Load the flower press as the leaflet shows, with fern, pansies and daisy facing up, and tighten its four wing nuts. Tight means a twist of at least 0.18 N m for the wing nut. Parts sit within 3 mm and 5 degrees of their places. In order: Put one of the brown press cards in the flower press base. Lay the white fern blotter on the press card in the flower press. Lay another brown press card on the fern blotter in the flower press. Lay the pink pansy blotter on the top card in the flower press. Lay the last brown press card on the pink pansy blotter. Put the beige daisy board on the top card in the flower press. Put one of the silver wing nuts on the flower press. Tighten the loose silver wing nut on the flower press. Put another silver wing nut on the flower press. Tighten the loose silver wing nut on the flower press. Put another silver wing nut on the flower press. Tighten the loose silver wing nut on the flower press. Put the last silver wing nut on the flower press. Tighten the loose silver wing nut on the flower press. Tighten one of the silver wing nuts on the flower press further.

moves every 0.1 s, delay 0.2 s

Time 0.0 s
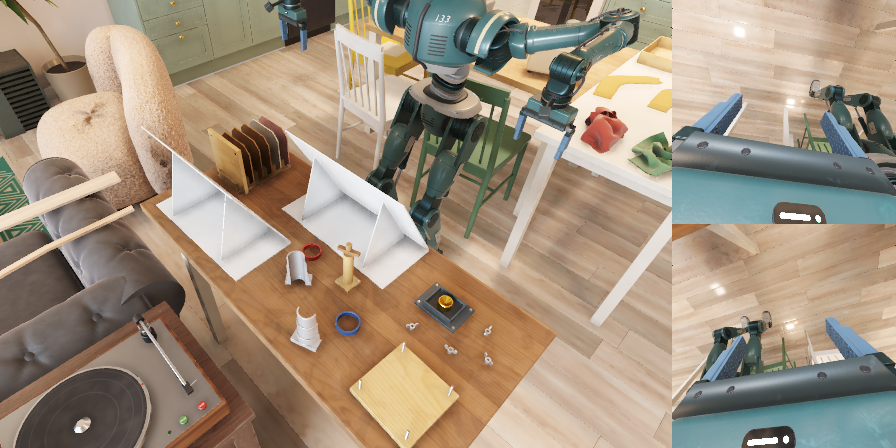C545 R457660651499600500436499577110e491609718 L628664490500600500436500577110e682606542

hold
L500494499
L500486498
L499473493499500502500
L497461485497499503500
L495453476496499504500
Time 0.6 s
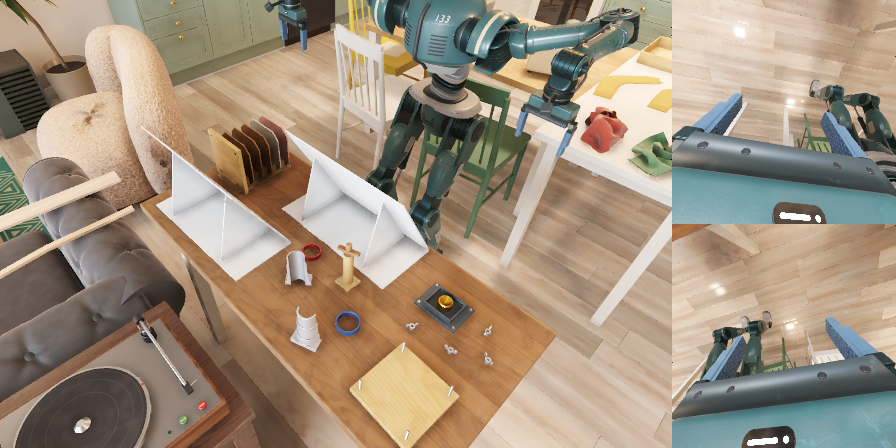C545 R457660651499600500436499577110e491609718 L628658489499600500436500577110e681606542

L494451469495499506500
L493452466495498507500e485492483
L492455467494498507500e482485485
L492463473494499505500
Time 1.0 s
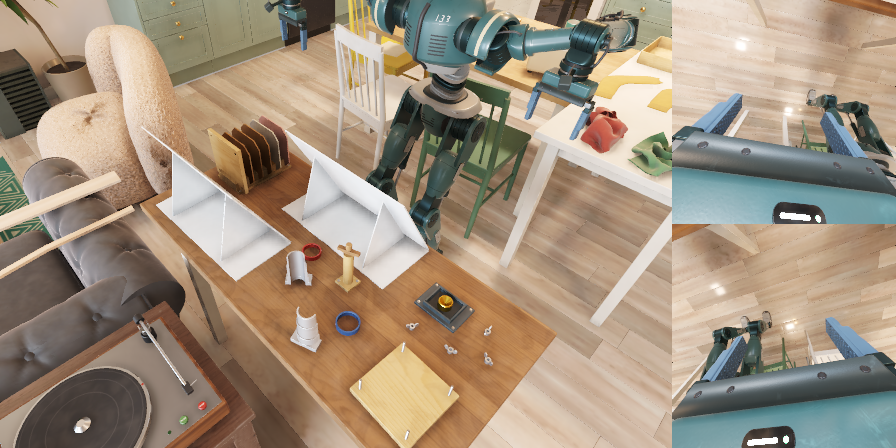C545 R457660651499600500436499577110e491609718 L625638477491599493435499576110e677606535

L493473480495499505500
L496484488
hold
hold
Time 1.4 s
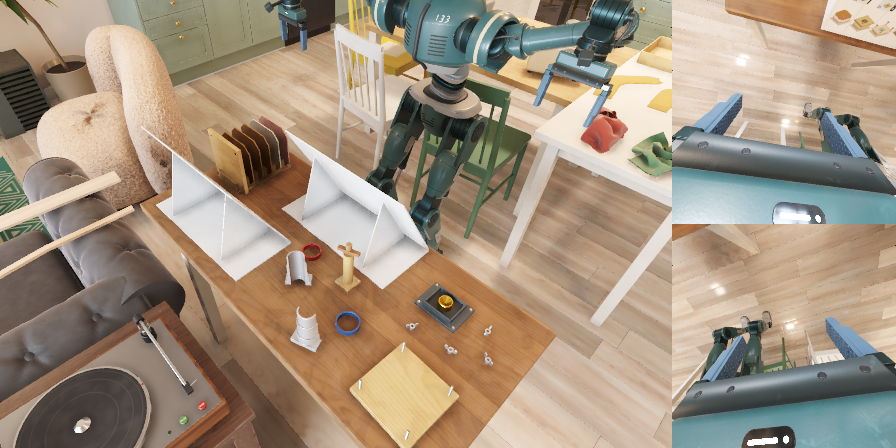C545 R457660651499600500436499577110e491609718 L622626468485598487434500575110e672602531

L500500499
hold
hold
B503501498
B511502494
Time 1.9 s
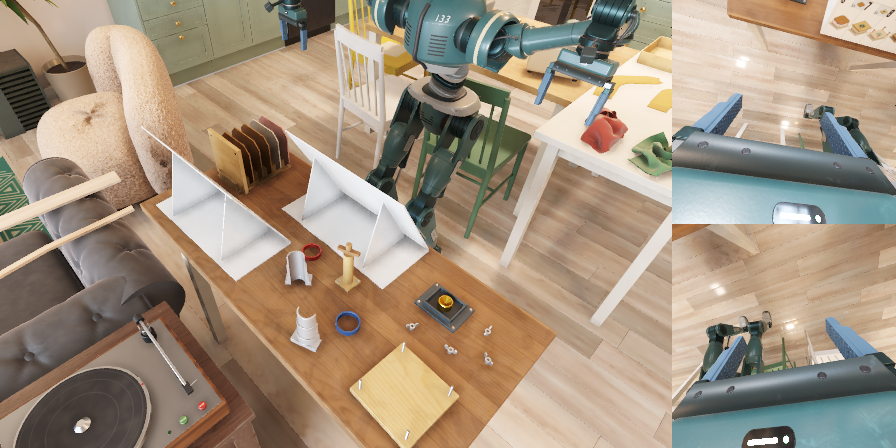C545 R457660651499600500436499577110e491609718 L622626468485598487434500575110e671602531

B523504487
L498501499500500500500 B535506481
B545507475
L499501499 B553508470
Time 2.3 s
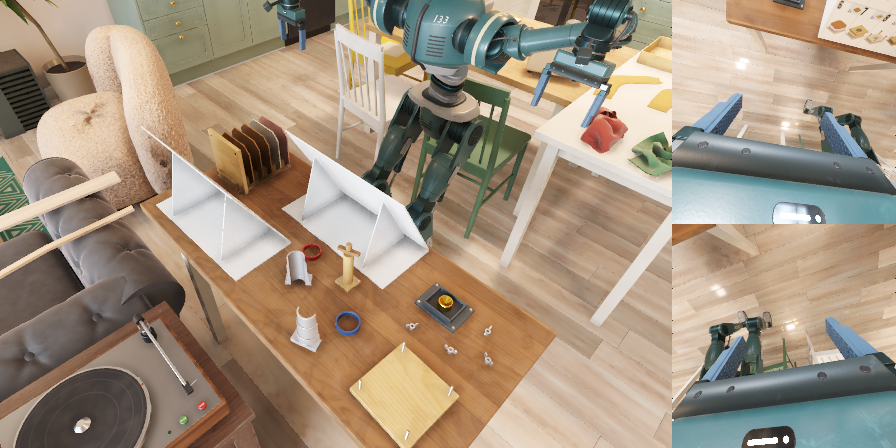C545 R454660650499600500438499579110e488609715 L614626463484598487436500577110e663602522

B560509466
B565510464
B567511463
B568511462
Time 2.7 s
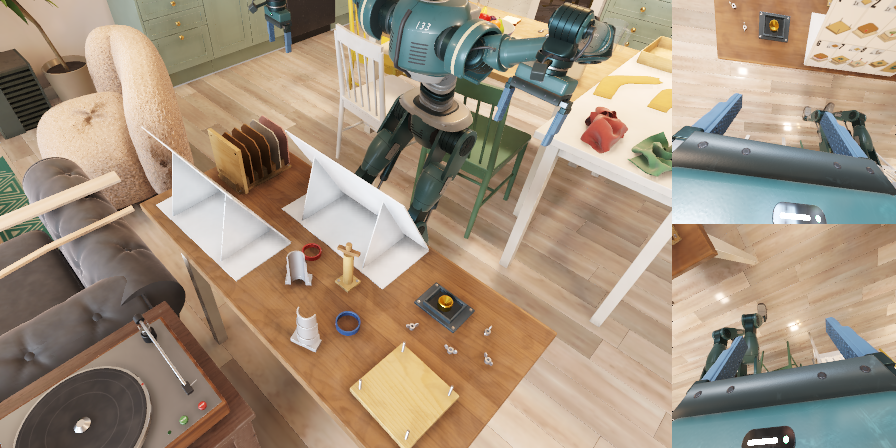C545 R440660645499600500445499584110e480609706 L584626444483598488443500582110e636602498

B566510463
B562509465
B556509468
B548508473
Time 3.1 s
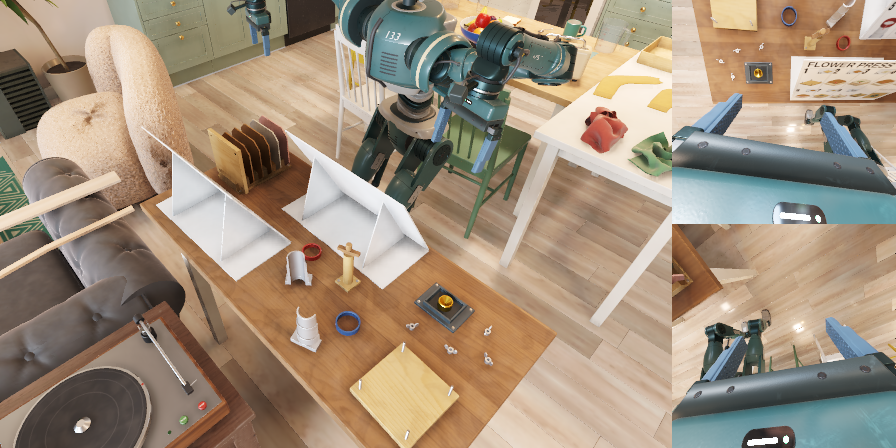C545 R423660640499600500455499589110e470609697 L544626425482598490452500588110e602602473

B539506478
B529505484
B517503490
hold
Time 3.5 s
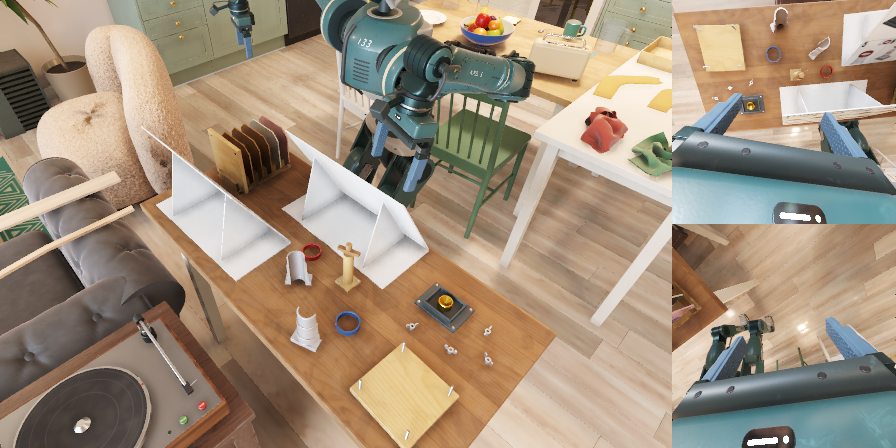C545 R411660638500600501462499592110e463609692 L515626415482598492459500591110e580602460

hold
hold
hold
hold
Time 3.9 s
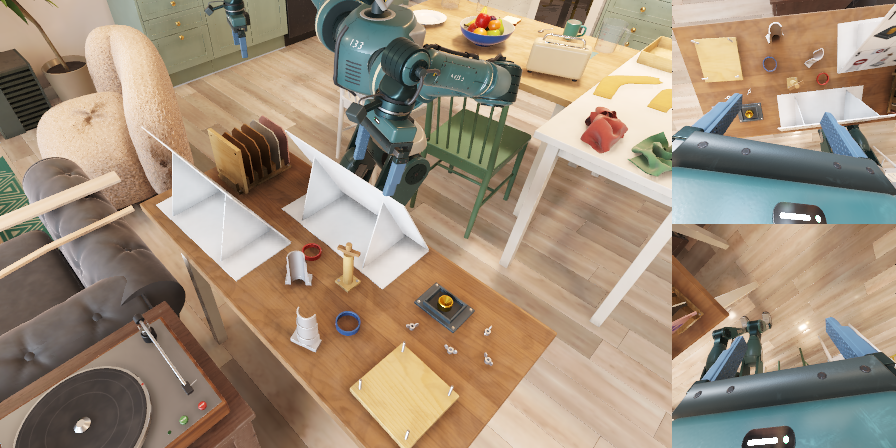C545 R410660638499600500463499593110e463609691 L512626414481598492460500592110e578602459

hold
hold
R500501500 L500501500
R500506500e500506500 L500506500e500506500
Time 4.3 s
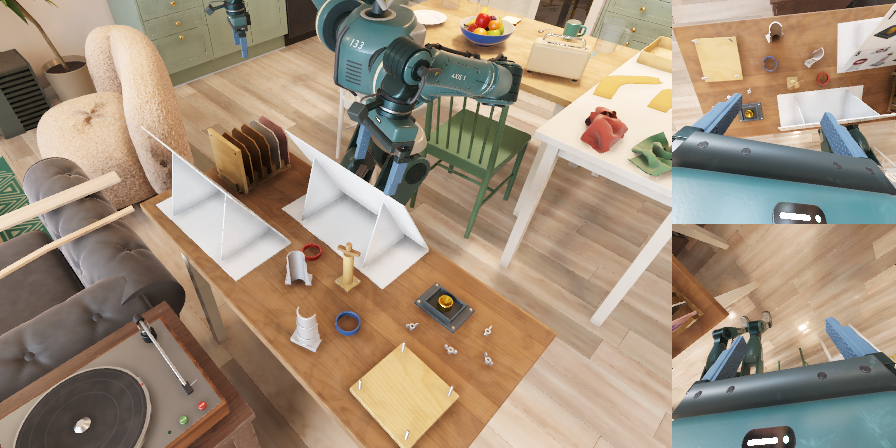C545 R410660638499600500463499593110e463609691 L512626414481598492460500592110e578602459

R500514500e500515500 L500514500e500514500
R500522500e500521500 L500522500e500522500
R500527500e500524500 L500527500e501525499
R500527500e500524501 L500528500e502526499
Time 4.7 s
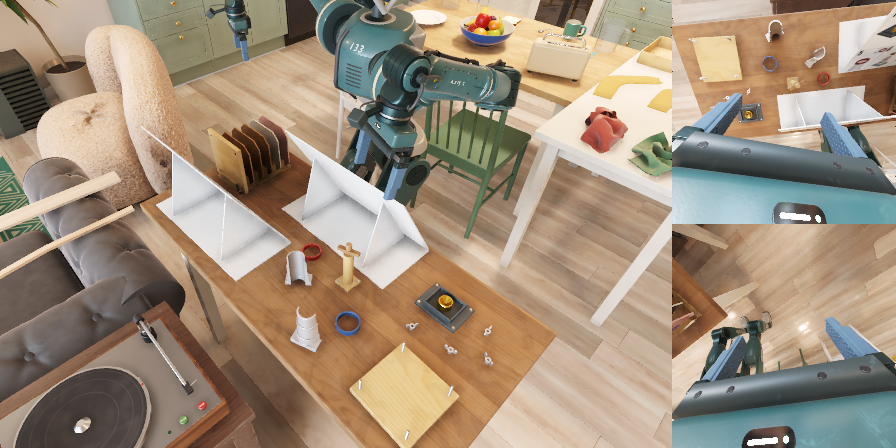C545 R409665638499600500463499593110e462614691 L512631414481598492460500592110e578607458

R500523500e500522500 L500523500e501522500
R500520500e500521500 L500520500e500520500
R500516500e500519500 L500516500e499518501
R500510500e500514499 L500510500e498513501
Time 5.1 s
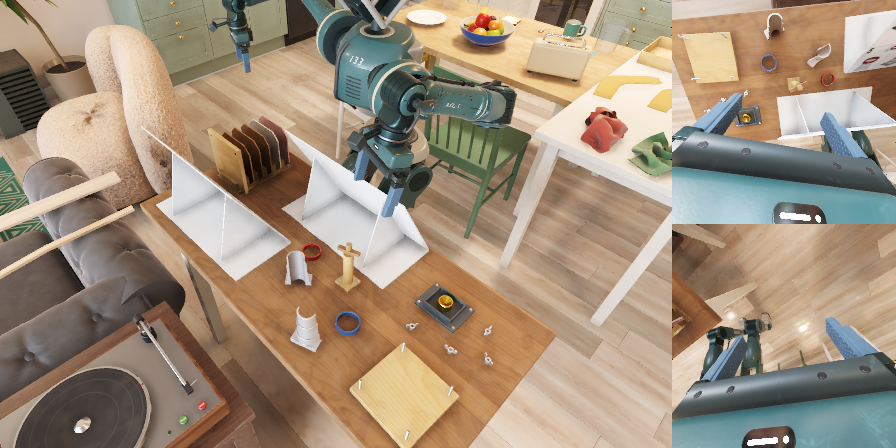C545 R410676638499600500463499593110e462624692 L511642414481598492460500592110e578617458

hold
hold
hold
R500501500
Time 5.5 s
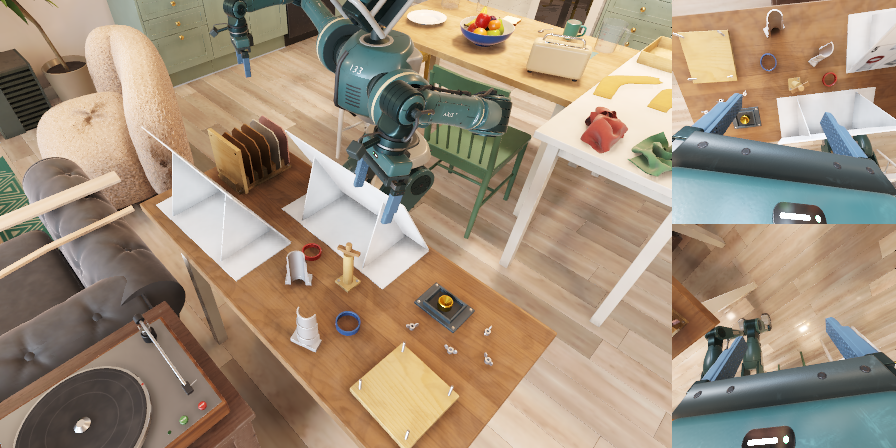C545 R410678638499600500463499593110e463627691 L511644414481598492460500592110e578620459

L500500500500500500492
L498499502500497504500
L495497505501494509485
L492495510501491517500e520513507
L489493514502488524500e529517513
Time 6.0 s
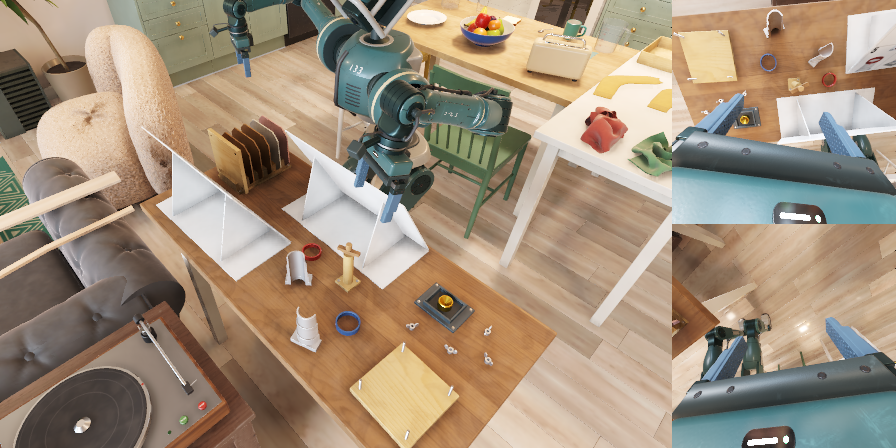C545 R409678638499600500463499593110e463627691 L511644414480598491458499591102e578621459

L486491518502487530493e535519519
L483488521503489534500e538523524
L481485524502492537493
L480483527502495538500
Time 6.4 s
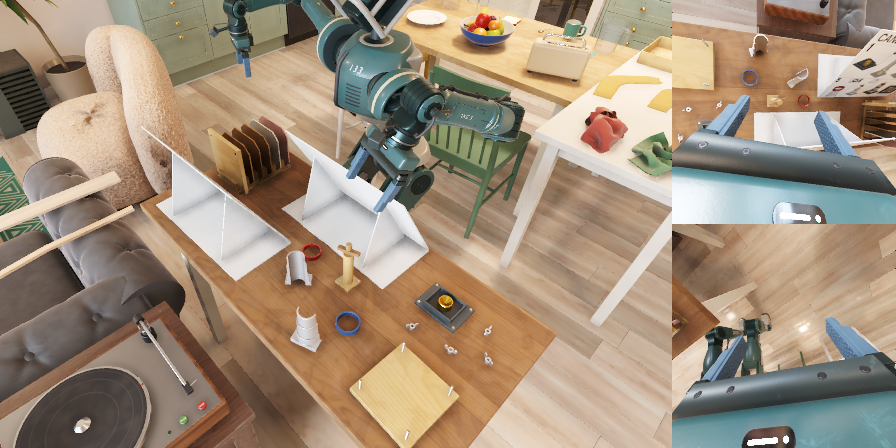C545 R410678638499600500463499593110e463627691 L506641420447584488447478582088e593629466

L479481531500500538493
L478478535499505538500
L476477539496510536493
L473476544494514534500
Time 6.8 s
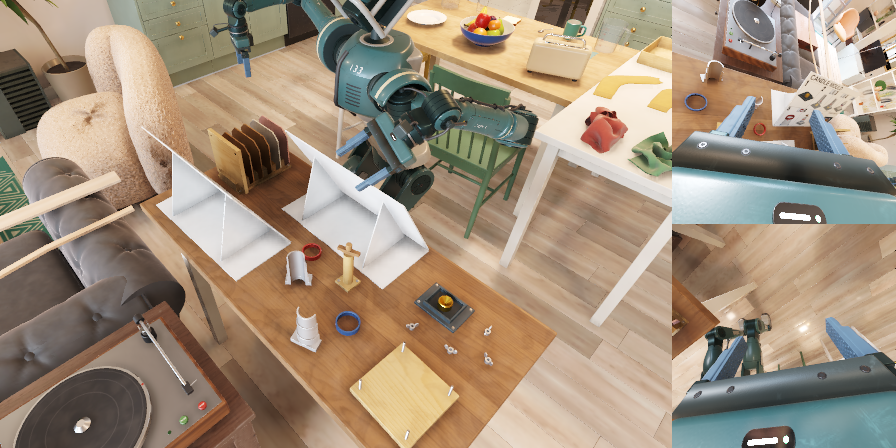C545 R410678638499600500463499593110e463627691 L497634433411544486463451579074e605644476

L470477550491519530492
L468479556487523526500
L466483560483526520492
L464488564480528513500
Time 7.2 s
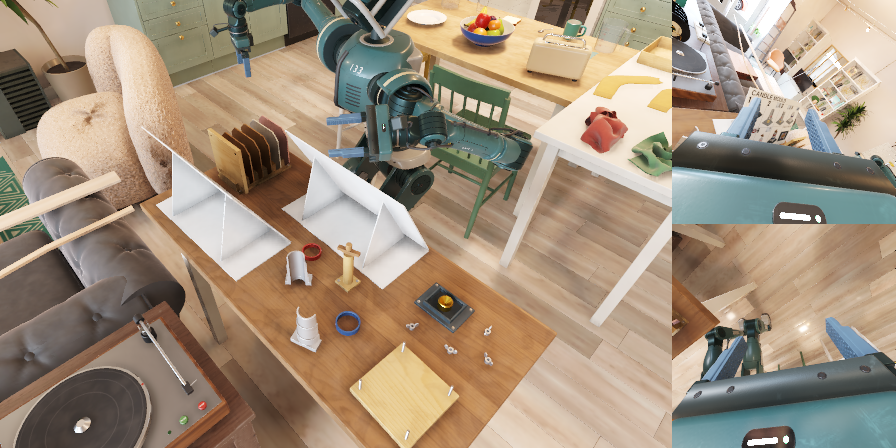C545 R410678638499600500463499593110e463627691 L488625449400503502500448585058e603658474

L462496566477528505493
L461503565475526498500
L462510562474523492493
L462516560473521486500
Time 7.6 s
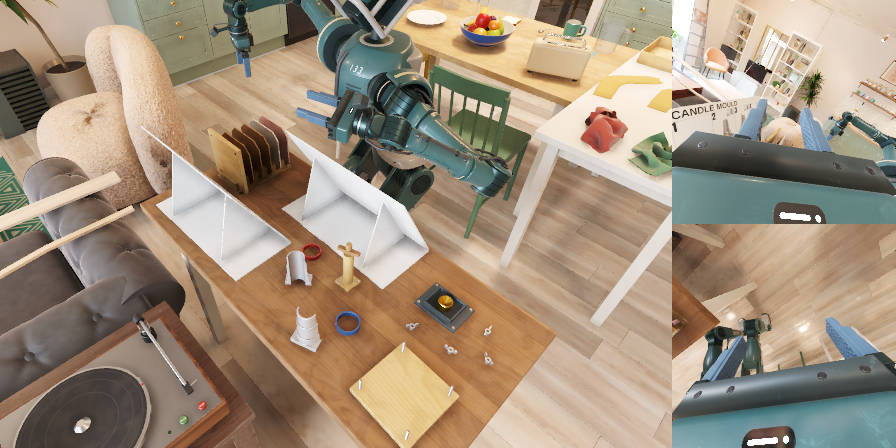C545 R410678638499600500463499593110e463627691 L471620479412492546547480586043e582659455

L462522557472517482494
L462527554472514480500e425446486
L464531551472511478494e423443498
L467534548471507476500e421439513
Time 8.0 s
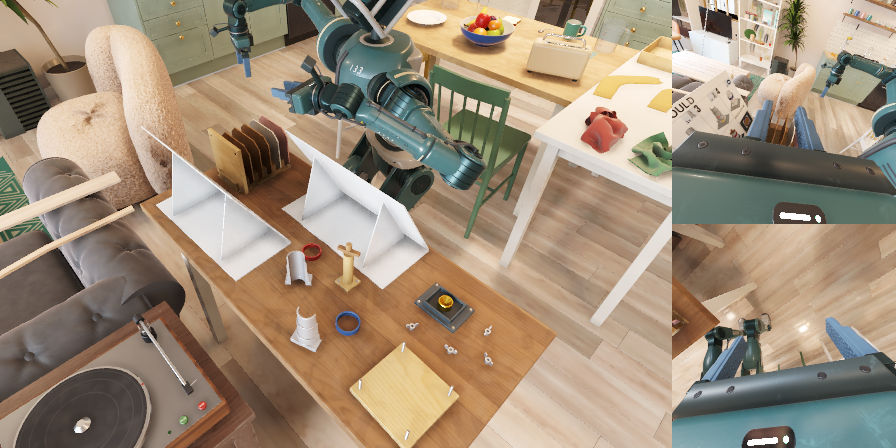C545 R410678638499600501463499593110e463627691 L458626501428525565567498574030e562644446

L469537545472504475500e421440527
L470539542472502475500e421445540
L471543539472501475500e421453553
L474547537472499474500e422465565
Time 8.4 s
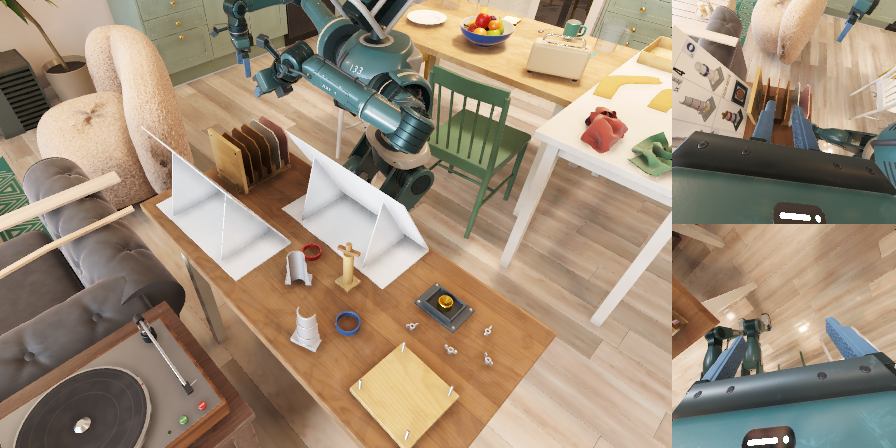C545 R410678638499600501463499593110e463627691 L444641521453570553576502565024e529620450

L477551533474497476503e428479570
L480554529476496479500e437495569
L486549520482496484495e453506554
L492539512490497491500e470511533
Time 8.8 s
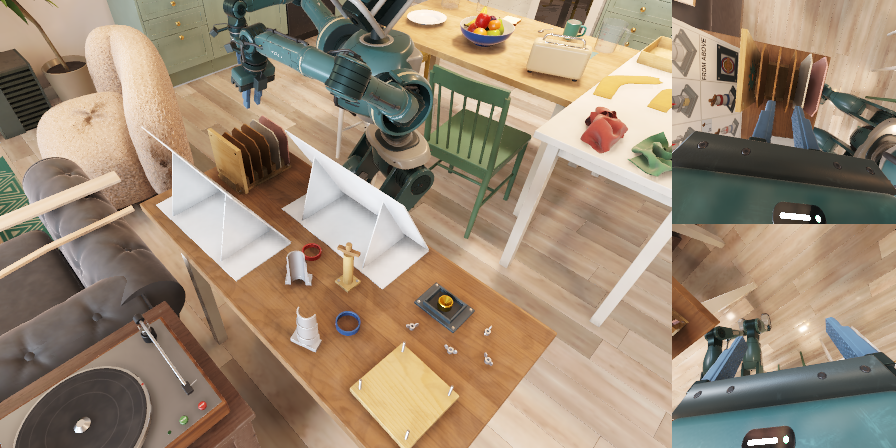C545 R409678638499600501463499593110e463627691 L432663537488598514575500566027e491605482

L497524505496499496500
L500510501499500499500
L500503500
L500500500
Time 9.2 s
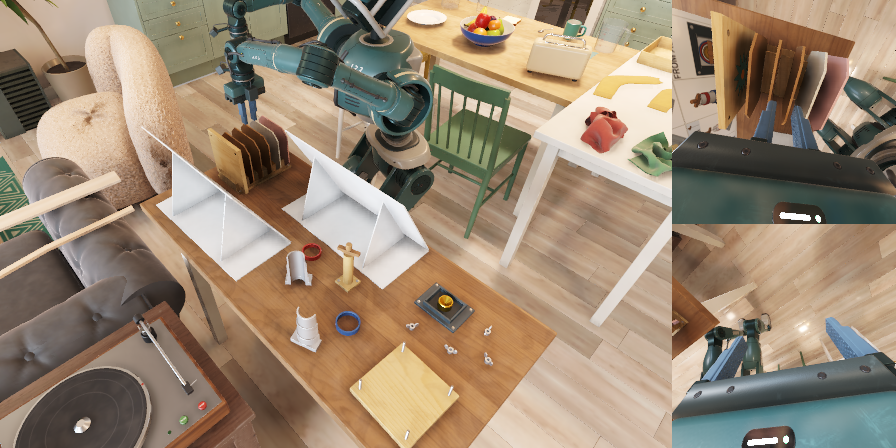C545 R410678638499600501463499593110e463627691 L429677541500600500573500568022e483608492

hold
hold
L500507502
L501514504
L502521505
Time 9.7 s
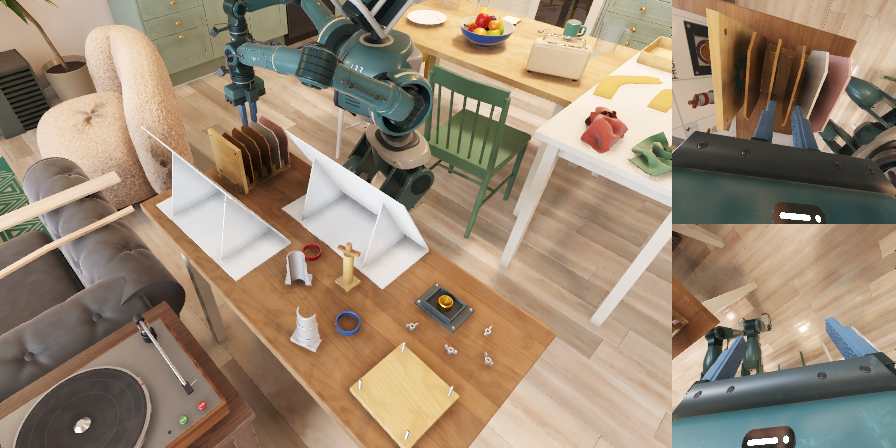C545 R410678638499600500463499593110e463627691 L429677541500600500573500568022e483609491

L503523506
L503522506e495505503
L502518504500500501478
L501510502
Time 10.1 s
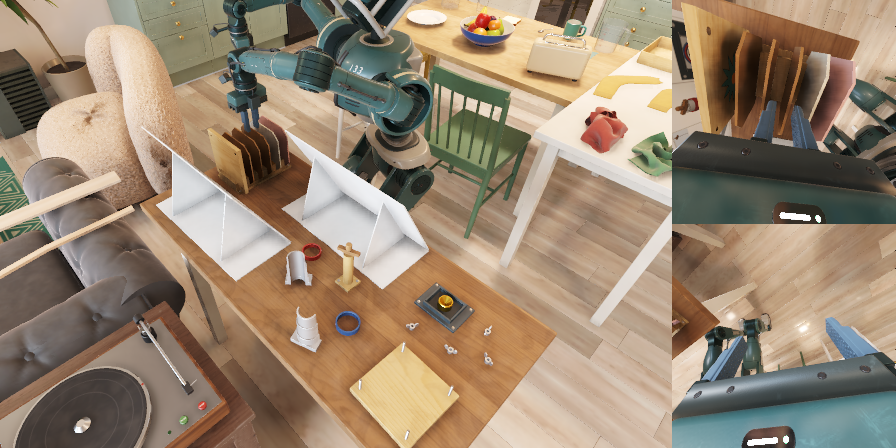C545 R410678638499600500463499593110e463627691 L430686544500600500573500568022e481612492

L500504501500500500500
hold
L500498500
L500489500
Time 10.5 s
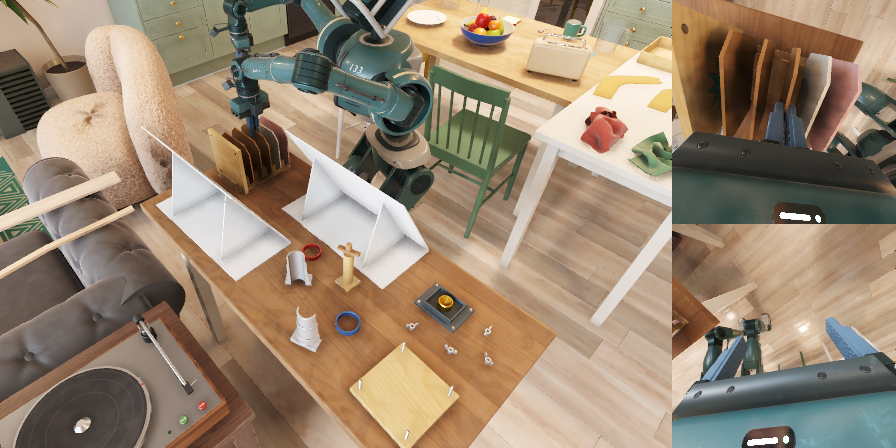C545 R410678638499600500463499593110e463627691 L430689544500600500573500568004e480612492

L500476500
L500459500e510484502
L501447500e513480504
L501439501e513479506
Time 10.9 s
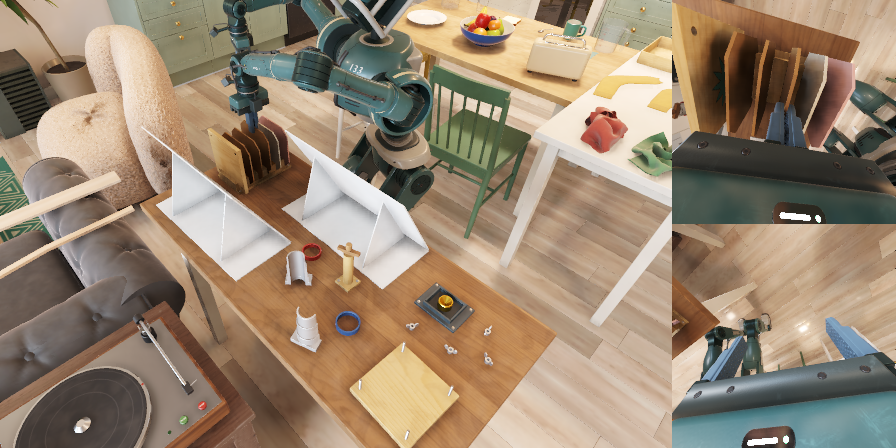C545 R410678638499600500463499593110e463627691 L430683544500600500573500568003e482609492

L501439500e512481507
L501451500e509485508
L501467500e506490507
L501483500
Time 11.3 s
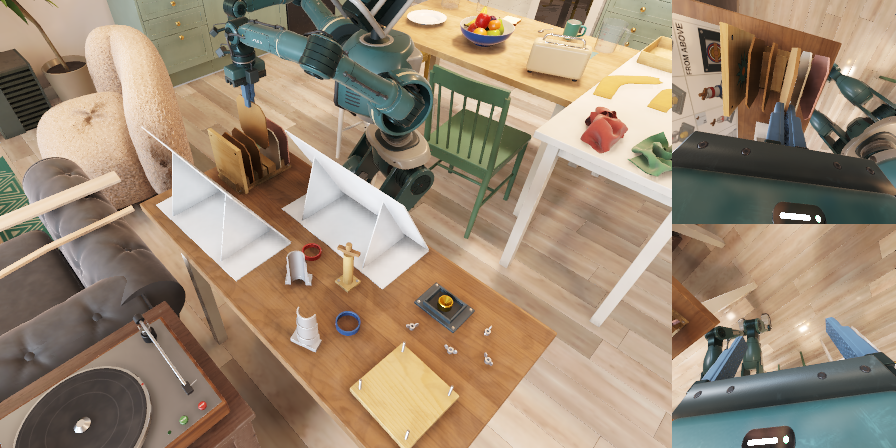C545 R410678638499600500463499593110e463627691 L430658544499600500573501568003e487601495

L500494500
hold
hold
hold
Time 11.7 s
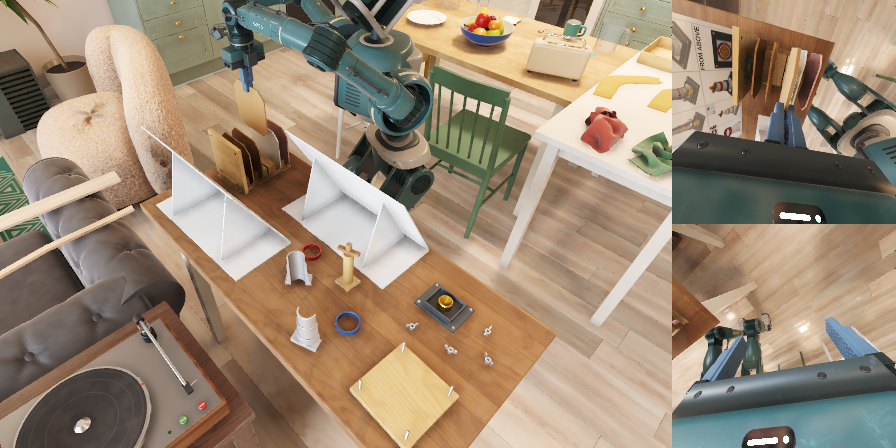C545 R410678638499600500463499593110e463627691 L431651544499600500573501568003e488600496

hold
L505494493502500500500
L510486485505500500500
L516472476511499502500
L520461470518498503500e533499455
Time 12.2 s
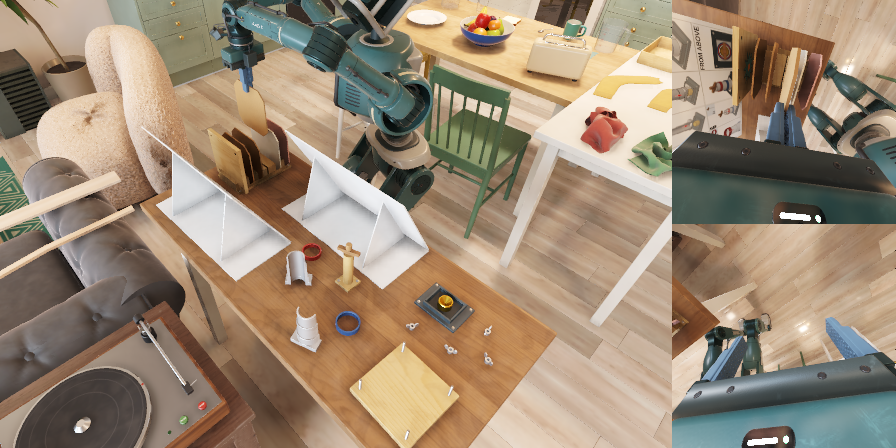C545 R409678638499600500463499593110e463627691 L432650543499600502573499568003e490599492

L521454465525496505500e541506447
L520452462529494506500e543515446
L518457457531490506500e545524447
L517463453532486506500e548529451
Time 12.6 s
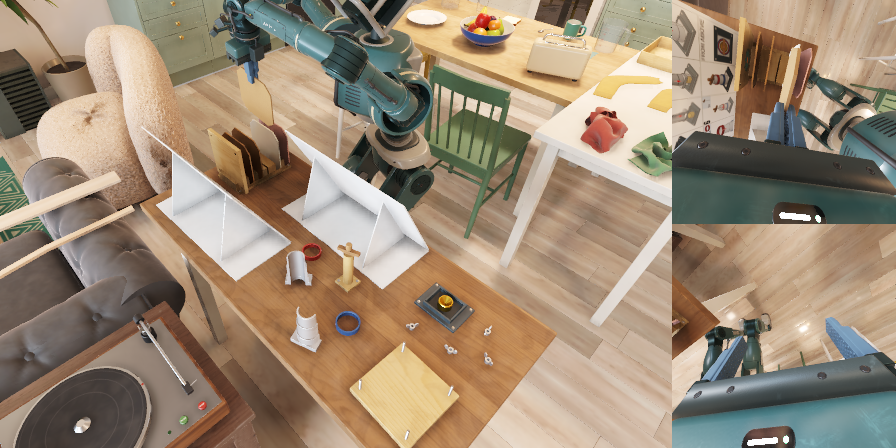C545 R410678638499600500463500593110e463627691 L439634530493595530571484569003e506602471

L517471447531482507500e553535455
L518479442528479507500e556538462
L518488439525476505500e558540470
L519496437523474504500e558540478
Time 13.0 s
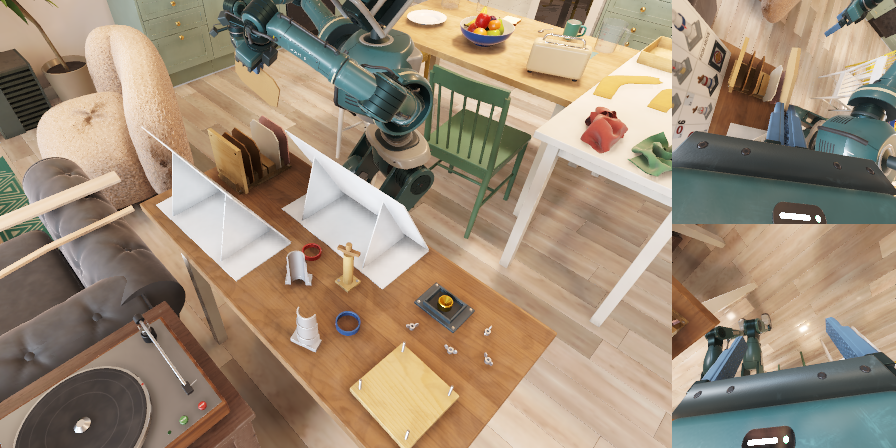C545 R410678638499600500463500593110e463627691 L446619509474572564558459570003e527616452

L520503436520473502500e556542485
L522508436517473501500e553541492
L524512436515473500500e549540498
L525515437514473500500e546539503
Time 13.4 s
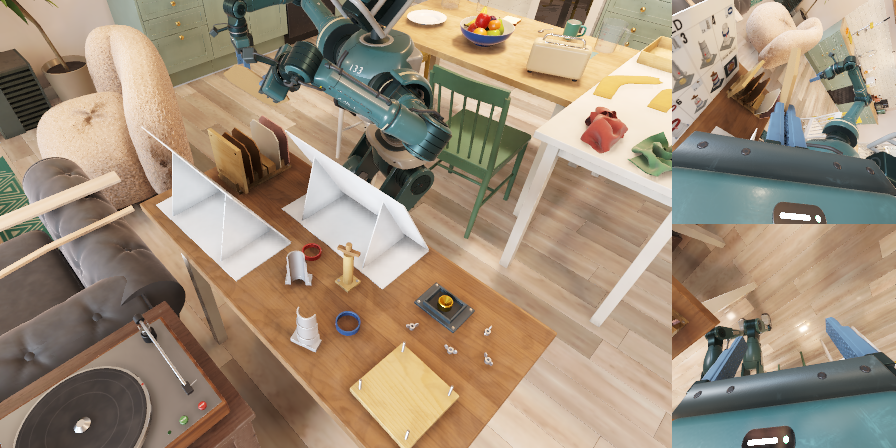C545 R410678638499600500463499593110e463627691 L454618483445549568533438571003e551633445

L527518438513473499500
L528519438512474499500
L530521439511474498500
L531522440510474498500e529531514
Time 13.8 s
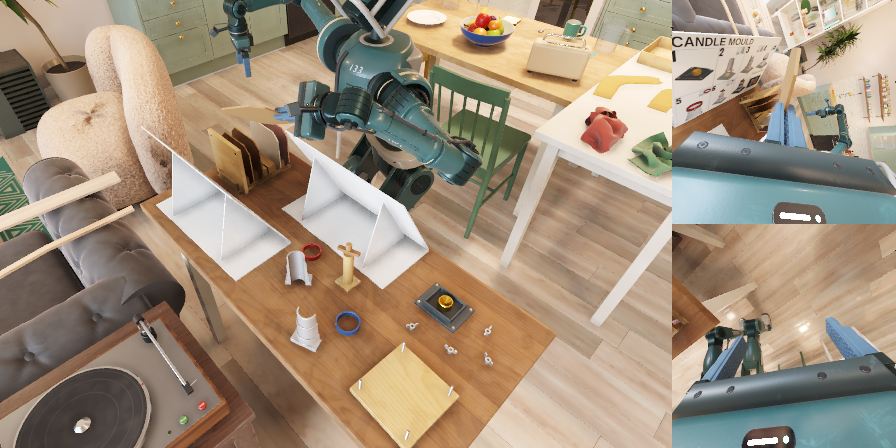C545 R410678638499600500463499593110e463627691 L465625457422537550506424565003e569648448

L533523441510474498500e524530514
L534524441510475498500
L536525442510475498500
L537525443509476498500
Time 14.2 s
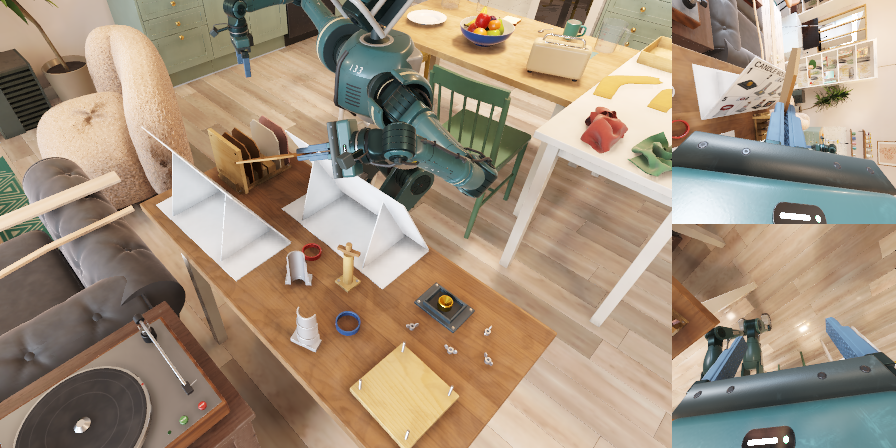C545 R410678638499600500463499593110e463627691 L478634432409533523482415550003e579660453

L538526445509476498500e515514513
L539527445509476498500e512511511
L540527446510476499500e511510511
L542528447509477499500e509507509
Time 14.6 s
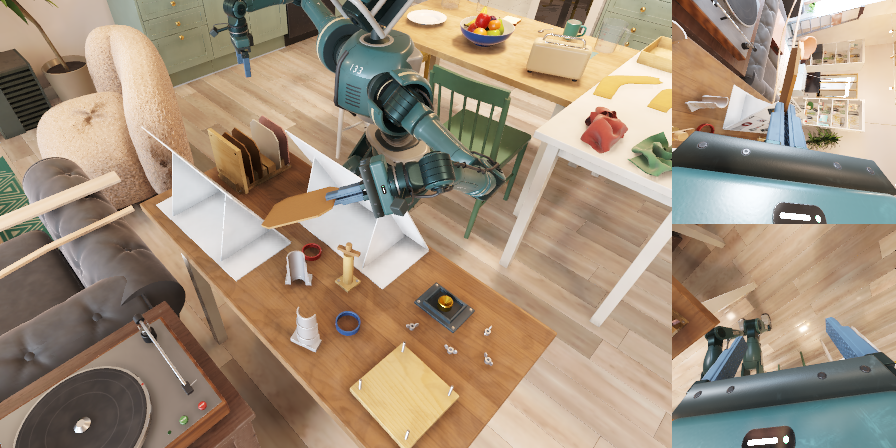C545 R410678638499600500463499593110e463627691 L493644408406535495465411529003e586666459

L542530449509478499500
L543531450509478499500
L543532451509478499500
L543534453508479499500
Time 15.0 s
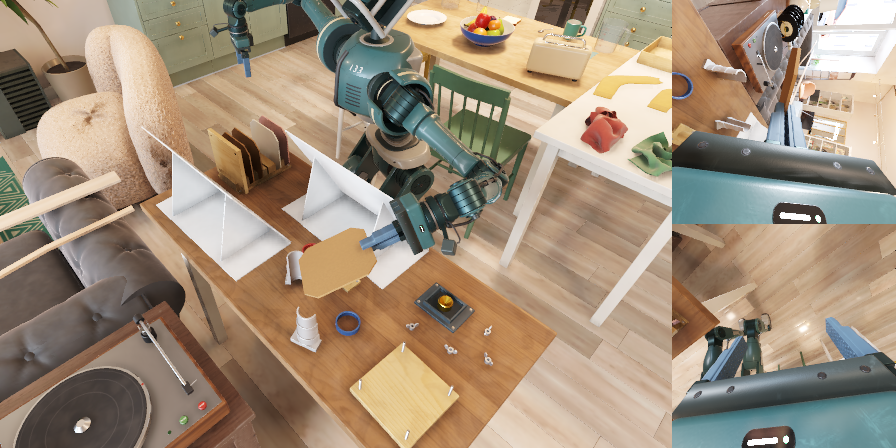C545 R410678638499600500463499593110e463627691 L510656386412538471459409504003e590668462

L541538456507480500500e499502499
L540542459507482500500e496504498
L534546466506485500500
L527547473505488500500
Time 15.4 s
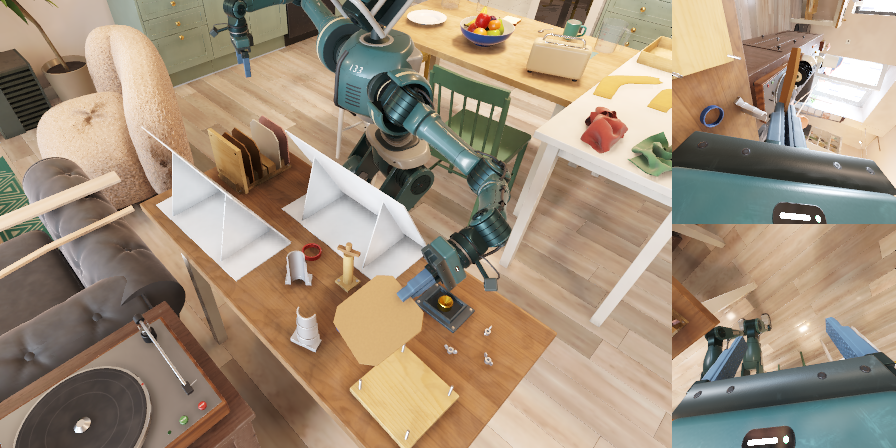C545 R410678638499600500463499593110e463627691 L528671366424543451460410481003e589669462

L517540483503492500500
L508529492501496500500
L503516498
hold
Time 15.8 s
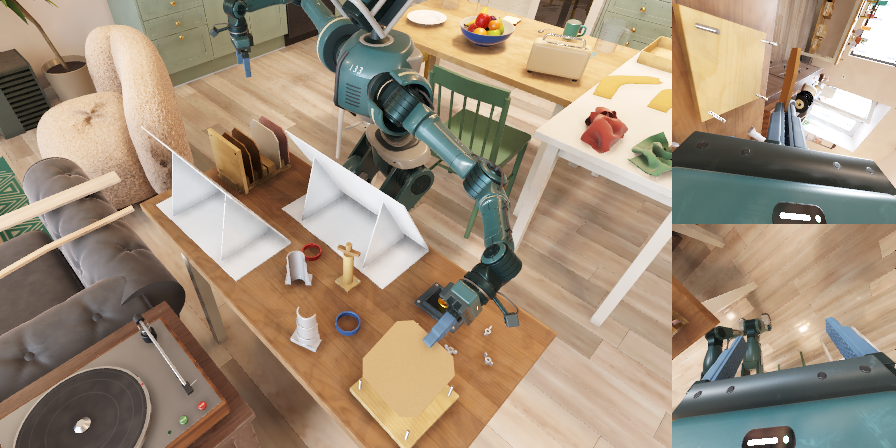C545 R410678638499600500463499593110e463627691 L538689356432547443464412470003e588671461

L499500500
hold
hold
L500500500
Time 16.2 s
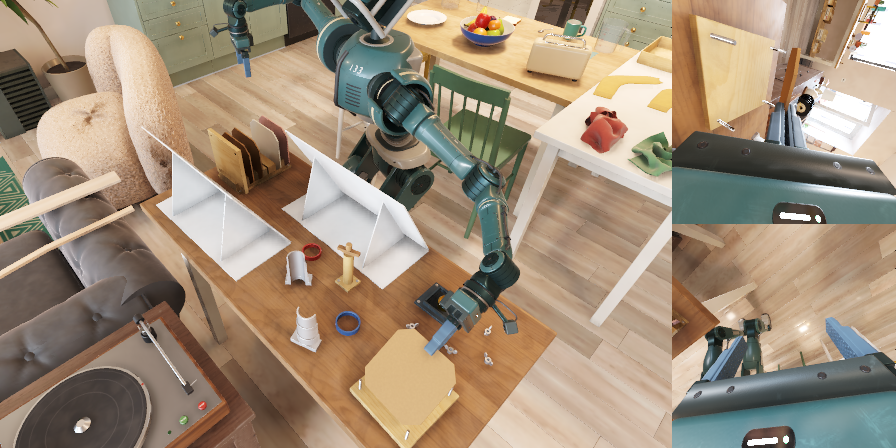C545 R410678638499600500463499593110e463627691 L538692356433547443464412470003e588671461

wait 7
L500508500
L499516500500499500500
L499523500
L498523500
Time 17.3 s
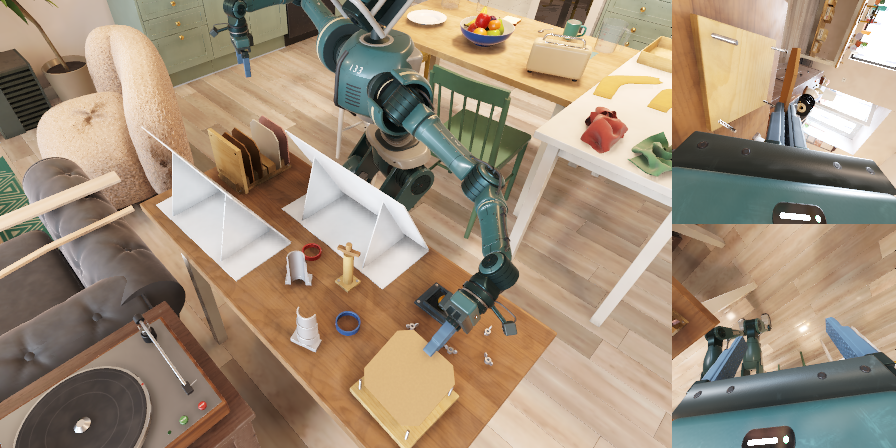C545 R410678638499600500463499593110e463627691 L538695356433547442465412470003e587672462

L498520500501500499500
L498515499501500499515
L499508499500500500507
L500503499500500500511
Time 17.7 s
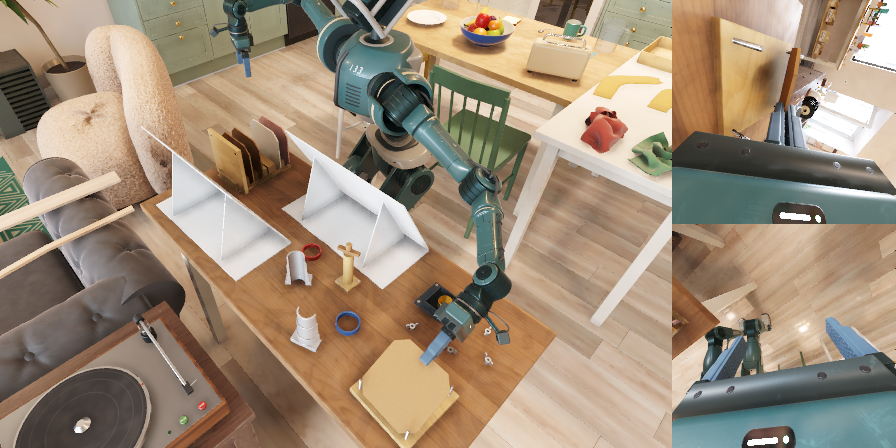C545 R410678638499600500463499593110e463627691 L537703356433548443464412469004e586675462

L502505501504500495500
L503509503509500490511
L504514504512500487500
L504516504513500485505
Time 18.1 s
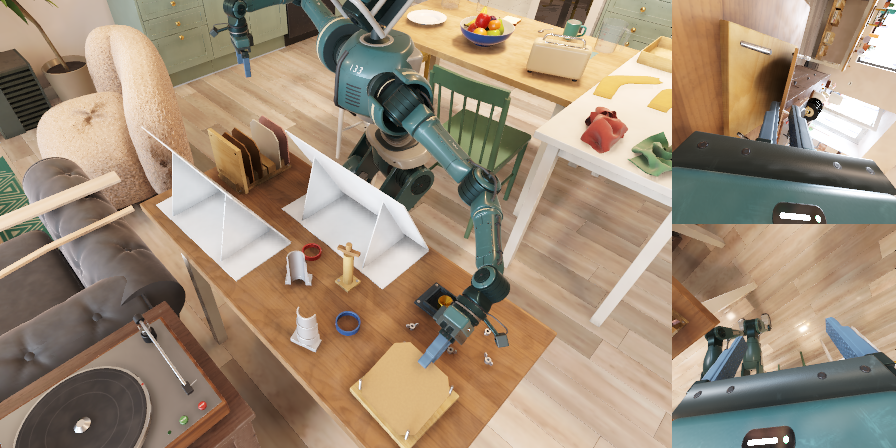C545 R410678638499600500463499593110e463627691 L538706356437555446458416464023e585672460

L504517504514500484500
L504516504513500485500
L505513504508500491500
L506510505
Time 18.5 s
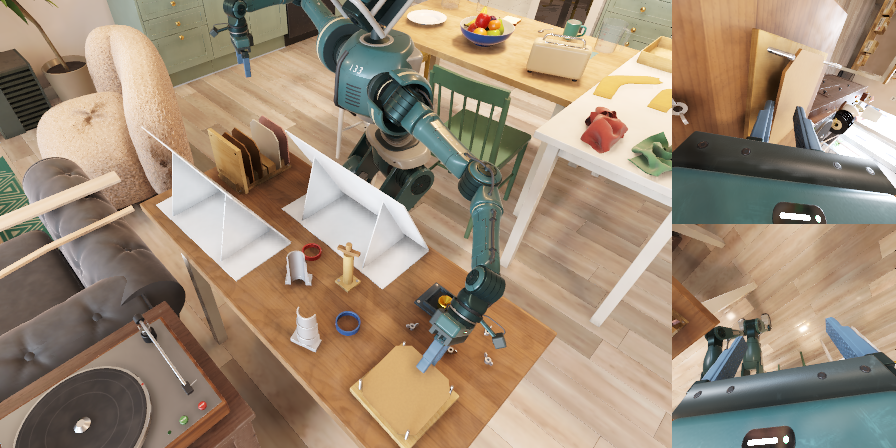C545 R410678638499600500463499593110e463627691 L540713358451576458442435450028e581663454

L509505507
L509500508
L507499506
hold
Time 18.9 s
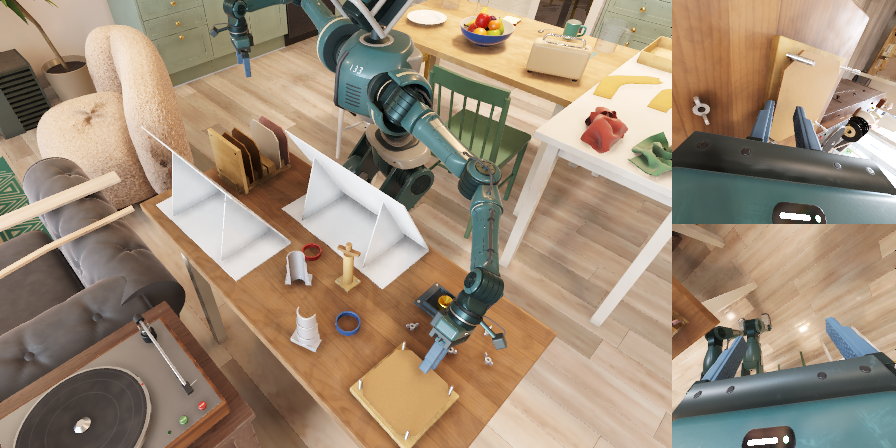C545 R410678638499600500463499593110e463627691 L543715361453579460441438449028e583663456

hold
hold
L498488501499503502500
L496475503496506505500
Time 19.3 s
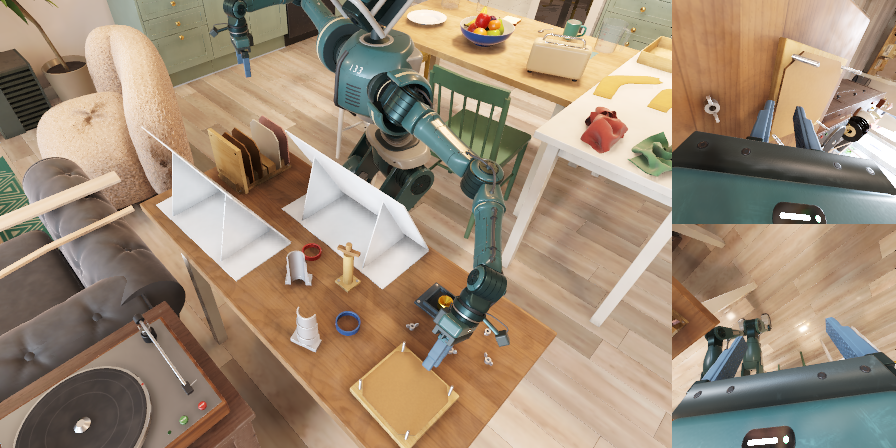C545 R410678638499600500463499593110e463627691 L544715361453579460440438449028e584664457

L487457504491512511500
L478445505487517515500e502510504
L468436508484522518500
L464435513483525518496
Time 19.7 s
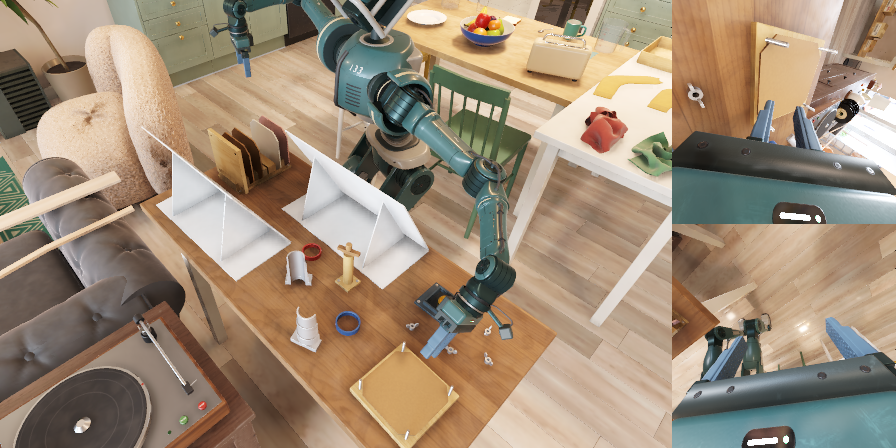C545 R410678638499600500463499593110e463627691 L540702362440569460442428462028e586665458

L461436519482528517500
L460438525482529516500
L460442531482529515500
L460446537481529513500
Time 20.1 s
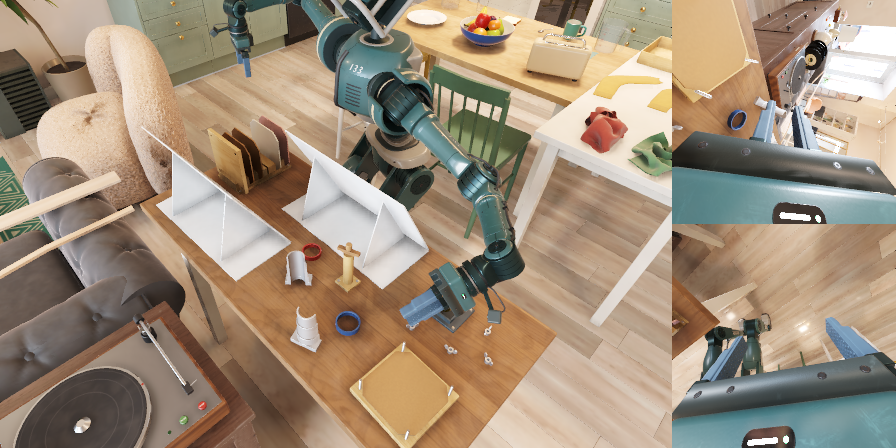C545 R410678638499600500463499593110e463627691 L525675369413543474456410501024e583667457

L461452543481529510500
L462457549482529508503
L463462552482528506500e490493494
L464467555482527505495e490494494
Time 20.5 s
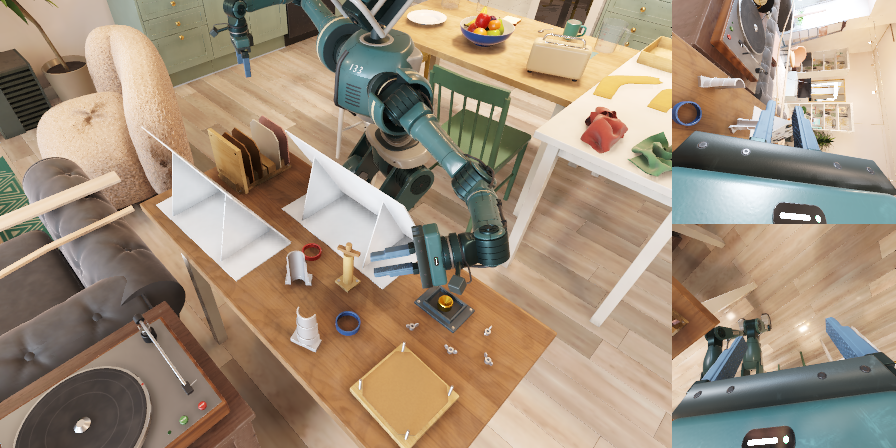C545 R410678638499600500463499593110e463627691 L507652388403523508483411543026e577663452

L466472558482526503500
L468477560483525501500
L469482562483523500500
L469486563483522499500
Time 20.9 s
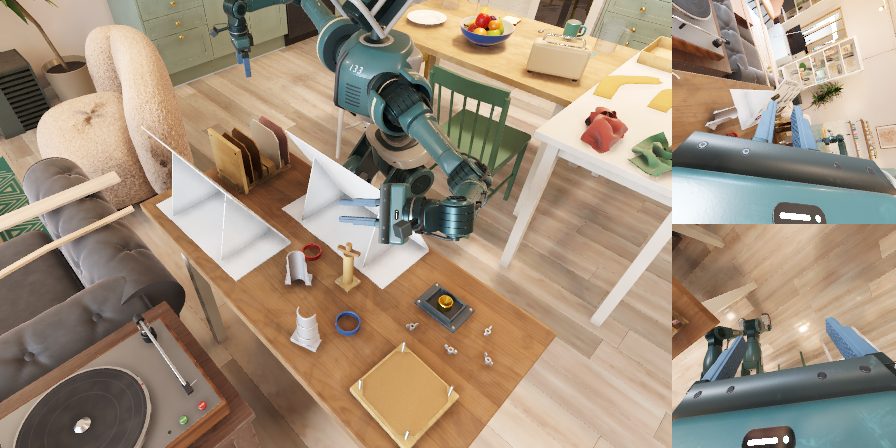C545 R410678638499600500463499593110e463627691 L493639412411524538508425566021e574659450

L471489564483521498500
L472492564483520496500
L473496564483518496500
L473499564484517495500
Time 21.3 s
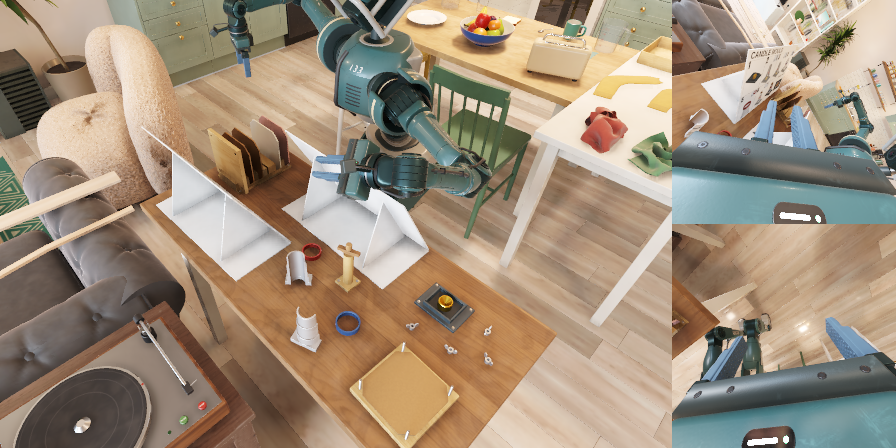C545 R410678638499600500463499593110e463627691 L481634439426538556529443577021e571653448

L474502565484516495500
L474504565484515494500
L476507565484514494500
L476509564484513494500e473463499
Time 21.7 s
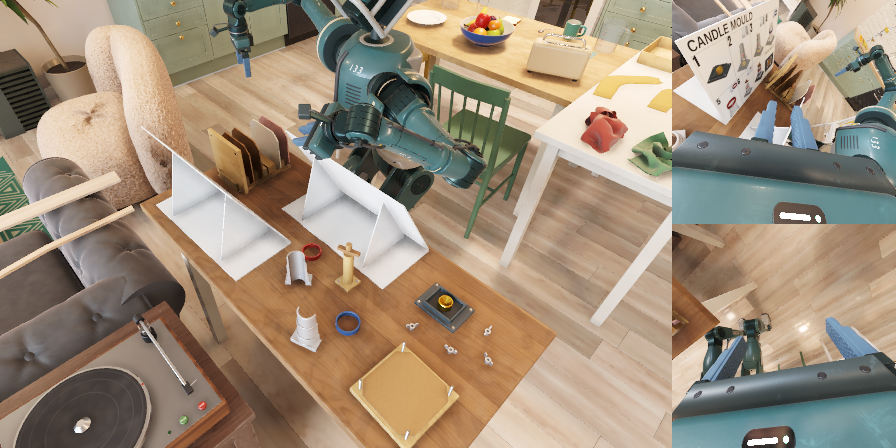C545 R410678638499600501463499593110e463627691 L470635466444557560544459580021e564643446

L476511563484513493500e468458502
L477512563484512493500e462455506
L477515563484511493500e456456510
L477517562484510493500e451454517
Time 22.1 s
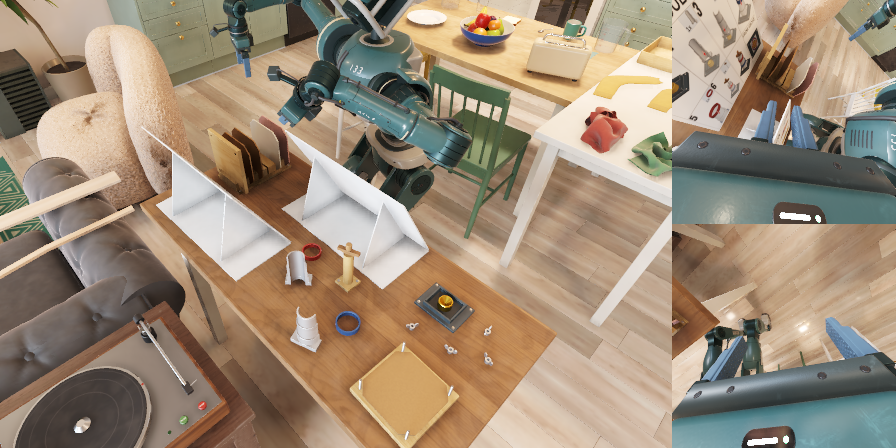C545 R410678638499600501463499593110e463627691 L461640493462575554557473578021e550626447

L478519561484510493500e446454525
L477521561484509493500e442457533
L477524559484508493500e439462541
L477526558484507492500e437467550
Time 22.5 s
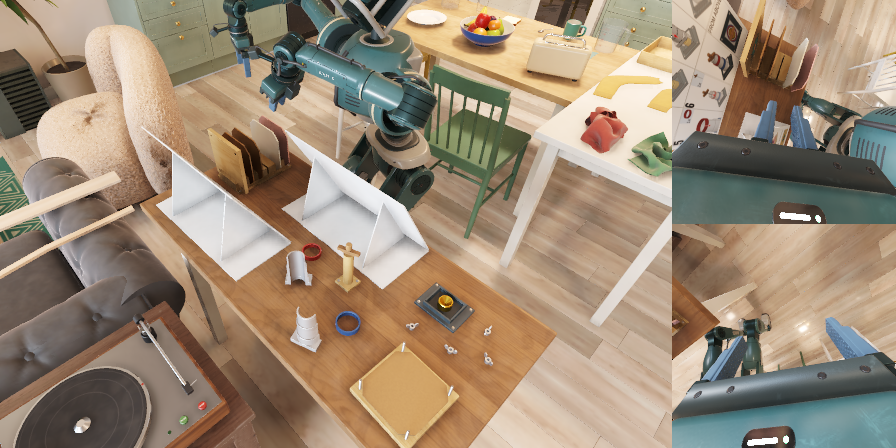C545 R410678638499600501463499593110e463627691 L453648518478589539566484574021e528607457

L476530555483507492500e437475558
L475535552483506492500e438485564
L475541543483504492500e443497564
L476544533485502493500e451507558
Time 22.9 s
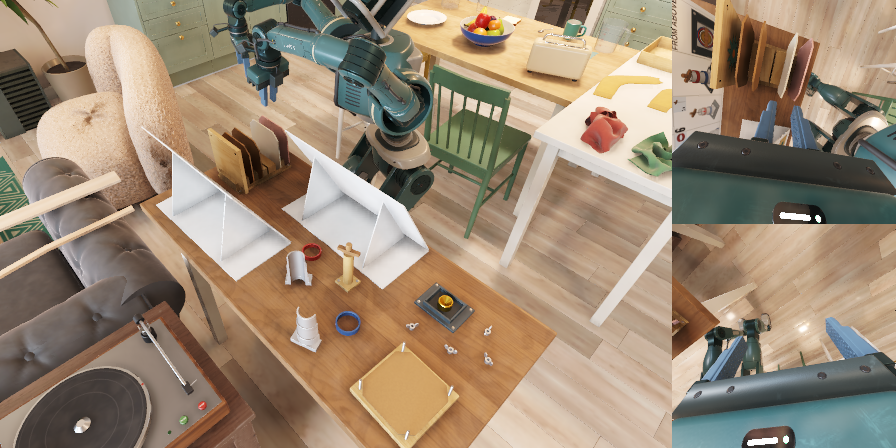C545 R410678638499600501463499593110e463627691 L444660541492598517572494569021e502597481

L482539518490500496500e466511539
L489530506495499498500
L495516499498499500500
hold
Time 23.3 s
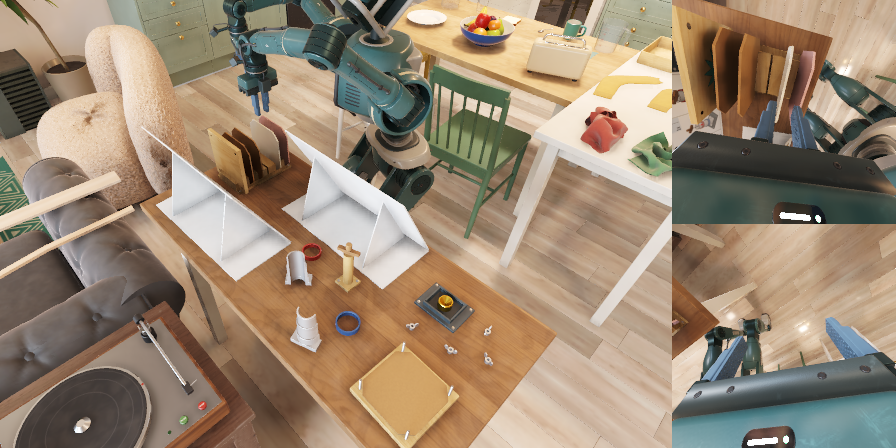C545 R409678638499600500463499593110e463627691 L437676550501600501573499568021e487600498

hold
hold
hold
L500511500
L500522501
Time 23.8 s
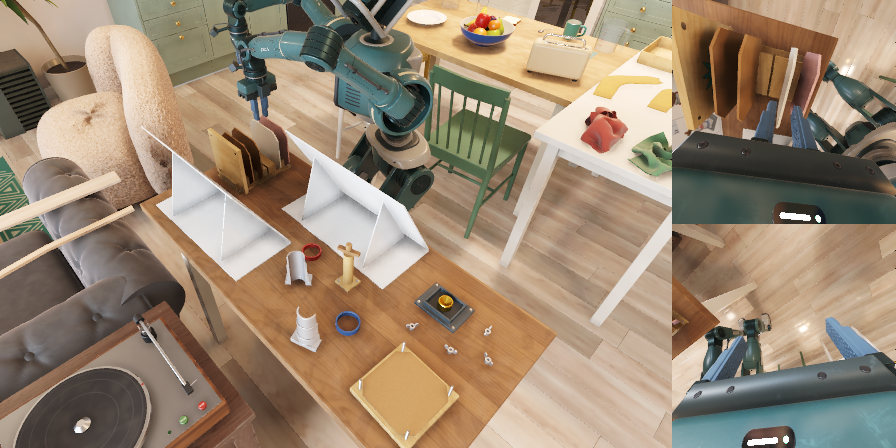C545 R410678638499600500463499593110e463627691 L436677550500600500573500568021e486601498

L500529501
L500526500499500501478e493506504
L500516500e497502504
L501506501500500500500e499500502
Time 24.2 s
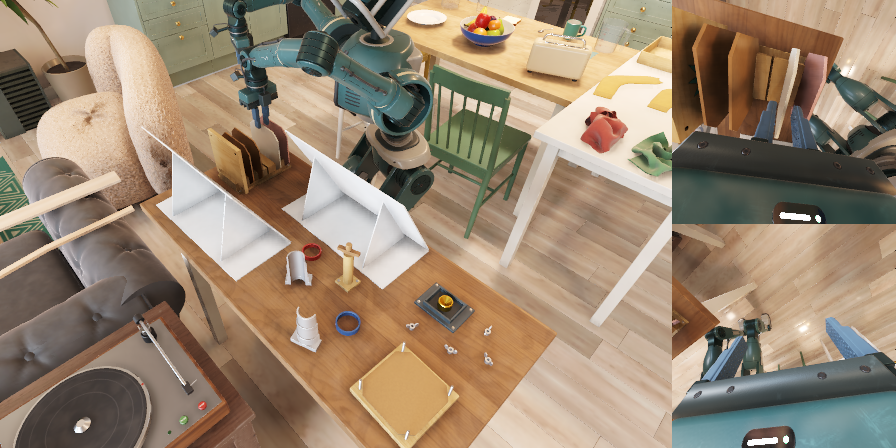C545 R409678638499600500463499593110e463627691 L437688550500600500573500568020e483604499

hold
hold
hold
L499498499
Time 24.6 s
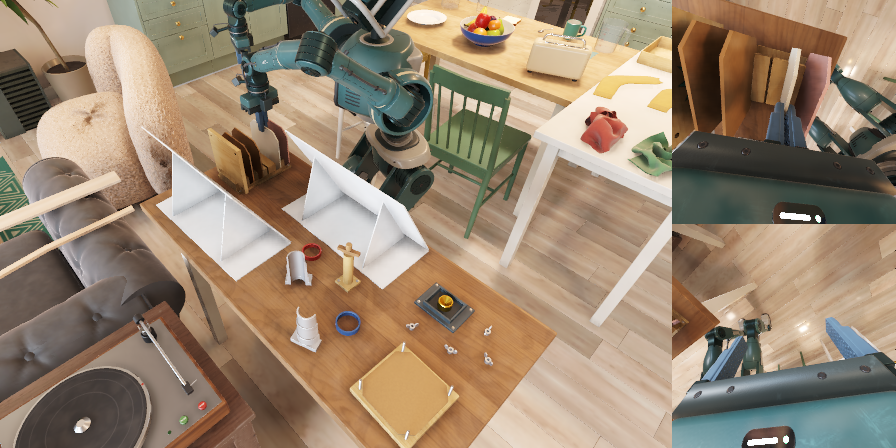C545 R410678638499600500463499593110e463627691 L437689550500600500573500568003e483604499

L500489499
L500476500
L500459500e513485500
L500446500e517482501
L501439500e517482502
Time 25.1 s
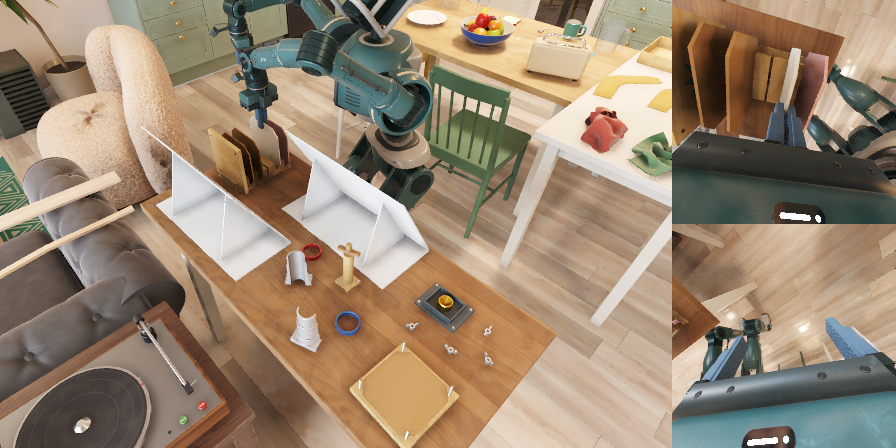C545 R410678638499600500463499593110e463627691 L437683550500600500573500568003e486601498

L502439501e515484504
L501451501e511487505
L501466500
L500483500
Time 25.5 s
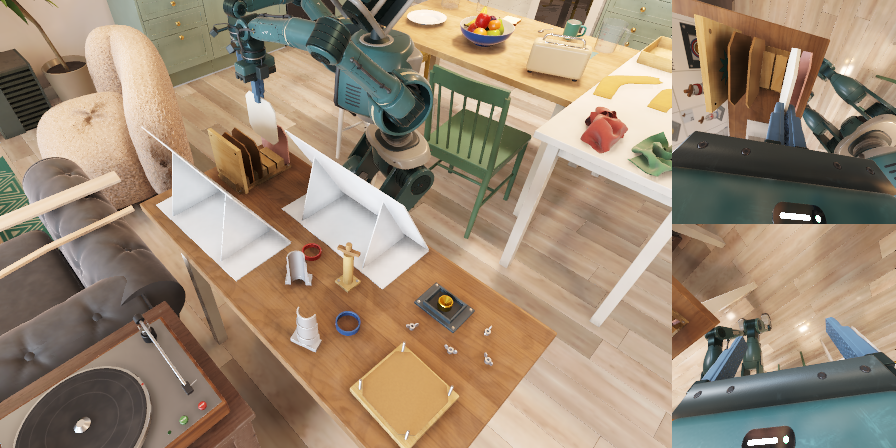C545 R410678638499600500463499593110e463627691 L437658550500600500573500568003e492594500

hold
hold
hold
hold
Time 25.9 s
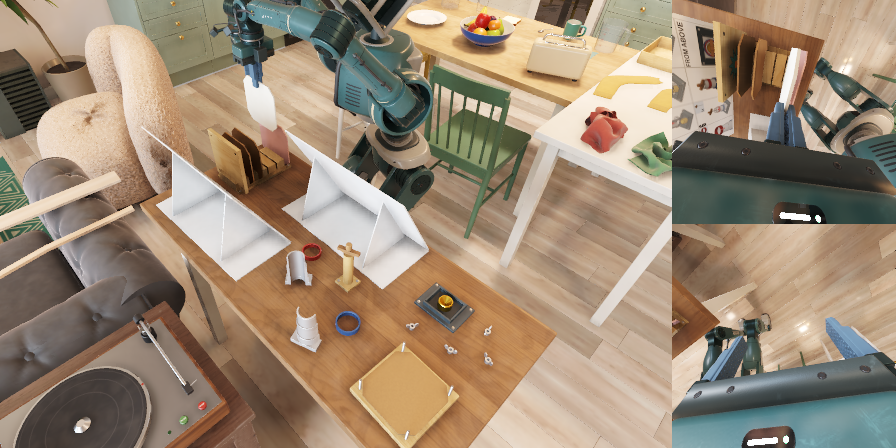C545 R410678638499600500463499593110e463627691 L437651550500600500573500568003e493593500

L500493491503500504500
L500485480507499508500
L499473466514496514500e534498452
L497467455520494517500e545505440
L498464446525490517500e551516434
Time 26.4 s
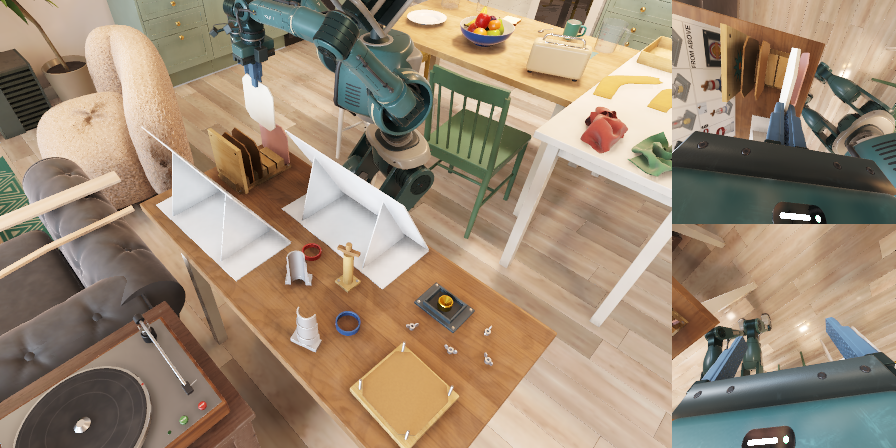C545 R409678638499600500463499593110e463627691 L437647545492599507572501569003e500593489

L501466442527487515500e551527436
L505470438529484512500e552534442
L509476436529481508500e552539451
L514483435529479505500e552542461
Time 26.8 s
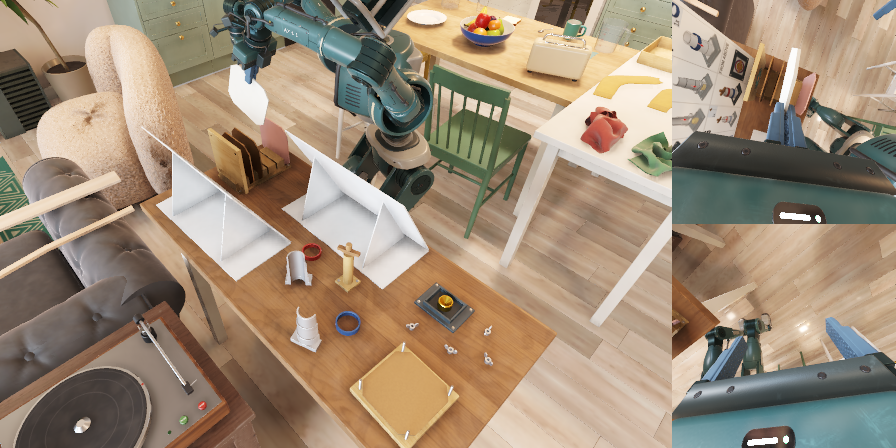C545 R409678638499600500463500593110e463627691 L436633523466586537561490579003e521602463

L518488434528478503500e552544469
L522493434527477502500e552543477
L525498434525476500500
L529502435523475499500
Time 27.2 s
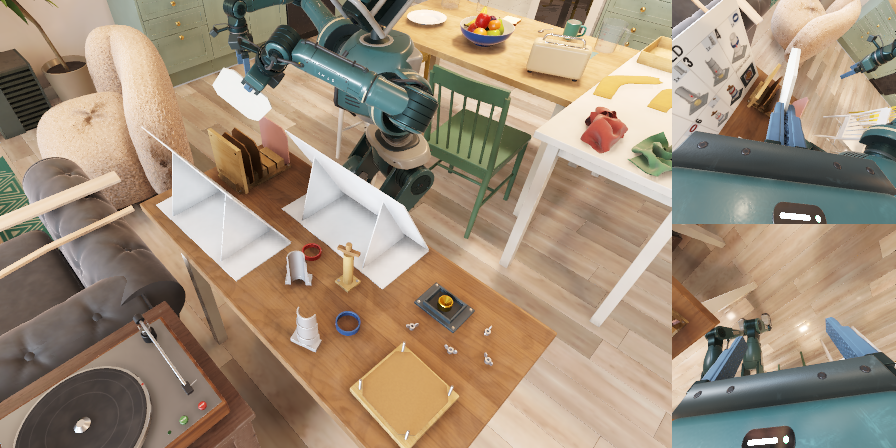C545 R410678638499600500463500593110e463627691 L442626496446563555537459583003e543620449

L531506436521475498500
L533509437519475498500
L534512437518475498500
L536514438517475498500
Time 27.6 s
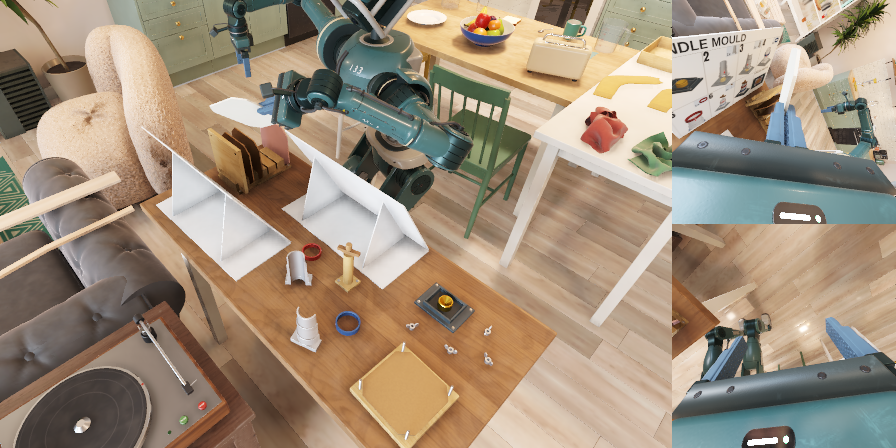C545 R410678638499600500463499593110e463627691 L454627469427547550507432573003e562640446

L538516439515476498500
L539518440514476498500e522541512
L539519440513476498500
L540520441512476498500
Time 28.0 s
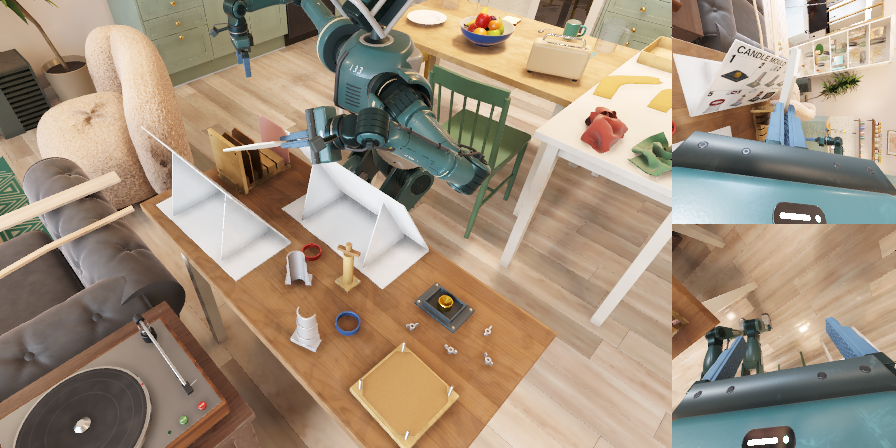C545 R410678638499600500463499593110e463627691 L469633443414539532482417554003e574658450

L542522442511476498500
L543523443510477499500e513522513
L543524443509477499500e510519511
L543526444508477498500e509514510
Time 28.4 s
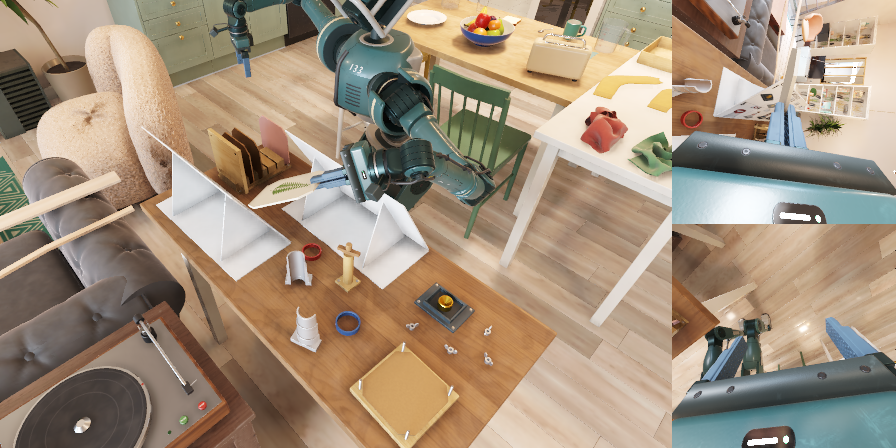C545 R410678638499600500463499593110e463627691 L486642419408538507466411529003e580669456

L543527445508477498500e509509509
L544528446507477499500e508507508
L544530447507478499500e506505506
L544532448506478499500e504505505
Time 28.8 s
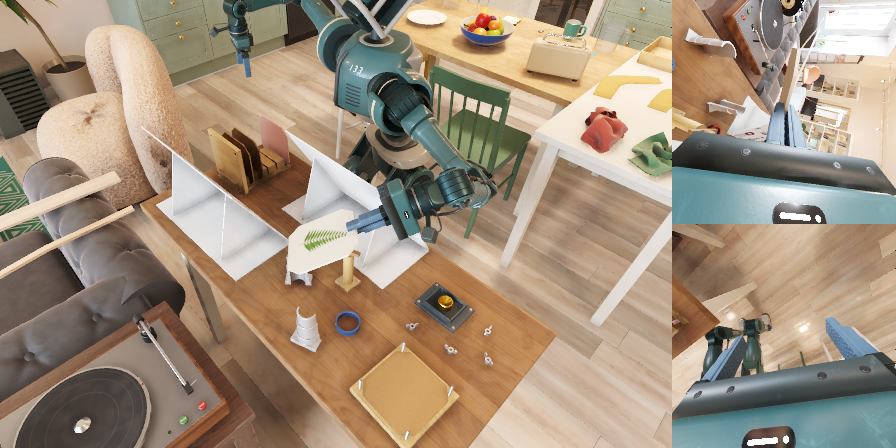C545 R410678638499600500463499593110e463627691 L504653395410540482458409505003e584674459

L544534449505478499500e503503503
L543538451505479499500e501503502
L540542454504481499500
L535547460503483499500
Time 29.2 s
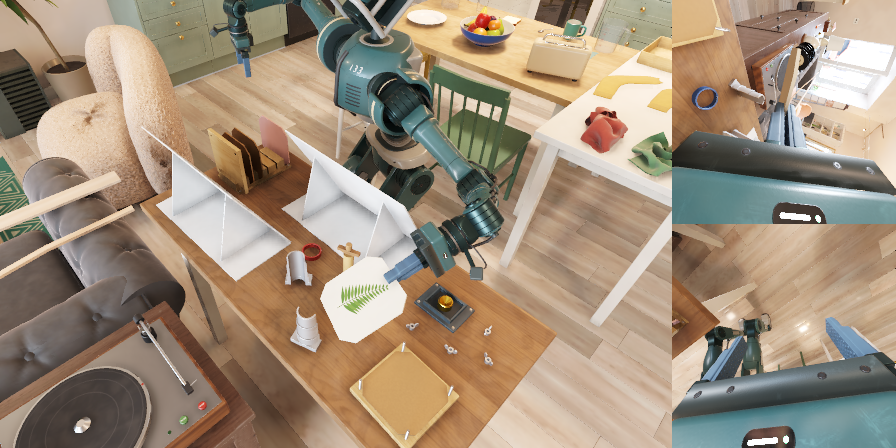C545 R410678638499600500463499593110e463627691 L520665376418543462459410486003e585675461

L529549468502486499500
L519541479501490500500
L509530489500495500500
L502516495
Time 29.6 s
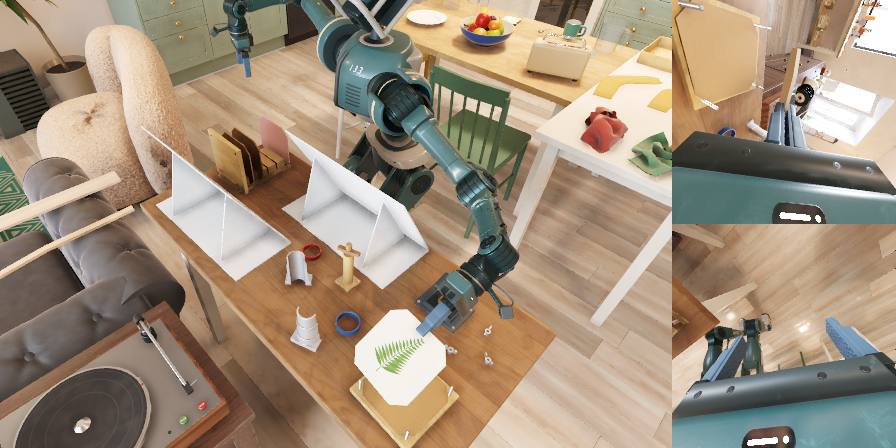C545 R410678638499600500463499593110e463627691 L536687358431547445464412471003e584677461

hold
hold
hold
hold
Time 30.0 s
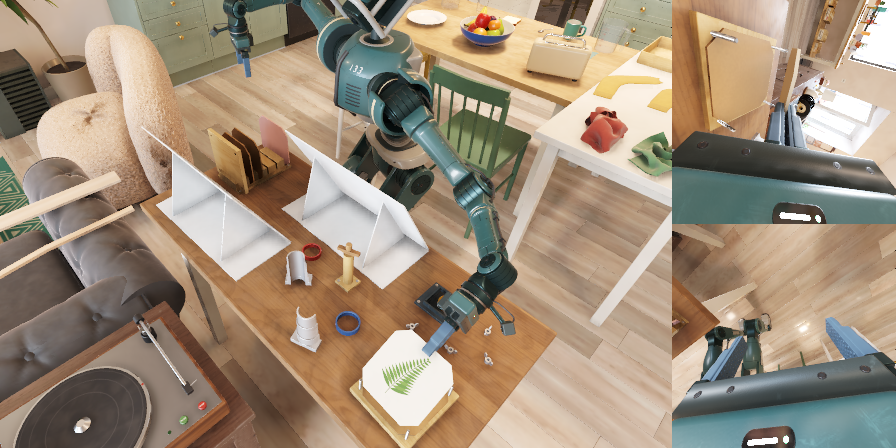C545 R410678638499600500463499593110e463627691 L538693356433547443465412470003e583678461

hold
L501507501
L501514501
L501520500
L500519499500500499500
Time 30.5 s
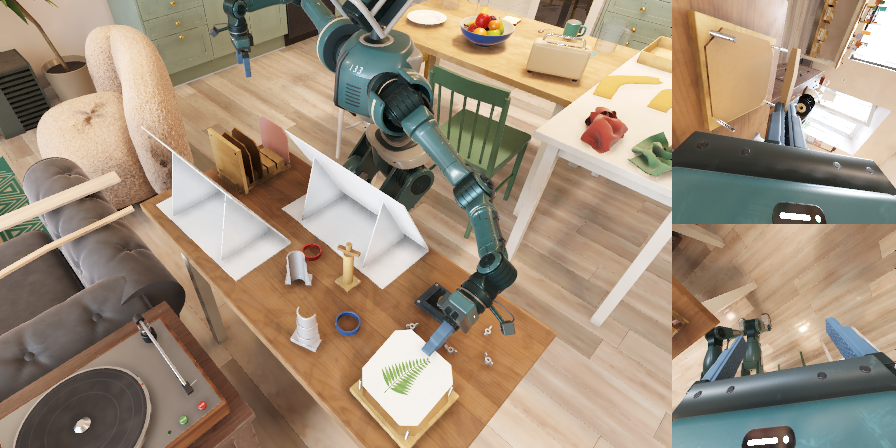C545 R409678638499600500463499593110e463627691 L538694356433547443464412470003e583679462

L500517499
L499513499500500500515
L499507499500500501507
L500504500500500500509
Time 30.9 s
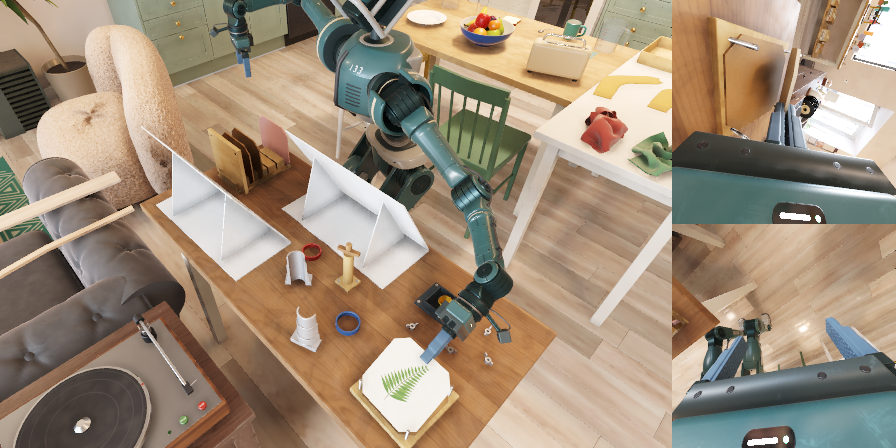C545 R410678638499600500463499593110e463627691 L538702356433547443464412470003e582681462

L502505501504500495500
L503511502508500490509
L503515503512500487500
L504519504514500485505
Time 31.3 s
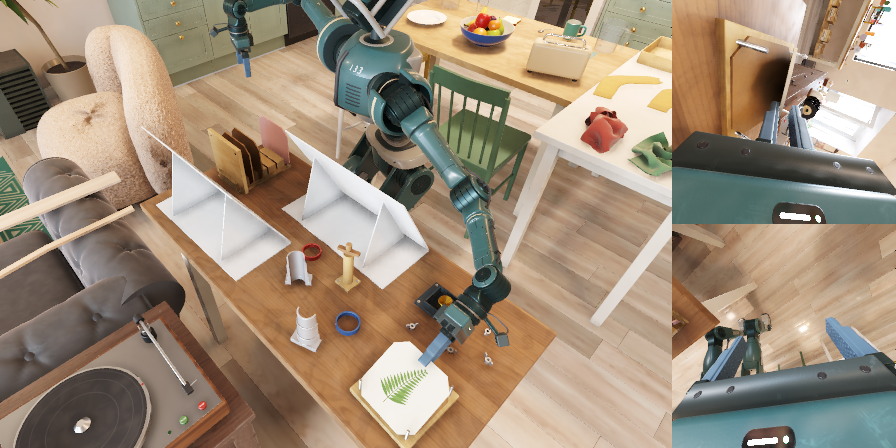C545 R410678638499600500463499593110e463627691 L538704356435552444460414467019e582679461

L504519503514500484500
L504518503512500485500
L505514504508500491500
L506510505503500496500
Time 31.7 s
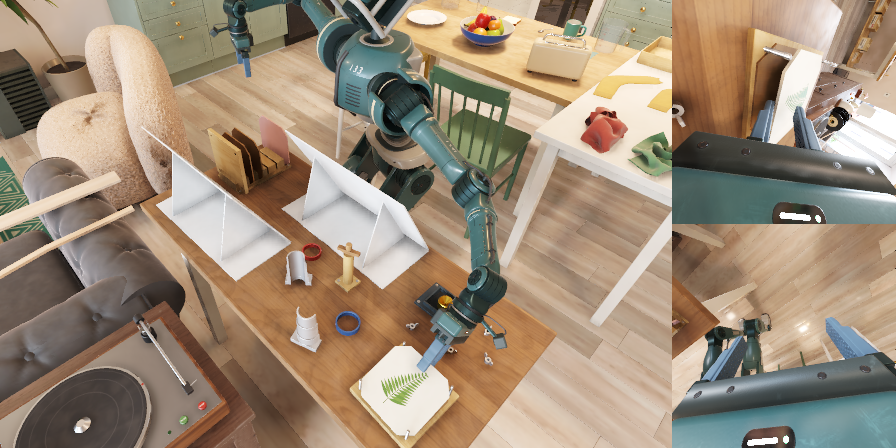C545 R410678638499600500463499593110e463627691 L539712357448574456444432452028e579669455

L508505507e506509506
L509500508500500500500
L506499506
hold
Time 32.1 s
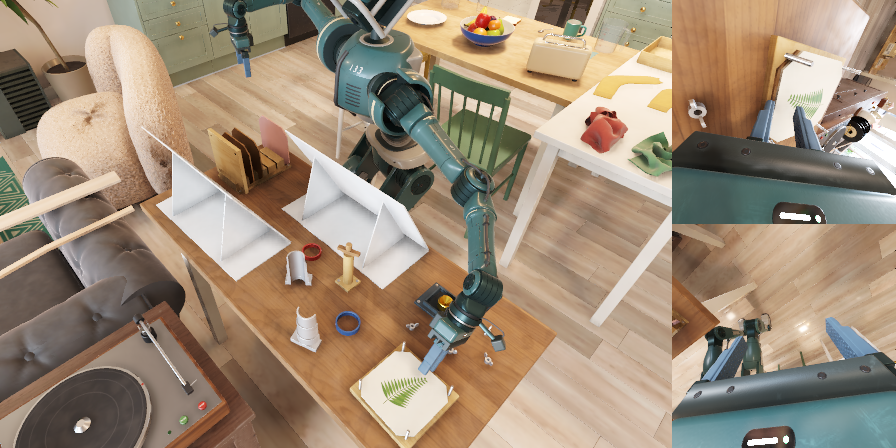C545 R410678638499600500463499593110e463627691 L542716360453579460440438450028e580671456

L500500500
hold
L500498500
L499490503499502501500
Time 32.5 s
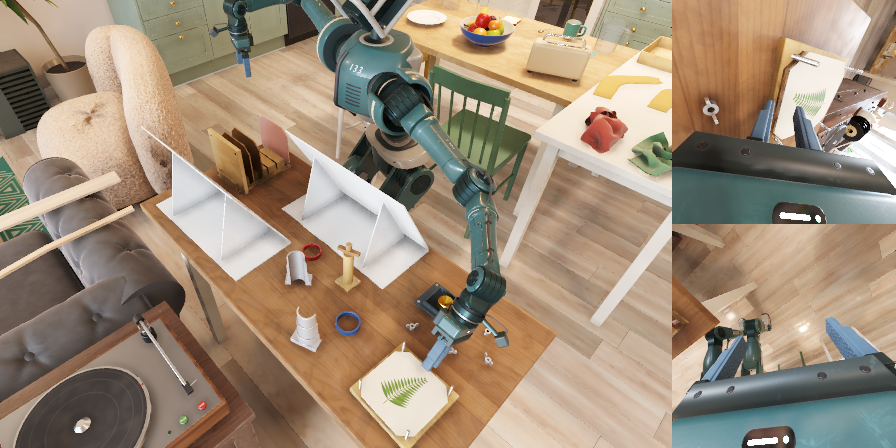C545 R410678638499600500463499593110e463627691 L543715361453579460440438449028e581671457

L496478506498505502500
L487463510496509505500
L476450513494514507500
L468444517492519508500
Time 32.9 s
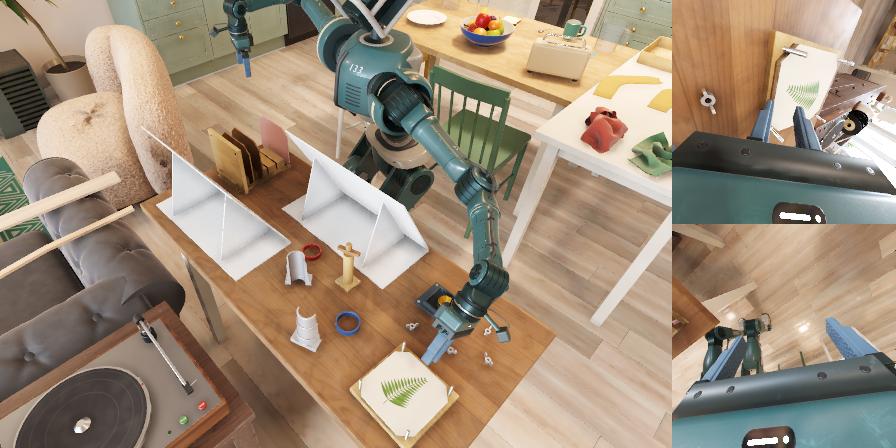C545 R410678638499600500463499593110e463627691 L541707363448576461439435455028e583671458

L462443520491521508503
L459445524491523508500e493497494
L457447527490525507492
L456451531489526507500
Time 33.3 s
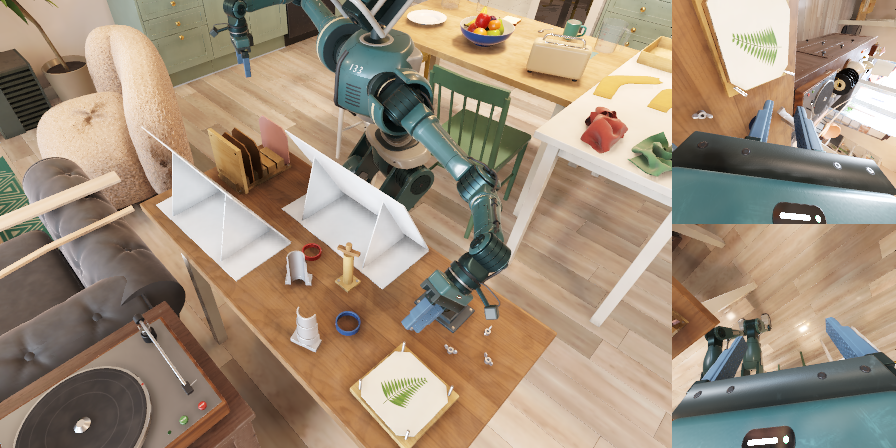C545 R410678638499600500463499593110e463627691 L526683372430565470438424482031e582670457

L455454535488527506500
L456458539487528505500
L456462543487529504500
L456468547487529503500e489488491
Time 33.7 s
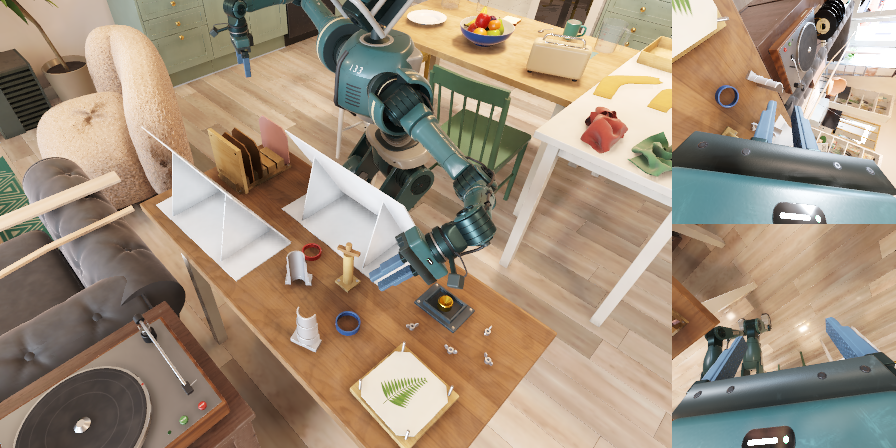C545 R410678638499600500463499593110e463627691 L508664386417555490444419519022e579666454

L456472549487529503500e488489492
L457477552486529502500
L459481553486529501500
L460486556485529499500
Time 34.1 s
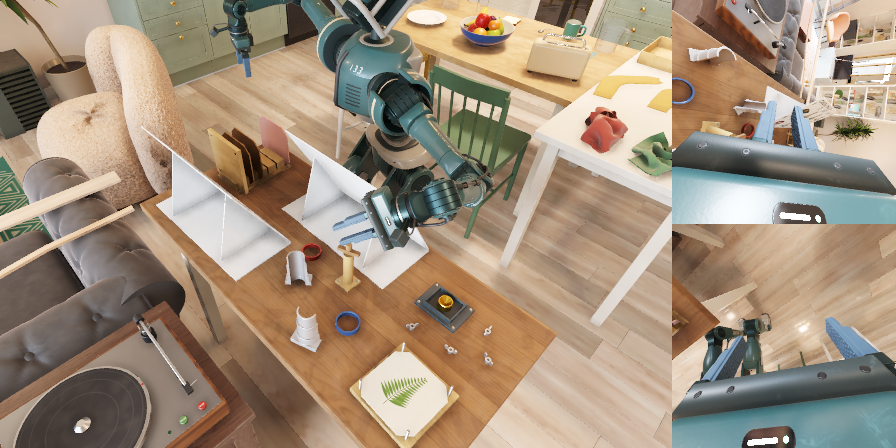C545 R410678638499600500463499593110e463627691 L492653404415552512460423550022e576662452

L462489557485528499500
L463493558485527499500
L464497558485526498500
L466501559485525497500
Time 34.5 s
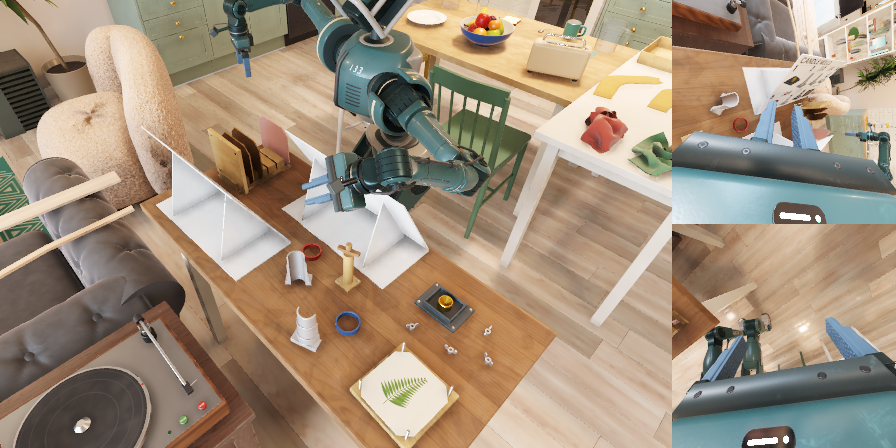C545 R410678638499600501463499593110e463627691 L474647431427559536490440579022e569651448

L467503560486524497500e475469495
L468505560486523496500e472465497
L469507559485522496500e468464499
L470511559485521496500e464464502
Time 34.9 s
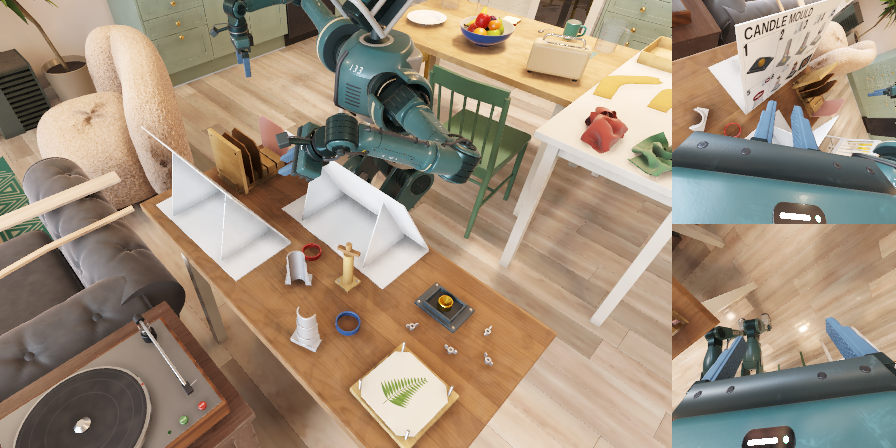C545 R410678638499600501463499593110e463627691 L461649456445571545518458589022e559638446

L472513559485521496500e459464505
L473513559485520495500e454465509
L473514559486518495500e449466514
L473517559486517495500e446467520
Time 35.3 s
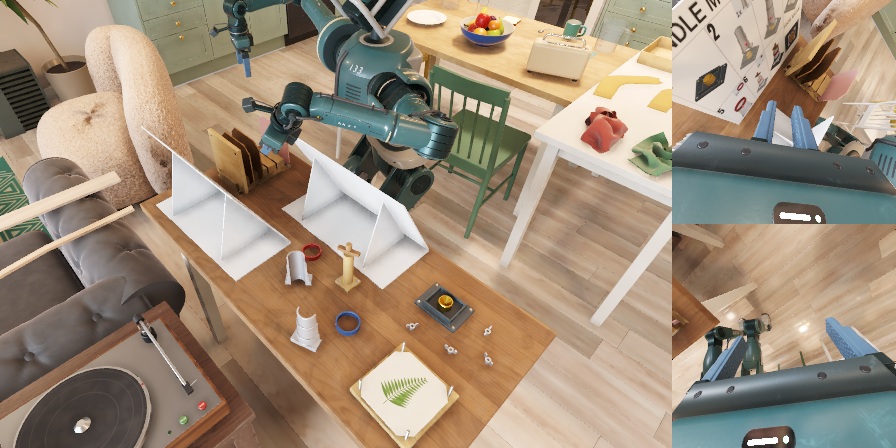C545 R410678638499600501463499593110e463627691 L449654481464583542543475587022e542622448

L474517558486516494500e443469526
L474518558485515494500e440473533
L474519558485514494500e439477540
L475520558486512494500e440482547
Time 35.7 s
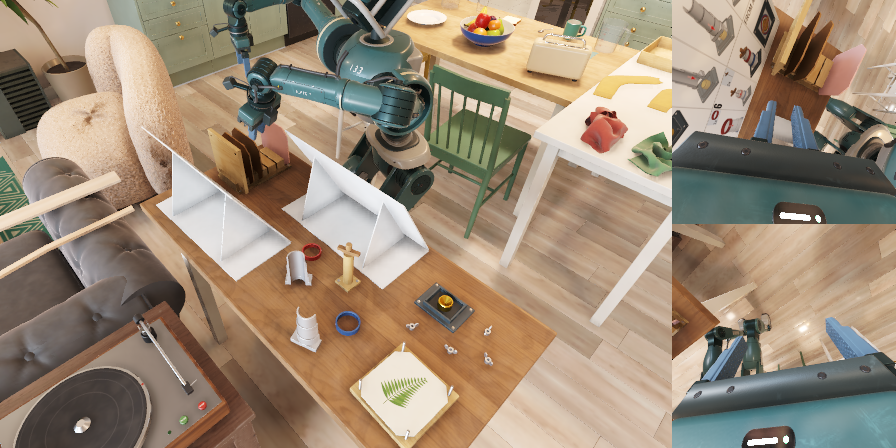C545 R410678638499600501463499593110e463627691 L440660502479592532559486579022e524612455

L475520557486510493500e441487554
L476521554485508493500e444494560
L477521548486505493500e451500561
L484522533490502495500
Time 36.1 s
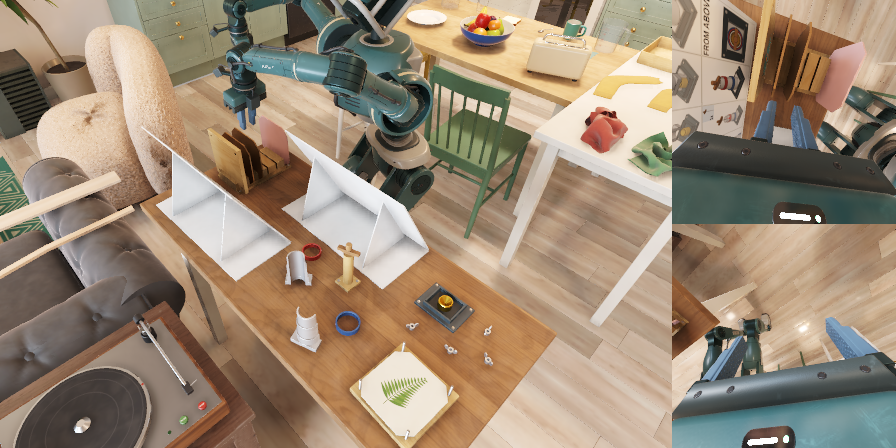C545 R410678638499600501463499593110e463627691 L429670529494599511572497569022e493604481

L490520517494500497500
L496513505497499499500
hold
hold
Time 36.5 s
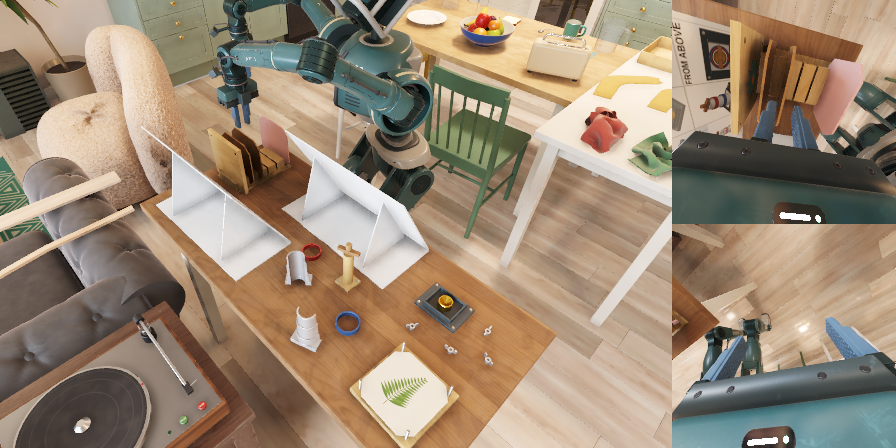C545 R410678638499600501463499593110e463627691 L424678538500600500573500568022e483607495

L500499500
hold
hold
L500511500
L499522500
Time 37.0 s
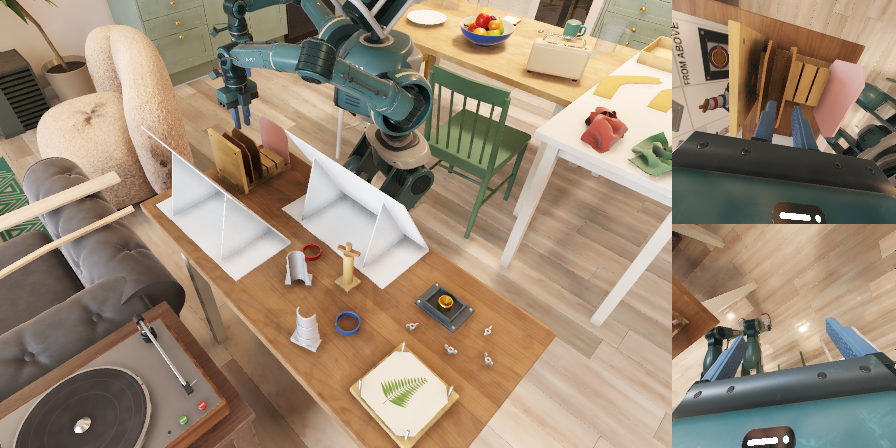C545 R410678638499600500463499593110e463627691 L424678538500600500573500568022e483607495

L499528500
L500526500500501500478e494508501
L501516500
L500506500
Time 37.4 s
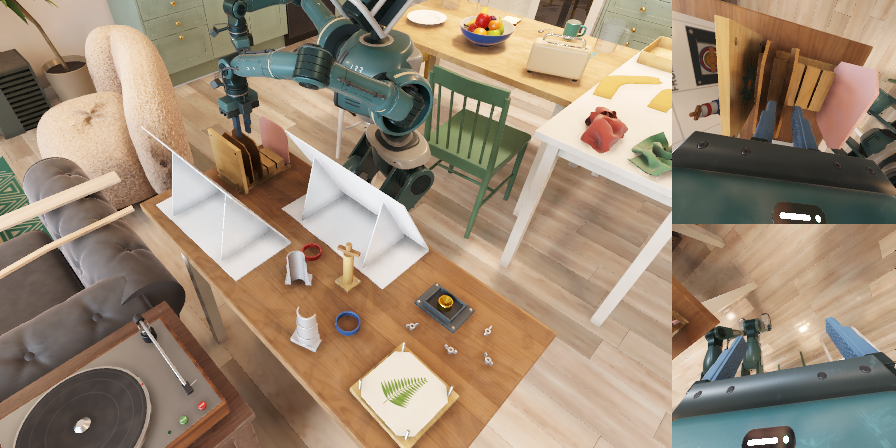C545 R409678638499600500463499593110e463627691 L424688538500600500573500568018e480610494

hold
L500498500
L500489500
L500476500
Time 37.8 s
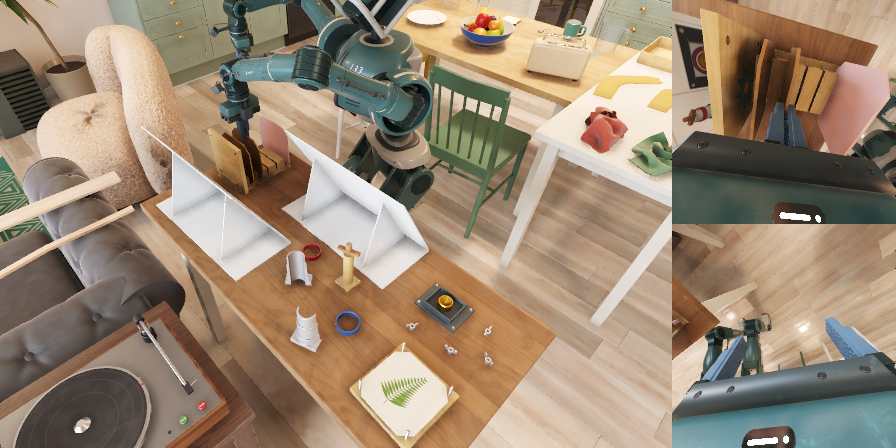C545 R410678638499600500463499593110e463627691 L424689538500600500573500568003e480611494

L500460500e509485502
L500446500e512481505
L501439500e512480507
L501439500e511483508
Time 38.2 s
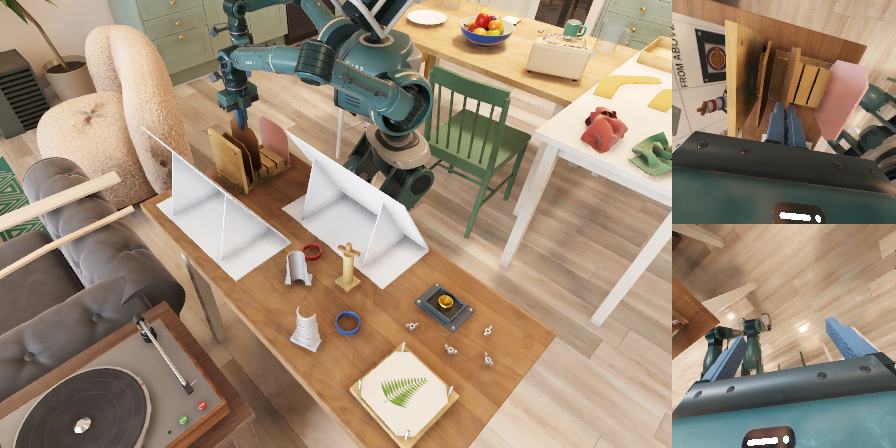C545 R409678638499600500463499593110e463627691 L424674538499600500573500568003e484605495

L501451500e507487509
L501466500500500499500e504492508
L500483500
L500495500
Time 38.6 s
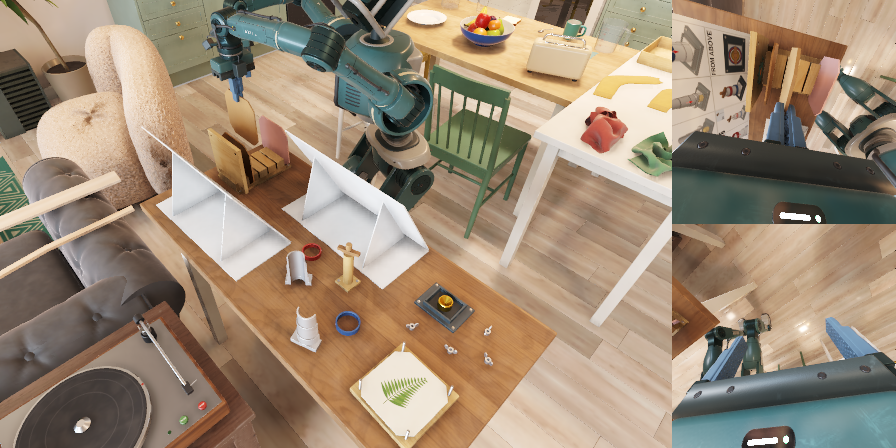C545 R410678638499600500463499593110e463627691 L424653538500600500573500568003e487599498

hold
hold
hold
L507495495504497501500
L516489488508494502500
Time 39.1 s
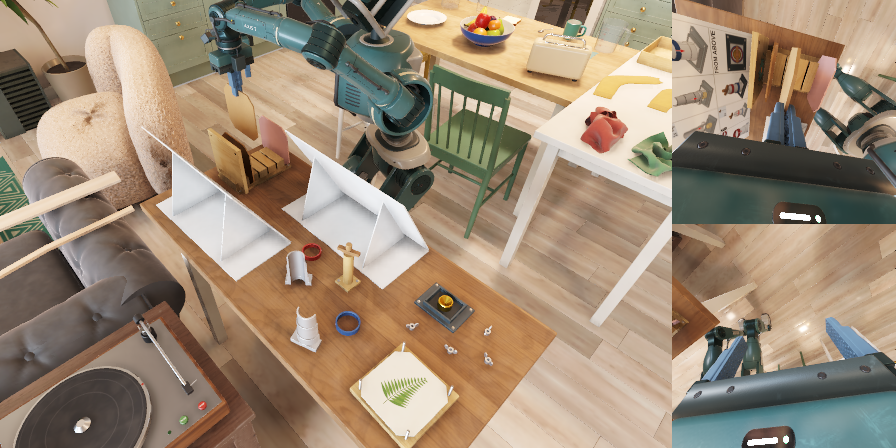C545 R410678638499600500463499593110e463627691 L424651538500600500573500568003e487599499

L529479478515489504500e537492453
L538474471521484504500e552496441
L543470464525480504500e563505435
L544470461527479504500e568516438
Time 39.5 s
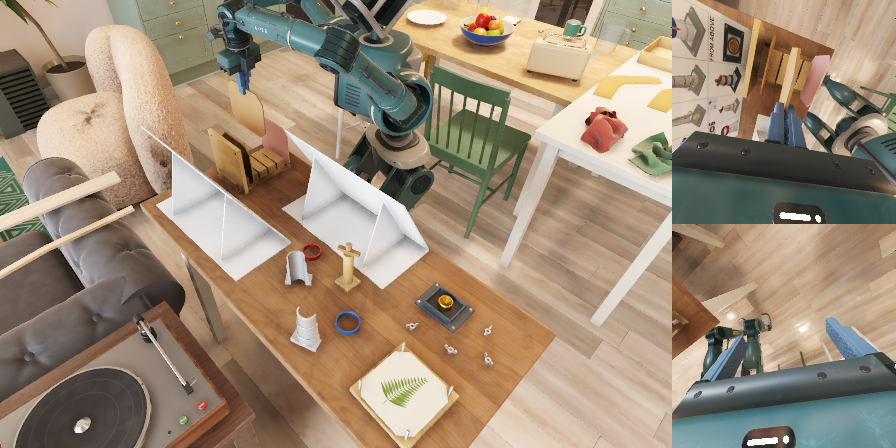C545 R409678638499600500463500593110e463627691 L434644530494598519563489577003e502597481

L543470459528478503500e570529442
L543472457529477502500e568542448
L541475453529476502500
L539477450528475502500
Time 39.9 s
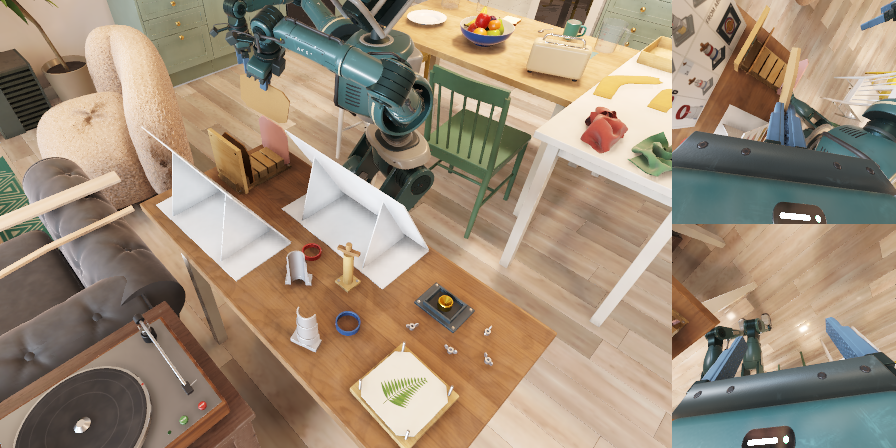C545 R410678638499600500463500593110e463627691 L452632514478583551538459583003e530608456

L537480447528475501500
L536484445528474501500
L533489441527473500500
L531494438525474499500
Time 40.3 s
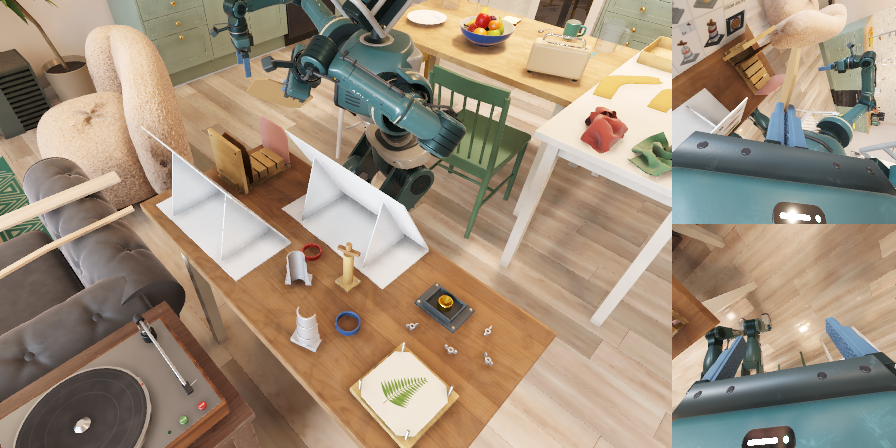C545 R410678638499600500463500593110e463627691 L467623492453557567510428568003e556631446

L529499435523474499500
L528505435520473498500
L527510434518473498500
L525515434516474497500e518534512
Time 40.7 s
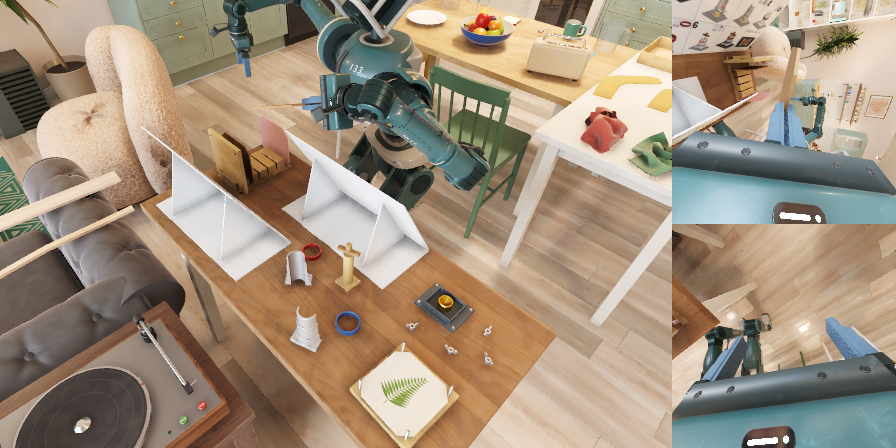C545 R410678638499600500463500593110e463627691 L479622466429536560488409540003e572653449

L524520433513475496500e514528511
L524523434510476496500e511522510
L525527435508476496500
L525528436506476496500
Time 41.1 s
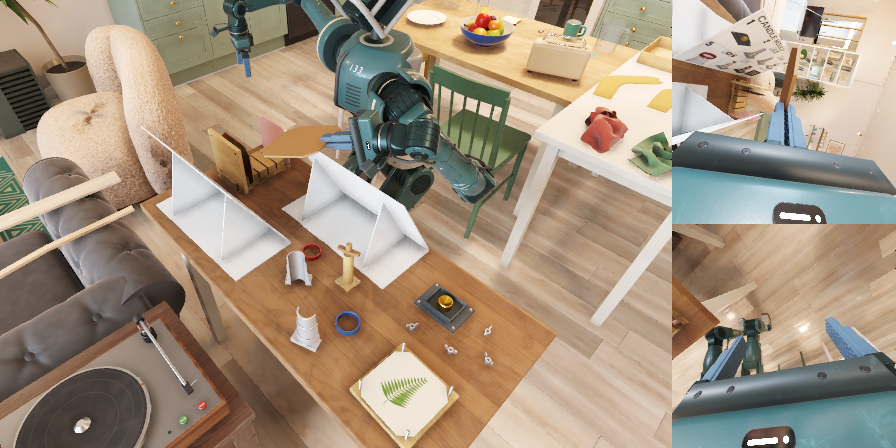C545 R410678638499600500463499593110e463627691 L490630438412530537473405515003e578665454

L526531437504477495500
L527532438503477494500e506508506
L528534439502478494500
L529535440501478495500
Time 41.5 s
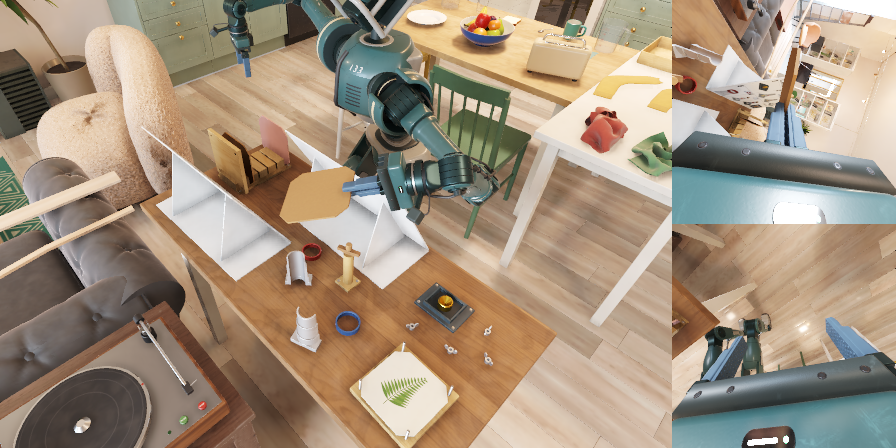C545 R410678638499600500463499593110e463627691 L501642412407534509465406497003e583669457

L531536442500478495500
L533537443499478494500e504504504
L534538445498478494500e502505503
L535539446498478495500
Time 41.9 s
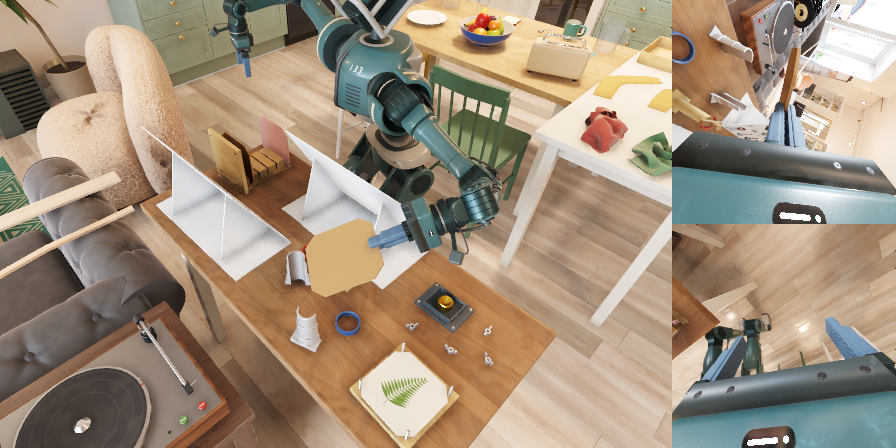C545 R410678638499600500463499593110e463627691 L514657387411541481462409484003e585671459

L536541448498479496500
L535544452498480496500
L532547459498482496500
L528548466499485496500e495509501
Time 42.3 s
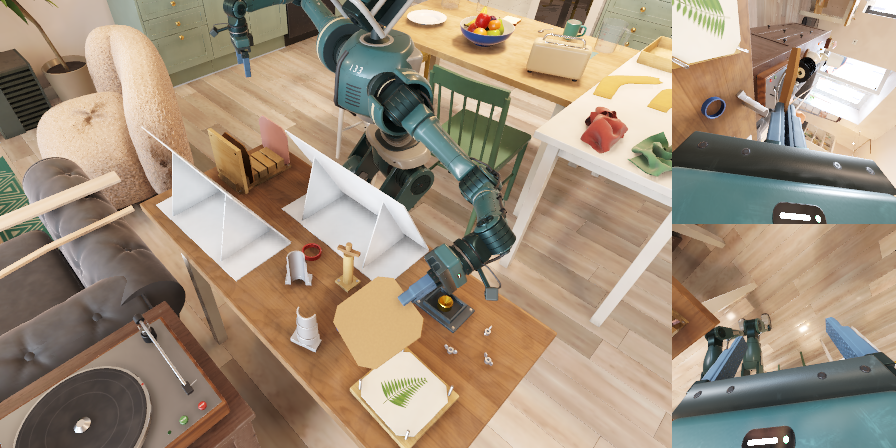C545 R410678638499600500463499593110e463627691 L527672368421545458462411476003e586672460

L518542478499490498500e494511500
L508530489499495499500
L502517496
hold
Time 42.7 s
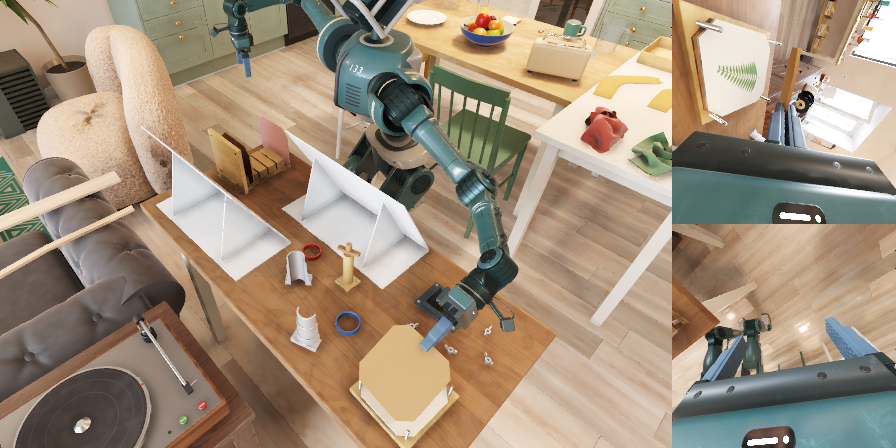C545 R410678638499600500463499593110e463627691 L537692356432547443464412470003e584676461

L499500500
hold
hold
hold
L502509501
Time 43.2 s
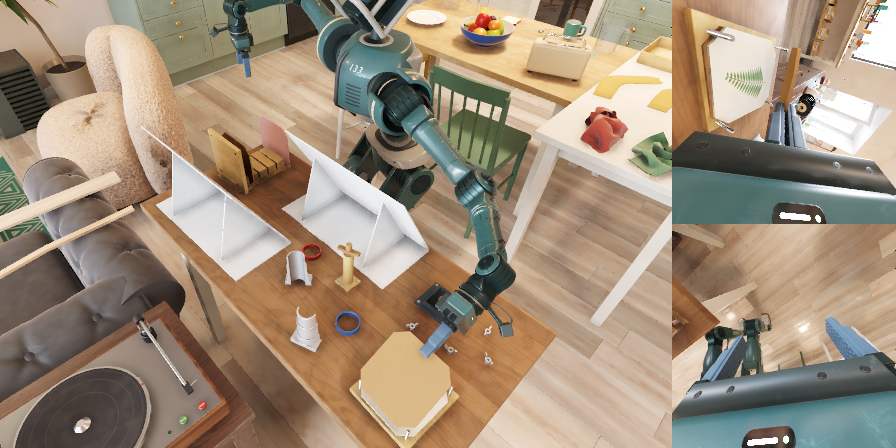C545 R410678638499600500463499593110e463627691 L536693356432547443464412470003e584676461

L504519502499499500500
L503523501
L500521499500500499514
L499510498500501500507
L500504500501500499512
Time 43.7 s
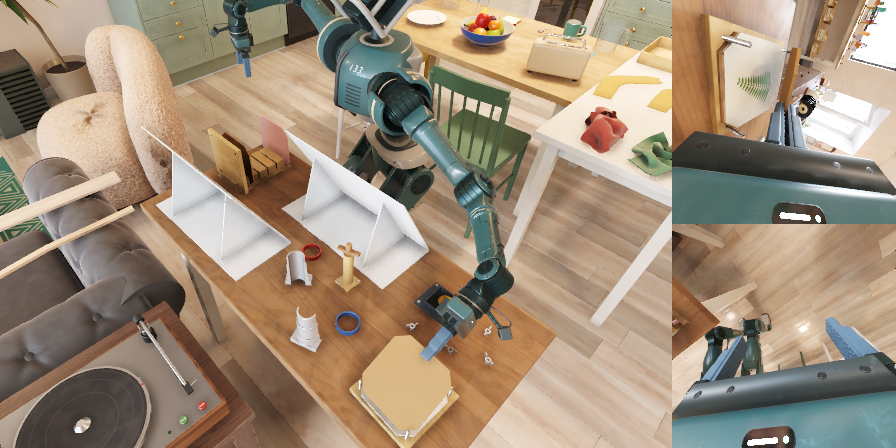C545 R410678638499600500463499593110e463627691 L537700356433546442465411470003e583680462

L502505502504500495500
L504510503508500491511
L505515503512500487500
L504519504514500484506
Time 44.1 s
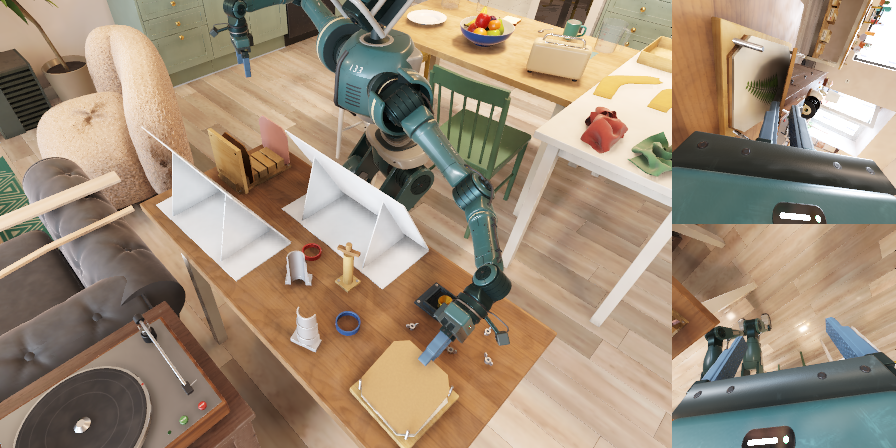C545 R410678638499600500463499593110e463627691 L538703356435551444460414467019e583677461

L503519504514500484500
L503518503512500486500
L505514503508500491500
L507510505
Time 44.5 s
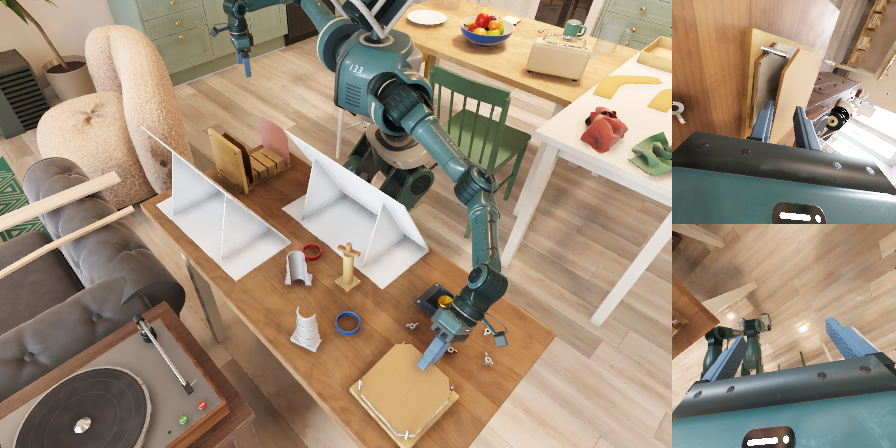C545 R410678638499600500463499593110e463627691 L539711358448573456444432453028e580668455

L508505508501500499500
L509501508
L506499505
hold
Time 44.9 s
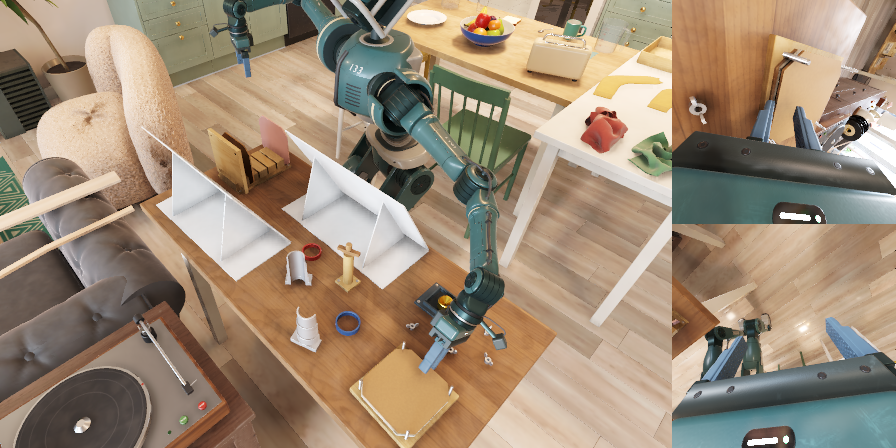C545 R410678638499600500463499593110e463627691 L542714360453578460440438450028e582668456

hold
hold
L498489504500503502500
L494476509501506504500
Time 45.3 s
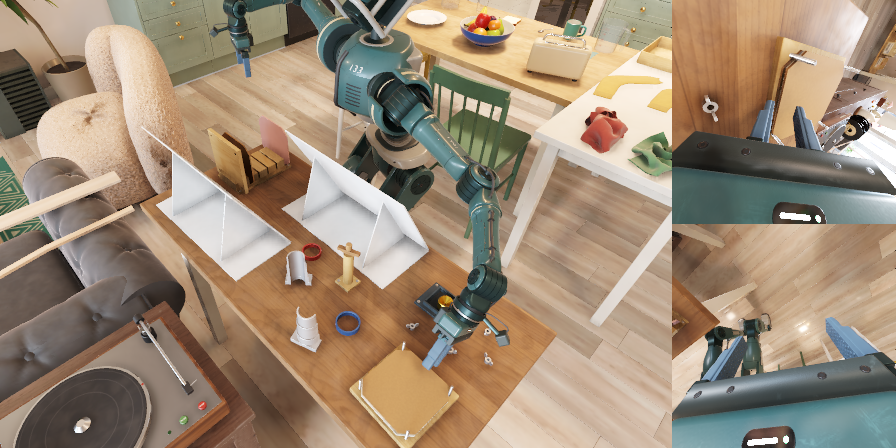C545 R410678638499600500463499593110e463627691 L543714361453578460440438450028e582668457

L485461517501513507500
L475450522500520510500
L467443528499525512500
L463442532498527513495e492495493
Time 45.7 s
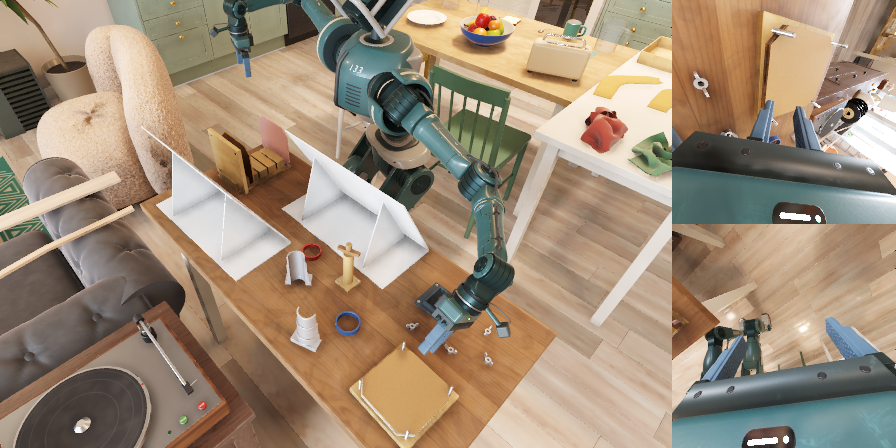C545 R410678638499600500463499593110e463627691 L538700367440574470438433460028e583667457

L461443536496529513500e491496494
L460446539494530513500e490495492
L460449543493531513500
L460452546492532512500
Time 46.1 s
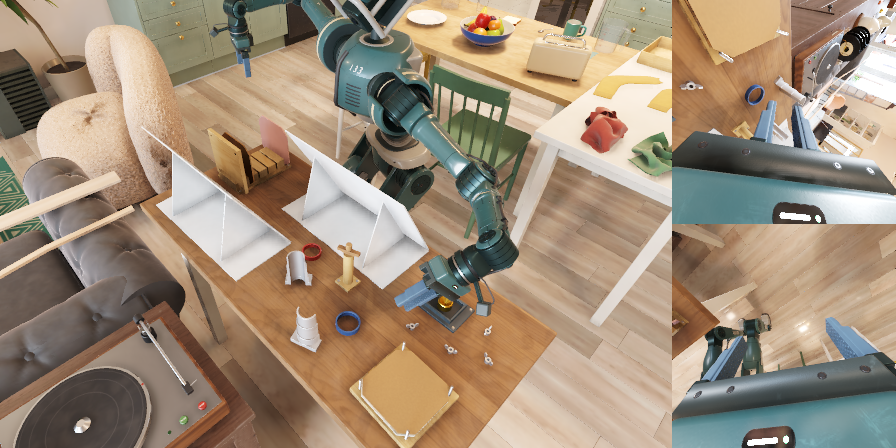C545 R410678638499600500463499593110e463627691 L525679380422562491439422484023e581666455

L461455549490532512500
L461459551489532512503
L462463554488531511500
L462466556487531510500
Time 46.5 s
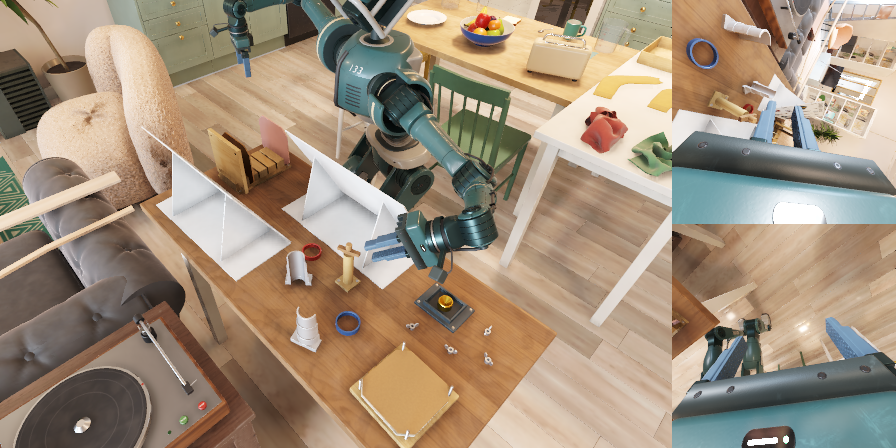C545 R410678638499600500463499593110e463627691 L507658402416548525457413523024e577661452

L463470558486531510496
L464474559485530510500
L466480561485529509500
L467483562484529508500
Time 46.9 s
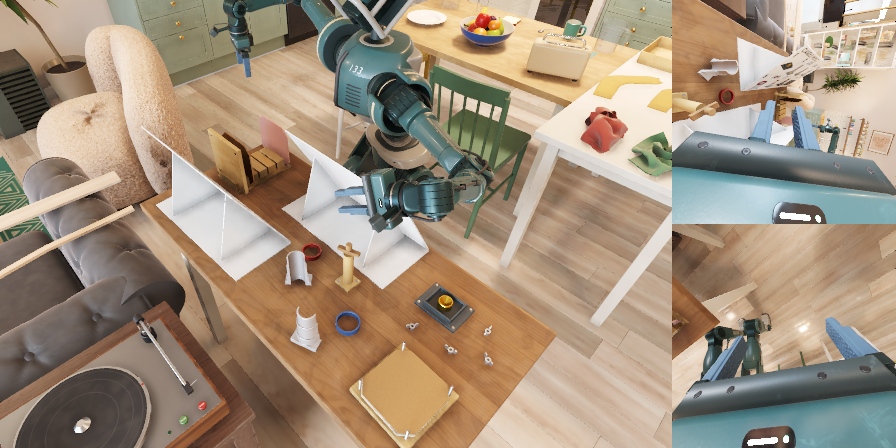C545 R410678638499600500463499593110e463627691 L492645425426544551486416553022e573656450

L467487563484528507500
L467490563483527507500
L469495564483525506500e480473495
L470498564483524505500e478470496
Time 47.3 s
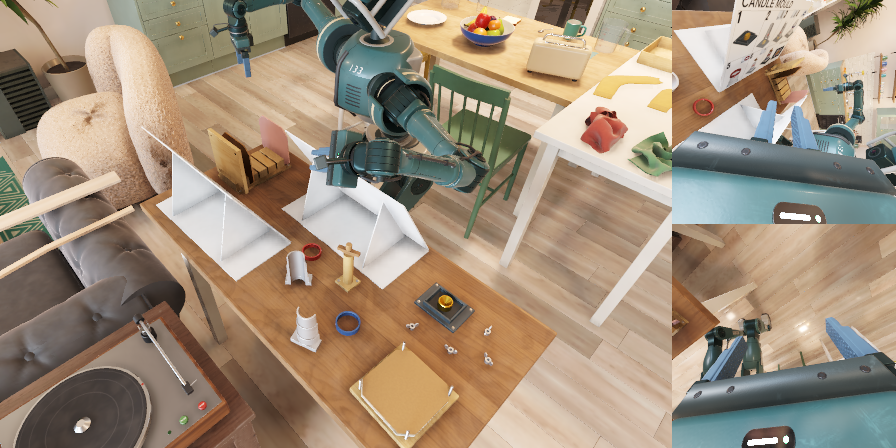C545 R410678638499600501463499593110e463627691 L478640452445551566520432570022e567647447

L472501564483523505500e475466498
L472505563483521504500
L473508564482520503500
L474512564482518502500e462461506
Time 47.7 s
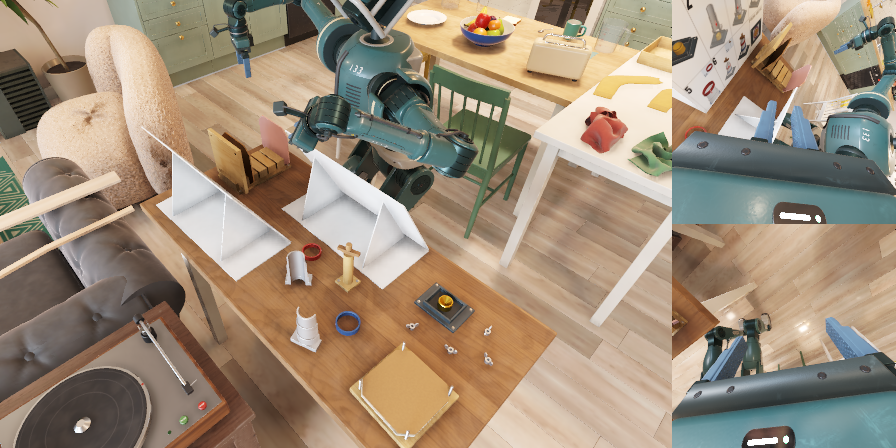C545 R410678638499600500463499593110e463627691 L468640475461563568545449573022e559638446

L475515563482517502500e459460510
L476516563482515501500e455460515
L477520562483513500500e450462521
L477522562483512499500e447462529
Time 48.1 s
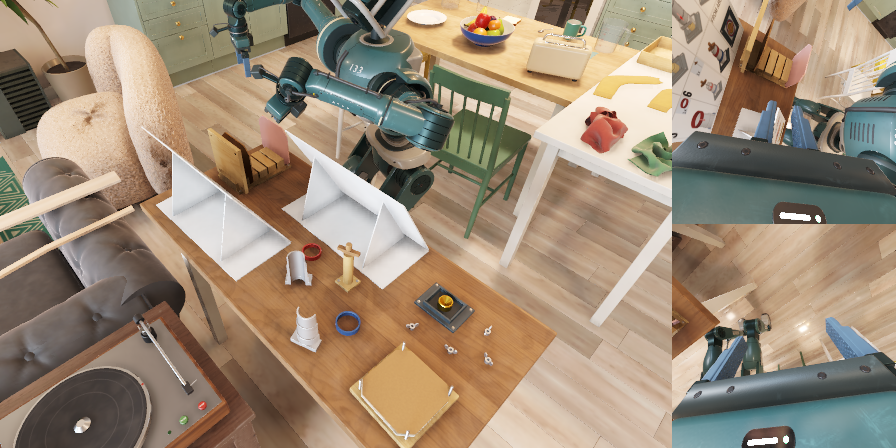C545 R410678638499600501463499593110e463627691 L457646505478580555567472569022e539617450

L479525561482510498500e445462537
L481528560482507498500e444465546
L482531558482504497500e445469555
L484534556481502495500e445475565
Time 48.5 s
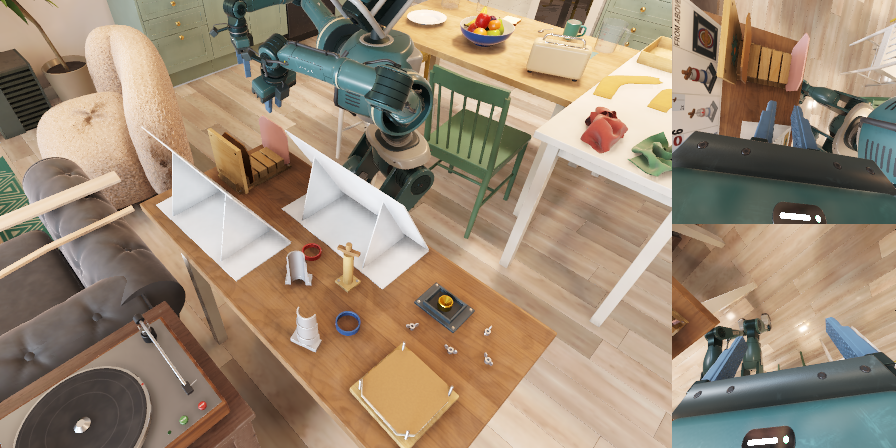C545 R409678638499600501463499593110e463627691 L449656530487593536577486563022e516602465

L486537553481499494500e448482572
L489539547482496493500e454491573
L493534534485495494500
L496525520490496496500
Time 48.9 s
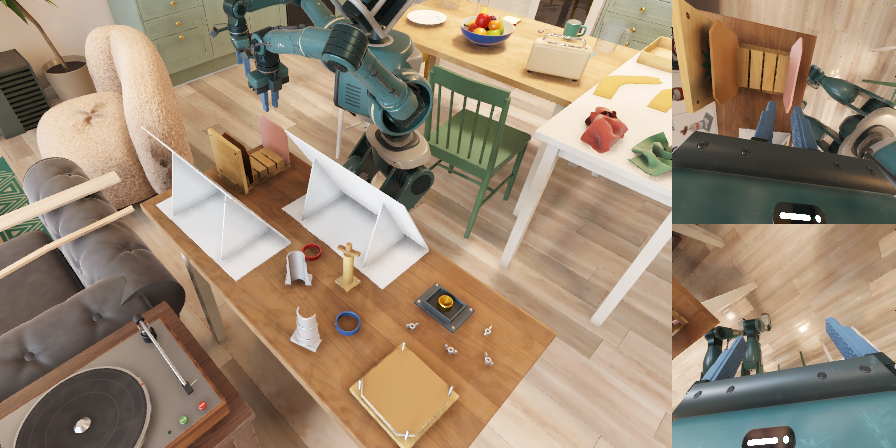C545 R410678638499600501463499593110e463627691 L444671551497600509576497565022e495594494

L498514508495497499500
hold
hold
hold
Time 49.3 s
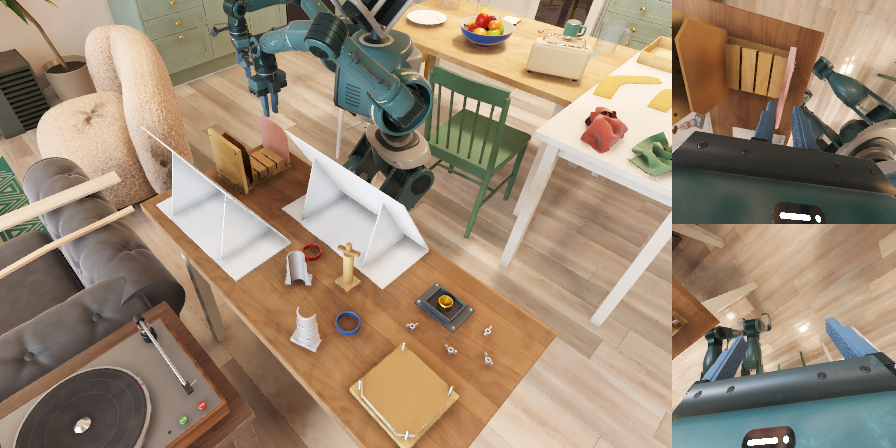C545 R410678638499600501463499593110e463627691 L444678556500600499573501568022e489595504

hold
L500510500
L500521500
L500527500501500499500e491508503
L499525499
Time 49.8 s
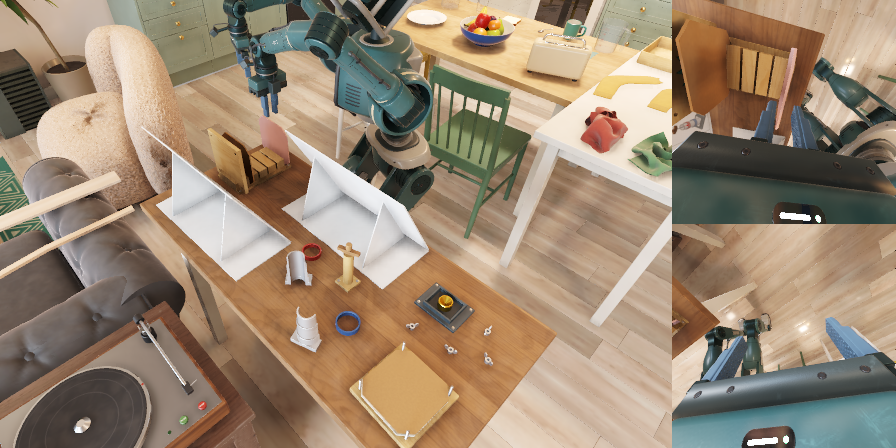C545 R410678638499600500463499593110e463627691 L444681556500600499573501568022e488597504

L500516499
hold
hold
L500499500500500500478
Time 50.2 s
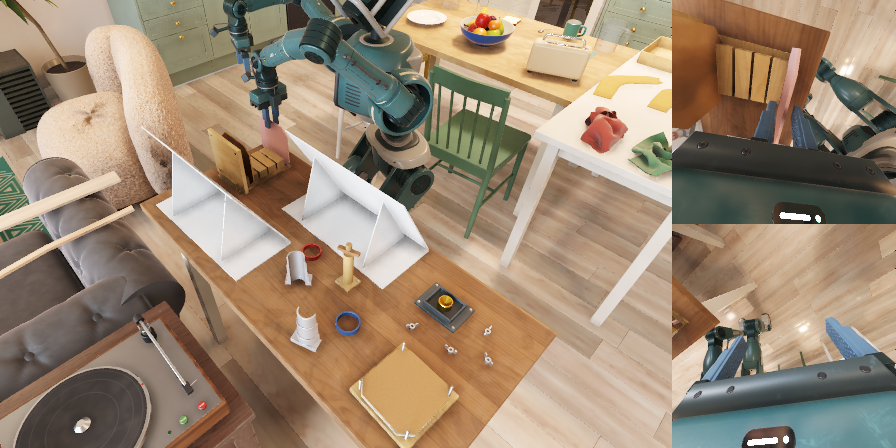C545 R409678638499600500463499593110e463627691 L443689556500600500573499568022e485599505

hold
hold
hold
hold
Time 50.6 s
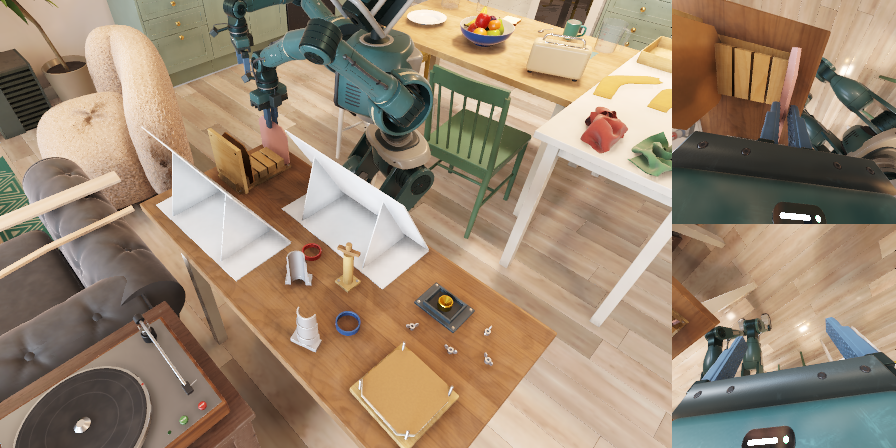C545 R410678638499600500463499593110e463627691 L444689556500600500573499568004e485599505

hold
L500499500
L500491500
L500479500
L500466500
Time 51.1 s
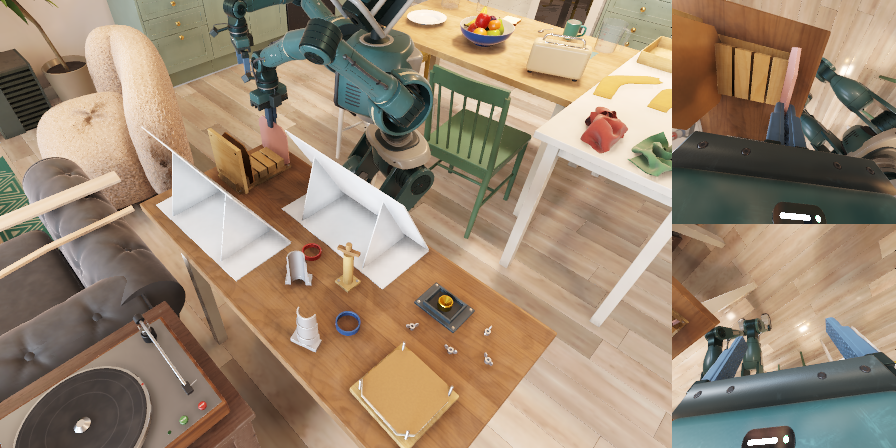C545 R410678638499600500463499593110e463627691 L444689556501600500573499568003e486599504

L500459500e514487498
L501463500
L501472501
L500485500
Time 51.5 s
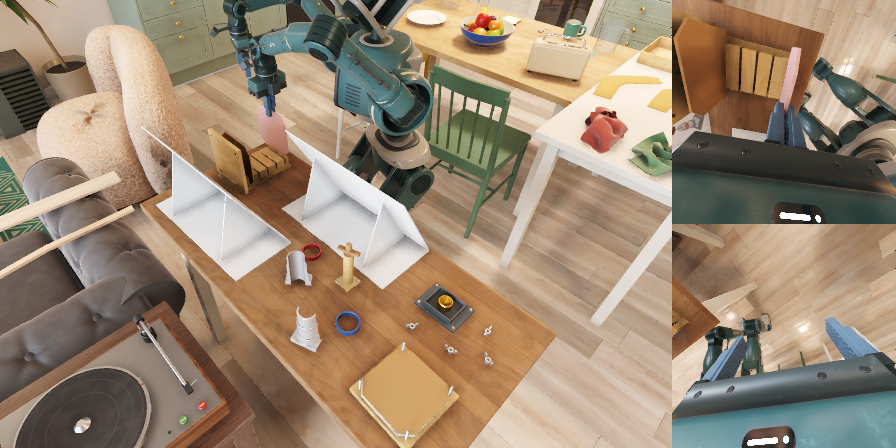C545 R410678638499600500463499593110e463627691 L443674556500600501573500568003e491594503

hold
L500500500
hold
hold
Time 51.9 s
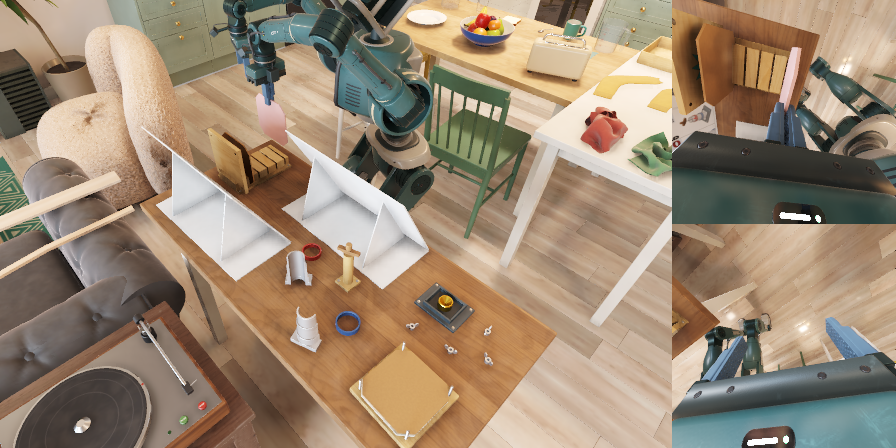C545 R410678638499600500463499593110e463627691 L443669556500600500573499568003e492593503

hold
L505494493502497501500
L510486485506495502500
L518476474512491504500
L524468465516487504500e544502437
L528463459519484505500
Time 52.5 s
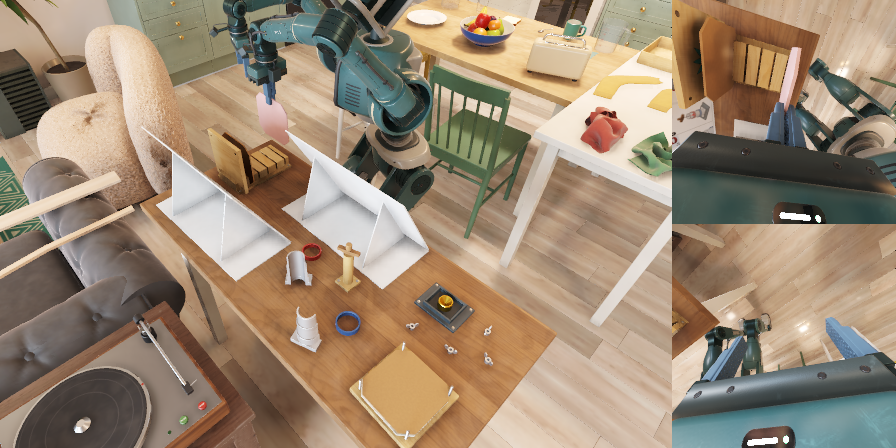C545 R409678638499600500463499593110e463627691 L446665552498600506570497572003e499592492

L528462456521483504500
L529463455523482504500e564534436
L529464452524482503500
L528466450524482503500
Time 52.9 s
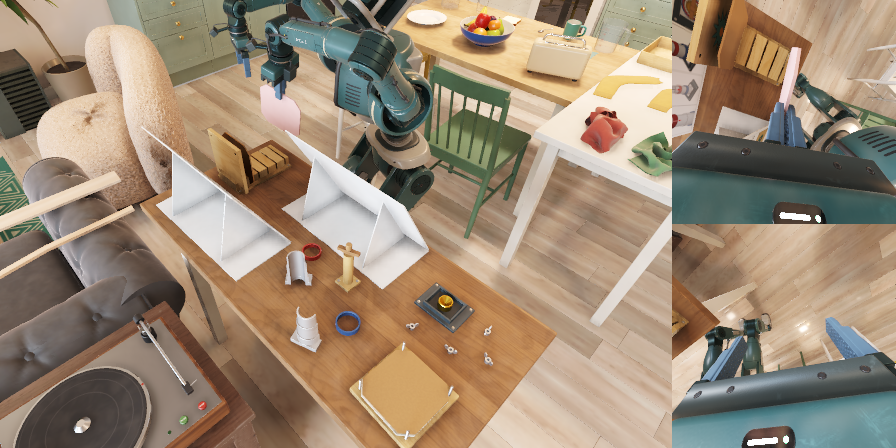C545 R410678638499600500463500593110e463627691 L457650536487594532552479583003e524600464

L528468449524482503500
L528471447525481502500
L527474444525480501500
L526477442524481501500
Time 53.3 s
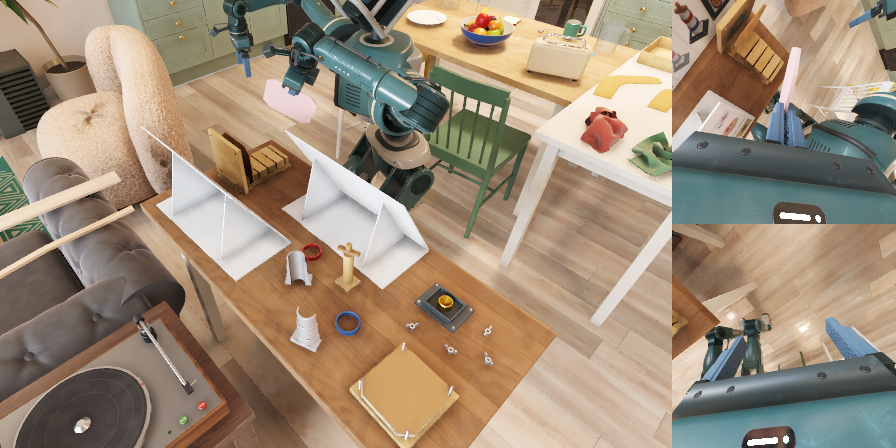C545 R410678638499600500463500593110e463627691 L469636515470577557532452582003e550622448

L525481441524481501500
L525486438524480500500
L524491436523480499500
L523497435521480499500
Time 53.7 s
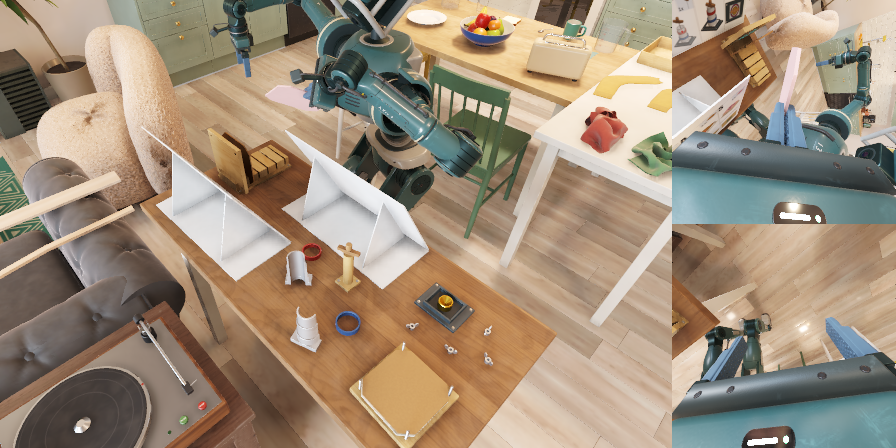C545 R410678638499600500463500593110e463627691 L479627491451553569512426566003e567646447

L523502435519480499500
L523507435517479498500e516530511
L522512434515479497500e512525510
L521516434513479497500e509521509
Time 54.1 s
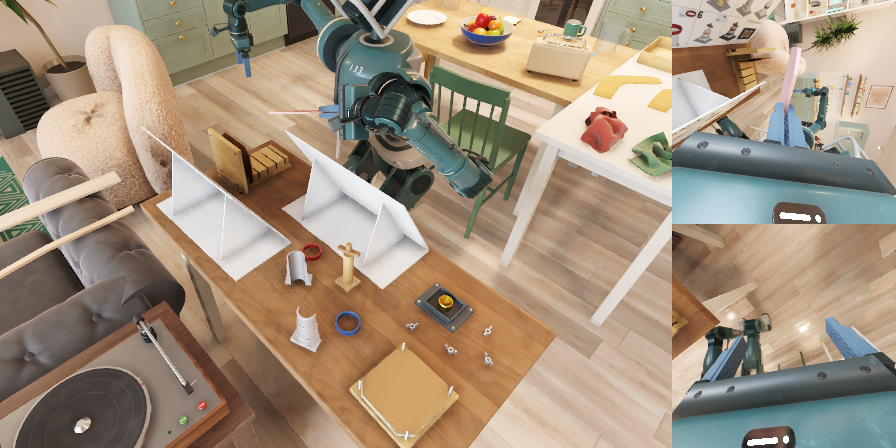C545 R410678638499600500463499593110e463627691 L489626465432534565495410542003e576661452

L521520434511479496500e509516509
L522524435509478496500e508513508
L523527436508478495500e507510507
L523530437506477495500
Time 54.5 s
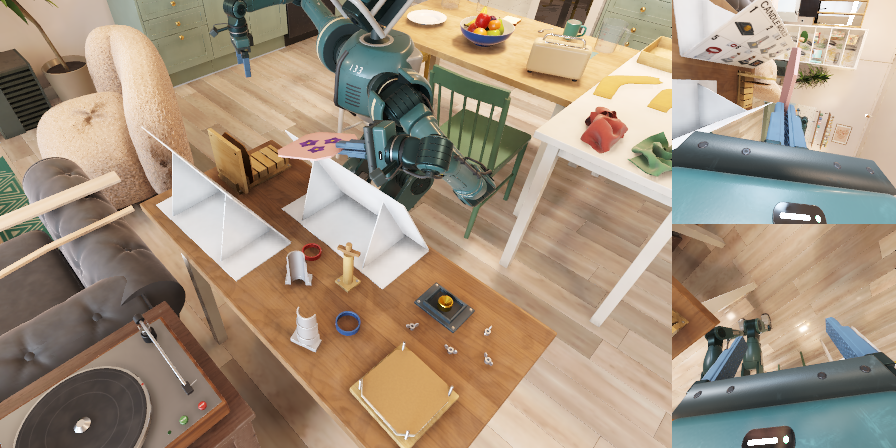C545 R410678638499600500463499593110e463627691 L497633438416527547481404522003e580668455

L524531438504477494500
L525533438503476494500
L526534438502475494500e505503504
L528535439501474494500e504504504
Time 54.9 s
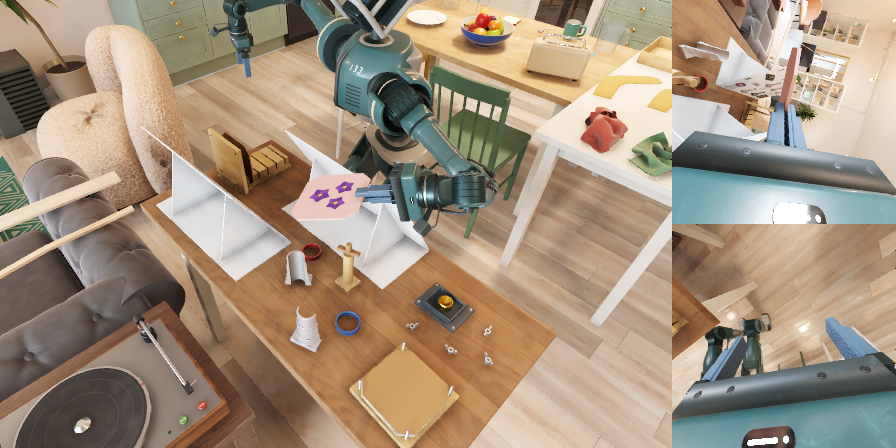C545 R410678638499600500463499593110e463627691 L507645412407531521470405506003e583670458

L529536440501474493500e504502504
L531537441501473493500e504502504
L532538443501472494500
L533541445500472494500
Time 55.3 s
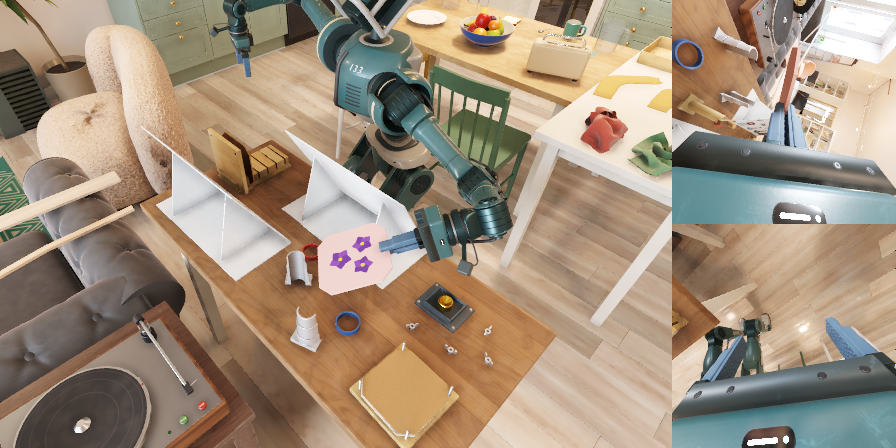C545 R410678638499600500463499593110e463627691 L518660387409539488462408492003e584671459

L533544448500473494500
L530547454500475496500
L525547464500479497500
L517541477500486498500
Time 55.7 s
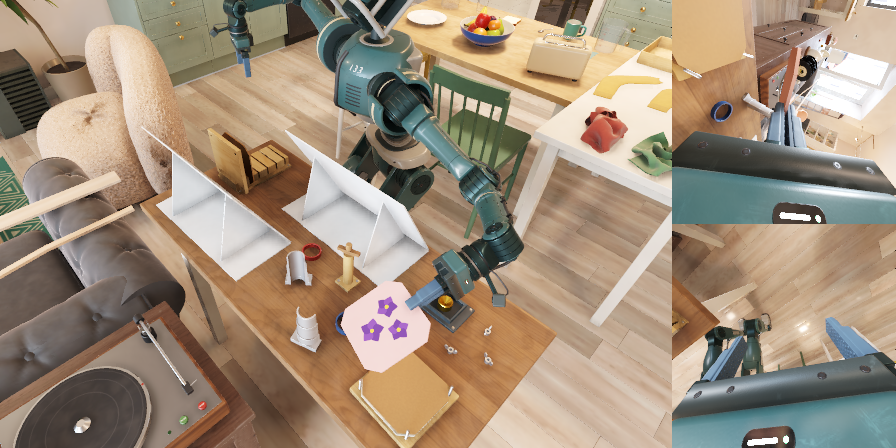C545 R410678638499600500463499593110e463627691 L531677365423545455462411476003e586673461

L509530489500493498500e497509501
L503516496
hold
hold
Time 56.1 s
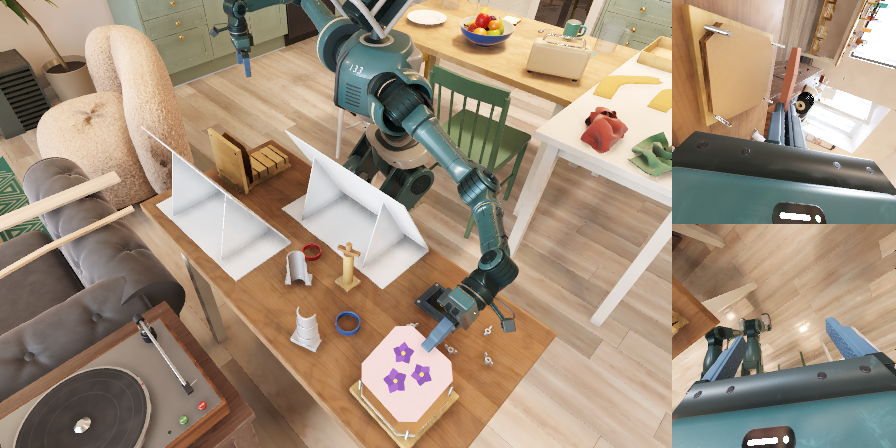C545 R410678638499600500463499593110e463627691 L537692357432547443464412470003e585676462

hold
hold
L500509499
L500518499
L500521499
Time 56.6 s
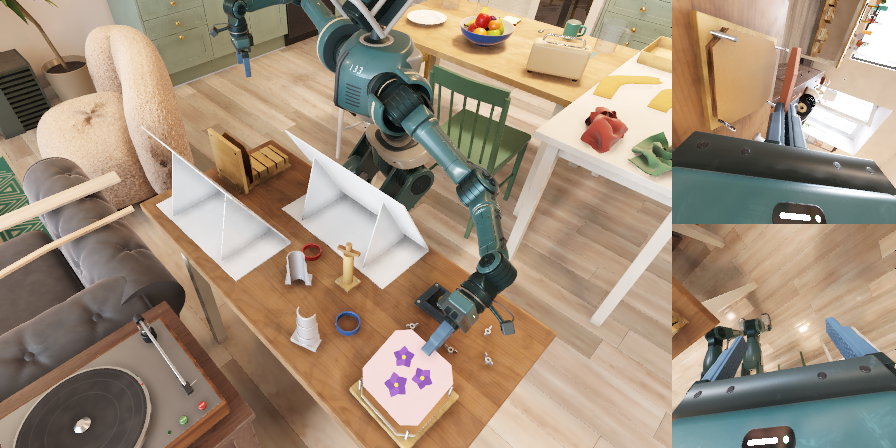C545 R410678638499600500463499593110e463627691 L537693356433547443464412470003e585677461

L499517498499500500515
L499510499499500500507
L500504500500500499507
L502505502504500495500
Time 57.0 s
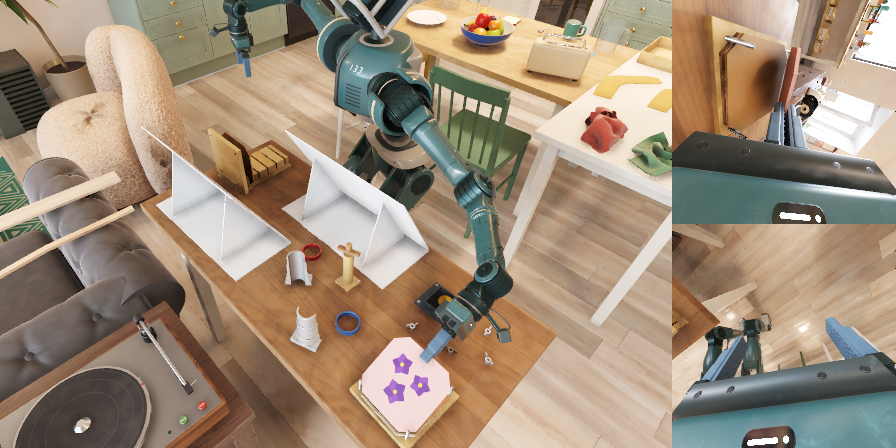C545 R410678638499600500463499593110e463627691 L537701356433547443464412470012e583679462

L504510503508500491513
L505515504512499487500
L505518504514499484505
L503519504514500484500
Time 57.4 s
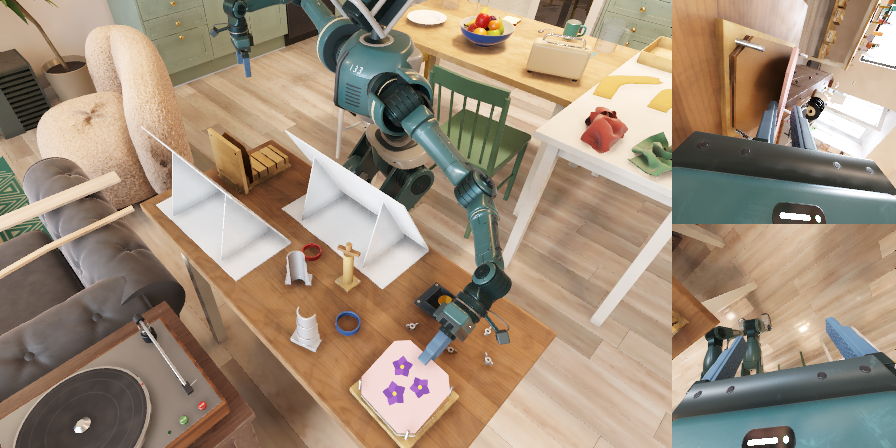C545 R410678638499600500463499593110e463627691 L538704357437556446457417464022e584674460

L503518503512500486500
L505514503508500491500
L507510505
L508505507501500499500
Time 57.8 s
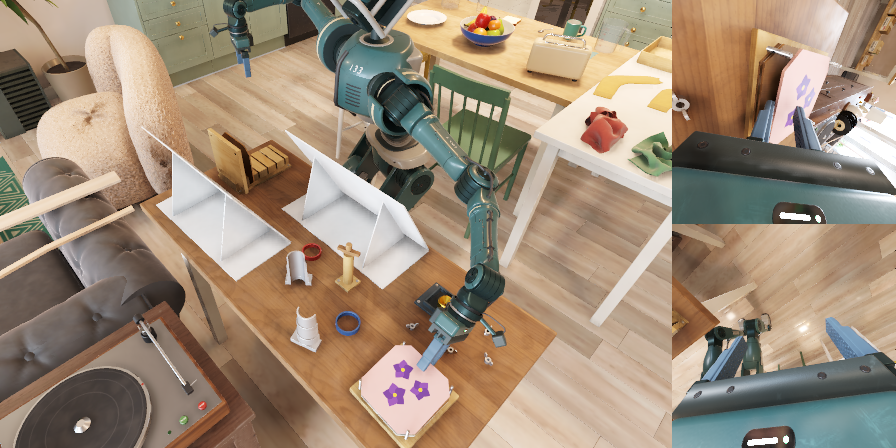C545 R409678638499600500463499593110e463627691 L539711358450575457442434452028e580667455

L509501508
L506499505
hold
hold
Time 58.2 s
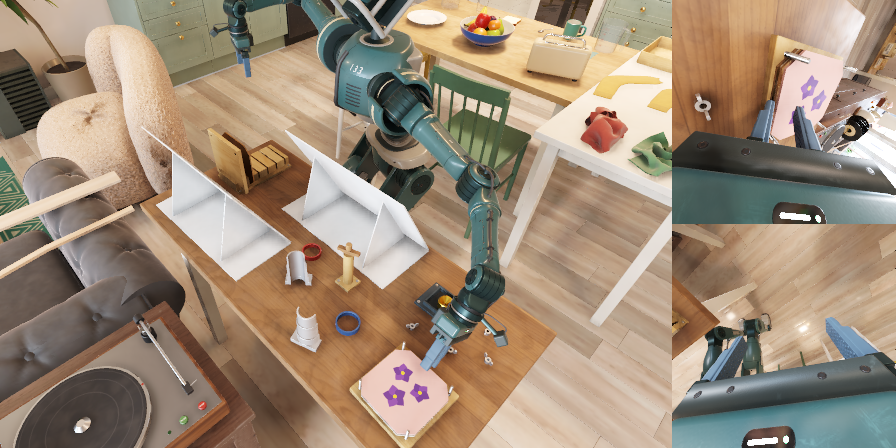C545 R410678638499600500463499593110e463627691 L543713361453579460440438449028e583668457

hold
L499489505501502502500
L495477511502505504500
L485462519503510508500
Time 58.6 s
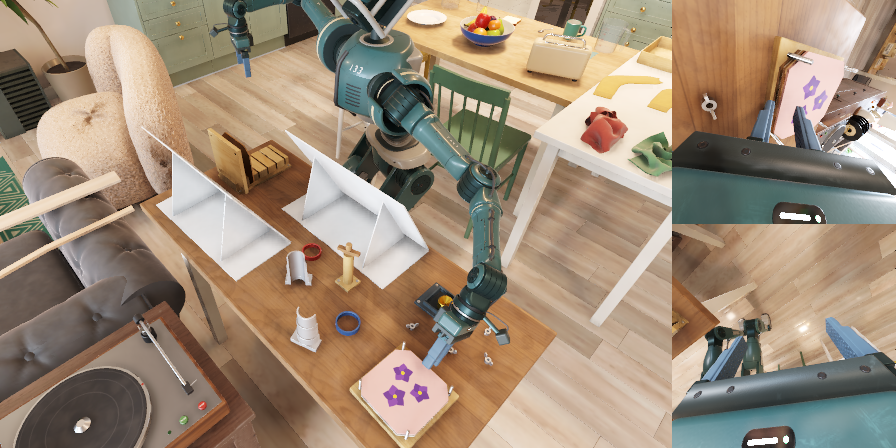C545 R410678638499600500463499593110e463627691 L543712362452578461440438450028e583668457

L474451524504516511500
L465445529503520514500e495497495
L460443532501523515495e492498494
L458445534498525515500e492497494
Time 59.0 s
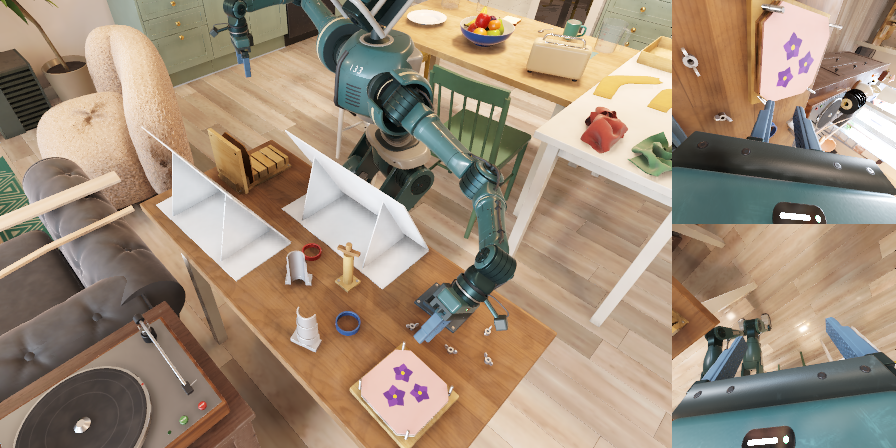C545 R410678638499600500463499593110e463627691 L536696369438573473440433457028e584666458

L456446536496526514500e490496493
L456449539494527514500
L456452542491528514500
L457456546488529514500
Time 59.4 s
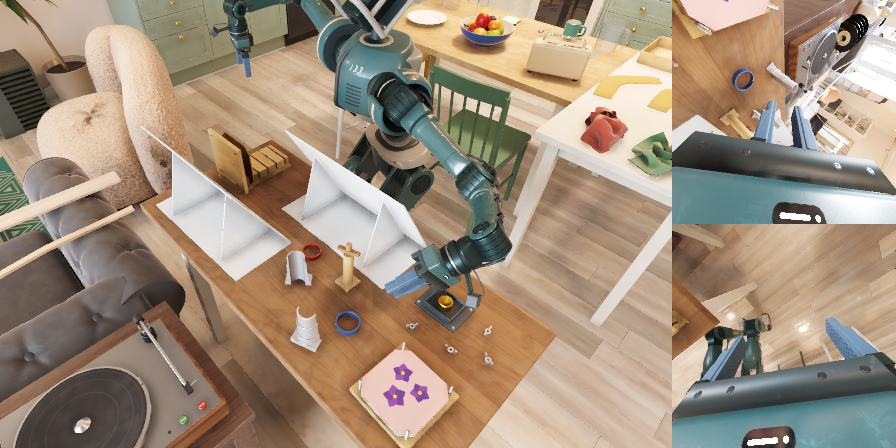C545 R410678638499600500463499593110e463627691 L517671386417556499445418484023e580665455

L457459548486529513500
L457464550484529512500
L457468553481529512500
L459473555479529511500e490492494
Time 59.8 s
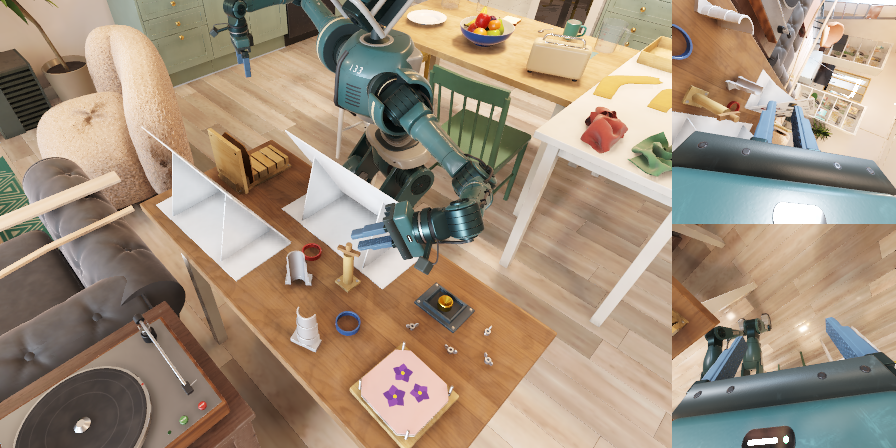C545 R410678638499600500463499593110e463627691 L499654406413543525461410521023e577662452

L460478557478529510500e488490493
L461483558477528509500
L461488560476527508500
L462493561476526507500
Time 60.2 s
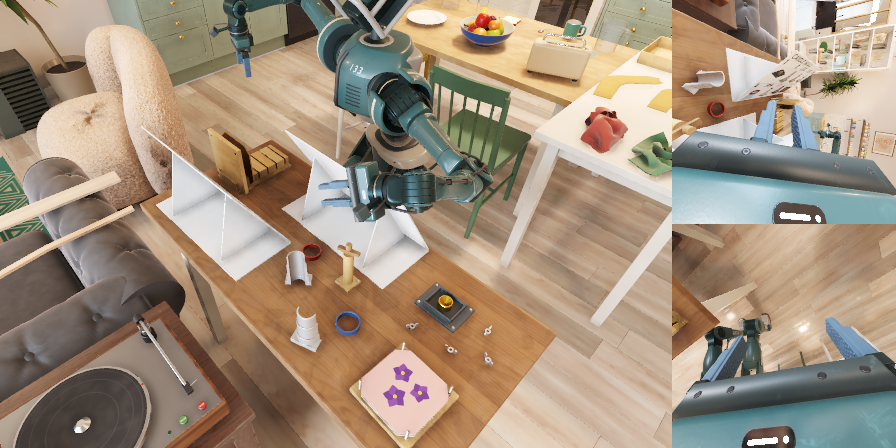C545 R410678638499600501463499593110e463627691 L482645430422542546491419558023e573657450

L463497560476526506500
L464502560475525504500
L464506560475523503500
L464509560476522502500
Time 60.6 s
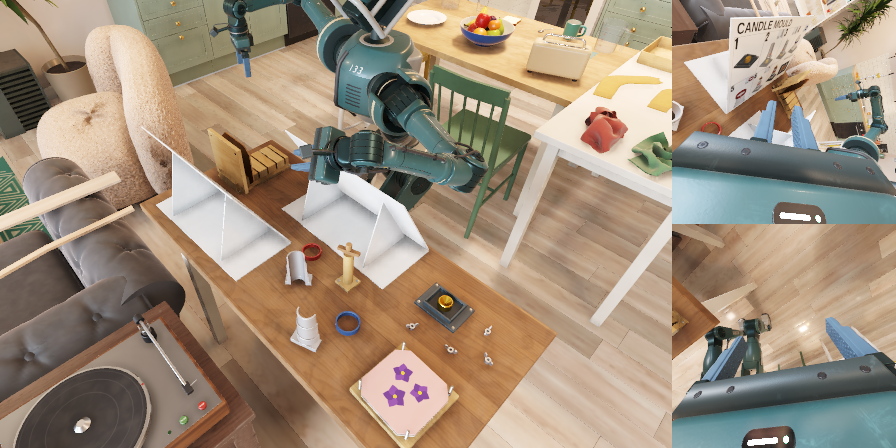C545 R410678638499600501463499593110e463627691 L468643455438555556523445580023e565646447

L464512559476521500500
L464515558477519498500e457457502
L464517558478517497500e451454508
L465518556478515496500e445455514
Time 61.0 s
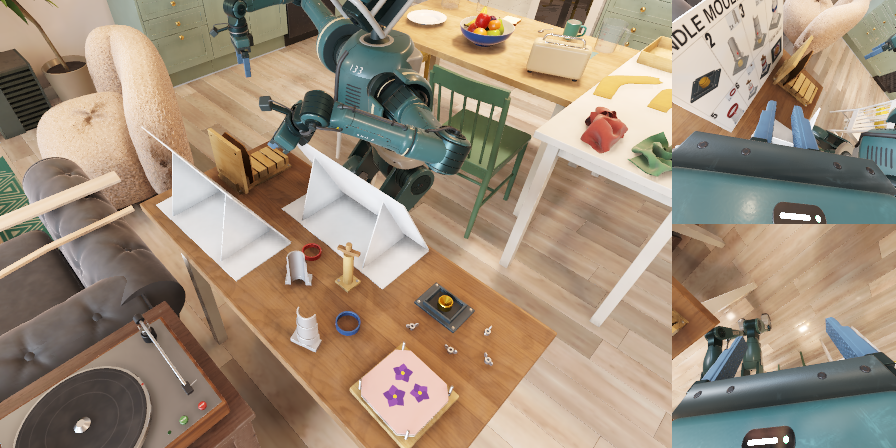C545 R410678638499600501463499593110e463627691 L453648480454573551549473583023e550630446

L465521555479514495500e439457522
L463522554480513493500e433460531
L463524553480511492500e429465541
L463525552481508490500e426473550
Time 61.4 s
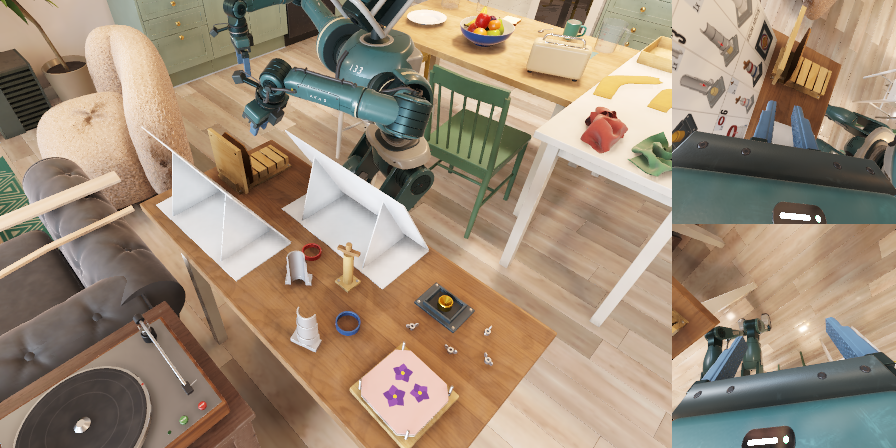C545 R410678638499600501463499593110e463627691 L439657503470589535565493576023e525612455

L463527550482506488500e427482559
L463529545483504487500e429495565
L466531540484503487500e437507565
L475528529489501490500e454513551
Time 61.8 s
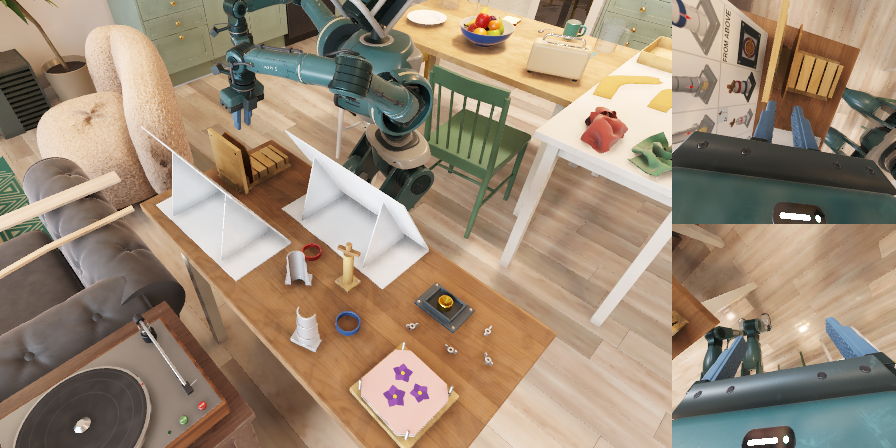C545 R410678638499600501463499593110e463627691 L425668523489599512572500569023e495605478

L485523517494500494500
L493513506497499497500
hold
hold
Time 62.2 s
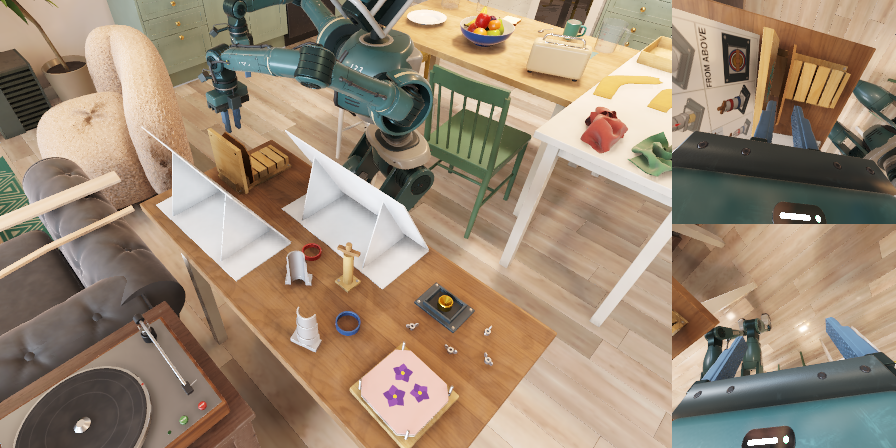C545 R410678638499600501463499593110e463627691 L417677532500600500573500568023e481610494

hold
hold
L499506500
L499514500
L499521500
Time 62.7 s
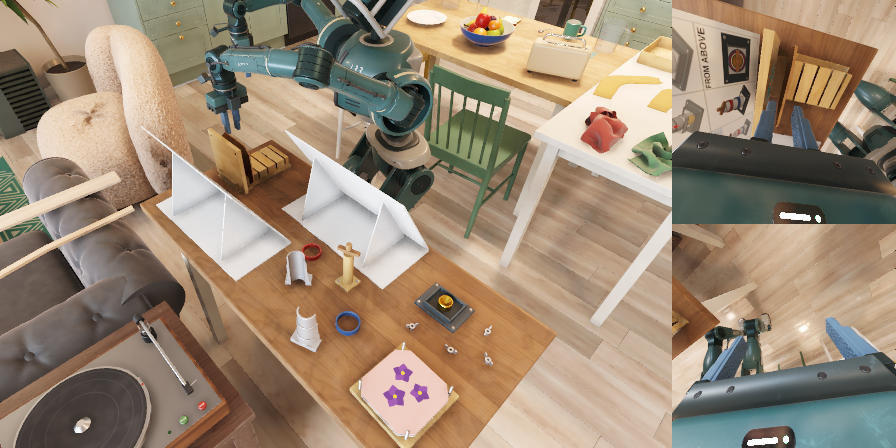C545 R410678638499600500463499593110e463627691 L417678532500600500573500568023e481610494

L499522500
L500521500
L499517500500500501477e497504500
L499510500
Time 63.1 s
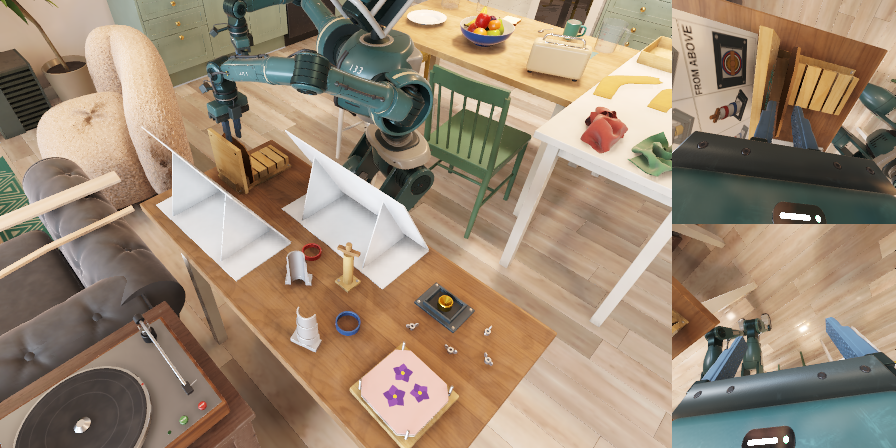C545 R410678638499600500463499593110e463627691 L417687532500600500573500568023e479614493

hold
hold
hold
hold
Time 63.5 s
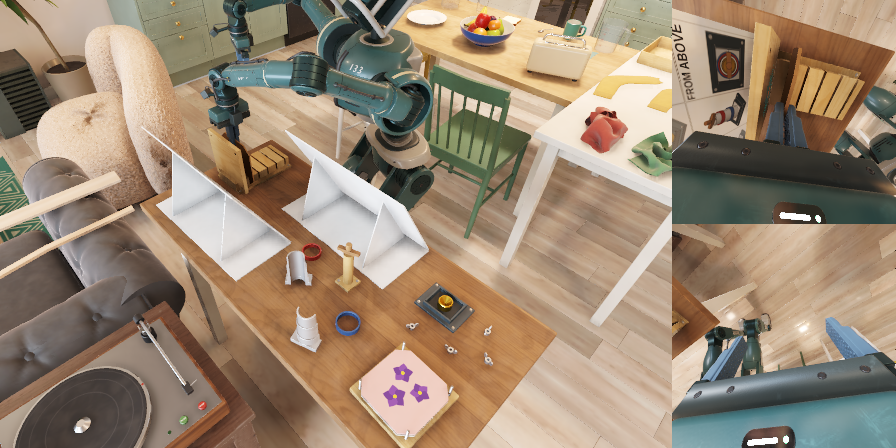C545 R410678638499600500463499593110e463627691 L417690532499600500573500568003e478614493

L499498499
L500488499
L500476499
L500459499e509483504
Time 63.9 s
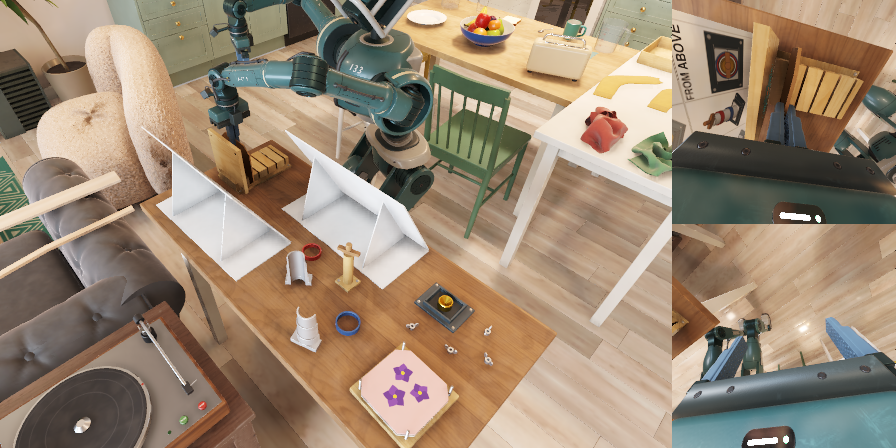C545 R409678638499600500463499593110e463627691 L417688532500600501573500568003e479614493

L500446499e511479507
L501439501500500500500e511479509
L502439501e508482511
L502451501e506486511
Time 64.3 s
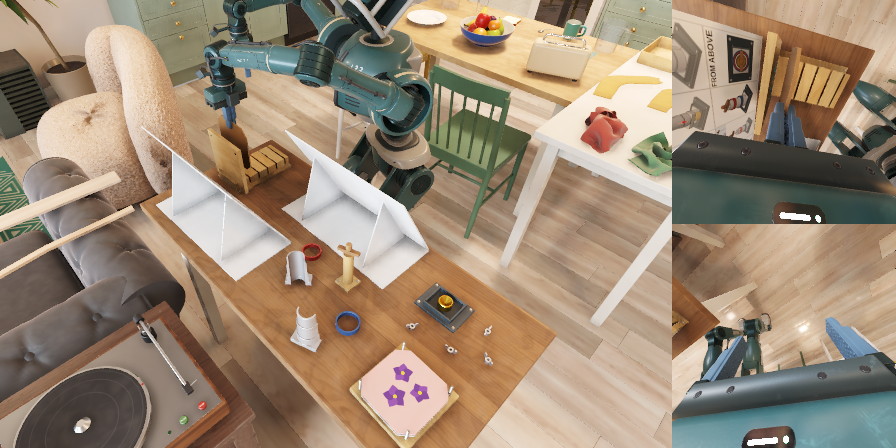C545 R410678638499600500463499593110e463627691 L417668531499600500573501569003e483606495

L501467501
L500483500
hold
hold
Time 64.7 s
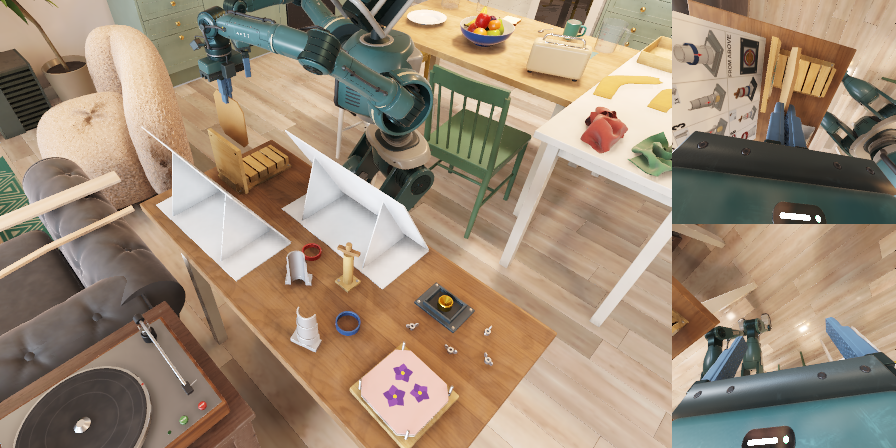C545 R410678638499600500463499593110e463627691 L417652532499600500573501569003e485602498

hold
hold
L508495496504497501500
L518488491508493502500
L532478483514487503500
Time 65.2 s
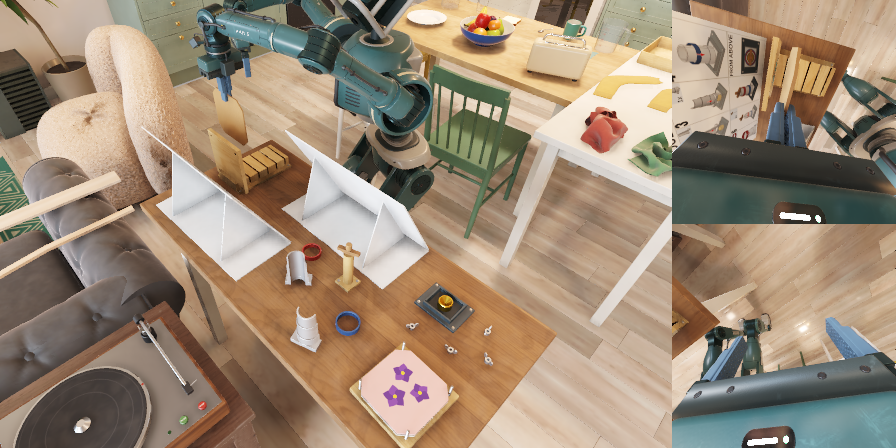C545 R409678638499600500463499593110e463627691 L418651531499600502572500569003e486602497

L542472479520482504500e552489445
L548469473524479504500e565496439
L551469470527477504500e571508440
L550470467528476503500e571526441
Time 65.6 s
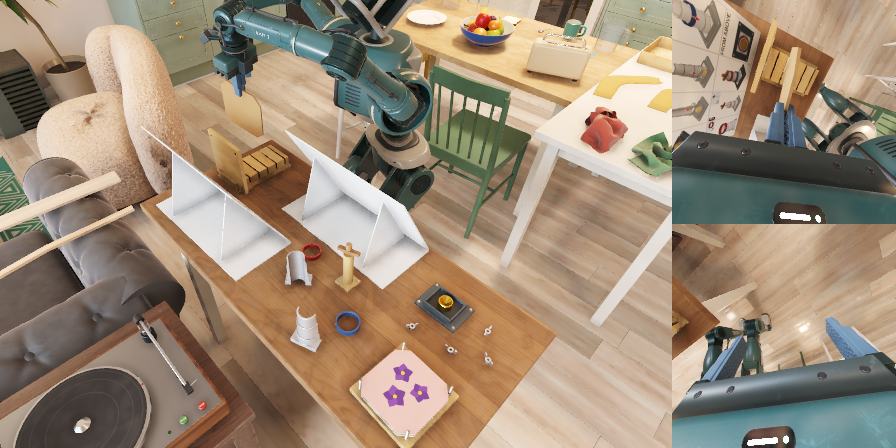C545 R409678638499600500463500593110e463627691 L434641523490596526554484583003e506598475

L549472464528476503500e571538447
L547475459529475502500e572545457
L546478456529475501500
L543482452529475501500
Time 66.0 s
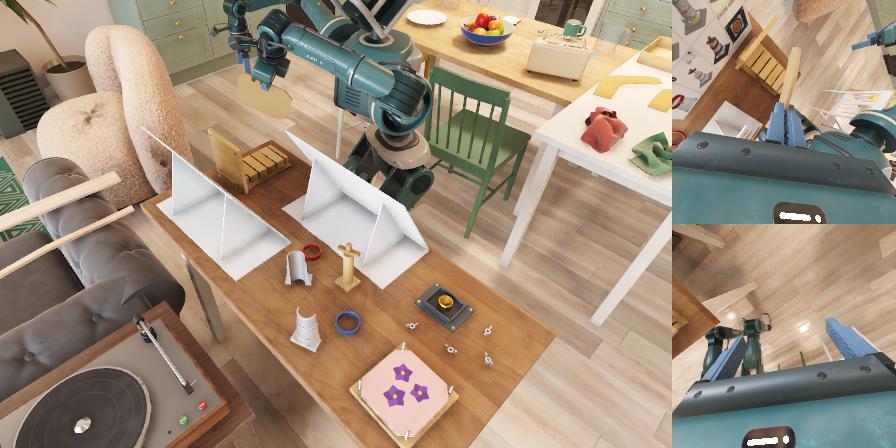C545 R409678638499600500463500593110e463627691 L454629508471578555526451583003e536611453

L541486448528475501500
L539492443527475500500
L536497441525475499500
L533502438523475499500
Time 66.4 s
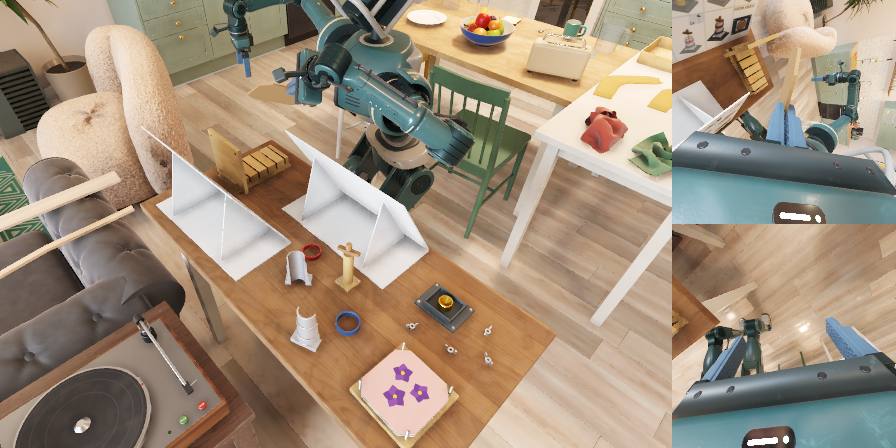C545 R410678638499600500463500593110e463627691 L469623490450556566502424565003e556630447

L530507436521476499500
L528513435519477498500
L527517434516478498500
L525520435513478497500e514529512
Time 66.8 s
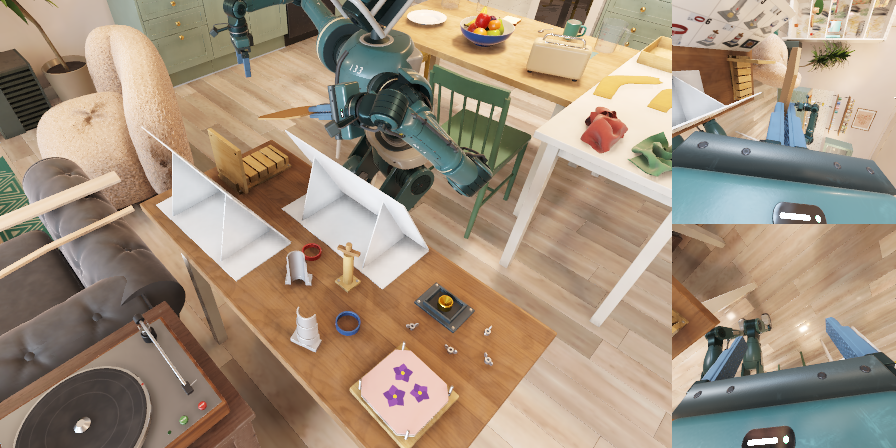C545 R410678638499600500463499593110e463627691 L483625461426534558482407531003e574658450

L524524435511478497500
L523527436509479497500
L524529435507479496500
L525530436504479495500e506508506
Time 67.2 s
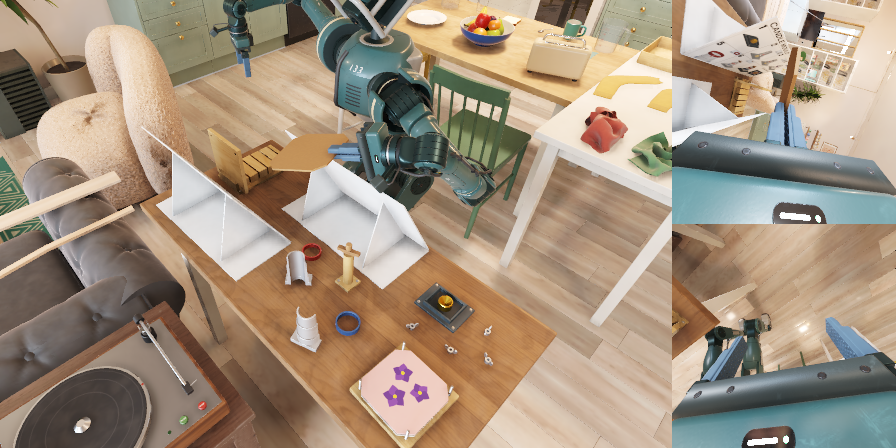C545 R409678638499600500463499593110e463627691 L493634434412529538472404508003e580667455

L525532437502479495500e504508505
L526534438501478495500e504506504
L528534439501478494500e505502504
L530534440500477494500e505501504
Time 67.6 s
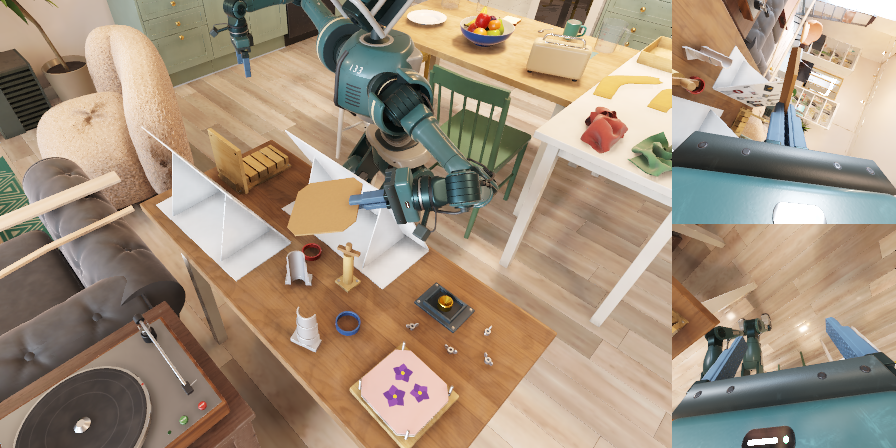C545 R410678638499600500463499593110e463627691 L504648408407533512466406494003e582671457

L531536441498477494500e504503504
L533538442497476494500
L535538443497476494500
L537540446497475494500
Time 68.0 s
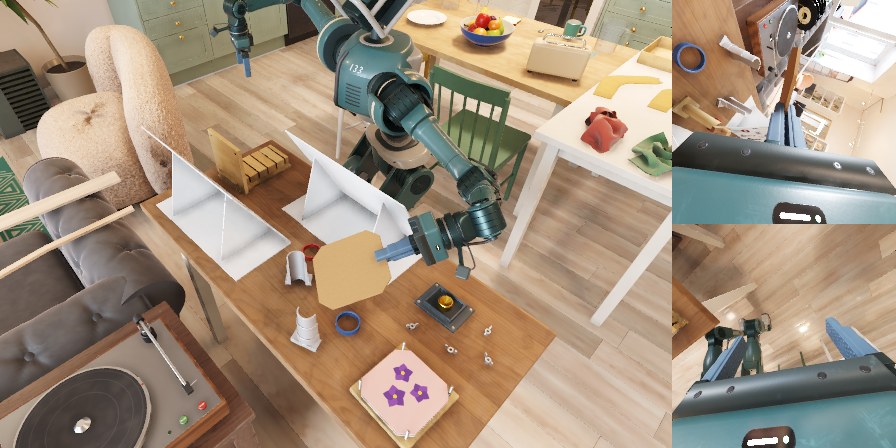C545 R410678638499600500463499593110e463627691 L517662383411541481462409484003e584671459

L538542450498475494500
L536546457498477495500e501509504
L531548465498481496500
L520541478498488498500
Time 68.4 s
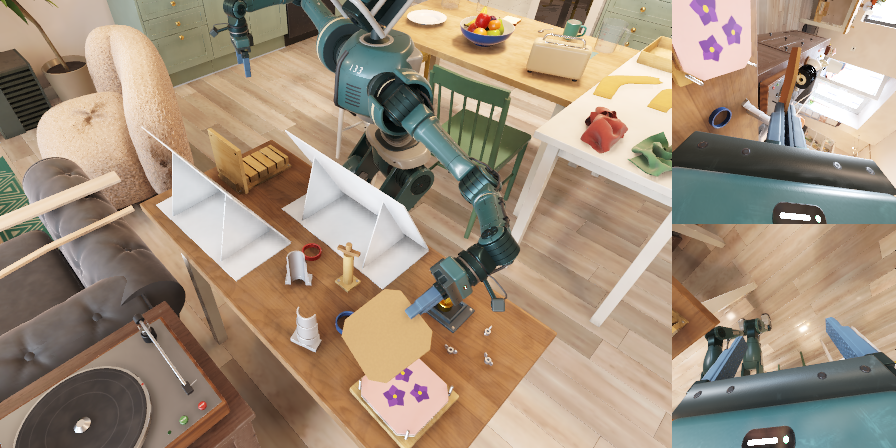C545 R410678638499600500463499593110e463627691 L532680362425546452463411473003e585673460

L510531489499494499500
L502516496499497499500
L500505499
hold
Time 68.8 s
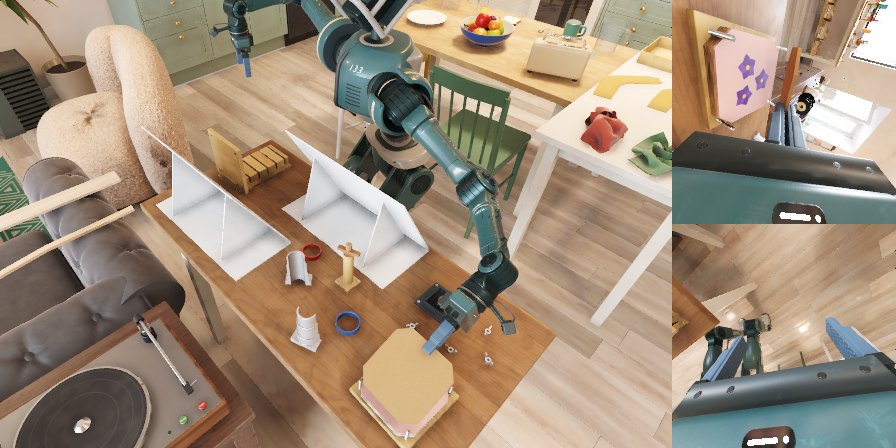C545 R410678638499600500463499593110e463627691 L538693356433547443464411470003e585677462

hold
hold
L499508500
L499515499
L499517498
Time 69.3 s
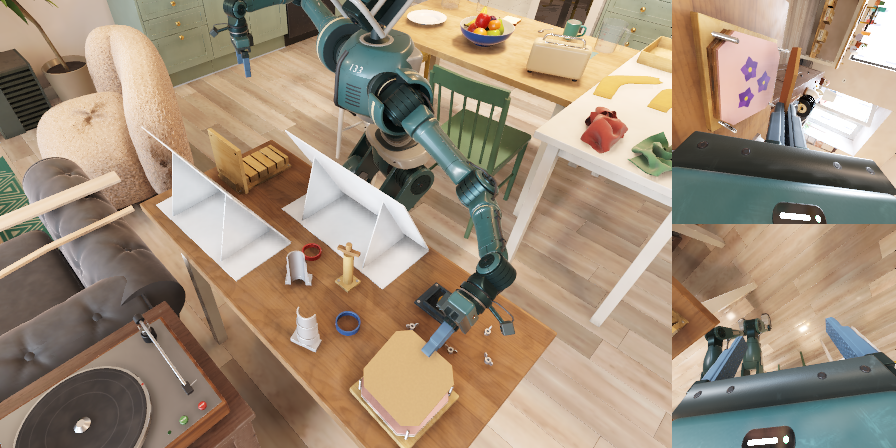C545 R410678638499600500463499593110e463627691 L538693356433547442464412470003e585677462

L498513498500500500515
L498508499500500500507
L500504501500500499509
L502506502504500495500
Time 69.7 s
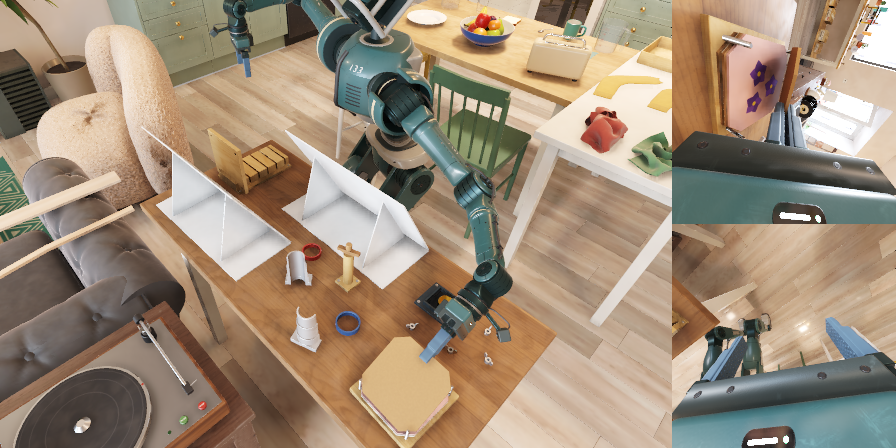C545 R410678638499600500463499593110e463627691 L537700356433547442464412470010e583679462

L504510503508500491509
L505514504511500487500
L506518505514500484505
L504519504514500484500
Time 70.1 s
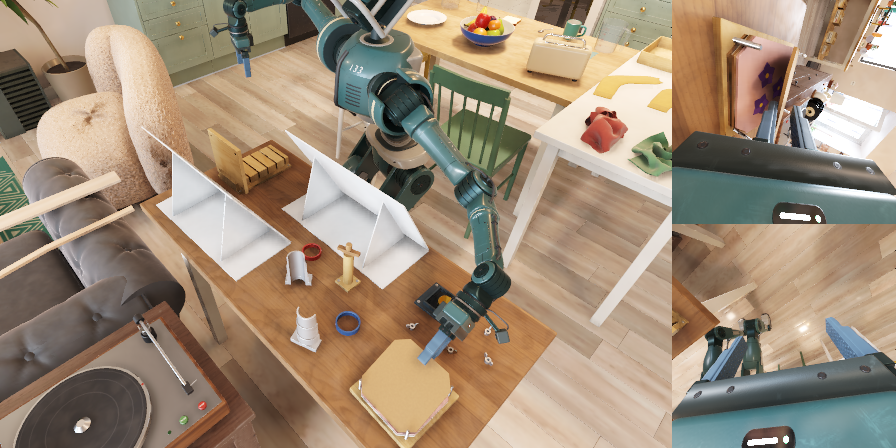C545 R410678638499600500463499593110e463627691 L538703357437556446457417464023e584674460

L503517503512499486500
L505514504508499491500
L507510505503500496500
L509506507
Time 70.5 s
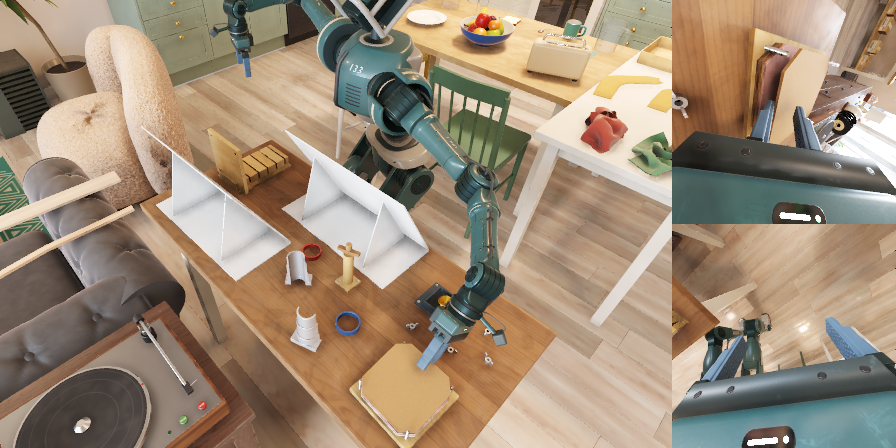C545 R409678638499600500463499593110e463627691 L540711358452577458441436450028e580666455

L509501508
L506498505
L502499502
hold
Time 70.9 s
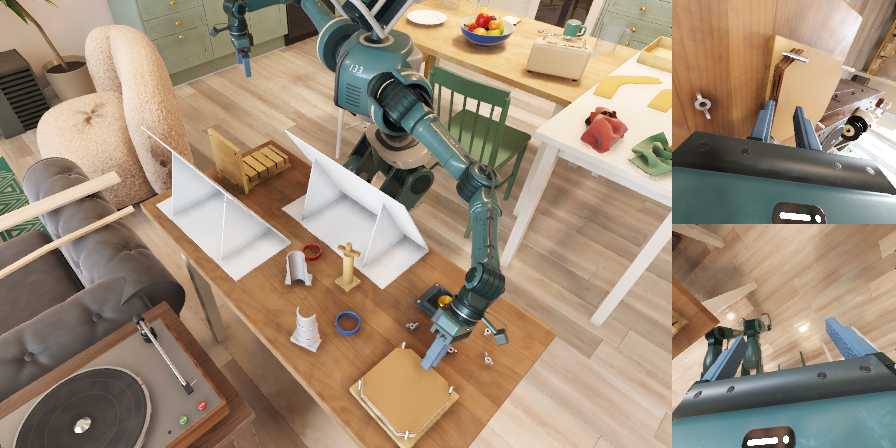C545 R410678638499600500463499593110e463627691 L543712361453578459440438450028e583668457

hold
L498489504502502502500
L494477509503505504500
L483461516504511508500
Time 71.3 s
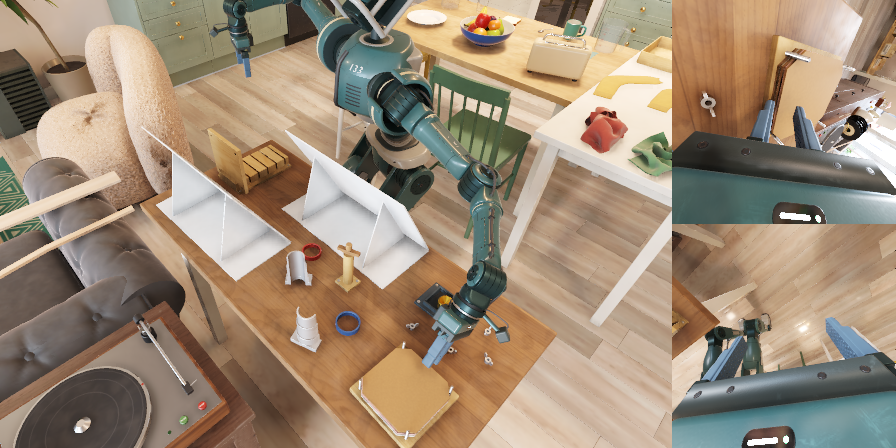C545 R410678638499600500463499593110e463627691 L543712361453578459440438450028e583668457

L472450521504516511500e495495496
L463443526502520514500e493496494
L460442530499523515505e492497493
L459444533496525515500
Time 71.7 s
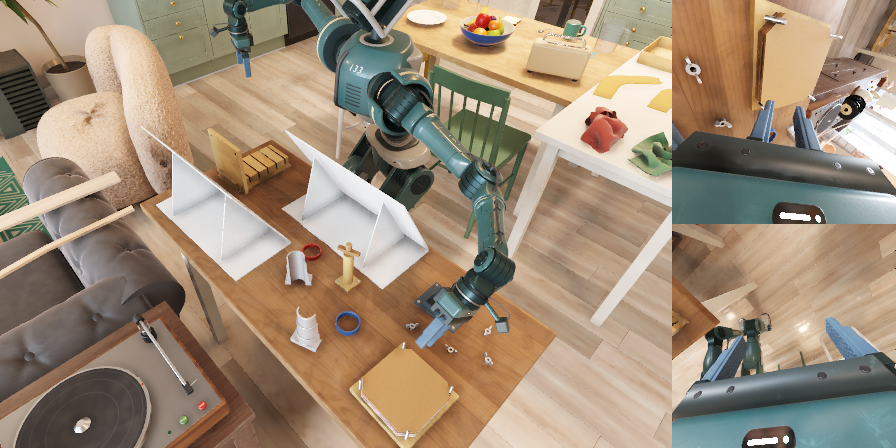C545 R410678638499600500463499593110e463627691 L535695368438573473440433457028e582666456

L458446536494527515500
L457449541491528515497
L457452545488529515500
L458456548486529515500
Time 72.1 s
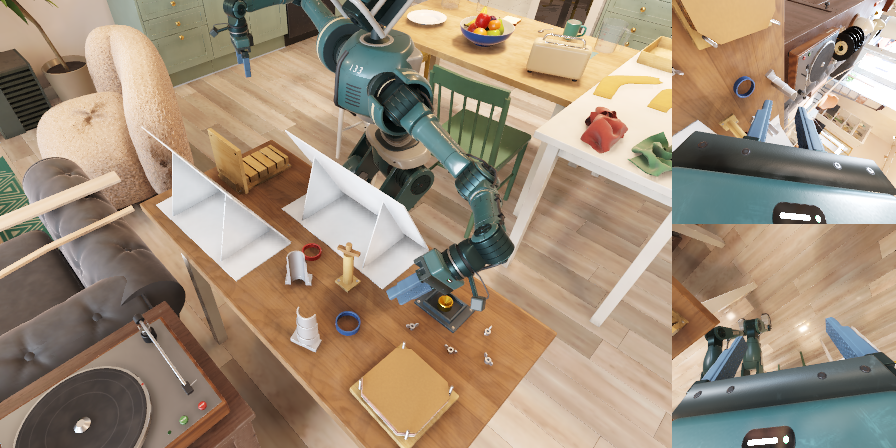C545 R410678638499600500463499593110e463627691 L518672383418557495444419483033e580664454

L458460550484530515500e491500495
L459464553481530514500
L459468555479530513500
L460473557478530513500
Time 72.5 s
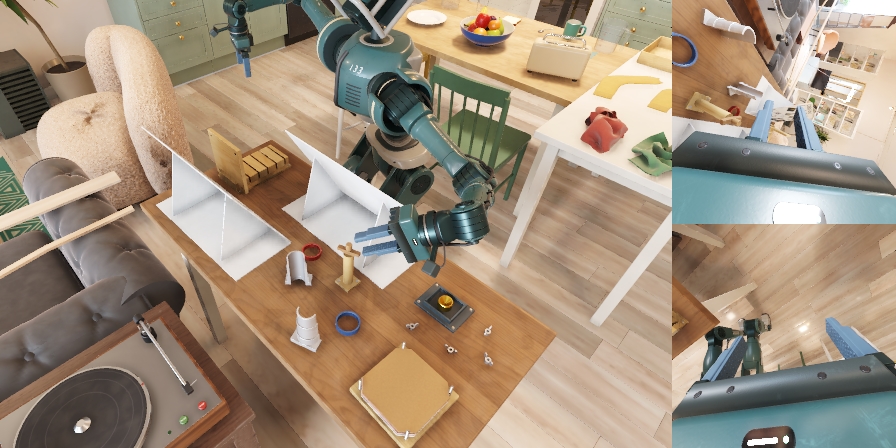C545 R410678638499600500463499593110e463627691 L503656400411543518460410516030e578664453

L461477558478529512500
L462483560477528511500
L462487561476528510500
L462491561475528509500
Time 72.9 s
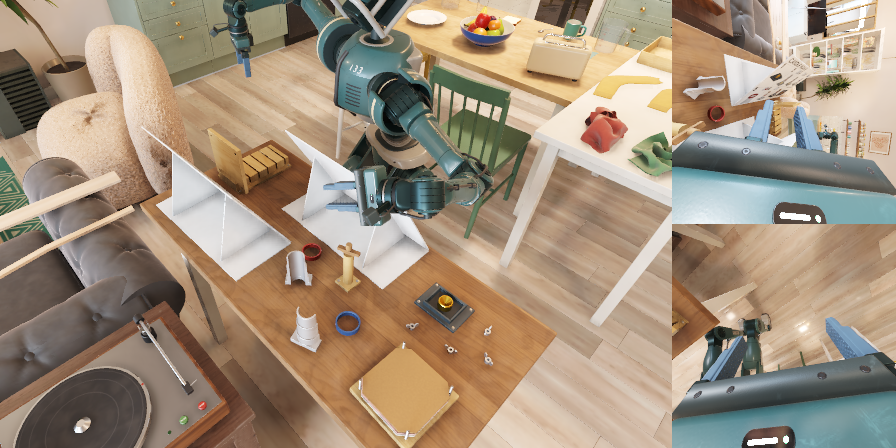C545 R410678638499600501463499593110e463627691 L485644427419536545496418558030e574658450

L462495561475527507500
L462499562475525506500
L463503561476524505500
L463506560476523504500e468460496
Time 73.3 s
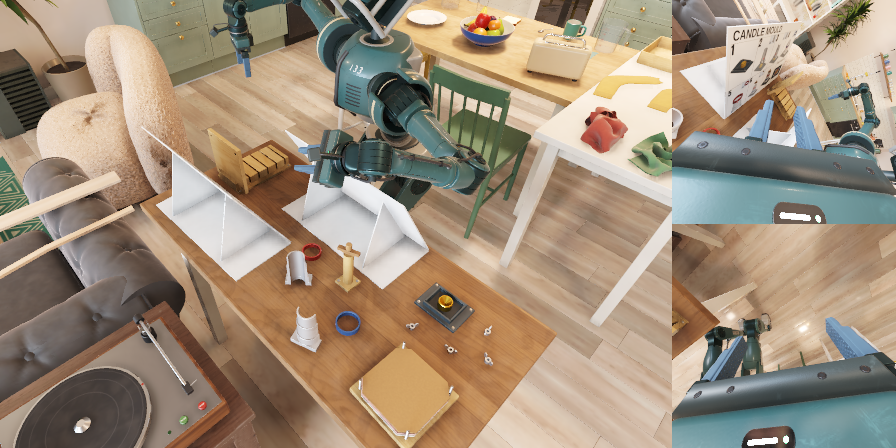C545 R410678638499600501463499593110e463627691 L472641450433545559527441576030e568650447

L462509558476521503500e462457499
L461511557476519501500e456453504
L461515556477517499500e449454509
L460517555478515497500e444456515
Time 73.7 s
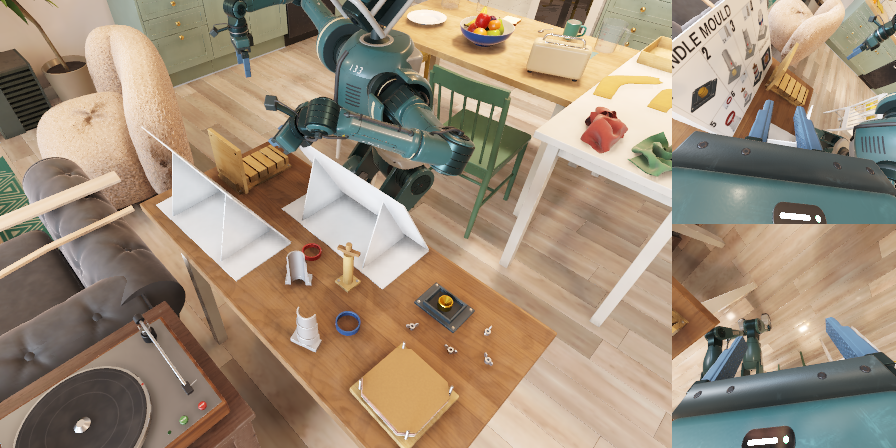C545 R410678638499600501463499593110e463627691 L457643475450562560556470577030e555634446

L459520553478513496500e438457523
L458522551478510494500e433459533
L458524549479507492500e430465542
L456526546479505490500e427472553
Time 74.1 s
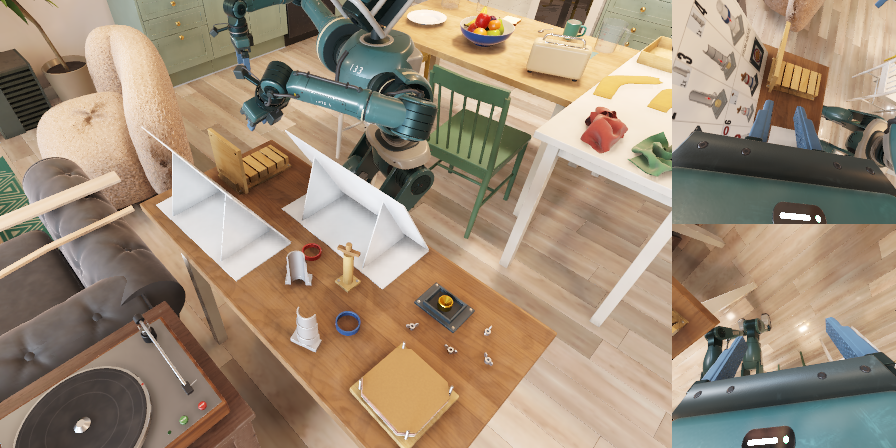C545 R410678638499600501463499593110e463627691 L439651500467584544574493567030e525611456

L455528543479502488500e426482563
L456532537480498486500e426498567
L460534530481495485500e431516565
L470531520486494488500
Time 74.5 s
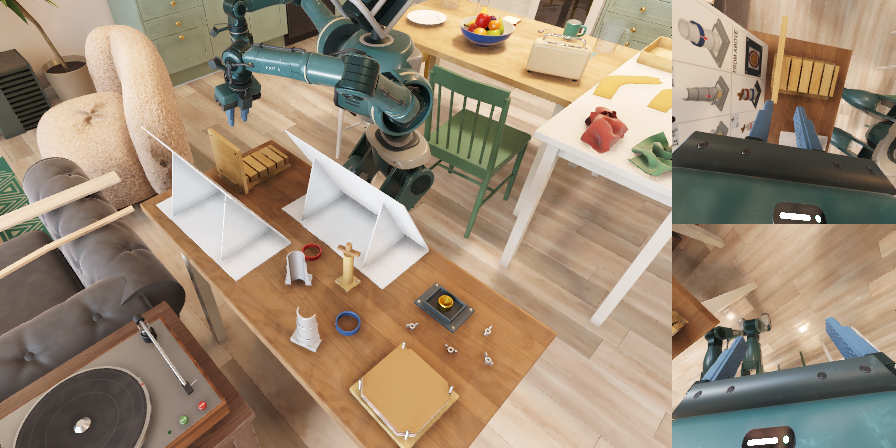C545 R410678638499600501463499593110e463627691 L422662519485597518578500563030e494603480

L482525511492495493500
L492514503496497497500
hold
hold
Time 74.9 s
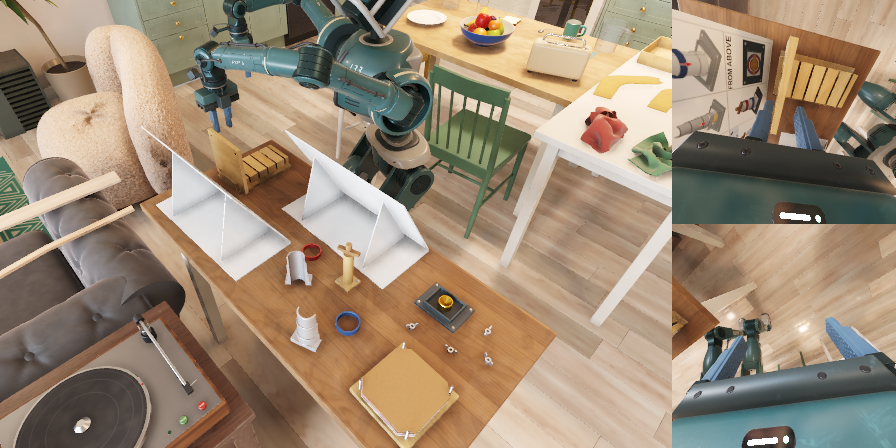C545 R409678638499600501463499593110e463627691 L411674526500600501573500568030e479611496

hold
hold
L499507499
L498514499
L498520499
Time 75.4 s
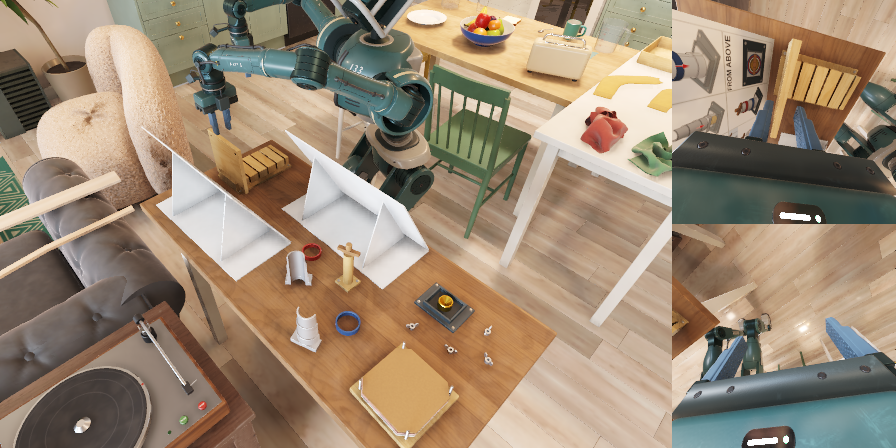C545 R410678638499600500463499593110e463627691 L411674526500600500573500568030e479611496

L498522499
L499521499
L499518499e497505500
L499510500
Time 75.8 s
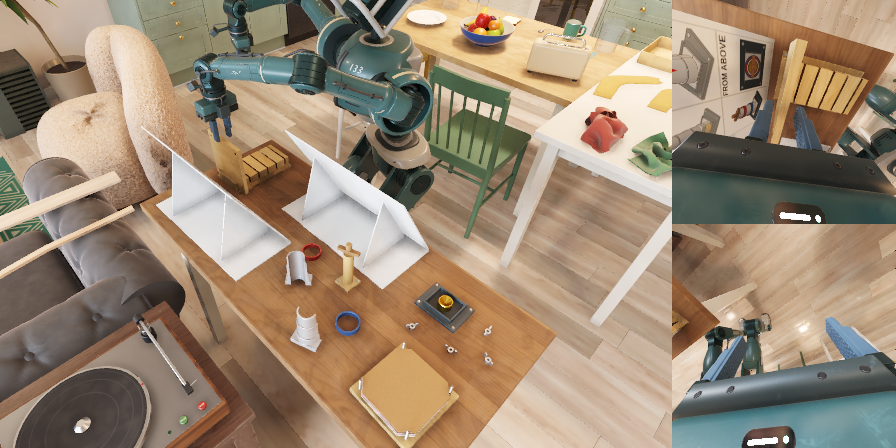C545 R410678638499600500463499593110e463627691 L410683526500600500573500568030e477615494

hold
L500500500
L500500500500500500470
hold
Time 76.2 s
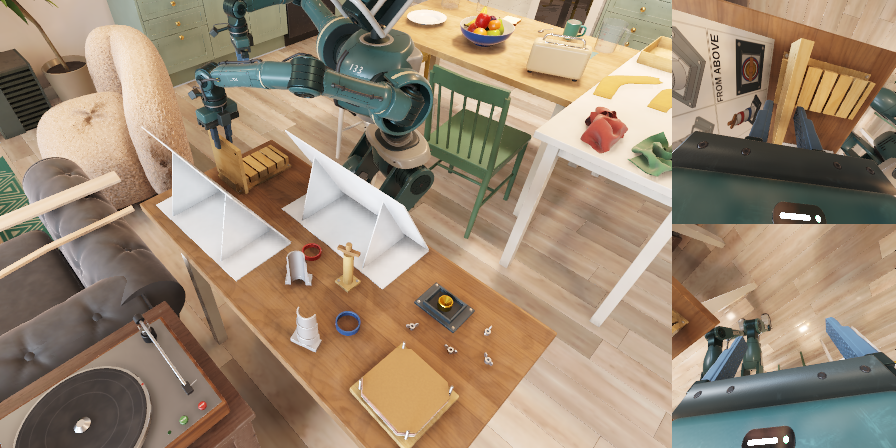C545 R410678638499600500463499593110e463627691 L410686526500600500573500568030e477616495

hold
hold
hold
hold
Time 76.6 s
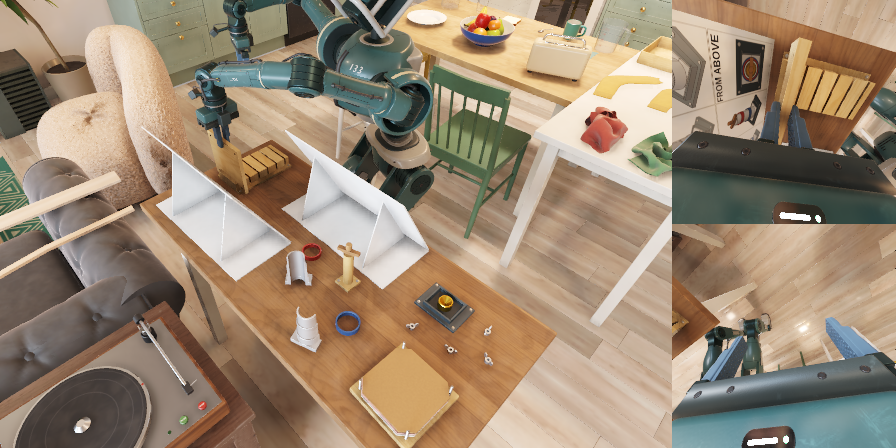C545 R410678638499600500463499593110e463627691 L410686526500600500573500568012e477616495

L500498499
L500490499
L500479499
L500465500
L500458500e507484507
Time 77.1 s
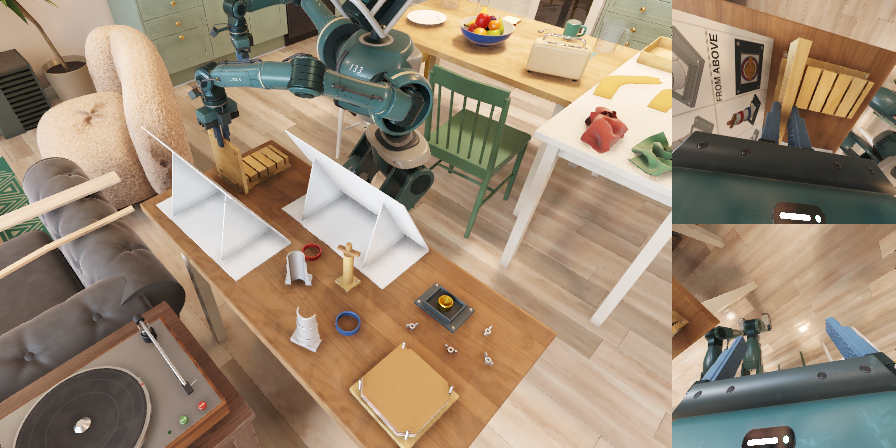C545 R409678638499600500463499593110e463627691 L410684526500600500573499568011e477615495

L500462500e506485508
L501471500e504491506
L501484501e502496503
Le501498501
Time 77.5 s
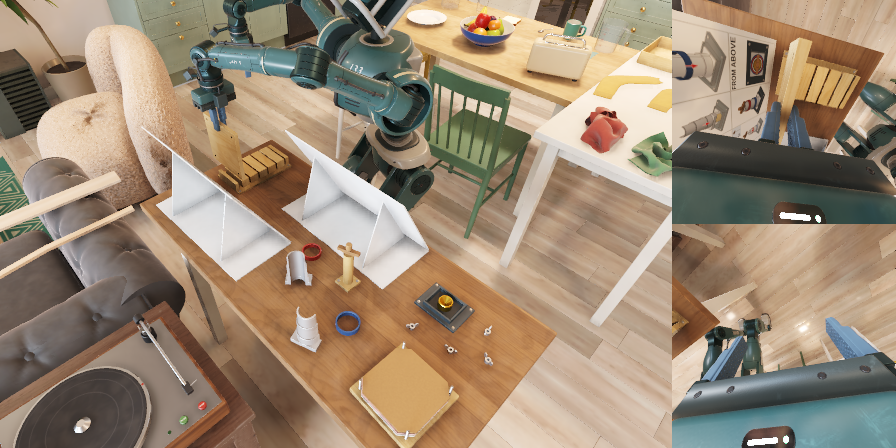C545 R410678638499600500463499593110e463627691 L410669525500600500573500568011e480609497

hold
hold
L506495493502498501500
L514488484505496502500
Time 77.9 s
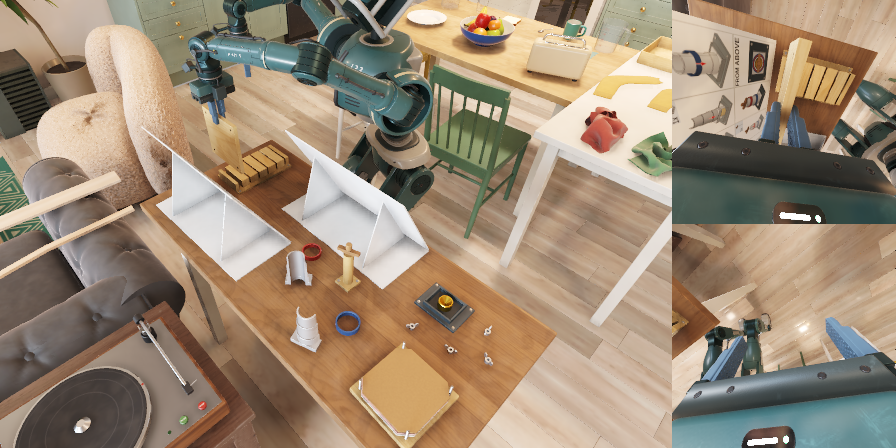C545 R409678638499600500463499593110e463627691 L410666526500600500573500568011e480609497

L524478472509494505500e535484458
L531472463513491508500e549485447
L535468457517489510500e560492440
L537468455519488510500e564502442
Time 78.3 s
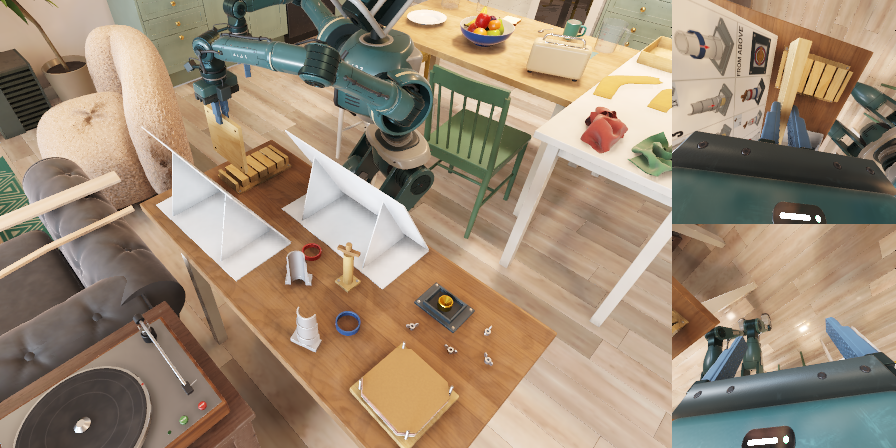C545 R409678638500600500463500593110e463627691 L417660517494599509568498573011e493604481

L536469452519488510500e567511448
L536471451519488511500e567520455
L536473449518489512500e565527462
L535475447518489512500e561533468
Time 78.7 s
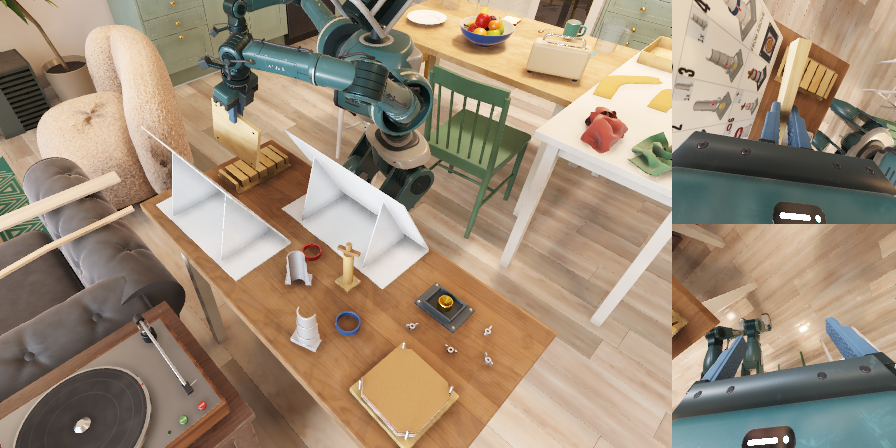C545 R410678638499600500463500593110e463627691 L432648498476592532556486582011e521608459

L535477445518489512500e557536475
L534480444518488511500e552539482
L534483444517488511500e546540488
L534485442516488511500e541540493
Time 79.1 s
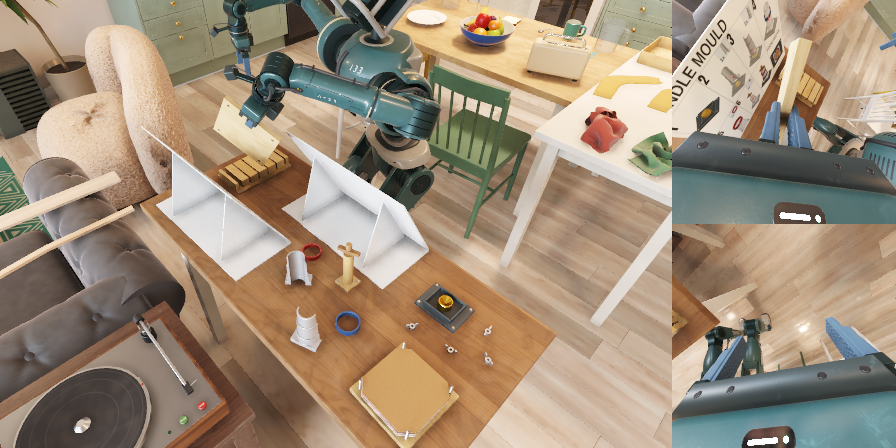C545 R409678638499600500463499593110e463627691 L446637476454575549546473585011e545622448

L534489442516487511500e536538497
L535493440516486511500e532535500
L535497440515485511500
L535500441515485510500
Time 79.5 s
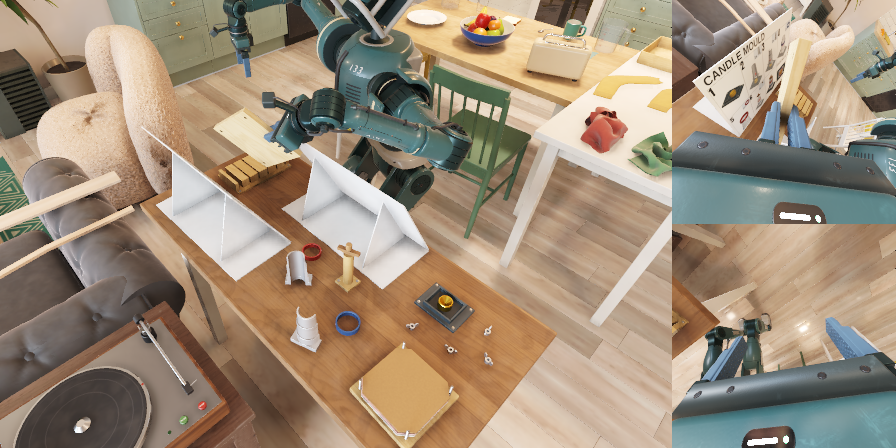C545 R410678638499600500463499593110e463627691 L460632452435554553535459584011e560638446

L536505441515483508500
L536508441515482507500
L537513441515480507500
L538517443515479506500
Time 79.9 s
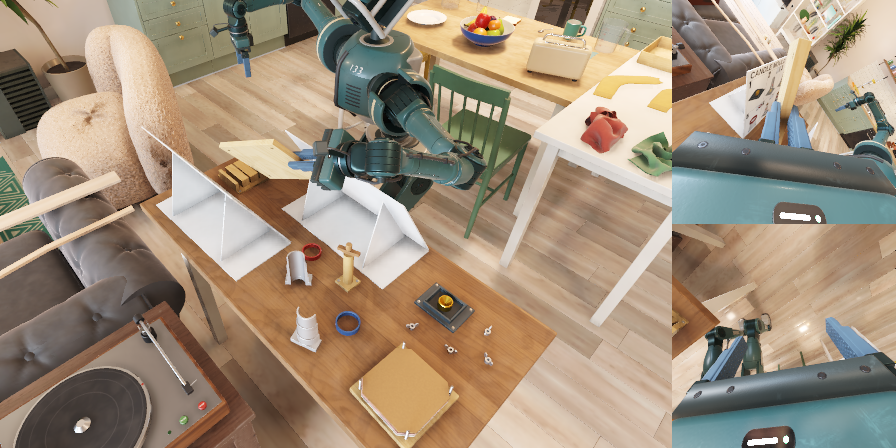C545 R410678638499600500463499593110e463627691 L473632430419535547524447581011e567648447

L539521444515478505500
L540524446516477504500e513525510
L541528448517476504500
L541532450518474504500
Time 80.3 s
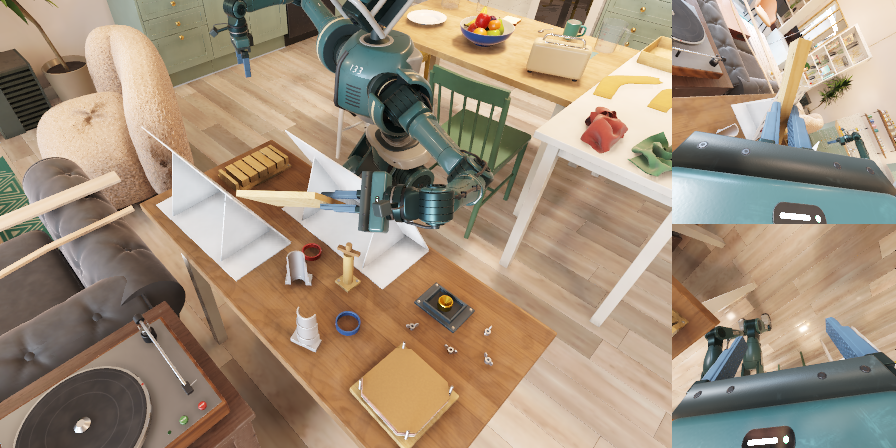C545 R410678638499600500463499593110e463627691 L491640403405519523503429571011e576661452

L542536452518473502500
L544538455519473502500
L545541458520472502500
L545545461521471503500
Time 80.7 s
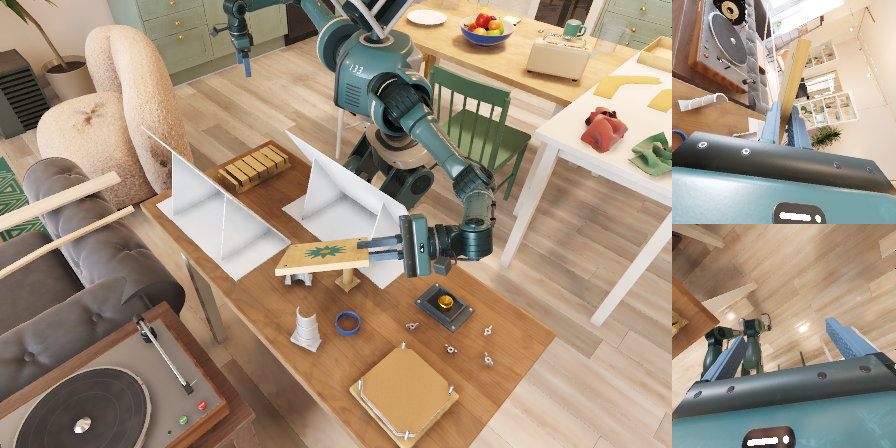C545 R410678638499600500463499593110e463627691 L506652384401514494485415551011e580668456

L545548465521471503500e514517517
L544551469520472503500
L539553475518475503500
L533553481515478503500
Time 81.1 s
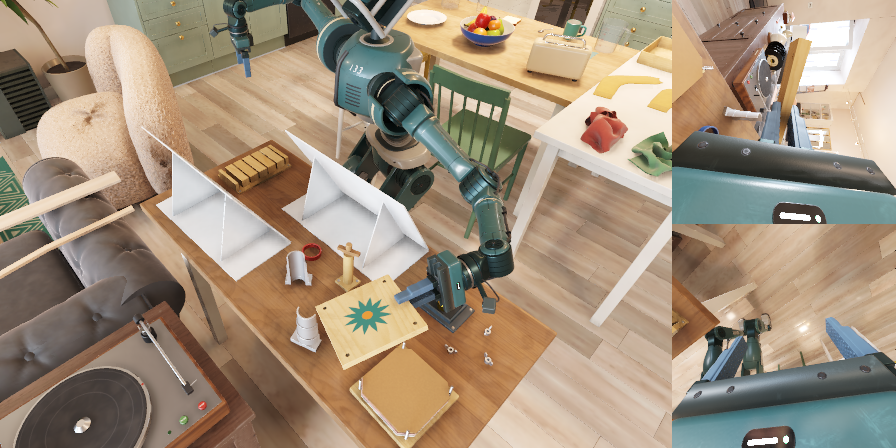C545 R410678638499600500463499593110e463627691 L527674366413520455474404510011e588676464

L522544489510485503500
L511531495506492502500
L503515498
hold
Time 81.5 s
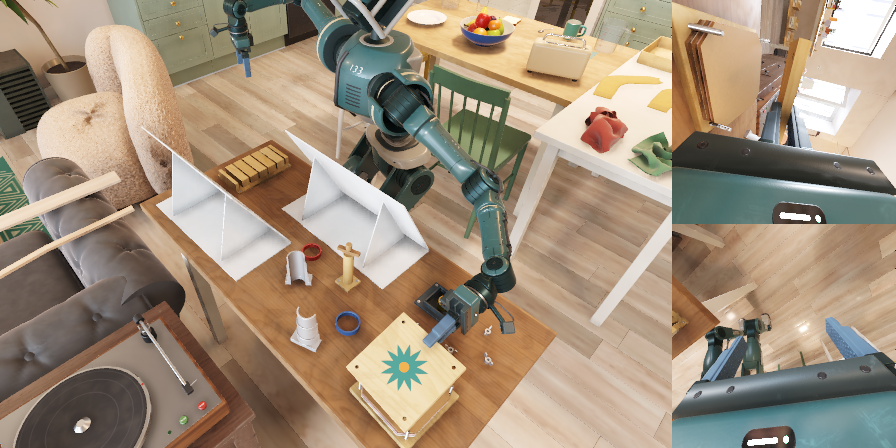C545 R410678638499600500463499593110e463627691 L539692359426527438478404485011e590679467

hold
hold
hold
hold
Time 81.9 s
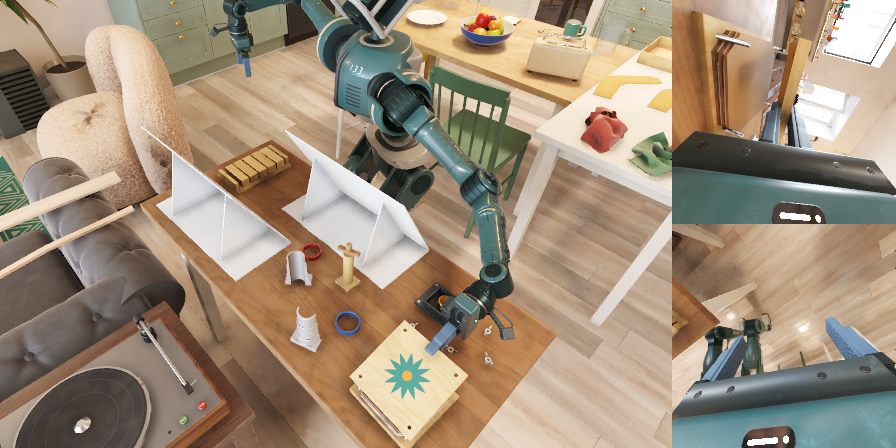C545 R410678638499600500463499593110e463627691 L540697358427528437478404482011e589681467

hold
L500499501499500501500
L500500501
L500503500
L500507499500500502500
L500507500
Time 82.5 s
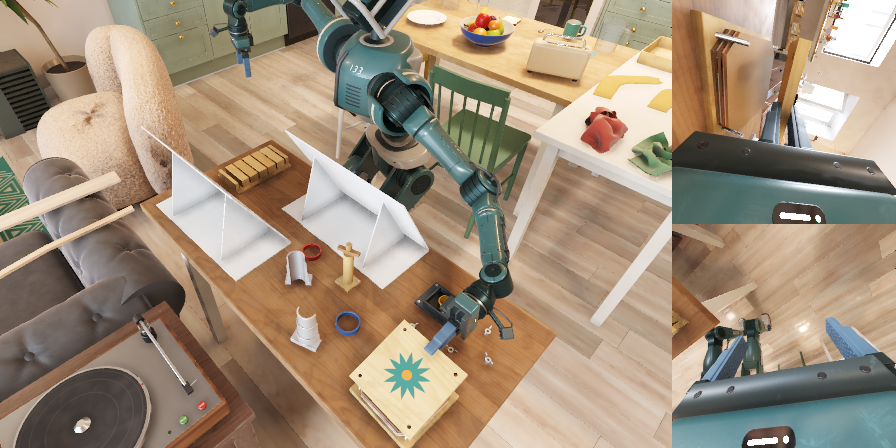C545 R410678638499600500463499593110e463627691 L540697358427527437479404483011e589681467

L500506500
L500504501
L500503500
L500502500
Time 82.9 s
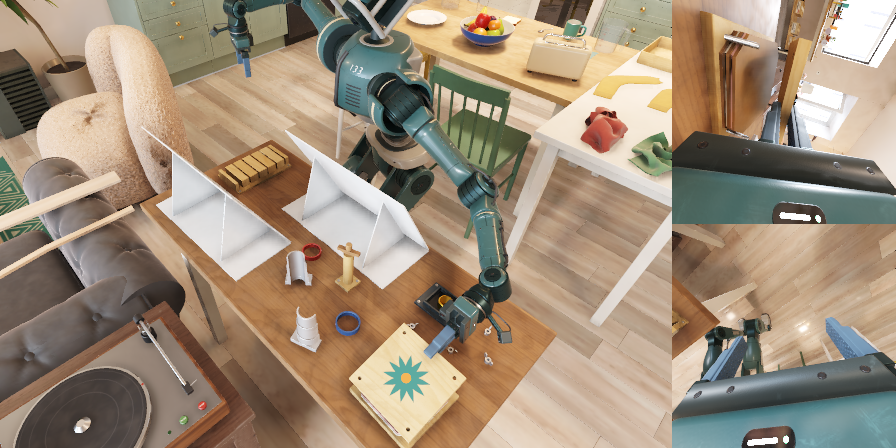C545 R410678638499600500463499593110e463627691 L540700358427527437480404482011e588683467

L500502500
hold
hold
hold
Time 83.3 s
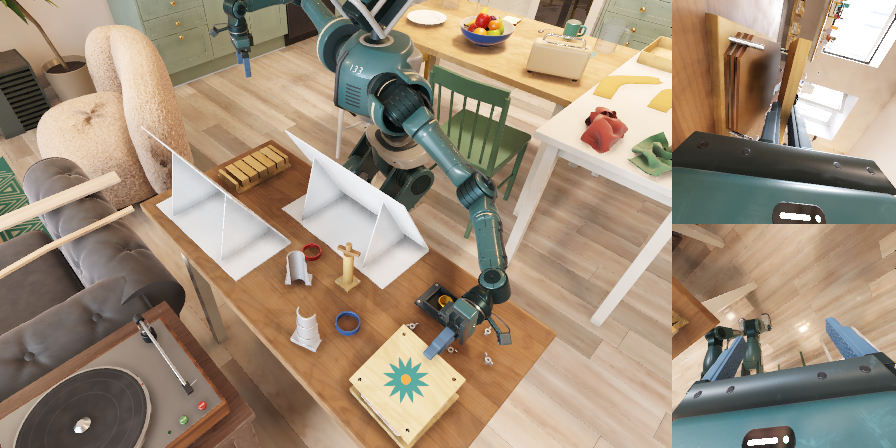C545 R410678638499600500463499593110e463627691 L540701358427527437480404483011e588683467

hold
hold
L501499501
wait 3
L500498500500500500515
L500498500500501499508
L501501501502501496500
L501506501505500493504
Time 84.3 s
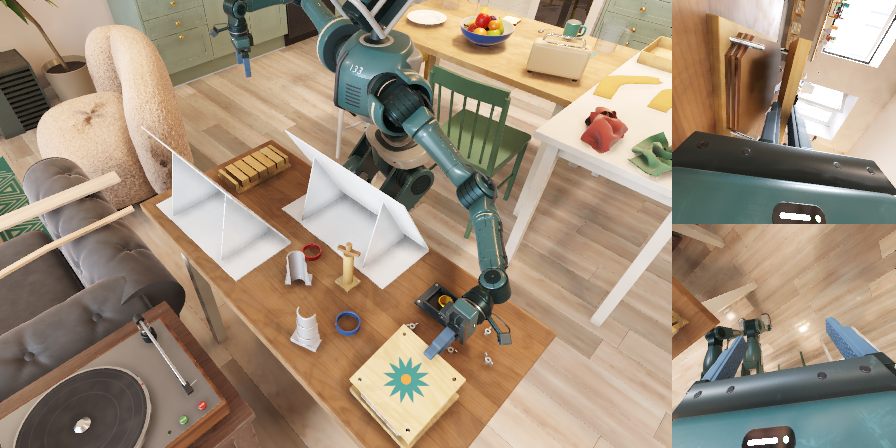C545 R410678638499600500463499593110e463627691 L540701358427527437480404482017e588683467

L502508501508499491500
L501508501510500489506
L501509501510500489500
L500509500510500489503
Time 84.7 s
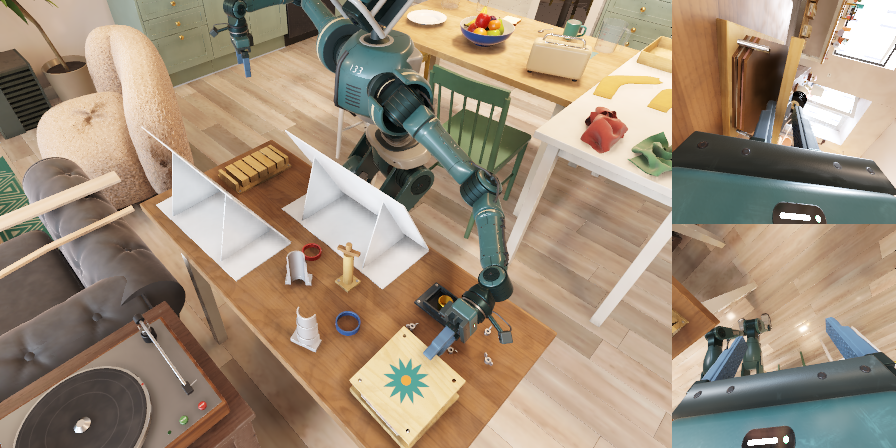C545 R410678638499600500463499593110e463627691 L540703359430539440470408475028e590676465

L500509500510500489500
L500509500509500489500
L501509500509500489500
L501509501508500490500
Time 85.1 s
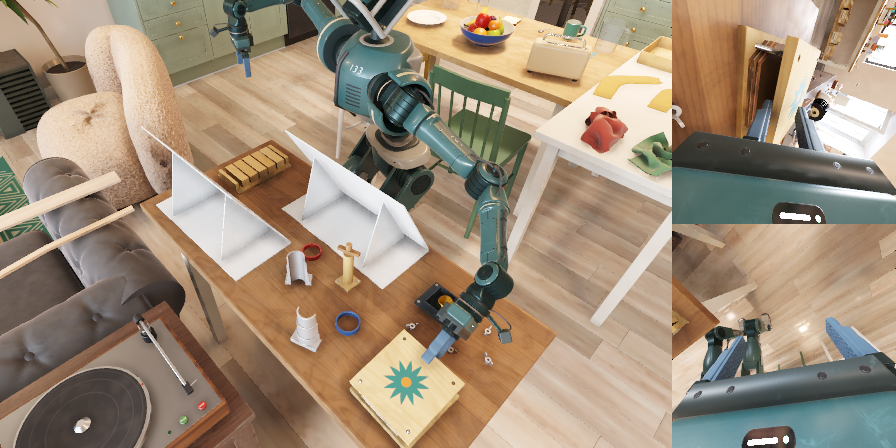C545 R410678638499600500463499593110e463627691 L541707359438558448456419462033e588667461

L502509502505500494500
L503509503
L505507504
L506503505500500500500
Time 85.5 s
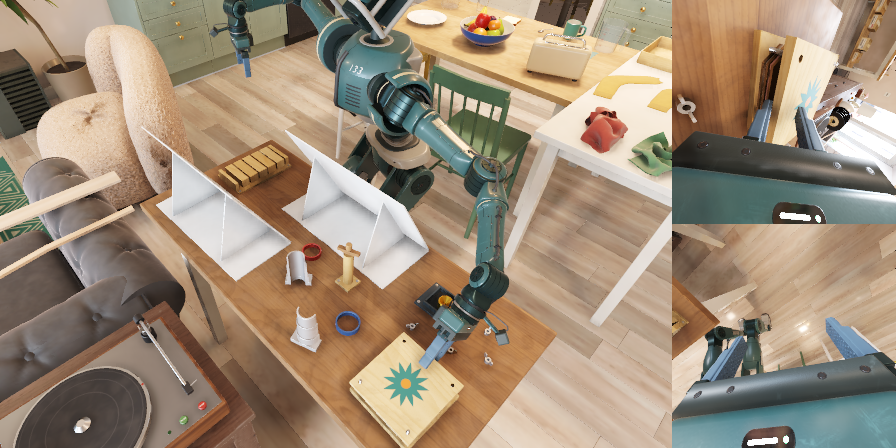C545 R409678638499600500463499593110e463627691 L541711359445570454447428455033e586664458

L508501506
L508500507
L505501505
hold
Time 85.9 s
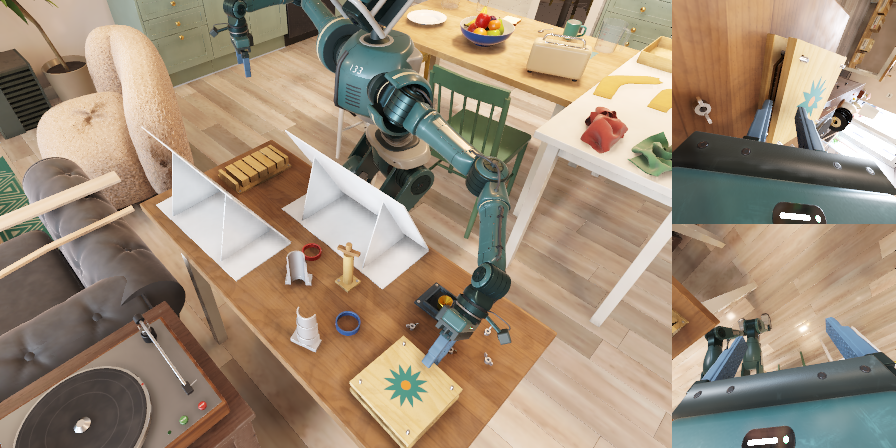C545 R409678638499600500463499593110e463627691 L544712362445570453447428455033e589665460

L500500500
hold
L501499500501499500503
L506496500504496499500
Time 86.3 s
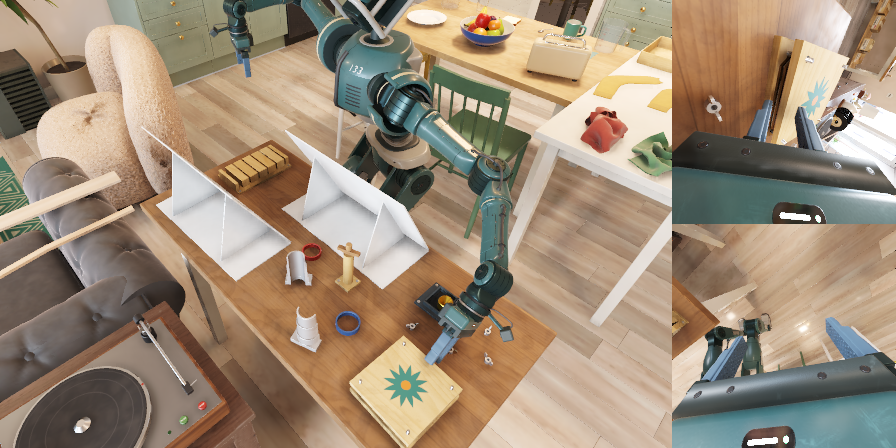C545 R410678638499600500463499593110e463627691 L545712362445570453447428455033e589665461

L513492500509492499495
L524490501515485500500
L534491504521477500500
L542494510525469499500
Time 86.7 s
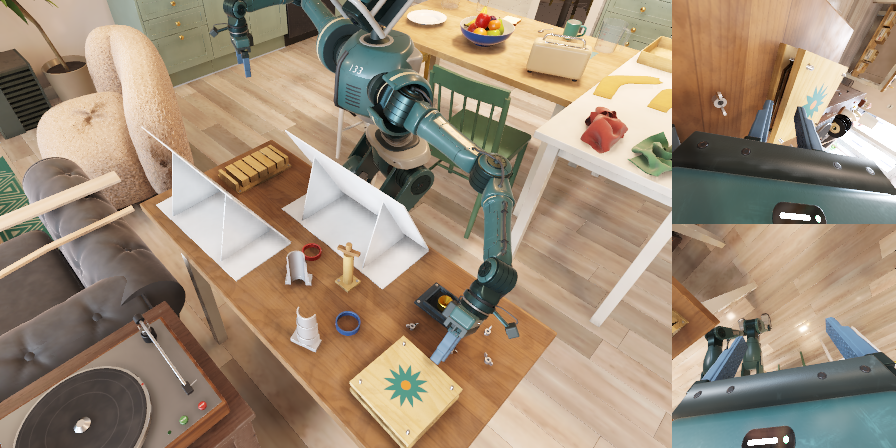C545 R410678638499600500463499593110e463627691 L550710363451576456453435441031e589661460

L546497516528462498500
L545501521527458497500
L540505524525456496497
L534508528524455496500
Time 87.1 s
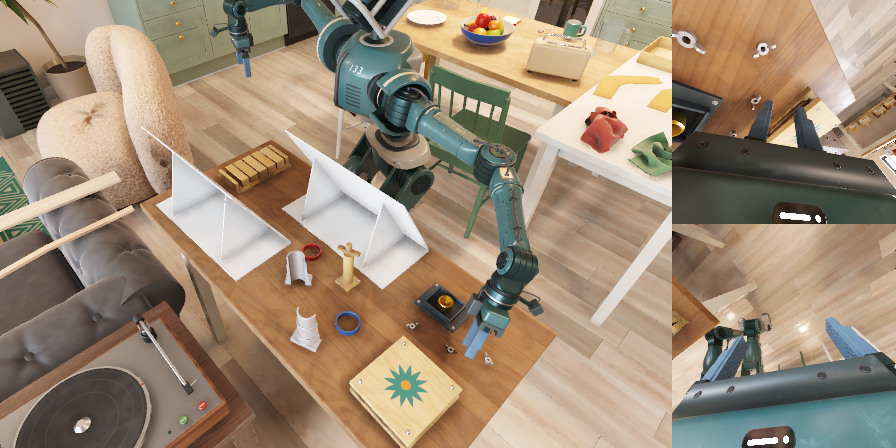C545 R410678638499600500463499593110e463627691 L569708368473591469492465407031e590654460

L528510530522456495500
L521511529519460495500
L514511525515466495500
L508510519511475496500
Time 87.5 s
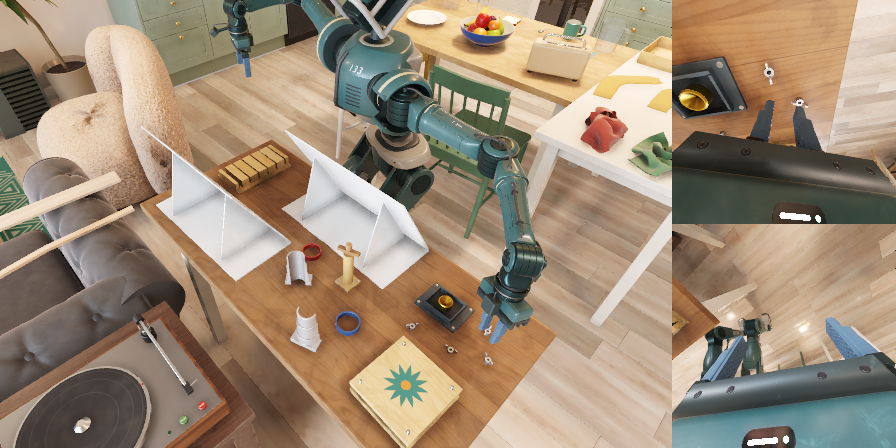C545 R410678638499600500463499593110e463627691 L581712380493599489549493413028e591649460

L504508513507483497500
L501504506504492498500
hold
L500500500500500500500
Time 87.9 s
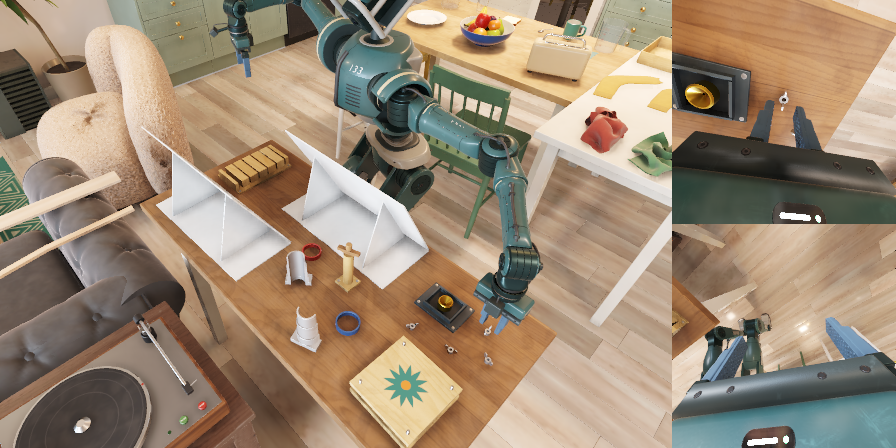C545 R410678638499600500463499593110e463627691 L583715386499600499570499428028e591649460

hold
hold
hold
L500506500
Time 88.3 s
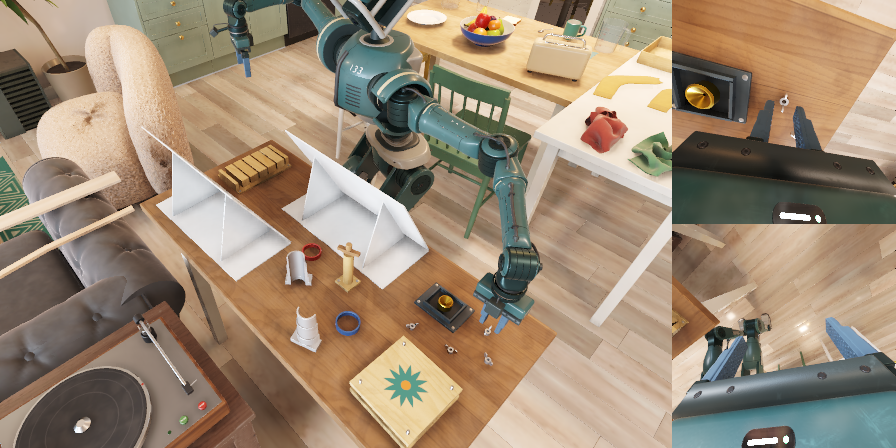C545 R410678638499600500463499593110e463627691 L583715386500600499570500429028e590648460

L500511500501500500500
L500513500
L500513499
L501512500
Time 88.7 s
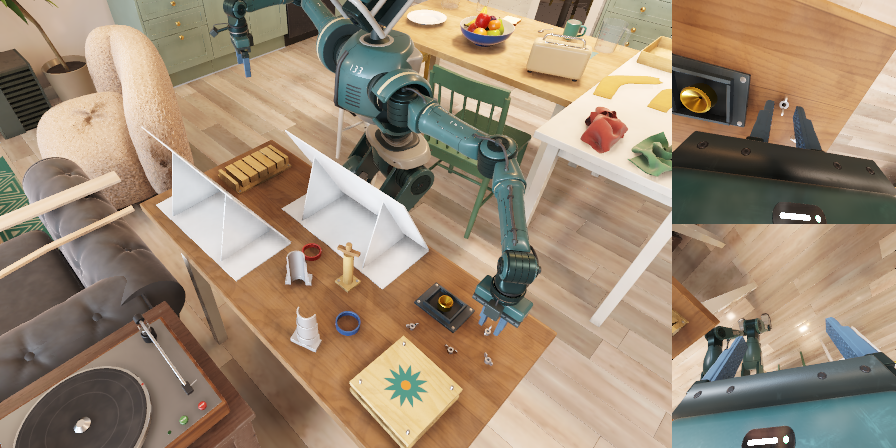C545 R410678638499600500463499593110e463627691 L583719386500600500570500429028e589649459

L500510500
hold
hold
L500500500
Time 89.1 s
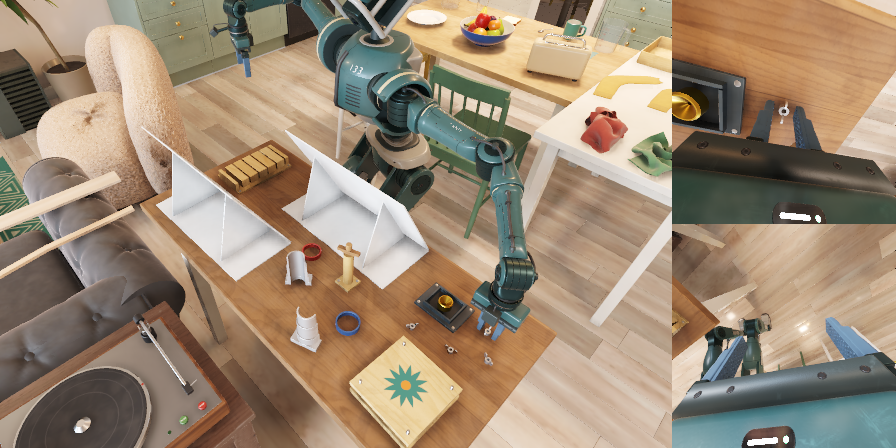C545 R410678638499600500463499593110e463627691 L583723386500600500570500429028e589650458

L500500500500500500472
hold
L500500500
hold
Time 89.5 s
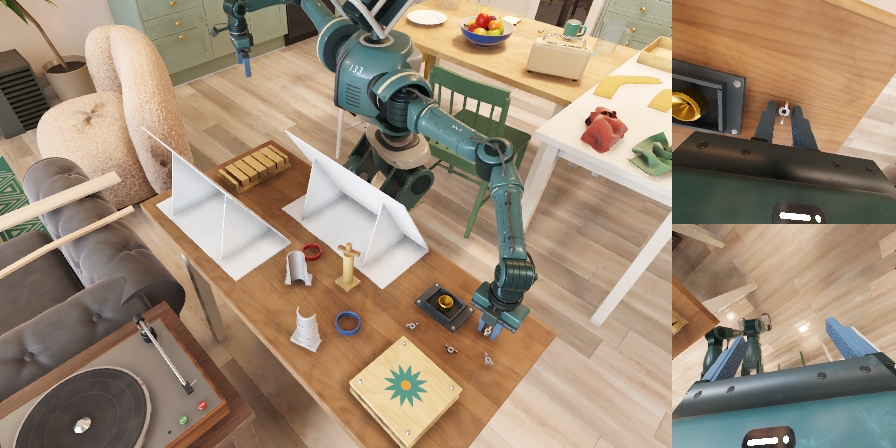C545 R410678638499600500463499593110e463627691 L583723386500600500570500429017e589650459

hold
hold
L500494500
L500482500
L500473500
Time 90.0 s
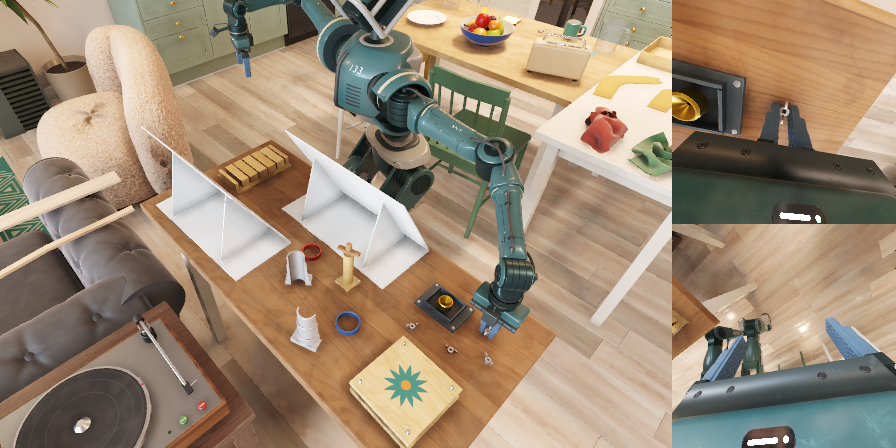C545 R410678638499600500463499593110e463627691 L583722386500600500570500429013e589650459

L500470501
L500477501
L501489500
hold
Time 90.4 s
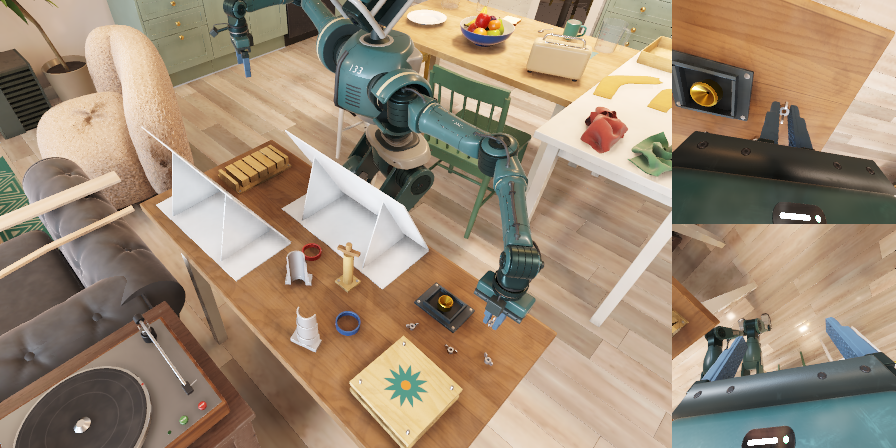C545 R410678638499600500463499593110e463627691 L583711386500600500570500429013e591647460

hold
hold
hold
L499500500
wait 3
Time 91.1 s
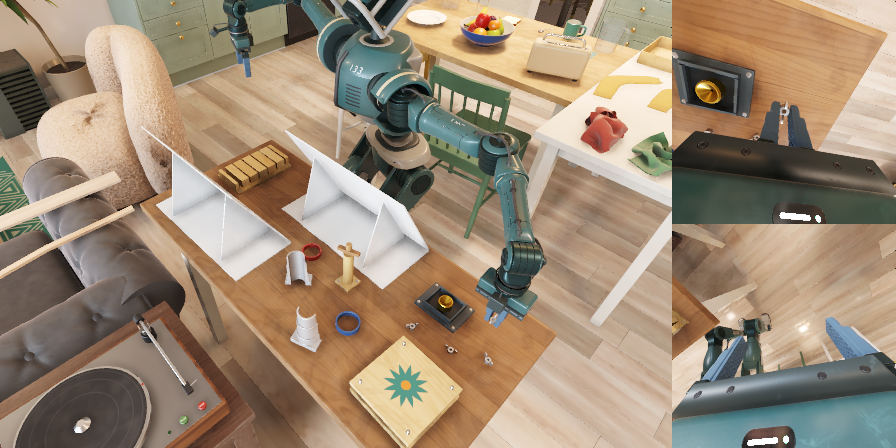C545 R410678638499600500463499593110e463627691 L583710386500600500570500429013e590647460

R500498500 L500499500
R500492500e500492500 L500493500e500496500
R500484500e500484500 L500484500e500488500
R500477500e500478500 L500477500e500481500
R500474500e500476500 L500474500e500478500
R500473500e500475499 L500474500e500476500
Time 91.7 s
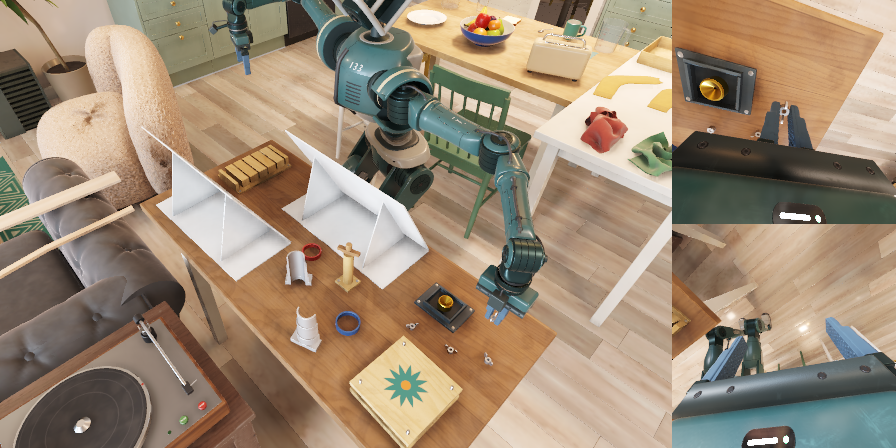C545 R410673638499600500463499593110e463622691 L583706386500600500570500429013e591643460

R500478500e500478500 L500478500e500477500
R500480500e500479500 L500479500e500478500
R500480500e500479500 L500479500e500479500
R500481500e500480500 L500481500e500480500
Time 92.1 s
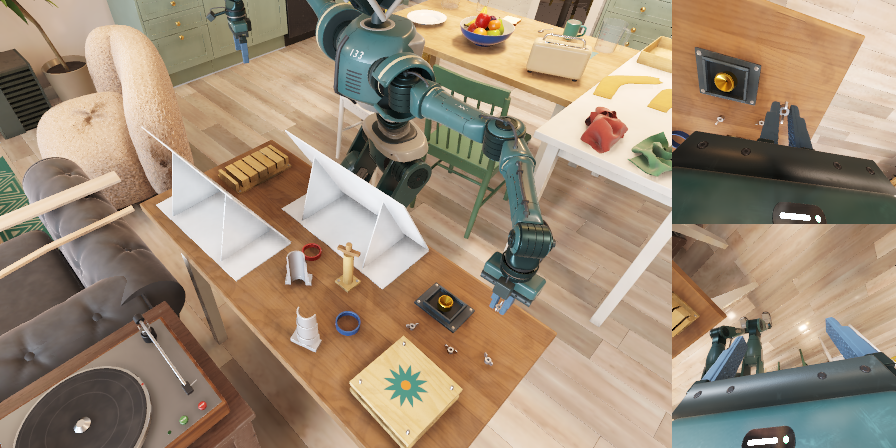C545 R410663638499600500463499593110e463612691 L583696386500600500570500429013e591633460

R500487500e499483501 L500487500e499482499
R500495500
hold
hold
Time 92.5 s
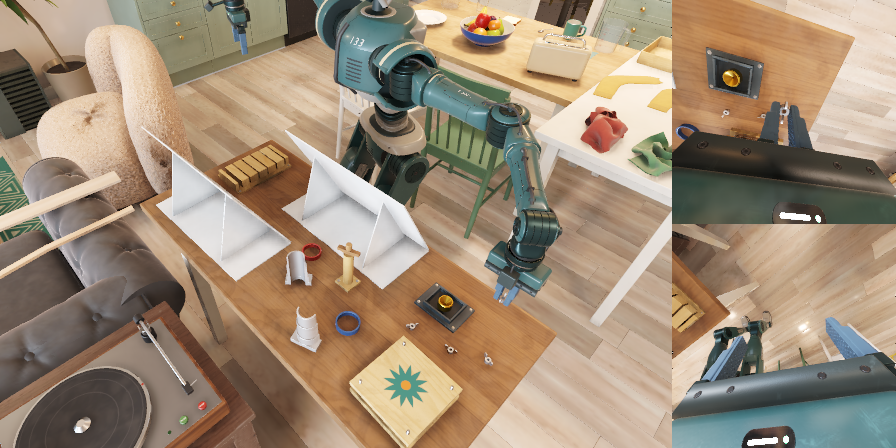C545 R410656638499600500463499593110e462605691 L583689386500600500570500429013e590626460

hold
hold
hold
B498503499
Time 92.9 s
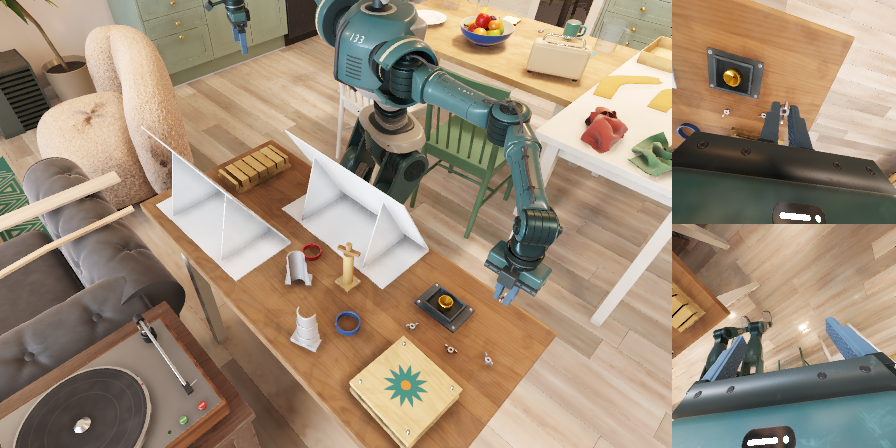C545 R410656638499600500463499593110e463605691 L583689386500600500570500429013e590627460

B496507497
B493511495
B491515494
B489519493
B488523491
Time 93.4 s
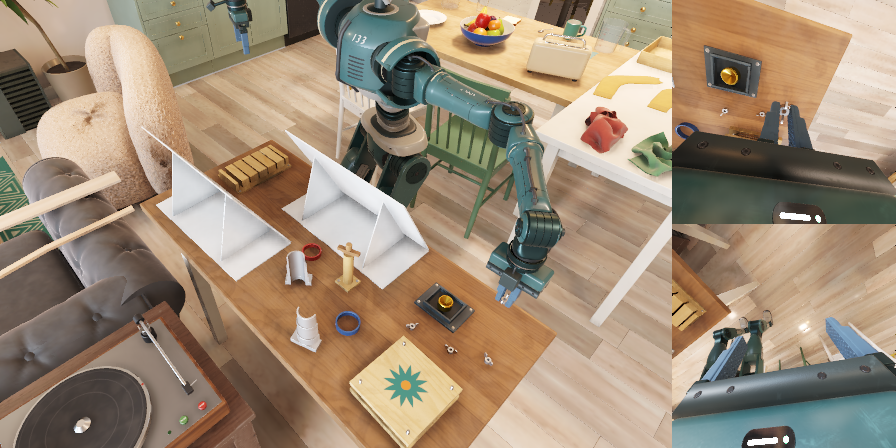C545 R413656637499600500464499593110e468605689 L584689383500600500569500428013e593627456

B486527489
B484530488
B482533487
L501500500 B481535486
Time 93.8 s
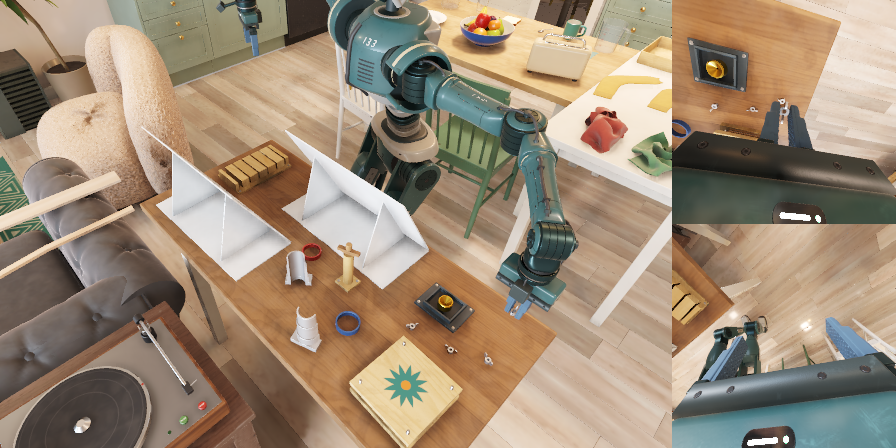C545 R423657633499600500466499594110e480605683 L588689374500600500567500426013e599627447

B480537485
B479538485
B479539485
B478540484
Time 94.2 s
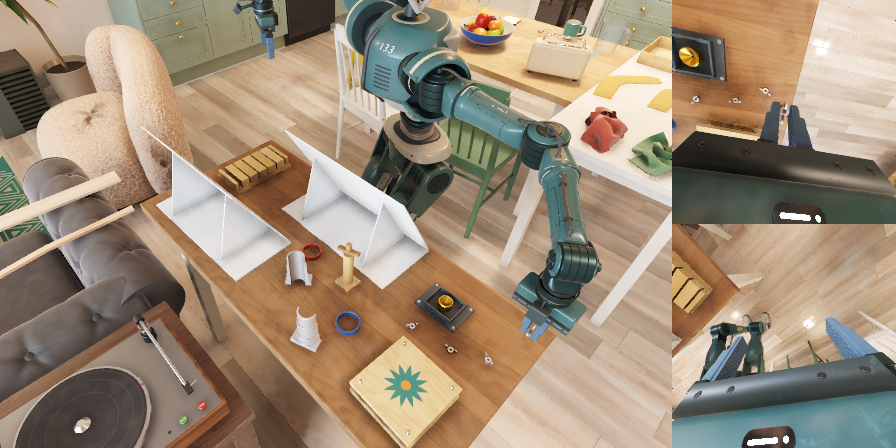C545 R439656627499600500470499595110e498605674 L592689361500600500564500423013e606627433

B478540484
B478540484
B480539485
B480537485
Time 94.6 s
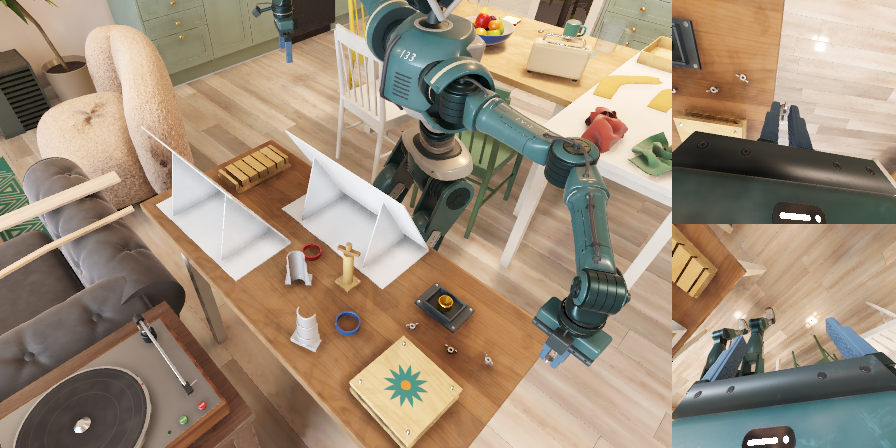C545 R454656620499600500474499597110e513605666 L596689349500600500561500421013e612627421

B481535485
B482533486
B484531488
B485527490
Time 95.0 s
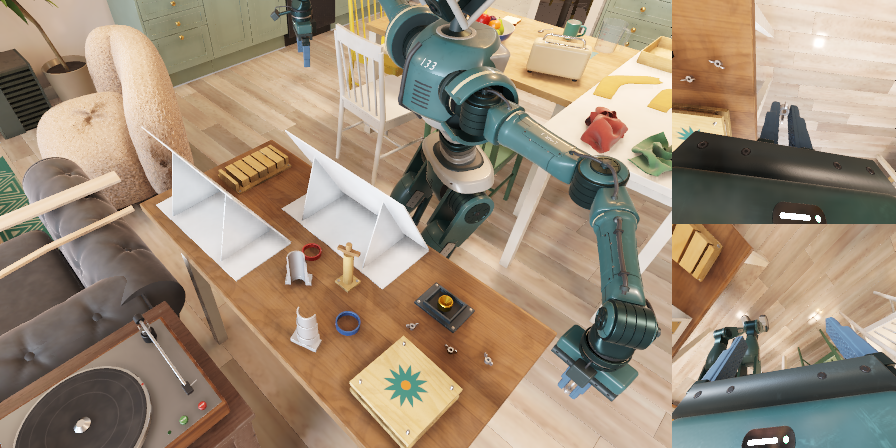C545 R469656612499600501478499598110e530605656 L600689334500600500558500418013e619627407

B486524490
B489520492
B491517493
R499500500 B493512495
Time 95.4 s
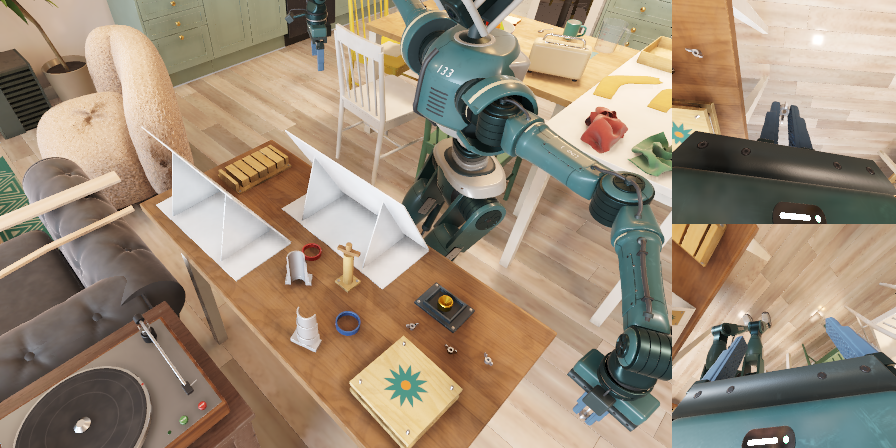C545 R482656605499600501482499598110e545605646 L602689323500600500555500416013e624627393

B495508497
hold
hold
hold
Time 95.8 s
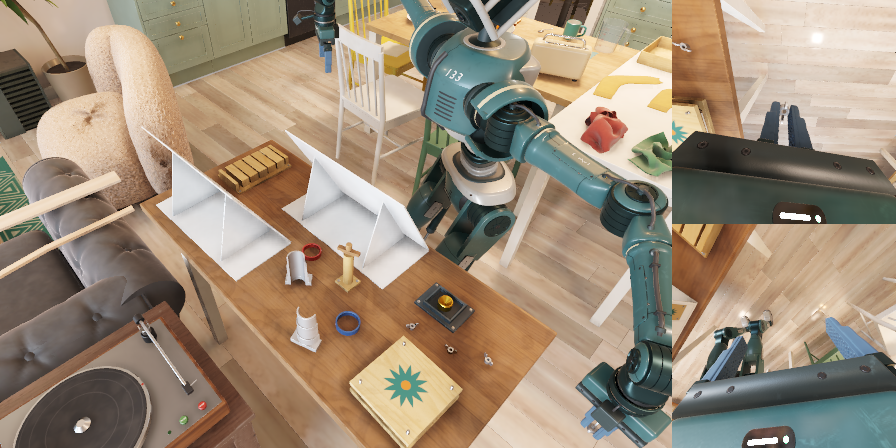C545 R486656602499600501483499599110e549605643 L603689319500600500554500416013e626627390

hold
hold
L492502504500503500500
L481504509500507500500
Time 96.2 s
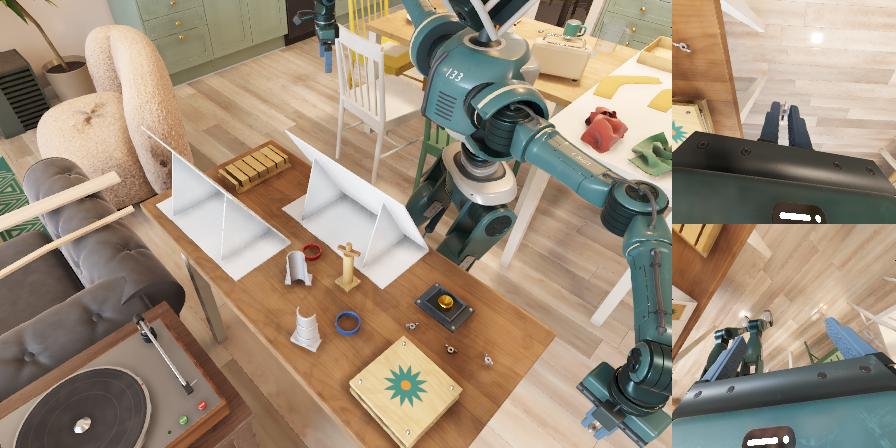C545 R486656602500600501483499599110e549605643 L603689319500600500554500416013e626627390

L468508516500514500500
L458512522500519500500
L451514526500521500500
L447515529500522500500
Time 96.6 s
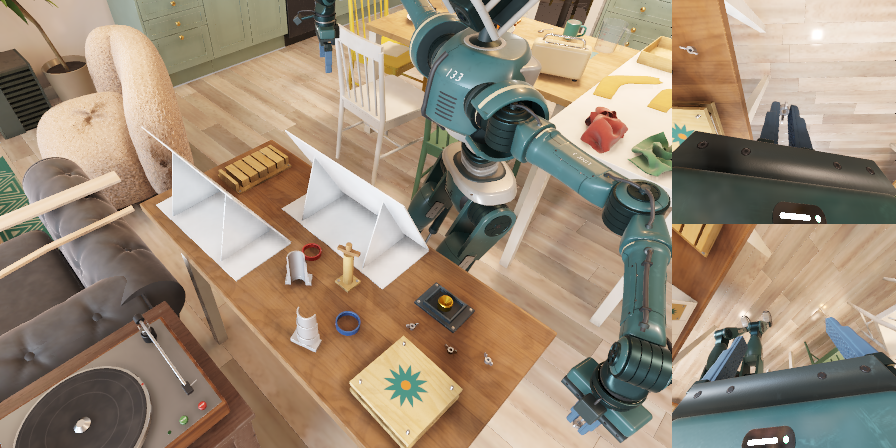C545 R486656602500600501483499599110e549605643 L594691324500600500541500409013e627626390

L446515531500520500500
L445514531500516500500
L448513529500512500500
L453513525500510500500
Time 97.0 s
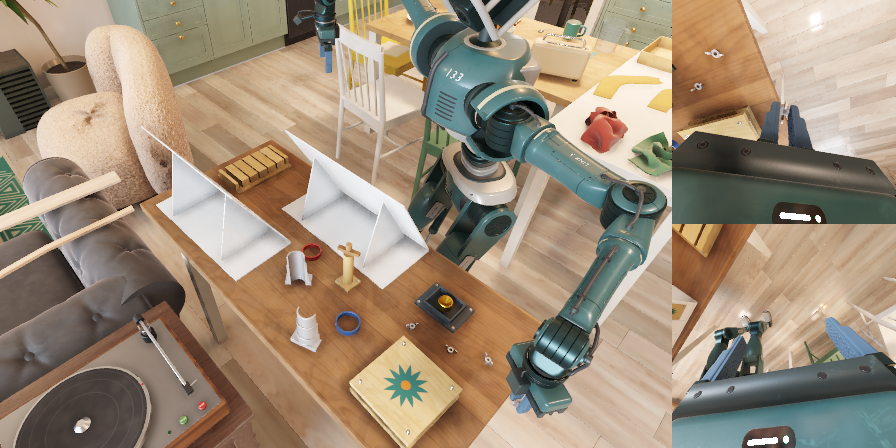C545 R486656602500600501483499599110e549605643 L572698336500600500513500401013e622626388

L464511519501507500500
L475508513501504501500
L488505506
L496502502
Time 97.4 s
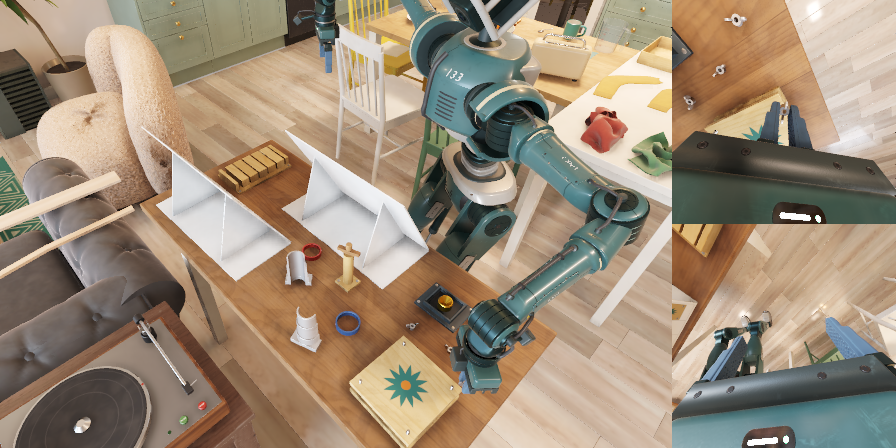C545 R486656602500600501483499599110e549605643 L555703346501600500500500400013e614627385

hold
hold
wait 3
L500506501
L501512502
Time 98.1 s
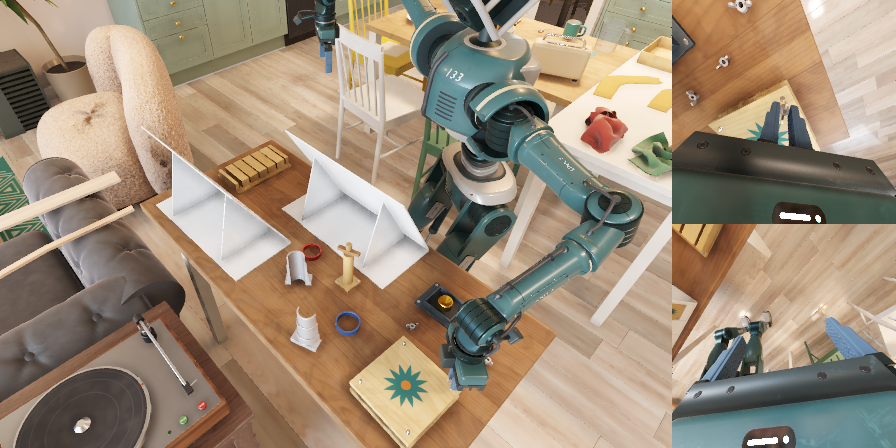C545 R486656602499600501483499599110e549605643 L553704347500600500500500400013e614627385

L501515502
L500512501
L500509501
L500507500499504500500
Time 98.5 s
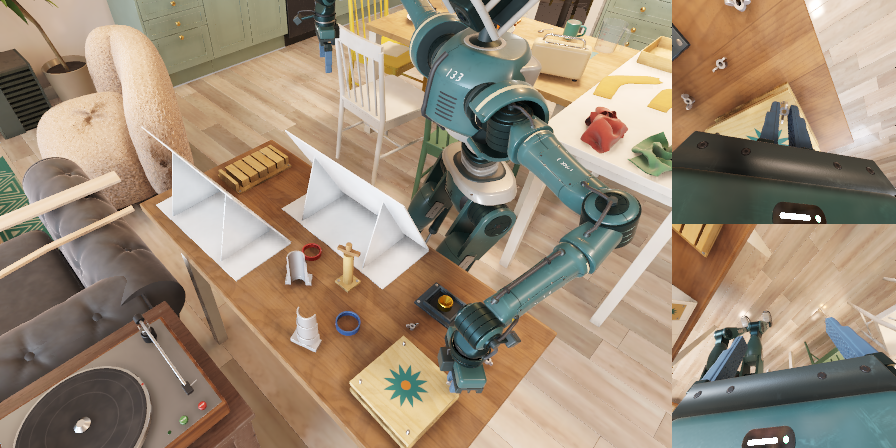C545 R486656602499600501483499599110e549605643 L553709348500600501500501400013e612627384

L500504500499525499500
L500502500500547499500e500502499
L500501500500559499500
L499501500501562500500
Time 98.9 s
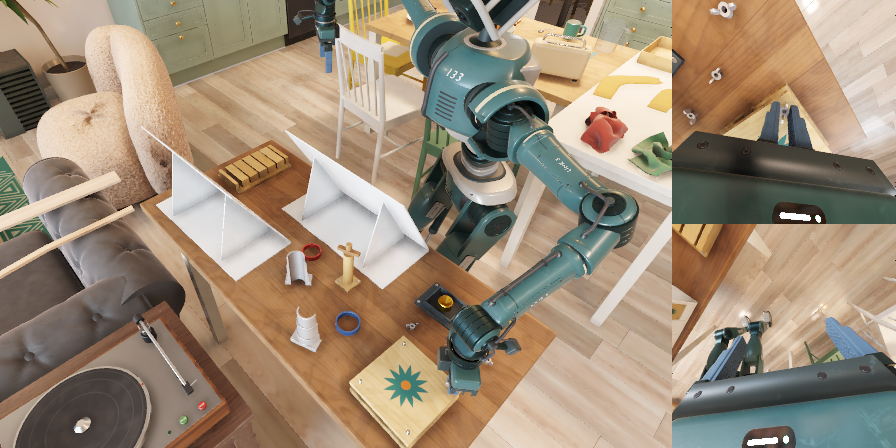C545 R486656602500600501483499599110e549605643 L553710348501600500467500406013e612628384

L499501500501562499500
L499501500500561499500
L499501500500561499500
Re499500500 L499501500501561499500e500503500
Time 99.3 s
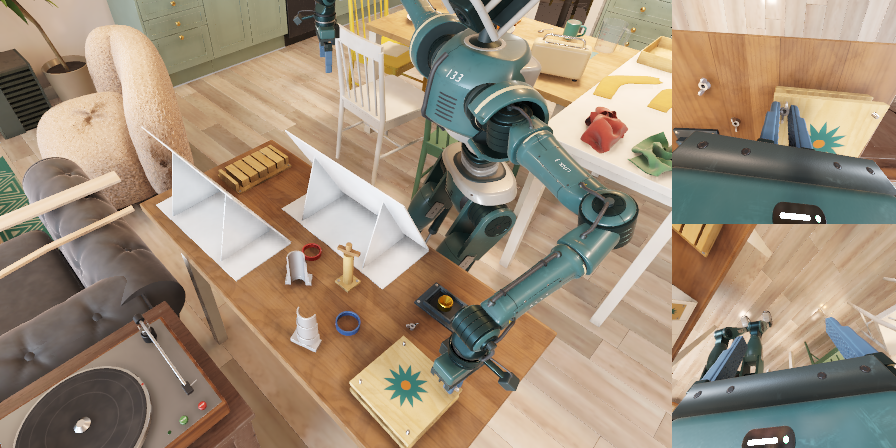C545 R486656602499600500483499599110e549606643 L553710348501600500410501456013e612628384

L499501500501562499500
L499501500501562500500
L499501500500562500500
L499501500500562499500
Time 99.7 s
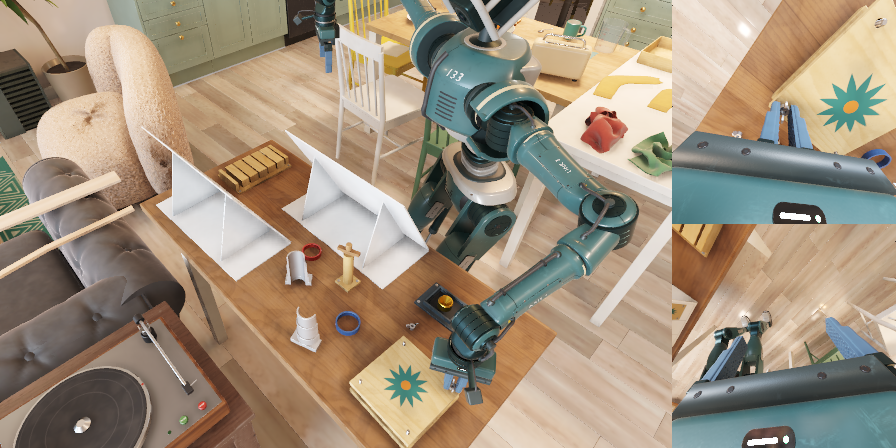C545 R486656602499600501483499599110e549606643 L553710348501600499414501551013e612628384

L499501500500562499500
L499501500500561499500
L499501500500562499500e501503500
L499501500500561499500
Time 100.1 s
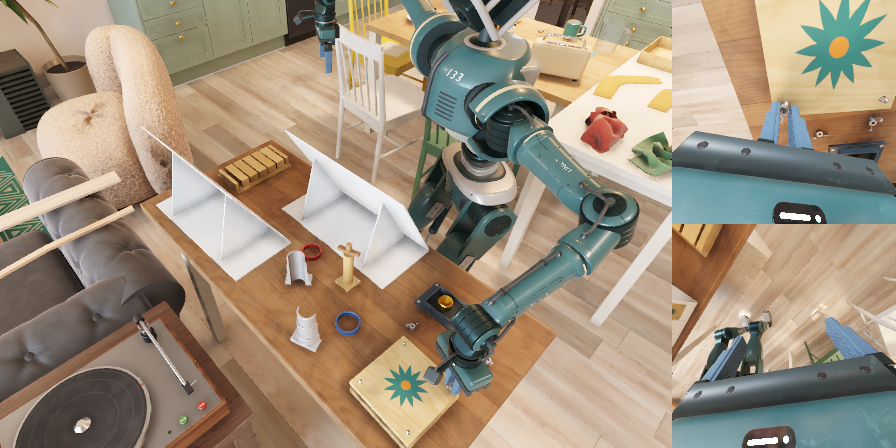C545 R486656602499600501483499599110e549606643 L553710348501600499474501597013e612628384

L499501500501562499500
L499501500501562499500
L499501500500562500500
L499501500500561500500
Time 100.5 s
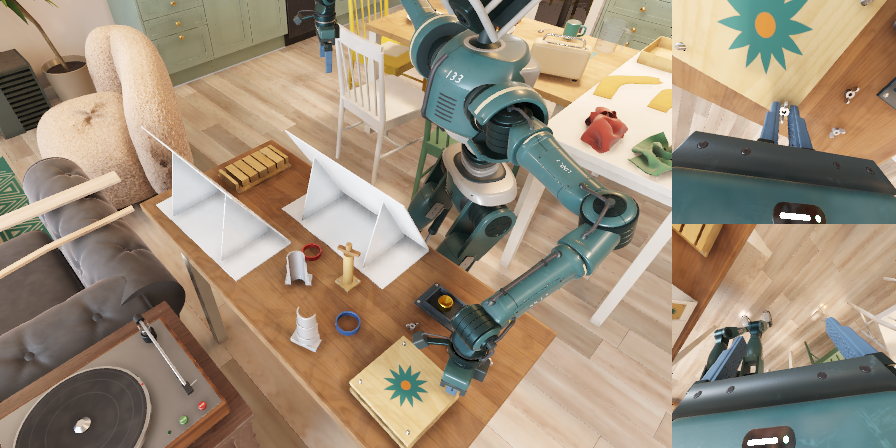C545 R486656602499600500483499599110e549606643 L553710348501600499567500575013e612628384

L500501500501561500500
Re500500501 L500501500501562499500e501503500
L500501500500562499500
L500501500500558499500
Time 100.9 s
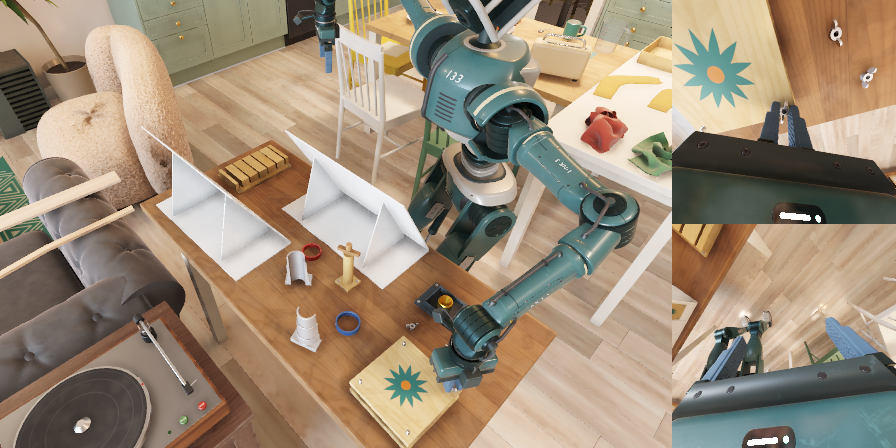C545 R486656602499600501483499599110e549606643 L553711348500600500600500496013e613628385

L500501500500537500500
L500501500500515500500
hold
hold
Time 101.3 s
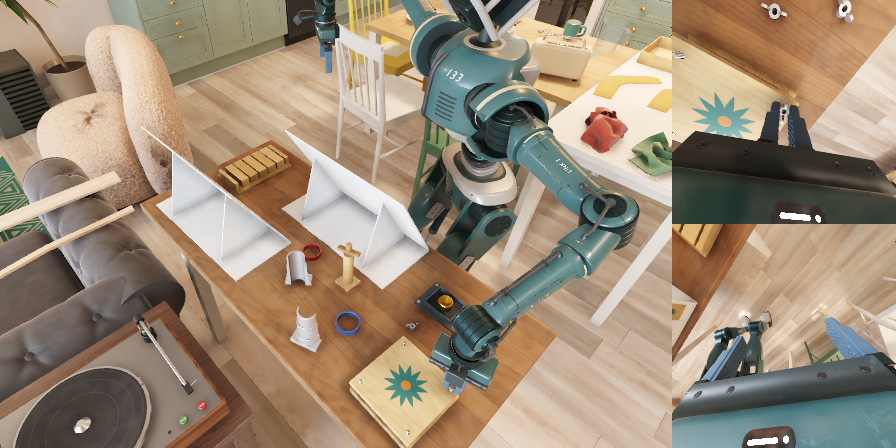C545 R486656602500600501483499599110e549606643 L553711348500600499583500444013e613628385

L500501500500498500523
L500501500500493500500
L500500500500473500500
L500499500500452500500
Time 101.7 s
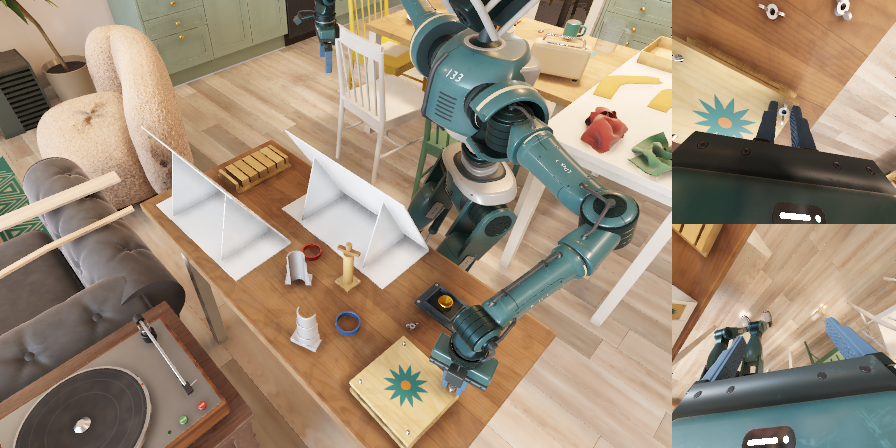C545 R486656602500600501483499599110e549606643 L553711348500600499583500445023e613628385

L500500500500440501500
L500500500500438501500
Re500499500 L500500500500438501500e501502500
L500500500500438500500
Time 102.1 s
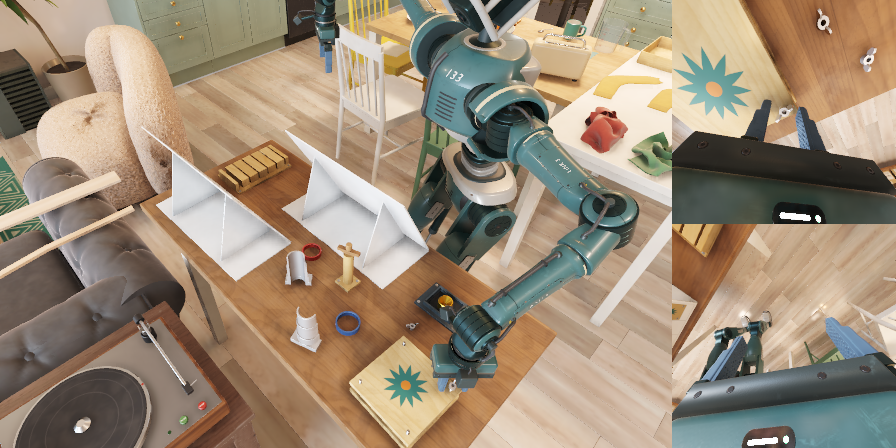C545 R486656602500600501483499599110e549606643 L553711348500600499600501510036e612628384

L500500499499438500500
L501500500499438500500
L500499500500438501500
L500500500500438501500
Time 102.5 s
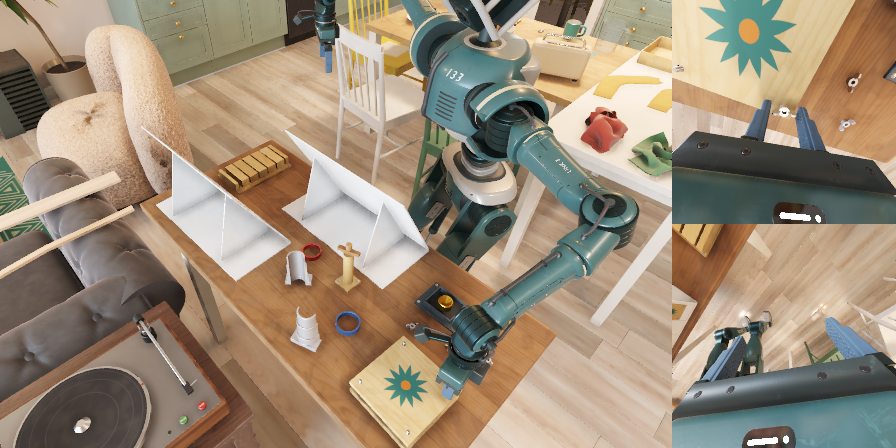C545 R486656602499600501483499599110e549606643 L553711348500600499546501589036e612628384

L500500500500438501500e500502499
L500500500500438500500
L500500500500438500500
L500500500500442501464
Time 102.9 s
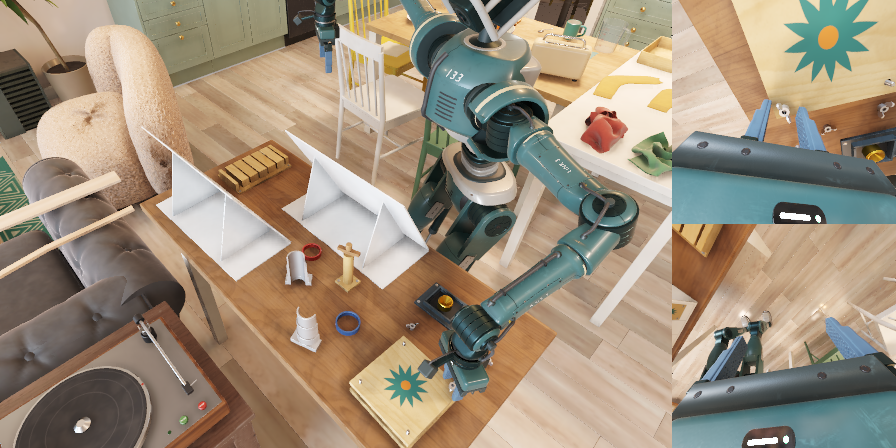C545 R486656602500600501483499599110e549606643 L553711348501600499459501591036e612628384

L500500500500463501500
L500500500500485500500
hold
hold
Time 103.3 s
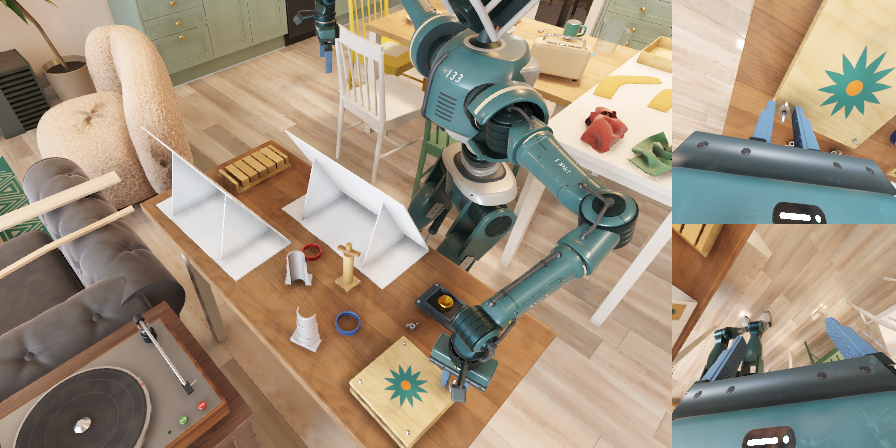C545 R486656602499600501483499599110e549606643 L553711348501600500417501556020e612628384

L500500500
L500500500500504500500
L500500500500525500500
L500500500500548500500
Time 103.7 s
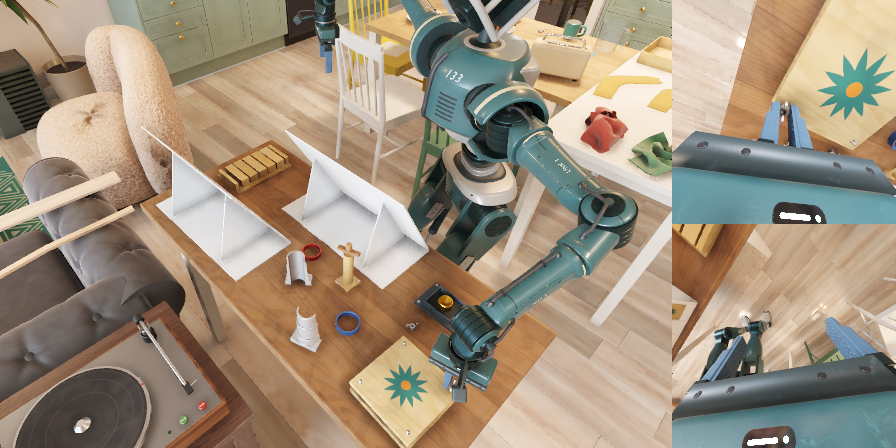C545 R486656602500600501483499599110e549606643 L553711348501600500418501557013e612628384

Re500500501 L500500500500560499500e502503500
L500500500500562499500
L500500500500562499500
L500500500500563499500
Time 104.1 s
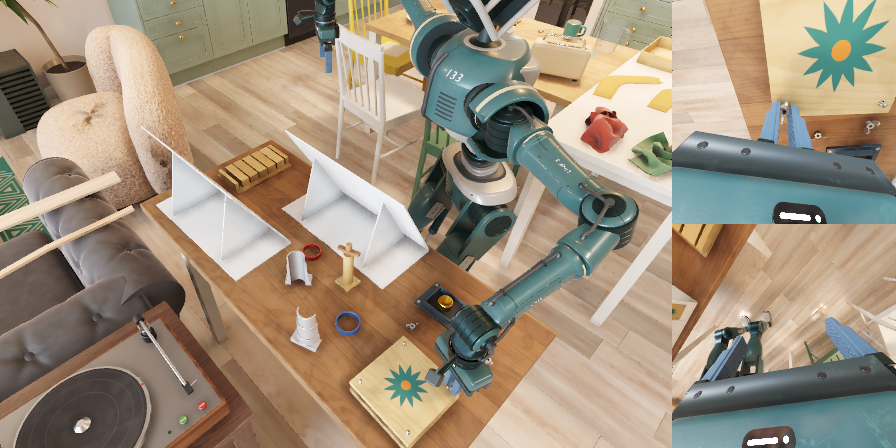C545 R486656602500600501483499599110e549606643 L553711348500600499481501598013e612628384

L500500500500563499500
L500500500500563499500
L500500500500562499500
L500500500500562499500e501502499
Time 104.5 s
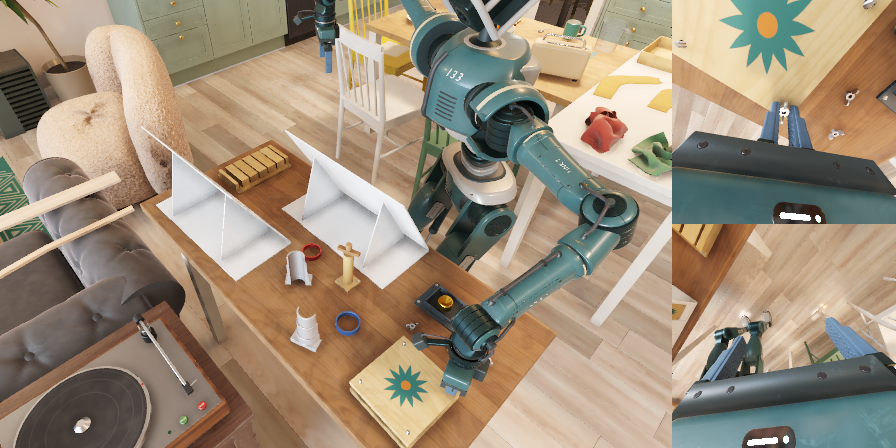C545 R486656602500600501483499599110e549606643 L553711348500600499556501583013e612628384

Re501497499 L500500500501563499500
L500500500501563499500
L500500500501562499500
L500500500500558500523
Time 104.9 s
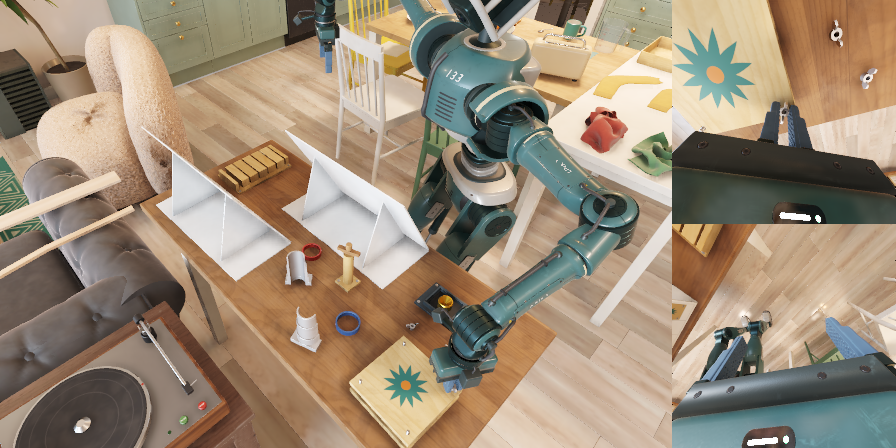C545 R486656602499600500483499599110e549605643 L553711348500600499600500497013e612628384

L500500500500537500500
L500500500500509500500
Re500499500 L500500500500476500500e500504500
L500500500500452500500
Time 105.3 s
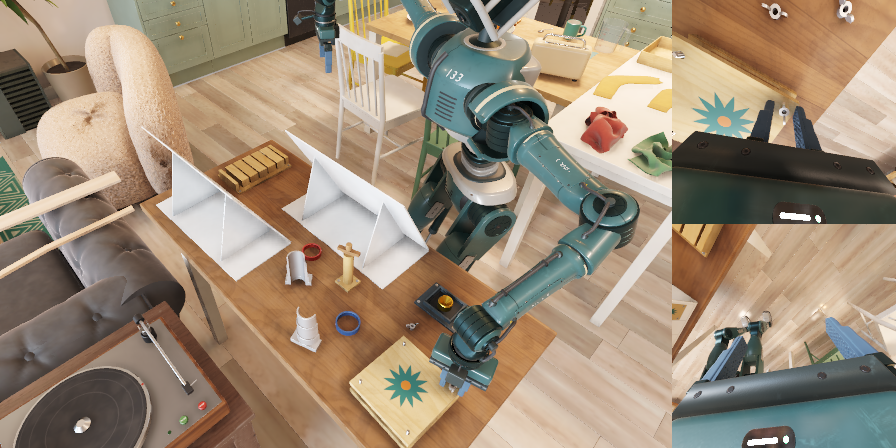C545 R486656602499600501483499599110e549605643 L553711348500600500585500447036e612628384

L500500499500440501500
L500501500500438500500
L500500500499438500500
L500500500499438500500
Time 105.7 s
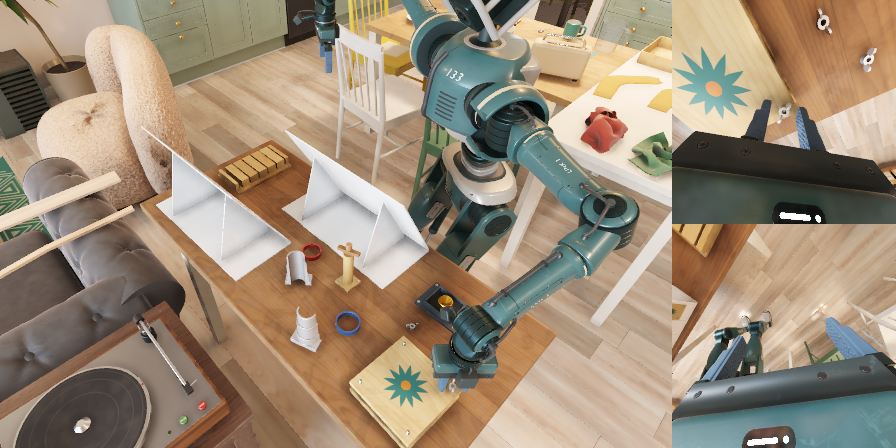C545 R486656602500600501483499599110e549605643 L553711348500600500598500521036e612628384

L500500500499438501500
L500500500500438501500e501502499
L500500500500438501500
L500500500500438501500
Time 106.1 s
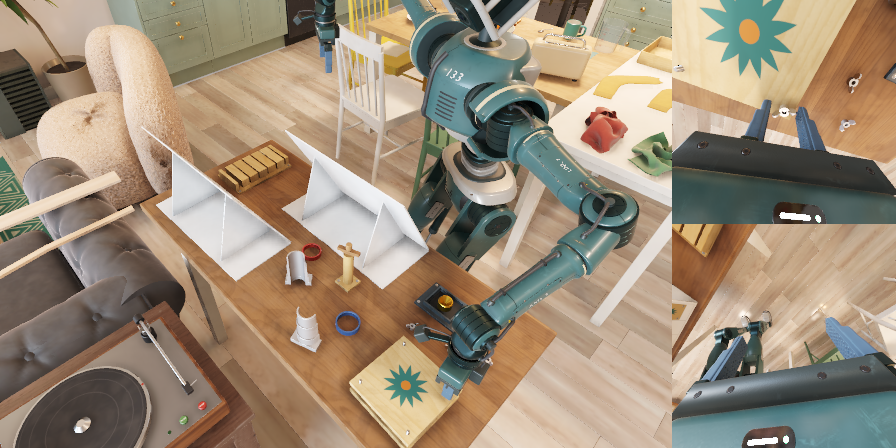C545 R486656602500600501483499599110e549605643 L553711348500600499545501589036e612628384

L500500500500438501500
L500500500500438501500
L500500500500438500500
L500500501500442500464
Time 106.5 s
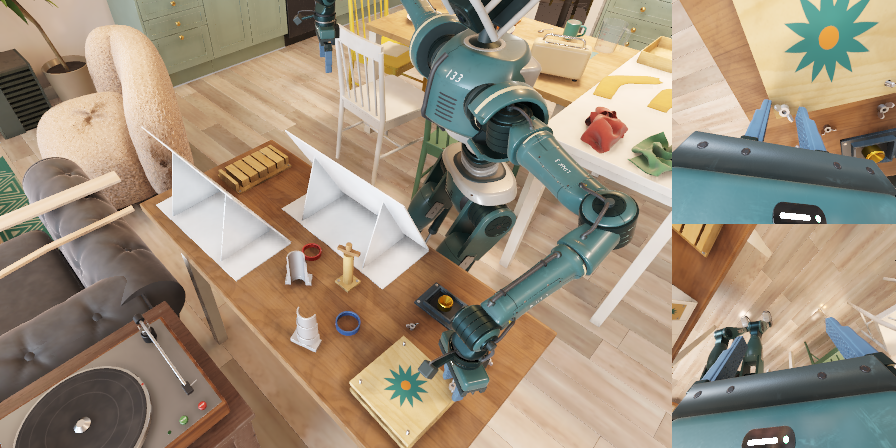C545 R486656602499600501483499599110e549605643 L553711348500600499459501591036e612628384

Re500500501 L500500500500463500500e501503500
L500500500500485500500
hold
hold
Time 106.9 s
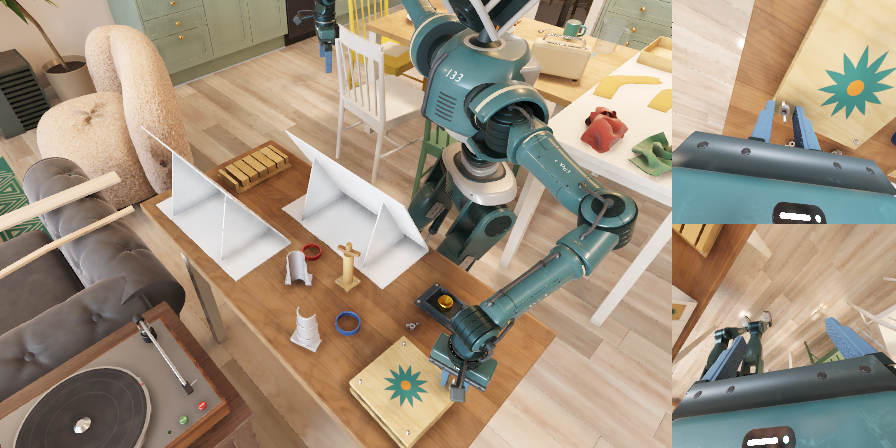C545 R486656602499600501483499599110e549605643 L553711348501600500417501556017e612628384

hold
L500500500500505500500
L500500500500525500500
L500500500500547500500
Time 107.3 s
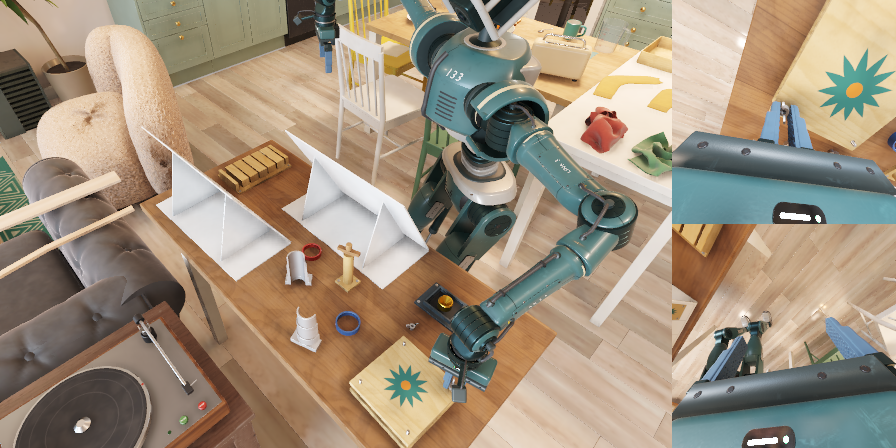C545 R486656602500600501483499599110e549605643 L553711348501600500418501558012e612628384

L500500500500560499500
L500500500500563499500
L500500500500563499500
L500500500500562499500
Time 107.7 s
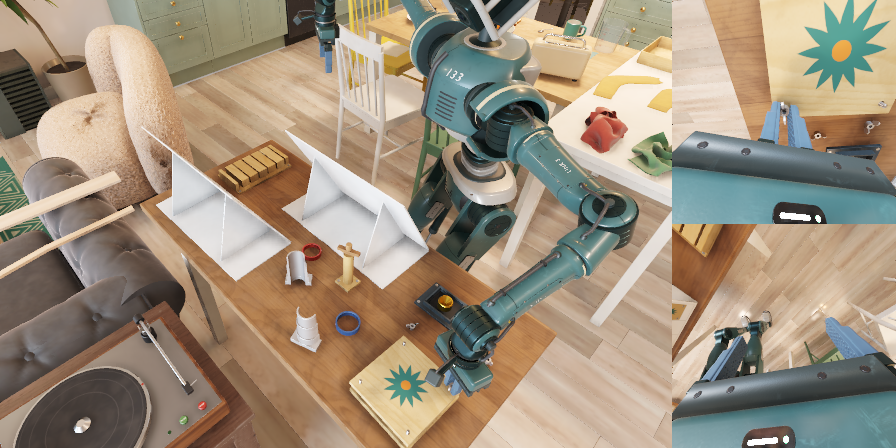C545 R486656602500600501483499599110e549605643 L553711348501600499481501598012e612628384

L500500500500562499500e501502499
L500500500500563499500
L500500500500563500500
L500500500501562500500
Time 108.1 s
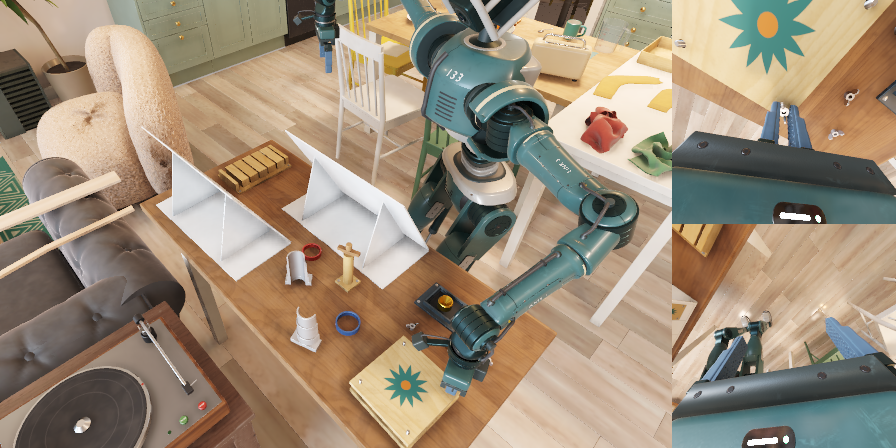C545 R486656602500600501483499599110e549606643 L553711348500600499565501576012e612628384

L500500500501562499500
L500500500500562499500
Re500500501 L500500500500563499500e501503500
L500500500500559499500
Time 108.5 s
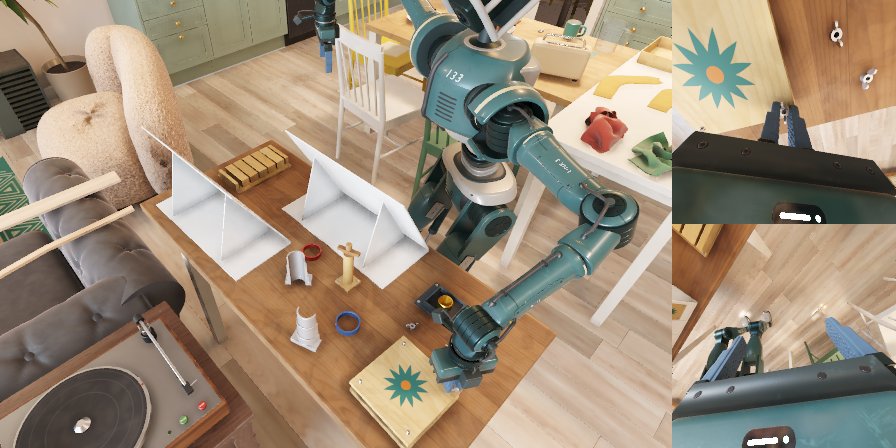C545 R486656602499600501483499599110e549606643 L553711348500600500600500497012e612628384

L500500500500537500500
L500500500500515500500
hold
hold
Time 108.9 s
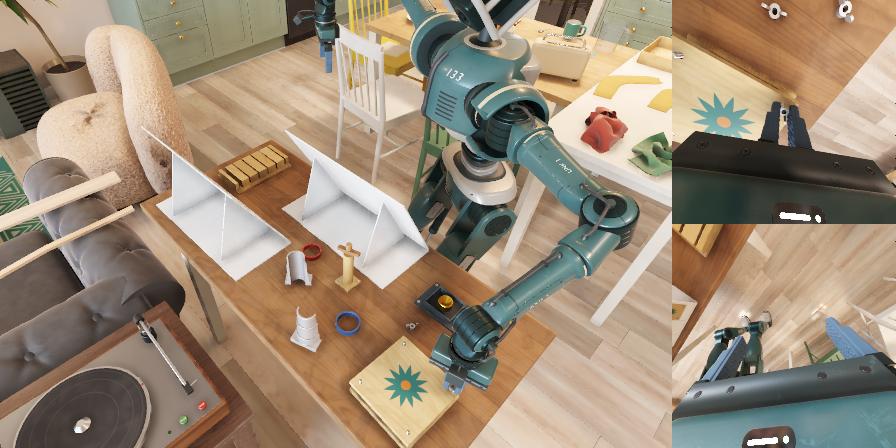C545 R486656602500600501483499599110e549606643 L553711348500600500583500444012e613628385

L500500500500498500524
L500500500500493500500
L500500500500474500500
L500500500500452500500
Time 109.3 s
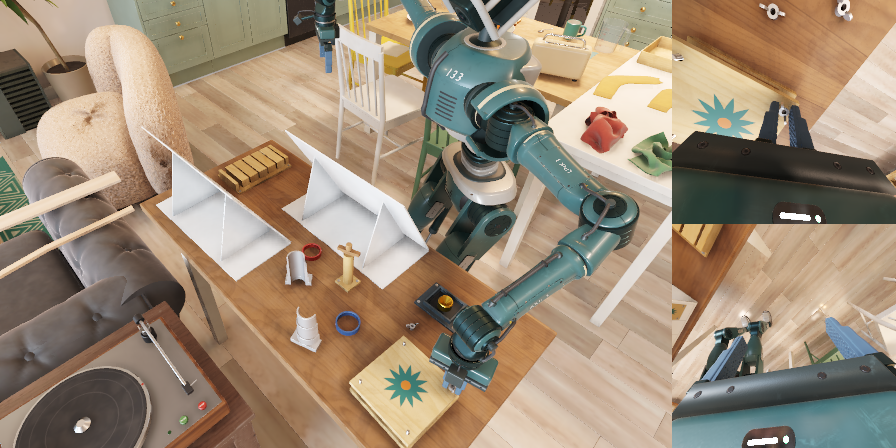C545 R486656602500600501483499599110e549606643 L553711348500600500585500447024e613628385

L499500500500440501500
L500500500499438501500
L500500500499438501500
L500500500500438500500e500502499
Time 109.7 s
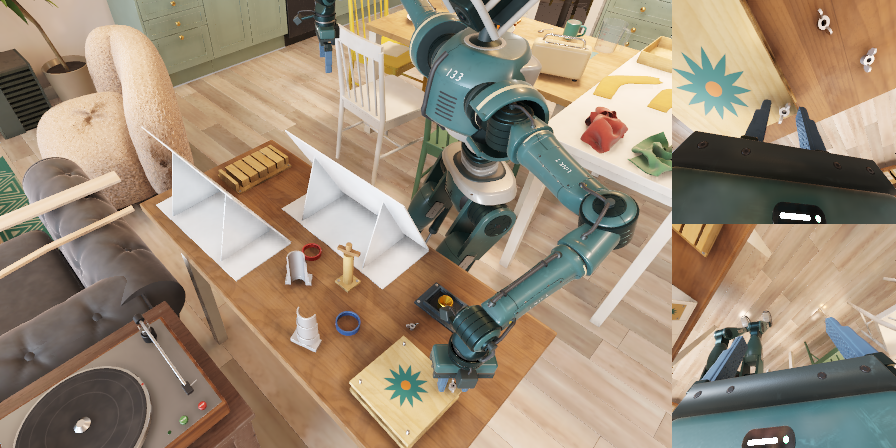C545 R486656602500600501483499599110e549606643 L553711348500600499600500510036e612628384

L500500500500438501500
L500500500500438501500
L500500500500438501500
L500500500500438500500
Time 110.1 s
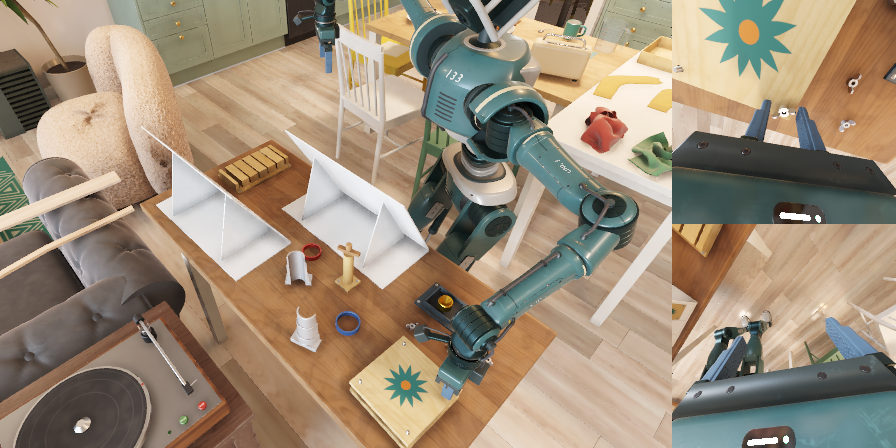C545 R486656602500600501483499599110e549606643 L553711348500600499545501589036e613628384

L500500500500438500500
Re499500500 L500500500500438501500e500503500
L500500500500438501500
L500500500500442501464
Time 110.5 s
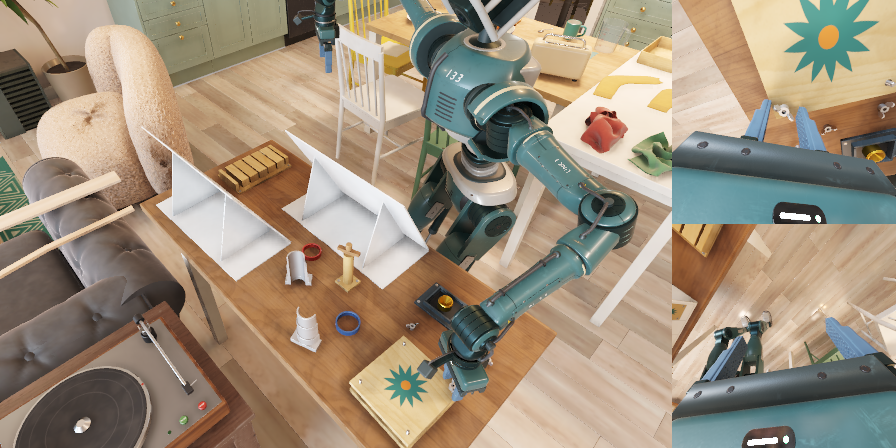C545 R486656602500600501483499599110e549606643 L553711348501600499459501591036e612628384

L501501500500463500500
L500500500500485500500
hold
hold
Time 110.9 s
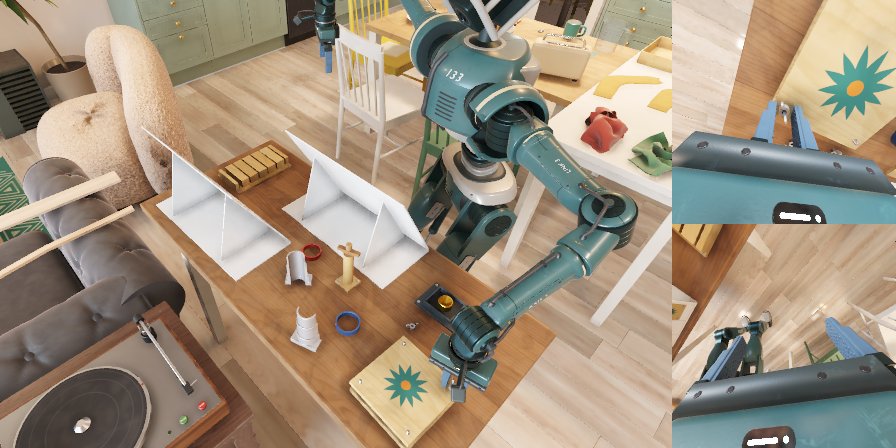C545 R486656602500600501483499599110e549606643 L553711348501600500417501556017e612628384

hold
L500500500500504500500
L500500500500525500500
L500500500500548499500
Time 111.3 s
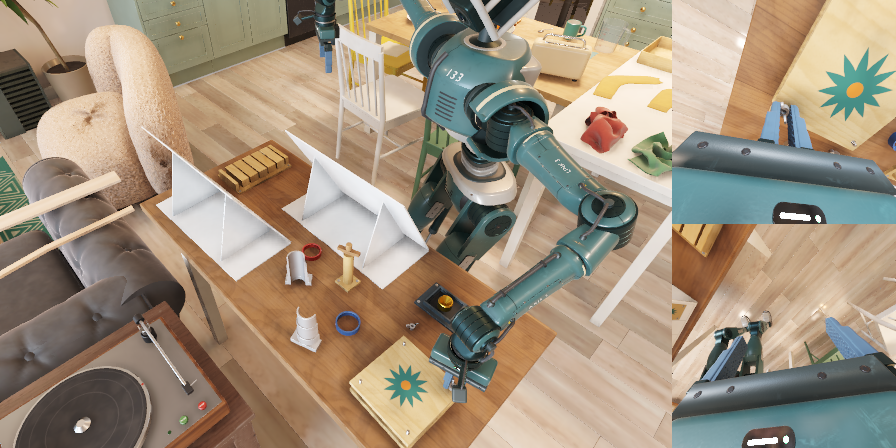C545 R486656602500600501483499599110e549606643 L553711348501600500418501557012e612628384

L500500500500560499500
L500500500500562499500
Re500499500 L500500500500562499500e501503500
L500500500500563499500
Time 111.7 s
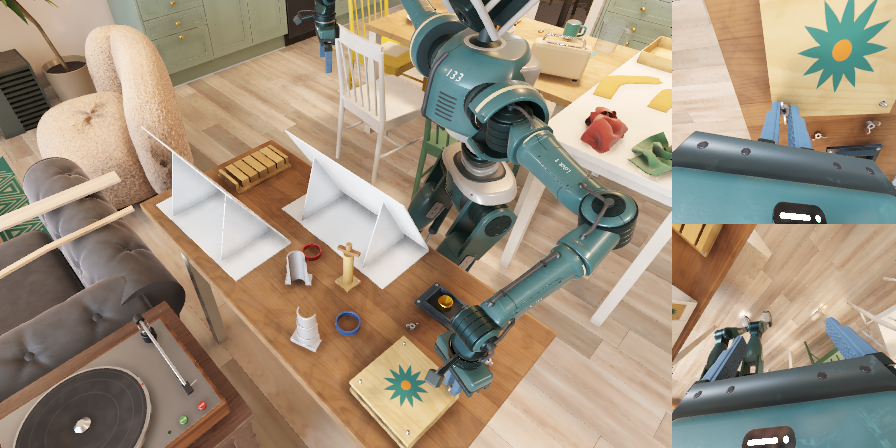C545 R486656602499600501483499599110e549606643 L553711348500600499481501598012e612628384

L500500500500563499500
L500500500500562499500
L500500500500562499500
L500500500501563499500
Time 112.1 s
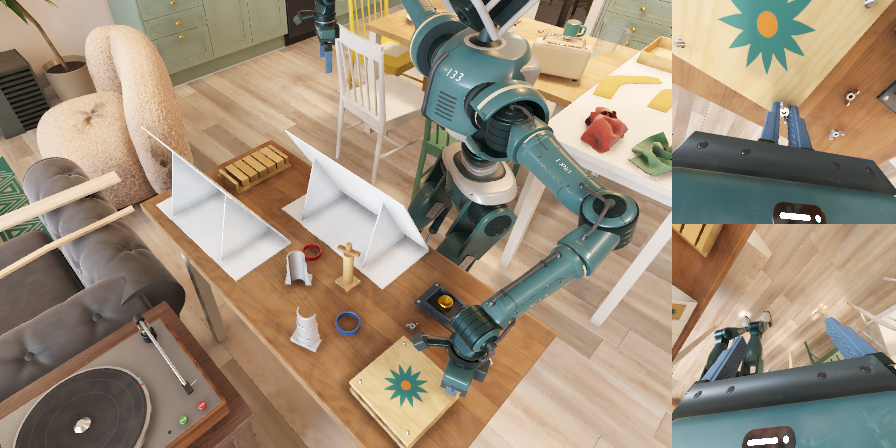C545 R486656602499600501483499599110e549606643 L553711348500600499565501576012e612628384

L500500500501563499500
L500500500500562499500e501502499
L500500500500562500500
L500500500500558500524
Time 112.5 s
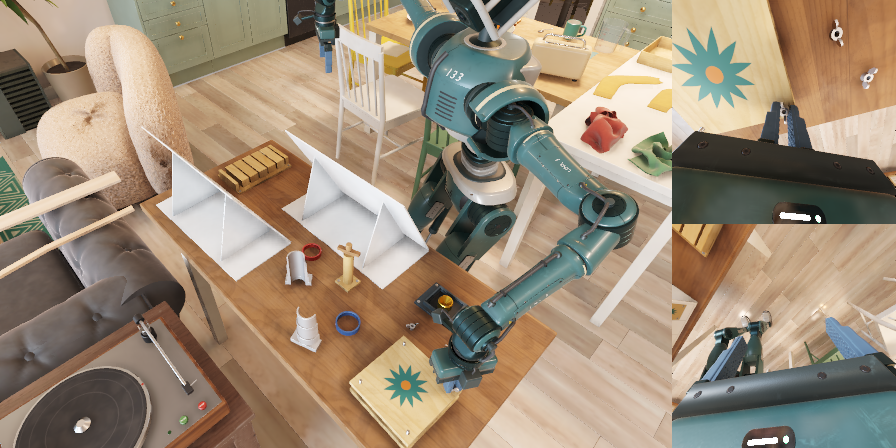C545 R486656602500600501483499599110e549606643 L553711348500600499600500497012e612628384

L500500500500537500500
L500500500500509500500
L500500500500476500500
L500500500500452500500
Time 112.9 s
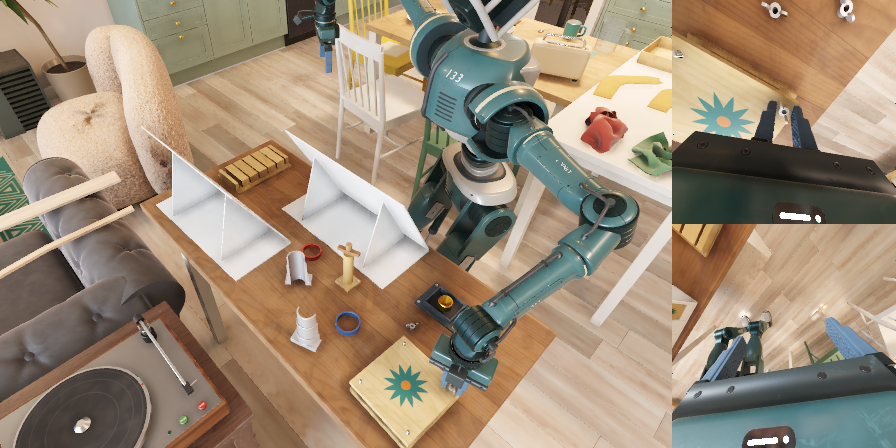C545 R486656602499600501483499599110e549606643 L553711348499600499585500447031e613628384

L500500500500441500500
Re499500500 L500500500500438501500e501503500
L500501500500438501500
L499500500500438501500
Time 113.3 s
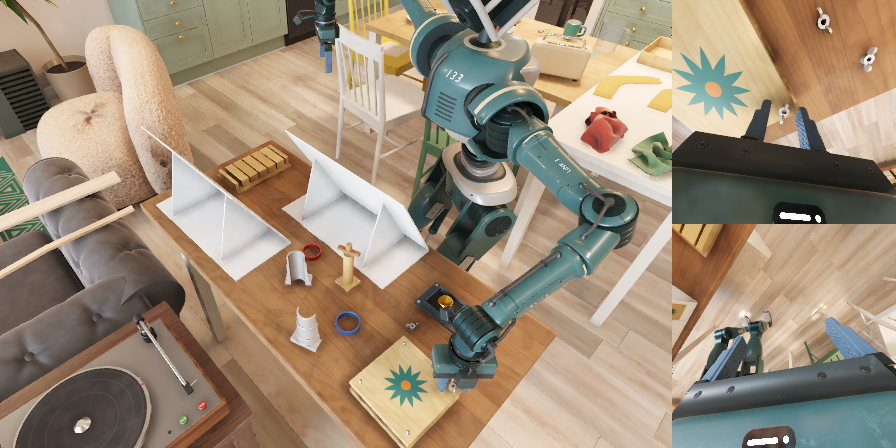C545 R486656602500600501483499599110e549606643 L553711348500600499598500521036e612628384

L500501500500438500500
L500500500500438500500
L500500500499438500500
L500500500499438501500
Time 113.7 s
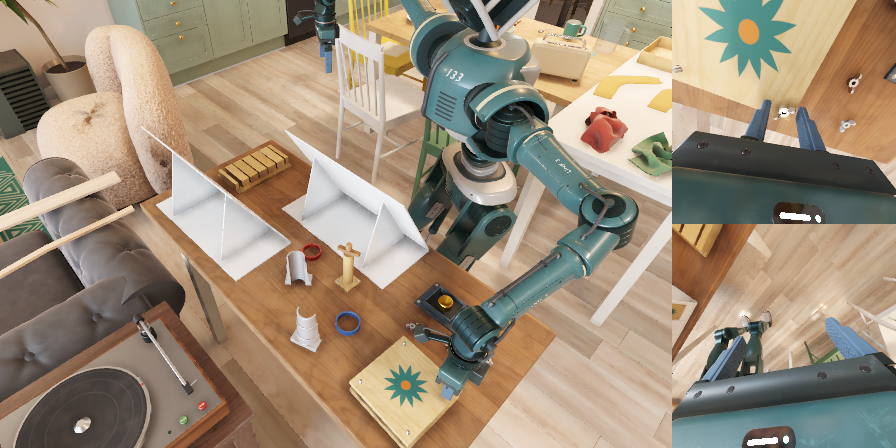C545 R486656602500600501483499599110e549606643 L553711348500600499545501589036e612628384

L500500500500438501500e501501499
Re501496499 L500499500500438501500
L500500500500438501500
L500500501500442501464
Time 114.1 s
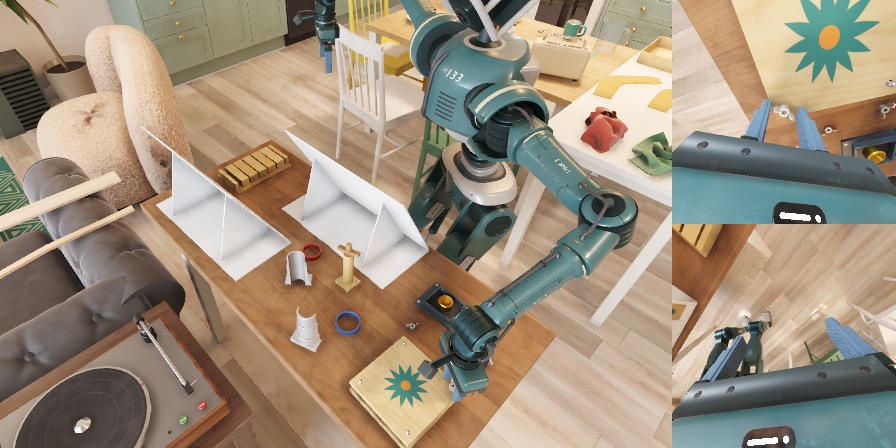C545 R486656602500600500483499599110e549606643 L553711348501600499459501591036e612628384

L500500500500462500500
L500500500
hold
L500500500500500500500
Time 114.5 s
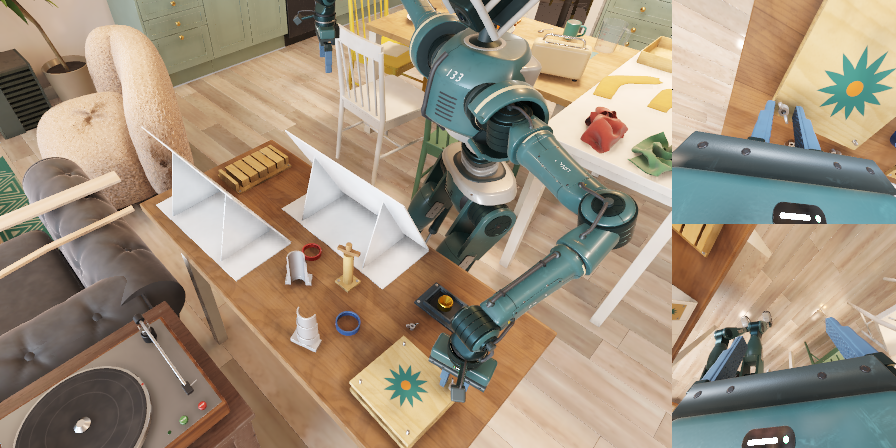C545 R486656602499600501483499599110e549605643 L553711348501600499417501556017e612628384

L500500500
L500500500500504500500
Re500499500 L500500500500525500500e502504501
L500500500500548500500
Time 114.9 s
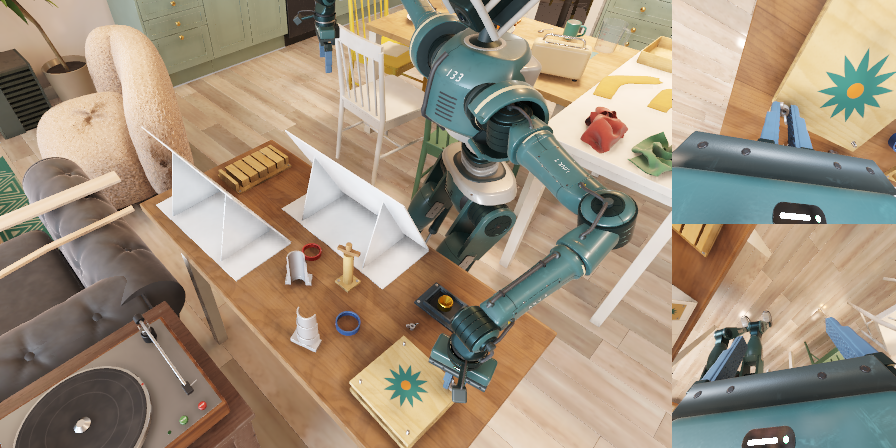C545 R486656602499600501483499599110e549605643 L553711348501600499417501556012e612628384

L500500500500560499500
L500500500500562499500
L500500500500562499500
L500500500500563499500
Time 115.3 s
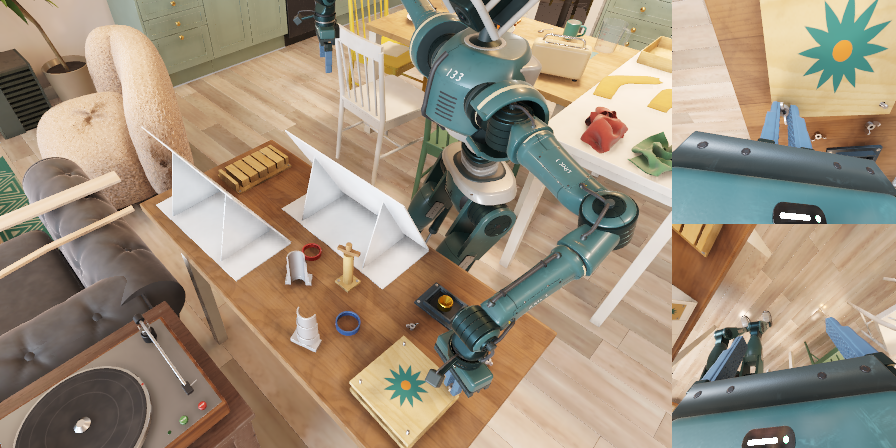C545 R486656602500600501483499599110e549605643 L553711348500600499481501598012e612628384

L500500500500563499500
L500500500500562499500e500502499
L500500500500562499500
L500500500500563499500
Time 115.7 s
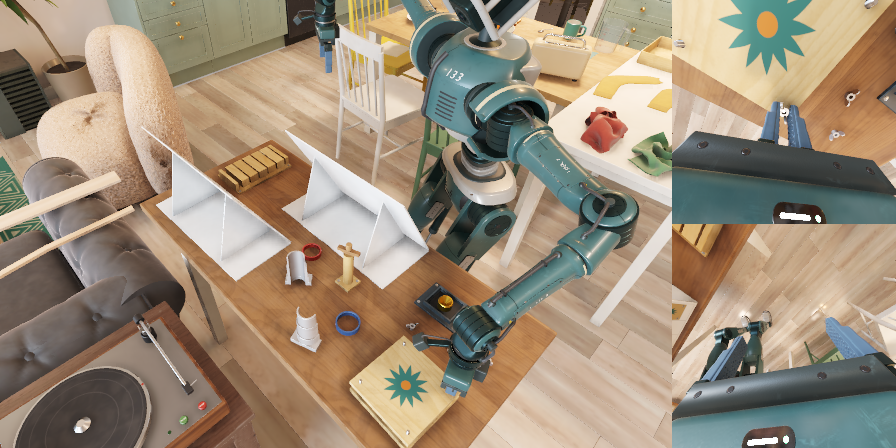C545 R486656602500600501483499599110e549605643 L553711348500600499556501583012e612628384

L500500500500563499500
L500500500500563499500
L500500500500562499500
Re499500500 L500500500500558499500e500503500
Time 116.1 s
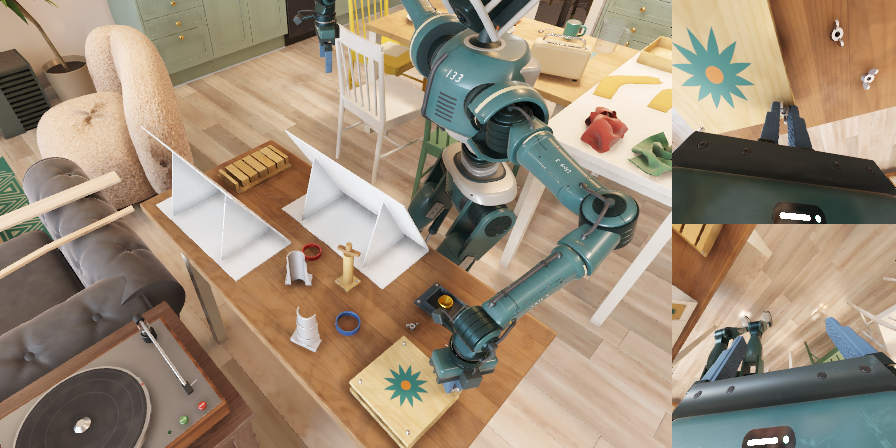C545 R486656602499600501483499599110e549605643 L553711348500600500600500497012e612628384

L500500500500538499500
L500500500500515500500
L500500500500503500500
hold
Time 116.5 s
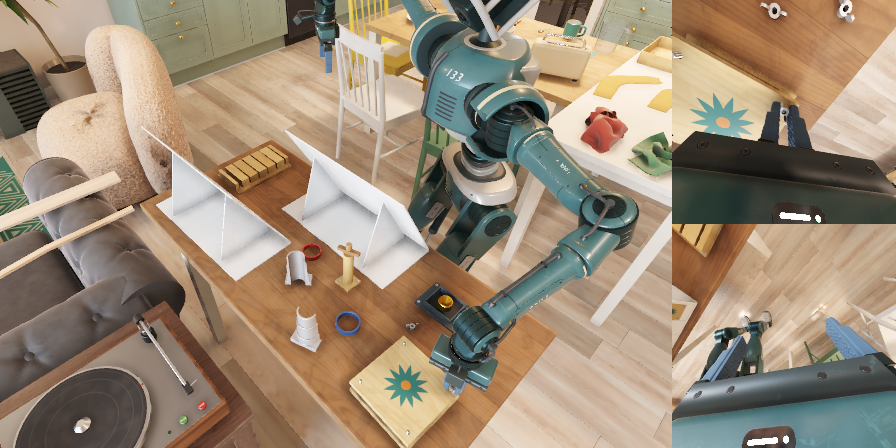C545 R486656602499600501483499599110e549605643 L553711348500600500583500444012e612628384

hold
L500500500500498500524
L500500500500493500500
L500500500500474500500
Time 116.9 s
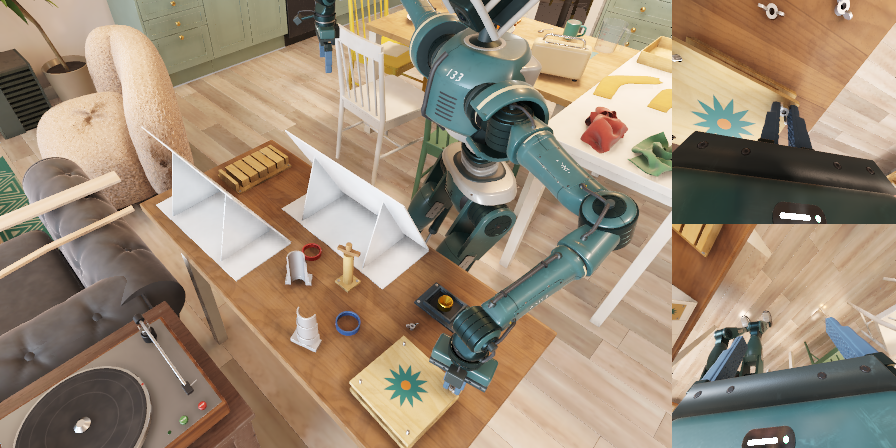C545 R486656602500600501483499599110e549605643 L553711348500600500583500445016e613628384

L500500500500452500500
L500500500500440501500
L499500500499438501500
L500500500499438500500
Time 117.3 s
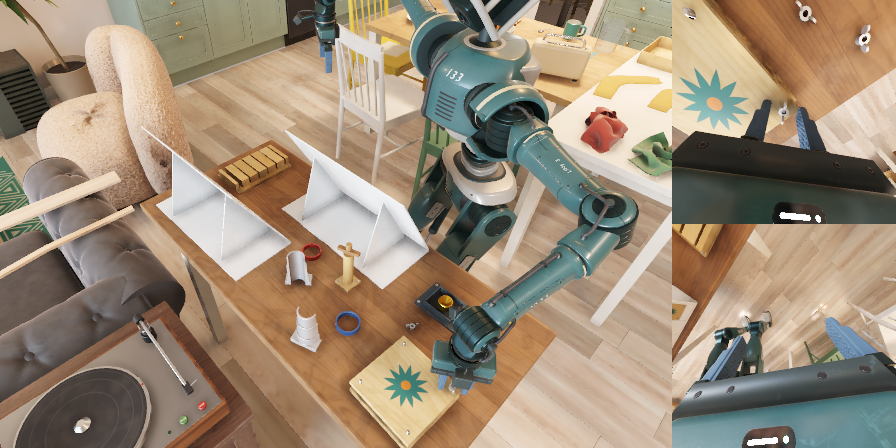C545 R486656602500600501483499599110e549605643 L553711348500600500600500499036e612628384

L500500500500438500500e500502499
L500500500500438501500
L500500500500438501500
L500500500500438501500
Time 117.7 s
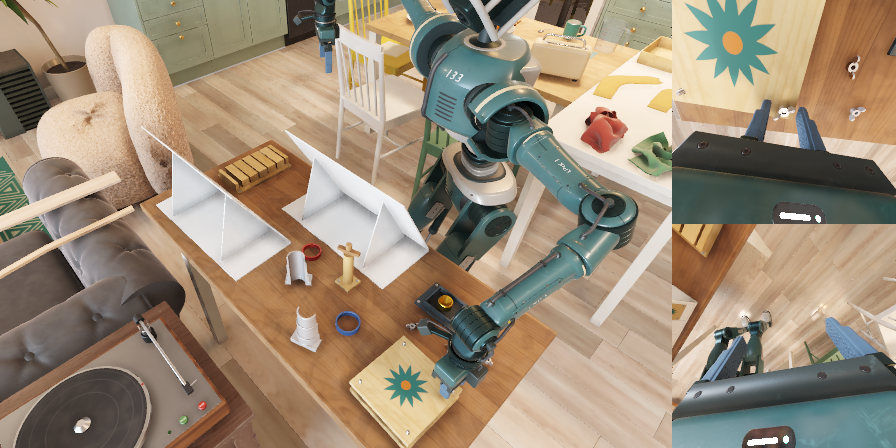C545 R486656602500600501483499599110e549606643 L553711348500600499564501577036e612628384

L500500500500438501500
L500500500500438500500
Re500500501 L500500500500438500500e500502500
L500500500500438500500
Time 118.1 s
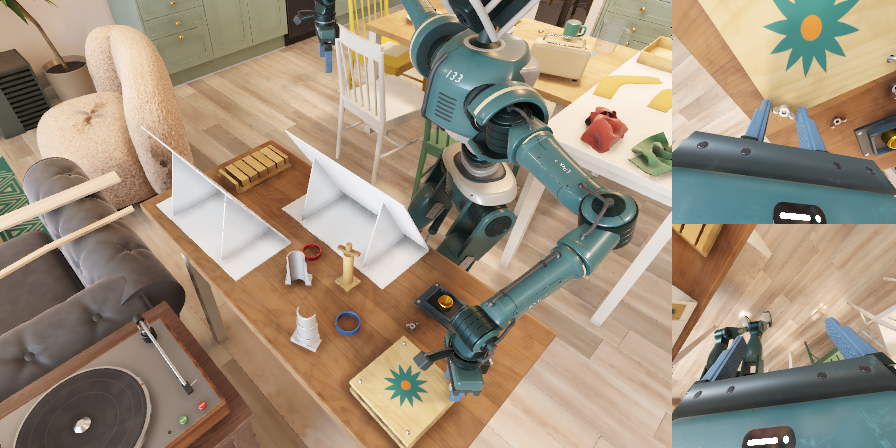C545 R486656602499600501483499599110e549606643 L553711348500600499480501598036e612628384

L500499500499442501464
L501500500499462500500
L500500500
hold
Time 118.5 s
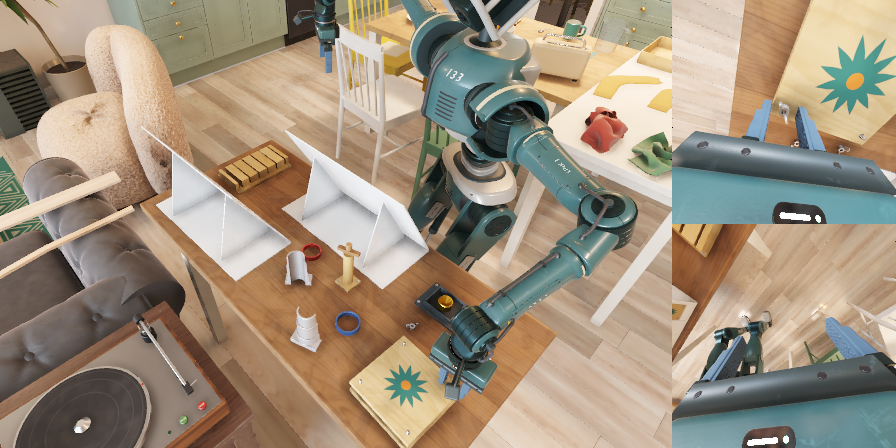C545 R486656602500600501483499599110e549606643 L553711348501600499418501557025e612628384

hold
hold
L500500500500504500500
L500500500501525500500
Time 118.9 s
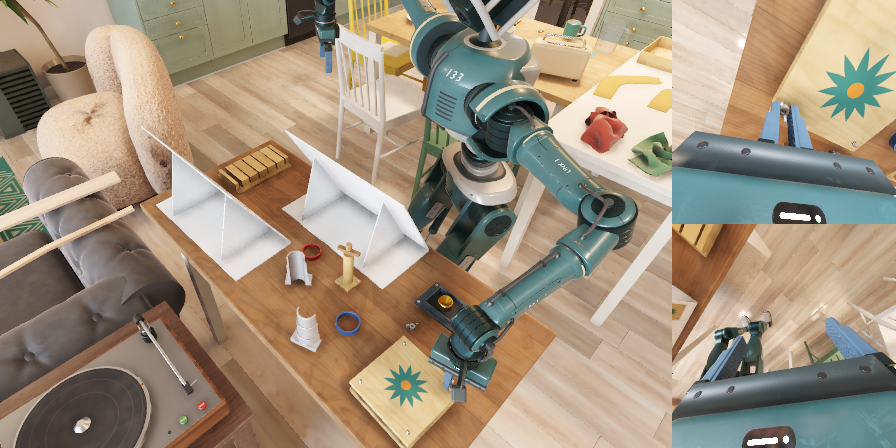C545 R486656602500600501483499599110e549606643 L553711348501600499417502556012e612628384

L500500500501548500500
L500500500500559499500
L500500500500562499500
L500500500500562499500e501502500
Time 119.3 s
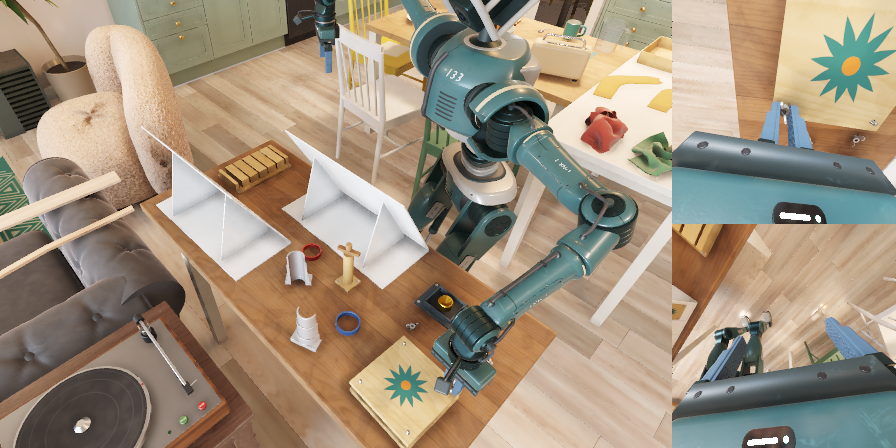C545 R486656602499600501483499599110e549606643 L553711348500600499459501591012e612628384

L500500500500563499500
L500500500500563499500
L500500500500563499500
L500500500500562499500
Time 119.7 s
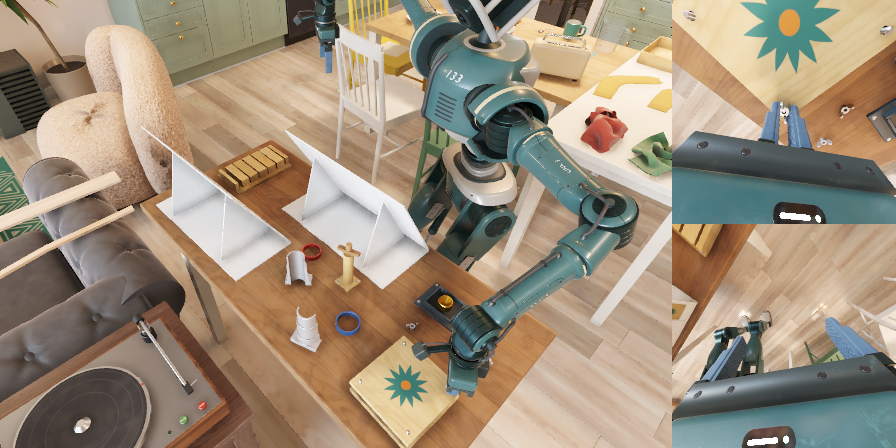C545 R486656602500600501483499599110e549606643 L553711348500600499546501589012e612628384

Re500500501 L500500500500562499500e500503500
L500500500500563499500
L500500500500563499500
L500500500500562499500
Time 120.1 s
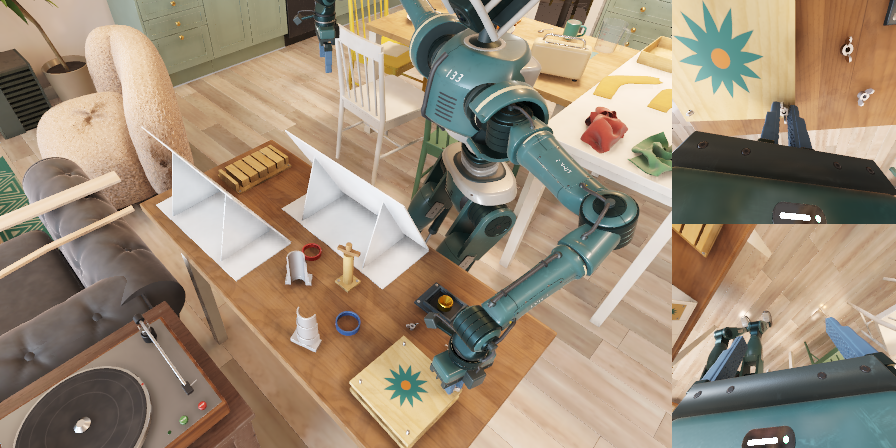C545 R486656602499600501483499599110e549606643 L553711348499600499598501519012e613628385

L500500500500558499524
L500500500500537499500
L500500500500509500500
L500500500500476500500
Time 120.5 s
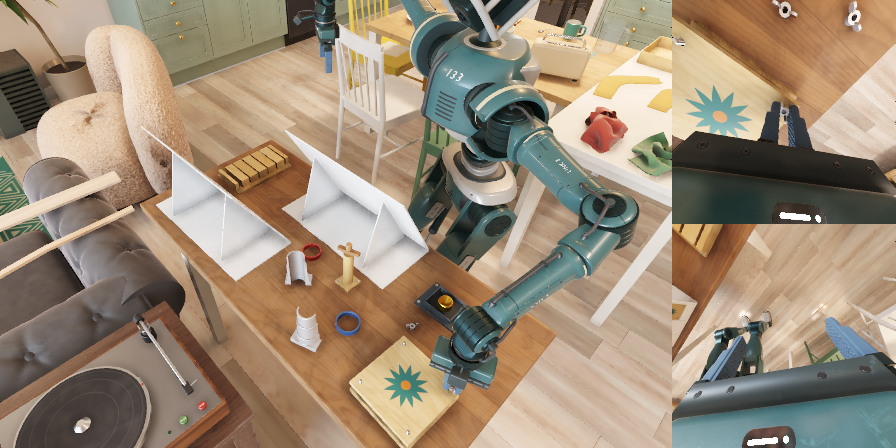C545 R486656602500600501483499599110e549606643 L553711348500600499585500447022e612628384

L500500500500452500500
L500500500500440500500e501502499
Re500497499 L500500500500438501500
L500500500499438501500e501501499
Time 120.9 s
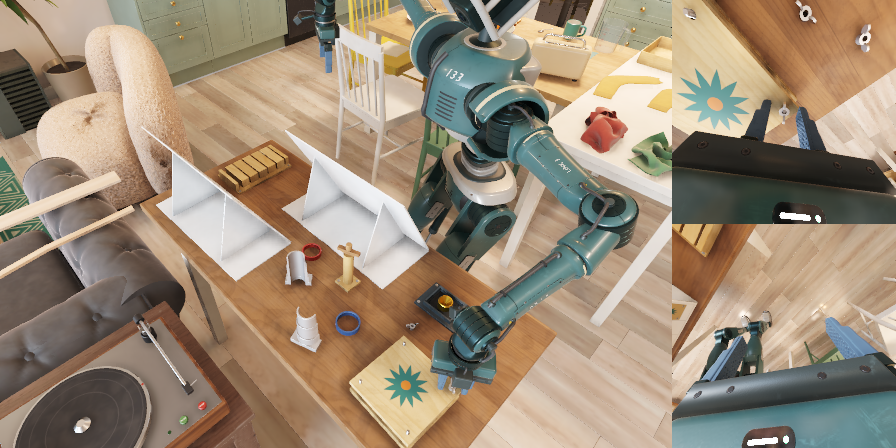C545 R486656602500600501483499599110e549606643 L553711348500600499600500499036e612628384

L500500500499438501500
L500501500500438500500
L500500500500438500500
L500500500500438501500
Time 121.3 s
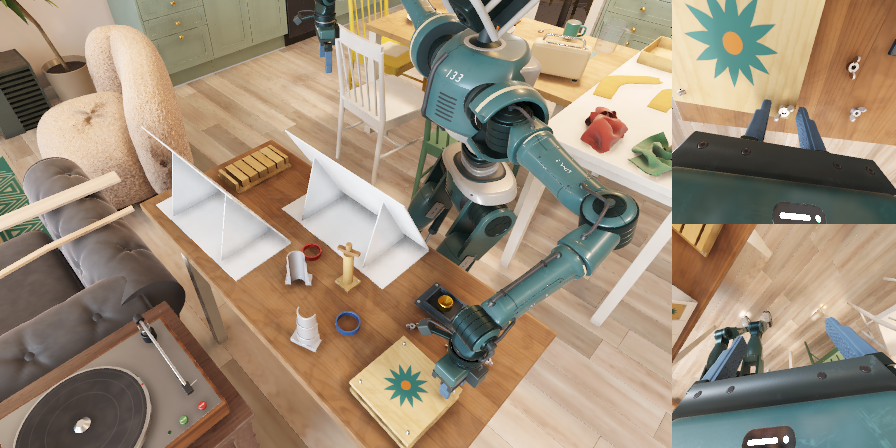C545 R486656602499600500483499599110e549606643 L553711348500600499564501577036e612628384

Re499500500 L500500500500438501500e501502500
L500500500500438501500
L499500500500438501500
L500500500500438500500
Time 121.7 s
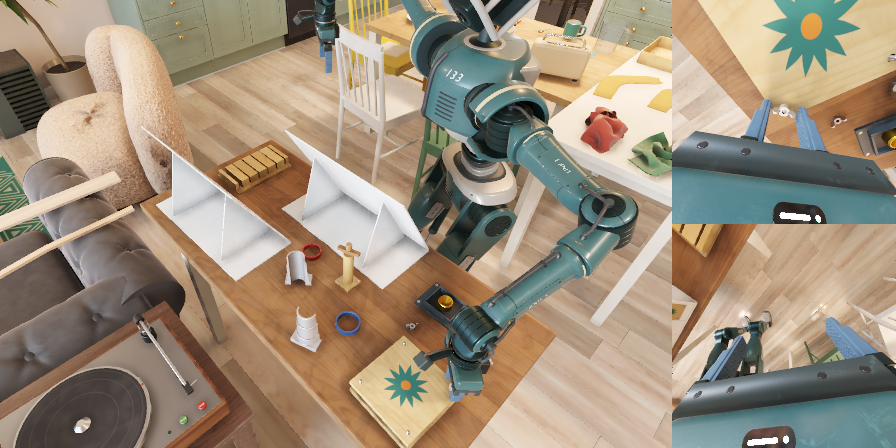C545 R486656602500600501483499599110e549606643 L553711348500600499480501598036e612628384

L500500500500442500464
L500500500500462500500
hold
hold
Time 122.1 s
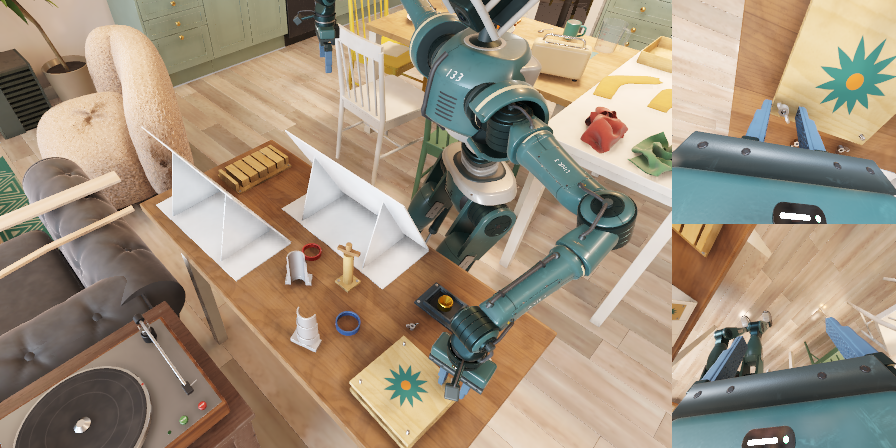C545 R486656602500600501483499599110e549606643 L553711348501600500418501557025e611628384

hold
hold
L500500500499504500500
L500500500500525500500
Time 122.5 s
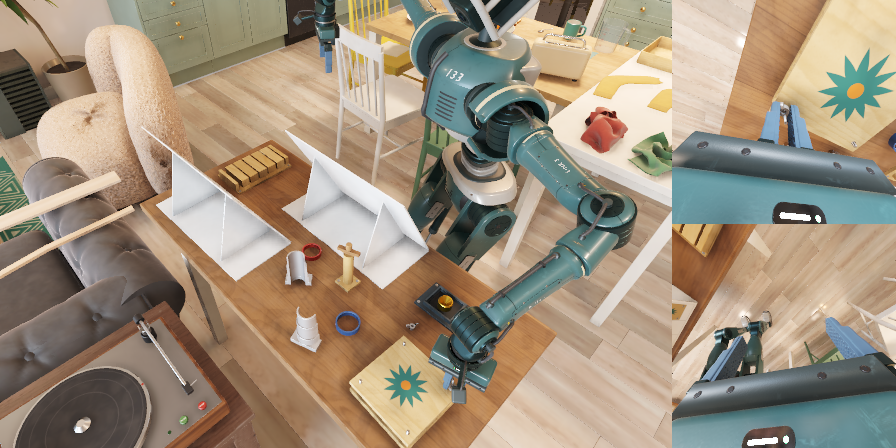C545 R486656602499600501483499599110e549606643 L553711348501600500417501556012e611628384

L500500500500548500500
L500500500500560499500e501502500
L500500500500562499500
L500500500500562499500
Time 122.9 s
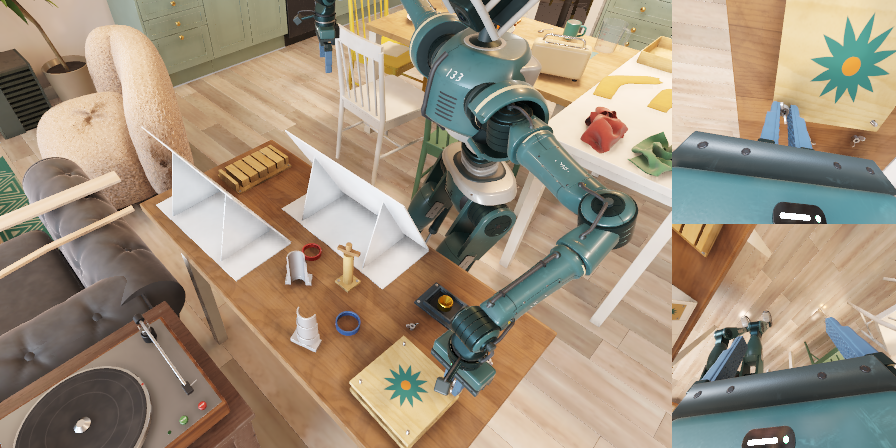C545 R486656602500600501483499599110e549606643 L553711348500600499460501592012e612628384

L500500500500563499500
L500500500500563499500
Re500500501 L500500500500562499500e501503500
L500500500500563499500
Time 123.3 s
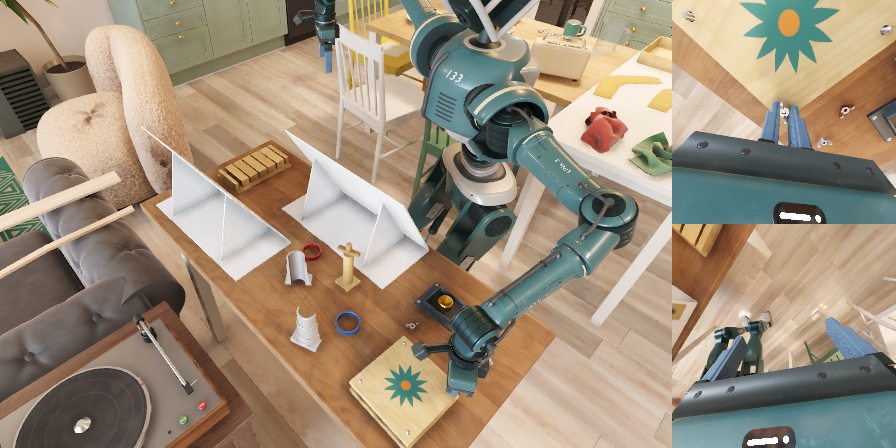C545 R486656602499600501483499599110e549606643 L553711348500600499546501589012e612628384

L500500500500563499500
L500500500500562499500
L500500500500558499500
L500500500500538499500
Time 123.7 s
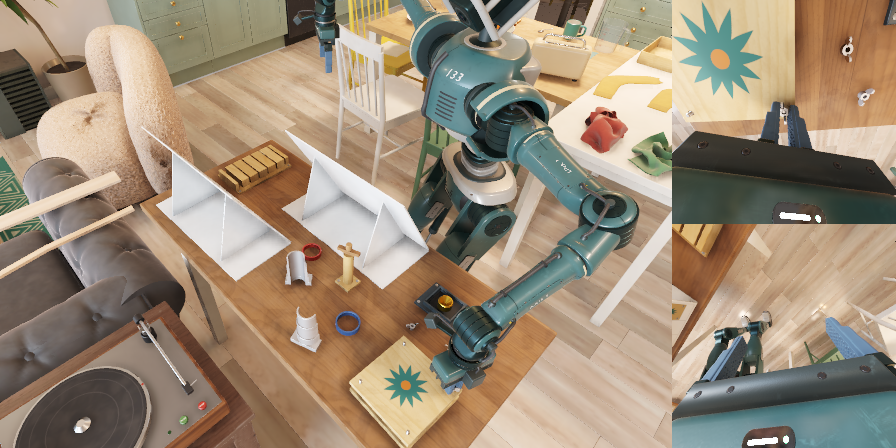C545 R486656602500600501483499599110e549606643 L553711348500600499598500519012e612628384

hold
L500500500500503500500
hold
hold
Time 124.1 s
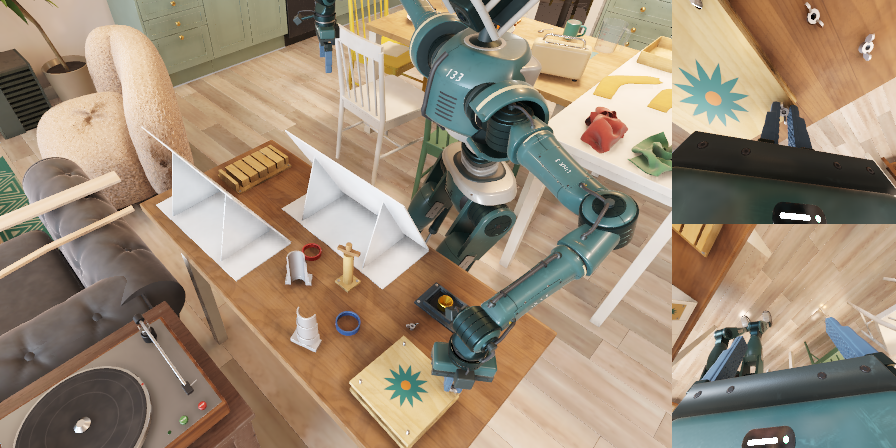C545 R486656602500600501483499599110e549606643 L553711348500600499599500485012e612628384

L500500500500500500520
hold
hold
hold
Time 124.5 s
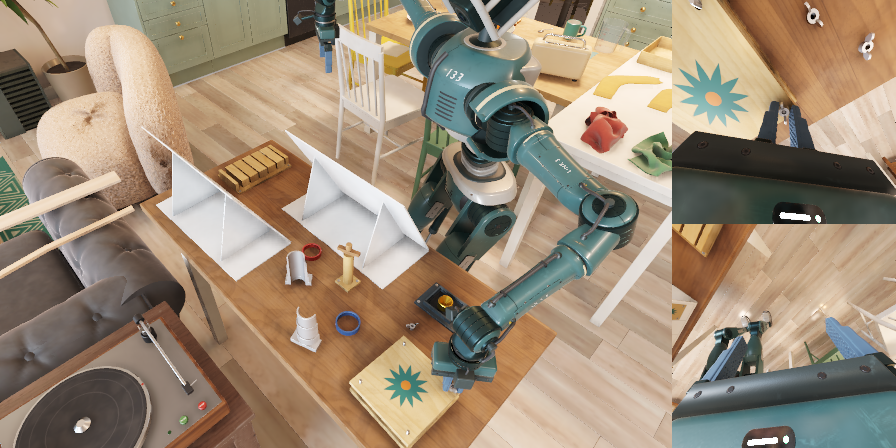C545 R486656602500600501483499599110e549606643 L553711348500600499599500485025e612628384

L500499500
L500491500
L501482501500499500500
L507478505500498500500
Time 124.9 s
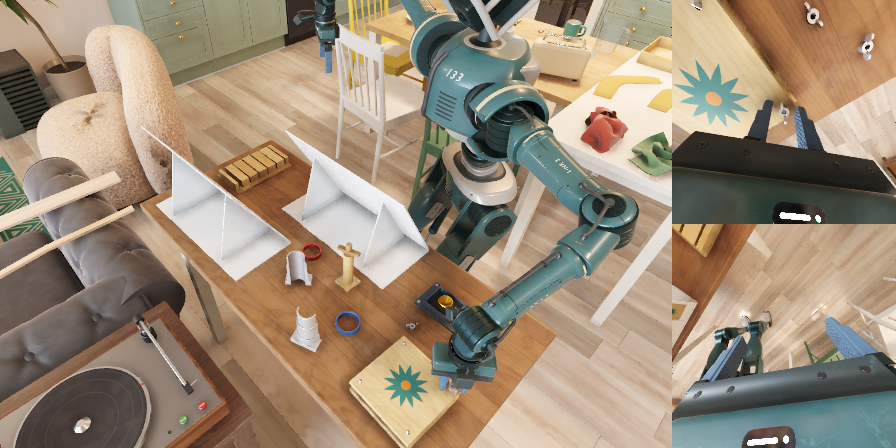C545 R486656602500600501483499599110e549606643 L553710348500600499599500485032e613628385

L515480511500496500497e524500508
L530490523500488500507e537500515
L543503533500480500500e546498522
L547521535500476500500
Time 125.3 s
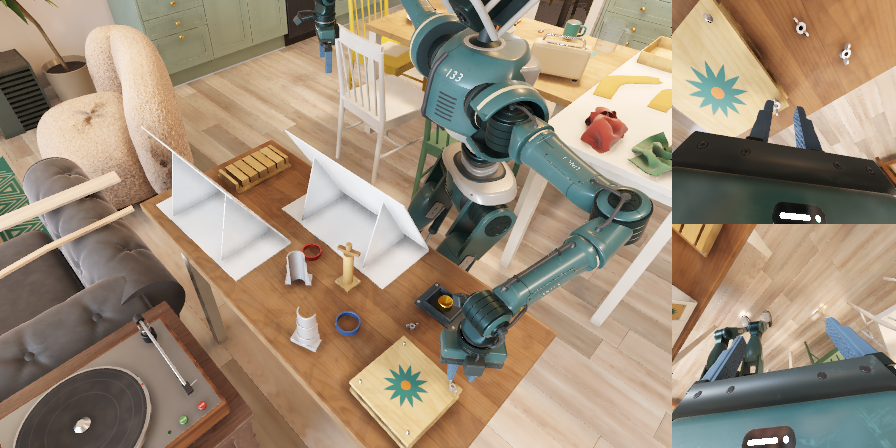C545 R486656602500600501483499599110e549606643 L557703351500600499599500490029e618627386

L542533533500475500500
L531531525501481500500
L522521518501489500503
L512510509501495500500
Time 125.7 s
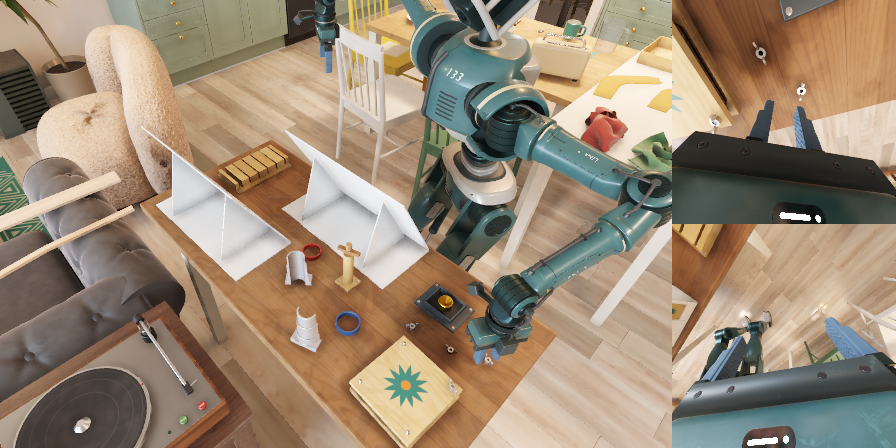C545 R486656602500600501483499599110e549606643 L576713366500600499597500526029e637625396

L504503503500498500496
hold
L500500500
hold
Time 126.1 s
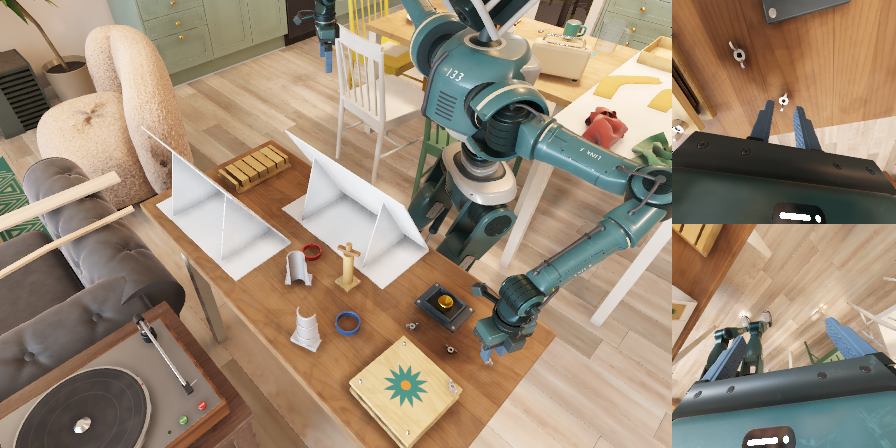C545 R486656602500600501483499599110e549606643 L579715368500600499595500530028e639625398

hold
L499505500
L499511501501501499500e495506496
L499514501
L499512500500500500500
L500511500
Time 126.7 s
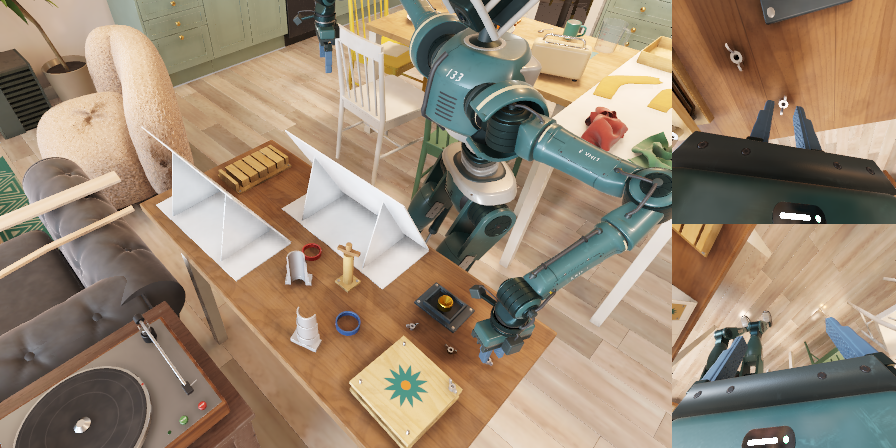C545 R486656602500600501483499599110e549606643 L579719369501600500596499529028e637626397

L500509500
L500506500
hold
hold
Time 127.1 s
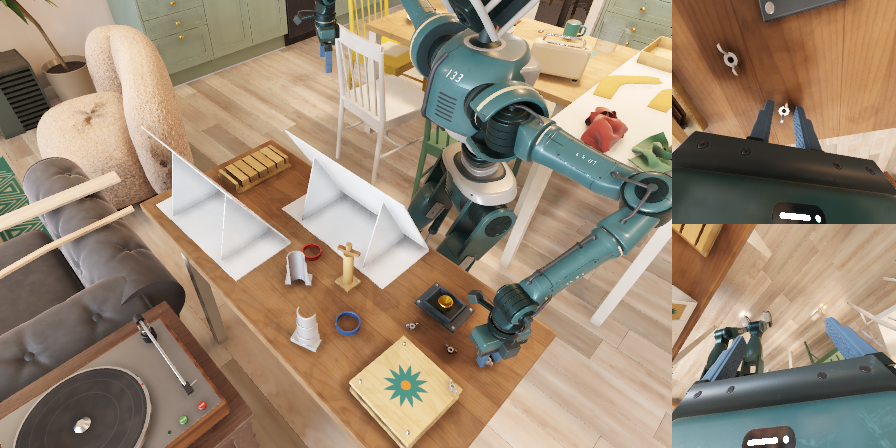C545 R486656602499600501483499599110e549606643 L579723369501600500595499530028e635627395

L500500500500500500472
hold
hold
hold
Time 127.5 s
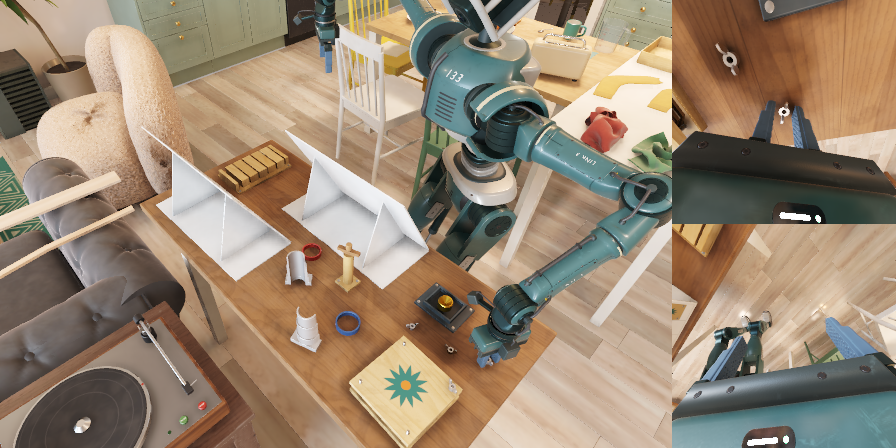C545 R486656602500600501483499599110e549606643 L579723369501600500595499530016e635627395

hold
hold
L500498500
L500488500
L500476500
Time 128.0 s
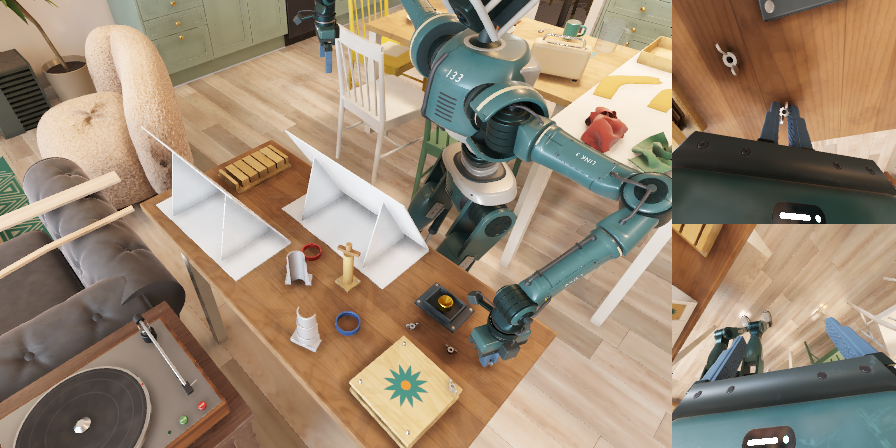C545 R486656602500600501483499599110e549606643 L579723369501600500595500530013e635627395

L500470501
L500472501
L500483500
L500494500
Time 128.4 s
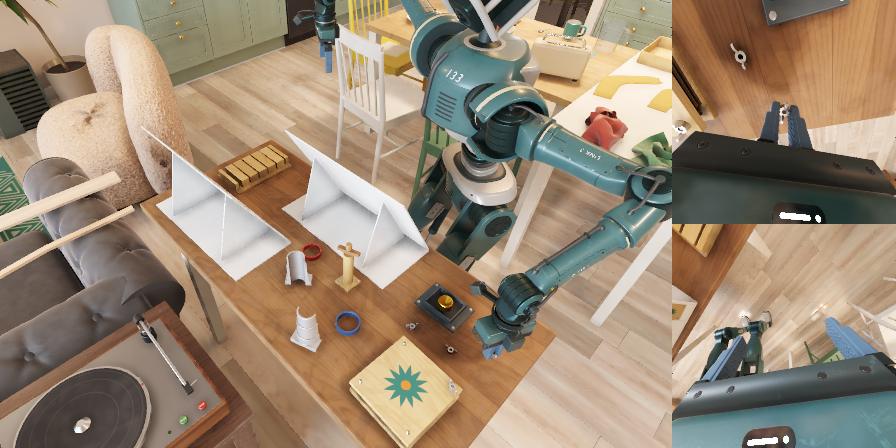C545 R486656602499600501483499599110e549606643 L579712369500600500595500530013e639624398

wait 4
L499500500
hold
hold
hold
L497499499500494500500e501504500
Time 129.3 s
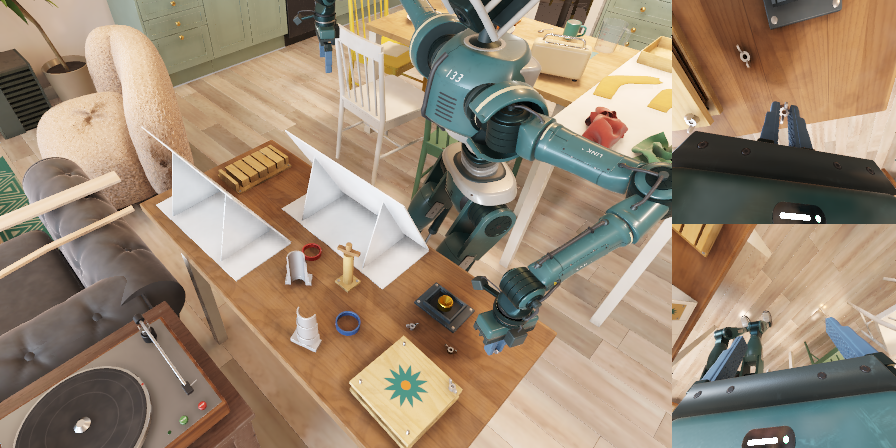C545 R486656602500600501483499599110e549606643 L579710369501600500595499530013e639624399

L494497498500486500500
L490495497500475500500
L487493496500465500500
L484492496500456500500e492505493
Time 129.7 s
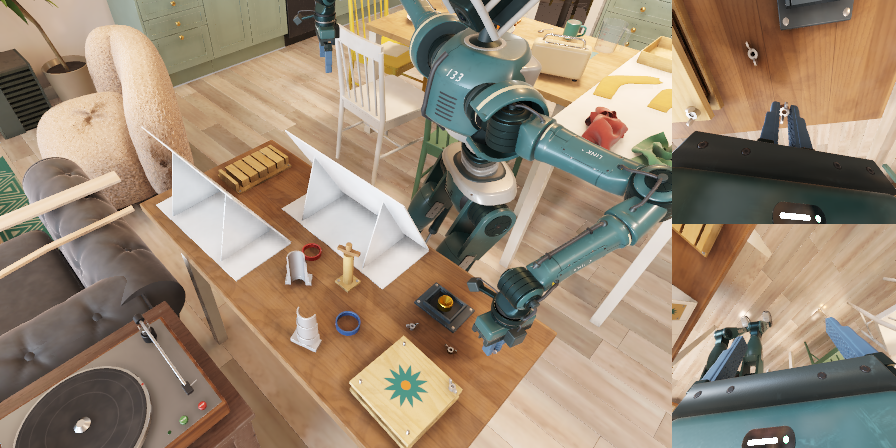C545 R486656602499600501483499599110e549606643 L576709368501600500588499548013e638625398

L482491495499450501500
L481491495499447501500
L480492495500446500500
L479492495500446500500e485505490
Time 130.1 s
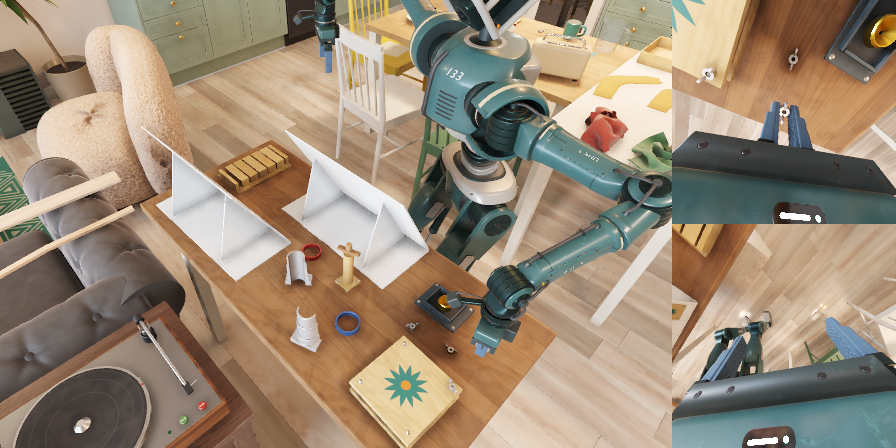C545 R486656602499600501483499599110e549606643 L569706366500600500538500592013e634626395

L478492494500446500500e484506490
L476493494499446501500e482504490
L474494494499446500500e479502489
L472495494499446500500
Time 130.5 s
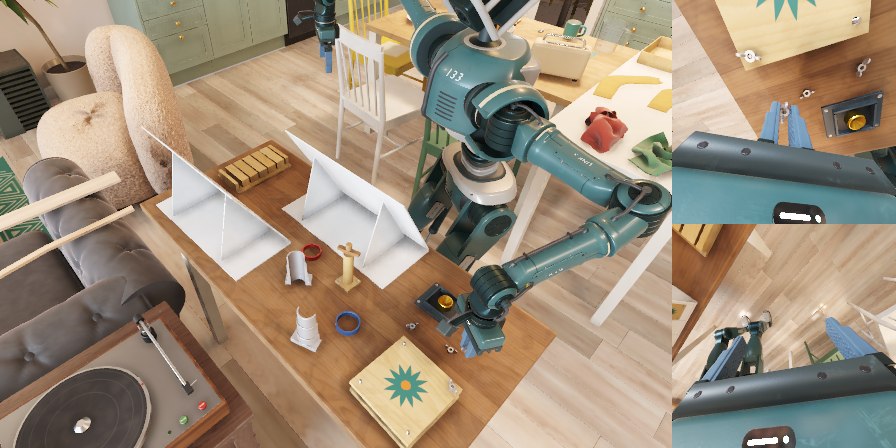C545 R486656602500600501483499599110e549606643 L560703364500600500462500593013e627628390

L469495493500446501500
L466496493500446501500
L463497493500446501500
L459499492499445500500
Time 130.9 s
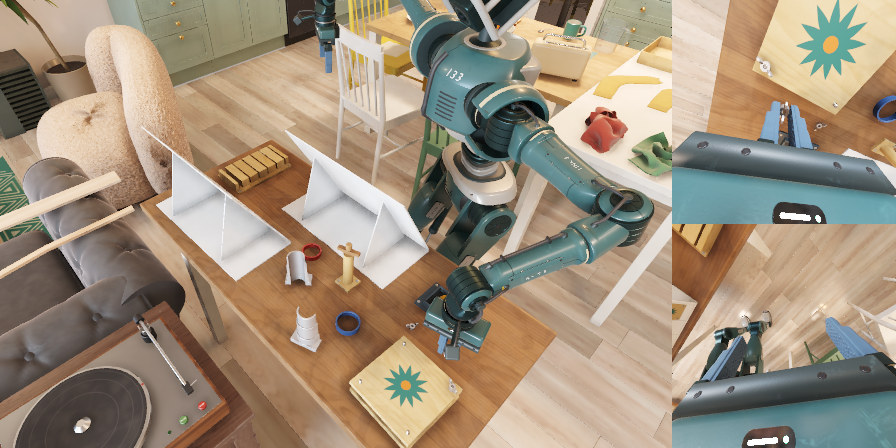C545 R486656602499600501483499599110e549606643 L548701361501600501408500540013e616628385

L457501491499446500500
L454502491499446501500
L453503490499446501500
L455504490499447500500
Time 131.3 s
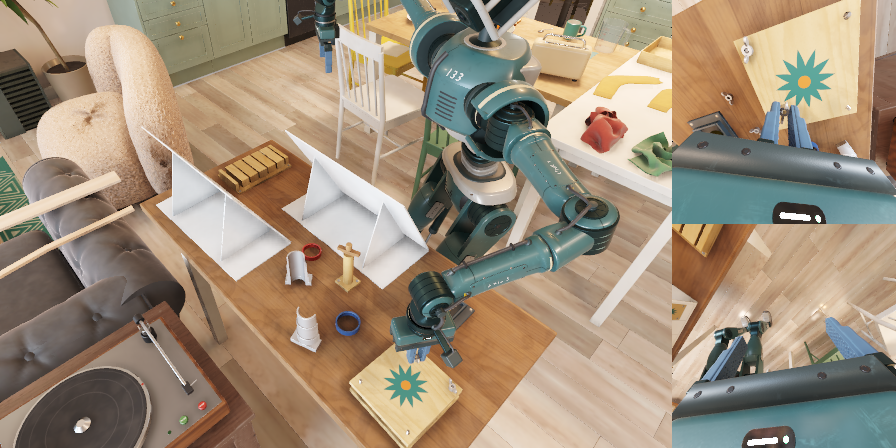C545 R486656602499600501483499599110e549606643 L530701358501600500407501463013e598629382

L457504491499448500500e453502502
L464504492499452501500e458500503
L471503493499458501500
L481504495499470501500
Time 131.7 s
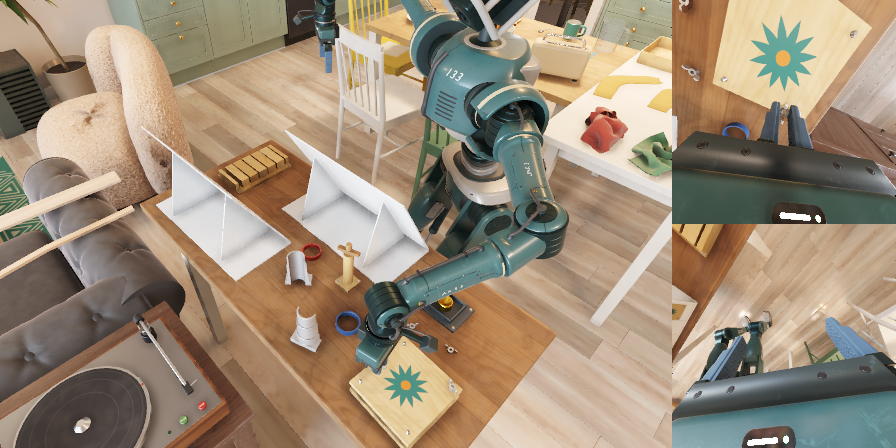C545 R486656602499600501483499599110e549606643 L512703354501600500456501410013e578630382

L488504497500480500500
L494502498500490500500
hold
hold
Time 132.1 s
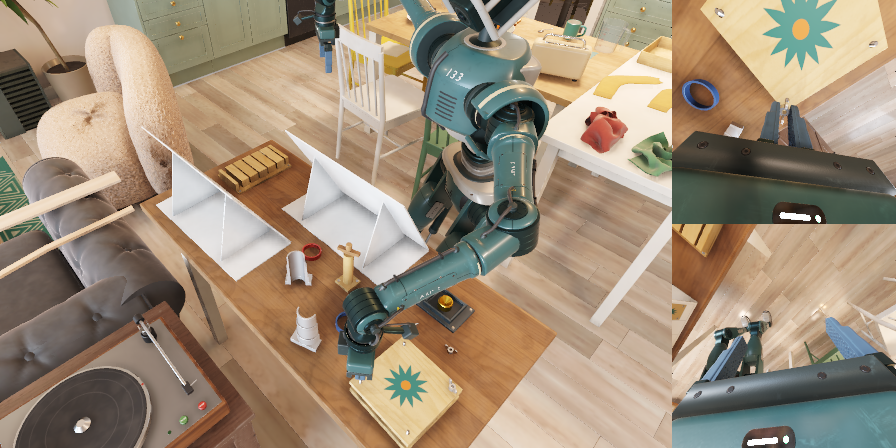C545 R486656602500600501483499599110e549606643 L506704352501600500487501401013e571631384

hold
L500500500500500500500
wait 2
L501507499
L502513497
L502515497
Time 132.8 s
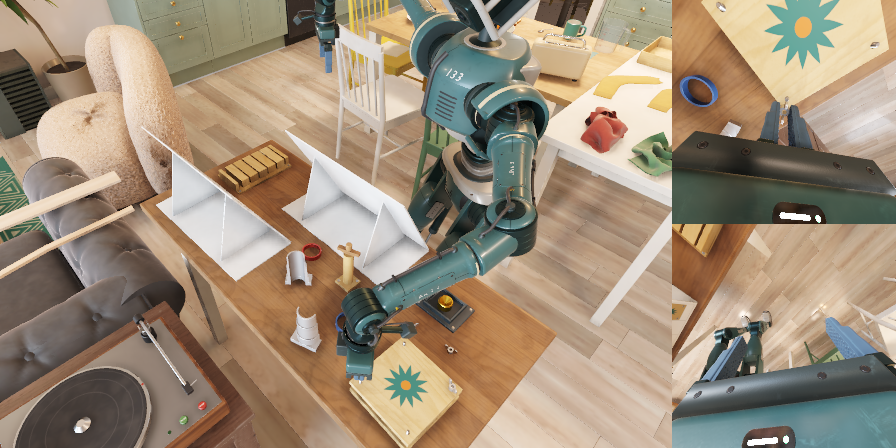C545 R486656602500600501483499599110e549606643 L506704352501600500488500401013e571632384

L501512498
L501509499
L500506500500504500500
L500504500500524500500
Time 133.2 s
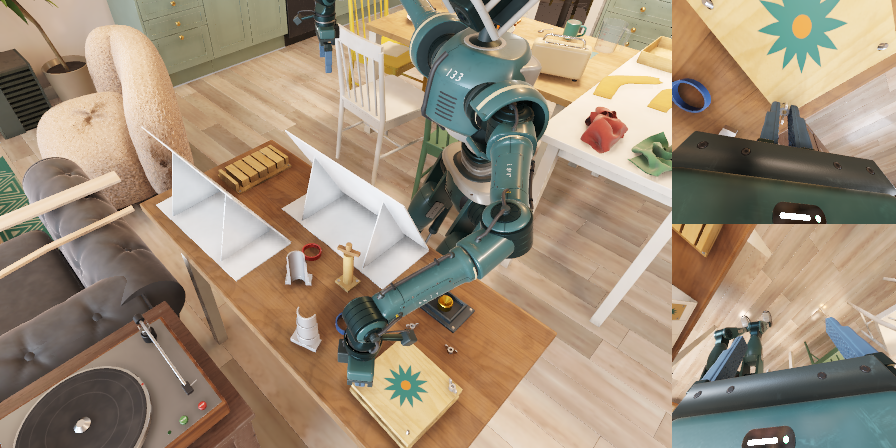C545 R486656602500600501483499599110e549606643 L507709351501600500488500401013e570633384

L500502500500546500500
L500502500500559500500e501499500
L500502500500562500500
L500502500500562500500
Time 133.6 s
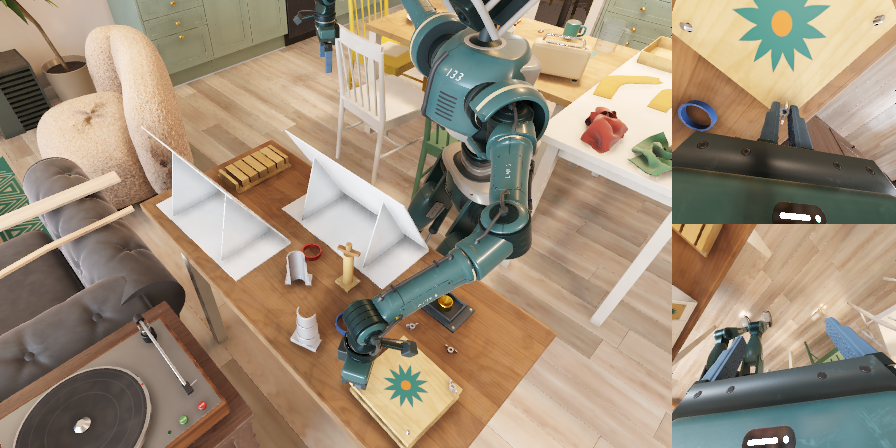C545 R486656602499600501483499599110e549606643 L507711351501600500447500415013e570634385

L500502500500562500500
L500502500500561500500
L500502500500562500500e501498500
L500502500500562500500
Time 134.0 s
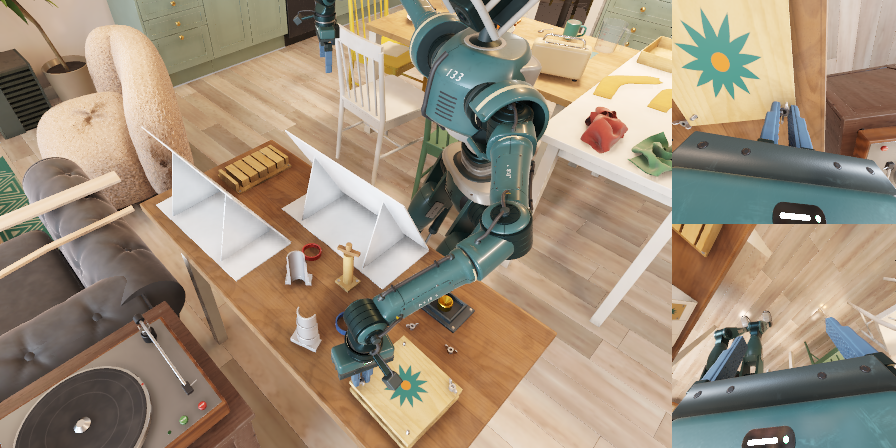C545 R486656602499600500483499599110e549606643 L507711351500600500401500487013e570635384

L500502500500562500500
L500502500500562500500
L500502500500562500500
L500502500500562500500
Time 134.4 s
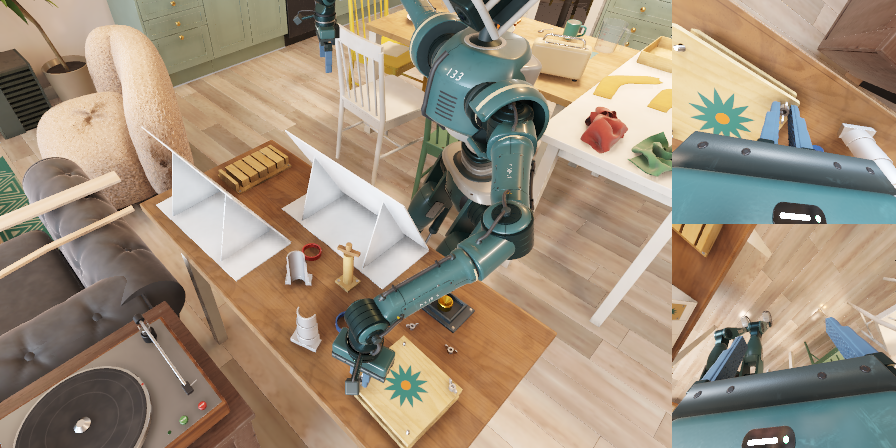C545 R486656602499600501483499599110e549606643 L507711351499600500426500568013e571635384

L500502500500562500500e500499500
L500502500500562500500
L500502500500562499500
L500502501499562499500
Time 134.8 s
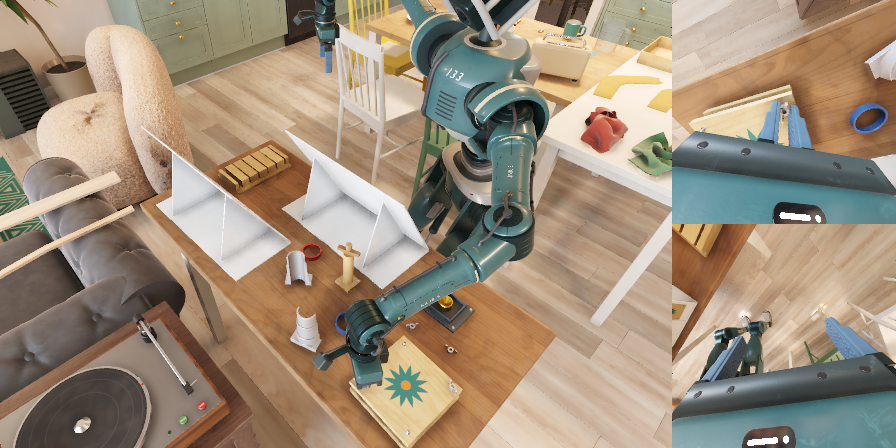C545 R486656602500600500483499599110e549606643 L507711351499600500505500600013e571635384

L500502501500562500500
L500502501500562500500e500498500
L500502501500562500500
L500502501500562499500
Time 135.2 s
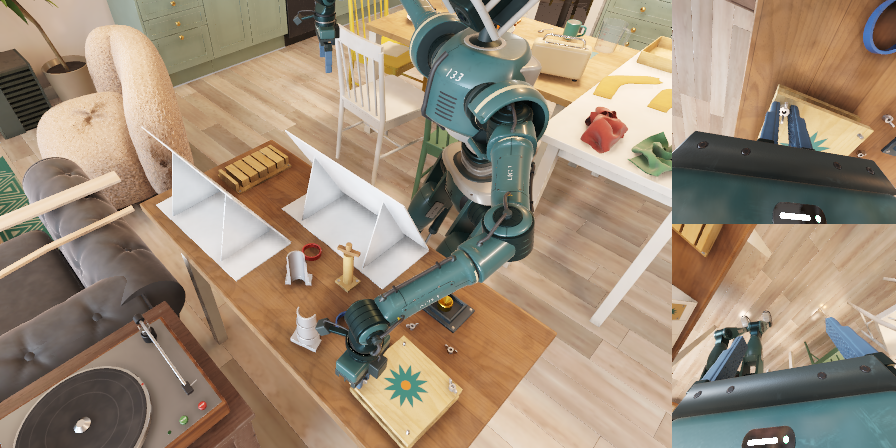C545 R486656602499600501483499599110e549606643 L507711351499600500580500559013e571635384

L500502500500563499500
L500502500500562500500
L500502500500558500500
L500502500500538499500
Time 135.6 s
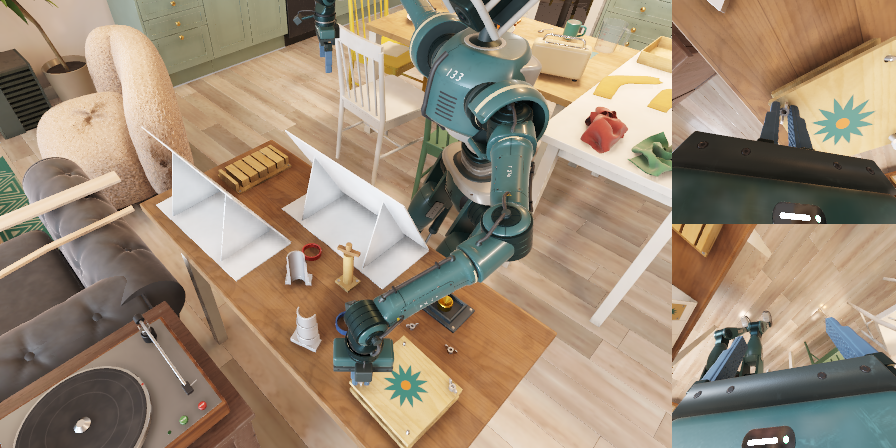C545 R486656602499600501483499599110e549606643 L507711351500600500597500475013e571636385

hold
L500502500500503500500
hold
hold
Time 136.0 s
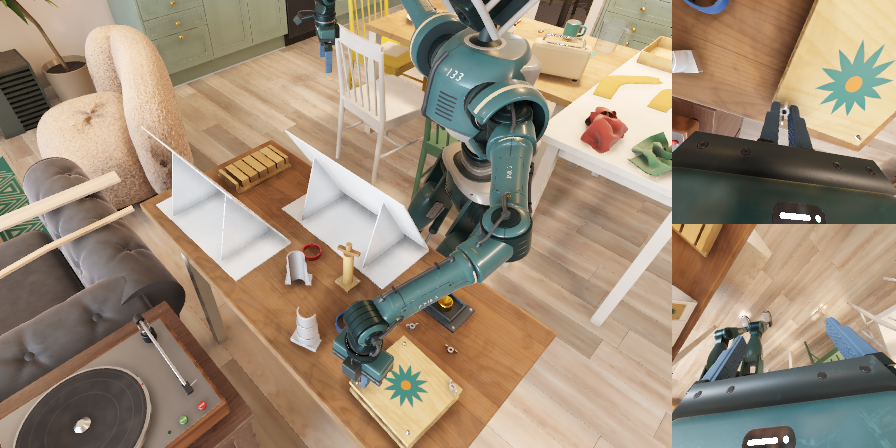C545 R486656602499600501483499599110e549606643 L507711351500600500577500436013e570636385

L500502500500499500523
L500502500500494500500e500498500
L500502500500473500500
L500499500500452500500
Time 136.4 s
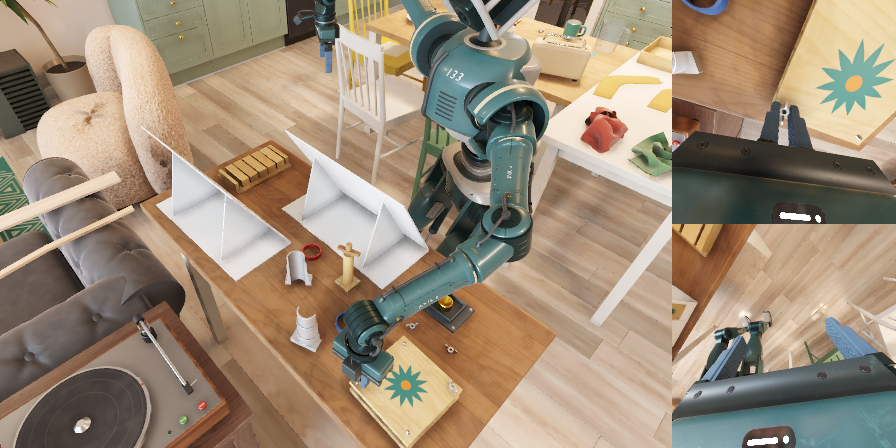C545 R486656602500600501483499599110e549606643 L507711351500600500578500437020e570636385

L501499501500440500500e499497499
L501500500500438500500
L500500500500438501500
L500500500500438500500
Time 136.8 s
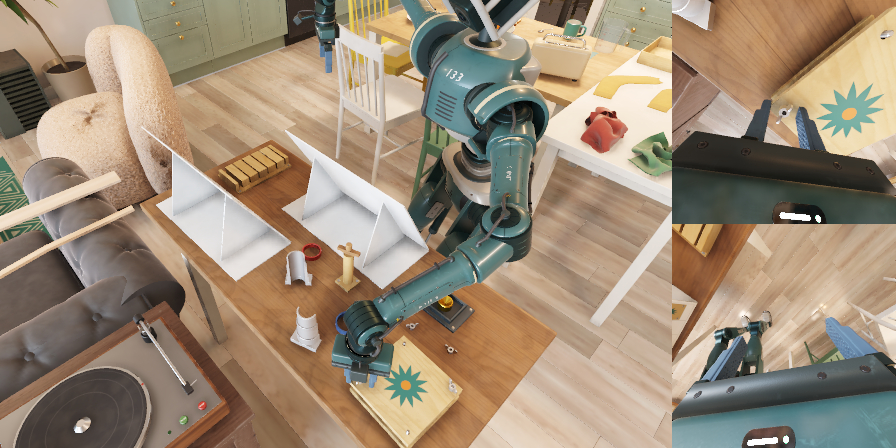C545 R486656602500600501483499599110e549606643 L507711351500600500600500500036e570635384

L499499500500438500500
L499500500500438500500e498498500
L500500500500438500500
L500499500500438500500
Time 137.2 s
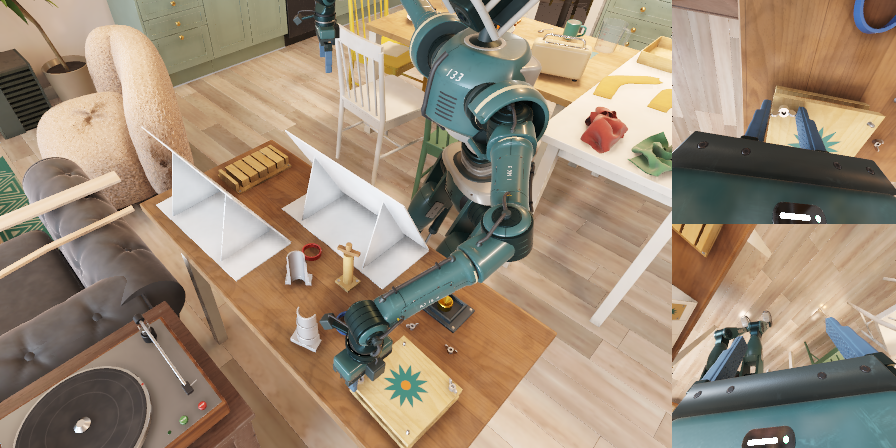C545 R486656602499600501483499599110e549606643 L507711351500600500563500578036e571635384

L501500500500438500500
L501500499500438500500e499497500
L500500500500438501500
L499499500500442501464
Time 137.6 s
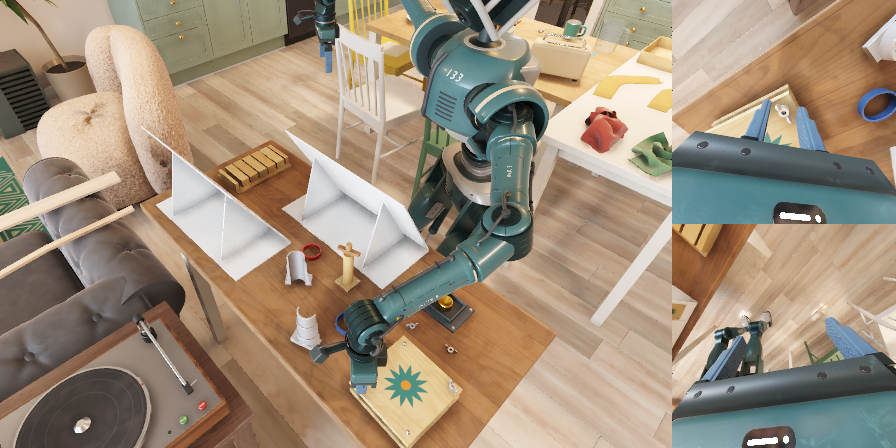C545 R486656602500600501483499599110e549606643 L507711351500600500479500598036e571635384

L500500500500463500500
L500500500500486500500
hold
L500500500500500500500
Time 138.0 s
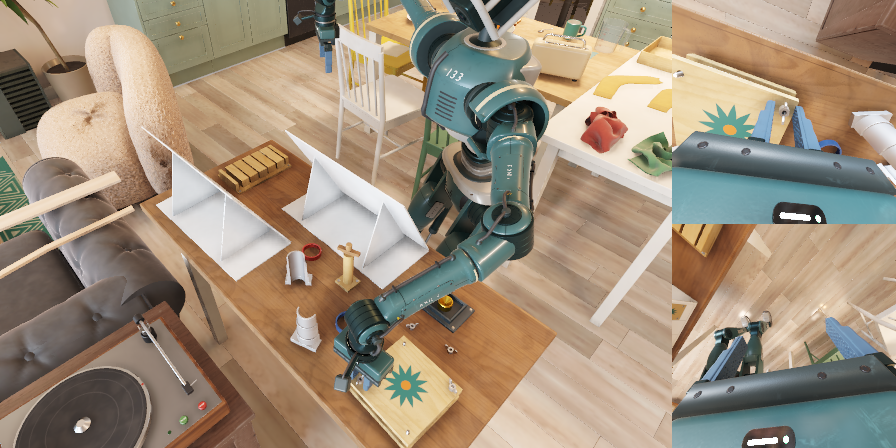C545 R486656602499600501483499599110e549606643 L507711351500600499423500564017e571635384

hold
L500500500500504500500
L500500500500525500500
L500500500500548499500
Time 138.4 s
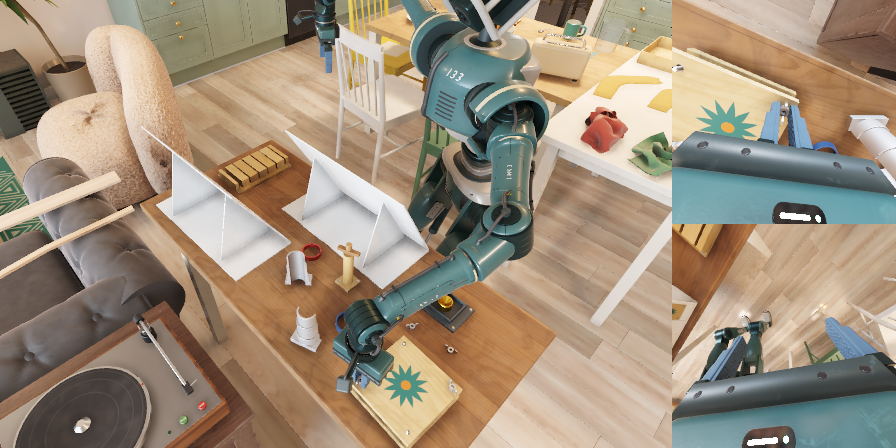C545 R486656602500600501483499599110e549606643 L507711351500600499423500564013e571635384

L500500500500560499500
L500500500500562500500e500498500
L500500500500562500500
L500500500500562500500
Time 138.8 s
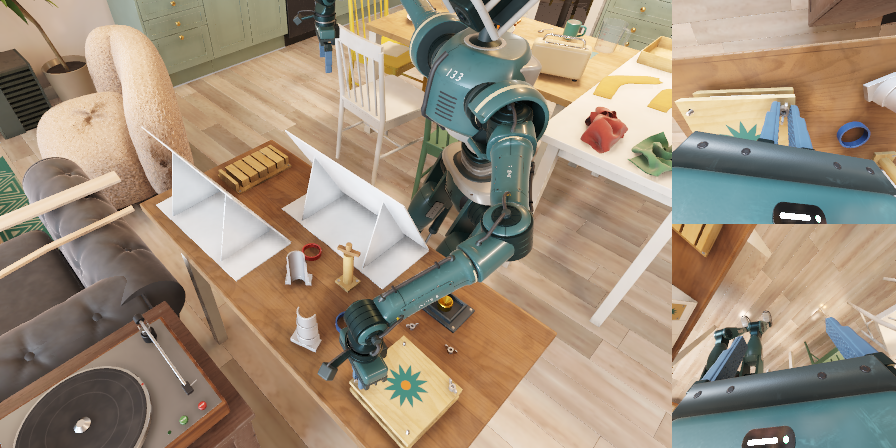C545 R486656602500600501483499599110e549606643 L507711351500600500480500598013e571635384

L500500500500563500500
L500501500500563500500
L500501500500562500500e498499500
L500501500500562500500
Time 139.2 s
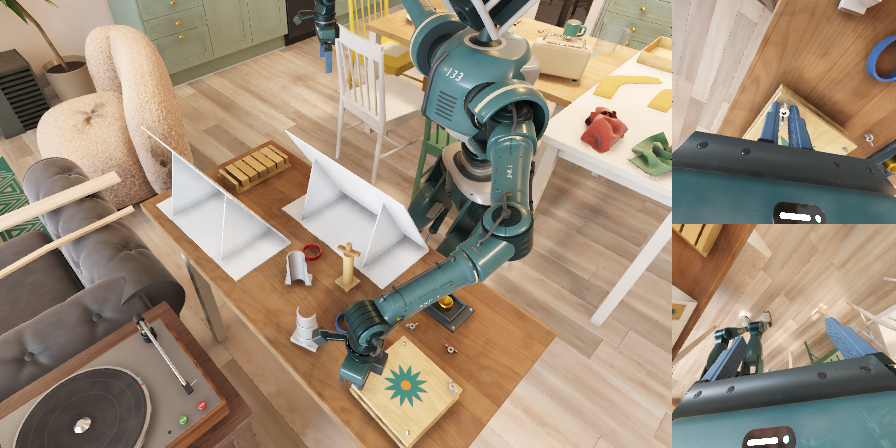C545 R486656602500600501483499599110e549606643 L507711351499600500564500577013e571636384

L500501500500563500500
L500501500500563500500
L500501500500562500500
L500501499500558500523e500499501
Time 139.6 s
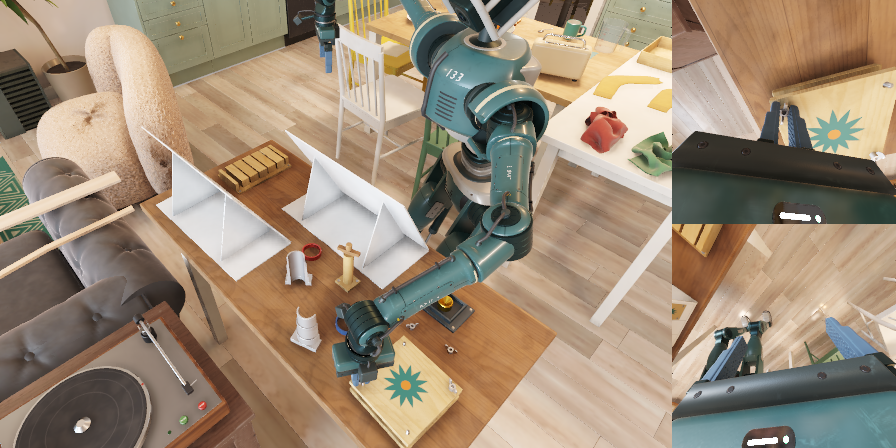C545 R486656602500600501483499599110e549606643 L507711351500600501600500498013e570636385

L500501500500536500500
L500500500500509500500
L500500500499477500500
L500500499499452500500
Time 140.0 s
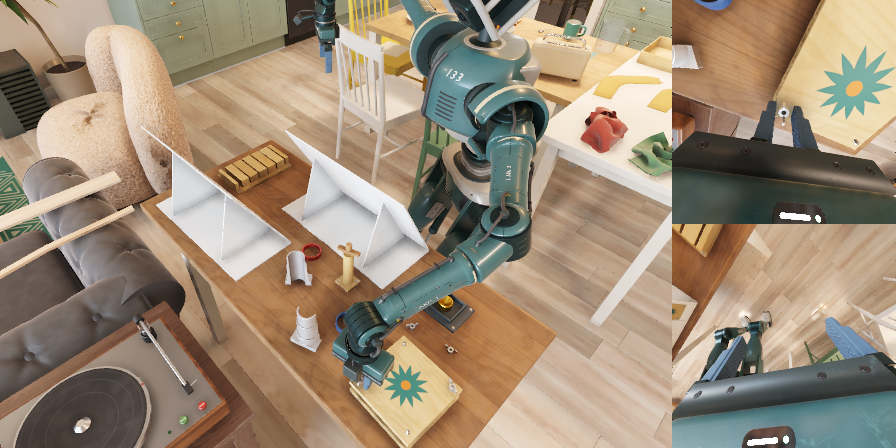C545 R486656602500600501483499599110e549606643 L507711351500600501578501438031e570636385

L500500500500440500500
L500500500500438500500e499496500
L500500500500438500500
L499499500500438501500
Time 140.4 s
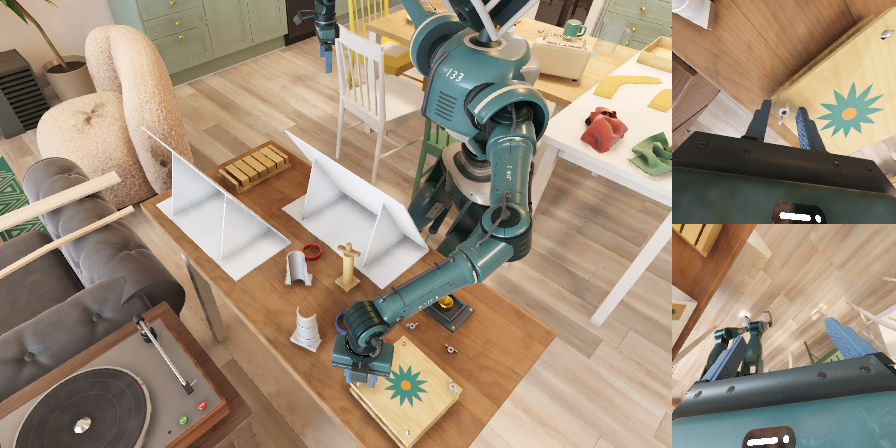C545 R486656602500600501483499599110e549606643 L507711351500600500600500500036e570635385

L500500500500438500500
L501500500500438500500
L500500500500438500500
L500500500500438500500e499498500
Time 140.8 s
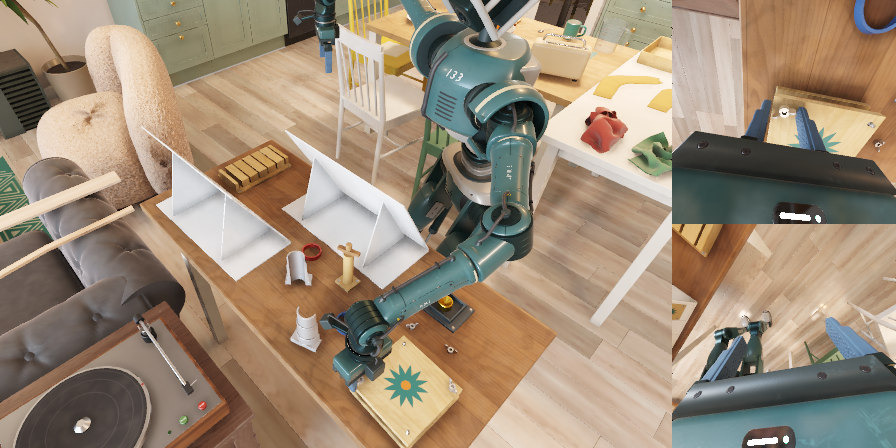C545 R486656602500600501483499599110e549606643 L507711351500600500563500578036e571635384

L500500500500438500500
L499500500500438501500
L500500500500438500500
L501500500500442500464e500497500
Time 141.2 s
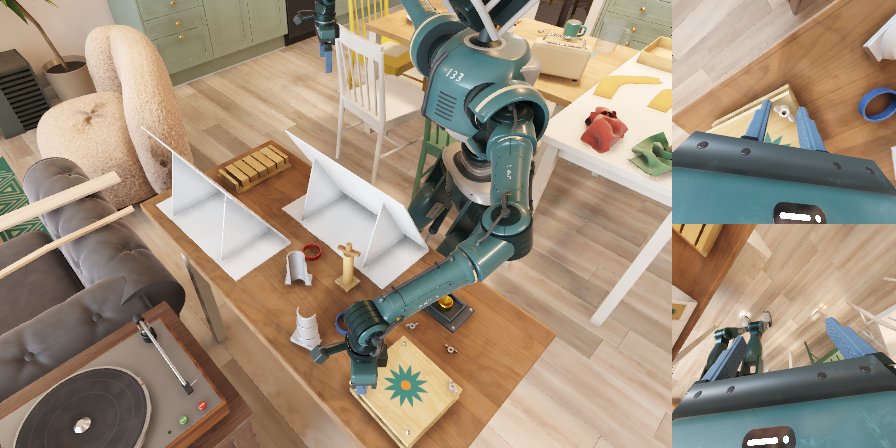C545 R486656602499600501483499599110e549606643 L506711351500600500479500598036e571635384

L500500500500462500500
L500500500500485500500
L500500500
hold
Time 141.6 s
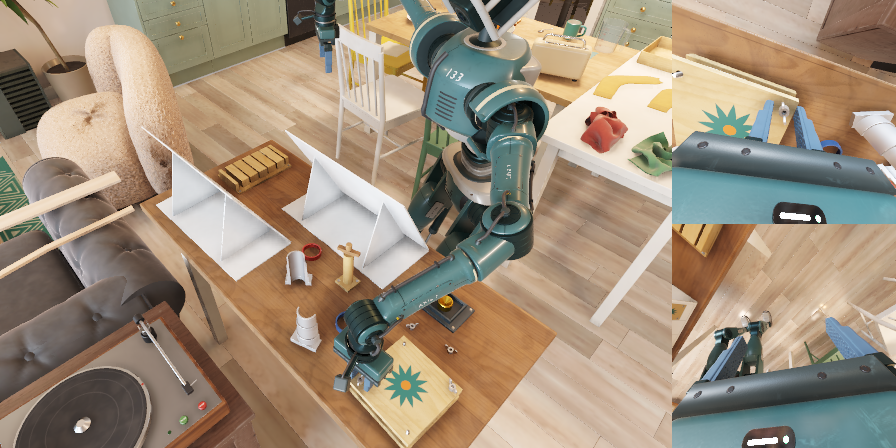C545 R486656602499600501483499599110e549606643 L507711351500600499423500564021e570634384

hold
L500500500500504500500
L500500500500525500500
L500500500500548500500
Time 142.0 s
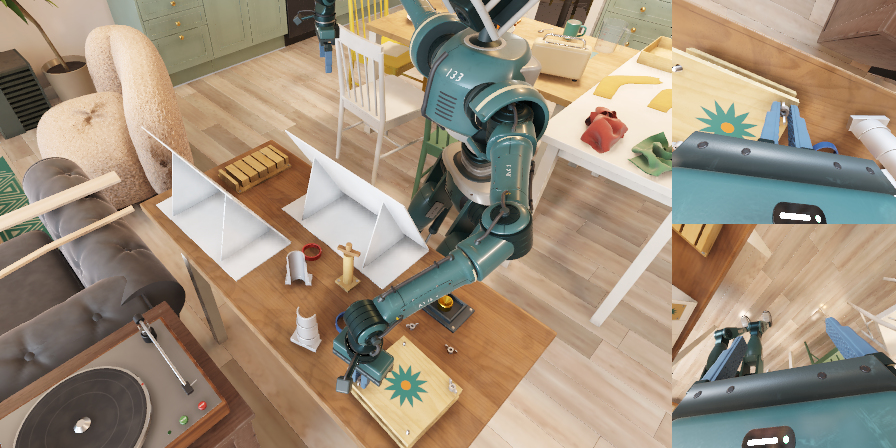C545 R486656602500600501483499599110e549606643 L507711351500600500423500564012e570634384

L500500500500560500500
L500500500500562500500
L500500500500562500500e500500500
L500500500500562500500
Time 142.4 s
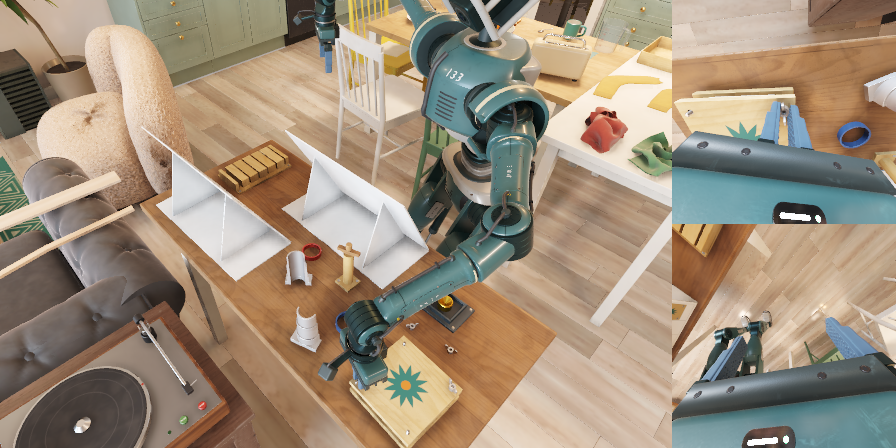C545 R486656602500600501483499599110e549606643 L507711351499600500480500598012e571635384

L500500500500563500500
L500500500500562500500e499499500
L500500500500563500500
L500500500499563500500
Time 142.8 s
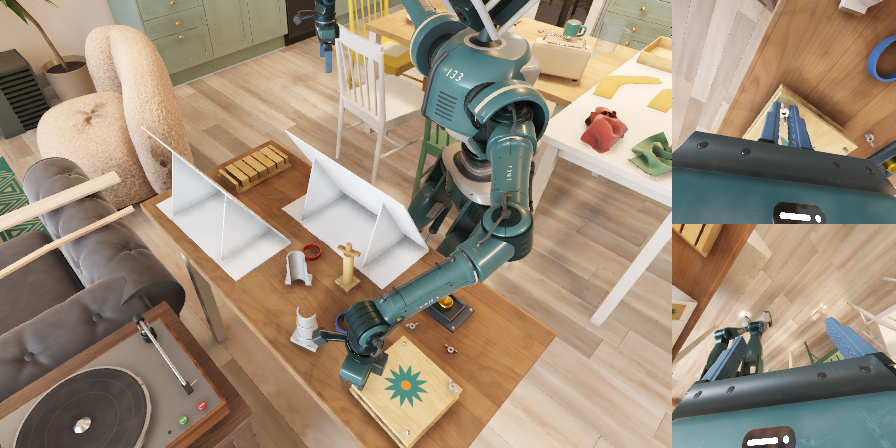C545 R486656602499600501483499599110e549606643 L507711351499600501564500577012e571635384

L500500500499562500500
L500500500500562500500
L500500500500563500500e498499500
L500500500500559500500
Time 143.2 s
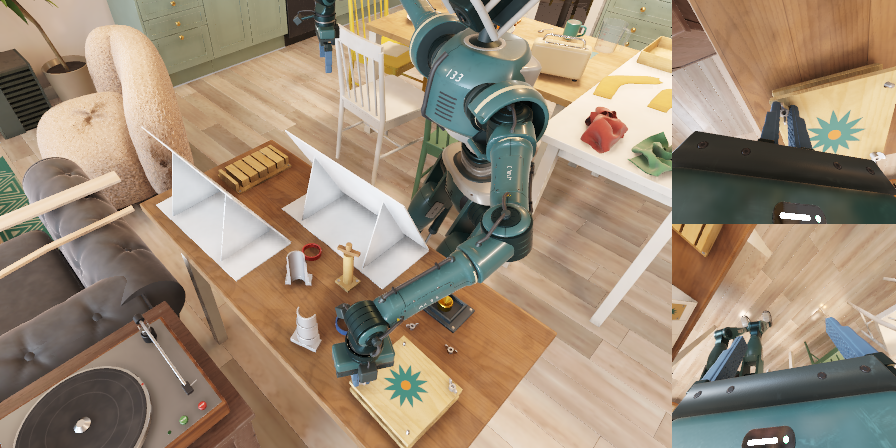C545 R486656602500600501483499599110e549606643 L507711351500600500600500510012e571636384

L500500500500538500500
hold
L500500500500502500500
hold
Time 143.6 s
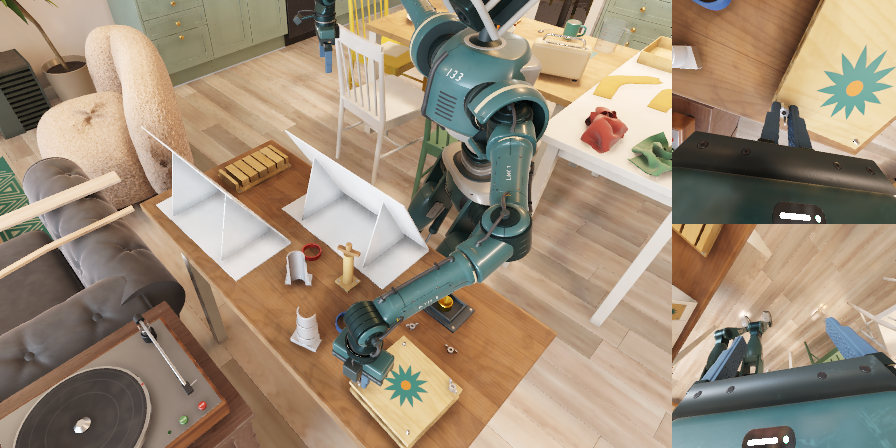C545 R486656602499600501483499599110e549606643 L507711351500600501578500438012e570636385

L500500500500500500524
L500500500500499500500
L500500500500494500500
L500500500500474500500
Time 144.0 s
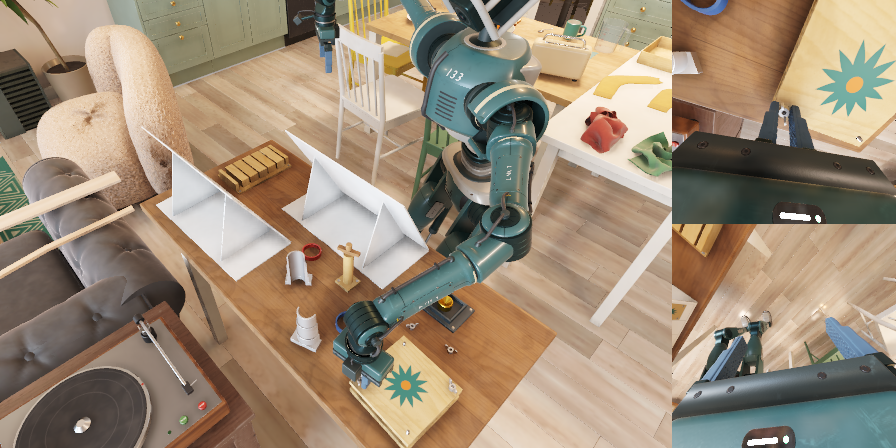C545 R486656602500600501483499599110e549606643 L507711351500600501577500437024e570636385

L500500500500452500500
L500500500500440500500e501498500
L500499500500438500500
L500499500500438500500
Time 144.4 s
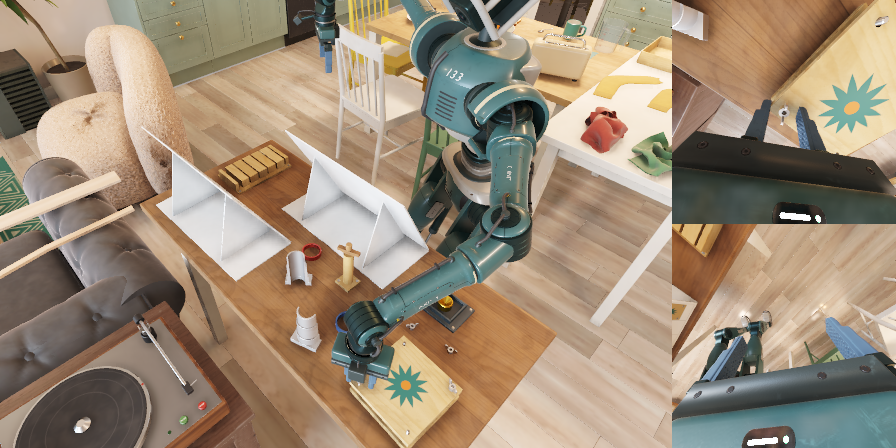C545 R486656602500600501483499599110e549606643 L507712351500600501599500489036e570636385

L500500500500438500500
L500500500500438500500e500497500
L500500500500438500500
L500499500500438500500
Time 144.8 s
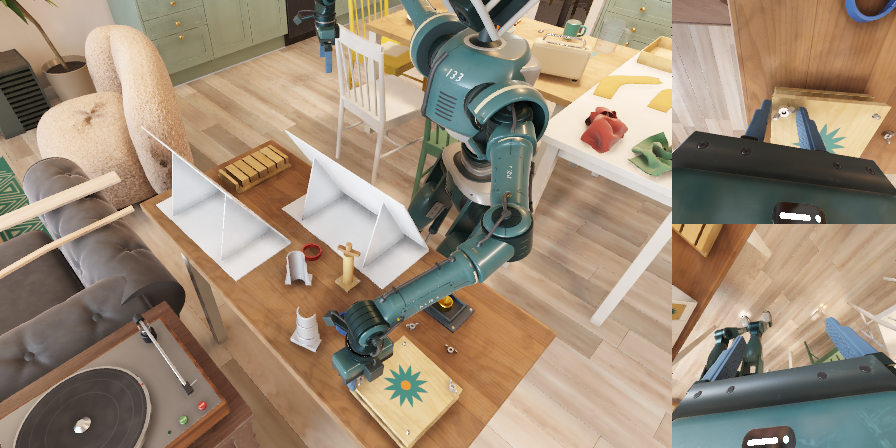C545 R486656602499600501483499599110e549606643 L507711351500600500571500570036e571635384

L500500500500438500500
L500499500500438500500
L500500500500438500500e499497500
L500500500500438500500
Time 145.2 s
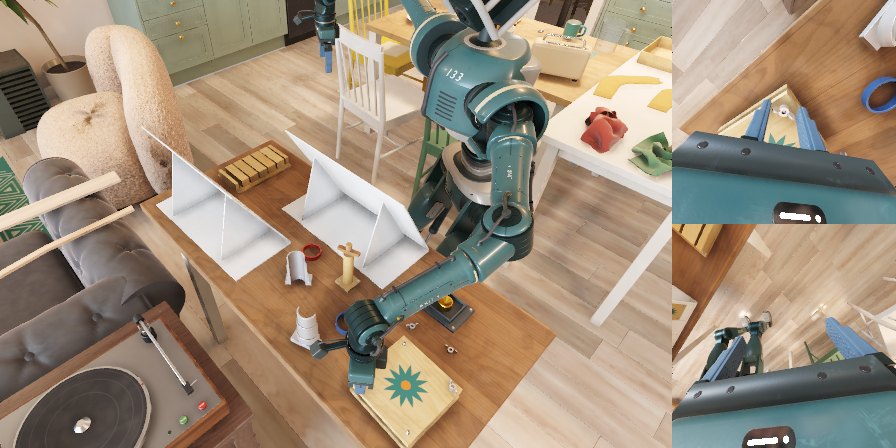C545 R486656602500600501483499599110e549606643 L507711351500600500490500599036e571635384

L499499500500442500464
L500499500500463500500
L500500500500485500500
hold
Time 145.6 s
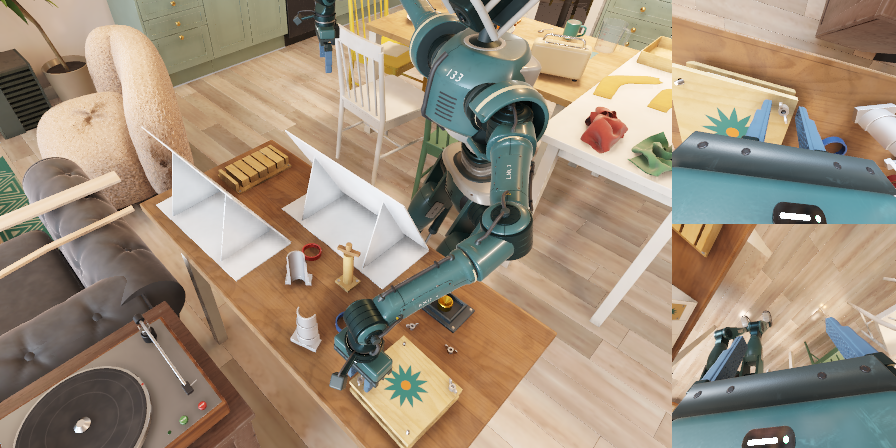C545 R486656602500600501483499599110e549606643 L507711351500600500424500565025e570635384

hold
L500500500
L500500500500505500500
L500500500500525500500
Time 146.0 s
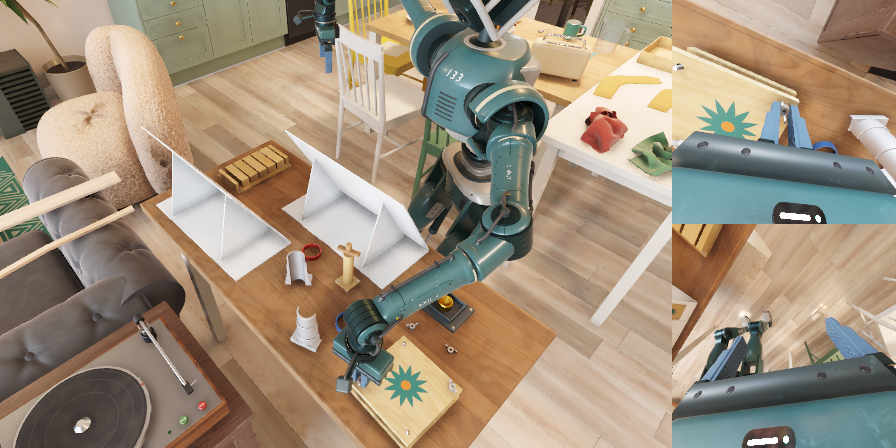C545 R486656602499600501483499599110e549606643 L507711351500600500423500564012e570635384

L500500500500547500500
L500500500500560500500e501498500
L500500500500562500500
L500500500500563500500
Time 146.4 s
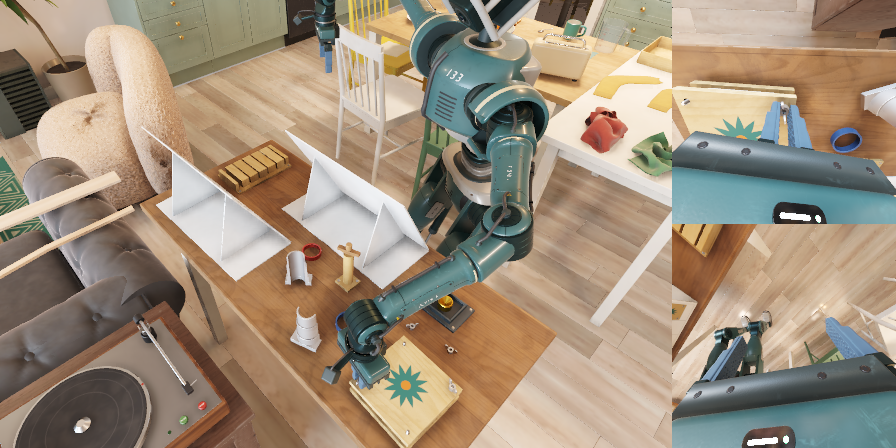C545 R486656602500600501483499599110e549606643 L507711351500600500469500595012e571635384

L500500500500562500500
L500500500500562500500
L500500500500563500500e499499500
L500500500500563500500
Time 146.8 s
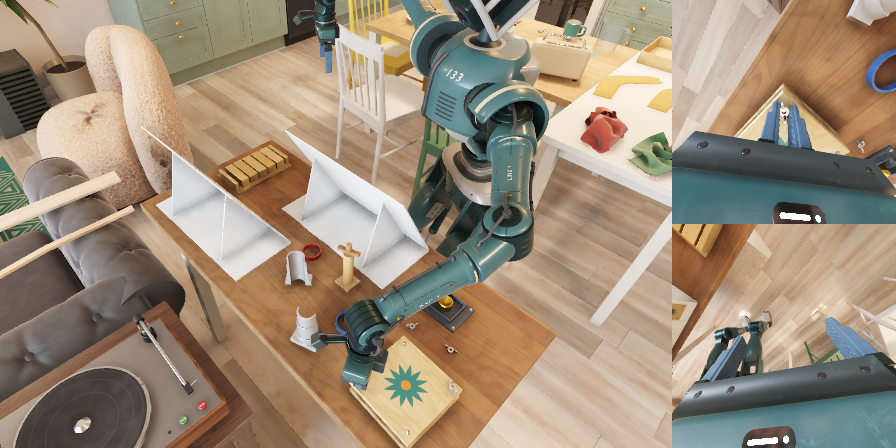C545 R486656602500600501483499599110e549606643 L507711351499600500554500584012e571635384

L500500500500562500500
L500500500500562500500
L500500500500563500500e498499500
L500500500500563500500
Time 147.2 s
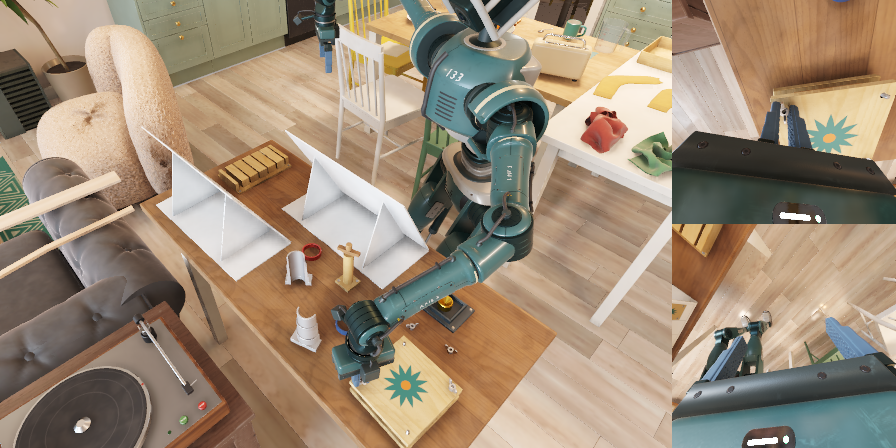C545 R486656602500600501483499599110e549606643 L507711351499600501598500521012e571635384

L500500500500559500524
L500500500500536500500
L500501500500509500500
L500501500500476500500
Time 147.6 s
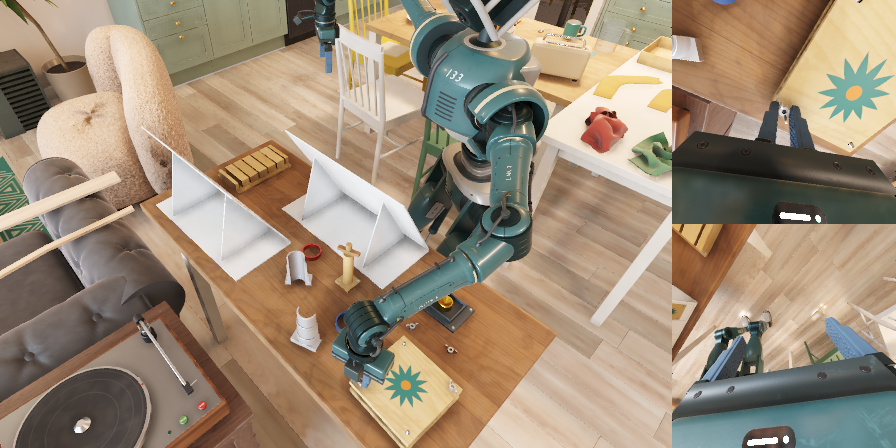C545 R486656602500600501483499599110e549606643 L507711351500600501579501439025e570636385

L500500500500452500500
L501500500500440500500e500498499
L501500500500438500500
L500499500500438500500
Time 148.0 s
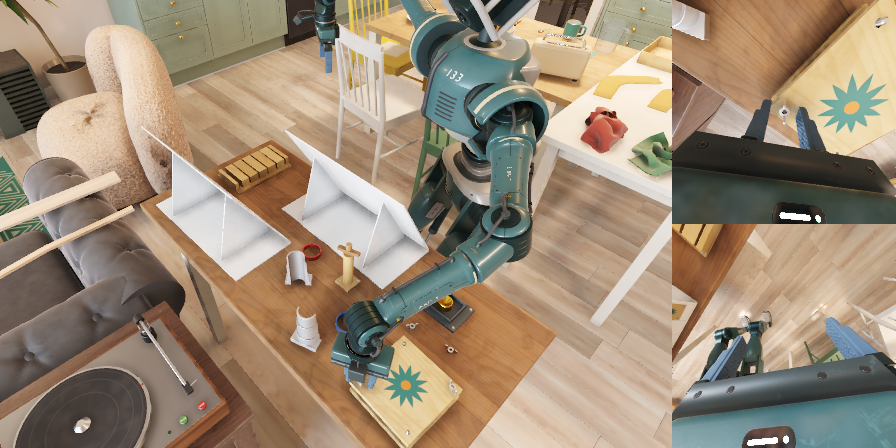C545 R486656602499600501483499599110e549606643 L507711351500600501599500489036e571636384

L500500500500438500500
L500500500500438500500e500496500
L499500500500438500500
L499500500500438500500
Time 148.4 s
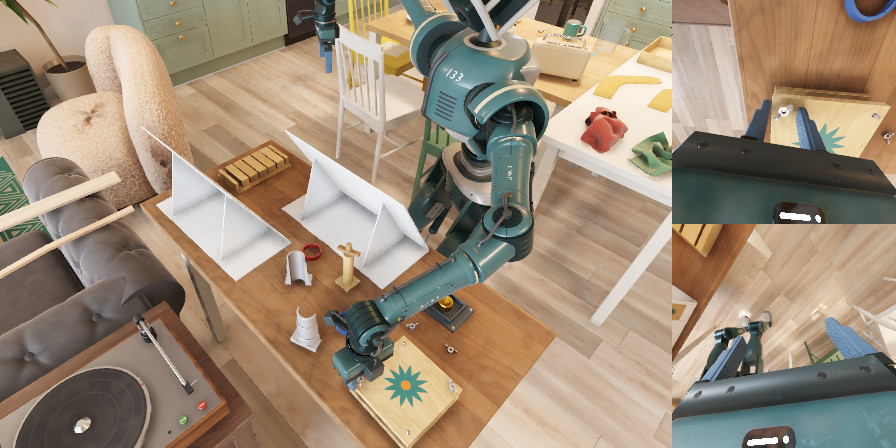C545 R486656602500600501483499599110e549606643 L507711351499600500571500570036e571635384

L500501500500438500500
L501500500500438500500
L500499500500438500500
L500500500500438500500e498497500
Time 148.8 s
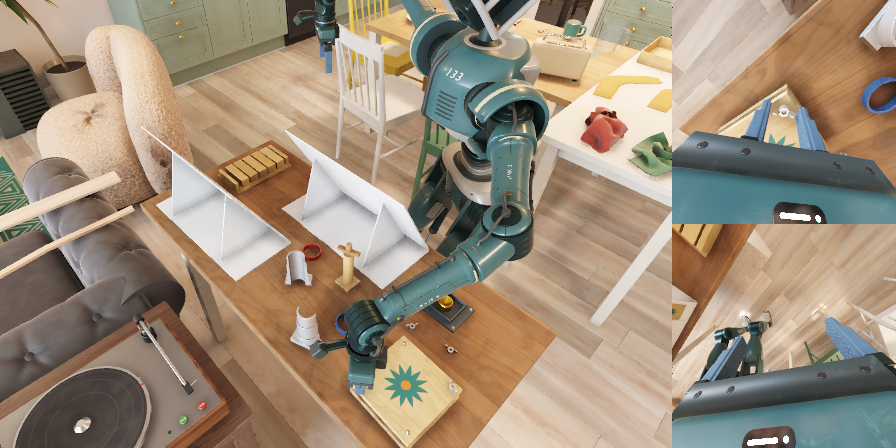C545 R486656602500600501483499599110e549606643 L507711351499600500490500600036e571635384

L500500500500442500464
L500499500500462500500
L500500500
hold
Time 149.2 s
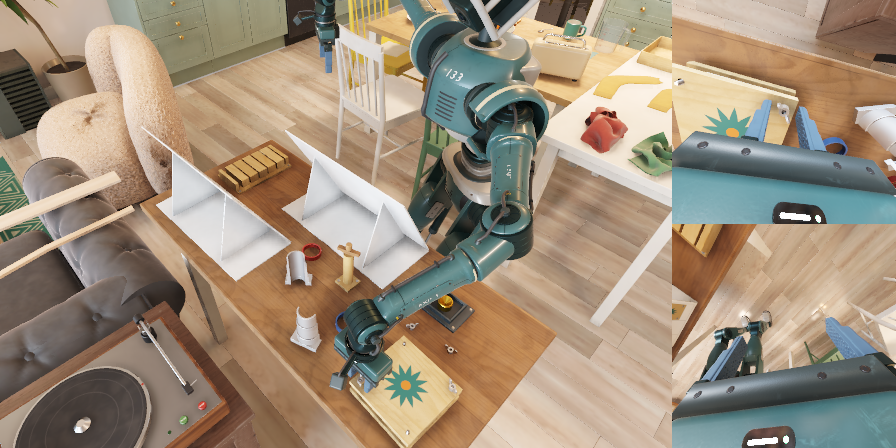C545 R486656602500600501483499599110e549606643 L507711351500600499424501565026e570634384

hold
hold
L500500500500504500500
L500500500500525500500
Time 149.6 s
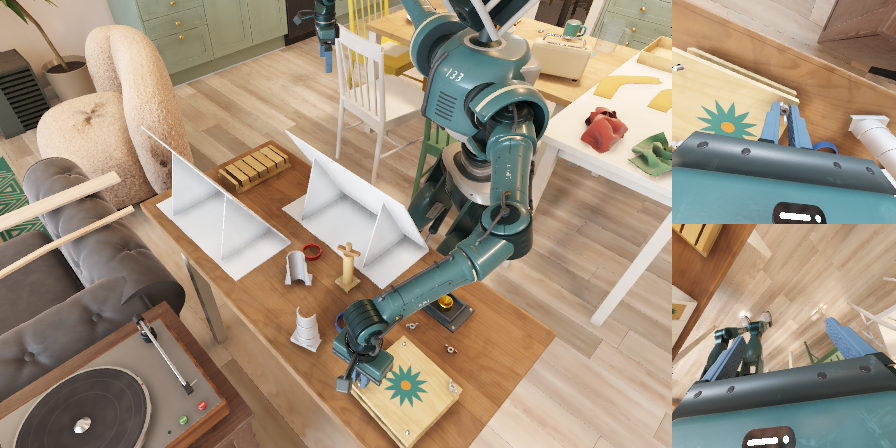C545 R486656602499600501483499599110e549606643 L507711351500600499423501564012e570634384

L500500500500548500500
L500500500500560500500
L500500500500562500500e501499500
L500500500500562500500
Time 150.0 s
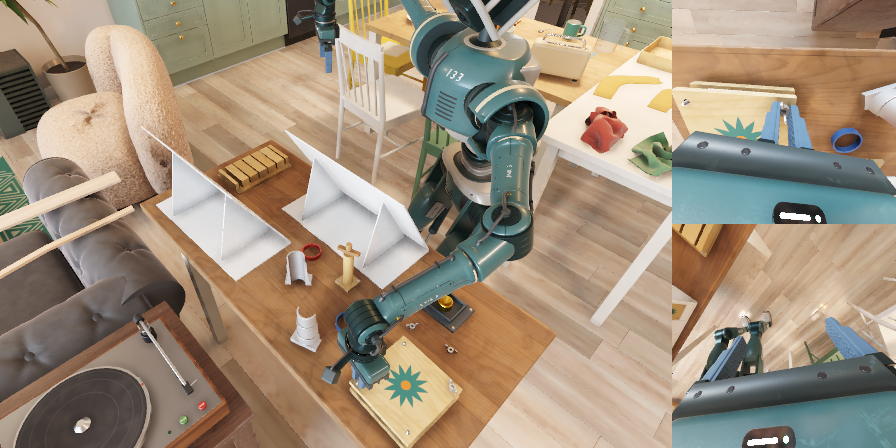C545 R486656602500600501483499599110e549606643 L507711351500600499469500595012e571635384

L500500500500562500500
L500500500500562500500
L500500500500563499500
L500500500500563499500e498497501
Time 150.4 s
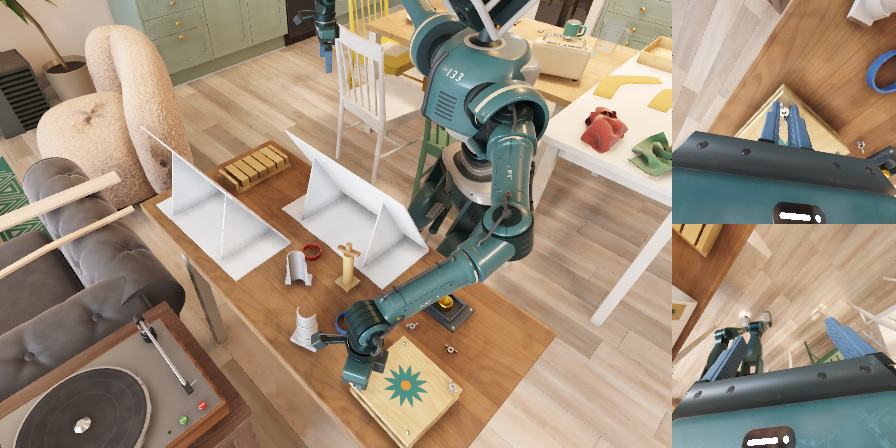C545 R486656602500600501483499599110e549606643 L507711351499600500555500584012e571635384

L500500500500563500500
L500500500500562500500
L500500500500562500500
L500500500500563500500
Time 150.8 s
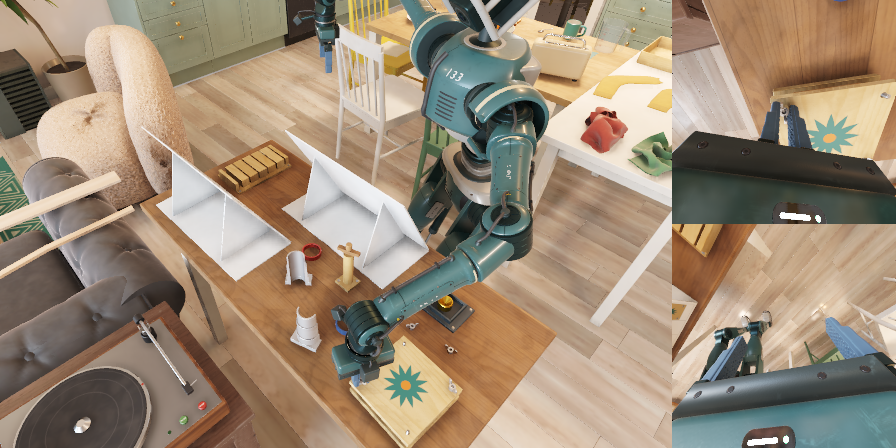C545 R486656602500600501483499599110e549606643 L507711351500600501600500510012e570635384

L500501500500559500500
L500500500500538500500
hold
L500500500500502500500
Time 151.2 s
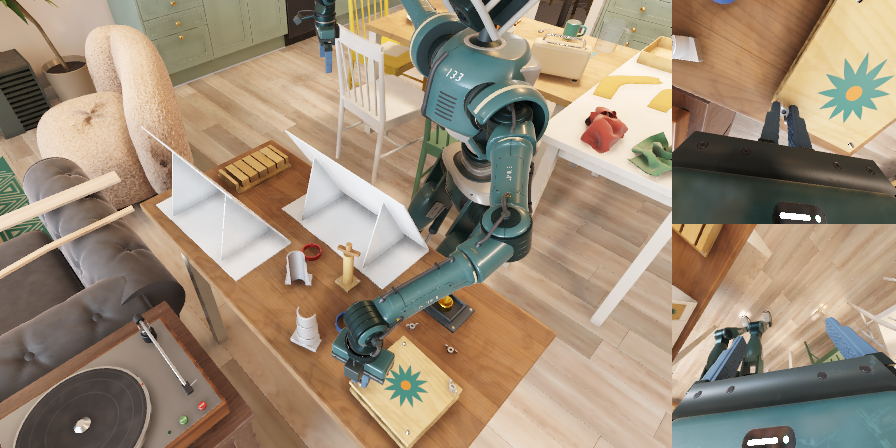C545 R486656602499600501483499599110e549606643 L507711351500600501578500438012e570636385

hold
L500500500500500500524
L500500500500499500500
L500500500500494500500
L500500500500474500500e500497500
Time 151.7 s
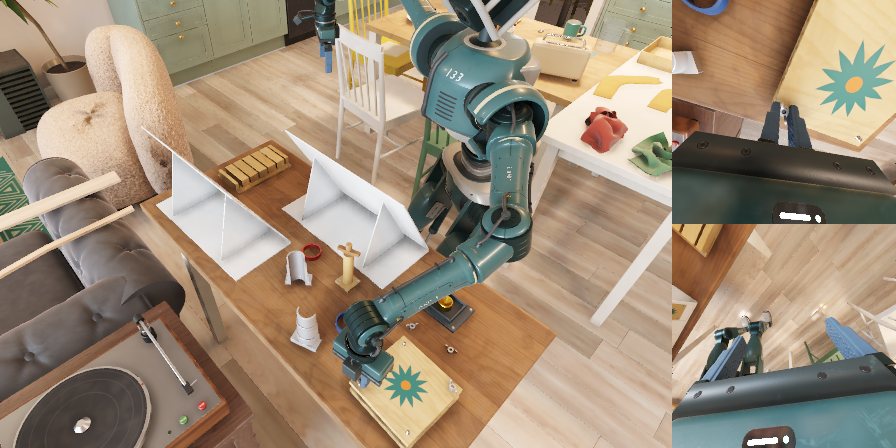C545 R486656602499600501483499599110e549606643 L507711351500600501577500436018e570636385

L500500500500452500500
L500500500500440500500
L500501500500438500500
L500500500500438500500e500497500
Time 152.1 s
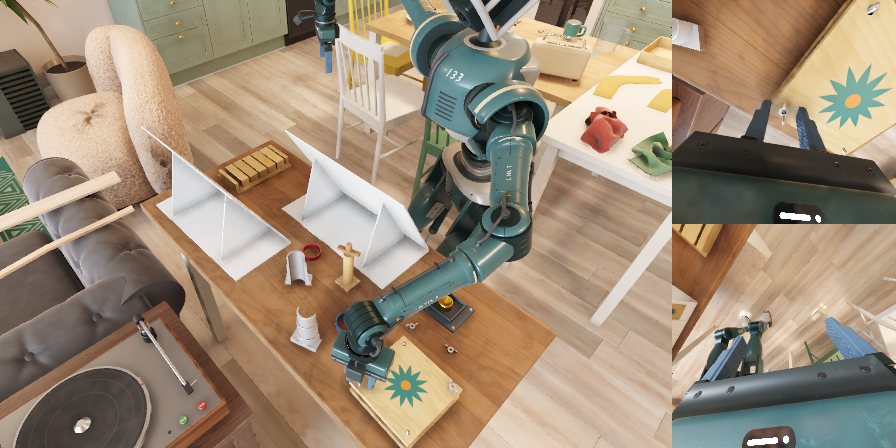C545 R486656602500600501483499599110e549606643 L507711351500600501594500467036e570636385

L500500500500438500500
L500500500500438500500
L500500500500438500500
L500500500500438500500
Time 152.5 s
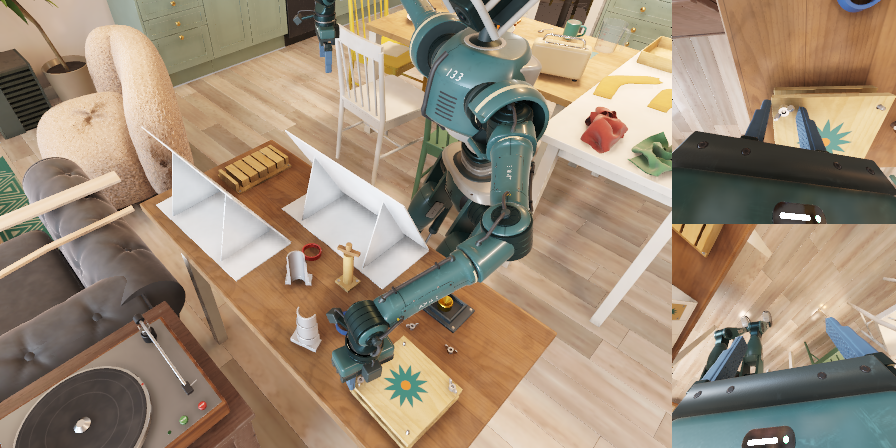C545 R486656602499600501483499599110e549606643 L507711351500600500579500562036e571635384

L500500500500438500500e500497500
L500500500500438500500
L500499500500438500500
L500500500500438500500
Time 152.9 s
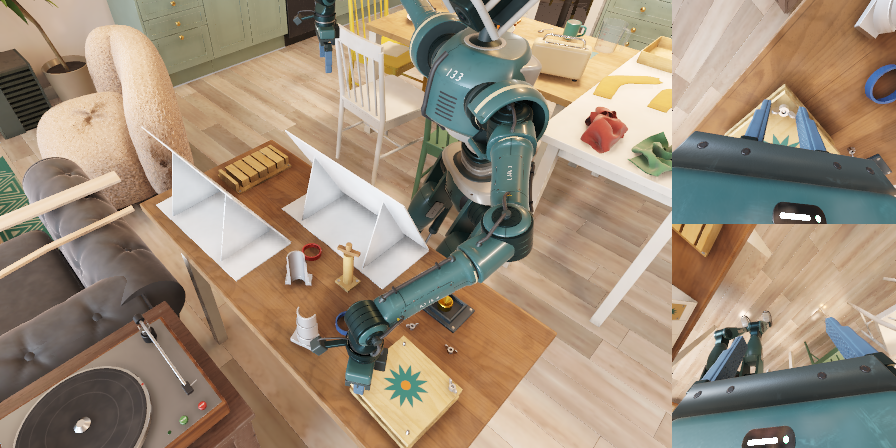C545 R486656602500600501483499599110e549606643 L507711351500600500512500599036e571635384

L500500499500442500464
L500500500500462500500e498497500
L500500500
hold
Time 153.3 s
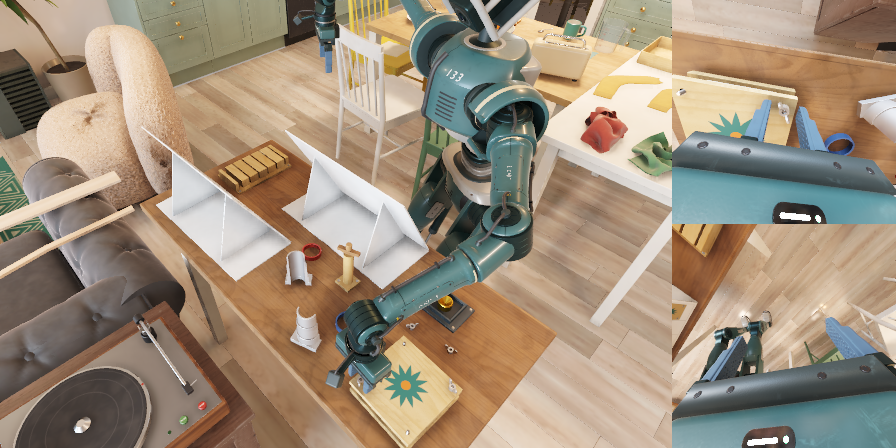C545 R486656602499600501483499599110e549606643 L507711351500600500426500568031e570635384

L500500500500500500500
hold
L500500500500504500500
L500500500500525500500
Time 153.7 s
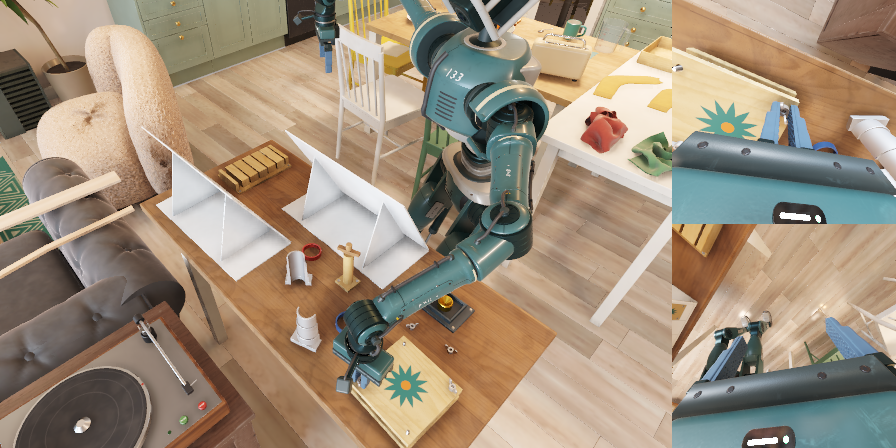C545 R486656602499600501483499599110e549606643 L507711351500600500423500563012e570634384

L500500500500548500500
L500500500500560500500
L500500500500562500500
L500500500500562500500e500499500
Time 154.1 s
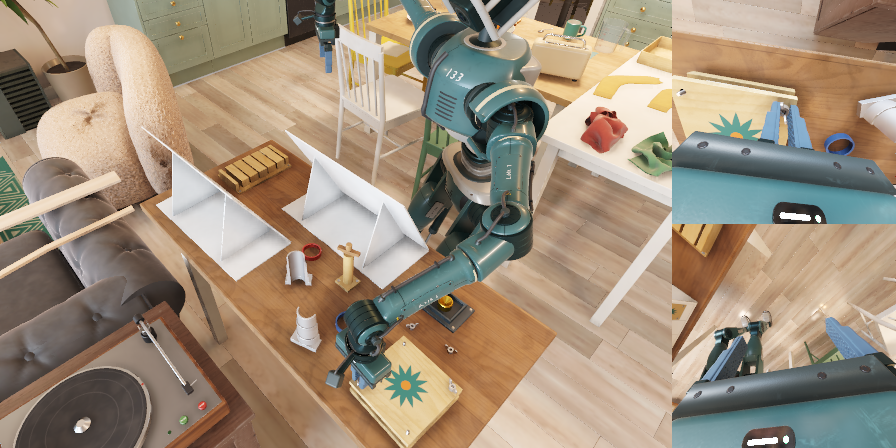C545 R486656602500600501483499599110e549606643 L507711351500600500459500591012e571635384

L500500500500562500500
L500500500500563500500
L500501500500563500500
L500501500500563500500
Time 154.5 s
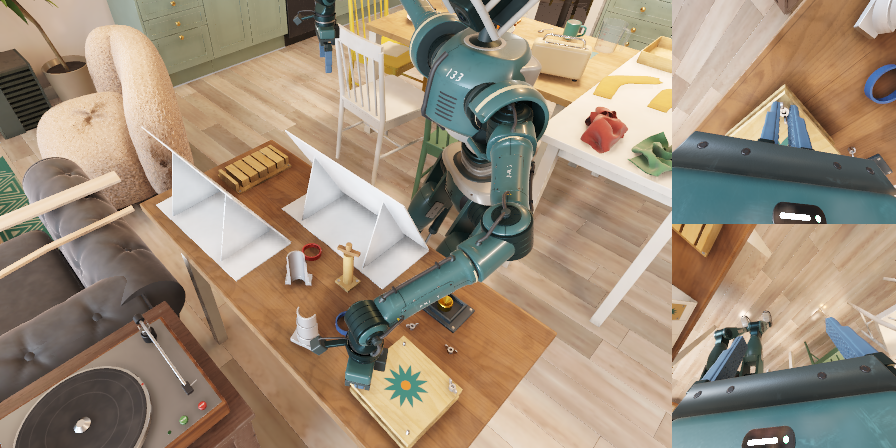C545 R486656602500600501483499599110e549606643 L507711351499600500545500589012e571635384

L500501500500563500500e500498501
L500501500500562500500
L500501500500562500500
L500501500499562500500
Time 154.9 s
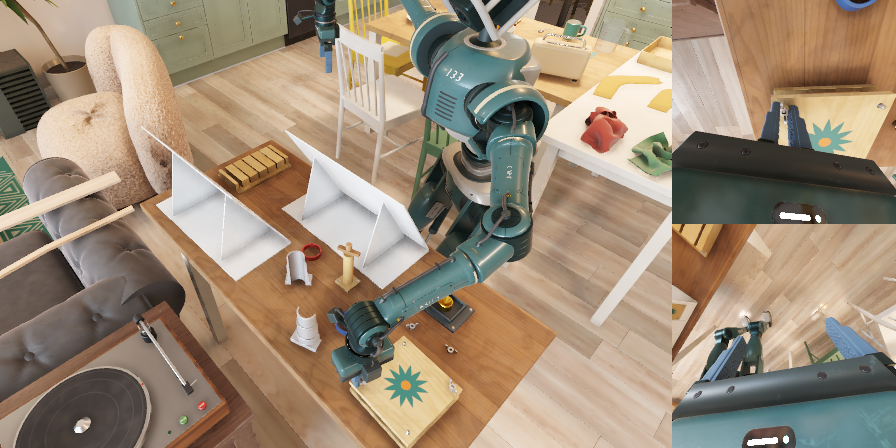C545 R486656602499600501483499599110e549606643 L507711351500600501598500520012e570635385

L500501500500558500524
L500501500500537500500
L500500500500509500500
L500499500500476500500e500495500
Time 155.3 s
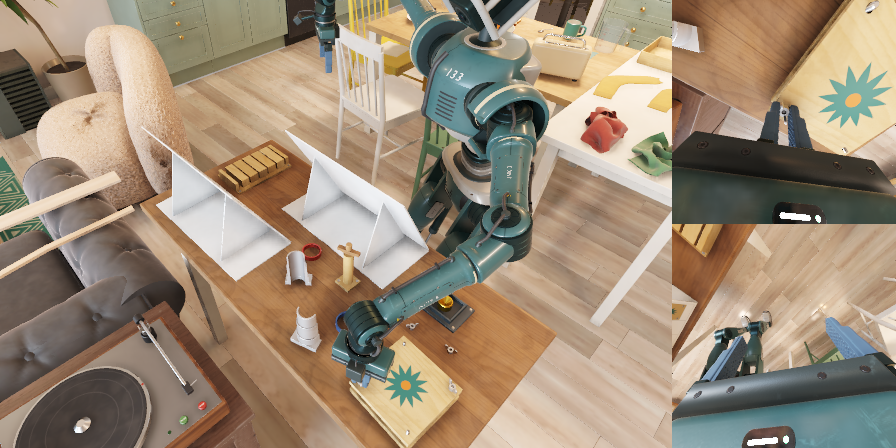C545 R486656602499600501483499599110e549606643 L507711351500600501585500447017e570636385

L500500500500452500500
L500500500500440500500
L500500500500438500500
L500500499500438500500
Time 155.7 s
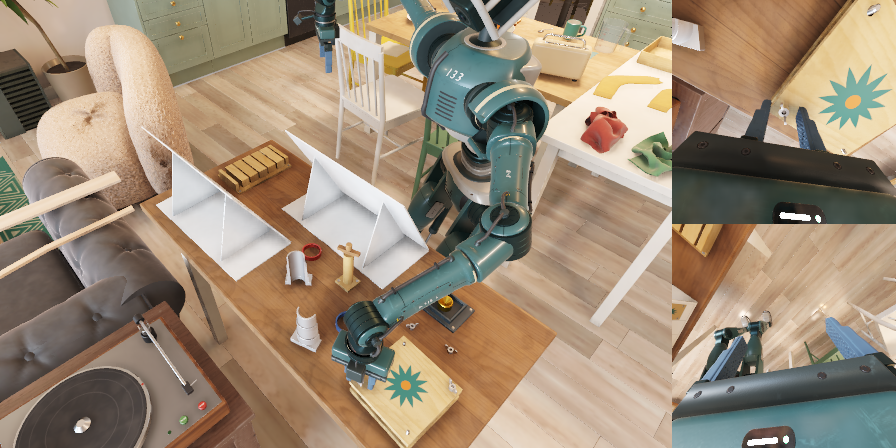C545 R486656602500600501483499599110e549606643 L507712351500600501598500478036e570635385

L500500499500438500500
L500500500500438500500e501496500
L500500500500438500500
L500499500500438500500
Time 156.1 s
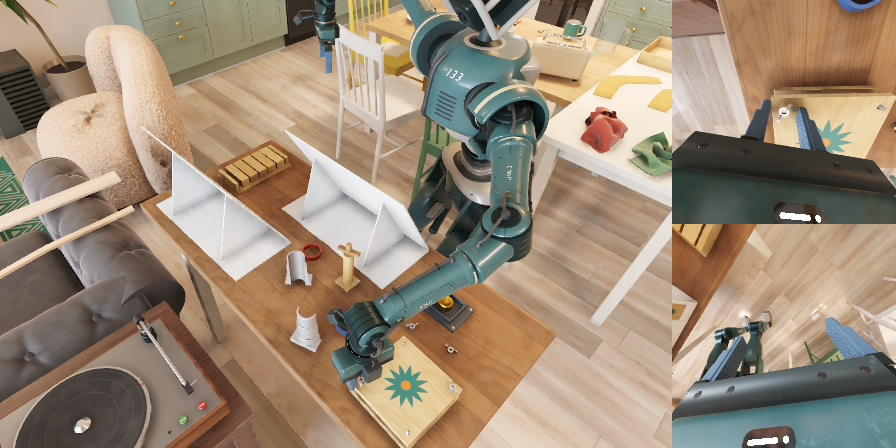C545 R486656602500600501483499599110e549606643 L507712351499600501578500562036e571635384

L500500500500438500500
L500500500500438500500
L500500500500438500500e499497500
L500500500500438500500
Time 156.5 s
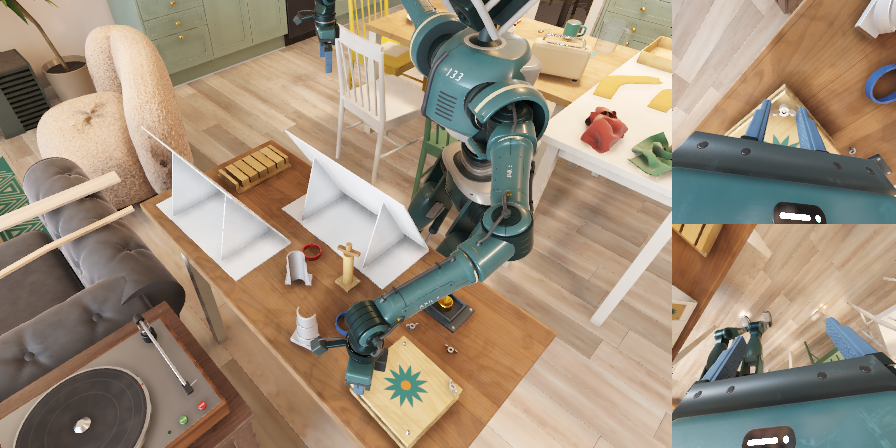C545 R486656602499600501483499599110e549606643 L507711351499600500501500600036e571635384

L499500500500442500464
L500500500500463500500
L501500500500485500500
hold
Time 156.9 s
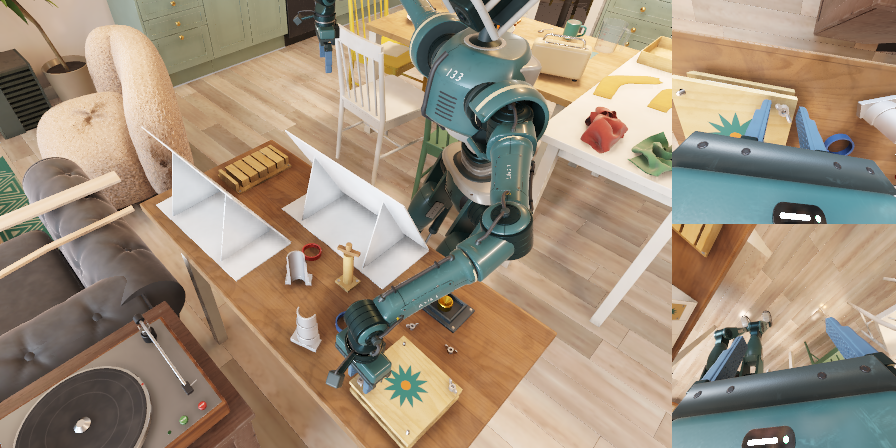C545 R486656602500600501483499599110e549606643 L507712351500600499426500568030e570635385

L500500500
hold
L500500500500505500500
L500500500500525500500
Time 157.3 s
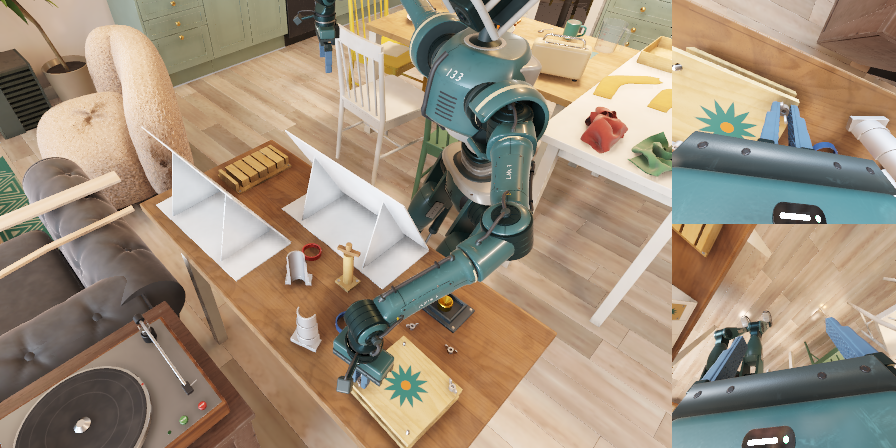C545 R486656602499600501483499599110e549606643 L507711351500600499423500563012e570635384

L500500500500548500500
L500500500500560500500
L500500500500562500500e500497500
L500500500500562500500
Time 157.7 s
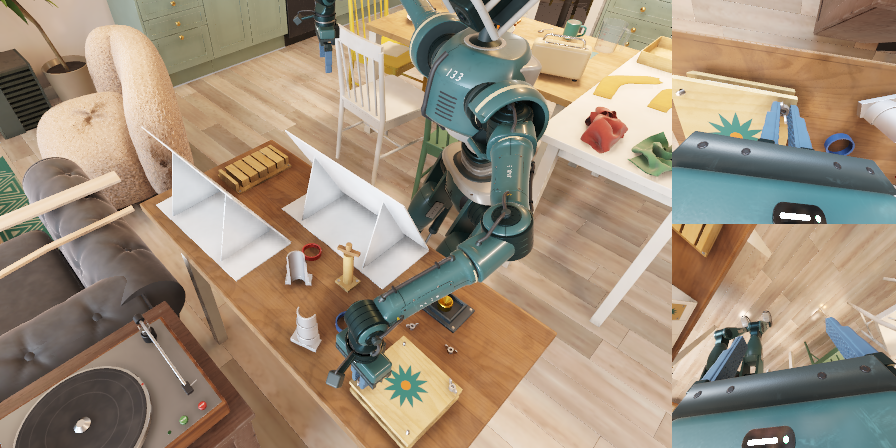C545 R486656602499600501483499599110e549606643 L507711351499600500448500586012e571635384

L500501500500563500500
L500501500500563500500
L500501500500562500500
L500501500500563500500
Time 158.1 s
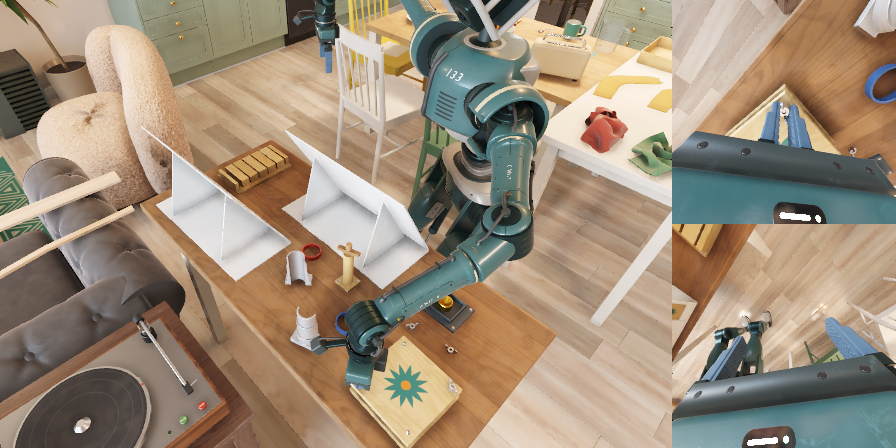C545 R486656602500600501483499599110e549606643 L507711351499600500545500589012e571635384

L500501500499563500500e500498500
L500501500499563500500
L500501500500558500524
L500501500500536500500
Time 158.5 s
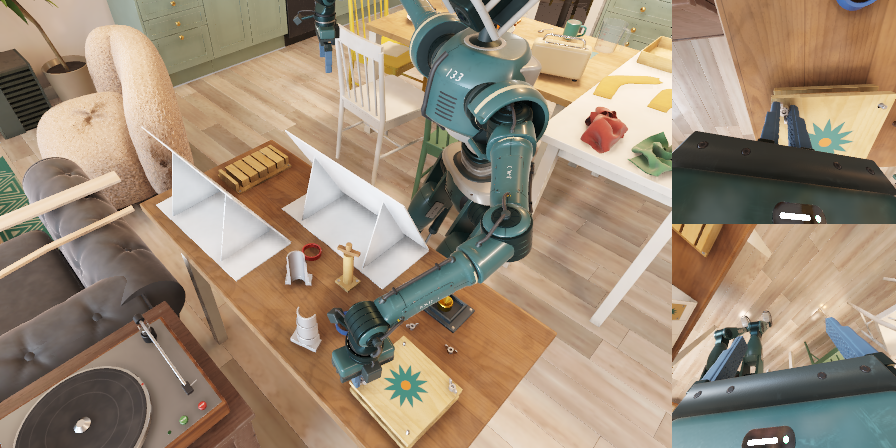C545 R486656602499600501483499599110e549606643 L507711351499600501595500531012e571635384

L500500500500509500500
L500499500499477500500
L500499500500452500500
L500500500500440500500e500498500
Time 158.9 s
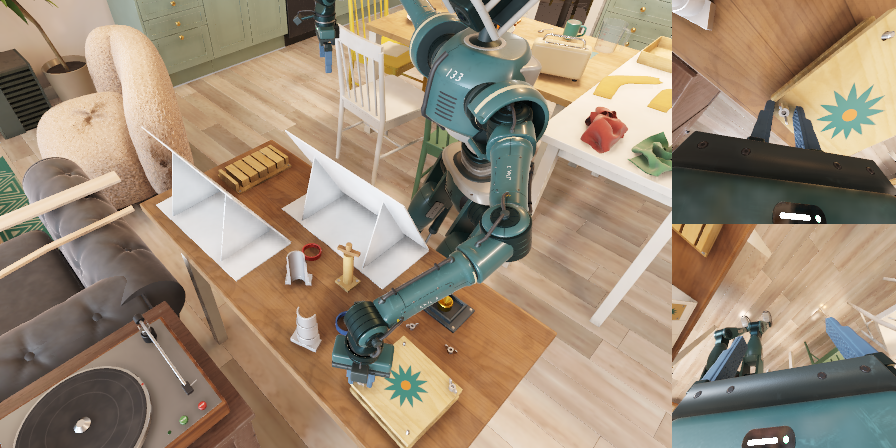C545 R486656602500600501483499599110e549606643 L507712351500600501598500483036e571636385

L500500499500438500500
L499500500500438500500
L500501500500437500500
L500500500500438500500e500497500
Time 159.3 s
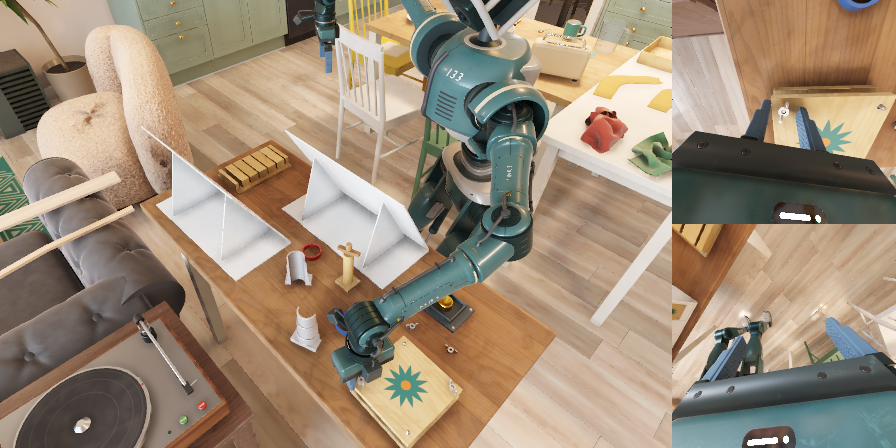C545 R486656602499600501483499599110e549606643 L507711351499600500579500562036e571635385

L500500500500438500500
L500499500500438500500
L500500500500438500500
L500500500500438500500
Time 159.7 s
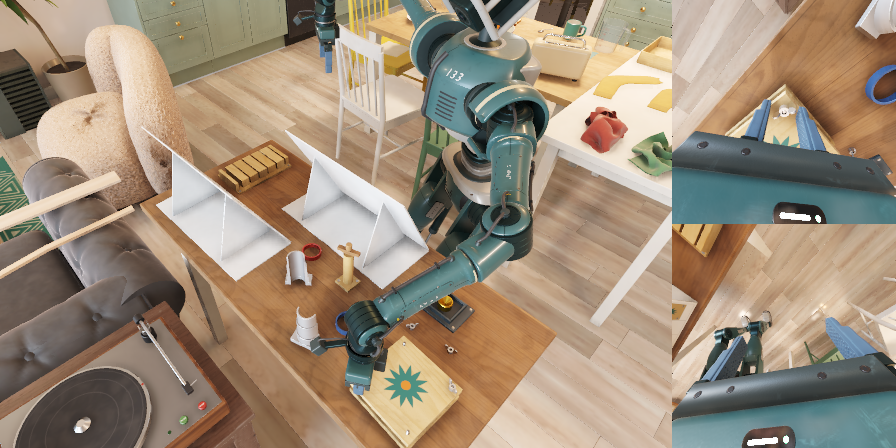C545 R486656602500600501483499599110e549606643 L507712351500600500501500600036e570635384

L500500500500438500500e498498500
L500500500500438500500
L500500500500442501464
L501500500500463500500
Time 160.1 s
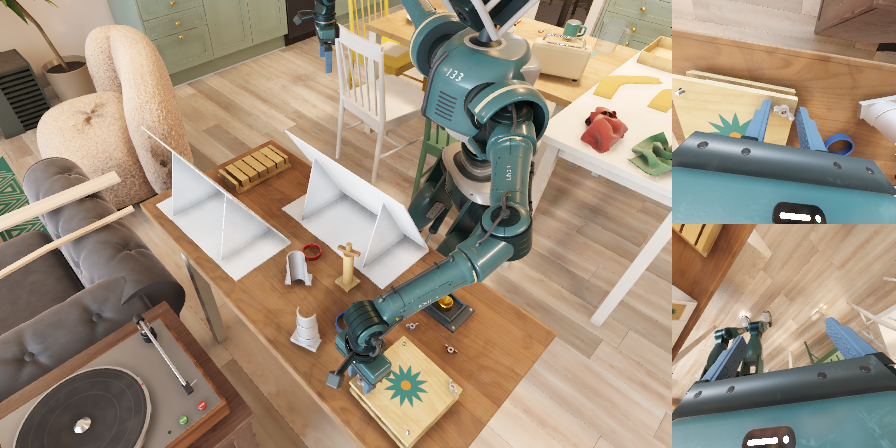C545 R486656602500600501483499599110e549606643 L507712351500600500423500564036e570635385

L501500500500486500500
hold
L500500500500500500500
hold
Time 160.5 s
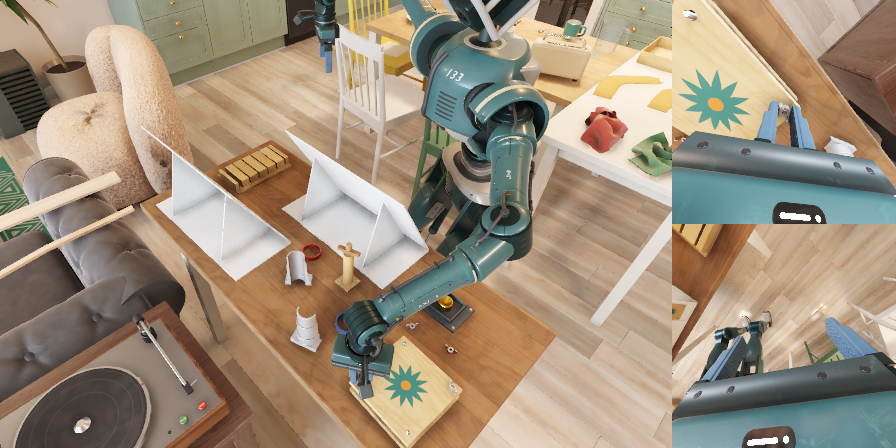C545 R486656602500600501483499599110e549606643 L507712351500600500403500524013e570635384

hold
hold
L500500500500522500507
L500500500500544500500e501499500
L500500500500555500500
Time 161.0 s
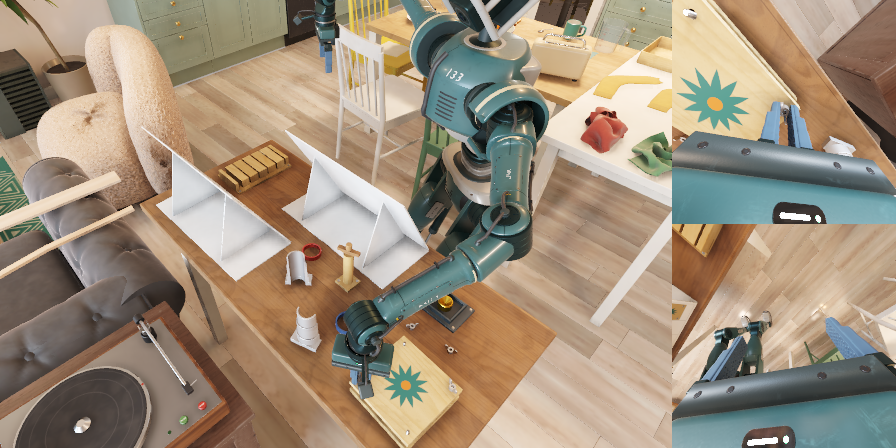C545 R486656602499600501483499599110e549606643 L507712351500600500403500524012e570635384

L500501500500556500500
L500501500500555500500
L500501500500555500500e499498500
L500501500500555500500
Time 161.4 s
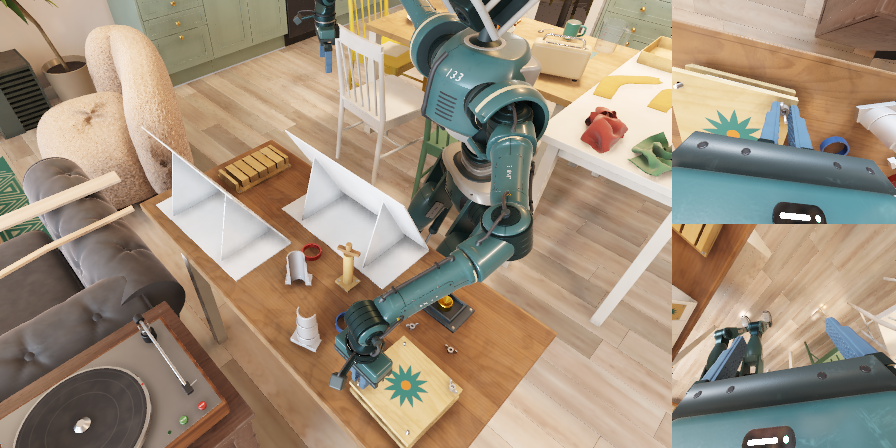C545 R486656602499600501483499599110e549606643 L507712351499600500450500586012e571635384

L500501500499555500500
L500501500499556500500
L500502500500556499500
L500502500500555499500
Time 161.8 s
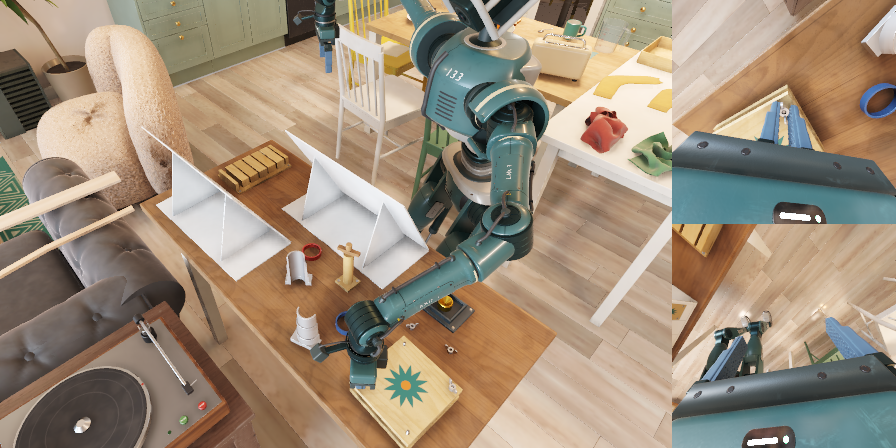C545 R486656602499600501483499599110e549606643 L507712351499600500526500596012e571635384

L500502500500556500500e499499500
L500502500500556500500
L500502500500554500507
L500503500500547500500
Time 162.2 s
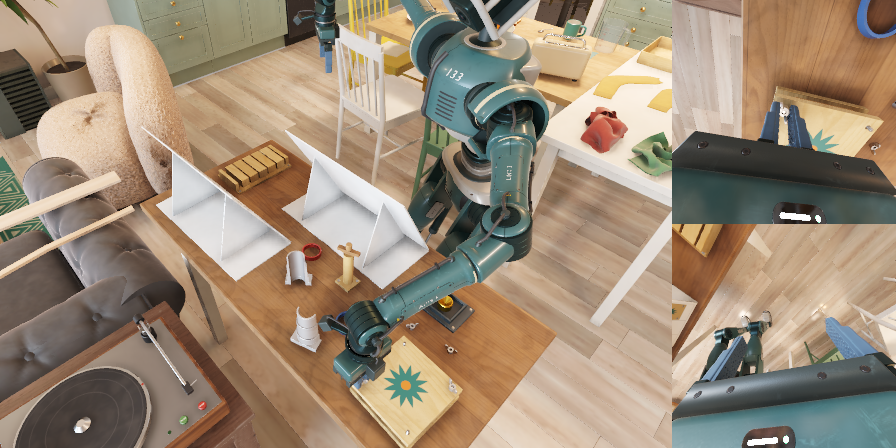C545 R486656602500600500483499599110e549606643 L507712351499600501587500549013e570635385

L500503500500539500500
L500503500500530500500
L500503500500521500500
L500503500500512500500
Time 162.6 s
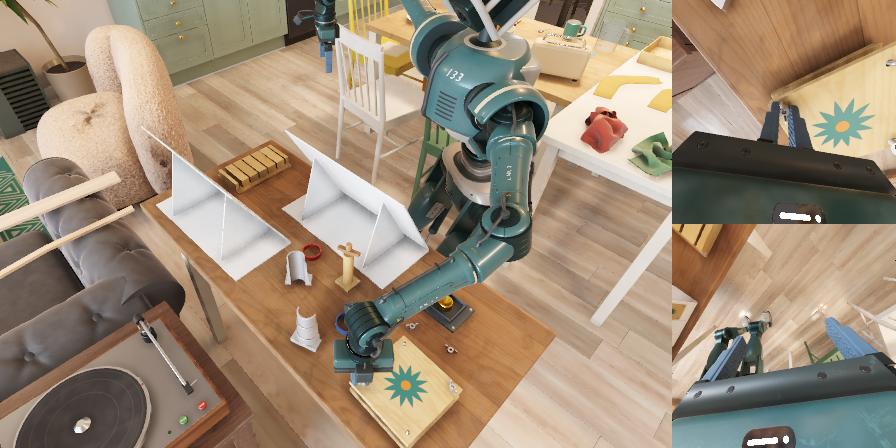C545 R486656602499600500483499599110e549606643 L507712351500600501599501489013e570636385

L500503500500505500507
hold
hold
hold
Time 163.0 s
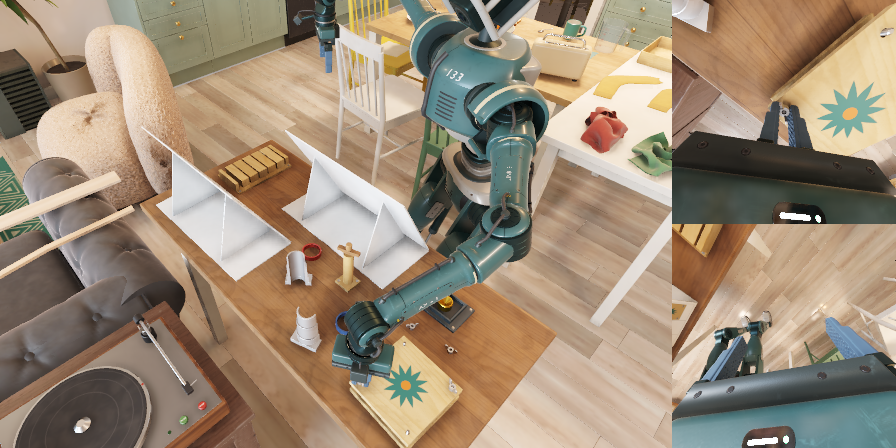C545 R486656602499600500483499599110e549606643 L507712351500600501597501475013e570636385

hold
L500503500500501500519
hold
hold
hold
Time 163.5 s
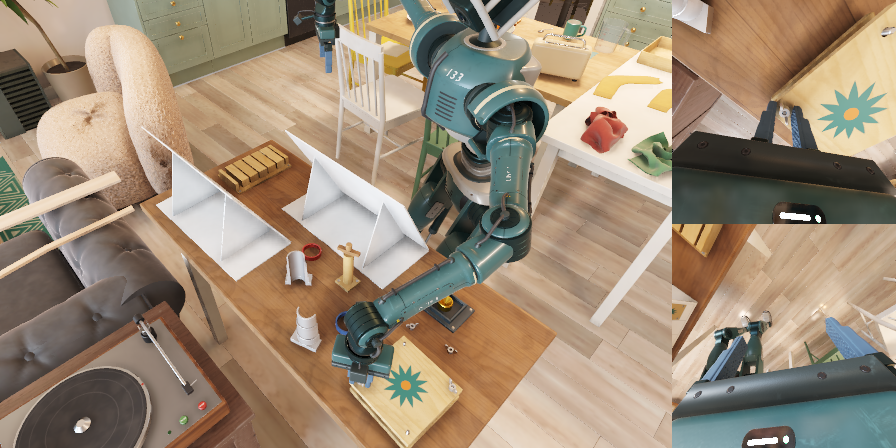C545 R486656602500600501483499599110e549606643 L506712351499600501597501474031e570636385

L502496499
L502487499
L501480502500497500500
L503479506500492500500
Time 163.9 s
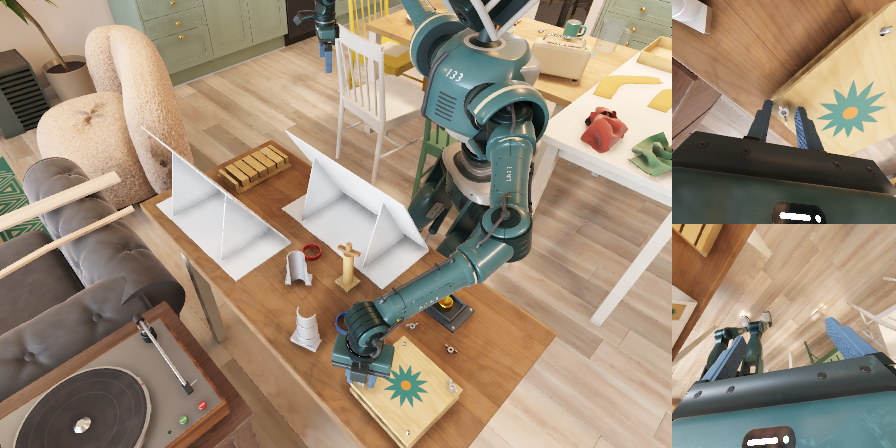C545 R486656602500600501483499599110e549606643 L507710351500600501597501474032e571636384

L510483513500481500503e521488495
L519487523500468500500
L530491534500458500497
L540493542500453500500
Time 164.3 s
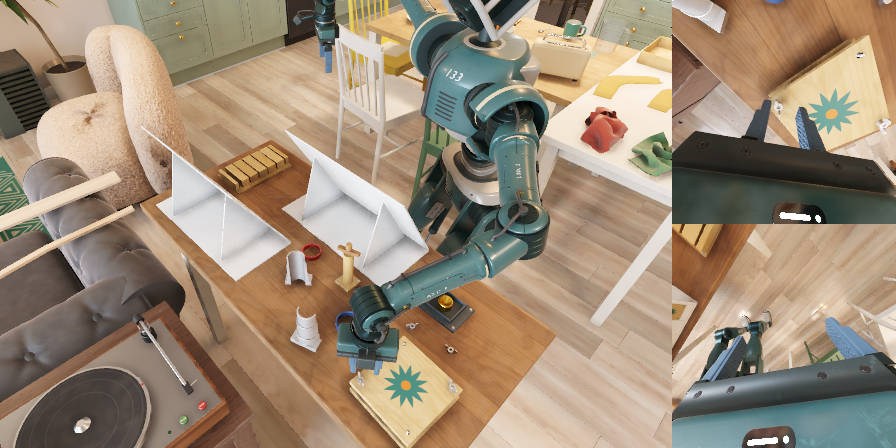C545 R486656602500600501483499599110e549606643 L511703357499600500600501500035e580631382

L546497546500451500497
L550502549500449500497
L547510547501447500497
L539518541501446500500
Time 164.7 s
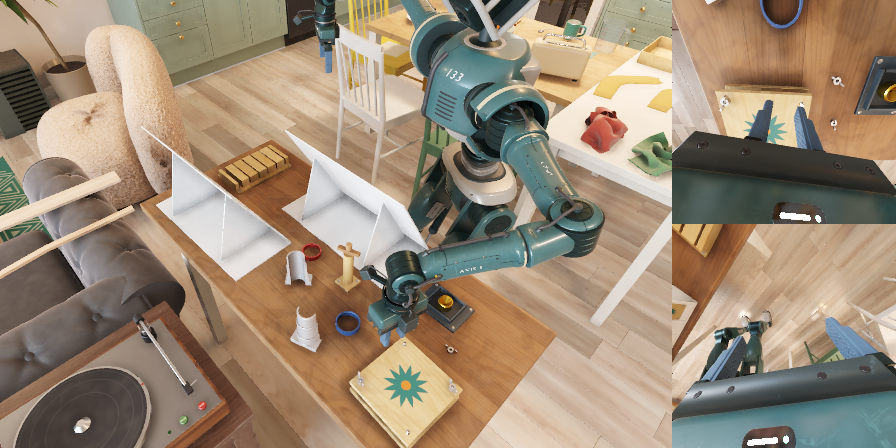C545 R486656602500600501483499599110e549606643 L527701373499600499582501557029e597629382

L526525532501447500500
L512528521501452500500
L501526511501460500500
L496521505501472500500
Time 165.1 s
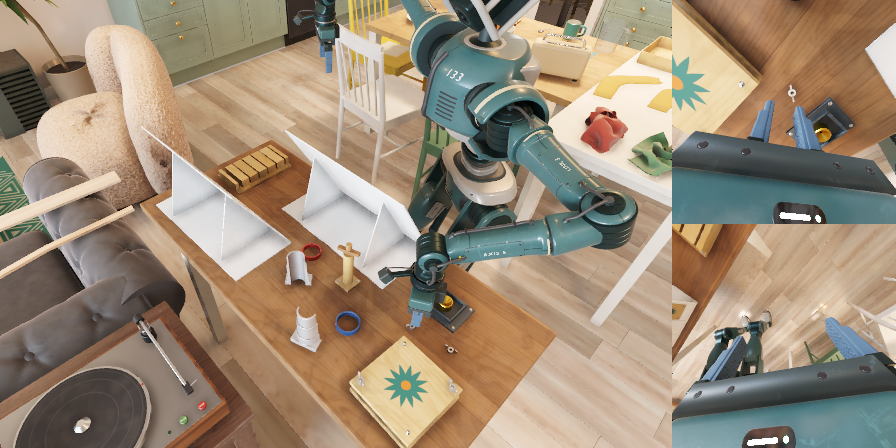C545 R486656602500600501483499599110e549606643 L541710389499600499513501599028e611627384

L495514501500483500500
hold
L499501500500498500500
hold
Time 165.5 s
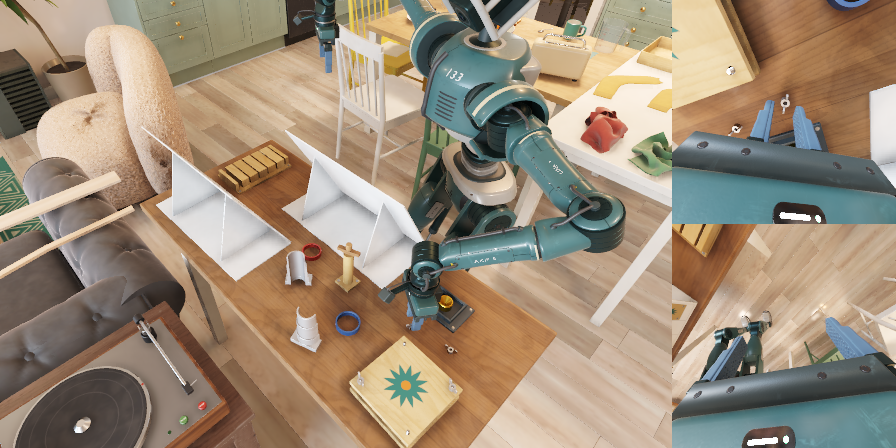C545 R486656602500600501483499599110e549606643 L540716390500600500485500599028e607628383

hold
L500500500
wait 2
L501507501
L501514502
L501517501
L500514500
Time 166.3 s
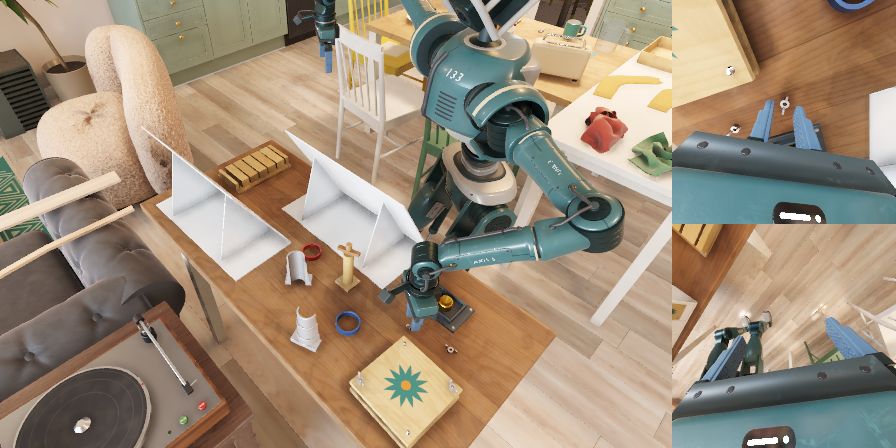C545 R486656602499600501483499599110e549606643 L540718391500600500485500599028e605629383

L500508500
L500503500
hold
L500500500500500500472
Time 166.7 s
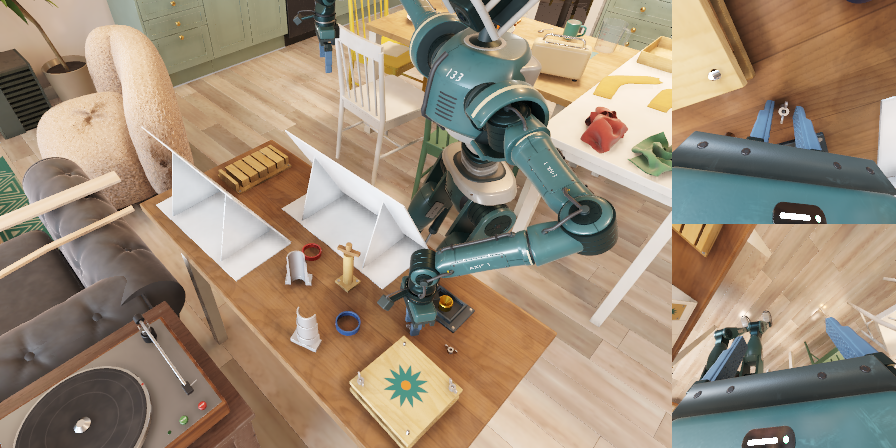C545 R486656602500600501483499599110e549606643 L540723391500600500485500599028e604629382

hold
hold
hold
L500498500
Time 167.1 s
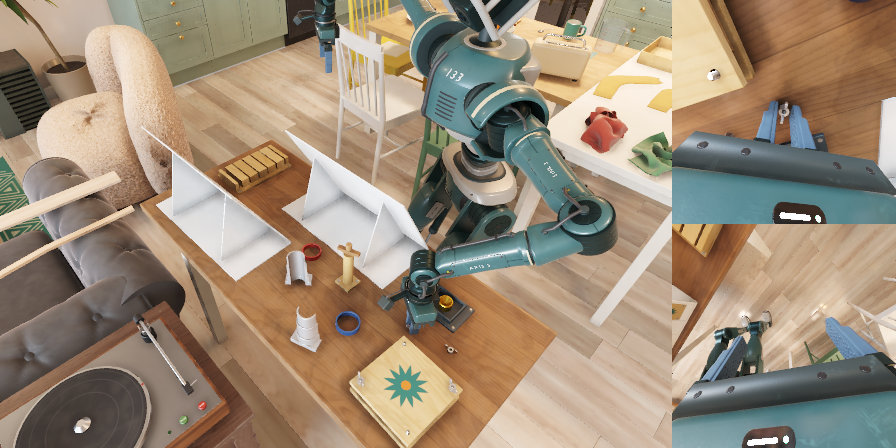C545 R486656602500600501483499599110e549606643 L540723391500600500485500599013e604629382

L500488500
L500476500
L500470500
L500472500e512499502
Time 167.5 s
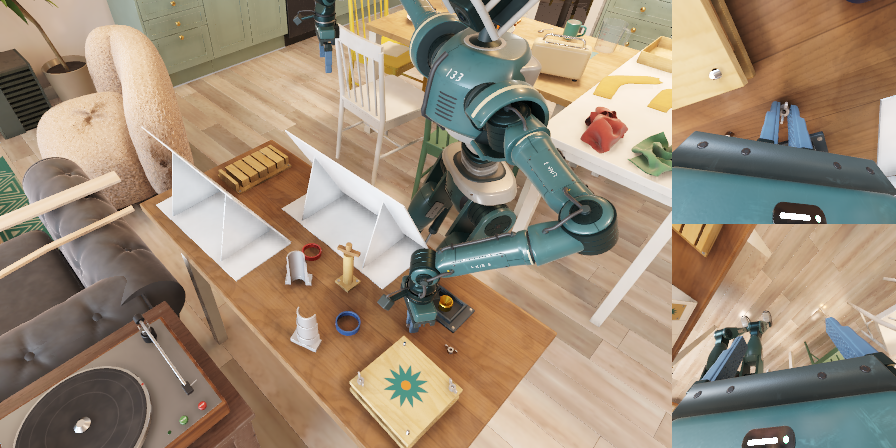C545 R486656602500600501483499599110e549606643 L540720391500600500484500599013e606628383

Re501498500 L500483501e508502502
L501494500
hold
hold
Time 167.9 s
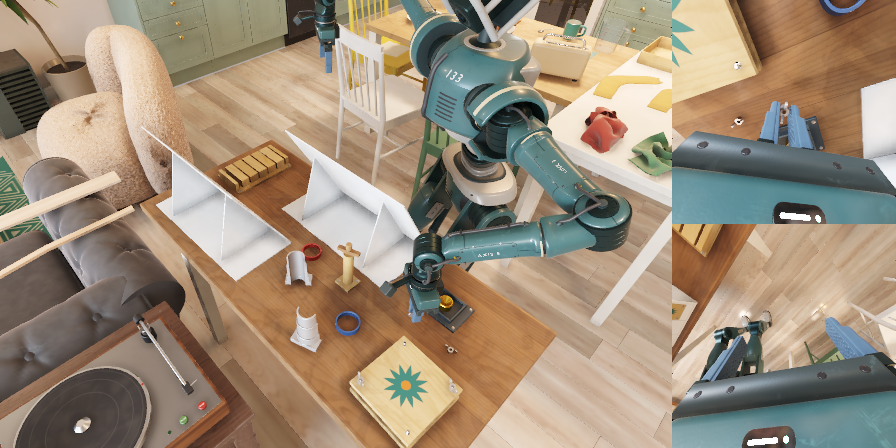C545 R486656602500600500483499599110e549606643 L540710391500600500485500599013e610628384

L499499499500494500500
L499497497500487500500
L500495495500477500500
L501494495500468500500
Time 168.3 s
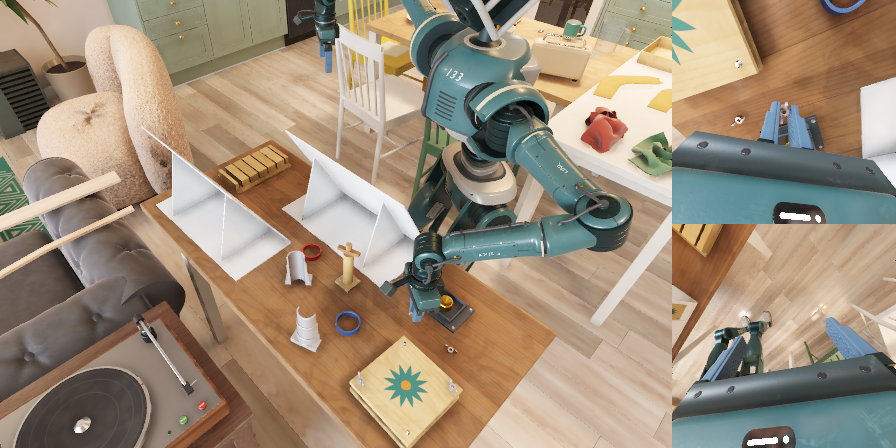C545 R486656602499600501483499599110e549605643 L540710390500600500479500598013e610628384

L501493495500459500500
L500493494500453501500
L499493493500450501500
L498493492500449501500
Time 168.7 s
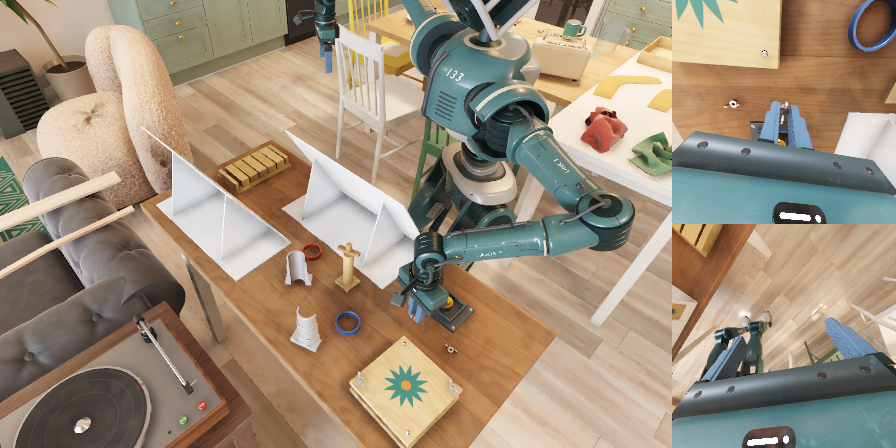C545 R486656602500600501483499599110e549605643 L540707388500600500435500576013e611628384

L497493491500449500500
L496494489500449500500
L494495488500449500500
L493496487500449501500
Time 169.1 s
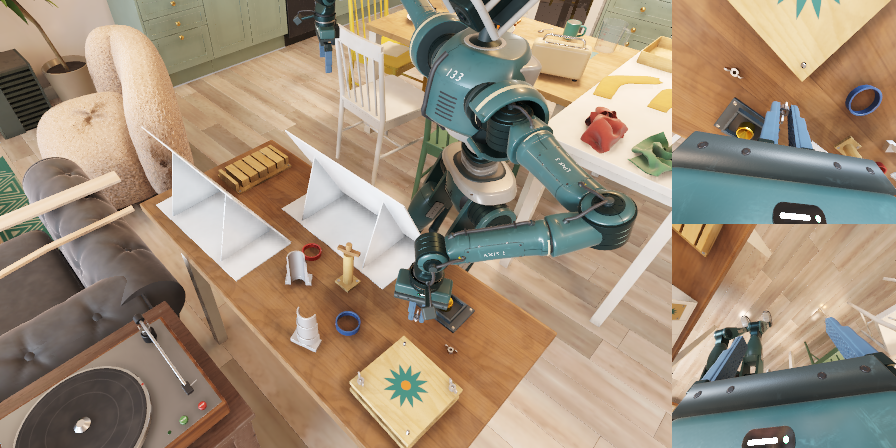C545 R486656602499600501483499599110e549605643 L539704385500600500401500513013e610627384

L491497485500449501500
L490499484500450501500
L490500484500455500500
L491501485500463500500
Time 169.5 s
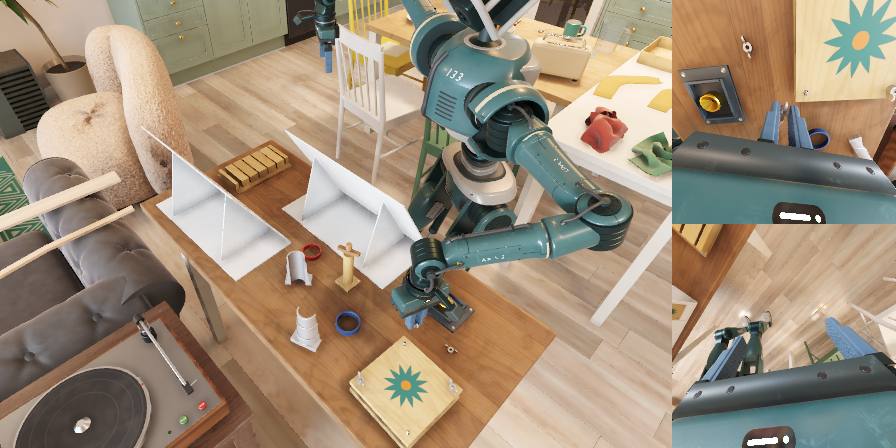C545 R486656602499600501483499599110e549605643 L536703379500600500418500443013e607628383

L493502488499473500500
L495502492499482500500
L498502496500491500500
L500501498500497500500
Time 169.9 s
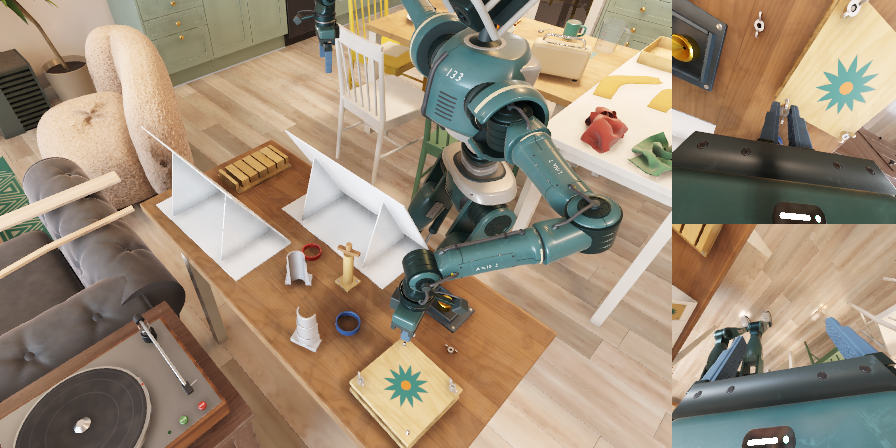C545 R486656602499600501483499599110e549605643 L533704373500600500451500413013e604628382

L500500500
hold
hold
hold
hold
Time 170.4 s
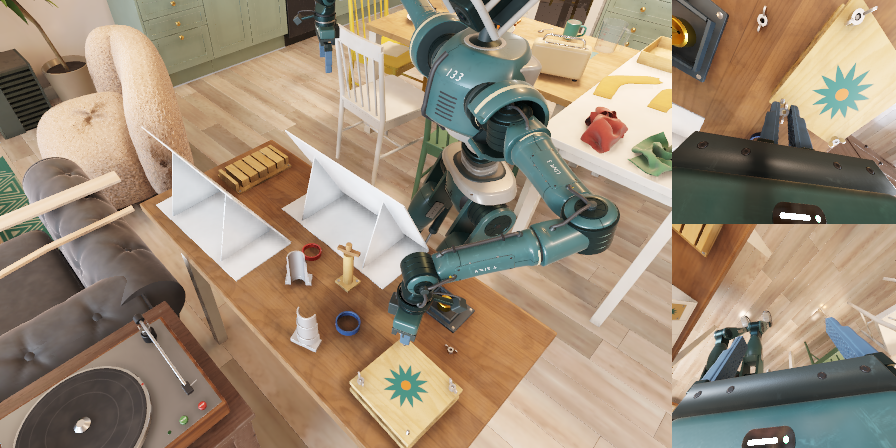C545 R486656602500600501483499599110e549605643 L532704372500600500459500409013e603628382

L500507501
L500513502
L500514502
L500511501
L500509500
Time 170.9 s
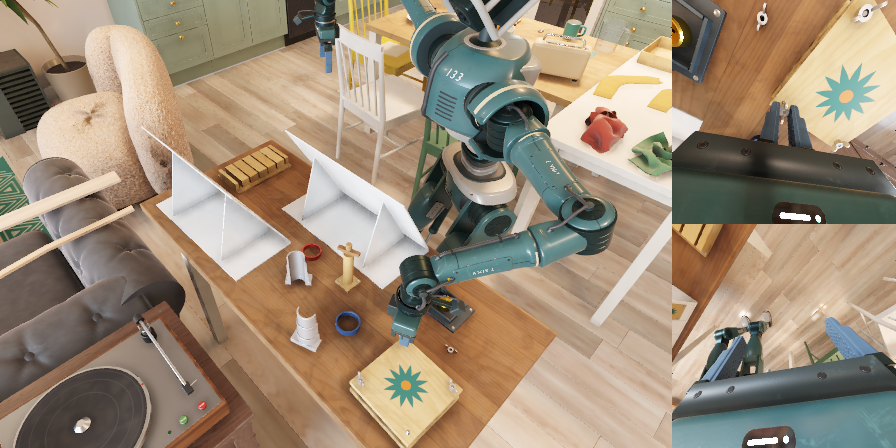C545 R486656602500600501483499599110e549605643 L532708373501600500459500409013e602629382

L500506500500503500500
L500503500500524500500
L500502500500547500500
L499502500500559500500
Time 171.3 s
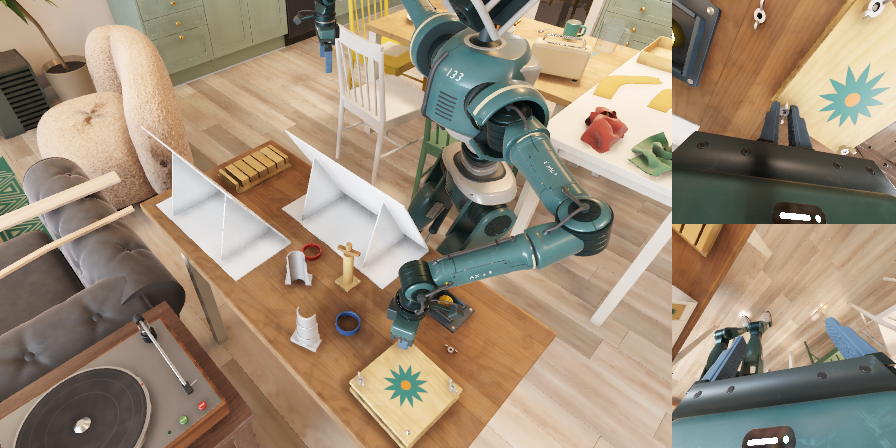C545 R486656602499600501483499599110e549605643 L532710373500600500447500415013e601629382

L499502500500561500500
L499502500500562500500
L499502500500562500500
L499502500500562499500
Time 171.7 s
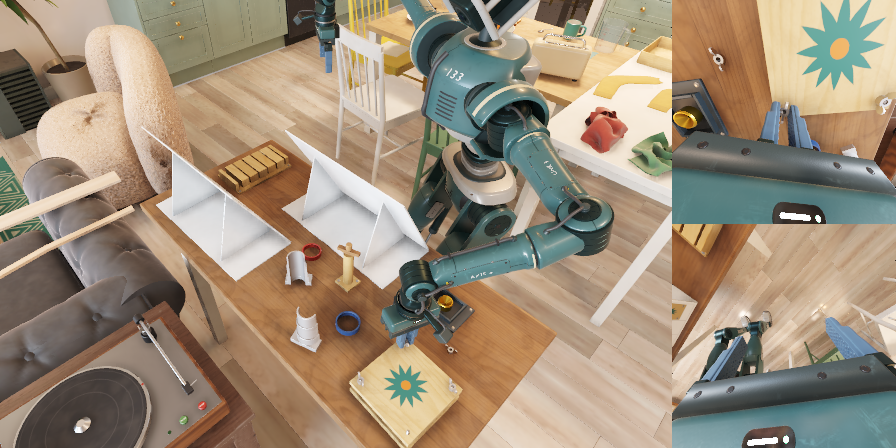C545 R486656602499600501483499599110e549605643 L532710373500600500401500484013e601629382

L499502500500562499500
L499502501500562499500
L499502501500562500500
L499502501500562500500
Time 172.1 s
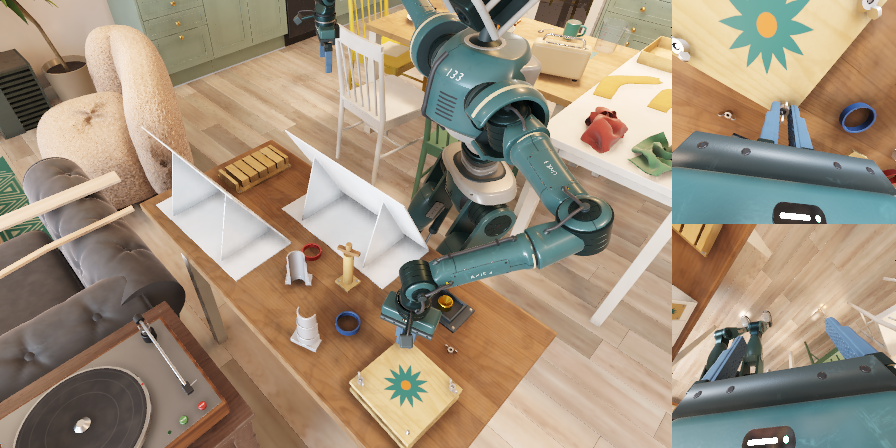C545 R486656602499600500483499599110e549605643 L532710373500600500425500566013e601629382

L499502501500562499500
L499502501500562499500
L499502501500562499500
L499502501500562500500
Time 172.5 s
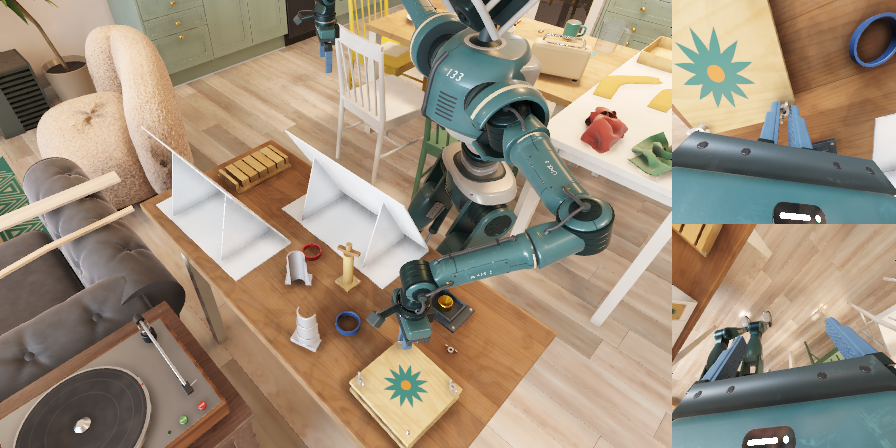C545 R486656602499600501483499599110e549605643 L532710373500600500503500600013e601629382

L500502501500562500500
L500502501500562499500
L500502501500562499500
L500502501500562499500
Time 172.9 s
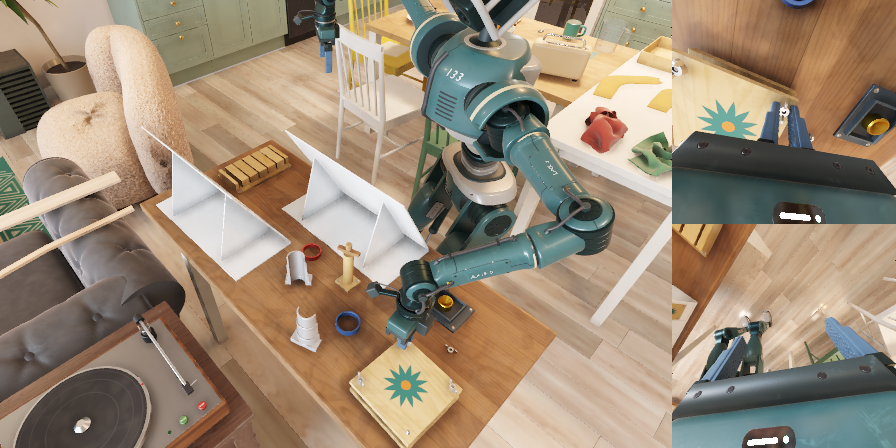C545 R486656602499600501483499599110e549605643 L532710373500600500579501561013e602629382

L500502501501562499500
L500502501501562499500
L500502501500563499500
L500502501500563500500
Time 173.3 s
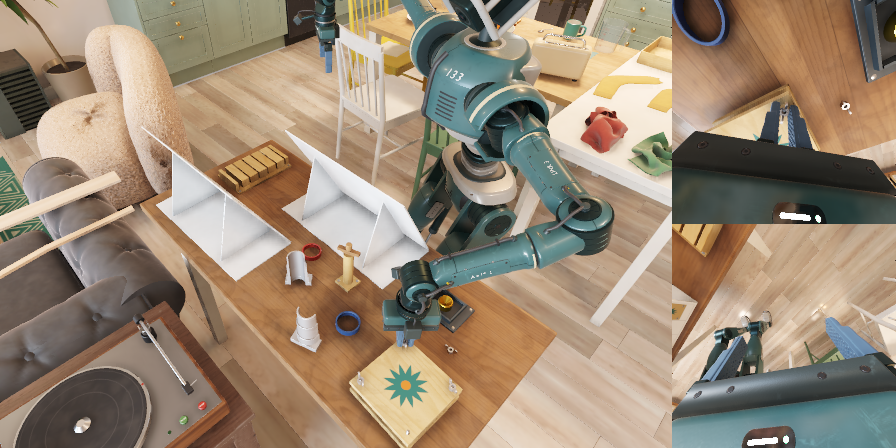C545 R486656602499600501483499599110e549605643 L532711373500600500597500477013e601629382

L500502501500558499500
L500502500500537499500
hold
L500502500501503500500
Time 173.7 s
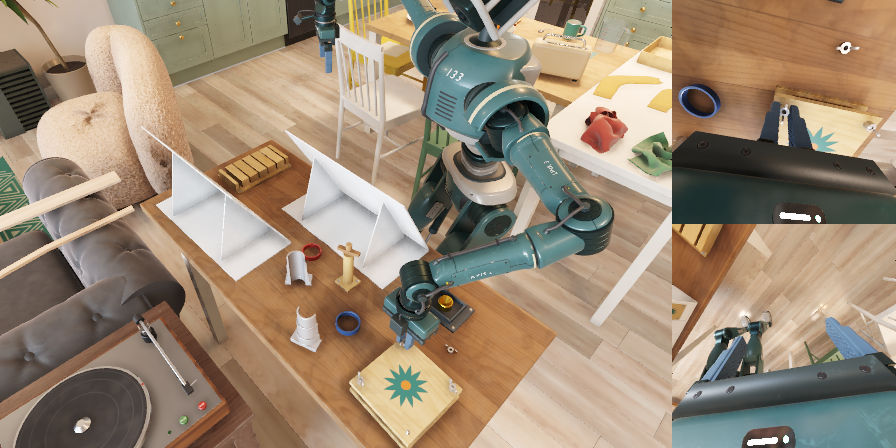C545 R486656602499600501483499599110e549605643 L532711373500600500556500417013e601629382

hold
hold
L500502501500499500523
L500502500500494500500
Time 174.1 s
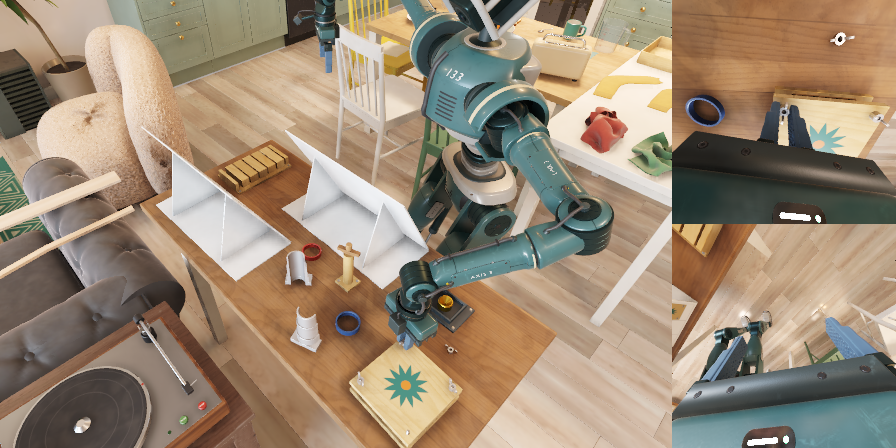C545 R486656602499600501483499599110e549605643 L532711373500600500553500415013e601629382

L500502500500473500500
L500500500500452500500
L500499500500440500500
L500499500500438501500
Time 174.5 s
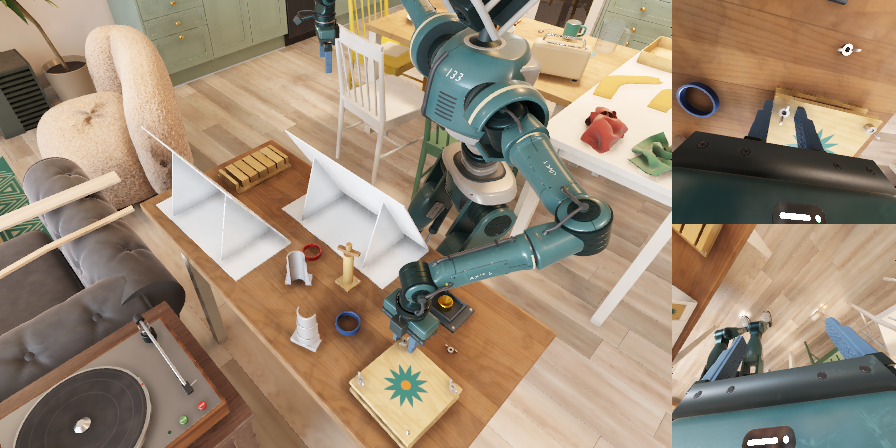C545 R486656602500600501483499599110e549605643 L532711373500600500579500439036e601629382

L500500500500438501500
L501500500500438500500
L500500500500438500500
L499500500500438500500
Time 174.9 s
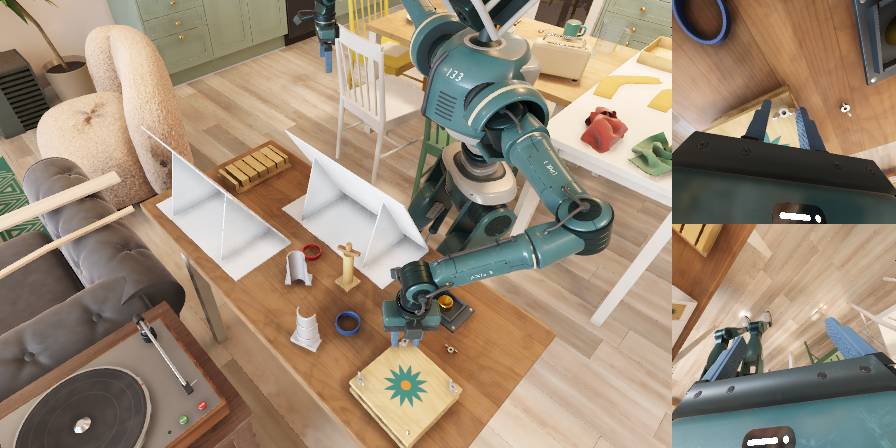C545 R486656602499600501483499599110e549605643 L532711373500600500597500524036e601629382

L500500500500438501500
L501500500500438501500
L500500500500438500500
L499500500500438500500
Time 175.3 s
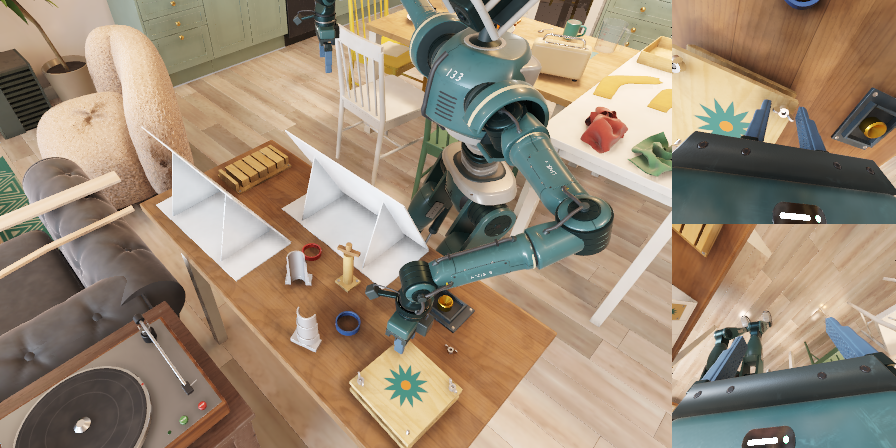C545 R486656602499600501483499599110e549605643 L532711373500600500542500591036e602628382

L500500500500438500500
L501500500500442501464
L500500500500463501500
L500500500500485500500
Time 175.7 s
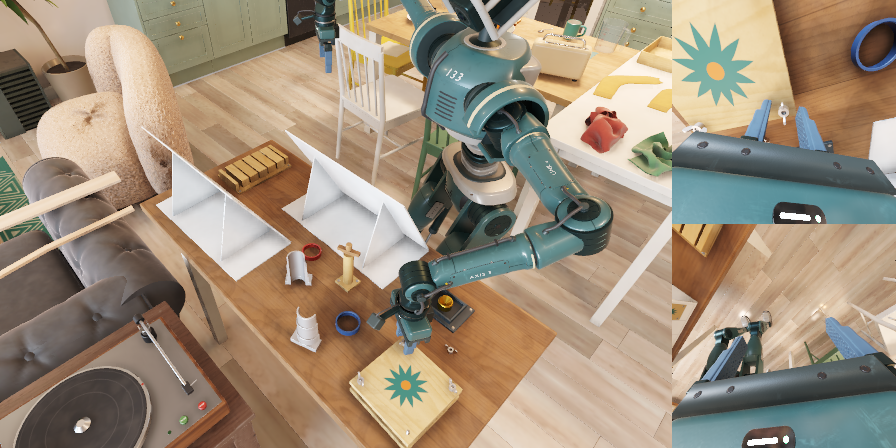C545 R486656602500600501483499599110e549605643 L532711373500600500458500591031e601629382

hold
hold
hold
L500500500500505500500
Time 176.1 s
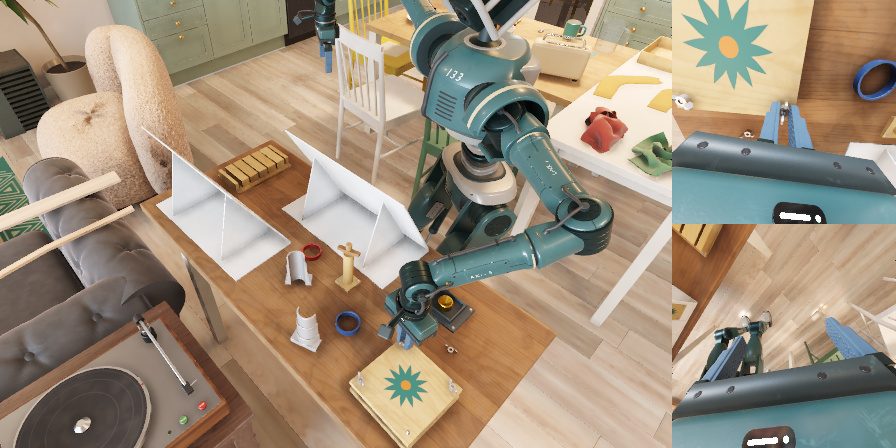C545 R486656602500600501483499599110e549605643 L532711373500600500446500584013e601629382

L500500500500526500500
L500500500500548500500
L500500500500560500500
L500500500500562499500
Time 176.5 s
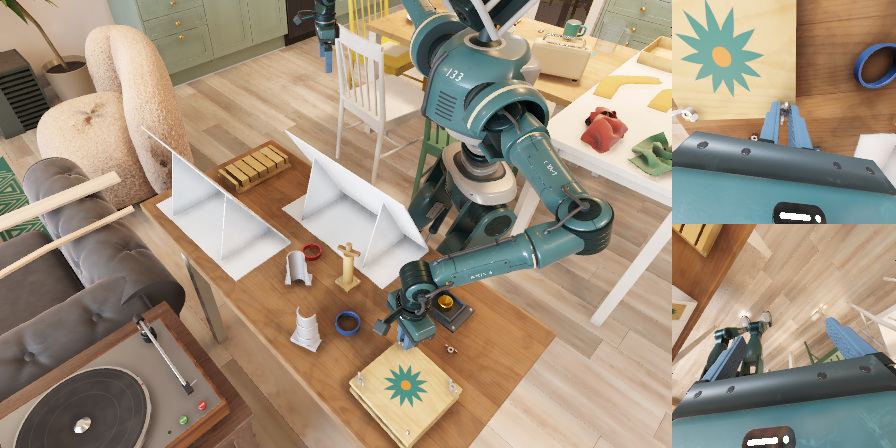C545 R486656602500600501483499599110e549605643 L532711373500600500468500595013e601629382

L500500500500562499500
L500500500500562499500
L500500501500562500500
L500500501500563500500
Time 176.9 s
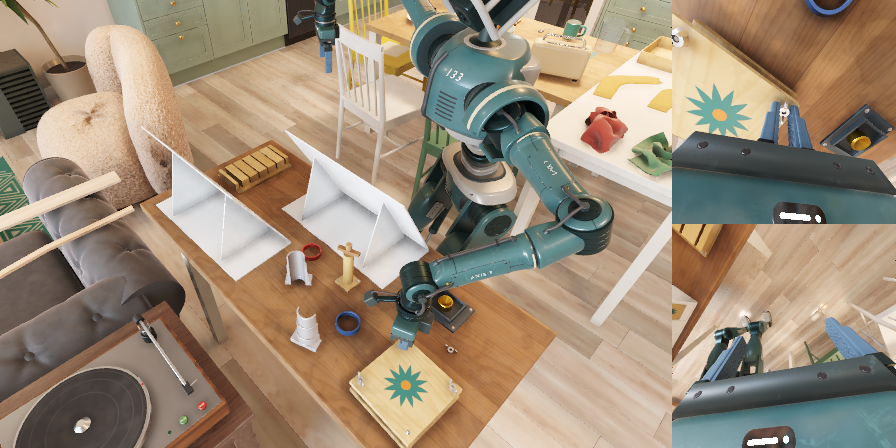C545 R486656602500600501483499599110e549605643 L532711373500600500562500578013e601628382

L500500501500563499500
L500500501500563499500
L500500501500563499500
L500500501500562500500
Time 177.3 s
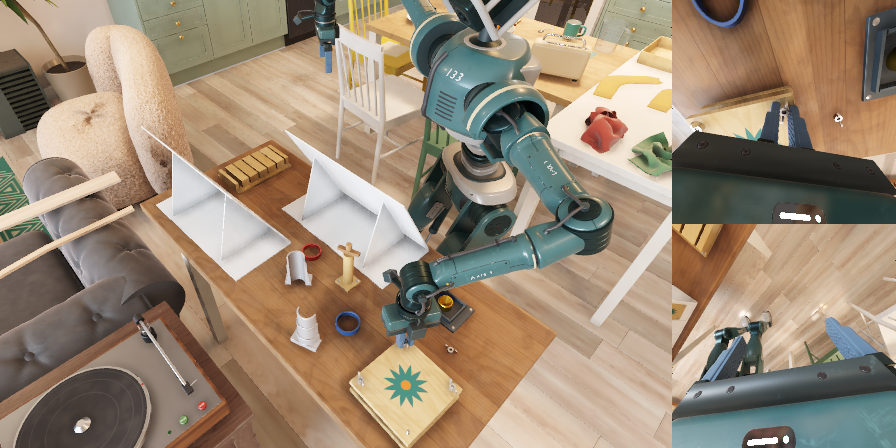C545 R486656602500600501483499599110e549605643 L532711373500600500600500500013e601628382

L500500501500562499500
L500500501500558499523
L500500500500537500500
L500500500500509500500
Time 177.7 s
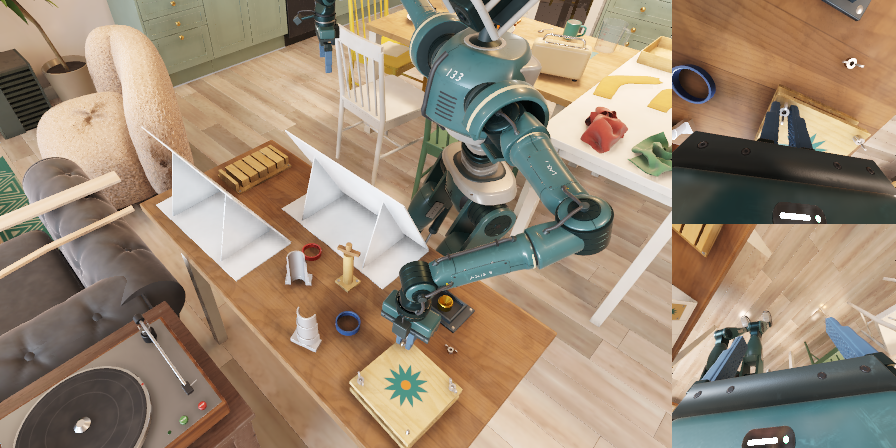C545 R486656602500600501483499599110e549605643 L532711373500600500564500423016e601629382

L501500500500476500500
L500500500500452500500
L500500499500441500500
L500500500500438501500
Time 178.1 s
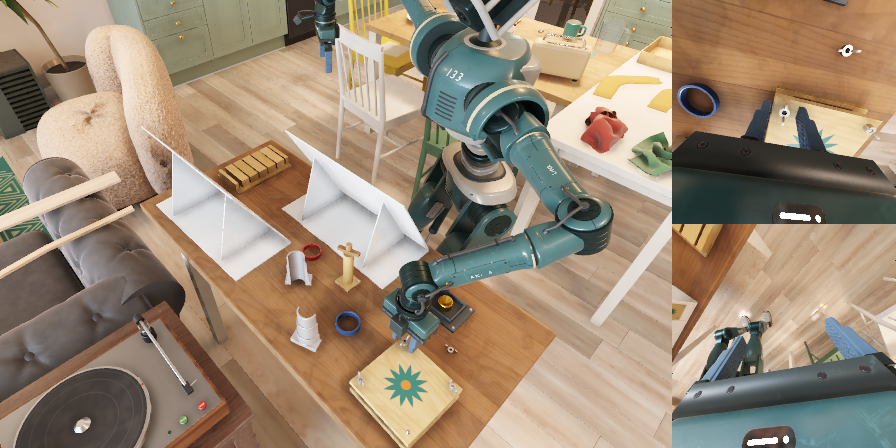C545 R486656602500600501483499599110e549605643 L532711373500600500580500440036e601628382

L500500500500437501500
L500500500500438500500
L500500500500438500500
L500500500500438500500
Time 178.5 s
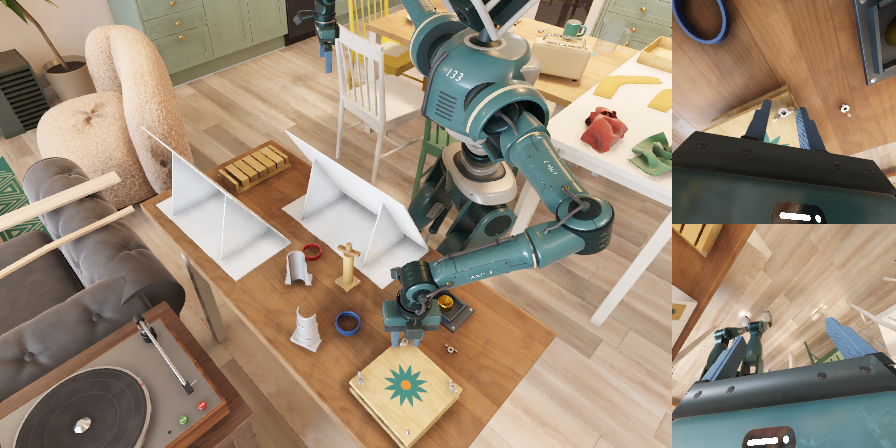C545 R486656602499600501483499599110e549605643 L532711373500600500597500524036e601628382

L500500500500438501500
L500500500500438501500
L500500500500438501500
L500500500500438500500
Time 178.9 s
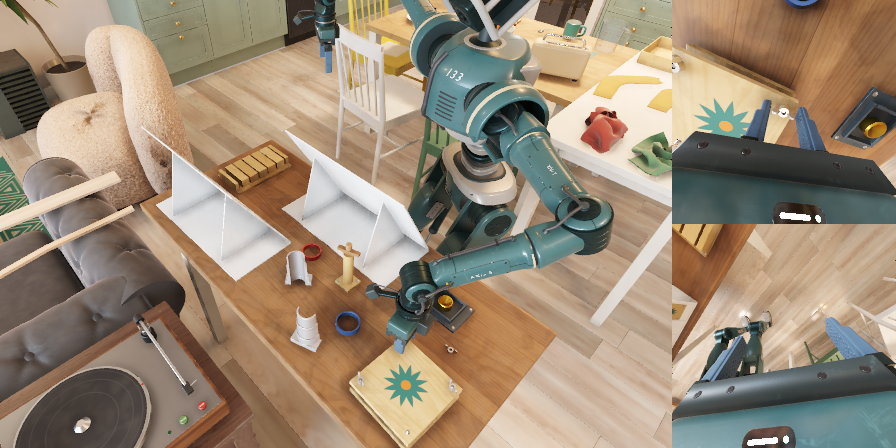C545 R486656602499600501483499599110e549605643 L532711373500600500543500590036e601628382

L500500500500438500500
L500500500500442500464
L500500500500463501500
L500500500500485501500
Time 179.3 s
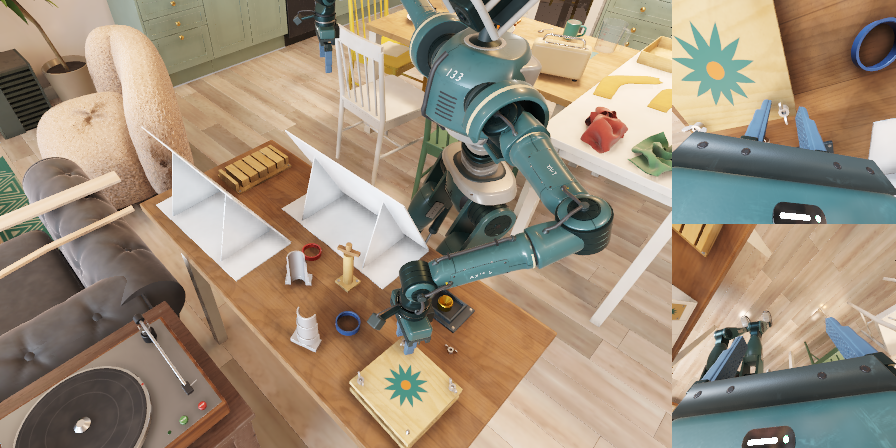C545 R486656602500600501483499599110e549605643 L532711373500600499458501591034e601628382

hold
hold
hold
L500500500500505500500
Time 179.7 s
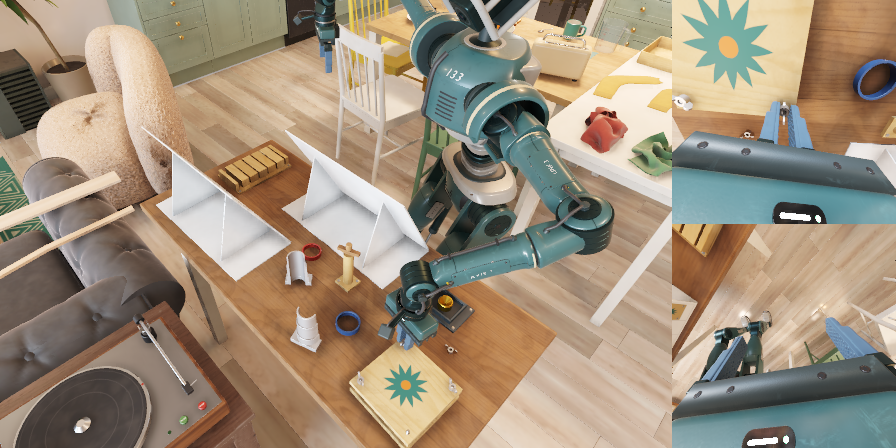C545 R486656602500600501483499599110e549605643 L532711373500600499446500584012e601628382

L500500500500525499500
L500500500500547499500
L499500500500560499500
L499500500500563500500
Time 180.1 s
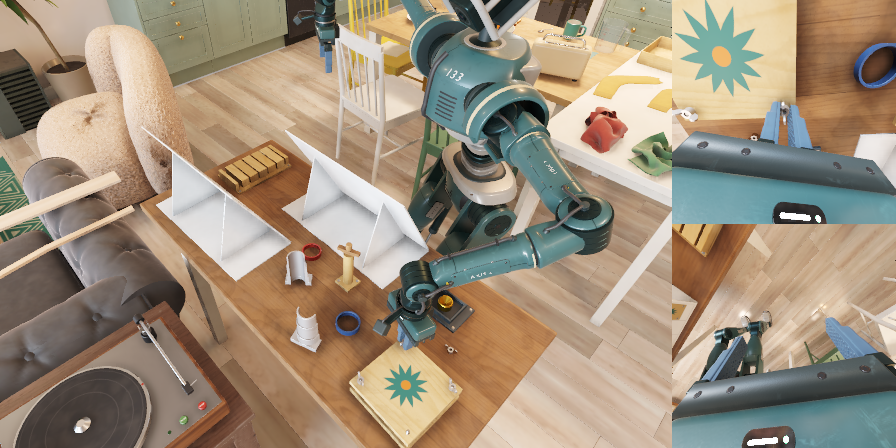C545 R486656602500600501483499599110e549605643 L532711373500600500478500597012e601628382

L500500500500563500500
L500500500500562500500
L500500500500562499500
L500500500500562499500
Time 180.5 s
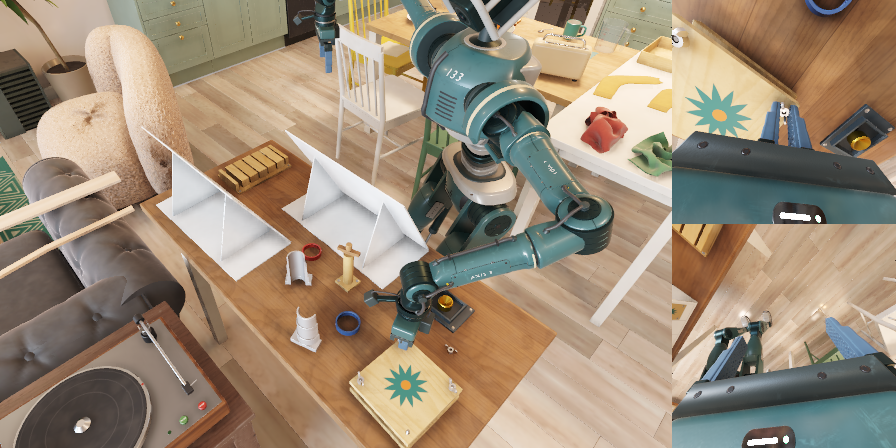C545 R486656602500600501483499599110e549605643 L532711373500600500562500578012e601628382

L500500500500563500500
L500500500500562500500
L500500500500562500500
L500500500500563500500
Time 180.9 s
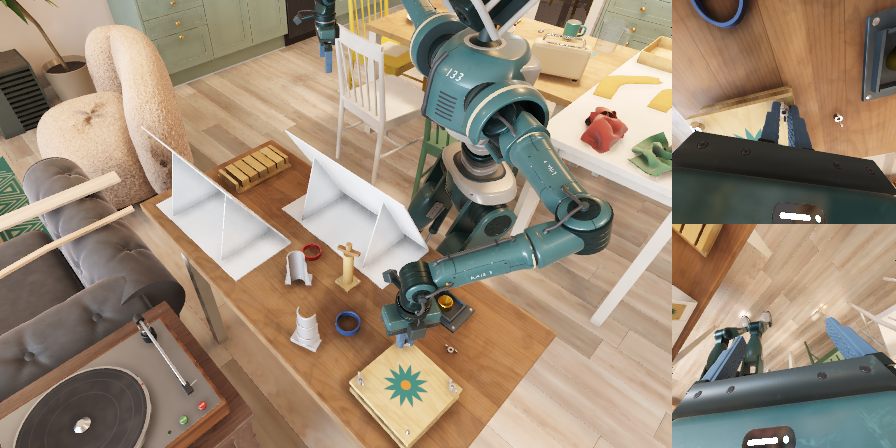C545 R486656602500600501483499599110e549605643 L532711373500600500599500511012e601628382

L500500500500563499500
L500500500500558499500
L500500500500537500500
L500500500500515500500
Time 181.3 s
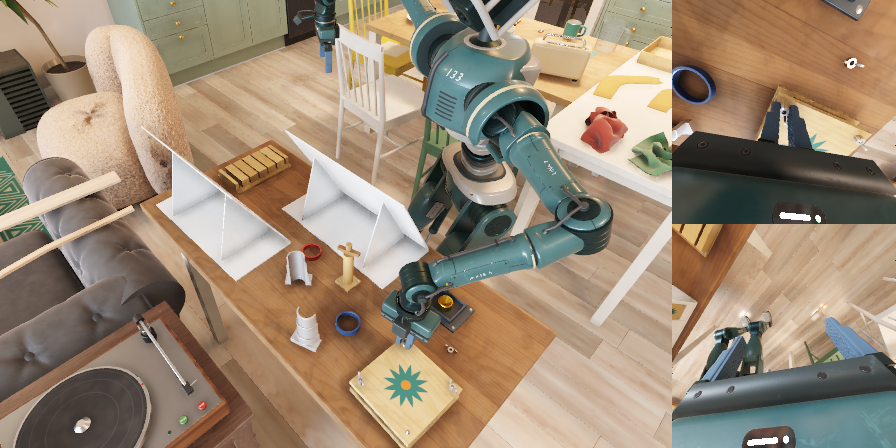C545 R486656602500600501483499599110e549605643 L532711373500600500564500423012e601628382

hold
hold
L500500500500499500524
L500500500500494500500
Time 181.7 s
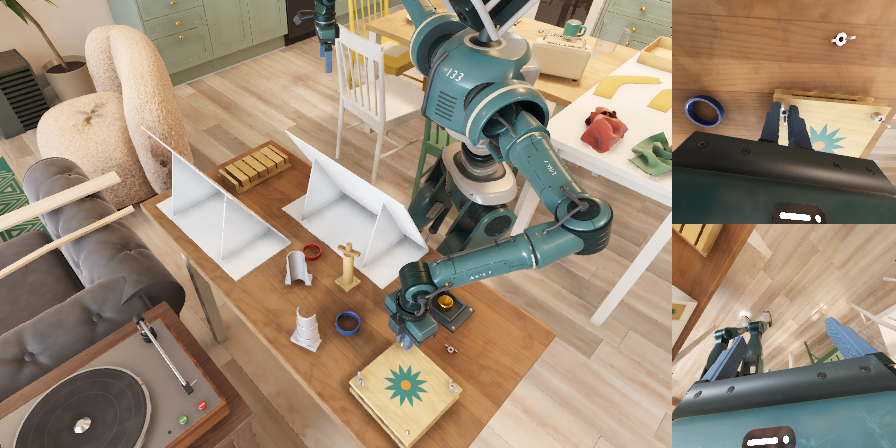C545 R486656602499600501483499599110e549605643 L532711373500600500553500415012e601628382

L500500500500473500500
L500500500500452500500
L500500500500441500500
L500500500500438501500
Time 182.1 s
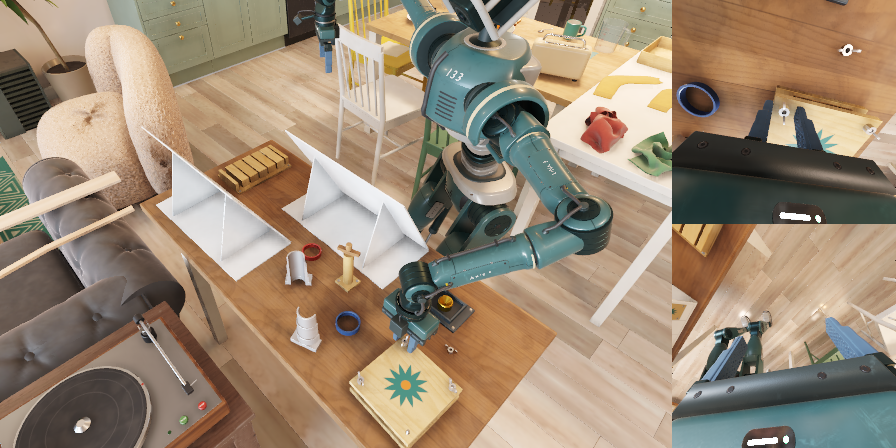C545 R486656602500600501483499599110e549605643 L532711373500600500580500440036e601628382

L500500500500438501500
L500499500500438500500
L500499500500438500500
L500500500500438500500
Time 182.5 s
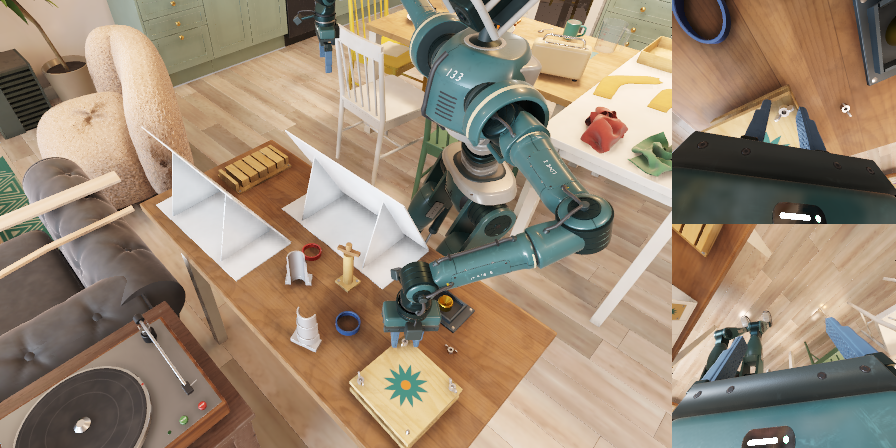C545 R486656602499600501483499599110e549605643 L532711373500600500597500524036e601628382

L500500500500438500500
L500500500500438500500
L500500500500438501500
L500500500500438501500
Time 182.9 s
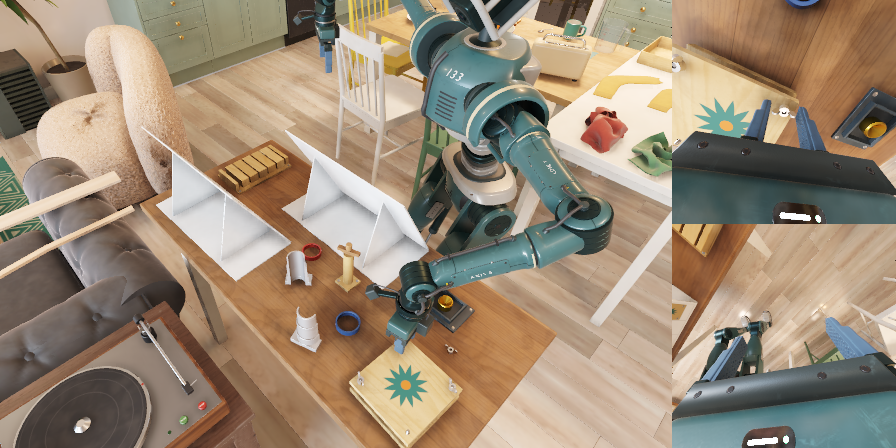C545 R486656602500600501483499599110e549605643 L532711373500600500542500591036e601628382

L500499500500438500500
L500500500500442500464
L500500500500463500500
hold
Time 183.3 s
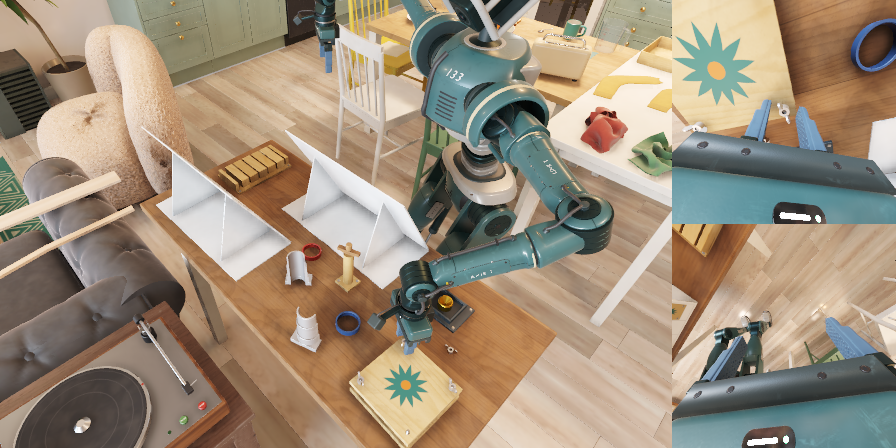C545 R486656602499600501483499599110e549605643 L532711373500600500467500594035e601628382

L500500500500498500500
hold
hold
L500500500500504500500
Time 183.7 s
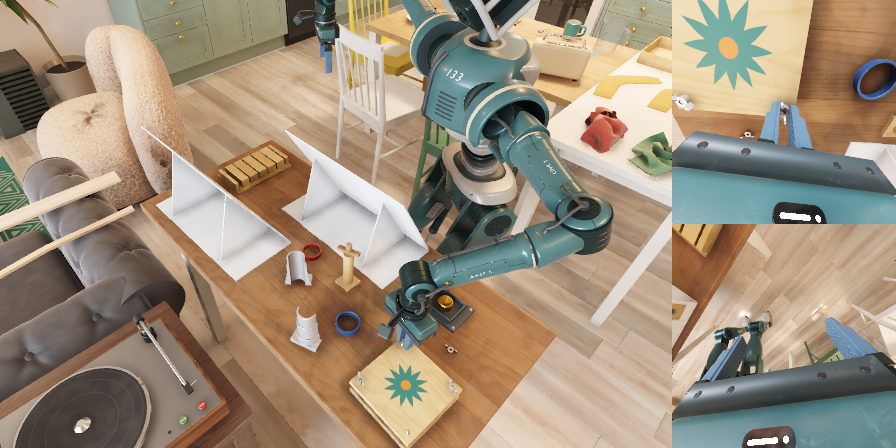C545 R486656602499600501483499599110e549605643 L532711373500600500447500585012e601628382

L500500500500525500500
L500500500500548500500
L500500500500560500500
L500500500500562499500
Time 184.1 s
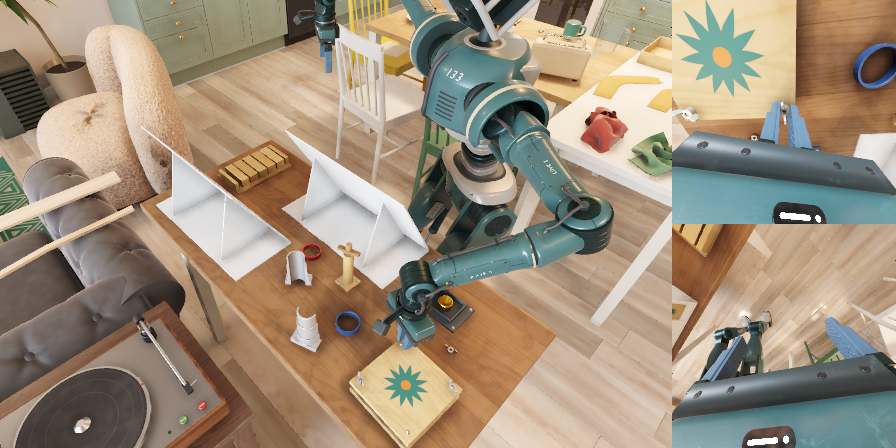C545 R486656602500600501483499599110e549605643 L532711373500600500478500598012e601628382

L500500500500562499500
L500500500500562499500
L500500500500562500500
L500500500500562500500
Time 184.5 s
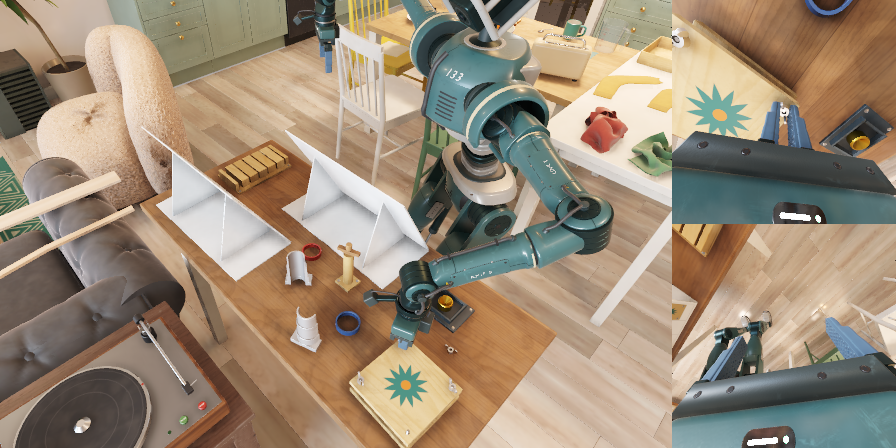C545 R486656602500600501483499599110e549605643 L532711373500600500562500578012e601628382

L500500500500563500500
L500500500500563500500
L500501500500563499500
L500501500500563499500
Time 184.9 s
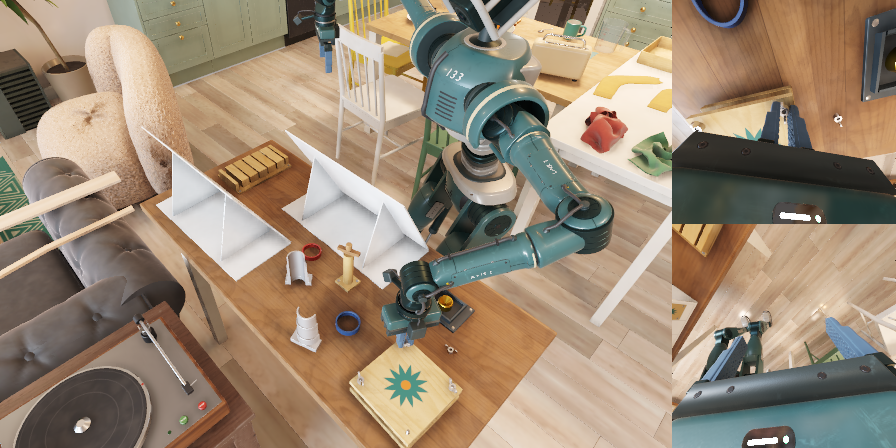C545 R486656602500600501483499599110e549605643 L532711373500600500600500501012e601628382

L500501500500563500500
L500501500500558500524
L500500500500537500500
L500500500500509500500
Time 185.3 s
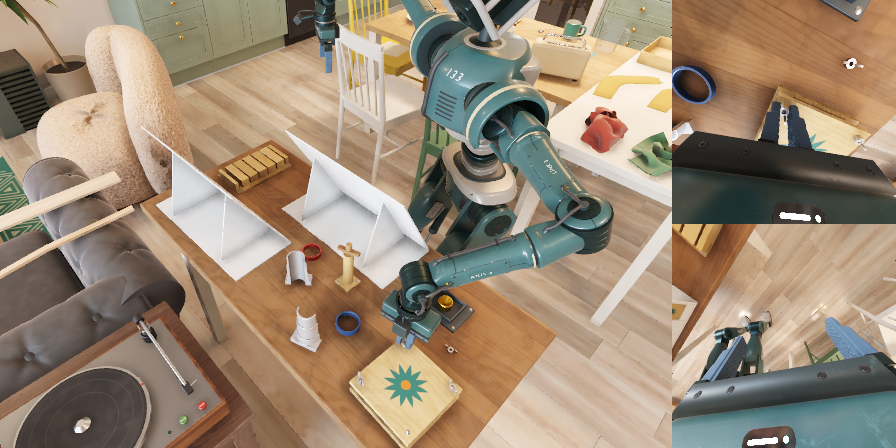C545 R486656602499600501483499599110e549605643 L532711373500600500564500423013e601628382

L500500500500476500500
L500500500500452500500
L500500500500440500500
L500500500500438500500
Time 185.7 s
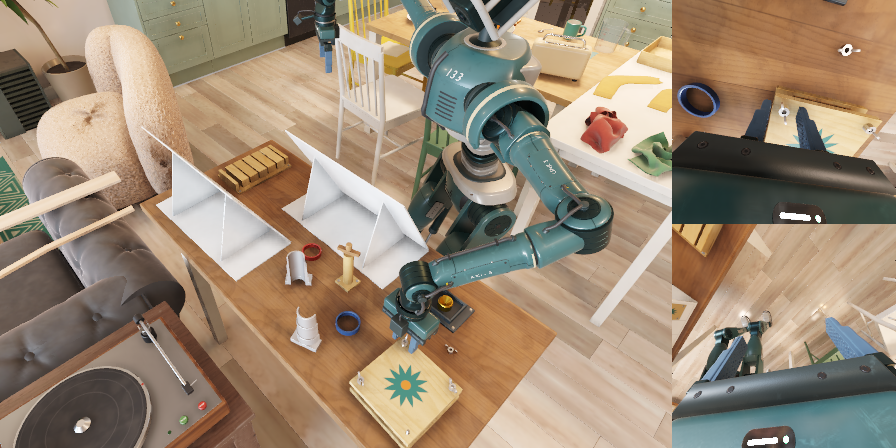C545 R486656602500600501483499599110e549605643 L532711373500600500579500439036e601628382

L500500500500438501500
L500500500500438501500
L500500500500438500500
L500500500500438500500
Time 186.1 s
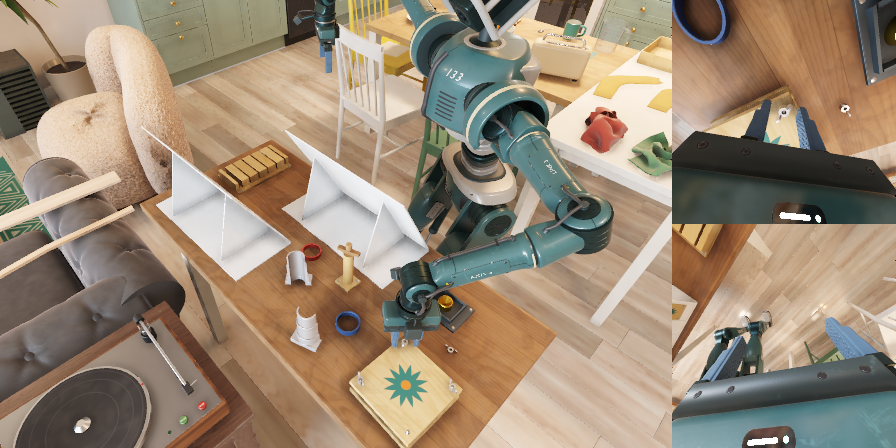C545 R486656602499600501483499599110e549605643 L532711373499600500597501524036e601628382

L500500500500438500500
L500500500500438500500
L500500500500438500500
L500500500500438501500
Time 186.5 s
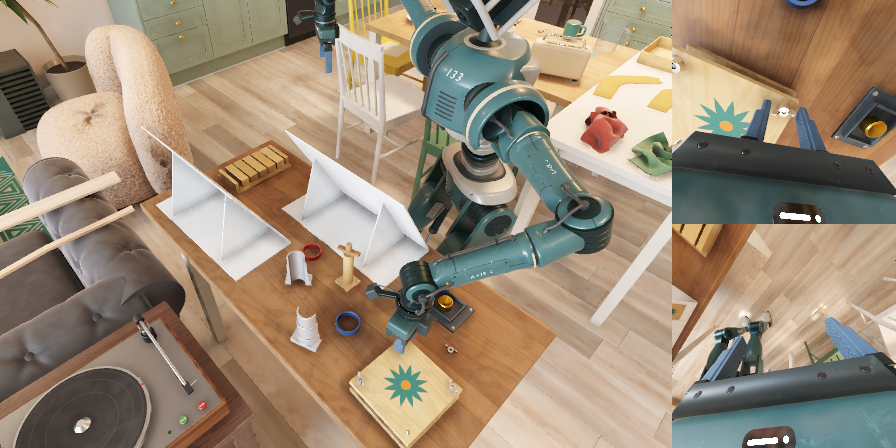C545 R486656602500600501483499599110e549605643 L532711373500600500553500585036e601628382

L500500500500437501500
L500500500500442500464
L500500500500463500500
L500500500500485500500
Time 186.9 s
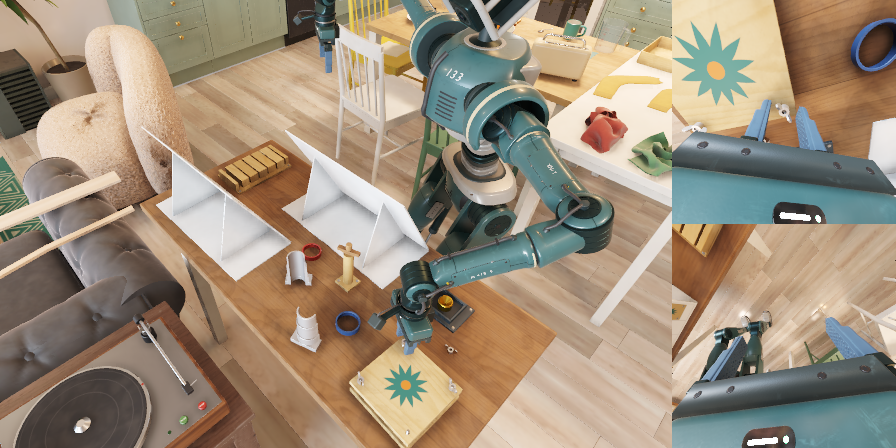C545 R486656602499600501483499599110e549605643 L532711373500600500458500591033e601628382

L500500500
hold
hold
L500500500500505500500
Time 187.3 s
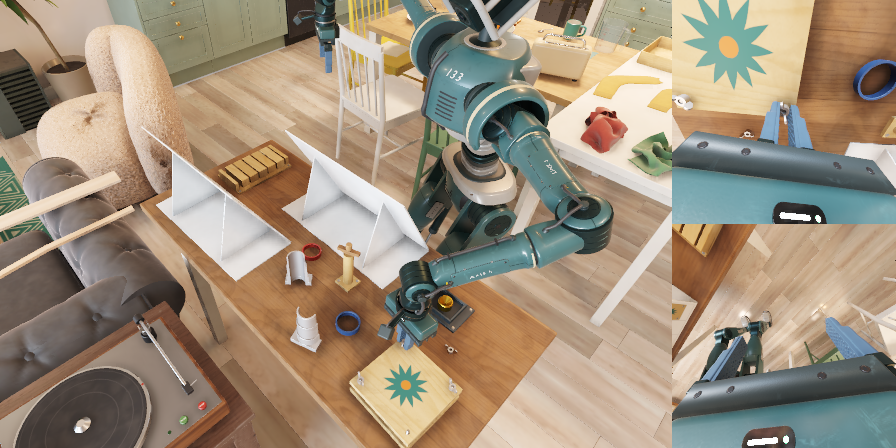C545 R486656602499600501483499599110e549605643 L532711373500600500446500584012e601628382

L500500500500525500500
L500500500500548500500
L500500500500560500500
L500500500500562499500
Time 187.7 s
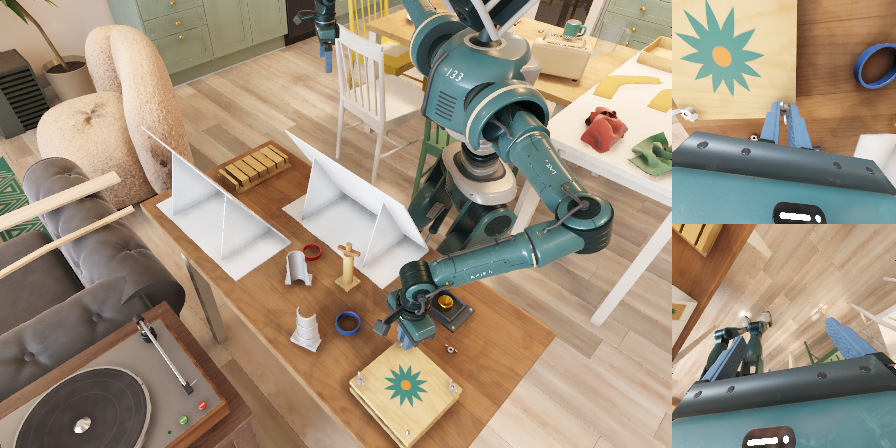C545 R486656602500600501483499599110e549605643 L532711373500600500478500598012e601628382

L500500500500562499500
L500500500500563499500
L500500500500562500500
L500500500500562500500
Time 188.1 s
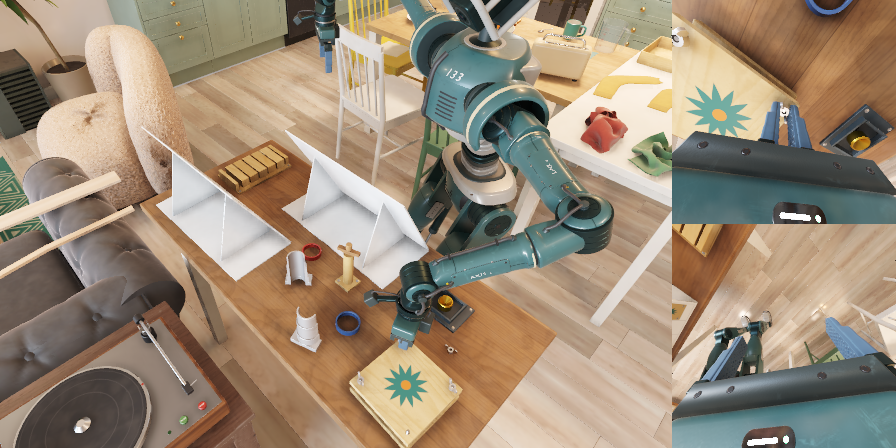C545 R486656602500600501483499599110e549605643 L532711373500600500553500585012e601628382

L500500500500563499500
L500500500500563499500
L500500500500562500500
L500500500500562500500
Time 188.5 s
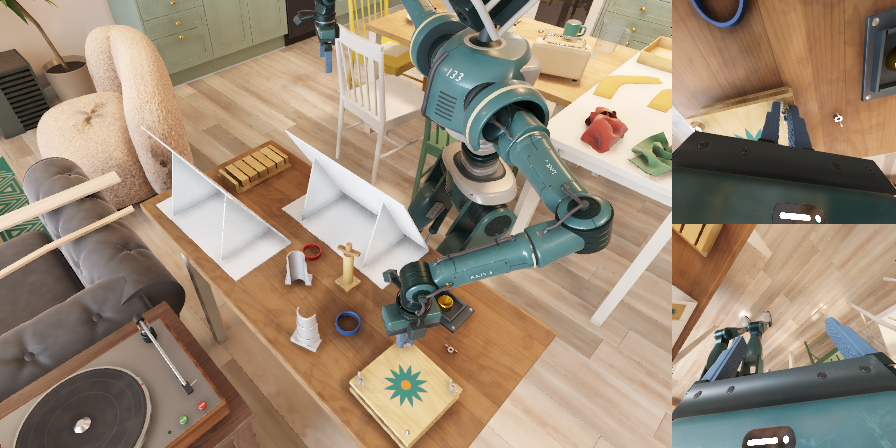C545 R486656602499600501483499599110e549605643 L532711373500600500600500500012e601628382

L500500500500563500500
L500500500500559500500
L500500500500538500500
hold
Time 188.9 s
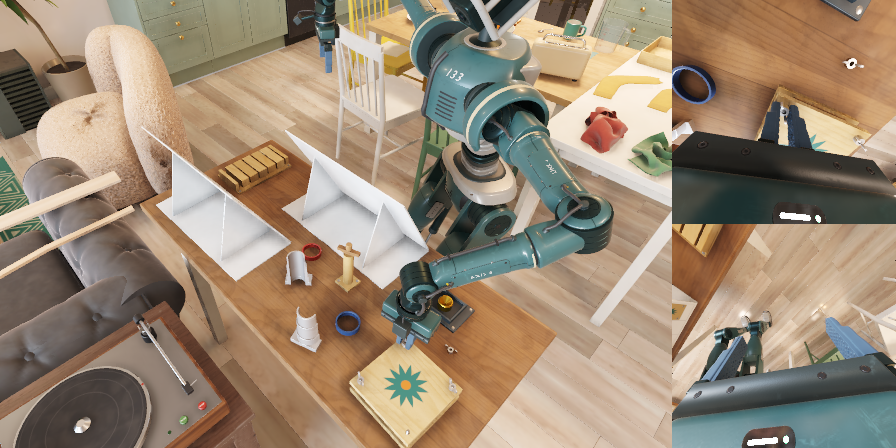C545 R486656602500600501483499599110e549605643 L532711373500600500564500423012e601628382

hold
hold
L500500500500499500524
L500500500500494500500
L500500500500474500500
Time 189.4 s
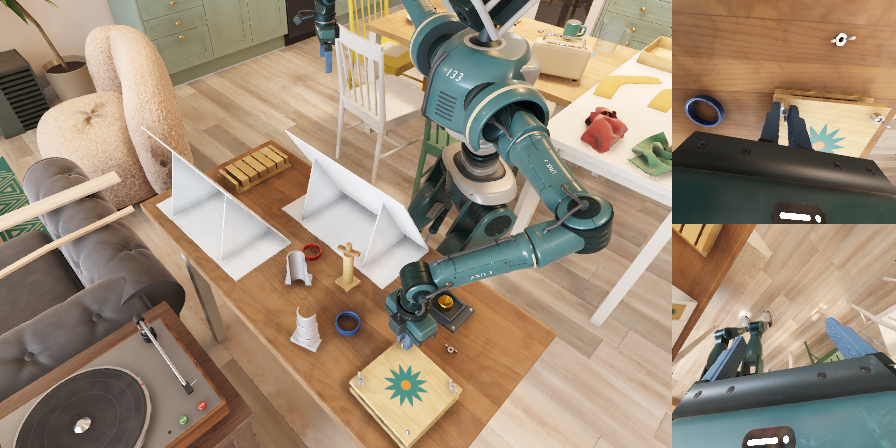C545 R486656602500600501483499599110e549605643 L532711373500600500554500416012e601628382

L500500500500452500500
L500500500500441500500
L500500500500438500500
L500500500500438500500
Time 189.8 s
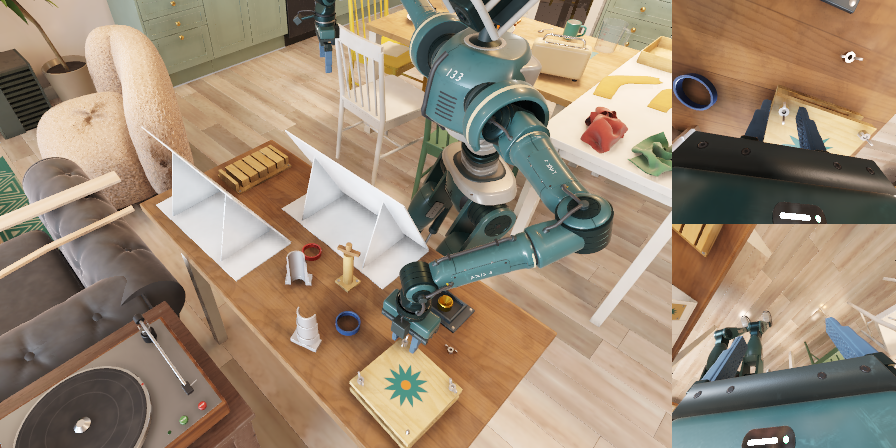C545 R486656602500600501483499599110e549605643 L532711373500600500586500448036e601628382

L500500500500438500500
L500500500500438500500
L500500500500438501500
L500500500500438501500
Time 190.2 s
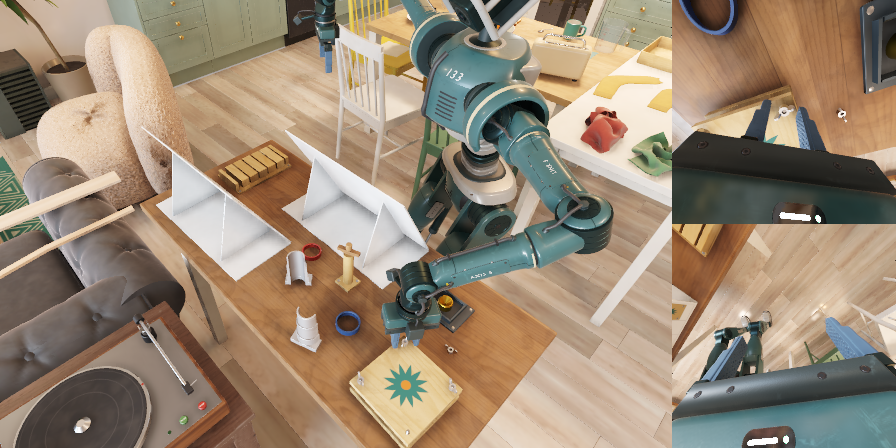C545 R486656602499600501483499599110e549605643 L532711373500600500597500523036e601628382

L500500500500438500500
L500500500500438500500
L500500500500438500500
L500500500500438500500
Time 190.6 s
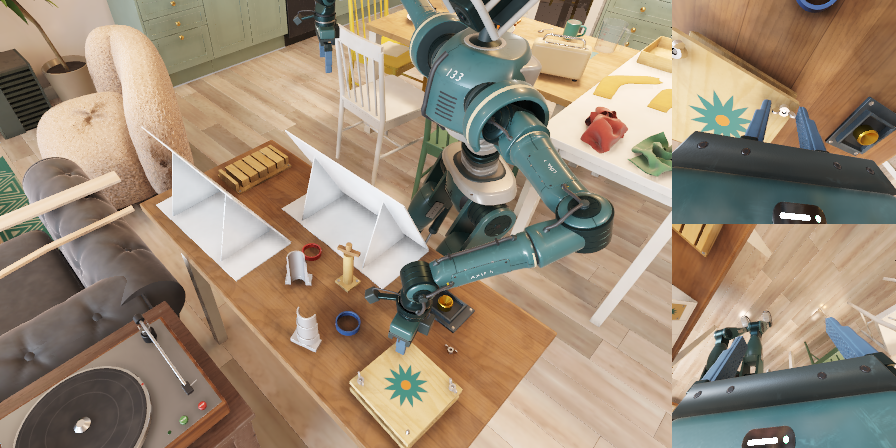C545 R486656602499600501483499599110e549605643 L532711373500600500532500595036e601628382

L500500500500442500464
L500500500500463501500
L500500500500486501500
L500500500500498500500
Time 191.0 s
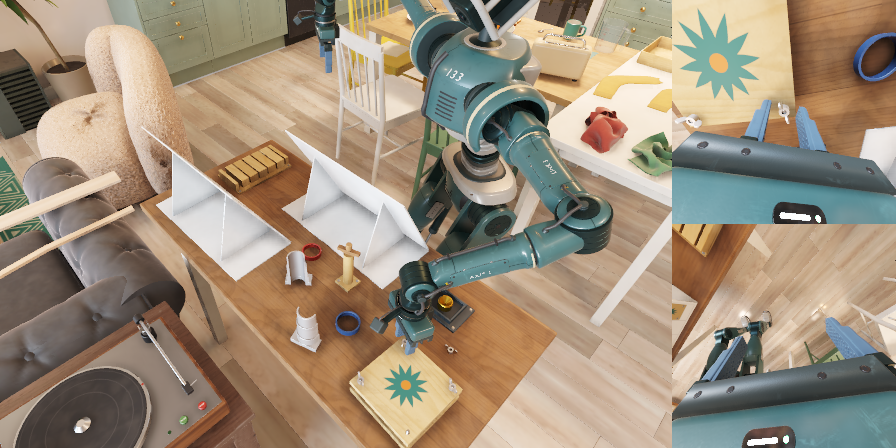C545 R486656602500600501483499599110e549605643 L532711373500600500451500587029e601628382

hold
hold
L500500500500504500500
L500500500500525500500
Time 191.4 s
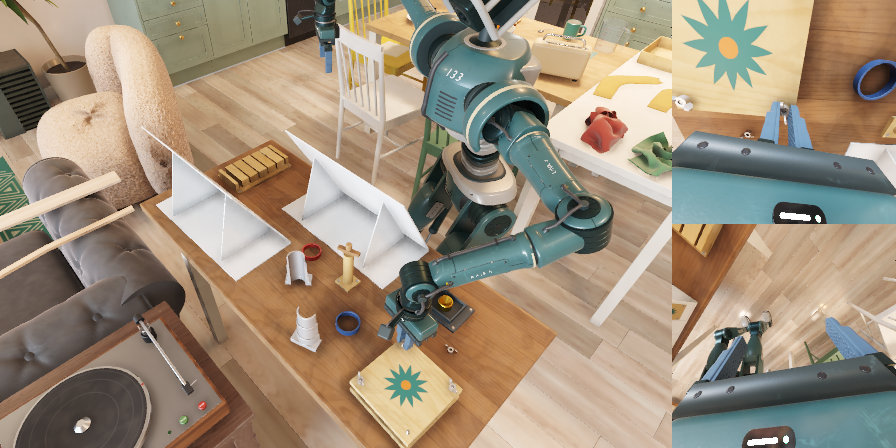C545 R486656602500600501483499599110e549605643 L532711373500600500447500584012e601628382

L500500500500548500500
L500500500500560499500
L500500500500562499500
L500500500500562499500
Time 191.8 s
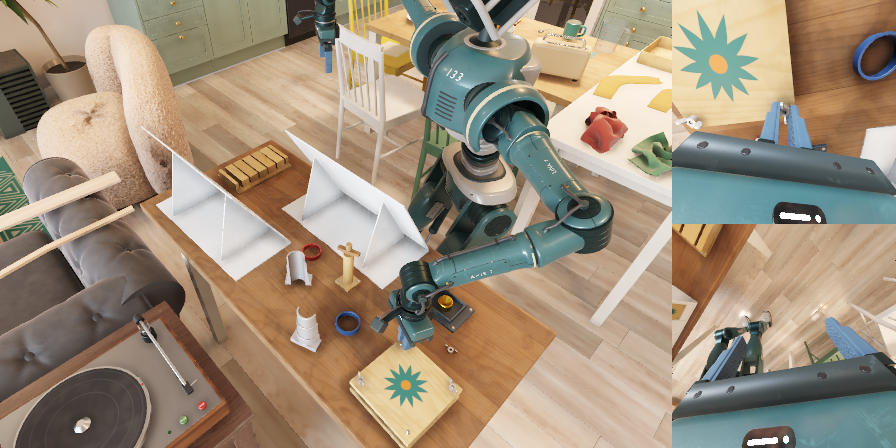C545 R486656602500600501483499599110e549605643 L532711373500600500489500599012e601627382

L500500500500562500500
L500500500500563500500
L500500500500563499500
L500500500500562499500
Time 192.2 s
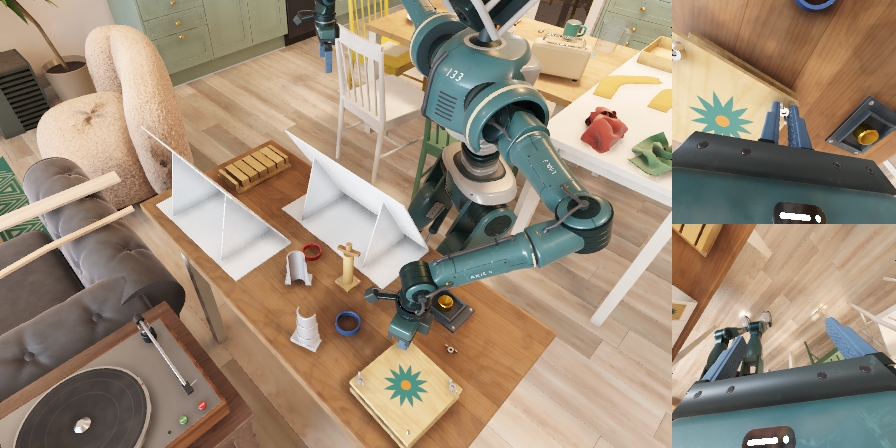C545 R486656602500600501483499599110e549605643 L532711373500600500571500571012e601627382

L500500500500562500500
L500500500500563500500
L500500500500563500500
L500500500500563500500
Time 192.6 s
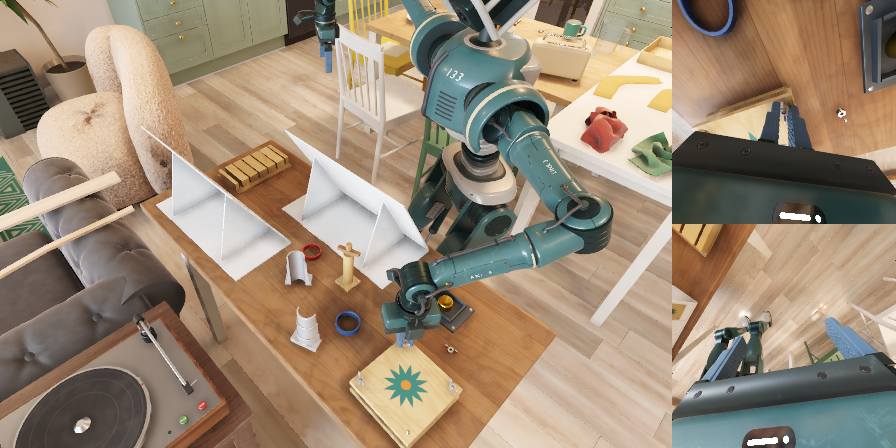C545 R486656602500600501483499599110e549605643 L532711373500600500599500489012e601628382

L500500500500558500524
L499500500500536500500
L500500500500509500500
L500501500500477500500
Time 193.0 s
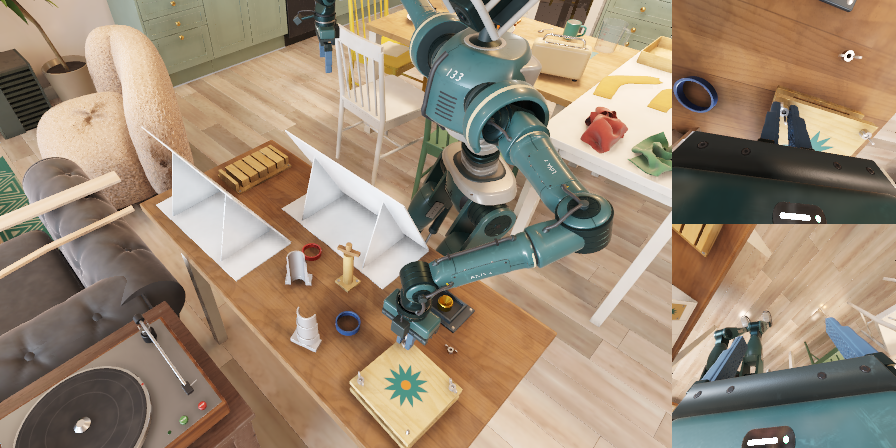C545 R486656602500600501483499599110e549605643 L532711373500600500558500419019e601627382

L500501500500452500500
L500500500500440500500
L500500500500438500500
L500500500500437500500
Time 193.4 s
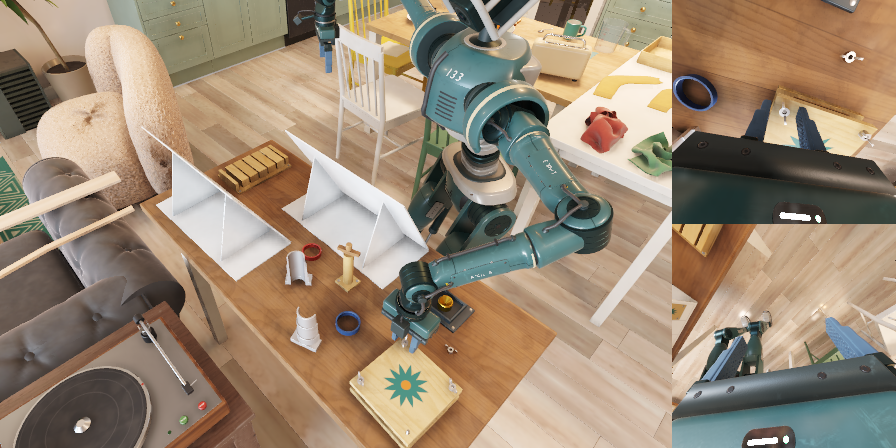C545 R486656602500600501483499599110e549605643 L532711373500600500586500448036e601628382

L500500500500438500500
L500500500500438501500
L500500500500438501500
L500500500500438500500
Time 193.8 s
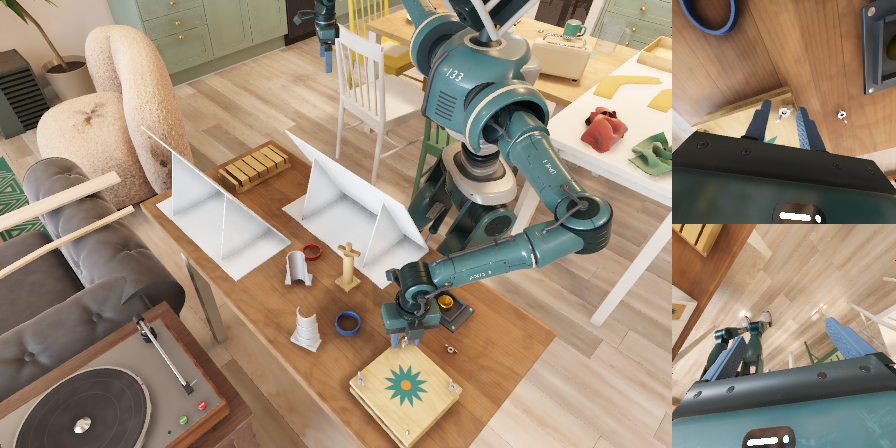C545 R486656602500600501483499599110e549605643 L532711373500600500597500524036e601628382

L500500500500438500500
L500500500500438500500
L500500500500438501500
L500500500500438501500
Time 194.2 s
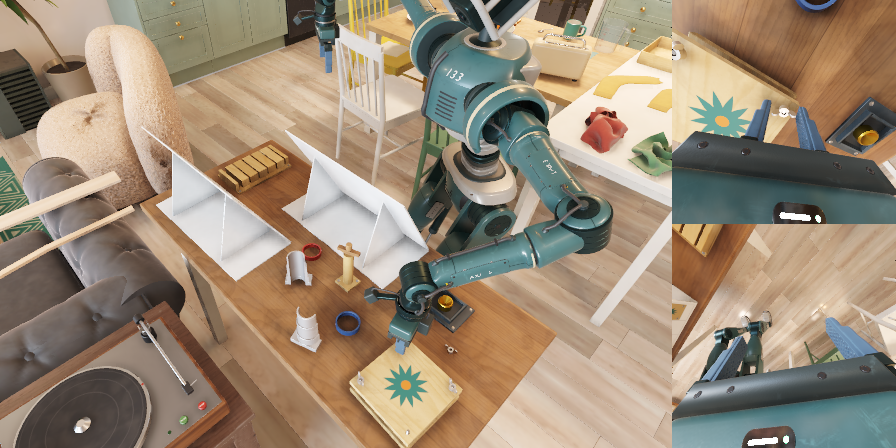C545 R486656602500600501483499599110e549605643 L532711373500600500532500595036e601628382

L500500500500442500464
L500500500500463500500
L500500500500485500500
hold
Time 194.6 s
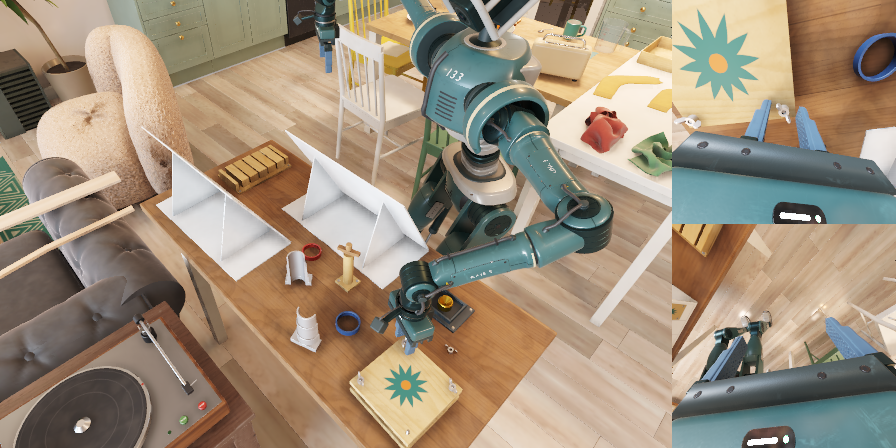C545 R486656602499600501483499599110e549605643 L532711373500600499451501587029e601628382

hold
hold
L500500500500505500500
L500500500500525500500
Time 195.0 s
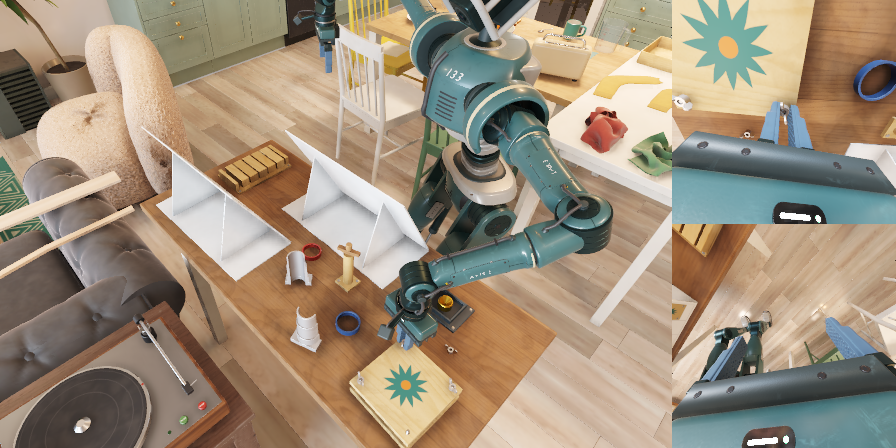C545 R486656602499600501483499599110e549605643 L532711373500600499446501584012e601628382

L500500500500548500500
L500500500500560500500
L500500500500562499500
L500500500500562499500
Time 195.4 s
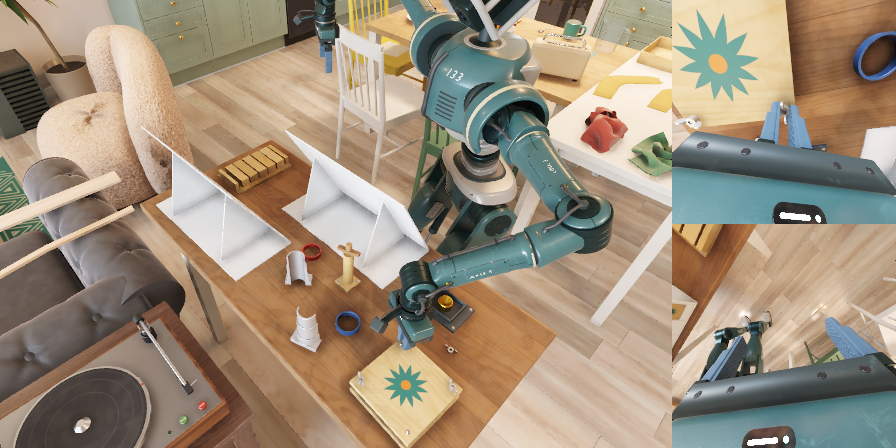C545 R486656602500600501483499599110e549605643 L532711373500600500478500598012e601627382

L500500500500562499500
L500500500500563499500
L500500500500563500500
L500500500500563500500
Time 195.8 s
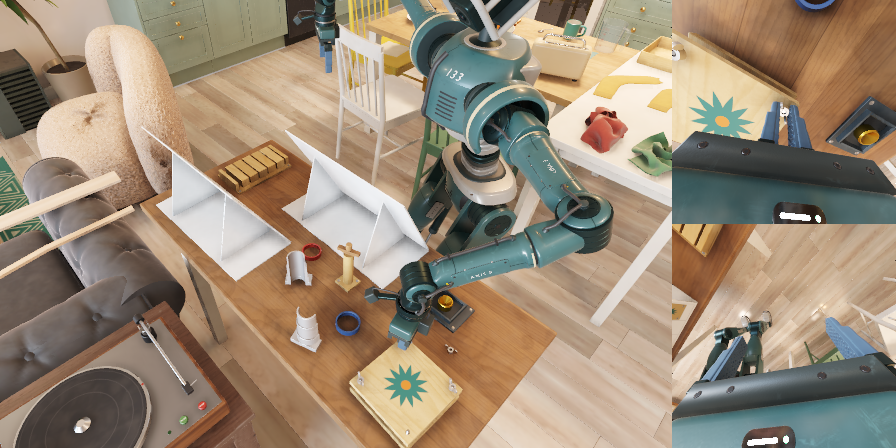C545 R486656602499600501483499599110e549605643 L532711373500600500571500571012e601627382

L500500500500562500500
L500500500500562500500
L500500500500558499524
L500500500500537500500
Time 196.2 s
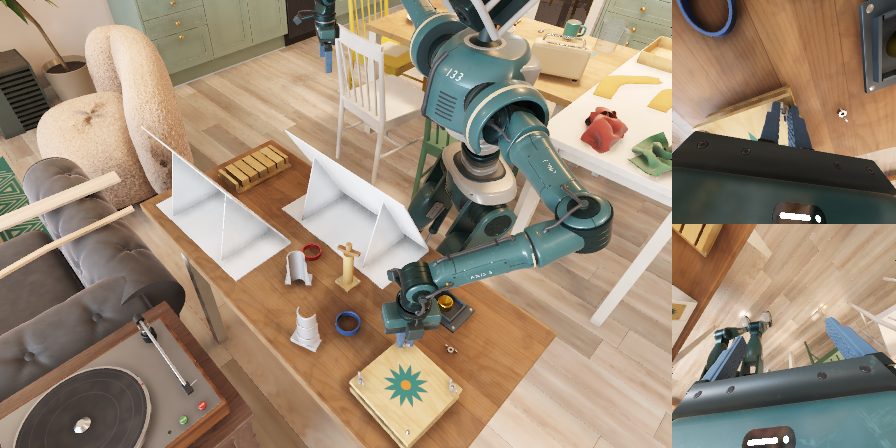C545 R486656602499600501483499599110e549605643 L532711373500600500599500489012e601627382

L500500500500509500500
L500500500500476500500
L500500500500452500500
L500500500500441500500
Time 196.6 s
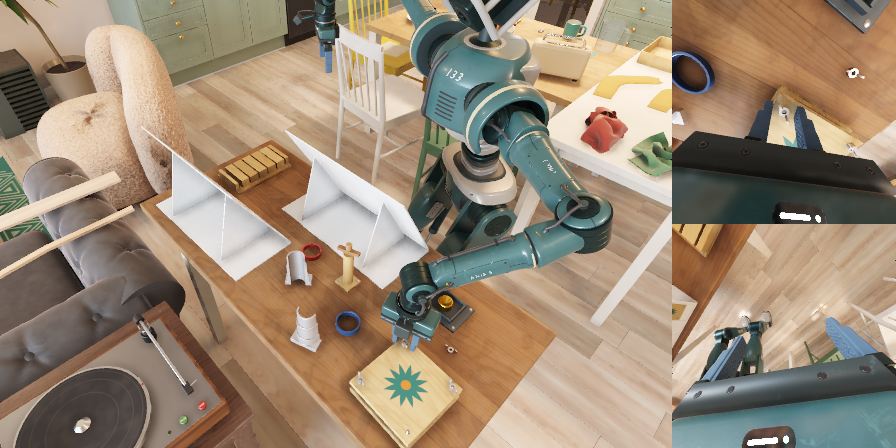C545 R486656602500600501483499599110e549605643 L532711373500600500586500450035e601627382

L500500500500438500500
L500500500500438501500
L500500500499438501500
L500500500500438500500
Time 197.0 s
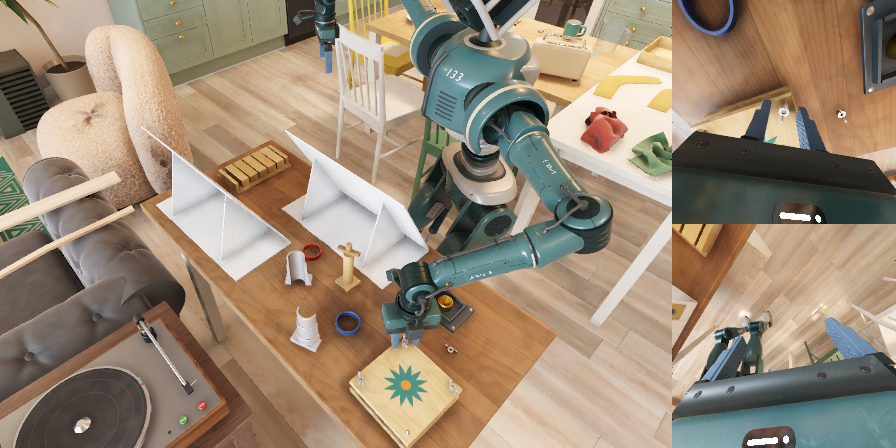C545 R486656602499600501483499599110e549605643 L532711373500600500594500534036e601627382

L500500500500438500500
L500500500500438500500
L500500500500438500500
L500500500500438501500
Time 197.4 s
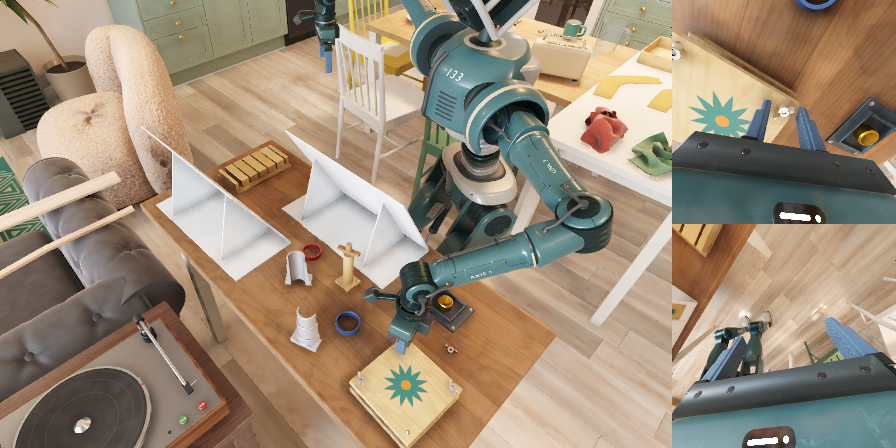C545 R486656602500600501483499599110e549605643 L532711373500600500543500590036e601627382

L500500500500438501500
L500500500500437501500
L500500500500442500464
L500500500500463500500
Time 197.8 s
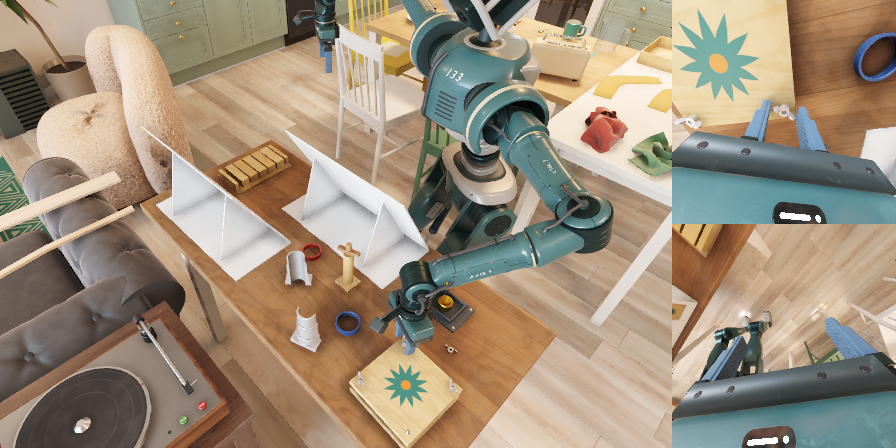C545 R486656602499600501483499599110e549605643 L532711373500600499447500585036e601627382

L500500500500485500500
hold
hold
hold
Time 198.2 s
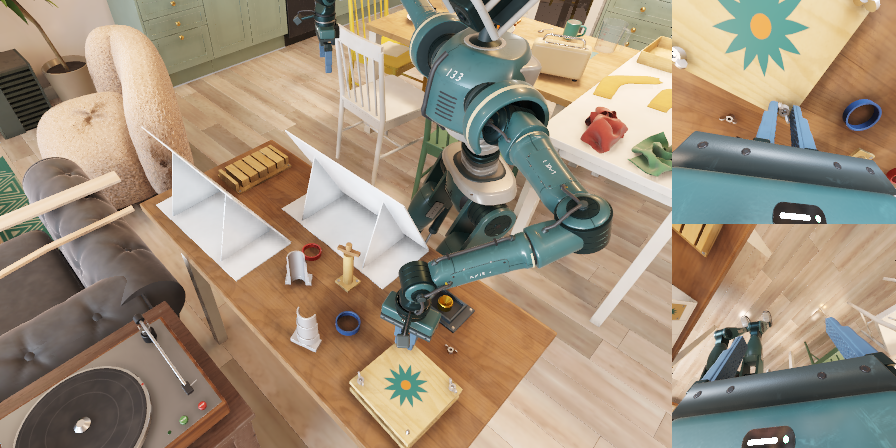C545 R486656602500600501483499599110e549605643 L532711373500600499415501553013e601628382

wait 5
L501500500
hold
hold
L501500500500523500507
L500500500500545500500
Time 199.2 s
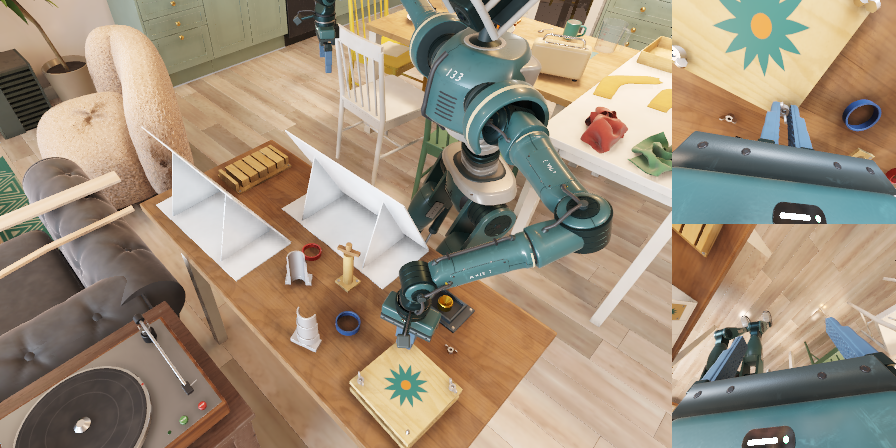C545 R486656602500600501483499599110e549605643 L532711373500600499415501553012e601627382

L500500500500556499500
L500500500500556499500
L500500500500557499500
L500501500500557500500
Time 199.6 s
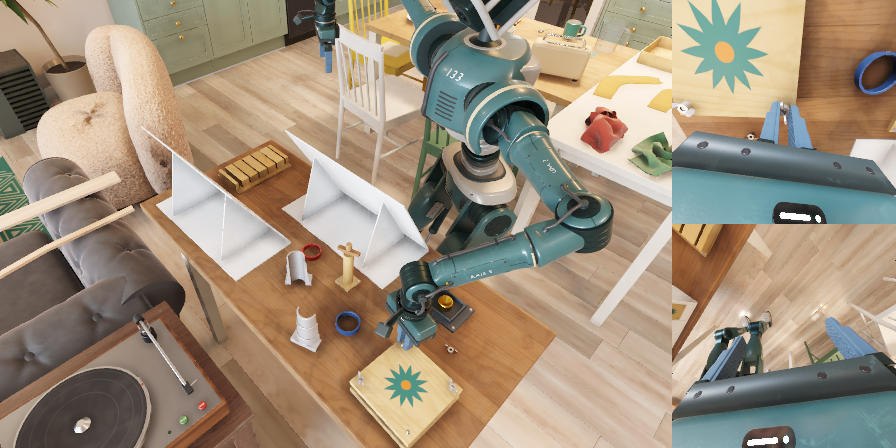C545 R486656602500600501483499599110e549605643 L532711373500600499471501596012e601627382

L500501500500557500500
L500501500500557499500
L500501500500557499500
L500501500500557499500
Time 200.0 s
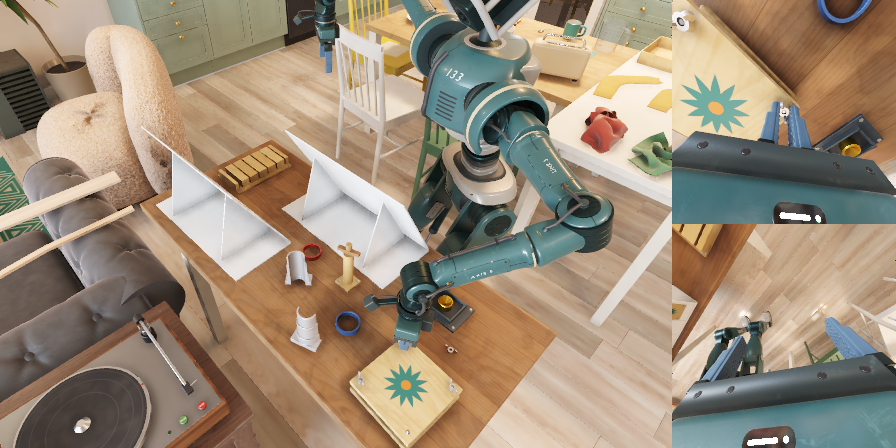C545 R486656602499600501483499599110e549605643 L532711373500600500550500587012e601627382

L500501500500557500500
L500502500500557500500
L500502500500557500500
L500502500500556499507
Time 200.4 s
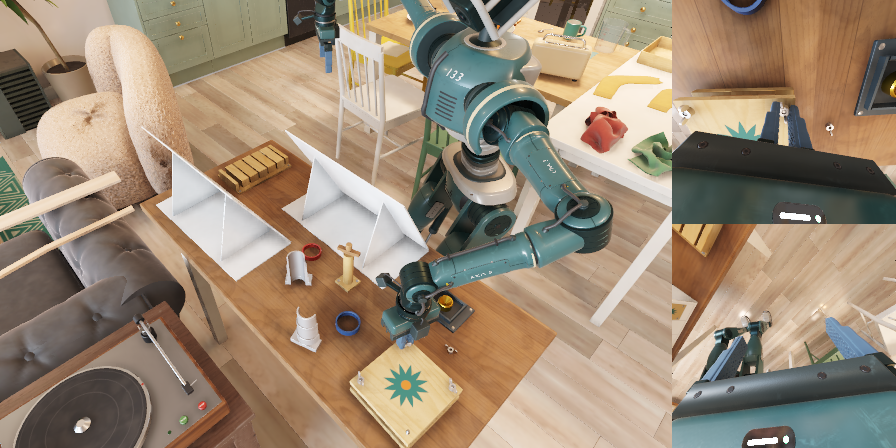C545 R486656602499600501483499599110e549605643 L532711373500600500597500524013e601627382

L500502500500549499500
L500502500500540500500
L500503500500530500500
L500503500500521500507
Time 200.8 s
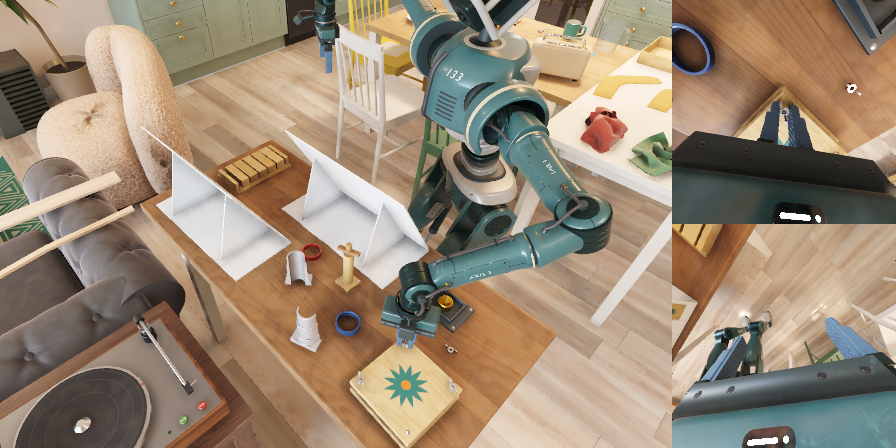C545 R486656602499600501483499599110e549605643 L532711373500600500593500462013e600628382

L500503500500512500500
hold
hold
L500503500500501500518
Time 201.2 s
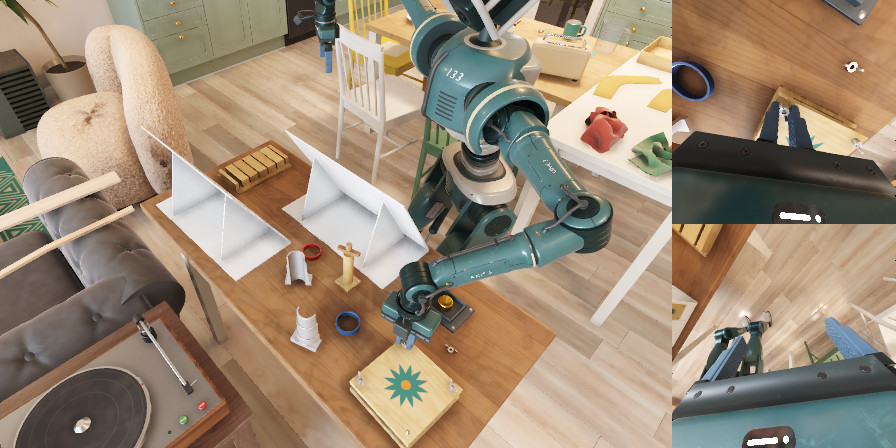C545 R486656602499600500483499599110e549605643 L532711373500600500581500441014e601627382

hold
hold
hold
L500499500
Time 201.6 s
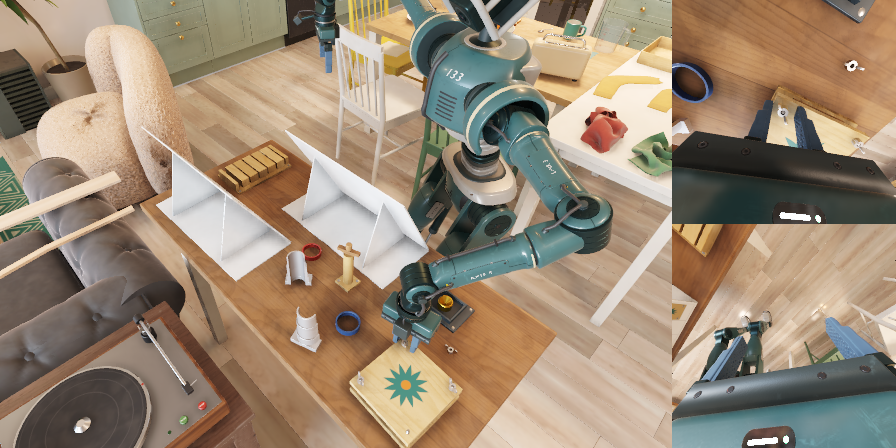C545 R486656602499600501483499599110e549605643 L532712373500600500580500440032e601628382

L500491500
L501483500
L504478501500495500500
L509479503500489500503
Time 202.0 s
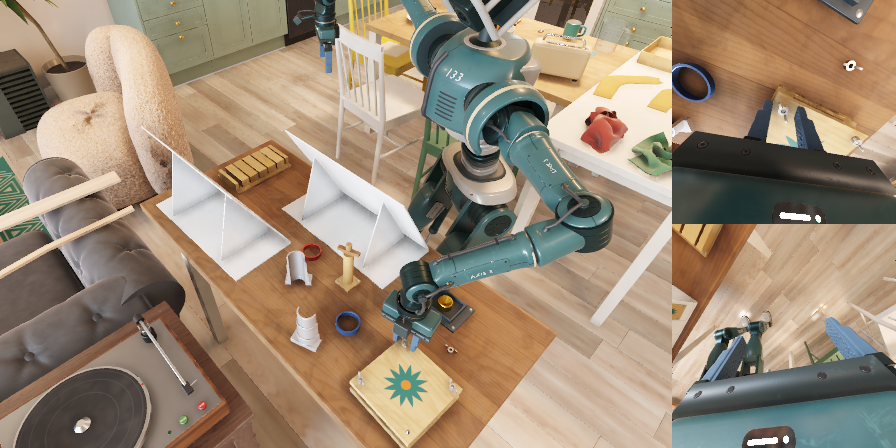C545 R486656602500600501483499599110e549605643 L532709373500600500580500440032e601625382

L519484504500477500500
L530491506500465500497
L538501506500455500500
L541510505500449501500
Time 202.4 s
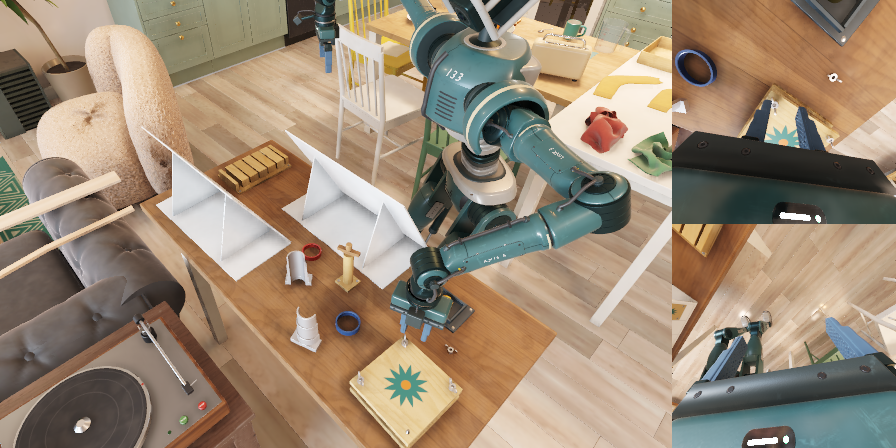C545 R486656602500600501483499599110e549605643 L538702374500600500592500460035e604616383

L536523501500447501497
L529532497500447500500
L521529497501451500500
L514519498500458500500
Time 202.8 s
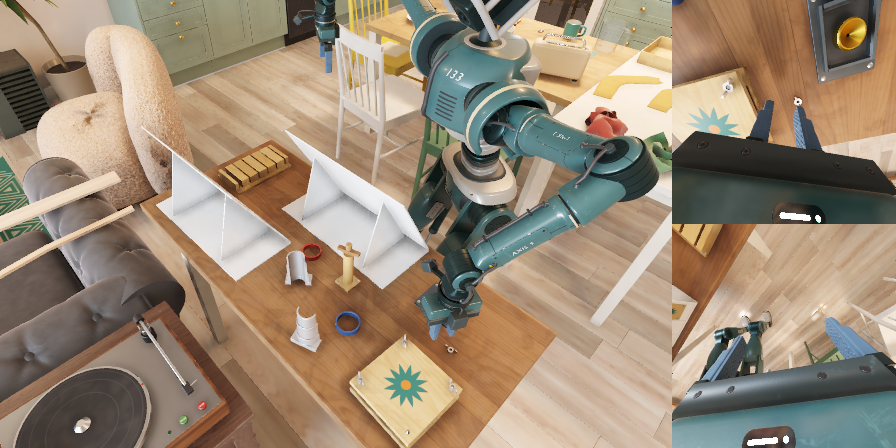C545 R486656602499600501483499599110e549605643 L555710375500600500591500541029e608603387

L509509499500469500500
L506504500500480500500
L504501500500490500500
hold
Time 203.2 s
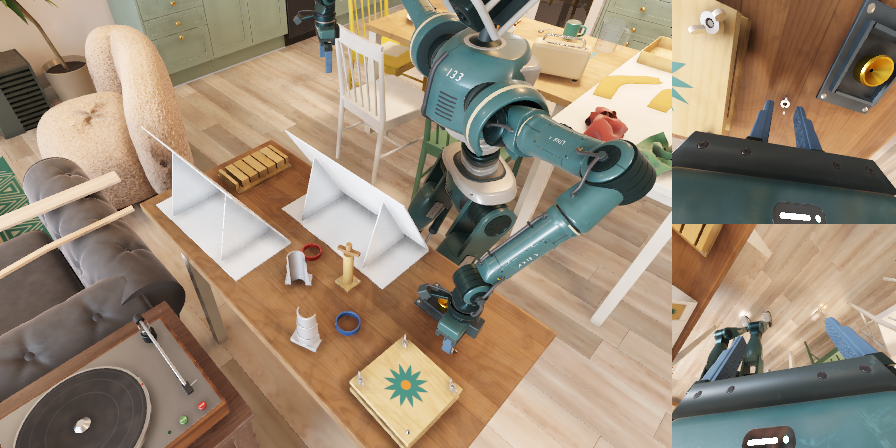C545 R486656602499600501483499599110e549605643 L559715375500600500565500576029e607604387

hold
L499500500500500500500
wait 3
L500508500
L500516500
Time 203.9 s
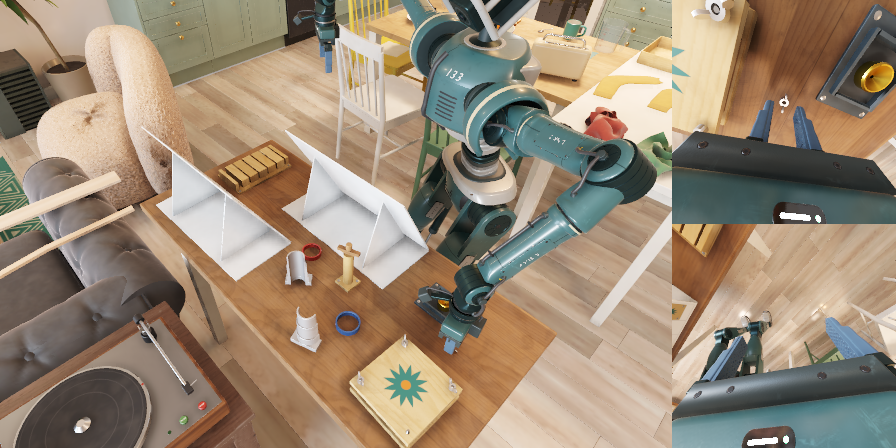C545 R486656602500600501483499599110e549605643 L560715375500600500560500580029e607603387

L500519500
L500516500
L500509500
hold
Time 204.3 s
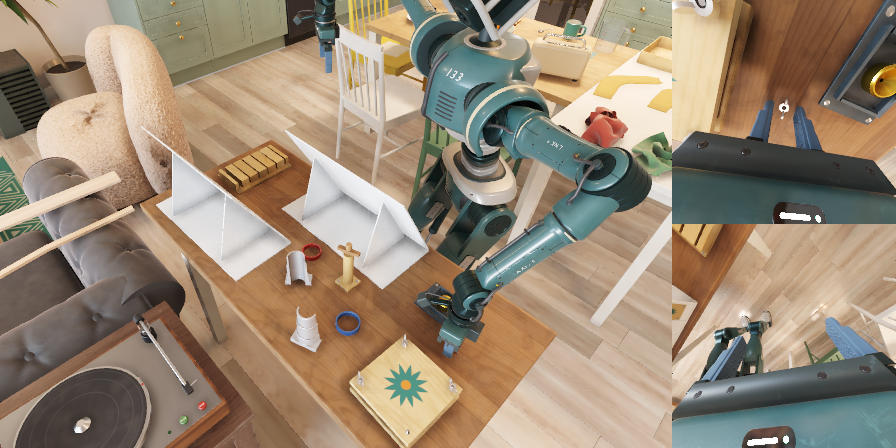C545 R486656602500600501483499599110e549605643 L560721375500600500560500580029e605609385

hold
L500500500500500500471
hold
hold
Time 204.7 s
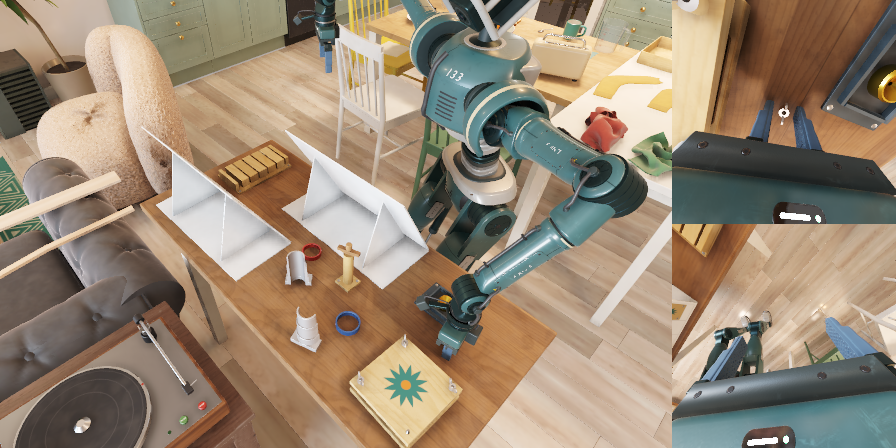C545 R486656602499600501483499599110e549605643 L560723375500600500560500580025e605609385

hold
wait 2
L500498500
L500487500
L500476500
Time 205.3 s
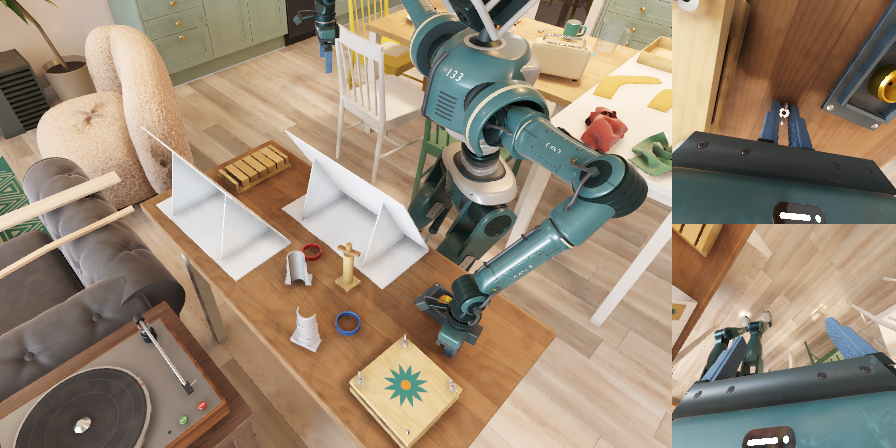C545 R486656602500600501483499599110e549605643 L560723375500600500560500580013e605609385

L500470500
L500472501
L500482500
hold
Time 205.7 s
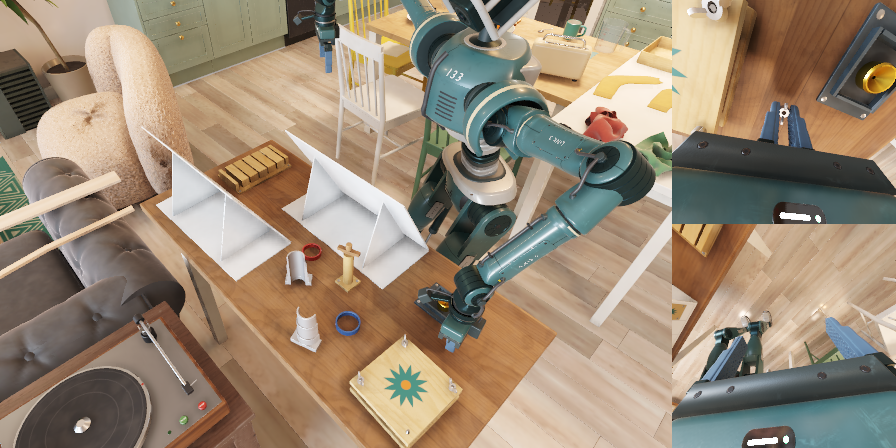C545 R486656602499600501483499599110e549605643 L560713375500600500560500580013e608601388

hold
hold
L497496495500494500500
L493492490500486500500
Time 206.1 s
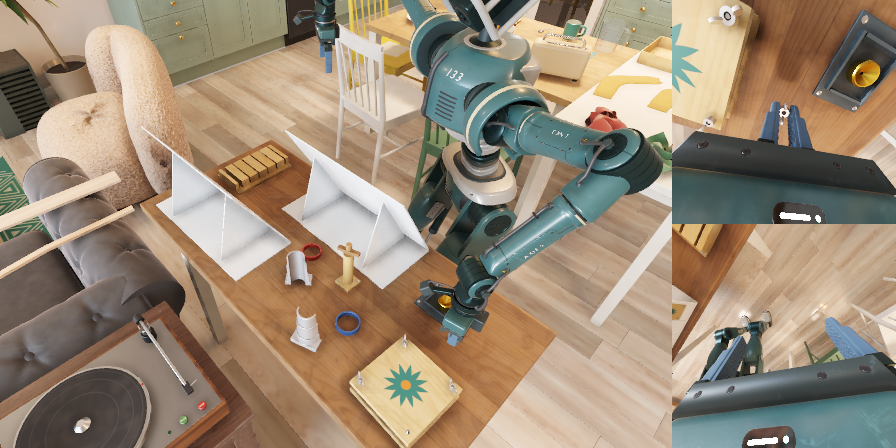C545 R486656602500600501483499599110e549605643 L560710375500600500560500580013e608600389

L488487483500476500500
L484484477500468500500
L479482469500459500500
L475484464500452501500
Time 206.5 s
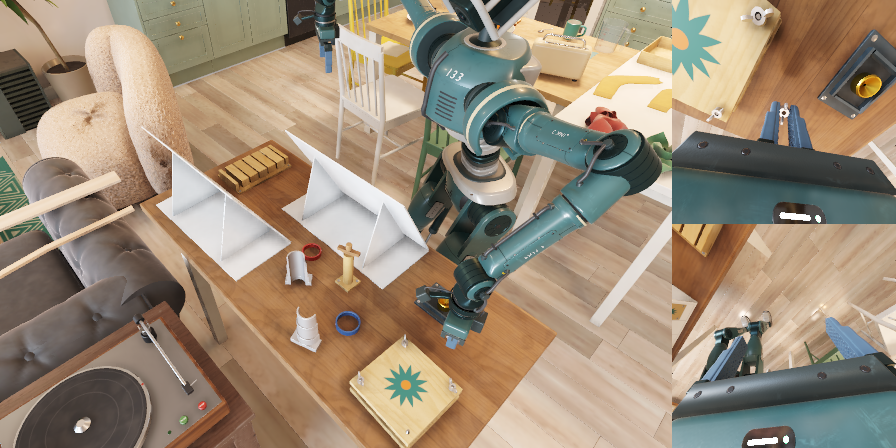C545 R486656602499600501483499599110e549605643 L556706370500600500539500592013e608601388

L474489463500449501500
L476495465500448500500
L480500470500448500500
L483504473499448500500
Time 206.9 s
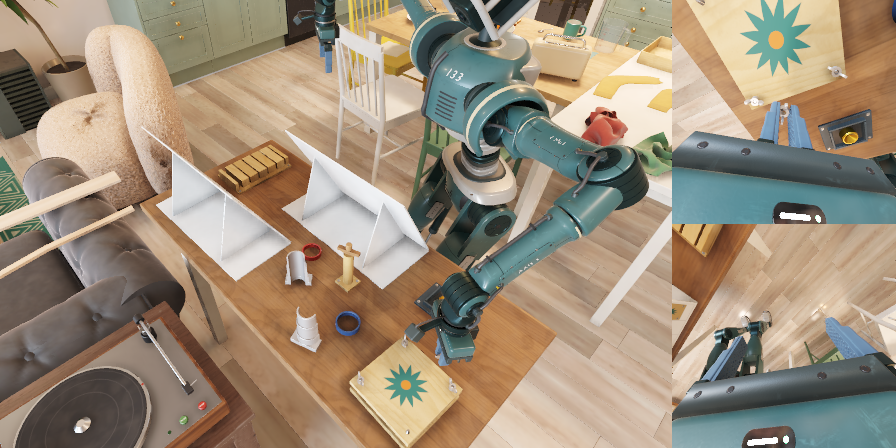C545 R486656602499600501483499599110e549605643 L547701357500600500480500598013e605607385

L486505477499448500500
L488506480500448500500
L489504483500448500500
L490504485500448500500
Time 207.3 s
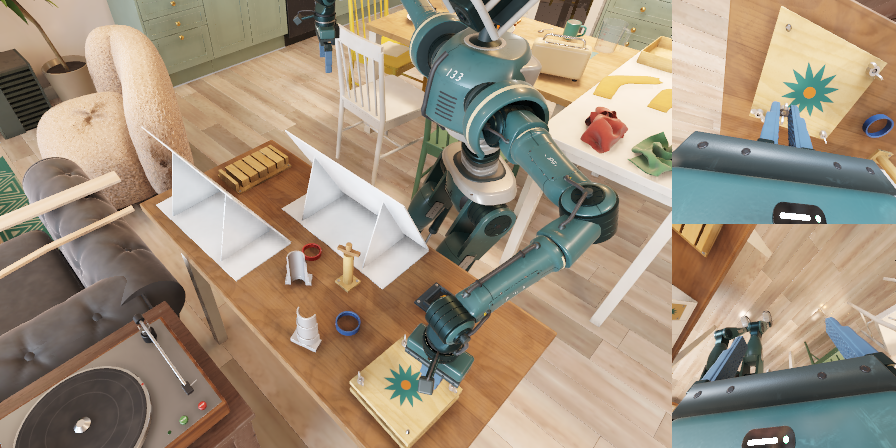C545 R486656602499600501483499599110e549605643 L539702344500600500414500551013e600629382

L491502486499448500500
L491502487499448500500
L492501487499448499500
L492501488500449499500
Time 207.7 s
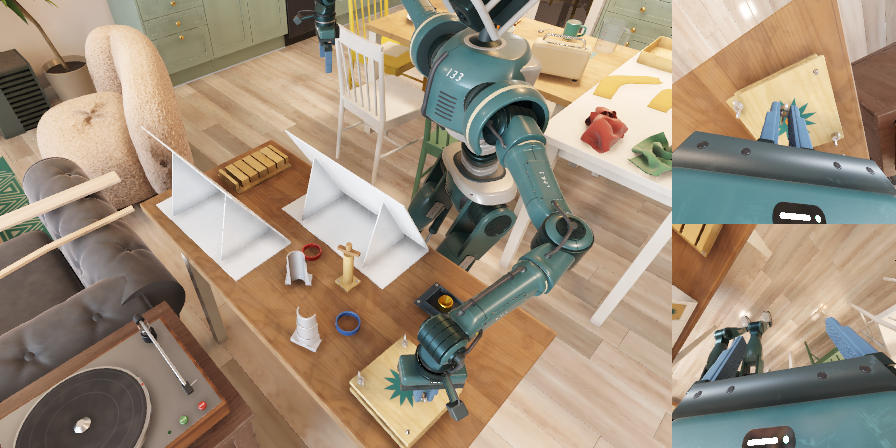C545 R486656602499600501483499599110e549605643 L534703338500600500402500478013e593643383

L492500489500448500500
L493500489499448500500
L494499489499449500500
L493499489500450499500
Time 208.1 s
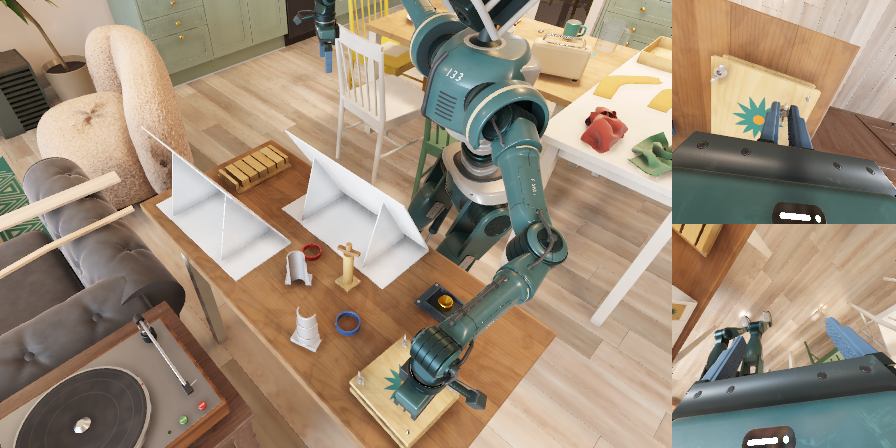C545 R486656602500600501483499599110e549605643 L531703333500600500444500417013e585648384

L494500491500454499500
L495501493500461499500
L497503494499472500500
L497504496499482500500
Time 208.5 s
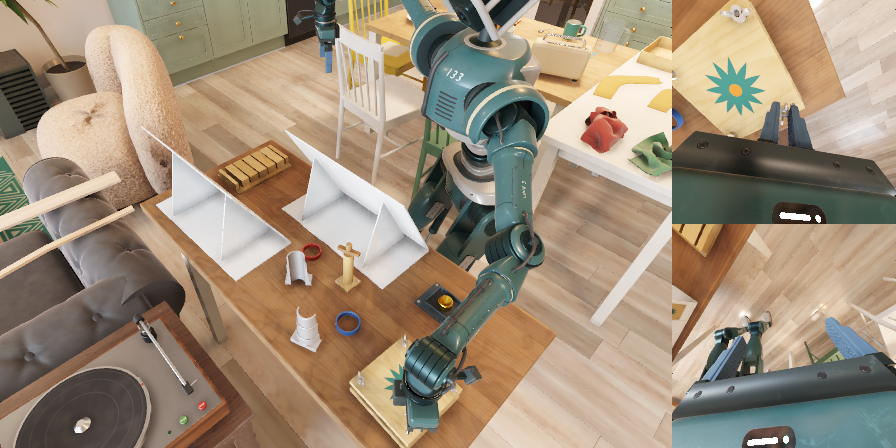C545 R486656602500600501483499599110e549605643 L529703328500600500509500400013e576649386

L499503498499491500500
L499501499500497500500
L500500500
hold
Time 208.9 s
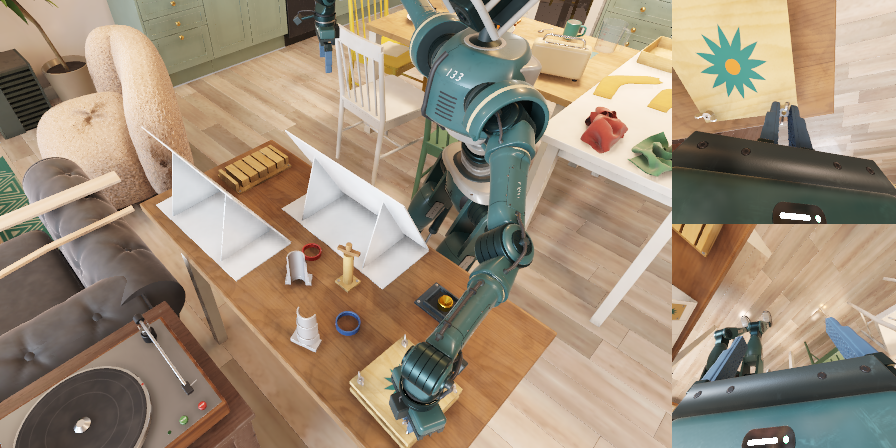C545 R486656602500600501483499599110e549605643 L528704327500600499532500405013e574649386

hold
hold
hold
L500506498
L500511496
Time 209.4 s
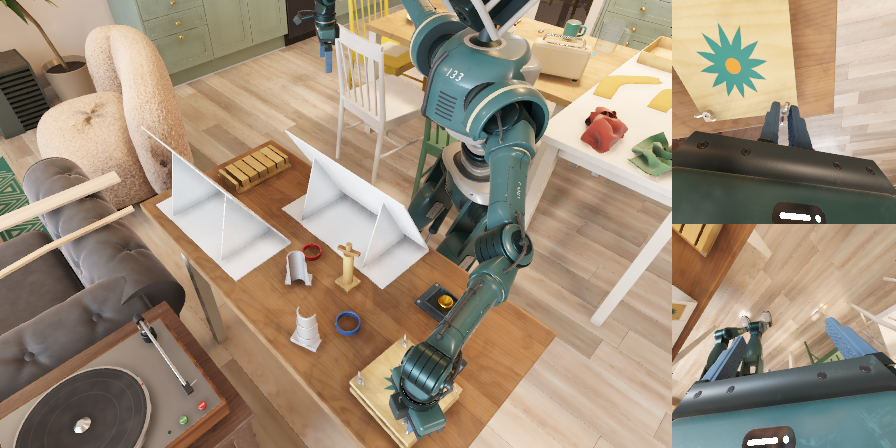C545 R486656602500600501483499599110e549605643 L528704327500600500532500405013e574649386

L500513497
L500510498
L500508499
L500506499500504500500
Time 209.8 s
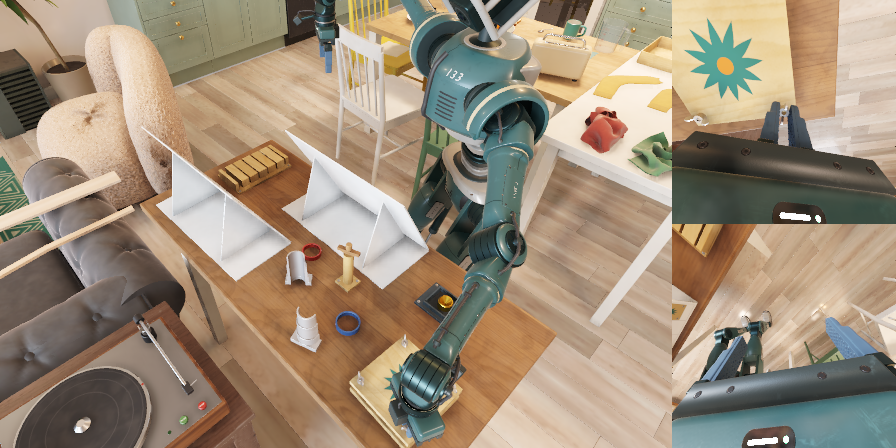C545 R486656602500600501483499599110e549605643 L528708326500600500532500405013e571650387

L500506499500524500500
L500506499500546500500
L500506500501558500500
L500502500501561500500
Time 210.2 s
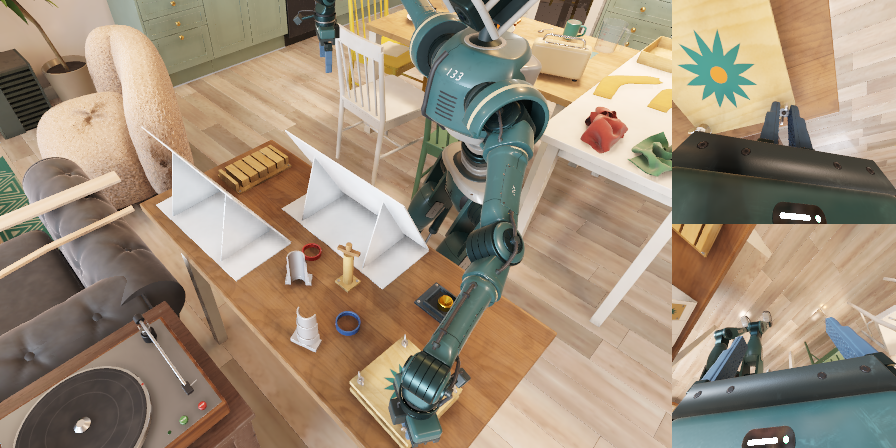C545 R486656602499600501483499599110e549605643 L528710325500600499500499400013e570650388

L500502500501561501500
L500502500501562501500
L500502501501562501500
L500502501500562500500
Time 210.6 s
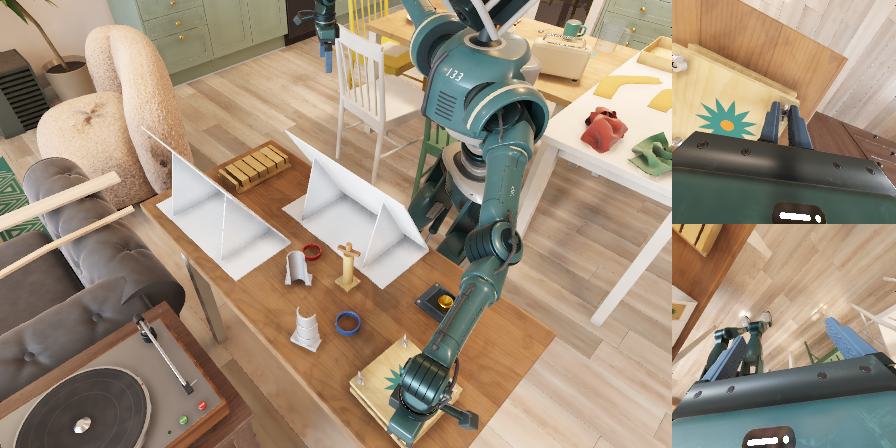C545 R486656602500600500483499599110e549605643 L528710325500600500423499436013e569649388

L500502501500561500500
L500502501501561501500
L500502501501562501500
L500502501501562500500
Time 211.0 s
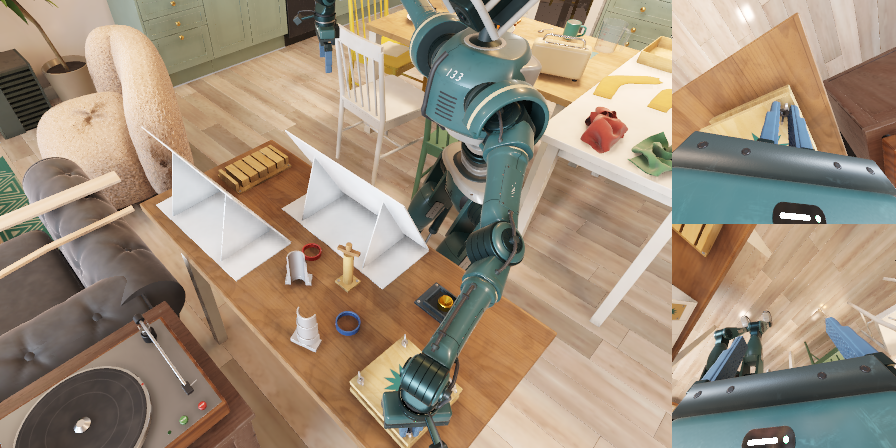C545 R486656602500600501483499599110e549605643 L527710325500600499402500518013e569649387

L500502501500562500500e501497498
L500502501500562500500
L500502501500561500500
L500502501501561500500
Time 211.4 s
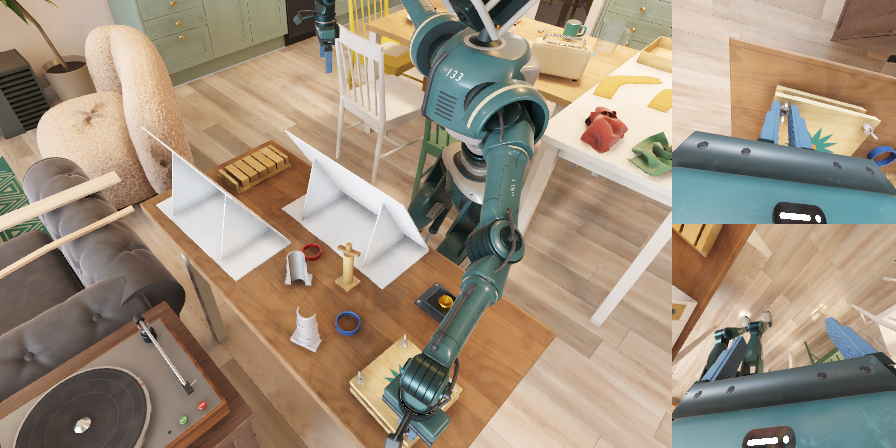C545 R486656602499600501483499599110e549605643 L527710325500600499451500587013e570648387

L501502501501562500500
L501502501501562501500
L501501501501561501500
L501501500500561500500
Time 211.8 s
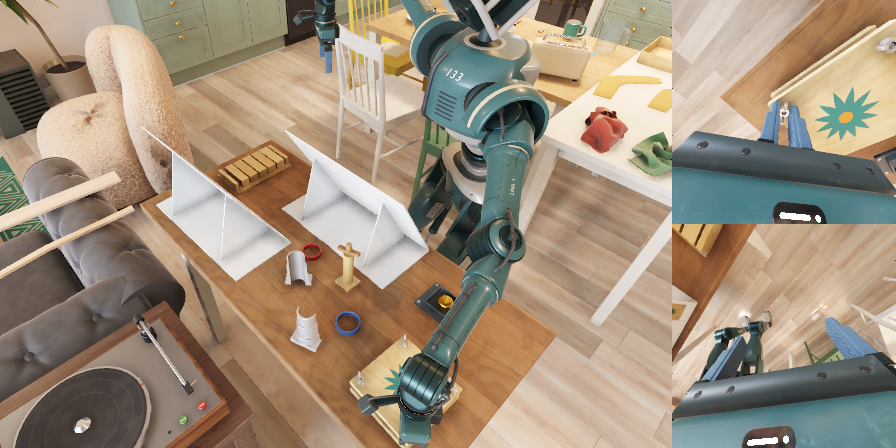C545 R486656602500600501483499599110e549605643 L527710325500600500536500593013e570647387

L501501500500562500500
L501501500500561500500
L501501500500561500500
L501501500500557501500
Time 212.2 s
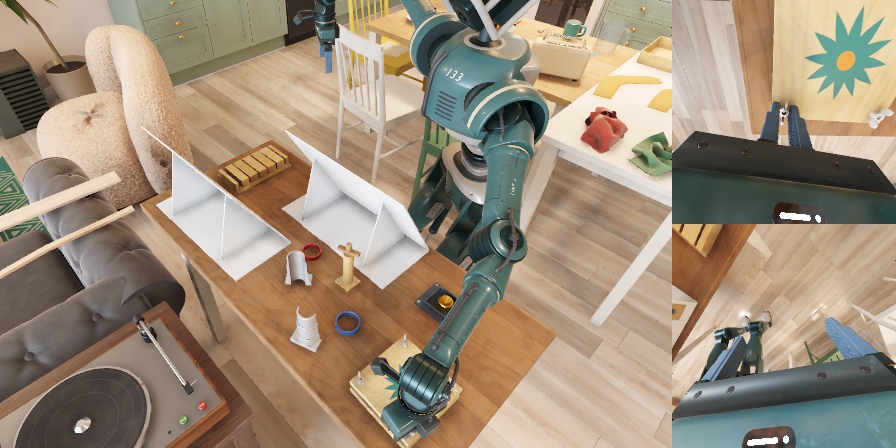C545 R486656602500600501483499599110e549605643 L527710325500600500591500542013e570647387

L501501500501537500500
L500501500501514500500
hold
L500501500500500500500
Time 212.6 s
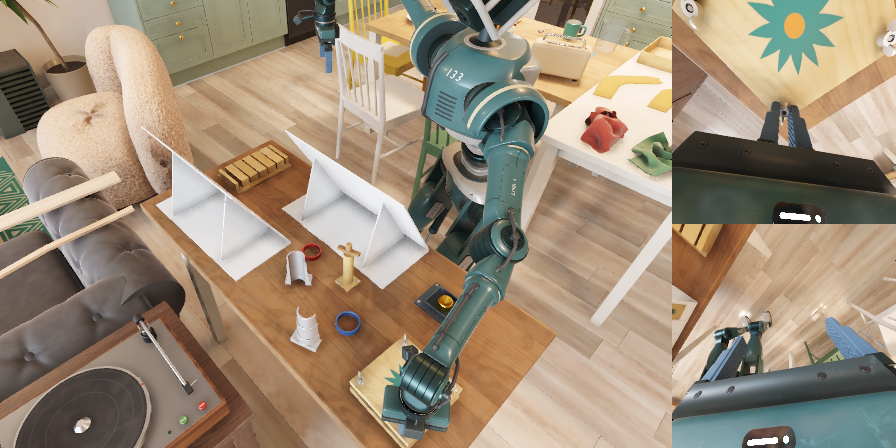C545 R486656602500600501483499599110e549605643 L528710325500600500598500478013e570647387

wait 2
L500501500500499500523
L500501500500494500500
L500500500500473500500
L500500500500452500500
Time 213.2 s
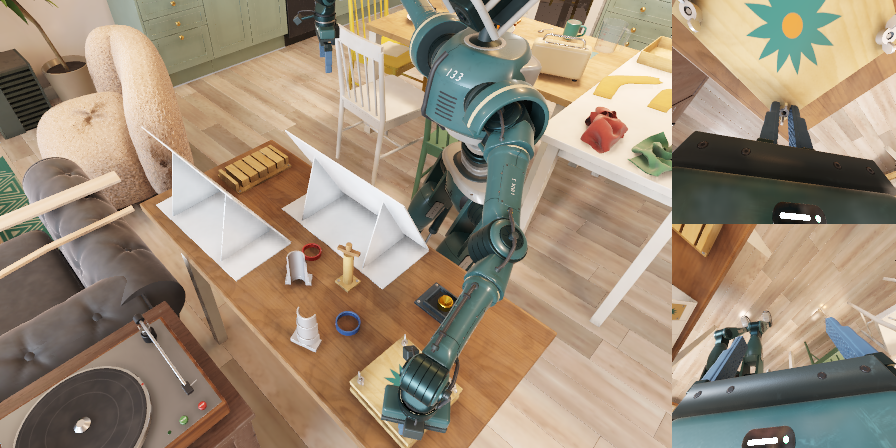C545 R486656602500600501483499599110e549605643 L528711326500600500598500479022e570647387

L500500500500441499500e500497500
L500500500500438499500
L500499500500438499500
L500500501500438499500
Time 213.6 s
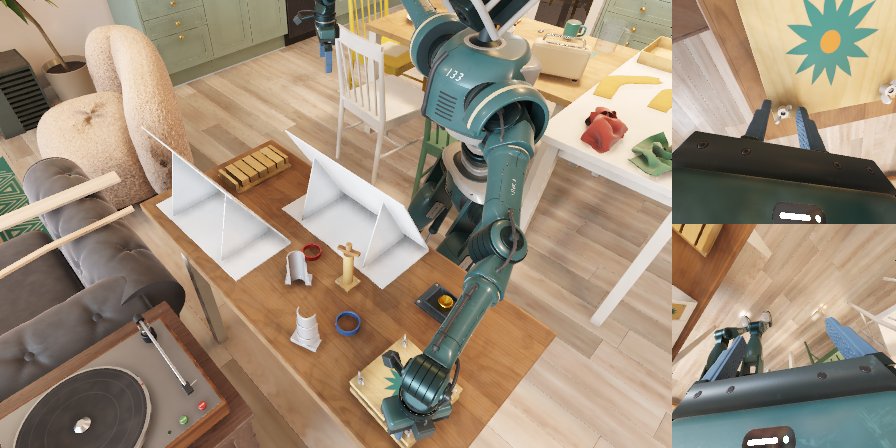C545 R486656602500600501483499599110e549606643 L528711325500600500590500545036e570647387

L500500500500438499500
L500500500500438499500
L500500500500438499500
L500500500499438499500
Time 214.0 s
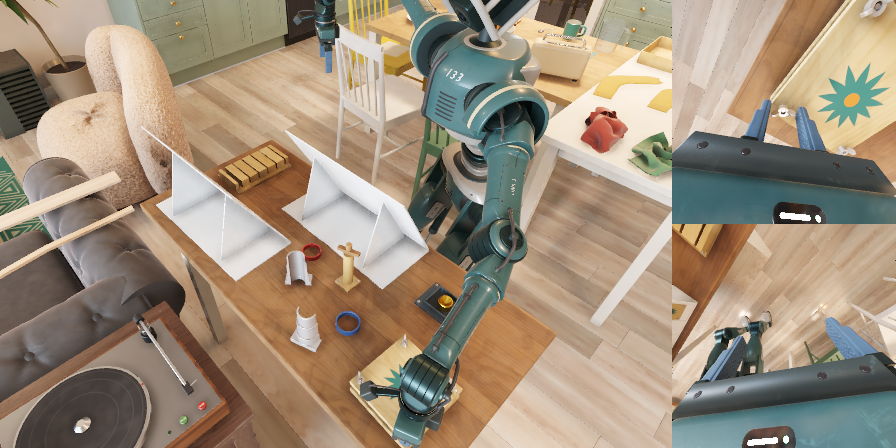C545 R486656602499600501483499599110e549605643 L528710325500600500521500598036e570647387

L500499500499438499500
L500499500500438500500
L500500500500438500500
L500500500500442499464
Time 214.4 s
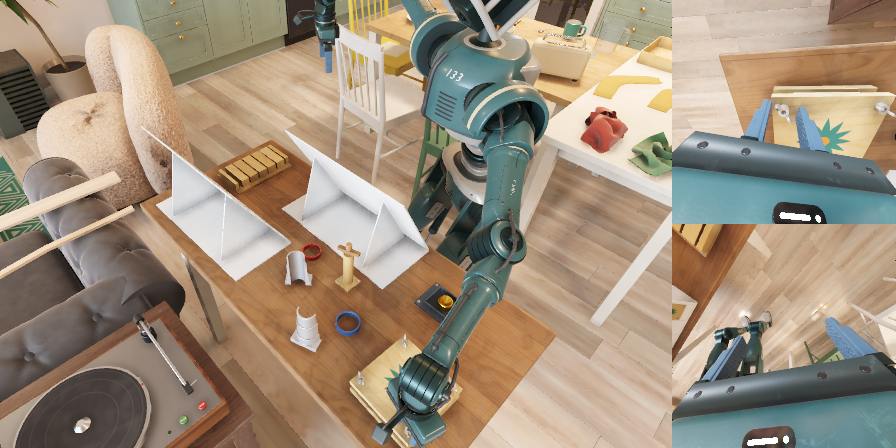C545 R486656602499600501483499599110e549605643 L528710325500600500437500578036e570648387

L500500500500463499500
L500500500500485500500
hold
hold
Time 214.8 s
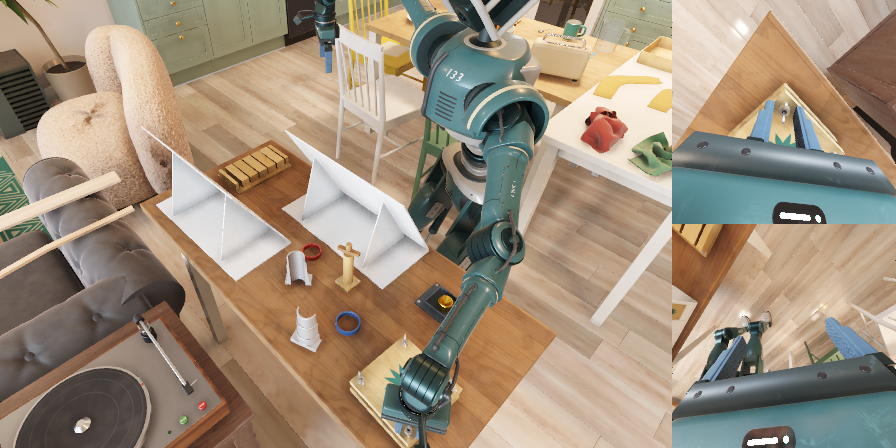C545 R486656602500600501483499599110e549605643 L528710325500600500403500523019e570649387

L500500500
L500500500500505500500
L500500500500525500500
L500500500500548501500
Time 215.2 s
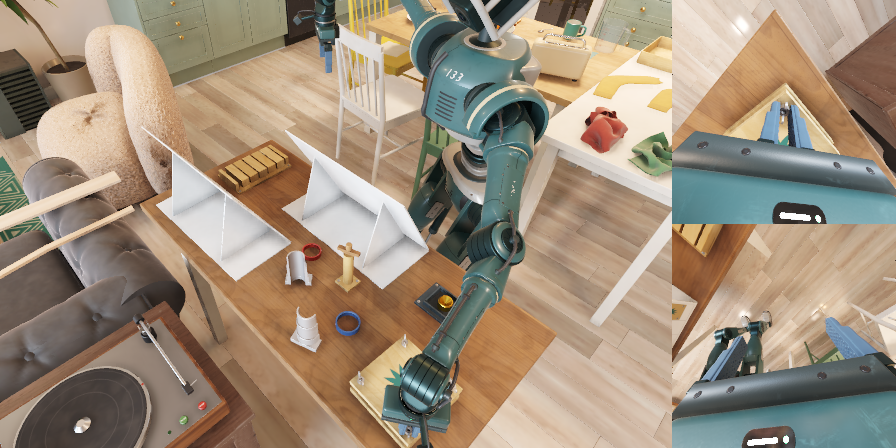C545 R486656602500600501483499599110e549605643 L528710325500600500402500522013e570649387

L500500500500560501500
L500500500500562501500
L500500500500562501500
L500500500500562501500e500496498
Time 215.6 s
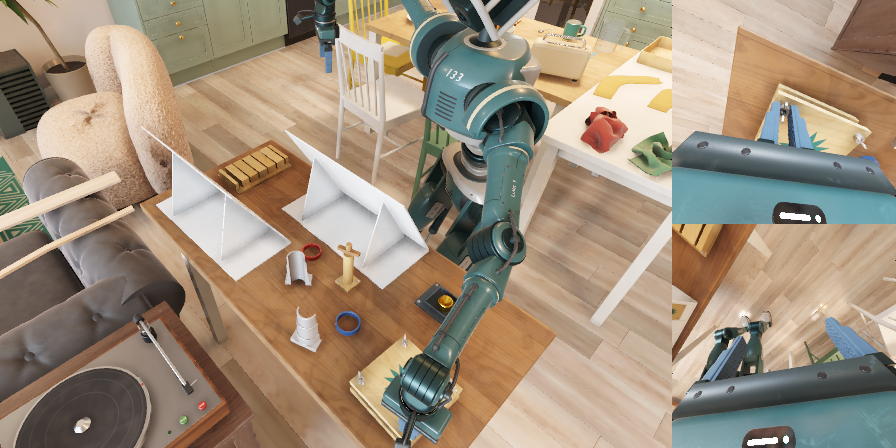C545 R486656602500600501483499599110e549605643 L528710325500600500438500578013e570649387

L500500500501563501500
L500500501501563500500
L500500501500562500500
L500500501500563501500
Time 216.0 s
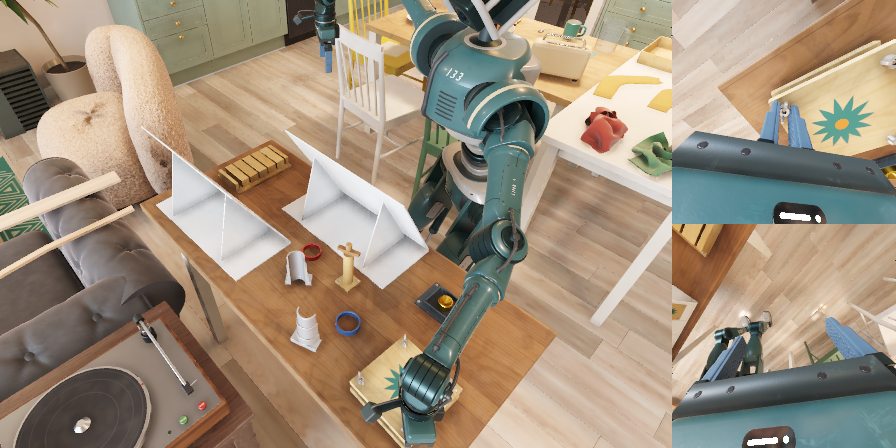C545 R486656602499600501483499599110e549605643 L528710325500600500522500597013e570647387

L500500500500562501500
L500500500500563501500
L500500500500563500500
L500500500500558500523
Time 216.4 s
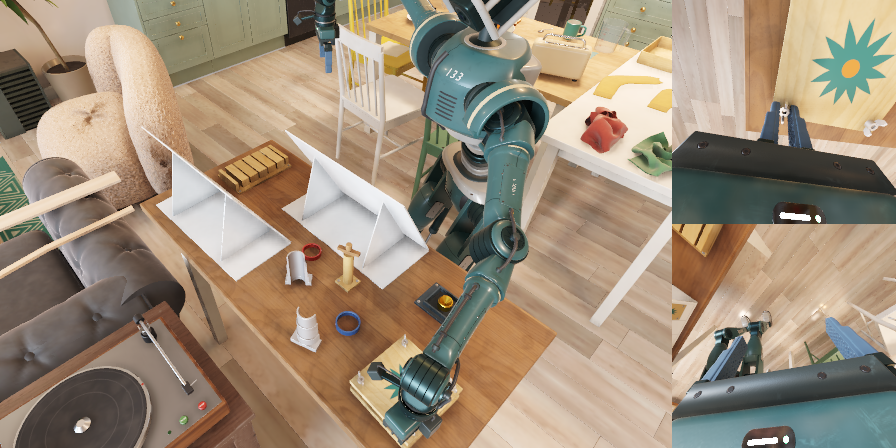C545 R486656602500600501483499599110e549605643 L528710325500600500585500553013e571647387

L500500500500536500500
L500499500500509500500
L500499500500476500500
L500500500500452500500
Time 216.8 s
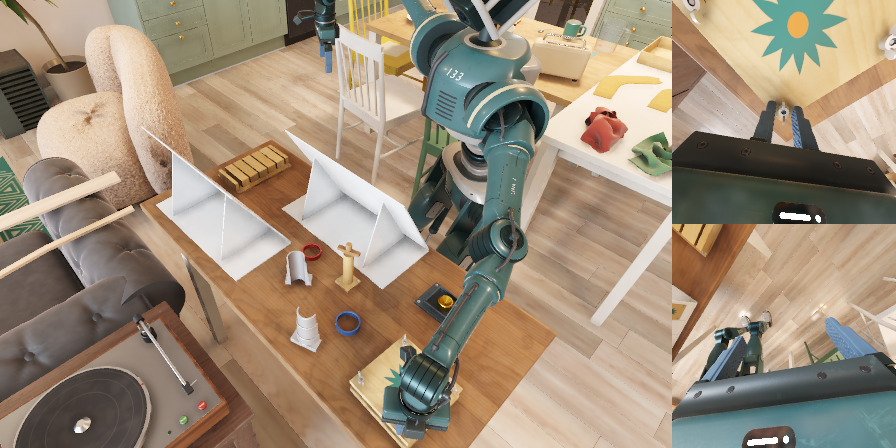C545 R486656602500600501483499599110e549605643 L528710325500600500598500480032e570647387

L500501500500440499500
L500501501500438499500
L500500500500438499500e502497500
L501500500500438500500
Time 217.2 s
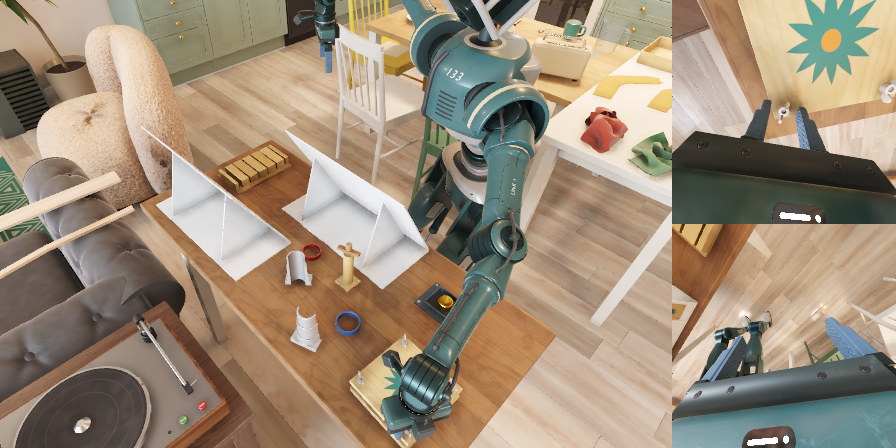C545 R486656602499600501483499599110e549605643 L528710325500600500594500535036e570647387

L501499499500438500500
L500500501500438499500
L499500501500438499500
L499500501500438499500
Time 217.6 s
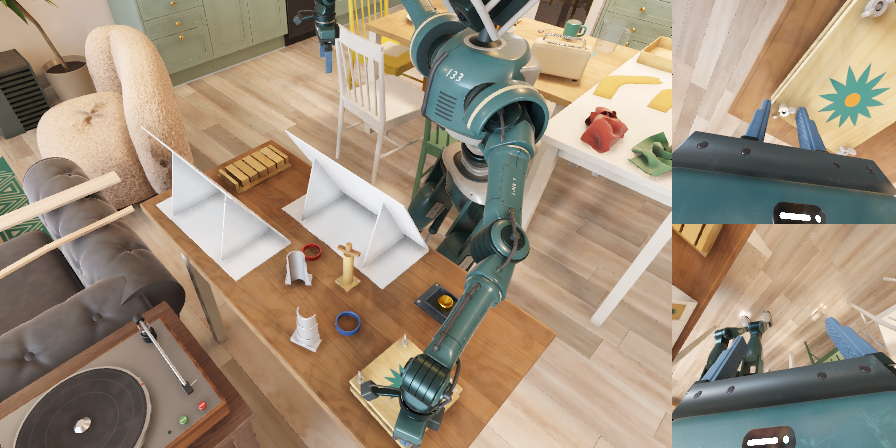C545 R486656602499600501483499599110e549605643 L528710325500600500521500598036e570647387

L500500500500438499500
L500500500500438500500
L500500500500438499500
L501500500500442499464
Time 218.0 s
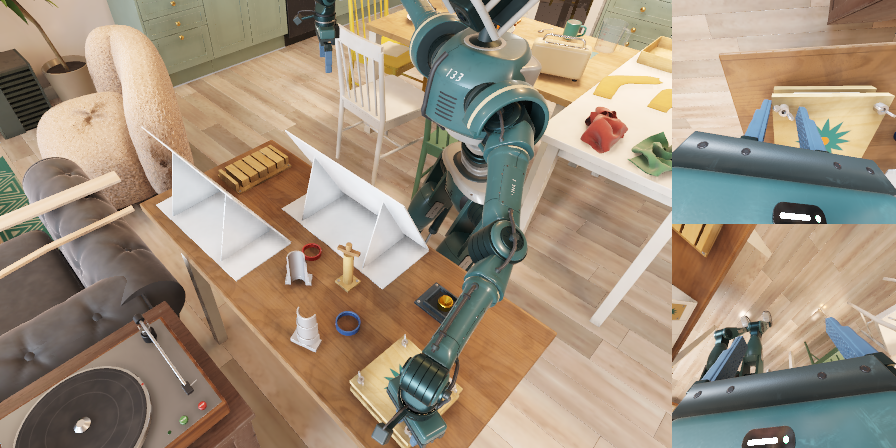C545 R486656602499600501483499599110e549605643 L527710326500600500437500578036e570648387

L500500500500463500500
L501500500500486500500
L500500500
hold
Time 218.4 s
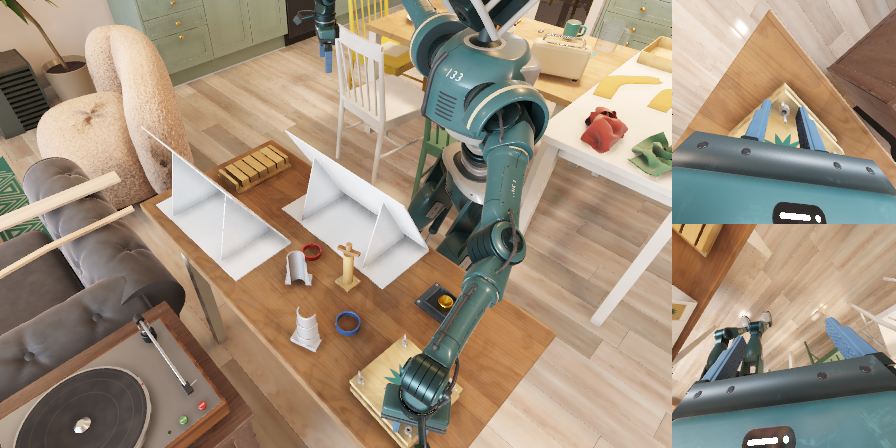C545 R486656602500600501483499599110e549605643 L528710326500600500403500523036e570649387

L499500500500500500500
hold
L500500500
hold
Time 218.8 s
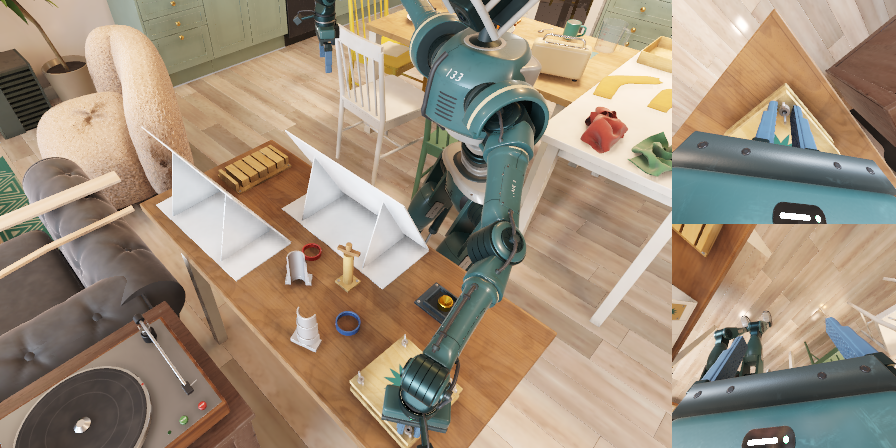C545 R486656602500600501483499599110e549605643 L528710326500600500402500522013e570648387

hold
L500500500500504500500
L500500500500525500500
L500500500500548501500
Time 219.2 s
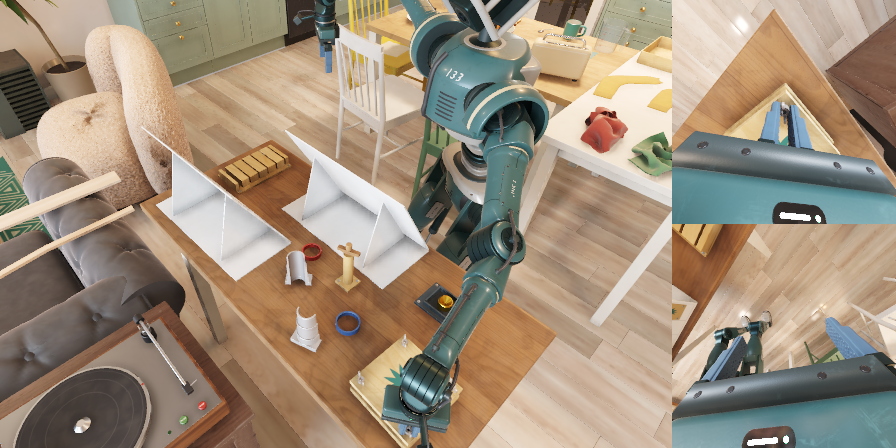C545 R486656602500600501483499599110e549605643 L528710326500600500403500523012e570648387

L500500500500560501500
L500500500500562501500
L500500500500562501500
L500500500500562501500
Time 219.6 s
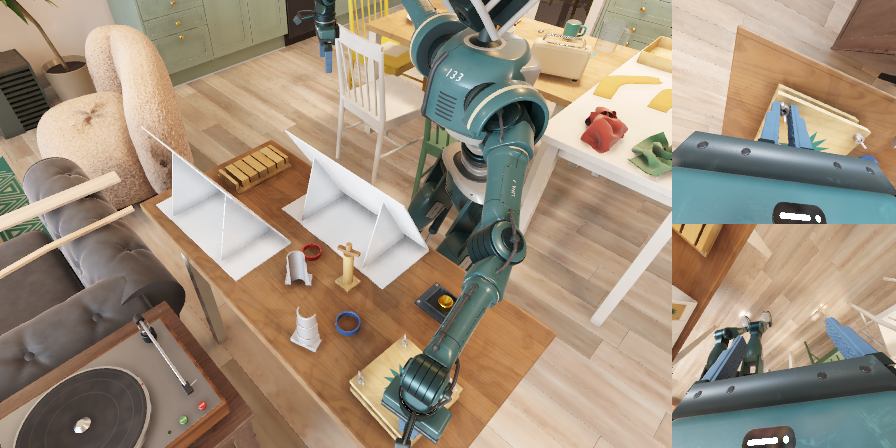C545 R486656602500600501483499599110e549605643 L528710325500600500429500571012e570648387

L500500500500563501500
L500500500500563500500
L500500500500562500500
L500500500500562501500
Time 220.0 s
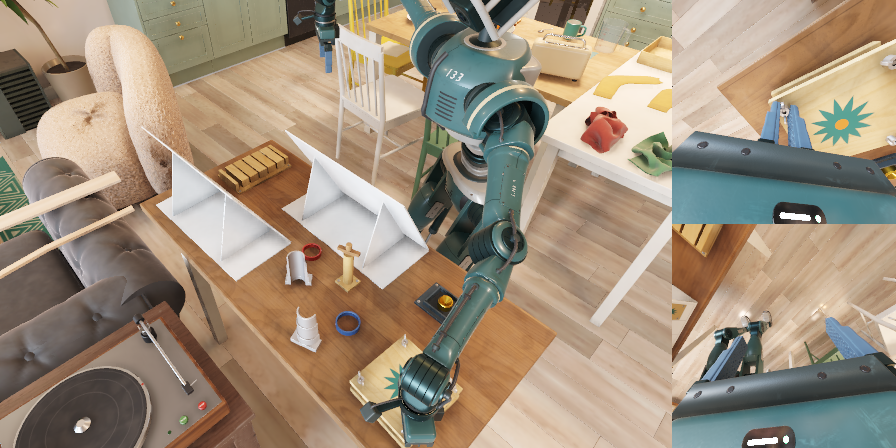C545 R486656602500600501483499599110e549605643 L528710325500600500523500597012e570648387

L500500500501562501500
L500500500501563500500e499494500
L500500500500562500500
L500500500500559501500
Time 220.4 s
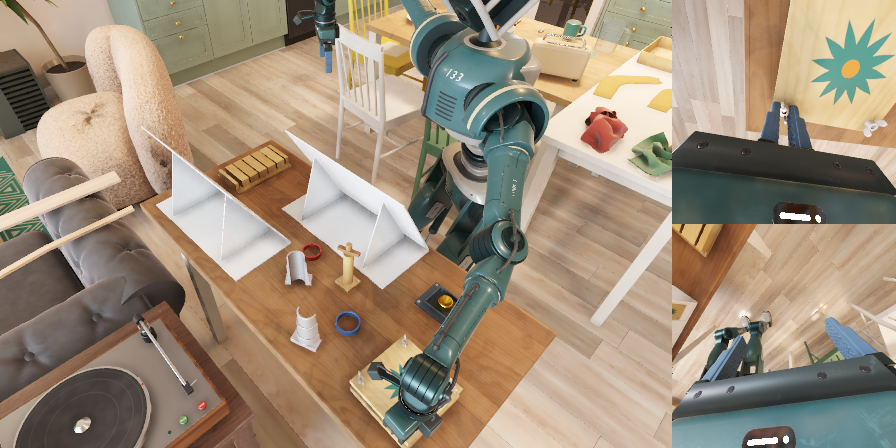C545 R486656602499600501483499599110e549606643 L528710325500600500590500544012e570647387

L500500500500538501500
hold
L500500500500502500500
hold
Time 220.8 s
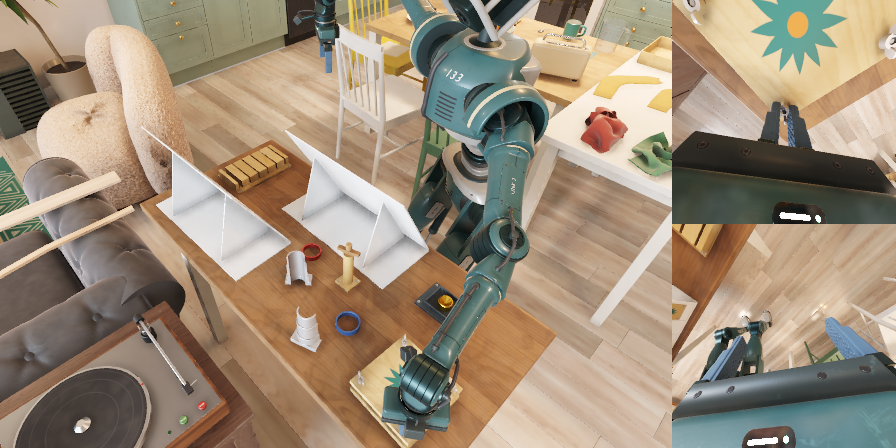C545 R486656602500600501483499599110e549606643 L528710325500600500598500478012e571647386

hold
L500500500500499500524
L500500500500494500500
L500500500500473500500
L500500500500452499500
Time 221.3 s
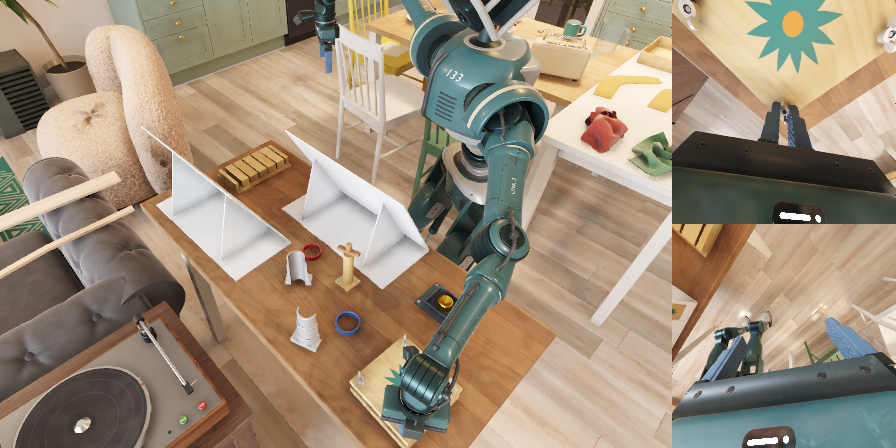C545 R486656602499600501483499599110e549606643 L528710325500600500598500478014e571647386

L500500500500441499500
L500500501500438499500
L501500501500438499500
L500500500500438499500
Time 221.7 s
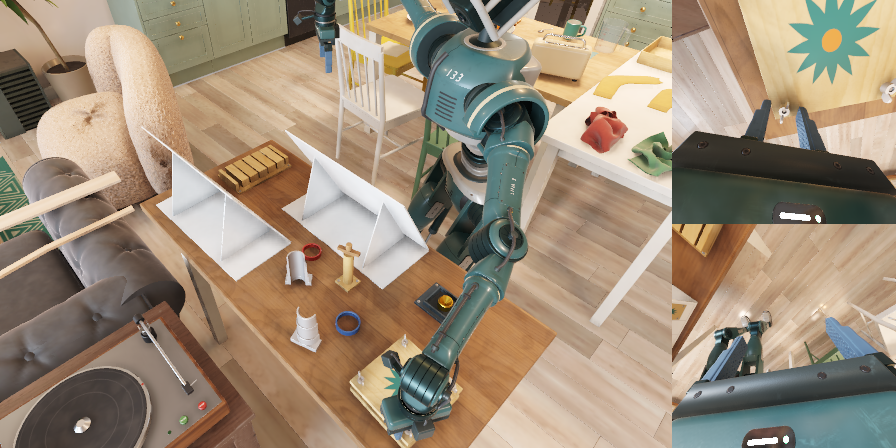C545 R486656602500600501483499599110e549606643 L528710325500600500589500545036e570647387

L499500500500438500500
L499500500500438500500
L501500500500438499500
L500499500500438499500
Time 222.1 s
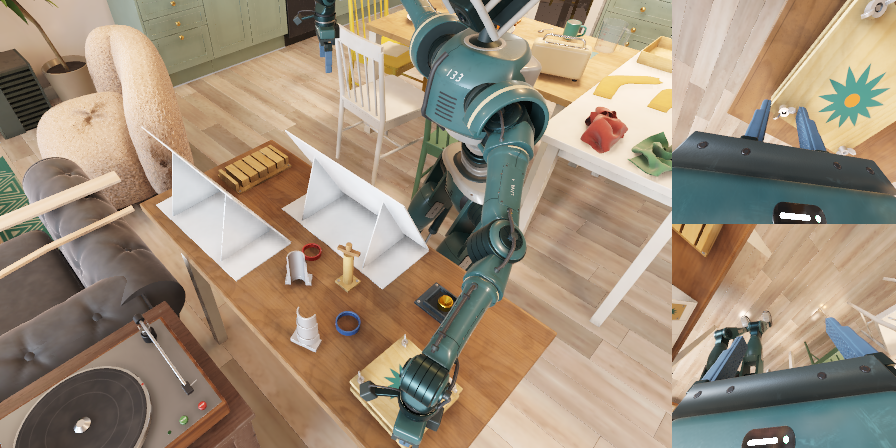C545 R486656602500600501483499599110e549606643 L527710326500600500521500598036e570648387

L500500500500438499500
L500500500500438499500
L501500500500438499500
L501500501500442499464e502498499
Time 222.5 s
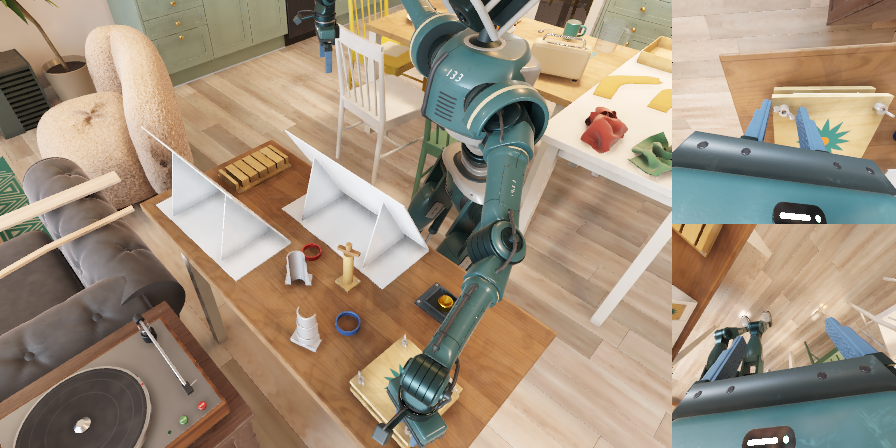C545 R486656602500600501483499599110e549606643 L528710325500600500437500578036e570648387

L500500501500463500500
L500499500500485500500
L500500499
hold
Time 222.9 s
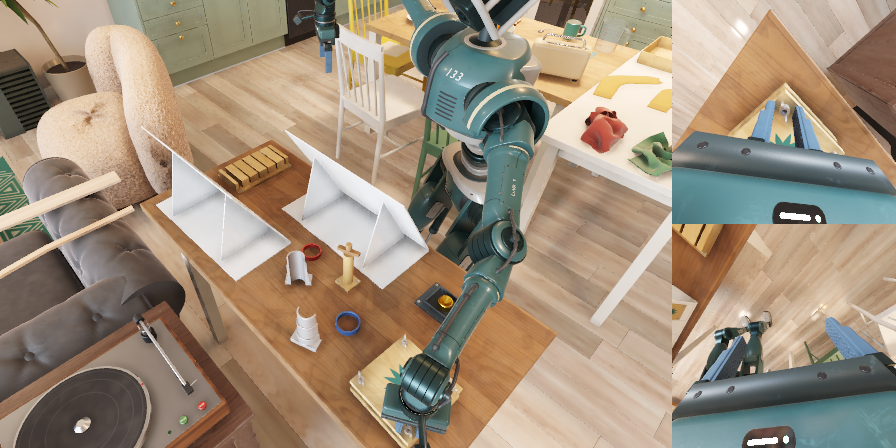C545 R486656602499600501483499599110e549605643 L528710326500600500403500523017e570648387

hold
L500500500499505500500
L500500500499526500500
L500500500500548501500
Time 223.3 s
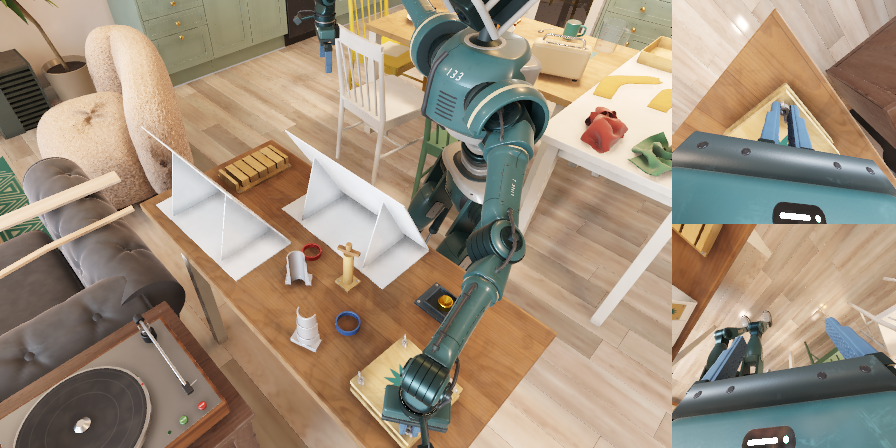C545 R486656602500600501483499599110e549605643 L528710326500600501402500522012e570648387

L500500500501560501500
L500500500500562501500
L499500500500562501500
L499500500500562501500
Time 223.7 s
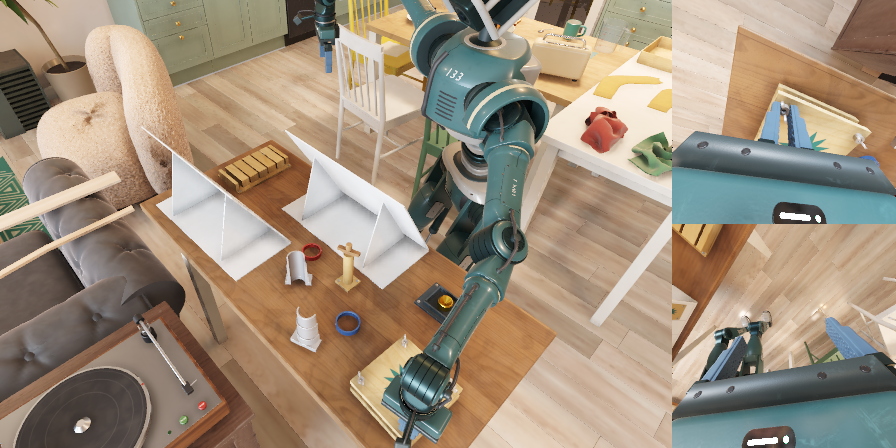C545 R486656602500600501483499599110e549605643 L528710326500600500438500578012e571648387

L499500500500563501500
L499500500501562501500
L500500500501563501500
L500500500500563501500
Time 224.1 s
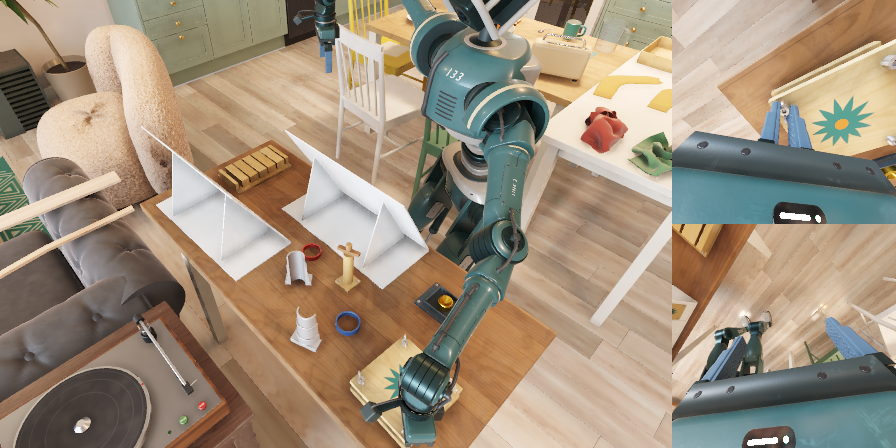C545 R486656602499600501483499599110e549605643 L528710325500600500522500598012e570647387

L500500500500563501500
L500500500500562501500
L500500501500562501500
L500500501500558500524
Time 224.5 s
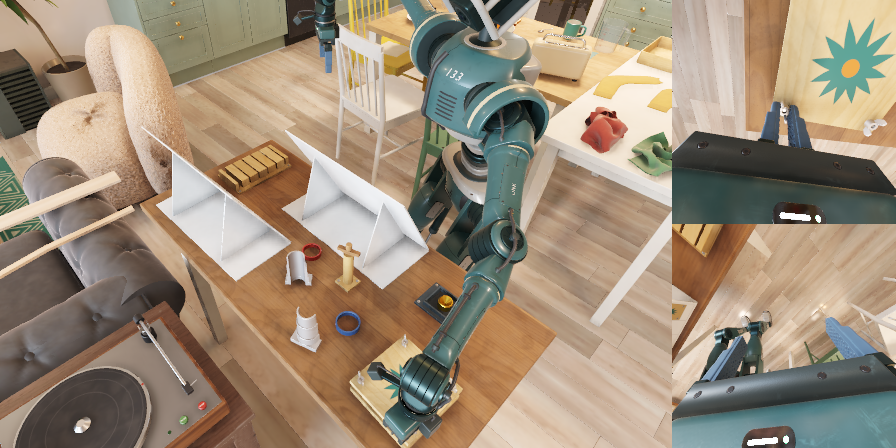C545 R486656602500600501483499599110e549605643 L528710325500600500590500543012e570647387

L500500500500537500500
L500500500500509500500
L500500500500476500500
L500500500500452500500
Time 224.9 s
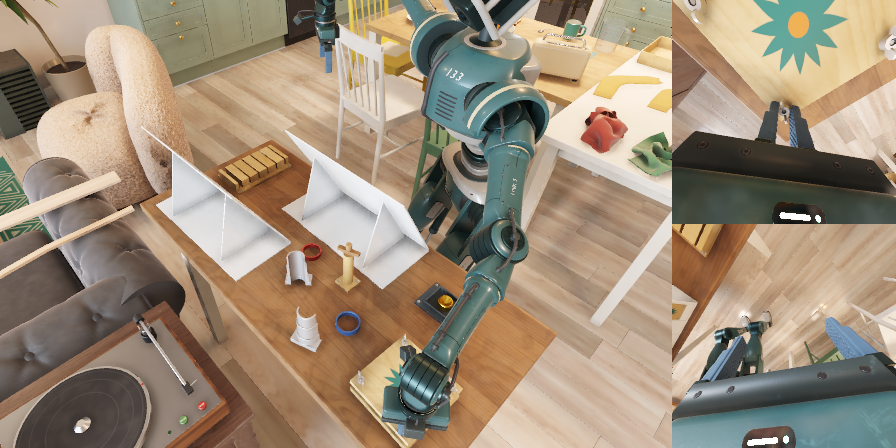C545 R486656602499600501483499599110e549605643 L528710325500600500598500481021e570647387

L500500500500440499500e500497500
L500500500500438499500
L501500500500438500500
L500500501500438500500
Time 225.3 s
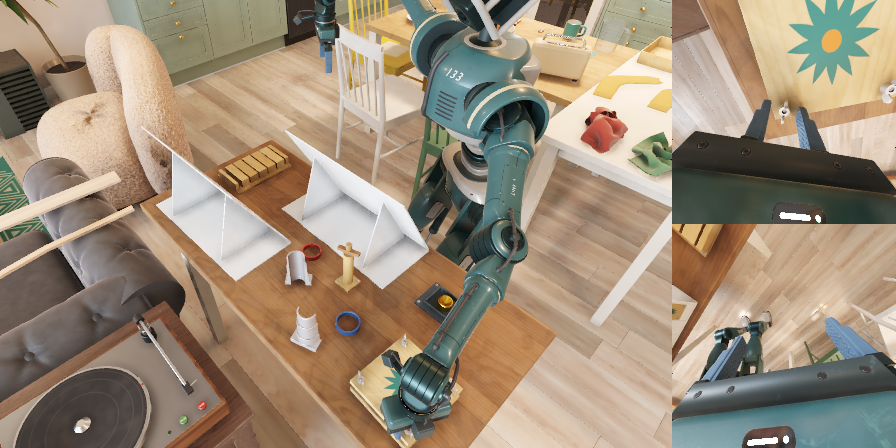C545 R486656602500600501483499599110e549606643 L528710325501600500589500545036e570647387

L501500500500438499500
L500500500500438499500
L499500500500438500500
L500500500500438500500
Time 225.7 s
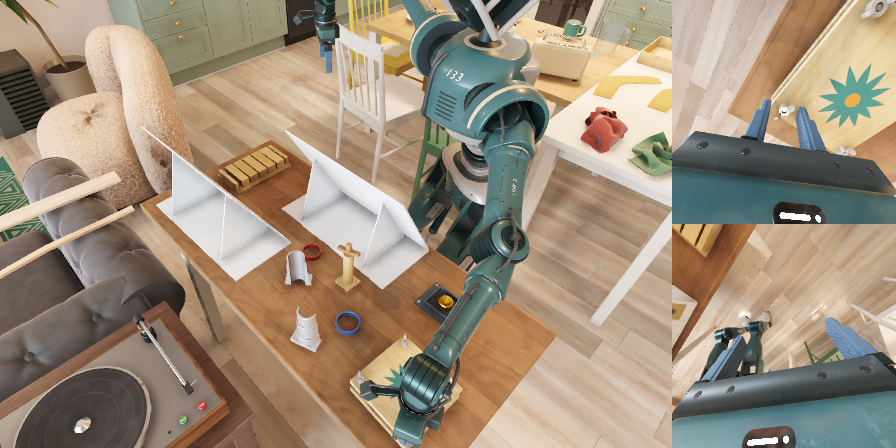C545 R486656602499600501483499599110e549605643 L528710325500600500521500598036e570647387

L500500500500438499500
L500500500500438499500
L499500500500438499500
L501500500500442499464
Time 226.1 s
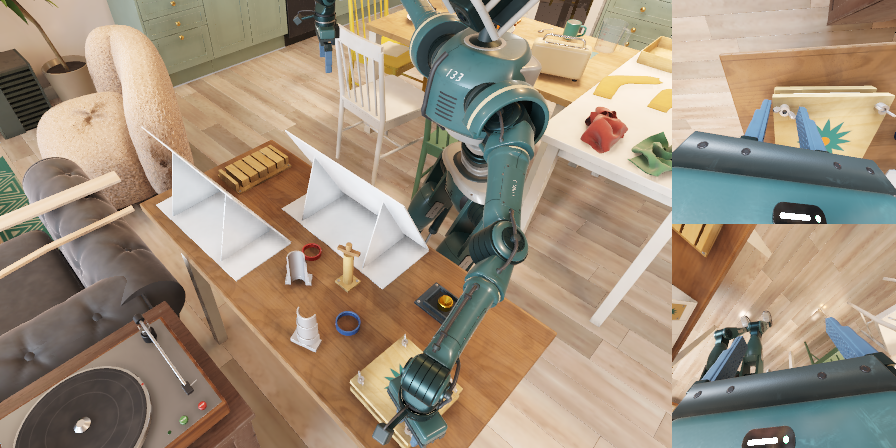C545 R486656602499600501483499599110e549605643 L528710325500600500437500578036e570648387

L500500501500463500500
L501500500500485500500
L500500500
hold
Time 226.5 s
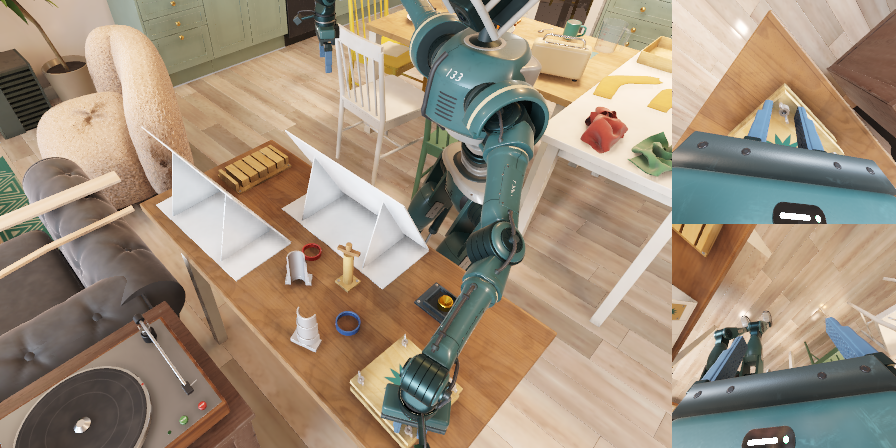C545 R486656602500600501483499599110e549605643 L528710326500600500403500523023e570649387

hold
L500501500500505500500
L500501500500525500500
L500501500500548501500
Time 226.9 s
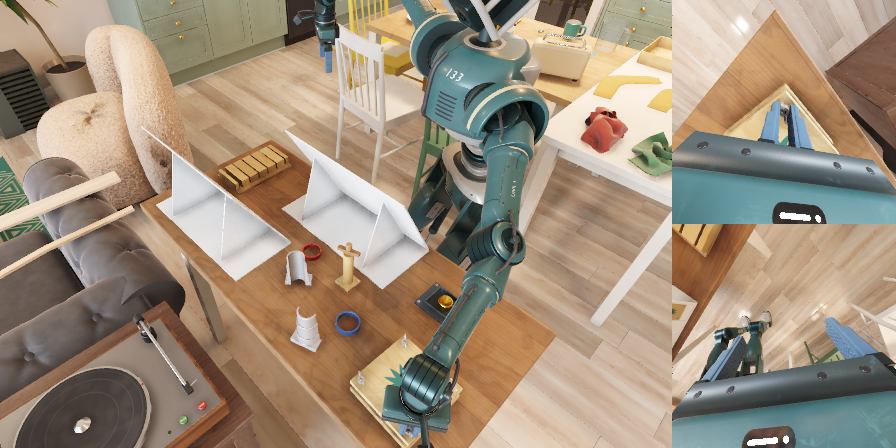C545 R486656602499600501483499599110e549605643 L528710325500600500402500522012e570649387

L500501500500560501500
L500501500500562501500
L500501500500562500500
L500501500500562501500e500496498
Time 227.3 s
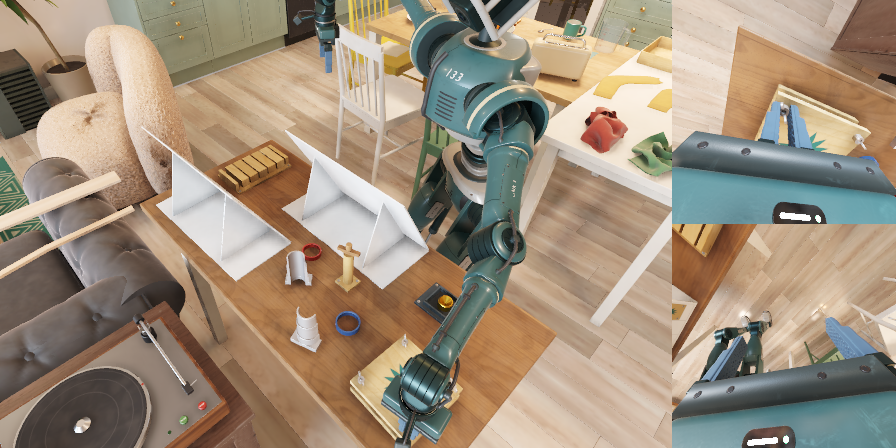C545 R486656602499600501483499599110e549605643 L528710325500600500438500578012e570649387

L500500500501563501500
L500500500500563501500
L500500500500562500500
L500500500500562500500
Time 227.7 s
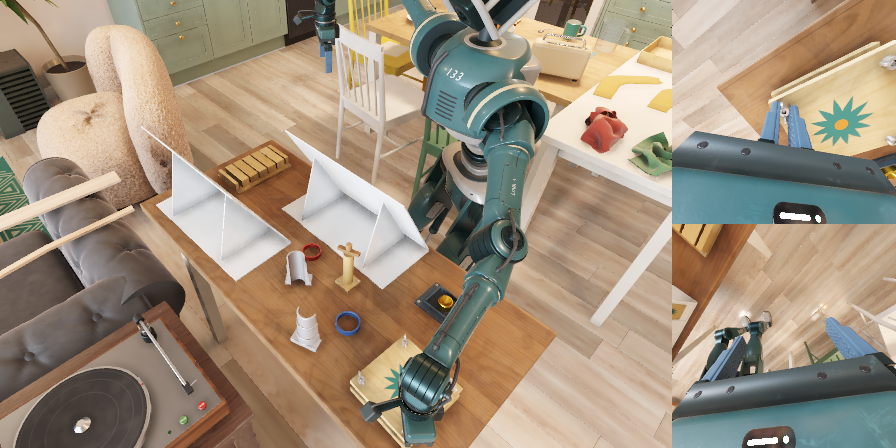C545 R486656602499600501483499599110e549605643 L528710326500600500522500597012e570647387

L500500499500562501500
L500500499500563501500
L500500499500563501500
L500500499500558501500
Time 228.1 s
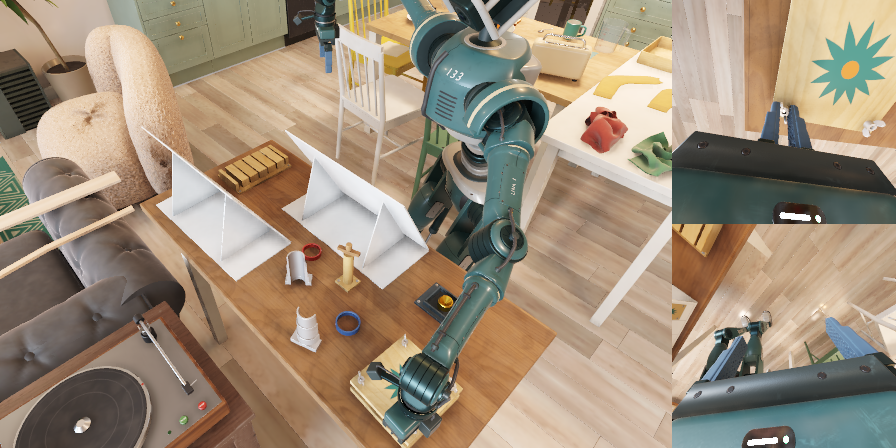C545 R486656602500600501483499599110e549605643 L528710326500600500590500544012e570647387

L500500499500538501500
hold
hold
L500500499500500500500
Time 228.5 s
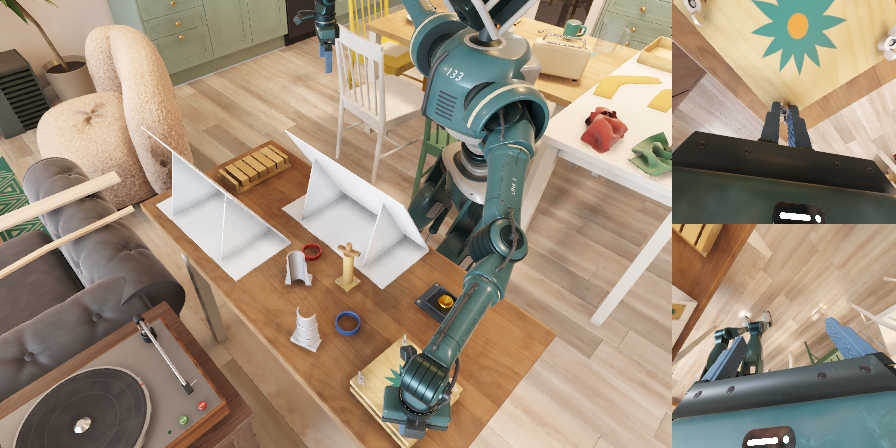C545 R486656602500600501483499599110e549605643 L528710326500600500598500478012e570647387

hold
hold
L500500500500498500524
L500500500500493500500
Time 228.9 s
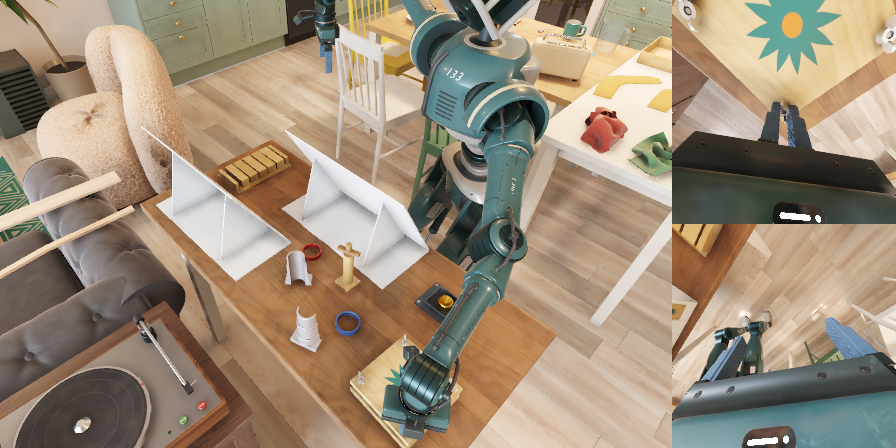C545 R486656602499600501483499599110e549605643 L528710326500600500597500478012e570647387

L500500500500474500500
L500500500499452499500
L500501500499440499500
L499501500500438499500
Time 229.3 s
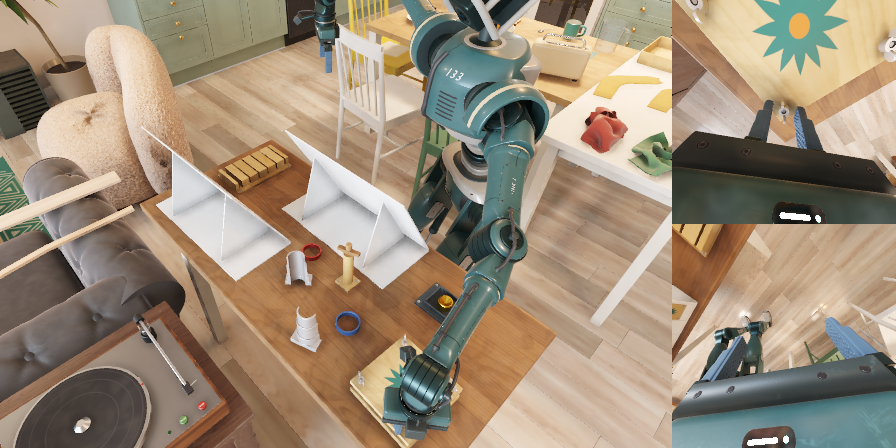C545 R486656602499600501483499599110e549605643 L528710325500600500600500503036e570647387

L500500500500438500500e500498498
L500500500500438500500
L501500500500438499500
L499500501500438499500
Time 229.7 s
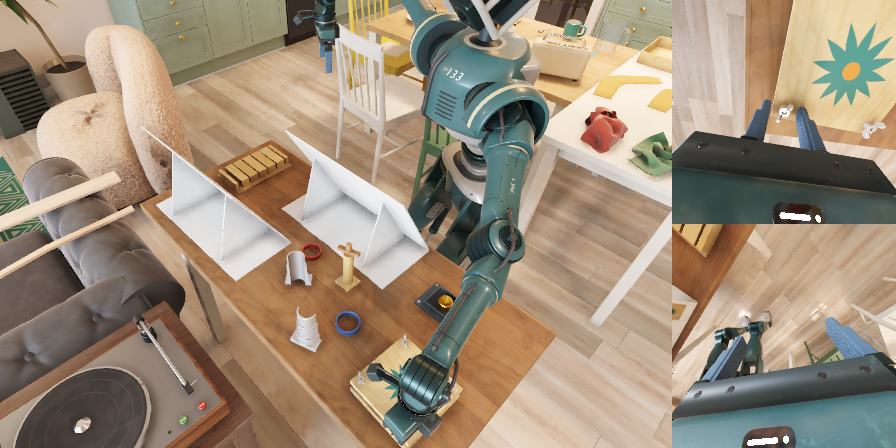C545 R486656602500600501483499599110e549605643 L528710325500600500561500579036e570647387

L499500501500438499500
L501500500500438500500
L501500500500438500500
L501500500500438499500
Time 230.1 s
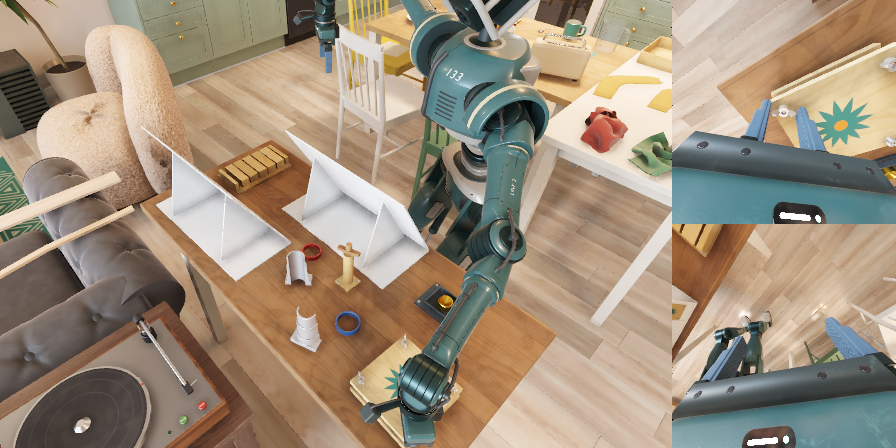C545 R486656602500600501483499599110e549605643 L527710326500600500476500597036e570648387

L499500500500438499500
L499500500500442499464
L500500500500463500500
L500500500500486500500
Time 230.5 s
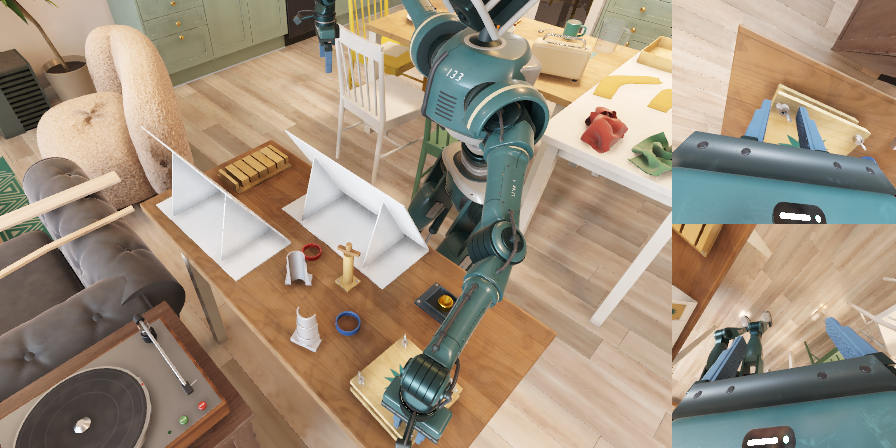C545 R486656602500600501483499599110e549605643 L528710325500600500410500543036e570648387

hold
hold
hold
hold
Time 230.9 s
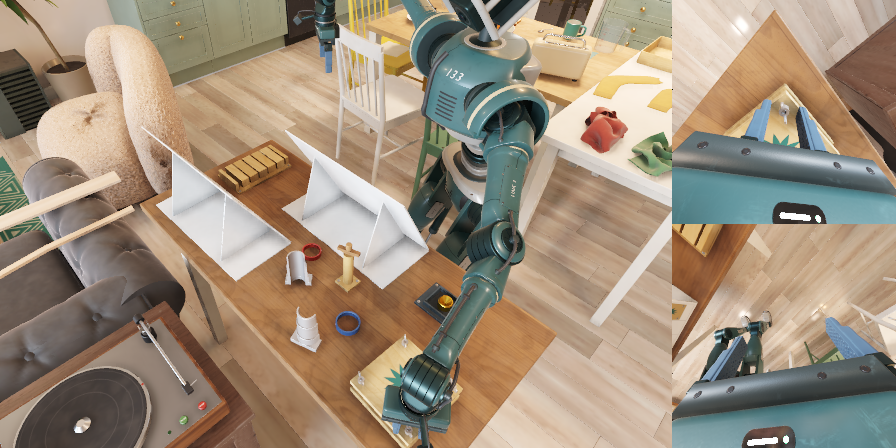C545 R486656602499600501483499599110e549605643 L528710325500600500402500522036e570649387

hold
hold
hold
L500500500500504500500
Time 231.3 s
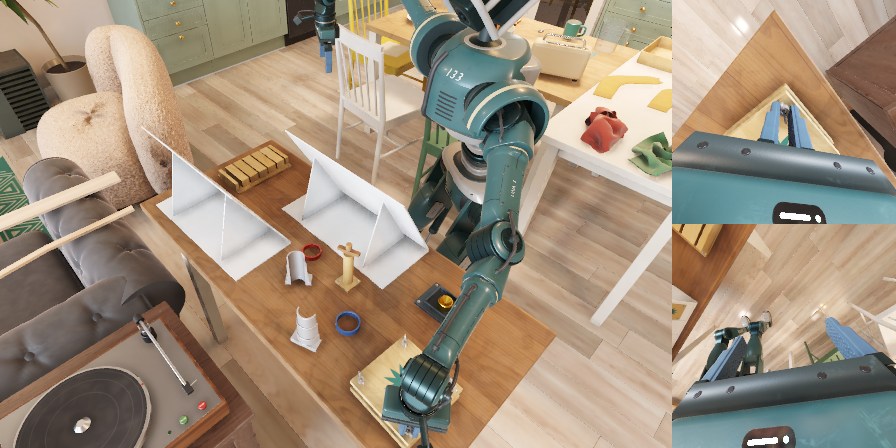C545 R486656602499600501483499599110e549605643 L528710325500600500402500522012e570649387

L500500500500525500500
L500500500500547501500
L500500500500559501500
L500500500500562501500
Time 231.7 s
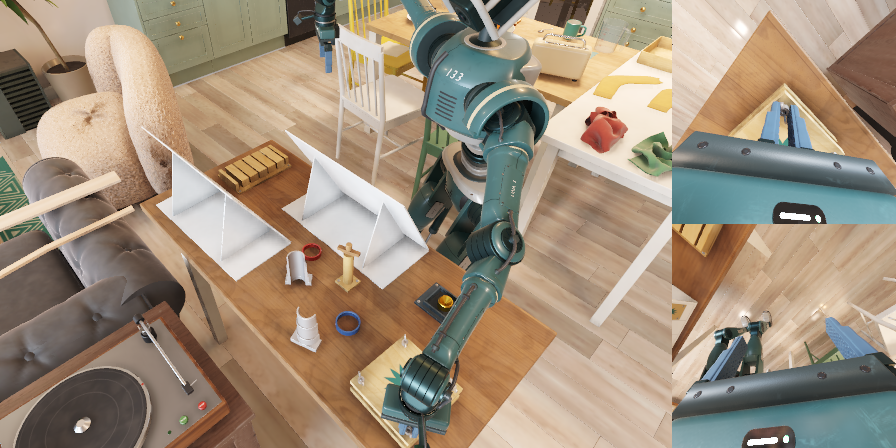C545 R486656602500600501483499599110e549605643 L528710325500600500406500535012e570649387

L500500500500563501500
L500500500500563501500
L500500500500563500500e500496498
L500500500500562500500
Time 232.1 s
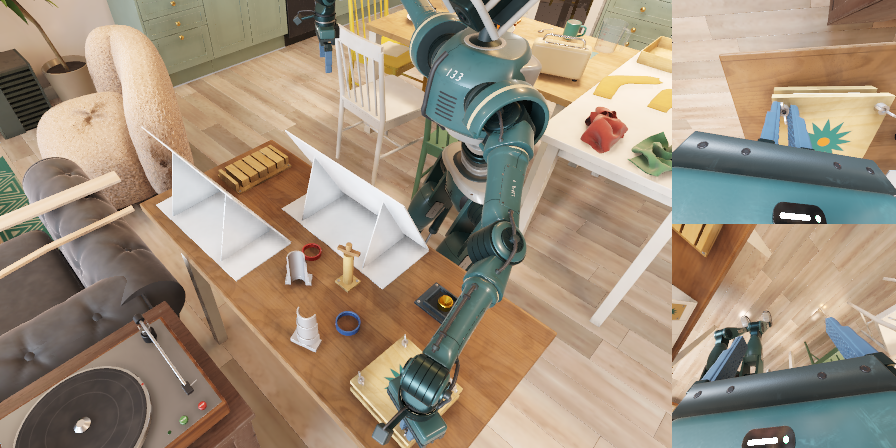C545 R486656602500600501483499599110e549605643 L528710325500600500477500597012e570648387

L500500500500562501500
L500500500501563501500
L500500500501563501500
L500500500500563500500
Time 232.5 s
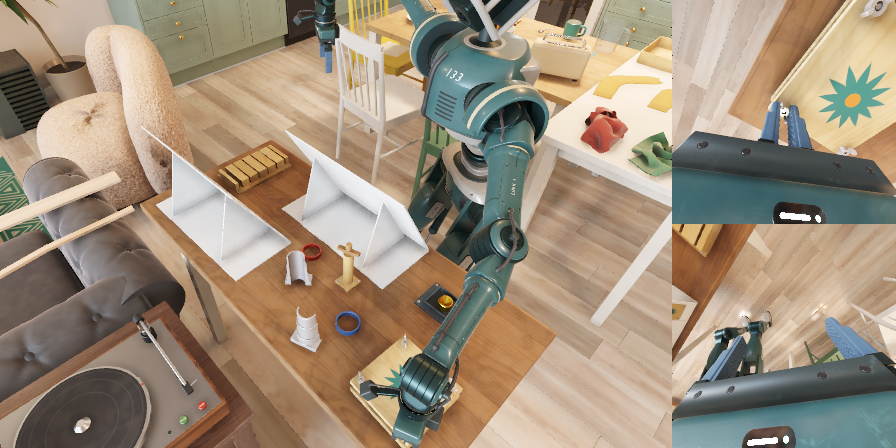C545 R486656602500600501483499599110e549605643 L528710325500600500562500578012e570647387

L500500500500563501500
L500500500500558501524
L500500500500536501500
L500500500500509500500
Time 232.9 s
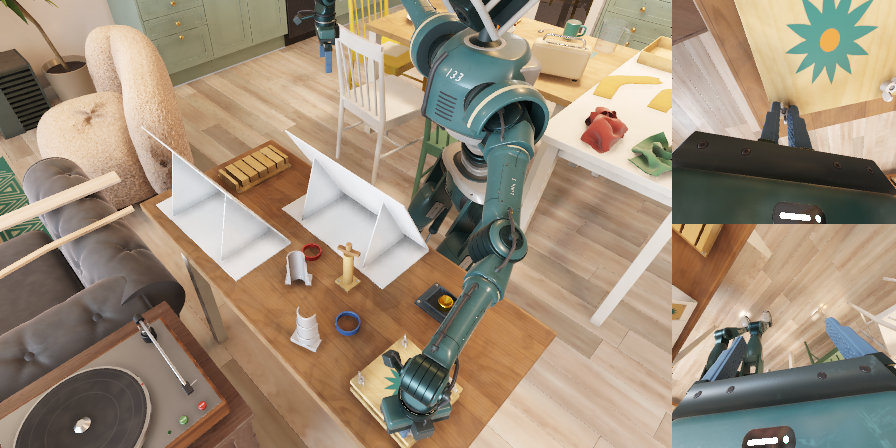C545 R486656602499600501483499599110e549605643 L528710325500600500600500500012e570647387

L500500500500476500500
L499500500500452500500
L500500500500440499500
L500500500500438499500
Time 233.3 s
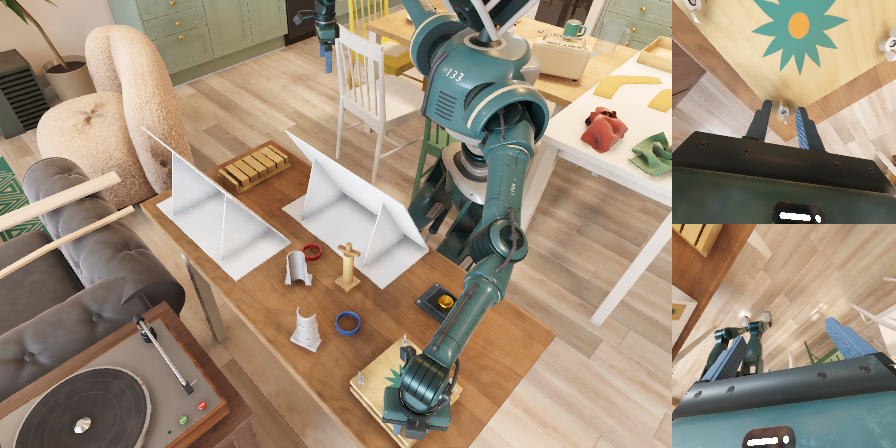C545 R486656602500600501483499599110e549605643 L528710326500600500600500503036e570647387

L500500500500438499500
L500500500500438499500e501497500
L500501500500438499500
L501500499499437499500
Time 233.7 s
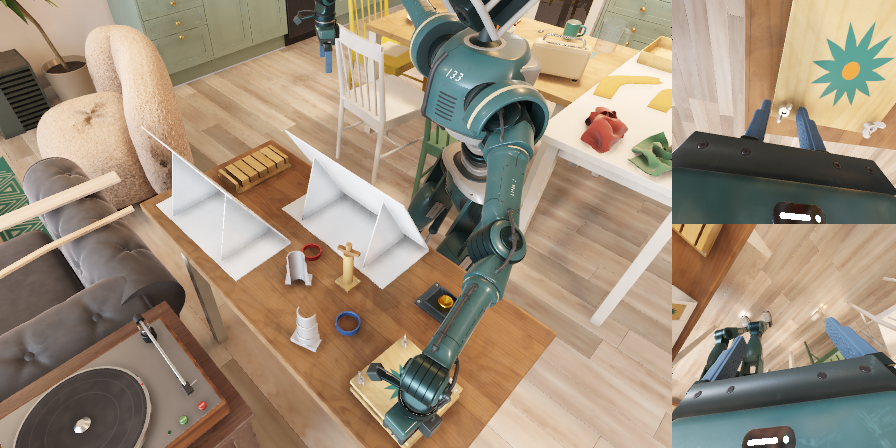C545 R486656602500600501483499599110e549605643 L528710326500600500561500579036e570647387

L500500501500438499500
L501500500500438499500
L500500500500438500500
L500500500500438500500
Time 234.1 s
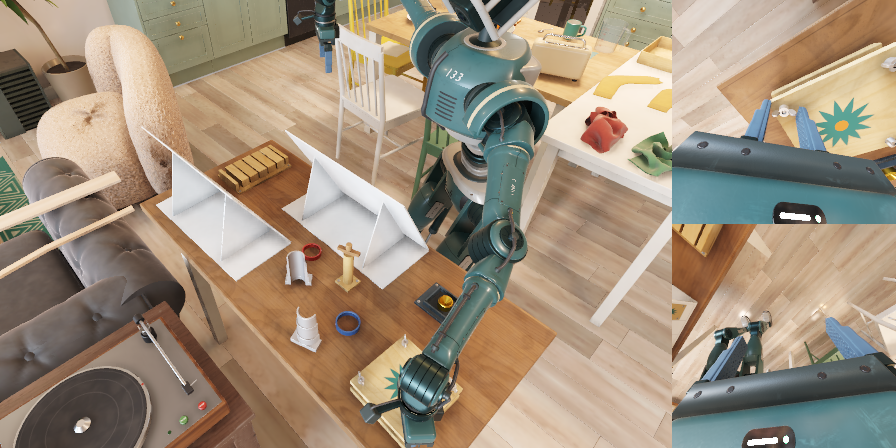C545 R486656602499600501483499599110e549605643 L528710326500600500477500597036e570648387

L500500500500438499500
L500500500500442499464
L500500500500463499500
L500500500500485500500
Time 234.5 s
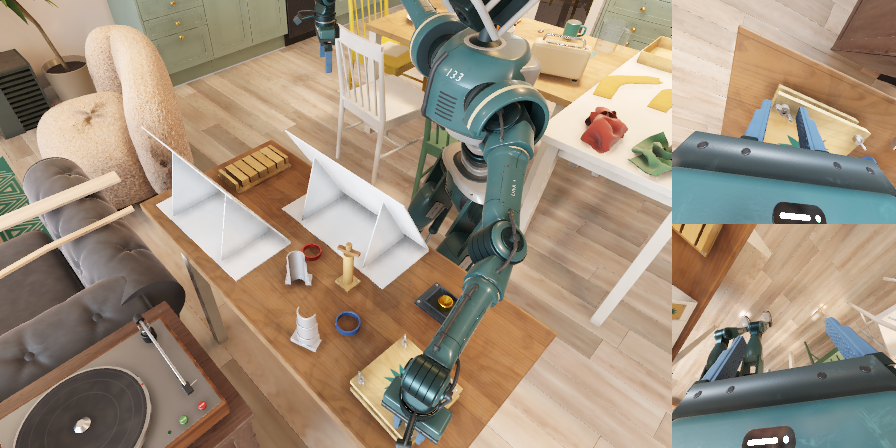C545 R486656602499600501483499599110e549605643 L528710325500600500410500543035e570648387

hold
hold
hold
L500501500500505500500
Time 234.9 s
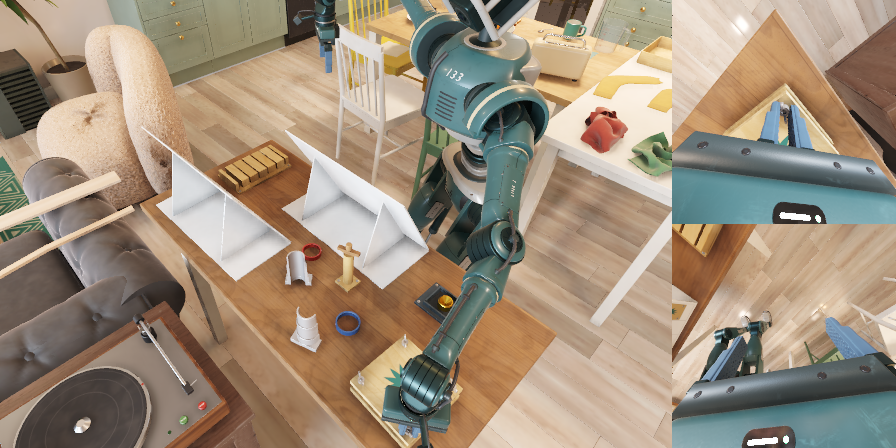C545 R486656602499600501483499599110e549605643 L528710325500600500402500521012e570648387

L500501500500525500500
L500501500500548500500
L500501500500560501500
L500501500500562501500
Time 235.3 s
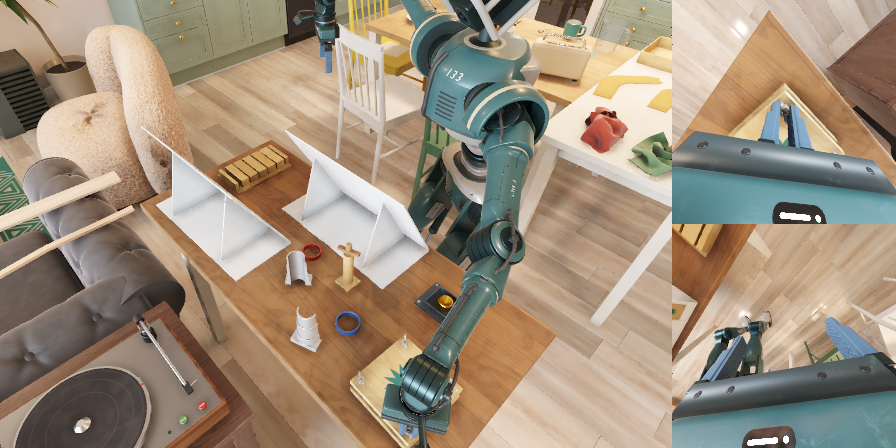C545 R486656602499600501483499599110e549605643 L528710325500600500410500544012e569648387

L500501500500562501500
L500500500500563501500
L500500500501563501500
L500500500501563501500
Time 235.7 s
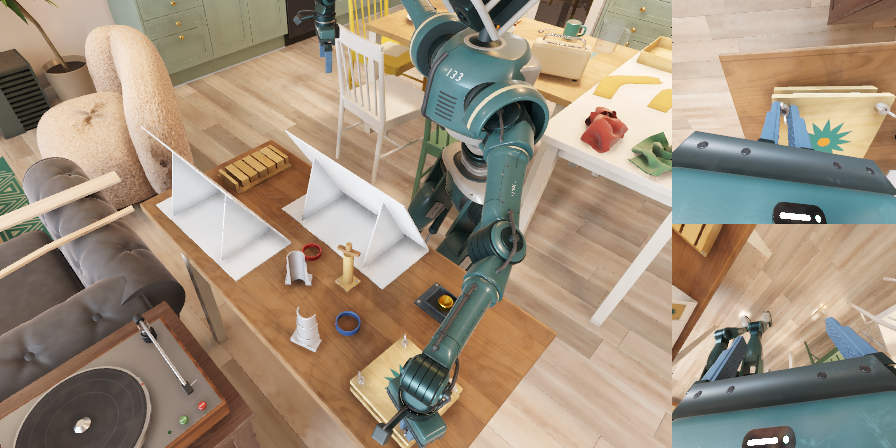C545 R486656602500600501483499599110e549605643 L528710325500600500467500594012e570648387

L500500500500563501500
L500500500500563501500
L500500500500562501500e502496498
L500500500500558501524
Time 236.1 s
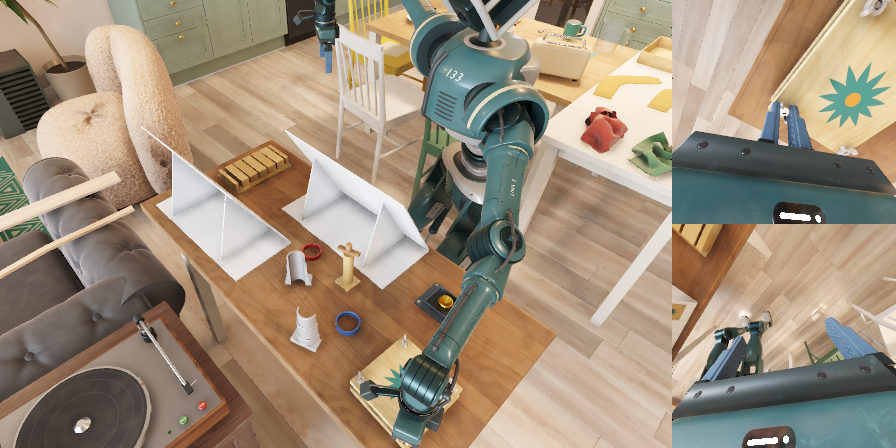C545 R486656602500600501483499599110e549605643 L528711325500600500563500578012e570648387

L500500500500536500500
L500500500500509500500
L500500500500476500500
L500500500500452500500
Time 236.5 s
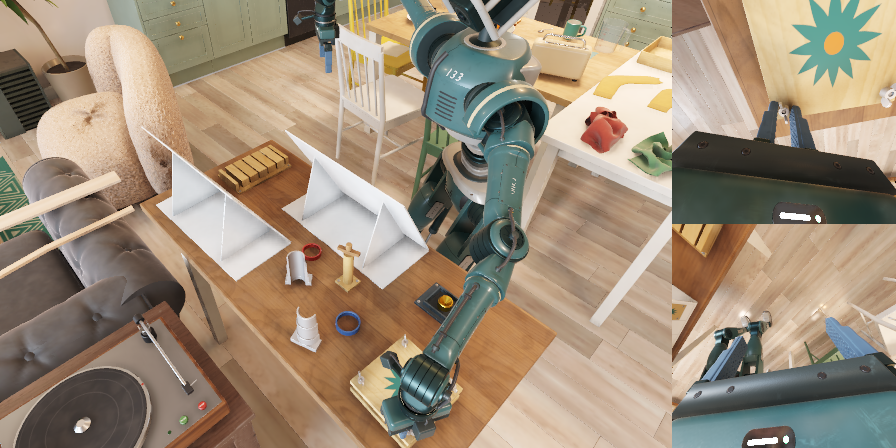C545 R486656602499600501483499599110e549605643 L528711325500600500597500524027e570647387

L500501500500441499500
L499500500500439499500
L499500501500438499500
L501500500500437499500
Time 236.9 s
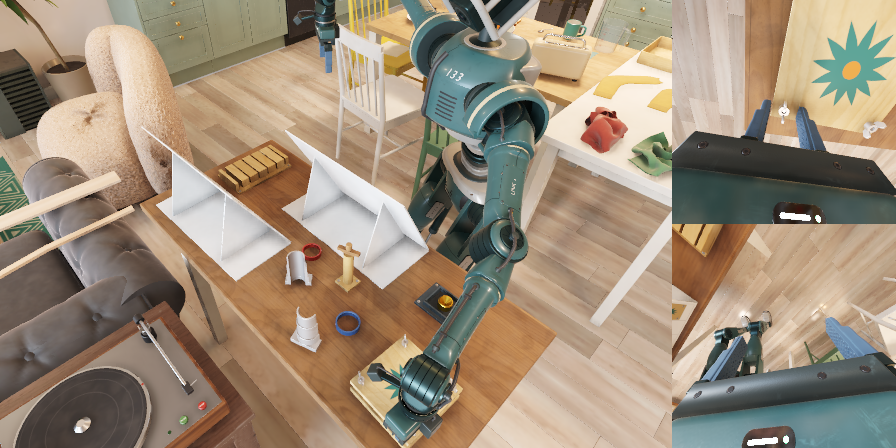C545 R486656602499600501483499599110e549605643 L528711325500600500570500572036e570647387

L501500500500438499500
L500500500499438500500
L499500500499438500500
L501500500500438499500
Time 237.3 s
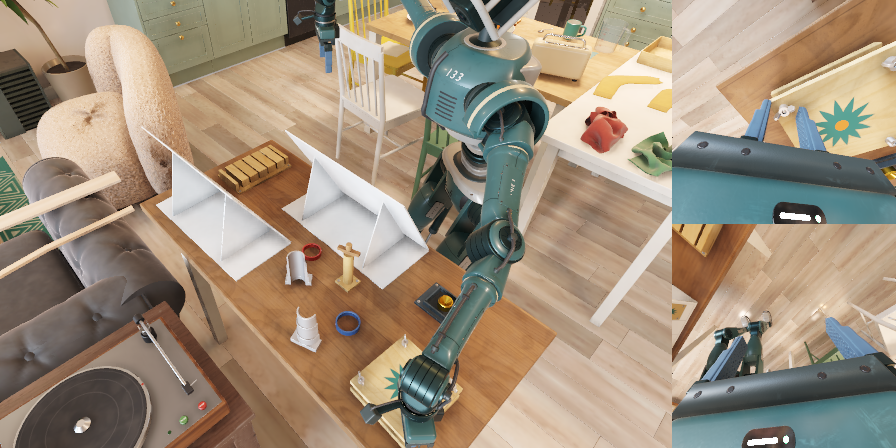C545 R486656602500600501483499599110e549605643 L528711325500600500477500597036e570648387

L500500500501438499500
L500501500500438499500e499498500
L499500500500438499500
L501500500500442499464
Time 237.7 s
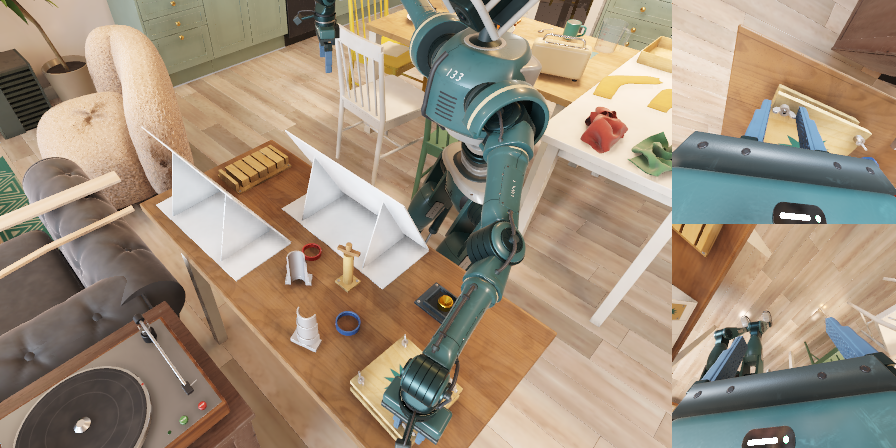C545 R486656602500600501483499599110e549605643 L528711325500600500410500543036e569648387

L500500501500463500500
L500500500499485500500
hold
hold
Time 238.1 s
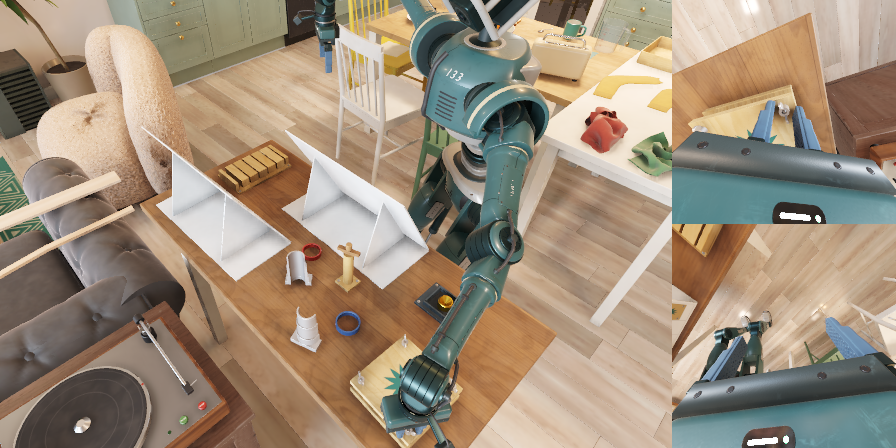C545 R486656602500600501483499599110e549605643 L528711325500600500402500478017e570649387

hold
hold
hold
L500500500500523501507
L500500500500546501500
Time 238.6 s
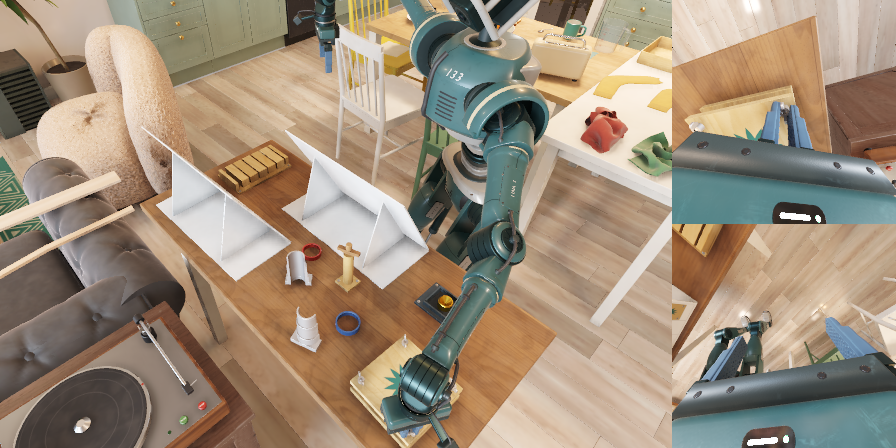C545 R486656602500600501483499599110e549605643 L528711325500600500403500477012e570649387

L500500500501557501500
L500500500500557500500
L500500500500557500500
L500500500500558501500
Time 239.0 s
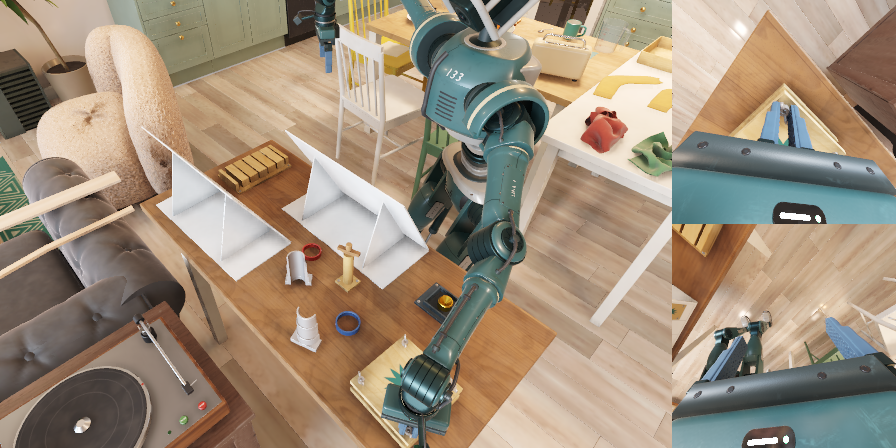C545 R486656602499600501483499599110e549605643 L528711325500600500408500538012e570648387

L500501500500558501500
L500501500500557501500
L500501500500557500500
L500501500500557500500
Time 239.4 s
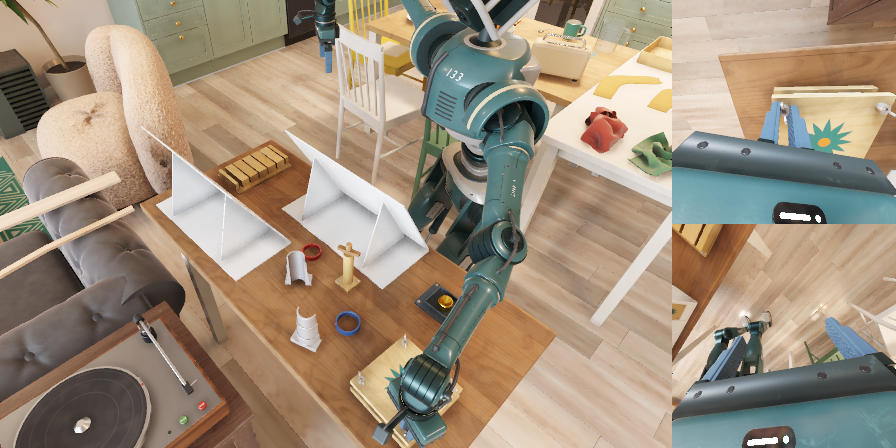C545 R486656602499600501483499599110e549605643 L528711325500600500476500597012e570648387

L499501500500558500500
L500501500501558501500
L500502500501558501500
L500502500500556501507
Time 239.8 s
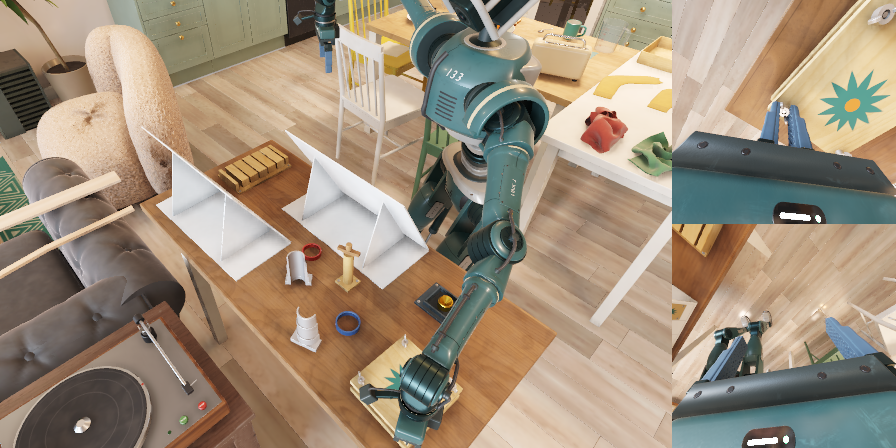C545 R486656602499600501483499599110e549605643 L528711325500600500554500584013e570648387

L500502500500548500500
L500502500500539500500
L500502500500530500500
L500502500500522500500
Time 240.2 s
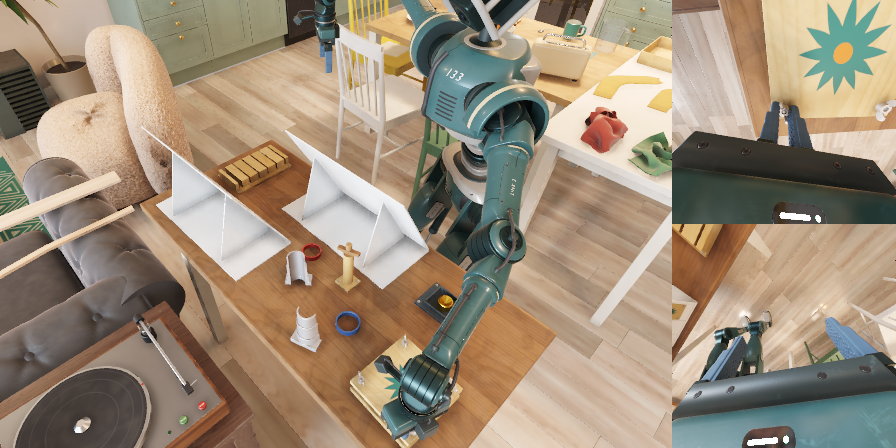C545 R486656602499600500483499599110e549605643 L528711325500600500595500531013e570648387

L500502500500512500507
hold
hold
L500502500500501500518
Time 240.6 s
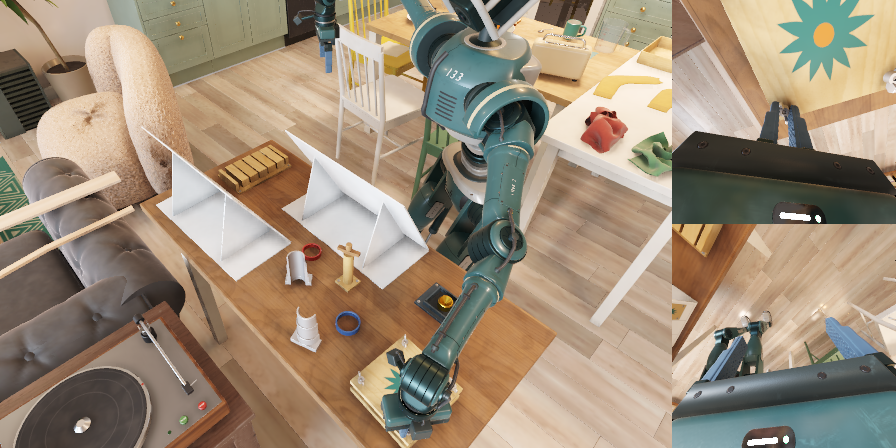C545 R486656602499600500483499599110e549605643 L528711325500600500599500512013e570648387

hold
hold
hold
L499499500
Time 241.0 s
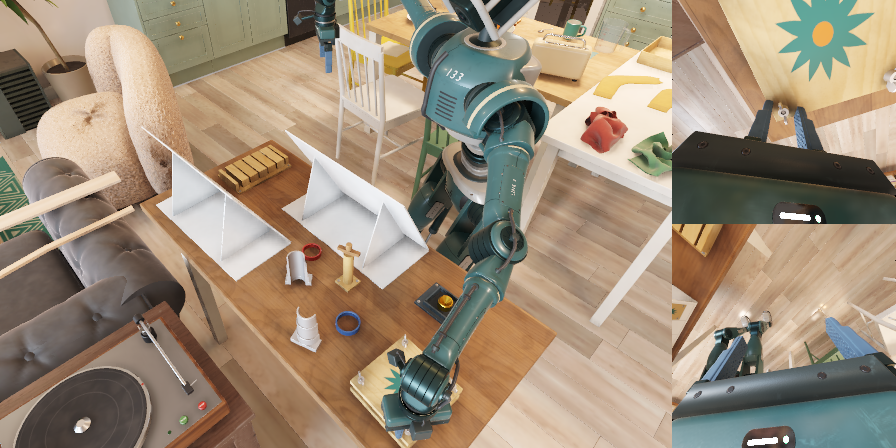C545 R486656602499600501483499599110e549605643 L528711325500600499599500512031e570648387

L500492500e503493497
L501483500e507490495
L503479500500496500500e509492494
L504481500500489500500
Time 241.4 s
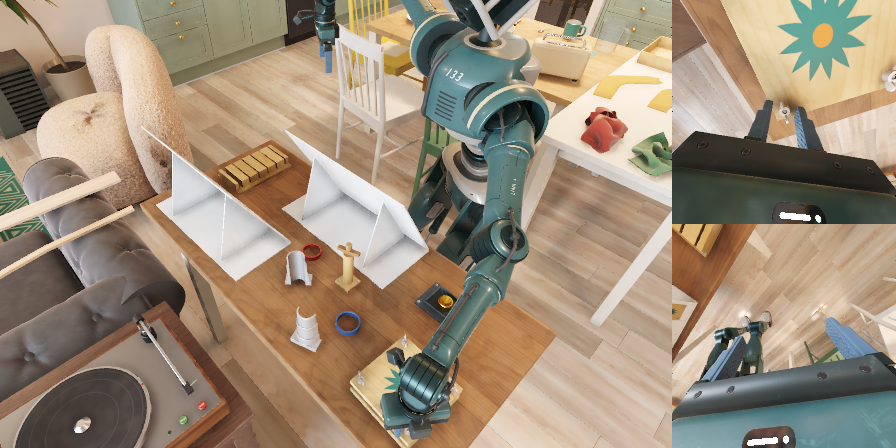C545 R486656602499600501483499599110e549605643 L528708325500600500599500511031e572646386

L508486501500478500500
L514491501500466500500
L519495502500456500500
L520496503500450500500
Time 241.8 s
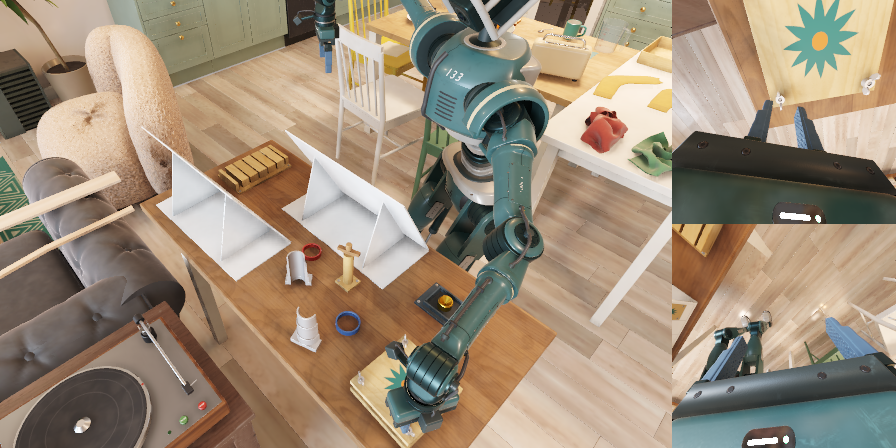C545 R486656602500600501483499599110e549605643 L531702326500600500592500540031e579644384

L521498504500447500500
L521500505500446500500
L519502507500446500500
L518502509501446500500
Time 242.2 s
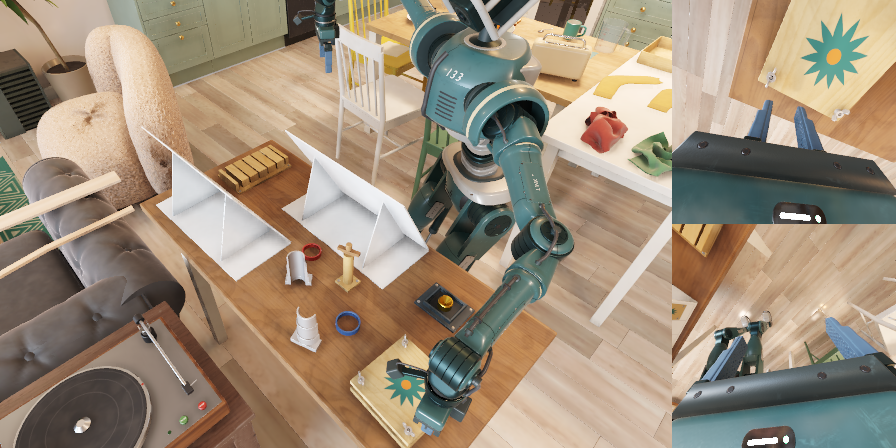C545 R486656602500600501483499599110e549605643 L540701328500600499541501591031e591641382

L516503512501447500500
L515503514500446500500
L513503517500446500500e513463501
L511502518500446500500e512468504
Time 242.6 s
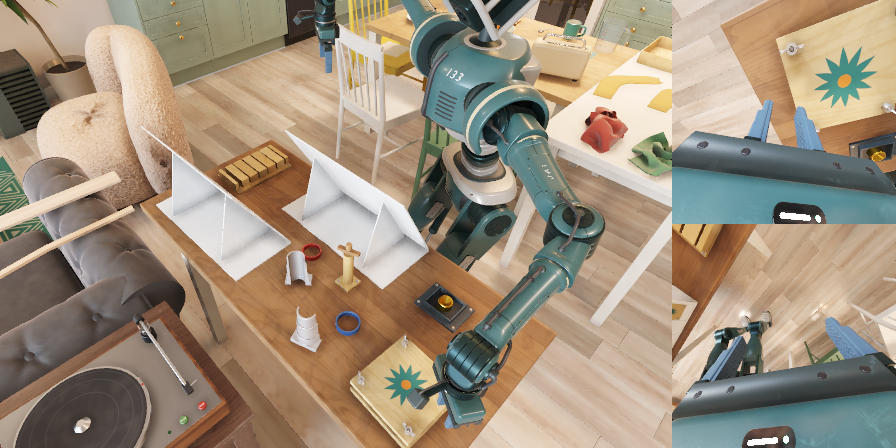C545 R486656602499600501483499599110e549605643 L547703333500600500465500594031e600629382

L509501519500447501500
L509501520500448500500
L507500519500452500500
L505500517501459500500
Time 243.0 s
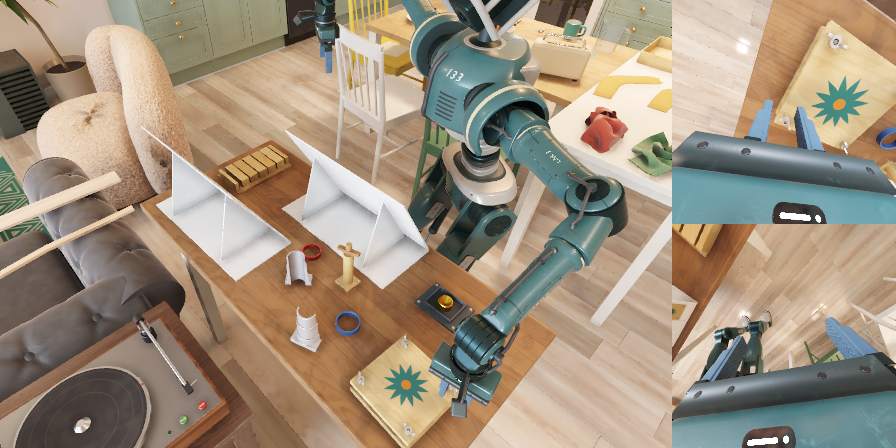C545 R486656602500600501483499599110e549605643 L551703341500600499410500544031e604616383

L504500512501470500500
L503500508500480500500
L501500504500490500500
hold
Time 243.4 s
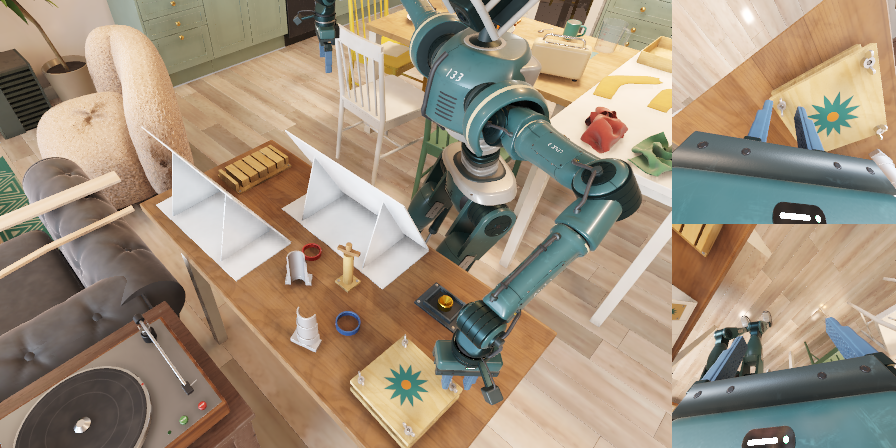C545 R486656602499600501483499599110e549605643 L553704346500600500400500499031e605610385

hold
L500500500500500500500
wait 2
L500506501
L501511503
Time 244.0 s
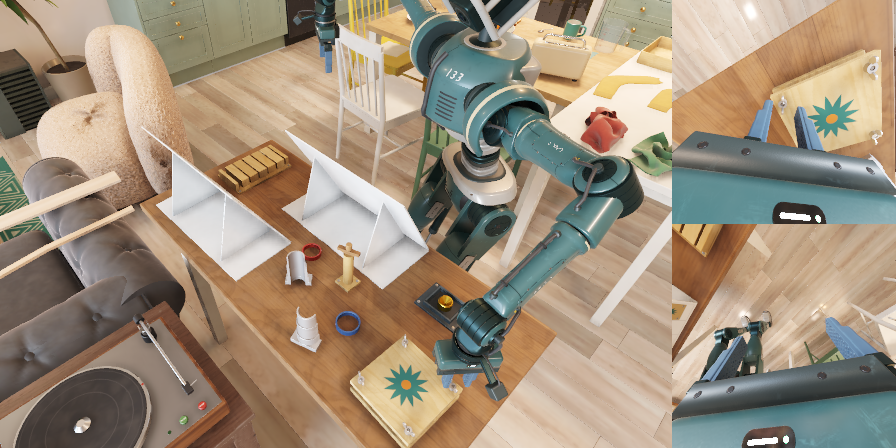C545 R486656602499600501483499599110e549605643 L553703347500600500400500495031e605610385

L501514503500500501500
L500513502
L500512501
L500511501
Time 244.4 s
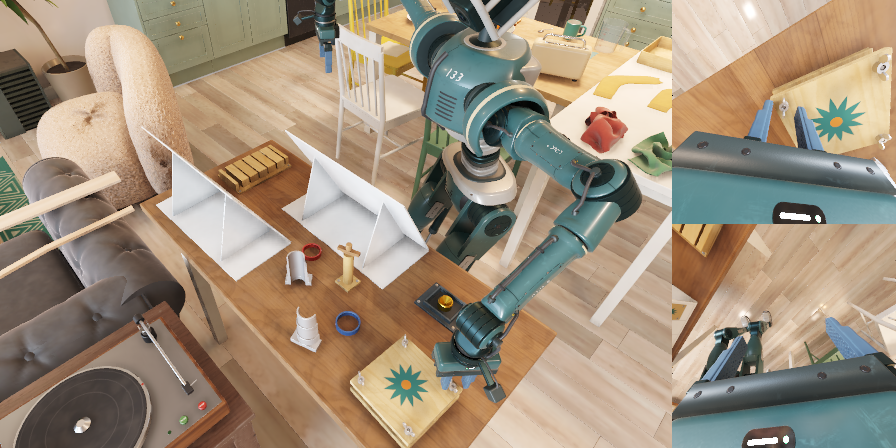C545 R486656602499600501483499599110e549605643 L553708348499600500400499495031e604612384

L500506500
L500502500
hold
L500500500500500500468
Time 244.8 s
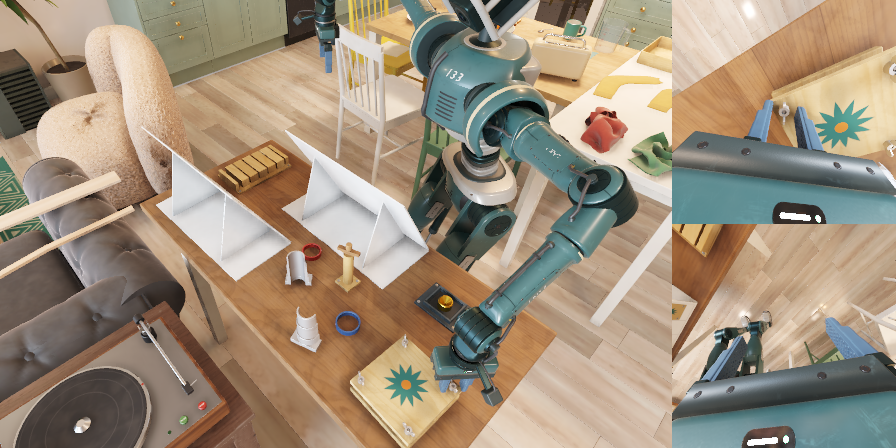C545 R486656602500600501483499599110e549605643 L553711348499600500400499495031e604614384

hold
hold
hold
hold
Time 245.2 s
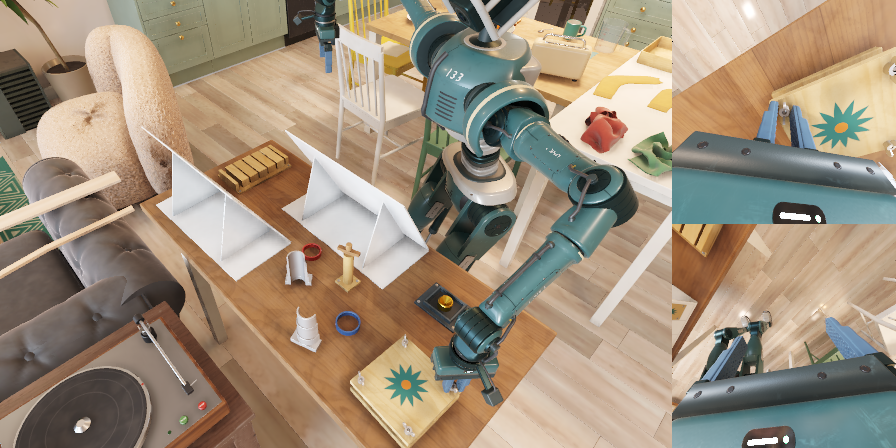C545 R486656602500600501483499599110e549605643 L553711348499600500400499495013e604614384

hold
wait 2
L500500500500524500507
L500500500500548499500
L500500500500560499500
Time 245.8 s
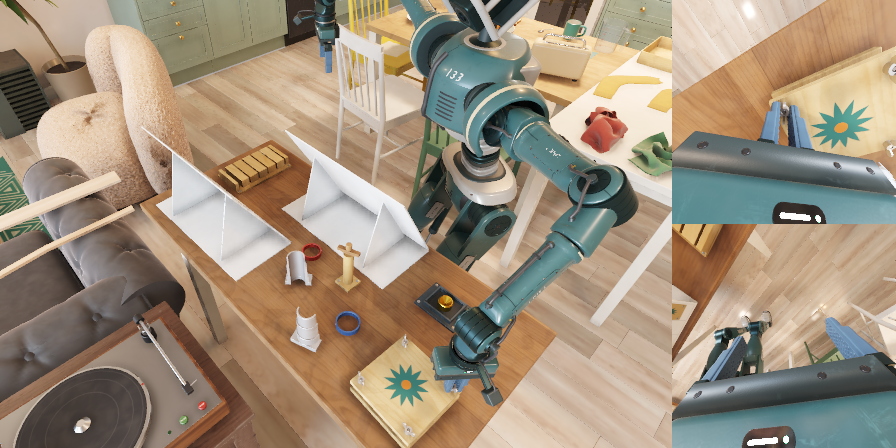C545 R486656602500600501483499599110e549605643 L553711348499600500400499507012e604614384

L500500500500560500500
L500501500500561500500
L500501500499561500500
L500501500499561500500
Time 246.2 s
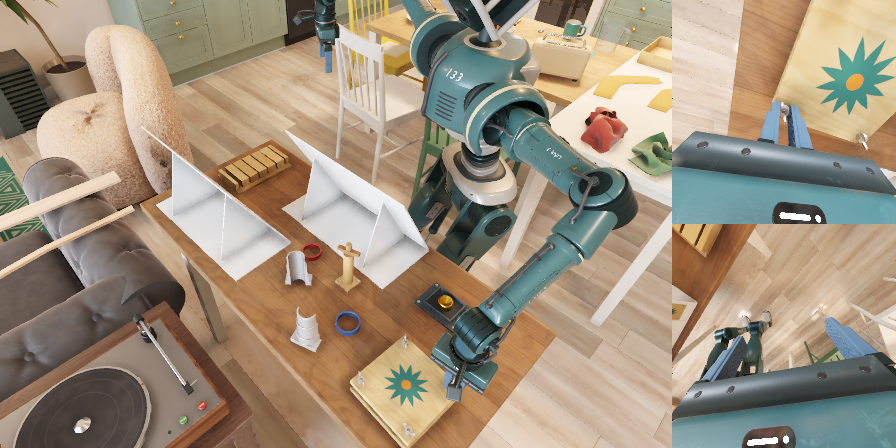C545 R486656602500600501483499599110e549605643 L553711348500600500432499573012e605615384

L500501500500560500500
L500501500500560499500
L500501500500561500500
L500501499499561500500
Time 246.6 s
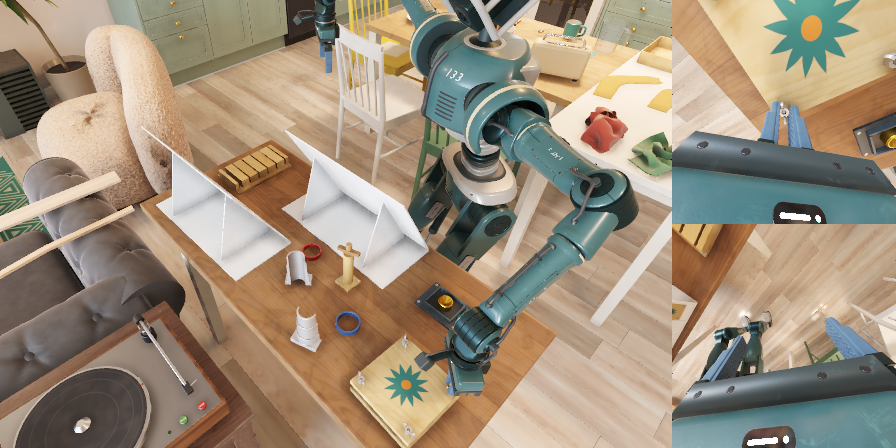C545 R486656602499600501483499599110e549605643 L553711348500600500512500599012e605616384

L500502499499561500500
L500502499499561500500
L500502499500559500500
L500502499500550499500
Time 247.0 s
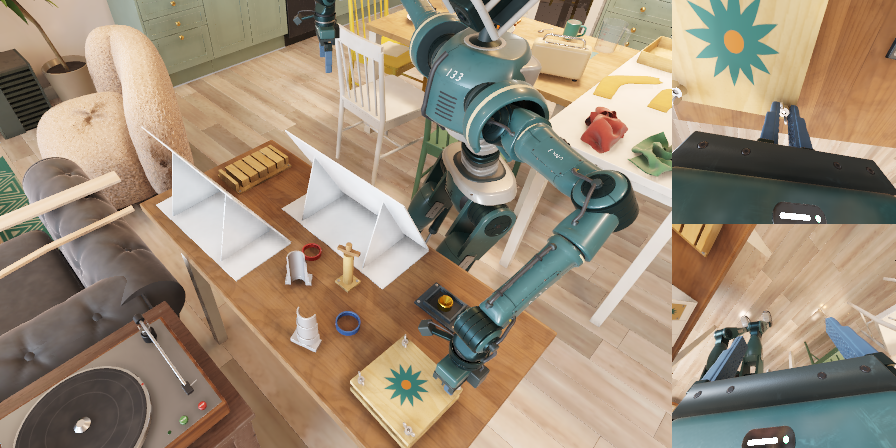C545 R486656602499600500483499599110e549605643 L553711348499600500589501545013e606617384

L500502499499540500500
L500503499499529500507
L500503500500521500500
L500503500500512500500
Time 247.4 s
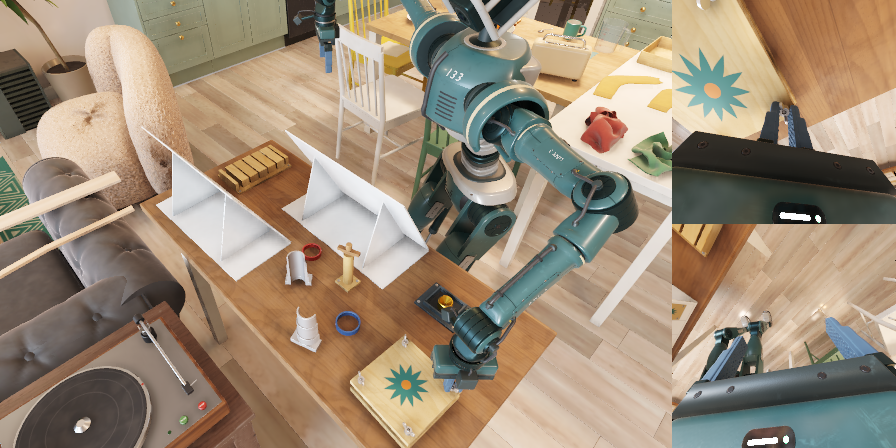C545 R486656602499600500483499599110e549605643 L553711348499600500600501492013e606617384

hold
L500503500500502500500
hold
hold
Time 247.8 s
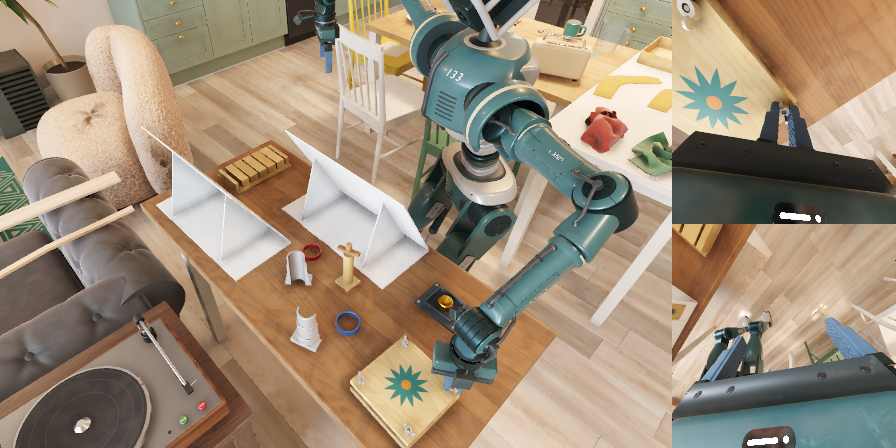C545 R486656602499600500483499599110e549605643 L553711348500600500598500478013e606617384

hold
L500503500500501500522
hold
hold
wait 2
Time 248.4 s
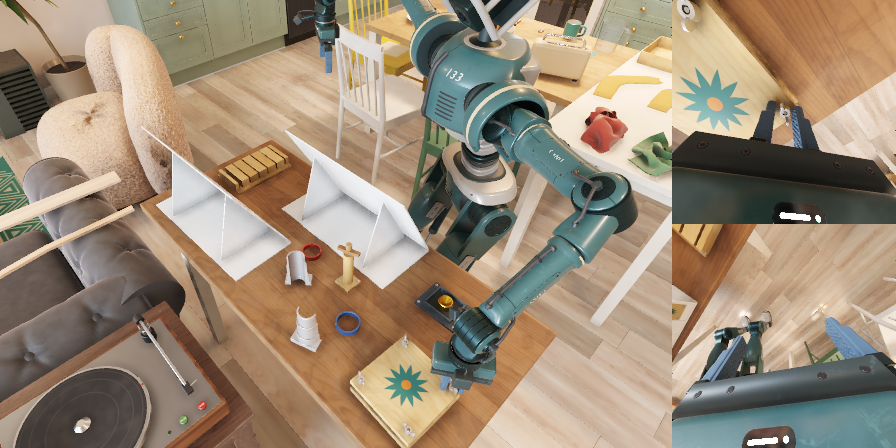C545 R486656602500600500483499599110e549605643 L553712348499600500597501477033e606618384

hold
L501496499
L501488499
L500478502
L501472506500500500505
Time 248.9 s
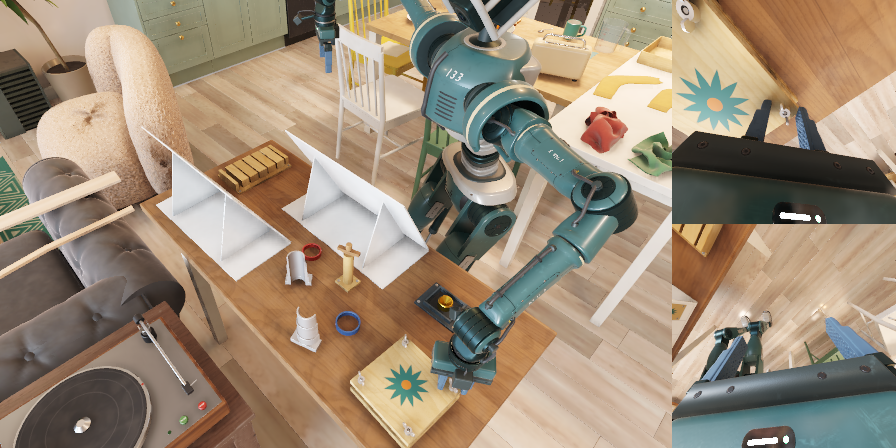C545 R486656602500600501483499599110e549605643 L553711348500600500597500477035e607616384

L504467516500500500511
L507463530
L510459542500500500511
L511457548500501500500e522455526
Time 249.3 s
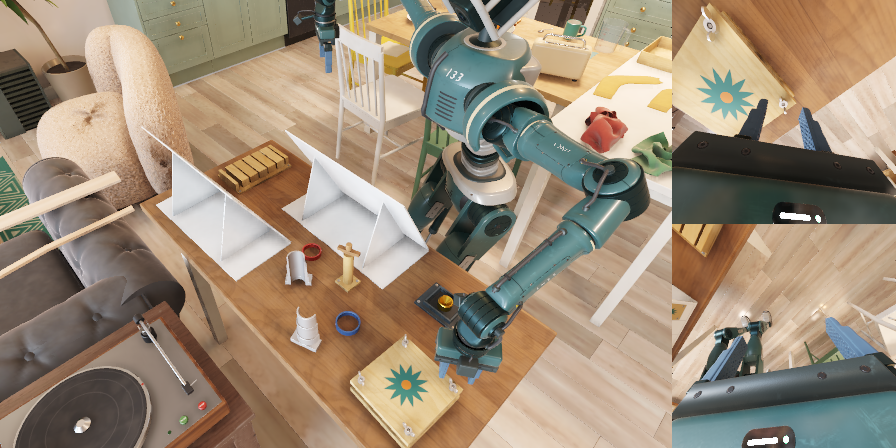C545 R486656602500600501483499599110e549605643 L554699352500600500597500477046e612606388

L511457548500501500516
L509460544
L508467536501499500513
L506476528
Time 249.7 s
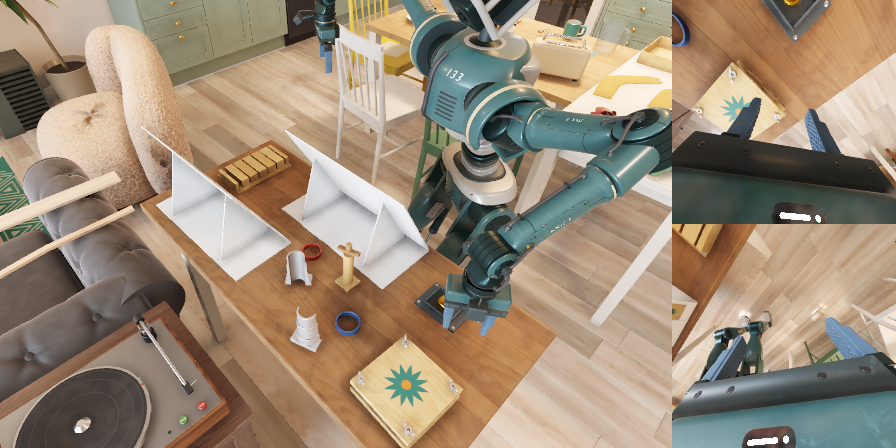C545 R486656602500600501483499599110e549605643 L559681372500600499597500476071e621589399

L504486518
L502494508
hold
hold
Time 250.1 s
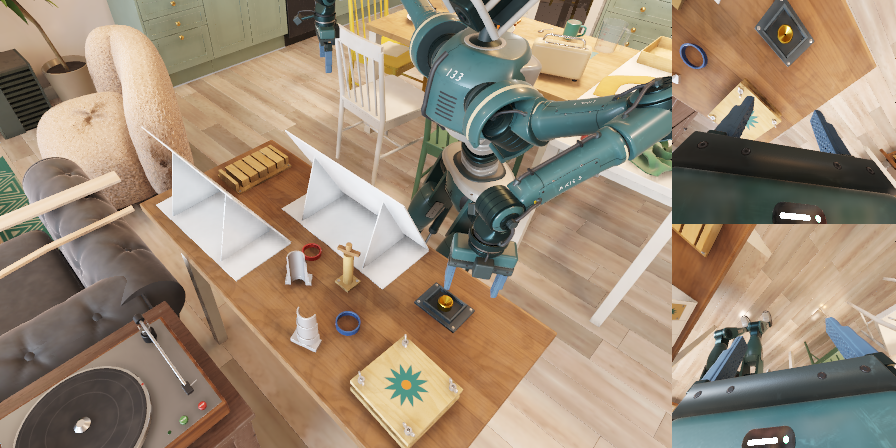C545 R486656602500600501483499599110e549605643 L562672382500600499597500477079e626585405

hold
hold
hold
hold
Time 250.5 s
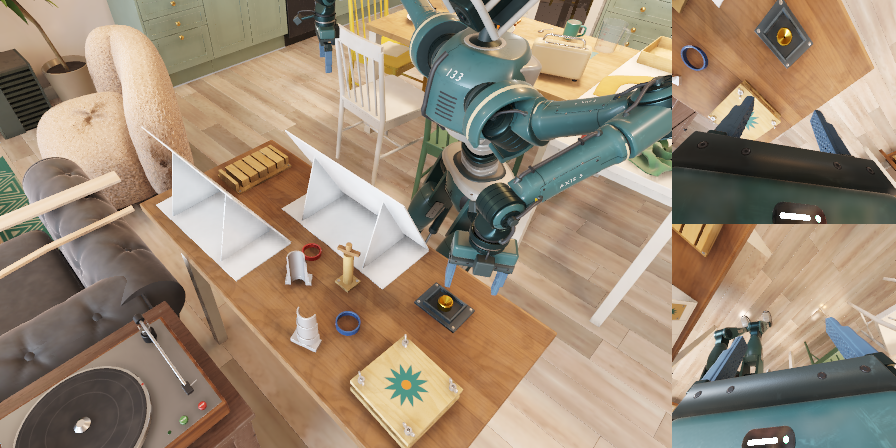C545 R486656602500600501483499599110e549605643 L562672382500600500597500477079e626585405

hold
hold
hold
hold
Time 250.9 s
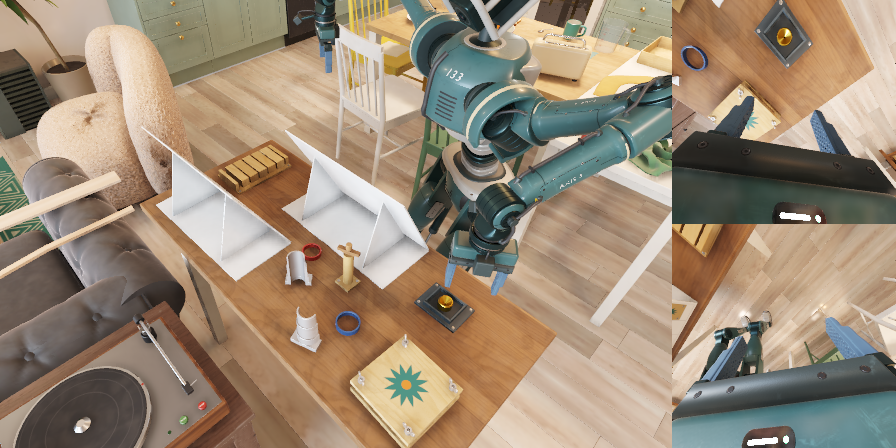C545 R486656602499600501483499599110e549605643 L562672382500600500597500477079e626585405

done
